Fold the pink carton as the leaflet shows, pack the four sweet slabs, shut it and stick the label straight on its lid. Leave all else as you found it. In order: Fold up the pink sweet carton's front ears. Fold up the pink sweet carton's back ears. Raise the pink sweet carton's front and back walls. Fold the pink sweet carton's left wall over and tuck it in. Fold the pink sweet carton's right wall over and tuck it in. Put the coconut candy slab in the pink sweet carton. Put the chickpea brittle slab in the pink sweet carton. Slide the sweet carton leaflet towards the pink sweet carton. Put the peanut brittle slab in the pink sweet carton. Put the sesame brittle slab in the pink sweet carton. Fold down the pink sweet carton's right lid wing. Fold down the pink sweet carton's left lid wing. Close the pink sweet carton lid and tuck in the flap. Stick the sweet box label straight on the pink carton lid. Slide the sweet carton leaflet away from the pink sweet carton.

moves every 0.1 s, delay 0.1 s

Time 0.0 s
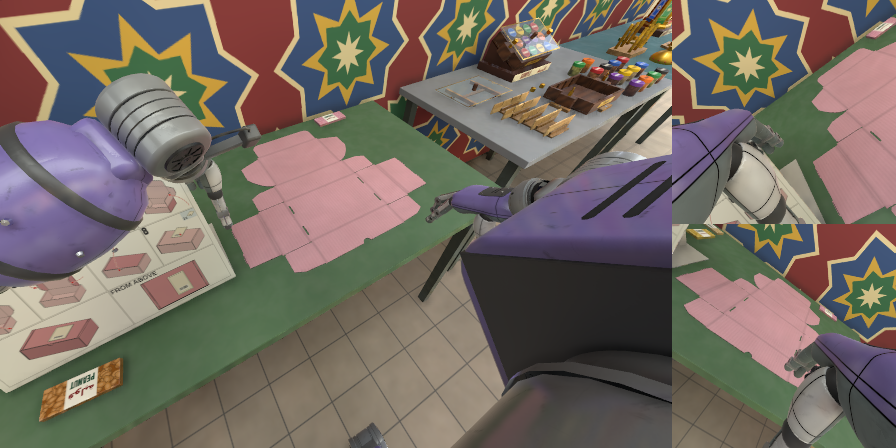C551 R556599323500600500447500585096t515488623i521606624m504606625r487607622e609572243 L448583331500600500552500415096t515512623i521394624m504394625r487393622e410552257 E468551

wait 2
L501503498499501498500
L501506496498504496500e498508494
L502510493497506494500e497514491
L502513491497507492500e496518487
L502515488497509490500e496523482
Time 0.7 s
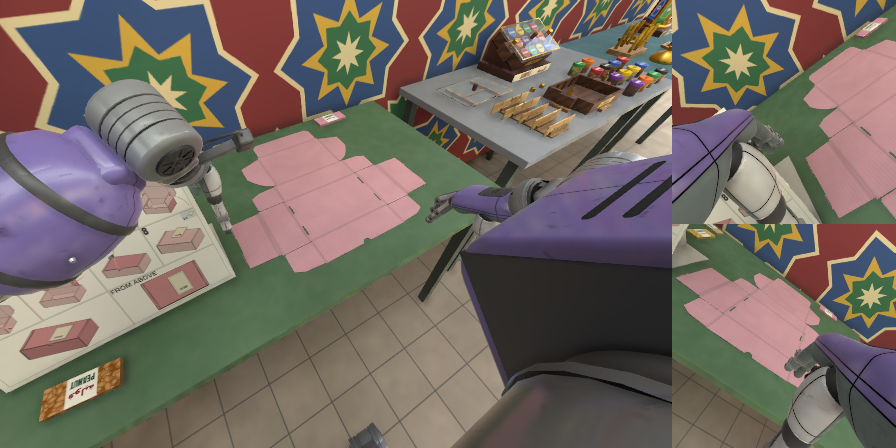C551 R556599323500600500447500585096t515488623i521606624m504606625r487607622e609572243 L449586330505600497548495412096t515512623i521394624m504394625r487393622e409555254 E468551

L500515486497511488500e496526477
L498517483498513486500e495529472
L496517481500513486500e495530467
L493517478503512486500e497531462
L489515477505512487500e498529457
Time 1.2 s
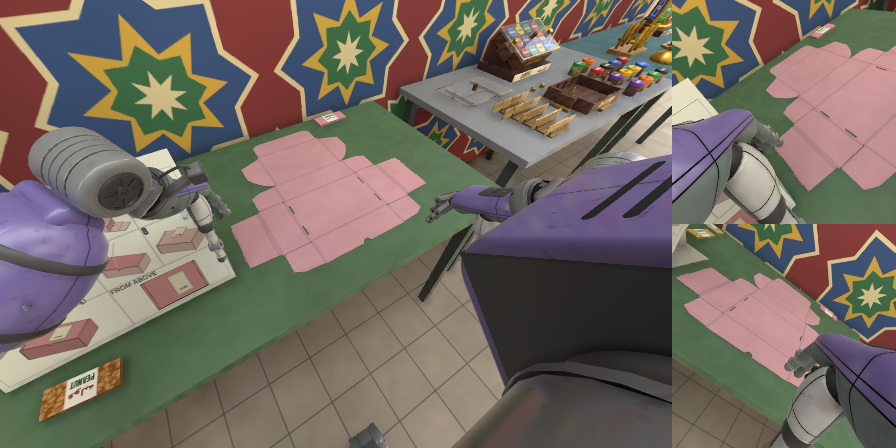C551 R556599323500600500447500585096t515488623i521606624m504606625r487607622e609572243 L450594321527596490525483405096t515512623i521394624m504394625r487393622e407570241 E468551

L484515474507511488500e500527453
L479513472510509490500e501524449
L475512470512508492500e502520445
L472510469514506496500e503515445
L469508467515505499500e504509445
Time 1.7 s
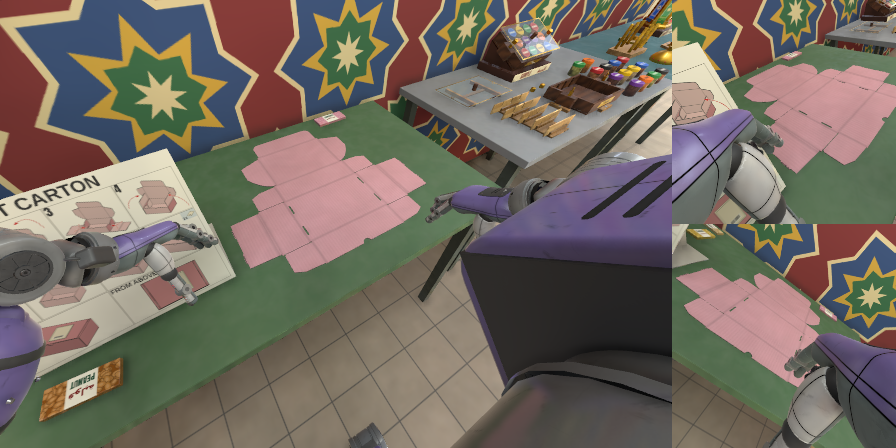C551 R556599323500600500447500585096t515488623i521606624m504606625r487607622e609572243 L441601307545589498504496400096t515512623i521394624m504394625r487393622e407584214 E468551

L467506466514504503500e504503446
L467502467514502506500e504497450
L468500467513502508500e504493451
L470497469512502510500e503489456
L473494472511502512500
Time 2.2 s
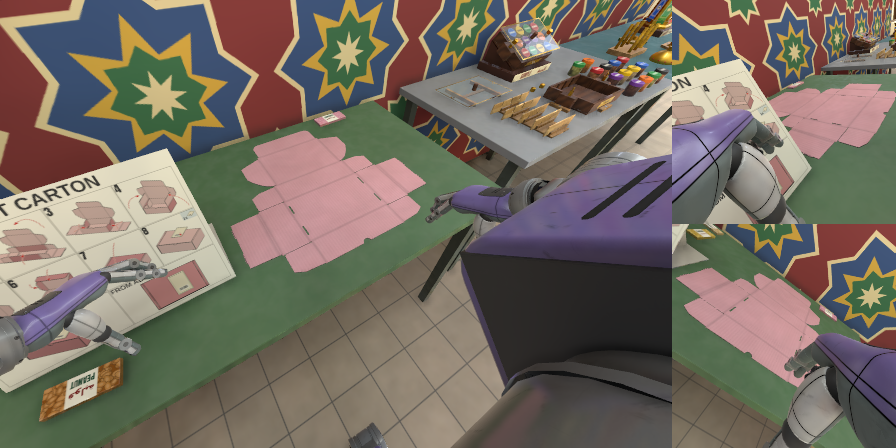C551 R556599323500600500447500585096t515488623i521606624m504606625r487607622e609572243 L423603289539590520496523403096t515512623i521394624m504394625r487393622e409584185 E468551

L476493475510502513500
L479492479508502512500
L482491482507502512500e500484475
L486491485506502511500e498483479
L489493489504501508500e499487485
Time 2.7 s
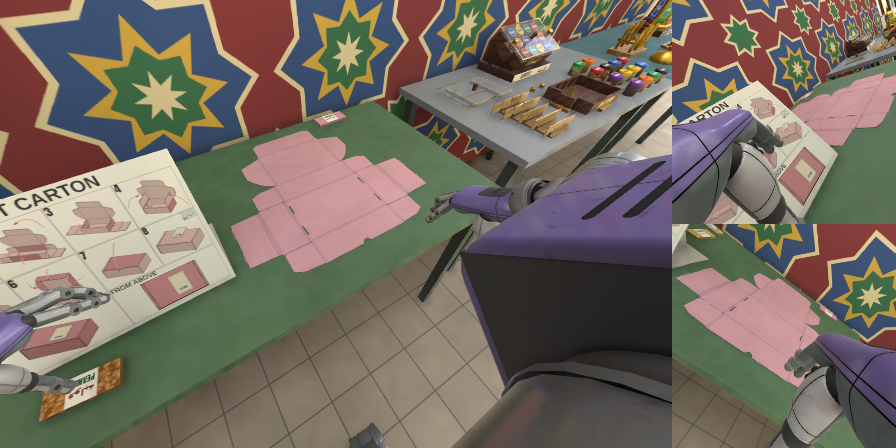C551 R556599323500600500447500585096t515488623i521606624m504606625r487607622e609572243 L409599277519591536486539409096t515512623i521394624m504394625r487393622e410576167 E468551

L492494492503501506500e500490490
L495496495502501505500e500493494
L497498498e499496497
hold
L500500500
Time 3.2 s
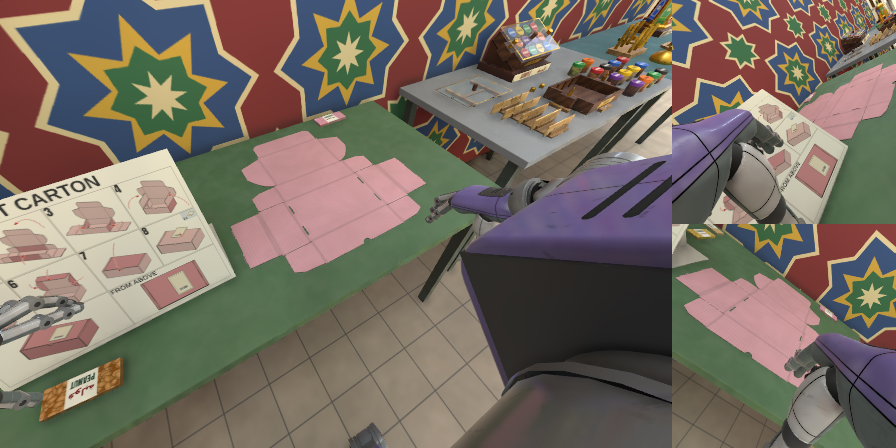C551 R556599323500600500447500585096t515488623i521606624m504606625r487607622e609572243 L405596273509591541479542412096t515512623i521394624m504394625r487393622e410572162 E468551

hold
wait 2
B500498500
B500496501
B499493501
B499490502
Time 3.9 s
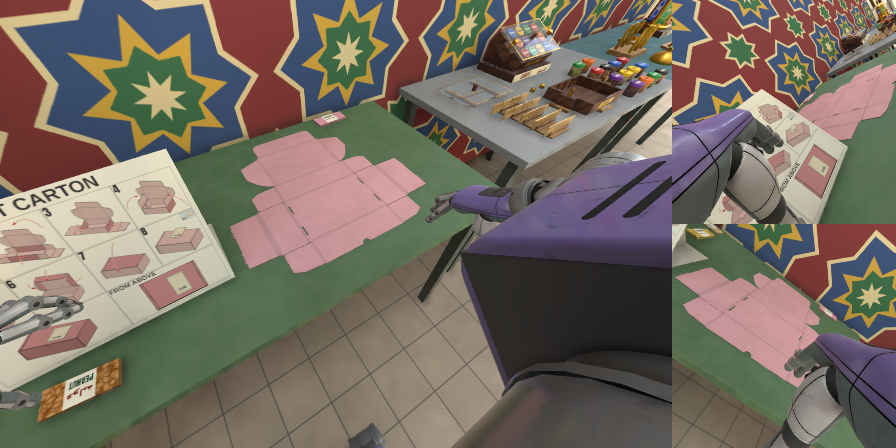C551 R556599323500600500447500585096t515488623i521606624m504606625r487607622e609572243 L405596273510591541480542412096t515512623i521394624m504394625r487393622e410571162 E468551

B499487502
B499485502
B498482503
B498480503
B498478503
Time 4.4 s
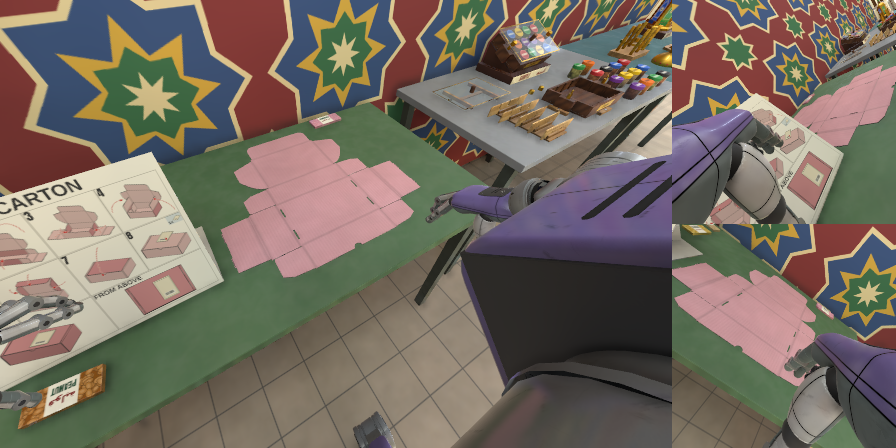C551 R556599323500600500447500585096t515488623i521606624m504606625r487607622e608572243 L405596273510591541480542412096t515512623i521394624m504394625r487393622e409571161 E468551

B498476504
B498473505
B497472505
B497469505
B497468505
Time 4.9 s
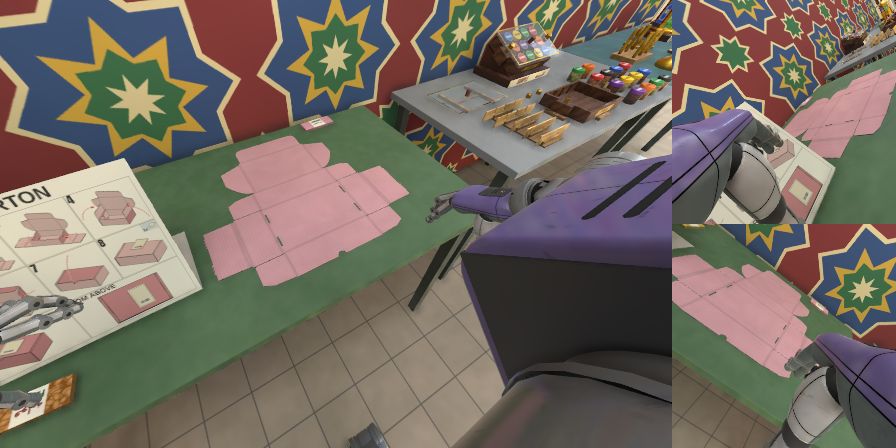C551 R556599323500600500447500585096t515488623i521606624m504606625r487607622e607572242 L405596273510591541480542412096t515512623i521394624m504394625r487393622e408571161 E468551

B497467505
B497466505
B497464506
B497463506
B497461506
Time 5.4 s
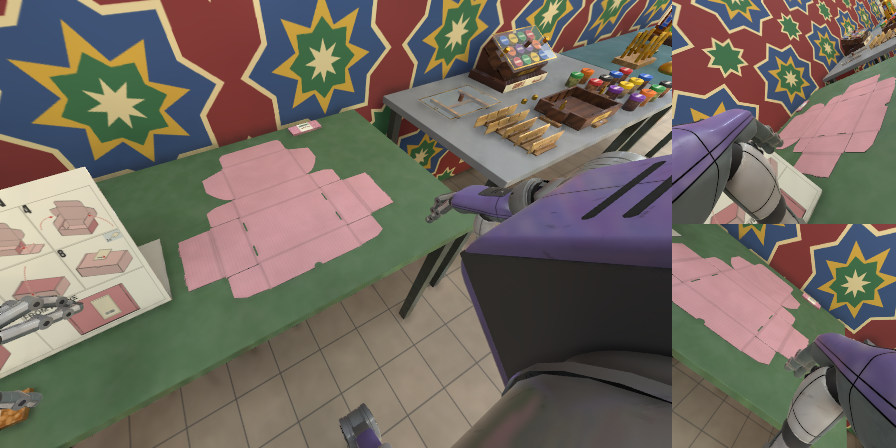C551 R556599323500600500447500585096t515488623i521606624m504606625r487607622e607572242 L405596273510591541480542412096t515512623i521394624m504394625r487393622e408571161 E468551

B496461506
B496461506
B496460506
B497461506
B497460507
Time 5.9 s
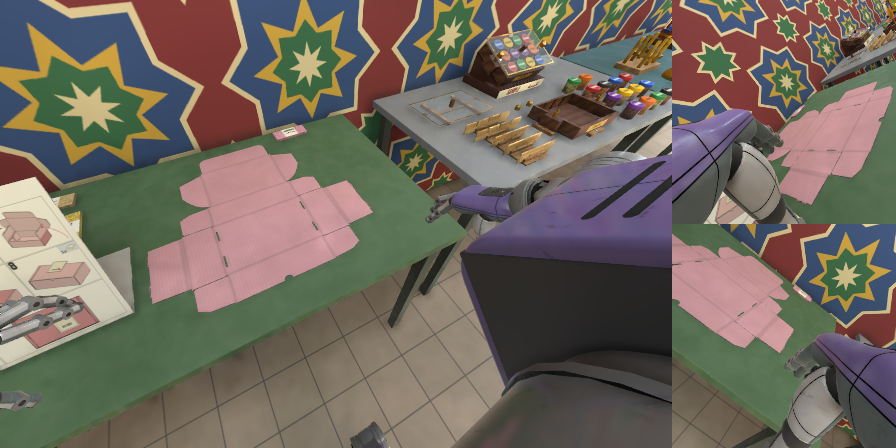C551 R556599323500600500447500585096t515488623i521606624m504606625r487607622e607572242 L405596273510591541480542412096t515512623i521394624m504394625r487393622e408571161 E468551

B497461507
B497461506
B496462506
B496463506
B497463506
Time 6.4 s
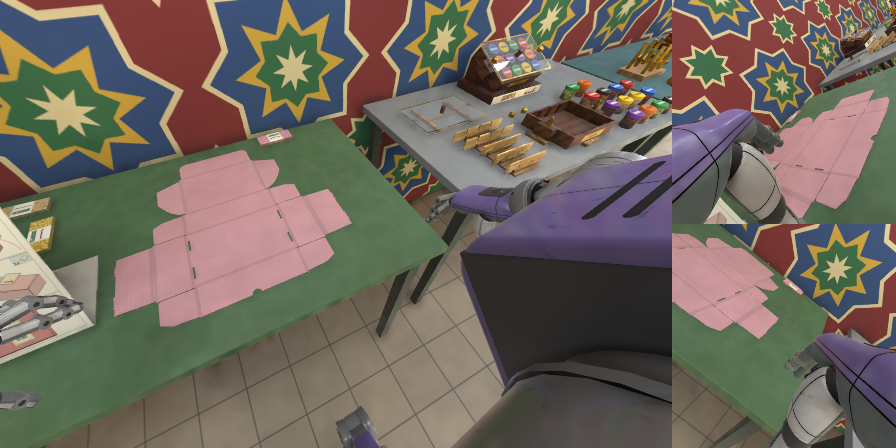C551 R556599323500600500447500585096t515488623i521606624m504606625r487607622e607572242 L405596273510591541480542412096t515512623i521394624m504394625r487393622e408571161 E468551

B497464506
B497466505
B497468505
B497469505
B497471505
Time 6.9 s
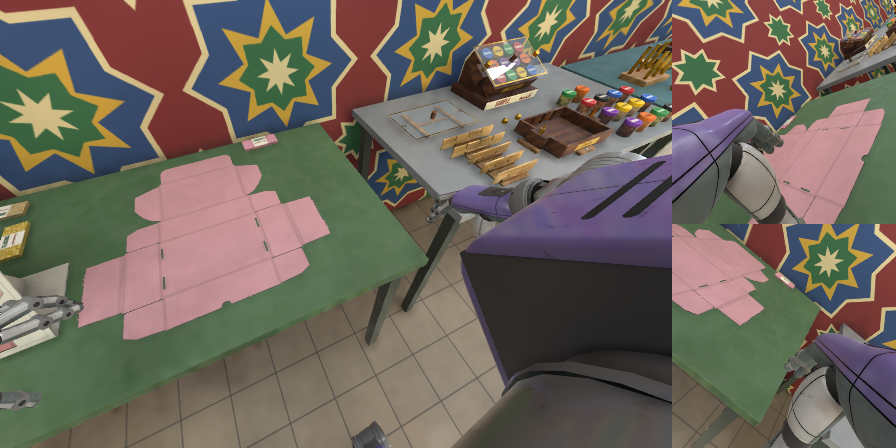C551 R556599323500600500447500585096t515488623i521606624m504606625r487607622e607572242 L405596273510591541480542412096t515512623i521394624m504394625r487393622e408571161 E468551

B498474504
B498475504
B498477504
B498479503
B498482503
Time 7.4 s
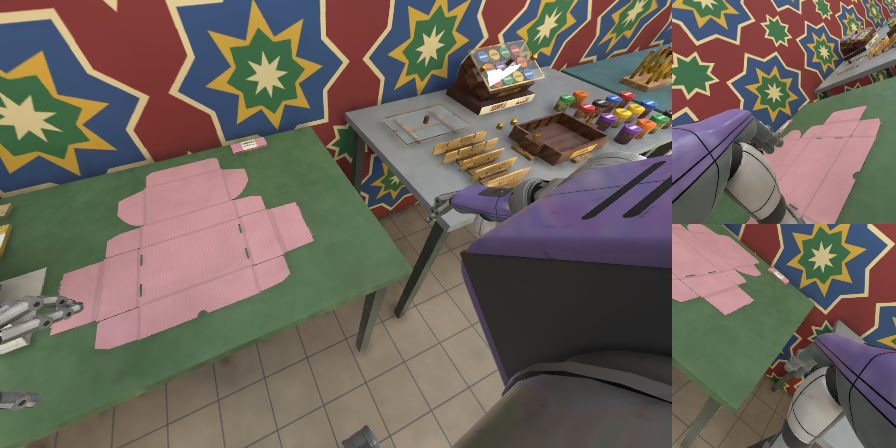C551 R556599323500600500447500585096t515488623i521606624m504606625r487607622e608572243 L405596273510591541480542412096t515512623i521394624m504394625r487393622e409571161 E468551

B499485502
B499487502
B499489502
B499492502
B500495501
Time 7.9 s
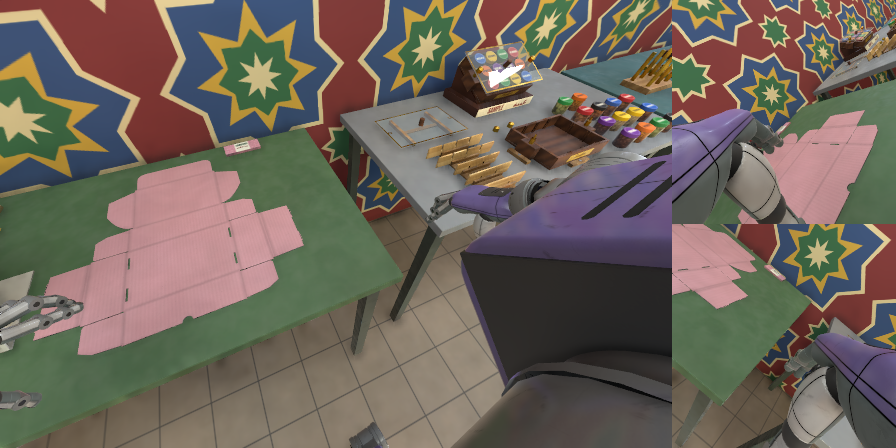C551 R556599323500600500447500585096t515488623i521606624m504606625r487607622e608572243 L405596273510591541480542412096t515512623i521394624m504394625r487393622e409571161 E468551

hold
hold
hold
hold
hold
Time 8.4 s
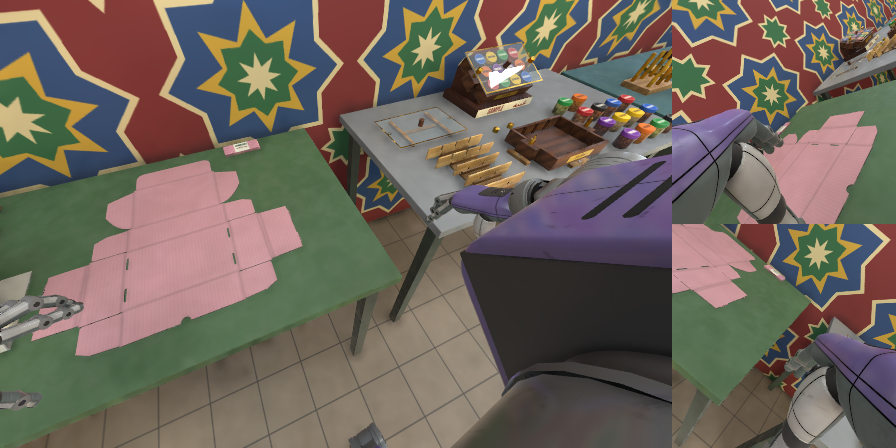C551 R556599323500600500447500585096t515488623i521606624m504606625r487607622e609572243 L405596273510591541480542412096t515512623i521394624m504394625r487393622e410571162 E468551

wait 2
E512500
E539500
E571500
E596501
E602501
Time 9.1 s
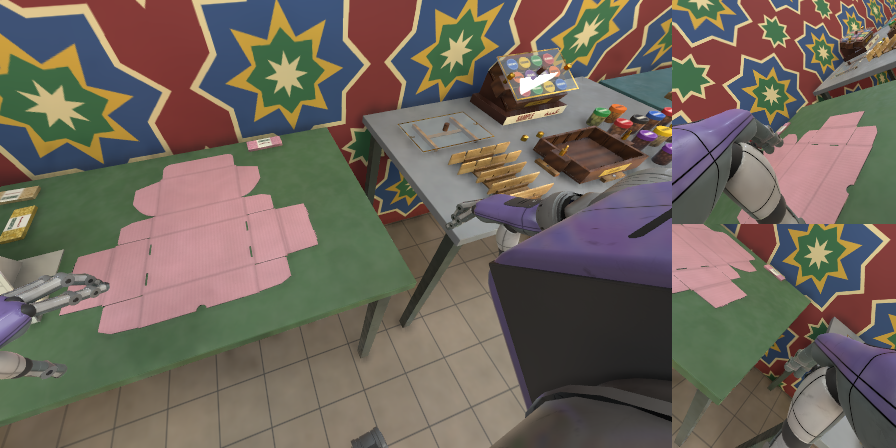C551 R568599314500600500459500591096t515488623i521606624m504606625r487607622e609572229 L411596286515591539468542415096t515512623i521394624m504394625r487393622e401571174 E476551

E587500
E556500
hold
hold
hold
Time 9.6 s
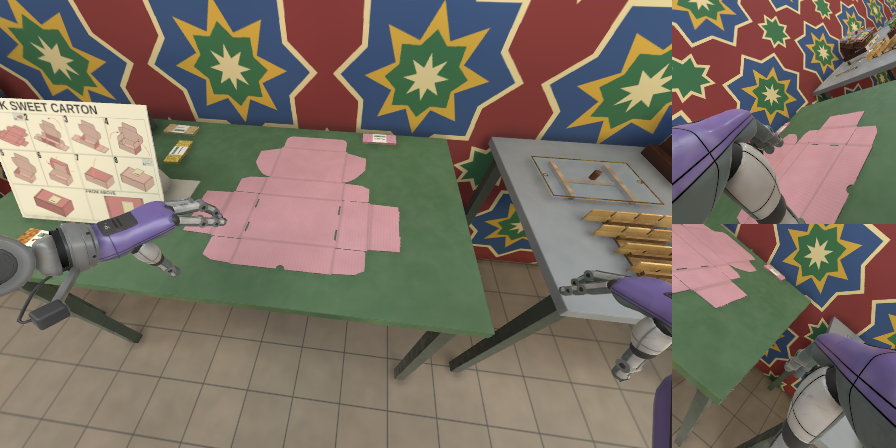C551 R595599281500600500499500600096t515488623i521606624m504606625r487607622e599572185 L440596317529591530437542435096t515512623i521394624m504394625r487393622e387571219 E499551

hold
hold
hold
R489503512503494503500 L496504509499502499500
R477507524506489505500 L492508518498504498500
R467508531507488505500 L491511523499505498500
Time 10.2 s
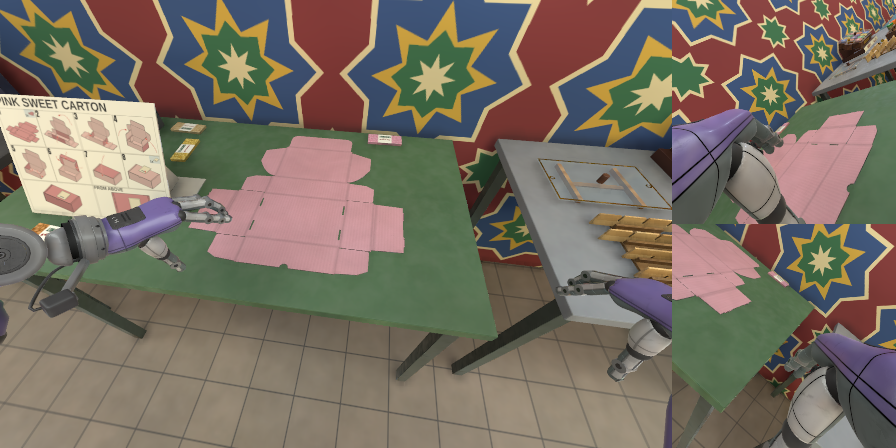C551 R592600283497600503494497600096t515488623i521606624m504606625r487607622e599573186 L440597320531591528435542437096t515512623i521394624m504394625r487393622e387572222 E500551

R461508532506489505500 L491512523499504498500
R459510532506491505500 L492513522500503498500
R460511532506492505500 L492513521500502499500
R461512533506492504500 L492513521500502499500
R461513533507492504500e493521533 L493513522501502498500
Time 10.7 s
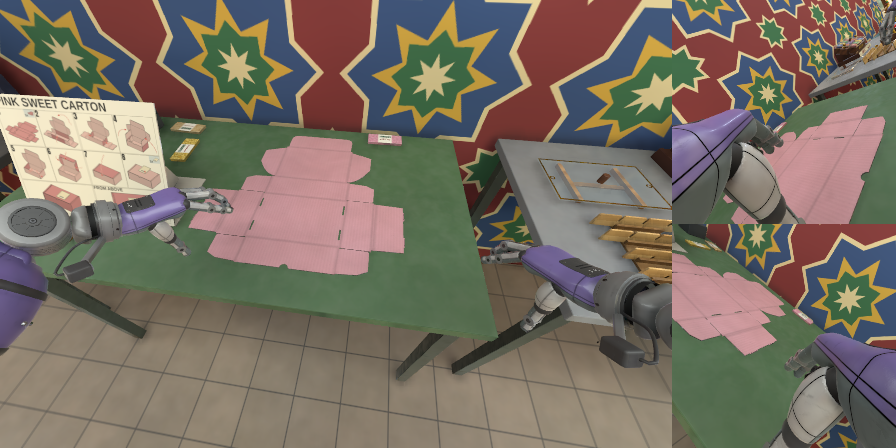C551 R571605301487598512477485596096t515488623i521606624m504606625r487607622e603579201 L436604332536590525432543440096t515512623i521394624m504394625r487393622e390576234 E500551

R461513533508492504500e486524531 L493514522502502498500
R461513532508492504500 L493513521502502498500
R460513532508492504500 L493513520502501498500
R461513532508493504500 L493513520502501499500
R461513532509493504500 L492513520502502499500
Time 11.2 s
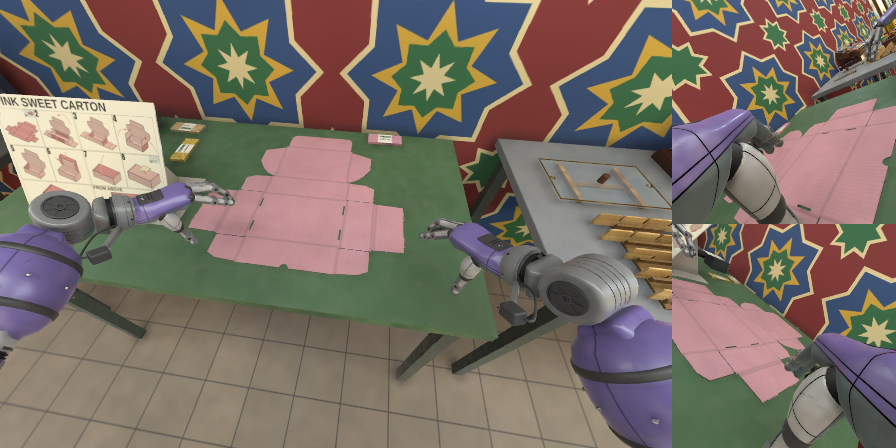C551 R550612319478595523464471589096t515488623i521606624m504606625r487607622e597590218 L432611343541588526432548444096t515512623i521394624m504394625r487393622e397581246 E500551

R460513532510492503500 L492512519503502498500
R462511531510492503500 L493512518503501498500
R462511531510493503500 L493512517503501498500
R463511530511493503500 L493512516503502498500
R466511528512492502500 L493512514504502498500
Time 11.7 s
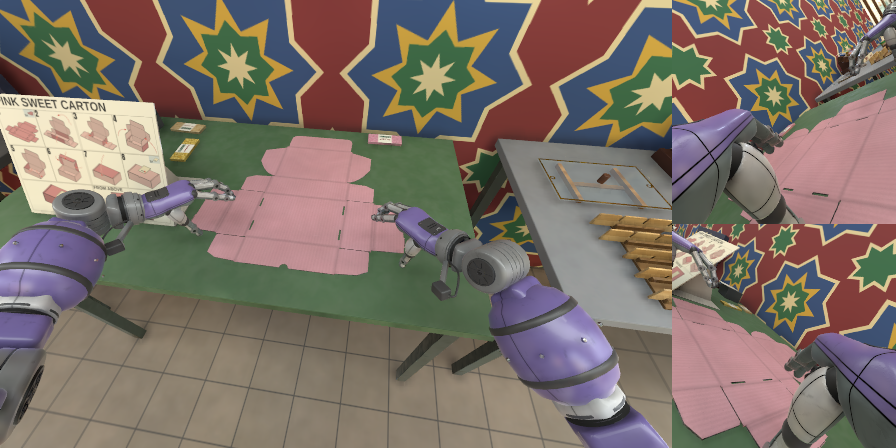C551 R528619337469588535455454576096t515488623i521606624m504606625r487607622e586598234 L428618354545584529432554450096t515512623i521394624m504394625r487393622e404582259 E500551

R474511521511492502500e494499521 L495513511504501498500
R483512514510493502500 L496513507504501498500
R493508507507496501500 L498508503
hold
R500500500500500501500
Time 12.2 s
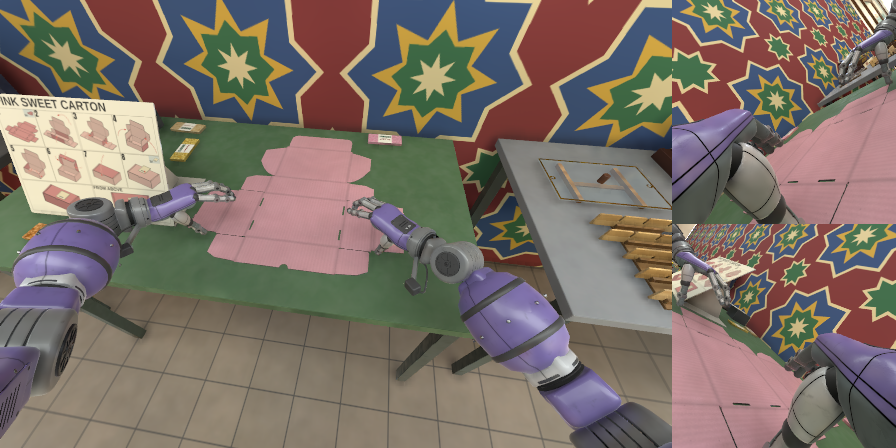C551 R518623345463581545448441562096t515488623i521606624m504606625r487607622e584597244 L427623358549581533433559455096t515512623i521394624m504394625r487393622e410580269 E500551

hold
R500500500 L500501500500500500500
hold
hold
R499503498 L501502499
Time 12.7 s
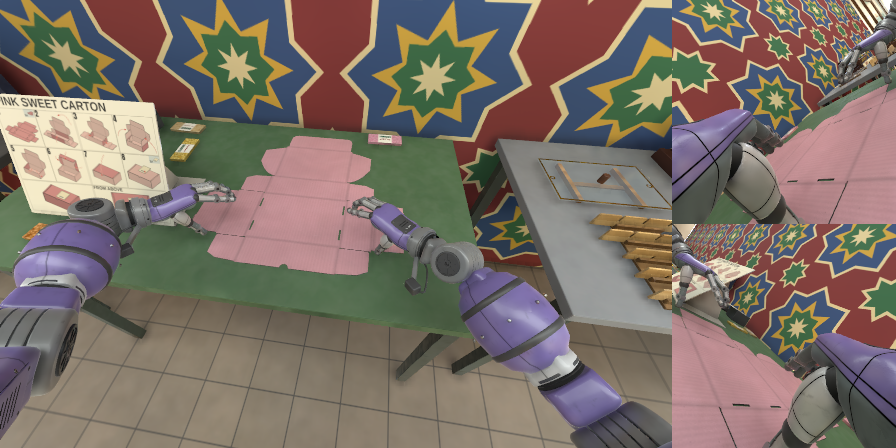C551 R518623345462581545448441562096t515488623i521606624m504606625r487607622e584597244 L427624358549581533433559455096t515512623i521394624m504394625r487393622e410580269 E500551

R498507496 L502506497
R497508495 L502508496
R497507496 L503507496500501500500
R493505498 L506505497
R489503501 L510503498
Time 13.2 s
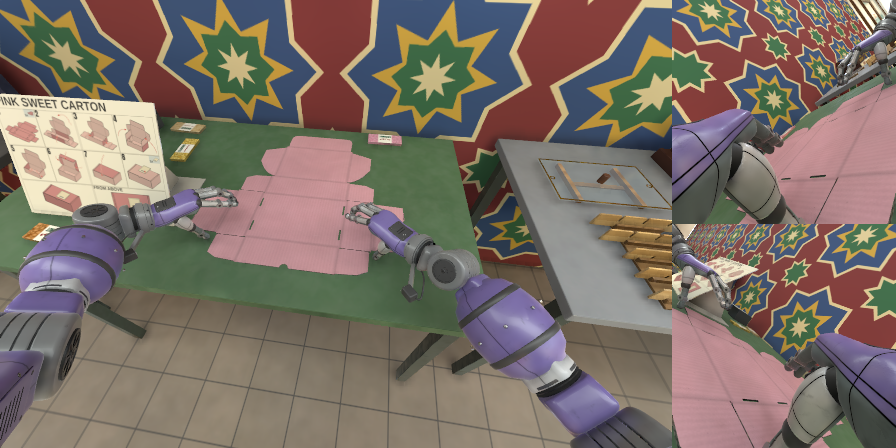C551 R517627343462581545448441562096t515488623i521606624m504606625r487607622e584597243 L428627357549581532433559455096t515512623i521394624m504394625r487393622e411581268 E500551

R489501502 L512501498
R490499501 L511500498
R494499501 L507500499
hold
Rt503502501 Lt503497501
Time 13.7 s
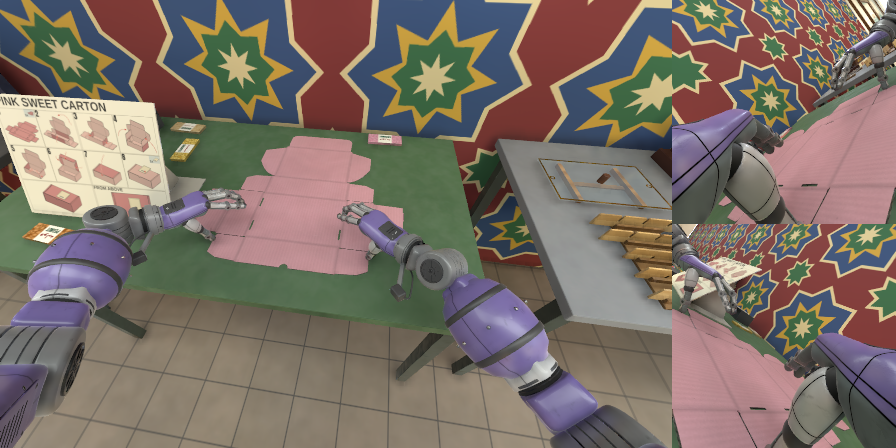C551 R512627344462581545448441562096t513486622i521606624m504606625r487607622e579599244 L433627356549581532432559455096t513515622i521394624m504394625r487393622e412584265 E500551

R499501500
R500500498t503503501 L501500498t504496502
R503500491t504503501 L505501491t505495502
R508500482 L509501481500499499500
R514501472t505503502 L514500470t506494502
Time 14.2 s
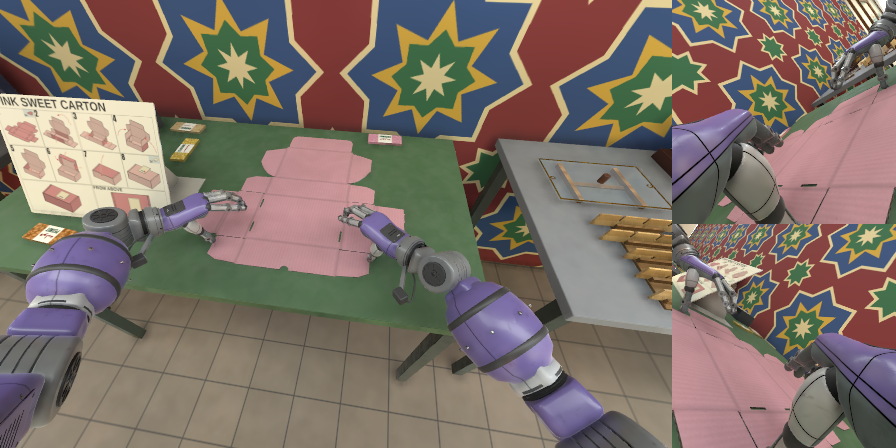C551 R514627341462581545448441562096t513486622i521606624m504606625r487607622e580599242 L434627353549581532432558455096t512515622i521394624m504394625r487393622e411585263 E500551

R517501465t505504502 L518500462500499499500t506494502e490514452
R518501462500499500500 L520500459t506494502e490510450
R517500461t506505502 L520500459500499499500t506494502
R517500462 L520500460
R517500463500500501500t507505502 L520501460500499499500t506493503
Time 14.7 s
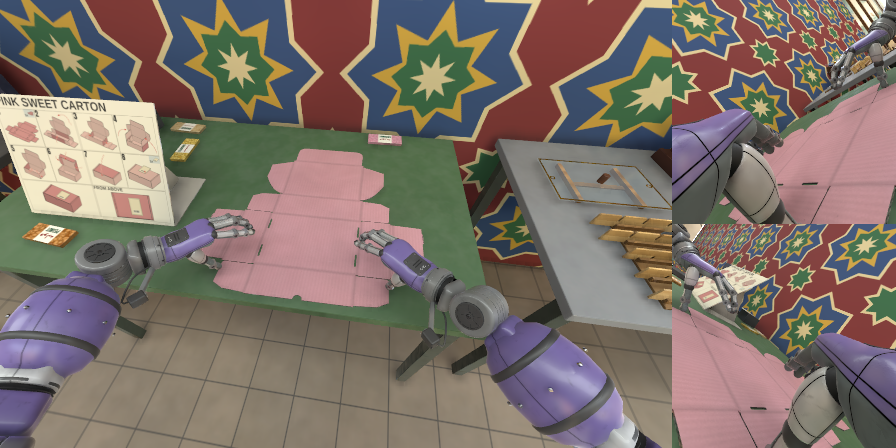C551 R523627323463581544447442561096t513486622i521606624m504606625r487607622e591595226 L443627333547582533432558454096t514514622i521394624m504394625r487393622e406591239 E500551

R514500469t507506502 L517500467t507493503
R511499477t508506502 L513499475500499498500
R506494486501500503500 L507494486501500497500t507492503
R501486494503500504500t507507503 L503487494502500496500t507491503
R496482499t507508503 L504482498t507491503
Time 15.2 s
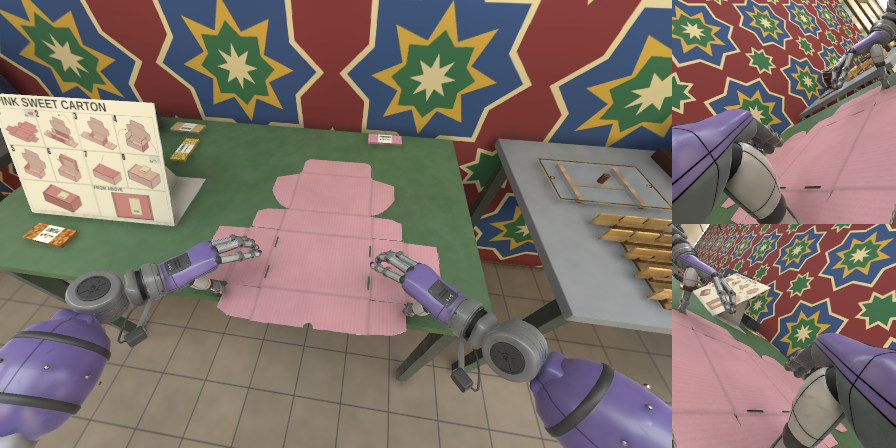C551 R529625310461580545447440560096t515485622i521606624m504606625r487607622e603584217 L448625320548580535434560455096t514514622i521394624m504394625r487393622e405592223 E500551

R492479501t507509503e484513487 L506479499
R488479502498500499500t508510504e472522486 L511479500498499500500t507491503
R485481504496500497500e465527492 L516482500496499503500t507491503
R482484506494501496500t508510503 L519484501495500506500e482485510
R483487506493502495500t507510503 L518488502494500507500e482484514
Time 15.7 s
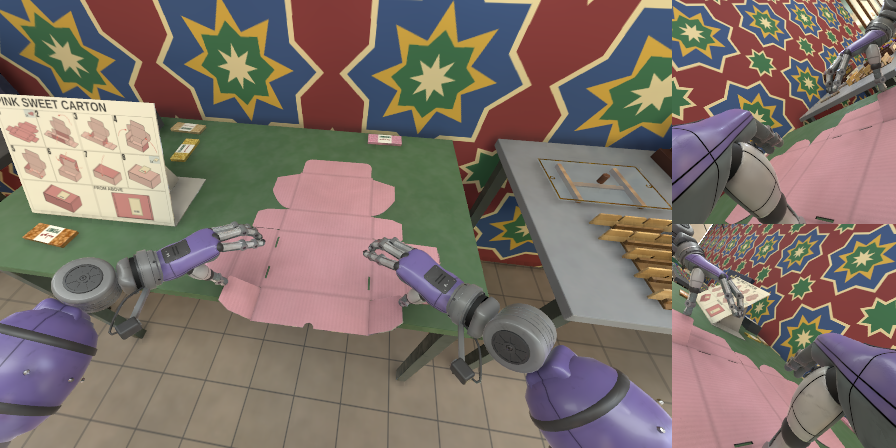C551 R524614311463583543445444561096t515487623i521606624m504606625r487607622e595591212 L453614320545583532432556453096t515511623i521394624m504394625r487393622e401588223 E500551

R503493501496504498500 L497494503497497502500e490490503
R525501497501505502500 L474501503501495498500t503497501
R530513495502504502500t497496499 L469513501502496498500t496504499
R525525496501502501500t494493498 L475525502501498499500t494507498
R514534499t494493498 L486533503
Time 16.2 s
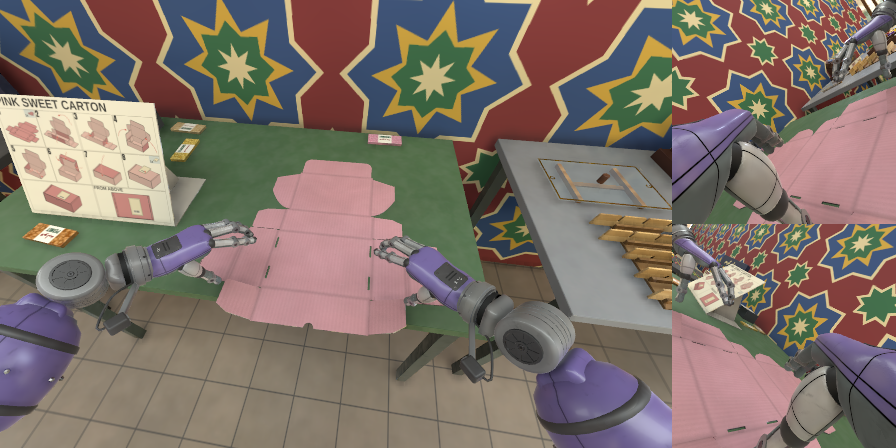C551 R531616310467585541447447567096t520493625i521606624m504606625r487607622e592592210 L446616320542585532433553448096t519507625i521394624m504394625r487393622e396584223 E500551

R505535500 L496534502
R493522501 L508522499
R482504502 L517505497
R478491503498500498500 L521491498499500502500
R479484503496501497500e463523499 L520484499497499504500
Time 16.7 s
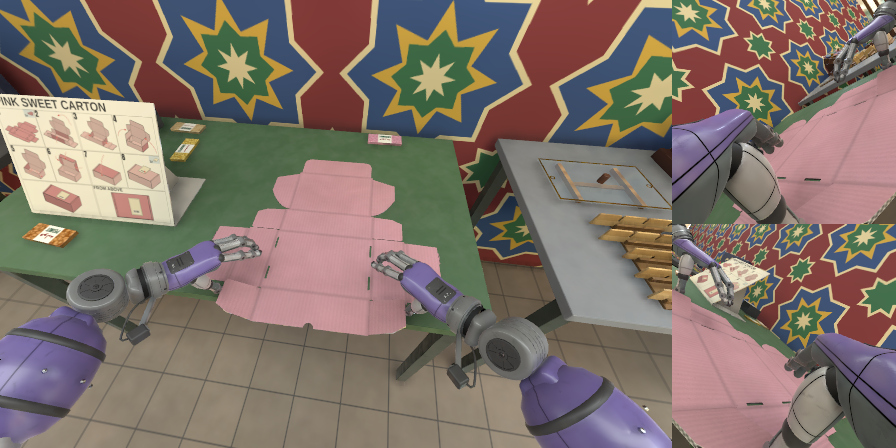C551 R529626311467585541447447567096t514487623i521606624m504606625r487607622e593591210 L449626320541585532433552448096t514513623i521394624m504394625r487393622e402589223 E500551

R479483505494504496500e455525503 L522483501494496506500
R478486508492507494500t505503502e448525509 L524486502493493507500
R477491509490509493500t506504502e447521515 L525491502492492508500t504496502
R477496509489510494500t507505502e455516521 L524496503492491508500
R477500509489511494500e463512523 L525500504492489508500t504496502
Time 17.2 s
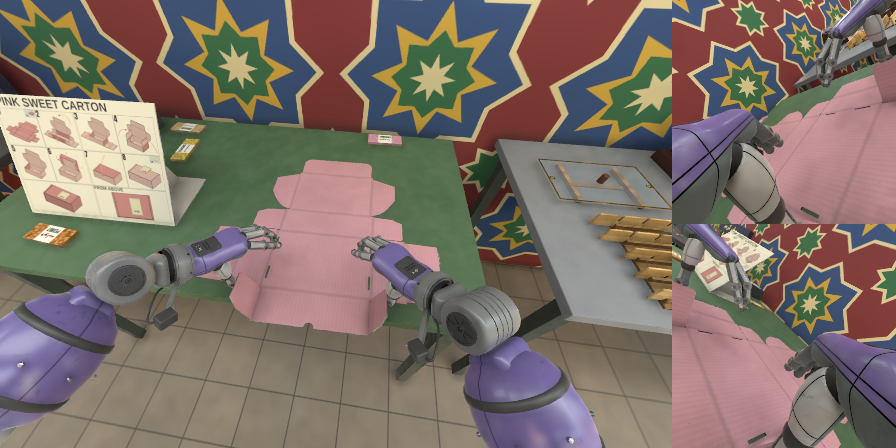C551 R518619314481593531450464579096t514487623i521606624m504606625r487607622e570603214 L460619321526593524432536436096t514514622i521394624m504394625r487393622e397585228 E500551

R476503509491512495500e468508524 L526503504493488507500t503497501
R474508509493513496500e474505520 L527508503494487505500
R475514507495512498500e482502515 L526513501496487503500
R476520506498511499500t501501500e490501510 L525520500498489502500
R480523504500509500500t500501500e496500507 L521524499499491501500t501499500
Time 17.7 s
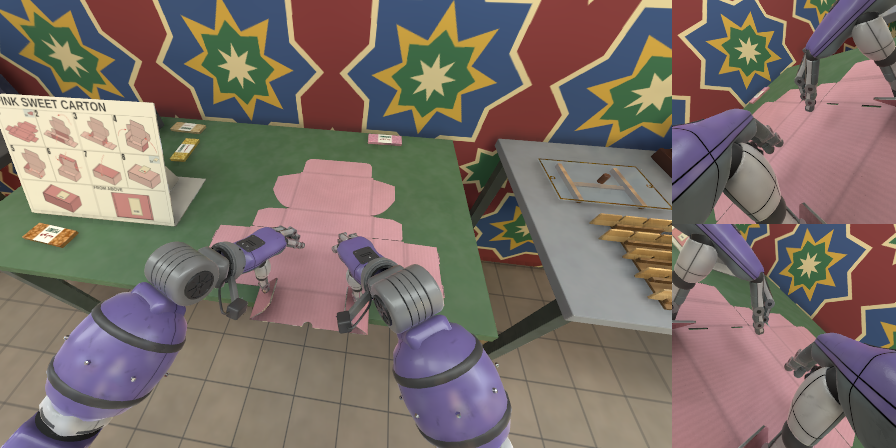C551 R505624318493598520467479592096t517489623i521606624m504606625r487607622e554607225 L474624322512598518446521419096t516511623i521394624m504394625r487393622e414597233 E500551

R489516502500505500500e499500503 L512517499500495500500t500499500
R497506501 L504506500
R499502500t499500500 L500503500t499500500
R499502500
R499503500 L500502500t499501500
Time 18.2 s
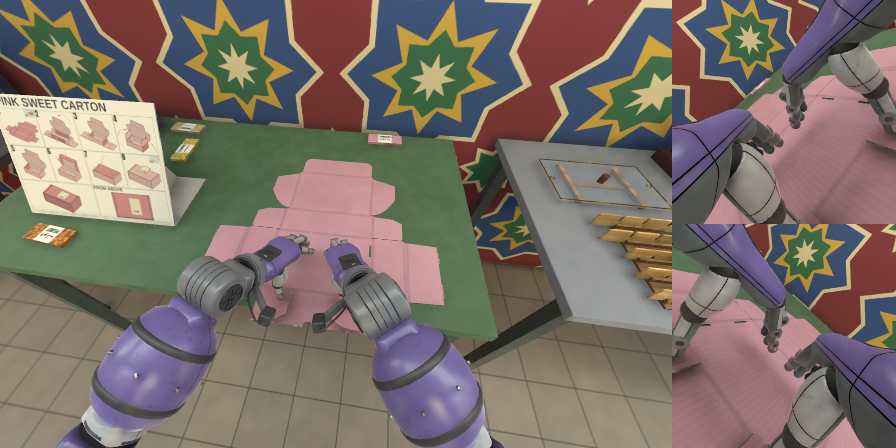C551 R501630319494598520473479594096t516489623i521606624m504606625r487607622e553607228 L478630322511598518451521415096t516511623i521394624m504394625r487393622e423602230 E500551

R501499500t500500499 L499499500
R508484498501497500500 L493485500500503500500t500501499
R515469498501494500500 L485469501501506500500t500500499
R522469502503490502500t500502500 L478468506504509498500
R527476508506488503500t500500501 L476476514506512495500t499501500
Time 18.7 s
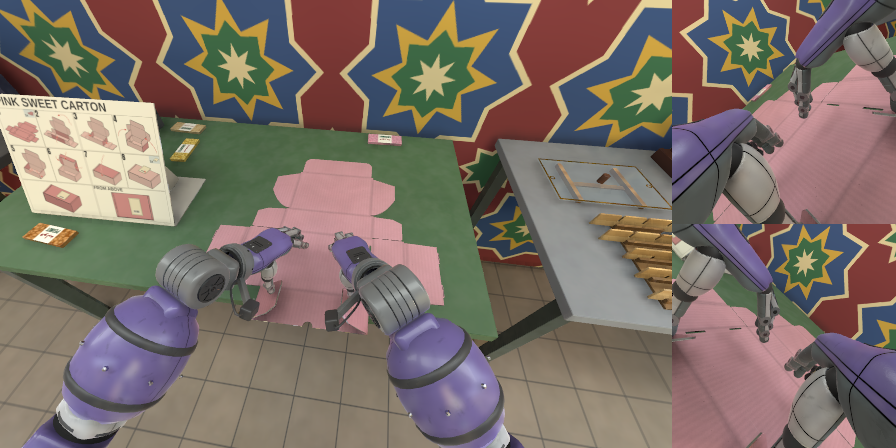C551 R505621318492597521467478592096t515489622i521606624m504606625r487607622e557607229 L474621322512597519446522419096t516512623i521394624m504394625r487393622e418599233 E500551

R526484520509487504500t500499501 L480484526507513494500t500500501
R523493531509488505500 L485492536507512493500
R528498539509490506500t500499500 L481498544507510492500t500499500
R533501540508492506500 L476501547507508492500
R535503539508493506500 L475502546507506493500t500501500e509497530
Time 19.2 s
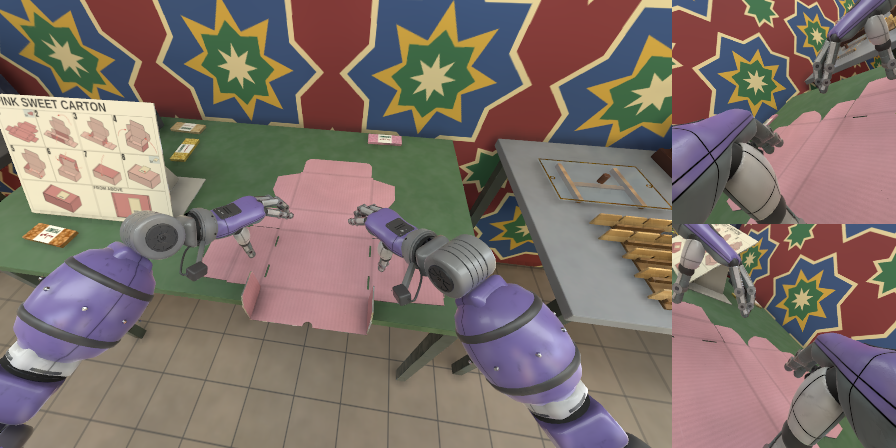C551 R519616333479592533451461578096t515488623i521606624m504606625r487607622e580600237 L463616340528592527434539436096t515511623i521394624m504394625r487393622e404588244 E500551

R536503539508494506500 L475503546507506493500
R531505535507495505500 L479505541506506494500
R526507531506495505500 L482507536505505495500
R523510528505496504500e508486520 L485511532504504495500
R519514524504497503500e490502513 L489515527503504496500
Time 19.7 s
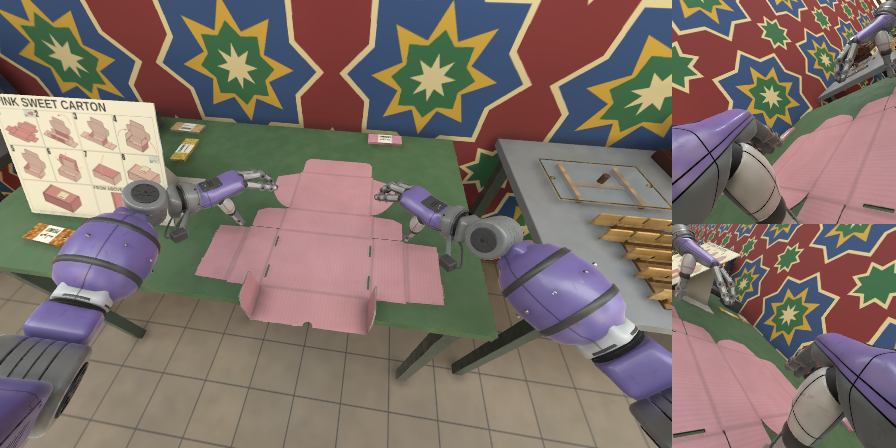C551 R536618353467585542447447566096t515488623i521606624m504606625r487607622e597586250 L452618363543584532433554448096t515513623i521394624m504394625r487393622e412587262 E500551

R512517520504496503500 L491518523503503497500
R509512516504497503500 L494514517503502498500
R503506507 L498508508
hold
hold
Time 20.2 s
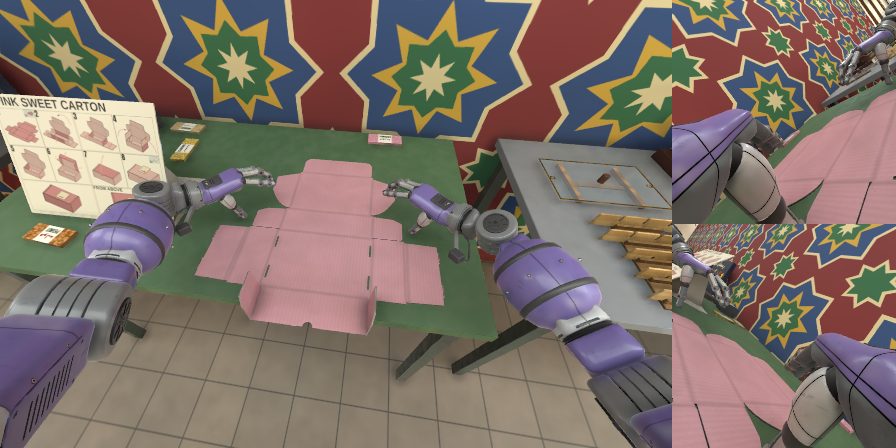C551 R541624361461581544447441561096t515488623i521606624m504606625r487607622e590589255 L449624372548581534434559454096t515513623i521394624m504394625r487393622e422580279 E500551

hold
R500501500 L499501500
hold
L499501500
L499501500
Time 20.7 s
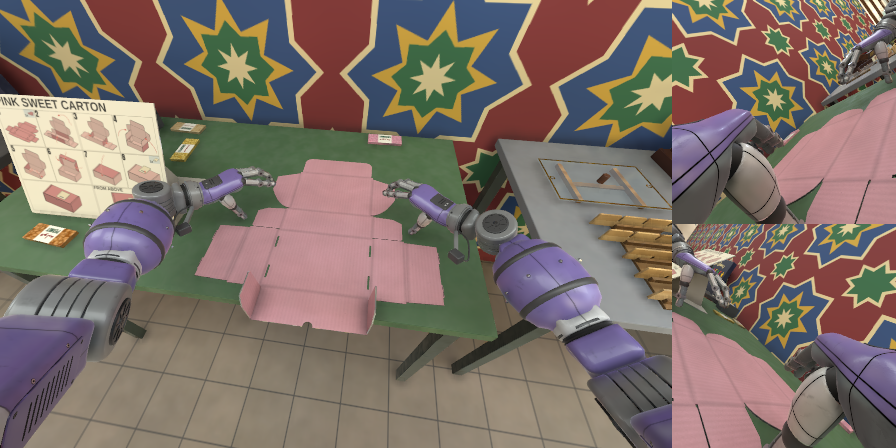C551 R541624361461581545447441561096t515488623i521606624m504606625r487607622e590589255 L449624372548581534434559454096t515513623i521394624m504394625r487393622e422580279 E500551

hold
hold
R498506500 L502506502500501500500
R496511501500501500500 L505511504
R493509502 L509509502
R490503502 L511504499
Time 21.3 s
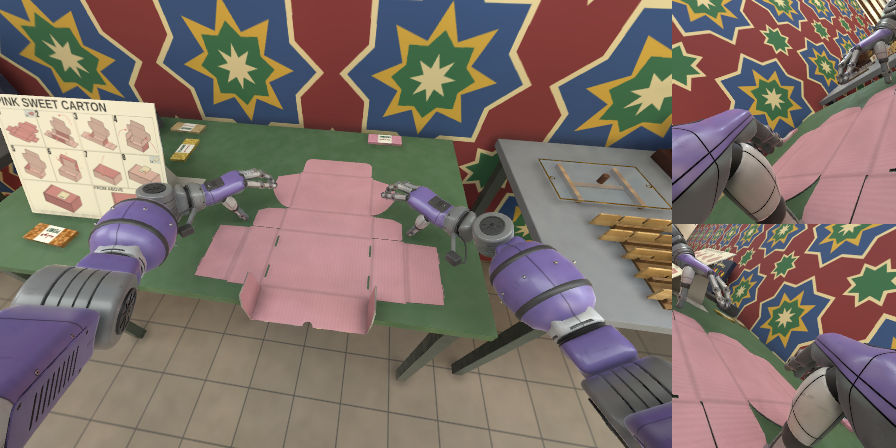C551 R540626361462581545447441561096t515488623i521606624m504606625r487607622e588590255 L450626373548581534433559454096t515513623i521394624m504394625r487393622e425578282 E500551

R488500501 L512501498
R489500501 L511500499
hold
L502501499
Rt503503501 Lt502498501
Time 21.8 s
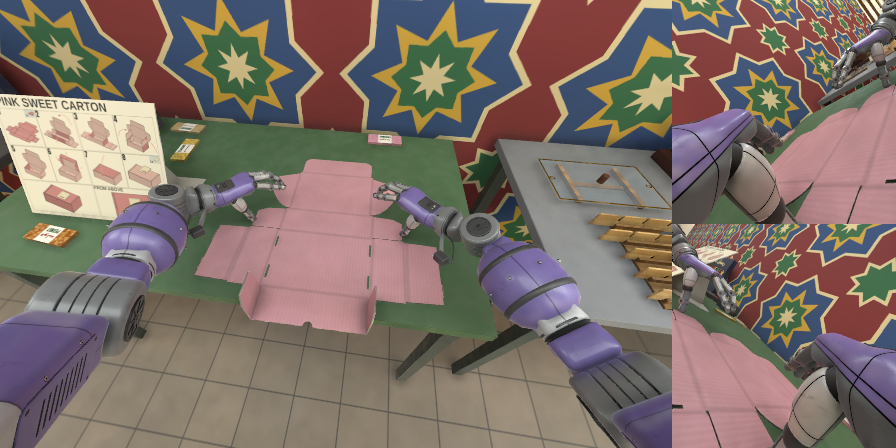C551 R535627362462581545447441562096t513486622i521606624m504606625r487607622e586591257 L455627373548581534433559454096t514514622i521394624m504394625r487393622e426581280 E500551

Lt502497501
R499501499 L501501499
R502501493t504504502 L504501493t503498501
R506501484 L508501484
R511501475500499501500t505503501 L512501473500499499500t506497501
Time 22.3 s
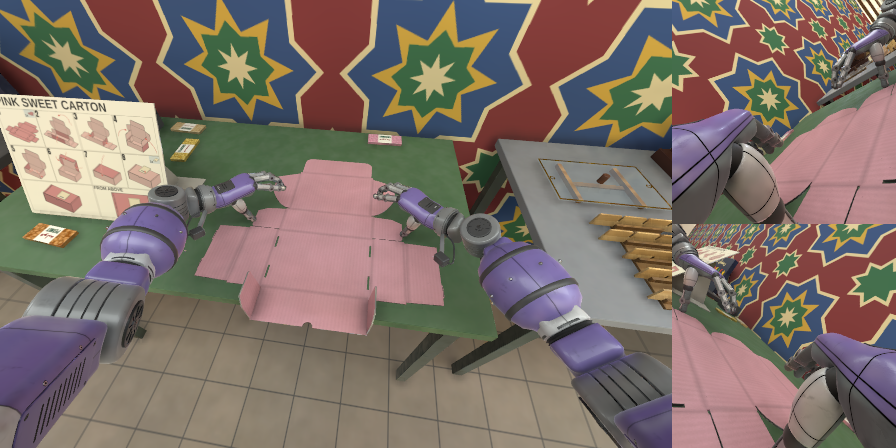C551 R536627360462581545447442561096t513487622i521606624m504606625r487607622e587591255 L456627371548581533433558454096t512513622i521394624m504394625r487393622e425582277 E500551

R513501469t505503501 L515501465
R514501466500499501500t505502501e519497470 L516501461500499499500t507497501
R513501468t506502501 L516502463t508497502e487516458
R512501473500499501500 L515501468500499498500t508496502e490511466
R508500479t506502500 L511500477t509496502
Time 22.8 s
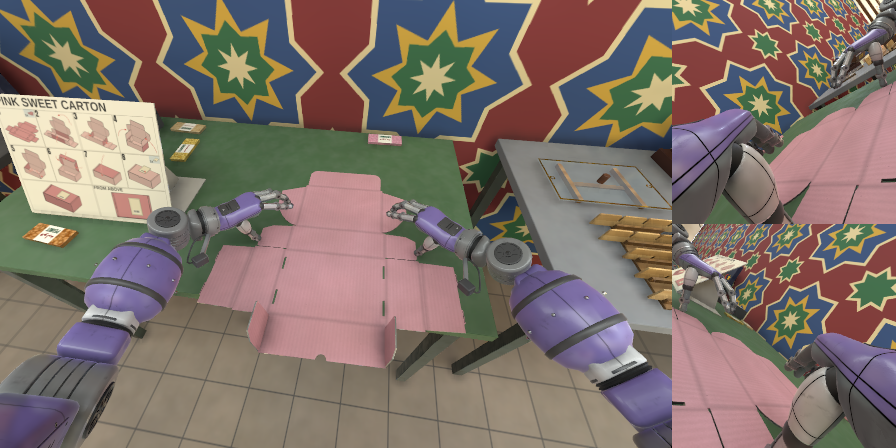C551 R543627345462581544446441561096t514488623i521606624m504606625r487607622e597589241 L462627354547582534433558453096t512513622i521394624m504394625r487393622e418593256 E500551

R504494488501500502500 L506494488501499497500t509495502
R500487495502500503500t506504501 L503487495502499496500t509495502
R497482499502500503500 L504482498t508494502
R493479501t506506502 L507480499t508493502
R488479503498500499500 L512479500498500500500t507492503
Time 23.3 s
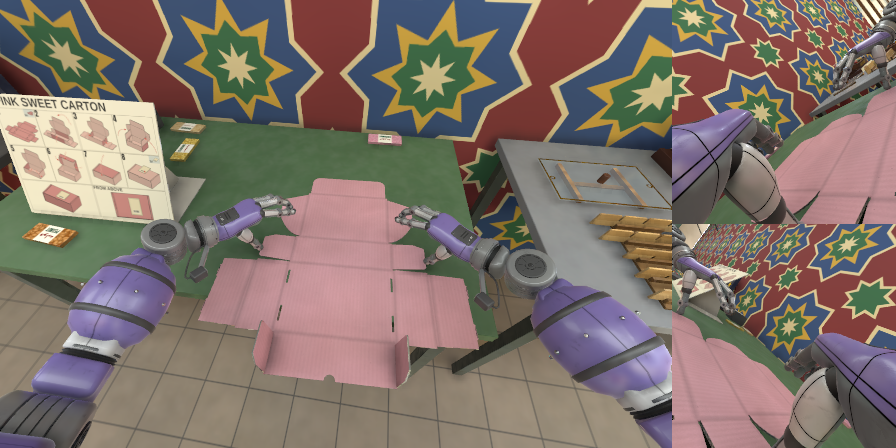C551 R546622339460579545446439559096t514486622i521606624m504606625r487607622e600587235 L465622347548580536435561454096t515515622i521394624m504394625r487393622e415594249 E500551

R484479504496500497500t507506501 L517479501496500503500t507491503
R480482505494500496500 L521483501495500506500t507490503
R482486505493501495500e506486521 L519487502494499506500
R503493501496504498500t506504501e507489505 L498494502497496502500t506490503
R525501497501506502500 L475502502501495498500t504492502
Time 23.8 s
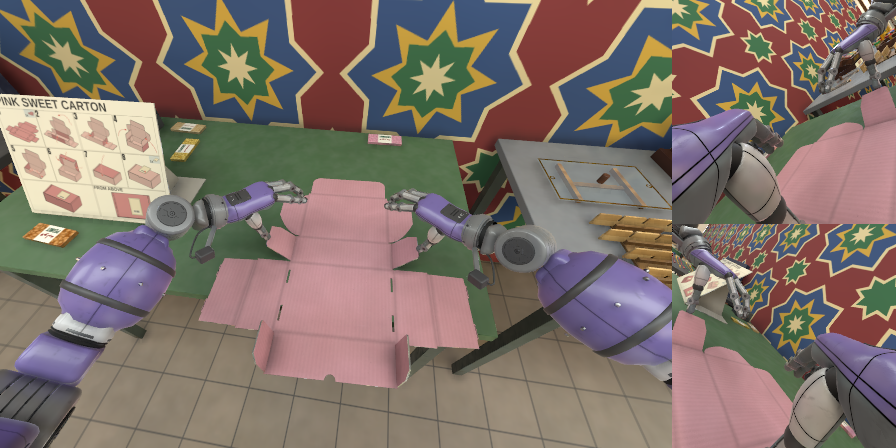C551 R538613341466586538442449563096t518490623i521606624m504606625r487607622e608577245 L472613348541586530430551450096t518512623i521394624m504394625r487393622e411590254 E500551

R530513495t497498501 L469512501502496497500t497501500
R525525497502502501500t494497500 L475524501t494506498
R515533500 L486534502
R505535500 L496535502t497504499
R492521500 L508521499
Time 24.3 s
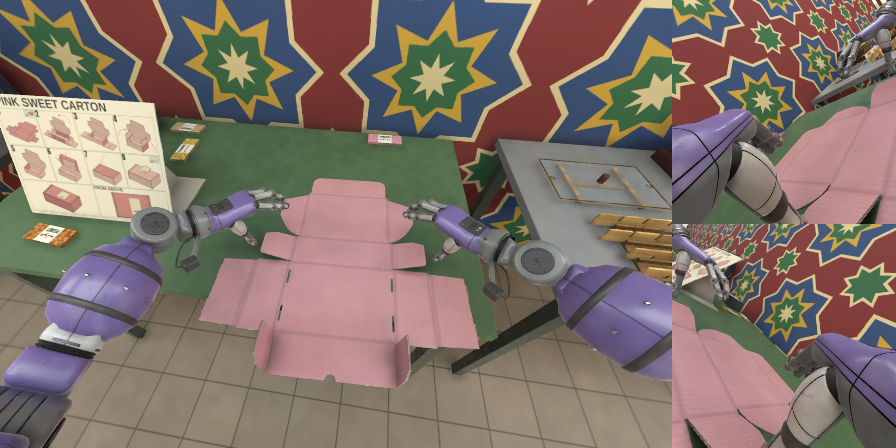C551 R550622339467585541447447566096t517489623i521606624m504606625r487607622e611575240 L460622348542585533434553447096t516511623i521394624m504394625r487393622e411591250 E500551

R483505502t499499500 L517505498t499501500
R481493503498500498500e507486519 L519493499499499502500
R483487502496499497500e506488515 L517487499498500503500
R480484503495500497500t502503501e492507506 L518485500496498505500t502497501
R478486506493505496500e477525501 L522486502494495507500t504495502
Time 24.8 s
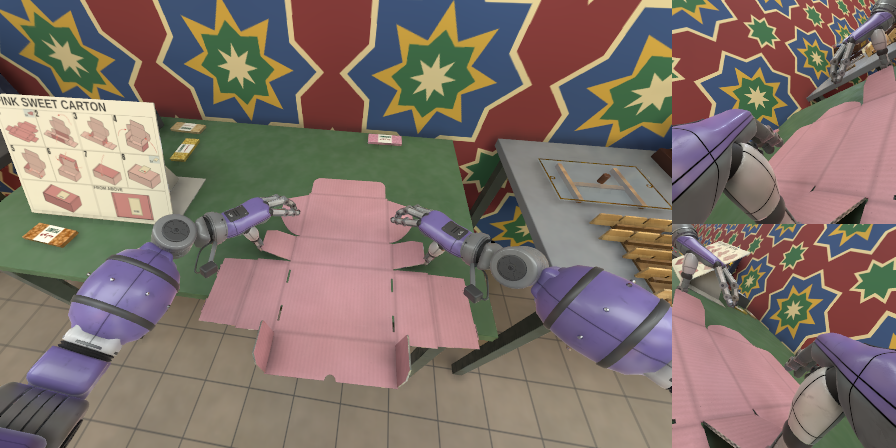C551 R543624340469587539445450567096t512484621i521606624m504606625r487607622e609576244 L467624348539586532433551446096t512516621i521394624m504394625r487393622e413593250 E500551

R478490508491509494500t505506503e469532503 L525489503492492507500t505494503e502496514
R479495509490511493500t506508503e466529510 L525494503491491507500t506492503
R477499510490512494500t506507503 L526499504491490508500
R477501510491512494500t504504501 L526500505492489508500t503497501
R476506508492512495500t502502501 L526505503493488506500
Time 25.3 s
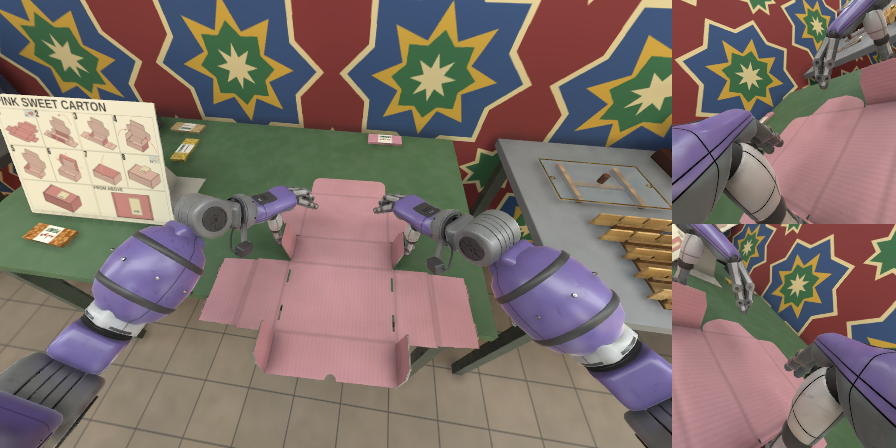C551 R532620343483595527451468581096t516489623i521606624m504606625r487607622e594589249 L479620349522595523435532431096t516510624i521394624m504394625r487393622e417592258 E500551

R474510507494512497500 L526510502495487504500
R475517505496511498500 L525517501497488503500t501500500
R477523504498510499500t501500500 L523524500499490502500
R484521502500507500500 L516521499500493500500
R492512501t500499500 L508512499t501500500
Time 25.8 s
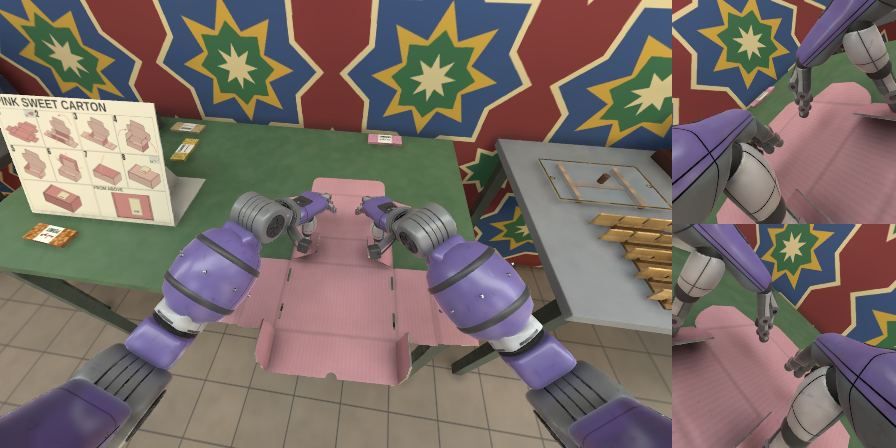C551 R520627347493598519469480593096t516490624i521606624m504606625r487607622e574598255 L492627350510598518450520416096t516511623i521394624m504394625r487393622e434598260 E500551

R498505500500501500500 Lt500501500
R499502500t500499500 L500502500
R499502500t500499500 L500502500
R500502500 L500503500t500501499
R504493499501499500500t500499500 L496493500500501500500
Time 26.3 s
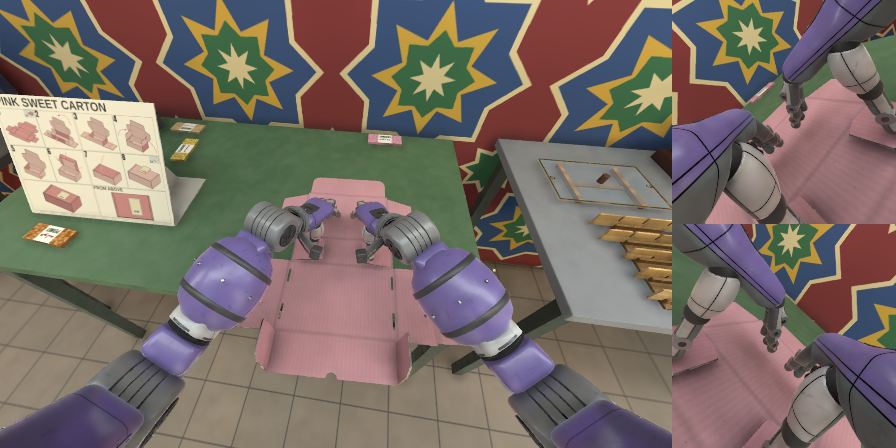C551 R517630347494598520471479594096t516489623i521606624m504606625r487607622e570599254 L494631350511598518453521414096t516511623i521394624m504394625r487393622e436599259 E500551

R511476498501496500500 L489476500501504500500t499501499
R518467495501492500500t499499500 L482466498502508500500t499502499
R524469490502488501500 L476469495502511499500t499501500
R523475484501485501500 L477476490501512499500
R517482478500483500500 L483482483499512500500
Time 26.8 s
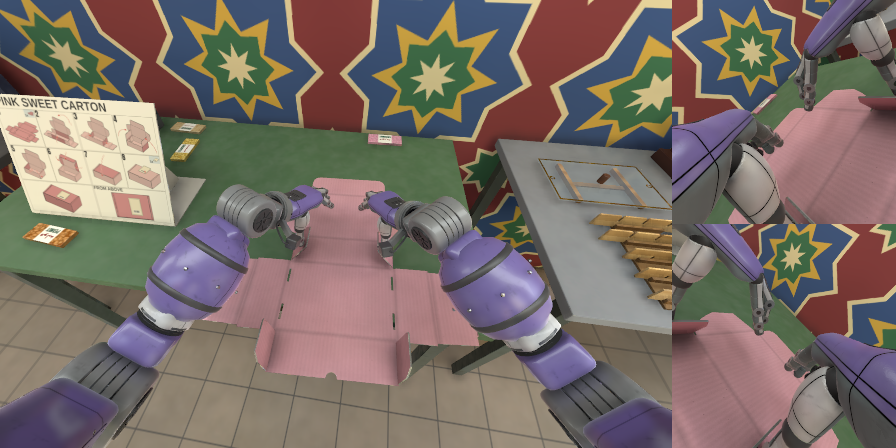C551 R524619345491597521461477589096t515488623i521606624m504606625r487607622e582595254 L487619349513597519444523421096t515513622i521394624m504394625r487393622e426595261 E500551

R512486475499482500500 L489486479498513501500
R511487473498481500500 L492487478498513501500
R510492471498482501500 L502493475498514502500
R509499467499483505500 L517501470497515505500
R508504464499484507500 L527507467496516507500
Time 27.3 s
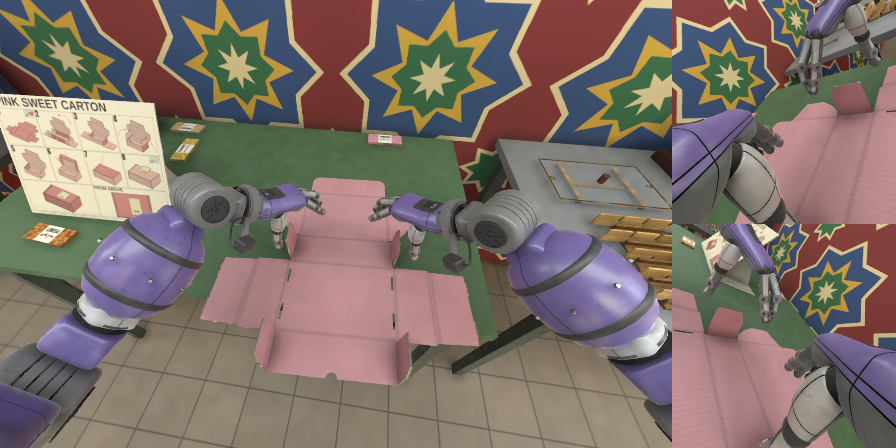C551 R531611331485598516434478572096t515488623i521606624m504606625r487607622e601583249 L482611337515598514425520436096t515513623i521394624m504394625r487393622e414589259 E500551

R507505464499485508500 L530508466495517507500
R507505464498485508500 L530508466495517507500
R507505463498485508500 L530508466496517507500
R507505462499486509500 L529508468497516506500
R506506462500487510500 L525510472497513505500
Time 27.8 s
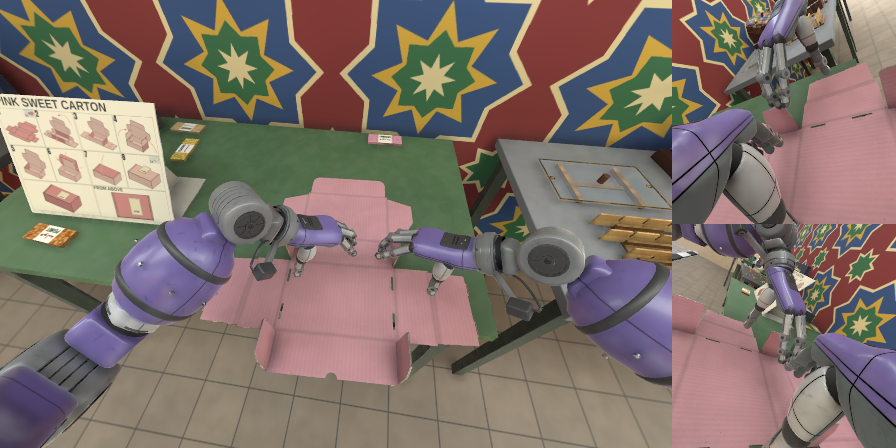C551 R535613310468594507419468550096t515488623i521606624m504606625r487607622e614572237 L497616318504600503407505462096t515513623i521394624m504394625r487393622e419590263 E500551

R503507459502490512500 L517513481497509504500
R500509455505495515500 L507516492
R498510452506498517500 L501518498
R498511450506499518500 L500519499
R497509454508499515500 L500517500
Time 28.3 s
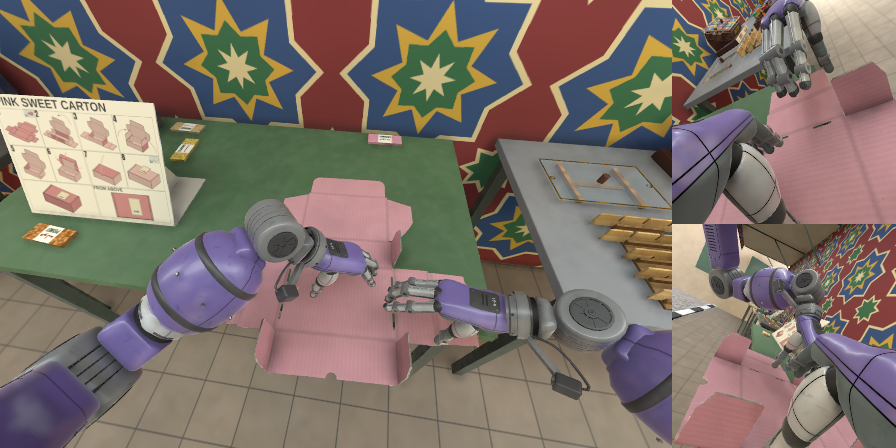C551 R535617287445583507424446536096t515488623i521606624m504606625r487607622e614570215 L505623309498600499403498476096t515513623i521394624m504394625r487393622e424592264 E500551

R496507463512500510500 L500514500
R495506469516502505500 L500512501
R494505473518502503500 L500510501
R493505473518502503500 L500510500
R493505475517503503500 L500510499
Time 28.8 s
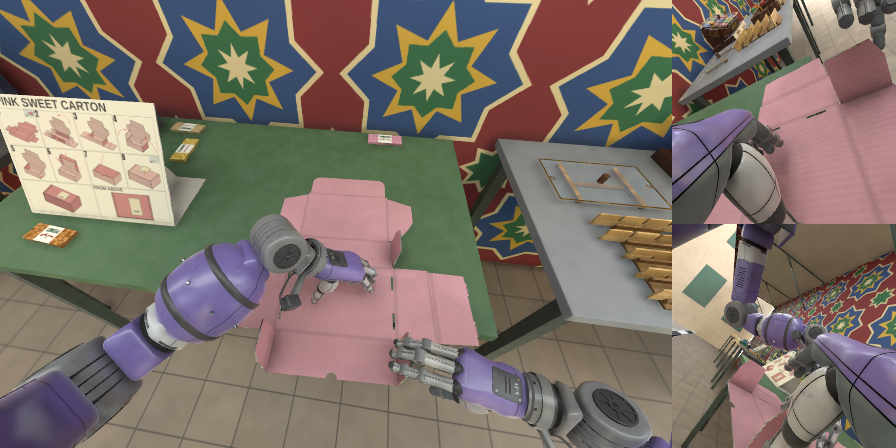C551 R532619267432568527435426520096t515488623i521606624m504606625r487607622e599576188 L505631309498600499403498475096t515513623i521394624m504394625r487393622e424594261 E500551

R495504481514502502500 L500508499
R498502491
hold
R500500500500500500500 L500500501
hold
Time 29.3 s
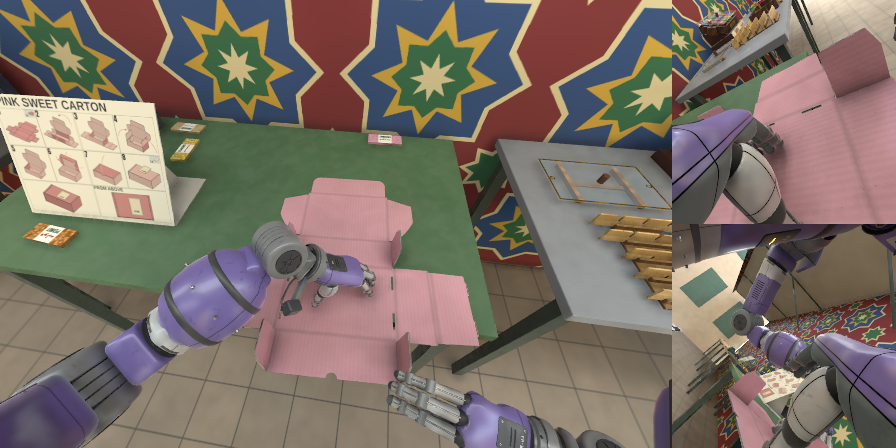C551 R531621260431559542438422507096t515488623i521606624m504606625r487607622e589576179 L505634309498600499403498475096t515513623i521394624m504394625r487393622e424594260 E500551

hold
hold
hold
L501499501
hold
hold
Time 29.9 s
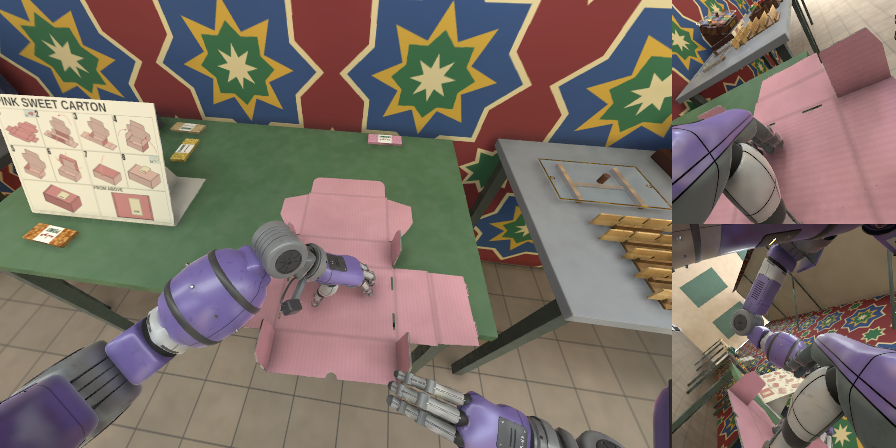C551 R530621260431559542438422507096t515488623i521606624m504606625r487607622e589576179 L505634309498600500403498475096t515513623i521394624m504394625r487393622e424594261 E500551

hold
R492504495506499499500 L501505501
R484508490513498498500e487505494 L502511502
R481510488515498497500 L502513502500499500500
R480510490514498497500 L501516502
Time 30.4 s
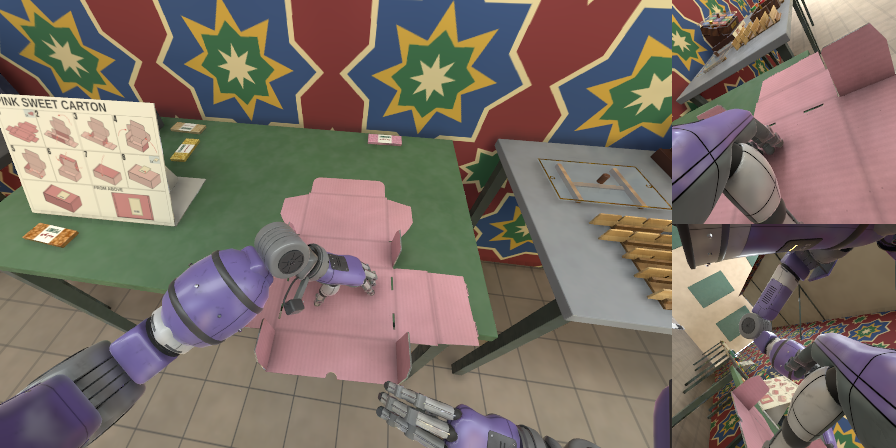C551 R526623258431555548436423496096t515488623i521606624m504606625r487607622e586577178 L506635310500600500403500475096t515513623i521394624m505396625r487393622e425594261 E500551

R477511496512499497500 L500516501m499496501
R474512505509499498500 L498515500m497495502
R475515514505499498500 Lt500498501m497492502
R479517520503500499500 Lm497491502
R489511524 Lt500497501m496490502
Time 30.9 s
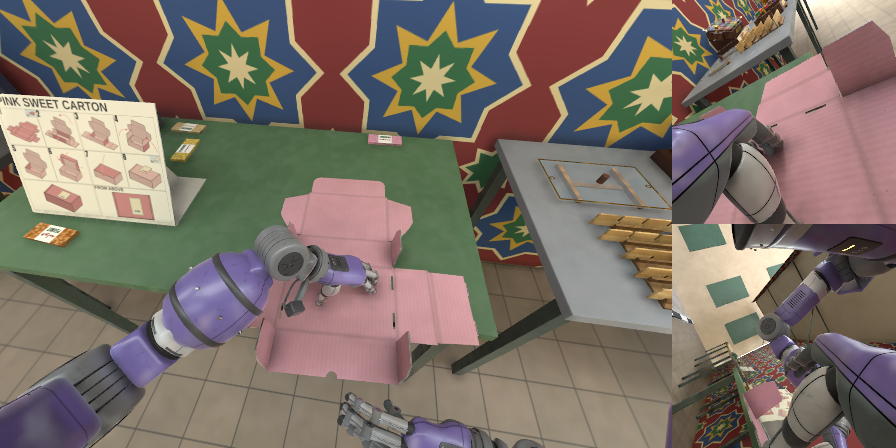C551 R513630260433548556433428482096t515488623i521606624m504606625r487607622e576584179 L507636311503600502403503475096t515514622i521394624m506399624r487393622e425595260 E500551

R498503526
R502492519499499498500 Lt500497501m495489502
R501483510498499497500e515496503 Lm495487501
R500475508498498496500 Lm495487501
R500472512499498496500 Lm495487500
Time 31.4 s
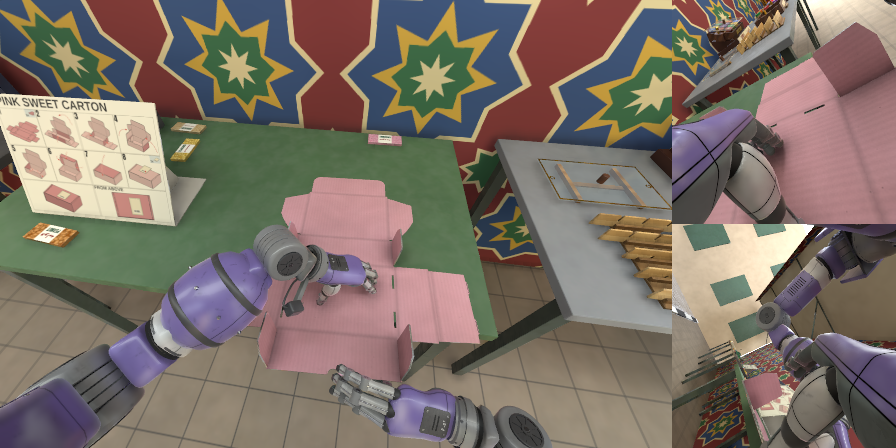C551 R511627268434551554431430482096t518486622i521606624m504606625r487607622e577589185 L507635311503600502403503475096t515511623i521394624m504397625r487393622e425595260 E500551

R500472519499498495500t495503501
R500474524499497494500t494505501
R500481527499497494500t492506501 Lt501501500m499496500
R501486528499497495500t491506501 Lm500498500
R503484522500498496500t491505501 Lt502501499m500499500
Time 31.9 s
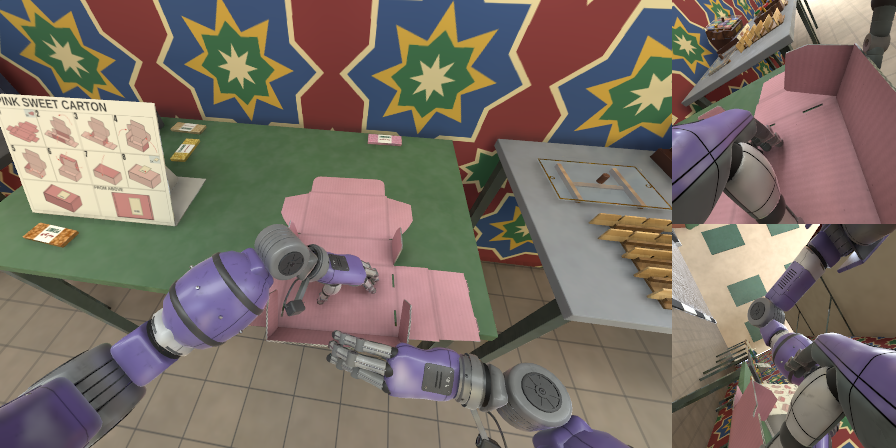C551 R511614278437559550425436481096t519487622i521606624m504606625r487607622e587589194 L507636311502600502403502475096t514510624i521394624m501387625r487393622e425595260 E500551

R506479515500499497500t490504501 Lt502502499m501501501
R512473512497500499500t489503500 Lm501503501
R518470512493502500500 Lt502501500m501504502
R522475516489504501500t500498500 Lm502505502
R525482520485505502500t505497500 Lt502500500m502506502
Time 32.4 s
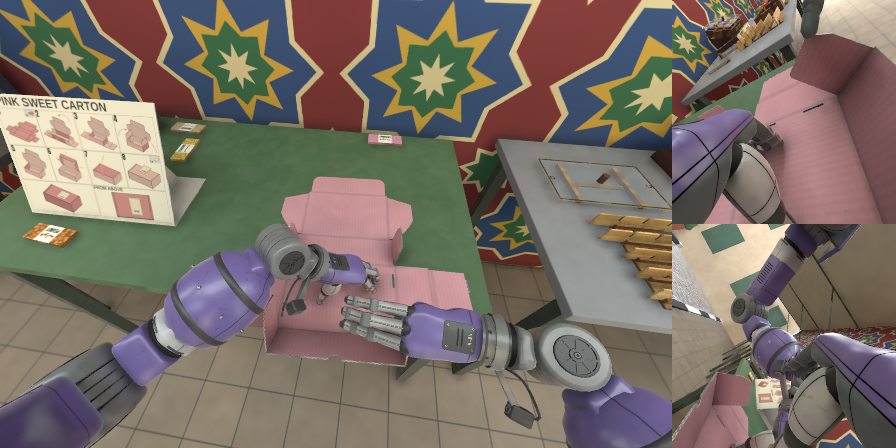C551 R517601285439565545423437487096t509491623i521606624m504606625r487607622e596587203 L507636311502600502403502474096t515512623i521394624m502387624r487393622e426595260 E500551

R526484522483506502500t506497500e522485519 Lt503499500m502507502
R526484522483506501500 Lm502508502
R526486522484506501500 Lt503498501m502510503
R525490525484506501500 Lt502496501m502511503
R520506531484504501500 Lm502512503
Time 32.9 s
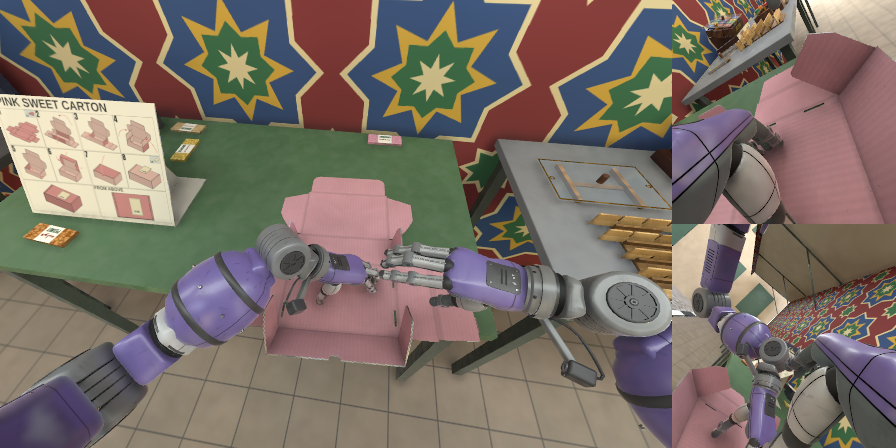C551 R532593296441575530425435515096t515488623i521606624m504606625r487607622e607579214 L507636312502600502403502474096t515513622i521394624m503388624r487393622e426595260 E500551

R516521539483502500500 Lt503495501m502513503
R514528543483500500500 Lm503514503
R514530544483500500500 Lm503516504
R513529541484501499500 Lm503517504
R513529542484501499500 Lt502496501m502518504
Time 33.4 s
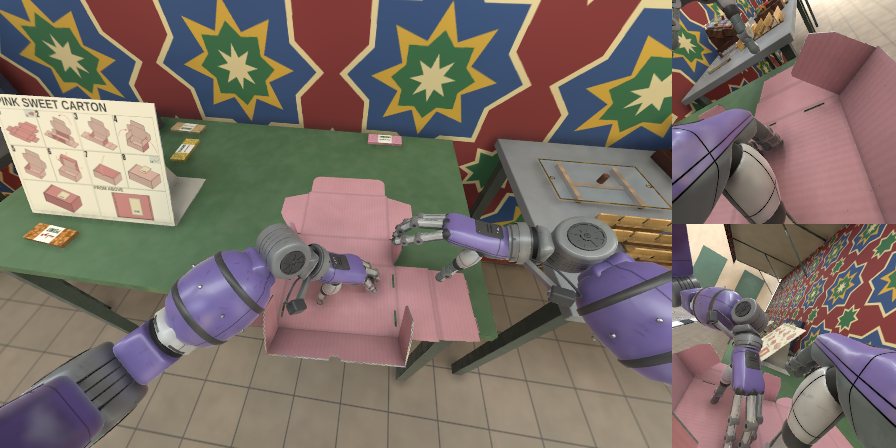C551 R540605316441580505426443537096t515488623i521606624m504606625r487607622e607581235 L507636312501600502403502474096t516512622i521394624m504388624r487393622e426595260 E500551

R514530543483501499500 Lm502519504
R514530542483501499500 Lm502520504
R513528539485501499500 Lm502521504
R511524535487501499500 Lt501496501m502522503
R509519527490501498500 Lm502523503
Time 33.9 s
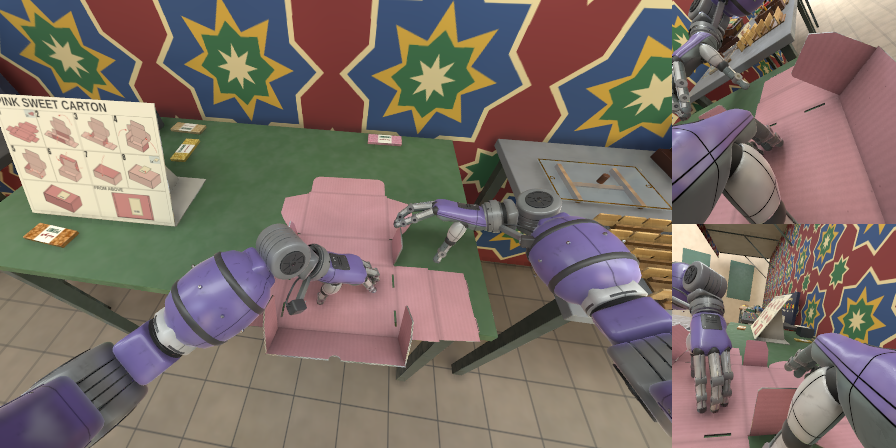C551 R547621337441579481426457552096t515488623i521606624m504606625r487607622e594582262 L507636312502600502403502474096t516512622i521394624m504388624r487393622e426595260 E500551

R505510514495501498500 Lm503524503
R502504504 Lm502525503
Lm502525503
R501501501500500500500 Lm502524503
Lt501495501m502523503
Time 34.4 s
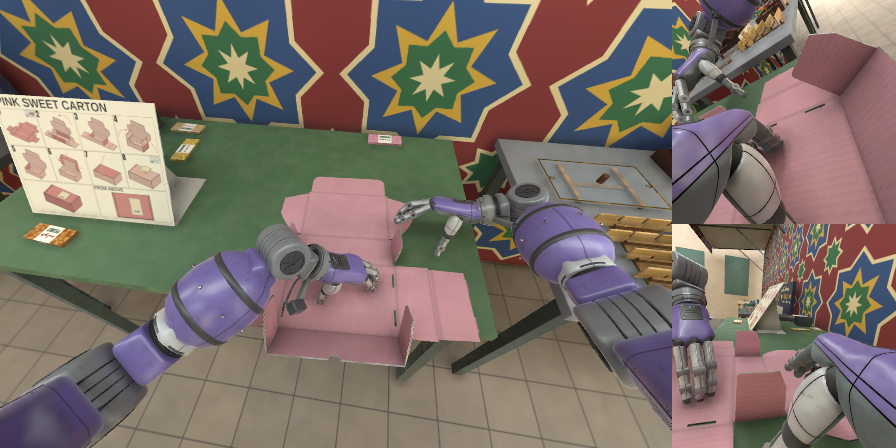C551 R549624342442578476426462555096t515488623i521606624m504606625r487607622e588579273 L507636312502600502403503474096t516513622i521394624m504393624r487393622e426595260 E500551

Lm502522503
hold
Lt500496501m502518503
Rt501500500i500501500 Lm502515503
Rt521508502i501507497m500504500r500501500 Lm502513503
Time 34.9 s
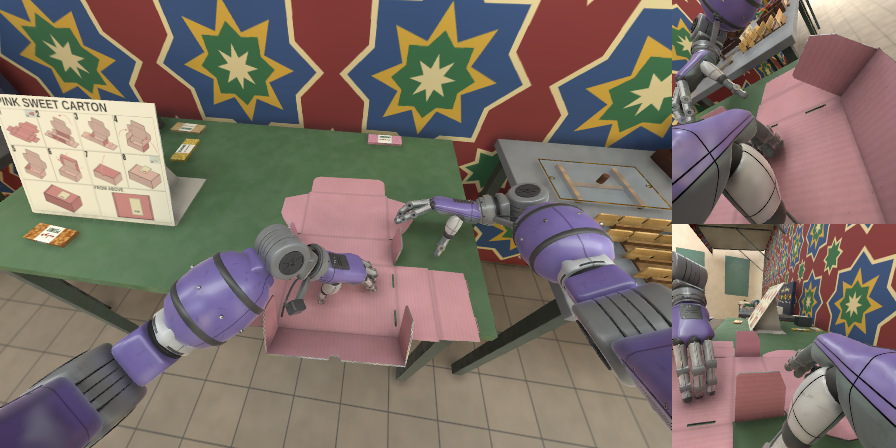C551 R549624342442578476426462555096t515488623i521606624m504606625r487607622e588579274 L507636312503600502404504474096t516511623i521394624m505401626r487393622e425595260 E500551

Rt549540496i502517492m500514497r499509497 Lm501509503
Rt559571479i504532479m500534488r498516493 Lt499497500m501507502
Rt536590459i505530478m500534485r496530483 Lm501506502
Rt494582455m500529482 Lm501504502
Ri502509491r497520484 Lt499496501m501503503
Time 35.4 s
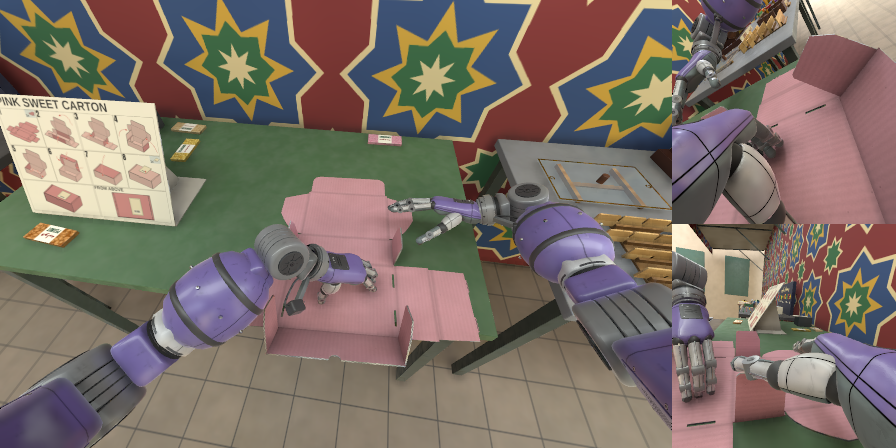C551 R549624342442578476426462555057t580566597i525635606m504641613r485631611e588579274 L507636312503600502404504474096t516510622i521394624m505401626r487393622e425595260 E500551

Rt480524486i501505495m501509491r498509490 Lm501502503
Ri500504496r499505494 Lm501500502
Rt496502499i500503496r500502497 Lm501499502
R501511502i500500499r500501499 Lm501497502
R501528505t499501499 Lm501496502
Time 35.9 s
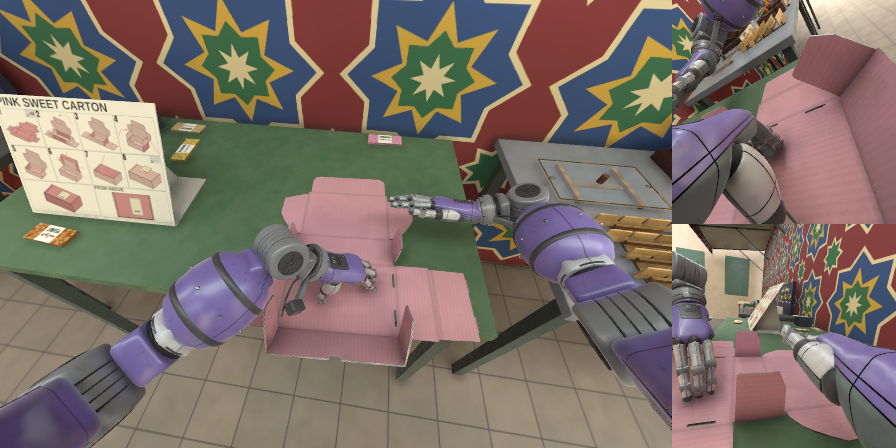C551 R549624342442578476426462555029t556603575i526641600m505653602r482644598e588579274 L507635312503600502404503474096t515509623i521394624m504400626r487393622e425595260 E500551

R499535500i500503496 Lm501495502
R495530492 Lm501494501
R497523490500499499500 Lm500493501
R499514493 Lm500492501
R501509496 Lm501491500
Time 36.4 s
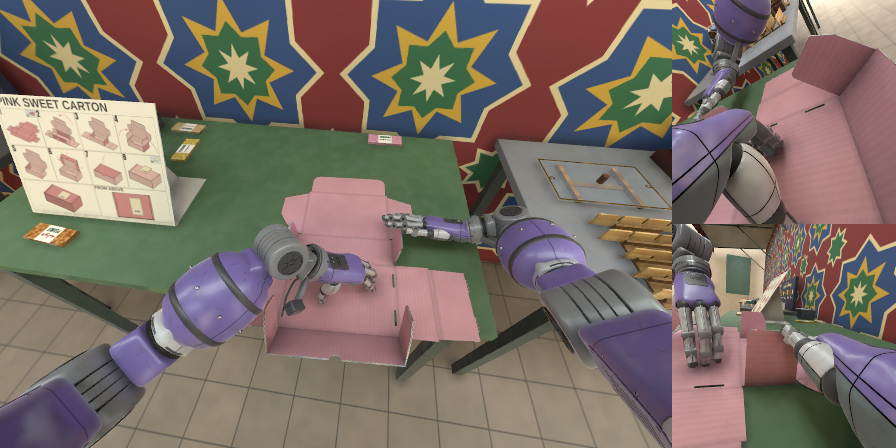C551 R548639340442578476426462555028t556604574i526640601m505654602r482645597e580579279 L507635312503600502404503474096t515508623i521394624m504399626r487393622e425595260 E500551

R502508496i501503496 Lt500499500m501490500
R502505495500500500500i501502496 Lm501489500
R503500495501500500500 Lm500488500
R503495492501500500500i503501498 Lm500487500
R501491485501500501500i504500498e524511469 Lm500486499
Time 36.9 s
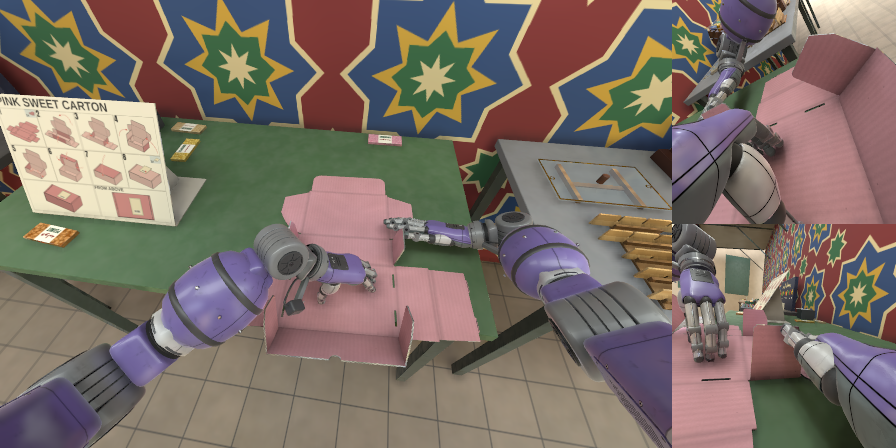C551 R549640337441578477426461555029t556604574i524644597m505654602r482645597e582581275 L506635312502600502404503474096t516508623i521394624m505399626r487393622e425595260 E500551

R499489480501500501500i504500498 Lm500485499
R497489475501500502500i505500499 Lm500484499
R496492473500500503500i505497502 Lm500483498
R496496470499500504500i506496502
R491496471498500504500
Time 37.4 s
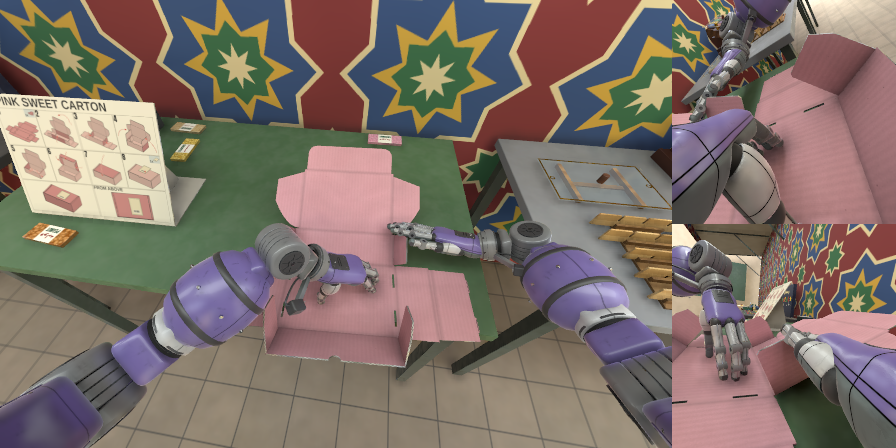C551 R547633326438576479429458557030t556604574i525645595m505654602r482645597e593586258 L506636311501600501403501474096t515509623i521394624m504385624r487393622e425595260 E500551

R485495475497501504500i505498499 Lt501498501m500499501
R485493476496501505500i503501496m500499501 Lm500502502
R488492475496501505500i500501499m502498503 Lt502498501m500507502
R491494473496501505500i497502500m502497504 Lm499509502
R493497471496501506500i496499504 Lm499511502
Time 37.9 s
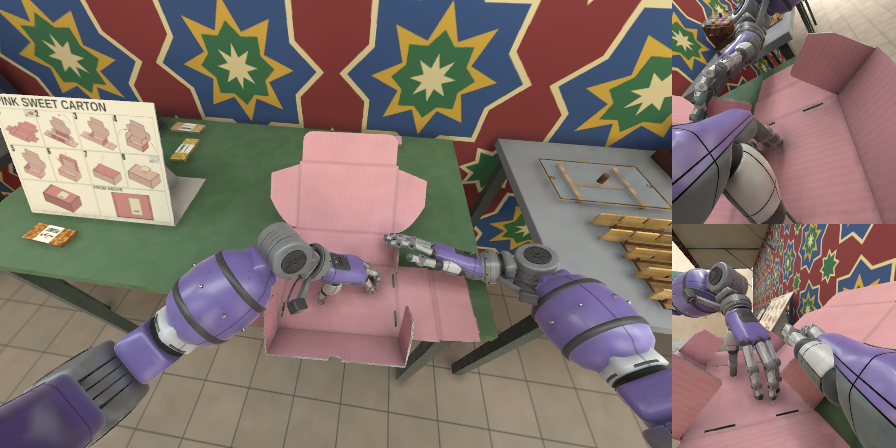C551 R541629313431569477435456562030t556604574i530644593m504655600r480648594e598588243 L507636311500600501403500474096t514509623i521394624m504382623r487393622e426595261 E500551

R494501471495501506500i497500502r504497504e506499476 Lm499512503
R495505474495501505500i499498503 Lt503497501m500515504
R495509479495501504500m500500499r503494508 Lm500517504
R495511484495500503500i500499501r501493509 Lt503497501m500519504
R496512489495500502500r499492510 Li501499500m500521504
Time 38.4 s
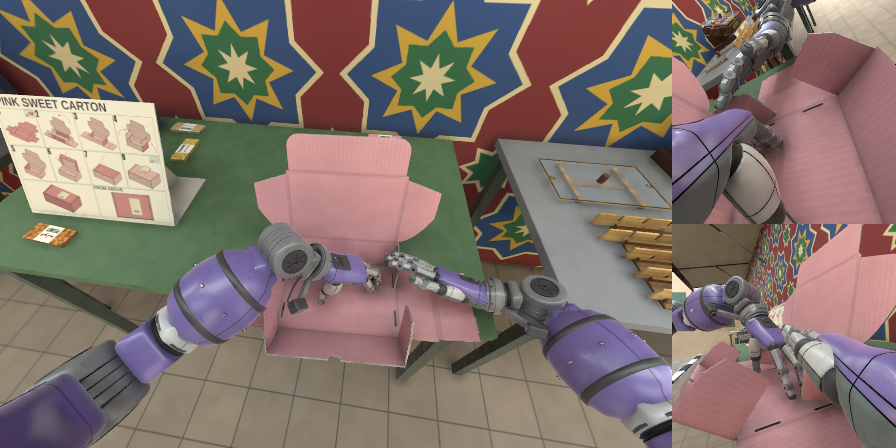C551 R538630301424560475442454567029t556604574i527643597m505652603r486650591e600588231 L507636311500600501403500475096t515510623i521395624m504383623r487393622e426595261 E500551

R497513492495500501500r498493509 Lm500521504
R498511495r493492510 Lm500522504
Rr490491511 Lt504497501m501522504
Rr488490512 Lm501522503
R500506499495499499500r488487514 Lt504497500i500498499m501522503
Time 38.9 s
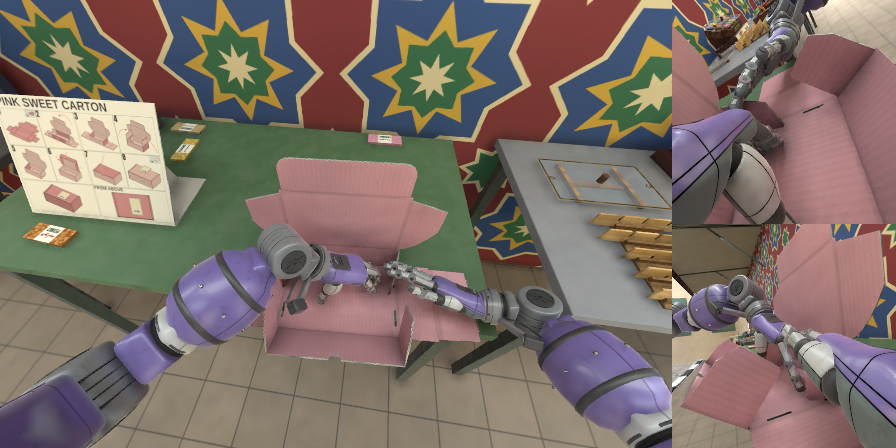C551 R537632298423558475443453568029t556604574i527643597m505653602r492650591e598590229 L507636312502600502403502475096t515511623i521395625m504390624r487393622e426595261 E500551

Rr486488513
Rr486487514 Li500499500m500521504
Rr485488513 Lt504497501
Rr484487513 Lt504497501
R499506498r484487514 L497507500
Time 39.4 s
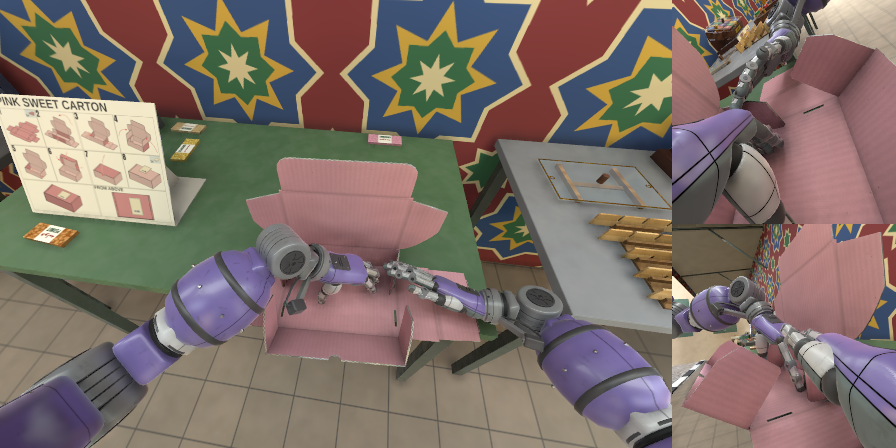C551 R538632298422558475443452567029t556604574i527643597m505653602r490648592e598590230 L507636312502600502403503475096t515511622i521395624m504394625r487393622e426595261 E500551

R499507497r484486514 L497496503497498504500
R500507497r484485515 L494482501499497499500t501499501
Rr483484516 L491469495503498490500t498502500m500504500
Rr485484516 L491465486505499486500t497503500m500487498
Rr485482517 L495468480505500485500t497503500m500483498
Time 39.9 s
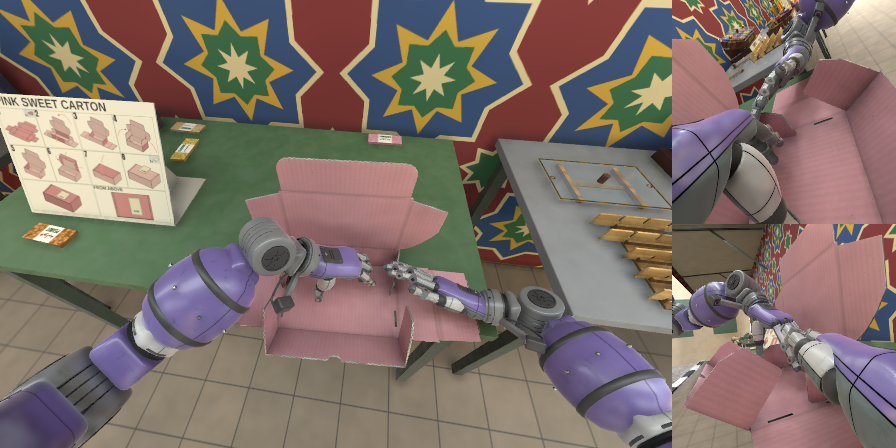C551 R537631297422558475443452566029t556604574i527643597m505653602r486648593e598590229 L505626310511599504405512472092t518509623i521394624m504411628r487393622e422594259 E500551

Rr485481518 L505474471507503487500m500486498
Rr484480518 L515480462509506489500t499501500
L520482456510507490500e495506469
Rr483479517 L520483455510508490500e498506469
Rr483479517 L520491458510508490500
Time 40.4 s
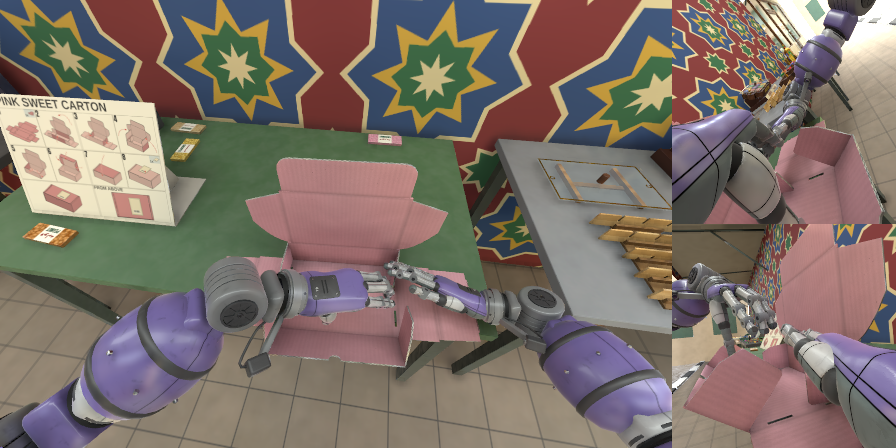C551 R538631298422558476443451566029t556604574i527643597m505653602r485647595e598590229 L511612291534593517408536484096t515512623i521394624m504394626r487393622e413595244 E500551

R499510497r483479517 L521501461511509490500
Rr483479517 L522510464512509491500
Rr483479517 L522517466513508491500
Rr483478517 L522521469512508491500
L521521476511507492500
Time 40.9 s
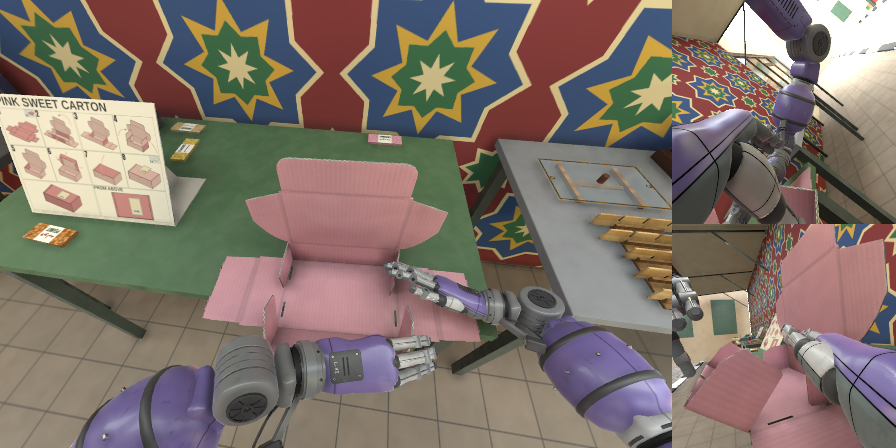C551 R537631298422558476443450566029t556604574i527643597m505653602r484646596e598590229 L523615271553579530416553509096t515512623i521394624m504394626r487393622e412596229 E500551

L521520495507505495500
Rr483477517 L521518515
L515505522499501501500
L508489521499501503500
L504483522500503505500
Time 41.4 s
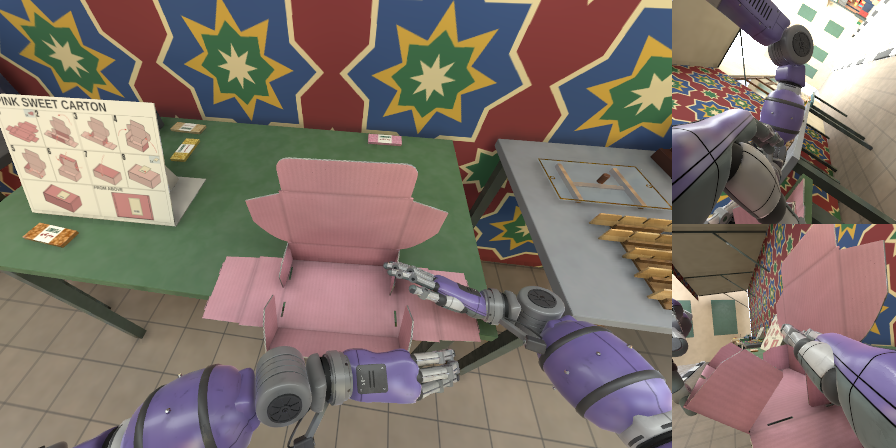C551 R537631298422558476443450565029t556604574i527643597m505653602r483645597e598590229 L533621273559574533419556518096t516513623i521394624m504394626r487393622e417598236 E500551

Rr483478516 L504486526500504506500
Rr483478516 L504491527500503506500
R500511497491501498500 L504495525500503505500t497499500
R497512497492506496500 L502498517500502503500t494499500
R493514499495511494500 Lt492498500
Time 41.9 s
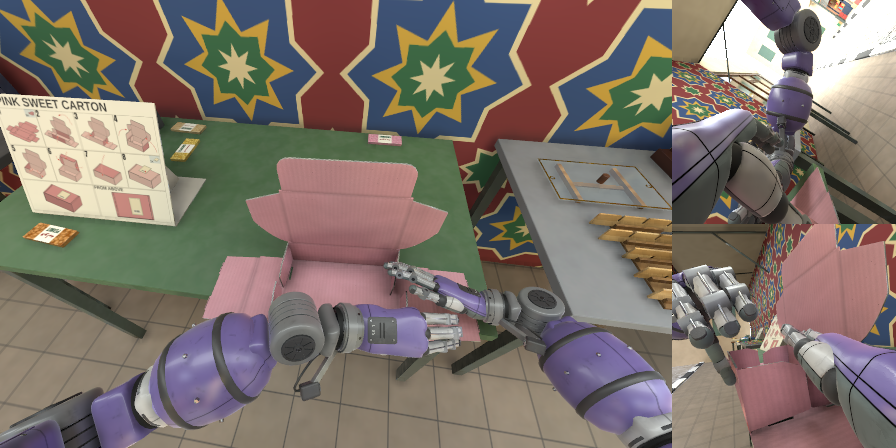C551 R537631298422558478444450566029t556604574i527643597m505653602r482645597e598590228 L535616285553580530415548523096t521513623i521394624m504394626r487393622e422598249 E500551

R492515500497513492500 Lt490498500
R494515501498513491500 L501500503t489498500
R497516502500509491500 Lt489498500e502501499
R501517503502506490500 Lt489498500
R502517504503504488500 Lt490498500
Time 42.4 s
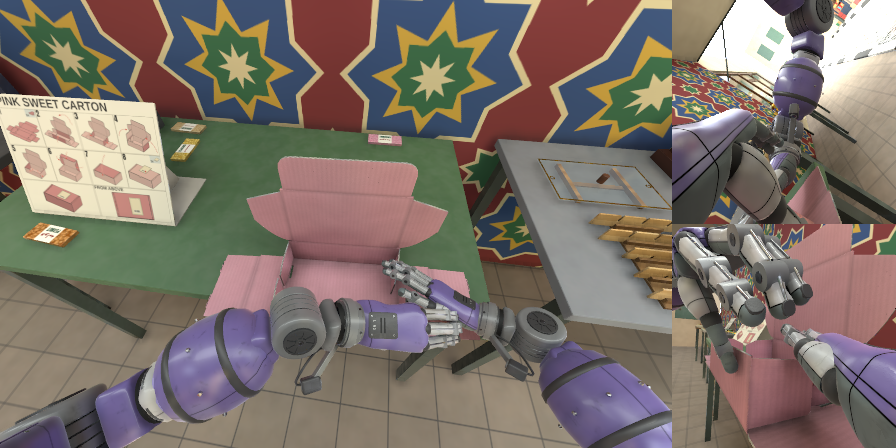C551 R534633300427569502451446568029t556604574i527643597m505653602r481644597e597591218 L535616285552580529415548522096t518513623i521394624m504394626r487393622e423598250 E500551

R503517504503503488500 Lt491498500
R503517504504503489500r487479516e504497499 Lt491497500
R502518503504503489500r488479516e503497498
R502515501500503492500e502498499
R502513500t500499501r491479517
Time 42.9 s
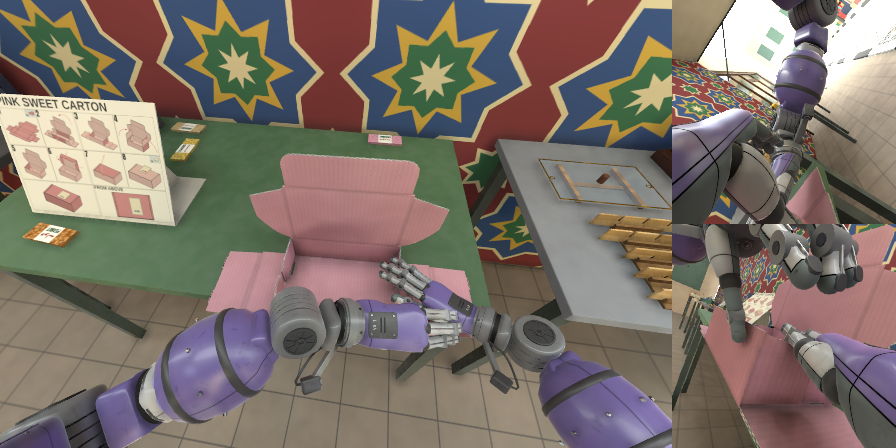C551 R536637303443579521443443559028t555605573i527643597m505653602r474644597e596590214 L535616286552580530415548523096t513512623i521394624m504394626r487393622e423599249 E500551

Rr494480517
Rt502498502r495480517 Lt495498500
Rt502498503r496480517 Lt496498500
Rt503498503r496481517 L497498502498499500500t500495501i500508501m500504500r500505500
R500514500495501499500r497481516 L490493501492494499500t501490502i500513501m500510500r500510500
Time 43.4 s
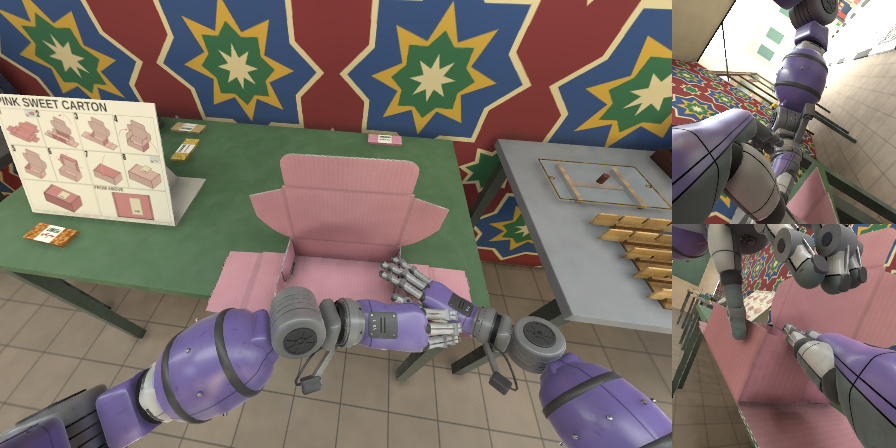C551 R536637303443579522443443559028t554605573i527643597m505653602r475645597e596590213 L535616286552580529415548522096t513512623i521395624m504394626r487393622e423599250 E500551

R500515501497501499500r497481516 L481490501487490499500t502487501i500514501m500511500r500512500
R500516500497500499500t502498503r498480517 L474490502485490499500t502487501i500512500m500511500r500512500
R500516501497500498500r498482515 L467490506484490500500t501490500i500510500m500511500r500512500
R500516501497500498500t502497504r498483514 L461492510484490501500t501492500i500504500m500511500r500510500
R500516500498500498500r498484514 L455492513484490502500t500497500i500503500m500505500r500505500
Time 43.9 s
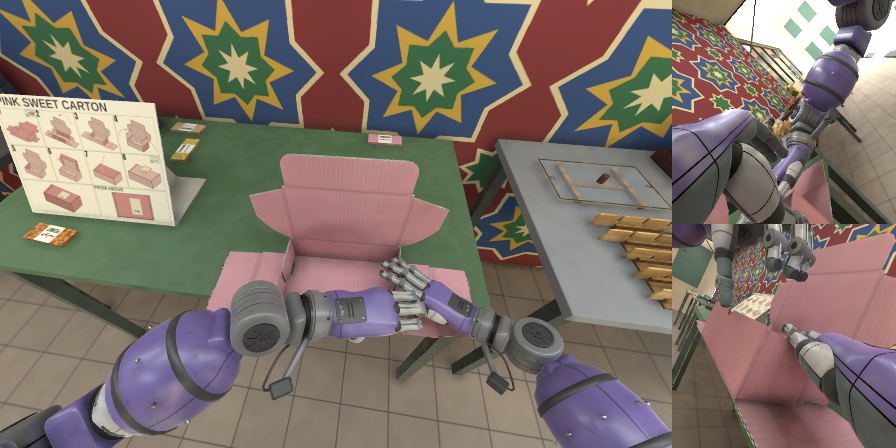C551 R536637304443578526444440557027t554605573i527643597m505653602r478643600e593592213 L521611287549585517414551495066t515494625i521415626m504411626r488412622e416597244 E500551

R500516500499501498500r499485513 L454493514484490502500t500497500m500504500r500503500
R500517500498501497500t503496504 L454494513485491502500t500495500i500504500e469477493
R500517499497500497500r500486512 L452499510489492500500t500501500i500501500m500501500
Rt504495505r500486511 L450504507495492497500t500498500i500502500m500502500
Rt504495506r499487511 L448509503500493495500t500501500i500499500m500501500
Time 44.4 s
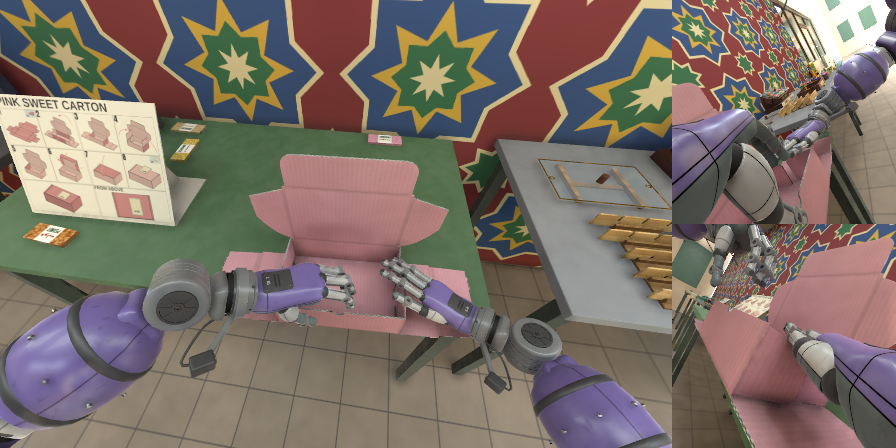C551 R537638305444577529444438555027t554606571i527643597m505653602r481641601e592593213 L495608292546589504417545468058t515490625i521418626m504416626r488416622e398584239 E500551

Rt505494507r499488510 L446511501504493494500
Rr498489509 L447512501505493494500m500499500e483475460
Rt504494508r498490509 L447515500505494494500e498493455
Rr497491508 L449517498507496494500
Rt502494508r497492507 L451522496511499495500
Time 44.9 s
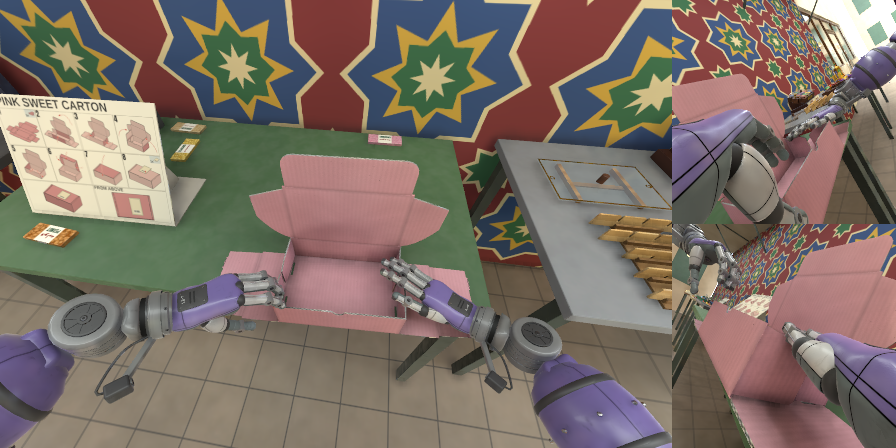C551 R537638305443577528444439556028t556605572i527643597m505653602r483641601e592593213 L467614292555582516427556462058t515490625i521417626m504416626r488416622e385569220 E500551

Rt502494508 L454529493514502496500
L456534491517504497500e524523482
Rt502493509 L458535490518505497500
Rt502493509r498492507 L459535491517506498500
Rt502493509r498493507 L459537490517506498500
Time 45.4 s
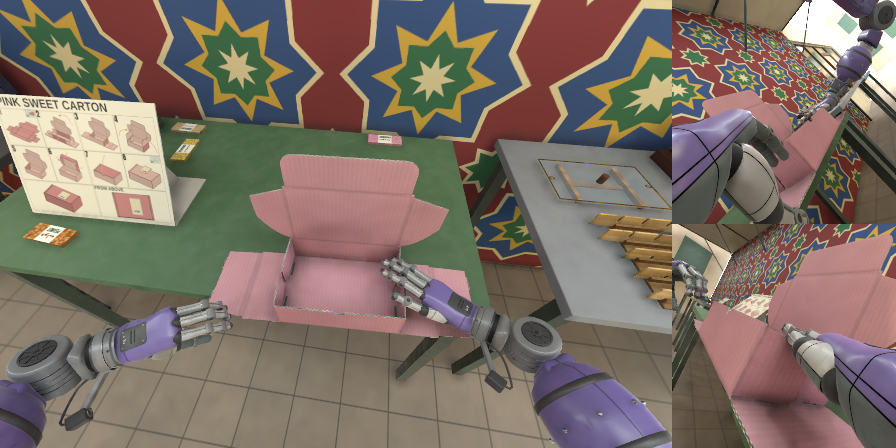C551 R537638306443577528444439556028t555605573i527643597m505653602r483641601e592593213 L441629289562570536430570485058t515490625i521417626m504416626r488416622e397580206 E500551

Rt504493509r498494506 L466531492515505497500
Rt504493509 L483517496508503498500
Rt502493509r497496505
Rr497496504
Rr497497504
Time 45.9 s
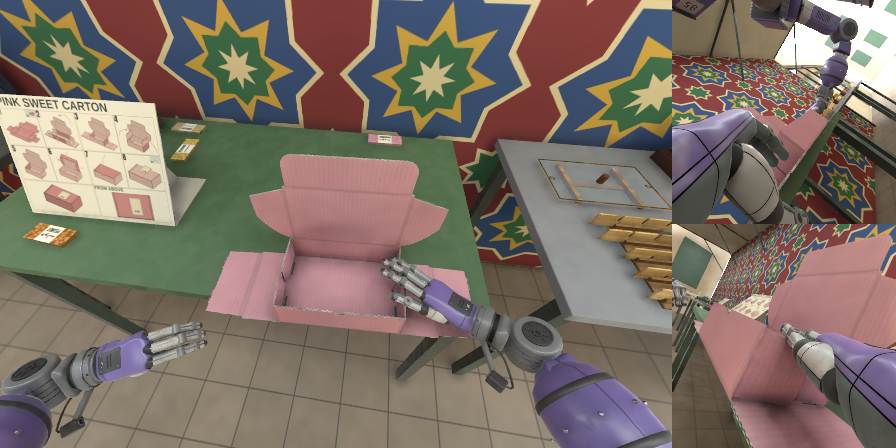C551 R537638305443578527444439556028t555604574i527643597m505653602r482643600e593593213 L430639286566561545432573501058t515490625i521417626m504416626r488416622e402587213 E500551

Rr497496504
Rt502493509
Rt501493509r498492507 L502502501
Rr498494506
Rr498496504
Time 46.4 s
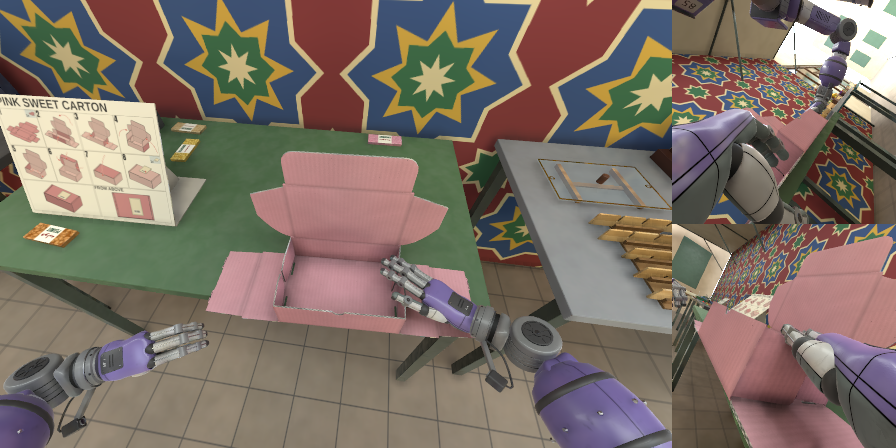C551 R537638305443578527444439557029t555604574i527643597m505653602r482644599e593593213 L430639286566561544432573501058t515490625i521417626m504416626r488416622e402587213 E500551

Rt503493509
hold
L500501501
R499517497499500497500t500494509r499496504 L500511505501500499500
R499518496498500497500t499494509 L499524511503501498500
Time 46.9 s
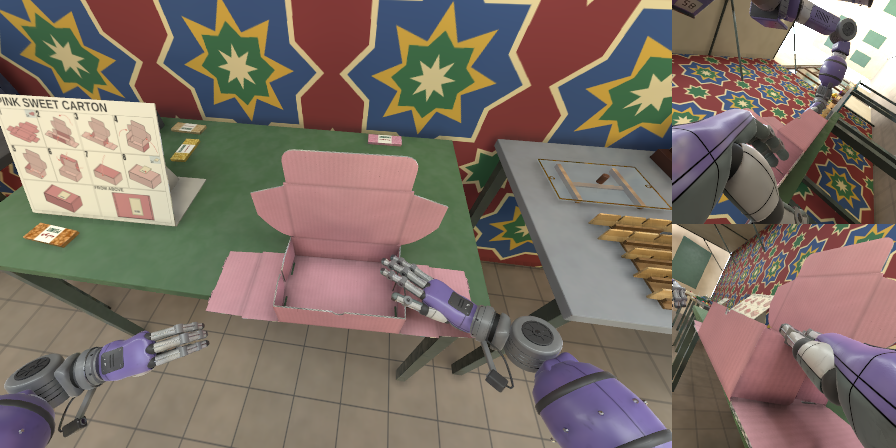C551 R537638305443578526444440557030t557603575i527643597m505653602r481644598e593593214 L430640286566561544432573501058t515490625i521417626m504416626r488416622e402587213 E500551

R499518496497500497500 L499530514504502497500
R499518496497500497500 L500531515503502497500
Rr500495505 L502522517502501498500
Rr499495506 L504510519
L505506520500501500500
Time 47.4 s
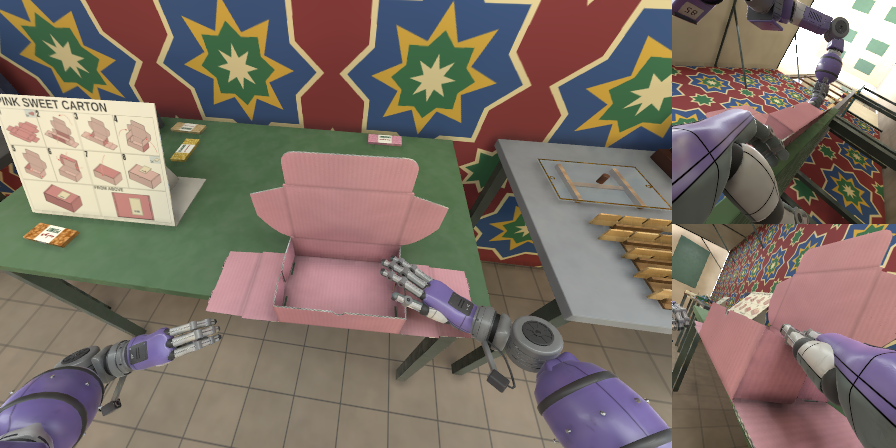C551 R537638305443578524445441559029t556604574i527643597m505653602r483646596e594592213 L431653294570554546436577507058t515490625i521417626m504416626r488416622e409594235 E500551

Rr499494507 L504504521
L503493515
L502481507500500501500
Rt499494509 L502472502500501502500e483496462
Rr498493507 L505468502501502503500
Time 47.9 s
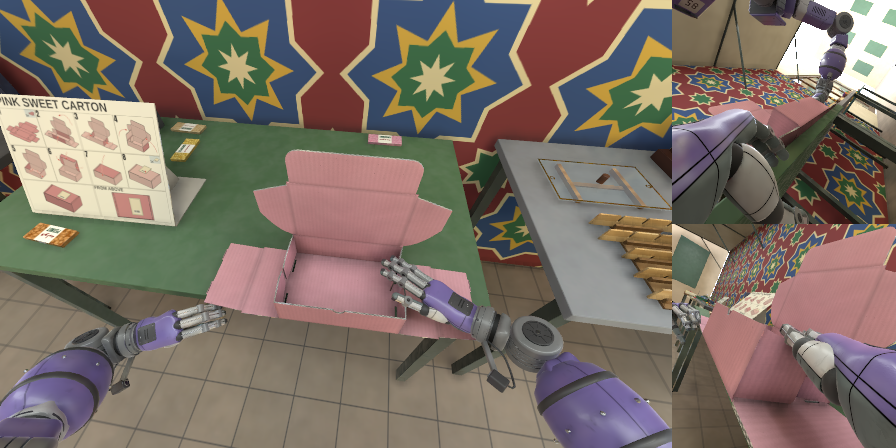C551 R537638305442578524445441559029t556604574i527643597m505653602r483646596e594592214 L432649301570554545436576508058t515490625i521417626m504416626r488417622e410594240 E500551

L509463501501503503500
Rr498493507 L514460501500504503500r499499500
Rr498493507 L521461500500505504500
Rr499493508 L527465500500505505500r499498500e487488483
Rt498495509 L531466499499505505500e487487488
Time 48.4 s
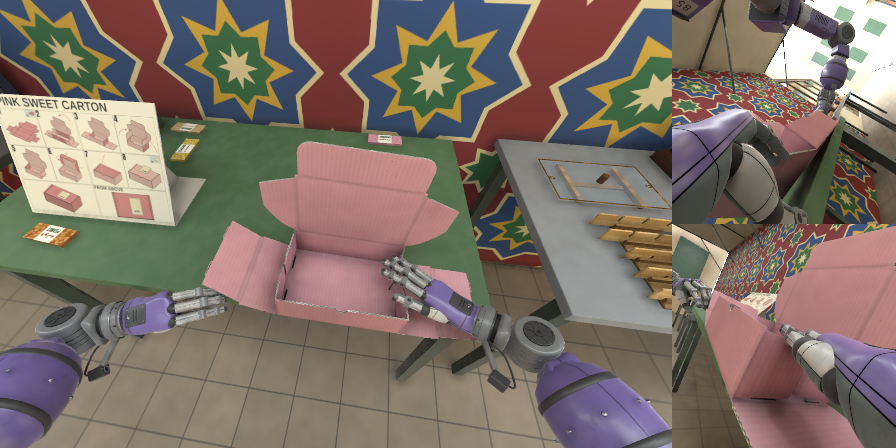C551 R537637305442578524445441559030t557603574i527643597m505653602r481645597e594592213 L440628301569560541431571513058t515490625i521417626m504416626r487417622e402589224 E500551

L532467499499505505500e489489493
L513484507498505505500r500497500e492493508
Rt498494509 L486507518497505505500e495497527
Rt500494508 L473519530497505505500
L476520537497504505500r500499500
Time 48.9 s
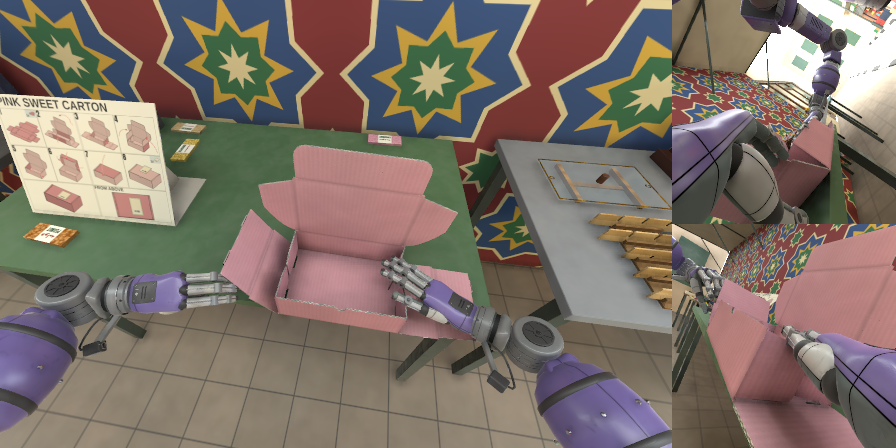C551 R537637305442578525445441559029t554604575i527643597m505653602r481645597e594592214 L444622304566568532425564517058t515490625i521417626m505416626r487415622e396584226 E500551

Rr500493508 L483519541496504504500m499500500r500501500
Rt500494508 L489517543497504504500
L503501533501503503500
Rt502494507r499492508 L521479515506501501500
Rt503494507r498492509 L531470501508501501500
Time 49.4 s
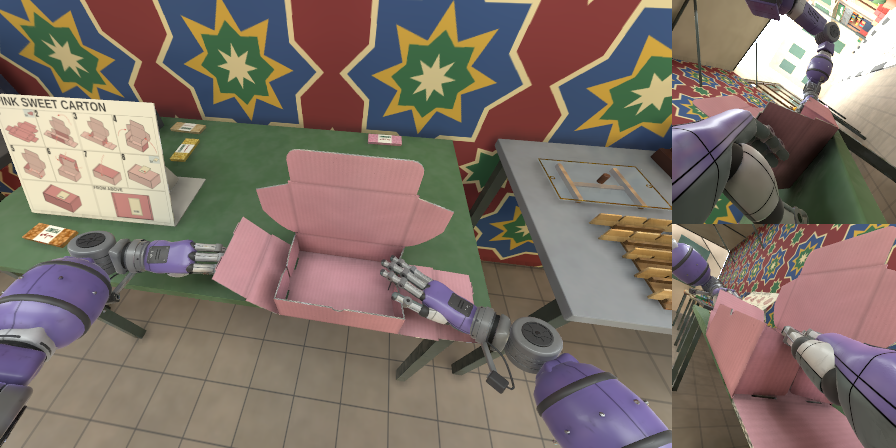C551 R537638304443578525445441559029t554604575i527643597m505653602r483647595e593592213 L440626323564572527423560522058t515490625i521417626m504417626r487416622e403585251 E500551

Rt503494507r498492509 L535470499509503502500m500500499e494500487
Rr498490510 L537475501508504503500e498499496
Rt502495507r498490510 L537479503507505503500e502501502
Rr497490510 L535484503505504503500m500498500
Rt500496506r497490510 L532489502503502502500
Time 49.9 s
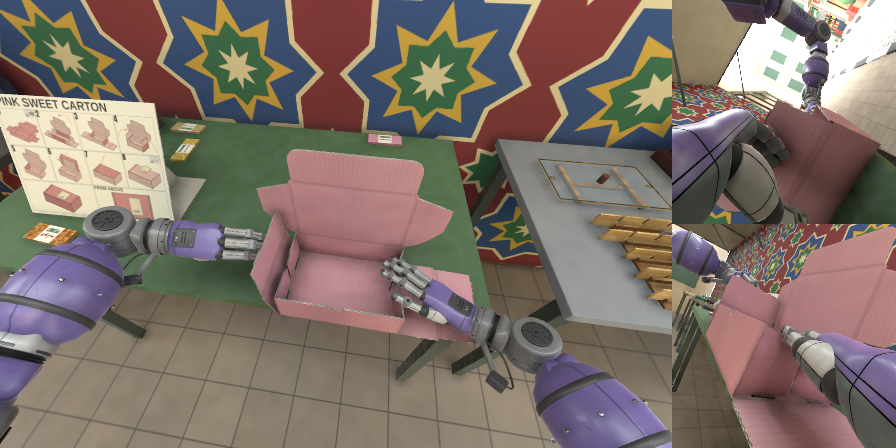C551 R537638305442578525445441559029t554604575i527643597m505653602r483646596e593592213 L459612323562571533422552535057t515490625i521417626m504418625r487416622e401585247 E500551

L527495502502500501500m500497501
Rr498489511 L526501500
L525507499501499501500i500496500m500500501
Rt500496506 L523513498501498503500i500495500m500501500
R499515497497499497500 L519517497501496505500i500493500
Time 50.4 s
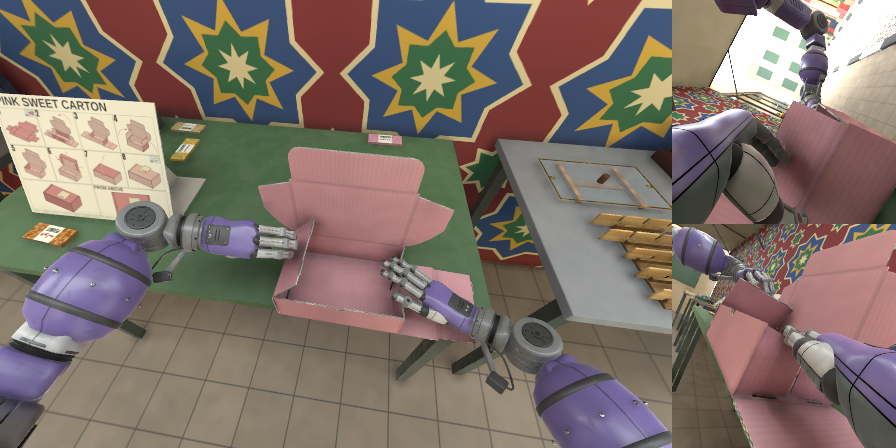C551 R537638305443578525445440558029t553604575i527643597m505653602r482646596e593592213 L473611323560572536420548537056t515490625i521421625m504416626r487416622e405588249 E500551

L515521496501495508500i500493500
Rt499496506r498489512 L511522494500495509500i500494500
L506520492500495508500
Rr499488513 L503514493501497505500
Rt498497506r499488513 L500507497i501501501
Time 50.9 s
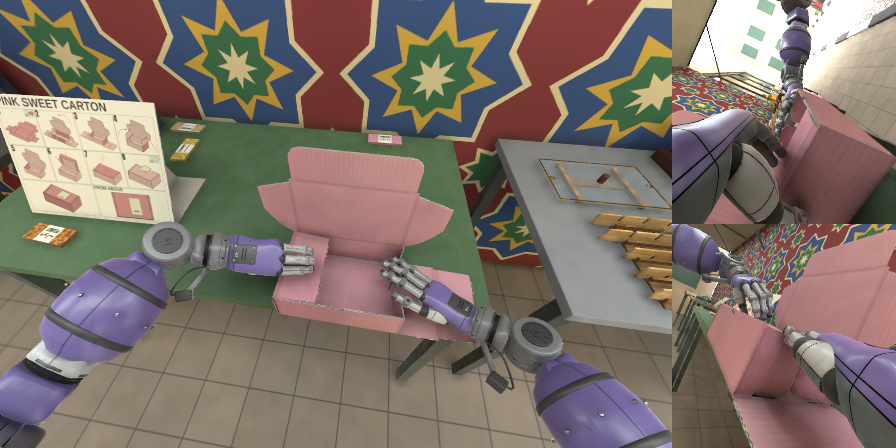C551 R536638305443578525444440558028t552605575i527643597m505653602r482647595e593592213 L479621320547578541412537530060t515490625i520412625m504417625r487416622e406590245 E500551

Rt497497506r499486514 Li502503501
Rt497498506 L499502501499500501500
Li502505500
Rt498497505 Li502505500
Rt498496506 Li502506500
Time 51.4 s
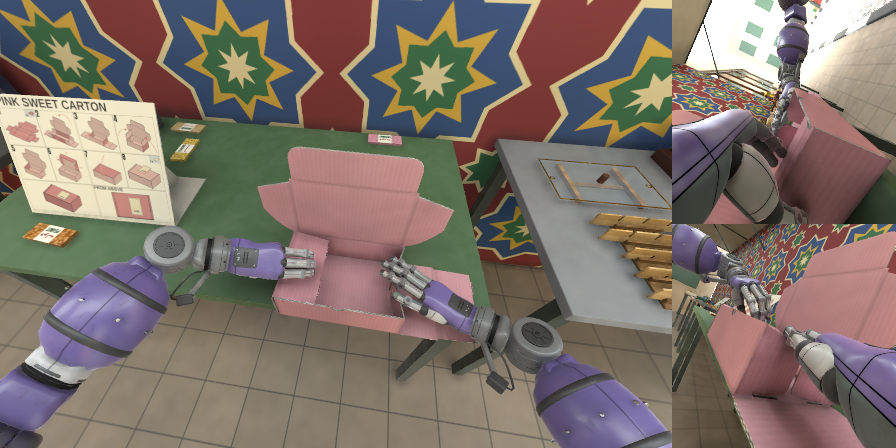C551 R536638305443578525444440558027t551605575i527643597m505653602r481646596e593592213 L479621319546579541412536529060t515490625i520413626m504417625r487416622e406590244 E500551

Rt499496506r500487513
Rt501496506 L499502501i501506500
Rr500486513 Lt500499500i500501500m500502500r500502500
L500504505501499505500t500496500i500499500m500505500r500505500
Rt501496505r500485514 L502507509502498509500m500505500
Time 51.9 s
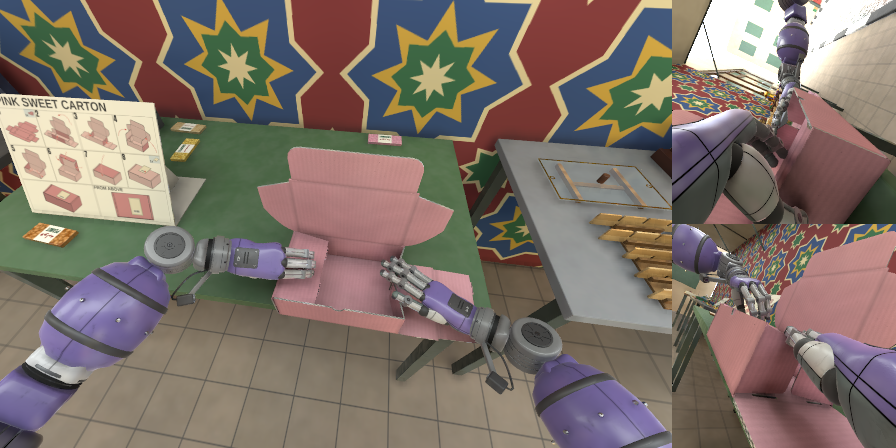C551 R536638305443578526445440558028t551605575i527643597m505653602r482646596e593592213 L479622319545579541411536529059t515490625i521414626m504418625r487416622e406590243 E500551

Rt502495505 L503508511503497511500t500496500m500505500r500505500
L503509511502497511500t500497500i500501500m500505500r500505500
Rt501496506r500485514 L502509510502497510500t500496500m500501500r500505500
Rr499485514 L502509509502497509500r500505500e501497508
L501508507502497507500t500496500m500499500r500505500
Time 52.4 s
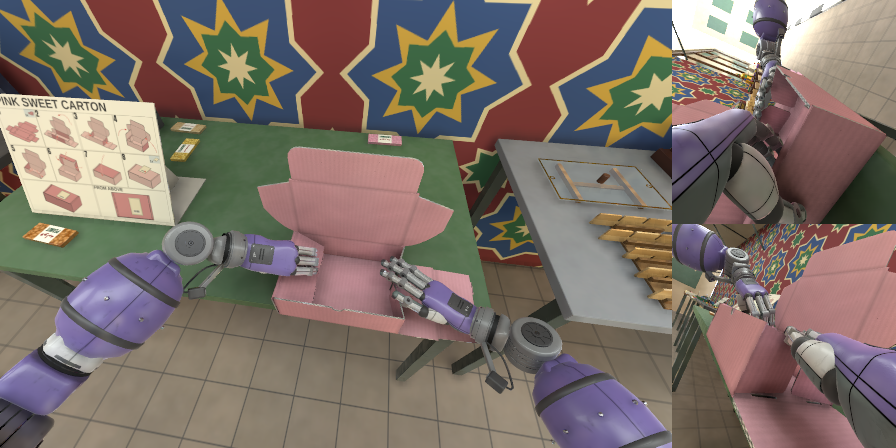C551 R536638305443578526445440558028t551605574i527643597m505653602r483645597e593592213 L480626324528584547405517526052t515484625i521412625m504422626r487424622e407589248 E500551

Rt498497505 L499508505502497506500t500495499i500503500m500503499r500497500
L499508504502497506500t500494499i500505500
Rr499485515 L499508504501496506500t500495499i500505500m500505499r500496500
Rt498498505 L499508505501496506500t500496499i500505500m500505500r500501500
L499507504501496505500t500496499i500504500
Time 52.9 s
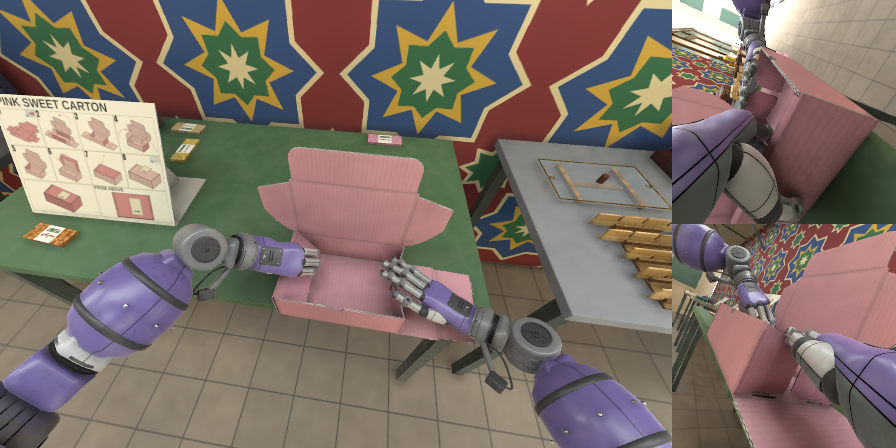C551 R536638305443578526445440558028t549605574i527643597m505653602r482646596e593593213 L479630327515585551402505520043t515478624i521416625m504423625r487423622e407589250 E500551

L498507503501496505500t500496500i500504500m501504500r500503500
Rr499484515 L498506503501497505500m501504500
Rt499497505 L498504503500499502500t500497500i500503500m500504500r500503500
Rt500497505 L497502502499502498500t500497500i500503500m500504500r500503500
Rr499484515 L496501502499503496500i500503500m500504500r500503500
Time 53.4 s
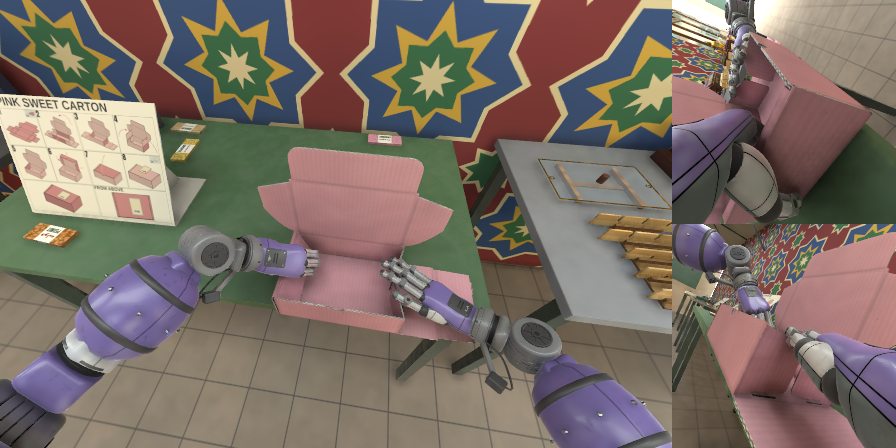C551 R536638305443578526445440557027t550606575i527643597m505653602r482645597e592593213 L478632328508585552401499516034t515473624i521421625m504427625r487427622e408590250 E500551

Rt502496505r499484515 L497500502499503495500t500496499i500503499m500505499r500503500
L497500502499503495500t500495499i500504500m500506499
Lt500494499i500504500m500507499r500502500
Rt500497505r499483515 Lt501494499i500504500
R500500501500500500500 L500500501t501493498i500505499m500507498r500502500
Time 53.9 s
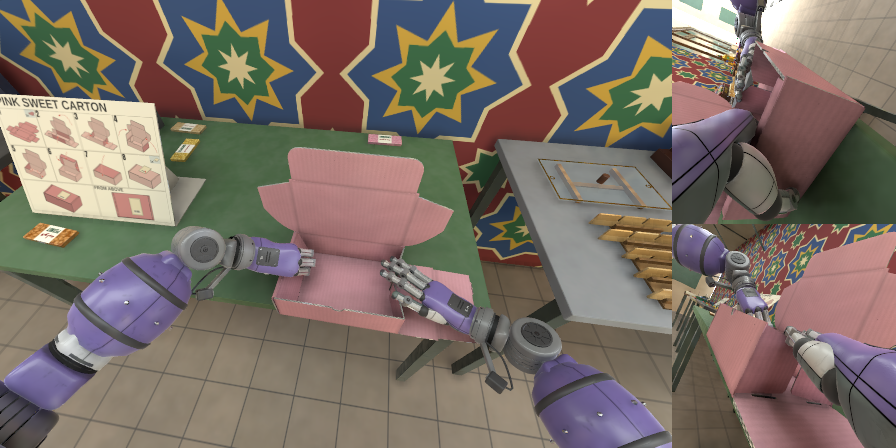C551 R536638305443578526445440557028t551605575i527643597m505653602r482645597e592593213 L477632328516585551402506520026t515468623i521425625m504429626r487431622e407589250 E500551

Rt499497504 Lt501492498i500506499m500508498r500503500
R499504500t501498503r500488511 Lt501491497i500505499
Rt500499500 Lt500490497i500505499
Rt499501500 Lt500488496i500504499m500506499r500502500
Rt500500499r500493506 Lt501488496i500504499
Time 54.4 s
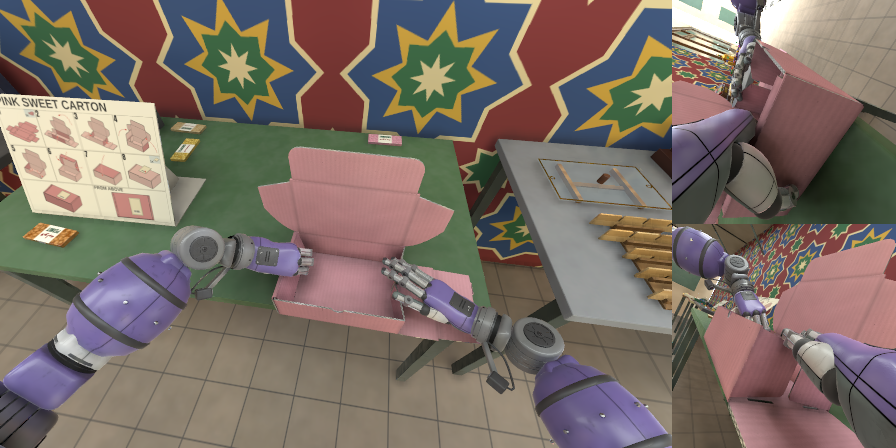C551 R537637305442577528445438556030t552603578i527643597m505653602r482639604e592593212 L476632328516585551402506520017t516465622i521432624m504434625r487434622e407589249 E500551

R499510498496500498500t498500500r500494506 Lt501487496i500504500m500505499
R499519496493500497500t500500499r501495505 L502500499499501498500t501486496m500505499r500501500
R499524494491499496500t498501500r501492507 L501499499499502496500t501484495i499504500m500506499r500502500
R500522494t499500500r499490510 L500500499499503496500t502482494i499505499m501507498r500503500
Rt498499503r498486515 L500500500499503495500t502481493i500506499m501507498r500503500
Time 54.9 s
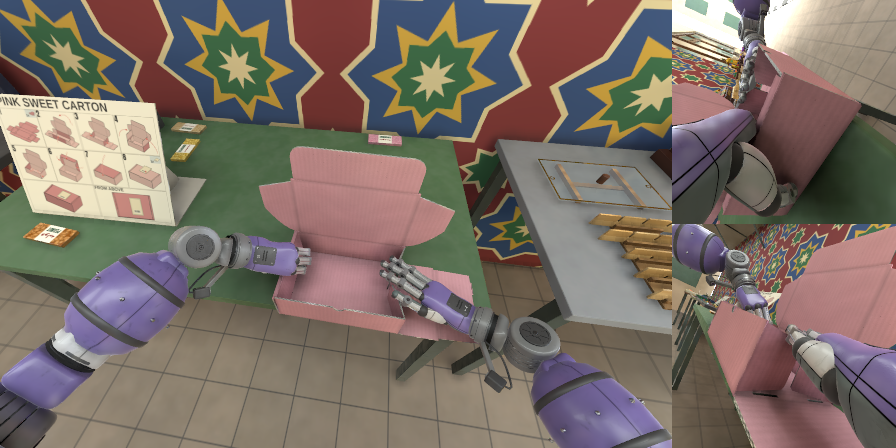C551 R537639305443579524444441559026t551607571i527643597m505653602r485649592e593593214 L476632328519584550403509522010t515462622i521436624m504438625r487436622e407589250 E500551

Rt499498504r497486515 L501499500499503495500t502480492i500506498m501508497r500503500
Rt499498506r496486516 L501499499499503495500t502480491i500505498
Rr496485516 L501499500499503495500t502479491i500505498m500508497r500503500
R499516496495500496500t500496507r496481520 L501499500499503495500t503478490i500505498r501504498
Rt500495507 Lt503478490i500506498m500509497r501505498
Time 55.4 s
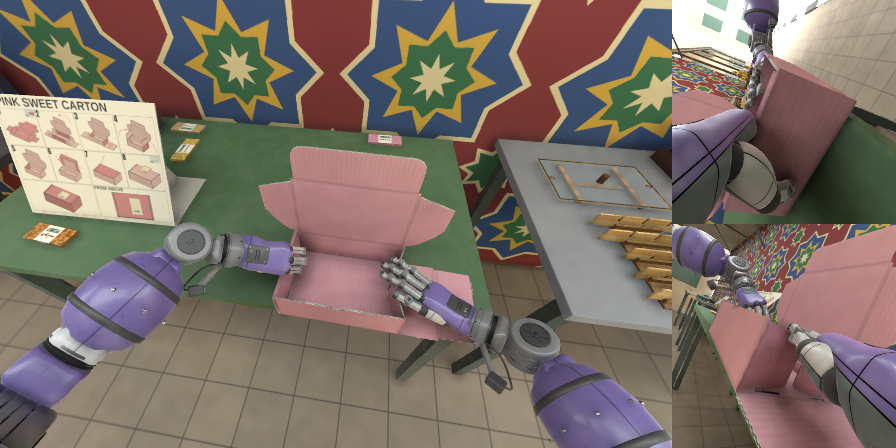C551 R537640304443578525444441559025t550608570i527643597m505653602r484650590e592593213 L475632328529583548405517527004t515459622i521440623m504440625r487439622e407589250 E500551

Rt501495508r496479521 Lt503476489i500507498m500509496
Rt503494509r497478522 Lt503475488i500508498m500509496
Rt502495508r496477523 Lt503474487
Rt502494508r496476523 Lt503477489r500504499
R500513496t503494508r496476523 Lt501490497i500503499m500504499r500501499
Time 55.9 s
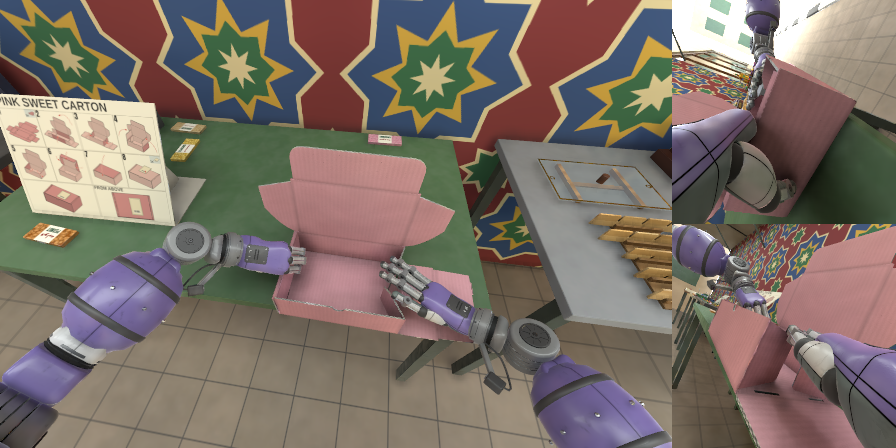C551 R537639305443579525444441558026t549607573i527643597m505653602r483649592e592593213 L475632328530583547406518527004t515460622i521440624m504441625r488440622e407589250 E500551

R499508496494499497500t503494508r496477522 Lt500501500i500499500m500499500r500499500
R499505497t503495507r497476521 L501499500t500501500i500498500
R500502497r497476520 Lt500501500i500498500m500498500r500498500
R500498497t501496504r498478518 Lt500500499i500498499m500498499r500497500
R499495498t499498503r499479516 Lt499500499i500498500m500498499
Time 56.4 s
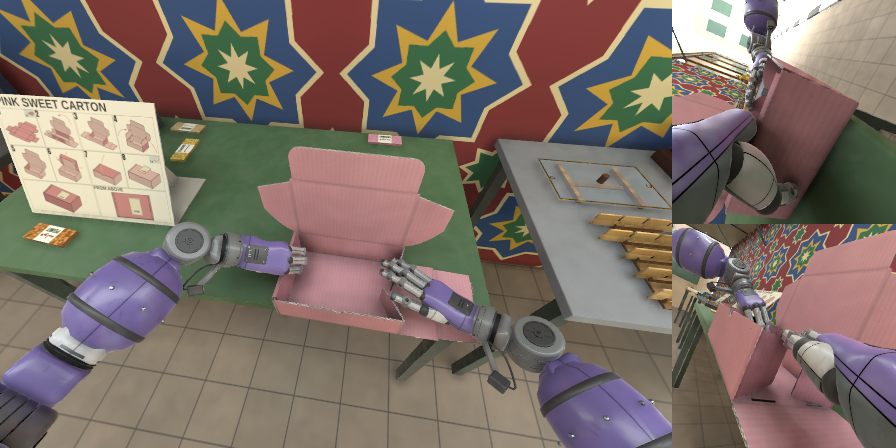C551 R537636304444580524443443559031t552602580i527643597m505653602r480640602e594591213 L475631328531583547406519528011t516464623i521437624m504438626r488438622e407589249 E500551

R499497498t501500499 Lt499500499
Rt503502496r501487510 Lr500499500
Rt504503495
Rt503503495r501492506 Lm501500500
Rr501494505 Lt500499499i499501499m501501500
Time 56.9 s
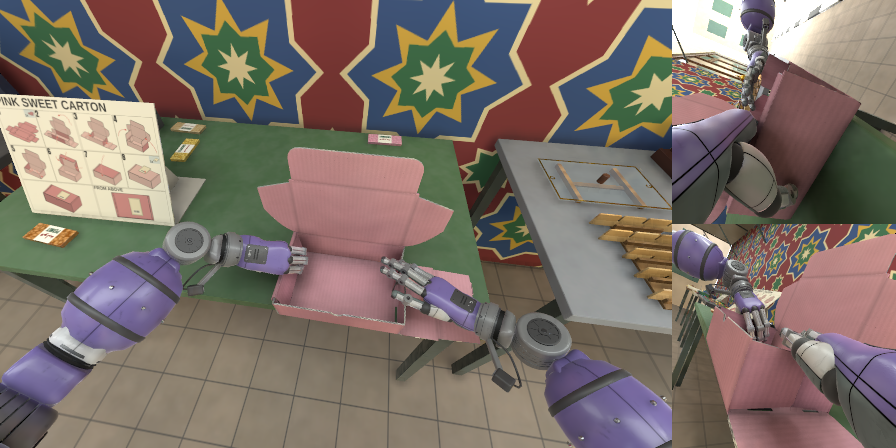C551 R537634304445580523443444560030t555602577i527643597m505653602r479633609e597589213 L475631328531583547406519528014t515465623i522435624m504436625r488435622e407589249 E500551

Rr502496504 Li499502499
Rt502500499r502497502
Rt501500500r503498502 L499500499t499505501i500496501
Rr503499501 Lt500501501i500498501m500503499r500503500
Rt501500500r504499501 Lt501494499i500502500m500504498
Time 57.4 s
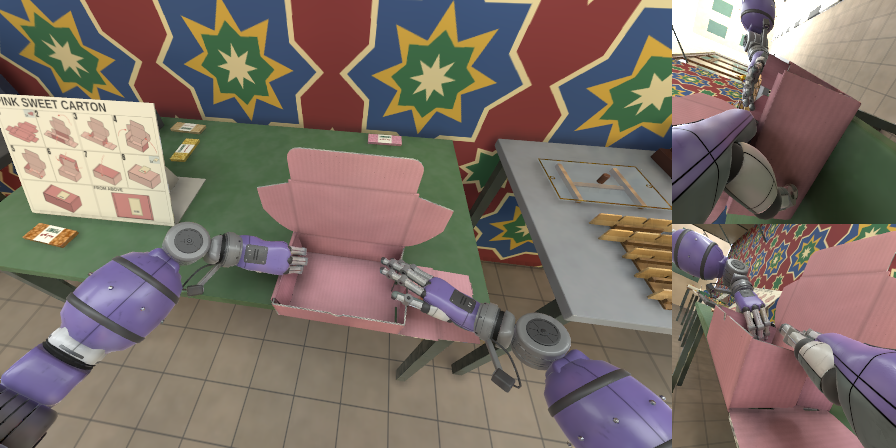C551 R537635303445581522443445560029t557603574i527643597m505653602r481637606e597589213 L475631328531583547406519528017t515466622i521433624m505435626r488435622e407589249 E500551

Rt499500500r503500500 Lt502486496i500508498m500506497
Rr502500500 L499501500t501488497i500506499r500503499
Rt497501500r501501499 Lt501487496i500505499m500506498r500504499
Rt498501500r501501499 Lt503478490i500510497m500509497r500506498
Rr500501499 Lt505470483i499516494m500511496r501507498
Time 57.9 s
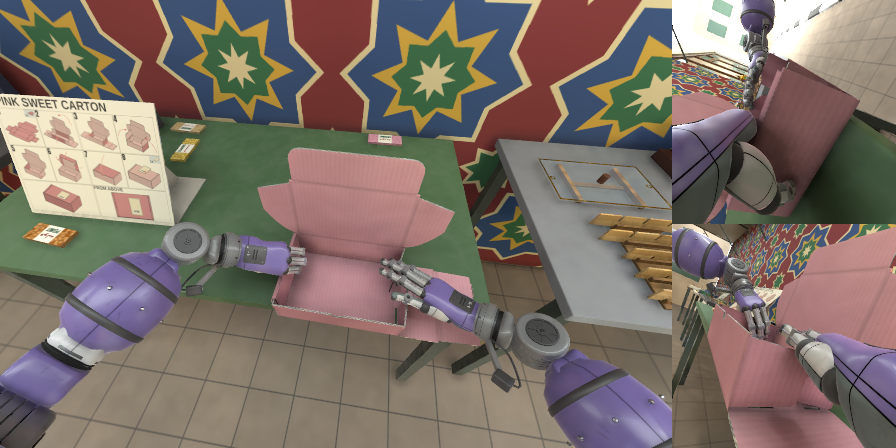C551 R536635303445581521442445561029t556604575i527643597m505653602r484640603e597589213 L475631328531583547406519528006t515460622i521439623m505439624r487439621e407589249 E500551

Rt502499500r500502498 Lr501507497
Rt501500500r499503497 Lt505469482i499516494m500512495
Rr499503497 Lt505469482m500513495
Rr499503497
Rr499502497 Li500516493
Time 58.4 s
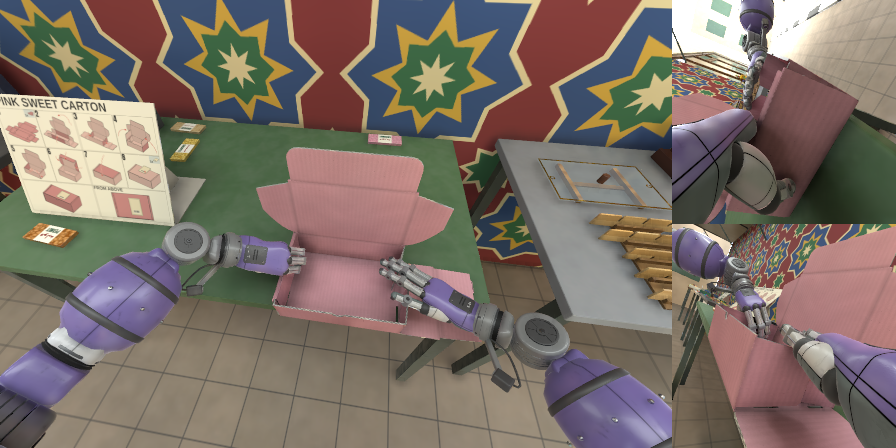C551 R536635303445581521442446561029t556604574i527643597m505653602r483644599e597589213 L475631328530583547406519528003t515459621i520441623m504441624r488440621e407589249 E500551

Lt505468482
Rr500500499
hold
hold
Rt499500500 L500503500
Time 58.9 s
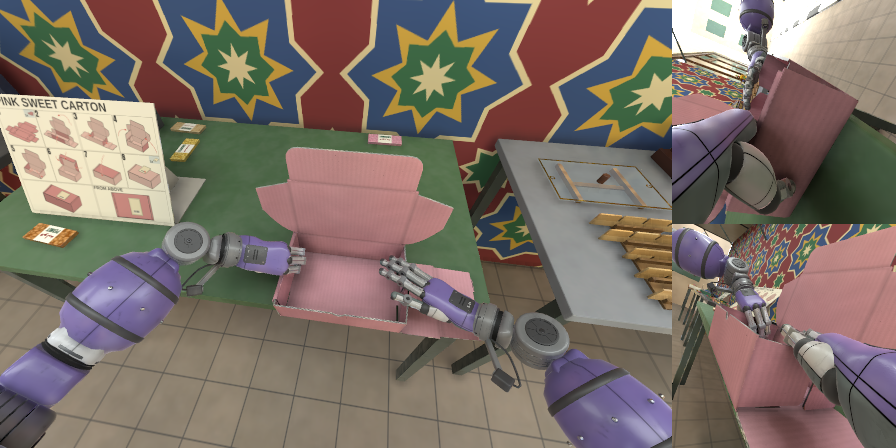C551 R536635303445581521442446561029t556604574i527643597m505653602r483645597e598589213 L475631328530583547406519528003t515459622i520441623m504441625r488440621e407589249 E500551

L500507500500499500500t503474487i501512496m501510496r500505498
L500510499500499501500t502479491i501509497m501508497r500504499
L500513499t502483493i500507498
Rt501500500 L500517499499500502500t502485494i500506498m500507497r501504499
L500519500499499502500t503486495m500506498r501502500
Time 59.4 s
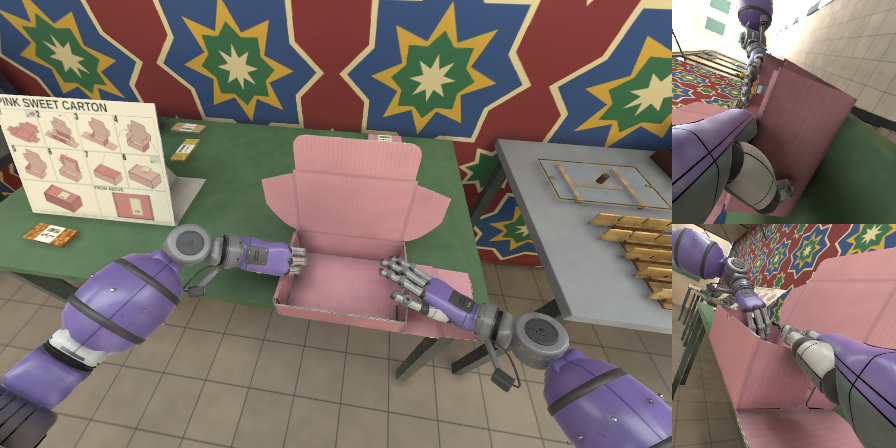C551 R536635303445581521442446561029t555604574i527643597m505653602r483645597e597589214 L475632328529583548405518527003t514459621i521440624m504441625r487440621e407589249 E500551

L500518500t504488496i500505499
Lt504489497m501506498
Lt504490497i499504499
L500516500
hold
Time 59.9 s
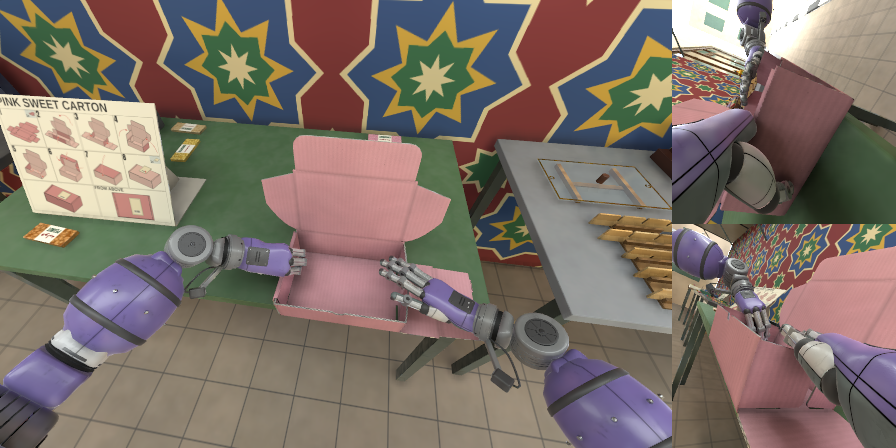C551 R536635303445581521442446561029t556604574i527643597m505653602r483645597e597589214 L475633328528583548405517525004t513459622i520440624m504440625r488439622e407589249 E500551

Lt504490497m500505498
L500516500t504491497
L500517500
L500519500
L500519500i500503499
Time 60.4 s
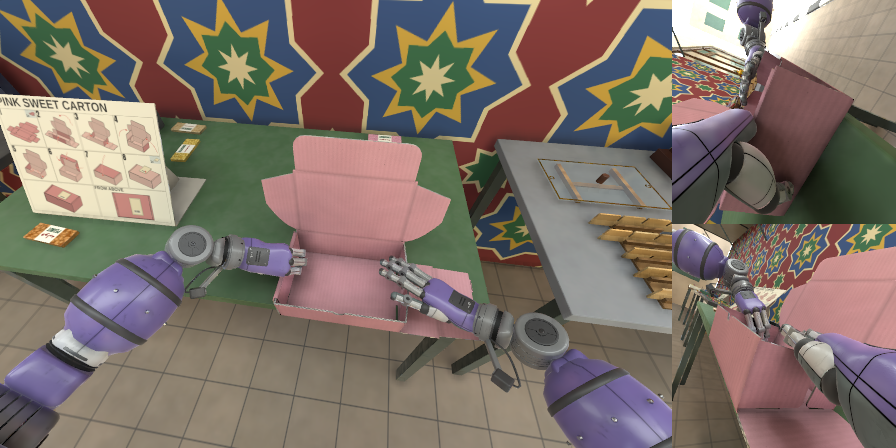C551 R536635303445581521442445561029t556604574i527643597m505653602r483645597e597589214 L475634328528583547405518525004t512460622i520440624m504440625r488439622e407589250 E500551

hold
hold
R500499501 L500514500t502495498i500502499m500503499r500501500
R501497500 L500510500t501500500i500501500m500501500r500501500
R501496500e506495499 L500506500t500501500i500499500m500499500r500499500
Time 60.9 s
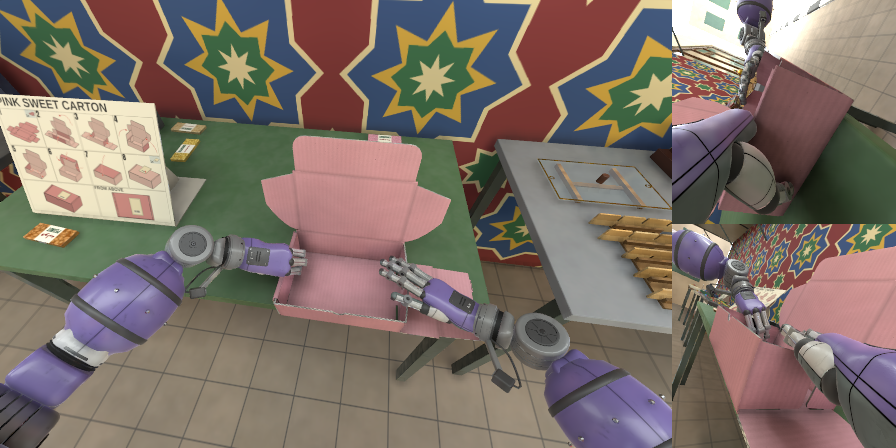C551 R536635303445581521442446561029t556604574i527643597m505653602r483645597e597589213 L475634328528584547405517525005t512460622i520440624m504440625r488439622e407589250 E500551

R503495498 L500501500t500501500i500498500m500498500r500498500
R509492494502501499500 L500497500t500502500i500497500m500497500r500497500
R516487490505503497500 L500494501t500503500i500497500m500497500r500497500
R523482484507504495500 L500491500t501512501i500490501m500491500r500491500
R527481482508504495500 L500490499t502518502i500484501m500486500r500489500
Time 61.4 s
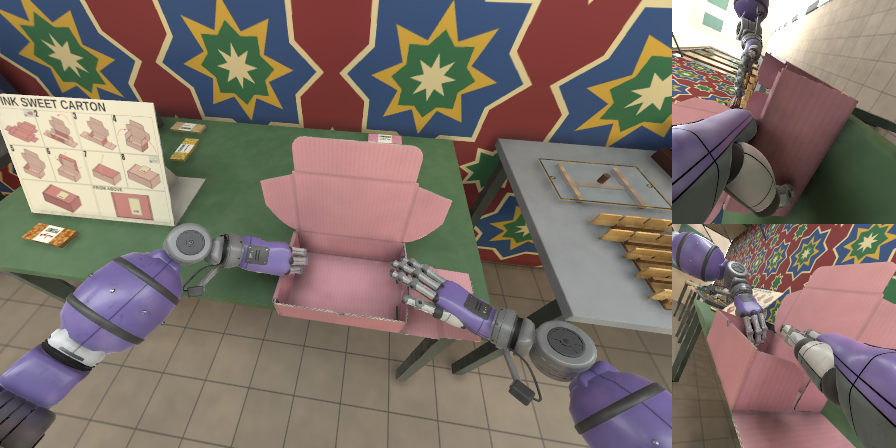C551 R542629299449582526442444560029t556604574i527643597m505653602r483645597e601584208 L475631328528584548405517526013t512464622i520436624m504436625r488436622e407589249 E500551

R518488489505502497500 Lt502522502i501480501m500482500r500483500
L500499500t502522501i501480501m500482500r500486500
R500501500 Lt501521500i501481500m500482499r500483500
Lt501520500i500485501m500482500r500481499
Li500490500
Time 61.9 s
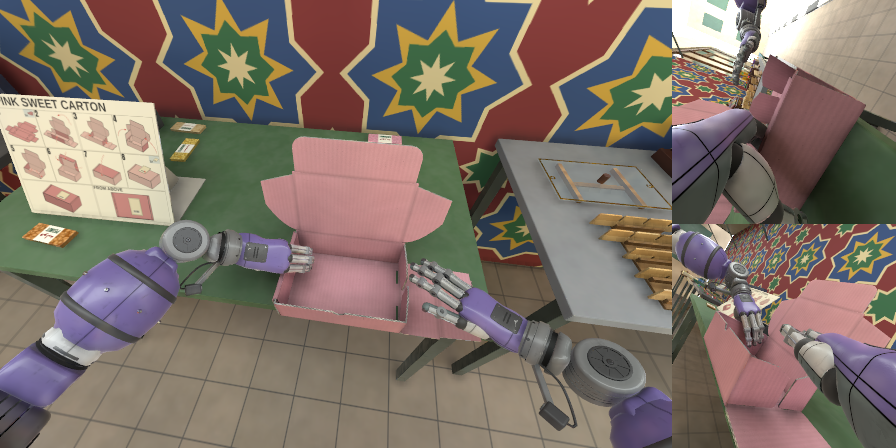C551 R548625295453582533442443558029t556604574i527643597m505653602r483645597e602579199 L475629327528583548405516526072t515495624i521406626m504410625r488412622e406588249 E500551

Li500497500
Rt510494502i499496505m499499502r500500501 Lr500497500
Rt521474516i497486515m499489511r501495506
Rt518445534i496476521m499477518r502487512
Rt489420545i495469521m500464519r503476518
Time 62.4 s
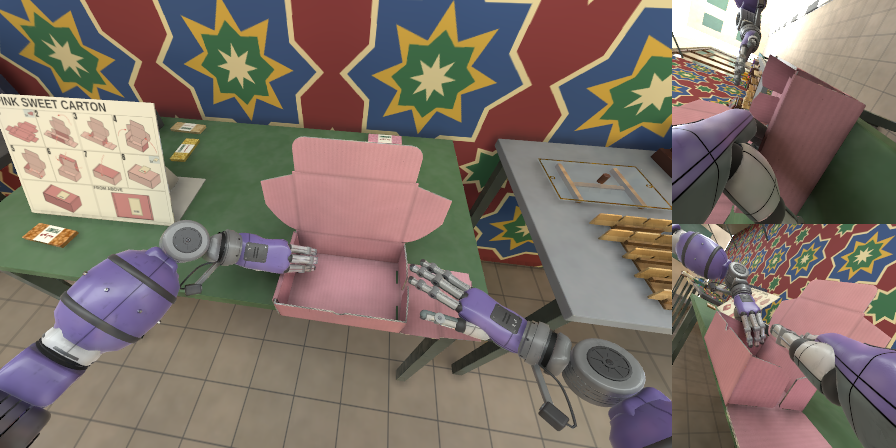C551 R548625295453582532442443558036t571591582i525636606m504647608r483642600e602579199 L475629327528583548405516526090t515506624i521401626m504400626r488400622e406588249 E500551

Rt445409535i497476514m500464513r504473516
Rt446436518i498486506r503476512
Rt459463502r502484507
Rt484486497
Rt492494498r500497501
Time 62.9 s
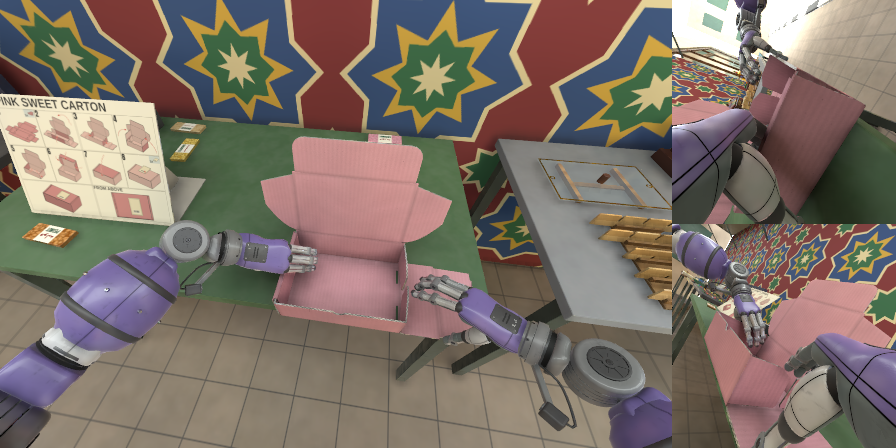C551 R548625295453582532442443558096t520492624i521605624m504607625r488608621e602579199 L475629327528583548405516526090t515506624i521400626m504400626r488400622e406588249 E500551

hold
R502501498501500500500t498505501i500491502m500496500r500496500 L501500500498500501500
R508506491504499499500t499511501i500485502m500490500r500491500 L503500500492499505500
R514510485508497499500i500484501m500488500r500488500 L505499500487497509500
R516511483509496500500t500512500i500488500m500488500r500488500 L506499500485496511500
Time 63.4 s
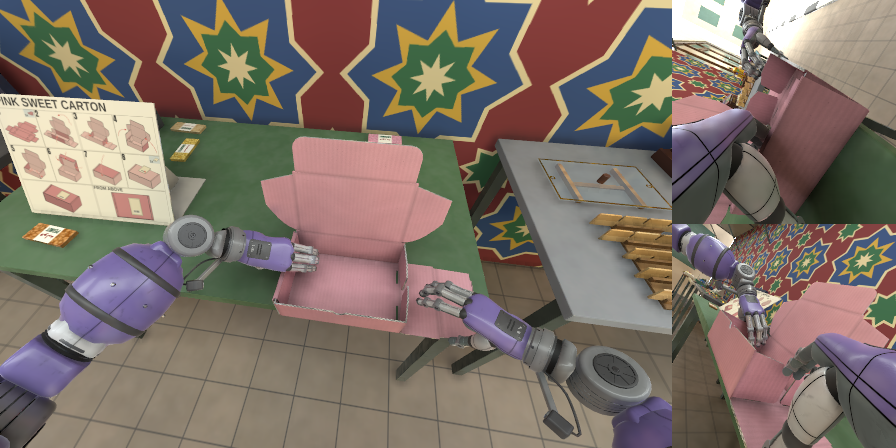C551 R551627293453581535440441555086t515496625i521594626m504600625r488600622e600580197 L476629327523588541404514524090t515506624i521400626m504400626r488400622e406588251 E500551

R516512483509496500500t500511500i500496500m500488500r500488500 L507499499484497510500
R515512483509497499500t500506500i500495500m500489500r500489500 L507500499485497510500
R515511483509497499500t500506500m500495500r500495500 L506500500485496511500
R516511483509496499500t500502500i500499500m499500500r500497500 L507500500484496510500
R516511483509496499500t501514500i500494500m500497500e495502497 L506501500484497510500
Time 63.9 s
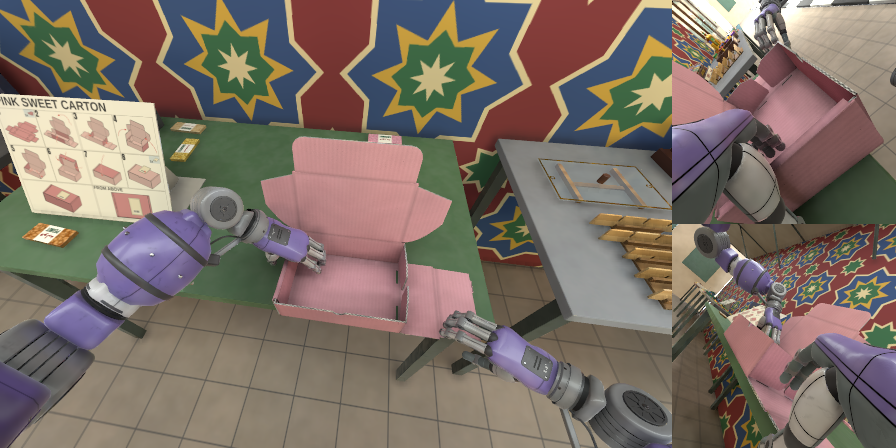C551 R559633284451574546437433539062t515508624i521584625m504585625r488585622e590584189 L478630326501599515401499515090t515506624i521400626m504400626r488400622e412585264 E500551

R515511484509496499500t500502500i500499500m500498500e497501499 L505503500487498509500
R515512483508496499500t500509500i500494500m500496500 L504506500490498507500
R516512483508497499500t500495500i500502500m500499500 L503512499494499504500
R515514485508497500500t500496500m500501500 L501515499
R512520490508497500500m500501500 L500514500
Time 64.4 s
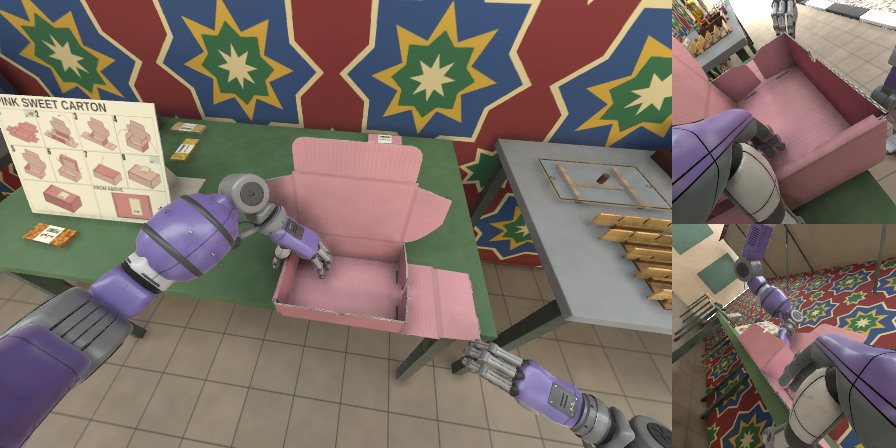C551 R568639275449566555434429523052t515514625i521581626m504582625r488584622e587586189 L480634325489599495401490513090t515506624i521400626m504401625r488400622e420584274 E500551

R509527496507498501500 L499514500
R505535503506498502500 L498514499
R502535509505499502500
R501523516
R501509520500500500500 Lm499497503
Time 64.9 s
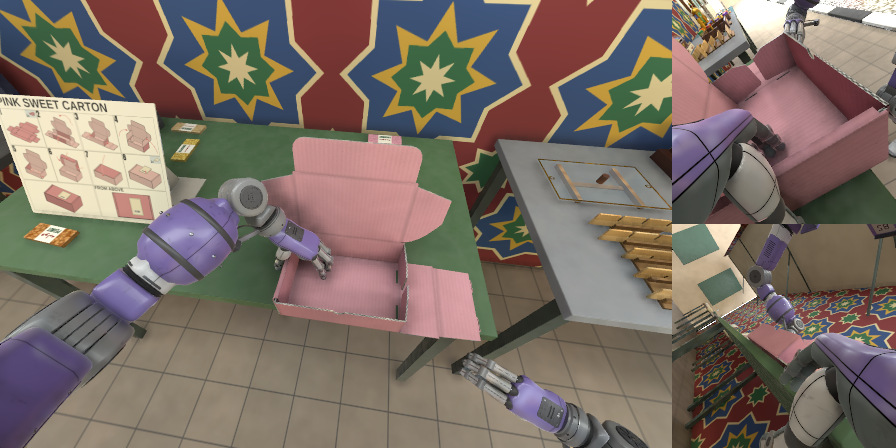C551 R571654276445556561436424511058t515510625i521583626m504583625r488584622e585595203 L481635326493600497401493513089t515506624i521401626m505403623r488400622e421584273 E500551

R501504521500499500500 Li500500499m498496503
R501499519
R500486512e506496495 Lm498495503
R498474505500499498500
R496465505500498497500r498502500 Lm498494503
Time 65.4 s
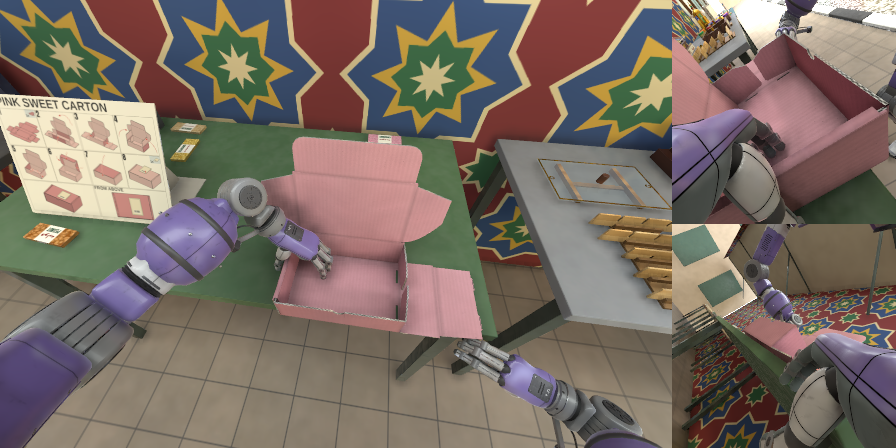C551 R571652284444556561435425510058t515510625i521583626m504583625r489582621e586596211 L481635326493600497401494513089t515506624i521401625m505403624r488400622e421584273 E500551

R493461506499498497500 Lm498494503
R489458507499496496500r498503500 Lm498493503
R486459509499494494500r498502500e515484485 Li500500501
R486464517498492491500e522484501
R485468524498489490500e526487515 L498513499m498492502
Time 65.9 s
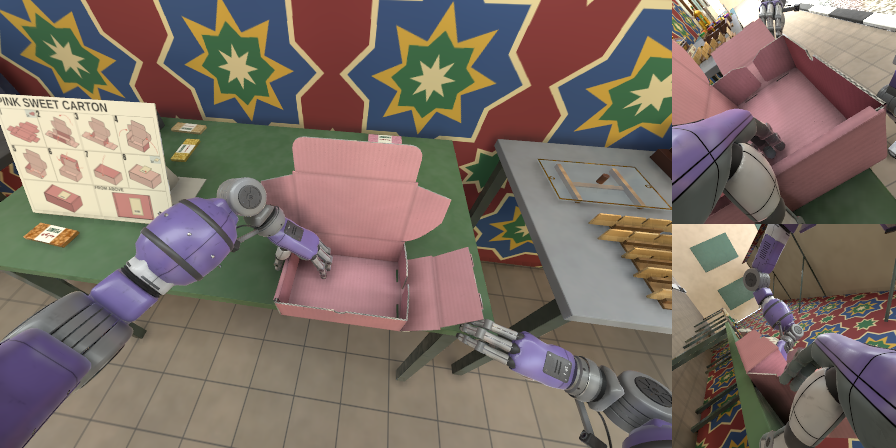C551 R566631287445563555427432506058t515510625i521583626m504583625r487584621e591589199 L481634326494600497401494513089t515506624i521400625m504403625r488400622e421584273 E500551

R484471527499489490500e525490524 Lm498492502
R482474529500491490500r501499500
R479476533503493492500m500501500 Lm497491501
R477481534504495494500 Lm497491501
R477486533503496496500 Lm497490501
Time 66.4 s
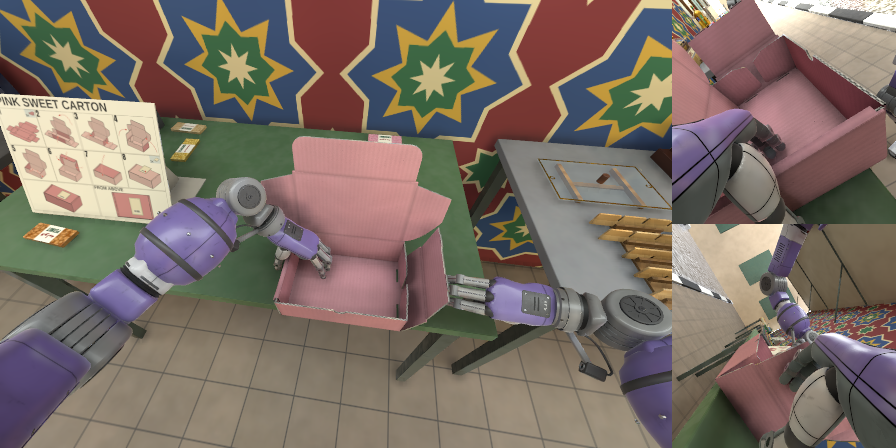C551 R555616302449572547416446491057t515510625i521583626m504583625r487584621e603584212 L481634326494600497401494513089t515506624i521401626m504402626r488400622e420584273 E500551

R478489530503497497500
R479492524503499498500m500502500
R478494518502500498500 Lm497490501
R476498512
R476503507m499500500 Lm497489500
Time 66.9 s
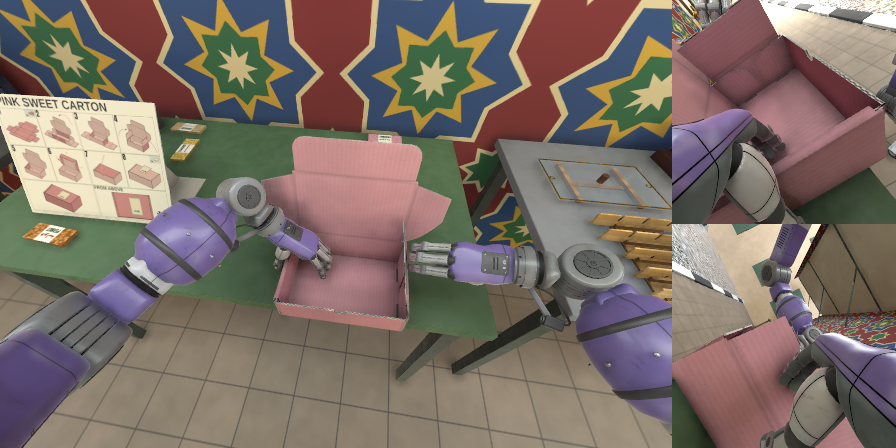C551 R543611315451573548414452486057t515510625i521581625m504584625r487584621e602587226 L481634326494600497401494513089t515506624i521401626m504402626r488400622e420584273 E500551

R477509505500502498500i500504500m500499500
R479515503500503496500i500506500e495503502
R483520501499504494500i501507500 Lm497489500
R488521498498505492500 Lm498489501
R491521495499505491500i501504500
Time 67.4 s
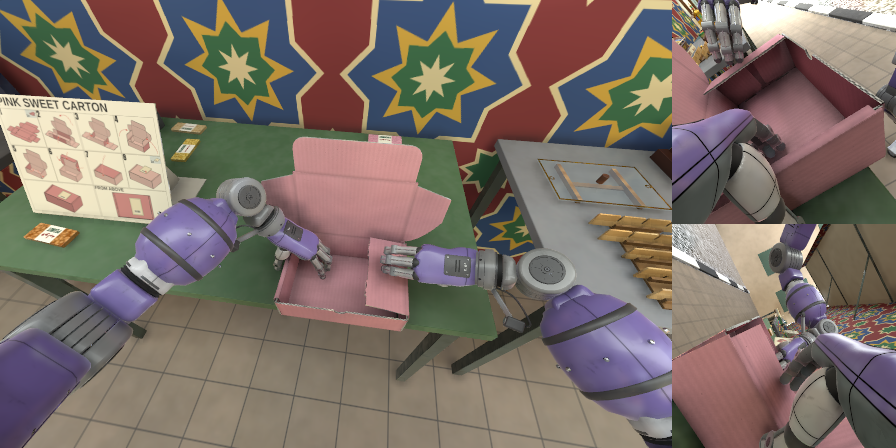C551 R533618316459577550410458491059t515510625i521584625m504584625r487584621e599589229 L481634326493600497401494513090t515506624i521401626m504401625r488400622e421584273 E500551

R494517494499504493500i501501500
R497509496499502496500
Ri501498501 Lm497488501
R501501501500500500500
Ri501497500
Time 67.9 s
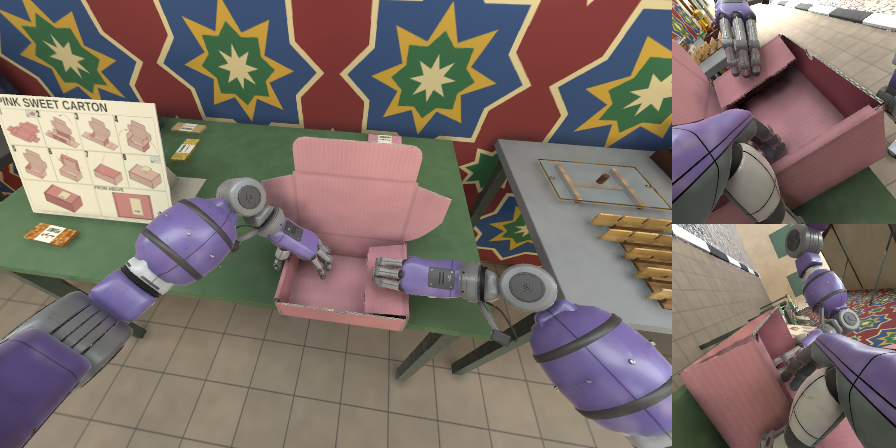C551 R531623314468580551406466496060t515510625i521587626m504584625r487584621e599589227 L481634326494600497401494513090t515506624i521401626m504401625r488400622e421584273 E500551

Ri500497500
Ri500497500
Rt500505500i500498500m500498500r500496500 Lt500498500m498494501r500502500
R500504503500502496500t500508500i500497500 L498509499499499505500t500495500i500504500m500503501r500505500
R500507505499504491500m500498500r500496500 L497504499t500495500m500505501r500505500
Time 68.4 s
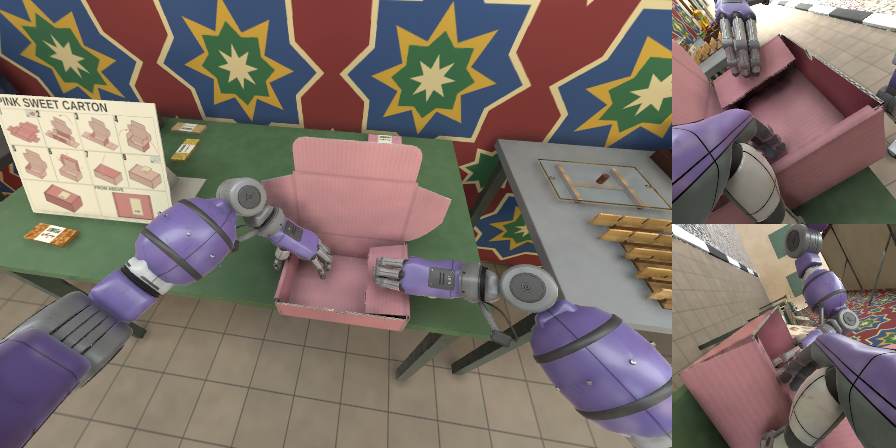C551 R531624314469580551406466496057t515512625i521585626m504583625r487582621e599589227 L481634326493600497401494513088t515505624i521401626m504401625r488401622e421584273 E500551

R500508506499505490500i500495500m500497500r500497500 L496499499499499505500t500495500m500505500r500505500
R499508507499505490500t500505500i500494500r500497500 L495495500499498504500t500495500i500503499r500505500
R499508506500505490500i500493500m500497500r500497500 L496492500501499501500t500495500m500505500r500505500
R500508505500505490500t501505499i500494499m500497499r500497500 L497492500503500499500t500495500i500504500m500505500r500505500
R501509504500504492500t501505499i500494500m500497500r500497500 L497495500507501497500t500496500i500506500m500505500r500505500
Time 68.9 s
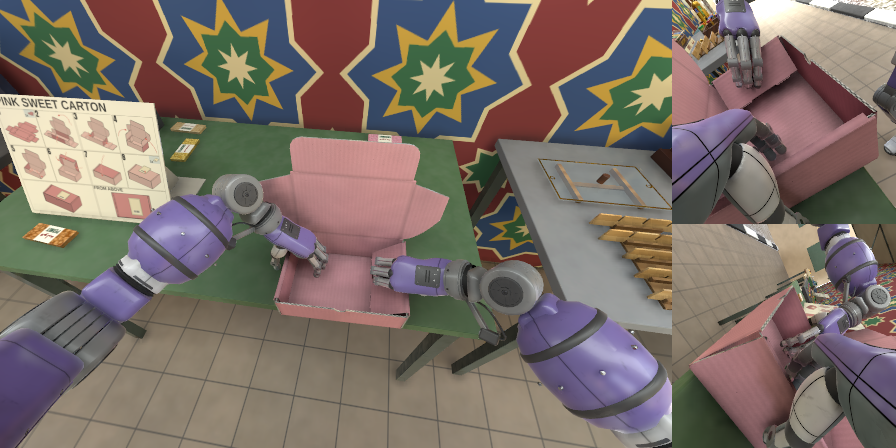C551 R532627316489585552402483505048t515517625i521581625m504579625r487577621e598590229 L479632325491600497401491511074t515497624i521407625m504407625r488409621e419584272 E500551

R502509504500504493500t501505499i500495500m500497500r500497500 L497498500510502494500t500496500i500506500m500505500r500505500
R502509504500503494500t501504499i500495500m500497500r500497500 L497500499510502493500t500496500i500505500m500505500r500505500
R502508503500503494500t500505500i500495500m500497500r500497500 L497501499510502493500t500496500i500505500m500505500r500505500
R502508502500504494500t500506500i500494500m500497500 L497501500510502494500t500496500i500506500m500505500r500505500
R502507502500504494500t500507499i500494499m500497499r500498500 L497501500510502494500t500496500i500505500m500505500r500505500
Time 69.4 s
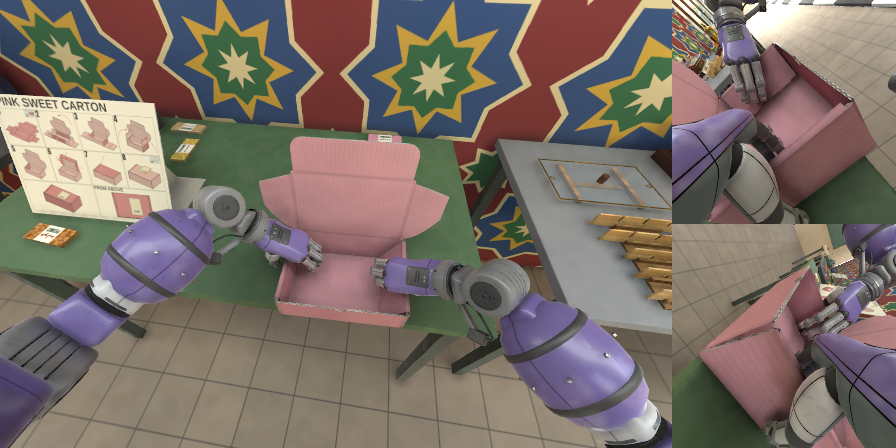C551 R533631318502585552401496512037t516523624i521576625m504574625r487573621e594593230 L477631326502599515401500513060t515491624i521415625m504415625r488417621e413585265 E500551

R503507502499503494500t500508499i500493499m500496500r500497500 L497500500510502494500t500496500i500505500m500505500r500505500
R503506502499503495500t501508498i500493499m500495499r500496500 L497501500509501494500t500496500i500505500m500505500r500505500
Rt501508498i500493499 L498501500507501495500t500496500i500505500m500505500r500505500
R502502500500500501500t501508498i500493499m500496499r500497500 L499502499505501497500t500496500i500505500m500505500r500505500
R503501500500498503500t501509498i500492499m500496500 L500501500504501498500t500496500i500505500m500505500r500505500
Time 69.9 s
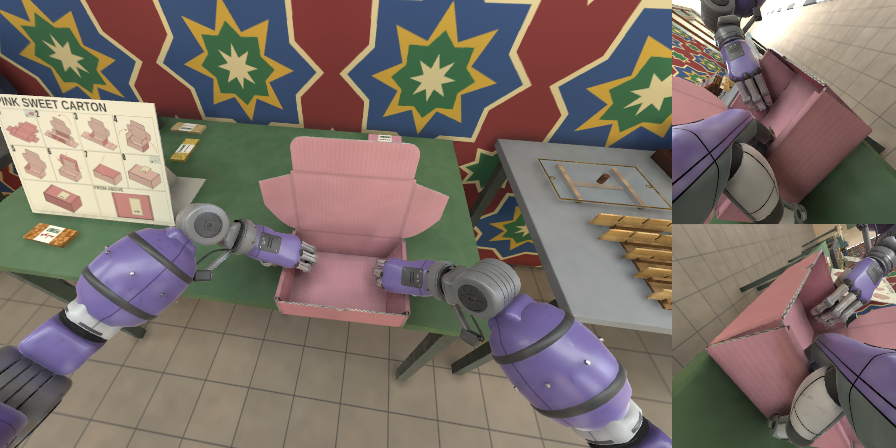C551 R534634319511585551401503517025t515529623i521570624m504569624r487568621e591595230 L476630326512594531402507516047t515485624i521423625m504423625r488425622e408586257 E500551

R503501500500497504500t501510498i500492499 L499501500503501498500t500496500i500505500m500505500r500505500
R503501500501497504500t501512497i500491498m500495499r500498500 L499501500503501498500t500496500i500505500m500505500r500505500
R502501499501498504500t501514496i499489497m500494498r500498500 L499502500504501497500t500495500i500505500m500505500r500505500
R502501499500498504500t502515496i499488497r500498500 L499501500504501497500t500495500i500505500m500505500r500505500
R502500499500497504500t502516496m500493498 L498501500503500498500t500495500i500505500m500505500r500505500
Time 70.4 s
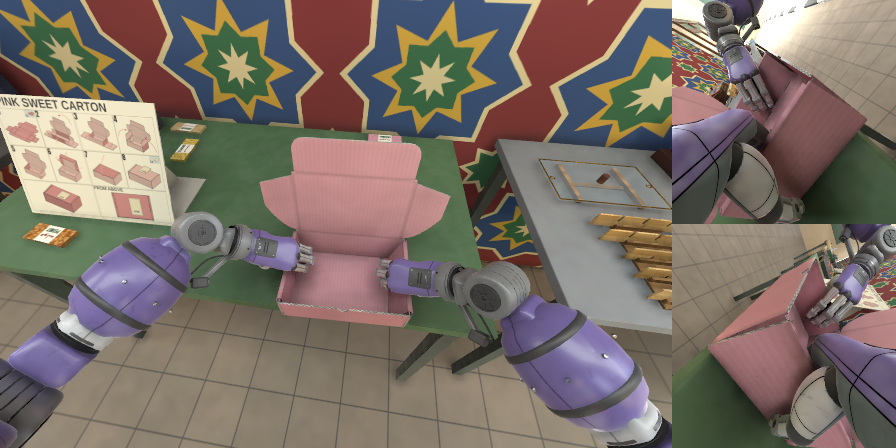C551 R535634319503585552401496513023t515530623i521569625m504568625r487566622e595593230 L476631326517591537402511519033t515479625i521431625m504430625r488432622e407587254 E500551

R503500500500497504500t503517495i500487497r500497499 L498502500504500498500t500495500i500505500m500505500r500505500
R502500500501498504500t503518495i500486497m500492498r500496499 L499502499504501498500t500495500i500505500m500505500r500505500
R502500500501498504500t503519494i500485496m501491497 L499501500504501498500t500495500i500505500m500505500r500505500
R502499500500498504500t503520493i500485495 L499501500503501498500t500495500i500505500m500505500r500505500
R502499500500498504500t503521492i499484495m501490496r501496499 L499501500503501497500t499495500i500501500m500505500r500503500
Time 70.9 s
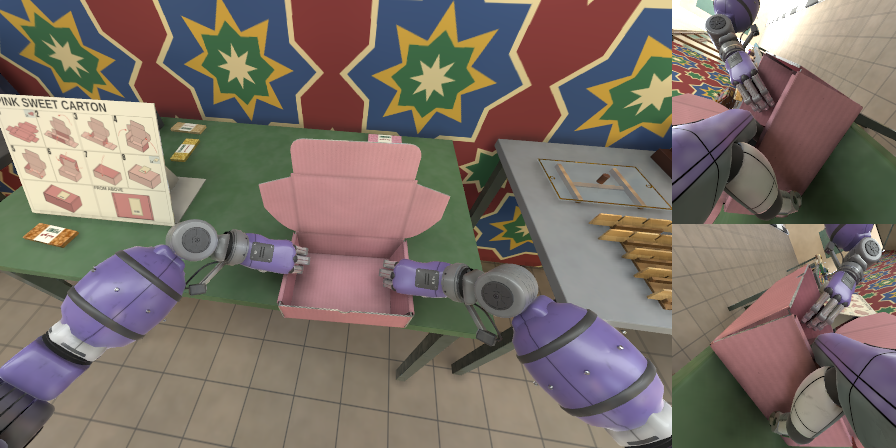C551 R536633318495585553401489508018t515533623i521567625m504566625r487565622e598590229 L476631326521588543403513521018t516472625i521438626m504438625r488439622e406588251 E500551

R502499500501498504500t503520493i499485495m500490496r501495499 L499501500504500497500t499495500m500505500r500499500
R502499500501497504500 L498501500504500498500t500495500m500505500
R502499500501497504500t502520493i500486496m500491497r500495498 L498501500504501498500t500494500i500499500m500500499
R502499500t502522491m500491496r500495498 Lt500494500m500500499
Rt502523491i500485495m500490496r500494498 Lt500495500
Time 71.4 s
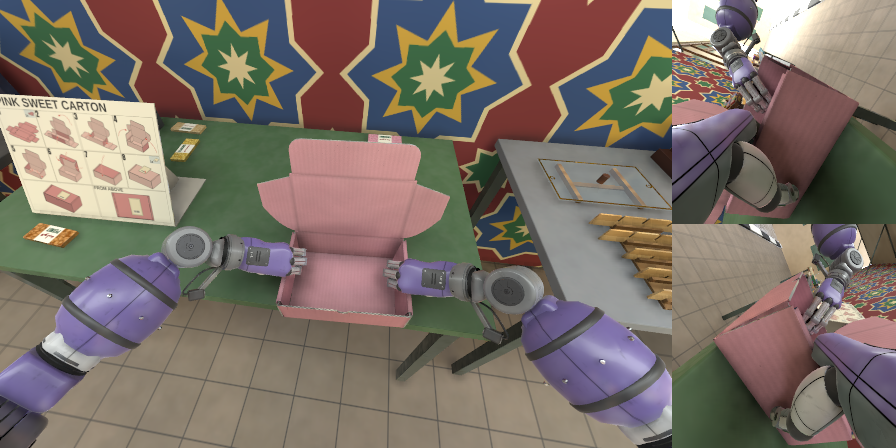C551 R537633318487584553402483504010t516537622i521562624m504562624r488562621e600588230 L475631327526583549404516523009t515464625i521438626m504440626r488439622e405588248 E500551

Rt502523490i499485495m500490496 Lt500494500
Ri499487495 Lt501488495i500508497m500505498r500502499
Rt502521491i499489496r501495499 Lt503473487i499517494m501510496r500504498
Ri499490496 Lt506460475i499524489m501514493r500507498
Rt503524489i499488495m501491497r501495498 Lt506460475m501514493
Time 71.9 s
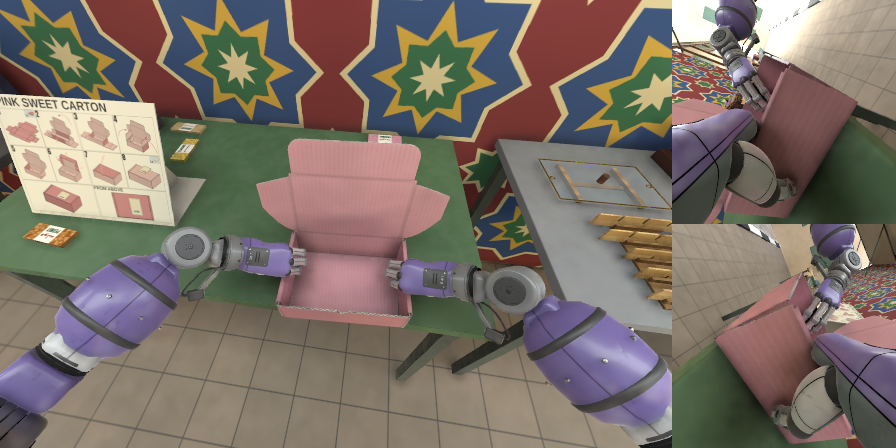C551 R537633318487584553402483504004t515539622i521558624m504559624r488560621e600588230 L475631327526584549404516523004t515460624i521440625m504441625r488440621e405588248 E500551

Rt504527486i499486494m501490496r500494498 L502500500i500523490
Rt504530485i500484493m501488495 Lt507461476i503523490r501506498
Rt504531484i500483493r500494498 Lr501507498
Rr501493497 L501500499
Rt504533482m500488494
R499502500t503529486i499486494m500489495
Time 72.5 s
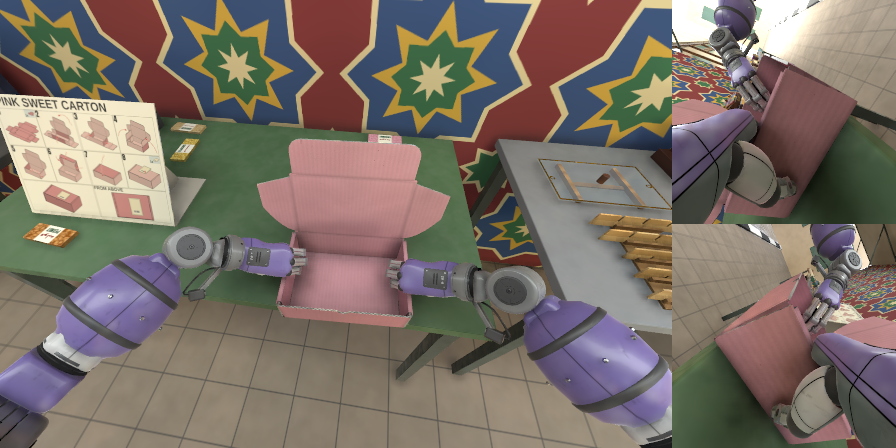C551 R537633318487584553402483503003t516539623i521557624m505558624r488560621e600588230 L475631327525584549404516523003t515459624i520441625m504441625r487441622e406588248 E500551

R499505500500501500500t502523490i499489496m500491496r501495498
R499508500t502519493i499492497m500492497
R499511499500501499500t501516494i499493498m500493497r500496498
R499514499t501514495i499494498
R499517500500501498500t503516494m501496498r500499500
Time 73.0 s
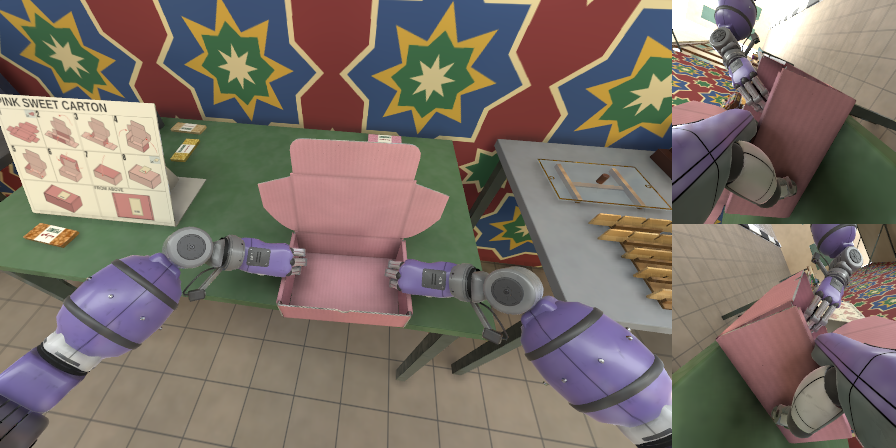C551 R537634319488584553402483505004t514539623i521557624m504558624r488560621e600589230 L475632327525584548404515523003t515459624i520441625m504441625r487441622e406588248 E500551

R499519500t503515495
R499519500501500498500t503514495i500495498
Rm500496499
Rt503513495
Rt503513496
hold
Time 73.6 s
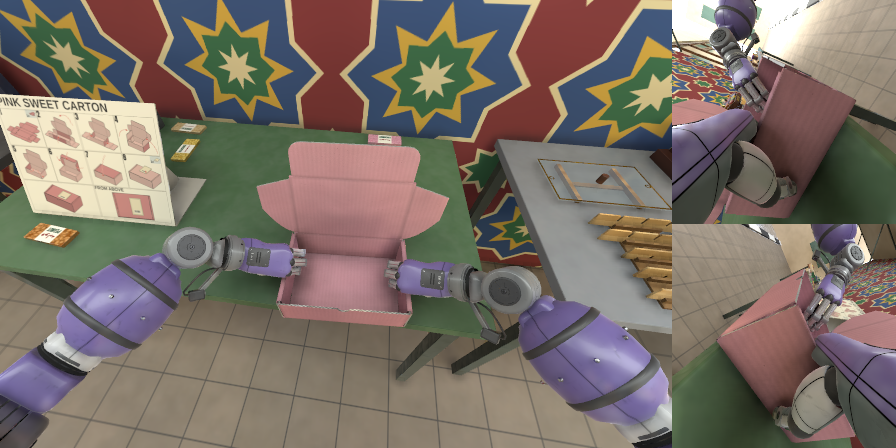C551 R537635319489585552402484506004t513539623i520557624m504559625r488561621e599589231 L475632327525584548404515523003t515459624i520441625m504441625r487441622e406589249 E500551

hold
R506516507t504513496i500496499 L507499508
R512515515 L514499516t505461476i499522490r501507497
R520514526t503512496 L522499525
R526512532 L527499530i498520491
R529511535 L529499532
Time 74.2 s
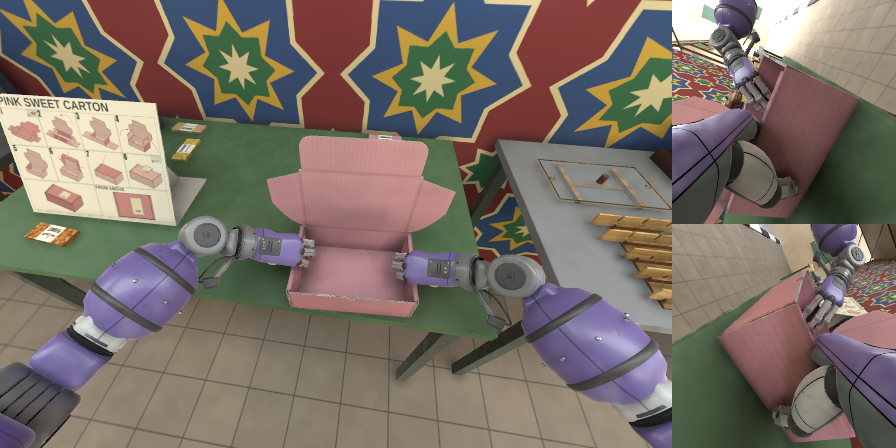C551 R543634326489585552401484505005t514539623i521558624m504559625r488561621e600588235 L481631335525584549404516523003t518461624i527443624m504443625r488443621e411590254 E500551

R530509536 L529500532t502459475i492518492m500510495
R529507536 L529500532
R528506535 L528499532i493519490
R523507528 L523500526
R516508520 L517502519i499521490m501512494
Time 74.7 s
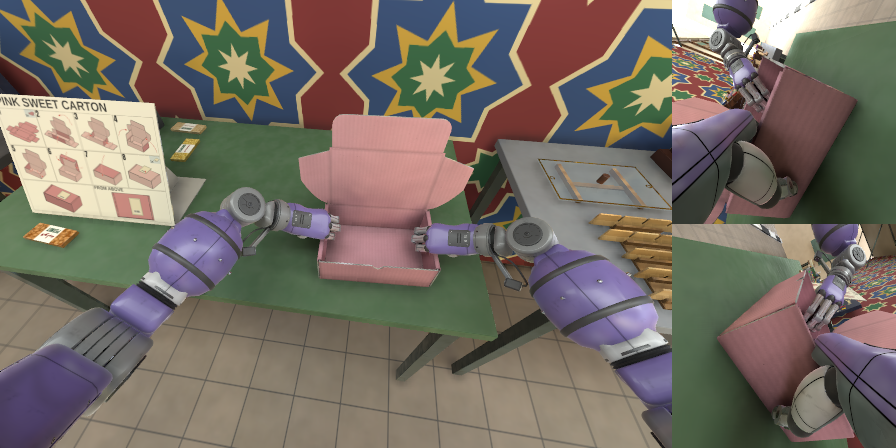C551 R557634343489585552401484505005t514539623i521559625m504559625r488561622e598586247 L495631351525584548404516523003t516460624i520442625m503442625r487442621e426589270 E500551

R509508510 L510502510
R504508504
hold
hold
R501501501500500500500 L501501501500500500500
hold
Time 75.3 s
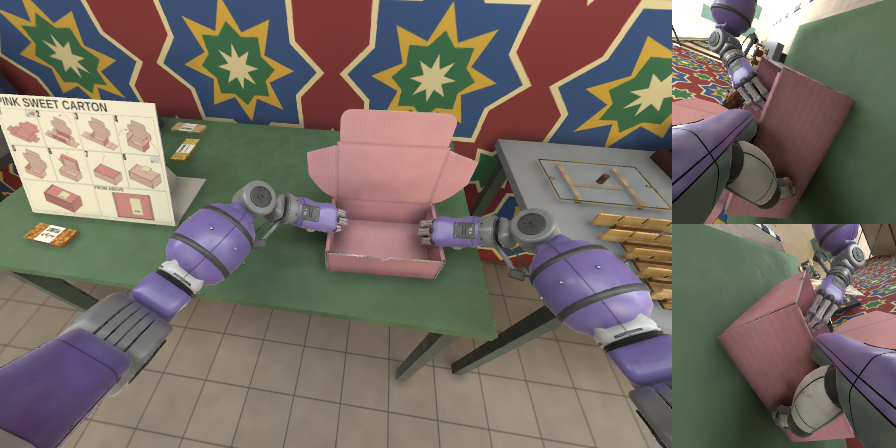C551 R560634346490585552401485505005t514539623i521559625m504559625r488561622e597586251 L498632354525584549404516523003t515460624i516442624m503442625r487442621e432588274 E500551

Rt502513496i500494498m500495498
hold
hold
R500500500500500500500 L500500500500500500500t504461476i503522490
hold
hold
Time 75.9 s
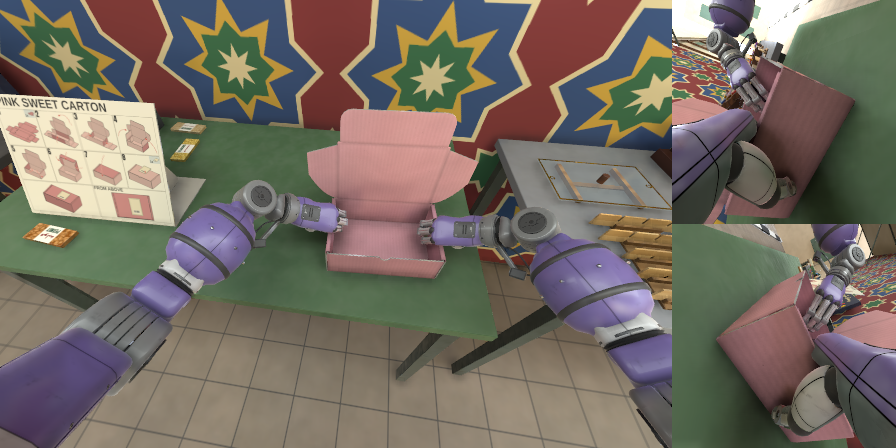C551 R560634346489585551401485505005t514539623i521558625m504559625r488561622e597585251 L498632354525584549404515524003t515460624i518441624m503442625r487442621e431588274 E500551

Lt502461476i498520491
hold
R500502501t501508497i500496499m500497499 Lt500474488i497512495m501507496r500504498
R500506501502500500500t500501500i500499500m500499500r500499500 L500501500500500499500t500495498i498502499m500501499r500501500
R500508500502500499500t500499500i500501500m500501500r500501500 L501501500500500498500t500501500i499499500m500499500r500499500
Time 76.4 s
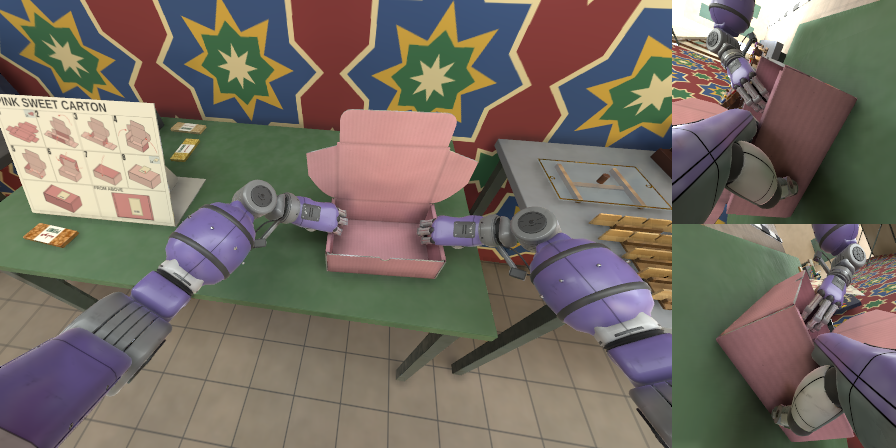C551 R560634346489585551401485505005t514539623i521559625m504560625r488561622e597586252 L498632354525584549404515523003t517460624i525441625m504442625r488442621e431588274 E500551

Rt500499500i500502500m500502500r500502500 Lt500501500i500499500m500499500r500499500
Rt500498500i500503500m500503500r500503500 Lt500501500i500498500m500498500r500498500
Rt500498500i500503500m500503500r500503500 Lt500501500i500498500m500497500r500497500
Rt501490500i500508500m500507500r500507500 Lt500509500i500492500m500493500r500493500
Rt501485501i500513501m500511500r500511500 Lt499517499i499486500m500488500r500489500
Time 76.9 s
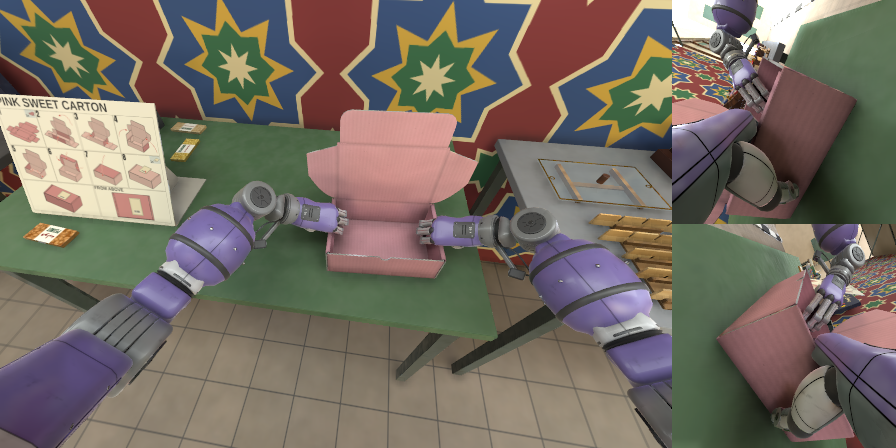C551 R560634347490585552401485505011t514536624i521562625m504563626r488564622e597586252 L498632354526583549404516523010t516463624i524438625m504439625r487439622e432588274 E500551

Rt501481501i500517501m500515500r500512500 Lt499521499i498483500m500484500r500486500
Rt500480501i500518501m500517500r500514500 Lt499519500i498482500m500483500r500482500
Rt500480500i500519500m500518500r500516500 Lt500517500i499482500m500482500r500482500
Rt500484500m500514500r500516500 Lt500515500i499484500m500484500r500483500
Ri500507499 Li499491500m500491500
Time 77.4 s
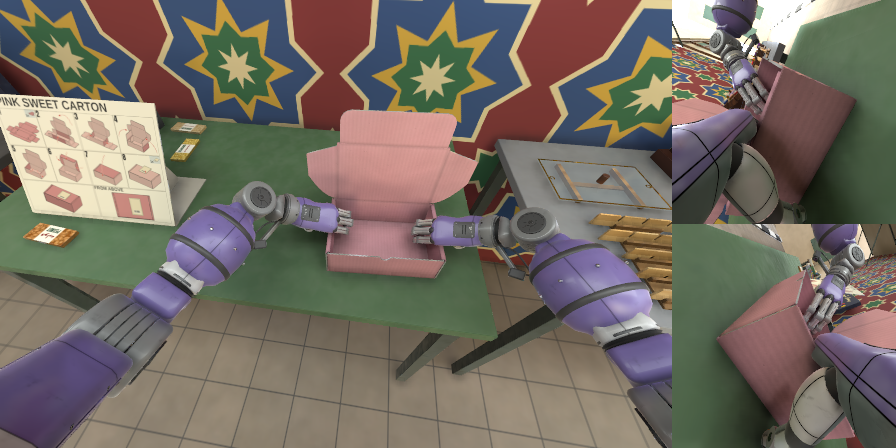C551 R560634346489585552401485505059t515511625i521585626m504584626r488583622e597586252 L498632354526583549404516523057t515488624i522415625m504417625r487417622e432588274 E500551

Lt500506500i500498500
Li500502500
Rt501498500
Rt502498499
L500500500
R500505500 L500498500
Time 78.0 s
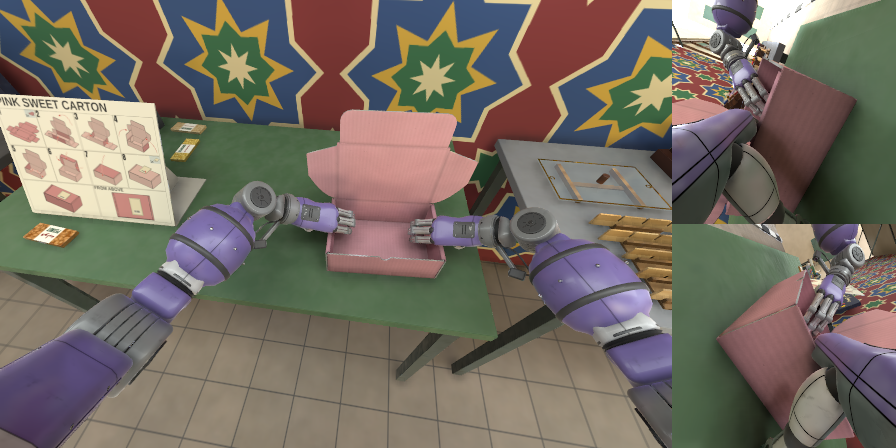C551 R560634347490585552401485505076t514501624i521592625m504592626r488593622e597586252 L498632354526583549404516523076t515499624i521408625m504408625r487407622e432588274 E500551

R500502500 L500495501
R497495499501501500500t501500500 L497489500499499500500
R490486497499502500500t500501500 L490482498497498500500
R482477495497503500500 L482478495495498501500
R476472493494503500500 L476474494494497501500
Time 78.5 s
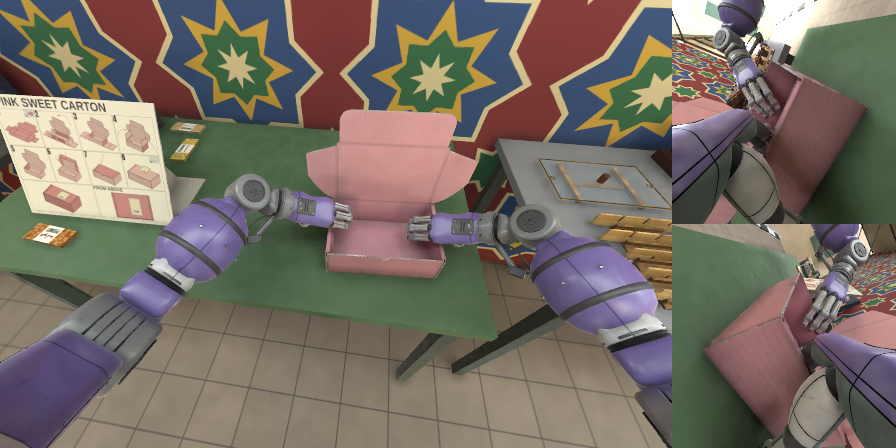C551 R557630345491586551401485507077t516500624i521592625m504592626r488593622e598585251 L495626353525585547404517521076t515499624i521408625m504408625r487407622e428587274 E500551

R470472492493504501500 L471474493493496501500
R465477491491505501500 L466480491491495502500
R459481489489506501500 L460485490489495502500
R456485489489506501500t499501501 L457489489489494502500
R455487488489506501500 L456490489489494502500
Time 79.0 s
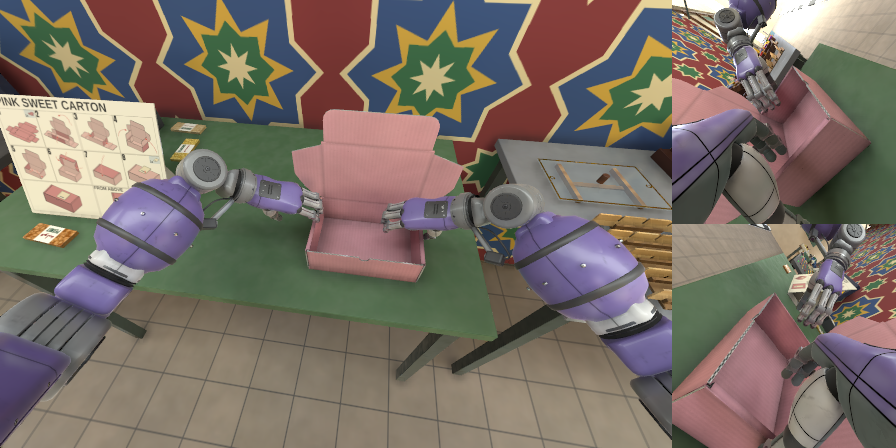C551 R538617340494593537403486519077t516501624i521592625m504592626r488593622e598583254 L476615348518592534402516510076t515499624i521408625m504408625r487407622e416582272 E500551

R455487488488507502500 L456491489488494502500
R462489490490506502500 L463492491489495502500
R479494494494503501500 L479496495
R495499498498501500500
hold
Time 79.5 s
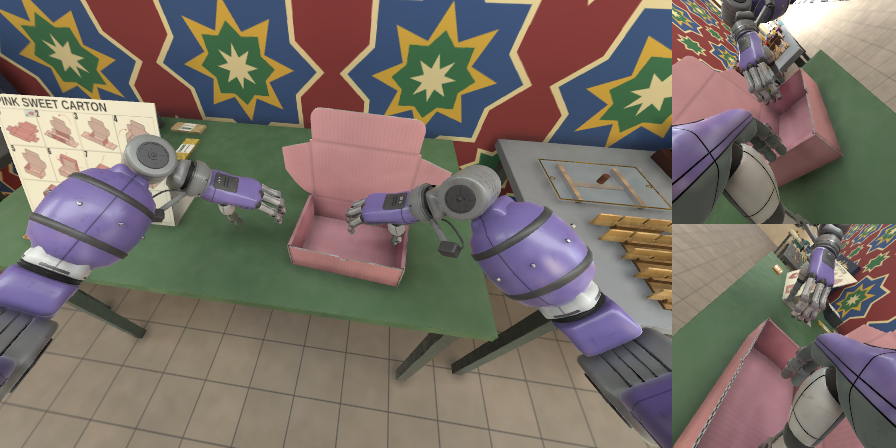C551 R521612335495597522405489530076t515502625i521592625m504592626r488593622e589586262 L458611343514597521401514500076t515499624i521408625m504408625r487407622e406577268 E500551

L501500500500500500500
hold
hold
hold
hold
R504489499501506503500t500498500i500502500m500502500r500502500 L499481500
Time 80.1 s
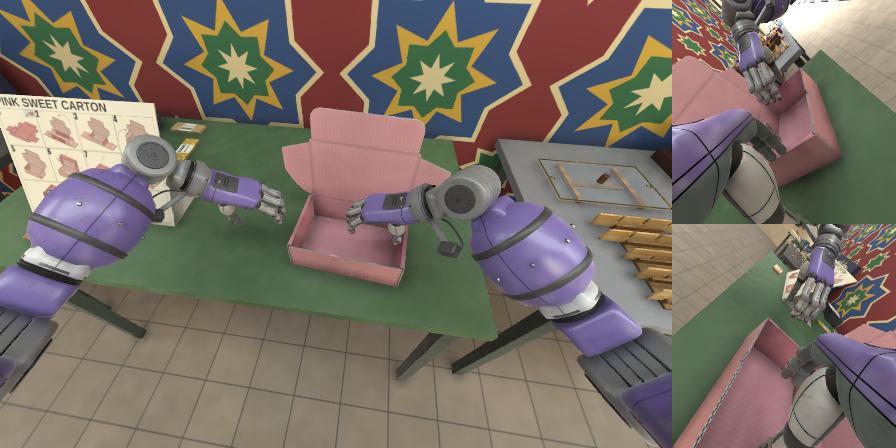C551 R521612335495597522405488530076t515502625i521592625m504592626r488593622e589586262 L458611343513597521401514500076t515499624i521408625m504408625r487407622e405577268 E500551

R510478497503513506500 L499461500
R516471494503515508500 L500454500
R522467493503515508500 L501456500
R525463494503515507500 L500455501
R526462494503514507500e515495484 L500455500
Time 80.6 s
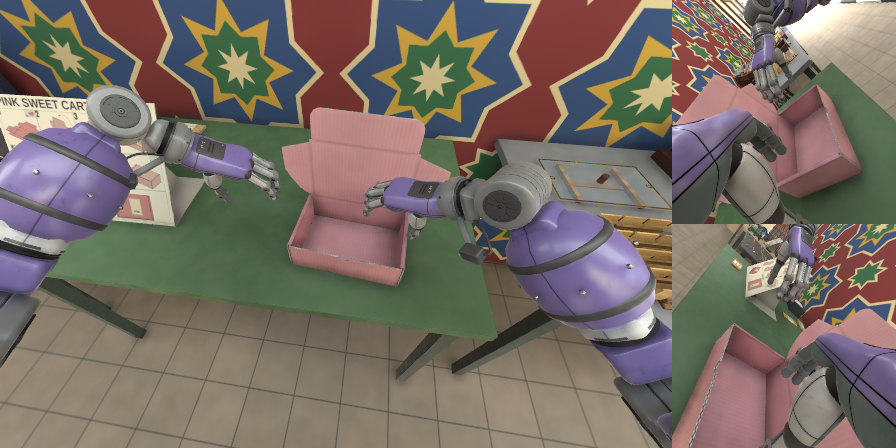C551 R528598332490595529417476550079t515500625i521594625m504594626r488595622e595586255 L458590343513597521401514500076t515499624i521408625m504408625r487407622e403571272 E500551

R526459495502514507500 L500454500
R525458497502513507500 L500454500
R524458501502513507500 L500455500
R523458505502513507500 L500458500
R522458509501512507500 L500474500
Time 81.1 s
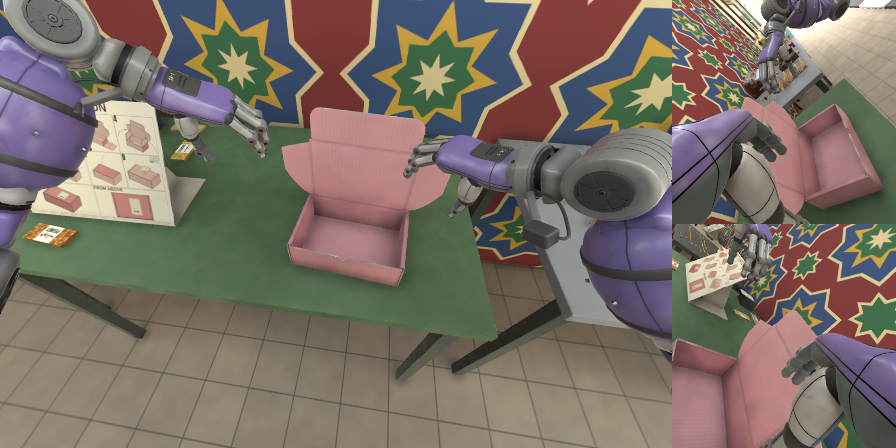C551 R542575331485592537437463568079t515500625i521594625m504594626r488595622e603581249 L458565343513597521401514500076t515499624i521408625m504408625r487407622e403561279 E500551

R520459512501512506500
R519458516501513506500 L500500501
R517460518501513507500
R514467518501513508500
R510476515501513507500e492497517
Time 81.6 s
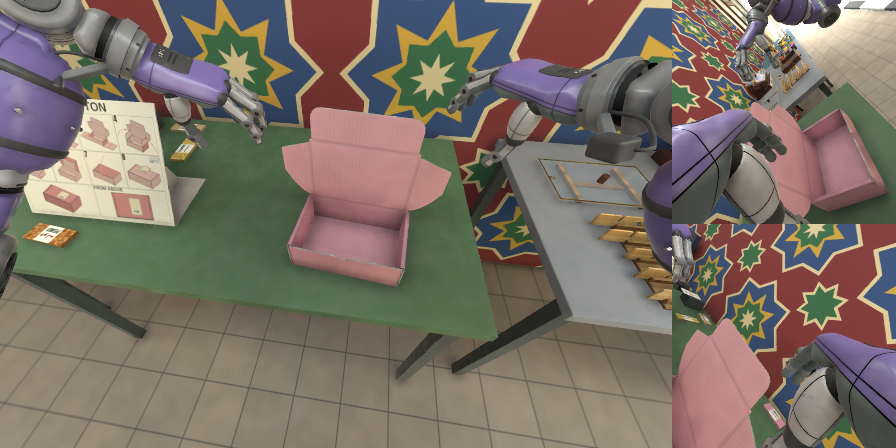C551 R552553339483589542460455580079t515500625i521594625m504594626r488595622e605574258 L458561343513597521401514500076t515499624i521408625m504408625r487407622e403557281 E500551

R505488509501509504500
R502496503
hold
R500500500
B501500500
B506500500
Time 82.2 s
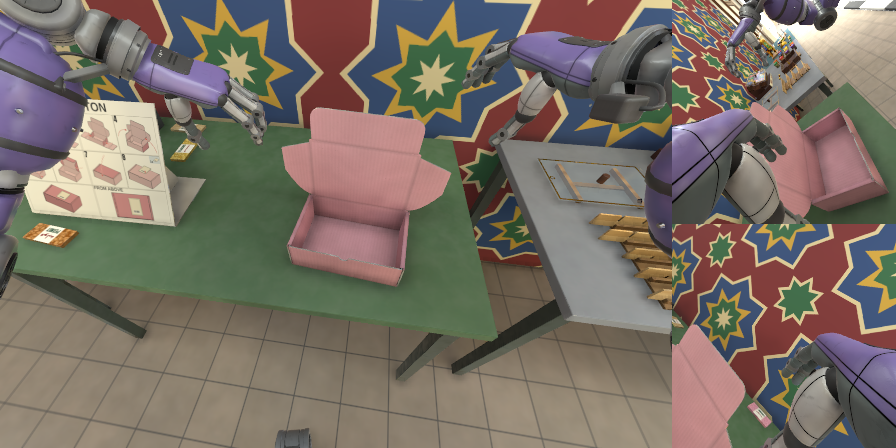C551 R555548343483588545471452583079t515500625i521594625m504594626r488595622e602573263 L458561343513597521401514500076t515499624i521408625m504408625r487407622e403557281 E500551

B517501500
B529502500
B540502499
B549502499
B556503500
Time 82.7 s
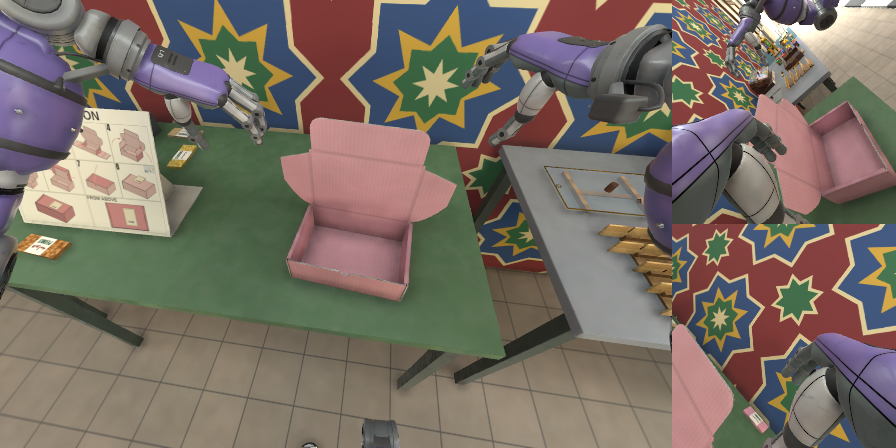C551 R555548343483588545471452583079t515500625i521594625m504594626r488595622e603573264 L458561343513597521401514500076t515499624i521408625m504408625r487407622e403557282 E500551

B561504500
B565504499
B564504499
B564503500
B559503500
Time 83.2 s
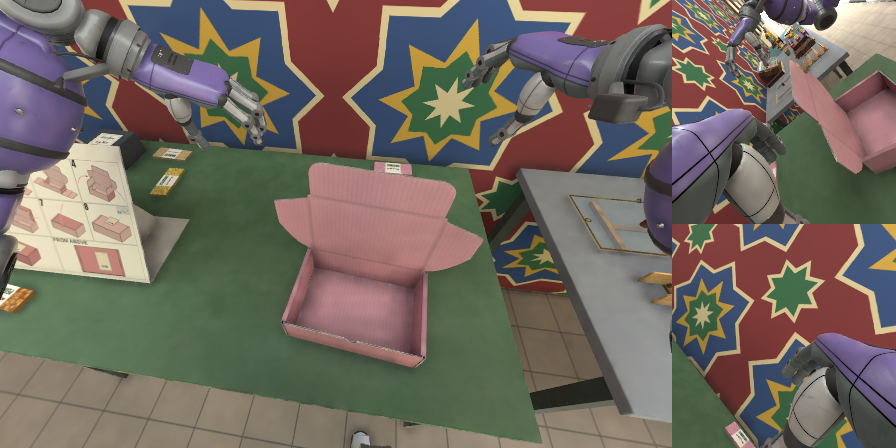C551 R555548343483588545471452583079t515500625i521594625m504594626r488595622e603573263 L458561343513597521401514500076t515499624i521408625m504408625r487407622e403557281 E500551

B552503499
B544503499
B534502500
B523501500
B510500500
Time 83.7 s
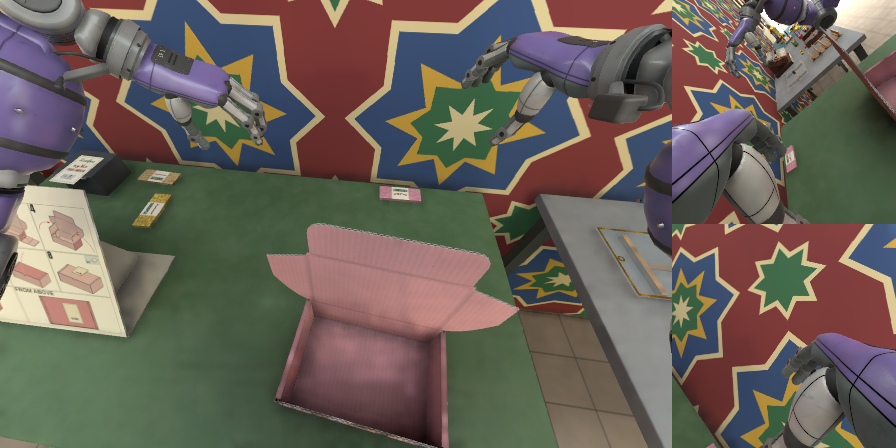C551 R555548343483588545471452583079t515500625i521594625m504594626r488595622e603573263 L458561343514597521401514500076t515499624i521408625m504408625r487407622e404557281 E500551

hold
hold
hold
hold
hold
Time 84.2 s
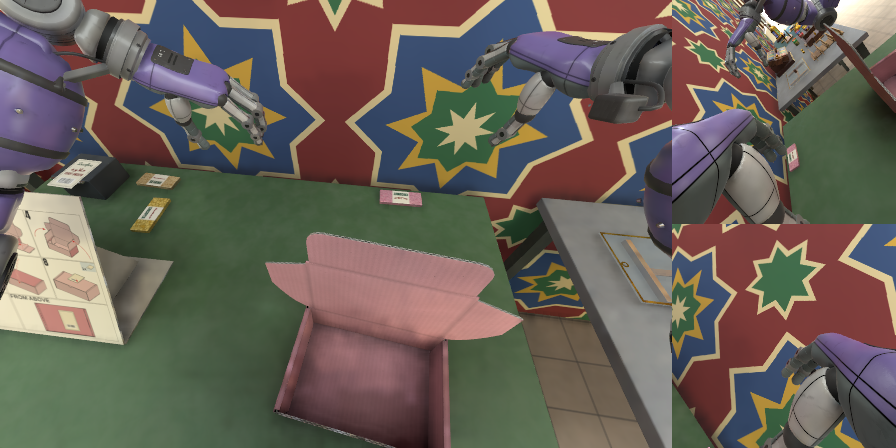C551 R555548343483588545471452583079t515500625i521594625m504594626r488595622e603573264 L458561343513597521401514500076t515499624i521408625m504408625r487407622e403557282 E500551

hold
hold
R497501515496505500500
R495504531492511501500
R493511538491513502500
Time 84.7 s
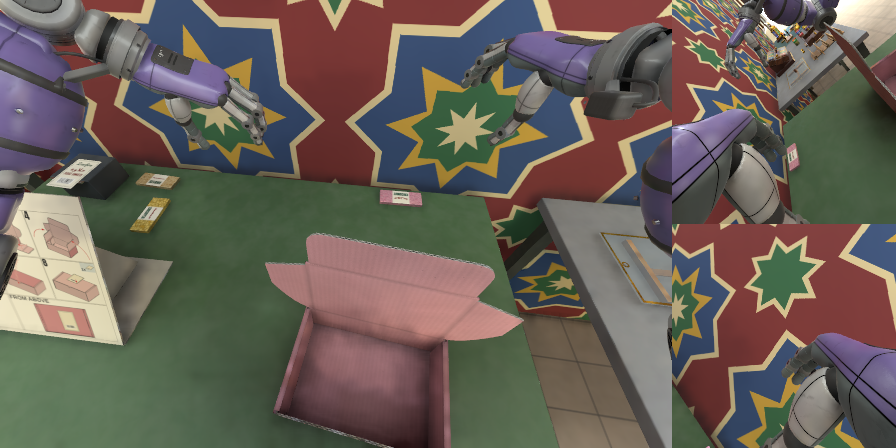C551 R554548345484589543473454585079t515500625i521594625m504594626r488595622e601572266 L458561343513597521401514500076t515499624i521408625m504408625r487407622e403557282 E500551

R492518538490513502500
R492523535490512503500
R492525534491512504500
R492527536491512504500
R493526538491511504500
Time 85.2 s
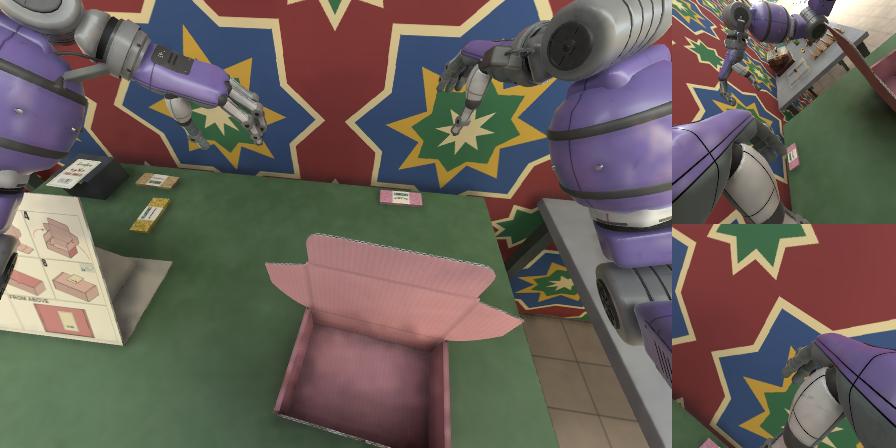C551 R550558364488595529496471595079t515500625i521594625m504594626r488595622e589570281 L458561343513597521401514500076t515499624i521408625m504408625r487407622e403557281 E500551

R493526539490511505500
R493525537490511505500
R494521531491511505500
R496517524491510505500
R498510513495506503500
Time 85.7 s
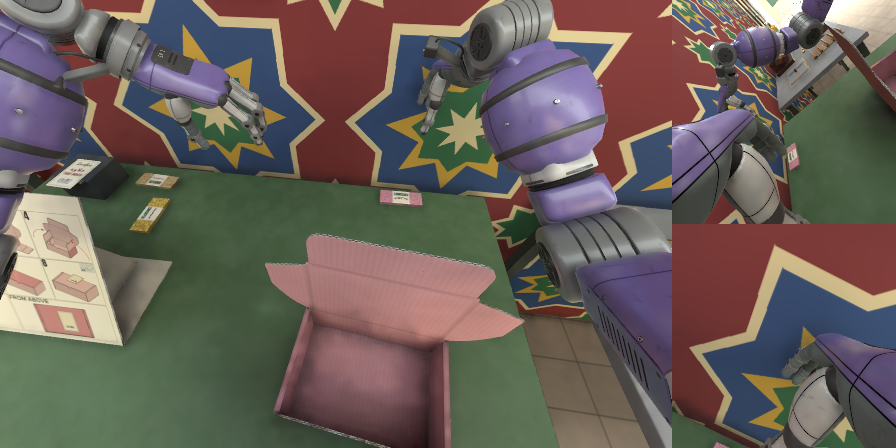C551 R547572383483598513518490598079t515500625i521594625m504594626r488595622e574564292 L458561343513597521401514500076t515499624i521408625m504408625r487407622e403557281 E500551

hold
hold
hold
hold
Re509493500
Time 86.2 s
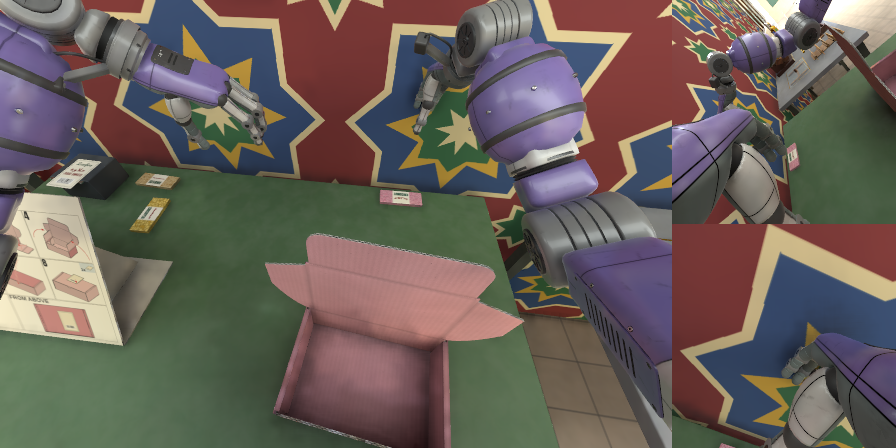C551 R546574386481598510524495597079t515500625i521594625m504594626r488595622e571562294 L458561343513597521401514500076t515499624i521408625m504408625r487407622e403557281 E500551

Re518486500
R501499500e521483500
Re520482500
Re518480500
Re516480500
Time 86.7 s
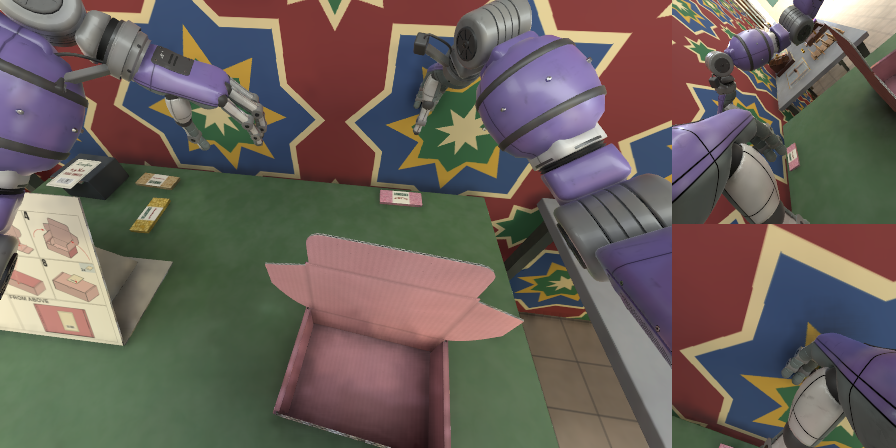C551 R546574386482598510524495597079t515500625i521594625m504594626r488595622e579556294 L458561343513597521401514500076t515499624i521408625m504408625r487407622e403557281 E500551

Re514479500
Re513479500
Re511479500
hold
hold
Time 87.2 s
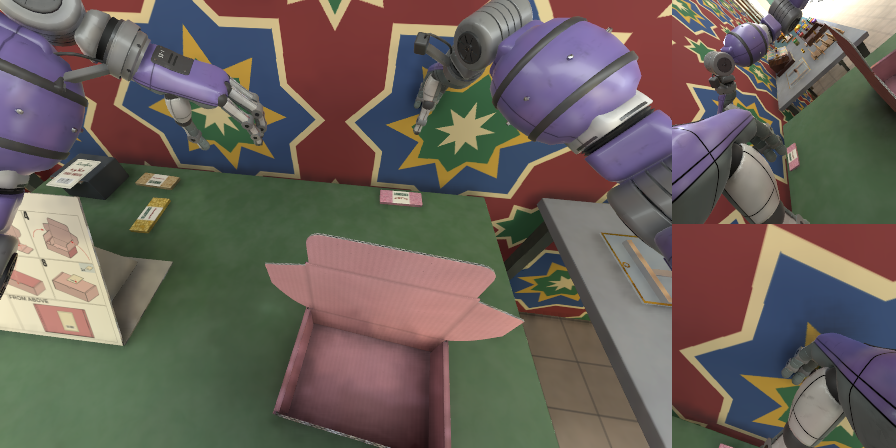C551 R546574386481598509524495597079t515500625i521594625m504594626r488595622e586544294 L458561343513597521401514500076t515499624i521408625m504408625r487407622e403557281 E500551

R500501500
hold
hold
R501520500t500502500i500498500m500498500r500498500
R501540499i500497500m500499499e502515495
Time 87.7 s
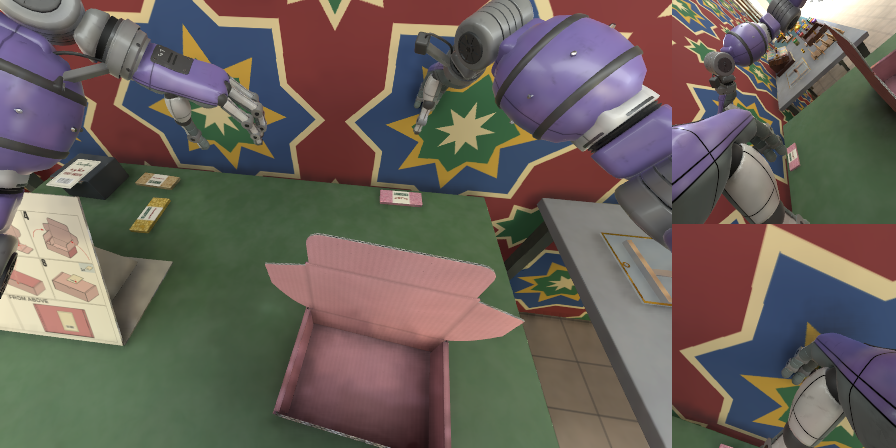C551 R546574386481598510524495597079t515500625i521594625m504594626r488595622e587544293 L458561343513597521401514500076t515499624i521408625m504408625r487407622e403557281 E500551

R502550499t500508501i500494501m500498500
R502548500500501500500t500515501i500491501m500496500
R501549499t500499499i500501500m501500500
R501546499m500501500
R502547499t500491499m500502500
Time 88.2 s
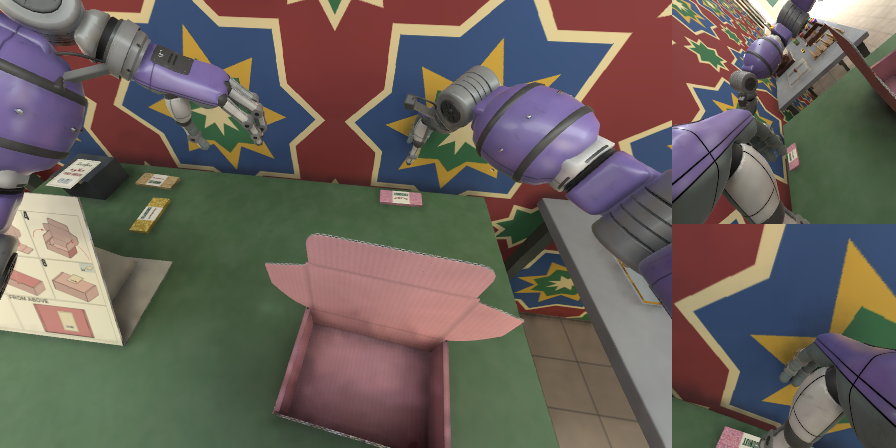C551 R547598386481598509524495597063t515510626i521587626m504590625r488593622e586554291 L458561343513597521401514500076t515499624i521408625m504408625r487407622e403557281 E500551

R501544499
R501542499e491514498
R501539500e490512499
R501536500e488512500
R500532499
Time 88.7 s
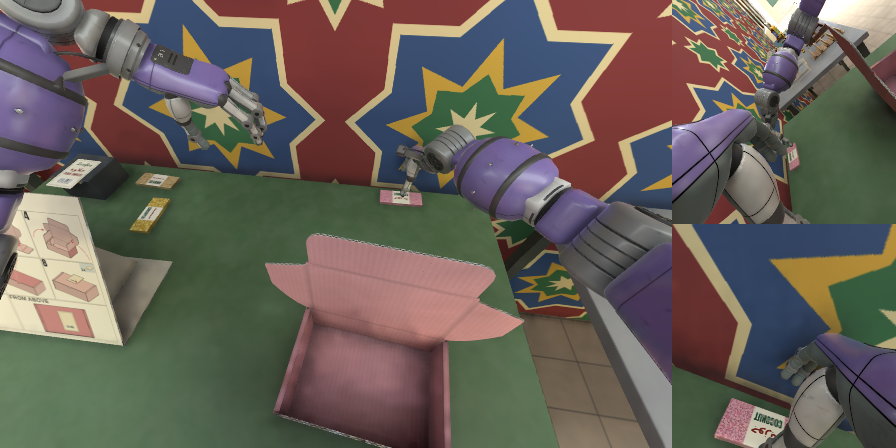C551 R548622386481598509524495597076t515501625i521592625m504592625r488593622e581563289 L458561343513597521401514500076t515499624i521408625m504408625r487407622e403557281 E500551

R500527500
R500524500
R500512500
hold
hold
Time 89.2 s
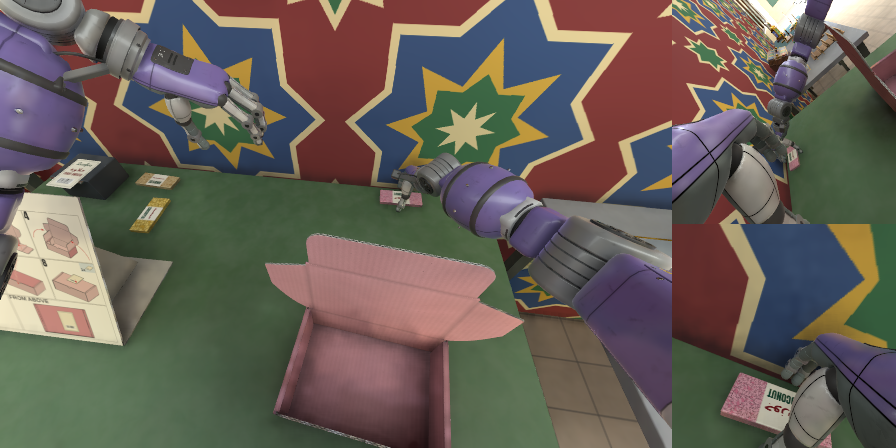C551 R548635386481598510524495597076t515501625i521592625m504592625r488593622e575568289 L458561343513597521401514500076t515499624i521408625m504408625r487407622e403557281 E500551

R500502500t500504500i500495500m500495500r500496500
hold
Ri500495500m500495500r500496500
Rt500505500i500495500m500495500r500496500
Rt500505500i500495500m500495500r500496500
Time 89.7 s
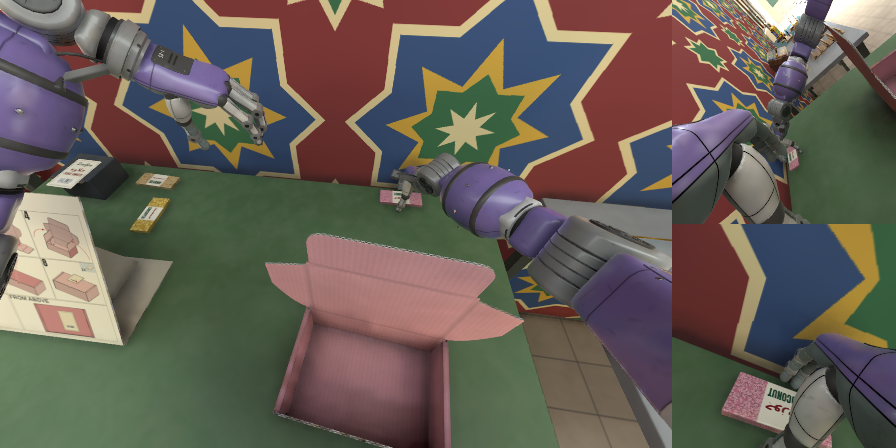C551 R548635386481598509524496597070t515502624i521587625m504587625r488589622e575568290 L458561343513597521401514500076t515499624i521408625m504408625r487407622e403557282 E500551

Ri500495500m500495500r500496500
Rt500506500i500495500m500495500r500496500
Rt500506500i500495500m500495500r500495500
Rt500506500i500495500m500495500r500495500
Rt500507500i500495500m500495500r500495500
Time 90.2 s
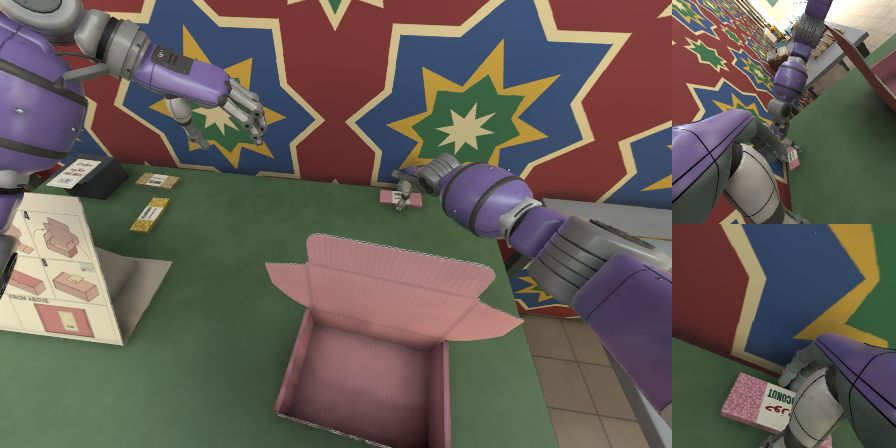C551 R547635386481598509524496597059t515505624i521579625m504580625r488582622e575568290 L458561343513597521401514500076t515499624i521408625m504408625r487407622e403557281 E500551

Ri500495500m500495500r500495500
Rt500507500i500495500m500495500r500495500
Rt500506500i500495500m500495500r500495500
Rt500506500i500495500m500495500r500494500
Rt500503501i500499500m500499500r500493500
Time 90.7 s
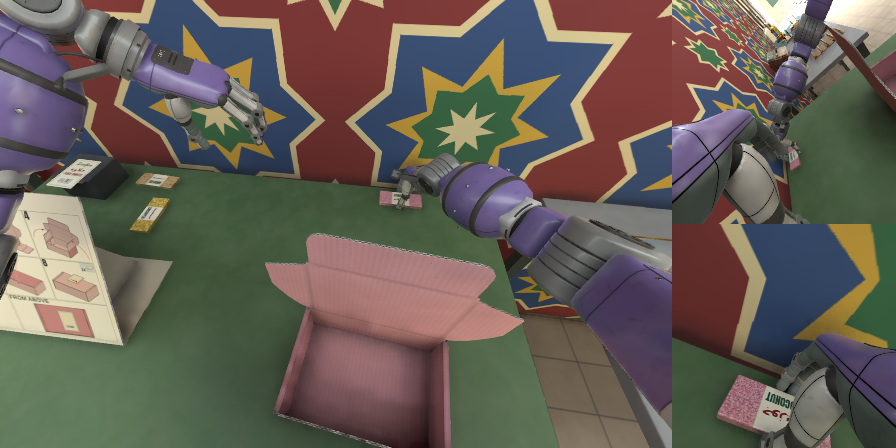C551 R548635386481598510524495597048t515510624i521572626m504574626r488575622e575568289 L458561343513597521401514500076t515499624i521408625m504408625r487407622e403557281 E500551

Rt500509500i500497499m500499499r500499499
Rt500514499i500495499m500498499r500498499
Rt500516499i500494499m500497499
Ri500493498m500496499r500498500
Rt500515498i499492498
R501497500
R501488500
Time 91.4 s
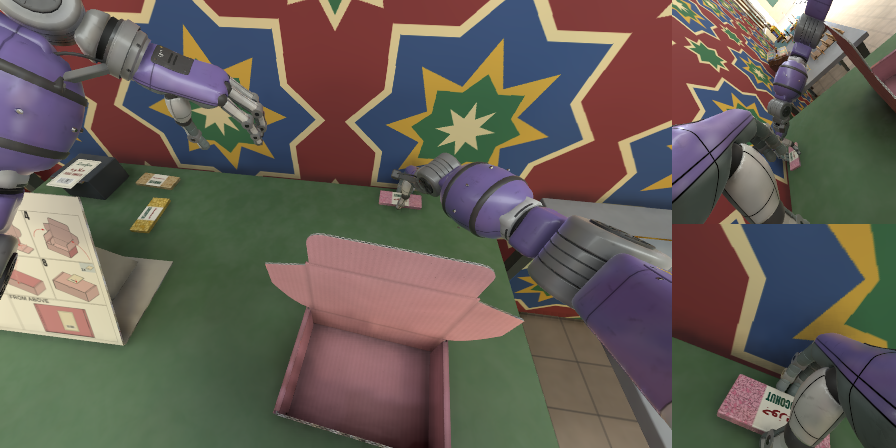C551 R548635386481598509524495597046t516511625i521571625m504573625r487574622e575568290 L458561343513597521401514500076t515499624i521408625m504408625r487407622e403557281 E500551

R500477501
R500472500
R500468500
R500465500
R500461500e513482503
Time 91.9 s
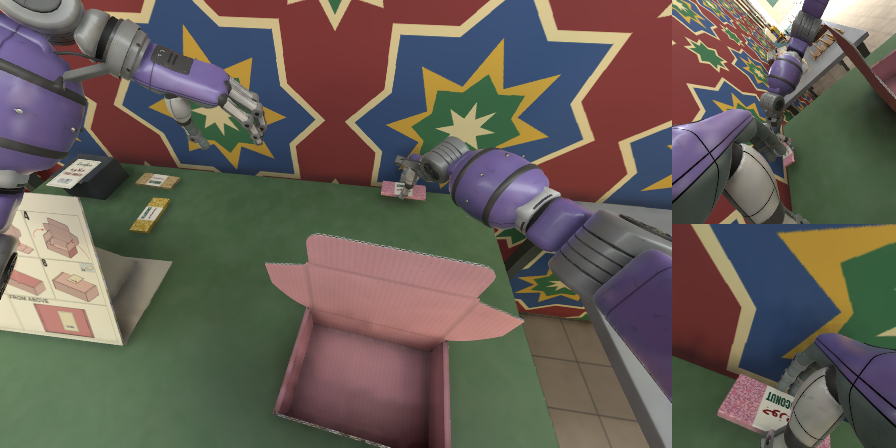C551 R548624386481598510525495597045t516511624i521571625m504573625r487574622e581565289 L458561343513597521401514500076t515499624i521408625m504408625r487407622e403557281 E500551

R500458500
R500455500
R500454500
R500452501t499515499
R500451501
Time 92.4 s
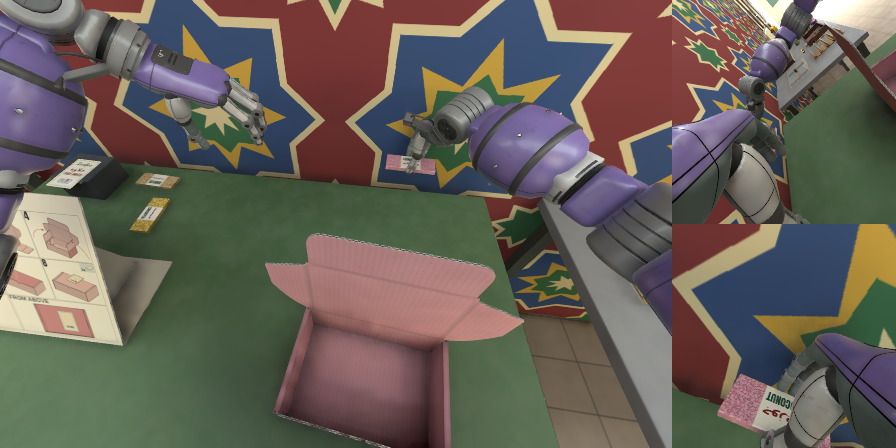C551 R548601386481598510525495597045t516512624i521571625m504573625r487574622e587555290 L458561343513597521401514500076t515499624i521408625m504408625r487407622e403557281 E500551

R500451500e504477505
R500452500e502476506
R500463500e500482504
R499481500
hold
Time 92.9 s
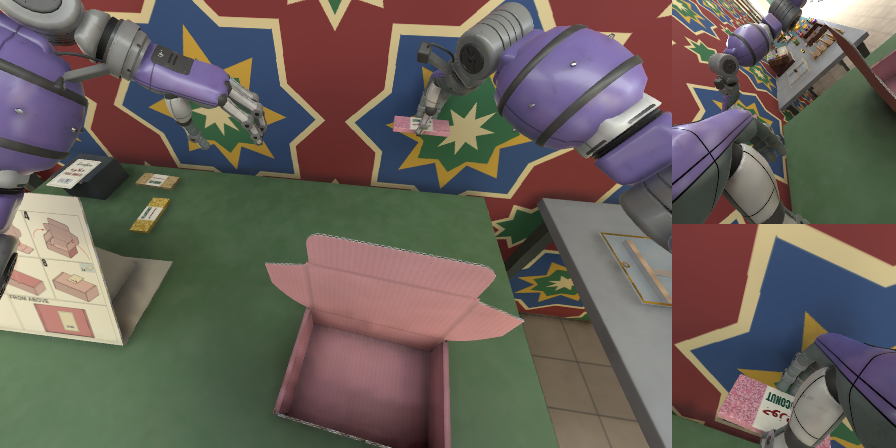C551 R548576386481598510524495597045t515511625i521571625m504573625r487574622e588544293 L458561343513597521401514500076t515499624i521408625m504408625r487407622e403557281 E500551

hold
hold
B498502499
B492506497
B484513493
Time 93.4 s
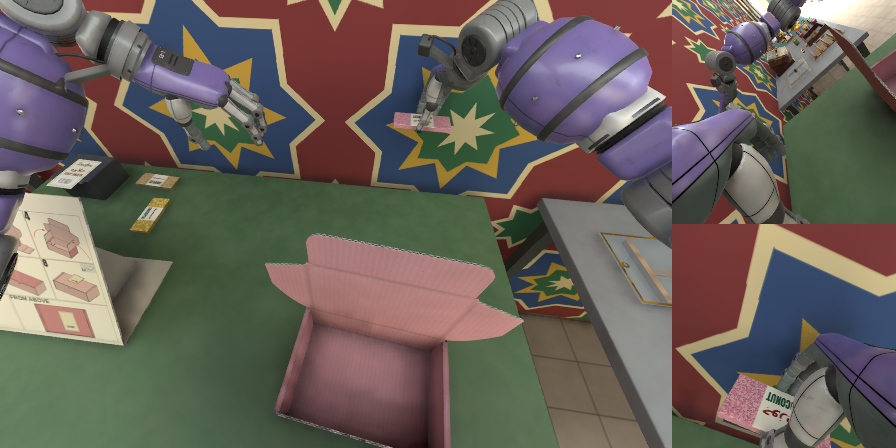C551 R548575386481598510524495597045t515511625i521571625m504573625r487574622e588544293 L458561343513597521401514500076t515499624i521408625m504408625r487407622e403557281 E500551

B476520490
B469526487
B464530485
B462533483
B460534482
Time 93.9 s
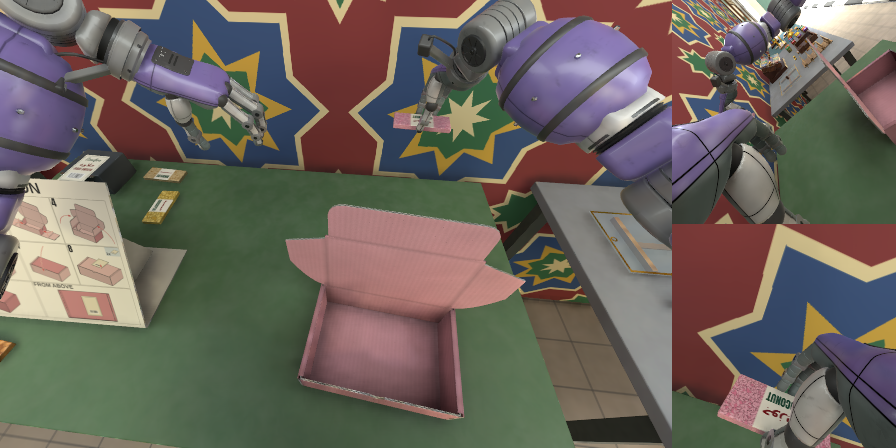C551 R548575386481598510524495597045t515511625i521571625m504573625r487574622e588544293 L458561344513597521401514500076t515499624i521408625m504408625r487407622e403557281 E500551

B460533483
Rt498515498i500493499 B463531484
B467528486
B472524488
B479518491
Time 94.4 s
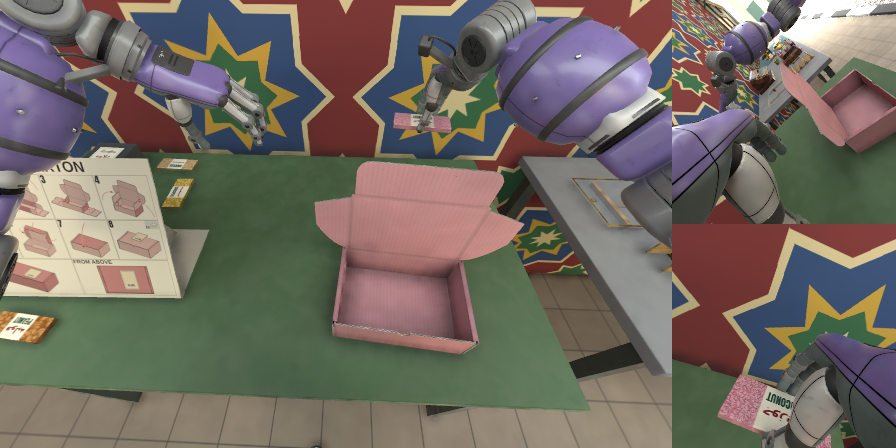C551 R548575386481598510524495597046t514512624i521571625m504573625r487574622e588544293 L458561344513597521401514500076t515499624i521408625m504408625r487407622e404558282 E500551

B487511494
hold
hold
Rt500515499
hold
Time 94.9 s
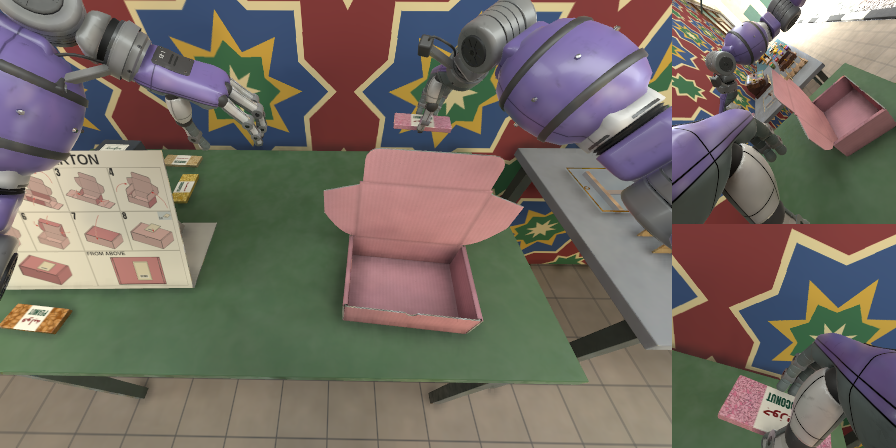C551 R548575386481598510524495597046t514512624i521571625m504573625r487574622e588544293 L458561344513597521401514500076t515499624i521408625m504408625r487407622e403558281 E500551

hold
hold
hold
hold
R497482492495494499500t501515498
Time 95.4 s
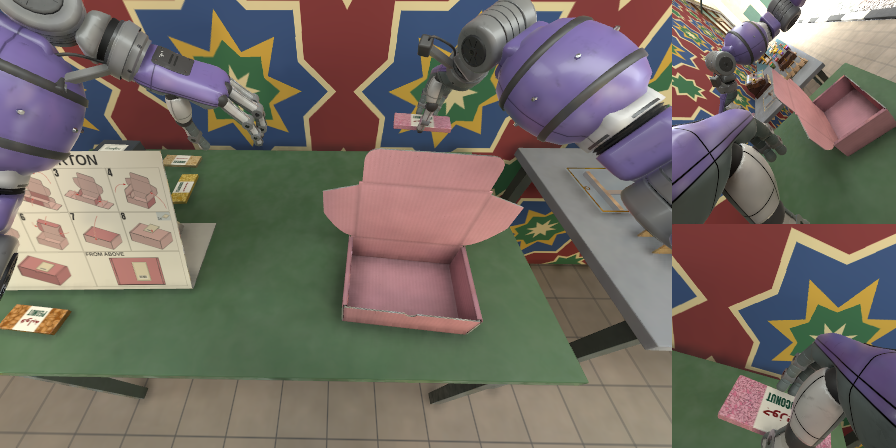C551 R548575386481598510524495597046t514512625i521571625m504573625r487574622e588544293 L458561344513597521401514500076t515499624i521408625m504408625r487407622e403558281 E500551

R494465483490488499500
R490459473490486499500
R488466465491487499500
R486468459491489499500
R484472456492490499500
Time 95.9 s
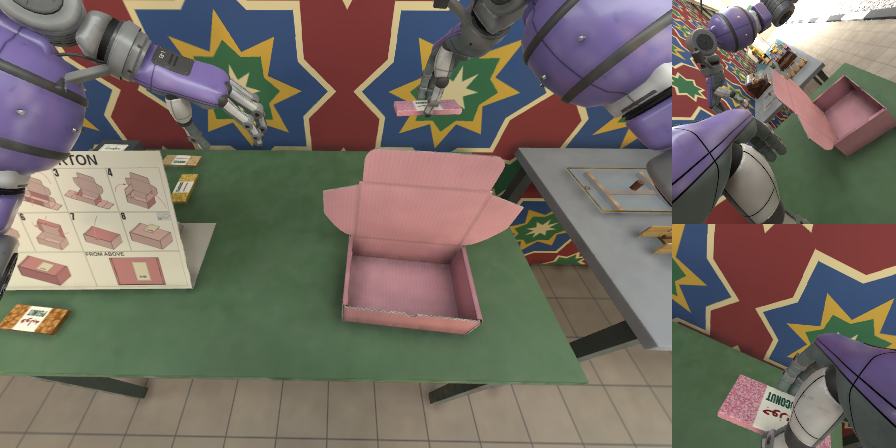C551 R544560374483598493506508599045t515512624i521572625m504573625r487574622e589536293 L458561344513597521401514500076t515499624i521408625m504408625r487407622e403558281 E500551

R483477455493491499500e509488495
R483479453493492500500
R482483451493493500500
R482487451494493500500
R481492451495494499500
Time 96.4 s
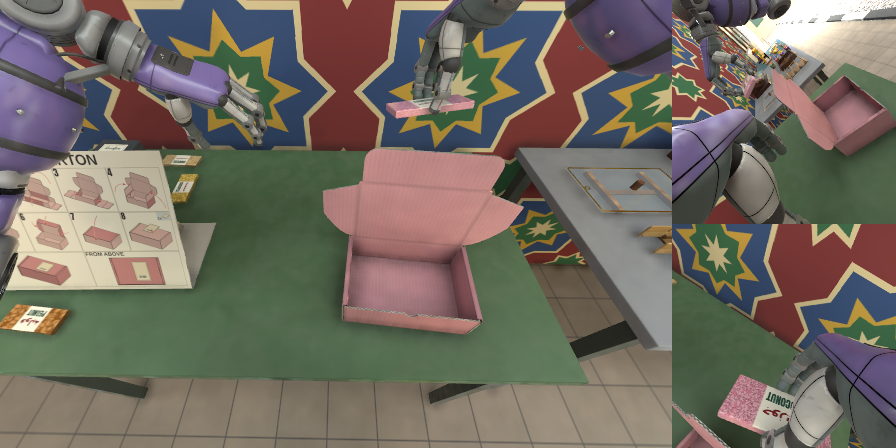C551 R535547349486597478490520597045t515512624i521572625m504573625r487574622e594531291 L458561343514597521401514500076t515499624i521408625m504408625r487407622e403557281 E500551

R482498450496496499500
R483506450497497500500e508501494
R485515453e513497490
R489527458e515503488
R493539464500502501500e514514487
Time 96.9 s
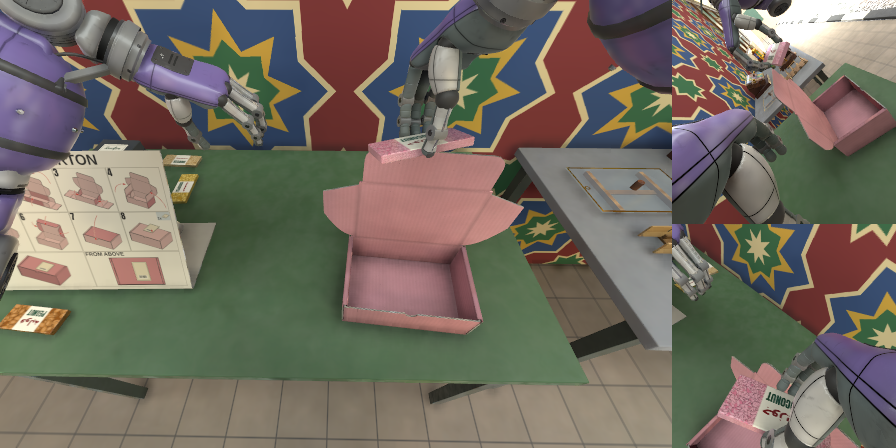C551 R526548322490596473483525595045t515512624i521572625m504573625r487574622e598530288 L458561343514597521401514500076t515499624i521408625m504408625r487407622e403557281 E500551

R499546475502505501500e515522485
R504551482504506501500e516525481
R509552490505507501500e516527478
R511553496506508501500e515530476
R513553500507508501500
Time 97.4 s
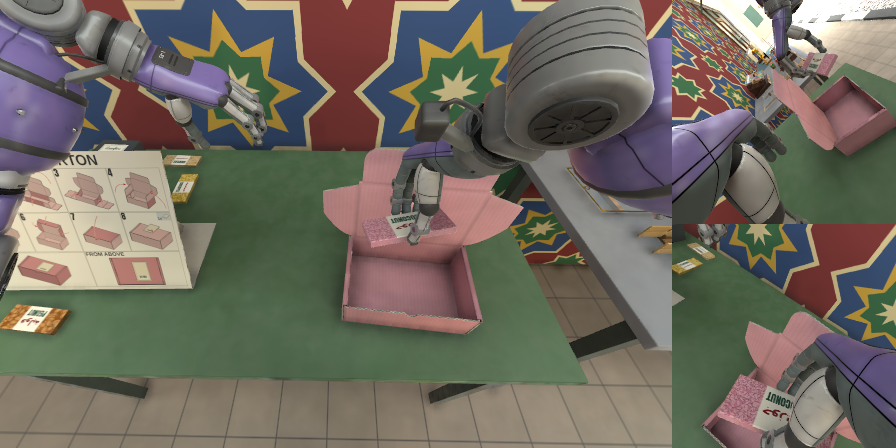C551 R526573309486597479491520598045t515512624i521572625m504573625r487574622e606542278 L458561344514597521401514500076t515499624i521408625m504408625r487407622e403558281 E500551

R515552503507509501500
R516551505508511501500
R516549506509512501500
R514541506511513501500
R511531505511514501500
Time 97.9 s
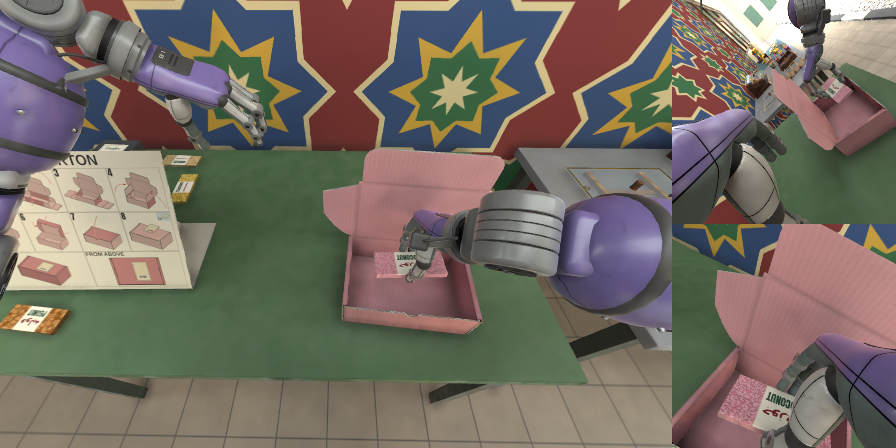C551 R533602312482598496509506599045t515512624i521572625m504573625r487574622e612555264 L458561344513597521401514500076t515499624i521408625m504408625r487407622e403558281 E500551

R506518503507509501500
R502505501
hold
hold
R500516501e498504500
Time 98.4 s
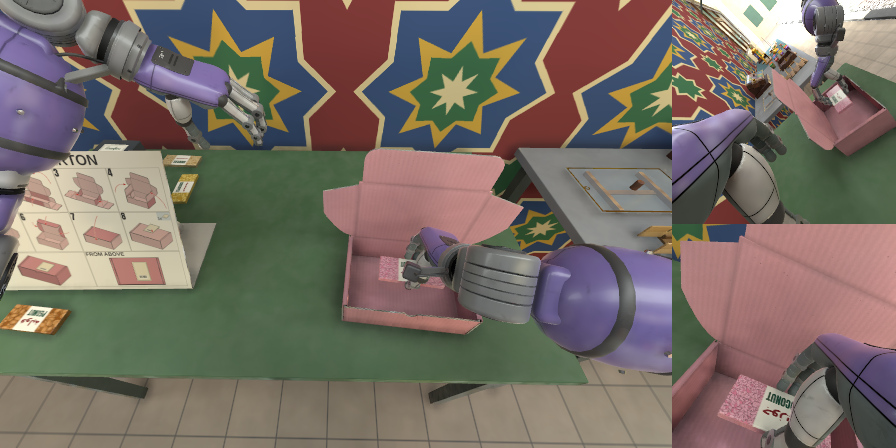C551 R537611313481598509522496597045t515512624i521572625m504573625r487574622e612561260 L458561344513597521401514500076t515499624i521408625m504408625r487407622e403558281 E500551

R499531501e496510498
R500535500e495513496
R500531500e496511496
R500527500e496510497
R500524500e496509497
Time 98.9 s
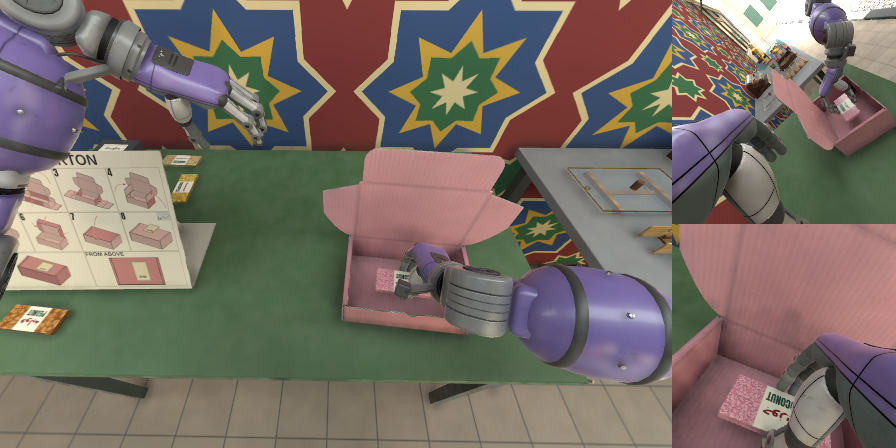C551 R536624314481598508522496597045t515512624i521572625m504573625r487574622e610565259 L458561343513597521401514500076t515499624i521408625m504408625r487407622e403557281 E500551

R500522499e496508497
R500518499e496507498
R500510500
hold
hold
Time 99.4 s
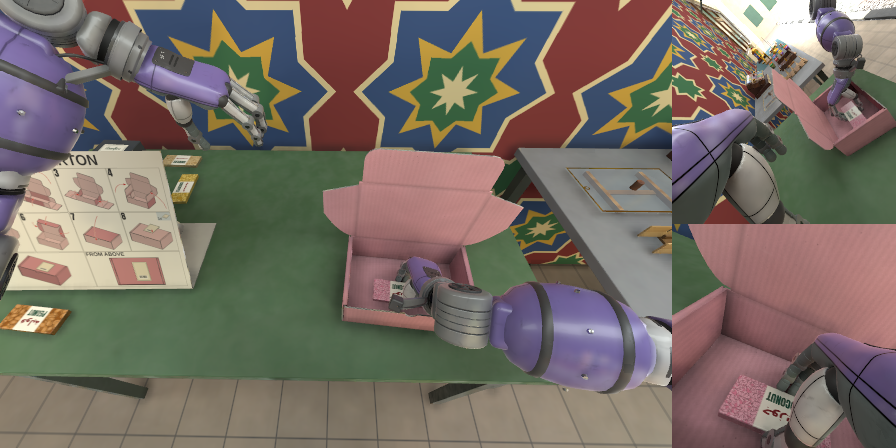C551 R536635313481598509522496597045t515512624i521572625m504573625r487574622e608569258 L458561344513597521401514500076t515499624i521408625m504408625r487407622e403558281 E500551

hold
Rt499511499i500494499m500497500
Rt500504500i500498500m500499500r500499500
Rt500499500i500501500m500501500r500501500
Rt500499500i500501500r500502500
Rt500498500i500502500m500502500r500502500
Rt500498500i500503500m500503500r500503500
Rt500495500i500507500m500507500r500507500
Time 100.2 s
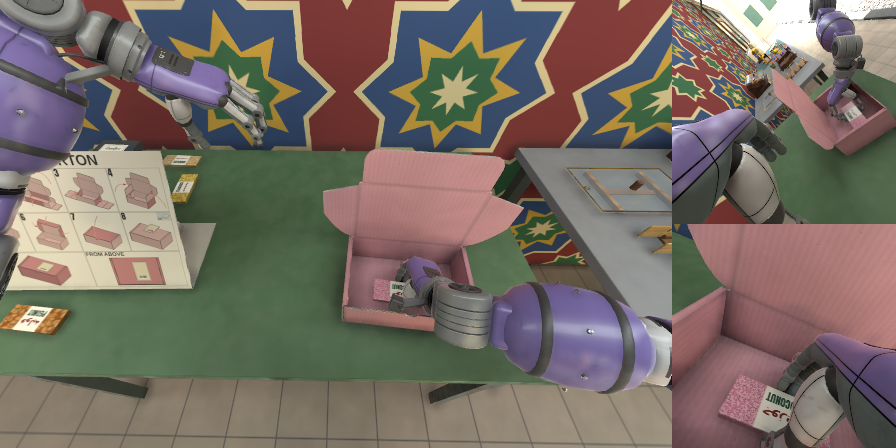C551 R536635314481598509522496597050t515509625i521574626m504575626r487576622e608569258 L458561344513597521401514500076t515499624i521408625m504408625r487407622e403558281 E500551

Rt500496500i500510500m500509500r500509500
Rt500499500r500507499
Rt500503500
R500499500
R500491500
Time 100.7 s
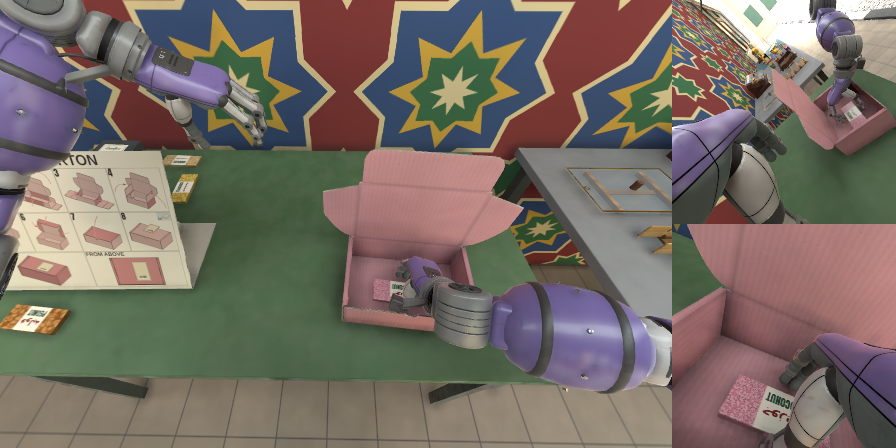C551 R536635314481598509522496597062t515507625i521584626m504584626r487585621e608569258 L458561344513597521401514500076t515499624i521408625m504408625r487407622e403558281 E500551

R500482500
R501476500
R500473500
R500469500
R500466500e505486506
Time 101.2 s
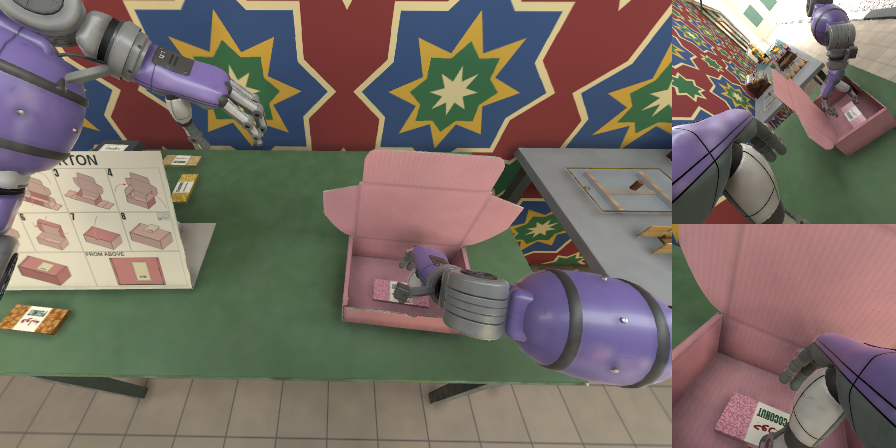C551 R536623313481598509522496597060t515509625i521584626m504584626r487586621e610566258 L458561344513597521401514500076t515499624i521408625m504408625r487407622e403558281 E500551

R500464501e505484508
R500466500e504486507
R500479500
R499493500
R500499500
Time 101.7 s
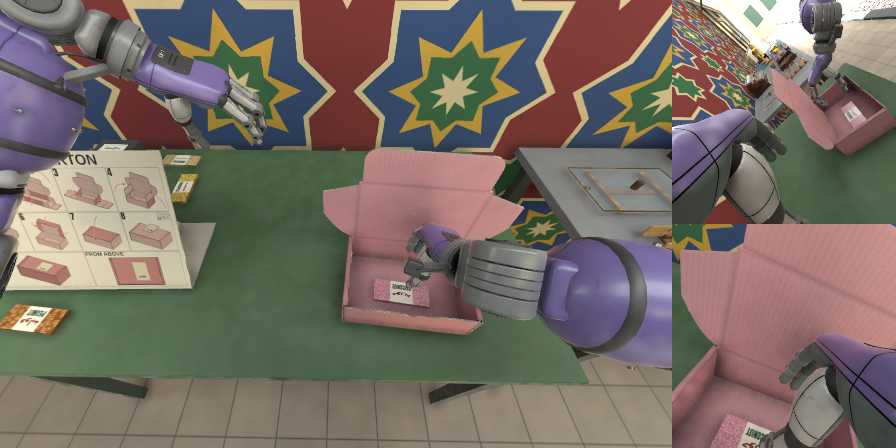C551 R537608313481598509522496597060t515509625i521584626m504585626r487586621e612559261 L458561343513597521401514500076t515499624i521408625m504408625r487407622e403557281 E500551

hold
R499498500500499500500t500497500i500504500m500503500r500503500
R496489498496494501500t500492500i500509500m500509500r500508500
R491477495491489502500t500491500i500509500m500509500r500509500
R485467494490486503500
R478461493491486504500
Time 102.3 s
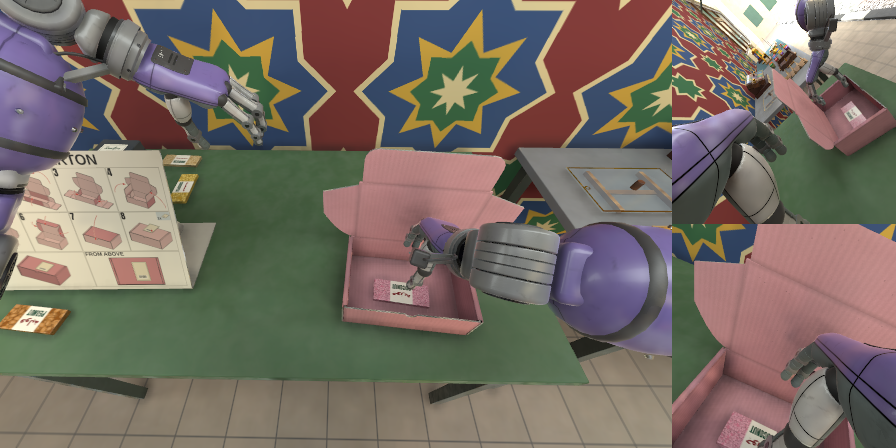C551 R534603312479598501514502599074t515502625i521592626m504592626r487592621e613556262 L458561343513597521401514500076t515499624i521408625m504408625r487407622e403557281 E500551

R474459491492486504500
R473457490493486503500e488483525
R473456494494486503500e485482527
R473458500495487503500e482484528
R472459506497486504500e480485527
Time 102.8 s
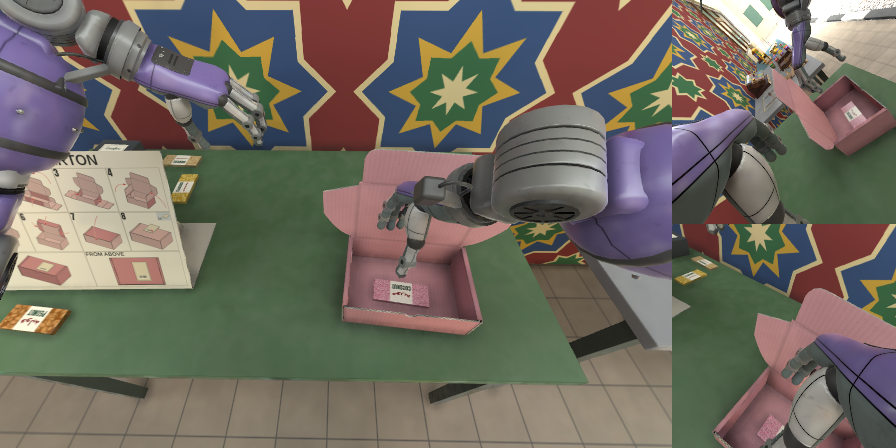C551 R521580307476595481487516598079t515499625i521594626m504594626r487595621e608547274 L458561344513597521401514500076t515499624i521408625m504408625r487407622e403558281 E500551

R473458512498485504500
R476462518500484504500
R478464523501483504500
R483469528502483504500
R487475531504483503500
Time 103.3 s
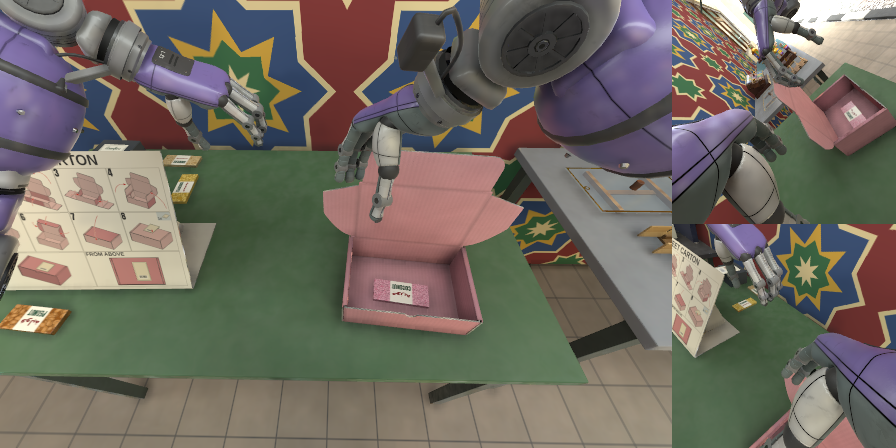C551 R507558315477593472458516589079t515499625i521594626m504594626r487595621e596539288 L458561344513597521401514500076t515499624i521408625m504408625r487407622e403558281 E500551

R492481534505483503500
R495486535506483503500
R499491536507483502500
R502495535507484501500
R504498534507484501500
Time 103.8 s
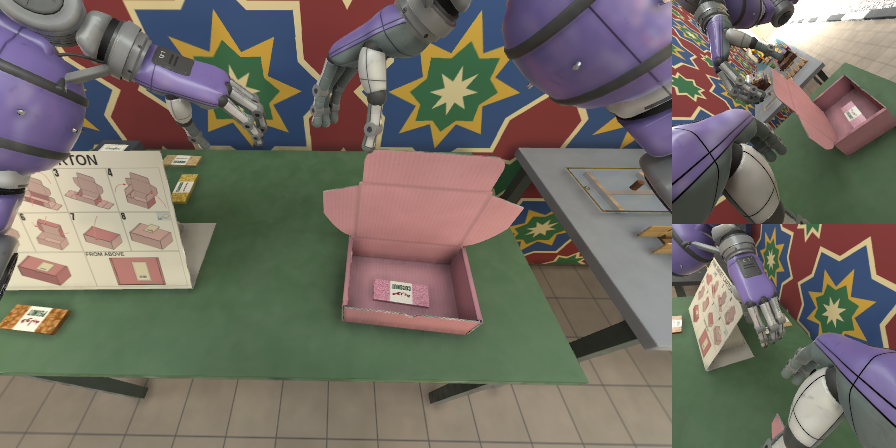C551 R503548333481594473431506572079t515499625i521594626m504594626r487595621e586537295 L458561344513597521401514500076t515499624i521408625m504408625r487407622e403558281 E500551

R505501531508484500500
R506503529508483499500
R507504526508484499500
R507505522508484499500
R506505518508484498500
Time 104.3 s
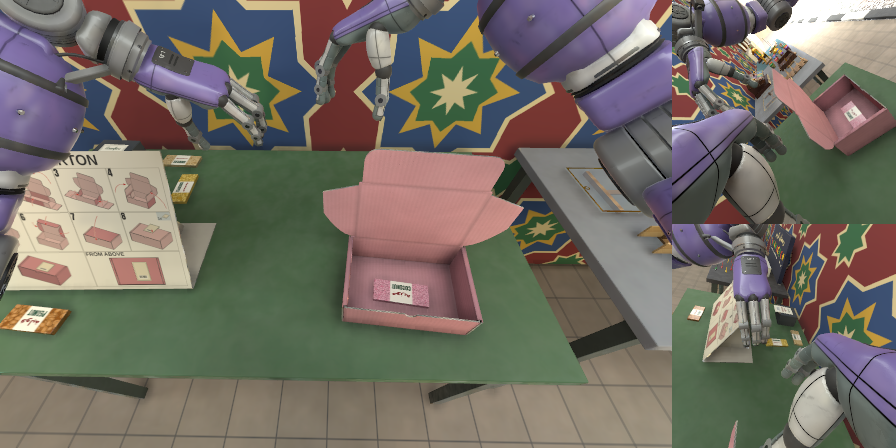C551 R506549350488597481412498547079t515499625i521594626m504594626r487595621e577536300 L458561344513597521401514500076t515499624i521408625m504408625r487407622e403558281 E500551

R504504513508484498500
R503503507508485498500
R502501503505491498500
hold
hold
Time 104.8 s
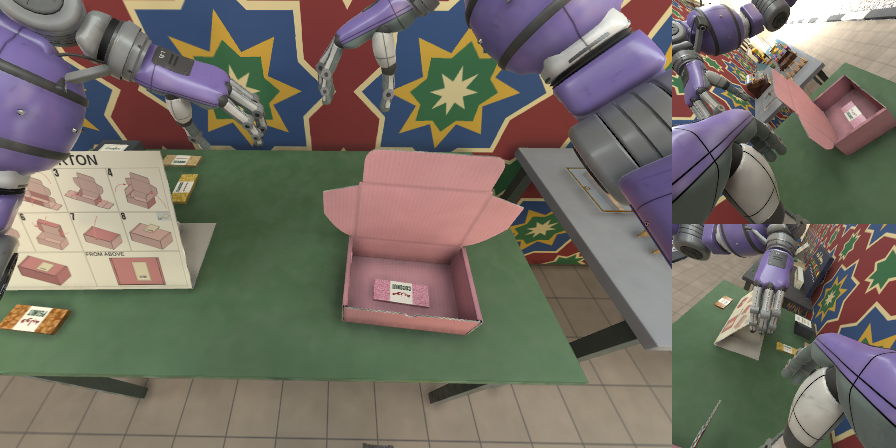C551 R509551356495599491403497522079t515499625i521594626m504594626r487595621e571534302 L458561344513597521401514500076t515499624i521408625m504408625r487407622e403558281 E500551

R500501500500500500500
hold
R500500500
B502502502
B506506505
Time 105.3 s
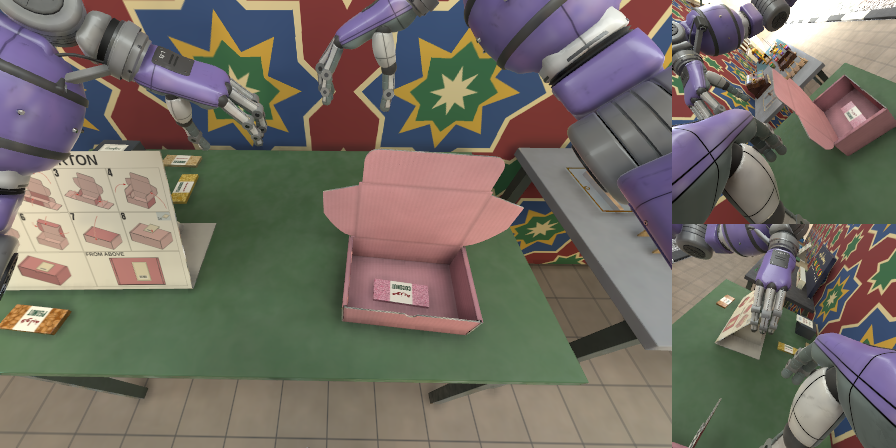C551 R509551356495600492402497522079t515499625i521594626m504594626r487595621e571534302 L458561344513597521401514500076t515499624i521408625m504408625r487407622e403558281 E500551

B510511508
B513516511
B516520514
B520524518
B523527520
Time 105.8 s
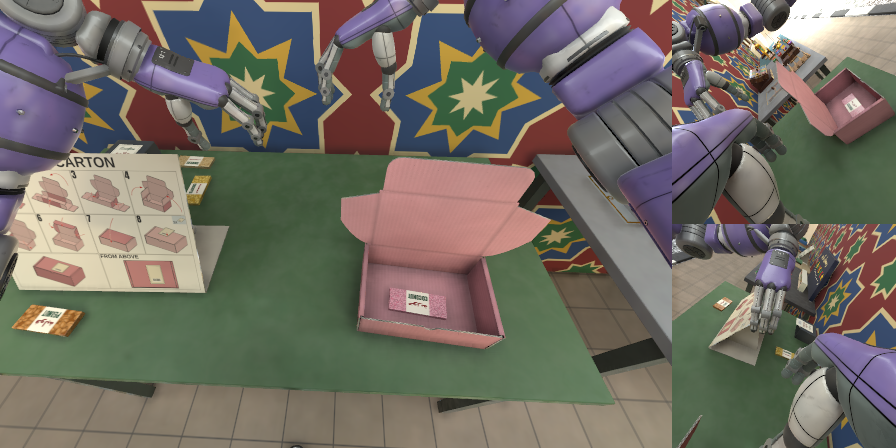C551 R509551356495600492402497522079t515499625i521594626m504594626r487595621e571534302 L458561344513597521401514500076t515499624i521408625m504408625r487407622e403558281 E500551

B525530522
B527533524
B529535525
B530537526
B531538527
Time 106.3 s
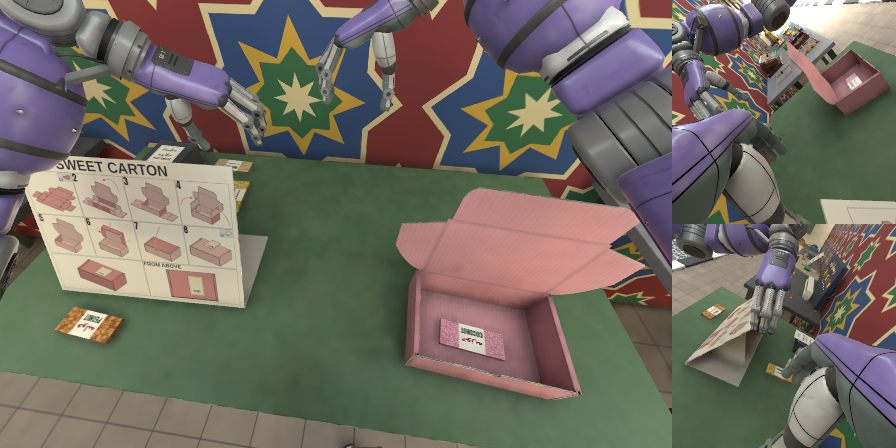C551 R509551356495600492402497522079t515499625i521594626m504594626r487595621e571534302 L458561344513597521401514500076t515499624i521408625m504408625r487407622e403558281 E500551

B531537527
B531538528
B530536527
B529535526
B528534524
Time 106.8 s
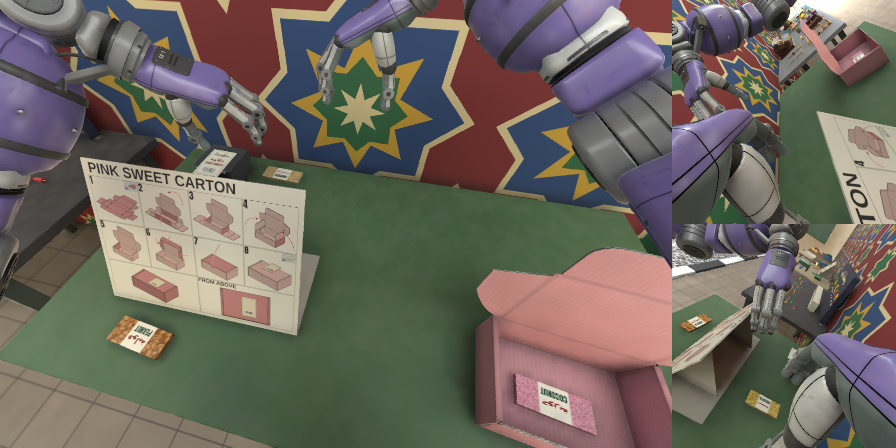C551 R509551356495600492402497522079t515499625i521594626m504594626r487595621e571534302 L458561344514597521401514500076t515499624i521408625m504408625r487407622e403558281 E500551

B526532522
B524529521
B521525519
B518521516
B514517512
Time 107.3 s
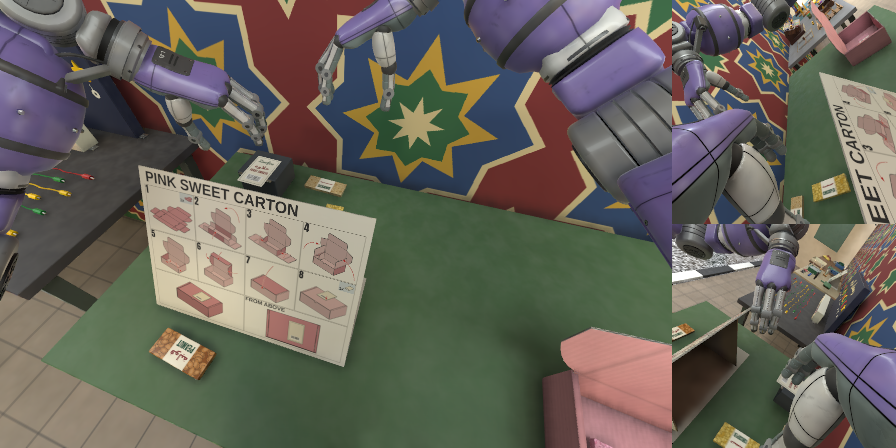C551 R509551356495600492402497522079t515499625i521594626m504594626r487595621e571534302 L458561344514597521401514500076t515499624i521408625m504408625r487407622e404558281 E500551

B511513509
B507509506
B504504504
hold
hold
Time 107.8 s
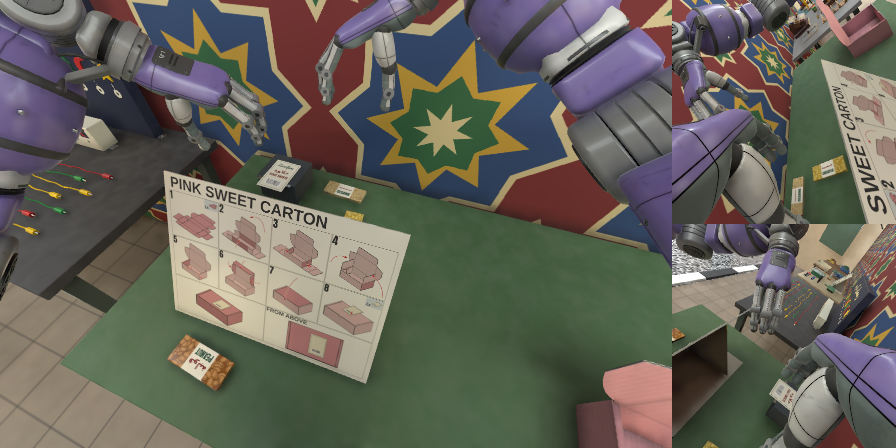C551 R509551356495600491402497522079t515499625i521594626m504594626r487595621e571534302 L458561344514597521401514500076t515499624i521408625m504408625r487407622e404558281 E500551

hold
hold
hold
hold
hold
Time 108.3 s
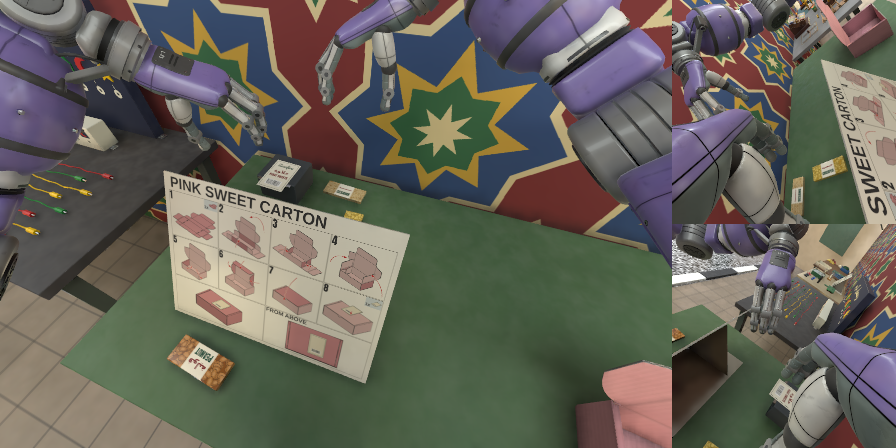C551 R509551356495600492402497522079t515499625i521594626m504594626r487595621e571534302 L458561344513597521401514500076t515499624i521408625m504408625r487407622e404558281 E500551

R500518501
R500537502501500501500
R501545502501499501500
R502546501
R501545499
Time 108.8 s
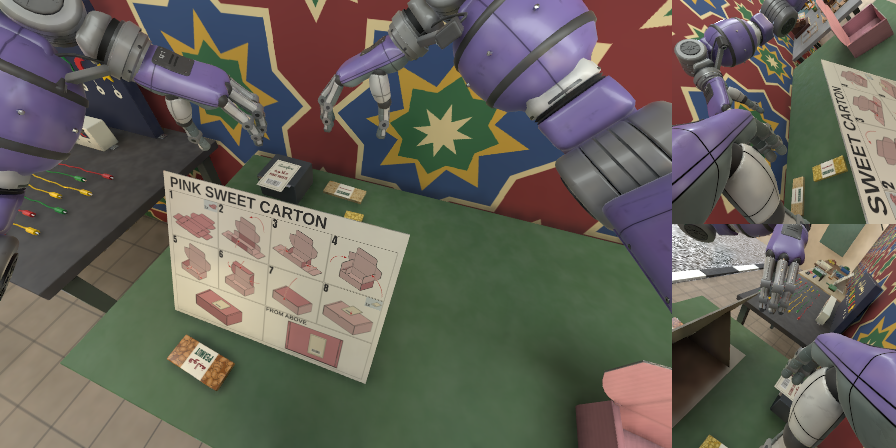C551 R509566357494600492402496521079t515499625i521594626m504594626r487595621e572542300 L458561344513597521401514500076t515499624i521408625m504408625r487407622e403558281 E500551

R501546499
R501545499e504520493
R501546499
R500546499
R499546500
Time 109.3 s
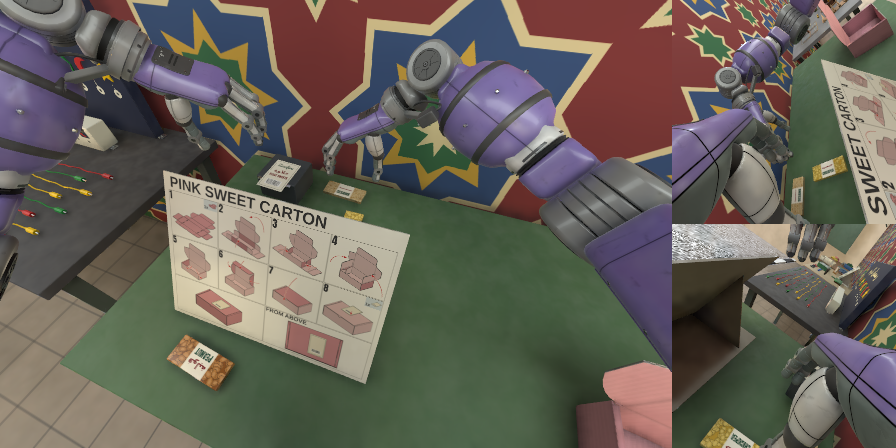C551 R509591357494600492402496521079t515499625i521594626m504594626r487595621e574554297 L458561343513597521401514500076t515499624i521408625m504408625r487407622e403558281 E500551

R498545500500501499500
R498543500499501499500
R499527500
hold
hold
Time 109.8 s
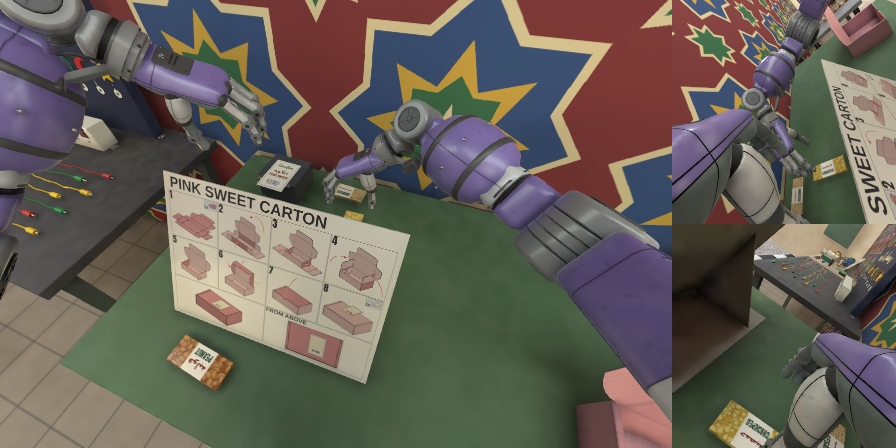C551 R509611356495600491402497522079t515499625i521594626m504594626r487595621e570563294 L458561343513597521401514500076t515499624i521408625m504408625r487407622e403557281 E500551

hold
R500516501500501500500t500502500i500499500m500499500r500498500
R500532501t500503500
R500536501500501500500t500501500
R501531501t500503500i500499500m500499500
R501529500500501499500t500507500i500496500m500497499
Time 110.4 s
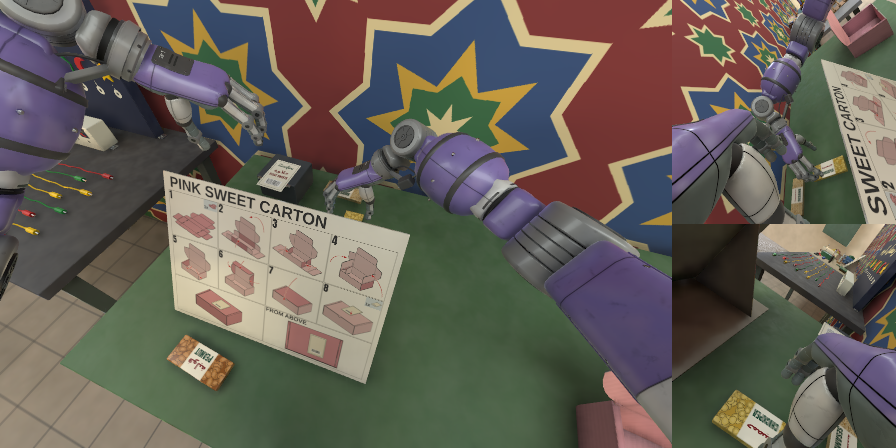C551 R509621357495599491403497523076t515501625i521593626m504593626r487593621e567567293 L458561343513597521401514500076t515499624i521408625m504408625r487407622e403557281 E500551

R500527500t500501500i500501500m500500499
R499524500t500498500i500501500
R500520500501500500500
R500511500m500500501
hold
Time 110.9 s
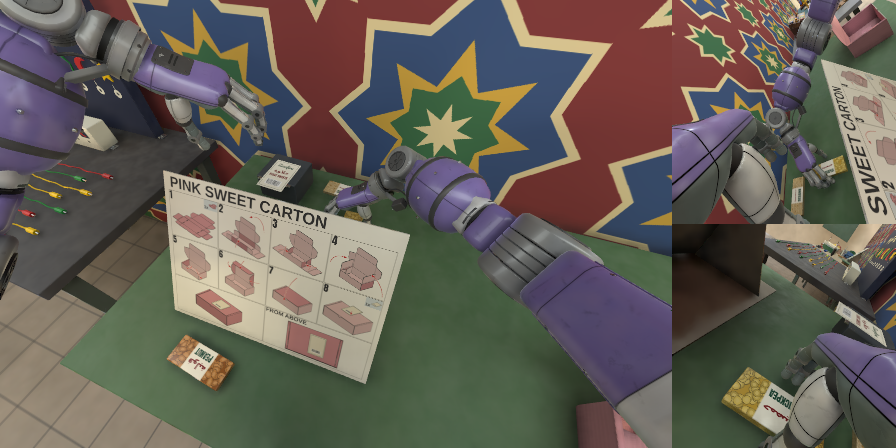C551 R509635357495600491403497524075t515503625i521593626m504593625r487593621e561571292 L458561343513597521401514500076t515499624i521408625m504408625r487407622e403557281 E500551

hold
Rt500499500
R501501500t500502500i500499500m500497500r500497500
Rt500504500i500497500m500495500r500494500
hold
Rt499505500i500497500m500495500r500494500
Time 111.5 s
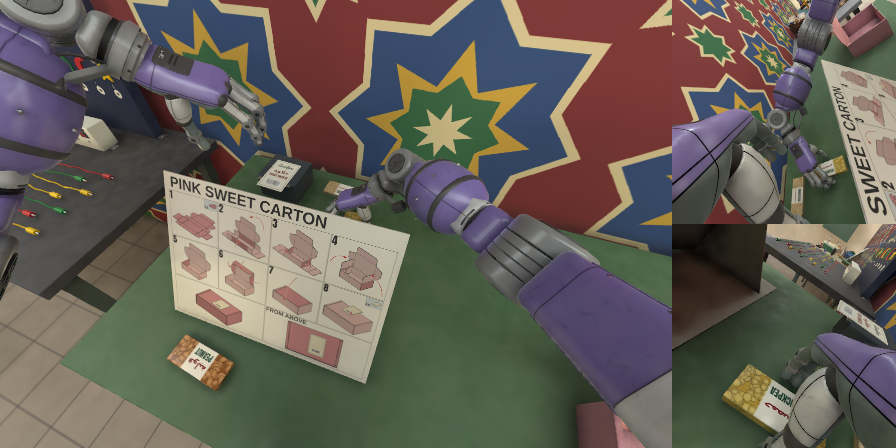C551 R509636357495600492403497524073t516503624i521591626m504590625r487589621e560571292 L458561344513597521401514500076t515499624i521408625m504408625r487407622e403558281 E500551

Ri500497500m500495500r500495500
Rt499505500i500497500m500495500r500495500
Rt500505500i500497500m500495500r500495500
Rt500505500i500497500m500495500r500495500
Rt500505500i500497500m500495500r500495500
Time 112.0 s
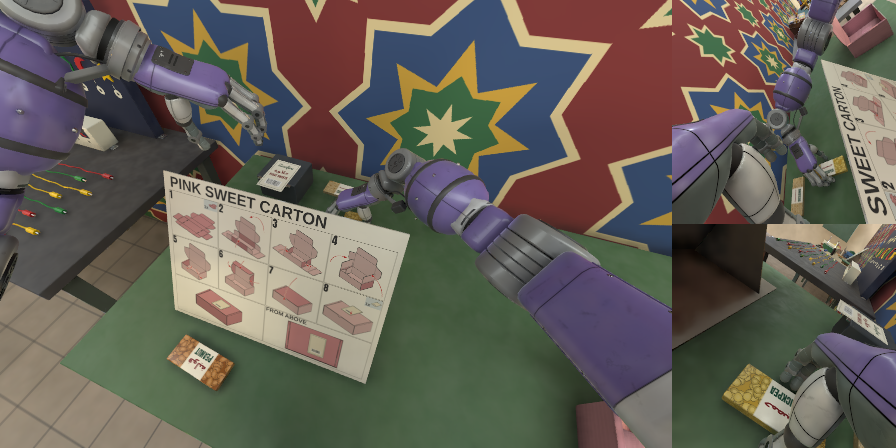C551 R509636357495600492403497524064t515506624i521586626m504584625r487581621e560571292 L458561343513597521401514500076t515499624i521408625m504408625r487407622e403558281 E500551

Rt500505500i500496500m500495500r500495500
Rt500505500i500496500m500495500r500495500
Rt500505500i500496500m500495500r500495500
Rt500505500i500496500m500495500r500495500
Rt500505500i500495500m500495500r500495500
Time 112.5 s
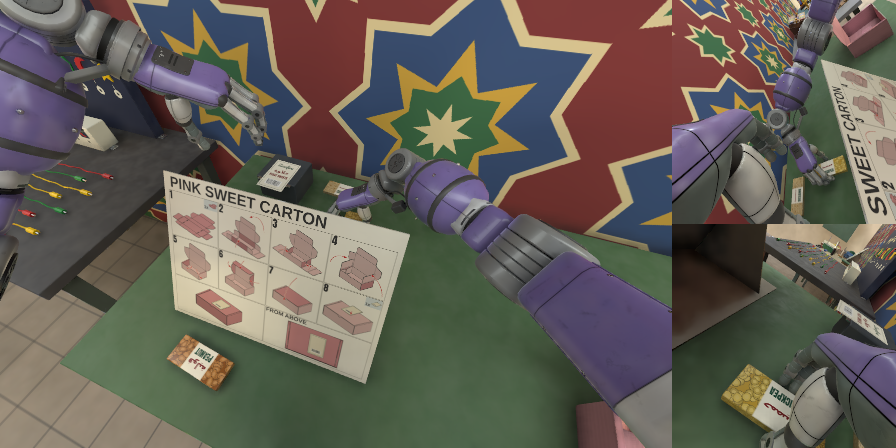C551 R509636357495600492403497524054t515510624i521581626m504577625r487574621e560571292 L458561343513597521401514500076t515499624i521408625m504408625r487407622e403558281 E500551

Rt500505500i500495500m500495500r500495500
Rt500506500i500494500m500495500r500498500
Rt500501500i500494500m500495500r500501500
Ri500494500m500500499
Rt500506499i500497499m500499499r500499500
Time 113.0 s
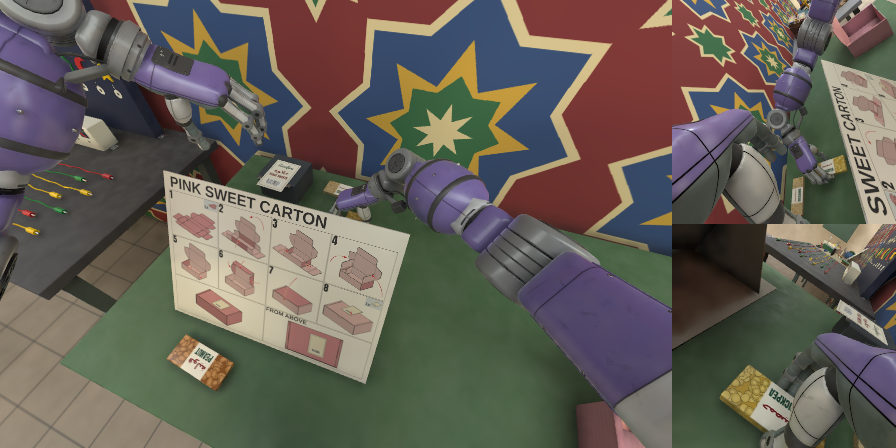C551 R509636357495600492403497524047t515511624i521574626m504572626r487571622e560571292 L458561343513597521401514500076t515499624i521408625m504408625r487407622e403558281 E500551

Rt500512499i500496499m500498499
Rt501516499i500494499m500497500
Ri500494499r500498500
R500500500i500492499m500496500
R499493500m500495499e506496501
R499485500r501497499e510494501
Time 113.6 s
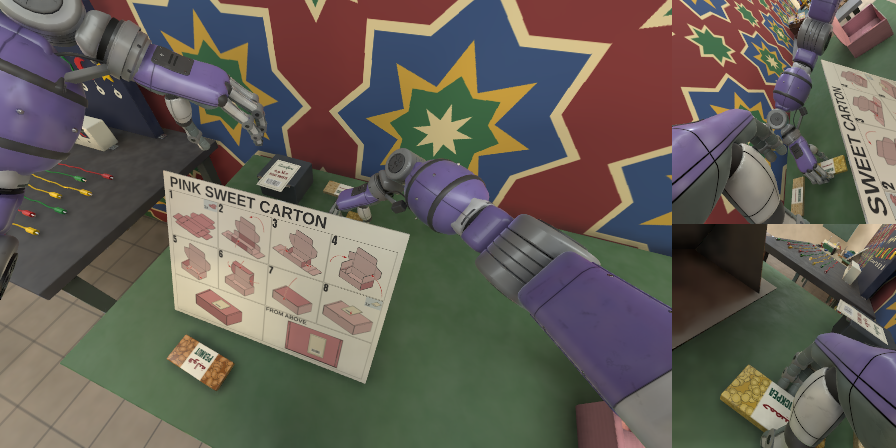C551 R509636357496600492403498524046t515512624i521574626m504572625r487570622e560571292 L458561343513597521401514500076t515499624i521408625m504408625r487407622e403558281 E500551

R501478500e512493501
R500475500
R500471500
R500469500
R501464500
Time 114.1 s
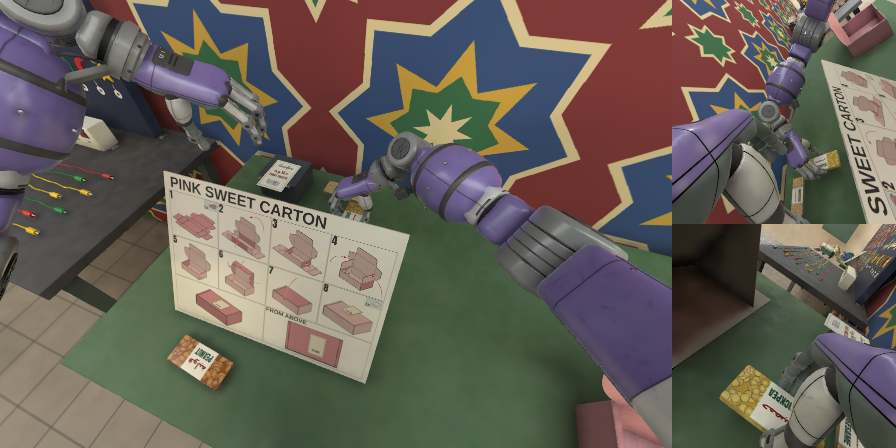C551 R509625357495600492403497524045t516512625i521574626m504572625r488570622e566567293 L458561344513597521401514500076t515499624i521408625m504408625r487407622e403558281 E500551

R500465500
R500479500
R500493500
hold
hold
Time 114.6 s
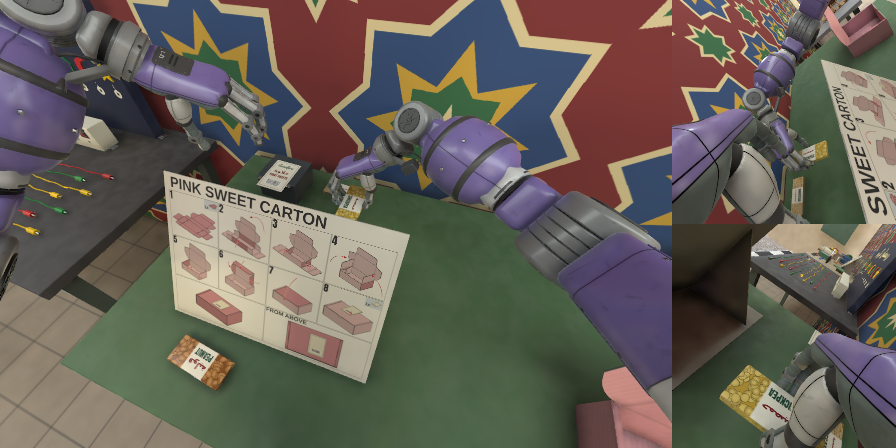C551 R509611357495600492403497524045t516512625i521574626m504572625r488570622e570563294 L458561344513597521401514500076t515499624i521408625m504408625r487407622e403558281 E500551

R502493500500508499500
R506486499499515498500
R510480497499518497500
R513476496500518497500e527490493
R515472494501518498500
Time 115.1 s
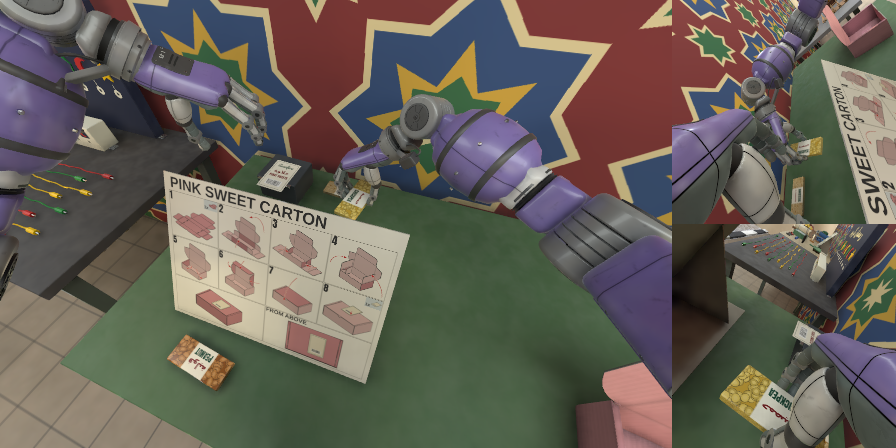C551 R512604356497600492410501544045t516512625i521574626m504572625r488570622e577562292 L458561344514597521401514500076t515499624i521408625m504408625r487407622e403558281 E500551

R517470492500518498500
R518466489500518498500t499515498r500499500
R517464486500518498500
R516462482500518498500
R516460478500518498500
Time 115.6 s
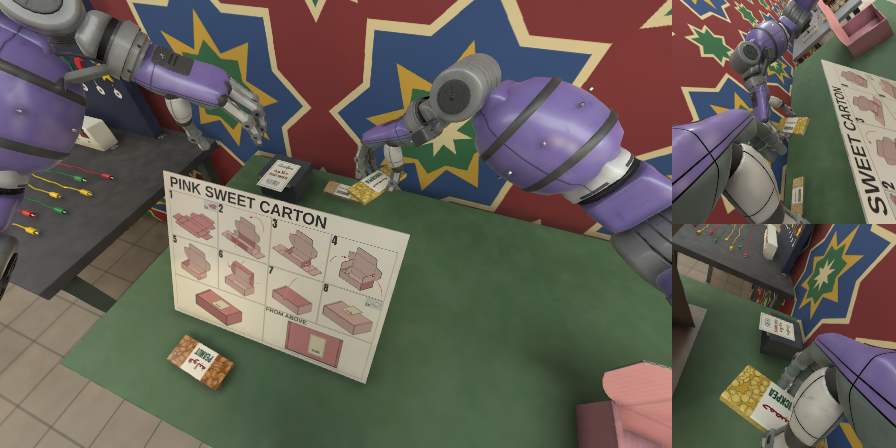C551 R522586350499600494431503572045t515512624i521574626m504572625r488570622e591555287 L458561343514597521401514500076t515499624i521408625m504408625r487407622e403557281 E500551

R515460475501518499500
R515460472501518499500
R515462469501517500500e517480491
R516463466501517501500
R518467465500517501500
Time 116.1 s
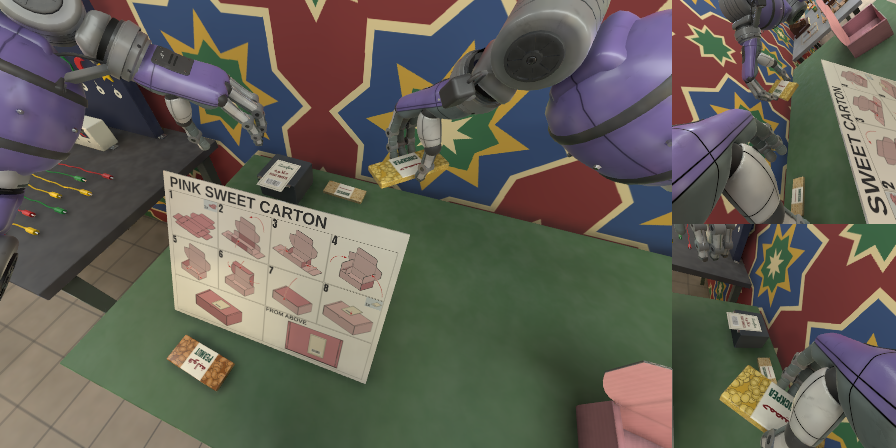C551 R530565335499600498458501591045t515512624i521574626m504572625r488570622e602546282 L458561343514597521401514500076t515499624i521408625m504408625r487407622e403557281 E500551

R520469463500517502500
R521475465501517503500
R522481468501518503500
R520488475500518503500
R515493483500516504500
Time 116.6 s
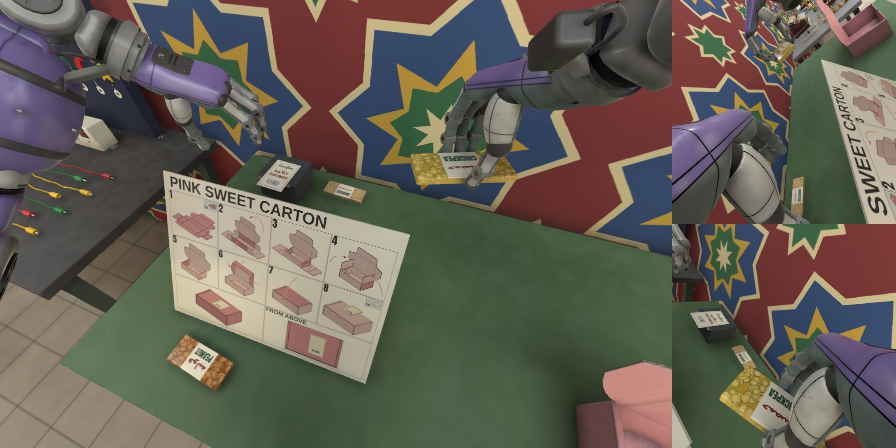C551 R541551317494600503491497600045t515512624i521574626m504572625r488570622e611538273 L458561343514597521401514500076t515499624i521408625m504408625r487407622e403558281 E500551

R508497492500510503500
Rt501515498r500498499
R500500500
hold
B499500500
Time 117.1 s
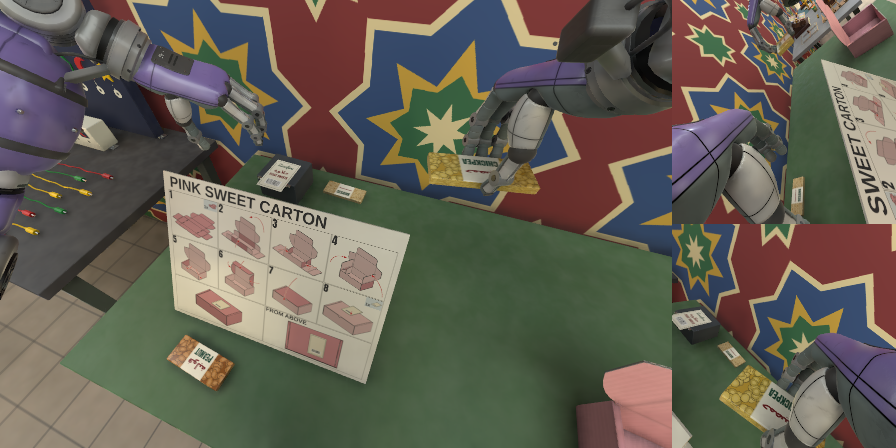C551 R544550314491599504503497600045t515512624i521574626m504572625r488570621e614536270 L458561343513597521401514500076t515499624i521408625m504408625r487407622e403557281 E500551

B492503500
B480507500
B466512500
B455516500
B447519500
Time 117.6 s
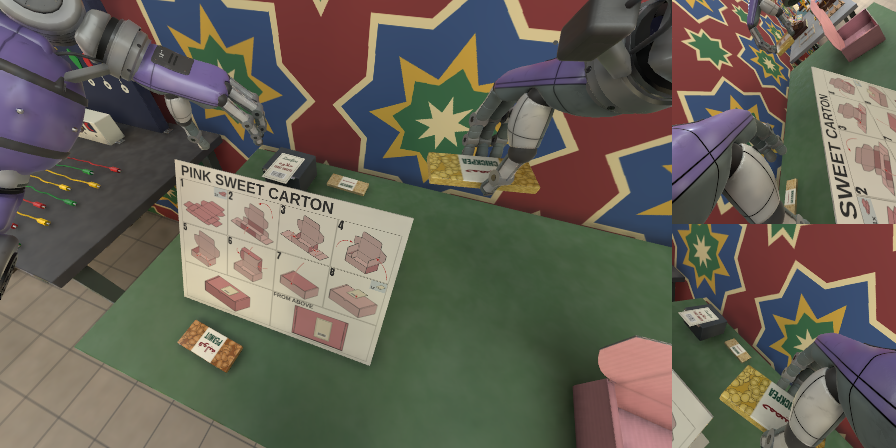C551 R544550314491600503503497600045t515512624i521574626m504572625r488570621e614536271 L458561343513597520401514500076t515499624i521408625m504408625r487407622e404557283 E500551

B446519500
B448519500
B454517500
B464513500
B478508500
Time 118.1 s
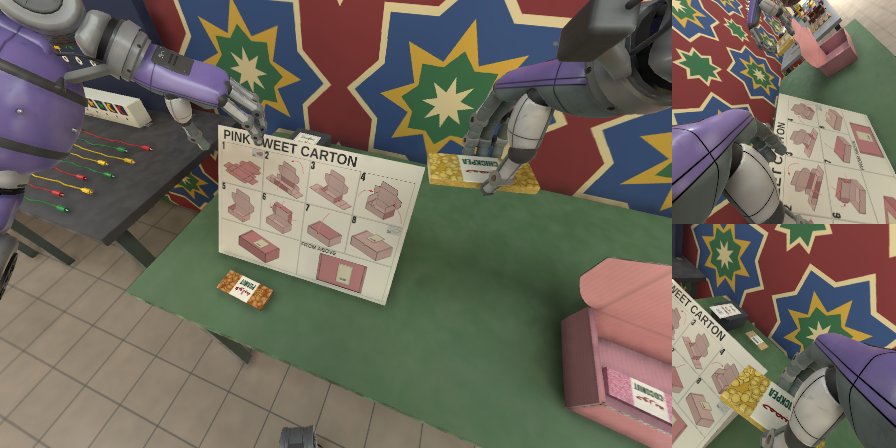C551 R544550314491600504503496600045t515512624i521574626m504572625r488570621e615536272 L458561344514597521401514500076t515499624i521408625m504408625r487407622e404558284 E500551

B492503500
R502502505499500500500 B500498499
B501493496
B499488492
B497484489
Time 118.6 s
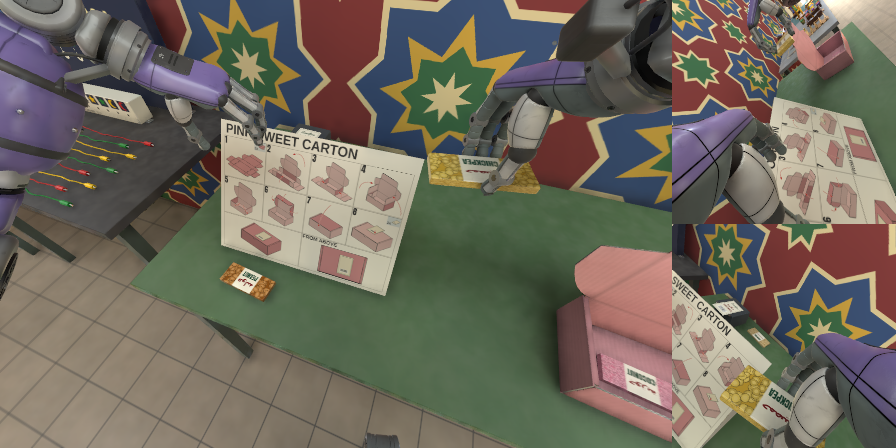C551 R544550314491600503503497600045t515512624i521574626m504572625r488570621e613536269 L458561343514597521401514500076t515499624i521408625m504408625r487407622e403557280 E500551

B495481486
Rm501495498r500499500 B494477483
R500500500 B494474481
B494471479
B494468477
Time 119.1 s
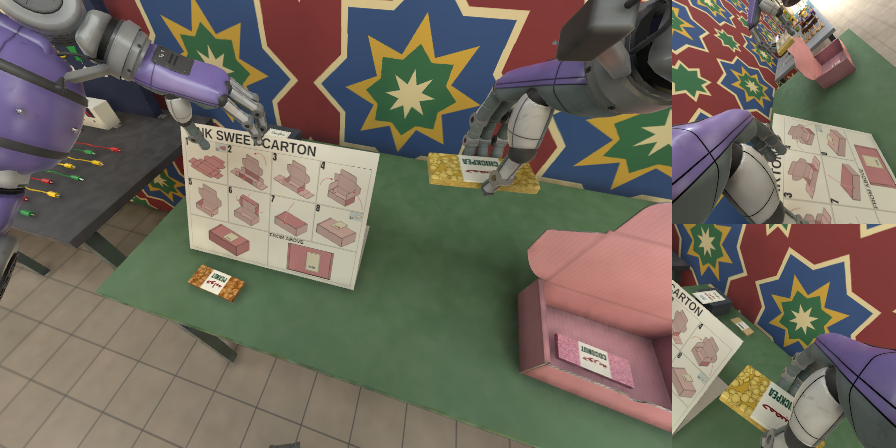C551 R544550314491600503503497600045t515512624i521574626m505572625r487571622e612536271 L458561343513597521401514500076t515499624i521408625m504408625r487407622e401557281 E500551

B493466475
B493465474
B493464474
B493463474
B492462473
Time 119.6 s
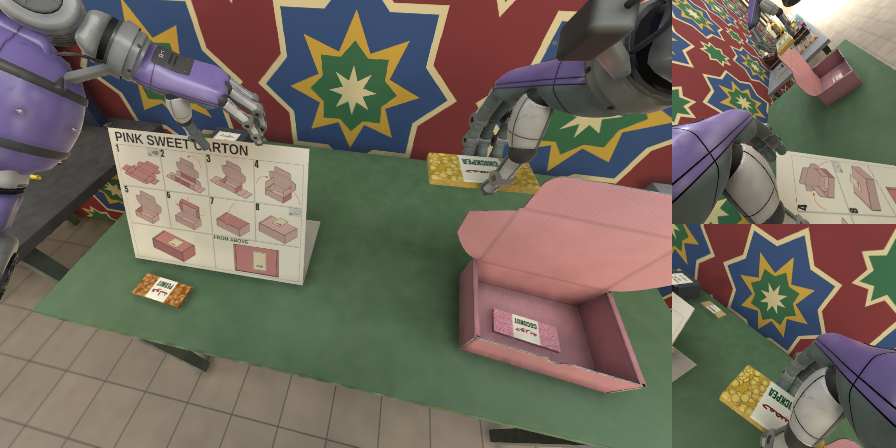C551 R544550314491600503503497600045t515512624i521574626m505572625r487571622e611536271 L458561343513597521401514500076t515499624i521408625m504408625r487407622e401557281 E500551

B492463473
B493465475
B493467476
B494469478
B494471479
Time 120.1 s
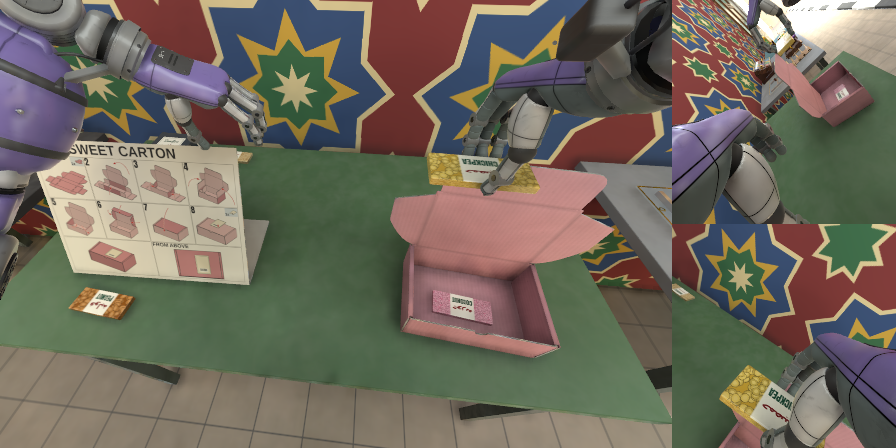C551 R544550314491600503503497600045t515512624i521574626m505572625r487571622e611536271 L458561343513597521401514500076t515499624i521408625m504408625r487407622e401557281 E500551

B495475481
B496478484
B497481487
B497486490
B498491493
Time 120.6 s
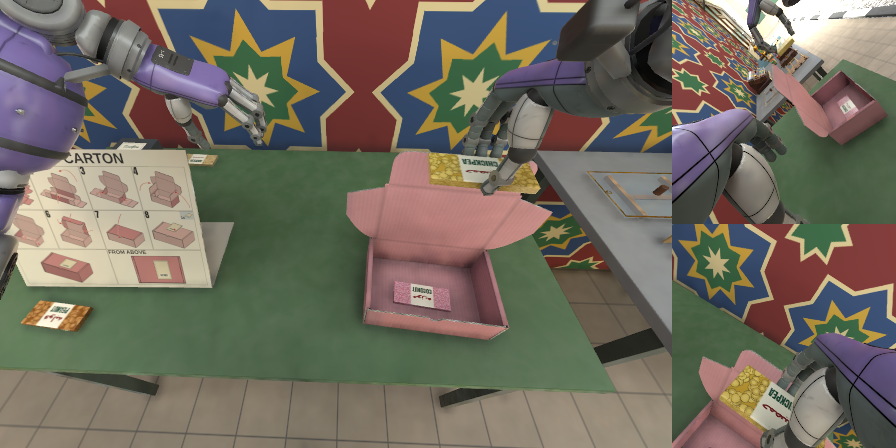C551 R544550314491600503503497600045t515512624i521574626m505572625r487571622e613536270 L458561343513597521401514500076t515499624i521408625m504408625r487407622e402557281 E500551

B499495496
hold
hold
hold
hold
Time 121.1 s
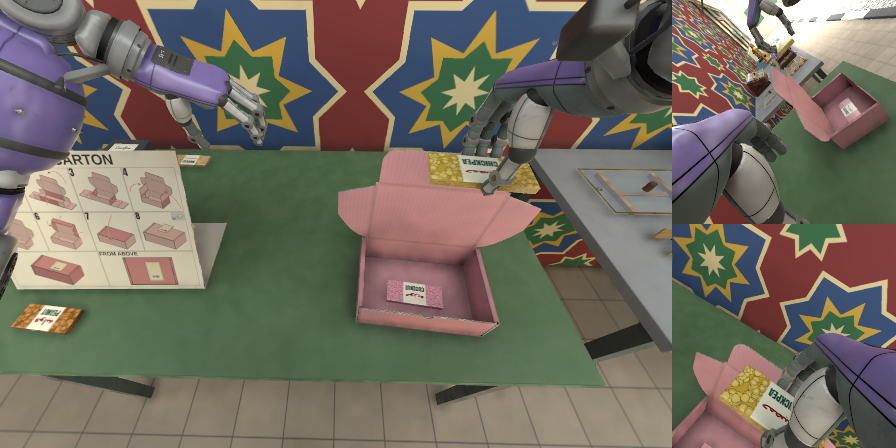C551 R544550314491600503503497600045t515512624i521574626m505572625r487571622e614536270 L458561343513597521401514500076t515499624i521408625m504408625r487407622e404557281 E500551

hold
R498502500493497499500
R494508500486493498500e494496510
R490523496484492498500e495499508
R488537490486494499500e496509504
R488546485489496499500e498517500
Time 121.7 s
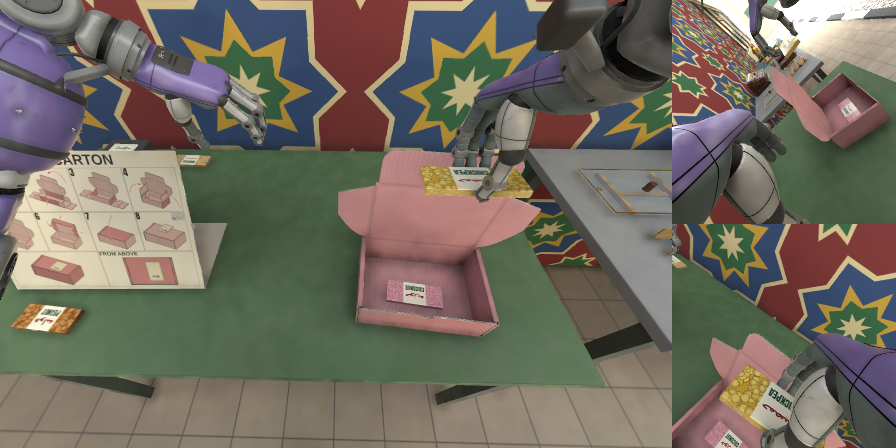C551 R542555312494599486495513599045t515512624i521574626m505572625r487571622e612535273 L458561343513597521401514500076t515499624i521408625m504408625r487407622e403557281 E500551

R489549484493497499500
R491551485
R495551488
R500553493502501501500
R504552499505503501500
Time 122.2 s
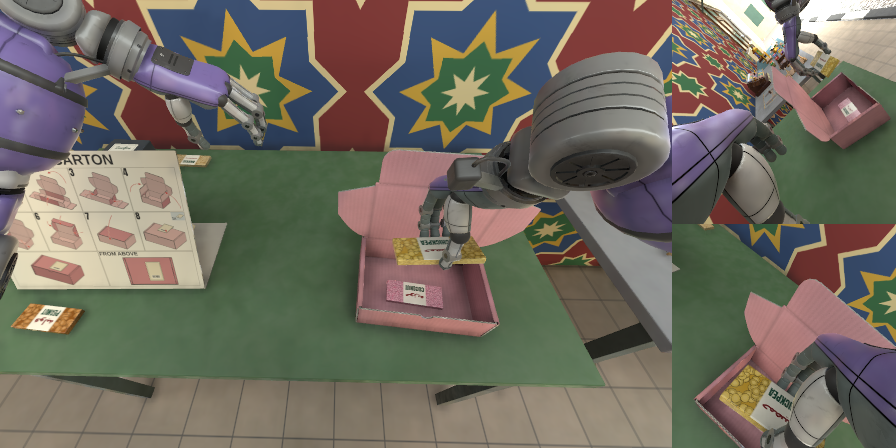C551 R537582304496597475491525596045t515512624i521574626m505572625r487571622e612547270 L458561343513597521401514500076t515499624i521408625m504408625r487407622e403558281 E500551

R510549507510505501500
R514544515513506501500
R515535517515507502500
R512524516516507502500
R507512510511505501500
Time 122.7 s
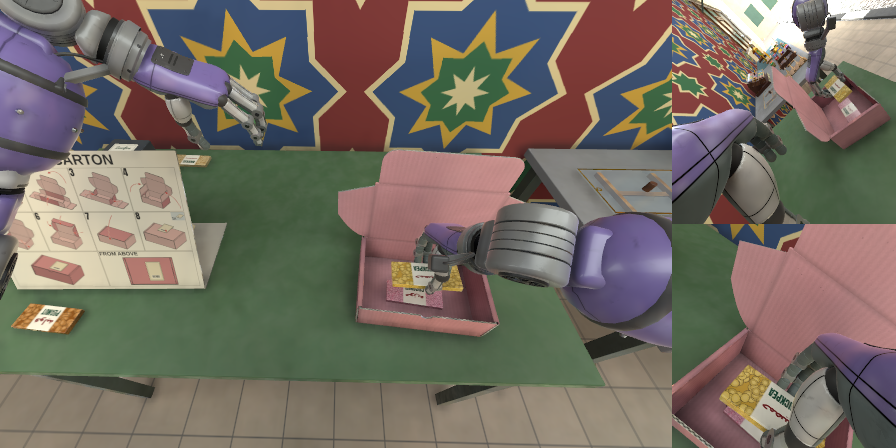C551 R542607309492599493499507600045t515512624i521574626m505572625r487571622e616556257 L458561343513597521401514500076t515499624i521408625m504408625r487407622e403557281 E500551

R503503504
hold
R500499501501500500500
hold
hold
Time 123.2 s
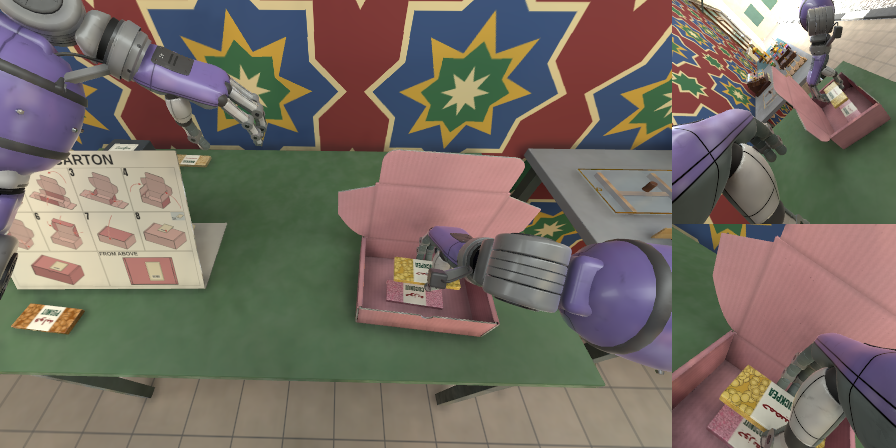C551 R543610312491600503503497600045t515512624i521574626m505572625r487571622e616557254 L458561343513597521401514500076t515499624i521408625m504408625r487407622e403557281 E500551

R502514505
R504527509
R503530506
R501528502
R500525500
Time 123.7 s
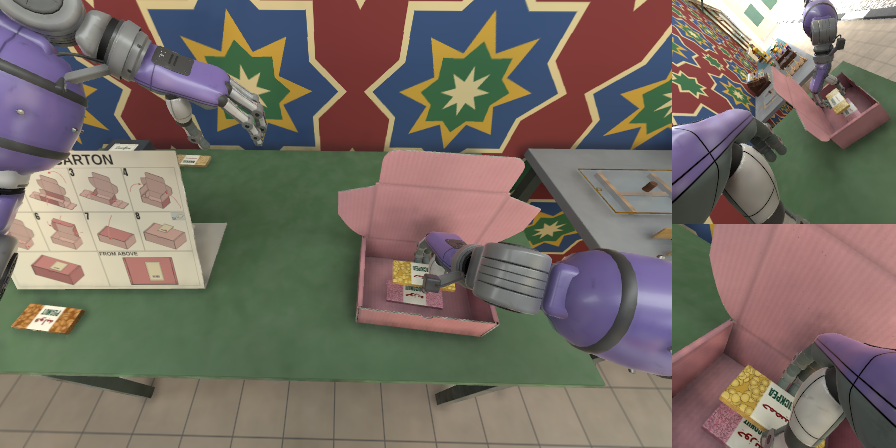C551 R545619315491600503503497600045t515512624i521574626m505572625r487571622e615561254 L458561343513597521401514500076t515499624i521408625m504408625r487407622e403557281 E500551

R500522500
R500520500
R500516500
R500510499t502515499
hold
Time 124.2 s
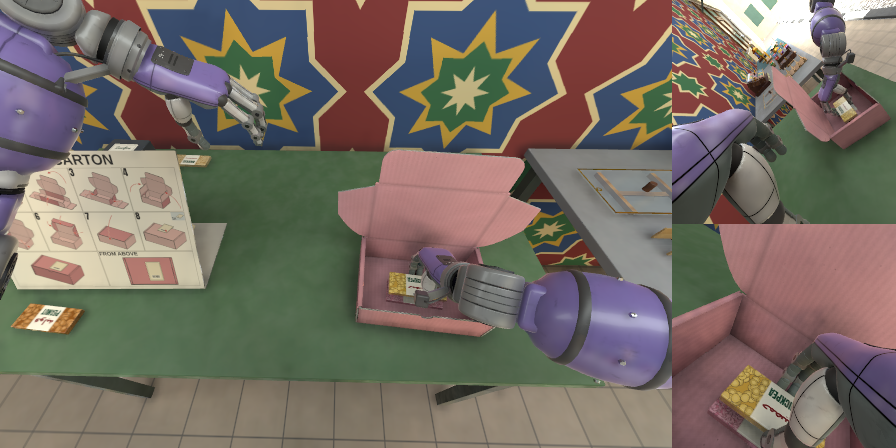C551 R545631315491600503503497600045t515512624i521574626m505572625r487571622e613566252 L458561343513597521401514500076t515499624i521408625m504408625r487407622e403557281 E500551

hold
hold
Rt500507499i500496499m500497499
Rt499500500i500499500m500499500r500501500
Rt500499500i500501500m500501500
Rt500499500i500502500m500502500r500502500
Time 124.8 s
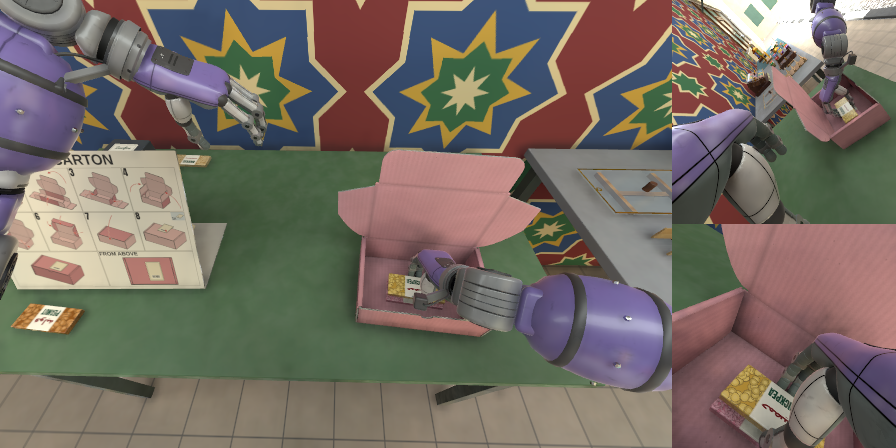C551 R544632315491600503503497600047t516511625i521574626m505572625r488570622e613566252 L458561343513597521401514500076t515499624i521408625m504408625r487407622e403557281 E500551

Rt500499500i500503500m500503500r500503500
Rt500498500i500503500m500503500r500504500
Rt500494500i500509500m500510500r500512500
Rt499497500r500511500
Rt499500499i500505499
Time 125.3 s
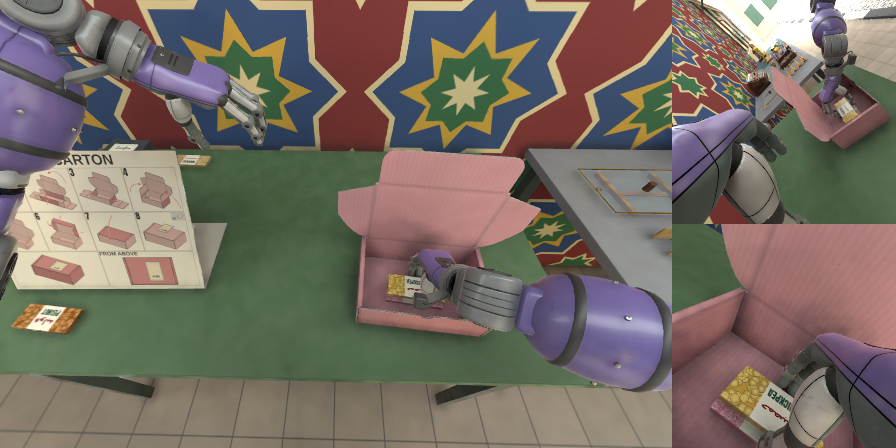C551 R544632315491600503503497600055t516508625i521579626m505577625r487576622e613566252 L458561343513597521401514500076t515499624i521408625m504408625r487407622e403557281 E500551

Rt499503499
R500494500t499503500m499501500
R500482500
R500472501e506486504
R501466501
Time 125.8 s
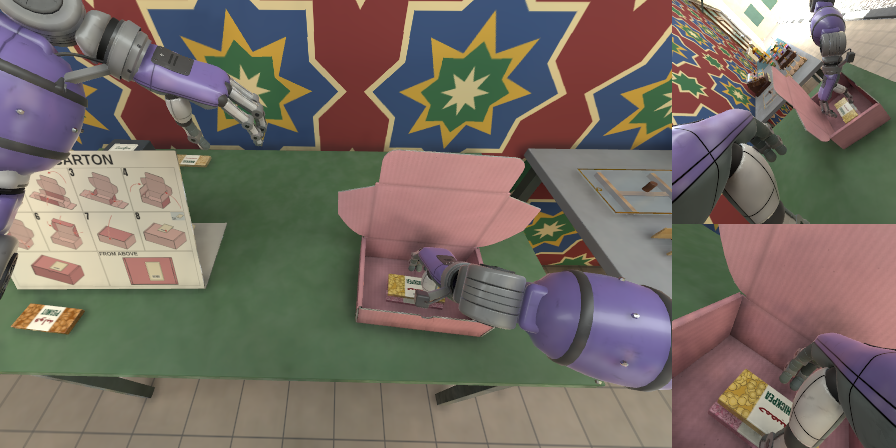C551 R544628315491600503503497600060t515509624i521584625m504584625r487584622e613565252 L458561343513597521401514500076t515499624i521408625m504408625r487407622e403558281 E500551

R500461500
R500459499
R500466500
R500484500
hold
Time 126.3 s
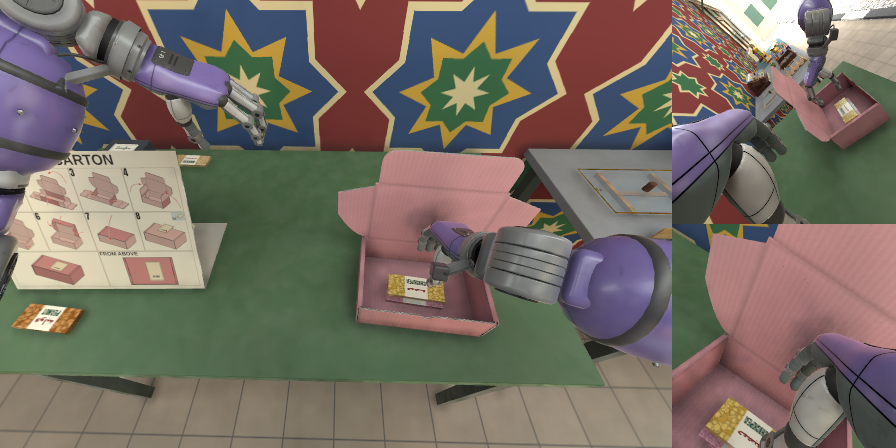C551 R545609315491600504503497600059t515510625i521584625m504584625r487584622e616557254 L458561344513597521401514500076t515499624i521408625m504408625r487407622e403558281 E500551

hold
hold
L495496500499492499500t500493500i500506500m500506500r500505500
L489493501498484499500t500487500i500511500m500511500r500511500
L481493502497482499500t500492500i500507500m500508500r500507500
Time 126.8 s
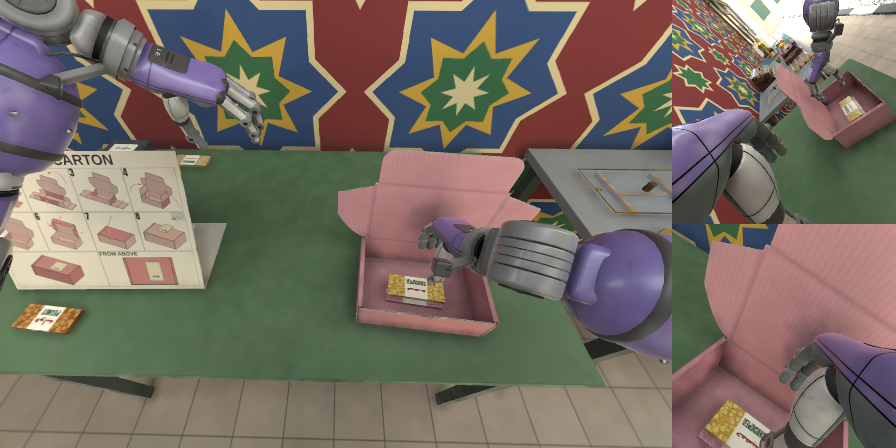C551 R545608315491600503503497600059t515510625i521584625m504584625r487584622e616557255 L457560344513597521401515492070t515496624i521411625m504411625r487410622e402558280 E500551

L474496503497482499500t500488500i500506500m500503500r500507500
L467499504497481499500t500499500i500502500m500502500r500501500
L462500505497481499500t500495500i500504500m500502500r500504500
L458501505497482499500t501480497i500513499m501509499
L455502506497482499500t500498500i500502500m500501500
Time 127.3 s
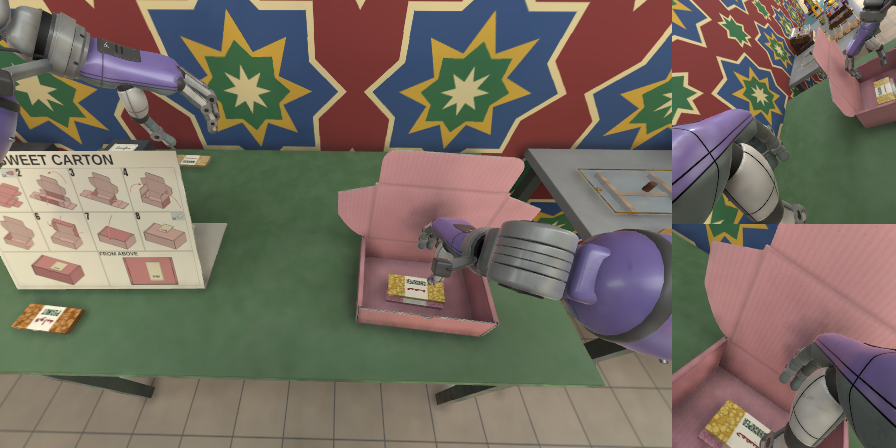C551 R545608315491600503503497600059t515510625i521584625m504584625r487584622e616557255 L440559346507598519411515457050t515485624i521420625m504419625r487418622e395556273 E500551

L452502507497481499500t500504500m500501500
L453502508497481499500
L452502508497482499500
L451501508497482499500
L453500508498481500500
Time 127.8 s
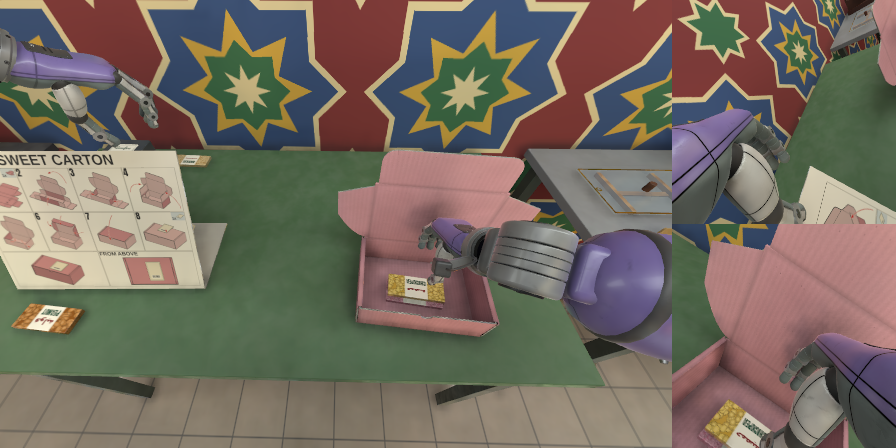C551 R545608315491600503503497600059t515510625i521584625m504584625r487584622e616557255 L414560350504599514432513428049t515485624i521421625m504421625r487420622e388553265 E500551

L455500508498482500500
L455499508498481499500
L458499507497481499500
L461499507497482500500
L465500507498482500500
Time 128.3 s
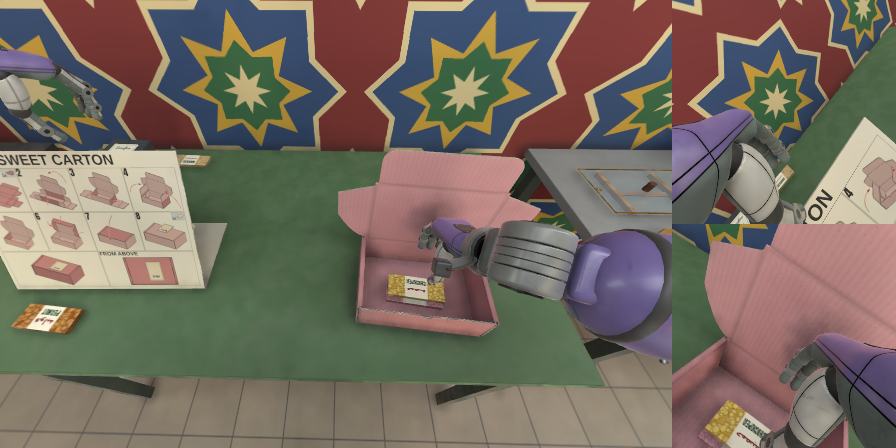C551 R545608315491600503503497600059t515510625i521584625m504584625r487584622e616557255 L389560354502599510461510408049t515485624i521421625m504421625r487420622e385548263 E500551

L471500506498482500500
L475500504498482500500
L482502503498483500500
L489506501498485500500
L495515496498490500500
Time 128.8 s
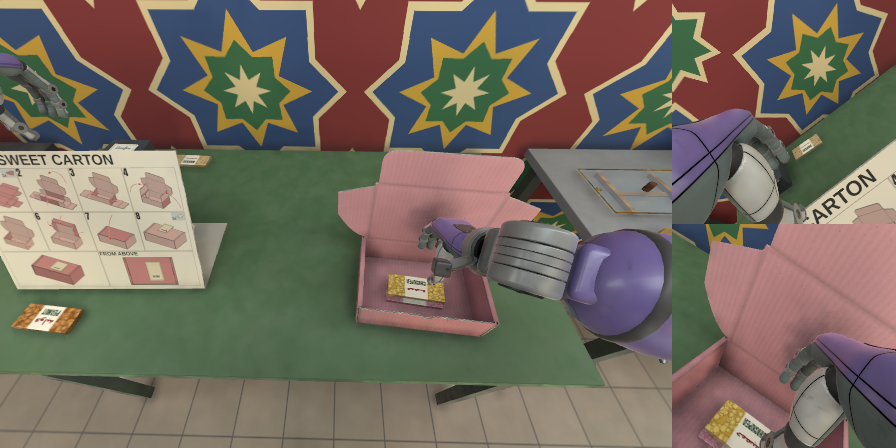C551 R545608315491600503503497600059t515510625i521584625m504584625r487584622e616557255 L376560356500600506493506400049t515485624i521421625m504421625r487420622e386546264 E500551

L498525492499495500500
L500529491
L501527491
L501524493e494504484
L500519494
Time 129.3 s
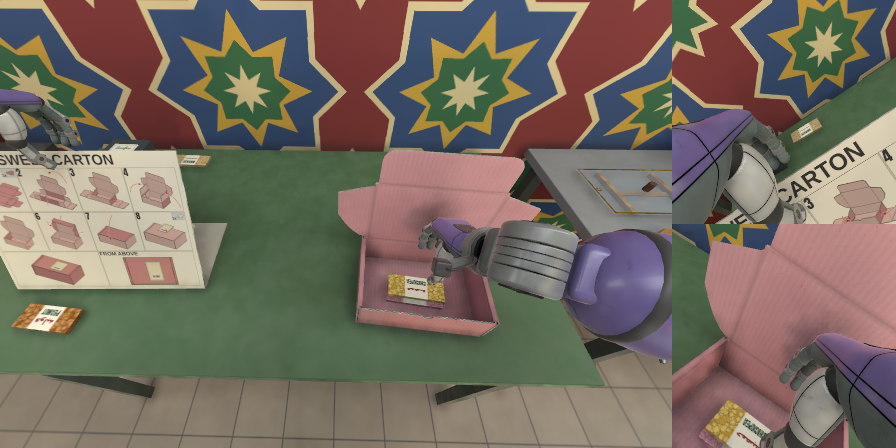C551 R545608315491600503503497600059t515510625i521584625m504584625r487584622e616557255 L375574352500600505501505400049t515485624i521421625m504421625r487420622e383550257 E500551

L500511496
hold
hold
hold
Lt500495500i500505500m500505500r500505500
hold
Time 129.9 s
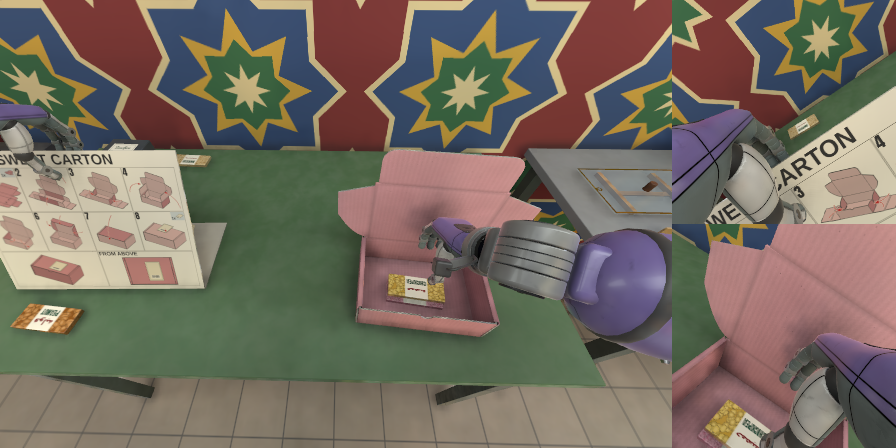C551 R545607315491600503503497600059t515510625i521584625m504584625r487584622e616557255 L375577350500600505500505400049t515485624i521421625m504421625r487420622e382550253 E500551

Li500505500m500505500r500505500
Lt500496500i500505500m500505500r500506500
Li500505500m500505500r500506500
Lt499497500i500505500m500505500r500506500
Lt499497500i500505500m500505500r500506500
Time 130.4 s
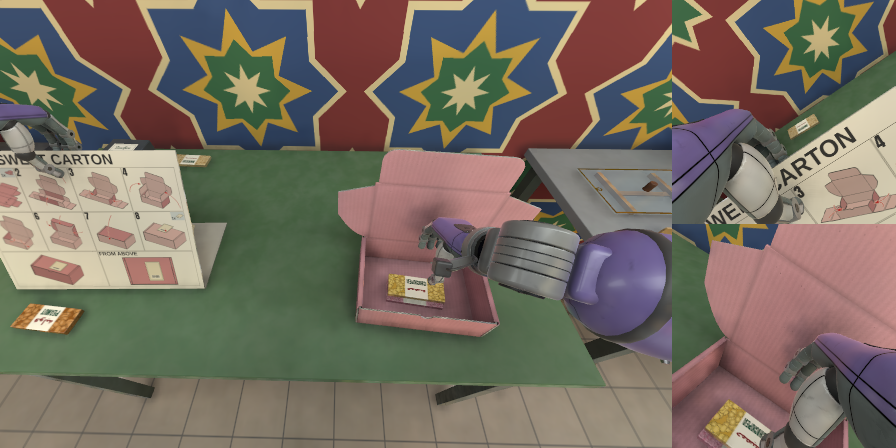C551 R545607315491600503503497600059t515510625i521584625m504584625r487584622e616557255 L375577350500600505500505400034t516479624i521430625m504430625r488429622e382550253 E500551

Lt500497500i500505500m500505500r500506500
Lt500496500i500505500m500505500r500506500
Lt500496500i500505500m500505500r500506500
Lt500496500i500505500m500505500r500506500
Lt500496500i500505500m500505500r500506500
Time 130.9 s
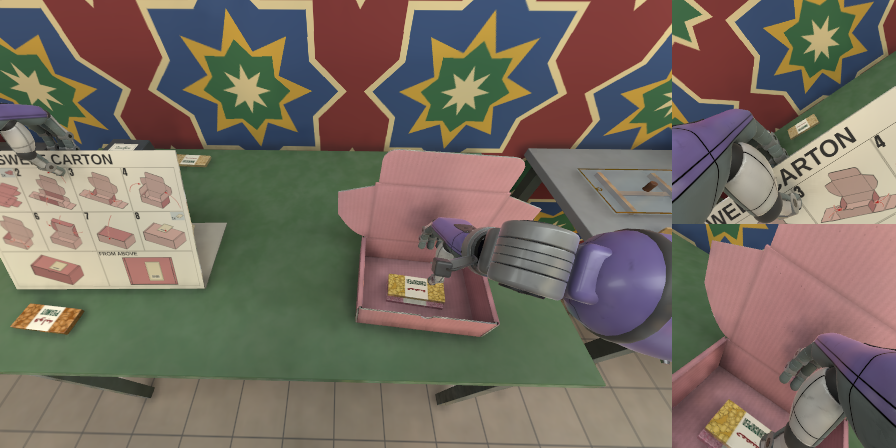C551 R545607315491600503503497600059t515510625i521584625m504584625r487584622e616557255 L375577350500600505500505400021t515474624i521437625m504437625r488438622e382550253 E500551

Lt500496500i500505500m500505500r500506500
Lt500496500i500506500m500505500r500506500
Lt500496500i500506500m500505500r500506499
Lt500496500i500506500m500505500r500501499
Lt500495500i500506499m500505500
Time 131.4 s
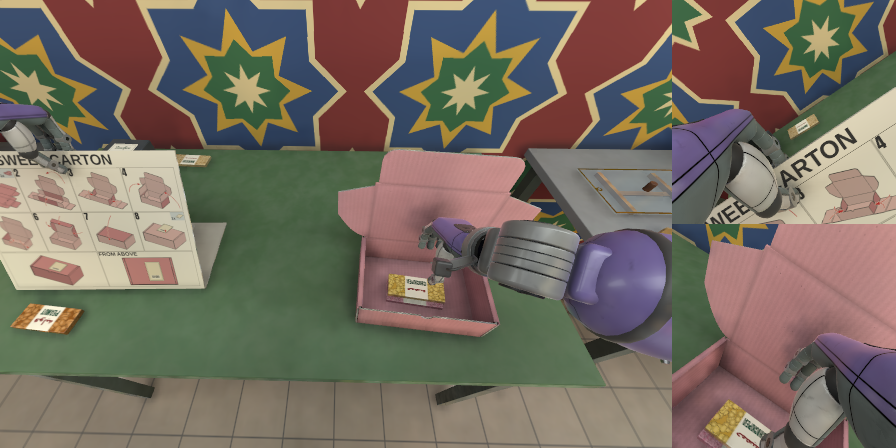C551 R545607315491600503503497600059t515510625i521584625m504584625r487584622e616557255 L375577351500600505500505400008t515468624i521445626m504445625r487446622e382550253 E500551

Lt500499500i500502499m500501500r500501500
L500501500t500495498i500504498m500500499r500501500
Lt501491497i499506498m500500499
Lt501489497i499507498m500502499r500502499
hold
Lt501490497i499508497
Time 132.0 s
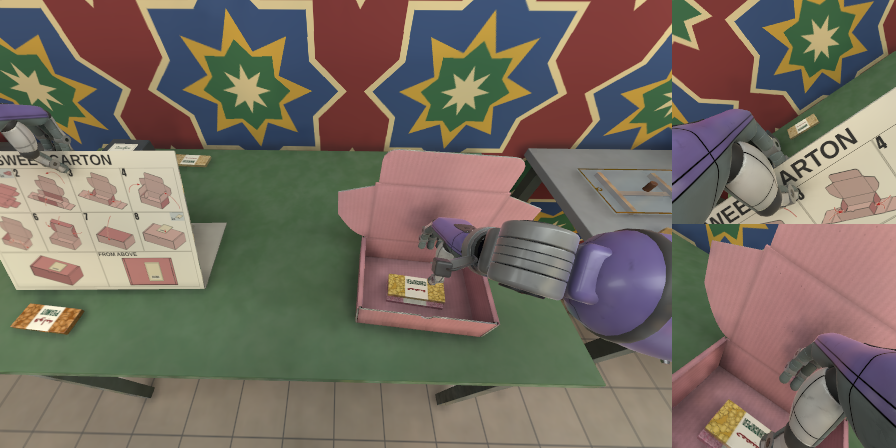C551 R545607315491600503503497600059t515510625i521584625m504584625r487584622e616557255 L375577351500600505500505400003t515466624i521447626m504448624r487447621e382550254 E500551

hold
hold
L506500503
L513500507
L518500510
L521500511
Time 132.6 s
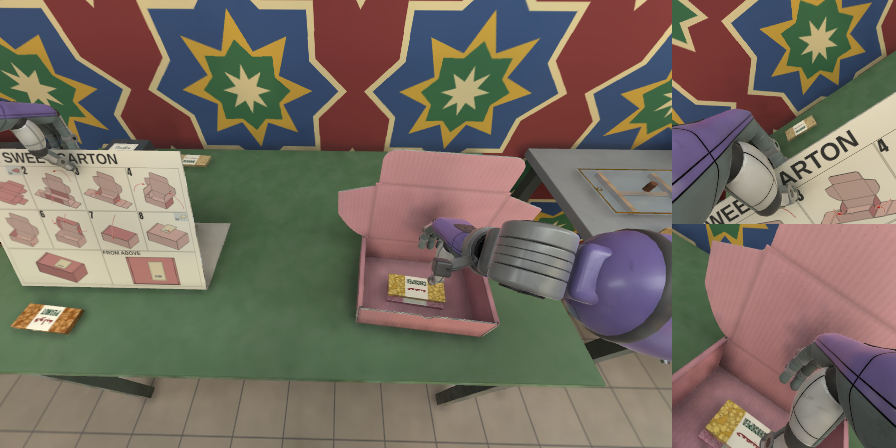C551 R545607315491600503503497600059t515510625i521584625m504584625r487584622e617557255 L378577352500600504500504400002t514466624i520448625m504448625r487447621e383551255 E500551

L524500513
L527499514501499500500t503489497i500505498m500502499
L530499516
L534500518
L536500519i500503499r501504498
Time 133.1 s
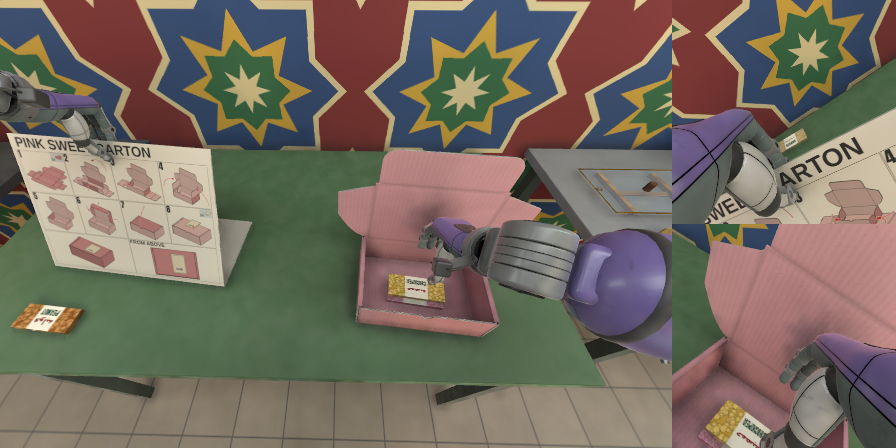C551 R545607315491600503503497600059t515510625i521584625m504584625r487584622e617557255 L393577360500600504501504400002t513466624i520449625m504448625r487445622e387554263 E500551

L538499520
L538499520
L538500521
L540500521t505489497
L540500521
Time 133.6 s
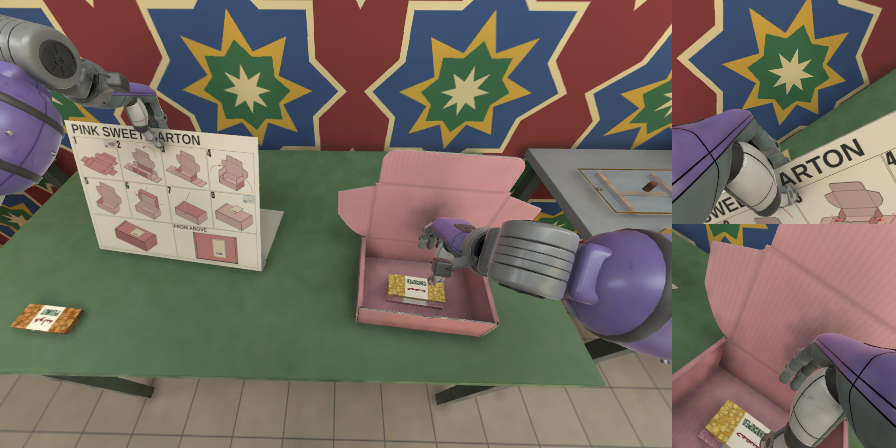C551 R545607315491600503503497600059t515510625i521584625m504584625r487584622e617557255 L414577371500600505501505400002t513466624i521449625m504448625r487444622e397557275 E500551

L539499521
L539499520
L538500520
L538500520
L536500519
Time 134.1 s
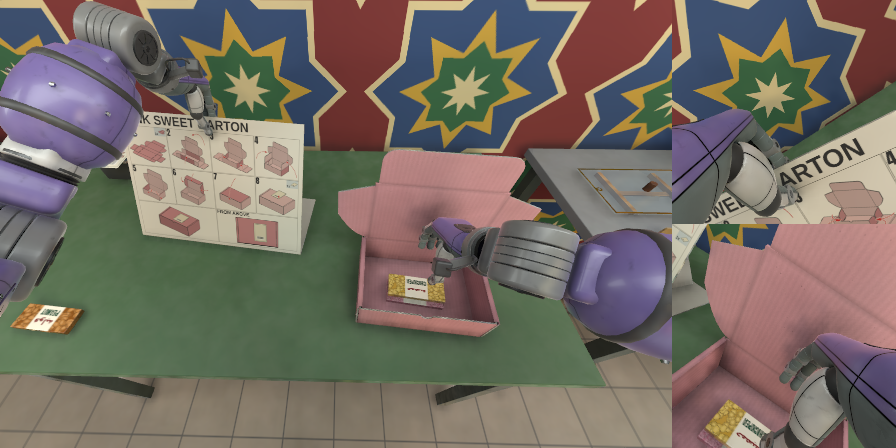C551 R545607315491600503503497600059t515510625i521584625m504584625r487584622e616557255 L435577382500600504501504400002t514466624i521449625m504448625r487445622e412557288 E500551

L534500518t506488497
L531499516
L528499515
L524500513
L521500511
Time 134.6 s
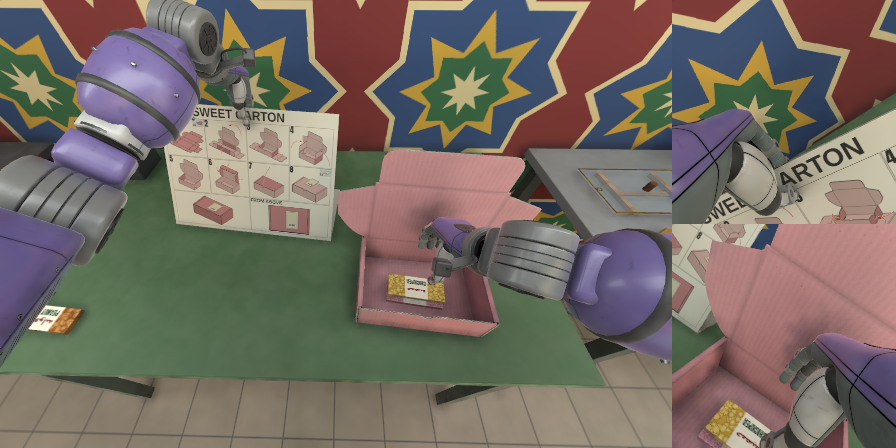C551 R545607315491600503503497600059t515510625i521584625m504584625r487584622e616557255 L452577391500600504501504400002t514466624i521449625m504448625r487445622e427553297 E500551

L518500509
L515500507
L509500505
L503499502
Li500503499m501503498
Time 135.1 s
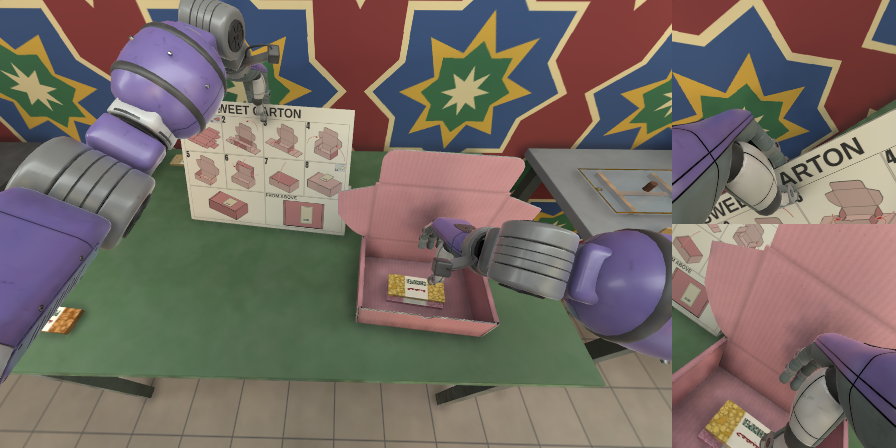C551 R545607315491600503503497600059t515510625i521584625m504584625r487584622e616557255 L460577395500600504501504400002t514466624i521449625m504448625r487445622e435550301 E500551

hold
L500500500
hold
Lt503495498i500502499m500502499r500502499
Lt500501500i500501500m499500500r500500501
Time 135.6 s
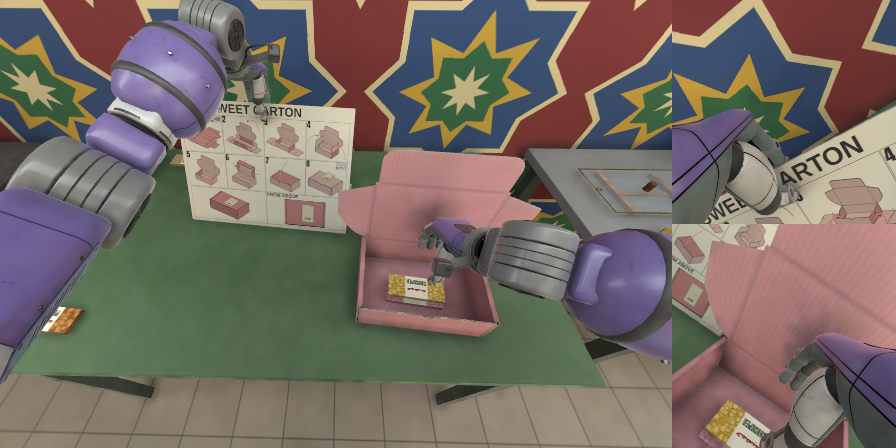C551 R545607315491600503503497600059t515510625i521584625m504584625r487584622e616557255 L460577395500600505501505400002t515466624i521448625m504448624r487445622e435550301 E500551

Li500499500m500499500r500499500
Lt500502500i500498500m500498500r500498500
Lt500502500i500498500m500497500r500497499
Lt500503500i500497500m500497500r500497500
Lt500508500i500487500m500489500r500490499
Lt501512500i500480499m500485500r500487500
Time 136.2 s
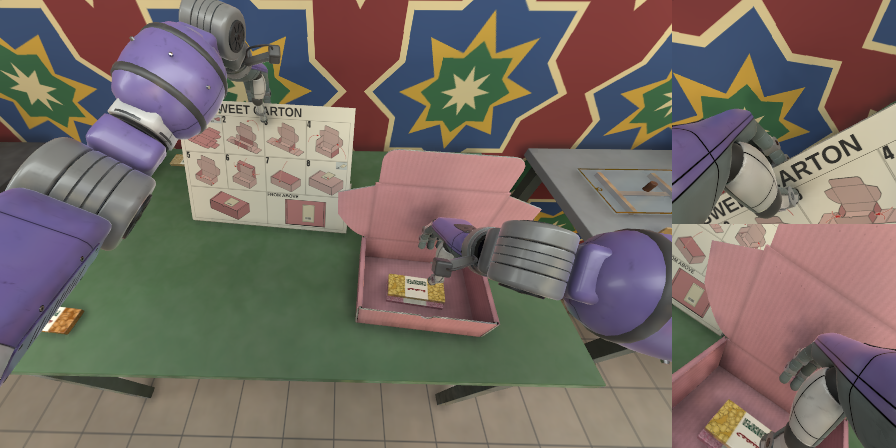C551 R545608315491600503503497600059t515510625i521584625m504584625r487584622e616557255 L460577395500600505501505400009t514469624i521445625m504444625r487441622e435550300 E500551

Lt501516500i500478499m500484500r500483500
Lt501518500i500482500m500482500r501487500
Li500488500m500485500r501487500
Lt500506500
Li500498500r500494500
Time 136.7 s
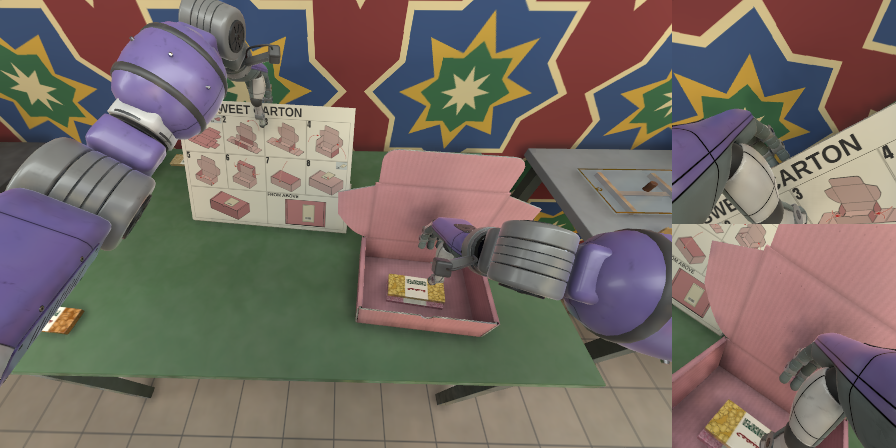C551 R545607315491600503503497600059t515510625i521584625m504584625r487584622e616557255 L460577395500600505501505400055t515490624i521418625m504420625r488421622e435550300 E500551

hold
hold
hold
L500495501
L500487503
L500479504
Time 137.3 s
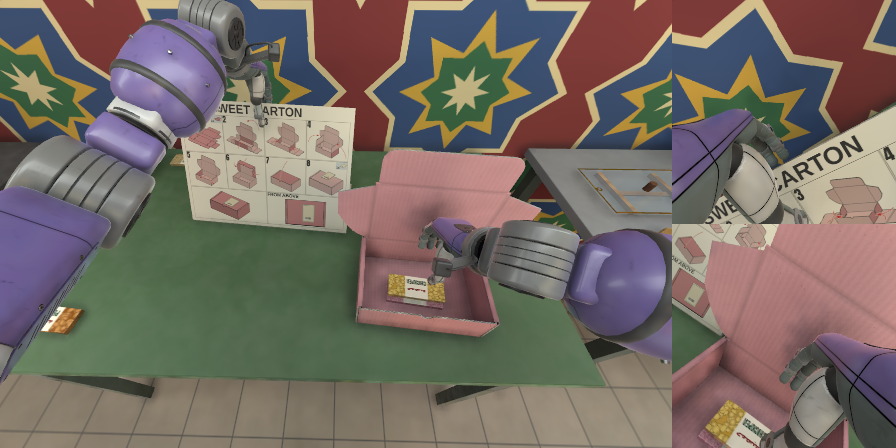C551 R545607315491600503503497600059t515510625i521584625m504584625r487584622e617557255 L460576395500600505501505400060t515491624i521416625m504416625r488415622e435550301 E500551

L500475505
L500470506
L500466507
L500472505
L500487502
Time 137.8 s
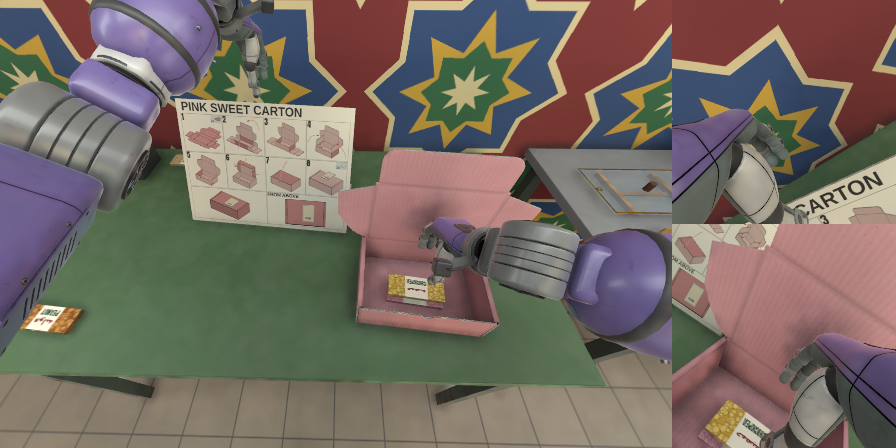C551 R545607315491600503503497600059t515510625i521584625m504584625r487584622e616557255 L460560399500600505501505400060t515491624i521416625m504416625r488415622e439539304 E500551

hold
hold
hold
R500500500 L484501487498502497500t500504500i500495500m500495500r500495500e477508494
L469503474496504494500t500510500i500490500m500490500r500490500e458518488
L461507468496504494500
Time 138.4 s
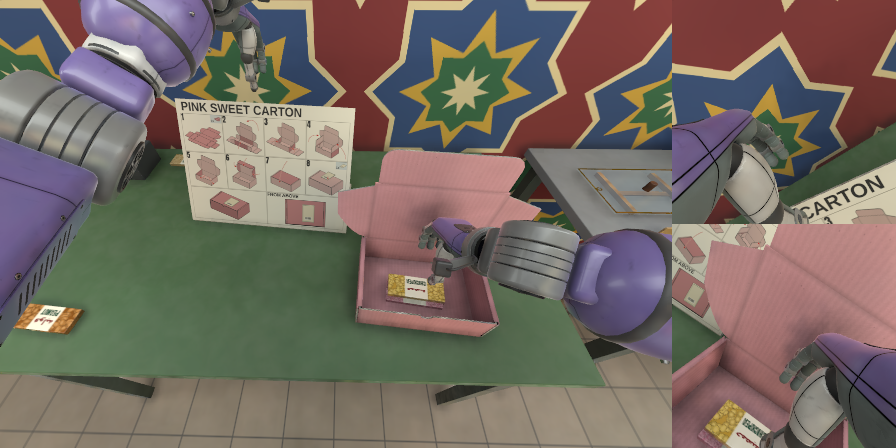C551 R544608315491600503503497600059t515510625i521584625m504584625r487584622e616557255 L457559397501600504500504400061t515491624i521415625m504415625r488414622e436538303 E500551

L461512467497503496500
L462514467497502497500
L463516467497502497500
L462517467498502498500
L462517468498502498500
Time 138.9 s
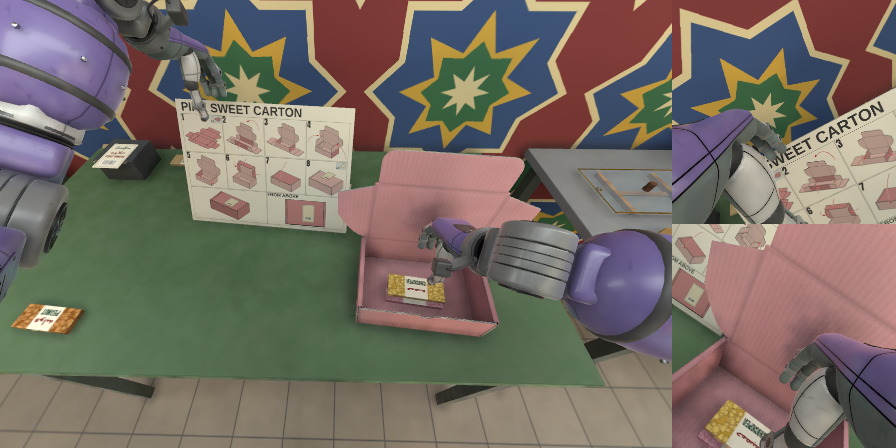C551 R544608315491600503503497600059t515510625i521584625m504584625r487584622e616557255 L437565379509600499495499400079t515501624i521406625m504406625r488405622e414551292 E500551

L462518467
L463519467499501499500
L465519468499502499500
L465518469
L464519469499501499500
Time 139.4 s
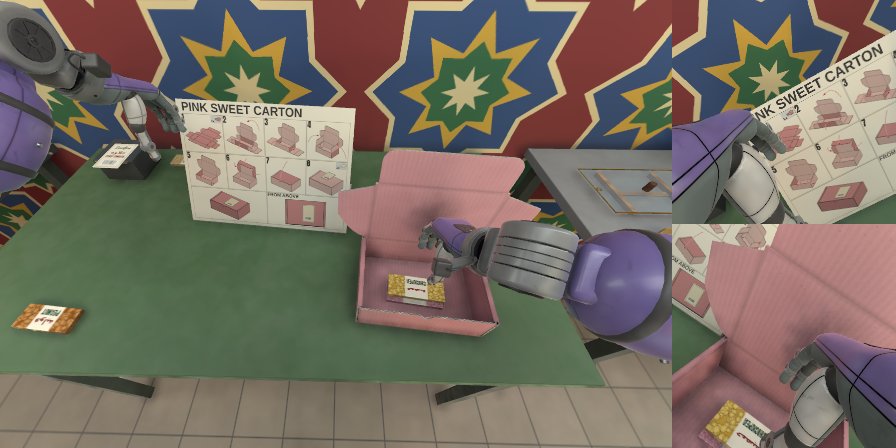C551 R545608315491600503503497600059t515510625i521584625m504584625r487584622e616557255 L417575361512599497492498400080t515501624i521406625m504406625r488405622e397559273 E500551

L464520469499501499500
L465520468499501500500
L464520467e479492459
L466519468499501500500
L465519468500501500500
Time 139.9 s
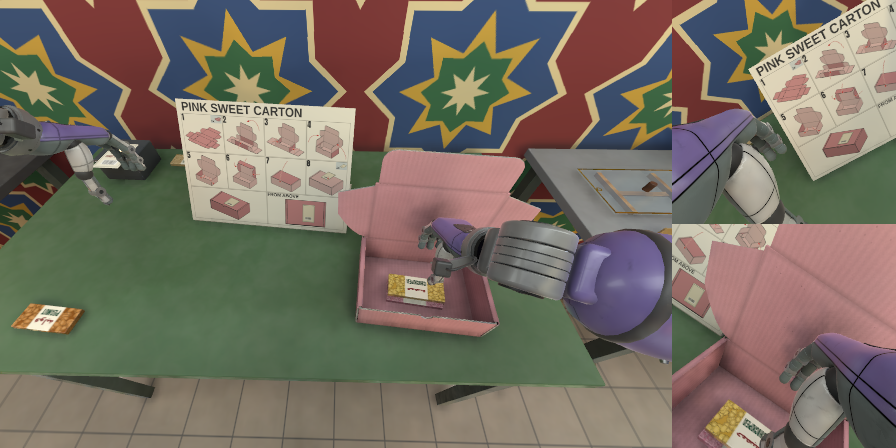C551 R545608315491600503503497600059t515510625i521584625m504584625r487584622e616557255 L397586344512599496490497401080t515501624i521406625m504406625r488405622e384559251 E500551

L465520467500501501500
L465519467
L467519467500500501500e499506469
L466520466500500502500
L466520466500501502500
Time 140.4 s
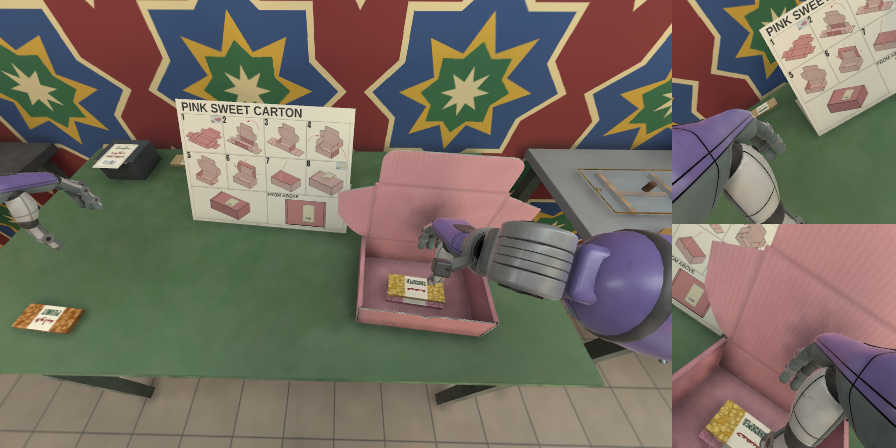C551 R545608315491600503503497600059t515510625i521584625m504584625r487584622e616557255 L378596326511599497489498401080t515501624i521406625m504406625r488405622e379556231 E500551

L466519465500501503500
L466519465501500503500
L466519464501500504500
L469519465501500505500
L473518469502500506500
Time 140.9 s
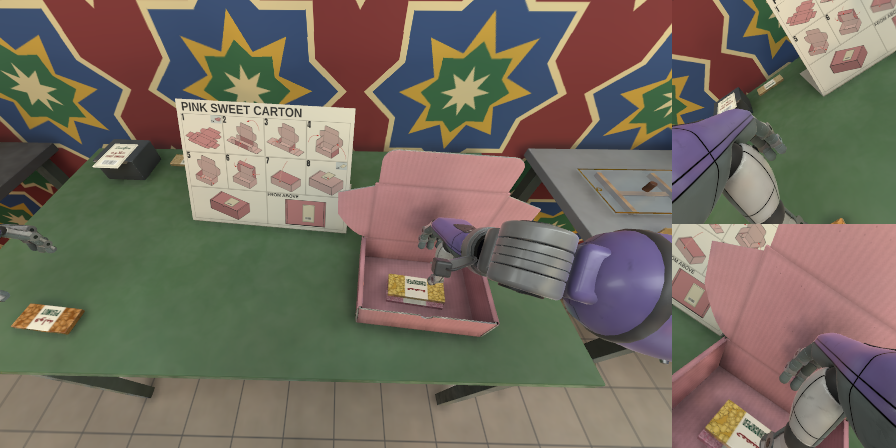C551 R545608315491600503503497600059t515510625i521584625m504584625r487584622e616557255 L359606307506600499488500401080t515501624i521406625m504406625r488405622e383565218 E500551

L483512481
L494504494500500502500
hold
L501500500500500500500
hold
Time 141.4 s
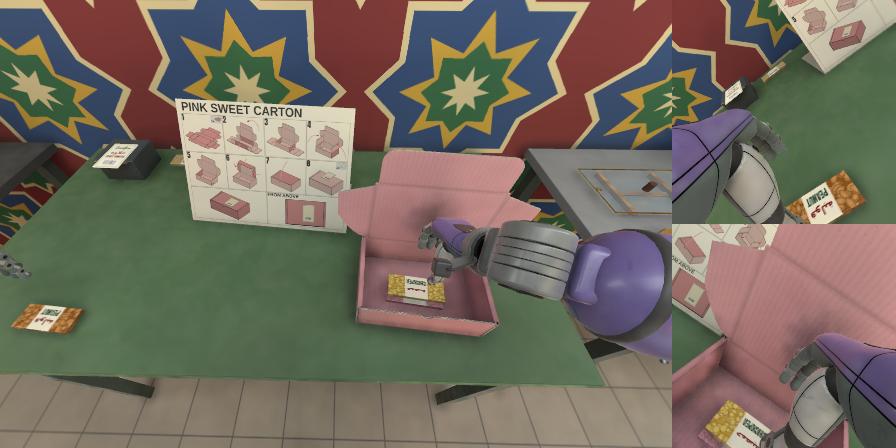C551 R545608315491600503503497600059t515510625i521584625m504584625r487584622e616557255 L351611299500600501488501401080t515501624i521406625m504406625r488405622e386568213 E500551

L500503500t500498500i500502500m500501500r500502500
L500516501
L500530502500499500500
L500534501
L500532500500499500500
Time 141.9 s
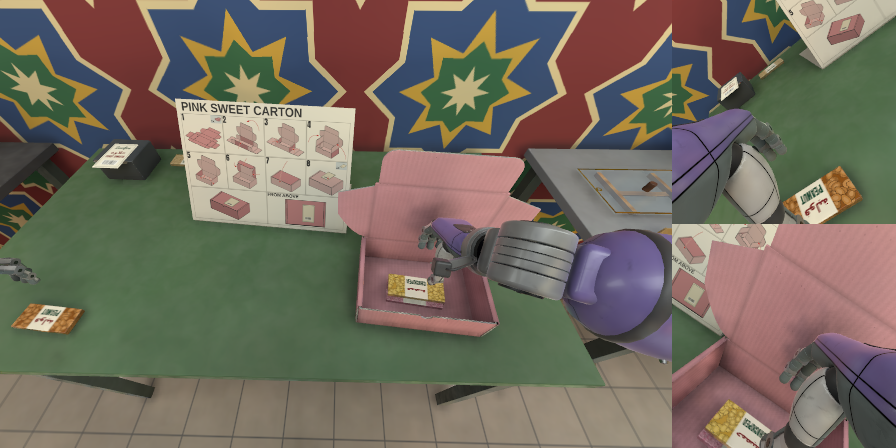C551 R545608315491600503503497600059t515510625i521584625m504584625r487584622e616557255 L351618299500600501488501401077t515499624i521408625m504407625r488407622e387570214 E500551

L501530500
L501527500
L500523500
L500519500
L500511500
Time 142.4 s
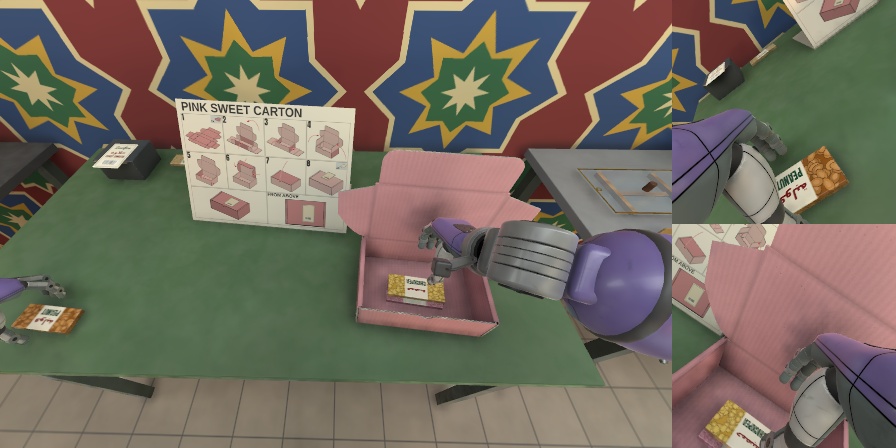C551 R545608315491600503503497600059t515510625i521584625m504584625r487584622e616557255 L352633299500600501489501401077t515499624i521408625m504407625r488407622e390575217 E500551

hold
hold
L500500500
Lt500496500i500505500m500503500r500502500
Lt500494500i500507500m500506500r500504500
Lt500494500i500507500r500504500
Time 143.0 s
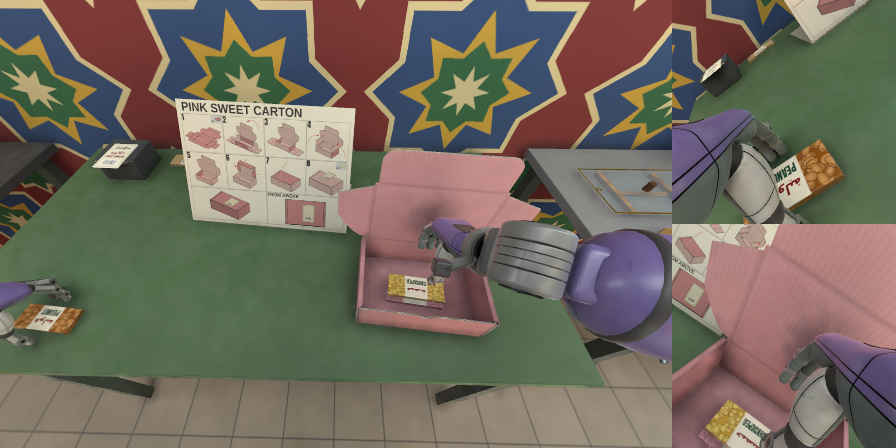C551 R545608315491600503503497600059t515510625i521584625m504584625r487584622e616557255 L352636299500600501489501401073t515498624i521411625m504409625r488408622e391577218 E500551

Lt500494500i500507500m500505500r500504500
Lt500494500i500506500m500505500r500504500
Lt500494500i500506500m500505500r500504500
Lt500495500i500505500m500505500r500505500
Lt500495500i500505500m500505500r500505500
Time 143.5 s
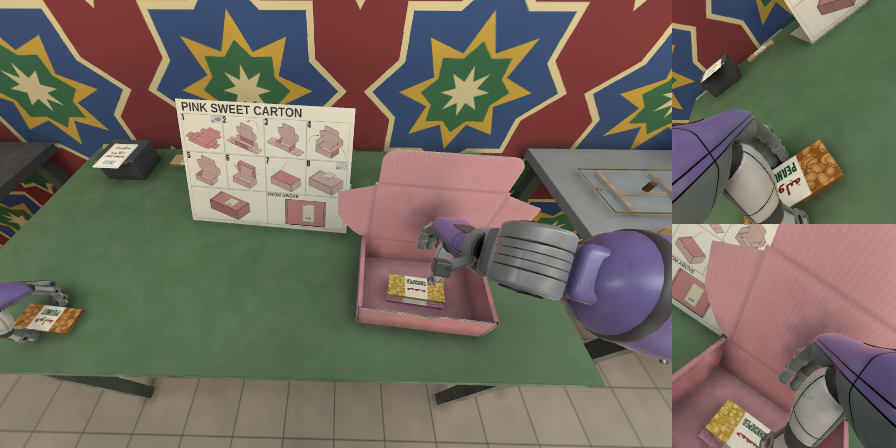C551 R545608315491600503503497600059t515510625i521584625m504584625r487584622e616557255 L352636299500600501489501401056t515490624i521421625m504417625r488414622e391576218 E500551

Lt500495500i500505500m500505500r500505500
Lt500495500i500504500m500504500r500505500
Li500499500m500504500r500505500
Lt500501500m500504500r500505500
Lt500501500m500504500r500505500
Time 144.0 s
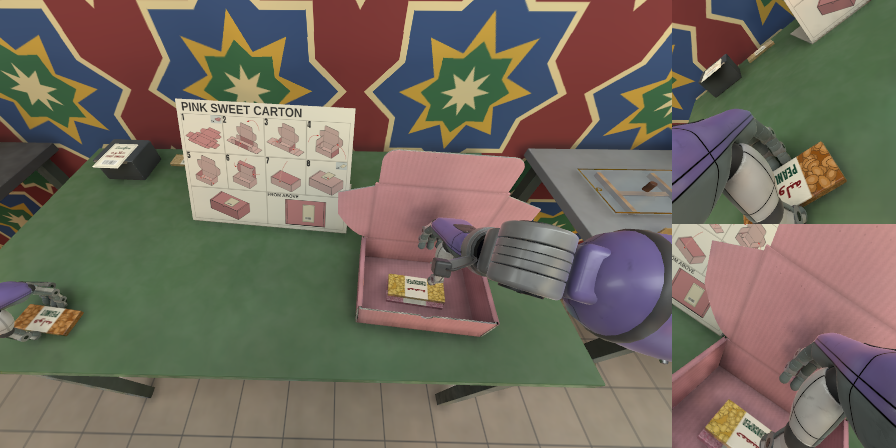C551 R545608315491600503503497600059t515510625i521584625m504584625r487584622e616557255 L352636299500600501489501401048t515487624i521424625m504423625r488422622e391576218 E500551

Lt500497500i500502500m500499500r500506500
Lt500491500i500504500m500499500
Lt501486499i499507500m500501500r500502499
Lt501486498i499506499r500503499
Lt500486498i500507499m500504499
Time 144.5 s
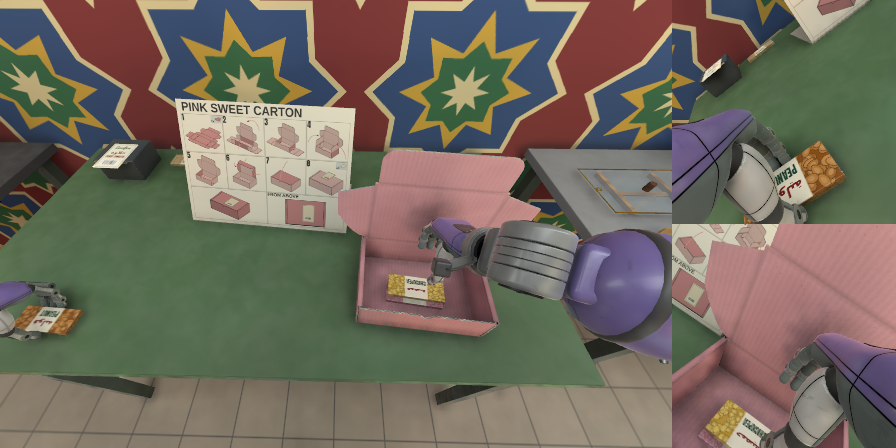C551 R545608315491600503503497600059t515510625i521584625m504584625r487584622e616557255 L352636299500600501489501401046t515486624i521425625m504424625r488426622e391576218 E500551

L500500500i500508498
L500493500i500508499
L500484500
L500478500
L500475500
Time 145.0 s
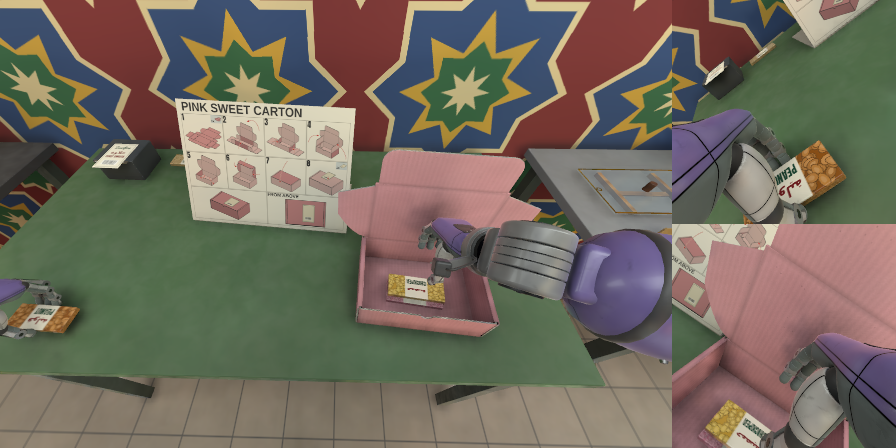C551 R545608315491600503503497600059t515510625i521584625m504584625r487584622e616557255 L352632299500600502489502401045t516486624i521425625m504425625r487426622e390575217 E500551

L500472500
L500469500
L500465501
L500466500
L500478500
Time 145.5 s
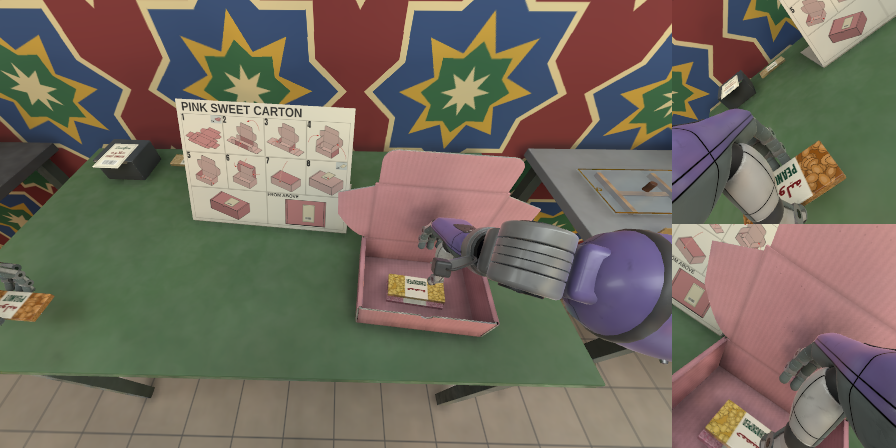C551 R545608315491600503503497600059t515510625i521584625m504584625r487584622e616557255 L352615299500600502489502401045t516486624i521425625m504425625r487426622e387570213 E500551

hold
hold
hold
hold
R512497493504494501500 Lt498487499m500503500
R525494486508488502500
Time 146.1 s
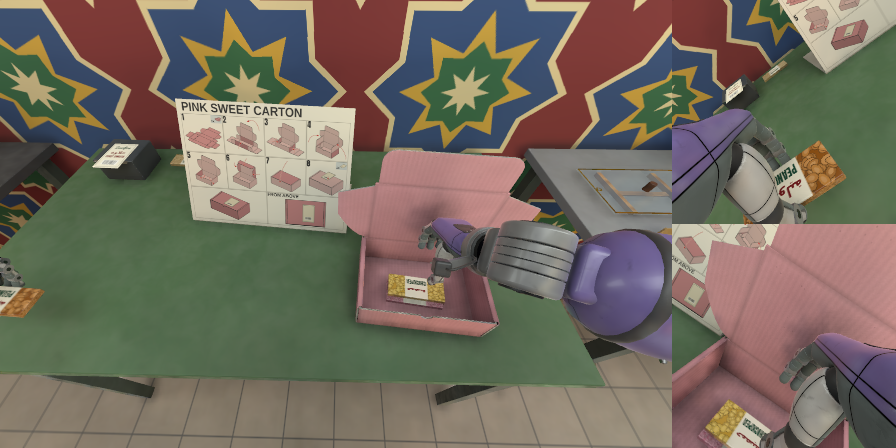C551 R545608315491600503503497600059t515510625i521584625m504584625r487584622e616557255 L352611299500600501489501401045t516486624i521425625m504425625r487426622e386568213 E500551

R536495480509487501500
R542497477508488501500
R543497474506490501500
R541496472505491500500
R540496472505491500500e497452460
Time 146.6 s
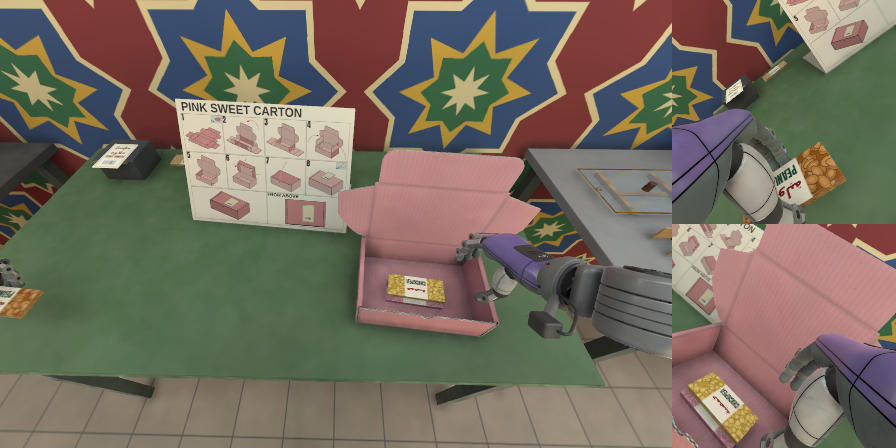C551 R563605305487598515482482597059t515510625i521584625m504584625r487584622e627530230 L352611299500600502489502401046t514486625i521426625m504425625r487426622e386568213 E500551

R542496472505491500500e493467455 Lt500486498
R543497472504491499500e490485449
R543498471503491499500
R542498470502490499500
R540497471502490498500
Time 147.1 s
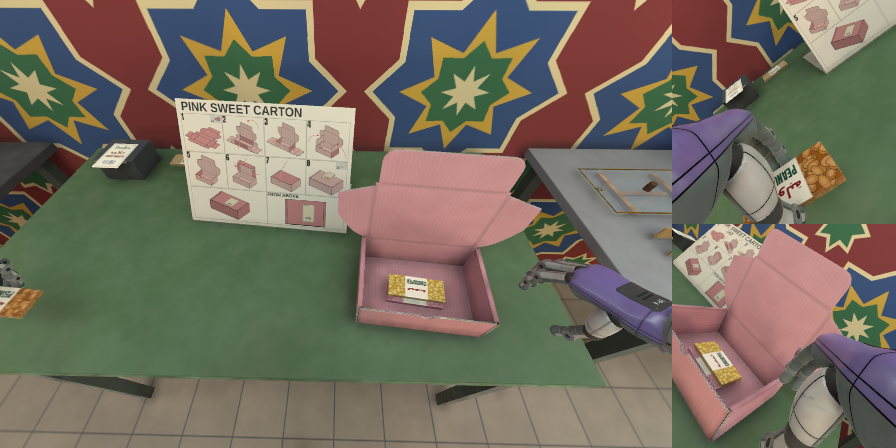C551 R586603290486597522466475591059t515510625i521584625m504584625r487584622e622516204 L352611299500600501489502401045t514486625i521426625m504425625r487426622e386568213 E500551

R539496472501488496500
R538494473499486495500
R530493479496486495500
R521493486494486494500
R512495493492486493500
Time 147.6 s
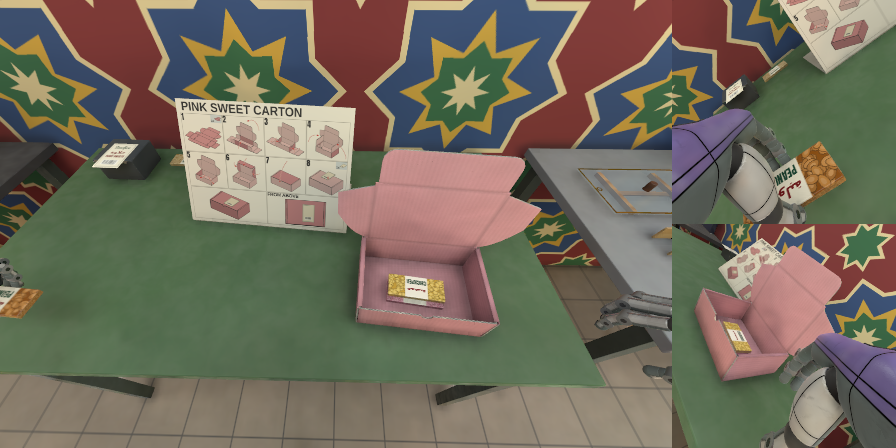C551 R607600275488598518445478580059t515510625i521584625m504584625r487584622e616517189 L352611299500600502489502401045t514486625i521426625m504425625r487426622e386568213 E500551

R506497497491487494500
R502499500494492496500
R501500501
hold
hold
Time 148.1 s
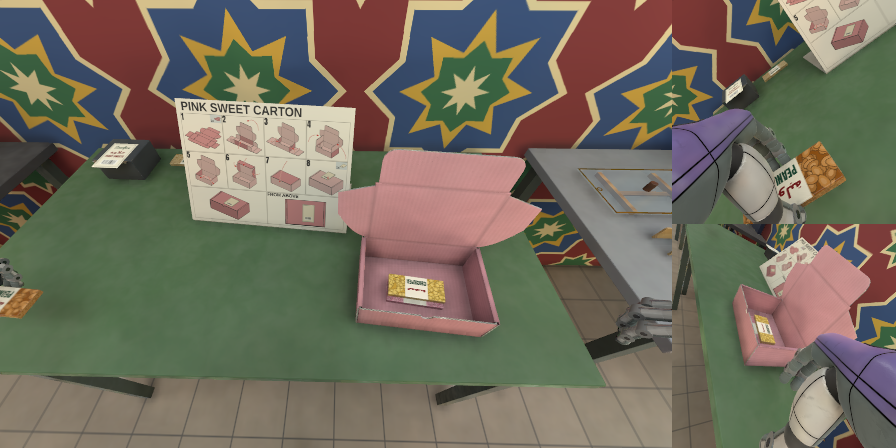C551 R611599272494600506430492571059t515510625i521584625m504584625r487584622e618512195 L352611299500600501489501401045t514486625i521426625m504425625r487426622e386568213 E500551

hold
hold
R499500500 Lt501486498r500502500
hold
hold
hold
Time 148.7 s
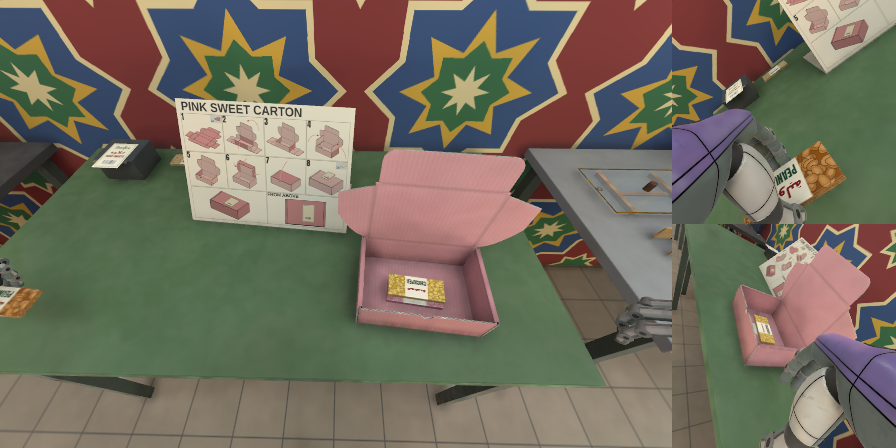C551 R611599272494600506430492571059t515510625i521584625m504584625r487584622e618512195 L352611299500600501489501401045t515486624i521425625m504425625r487426622e386568213 E500551

B502502500
B506508499
B511514498
R498499502 B511515498
B507509499
hold
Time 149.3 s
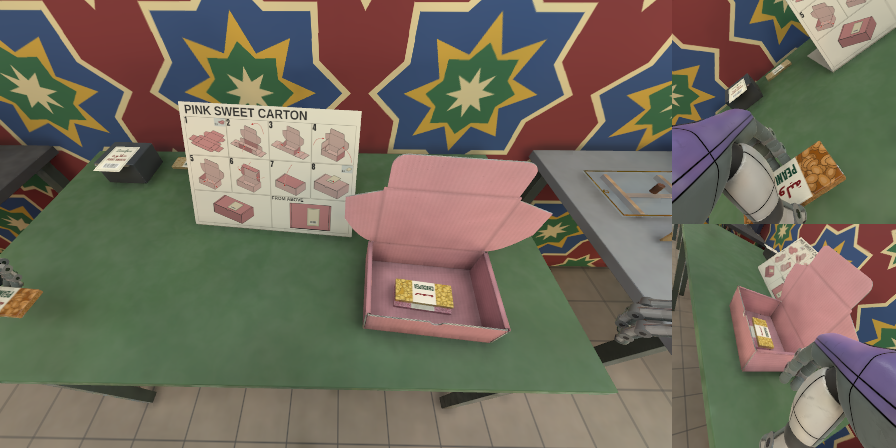C551 R611599272494600506430492571059t515510625i521584625m504584625r487584622e619512195 L352611299500600501489501401045t515486624i521425625m504425625r487426622e386568212 E500551

hold
hold
hold
hold
hold
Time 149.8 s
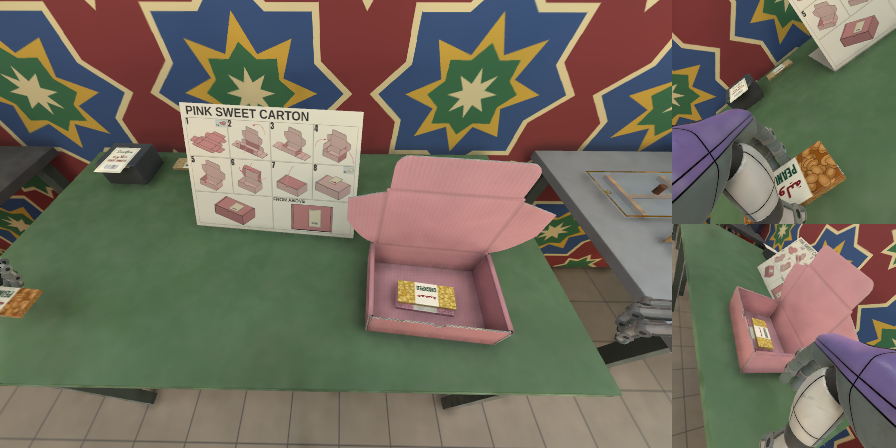C551 R611599272494600506430492571059t515510625i521584625m504584625r487584622e618512195 L352611299500600501489501401045t515486624i521425625m504425625r487426622e386568213 E500551

hold
L520493508498501498500
L539488516497503496500
L548490516497503496500
L552493514497502497500
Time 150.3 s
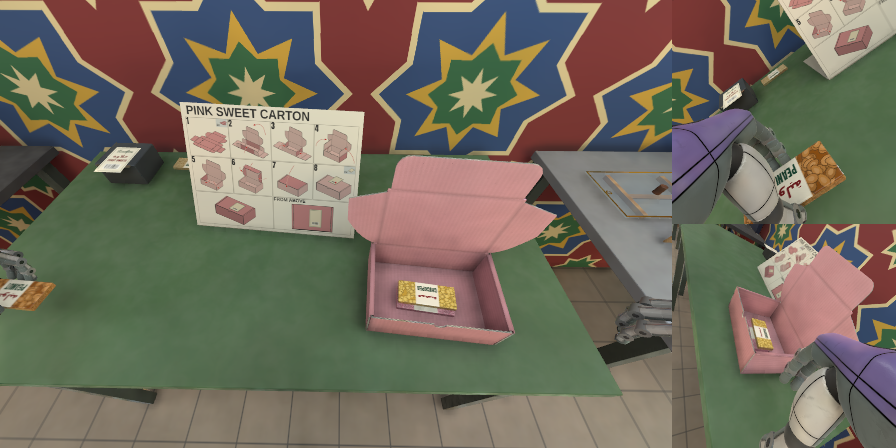C551 R611599272494600506430492571059t515510625i521584625m504584625r487584622e618512195 L360608302503600499487499401045t515486624i521425625m504425625r487426622e385567213 E500551

L552495511498501498500
L553496509499501498500
L554497507
L554496506499501498500
L553496505
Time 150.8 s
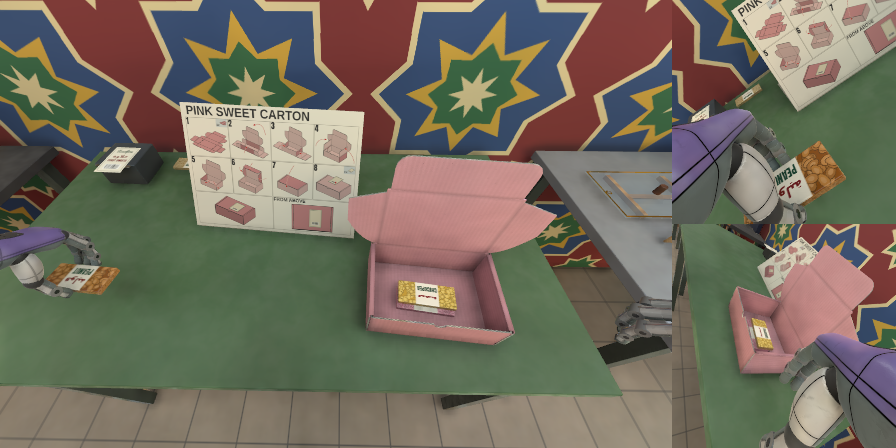C551 R611599272494600506430492571059t515510625i521584625m504584625r487584622e618512195 L389606308506600495485496401045t515486624i521425625m504425625r487426622e386568214 E500551

L552497503
L554497502
L553497501500501498500
L554497500
L553497499
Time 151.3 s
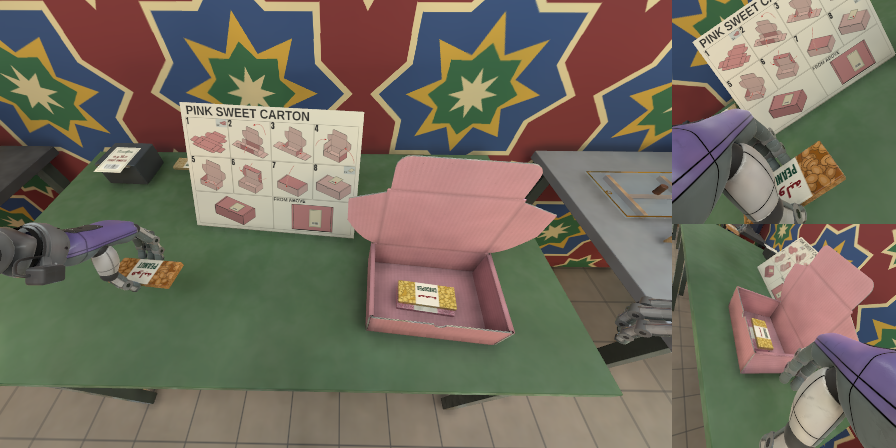C551 R611599272494600506430492571059t515510625i521584625m504584625r487584622e618512195 L419604309508600494484495401045t515486624i521425625m504425625r487426622e386570219 E500551

L553498499
L554498499
L554498498e524528532
L554498498
L555499499
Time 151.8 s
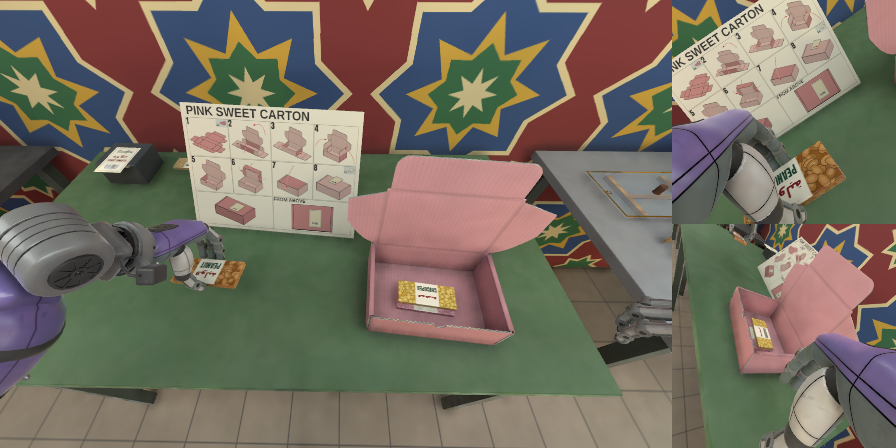C551 R611599272494600506430492571059t515510625i521584625m504584625r487584622e618512195 L448603308508599494484496401045t515486624i521425625m504425625r487426622e392579234 E500551

L554500500
L555500498
L554499495500500500500
L553500495
L554501497500500501500
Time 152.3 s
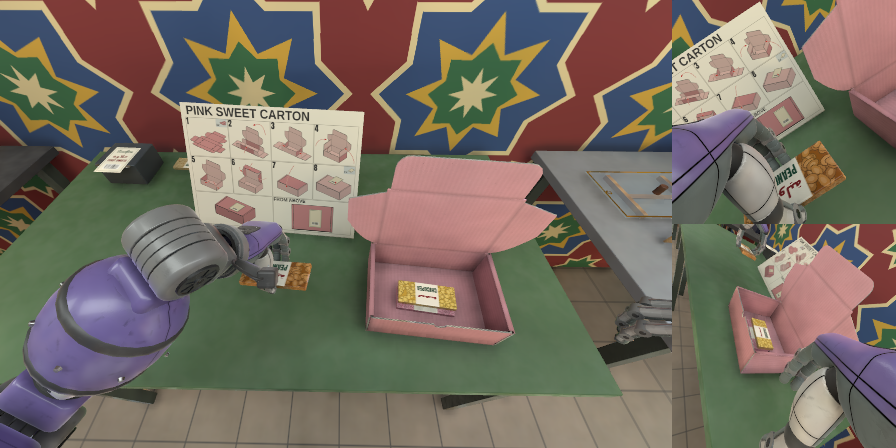C551 R611599272494600506430492571059t515510625i521584625m504584625r487584622e618512195 L478603307508600494484496401045t515486624i521425625m504425625r487426622e415593252 E500551

L554501498501500501500
L554501499
L554502499501500500500e543498522
L554503499501499501500e540493525
L552504500501499501500e542493518
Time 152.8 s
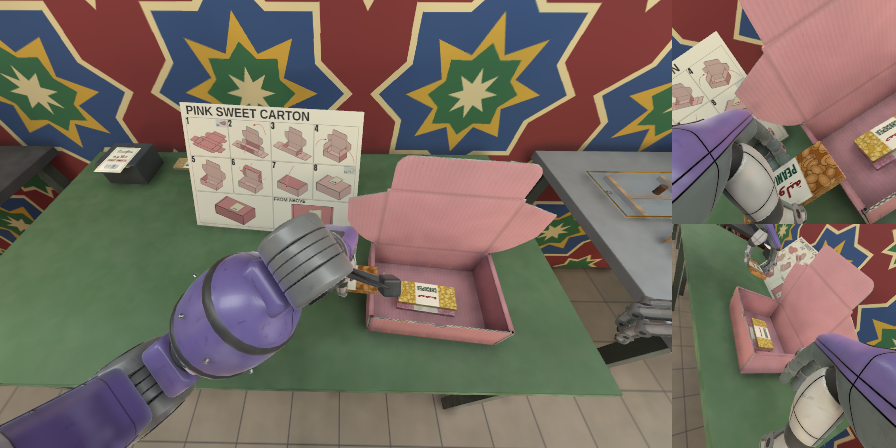C551 R611599272494600506430492571059t515510625i521584625m504584625r487584622e618512195 L508603306507600496484497401045t515486624i521425625m504425625r487426622e441597264 E500551

L553504501501499501500e545494511
L554505502502500501500e543489513
L553507503502500501500e537480520
L551510505503498502500e535474524
L548512505503498503500e535472521
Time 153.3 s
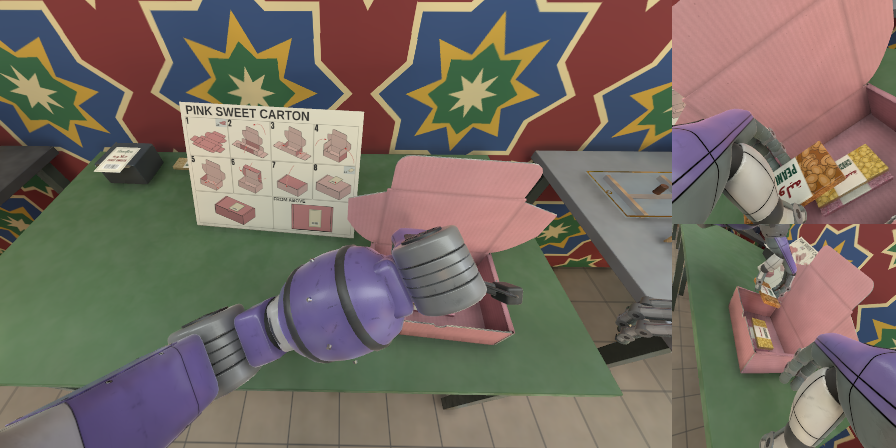C551 R611599272494600506430492571059t515510625i521584625m504584625r487584622e618512195 L537606307503600498486499401045t515486624i521425625m504425625r487426622e464591274 E500551

L529509503502499502500e522482512
hold
L499500501t499486498r501503500
L499499501500500499500
L500503500
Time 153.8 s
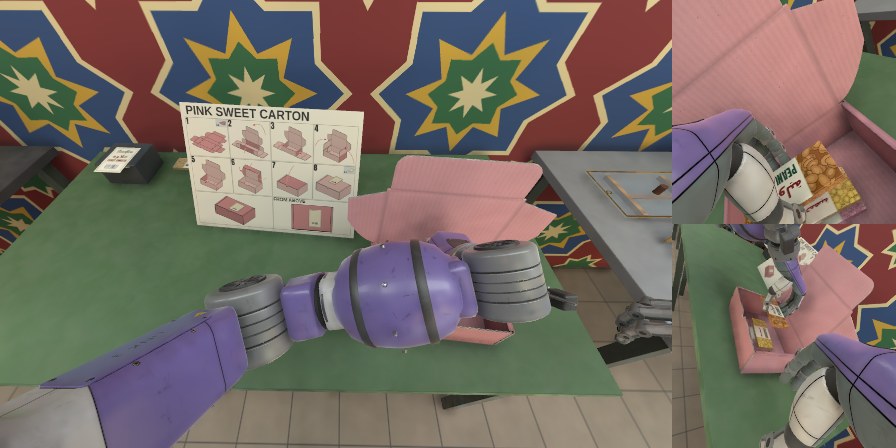C551 R611599272494600506430492571059t515510625i521584625m504584625r487584622e618512195 L550610308500600502488502401045t515486624i521425625m504425625r487426622e474583280 E500551

L501516500e495498503
L501530500e492495508
L500533501e493493509
L499530501e495494508
L500525500e497497504
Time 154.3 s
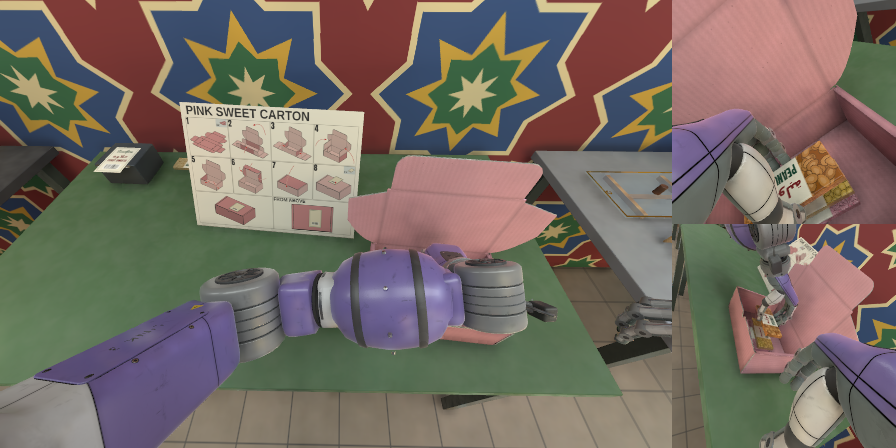C551 R611599272494600506430492571059t515510625i521584625m504584625r487584622e618512195 L550620308500600502488502401045t515486624i521425625m504425625r488425623e472581282 E500551

L500521500
L500511500
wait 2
L500500500t500490499i500506499m500503499
Lt500497500i500502500m500501500r500501500
Lt500501500i500499500m500499500r500499500
Lt500501500i500498500m500498500r500498500
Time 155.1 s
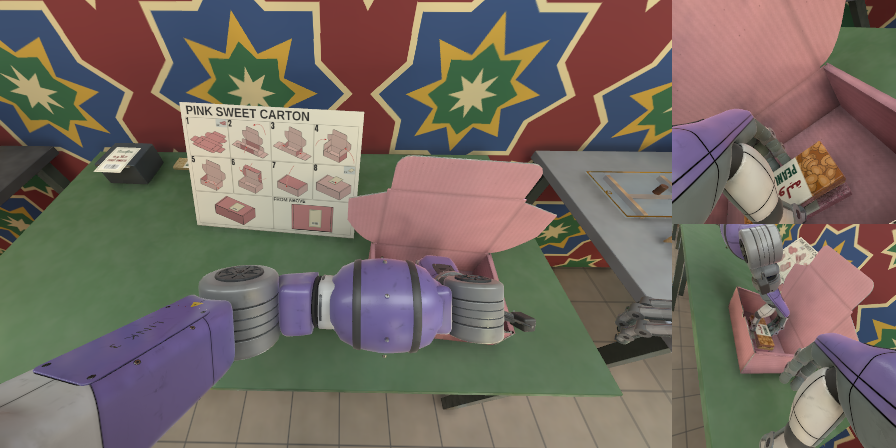C551 R611599272494600506430492571059t515510625i521584625m504584625r487584622e618512195 L550629308500600502488502401047t515487625i521425626m504425626r488425623e471581282 E500551

Lt500501500i500498500m500497500r500497500
Lt500502500i500498500m500497500r500497500
Lt500505500i500493500m500493500r500493500
Li500492500m500493500r500491499
Lt500502500r500493499
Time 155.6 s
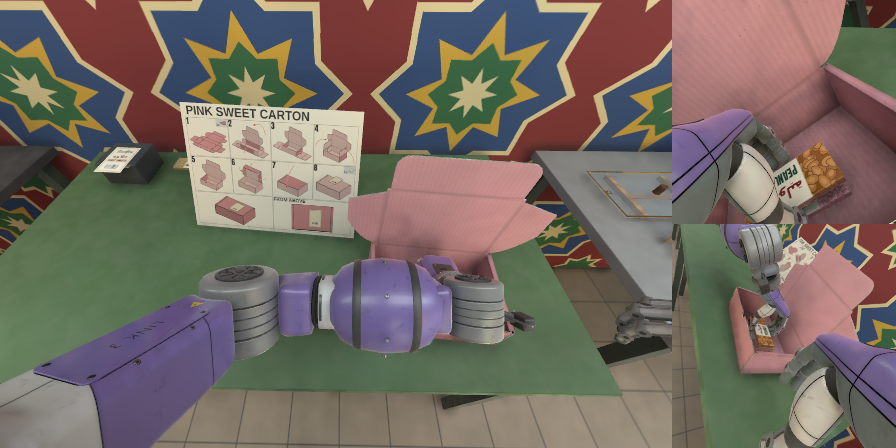C551 R611599272494600506430492571059t515510625i521584625m504584625r487584622e618512195 L550629308500600502488502401056t515491625i521420626m504419626r488419623e471581282 E500551

hold
L500498500
L500489500
L500479500
L500472500
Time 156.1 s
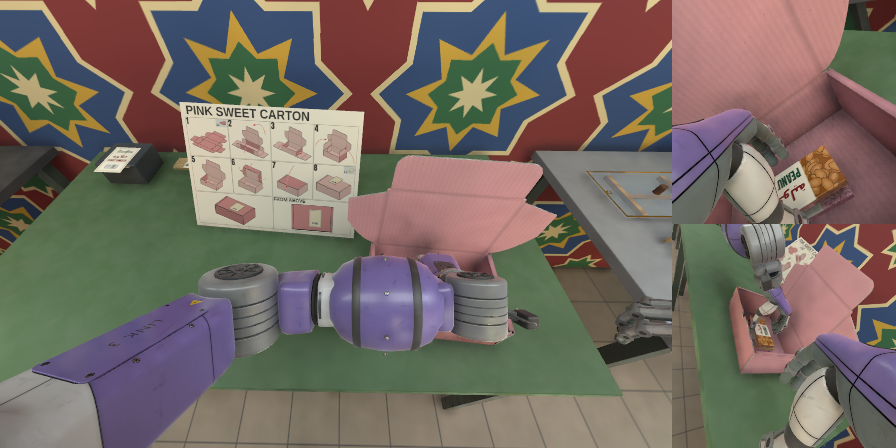C551 R611599272494600506430492571059t515510625i521584625m504584625r487584622e618512195 L550625309500600502488502401061t515492625i521415626m504415626r488414622e471581283 E500551

L500469499e502484513
L500463500e503473521
L500464500e503470521
L500478500e502480512
L500493500
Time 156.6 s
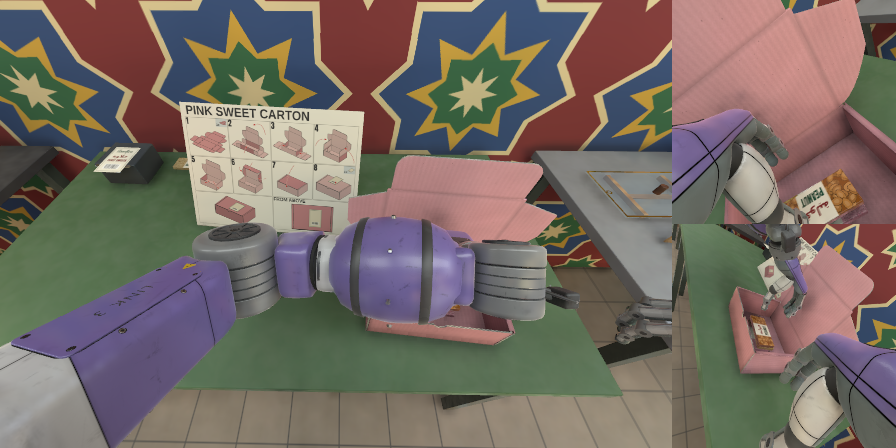C551 R611599272494600506430492571059t515510625i521584625m504584625r487584622e618512195 L550608308500600502488502401061t515492625i521415626m504415626r488414622e472571291 E500551

hold
hold
L487495497500508501500t500503500i500497500m500497500r500498500
L472490494501514501500t500508500i500491500m500491500r500492500
L460490493501515501500t500509500i500491500m500491500r500491500
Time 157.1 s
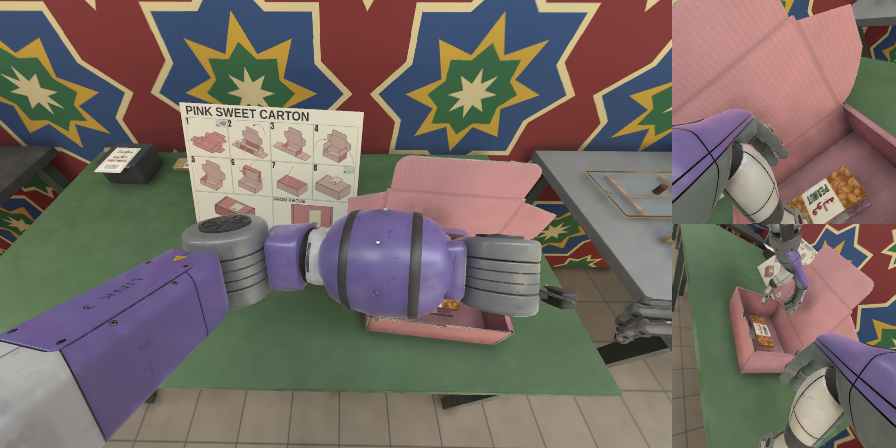C551 R611599272494600506430491571059t515510625i521584625m504584625r487584622e618512195 L546606308499600502480502402064t515493625i521414626m504414626r488413622e469569293 E500551

L454492492501513501500e447495508
L451493493501511500500e443493504
L449494495500510500500e441492498
L449495497500509501500e440491493
L449496498500508501500e440489488
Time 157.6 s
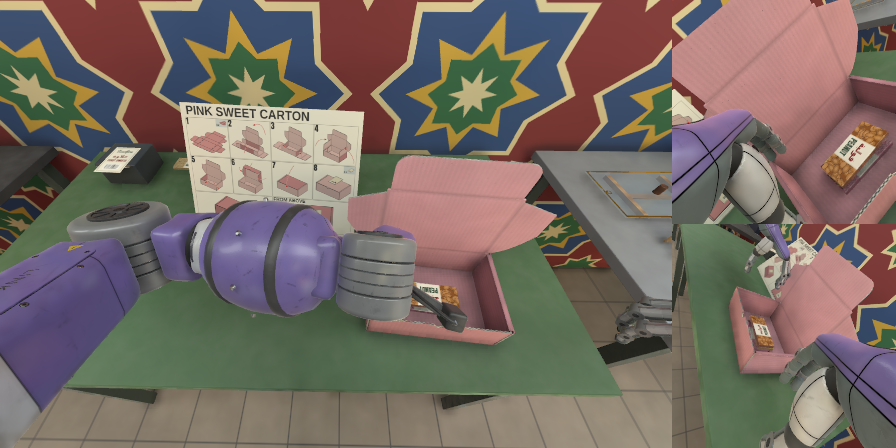C551 R611599272494600506430491571059t515510625i521584625m504584625r487584622e618512195 L521601304500600505459504409080t515501625i521406626m504406626r488405622e440566295 E500551

L449497499500508500500e438486482
L450498501500507500500e439483476
L451499503500506500500e441481470
L450499506501506500500e443478464
L450499509501506500500e447475459
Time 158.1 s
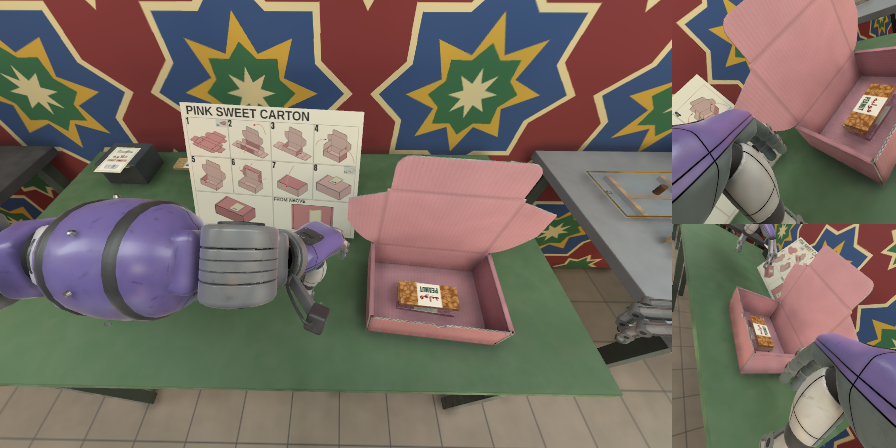C551 R611599272494600506430491571059t515510625i521584625m504584625r487584622e618512195 L493600305501600506446505416080t515501625i521406626m504406626r488405622e407558284 E500551

L451499510501505499500
L449498510501505499500
L450498509500504499500
L450497511501503499500
L451498513501502498500
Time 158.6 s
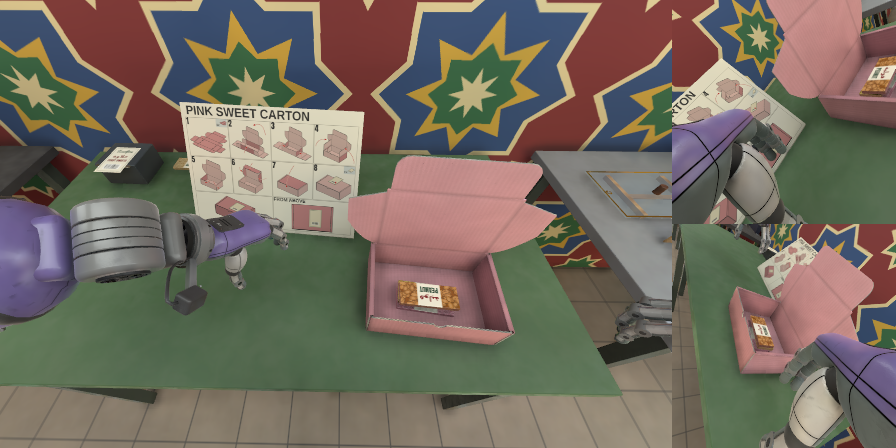C551 R611599272494600506430491571059t515510625i521584625m504584625r487584622e618512195 L466599310503600507439508421080t515501625i521406626m504406626r488405622e383544259 E500551

L451497514502501498500
L452496514503499498500
L453495511503496496500
L456494507504494495500
L473495503
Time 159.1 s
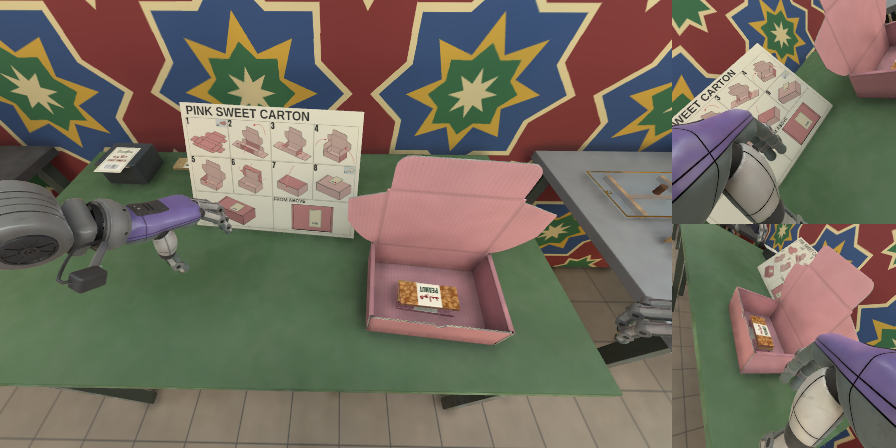C551 R611599272494600506430491571059t515510625i521584625m504584625r487584622e618512195 L440597317509599512441515420080t515501625i521406626m504406626r488405622e375534239 E500551

L491499501
L500501501500500500500
hold
hold
hold
hold
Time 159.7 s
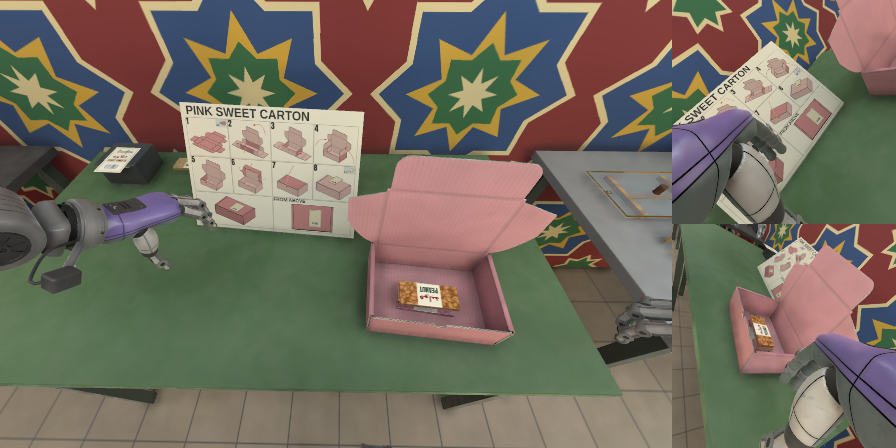C551 R611599272494600506430492571059t515510625i521584625m504584625r487584622e618512195 L436596318510598514443518419080t515501625i521406626m504406626r488405622e374532234 E500551

L500500500 B501501500
B504505498
B508511497
B512516495
B515521493
B519526492
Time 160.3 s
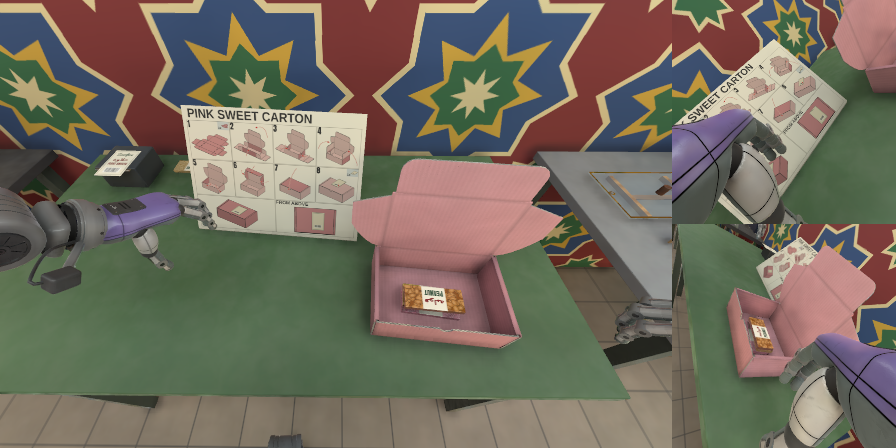C551 R611599272494600506430491571059t515510625i521584625m504584625r487584622e618512196 L436596318510598514443518419080t515501625i521406626m504406626r488405622e374532234 E500551

B522529491
B524532490
B525533489
B527535489
B527536489
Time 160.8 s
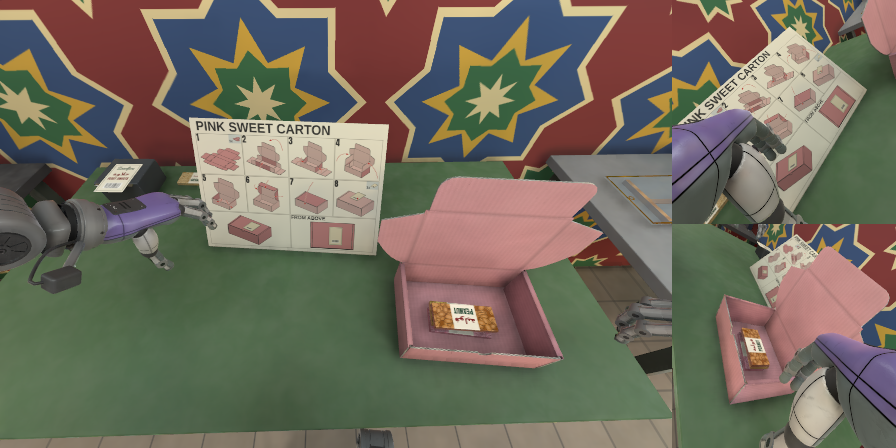C551 R611599272494600506430491571059t515510625i521584625m504584625r487584622e618512195 L436596318510598514443518419080t515501625i521406626m504406626r488405622e374532234 E500551

B526535489
B525534489
B523531490
B521528492
B518524493
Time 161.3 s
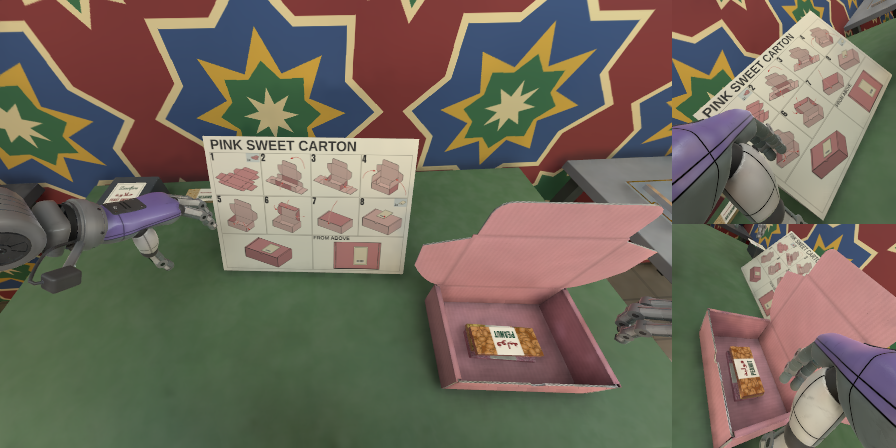C551 R611599272494600506430492571059t515510625i521584625m504584625r487584622e619512195 L436596318510598514443518419080t515501625i521406626m504406626r488405622e375532234 E500551

B515520494
B512515495
B508510496
B503505498
L501499499
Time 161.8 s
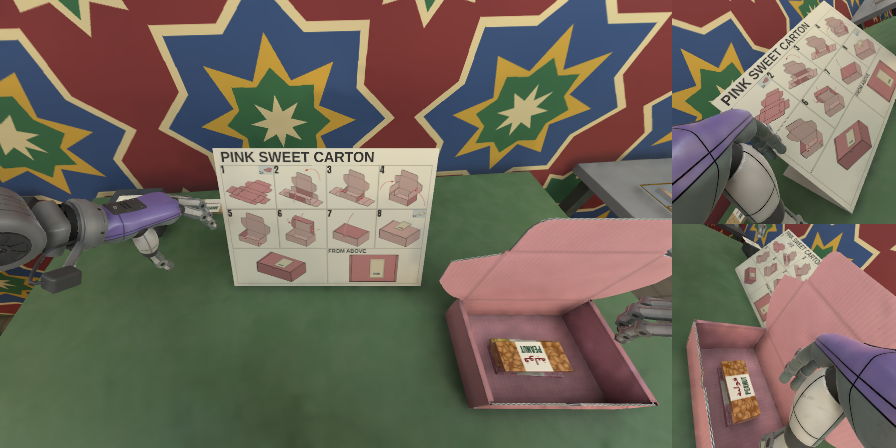C551 R611599272494600506430492571059t515510625i521584625m504584625r487584622e619512195 L436596317510598514443518419080t515501625i521406626m504406626r488405622e375532234 E500551

hold
hold
hold
hold
hold
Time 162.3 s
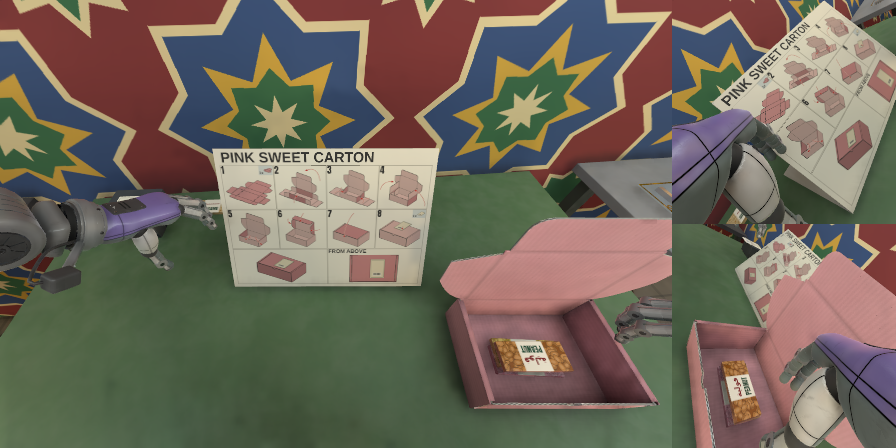C551 R611599272494600506430492571059t515510625i521584625m504584625r487584622e618512195 L436596318510598514443518419080t515501625i521406626m504406626r488405622e374532234 E500551

hold
L490487502496494503500
L479476506492488506500
L471479518491486507500
L467490531492486506500
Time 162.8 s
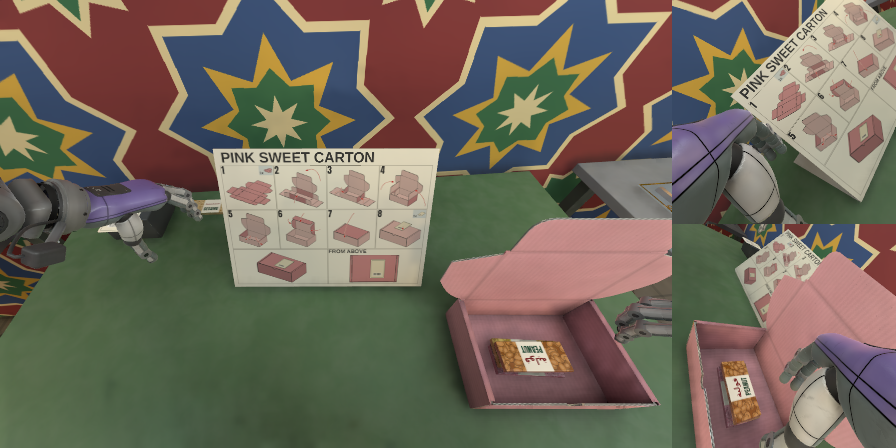C551 R611599272494600506430491571059t515510625i521584625m504584625r487584622e618512195 L429590319503600508452508413080t515501625i521406626m504406626r488405622e374531234 E500551

L470499542494488505500
L477505548496491504500
L484509551498492503500
L489513552499493502500
L493516553500494501500e519512544
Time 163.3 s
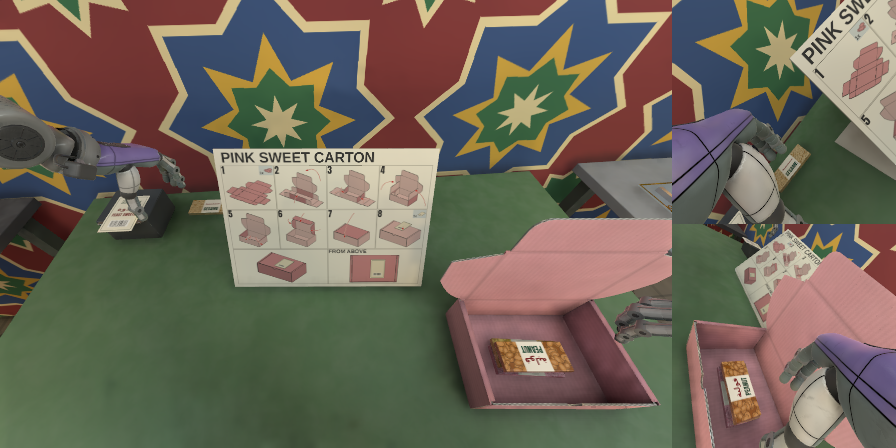C551 R611599272494600506430492571059t515510625i521584625m504584625r487584622e618512195 L416591343496600498470497405080t515501625i521406626m504406626r488405622e378536251 E500551

L495519552500494500500e522510542
L496522550501494499500
L496526547502495499500
L495532542504494497500
L495534535505493496500
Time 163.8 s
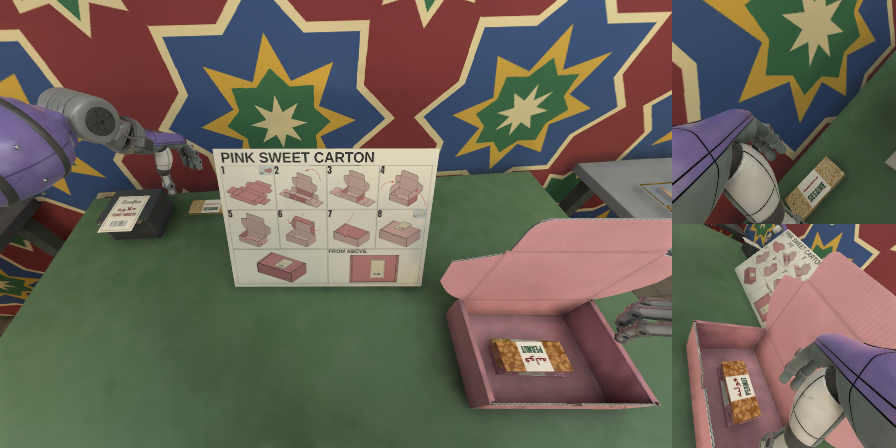C551 R611599272494600506430492571059t515510625i521584625m504584625r487584622e618512195 L414603370499600498480497402080t515501625i521406626m504406626r488405622e391543274 E500551

L496524520503495498500
hold
L499501501
L500501500501500500500
hold
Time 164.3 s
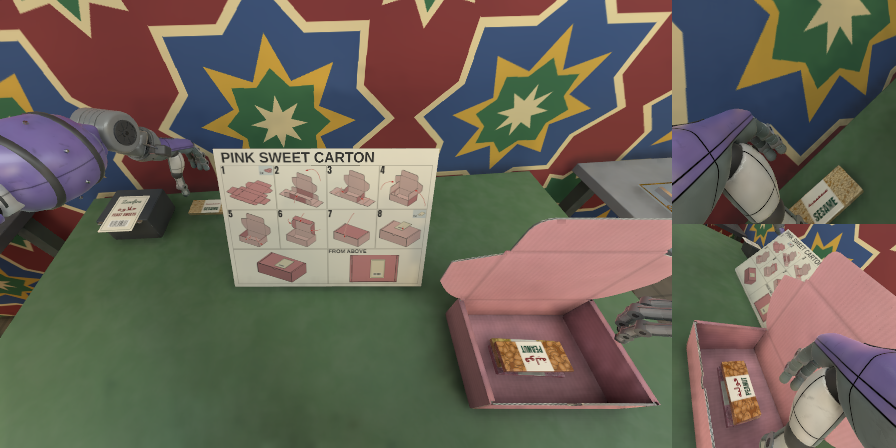C551 R611599272494600506430492571059t515510625i521584625m504584625r487584622e618512195 L413610377502600501486501401080t515501625i521406626m504406626r488405622e398549280 E500551

L501503500t500498500i500502500m500502500r500502500
L502516501500498500500t500497500i500501500m500501500
L503530502500497500500t501493501i500504501m500502500
L503535502500497500500t501500500i499500500m500501500
L502533501500497500500t500496500i500502500m500502500
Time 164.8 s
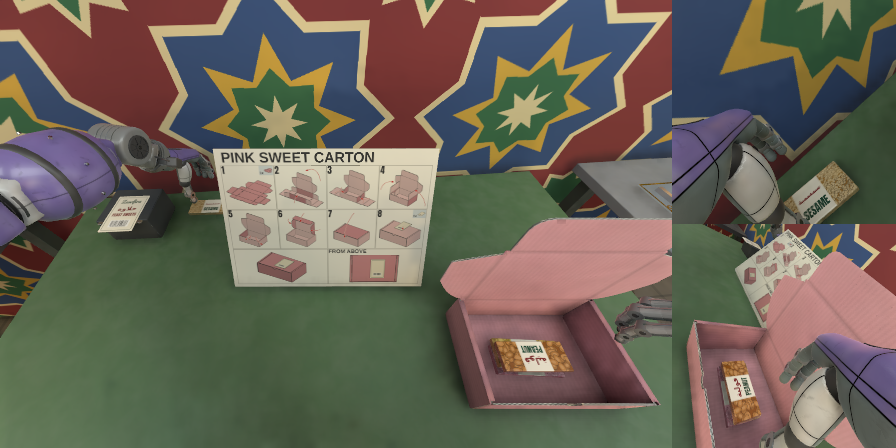C551 R611599272494600506430492571059t515510625i521584625m504584625r487584622e618512195 L414619377502600501489501401074t515497625i521408626m504407626r488407622e401552281 E500551

L501529500t500502499i500499499m500500499
L500526500t500499500i500499500m500501500
L500523500t500503500i500499500m500499500
L500520500
L500512500
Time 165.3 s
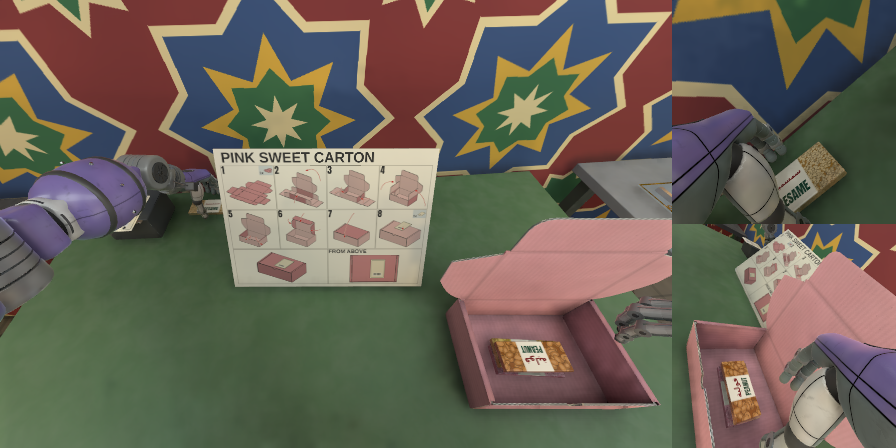C551 R611599272494600506430492571059t515510625i521584625m504584625r487584622e618512195 L414634378503600501491501400075t515498625i521407626m504408625r488407622e407560283 E500551

hold
Li500499500
Lt500495500i500502500m500502500
Lt500490500i500505500m500504500r500506500
Lt500488500i500506500
Lt500488500i500506500m500505500r500507500
Lt500490500i500507500m500506500r500506500
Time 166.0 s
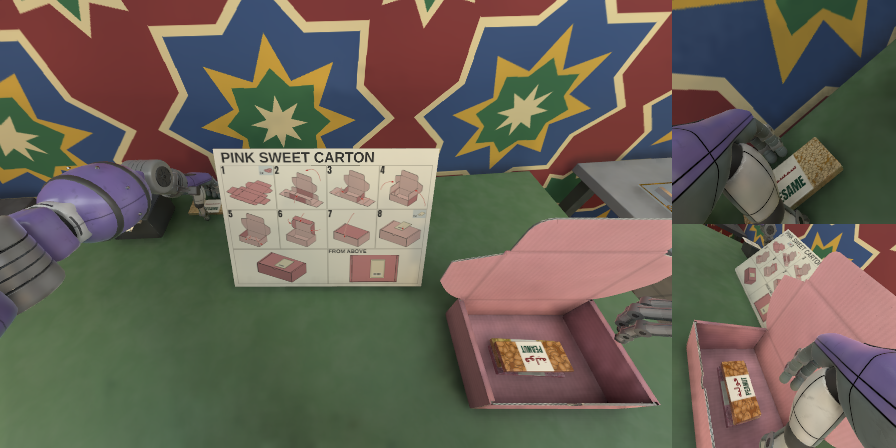C551 R611599272494600506430492571059t515510625i521584625m504584625r487584622e618512195 L414636378502600501491501400066t515492625i521412626m504411625r488411622e409561284 E500551

L500500500t500491499i500507499m500507499r500506500
Lt500491499i500507500m500507500r500507500
Lt500491498i500507499m500507499r500508500
Lt500491499i500508500m500507500r500507500
L500495500t501491499i500509499r500506500
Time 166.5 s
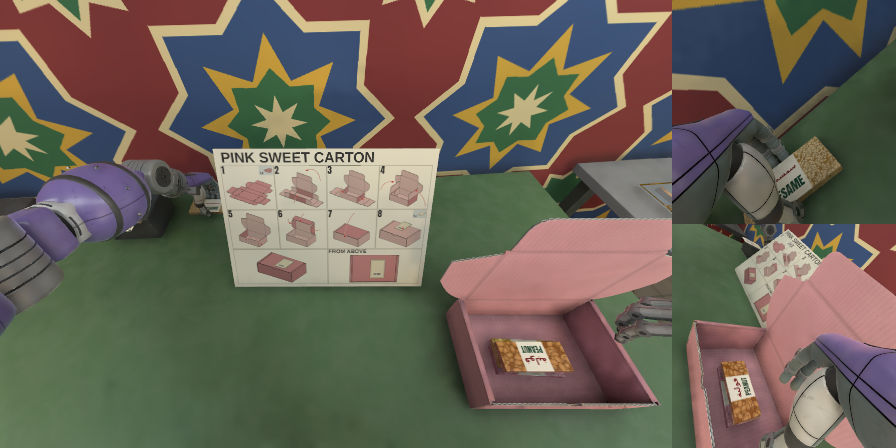C551 R611599272494600506430492571059t515510625i521584625m504584625r487584622e618512195 L414636377502600501491501400047t515482624i521419625m504420625r488421622e409561284 E500551

L500487501t501490499m500505500r500502500
L499480501t501488498
L500476500r500501500
L500472500
L500470500
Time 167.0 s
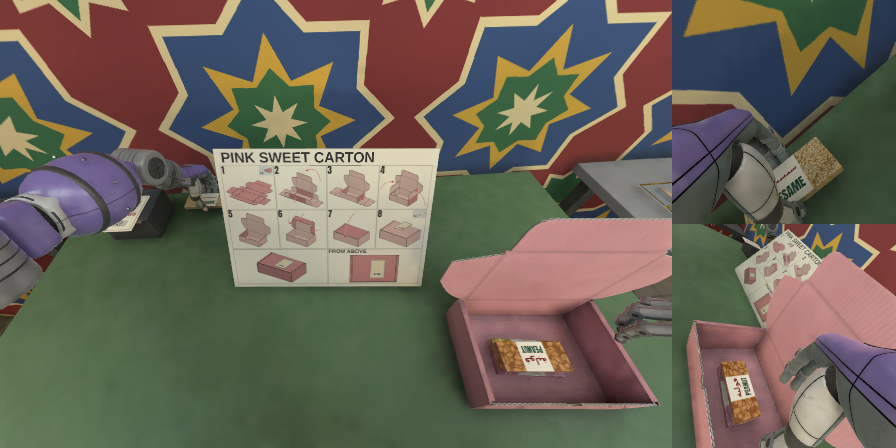C551 R611599272494600506430492571059t515510625i521584625m504584625r487584622e618512195 L414628378502600501491501400046t515483624i521421625m504423625r488424622e405558282 E500551

L500466500
L500464500
L500473500
L500488500500500500500
hold
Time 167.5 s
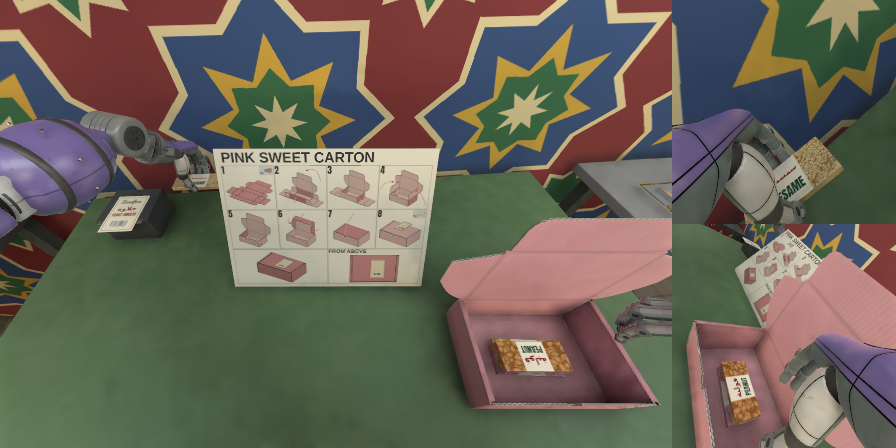C551 R611599272494600506430491571059t515510625i521584625m504584625r487584622e618512195 L414611378502600501491502400046t516483624i521421625m504423625r488424622e399551281 E500551

hold
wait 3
R501500499
hold
hold
L501487485500506501500
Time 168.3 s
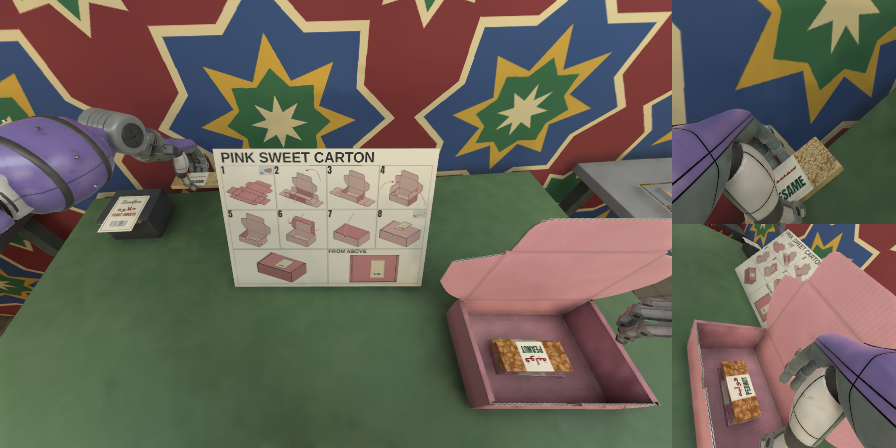C551 R611599272494600506430492571059t515510625i521584625m504584625r487584622e618512195 L414611378502600501491502400046t516483624i521421625m504423625r488424622e399551280 E500551

L501474469501512501500e471484473
L499472458501513500500
L500478453500511500500
L502482452500509500500
L503482451500509499500
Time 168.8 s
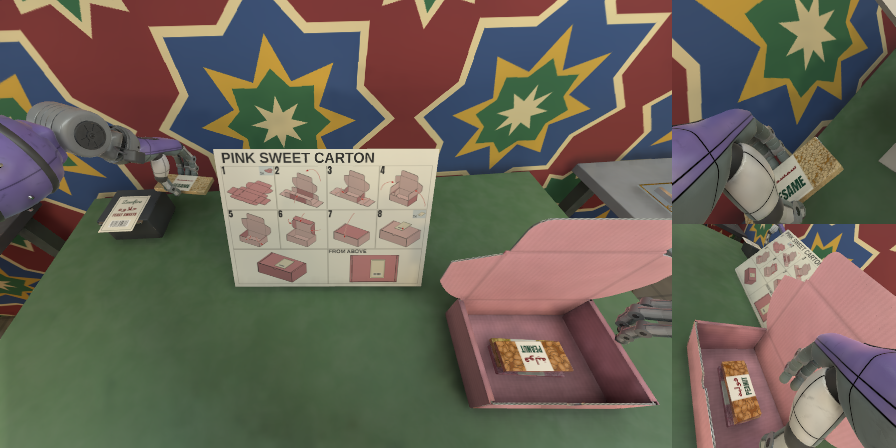C551 R611599272494600506430491571059t515510625i521584625m504584625r487584622e618512195 L414601362501600502474503403046t516483624i521421625m504423625r488424622e386544267 E500551

L505483450501508499500
L507484450501508499500
R500500500 L512486451501508499500
L517489452502509498500
L524495456503509497500
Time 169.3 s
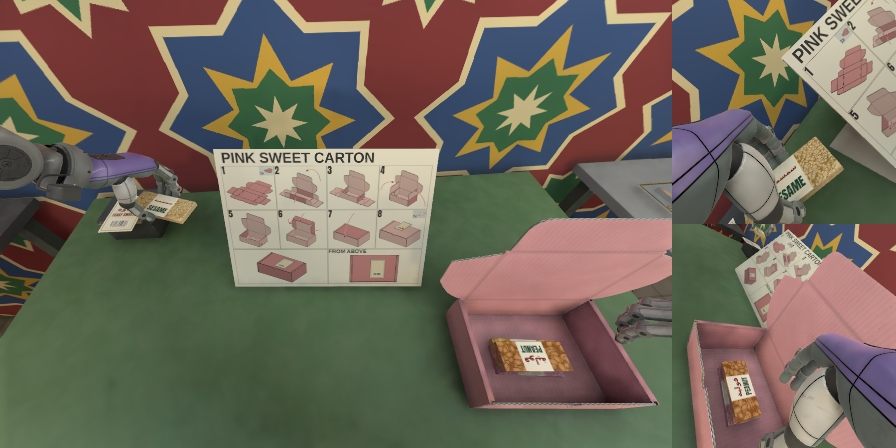C551 R611599272494600506430491571059t515510625i521584625m504584625r487584622e618512195 L417592335502600505460505408046t516483624i521421625m504423625r488424622e376535244 E500551

L531502462504509497500
L536511473505511497500
L534517485506511496500t499489498r500502499
L522513494504507497500
L508505498
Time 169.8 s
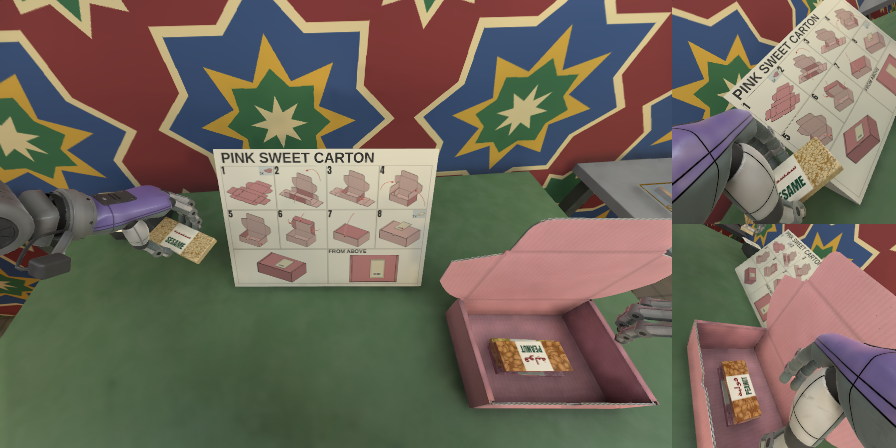C551 R611599272494600506430492571059t515510625i521584625m504584625r487584622e618512195 L433595319508599513445516418046t515483624i521421625m504423625r488424622e374531234 E500551

hold
hold
hold
B499498500
B496495501
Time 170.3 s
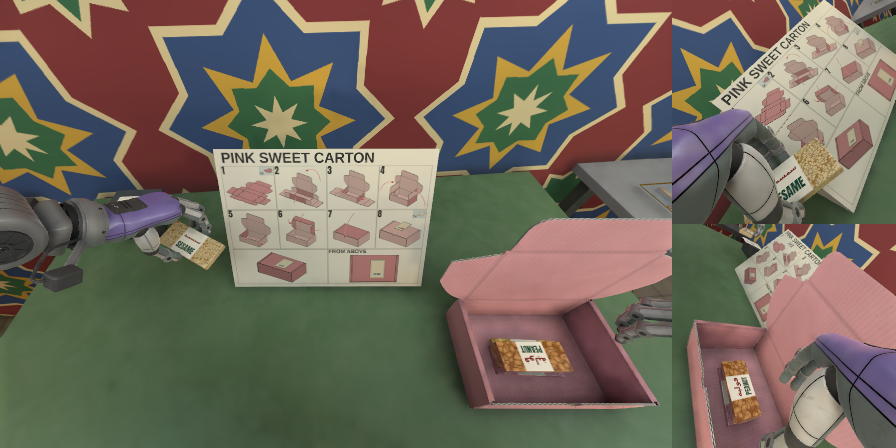C551 R611599272494600506430492571059t515510625i521584625m504584625r487584622e618512195 L436596318510599514443517419046t515483624i521422625m504423625r488425621e374532235 E500551

B493491501
Lt501488499r500501500 B490487501
B487483502
B484479503
B482477503
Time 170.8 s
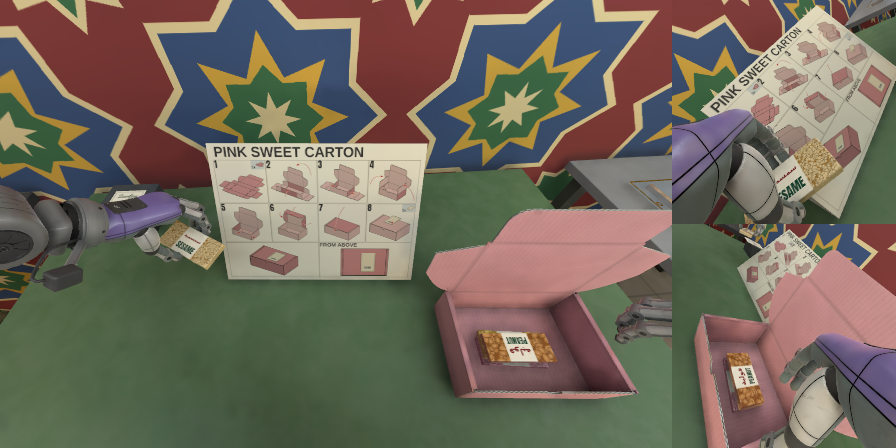C551 R611599272494600506430492571059t515510625i521584625m504584625r487584622e617512196 L436597318510599514443517419046t515483624i521421625m504423625r488424622e373532236 E500551

B480474503
B478471503
B476469503
B474467504
B473465504
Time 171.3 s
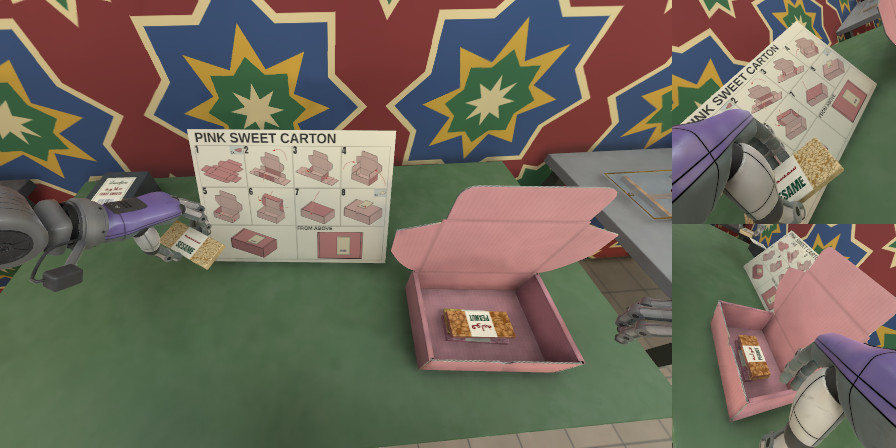C551 R611599272494600506430492571059t515510625i521584625m504584625r487584622e617512196 L436596318510599514443517419046t515483625i521421625m504423625r488424622e373532236 E500551

B472463504
B471462505
B470461505
B470461505
B471462504
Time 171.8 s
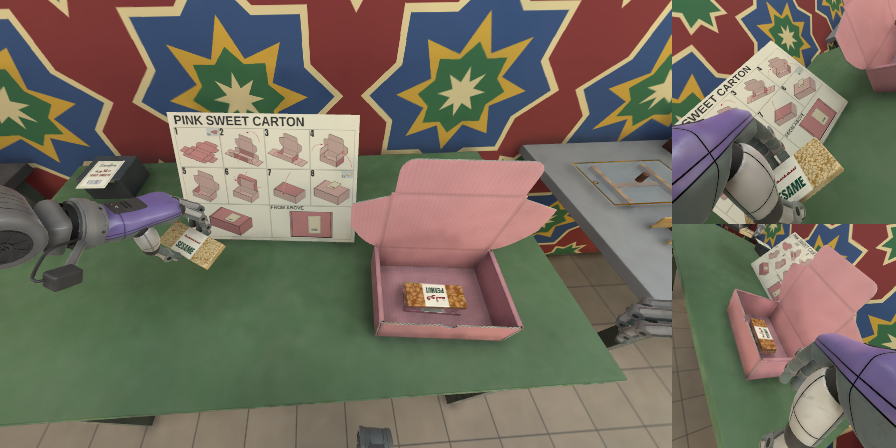C551 R611599272494600506430492571059t515510625i521584625m504584625r487584622e616512197 L436596318510599514443517419046t515483625i521421625m504423625r488424622e372532237 E500551

B472463504
B472464504
B472464504
B474466504
B476468504
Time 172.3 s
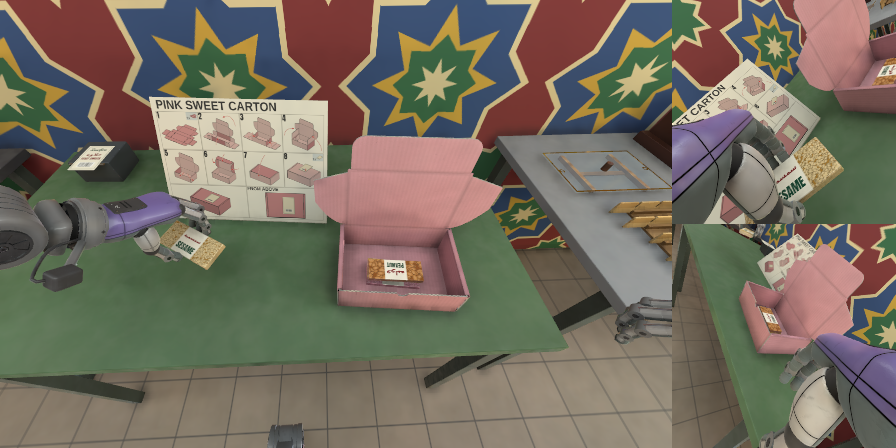C551 R611599272494600506430491571059t515510625i521584625m504584625r487584622e616512197 L435596318510599514443517419046t515483625i521421625m504423625r488424622e372532237 E500551

B478471504
B480474503
B481476503
B484479502
B487483502
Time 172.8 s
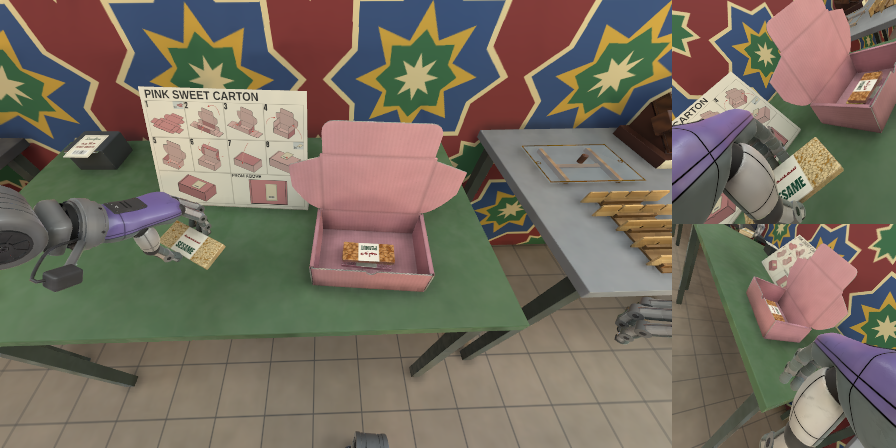C551 R611599272494600506430491571059t515510625i521584625m504584625r487584622e617512196 L435596318510599514443517419046t515483625i521421625m504423625r488424622e373532236 E500551

B490486502
B493490501
B495494501
hold
Lt501488498m500504498
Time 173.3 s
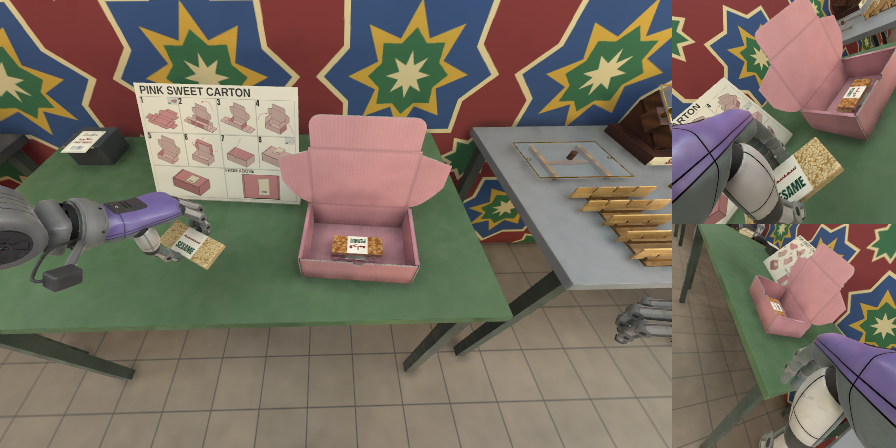C551 R611599272494600506430491571059t515510625i521584625m504584625r487584622e618512196 L435596318510599514443517419046t515483625i521421625m504423625r488424622e374532235 E500551

hold
hold
hold
hold
hold
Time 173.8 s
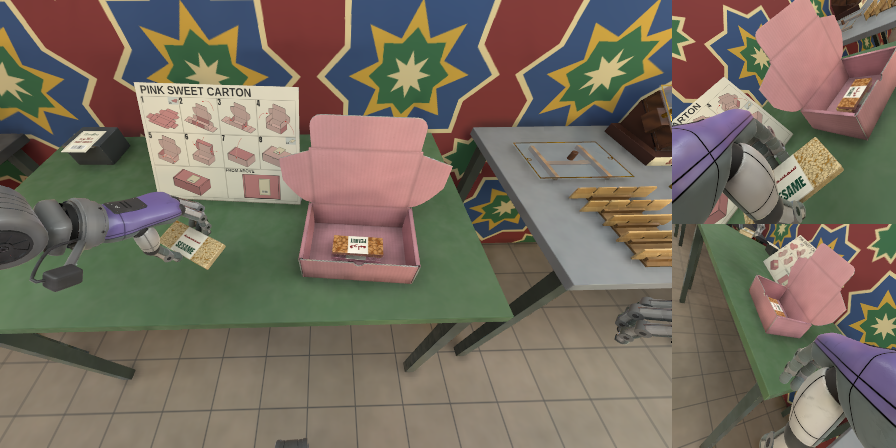C551 R611599272494600506430492571059t515510625i521584625m504584625r487584622e618512195 L435596318510599514443517419046t515483624i521421625m504423624r488424622e374532235 E500551

hold
L517502512503502500500
L534505523506503500500
L544508525506502500500
L547509521504500499500
L549507514503499499500
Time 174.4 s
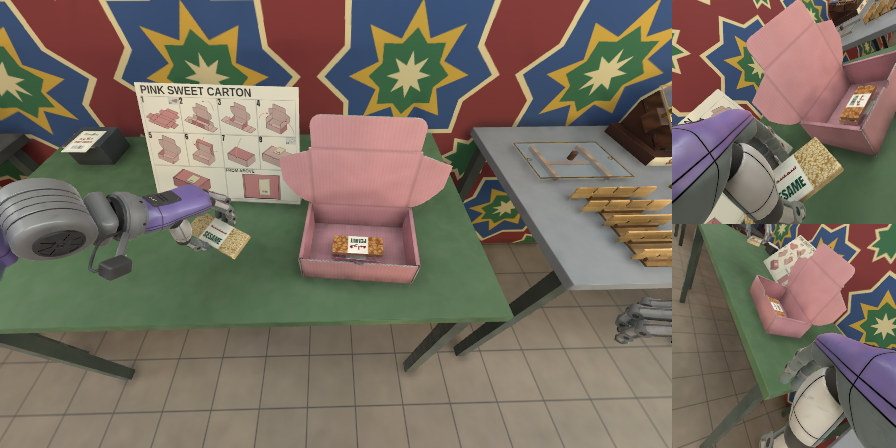C551 R611599272494600506430492571059t515510625i521584625m504584625r487584622e618512195 L448599326510597520441522422046t515483624i521421625m504423624r488424622e377540246 E500551

L552505509502498500500
L552503504500497500500
L553502502499495500500e531530537
L553501501498494500500e537528538
L554501502497493500500e544527538
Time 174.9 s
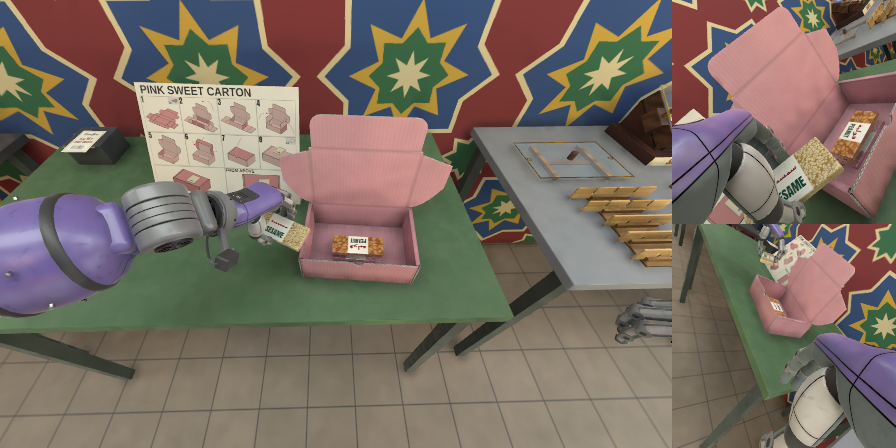C551 R611599272494600506430492571059t515510625i521584625m504584625r487584622e618512195 L475601330510597521445523420046t515483624i521421625m504423624r488424622e390558265 E500551

L553503506495491501500e552525538
L551506510494489501500e557520535
L550510514492488501500
L544512518492487501500
L535515518491486501500
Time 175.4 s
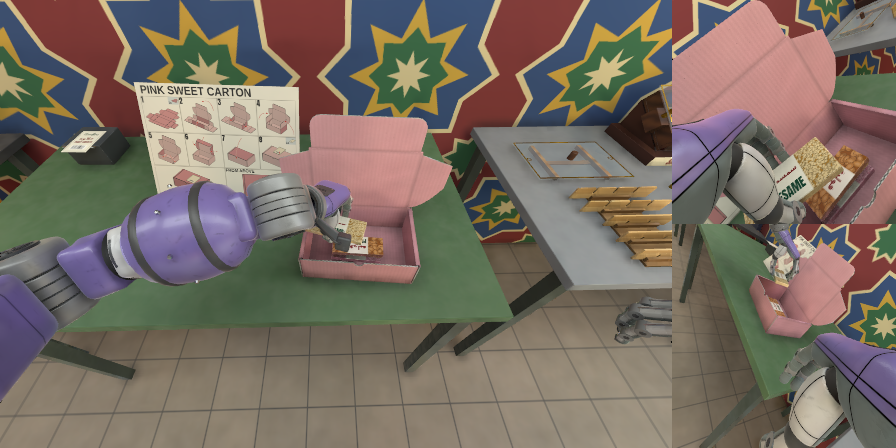C551 R611599272494600506430492571059t515510625i521584625m504584625r487584622e618512195 L504604335505599512461513409046t515483624i521421625m504423624r488424622e419570285 E500551

L524515516491486501500
L511509509495491501500
L503503502
L500500500500500500500
hold
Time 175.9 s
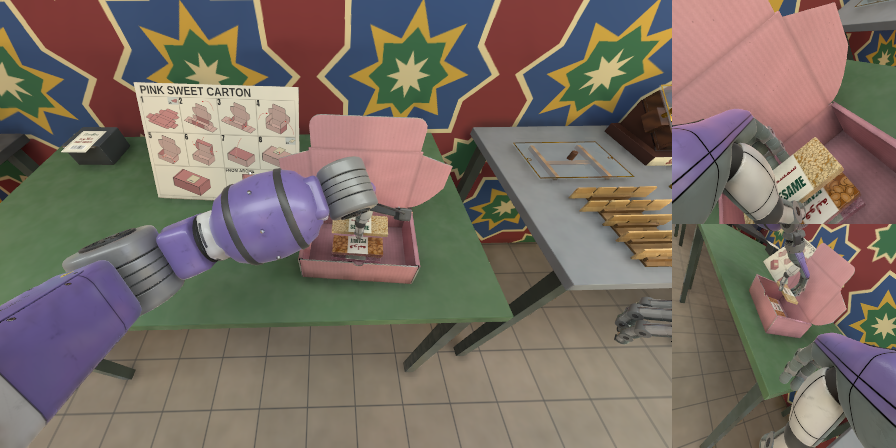C551 R611599272494600506430492571059t515510625i521584625m504584625r487584622e618512195 L515610340502600501479502402046t515483624i521421625m504423624r488424622e437573290 E500551

hold
L501514500
L501527500
L501529499e500509494
L500524500e500506496
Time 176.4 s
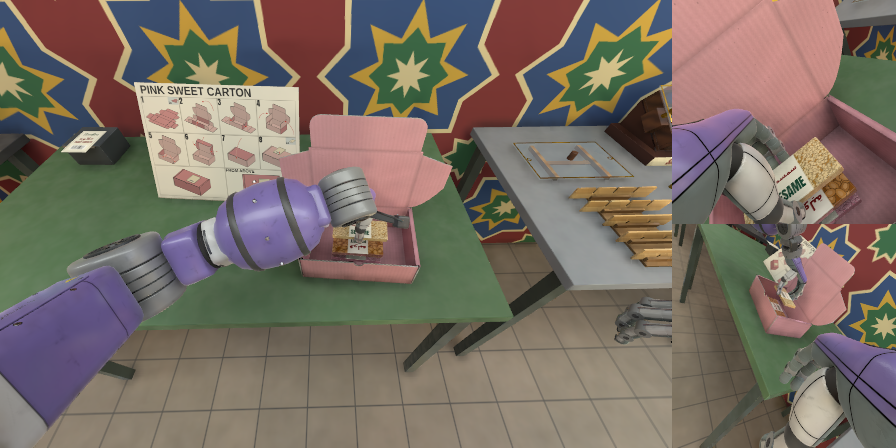C551 R611599272494600506430492571059t515510625i521584625m504584625r487584622e618512195 L515616340502600501479501402046t515483624i521421625m504423624r488424622e438575289 E500551

L500522500
L500518499
L500510500
hold
L500500500
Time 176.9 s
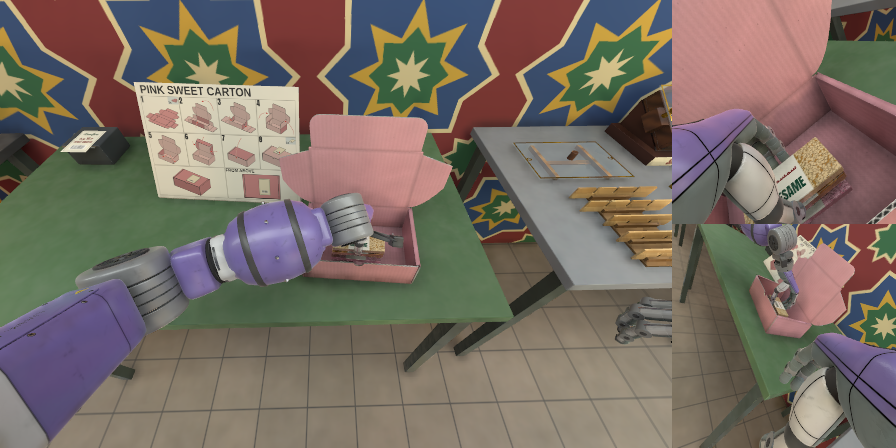C551 R611599272494600506430492571059t515510625i521584625m504584625r487584622e618512195 L515626340502600501479501402046t515483624i521421625m504423624r488424622e438578286 E500551

hold
Lt500491499i499505500m501503500
Lt500497500i500502500m500501500r500501500
Lt500501500i500499500m500499500r500499500
Lt500501500r500498500
Lt500502500i500498500m500498500r500497500
Lt500502500i500497500m500497500r500497500
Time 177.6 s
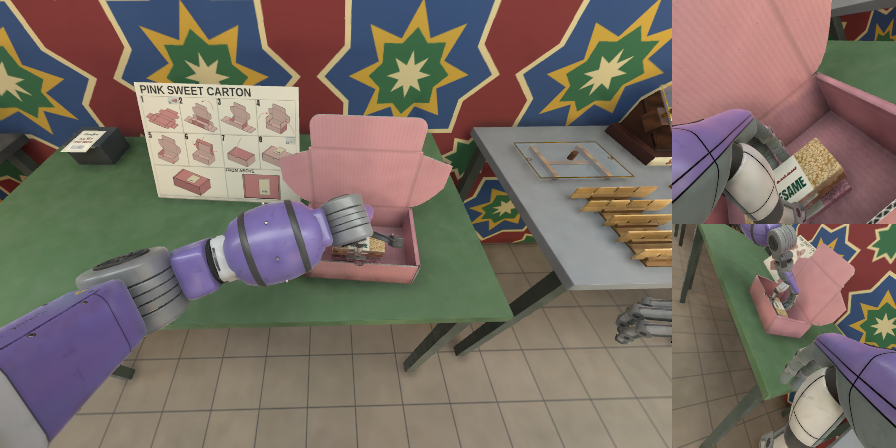C551 R611599272494600506430492571059t515510625i521584625m504584625r487584622e618512195 L515627340502600501479501402049t515485625i521420625m504422625r488423622e438578286 E500551

Lt500507500i500494500m500494500r500493500
Lt500507500m500494500r500492500
Lr500493500
hold
L500499500m500499501
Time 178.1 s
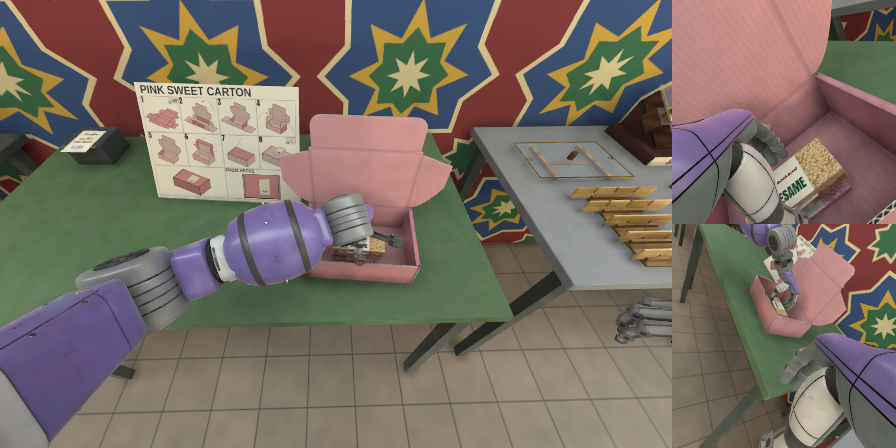C551 R611599272494600506430492571059t515510625i521584625m504584625r487584622e618512195 L515626340502600501479501402062t515492625i521414625m504415625r487414622e438578286 E500551

L500491500
L500481500
L500475500
L500472500
L500468500e498486510
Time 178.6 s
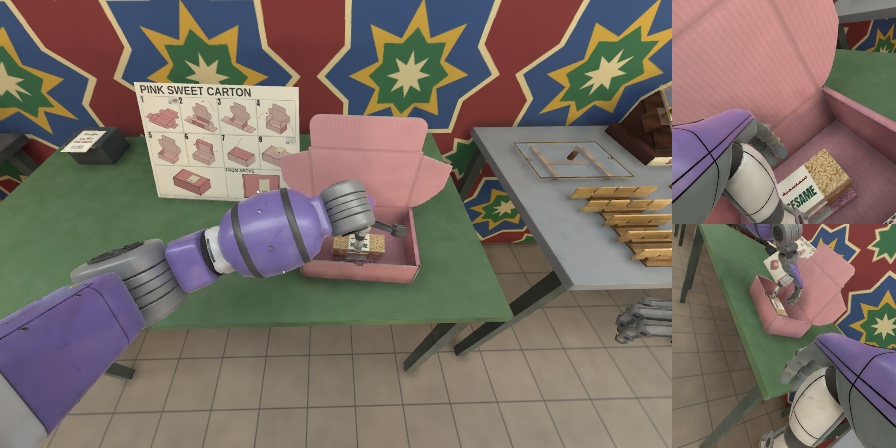C551 R611599272494600506430492571059t515510625i521584625m504584625r487584622e618512195 L515618340502600501479502402063t515493625i521414625m504414626r487413622e438576288 E500551

L500470500
L500480500
L501493500
hold
hold
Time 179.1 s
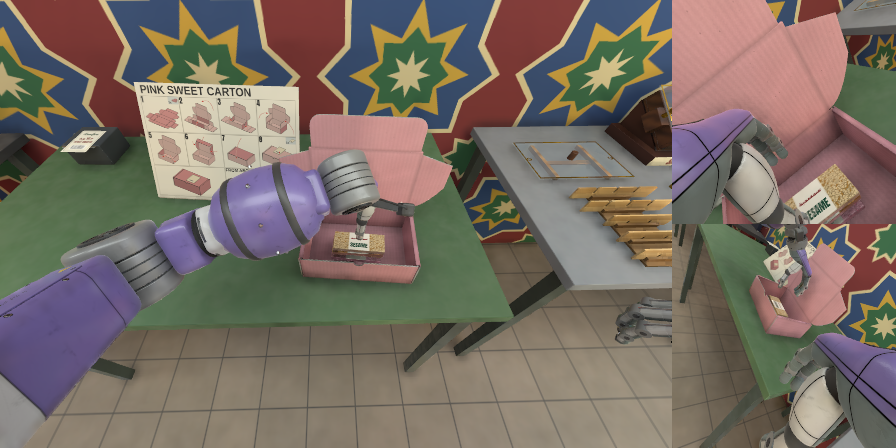C551 R611599272494600506430492571059t515510625i521584625m504584625r487584622e618512195 L515607340502600501479501402063t515493625i521414625m504414626r487413622e437571291 E500551

L485496492501506498500
L469491484503511497500
L457491480503511496500
L455493481502509497500e444491476
L455496483501508498500e447487474
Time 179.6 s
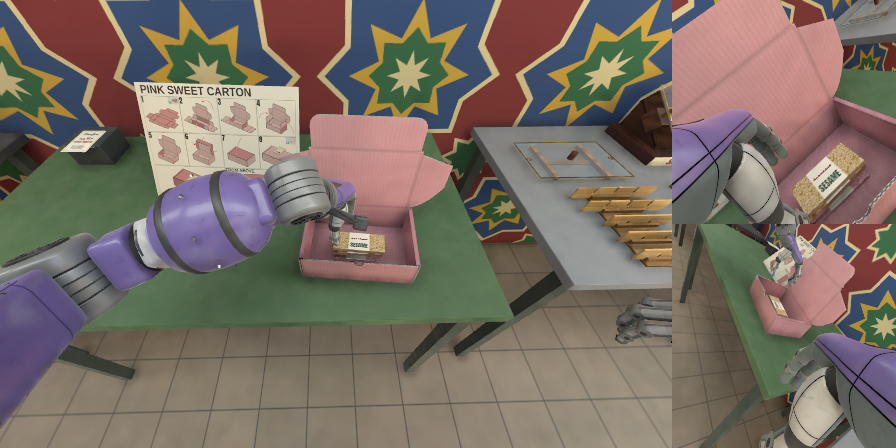C551 R611599272494600506430491571059t515510625i521584625m504584625r487584622e619512195 L502604334507600504466506406063t515493625i521414625m504414626r487413622e422571286 E500551

L454497485501507498500e450485470
L452497487501506498500e452482466
L451496489502506499500e455477464
L452496491502505499500e460474464
L452495493502505499500
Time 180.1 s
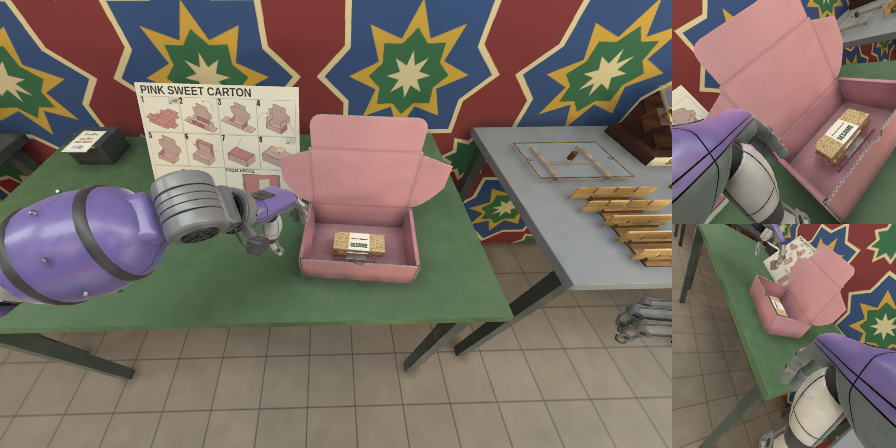C551 R611599272494600506430491571059t515510625i521584625m504584625r487584622e619513195 L476602327510599507454511412063t515493625i521414625m504414626r487413622e395562269 E500551

L452495494501505500500
L452494494502504500500
L452494493502504500500
L453493490502504500500
L455493487503504502500
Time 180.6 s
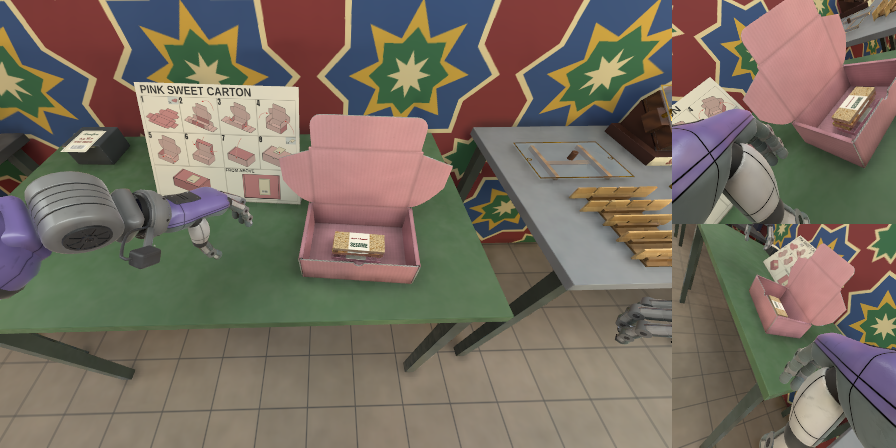C551 R611599272494600506430491571059t515510625i521584625m504584625r487584622e618512195 L450599323512599510447515417063t515493625i521414625m504414626r487413622e379545248 E500551

L459493485504504503500
L476495490
hold
L500501500500500500500
hold
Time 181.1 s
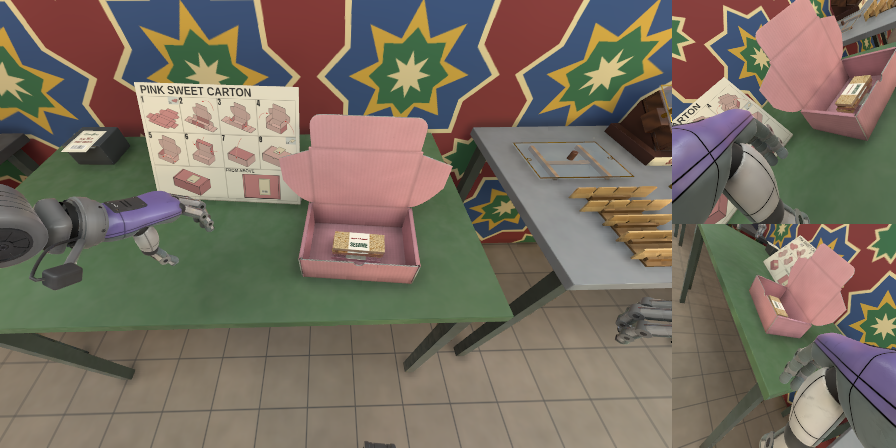C551 R611599272494600506430491571059t515510625i521584625m504584625r487584622e618512195 L436596318510599514443517420063t515493625i521414625m504414626r487413622e374532235 E500551

L500500500
B499500499
B492497490
B482493477
B476491469
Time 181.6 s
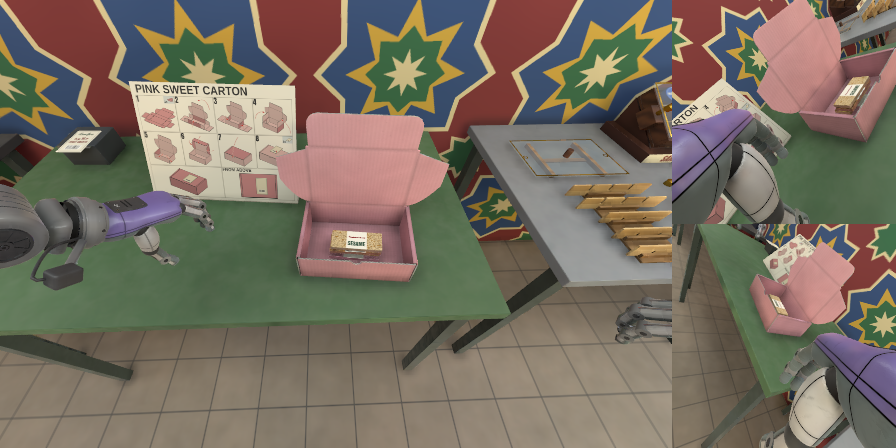C551 R611599272494600506430492571059t515510625i521584625m504584625r487584622e619512196 L436597318510599514443517420063t515493625i521414625m504414626r487413622e374532234 E500551

B480493474
hold
hold
hold
hold
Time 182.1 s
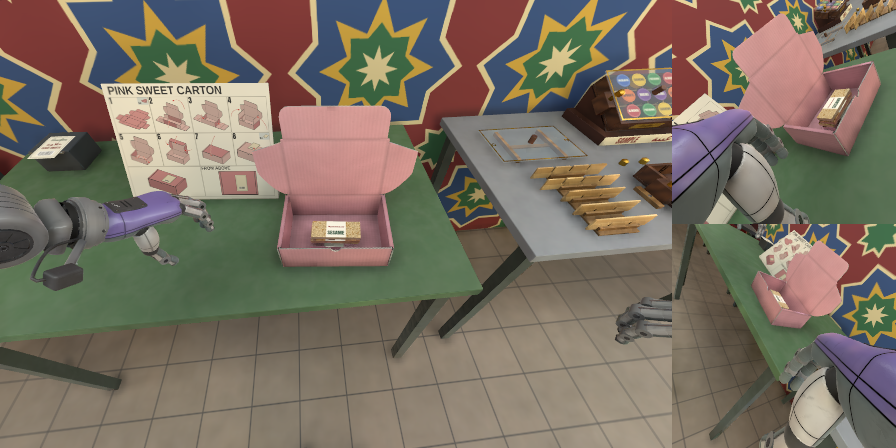C551 R611599272494600506430492571059t515510625i521584625m504584625r487584622e619512194 L436596318510598514443517419063t515493625i521414625m504414626r487413622e375532234 E500551

hold
hold
hold
hold
Lt508496501i501494500m500498500
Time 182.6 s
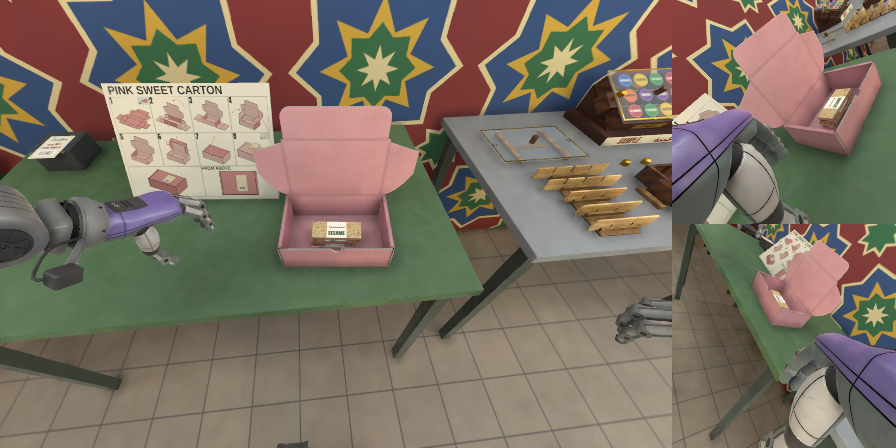C551 R611599272494600506430492571059t515510625i521584625m504584625r487584622e618512195 L436596318510598514443517420063t515493625i521414625m504414626r487413622e375532235 E500551

Lt536476497i502477495m500488500r500493500
Lt553451483i503461487m500467498r499481500
Lt546431464i505454476m500446486r497463492
Lt510427454i504470481m501452481r496456481
Lt487446463i502485488m501470483r497468483
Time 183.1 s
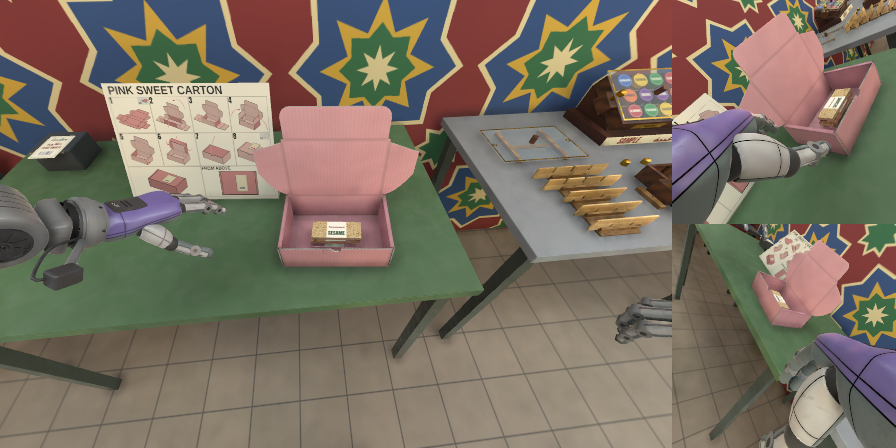C551 R611599272494600506430492571059t515510625i521584625m504584625r487584622e618512195 L436596318510598514443517420052t574437602i525369609m504370620r486385619e374532235 E500551

Lt483471479i501492492m501489491r498484489
Lt493492494m500493493r499491492
Lt495498500m500495494r499493493
Rt508504501i500506500m500502501
Rt536523497i501517498m500514502r500507500 Li500499499
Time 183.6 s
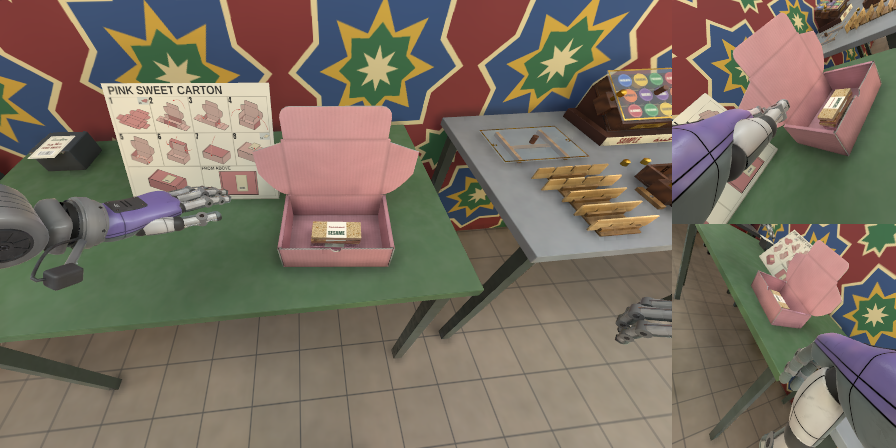C551 R611599272494600506430492571059t515510625i521584625m504584625r487584622e618512195 L436596318510598514443517420029t557397575i527357598m505348603r483356599e374532235 E500551

Rt553547483i503539488m500537498r498525498 Lt499499500
Rt546567464i504547478m501557483r496546488
Rt511572454i504540475m501547481r496549479
Rt488553463m501527484r497534479 Lt501500499
Rt483528480m500511491 Lt501500500
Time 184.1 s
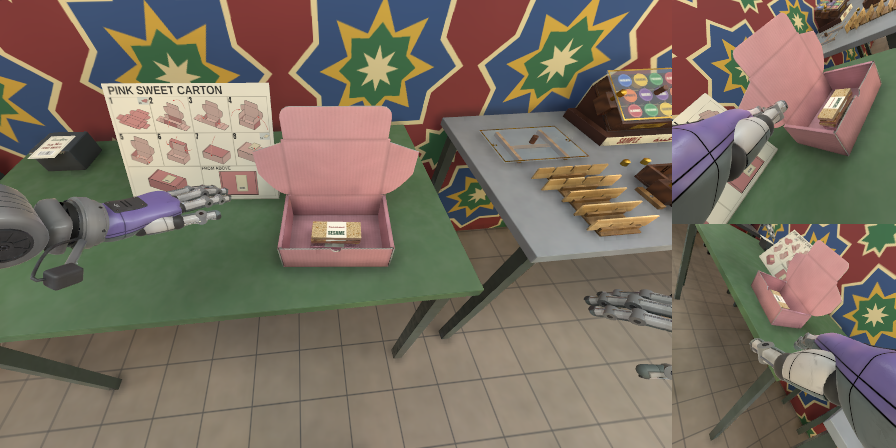C551 R611599272494600506430492571039t572586586i526638602m504643611r483635607e618512195 L436596318510598514443517420029t555396575i527356597m505347602r483355598e374532235 E500551

Rt489509495i501503497m500507493r499506494 Lt500500499
Rt495503500m500506494 Lt499500500
R494499505504504500500 L502501501501501498500t500499500
R486499513510509501500r500501498 L504504502503502494500t499499500
R476498521512510501500t499500500 L509508503505502492500
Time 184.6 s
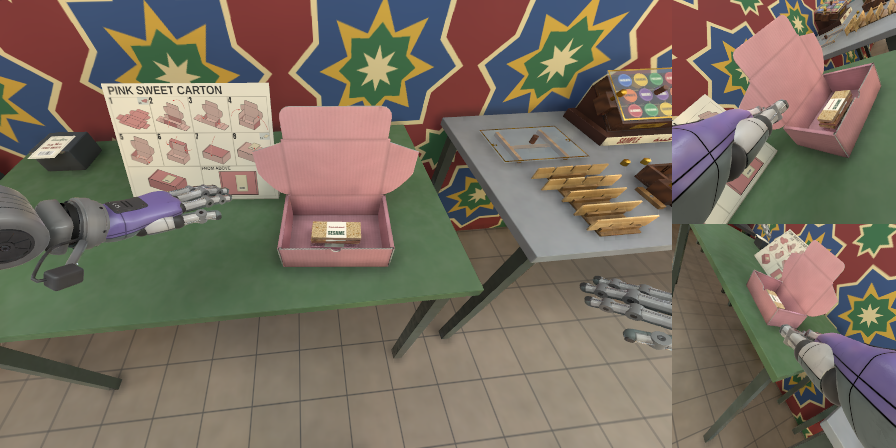C551 R609599274494599510433488573030t556604575i527643597m504653602r482645598e618512194 L436597319512598515443520420029t556396574i527356597m505347602r483355598e374532235 E500551

R467496529511510501500t501500499 L514512504505503492500t499500500
R463495533510508502500t500500499r500501498 L517515506504503493500t498500500
R463494534509506502500 L519515507503502493500t500500501
R462492534507505501500 L520516506503501493500
R461491534507505501500 L520517506503501494500t501500500
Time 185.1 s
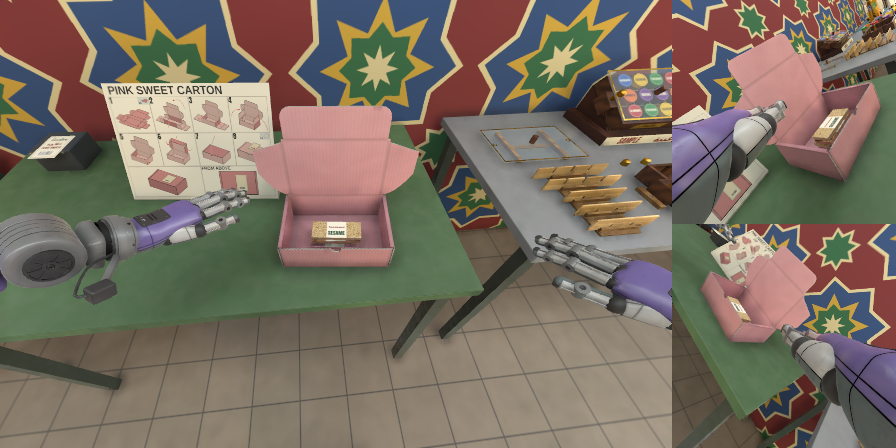C551 R591596291495595530446472579030t555604574i527643597m504654602r483642601e620515198 L445603322527594521443534425029t555396574i527356597m505347602r483355598e375538239 E500551

R461491534507504501500r500503497 L519517506503501495500
R461489534506503501500 L520516505502501495500
R461489533505503502500r500503496 L521515504502500496500
R460489534505503502500r500502497 L522516503502500496500
R461487533505502502500r500501499 L522515501501499496500
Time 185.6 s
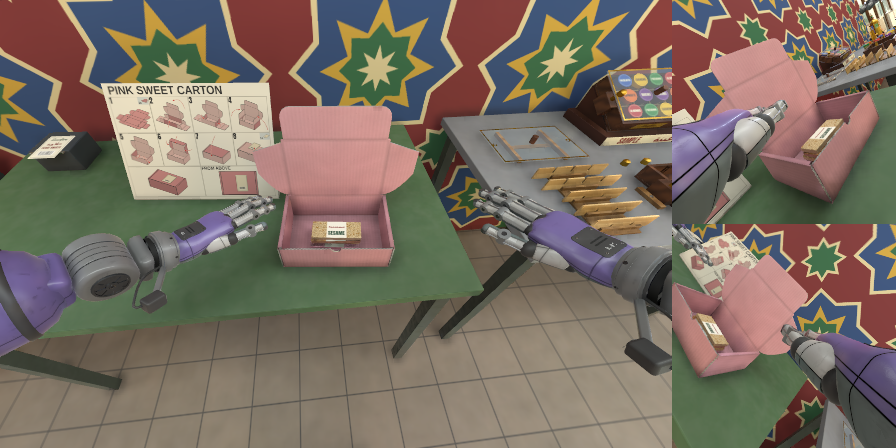C551 R570590310495592539452463580030t555604574i527643597m504654602r483645598e625514222 L457612324536590525446542427029t556396574i527356597m505347602r483355598e379551244 E500551

R463486532505502502500r500499500 L523512499500498497500
R463486532505502502500 L523511496500498498500
R462486532504501502500 L524509494500497499500
R462485532503500502500 L523507493499497500500
R462484532503500503500 L523506492499496500500
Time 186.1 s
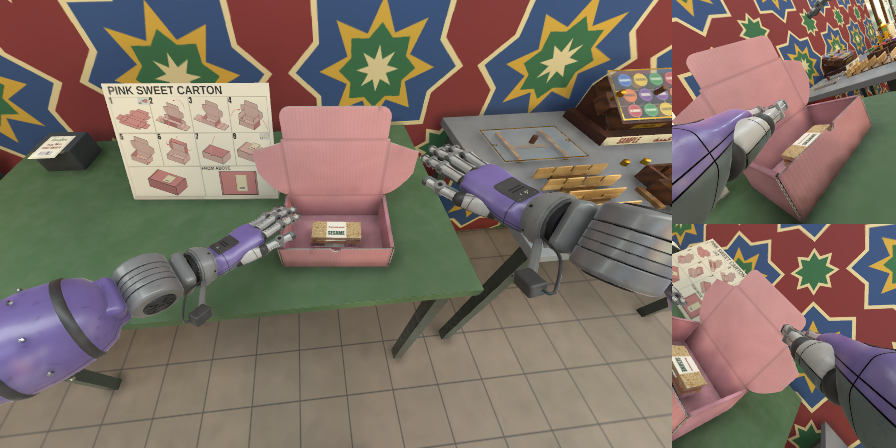C551 R549583327493589546456456579030t555604574i527643597m504654602r483644597e624545239 L470619323539588526451544425029t556396574i527356597m505347602r483355598e387570241 E500551

R461484532503500503500 L523505490499496500500
R463485531502499503500e469527544 L522504490498496501500
R463485530502499504500e469518542 L521503490498496502500
R464485531502499504500 L521504490498495502500
R466487530502498504500 L519504490498495502500
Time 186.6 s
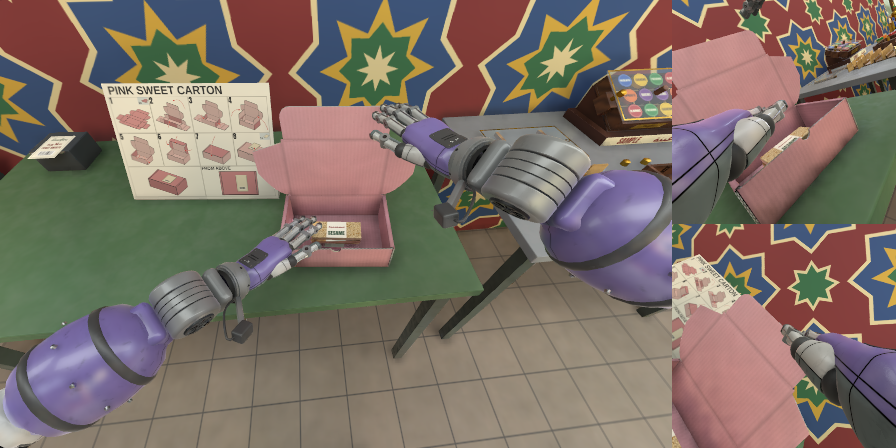C551 R528574345487587548459451577030t555604574i527643597m504654602r483644597e608565263 L482621317535590526456540420029t556396574i527356597m505347602r483355598e398585235 E500551

R468488529501498505500 L517504491498495502500
R472494525500497506500 L513505493498495503500
R477502522500496508500 L509507496498495503500
R486504514500497506500 L505505498499496502500
R495502505
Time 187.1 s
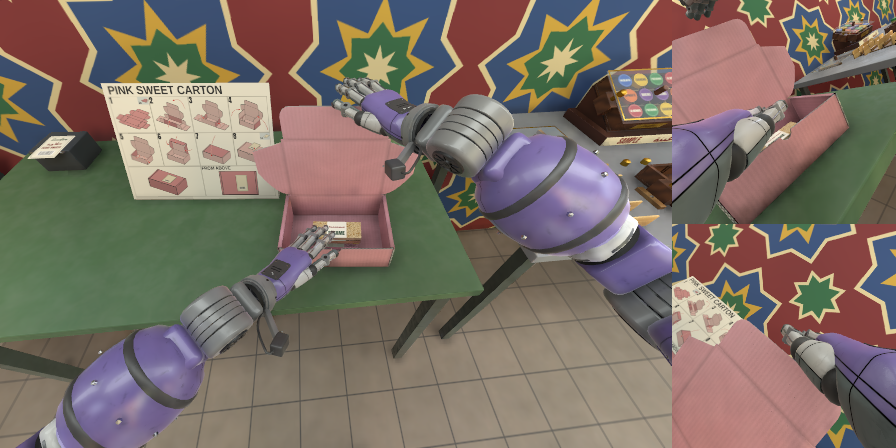C551 R512572359475585547460447574030t555604574i527643597m504654602r483644597e593569277 L489624314528592526463535414029t556396574i527356597m505347602r483355598e410595230 E500551

R500500500501500501500 L500500499500500500500
hold
R500501500
R501507500 L501511500
R501515500 L502527501
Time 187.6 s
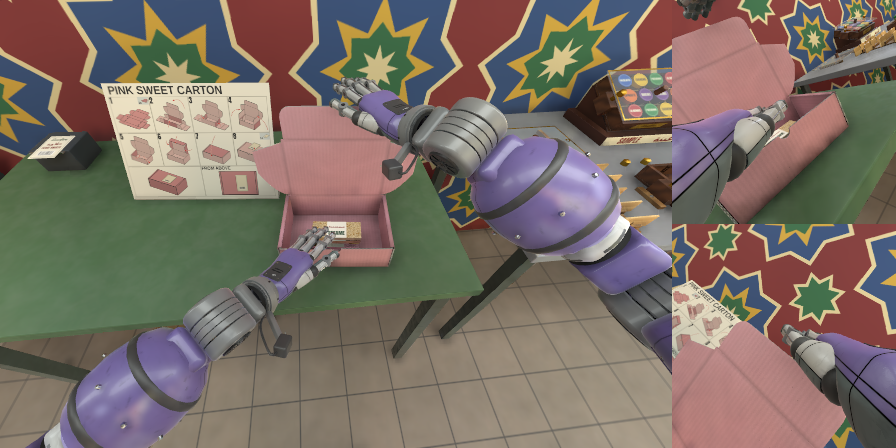C551 R512572359474584548460445574030t555604574i527643597m504654602r483644597e592570278 L489625314528592526463535414029t556396574i527356597m505347602r483355598e411596230 E500551

R501516500 L502529502
R500511500 L501519503
R500509500 L500513504
R500509500 L499513504i500501500
R500508496 L499512503
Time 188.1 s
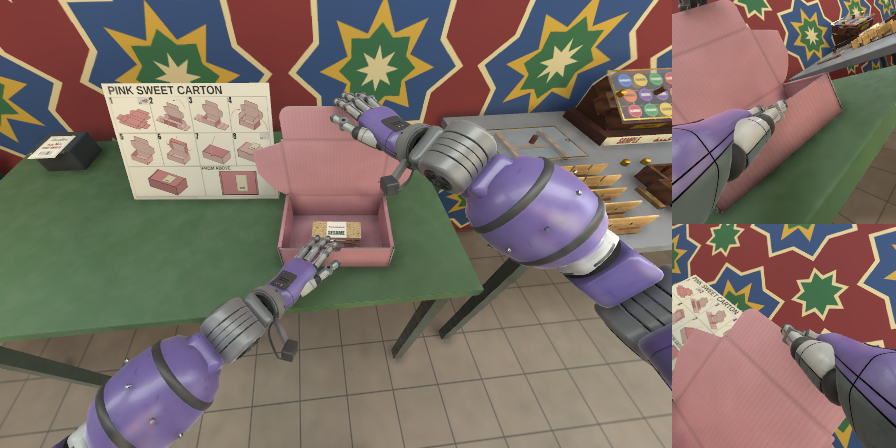C551 R512579360474584548460445574030t555604574i527644597m504654602r483644597e592573275 L490635315528592527463537415030t556396574i528354594m505347601r483353595e414598228 E500551

R501506490 L499510501i498503504m500501502
R501505487 Li498504506m500501502
R500506487 Li498505506r499504505
R500507488m500499501 Li498505506r499505506
R501509490i500496505r500499501 L499509500495499501500i498505506r499505506
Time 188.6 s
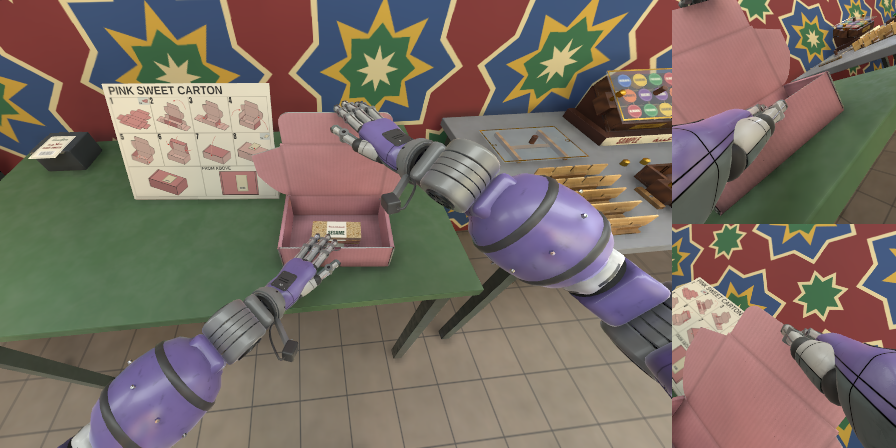C551 R512581354474583549461444573032t555604574i527647593m504655601r483645597e594575272 L490636316529591529463539416031t556396574i528354594m505345600r483353594e415598228 E500551

R501510491i500495506 Li497504505m499502503r499505506
R500511490m500498503r500499502 Li497505506m499503503r499506506
R501513489i499494508e505500494 Li497506507m499503504r499506507
R501514487i499493508m499496504r499499502e506500493
R501515486i499492509m499495506r499499502e504503491 Li497506507m500503503r499505506
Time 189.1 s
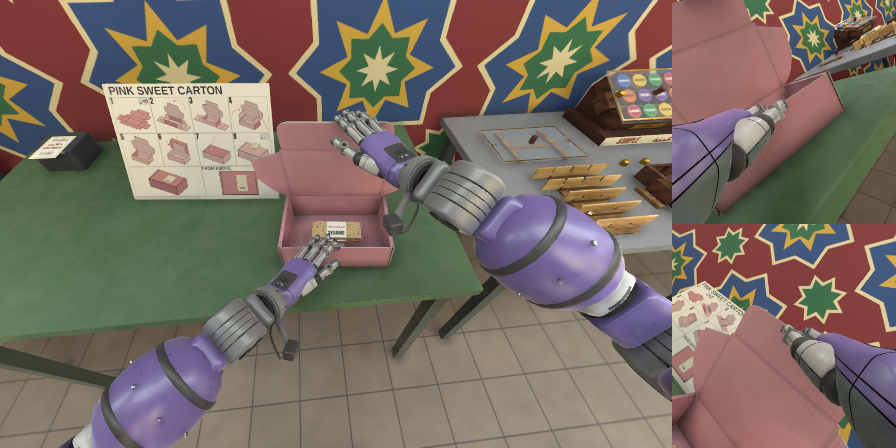C551 R512582348473582551461442572033t555604574i527648591m505657598r483647595e596577267 L490636317529591530463539416031t556396574i527355595m504346601r482355597e415598228 E500551

R501516486i499492510m499495506r499498503 Li497506507m500504504r499505505
R501521488495500498500i500491510r500496505 Li497506507
R501527491i500490511m499495506r500495506
R502528493489502495500i499488513r500494507 Li497507508r500504505
R502524495482504492500i499490511m499494507 Lr500505505
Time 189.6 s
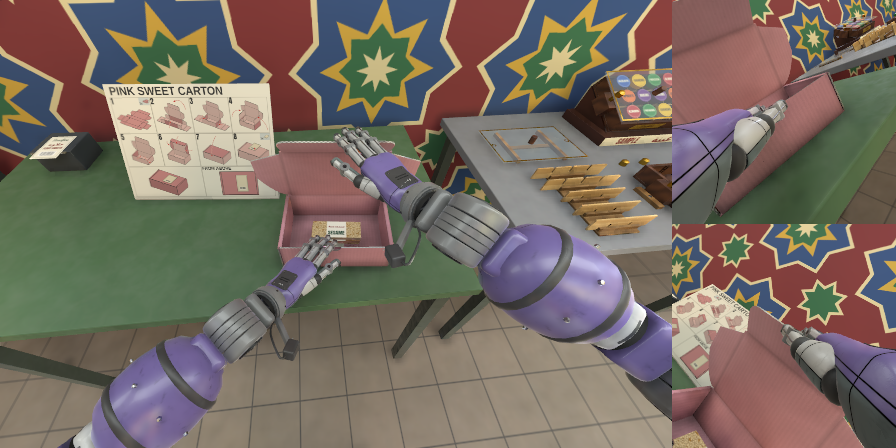C551 R512588340473582551460443572031t555604574i528646593m504654601r483646596e598580261 L490636317529591530463539416029t556396574i527355595m504348603r482357598e415598229 E500551

R502519501484503493500i498490510m500498502r500499502 Lm501501502r500504505
R502522506490502495500i499491509m501502498r500501499 Li497508508r500503504
R501527512493501496500i499492508r500502498 Li497508508m501501501r500503504
R501527517i498494506m500499500r500496504 Li497507508m500501501r500503504
R500525519i499497503m500499501r500498502 Li497507508
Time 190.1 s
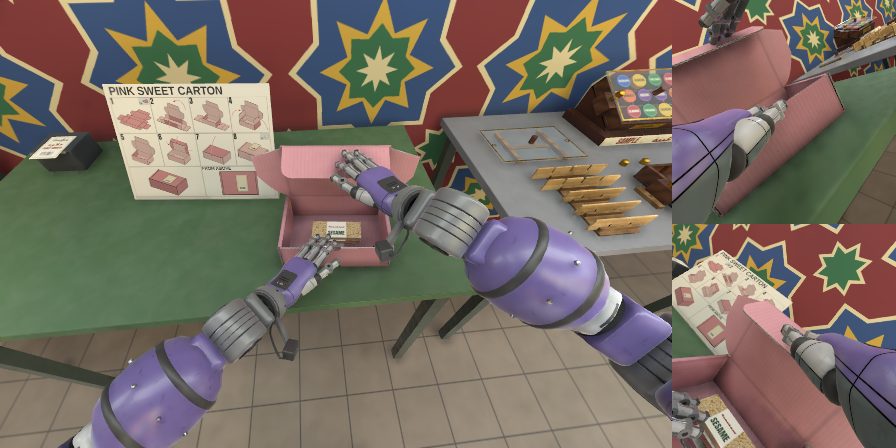C551 R513598342482591538459458581028t555604574i527636604m504657598r482648594e595580264 L490635317529591530463539416029t556396574i527357597m504347603r482355598e415598228 E500551

R500523519i500504496r500495506 Lr500503504
R500516517i501507493m500497504r500494506 Lr500503503
R500511514i501508492m500496504r499498501
R500502499m500498503r499500498 Lr500505506
R501492481m500500501r499501496 Lm500499499r500506507
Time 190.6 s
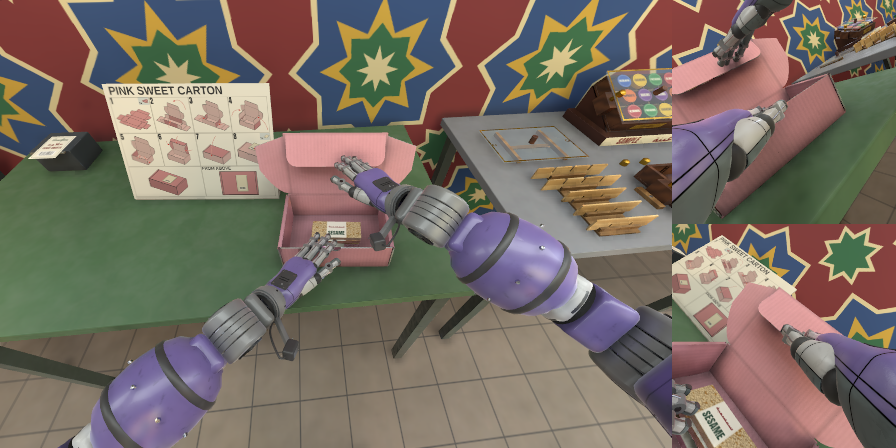C551 R513605349482591536459460582029t555604574i527642598m504653603r483643600e591582267 L490635317529591530463540416029t556396574i527357598m504347603r482353595e415598228 E500551

R510492470m500501499r499501496e519494486 Li497506506
R521499468497500499500r499500497
R530507470r499501497 Lr500505505
R536510474497500498500r500501500 Lr500506506
R541511490497499497500m499503496r500503499 Lr499505505
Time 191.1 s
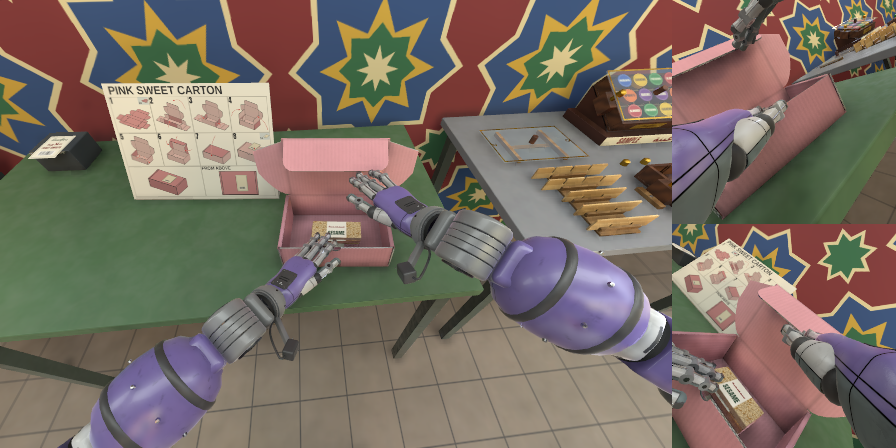C551 R523604333484593534458462583028t555604574i527643597m505651605r482645595e602578257 L490635317529591530463540416029t556396574i527358598m504346602r483354596e415598228 E500551

R545510509499498496500m500503496r500500502 Li498504504r500506506
R547509520500497495500 Lr499505504
R547508522500497494500m500503496 Lr500506505
R546508523501497495500 Li498503504r499504503
R545509522501496495500 Lr499505503
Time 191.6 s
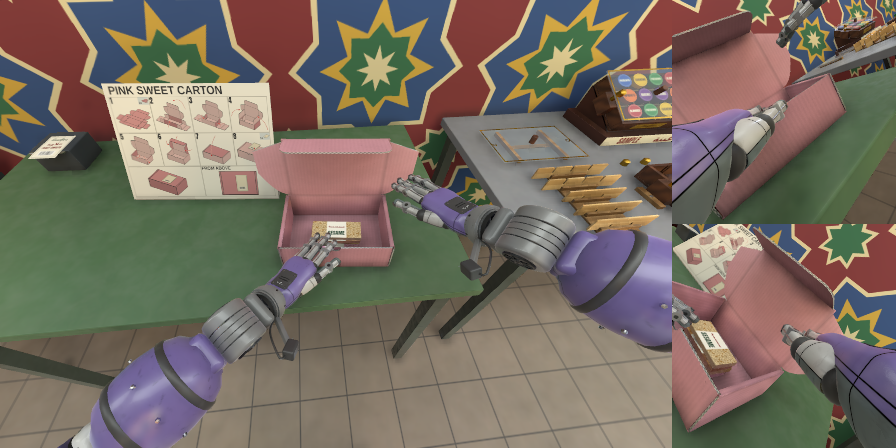C551 R548609338490594533451467581028t555604574i527643597m504651605r482645597e615564249 L490635317528591531463540416029t556396574i527358598m504346602r482354597e415598228 E500551

R545508522500497495500 Li498503503r499503501
R546508522500497495500 Li497503504r499502501
R532506515501498496500 Li497505505m500501500r500503501
R514502507 Li497506507r500502500
Li497509510m500502502r500502501
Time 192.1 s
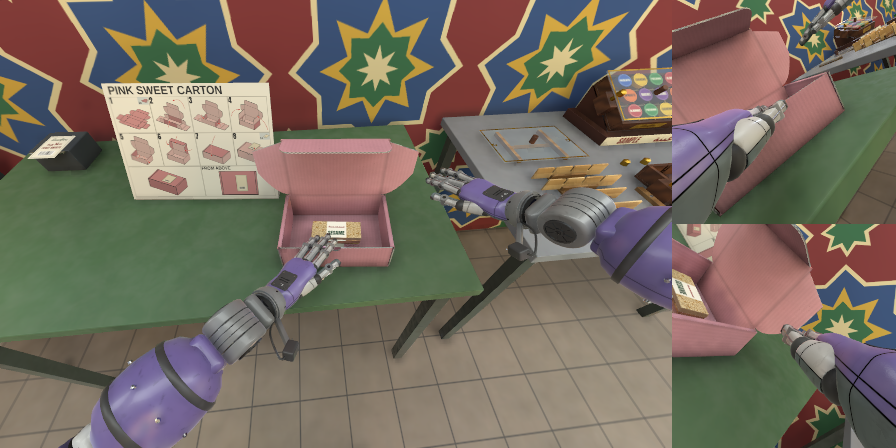C551 R569613348496594534445470578028t555604574i527643597m504651605r482645597e619553251 L490635316529591530464539416032t556396574i527352592m504346601r482358598e415598228 E500551

Li497510511r500500501
Li497510511r500498501
Li497511511
R499501501 Li497511511
R499502502 Li497512511r501499500
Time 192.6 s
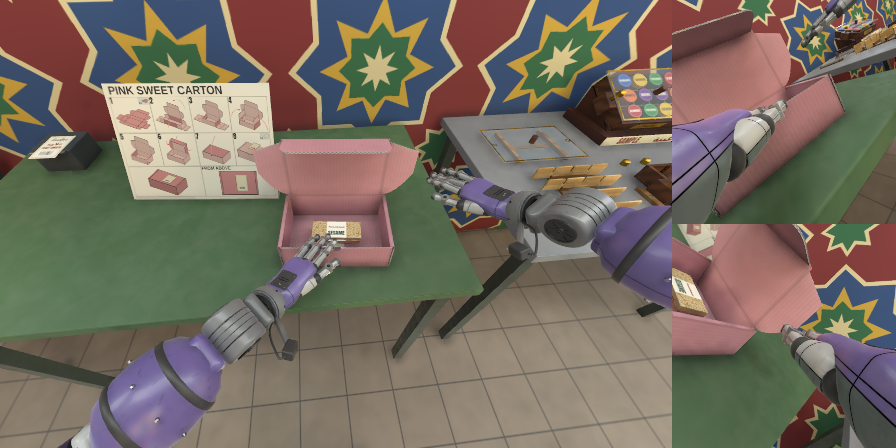C551 R569613348496594534445470578028t555604574i527643597m504651605r482645597e619553251 L490635317530591530464540416030t556396574i527354594m504347602r482356598e415598228 E500551

Li497512511r501499499
R499501501 Li497510509
Li498507505
Li498507505r500505505
R498499503499502499500 Lr499505506
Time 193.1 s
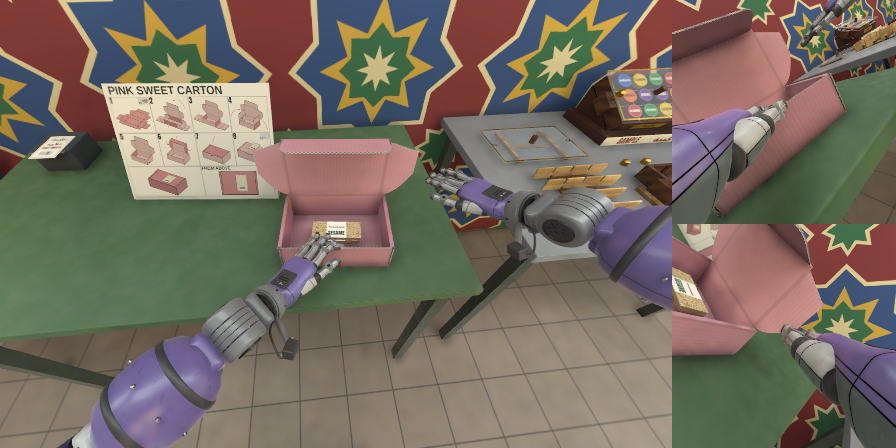C551 R569613348496594534445470578029t555604574i527643597m504651605r482645597e619554252 L490635317529591530464539416028t556396574i527359598m504347602r483352594e415598228 E500551

R495494511498508496500e494507509 Li497504504r499506506
R492489520499513492500 Lr499506506
R489488527501513491500 Li498502504r499506506
R487492526501509492500 Li498503504r499507506
R485496516 Li498503504
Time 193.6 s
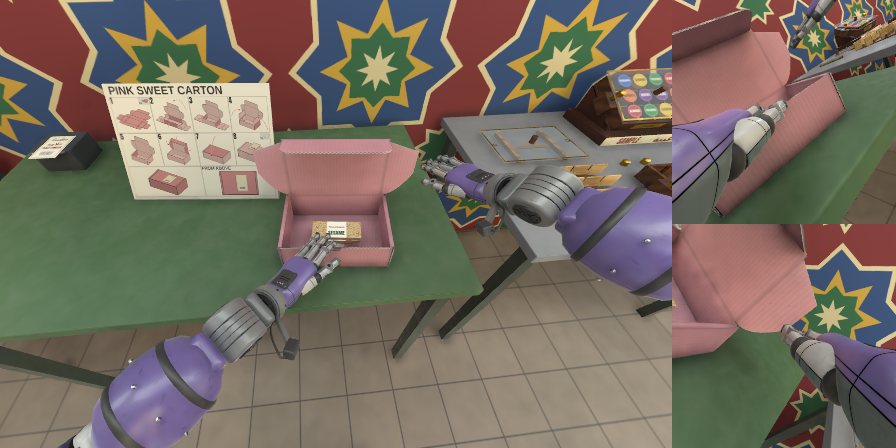C551 R566609357512594532456476586029t555604574i527643597m504651605r482645597e614559258 L490635317528591530463539416028t556396574i526359598m504347602r483353596e415598228 E500551

R486499503500501498500 Li498505506r499506504
R491501493 Li498505506r499503501
R494502487
R496502484 Li498506507m500501501r500499499
R495502484 Lm500501502
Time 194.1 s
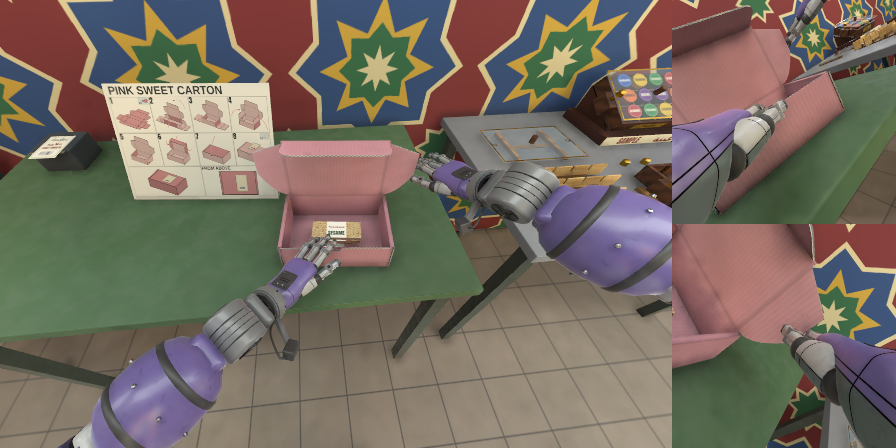C551 R561608356516593532457477587029t555604574i525643597m504651605r482645597e610563261 L490636316529591529464538415030t556396574i527355594m504346601r482359599e415598228 E500551

R492502483 Li498506508r500499500
R488502481i503500500 Lr500499500
R483501481 Li498507509r500500501
R479501482500499500500i505501498 Li498510511
R475502486501499502500i506502498
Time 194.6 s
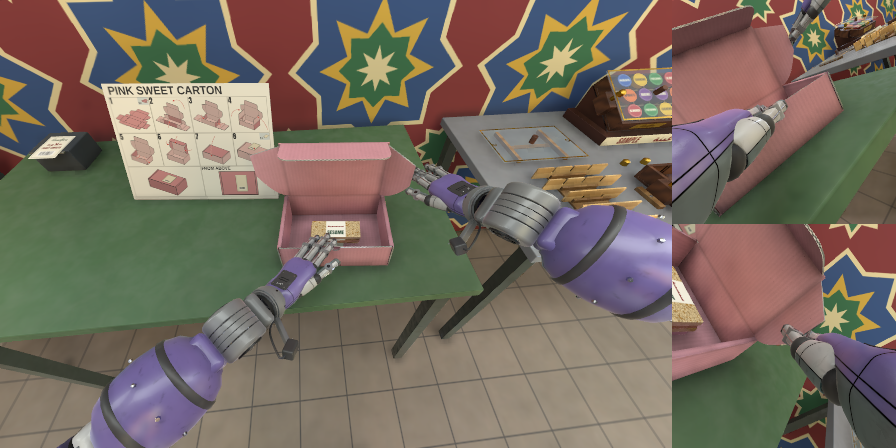C551 R555609346515593532458477588028t555604574i523642598m504651605r482645597e612564257 L490636317529591529464539415032t556396574i527353593m504344600r482356597e415598228 E500551

R472504490501499505500i506502498 Li498511512
R470505496503500509500i506501498 Lm500503503r500501502
R471507500505500510500i504501499e489516500
R472509505506498507500 Li498510511m500503504
R471510509507496504500 Li498511511m500503503r500501502
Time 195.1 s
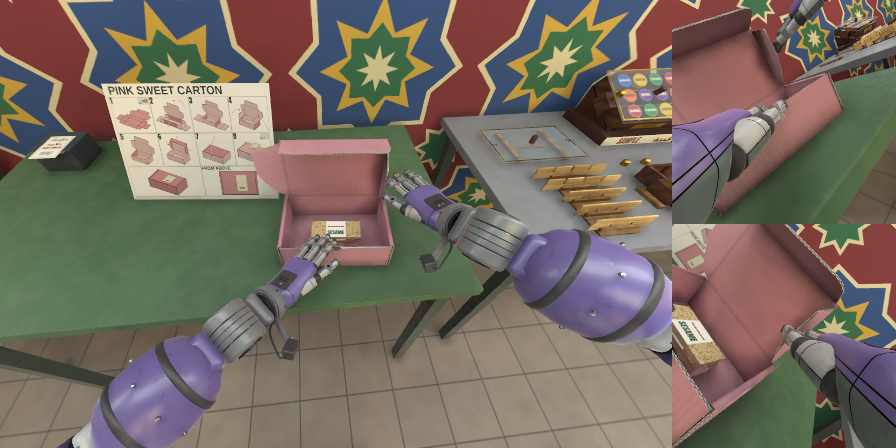C551 R540611343503592538462466586029t555604574i527643597m504651605r482645597e608571256 L490635317529591529464539415030t556396574i527355595m504347602r482355597e415598228 E500551

R470510509506496502500i504502498
R472510510505497501500 Li498511511m500502502r500500501
R480510515504497501500i502500499m501501498 Lm500501501
R487509519503497501500i498501498m503502497 Lm500501501r500502503
R492507518502498500500i497502498m503502496 Lm500501501
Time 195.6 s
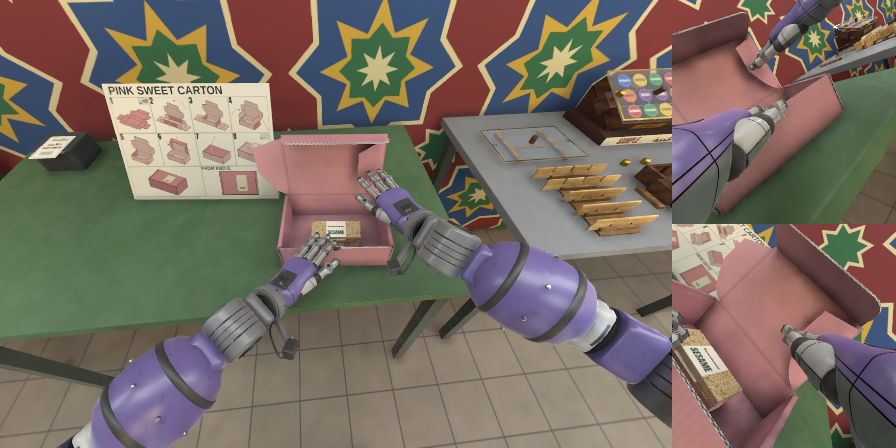C551 R527616350496588547460456580028t555604574i530643597m503651605r482645597e598581259 L490635317529591530464539415028t556396574i527357597m504348604r482352594e415598228 E500551

R495505514501499500500i497501498m502503495 Lr500504505
R497503510m502504494 Lr500505505
R499502507i499501498m502504494 Li498509509m500499500
R499502506i500501498m502504493 Lm500499499
R499502506i500502497m502504493
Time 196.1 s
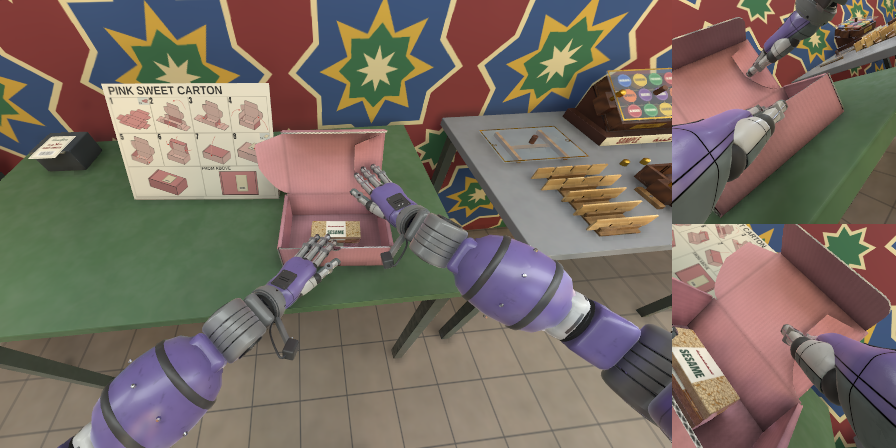C551 R525618355495587549459454579028t555604574i527642599m504651605r482645597e593583262 L490635317529591530464539415029t556396574i527357597m504346602r482356598e415598228 E500551

R499502506m502504492 Lm500502502r500501502
R500501502m502504491 Li498509509
R501497488m501504492 Lm500503503r500500501
R504494474499500499500m500503493 Li498508509r500501500
R507491466497500498500m499502496e520491484 Lm500502501r500500499
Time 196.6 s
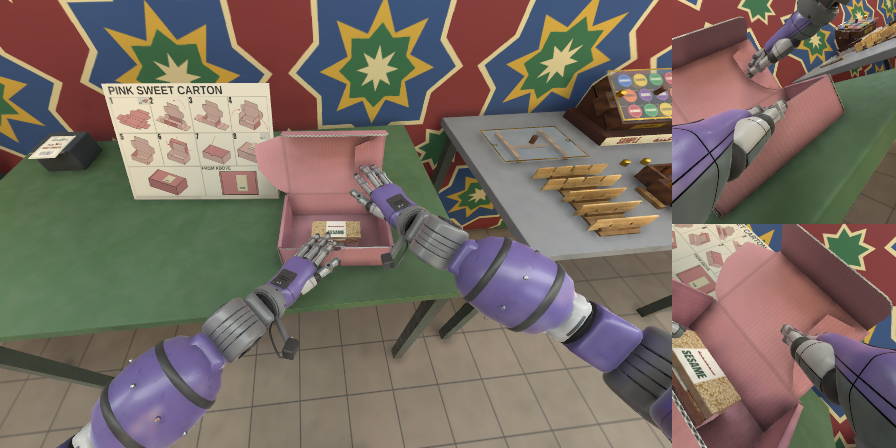C551 R525617353495587549459454579029t555604574i526641600m506655597r482645597e594583261 L490635317529591530464539416029t556396574i527358598m505346601r482355598e415598228 E500551

R513489465495500498500m499501498e526485485 Li498507507m500503502
R526491472496499499500m500501500e532477482 Li498507508m500502500r500499499
R535495479497498500500m500500502 L498511497m500503502
R532495479496497503500m500498505 L498508497i497507508m500502500
R519498473493497506500m499498505 L498502497i497511512m500500499
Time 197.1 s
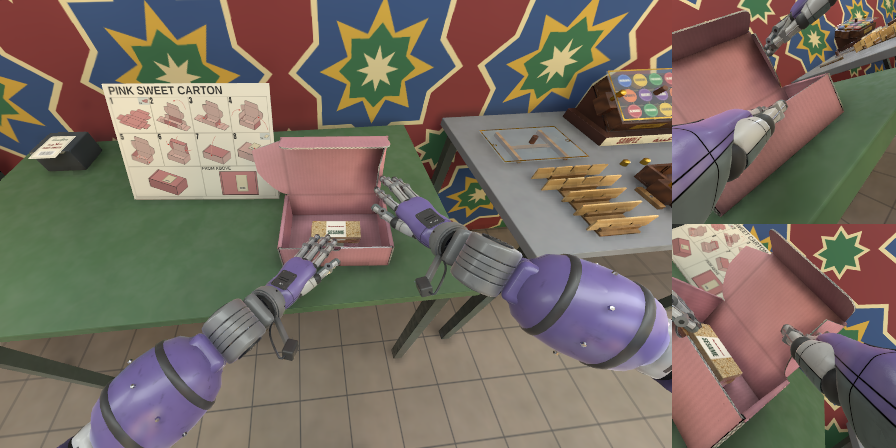C551 R537613337495590544457458580030t555604574i526641600m505657595r482645597e607575251 L490635317530591529464539415030t556396574i527354594m505348603r482355597e415598228 E500551

R502499465491498510500m499498504 L498497496496500502500i497512512m500499500
R488500460489499513500m499498504 L497492495i498513512m500501502
R483502460489499513500 L493488494i498506506m500500501
R482506465491499511500 L485484495i499502501m500499500
R484515477 L472479497498501501500i500497496e467477504
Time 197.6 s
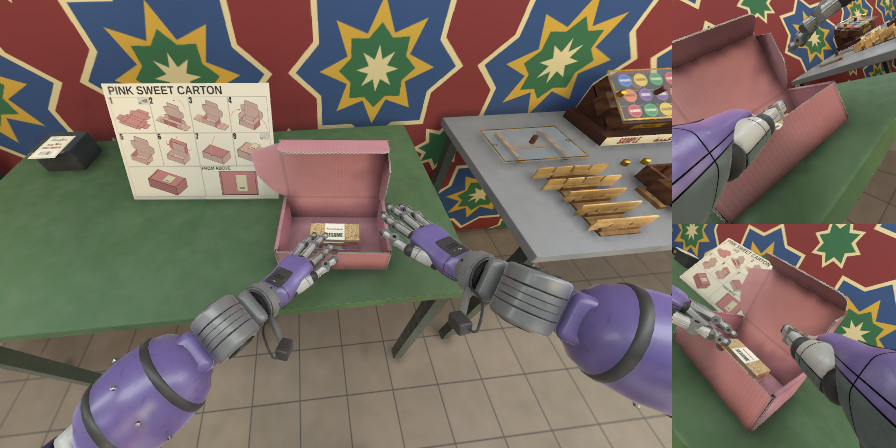C551 R534613317475593528462464585029t555604574i526641600m504654602r482645597e616566241 L488630314528592527463536414023t556396574i525367608m505348603r482356598e412596228 E500551

R483520488 L460477501500501502500i502492492e458468506
R482517497 L456483513501502505500i502491490e462466512
R481511502 L458489524502503508500i502491491e470468519
R480509504 L457491530503503510500i501494493
R480510503 L458493528503503510500
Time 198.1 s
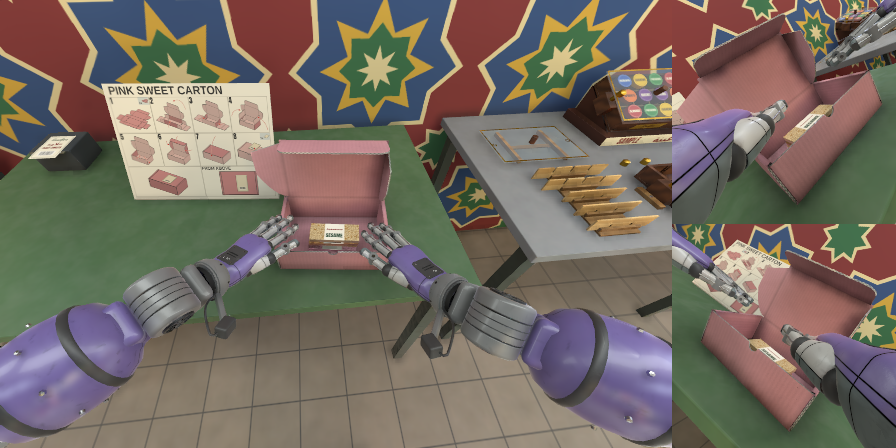C551 R524620313472593526463465586028t555604574i526641600m504653602r482645597e611575239 L466621321521594528457534416028t556396574i526360601m505346602r482356598e394581233 E500551

R479509502 L457492528504503510500i500500499
R481508503e485514508 L458492528504503509500
R481508503 L457492529503503509500i500500499
R484508503 L459492531502503508500i501496495
R491504501 L463490536
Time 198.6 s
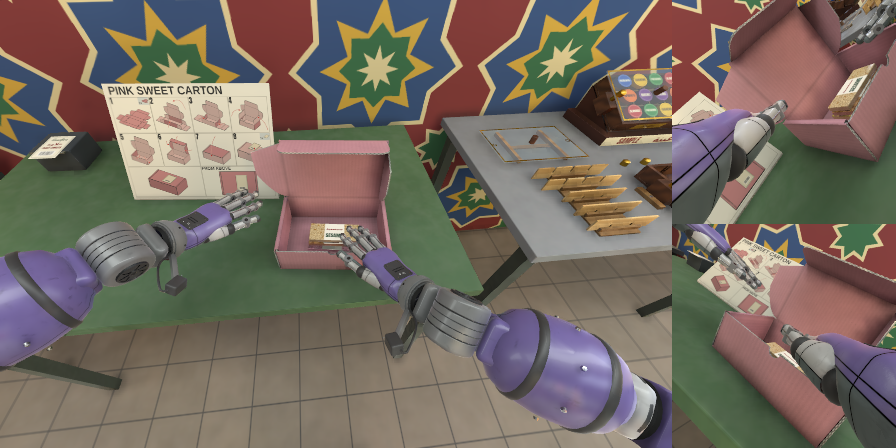C551 R513625314473593526463465586028t555604574i526641600m504653602r482645597e602584242 L442616337505594533446531421027t556396574i526362603m505346602r482356598e384565242 E500551

R498501500 L471489534501500501500
L485493521
L497499506
hold
L500500499
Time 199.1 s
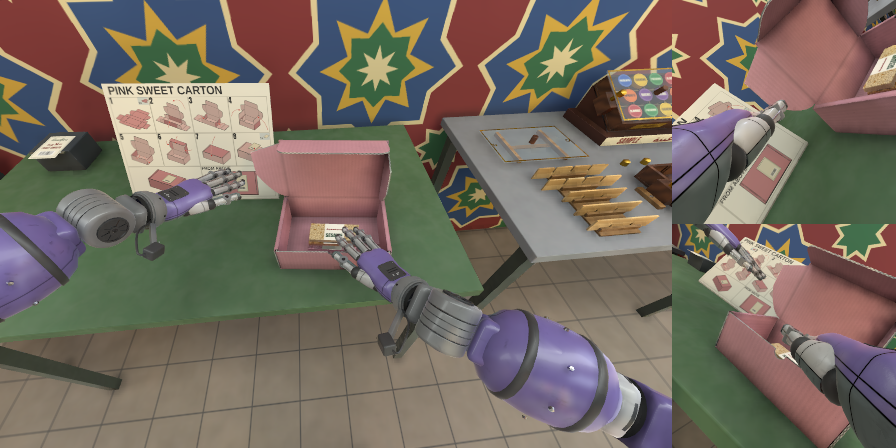C551 R512626314473593526463465586029t555604574i526641600m504653602r482645597e600586243 L432613348504594534445530422028t556396574i527360601m505346602r482356598e383559249 E500551

hold
hold
R501500500
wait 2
R500500499
Re503497504
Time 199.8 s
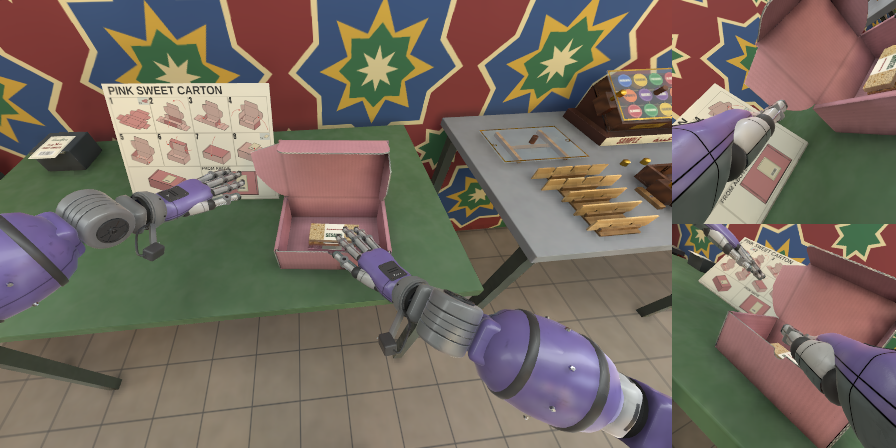C551 R512626314473593526463465586029t555604574i526641600m504653602r482645597e600586243 L432613348504594534445530422028t556396574i527360601m505346602r482356598e383559249 E500551

R500500500e505493509
Re506492511 Li500497496
R493502489500499500500 L493499489500498501500
R482504471499498501500 L481499472499495502500
R474505460500497500500 L473497460499493502500
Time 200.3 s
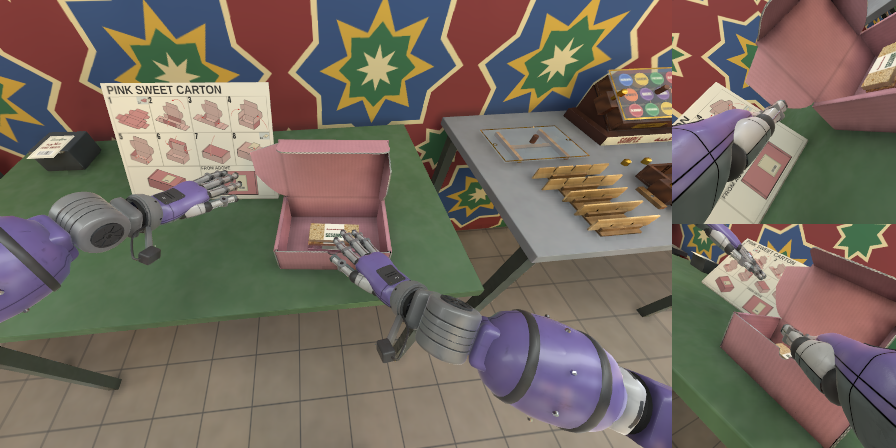C551 R510626310472593525462465586029t555604574i526641600m504653602r482645597e601584245 L430612344502594534447529421028t556396574i526360601m505346602r482356598e382558247 E500551

R473506458500497500500 L473496457499493502500
R476505463500497500500 L477497463499494502500
R482504473500498500500 L483498473500495501500
R485504477500498500500 L486498478500496501500
R486503479500498500500 L488499479499497501500e497459504
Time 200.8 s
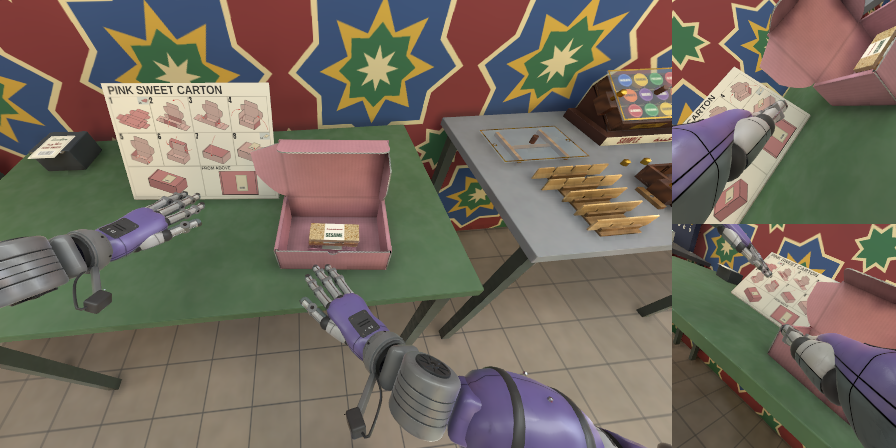C551 R497629292471592524458465584029t555604574i526641600m504653602r482645597e594592235 L417611326495594533455528415028t556396574i526360601m505346602r482356598e375538233 E500551

R483504474500498500500e494503493 L484498473499496501500e500457500
R479505467500498500500e485511482 L478497466499494501500e502459491
R475506461500497500500e480515473 L474496461499493502500
R473506458499497500500e479512472 L473496458499493502500
R480507470500498500500e484506481 L480496471500494503500
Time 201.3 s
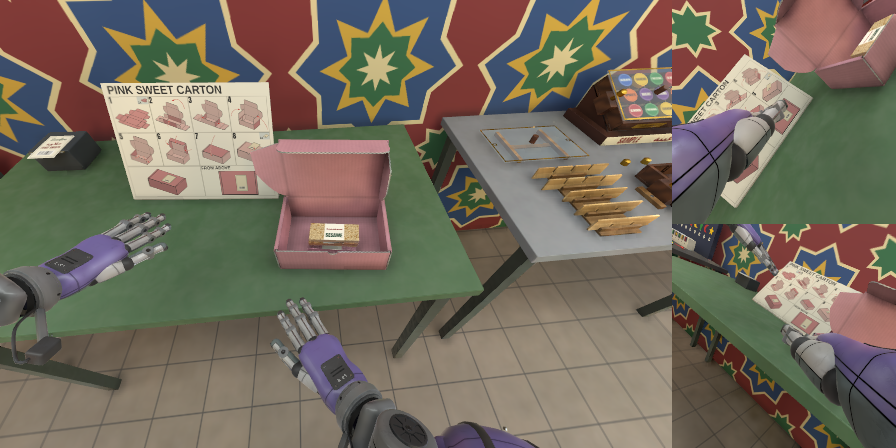C551 R486631274470592523454465582029t555604574i526642600m504653602r482645597e587598225 L406609309489594532462525411028t556396574i526360601m505346602r482356598e375516230 E500551

R490511488 L490498492500495505500
R497514501 L501500504499496505500
R499514506 L509500505
R500511505 L512500498
L509500491
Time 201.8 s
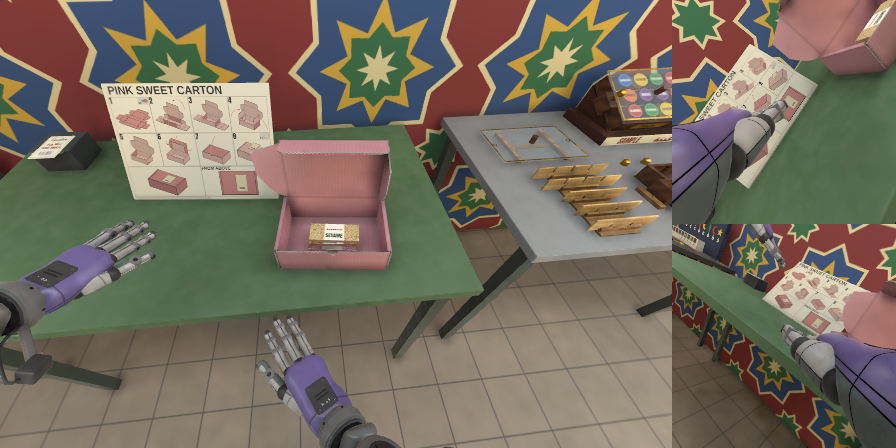C551 R482638270469592523453465581029t555604574i526642599m504653602r482645597e582600220 L404608305481593530467523408028t556396574i526360601m505346602r482356598e376511229 E500551

L506501487
L505501486
L507501485
L509501484
L511502484
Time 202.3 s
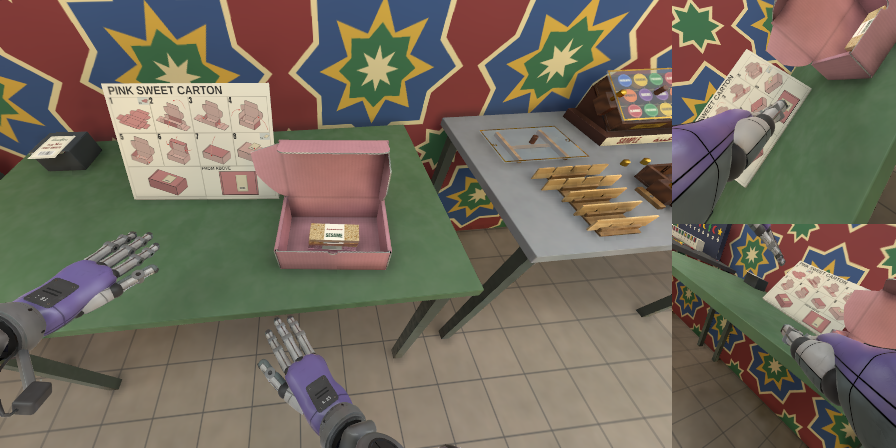C551 R482638270469592522453465581029t555604574i526642599m504653602r482645597e582600221 L408609297481593530467523408028t556396574i526360601m505346602r482356598e376510228 E500551

L513503484
L514506488
L515511493500500499500e497516506
L519512497502499495500e496522506
L524509499504498489500
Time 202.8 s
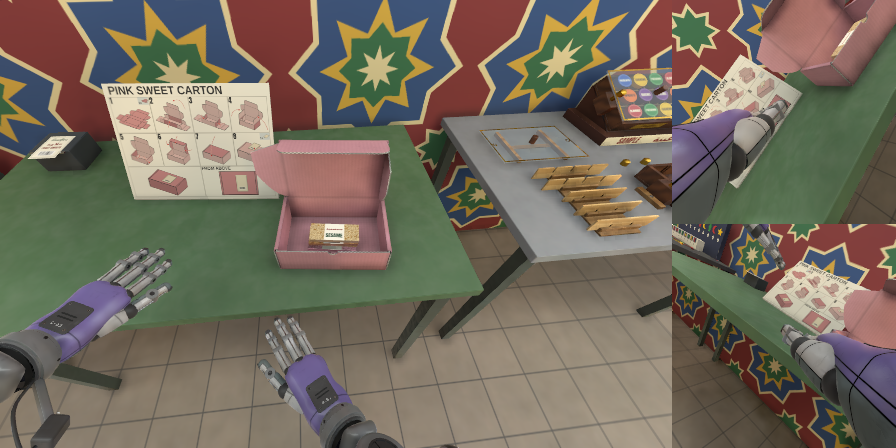C551 R482638270469592522453465581029t555604574i526642599m504653602r482645597e582600221 L416612291482593531468524408028t556396574i526360601m505346602r482356598e376513229 E500551

L529506501506499488500
L531505505508502493500
L531504508508504497500
L530504509506503499500
L527504511505502499500
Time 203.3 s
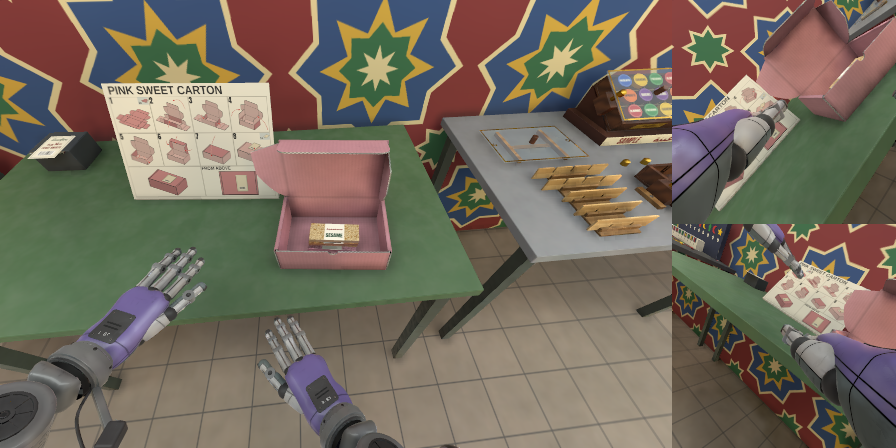C551 R482638270469592522453465581029t555604574i526642599m504653602r482645597e582600221 L432615294496590542470539413028t556396574i526360601m505346602r482356598e374530230 E500551

L522503513504502499500
L515503515504502499500
L509504517
L504505515502501499500
L501503510
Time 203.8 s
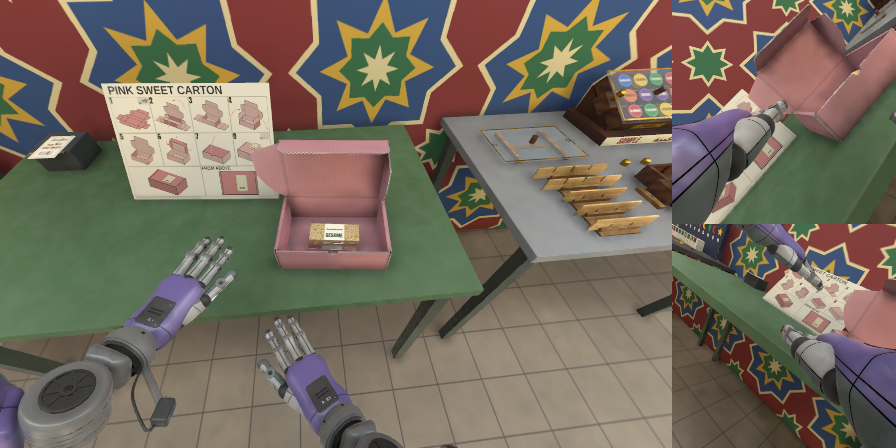C551 R482638270469592522453465581029t555604574i526642599m504653602r482645597e582600221 L442617302498588548468545417028t556396574i526360601m505346602r482356598e376545232 E500551

L500501506
L500501505
L500501505
L500501504
L500500499
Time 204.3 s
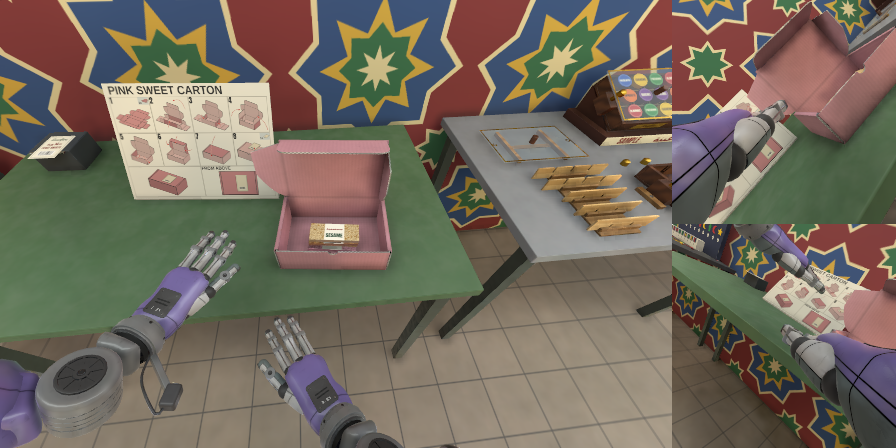C551 R482638270469592522453465581029t555604574i526642599m504653602r482645597e582600221 L442618305499587549468546417028t556396574i526360601m505346602r482356598e376548233 E500551

L500498491
L499496481499500501500
L497495473498500501500
L491497469497500501500
L482500470497501501500
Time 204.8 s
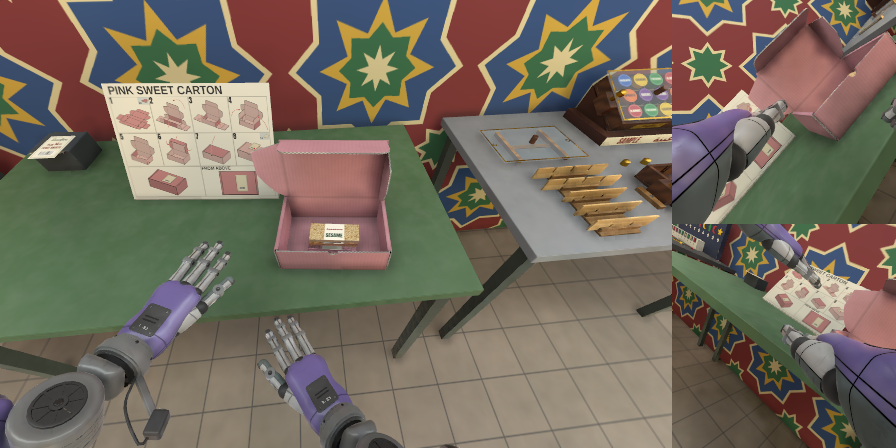C551 R482638270469592522453465581029t555604574i526642599m504653602r482645597e582600221 L441616296498588547468544416028t556396574i526360601m505346602r482356598e375543231 E500551

L472498474497502500500
L464489477498502500500
L470487484499502500500
L486493492
L497499499
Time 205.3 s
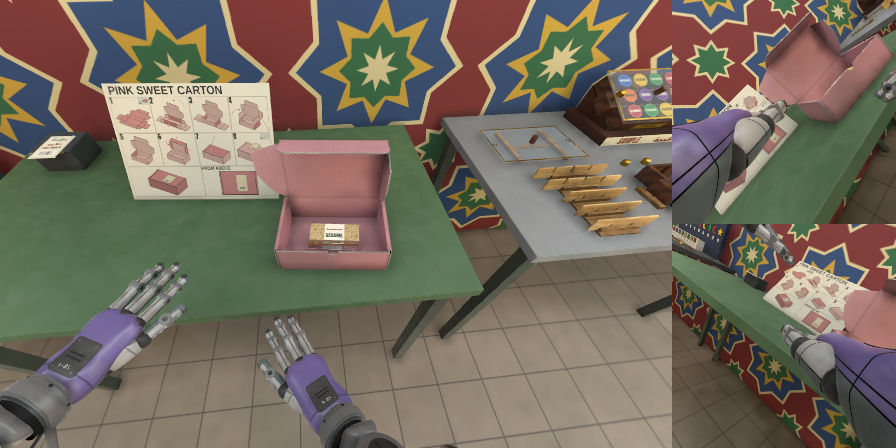C551 R482638270469592522453465581029t555604574i526642599m504653602r482645597e582600221 L426612284499589545465542416028t556396574i526360601m505346602r482356598e375520230 E500551

hold
hold
R510496514500501500500 L501500520499502501500
R519491529500502500500 L502500540498504501500
R523489535500503500500 L503500549497505501500
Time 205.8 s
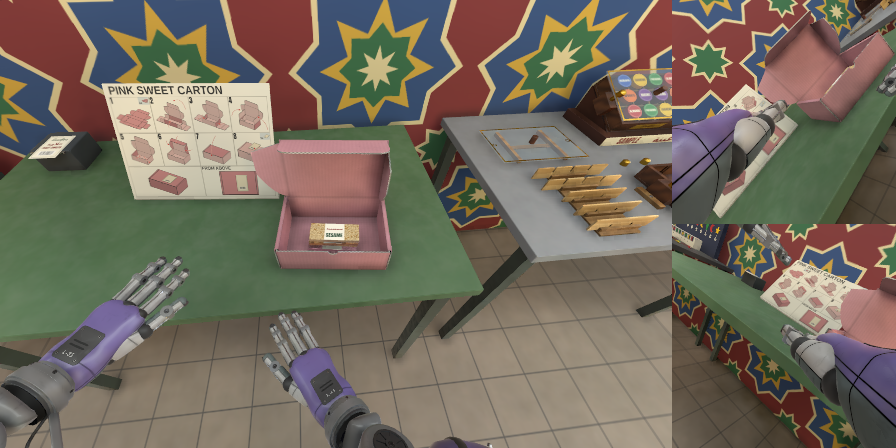C551 R485637275470592523454465582029t555604574i527642599m504653602r482645597e583599222 L426613290499590544463540416028t556396574i526360601m505346602r482356598e375520231 E500551

R523490534500503500500e517490523 L503500548497505501500
R523490534500503500500 L503500547498505501500
R522490534500503500500 L503500547498505501500
R521491532500503500500 L503500545498505501500
R520491531500503500500 L503499543499504501500
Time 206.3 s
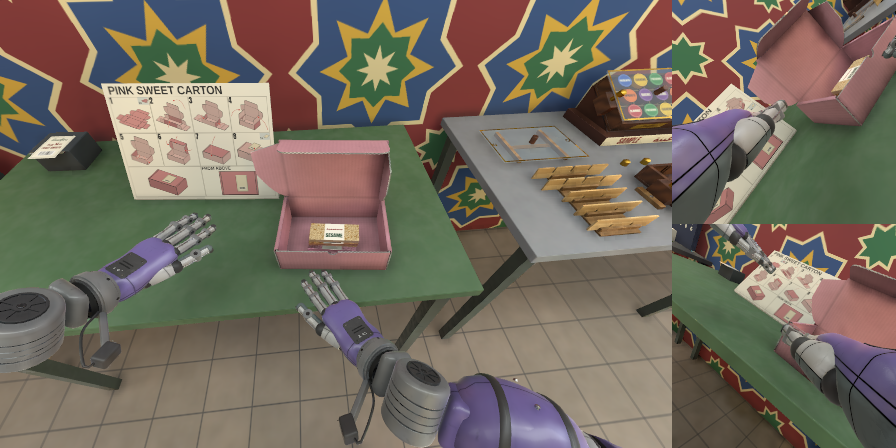C551 R497631293471592524459465584029t555604574i527642599m504653602r482645597e592594233 L428613316502592538454535418028t556396574i526360601m505346602r482356598e374532232 E500551

R520491530500503500500 L503500542499504501500
R520491530500502500500 L503500542498504501500e507521526
R519496528500502500500 L504500545498505500500
R517507524500502500500 L503500547498505501500
R512516517500502500500e502497505 L505495543498501503500
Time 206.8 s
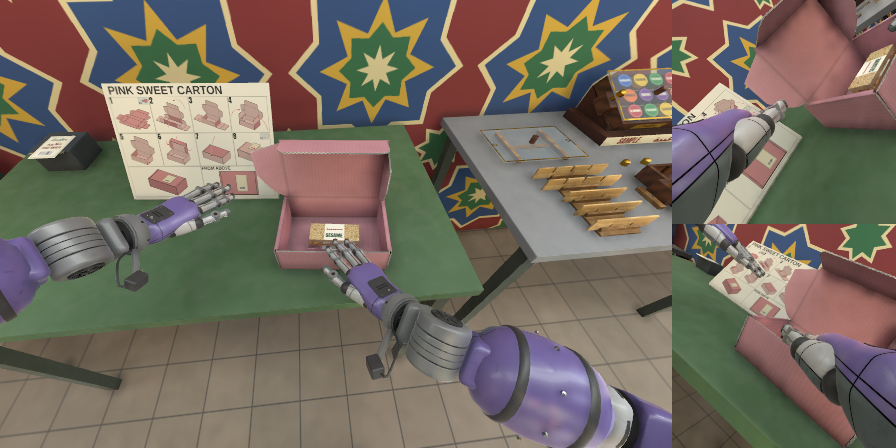C551 R508628309472593525463465586029t555604574i527643598m504653602r482645597e598588242 L430613339504594535447531421028t556396574i526360601m505346602r482356598e378546244 E500551

R505519510 L507488534498492506500
R501518506 L509487527499487508500
R500517504 L512489528501489509500
R500515503i500499501 L514493523502493507500
Ri499498502m501500500 L514497512501497504500
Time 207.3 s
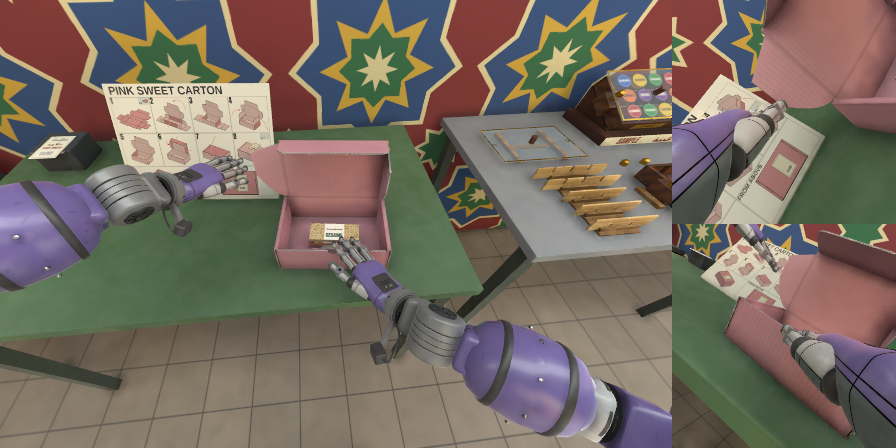C551 R510635315471591528464462585032t555604574i528647592m504655601r482646596e597589243 L435609357488594532455524414028t556396574i526360601m505346602r482356598e385553260 E500551

R501511500r500499502 L511500500
Rm500499501r500498502 L507500491
Ri498496504r500497503 L504501487
Ri498496504m499498502r500496504 L503500486
Ri498495505r500498503 L505501485
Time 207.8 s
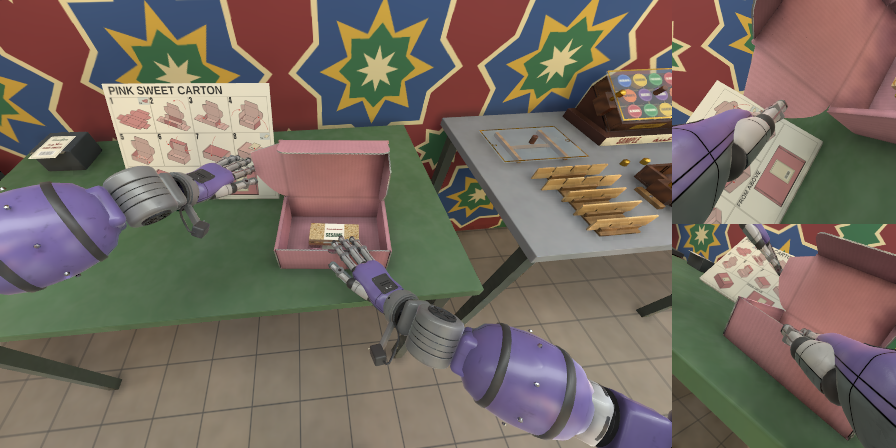C551 R510636315470591530464461585032t555604574i528648591m505655600r482645596e597589242 L439608354485593533456523413028t556396574i526360601m505346602r482356598e387556262 E500551

Ri497495505m500498502r500497504 L507501483
Ri497495505r500497504 L511501482i503496495e496498494
Ri497495505r500497504 L516501482i504496494e498499497
Ri498496504m500499501 L521500483500501500500i505495493
Ri498496503 L525500485500501499500i506495492
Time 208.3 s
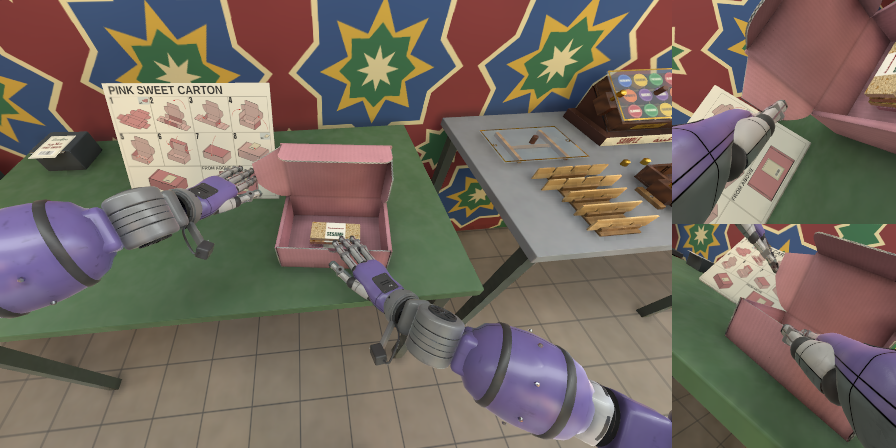C551 R510635315470591530464461585031t555604574i527648592m504653602r482646596e597589241 L444609344485593532457523413027t556396574i521360602m505346602r482356598e385556258 E500551

Rm500499502 L528502489501501495500i506495492
Ri499497502 L529506494503500489500i507495492
Ri499494504m500499502 L529508500505500488500i507496492
Ri499496504r500495506 L529508505507503492500i507497492
Rm500498503 L528508509507504497500i506499496
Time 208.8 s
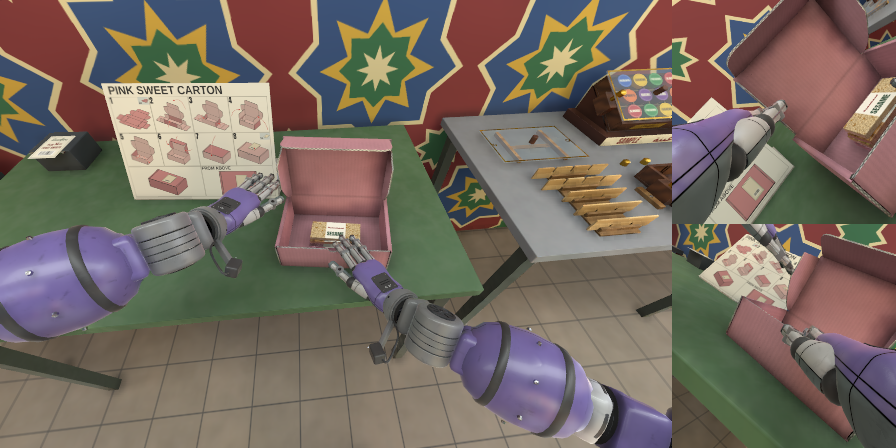C551 R510636315472591529464461585031t555604574i526644594m504656599r482647594e597589242 L459611341498593538462534414029t556396574i527356596m505346602r482356598e389563258 E500551

Ri500498504r500494507 L528510509506503499500i505497494
Rr500494507 L526510510505503499500
Ri500497505m500496505r500493507 L521509513504503499500i502498497
Rm500495505 L515508517503502499500i500499500m500502502e514509510
Ri500496505r500494506 L510508518503502499500i496501504m502503503e512505510
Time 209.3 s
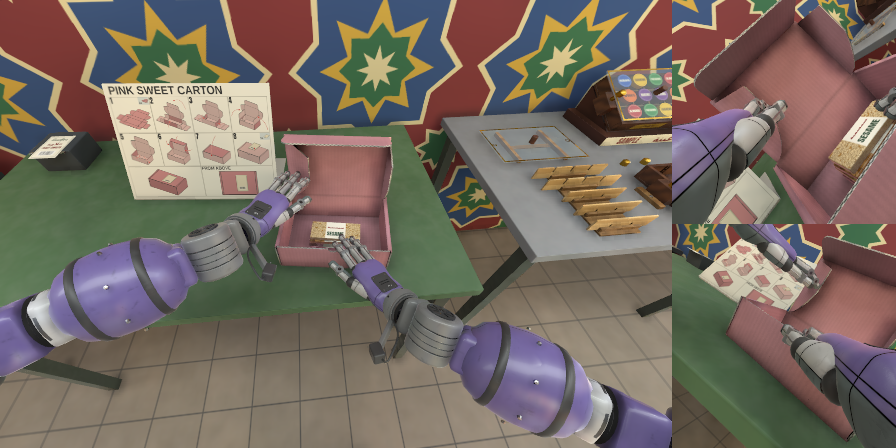C551 R510635315471591530464461585032t555604574i527645595m504656599r483644598e597589242 L472615347504588547459544420031t556396574i531354590m503346602r482356598e398574261 E500551

Rm500496504 L506506515i496502505m502502502
Rm500496504 L503504510m502500499
Rm500495504r500496504 L501502507i498502504m502499498
Rm500496504r500497504 L500502506m502498497
Ri499495506m500496504 L500502506
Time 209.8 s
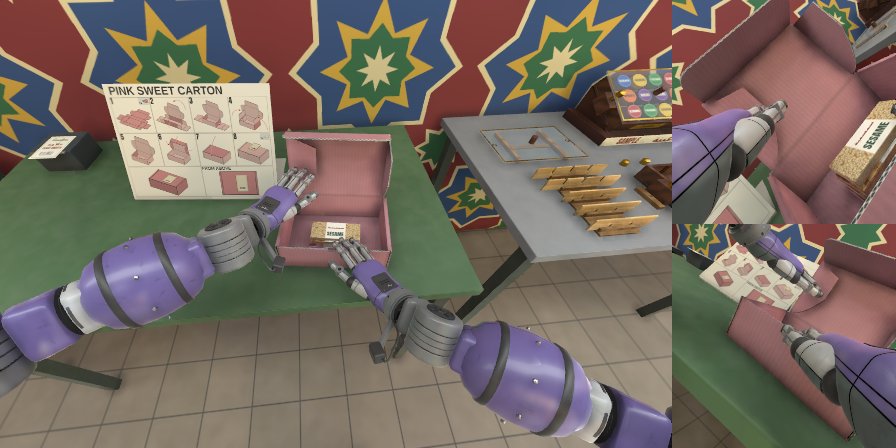C551 R510636315471591529464461585029t555604574i527645594m504650604r483643599e596589242 L474618353505587549458546422029t556396574i527355596m504348603r482356598e402576265 E500551

Rm500498503r499497504 L501501506i500501501m502500499
L500500501m502500500
Ri499495507 L499499493
Ri499494507m500498502 L497496482
Ri499493508m500499502 L495492472498500501500m501500501
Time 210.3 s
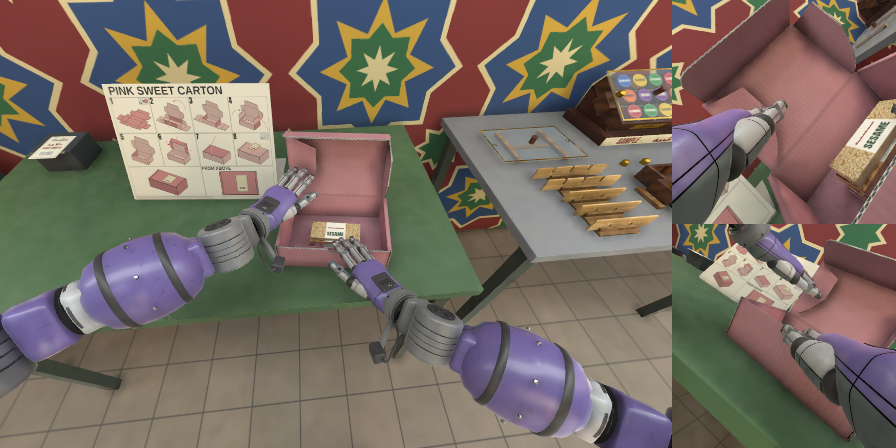C551 R510636315471591529464461585029t555604574i527646594m504651604r482644598e596589242 L474617352505587549458546422029t556396574i527357597m505347602r482356598e402576265 E500551

Ri499494507m500499501 L490491468496500502500
Ri499493508m500500501 L483491469496501502500m500499499
Rm500501500r500497504 L472492476497502501500m499499498
Ri499492509 L459495485498503500500e469466477
Rm499500500 L462498493m499500500e475470482
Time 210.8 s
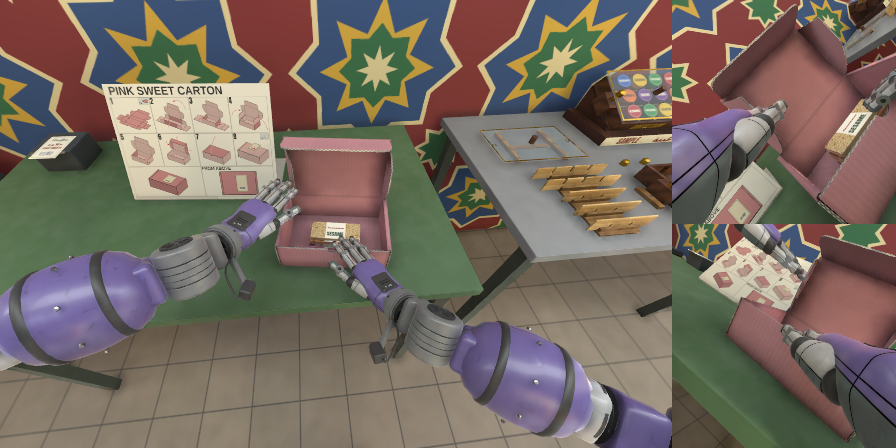C551 R510635316471591530464461585031t555604574i527645596m504655601r482645597e596589242 L464613337504589545456542421029t556396574i527357597m505347602r482356598e391569255 E500551

R501512497495500498500m500497504r500497503 L480500497499501500500
L496501500
Rm500498502
Ri498492508m500496504r500497504
Rr500497503
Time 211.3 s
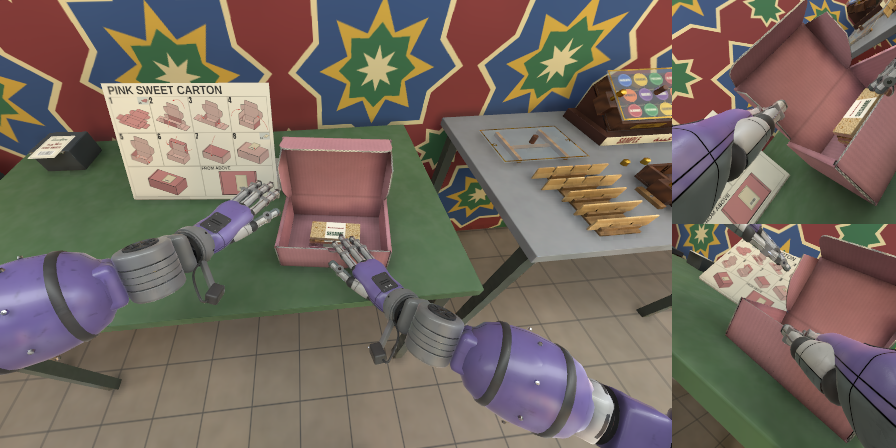C551 R510635315471591530464461585031t555604574i527645595m504654601r482644598e597589242 L456612335505590544455541421029t556396574i527357597m505347602r482356598e384561250 E500551

Ri498491509m500498501
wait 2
Rm500501500 L500501501
Ri498491510
R501510497m500501500
L502498500
Ri499490511m500499501 L515490494496501497500
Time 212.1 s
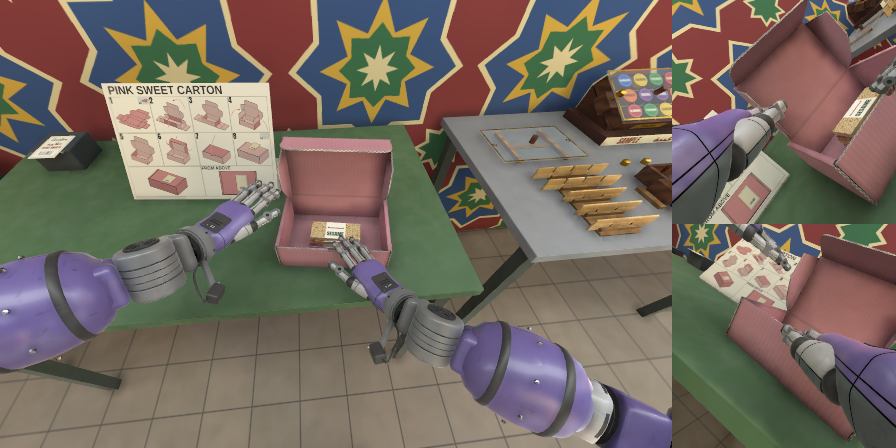C551 R510635315471591529464461585031t555604574i527645595m504654601r482644598e597589242 L456612335505590544455541421029t556396574i527357597m505347602r482356598e385561250 E500551

Rm500498502 L529481488492501494500
L534478486491501494500
Ri498489511 L535477485491501493500
Rr500498502 L535478485491501493500
Ri498488512 L535476486491501493500
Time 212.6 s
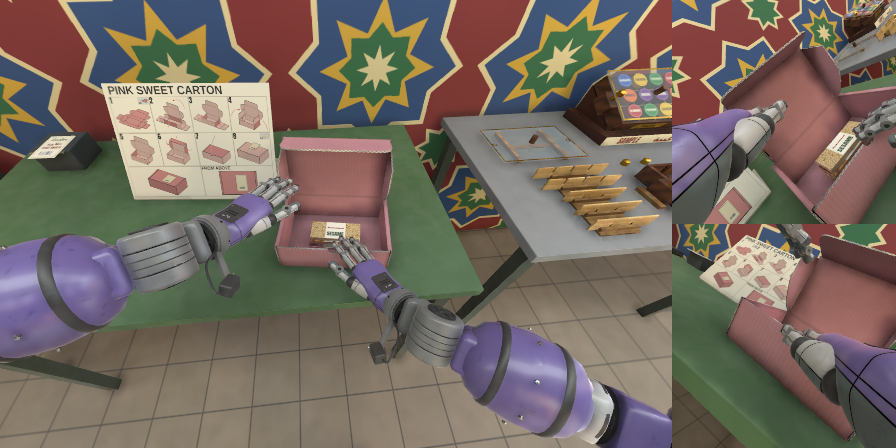C551 R510635315471591529464461585030t555604574i527645595m504654602r482643599e597589242 L470603329514593533457536417029t556396574i527357597m505347602r482356598e387562256 E500551

L531475489492501494500
Rr500498502 L525472493494501495500e511496522
Rr500499502 L514465502496500497500
Rm501499501 L506461513
Rr500499502 L505474530
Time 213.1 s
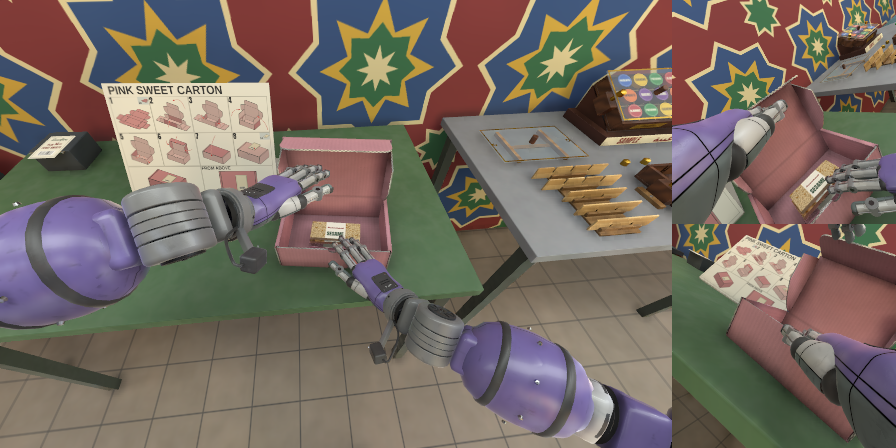C551 R510635315471591529464461585030t555604574i527644596m504653602r482643599e597589242 L485587324523595521459529413029t556396574i527357597m505347602r482356598e393561268 E500551

Ri498488512r500499501 L506493544
L508502549
L507505549e519499520
L505513546
L502522540
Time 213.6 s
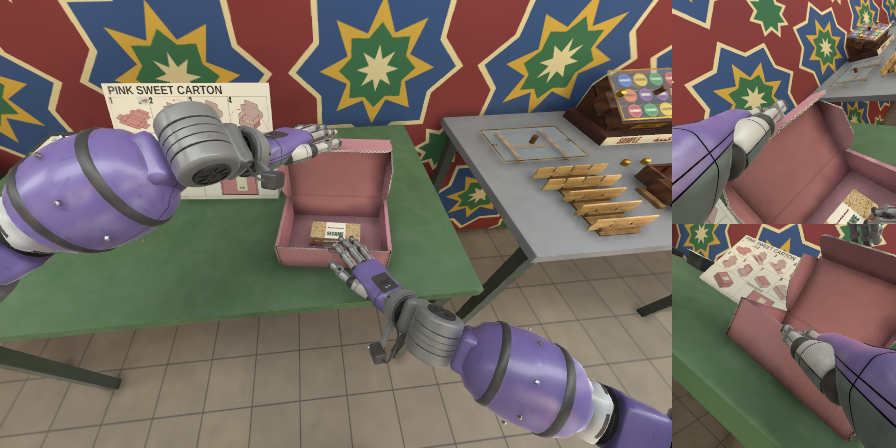C551 R510635315471591529464461585030t555604574i527644596m505653602r482645598e597589242 L489582345524595519459528413029t556396574i527357597m505347602r482356598e402559280 E500551

Rm499500500 L501524524
L500520507
L499516494
Ri498488513r500500501 L499512486501500499500
L499510481501500499500i500500499
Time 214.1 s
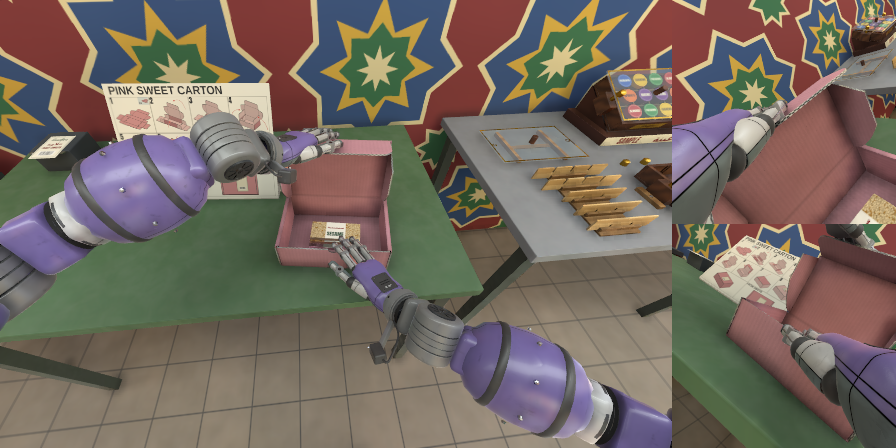C551 R510635315471591529464461585030t555604574i527644596m504653602r482645598e597589242 L490592355524595520459528413029t556396574i527356597m505347602r482356598e407563282 E500551

L499509478501500500500i500501501
Ri498487513r500499502 L499510478501500500500
Ri498486514r500498503 L499511479
Ri498486514r500497504 L499511480500500500500i500504504
Ri498486513 L499511482i500504505e492502490
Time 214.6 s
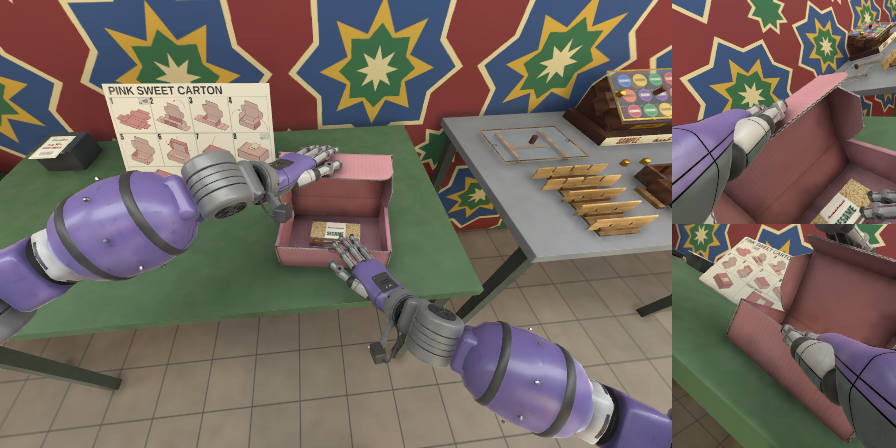C551 R510635316471591530464461585029t555604574i527644597m504653602r482647595e597589242 L490595344526594524460532414031t556396574i527354593m505346601r482355597e402567274 E500551

L499508489i500504505e495499495
Rr500497504 L499505496m499500501
Ri498489511r500496504 Li500505506
Ri498489510 Lm500501501
R501510496 L500504500i499505506
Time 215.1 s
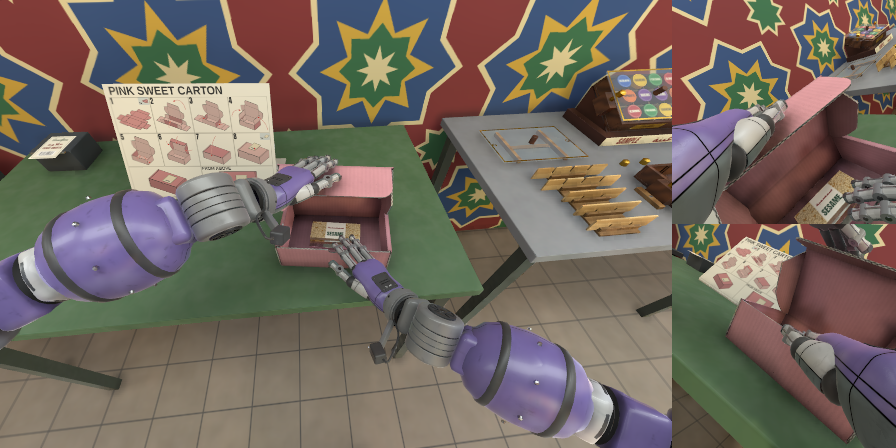C551 R510635316471591530464460585029t555604574i527643598m504653602r482646597e597589242 L489597339526593525460534415031t556396574i527355595m504345601r483355597e400568271 E500551

R501495491495502498500i498488511r500498502 L499508494499500500500i499505506m500502502
R501481483495504498500 L499511488i499506506m499500500
R502478471497503498500i498490509r500501499 L499513485i499506507m500500499
R505484461i499494505r500502498e513493480 L499513486499500501500
R507486460i501505496e515490478 L499514486
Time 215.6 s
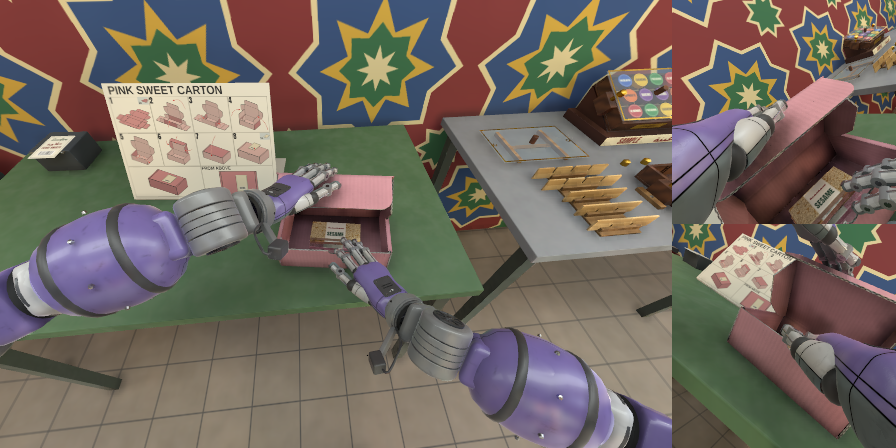C551 R510629308473592527467465587024t555604574i525633607m504653602r482643600e599588239 L489600334527593525460534415029t556396574i527357597m504347602r482355598e399569268 E500551

R507485466i501508493e514489481 L499515486499500500500m500499500
R507484481501500498500i502509492e511490490 L499516486500500500500
R509483497503499496500i501507493 L499516487500500500500
R511481515505499493500 L500515489i499503503
R512481526507499491500 L500513491
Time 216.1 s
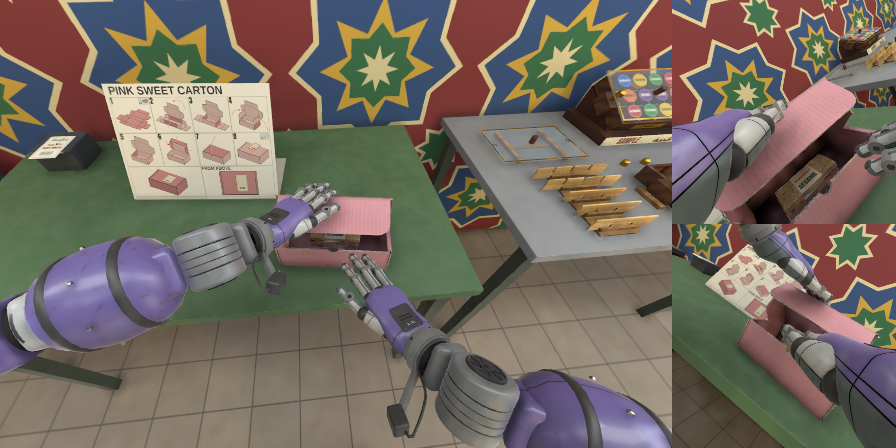C551 R515620295476593529465464586028t555604574i526641599m504653602r482645598e606583232 L489606327528592527460536416028t556396574i527359599m504346602r482355598e397573261 E500551

R508488519505499494500 L500509495500500500500
L499505498i499501501
R500500501 Li499501500
Li499500500
Li500499499
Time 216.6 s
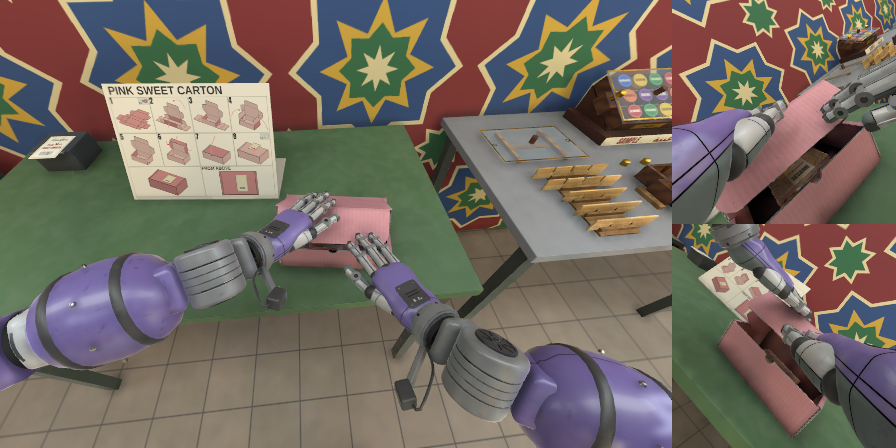C551 R518615302484592535461461583029t555604574i527643597m504653602r482645598e607581237 L489609324528592527460537416028t556396574i526359599m504346602r482355598e397575259 E500551

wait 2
Li500501500
hold
Li500501500
L500501499i500499500
Li500499500m500501501
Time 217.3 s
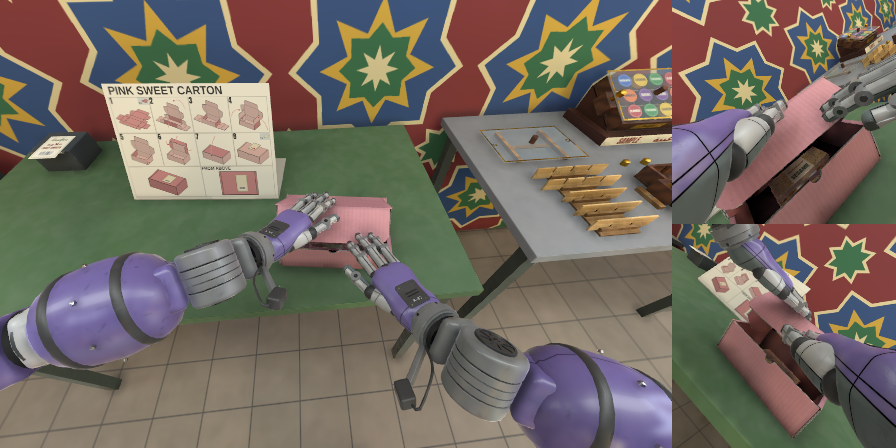C551 R518615302484592535461461584029t555604574i527643597m504653602r482645598e607581236 L489610324528592527460536416029t556396574i527357597m504346602r482355598e397575259 E500551

R500504503 L500502499
R501512508 L500503498i500502502m500501500
R501517511 L500504497
R501517512 L500504497
R501516512m500501500 L500505497i500502502
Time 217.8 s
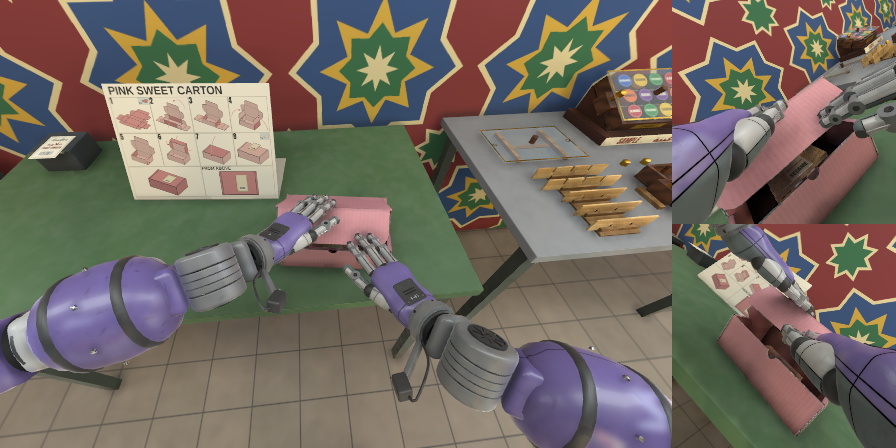C551 R519619305484592535461461583029t555604574i527643597m504653602r482645598e606582237 L489610324528592527460537416029t556396574i527356596m504347602r482355598e397575258 E500551

R501515512 L500506497501500499500
R500515509r499500500 L500509496i500502502
R500515502m500500499 L500513493502500499500i500502503
R500513497m500501498e500501499 L500518492503500499500
R500507496m500500499e501500500 L500522492503500499500
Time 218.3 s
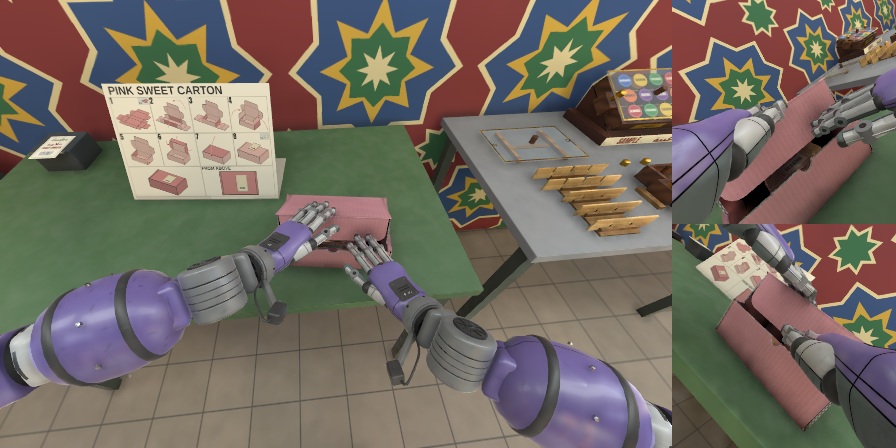C551 R519627309484592536461460583030t555604574i527643597m504654602r483646597e603584237 L489615321529591529461539416029t556396574i527357597m504347602r482355598e397577254 E500551

R501501491m500500501r499500500 L501523493502500498500i500502502
R504500481 L501525494502500498500i500502502
R505499472 L501525495503500499500e506511486
R504496468m500499500 L501524496503500499500
R502495471m500501498 L500524496502500499500
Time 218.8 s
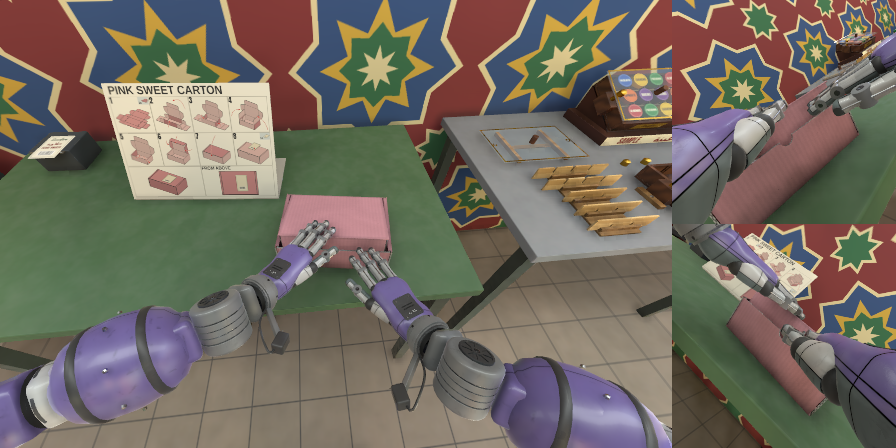C551 R520629301484592536461461583030t555604574i527643597m504654602r482645598e605583231 L489626318532588534462545419029t556396574i526357597m504347602r482355597e399584245 E500551

R500495479m500500499 L500522497501500499500
R499496488 L501517499501500499500i500499500
R500499495 L501511500i500499499
R500500499500499500500 L500507500i500499499m500500501r501503504
Li500499499m500500501r500503504
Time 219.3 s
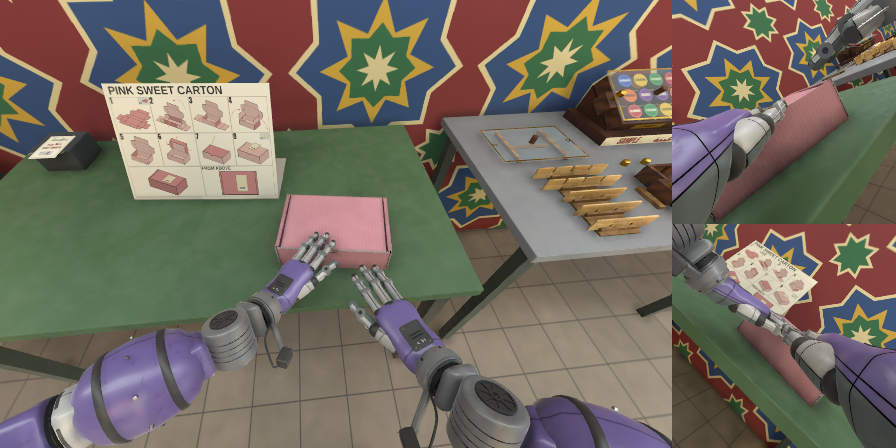C551 R520626291484592536461461583030t555604574i527643597m504653602r482645598e607581225 L490636317534586537463549421030t556396574i527357597m504346600r482352594e403589239 E500551

Lm500501502r500504506
Li500500499m500503503r500505507
Li500501500m500504504
Li500501500m500504504
L500503500i500501501m500504504r500505506
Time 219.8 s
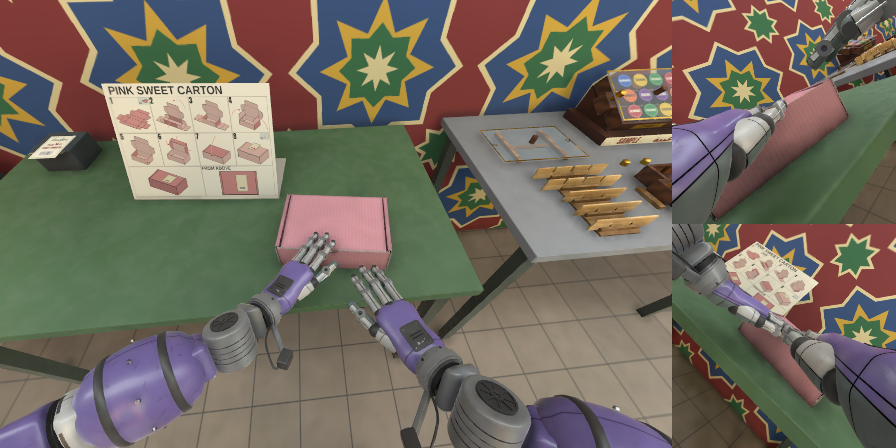C551 R520626291483592536461461583030t555604574i527643597m504653602r482645598e608581225 L490636317534586538464550421030t556396574i527356596m504345600r482352593e404590238 E500551

L500501500m500503504r500506506
L500498500i500500501m500503504r500506506
L500495500m500504505r500506507
L500491500m500503504r501507507
L500486500r501506506
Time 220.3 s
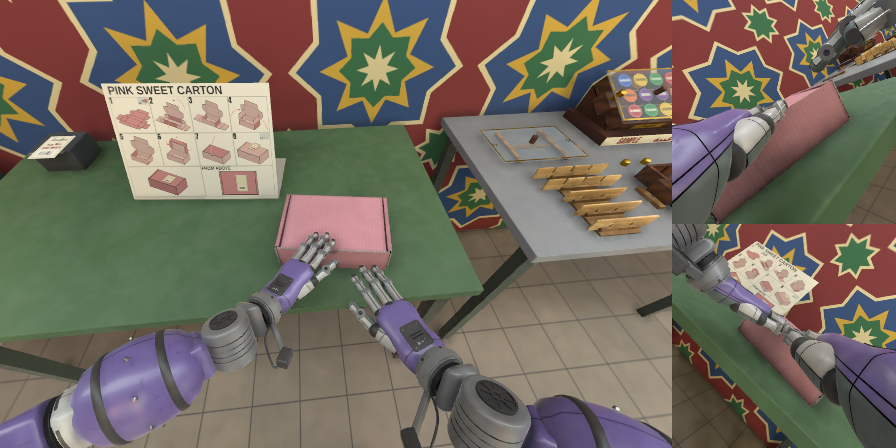C551 R520626291483592535461461583030t555604574i527643597m504653602r482645598e608581225 L490635317534586538463549421029t556396574i527356597m504347603r482355597e403589239 E500551

L500486500m500499499
Lm500498497r500498498
L500498500r500496497
Lr500496496
Lm500499499r500497497
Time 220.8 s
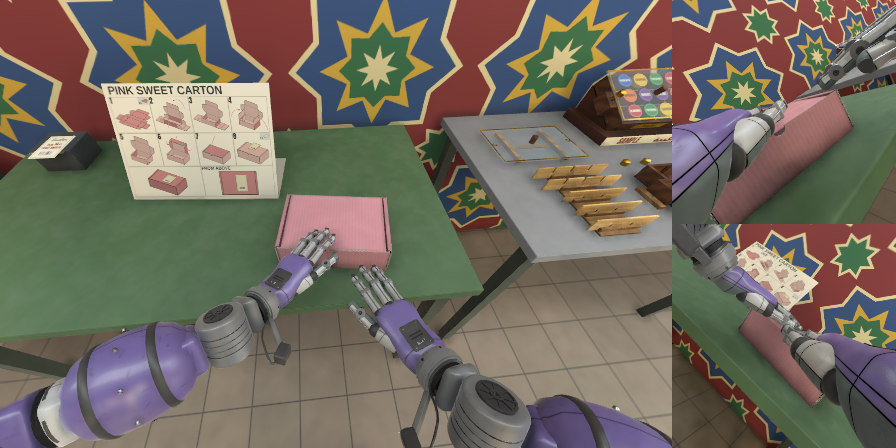C551 R520626291483592536461461583030t555604574i527643597m504653602r482645598e608581225 L490630317534587537463548420029t556396574i527356597m504348603r483358600e401587241 E500551

hold
hold
L500499500
hold
hold
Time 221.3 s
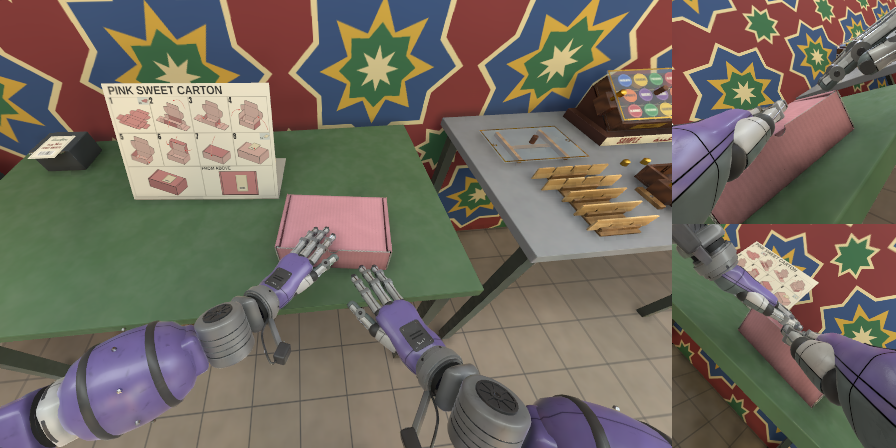C551 R520626291483592536461461583030t555604574i527643597m504653602r482645598e608581225 L490630317534587537463548420029t556396574i527356597m504347602r483355597e401586241 E500551

hold
R511490509497497497500 L501481494e492492504
R523479519494494494500 L500461488e485484508
R531476524493494494500 L494457489497502505500e479473516
R534477525494495495500 L485462491494505510500
R534477523495496497500 L473467493493507511500
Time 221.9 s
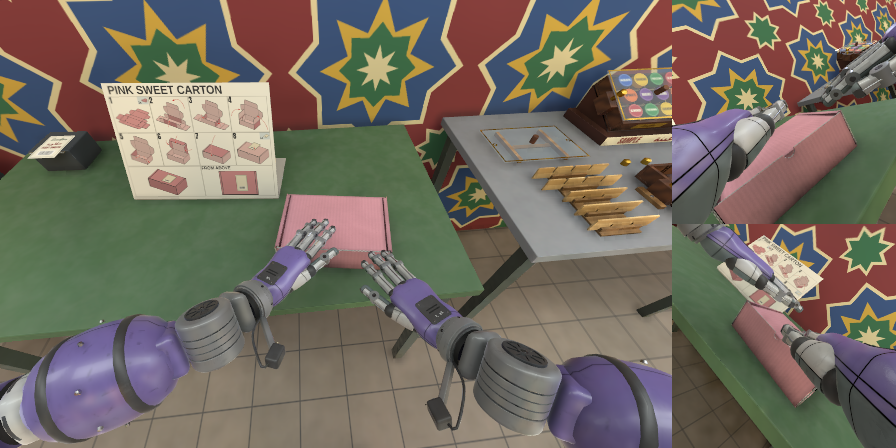C551 R529619297488595528453469583030t555604574i527643597m504653602r482645598e615569234 L488617313532588535461546420029t556396574i527356597m504347602r483355597e395580245 E500551

R534476521496497498500 L464472494493506510500
R534475521497497498500 L458476499494505509500
R534477520497498498500 L457480503494504508500
R536478520496498499500 L455483507495503506500
R537478518496498500500 L454486510496502505500
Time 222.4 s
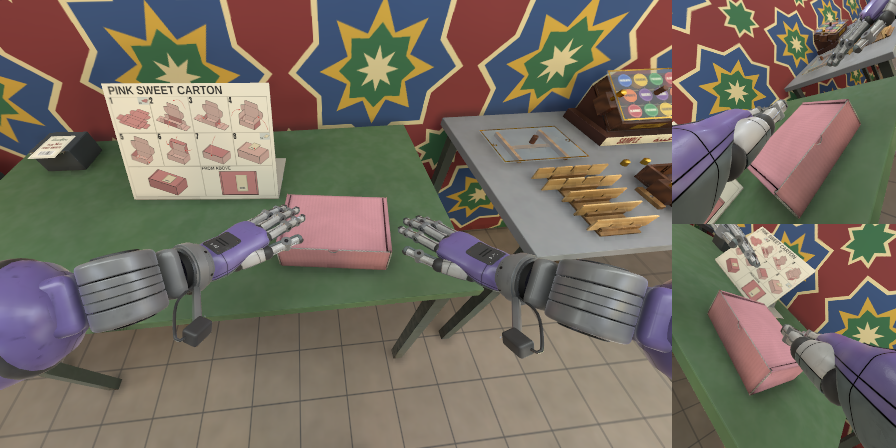C551 R548607309491597521446478581030t555604574i527643597m504653602r482645598e625545237 L469603311517596521446527420029t556396574i527356597m504347602r483355597e381553247 E500551

R538479517496498500500 L454490511497501504500
R536482515496498500500 L453492511497500503500
R522488509 L452494510497499502500
R507496503 L456495508498499501500
L473497504
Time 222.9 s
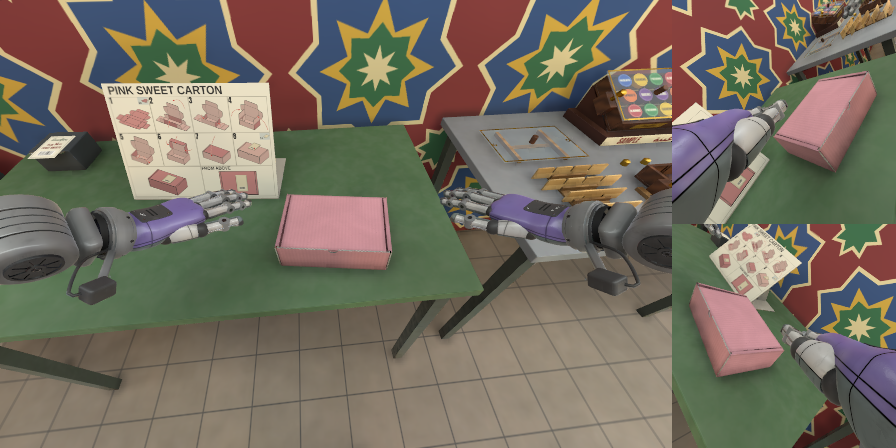C551 R566597317490599514443483581030t555604574i527643597m504653602r482645598e627532234 L443597316511598516443519420029t556396574i527356597m504347602r483355597e375535237 E500551

hold
hold
hold
hold
hold
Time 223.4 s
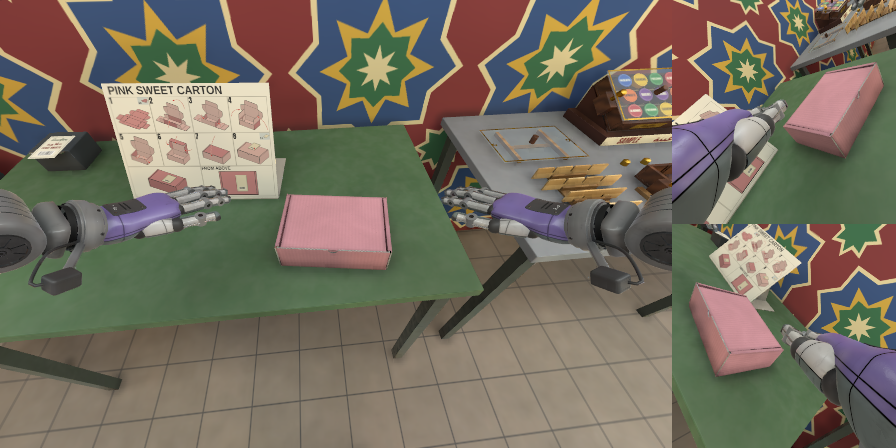C551 R566597317491599514443483581030t555604574i527643597m504653602r482645598e627532234 L436596317510598515443518420029t556396574i527356597m504347602r483355597e374532234 E500551

L500501499
L500501499499500500500
hold
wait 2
B502502500
B506506501
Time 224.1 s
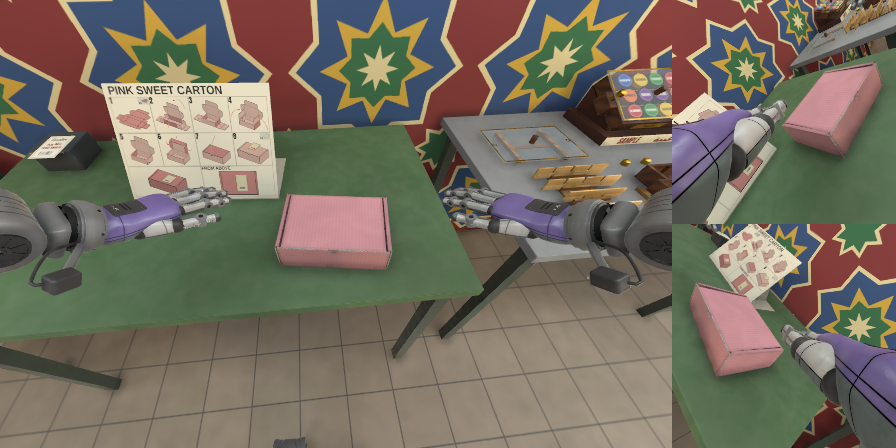C551 R566597317491599514443483581030t555604574i527643597m504653602r482645598e627532234 L436597317510598514443517419029t556396574i527356597m504347602r483355597e374532234 E500551

B511511501
B515515501
B519519502
B522522503
B525525503
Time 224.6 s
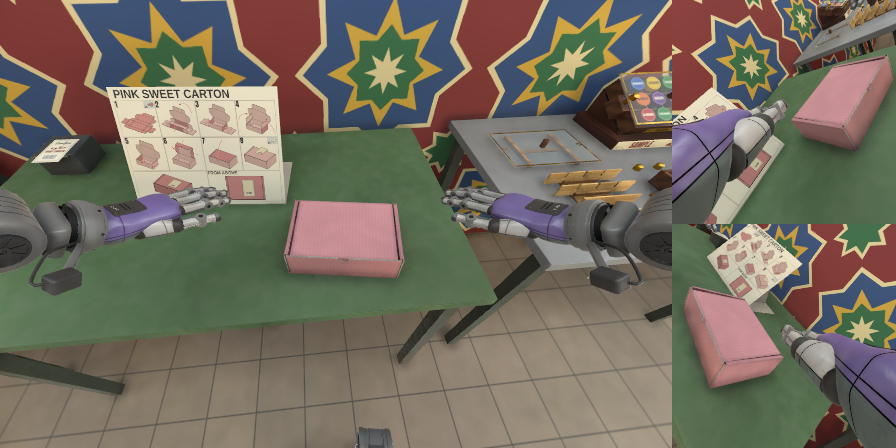C551 R566597317490599514443483581030t555604574i527643597m504653602r482645598e626532234 L436596317510598514443517419029t556396574i527356597m504347602r483355597e374532234 E500551

B529529502
B532532503
B533534503
R500500500 B535535503
B536536503
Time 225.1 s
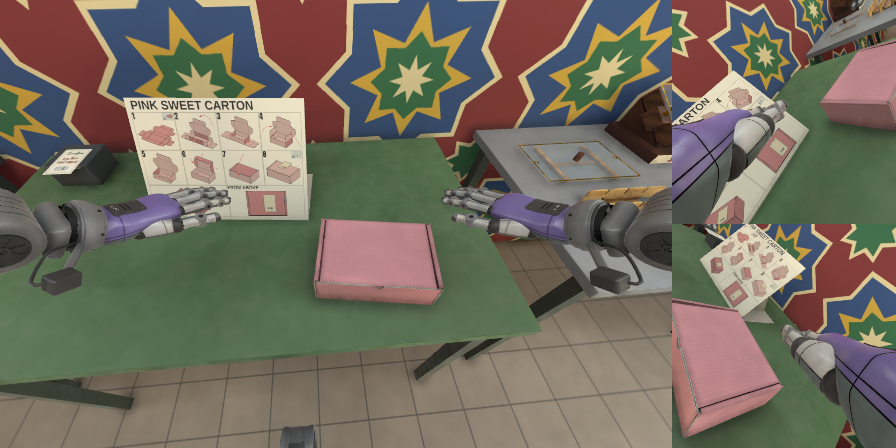C551 R566597317491599514443483581030t555604574i527643597m504653602r482645598e627532233 L436597317510598514443517419029t556396574i527356597m504347602r483355597e374532234 E500551

B537537504
B538538504
B537537504
B537537504
B535536503
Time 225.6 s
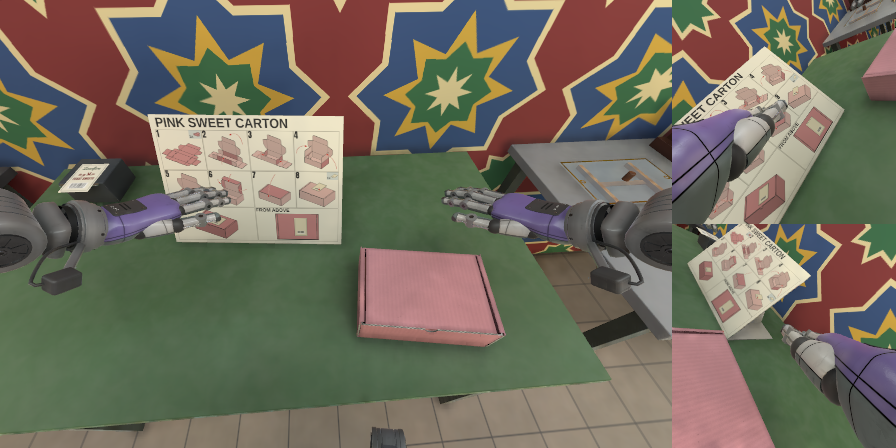C551 R566597317491599514443483581030t555604574i527643597m504653602r482645598e627532233 L436597317510598514443517419029t556396574i527356597m504347602r483355597e375532234 E500551

B534534503
B532532503
B529529503
B526525502
B522521502
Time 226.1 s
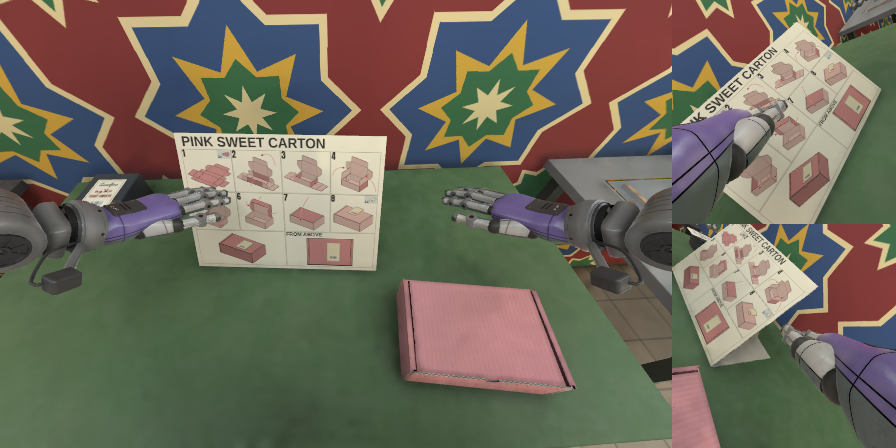C551 R566597317491599514443483581030t555604574i527643597m504653602r482645598e627532233 L436597317510598514443517419029t556396574i527356597m504347602r483355597e375532234 E500551

B518518502
B514515502
B510511501
B506506500
hold
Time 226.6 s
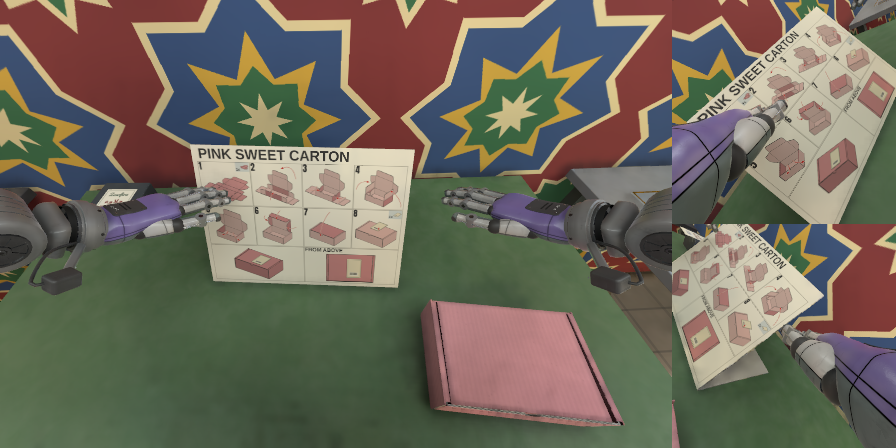C551 R566597317491599514443483581030t555604574i527643597m504653602r482645598e627532233 L436597317510598514443517419029t556396574i527356597m504347602r483355597e375532234 E500551

hold
hold
hold
hold
hold
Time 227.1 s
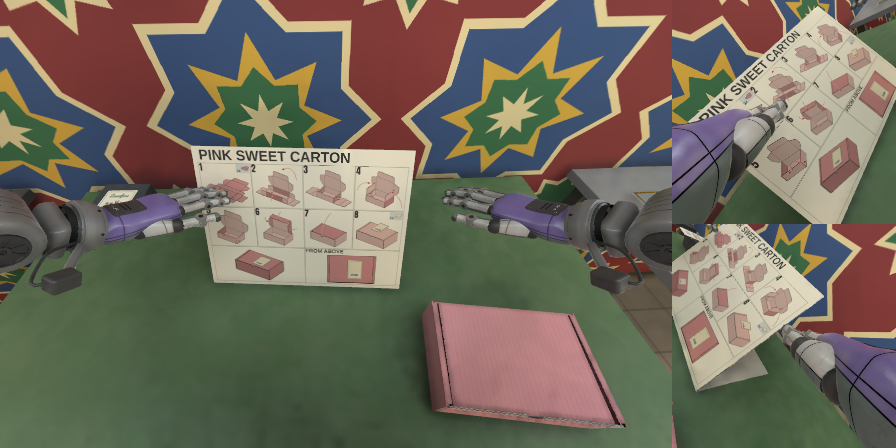C551 R566597317491599514443483581030t555604574i527643597m504653602r482645598e627532234 L436597317510598514443517419029t556396574i527356597m504347602r483355597e374532234 E500551

hold
Lt501501501i500501501
Lt514512507i497507507m500513511r500504504
Lt523539524i493519517m499556524r501532521
Lt509568541i490527521m500597502r504581515
Lt471588544i491527518m502590466r507597475
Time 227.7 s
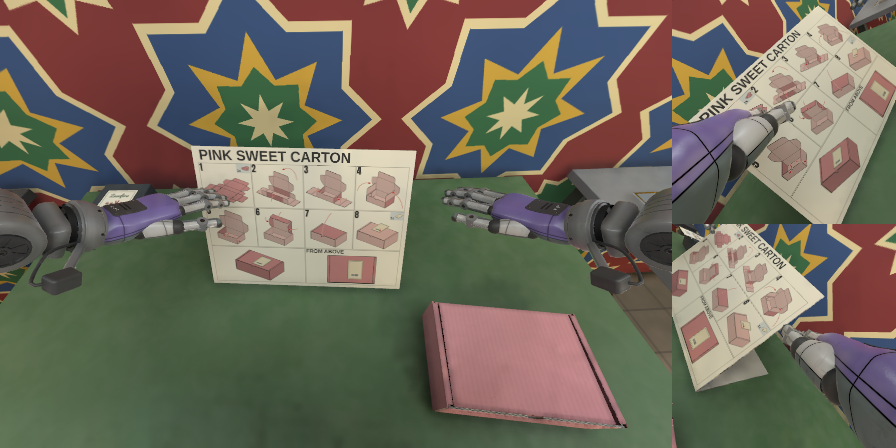C551 R566597317491599514443483581030t555604574i527643597m504653602r482645598e627532234 L436597317510598514443517419029t568408582i524364604m504364616r483363605e374532234 E500551

Lt441582527i495522511m503554450r506571452
Lt448553509r504526457
Lt471526498i500505502
Lt490510498m500501497r500501493
Lt495504499m500500499r500500495
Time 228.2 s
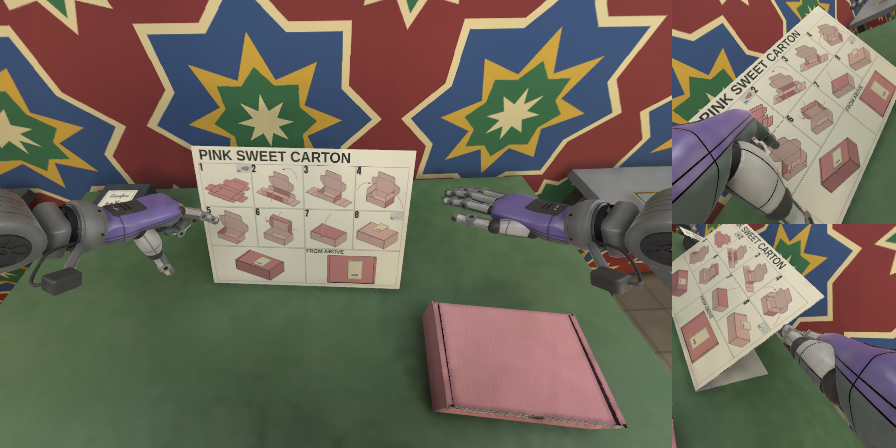C551 R566597317491599514443483581030t555604574i527643597m504653602r482645598e627532234 L436597317510598514443517419068t520509624i515394623m506456576r490460571e374532234 E500551

hold
hold
hold
hold
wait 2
L486496501506496498500t500493502i500508502
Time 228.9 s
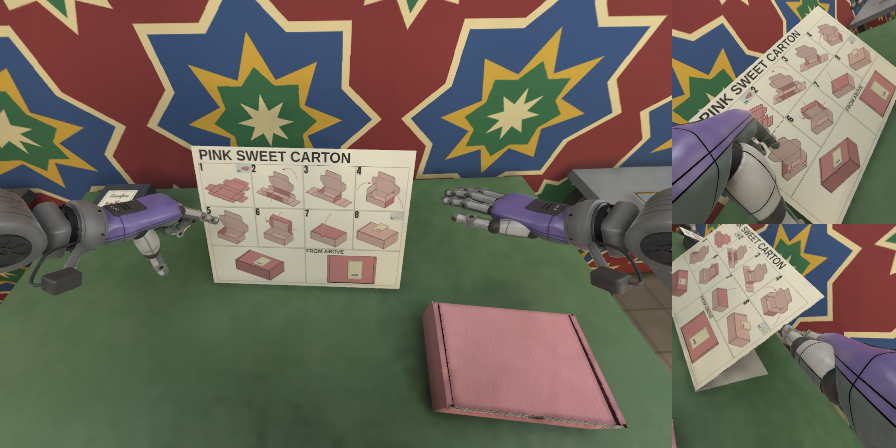C551 R566597317491599514443483581030t555604574i527643597m504653602r482645598e627532234 L436597317510598514443517419072t515512623i515394623m506456575r490460566e374532234 E500551

L470493502511492497500t500488502i500514502
L459494503512492497500t500484501i500517501
L455498506511493497500i500513500
L453501509509493497500t500491499i500511500
L454501510508494497500t500490500i500513500e502479503
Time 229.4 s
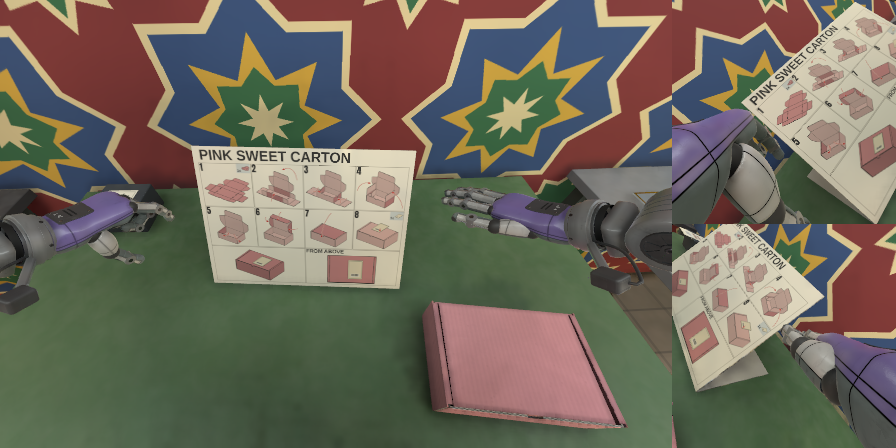C551 R566597317491599514443483581030t555604574i527643597m504653602r482645598e627532234 L417594320512593533455535418046t515496624i515413625m506456575r490460566e374522226 E500551

L453501511508494498500t500486500i500512500e502484508
L451501512508494498500t500488500i500512500e501495507
L451502512509493497500t500490500i500505500
L452503512509492497500t500492500i500505500
L452504513510491497500t500499499i500504499m500500499
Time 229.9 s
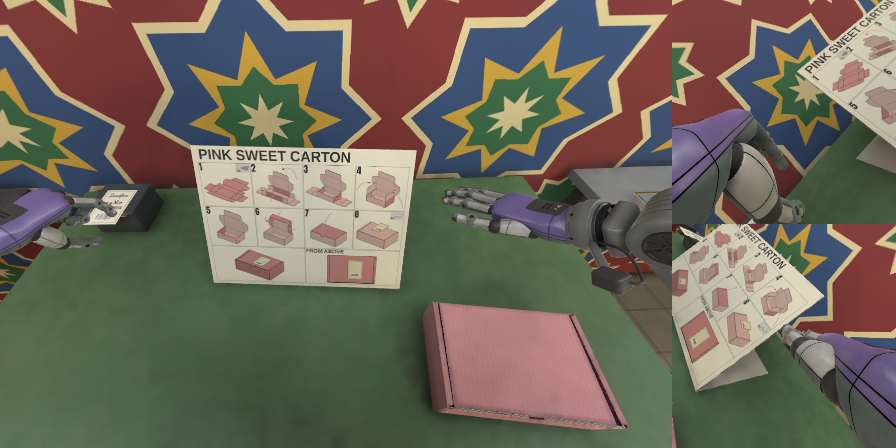C551 R566596317491599514443483581030t555604574i527643597m504653602r482645598e627532233 L391594327512586549467550420023t515480624i515428625m506456575r490460566e375517228 E500551

L453506513511491497500t500501500i500501500
L455508513512490497500t500501500
L459511511512489496500t500495500i500503500
L466513509513488496500t500499500i499500500m500500501
L474515507514488496500t500498500i500502500
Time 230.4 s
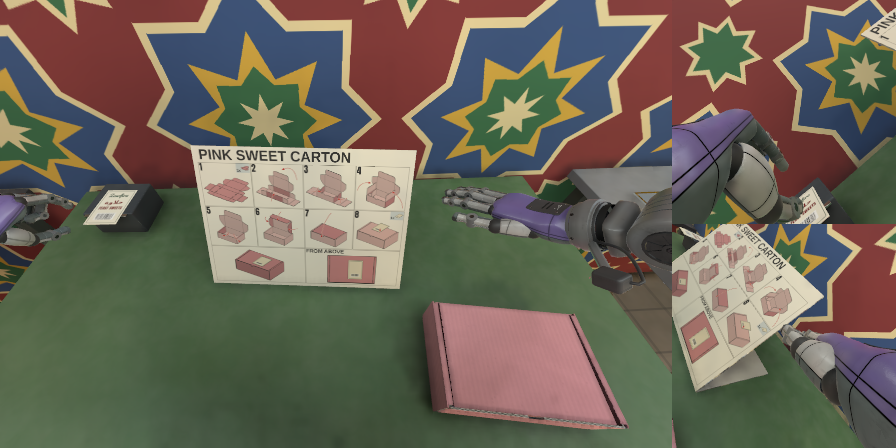C551 R566596317491599514443483581030t555604574i527643597m504653602r482645598e627532233 L367598334508573568486568428018t515477624i515431625m506457574r490460566e374530232 E500551

L483516504513488496500t500499500i500499500
L490516502513488496500
L495511500509491498500
L499504500
hold
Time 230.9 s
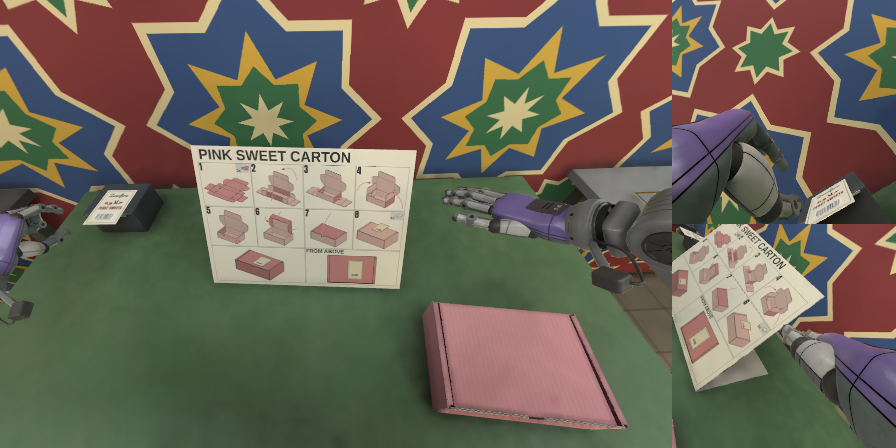C551 R566596317491599514443483581030t555604574i527643597m504653602r482645598e627532233 L360604336498557582502582443017t515476624i515431625m506457574r490460566e376545235 E500551

hold
L503513511500501500500
L505526520500502500500
L505530519
L504527513500501500500
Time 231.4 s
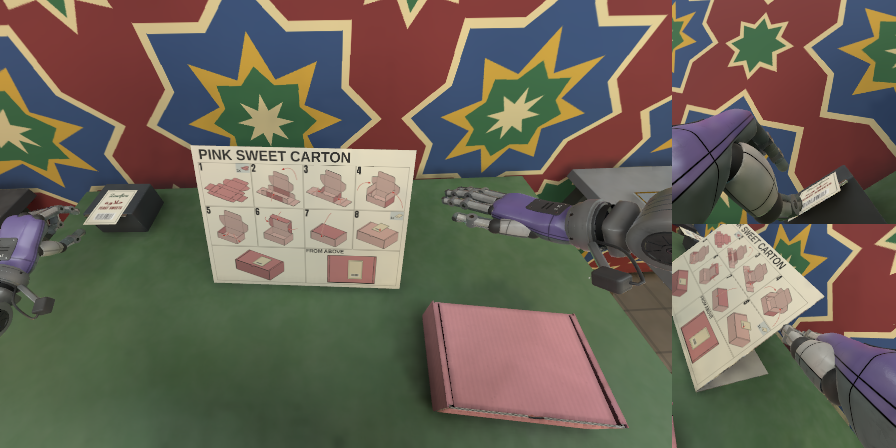C551 R566596317491599514443483581030t555604574i527643597m504653602r482645598e627532233 L361611341499557582501582443017t515476624i515431625m506457575r490460566e378553238 E500551

L502520513
L500511515
L500506517
L500503516
L500501509
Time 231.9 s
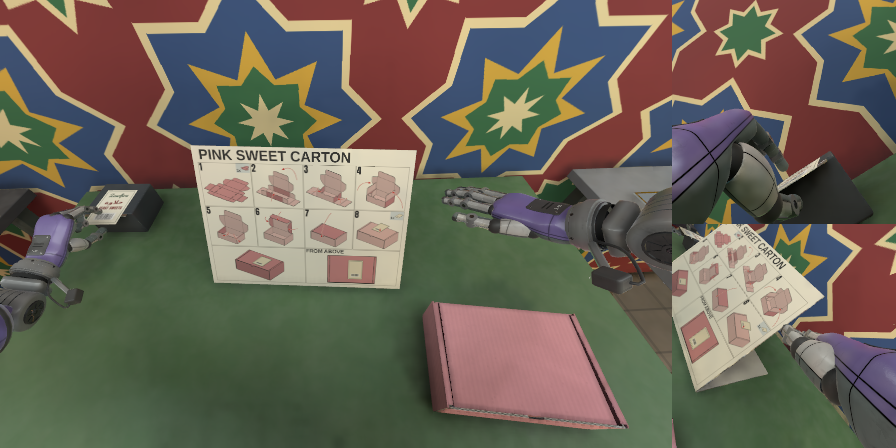C551 R566596317491599514443483581030t555604574i527643597m504653602r482645598e627532233 L362619350500557582501582443017t515476624i515431625m506457575r490460566e385565247 E500551

hold
hold
L499499500t500498500i500502500
Lt500496500i500504500
L500498500t500496500
Lt500496500i500504500
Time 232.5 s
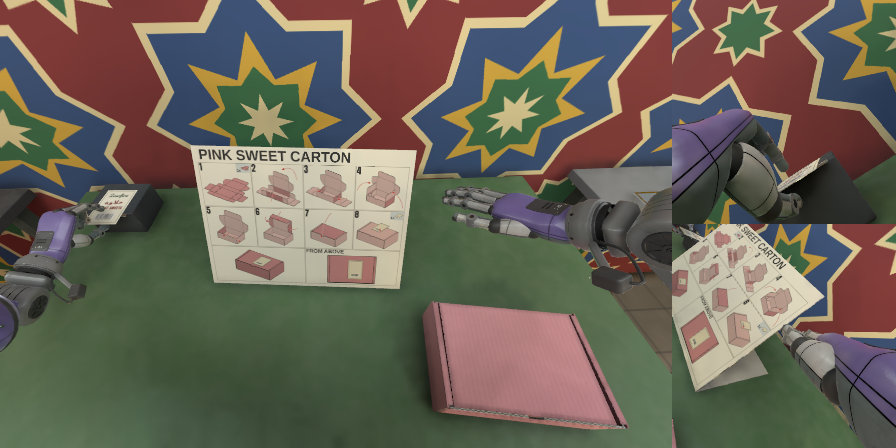C551 R566596317491599514443483581030t555604574i527643597m504653602r482645598e627532233 L362619351500557582501582443015t515474624i516432625m506457575r490460566e387566249 E500551

Lt500496500i500504500
L500499500i500504500
L500498500t500497500i500505500
Lt500497500i500505500
Lt500496500i500505500
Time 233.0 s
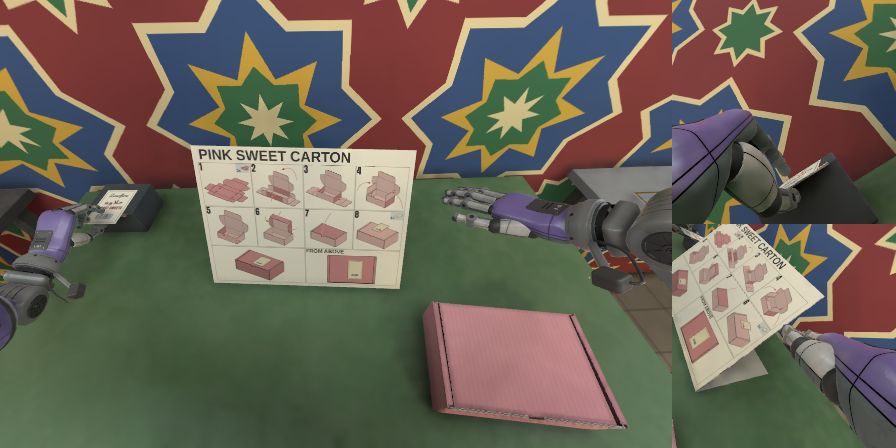C551 R566596317491599514443483581030t555604574i527643597m504653602r482645598e627532233 L362618351500557582501582443006t515469624i516438625m506457575r490460566e386565248 E500551

L500500500t500496500i501505500
Lt500496500i501505500
Lt500496500i501505500
Lt499496500i500505500
L500499500t499496500
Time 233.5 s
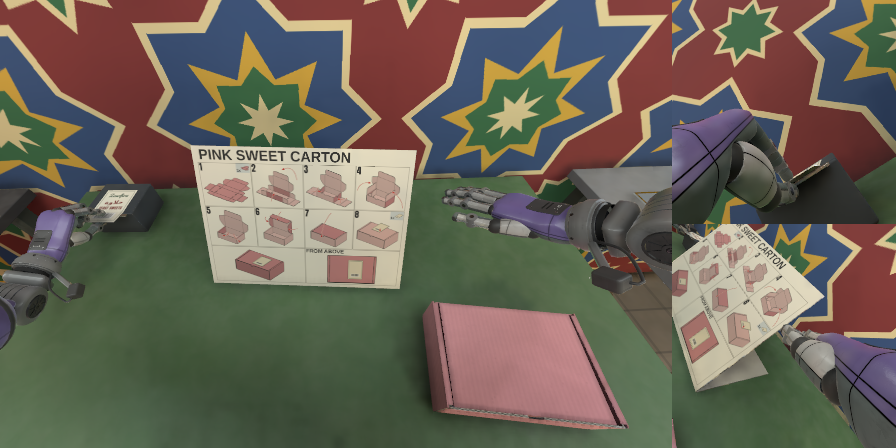C551 R566596317491599514443483581030t555604574i527643597m504653602r482645598e627532233 L362618351500557582501582443000t515463624i517445626m506457575r490460566e386565248 E500551

L500494500t500496500i500501500
L500490500t501497499i501505498m500500499
L500486500t501492497i502511496m500500497r500499498
L500482499t502488495i503515494r500500497
L500480496t501485494i502511495m500500497r500500497
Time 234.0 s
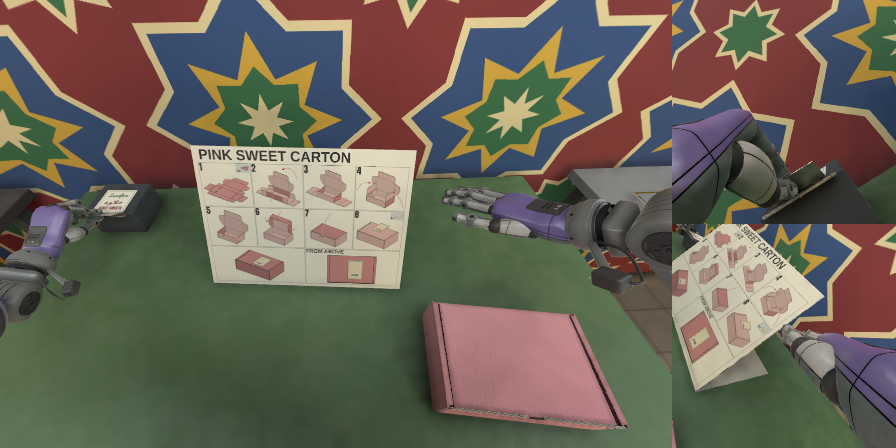C551 R566596317491599514443483581030t555604574i527643597m504653602r482645598e627532233 L362614351500557582501582443000t515462625i517450625m506456573r490460565e384562246 E500551

L500479492t501485494i501509496m500500497r500500497
L500476490m500500497r500500497
L500474488t502486495m500500497r500500497
L500472487
L501473488t503487495i502512495m500500497r500499497
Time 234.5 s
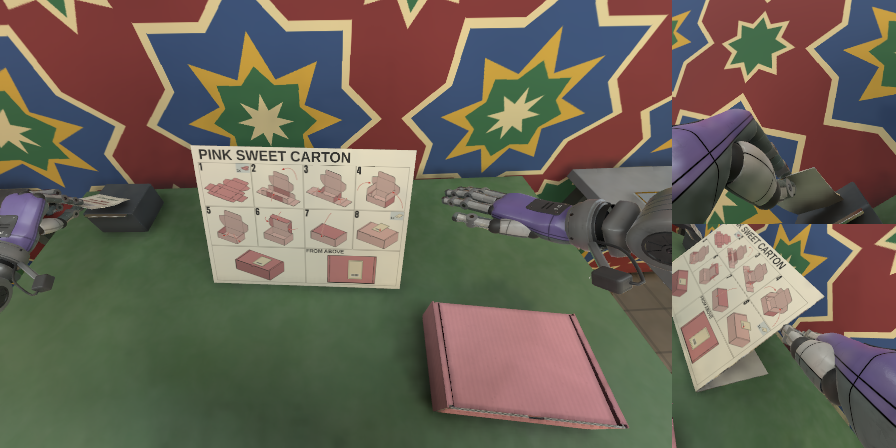C551 R566596317491599514443483581030t555604574i527643597m504653602r482645598e627532233 L362602347499557582501582443000t514460624i517450625m506456569r490460560e378550239 E500551

L501484493
Lm500500497r500499498
hold
Lm500499498r500499499
hold
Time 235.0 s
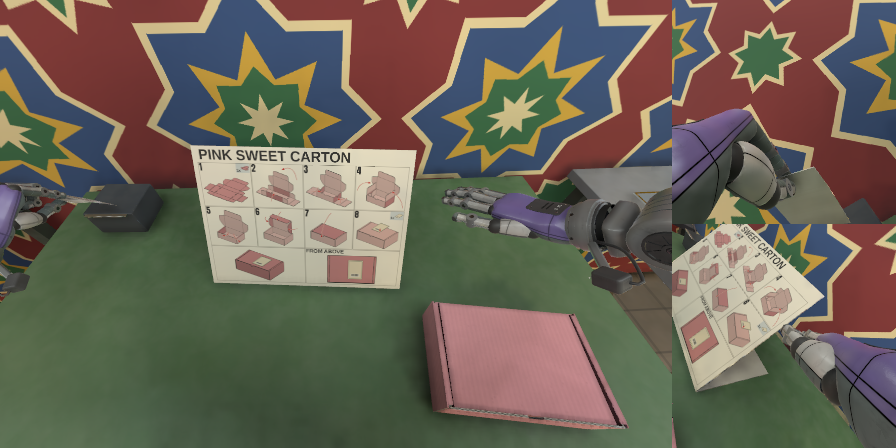C551 R566596317491599514443483581030t555604574i527643597m504653602r482645598e627532233 L362595344500557582501582443000t514459623i517450625m506456565r490459557e375542235 E500551

hold
L500499500t504488496m500499499r499499499
L499499500
hold
hold
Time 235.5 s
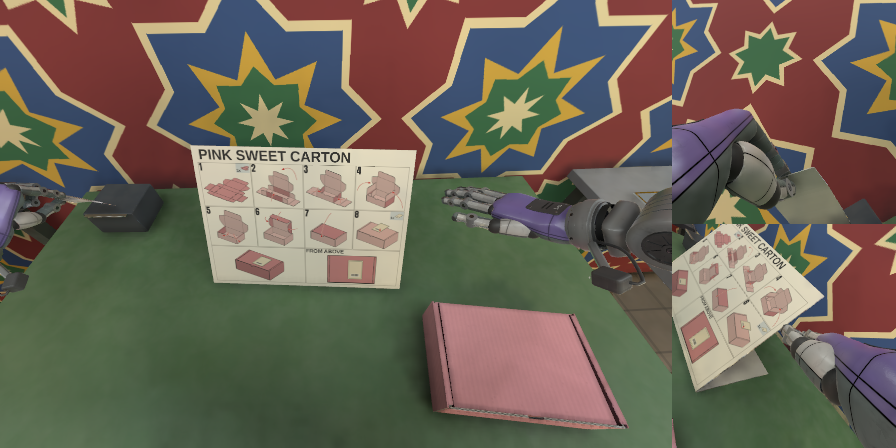C551 R566596317491599514443483581030t555604574i527643597m504653602r482645598e627532233 L362594344500557582501582443000t514460624i517450625m506455563r489457556e375542235 E500551

hold
L510487499494505502500
L521474498488509504500
L532468494486510505500
L540471491486510505500
L544473489487510505500e502462486
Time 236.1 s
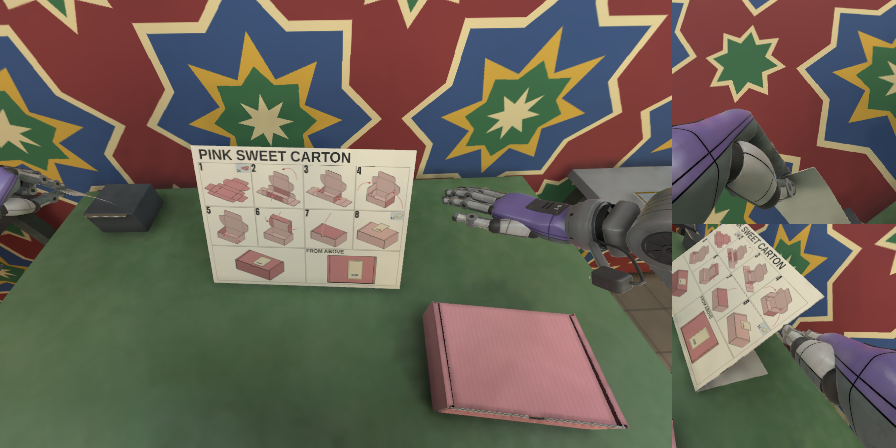C551 R566596317491599514443483581030t555604574i527643597m504653602r482645598e627532233 L370586342504568573490573432000t514459624i517450625m506455563r489457556e374529232 E500551

L546474487487509504500e503469484
L545477485488508503500e504472485
L546478483489508503500e506471489
L548481483489508503500e506477491
L549484483489507503500t505487495i502512495e503490490
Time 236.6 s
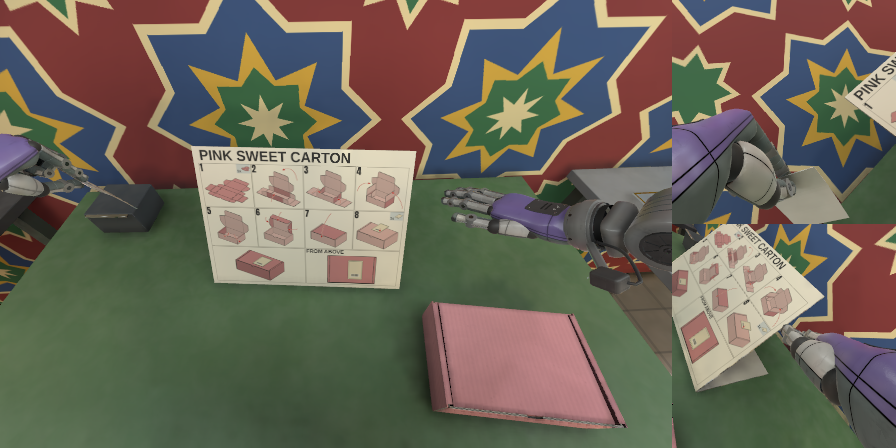C551 R566597317491599514443483581030t555604574i527643597m504653602r482645598e627532234 L395573334508584554473554420000t514459624i517450625m506455563r489457556e376512224 E500551

L551488483490506502500
L551494485491505501500
L553499488491504501500
L551503491491504500500
L551507494490504500500
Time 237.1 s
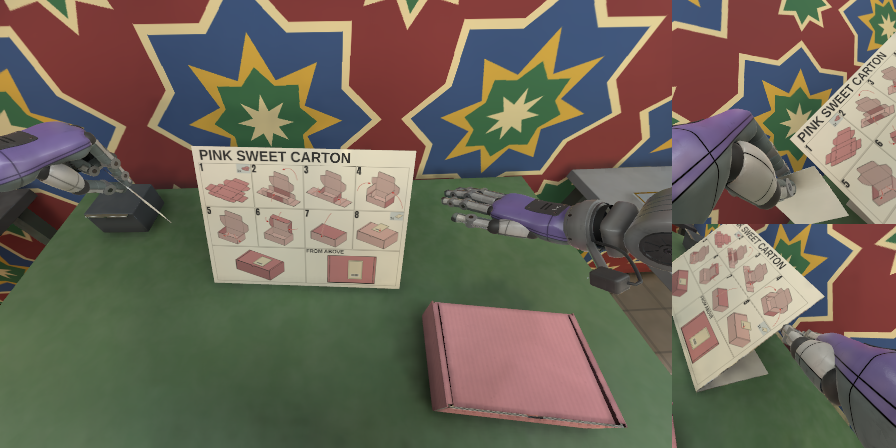C551 R566597317491599514443483581030t555604574i527643597m504653602r482645598e627532234 L422568325509593537463538415000t515459623i517449625m506455563r489457556e375515222 E500551

L546510497489503500500
L528507499493502500500
hold
hold
hold
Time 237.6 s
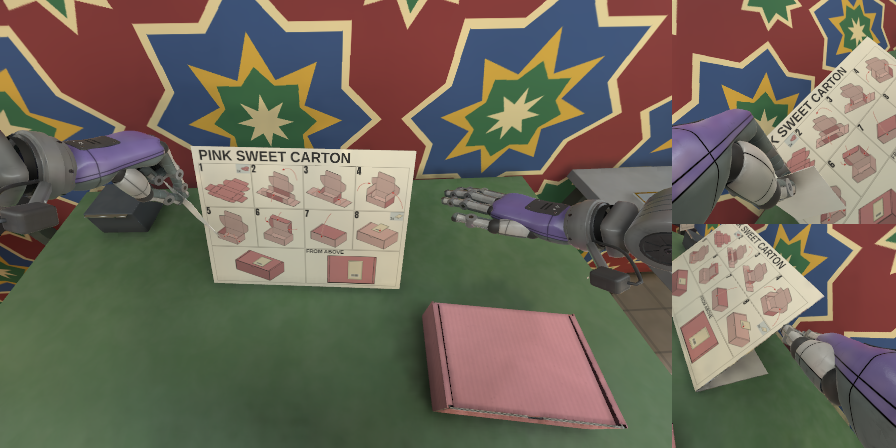C551 R566597317491599514443483581030t555604574i527643597m504653602r482645598e627532233 L441571322510597524459526413000t515459623i517449625m506455563r489457556e374530235 E500551

hold
hold
L500501501
hold
hold
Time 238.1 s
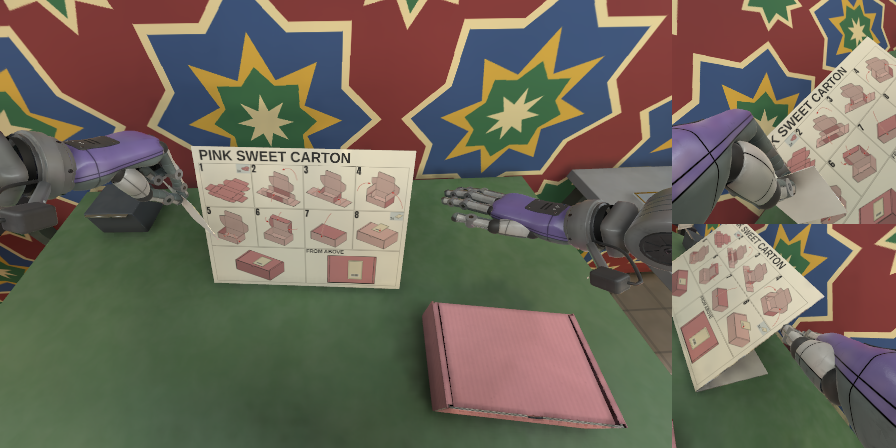C551 R566597317491599514443483581030t555604574i527643597m504653602r482645598e627532234 L441571323511597524459526413000t515459623i517449625m506455563r489457556e374530235 E500551

hold
B499499500
B496495500
B492491500
Lt506488495 B489486499
B485481499
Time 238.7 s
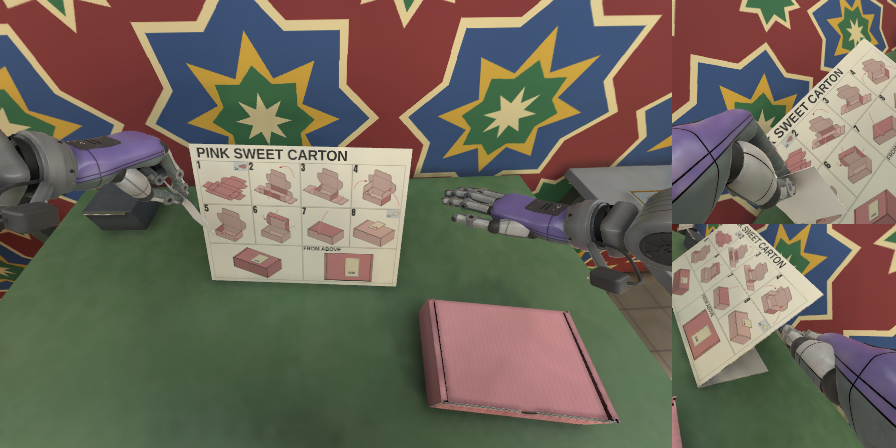C551 R566597317491599514443483581030t555604574i527643597m504653602r482645598e626532234 L441572323511597524459526413000t515459623i517449625m506455563r489457556e374530235 E500551

B482477499
B479473499
B476470499
B474468499
B472465498
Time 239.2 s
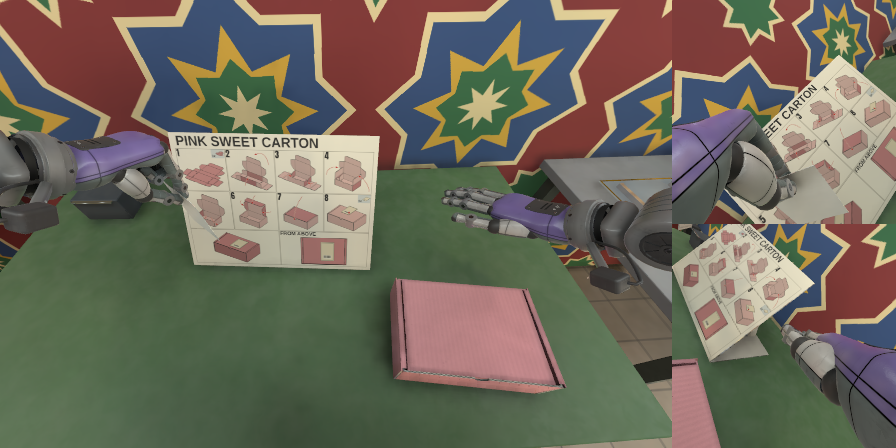C551 R566597317491599514443483581030t555604574i527643597m504653602r482645598e625532235 L441572323511597524459526413000t515460623i517450625m506455563r489457556e373530236 E500551

B472465498
B471464499
B470463499
B471464498
B473466498
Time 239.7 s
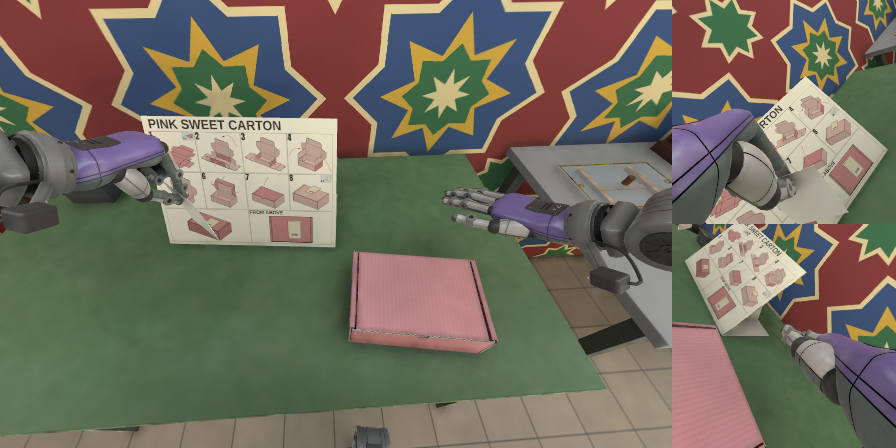C551 R566597317491599514443483581030t555604574i527643597m504653602r482645598e625532235 L441571323511597524459526413000t515460623i517450625m506455563r489457556e372530237 E500551

B475468499
B476470499
B478473499
B481477499
B485481499
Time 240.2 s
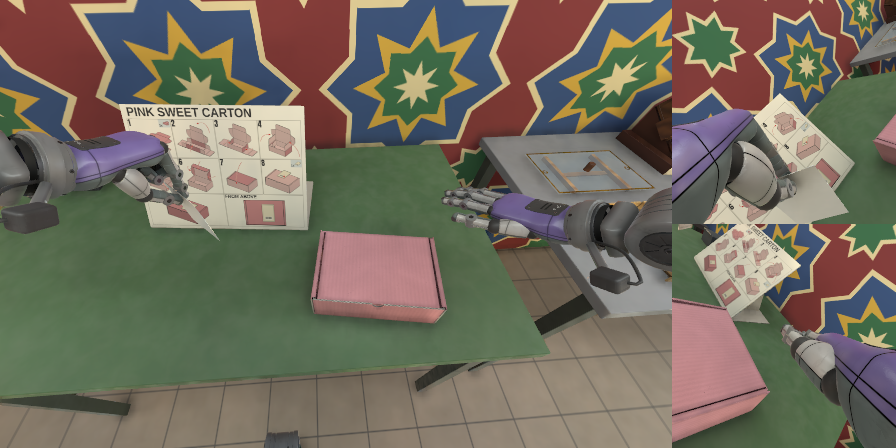C551 R566597317490599514443483581030t555604574i527643597m504653602r482645598e625532235 L441571323510597524459526413000t515460623i517450625m506455563r489457556e373530236 E500551

B489485499
B492490500
B495495500
hold
hold
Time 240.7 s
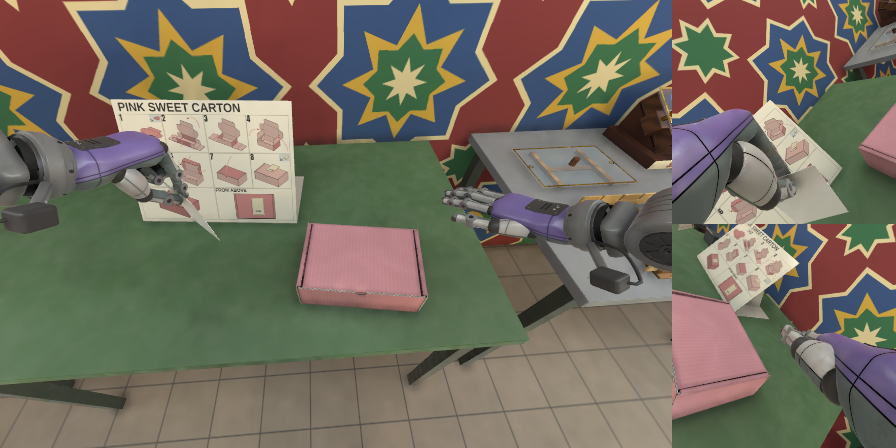C551 R566597317490599514443483581030t555604574i527643597m504653602r482645598e626532234 L441571323510597524459526413000t515460623i517450625m506455563r489457556e374530235 E500551

hold
hold
hold
hold
hold
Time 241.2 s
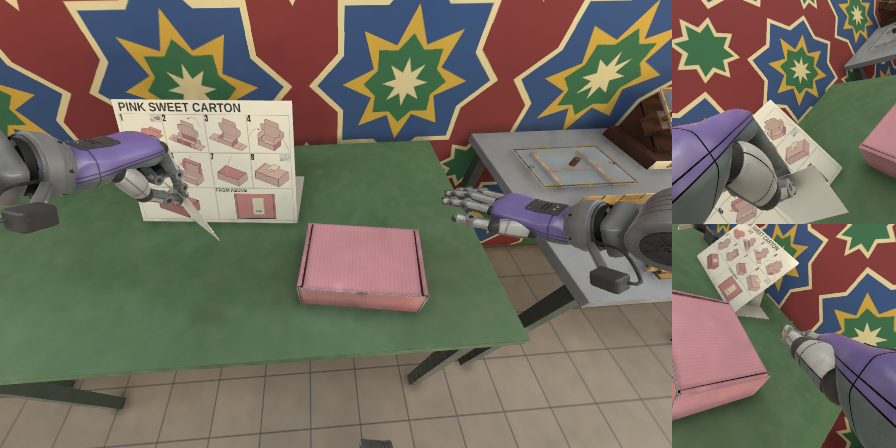C551 R566597317491599514443483581030t555604574i527643597m504653602r482645598e627532234 L441571323511597524459526413000t515460623i517450625m506455563r489457556e374530235 E500551

hold
R500504498495496498500 L509502507504494497500
R499509496490491497500 L520504513507488494500
R498512497488488499500 L534507517508487494500
R498513499488488501500 L544507518509488495500
R499513499490488503500 L550506516509489495500
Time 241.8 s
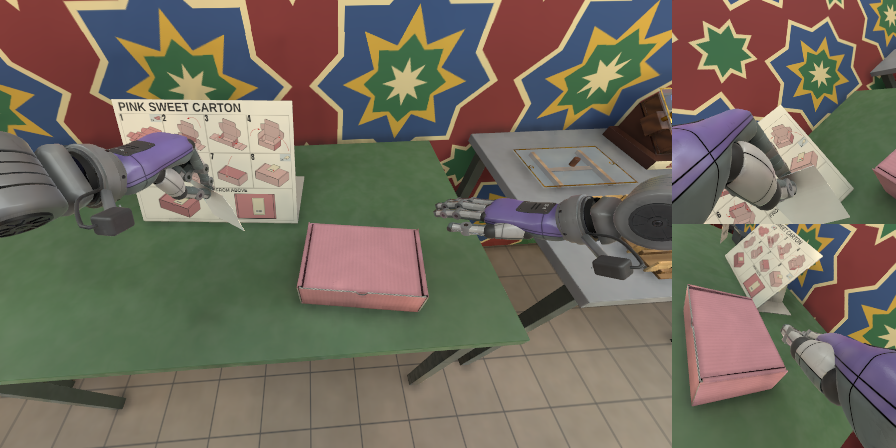C551 R566601315492600499433495574030t555604574i527643597m504653602r482645598e626537237 L452574329513593535475537411000t515460623i517450625m506455563r489457556e377541243 E500551

R500513499491488504500 L551505511509490496500
R501512499492488505500 L553506504509491496500e549555540
R502510499493489505500 L553506499509492496500e552548532
R501510499494490505500 L553506495509493497500e555544525
R501510499495491504500 L551508491509494497500e556539516
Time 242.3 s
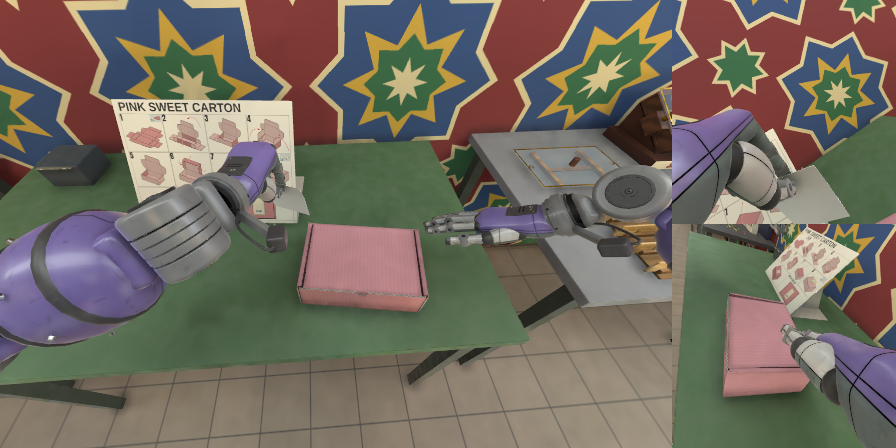C551 R566607314486597481418499557030t555604574i527643597m504653602r482645598e623547245 L480576333513585551494552415000t515460623i517450625m506455563r489457556e400572266 E500551

R501506500497495503500 L551509489510494496500e555535509
R500502500 L550511488511494496500e554531502
L548513486512494496500e551527496
L544515486512494495500e545523491
L540520486513494495500e539519487
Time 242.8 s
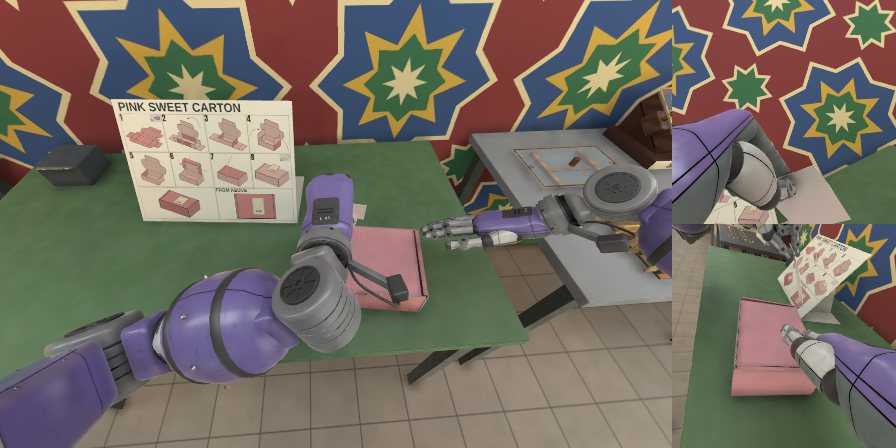C551 R565609314483596476415498552030t555604574i527643597m504653602r482645598e621551248 L507582327512572568508568427000t515460623i517450625m506455563r489457556e429591270 E500551

L532522488514495495500e530515486
L522523491513495495500e520511486
L511521494511496495500e512507489
L505513497
L501505500502500499500
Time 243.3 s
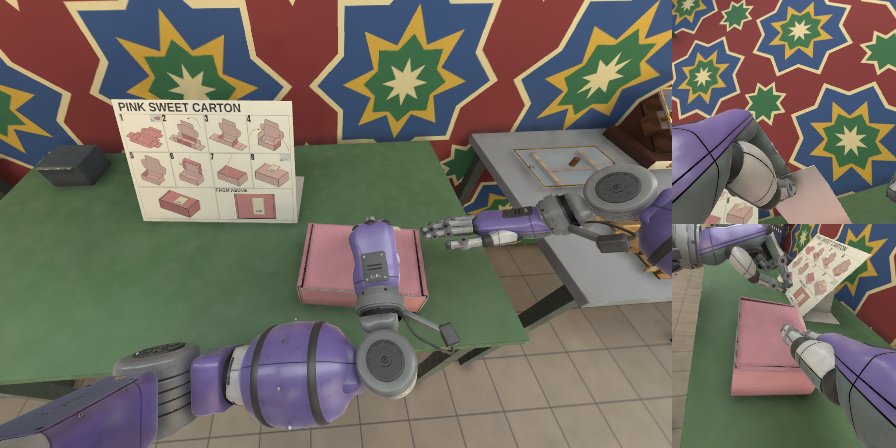C551 R566609314483596477415498552030t555604574i527643597m504653602r482645598e621551248 L520593322511554583521581445000t515460623i517450625m506455563r489457556e444598263 E500551

hold
Lt507487496i502511496
L500499500
hold
L500505500501500501500
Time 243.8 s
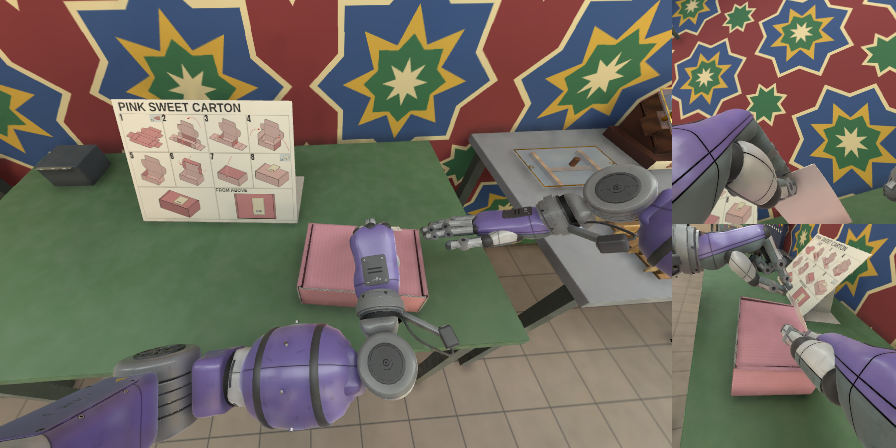C551 R566609314483596476415498552030t555604574i527643597m504653602r482645598e621551248 L520593322511553584521581445000t516459624i517449625m506455563r489457556e445599263 E500551

L500515500503501503500
L500522497503502504500
L499521492502502503500
L499520489501501502500
L499519488
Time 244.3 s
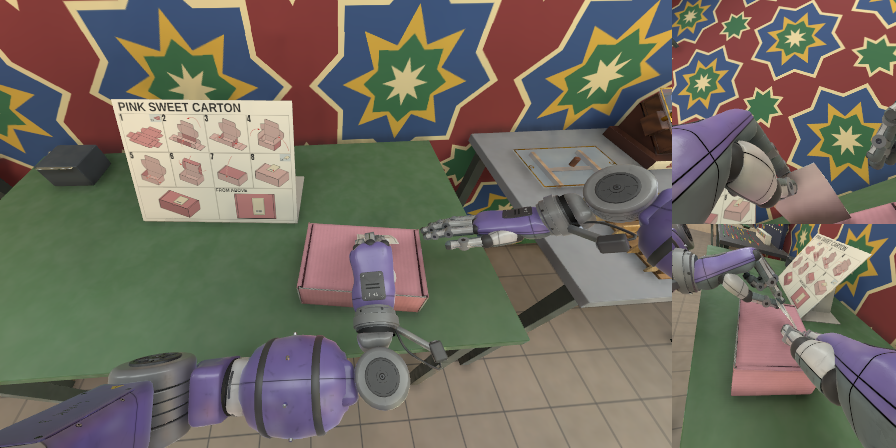C551 R566609314483596476415498552030t555604574i527643597m504653602r482645598e621551247 L520602320511551586516584448000t516459624i517449626m506455563r489457556e443600260 E500551

L499519488e500503493
L499520490e500503495
L499517493e501502495
L500508496
hold
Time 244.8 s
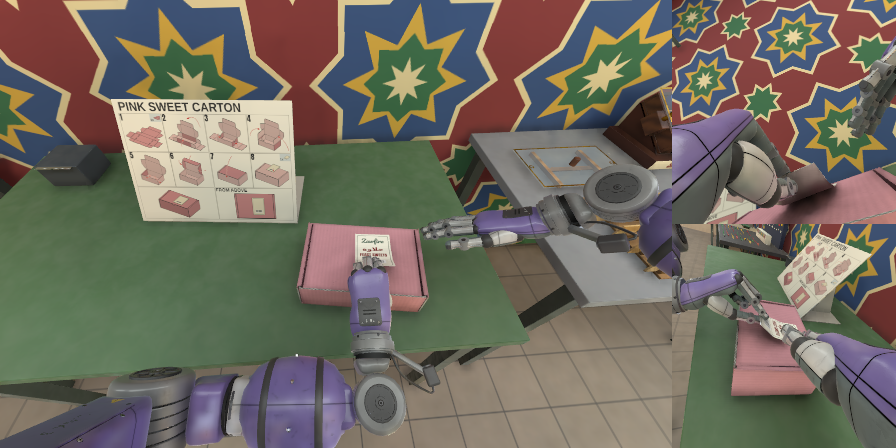C551 R566609314483596477415498552030t555604574i527643597m504653602r482645598e621551247 L519611315510550586516584449000t516459624i517449626m506455563r489457556e443601256 E500551

hold
hold
hold
hold
L500499500
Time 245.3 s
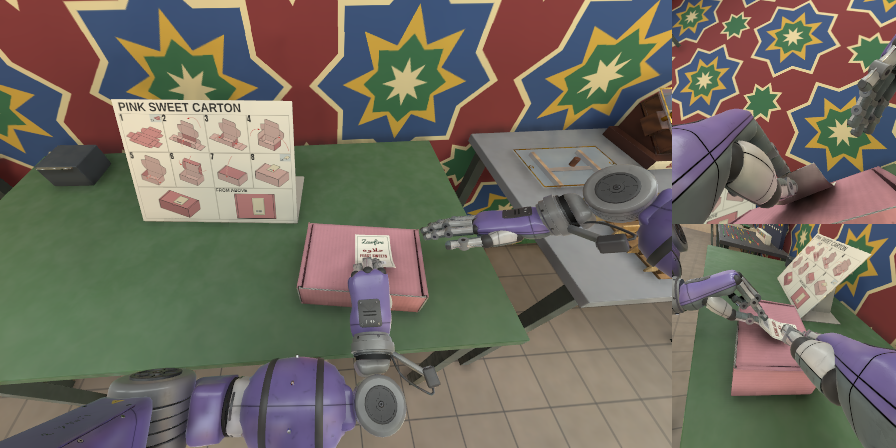C551 R566609314483596476415498552030t555604574i527643597m504653602r482645598e621551248 L519611315511551586516584448000t516459624i517449626m506455563r489457556e443601256 E500551

hold
hold
Lt505488495i502513495
hold
R499501500
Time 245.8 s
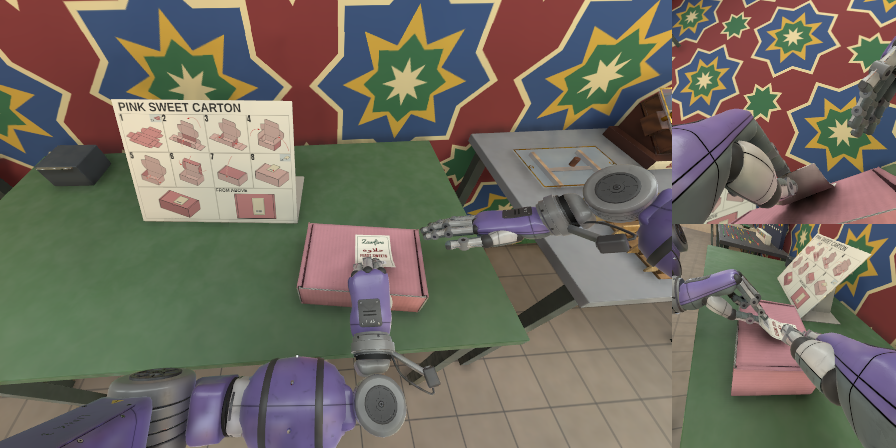C551 R566609314483596476415498552030t555604574i527643597m504653602r482645598e621551248 L519611315511551586516584448000t516459624i517449625m506455563r489457556e443601256 E500551

R491504501 L498500500500501500500
R481507501 L496500500500502500500
R477508502 L496500500500503500500
R478507502 L496500500500503500500
R486504501
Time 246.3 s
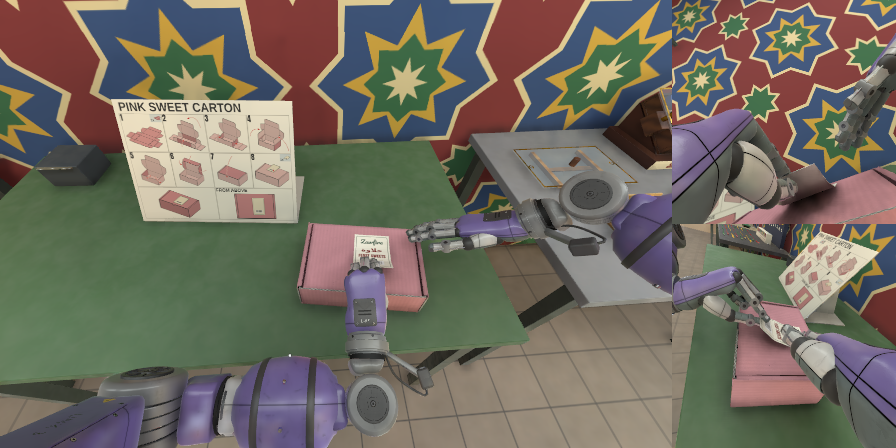C551 R558612315484596476415498552030t555604574i527643597m504653602r482645598e619554250 L518611315513550585514584448000t516460624i517450625m506455563r489457556e440601256 E500551

R496502500
hold
hold
R480505502
R462511503
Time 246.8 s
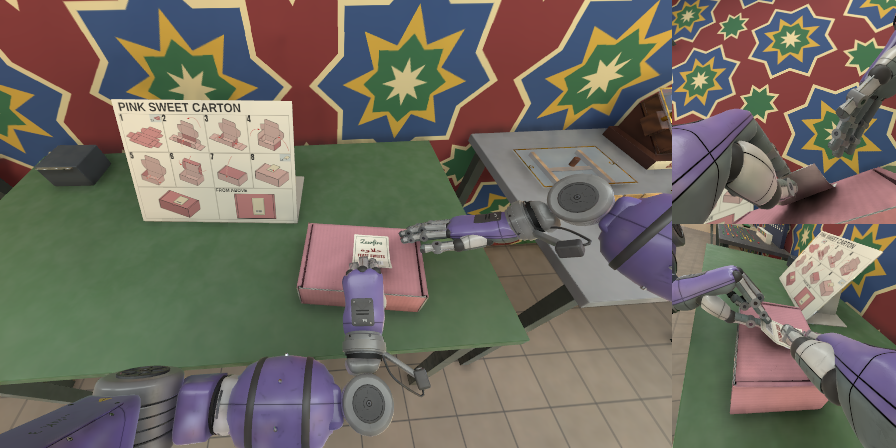C551 R555613315484596477415498552030t555604574i527643597m504653602r482645598e618556251 L518611315514550585513584448000t516460624i517450625m506455563r489457556e439601257 E500551

R464516503
R476518502
R488518500 L501500500
R498515499
R504514498
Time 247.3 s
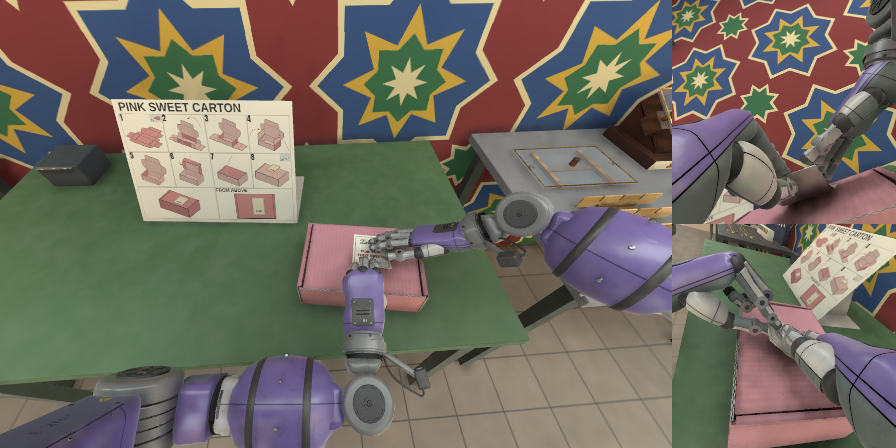C551 R541622316483596477415498552030t555604574i527643597m504653601r483646597e612564257 L518611315514551585513584448000t516460624i517450625m506455563r489457556e439601257 E500551

R506514497499500499500m500499502
R505511497m499499502
Rr496496505
R502507498m497496505
Rm497495506r495494507
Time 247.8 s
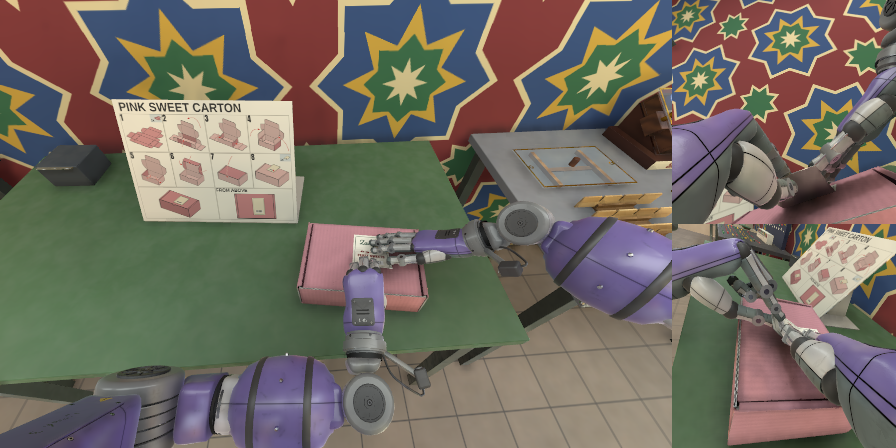C551 R542625316481596479415495552032t555604574i527644596m506658597r485650590e612566255 L518611315514550585513584448000t516460624i517450625m506455563r489457556e439601257 E500551

Rm497495507r495494508 Lt504490497i501509497
Rm497493508r494491511 Lt501497499i500503499
Rm496493508r494490512 Lt500501500i500499500
Rm496493508r494489512 Lt500501500
Rm496492509r494488513 Lt500502500i500498500
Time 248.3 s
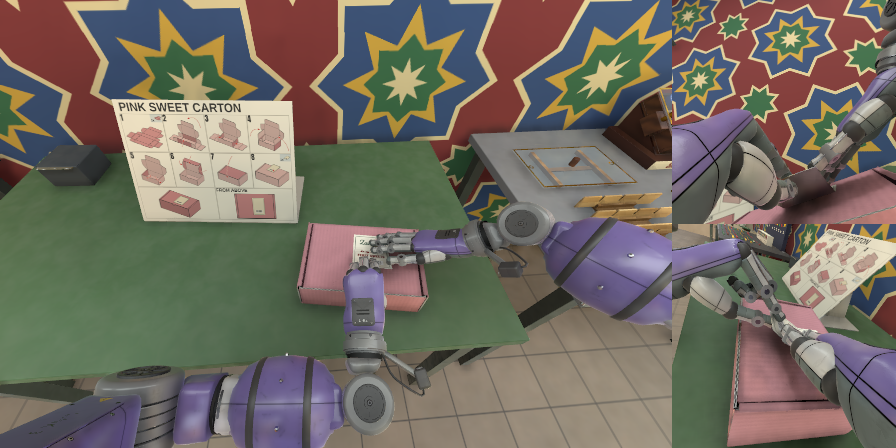C551 R542625316481596480415494552031t555604574i527644596m505656598r484649592e612566255 L518611315514550585513584448000t515461624i517449625m506455563r489457556e439601257 E500551

Rm497491510r493488513 Lt501502500i500497500
Rm497491510 Lt500506500i499492500m500501502r500501502
Rm497490510r494487513 Lt500510500i498489500m500500502r500501505
Rm497490510r494487513 Lt500511500m500501504r501503506
Rr494487513 Lt500509499m500501507r501502507
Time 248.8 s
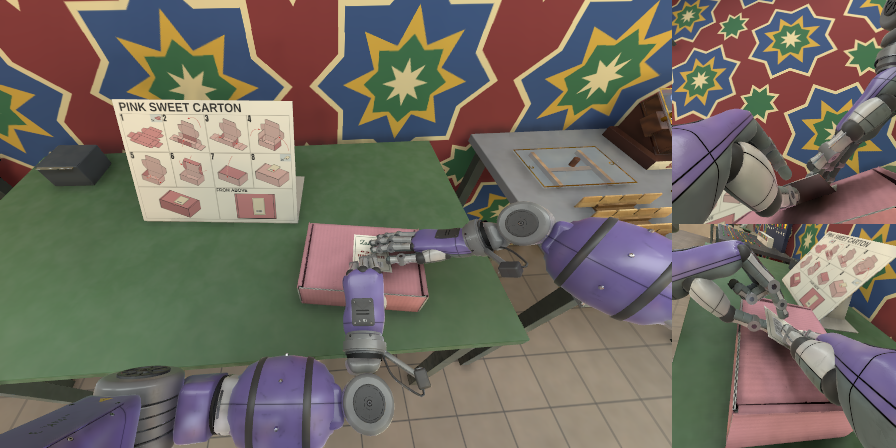C551 R541624316480596481415493551030t555604574i527644597m504654601r483647595e612566255 L518611315514550585513584448007t515470624i516440625m506455565r489458559e439601257 E500551

Rm497491510r494486513 Lt501506499m500501505
Lt501503500m500500502r500500504
Rr494486513 Lm500500502
Rm498491509r493486513 Lt502499501
Lt502498500
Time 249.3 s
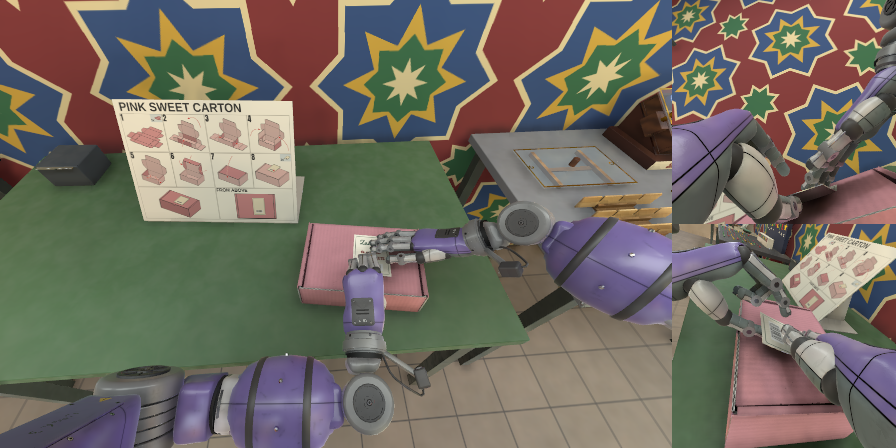C551 R541624316480596481414493551030t555604574i527644597m504654602r483646596e612566255 L518611315514550585513584448016t514477624i515437625m506456571r490460566e439600257 E500551

Rr494486514 Lt502497500m500500502
Rr494485514 L501500496t502507500i500491500m500500502
L500500489t502515500i500486500m500500502
L496499481t502523499i500481500
Rr492485513 L489496474t500524498i500482500
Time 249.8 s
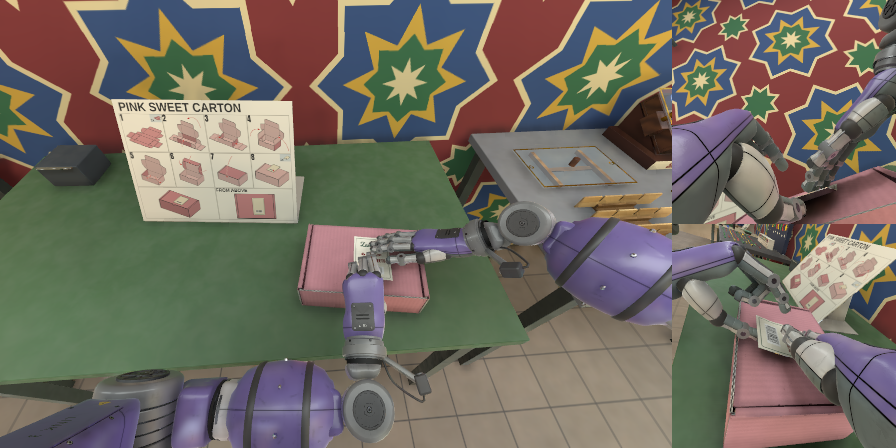C551 R541624316480596481414492551029t555604574i527644597m505652603r484645597e612565255 L518611312514550585513584448028t517484624i515426625m506456574r490460566e439601256 E500551

R504508498 L477494475t499517500i500483500e478499490
R503506499m497493507r492485513e499497507 L465493476t498517500e466494490
R502502499 L455491481t497508500e456489489
R501498500m497494505 L450490489t498497500e451482490
R500495497m498496504 L451490494t499494500e453478492
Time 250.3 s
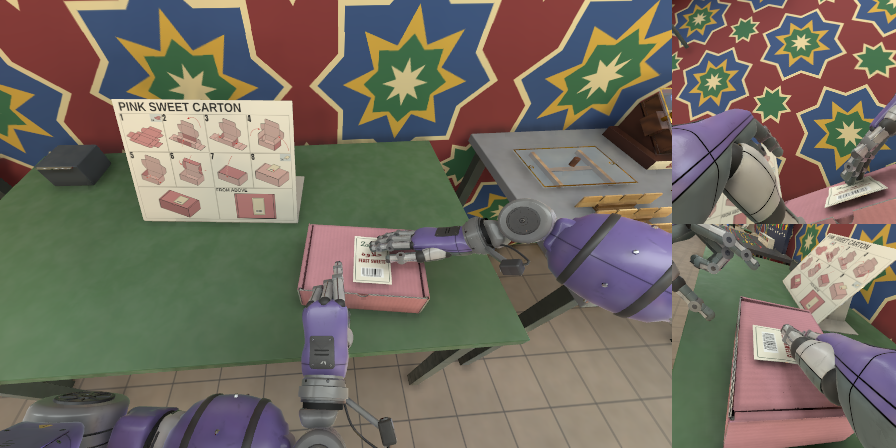C551 R541622316481596480414494551028t555604574i527644597m503650606r482642600e613564256 L500607299514551585513584447059t516506624i515407626m506456574r490460566e424599249 E500551

R499494491r494489509 L457491496e460477493
R500498484m500502498r496490508 L470494497t500498500e473483495
R500504479498501498500m502506494r500492507 L486497499
R500511480m502506494r502493506
R501518488498499498500m502504496r504495505
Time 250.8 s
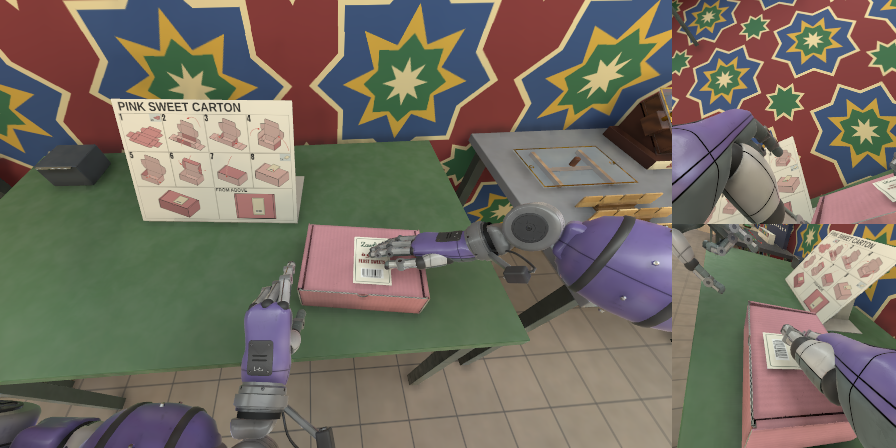C551 R540620310483596479415496553028t555604574i527644597m503651605r474638604e615562253 L484603297514551585513584448053t515500624i515407626m506456574r490460566e405589246 E500551

R500518493m501502498r506496505
R500514494496498498500r506496505
R498507494r506494507
R498496495494498497500r506494507
R498491488r506493508
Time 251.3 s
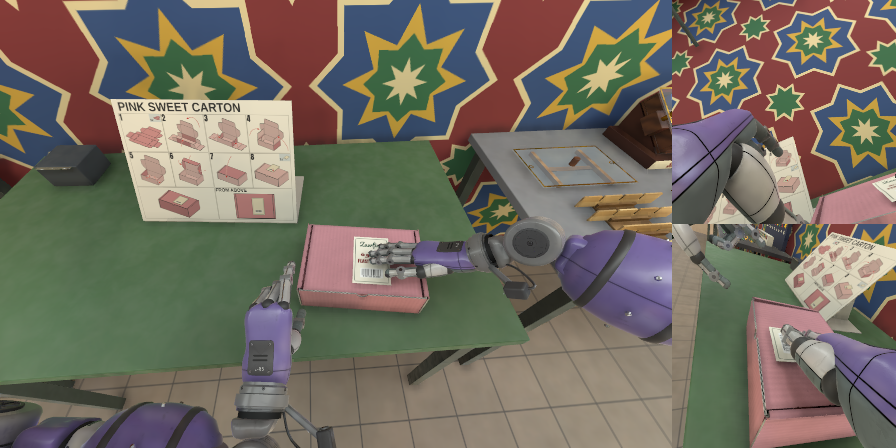C551 R540623308481596481415494553030t555604574i527644597m504654601r477645597e616562250 L484603297514551585513584448053t515500624i515407626m506456574r490460566e406589246 E500551

R498492474496499498500r504494506
R498498472r504495504
R499505481499499499500r502500499
R500512491r500505495
R500515496r499505495
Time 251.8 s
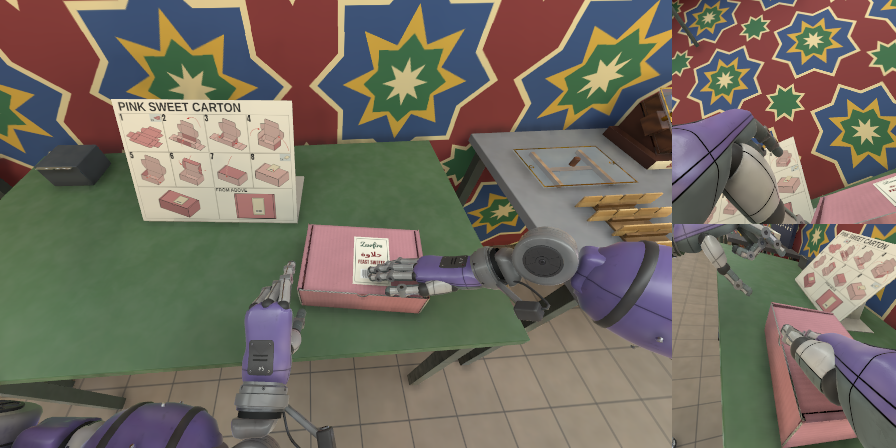C551 R539622298483596478415497552030t555604574i527644597m504654602r484641601e619558247 L484603297514550585513584448053t515500624i515407626m506456574r490460566e406589246 E500551

R500514497499499499500
Rm499500500r497499502
R500501499r497498503
R499490499496500498500r496497504
R499486499m500497503r497495505
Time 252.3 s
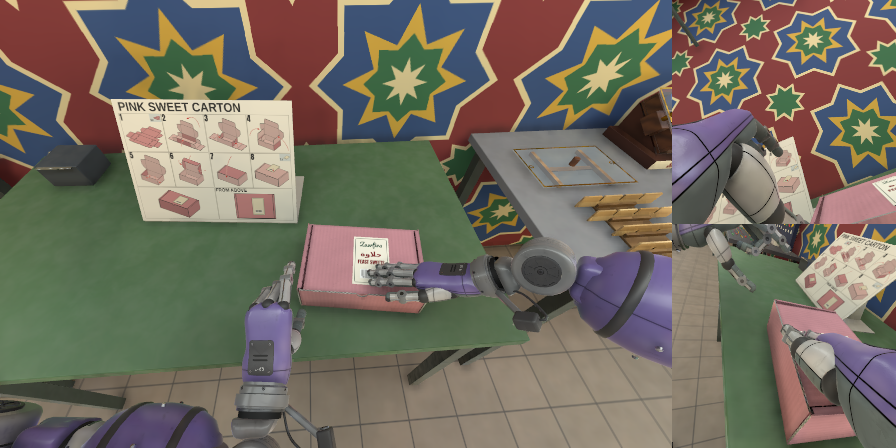C551 R539623297482596479415496552031t555604574i527644597m504656599r483648594e619559245 L484603297514550585513584448053t515500624i515407626m506456574r490460566e406589246 E500551

R500491500m501498502
Rr501500500
hold
hold
hold
hold
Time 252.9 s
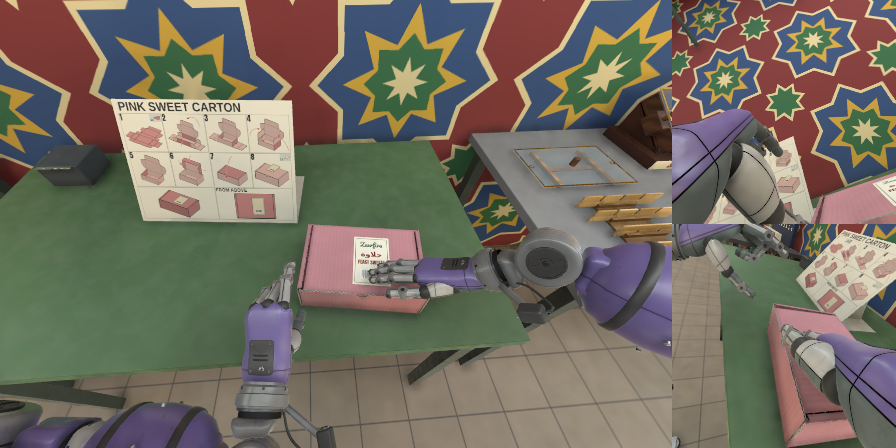C551 R539620297484596477415498552030t555604574i527644597m505653602r482645597e619557246 L484603297514550585513584448053t515500624i515407626m506456574r490460566e406589246 E500551

L500501500
hold
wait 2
R511486499
R523473496
R533474492 L500500499
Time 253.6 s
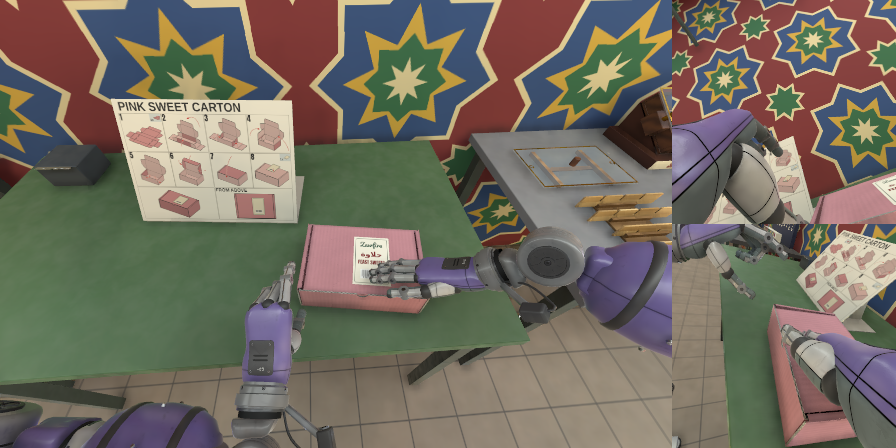C551 R541618296484596476415498552030t555604574i527644597m505653602r482645597e620555245 L484603297514551585513584448053t515500624i515407626m506456574r490460566e406589246 E500551

R538484487
R539488486499500500500
R539487486
R540487486
R536489487
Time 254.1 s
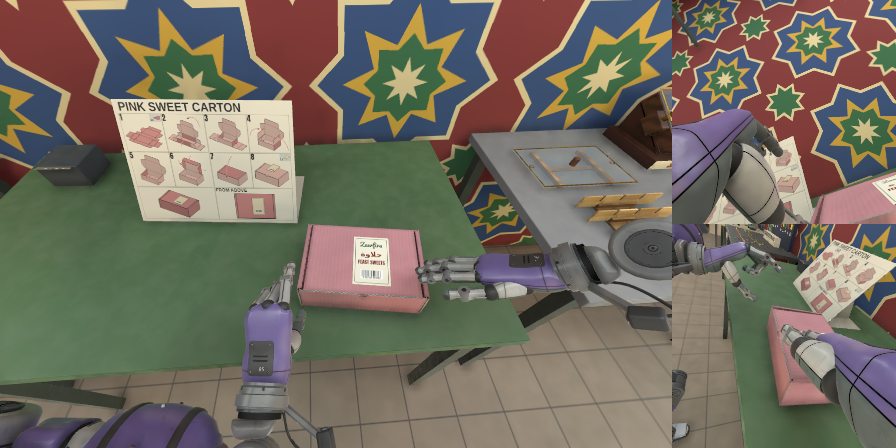C551 R561608290484596477415498552030t555604574i527644597m505653602r482645597e626534234 L484603297514550585513584448053t515500624i515407626m506456574r490460566e406589246 E500551

R522493492
R508498497
hold
hold
B501501500
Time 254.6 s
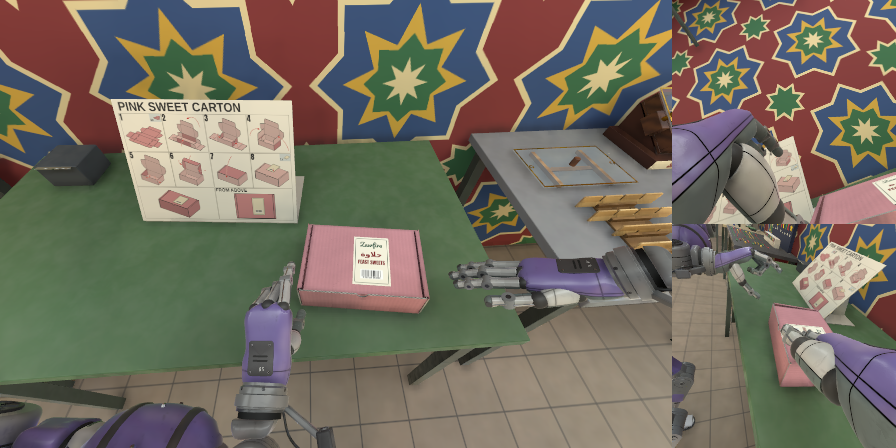C551 R571605286484596476415498552030t555604574i527644597m505653602r482645597e627524229 L484603297514550585513584448053t515500624i515407626m506456574r490460566e406589246 E500551

B506505502
B516513506
B526521510
B533526512
B535528513
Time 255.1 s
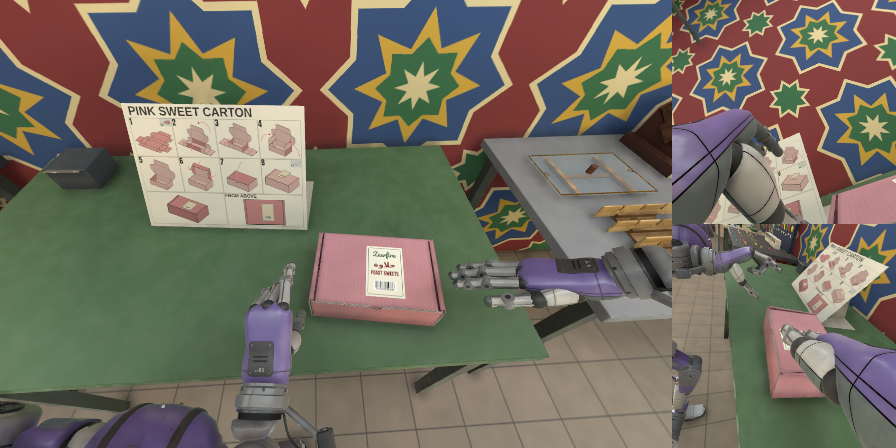C551 R571605287484596476415498552030t555604574i527644597m505653602r482645597e628524227 L484603297514550585513584448053t515500624i515407626m506456574r490460566e407589245 E500551

B531525512
B523518509
B511509504
hold
hold
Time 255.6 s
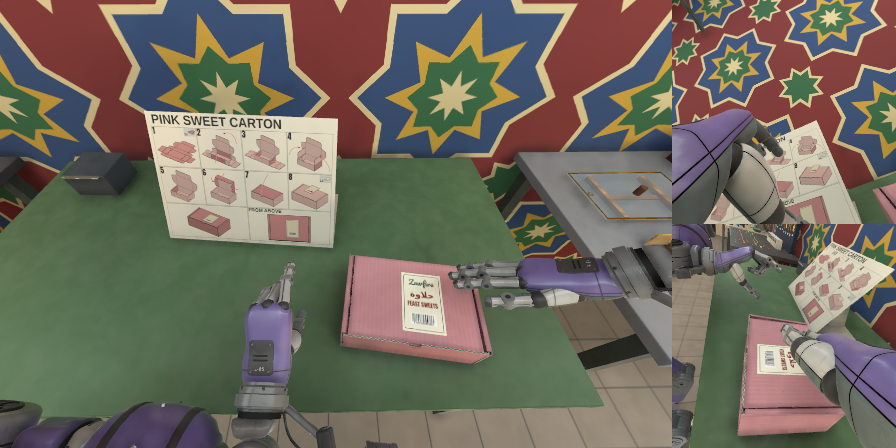C551 R571605286484596476415499552030t555604574i527644597m505653602r482645597e627524228 L484604297514551585513584448053t515500624i515407626m506456574r490460566e406589245 E500551

hold
hold
hold
hold
hold
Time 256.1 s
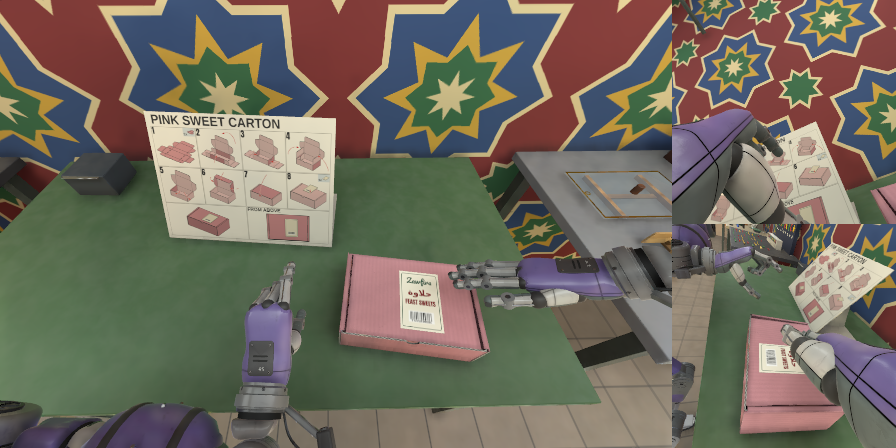C551 R571605286484596476415499552030t555604574i527644597m505653602r482645597e627524229 L484603297514551585513584448053t515500624i515407626m506456574r490460566e406589246 E500551

hold
Lt500501500i501498500m499500506r500500501
Lt500505500i503493500m499497523r500502515
Lt500509499i505490499m498475543r498489540
Lt500510499i505490499m498443544r497451554
Lt500508499m499441527r496434539
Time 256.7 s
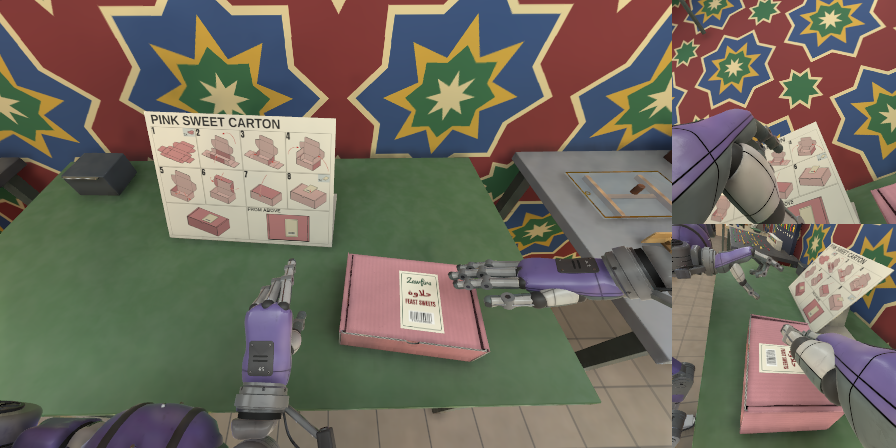C551 R571605286484596476415499552030t555604574i527644597m505653602r482645597e627524229 L484603297514550585513584448063t515505624i518400625m505453598r490462583e406589246 E500551

Lm500465507r499445515
Lm500485500r501478499
Lm500495500r501491498
hold
hold
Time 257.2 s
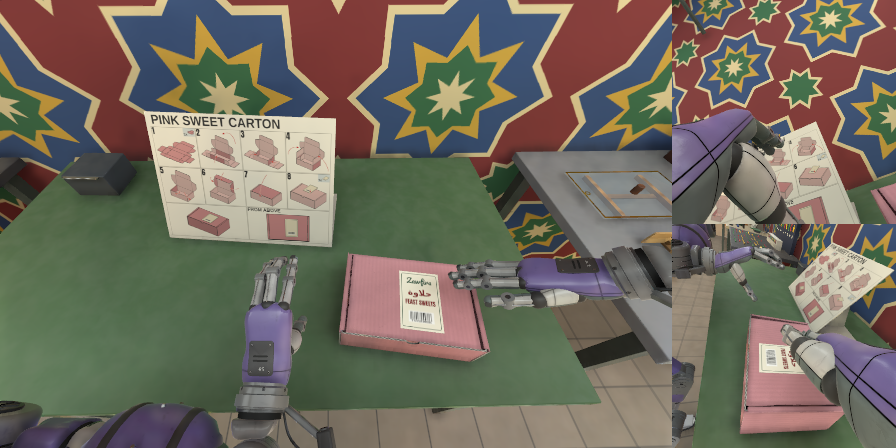C551 R571605286484596476415499552030t555604574i527644597m505653602r482645597e627524229 L484603297514550585513584448096t515512623i521396625m504395626r487397622e406589246 E500551

Lr500499500
hold
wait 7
L500488515495496504500t500490502i500505501m500505500r500505500
L501477531490492507500t500485502i500511501m500510500r500511500
L501476541489492507500t500485501i500510500m500511500r500512500e514500527
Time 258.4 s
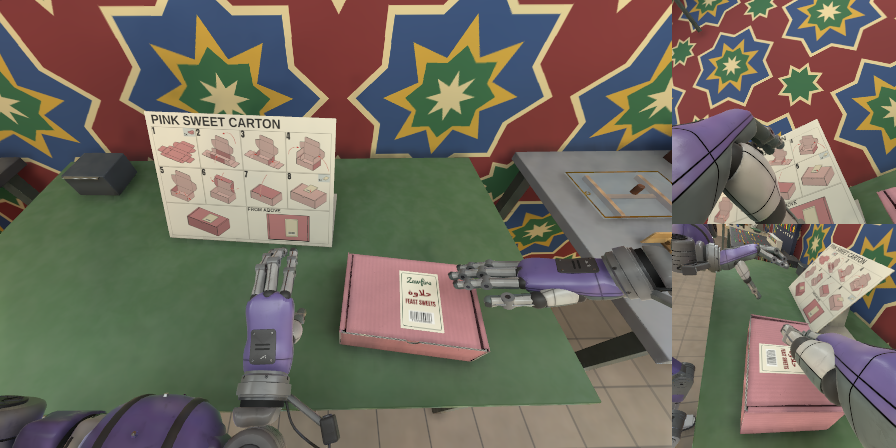C551 R571605286484596476415499552030t555604574i527644597m505653602r482645597e627524229 L484600302508555583513582444094t515508624i521400626m504397626r487396622e406589247 E500551

L500479546490494505500t500489500i500506499m500511500r500512500e514496532
L499480549491494504500t500491500i500507499m500512500r500512500e513493533
L499480550491495503500t500490500i500511500m500512500r500512500e514490533
L498479549490496502500t500495500i500511500m500511500r500510500e512487532
L496478548490497502500t500497500i500504500m500505500r500505500e510484531
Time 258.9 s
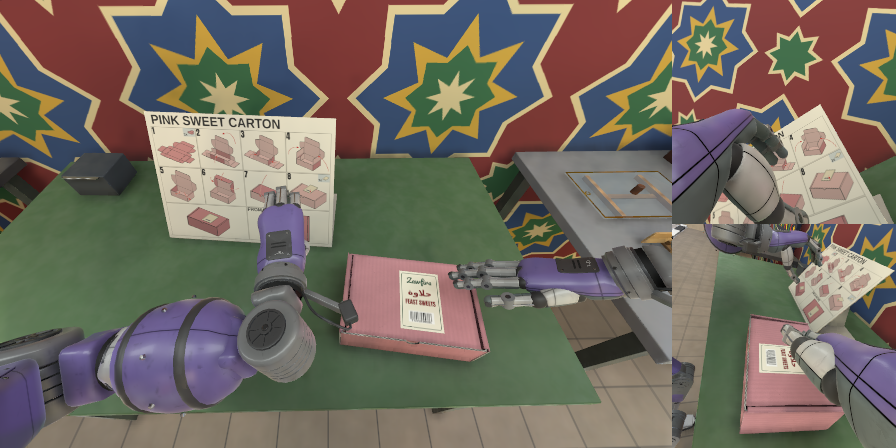C551 R571605286484596476415499552030t555604574i527644597m505653602r482645597e627524229 L483589327494570571513571431059t515489625i521415626m504415626r487416622e414587264 E500551

L494476547490498502500t500498500i500503500m500504500r500503500e508481530
L491475547489498501500t500502500i500501500m500501500e507478529
L488474546487499500500t500497500i500504500m500502500e505475527
L485473544487500499500t500499500i500501500e503473525
L482473543486500499500t500497500i500502500e502472524
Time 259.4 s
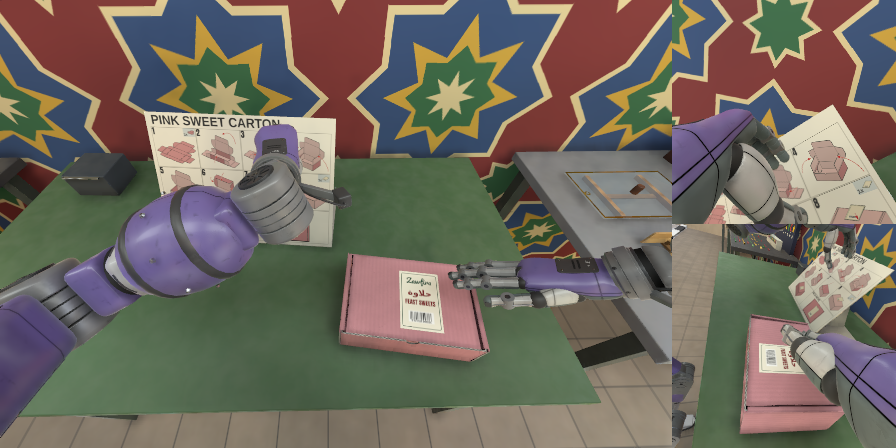C551 R571605286484596476415499552030t555604574i527644597m505653602r482645597e627524229 L478577352491584554514555417052t515487625i521421626m504420626r488420622e418576280 E500551

L479474542485501499500i500499500e501470522
L475474541485502499500
L471475540484503498500
L469479538483504498500
L470484534483505498500
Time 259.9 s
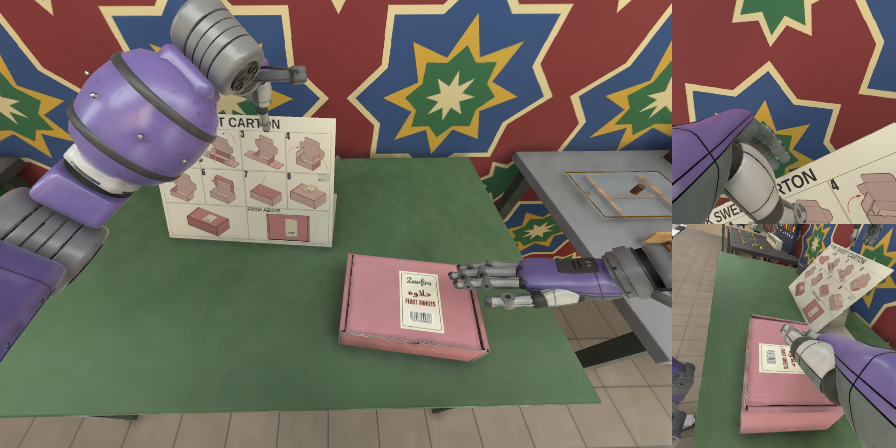C551 R571605286484596476415499552030t555604574i527644597m505653602r482645597e627524229 L466563373494596527512528405050t515485625i521420626m504421626r488420622e419559291 E500551

L470488532483506498500
L472492528484506499500
L475497523484505499500
L478501518484505499500
L484506512485506499500
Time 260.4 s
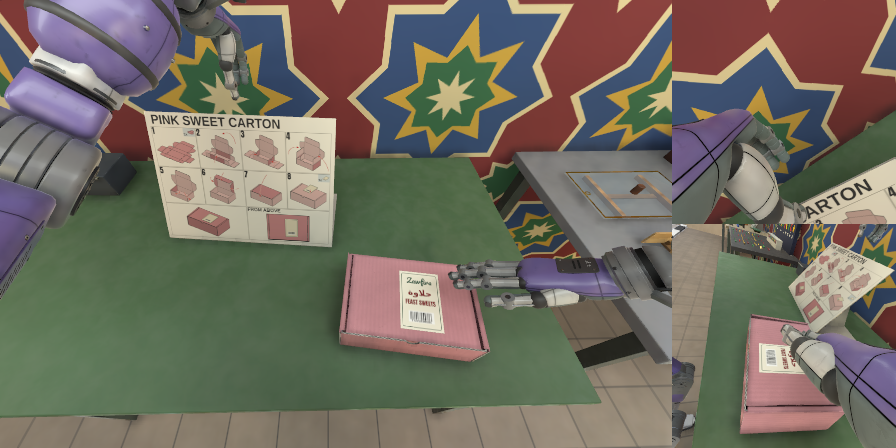C551 R571605286484596476415499552030t555604574i527644597m505653602r482645597e627524229 L451558387499600495501495400050t515485625i521420626m504421626r488420622e427541300 E500551

L490510507487506499500
L495520499492504500500
L497528492497501501500
L497531491
L498527492
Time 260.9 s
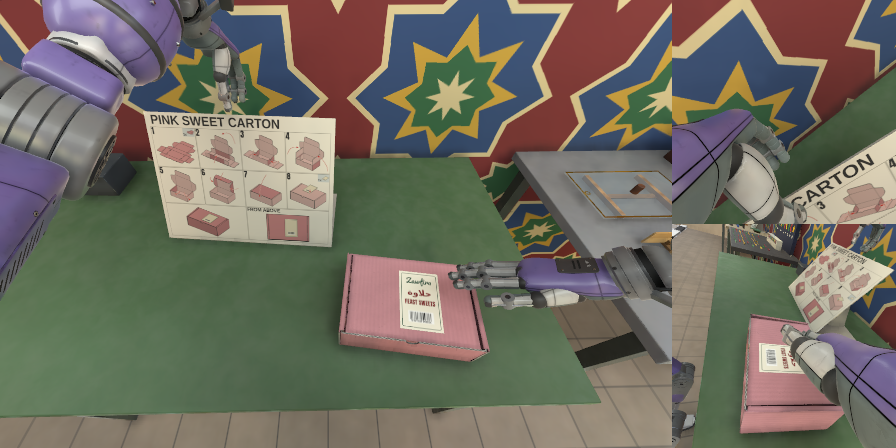C551 R571605286484596476415499552030t555604574i527644597m505653602r482645597e627524229 L448568387499598479494479402050t515485625i521420626m504421626r488420622e434534303 E500551

L500523493
L500519494
L500511496
hold
hold
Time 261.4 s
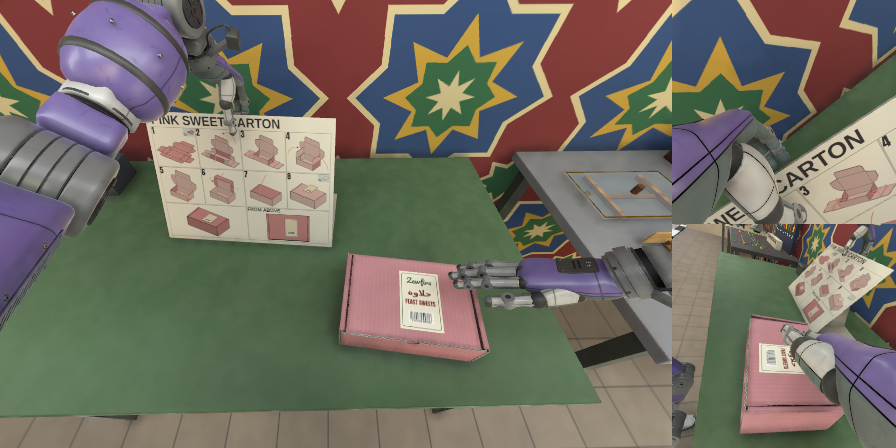C551 R571605286484596476415499552030t555604574i527644597m505653602r482645597e627524229 L447577384499598480494480402050t515485625i521420626m504421626r488420622e429545300 E500551

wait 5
Lt500495500i500505500m500505500r500505500
hold
Li500505500m500506500r500505500
Lt500495500i500506500m500506500r500505500
Lt499495500i500506500m500506500r500505500
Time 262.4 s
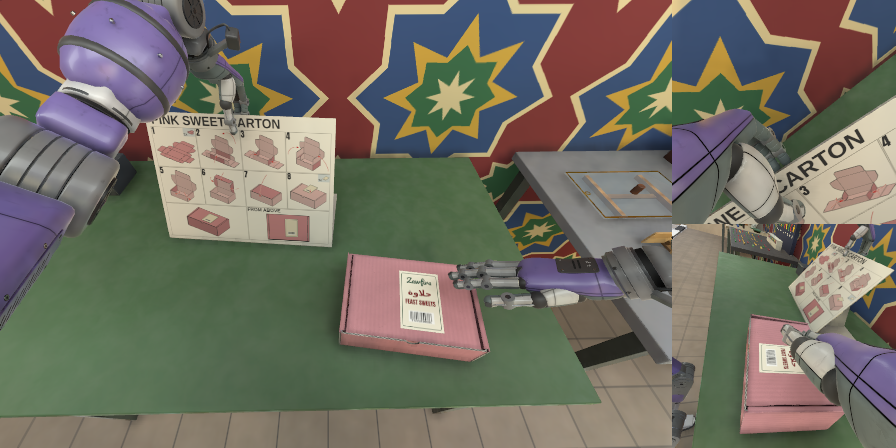C551 R571605286484596476415499552030t555604574i527644597m505653602r482645597e627524229 L447577384499598480494479402040t516481625i521425626m504426626r488425622e429545300 E500551

Lt499495500i500506500m500506500r500505500
Lt500495500i500506500m500506500r500505500
Lt500494500i500506500m500506500r500505500
Lt500494500i500506500m500506500r500505500
Lt500494500i500506500m500506500r500505500
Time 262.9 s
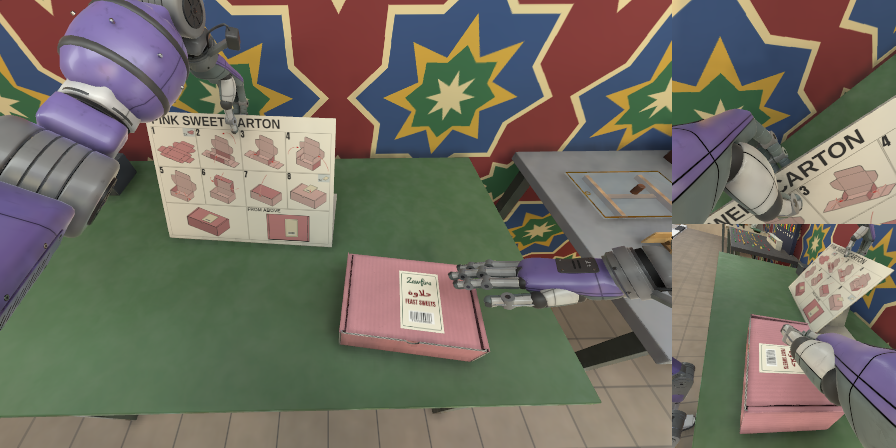C551 R571605286484596476415499552030t555604574i527644597m505653602r482645597e627524229 L447577384499598480494480402024t515474625i521434626m504435626r488432622e429545300 E500551

Lt500494500i500506500m500506500r500505500
Lt500494500i500506500m500506500r500505500
Lt500494499i500507499m500506499r500505500
Lt500494499i500507499m500506499r500505500
Lt500499500i500506500m500505500r500505500
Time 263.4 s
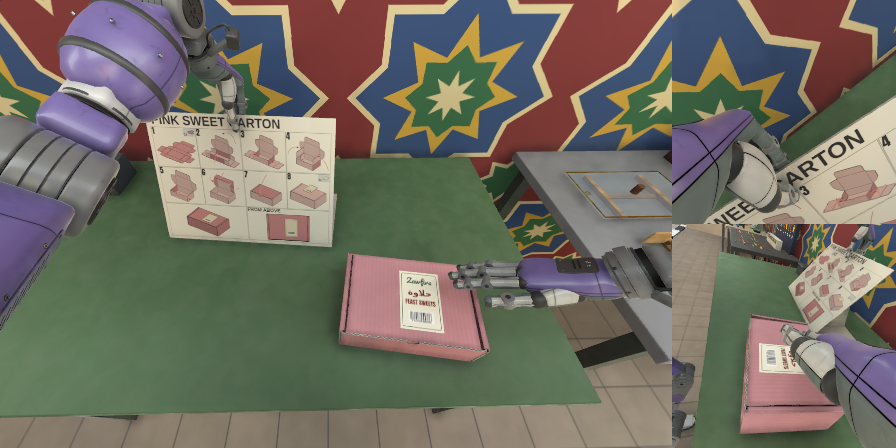C551 R571605286484596476415499552030t555604574i527644597m505653602r482645597e627524229 L447577384499598480494479402007t515466625i521443626m504445626r488440622e429545300 E500551

Lt500497499i500501500m500499500r500508500
Lt501493497i500501498m500500499r500507500
Lt501488496i500503497m500501498
Lt501488496r500503499
Lr501504498
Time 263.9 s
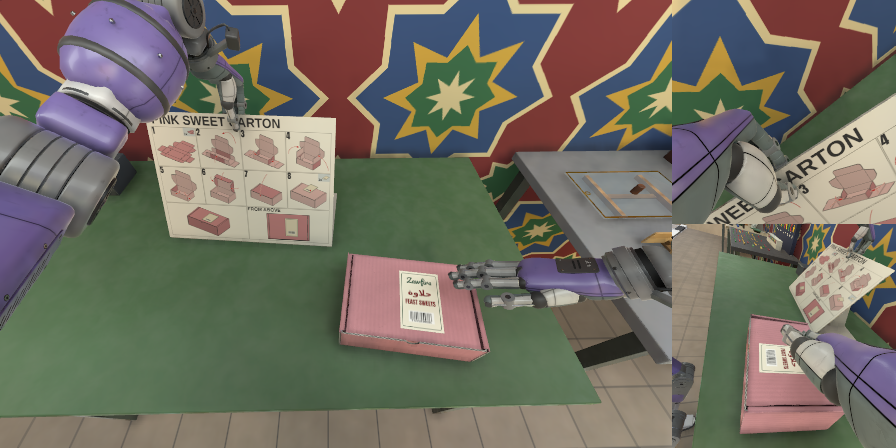C551 R571605286484596476415499552030t555604574i527644597m505653602r482645597e627524229 L447577384499598479494479402001t515463624i521448624m504447625r487447623e429545300 E500551

Lt501490497r501505498
L497499498500501500500
L491499495500502500500r501504498
L485500491500503500500i499504499
L482500489500505500500t500491497
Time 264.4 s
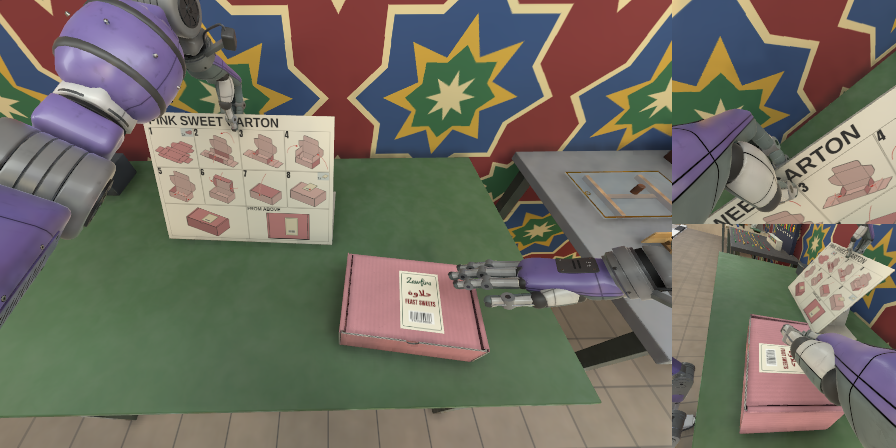C551 R571605286484596476415499552030t555604574i527644597m505653602r482645597e627524229 L446577383498598480492479402000t516462624i521447624m504447624r487448622e427545299 E500551

L479501487500506500500e478504490
L475500485500506500500i500507497m500503499
L471500483499507500500
L469500481499508500500i500508497r500501500
L466500479500507500500
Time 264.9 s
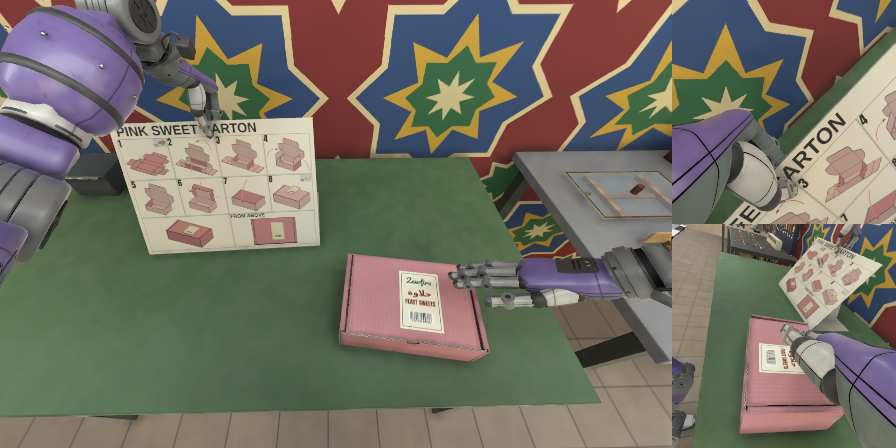C551 R571605286484596476415499552030t555604574i527644597m505653602r482645597e627524229 L434577375496598480481479404000t516461624i521446625m504448624r488451621e415548294 E500551

L464500478500506500500
L463500478500504500500
L463500478t497493498m501500500
L462500477
L462500477
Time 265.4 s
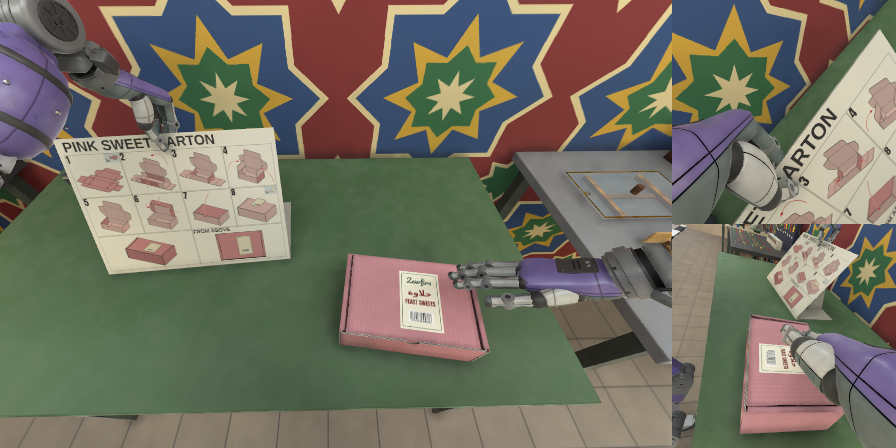C551 R571605286484596476415499552030t555604574i527644597m505653602r482645597e627524229 L414577364494598481473480406000t517461624i521445625m504449624r488451621e401551282 E500551

L461500477
L463500478
L462500478
L463500478
L463500478
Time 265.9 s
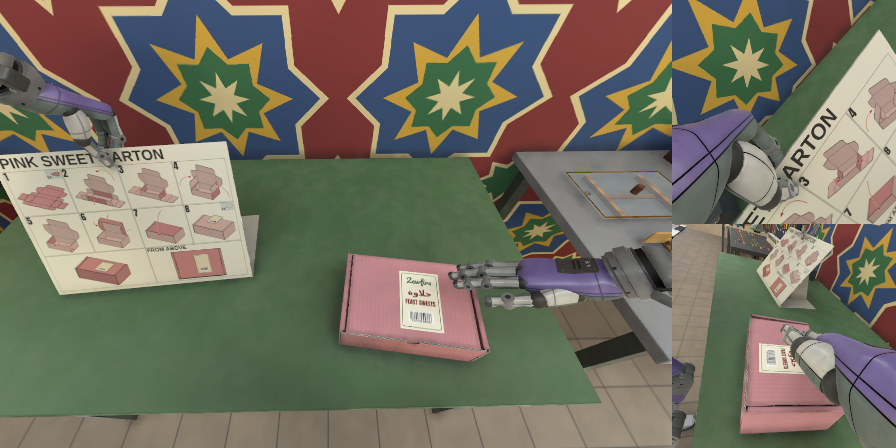C551 R571605286484596476415499552030t555604574i527644597m505653602r482645597e627524229 L393577351494598481473480406000t517461624i521445625m505449624r488451621e390550270 E500551

L465500479e486491480
L468500481
L471500482t496493498m499501500
L475500485
L477500486
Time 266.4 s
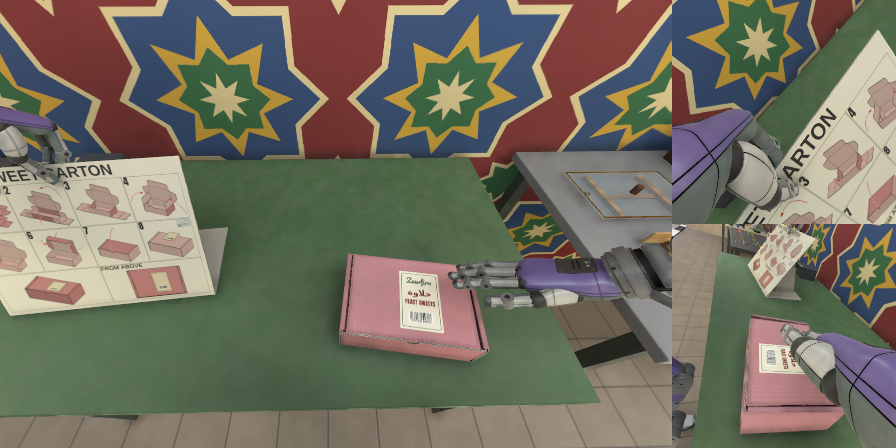C551 R571605286484596476415499552030t555604574i527644597m505653602r482645597e627524229 L375577341494598480473480406000t517461624i521445625m505449624r488451621e383547260 E500551

L480500488
L483500490
L488500493
hold
L499500500500501500500t495493497
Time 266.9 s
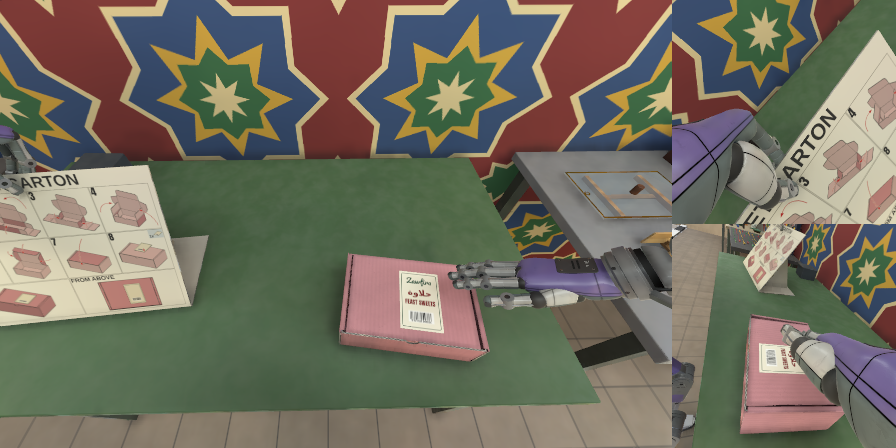C551 R571605286484596476415499552030t555604574i527644597m505653602r482645597e627524229 L365577335494598480473479406000t517461624i521445625m504449624r488451621e381545255 E500551

hold
hold
Lt498496499i500505499
Lt501500500i501500500
Lt500501500i500499500m500499500r500499500
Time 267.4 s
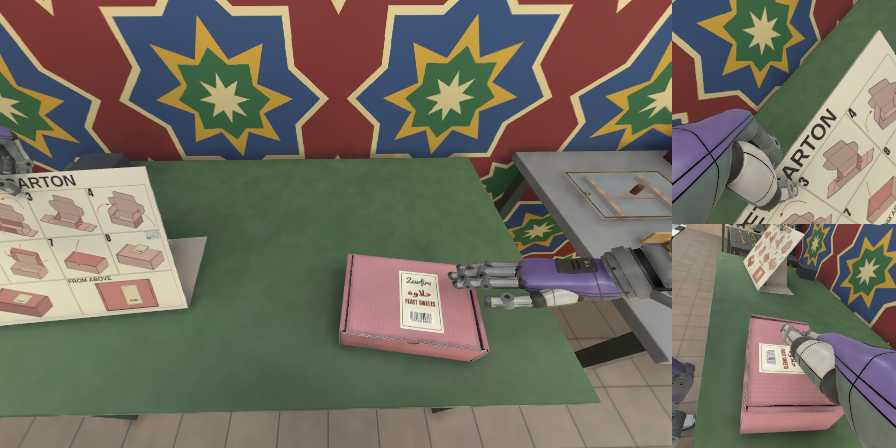C551 R571605286484596476415499552030t555604574i527644597m505653602r482645597e627524229 L365577335494598480472479406000t516461624i521445626m504449624r488451621e381545256 E500551

Lt500502500i500498499m500498500r500498500
Lt499502500i499498500m500497500r500497500
Lt499503500i500497500m500496500r500496500
Lt499508500i500492500m500489500r500488500
Lt499513500i500488500m500485501r500484500
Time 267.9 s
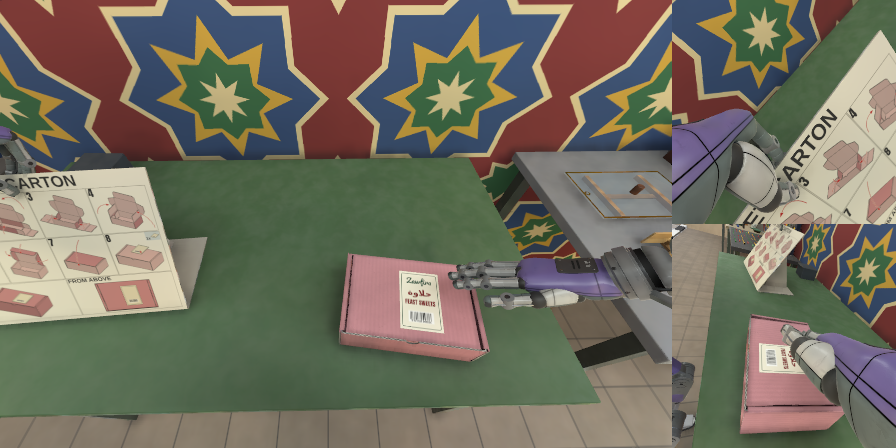C551 R571605286484596476415499552030t555604574i527644597m505653602r482645597e627524229 L365577335494598480472479406005t516464624i521442626m504446624r488448621e381545256 E500551

Lt499517500i500484500m500484501r500481500
Lt499518500i500483500m500482501r500481501
Lt500515500i500485500m500483500r500486501
Lr500488500
hold
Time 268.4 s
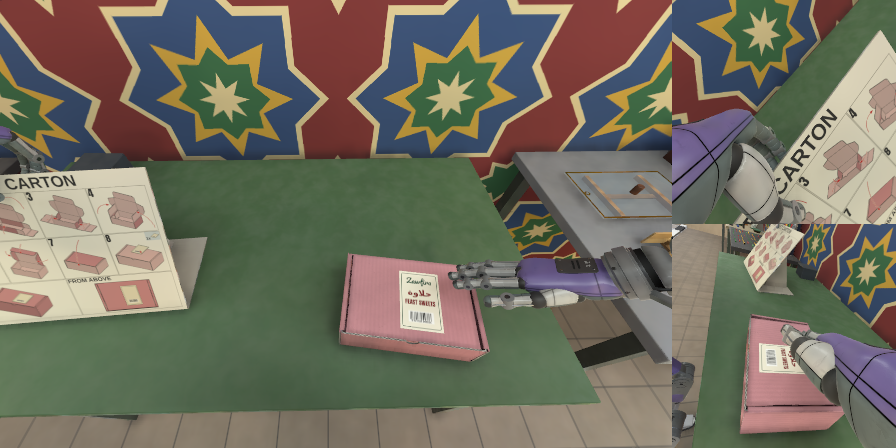C551 R571605286484596476415499552030t555604574i527644597m505653602r482645597e627524229 L365577335494598480472479406050t515486624i521420626m504422626r488422622e381545256 E500551

Lt500502500
hold
hold
L500495501
L500487502
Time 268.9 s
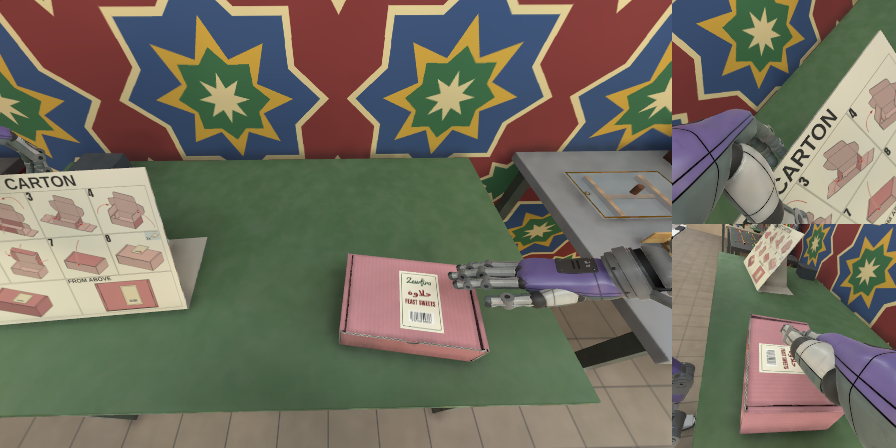C551 R571605286484596476415499552030t555604574i527644597m505653602r482645597e627524229 L365577335494598480472479406060t515491624i521416626m504416625r488415622e381545256 E500551

L500479504
L500475505
L500471506
L500466507
L500473505
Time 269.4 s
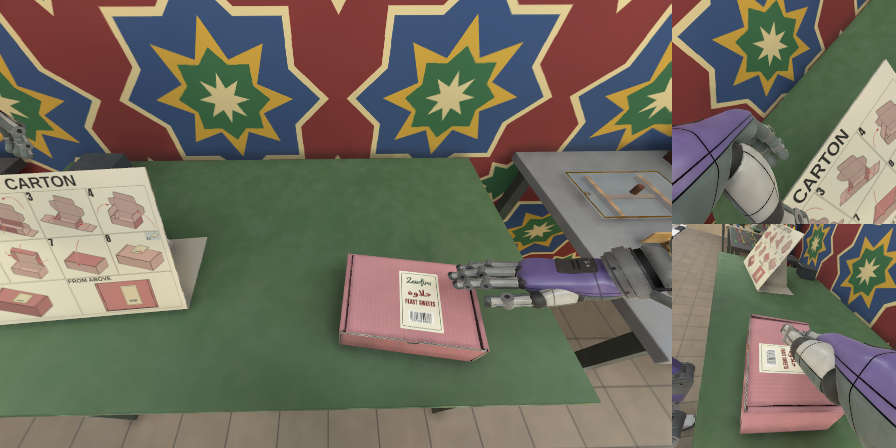C551 R571605286484596476415499552030t555604574i527644597m505653602r482645597e627524229 L365564337494598480472480406060t515491624i521416626m504416625r488415622e383541262 E500551

L500486502
hold
hold
hold
R509491496 L506494493t500505500i500494500m500495500r500494500
R519482492 L512487485t500511500i500489500m500489500r500489500
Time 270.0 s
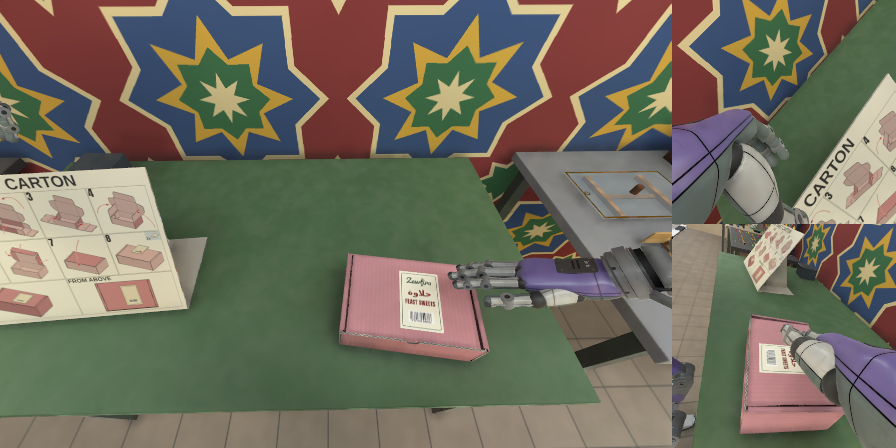C551 R571605286484596476415499552030t555604574i527644597m505653602r482645597e627524229 L365559338494598480472479406060t515491624i521416626m504416625r488415622e384537265 E500551

R523477489 L514483480t500516500i500484500m500484500r500484500
R524476488 L515482479t500517498i500487499m500483500r500484500
R525476489 L516482480t500511498i500490498
R525476490 L516482480r500494500
R524477490 L515483480
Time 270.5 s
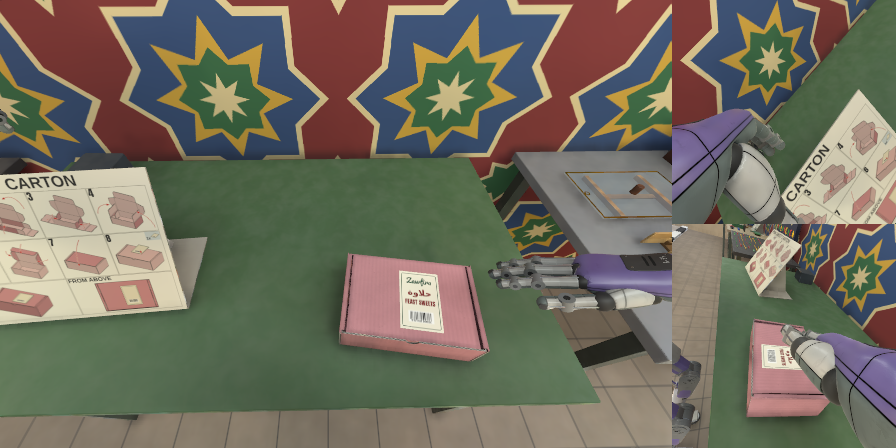C551 R583593281484596477415498552030t555604574i527644597m505653602r482645597e624510221 L372550328494598481472480406096t515510623i521398625m504395626r488395622e380537256 E500551

R520481490 L513485482
R512489494 L508491490
R504496498
hold
hold
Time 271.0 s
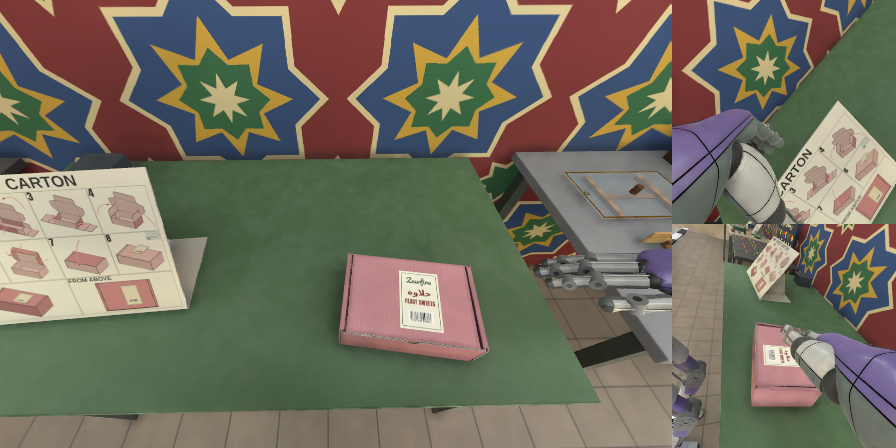C551 R591585277484596477415498552030t555604574i527644597m505653602r482645597e622504215 L378544321494598481472480406096t515512623i521395624m504394625r488393622e378535251 E500551

hold
R500500500
hold
hold
hold
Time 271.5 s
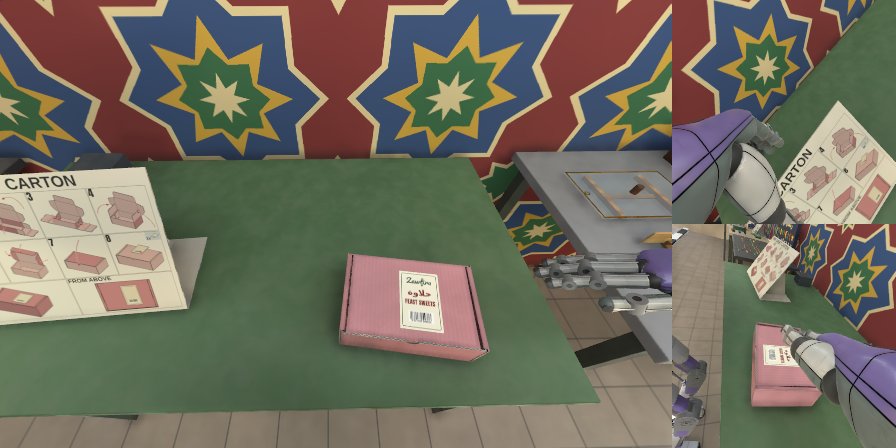C551 R591585277484596476415499552030t555604574i527644597m505653602r482645597e622504215 L378544321494598480472479406096t515512623i521395624m504394625r488393622e378535251 E500551

hold
hold
hold
hold
hold
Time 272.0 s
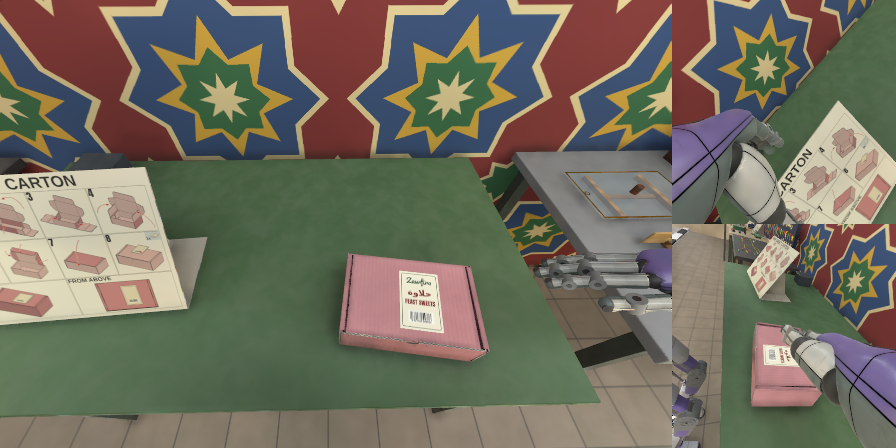C551 R591585277484596476415499552030t555604574i527644597m505653602r482645597e622504215 L378544321494598480472479406096t515512623i521395624m504394625r488393622e378535251 E500551

hold
hold
hold
hold
hold
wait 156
done
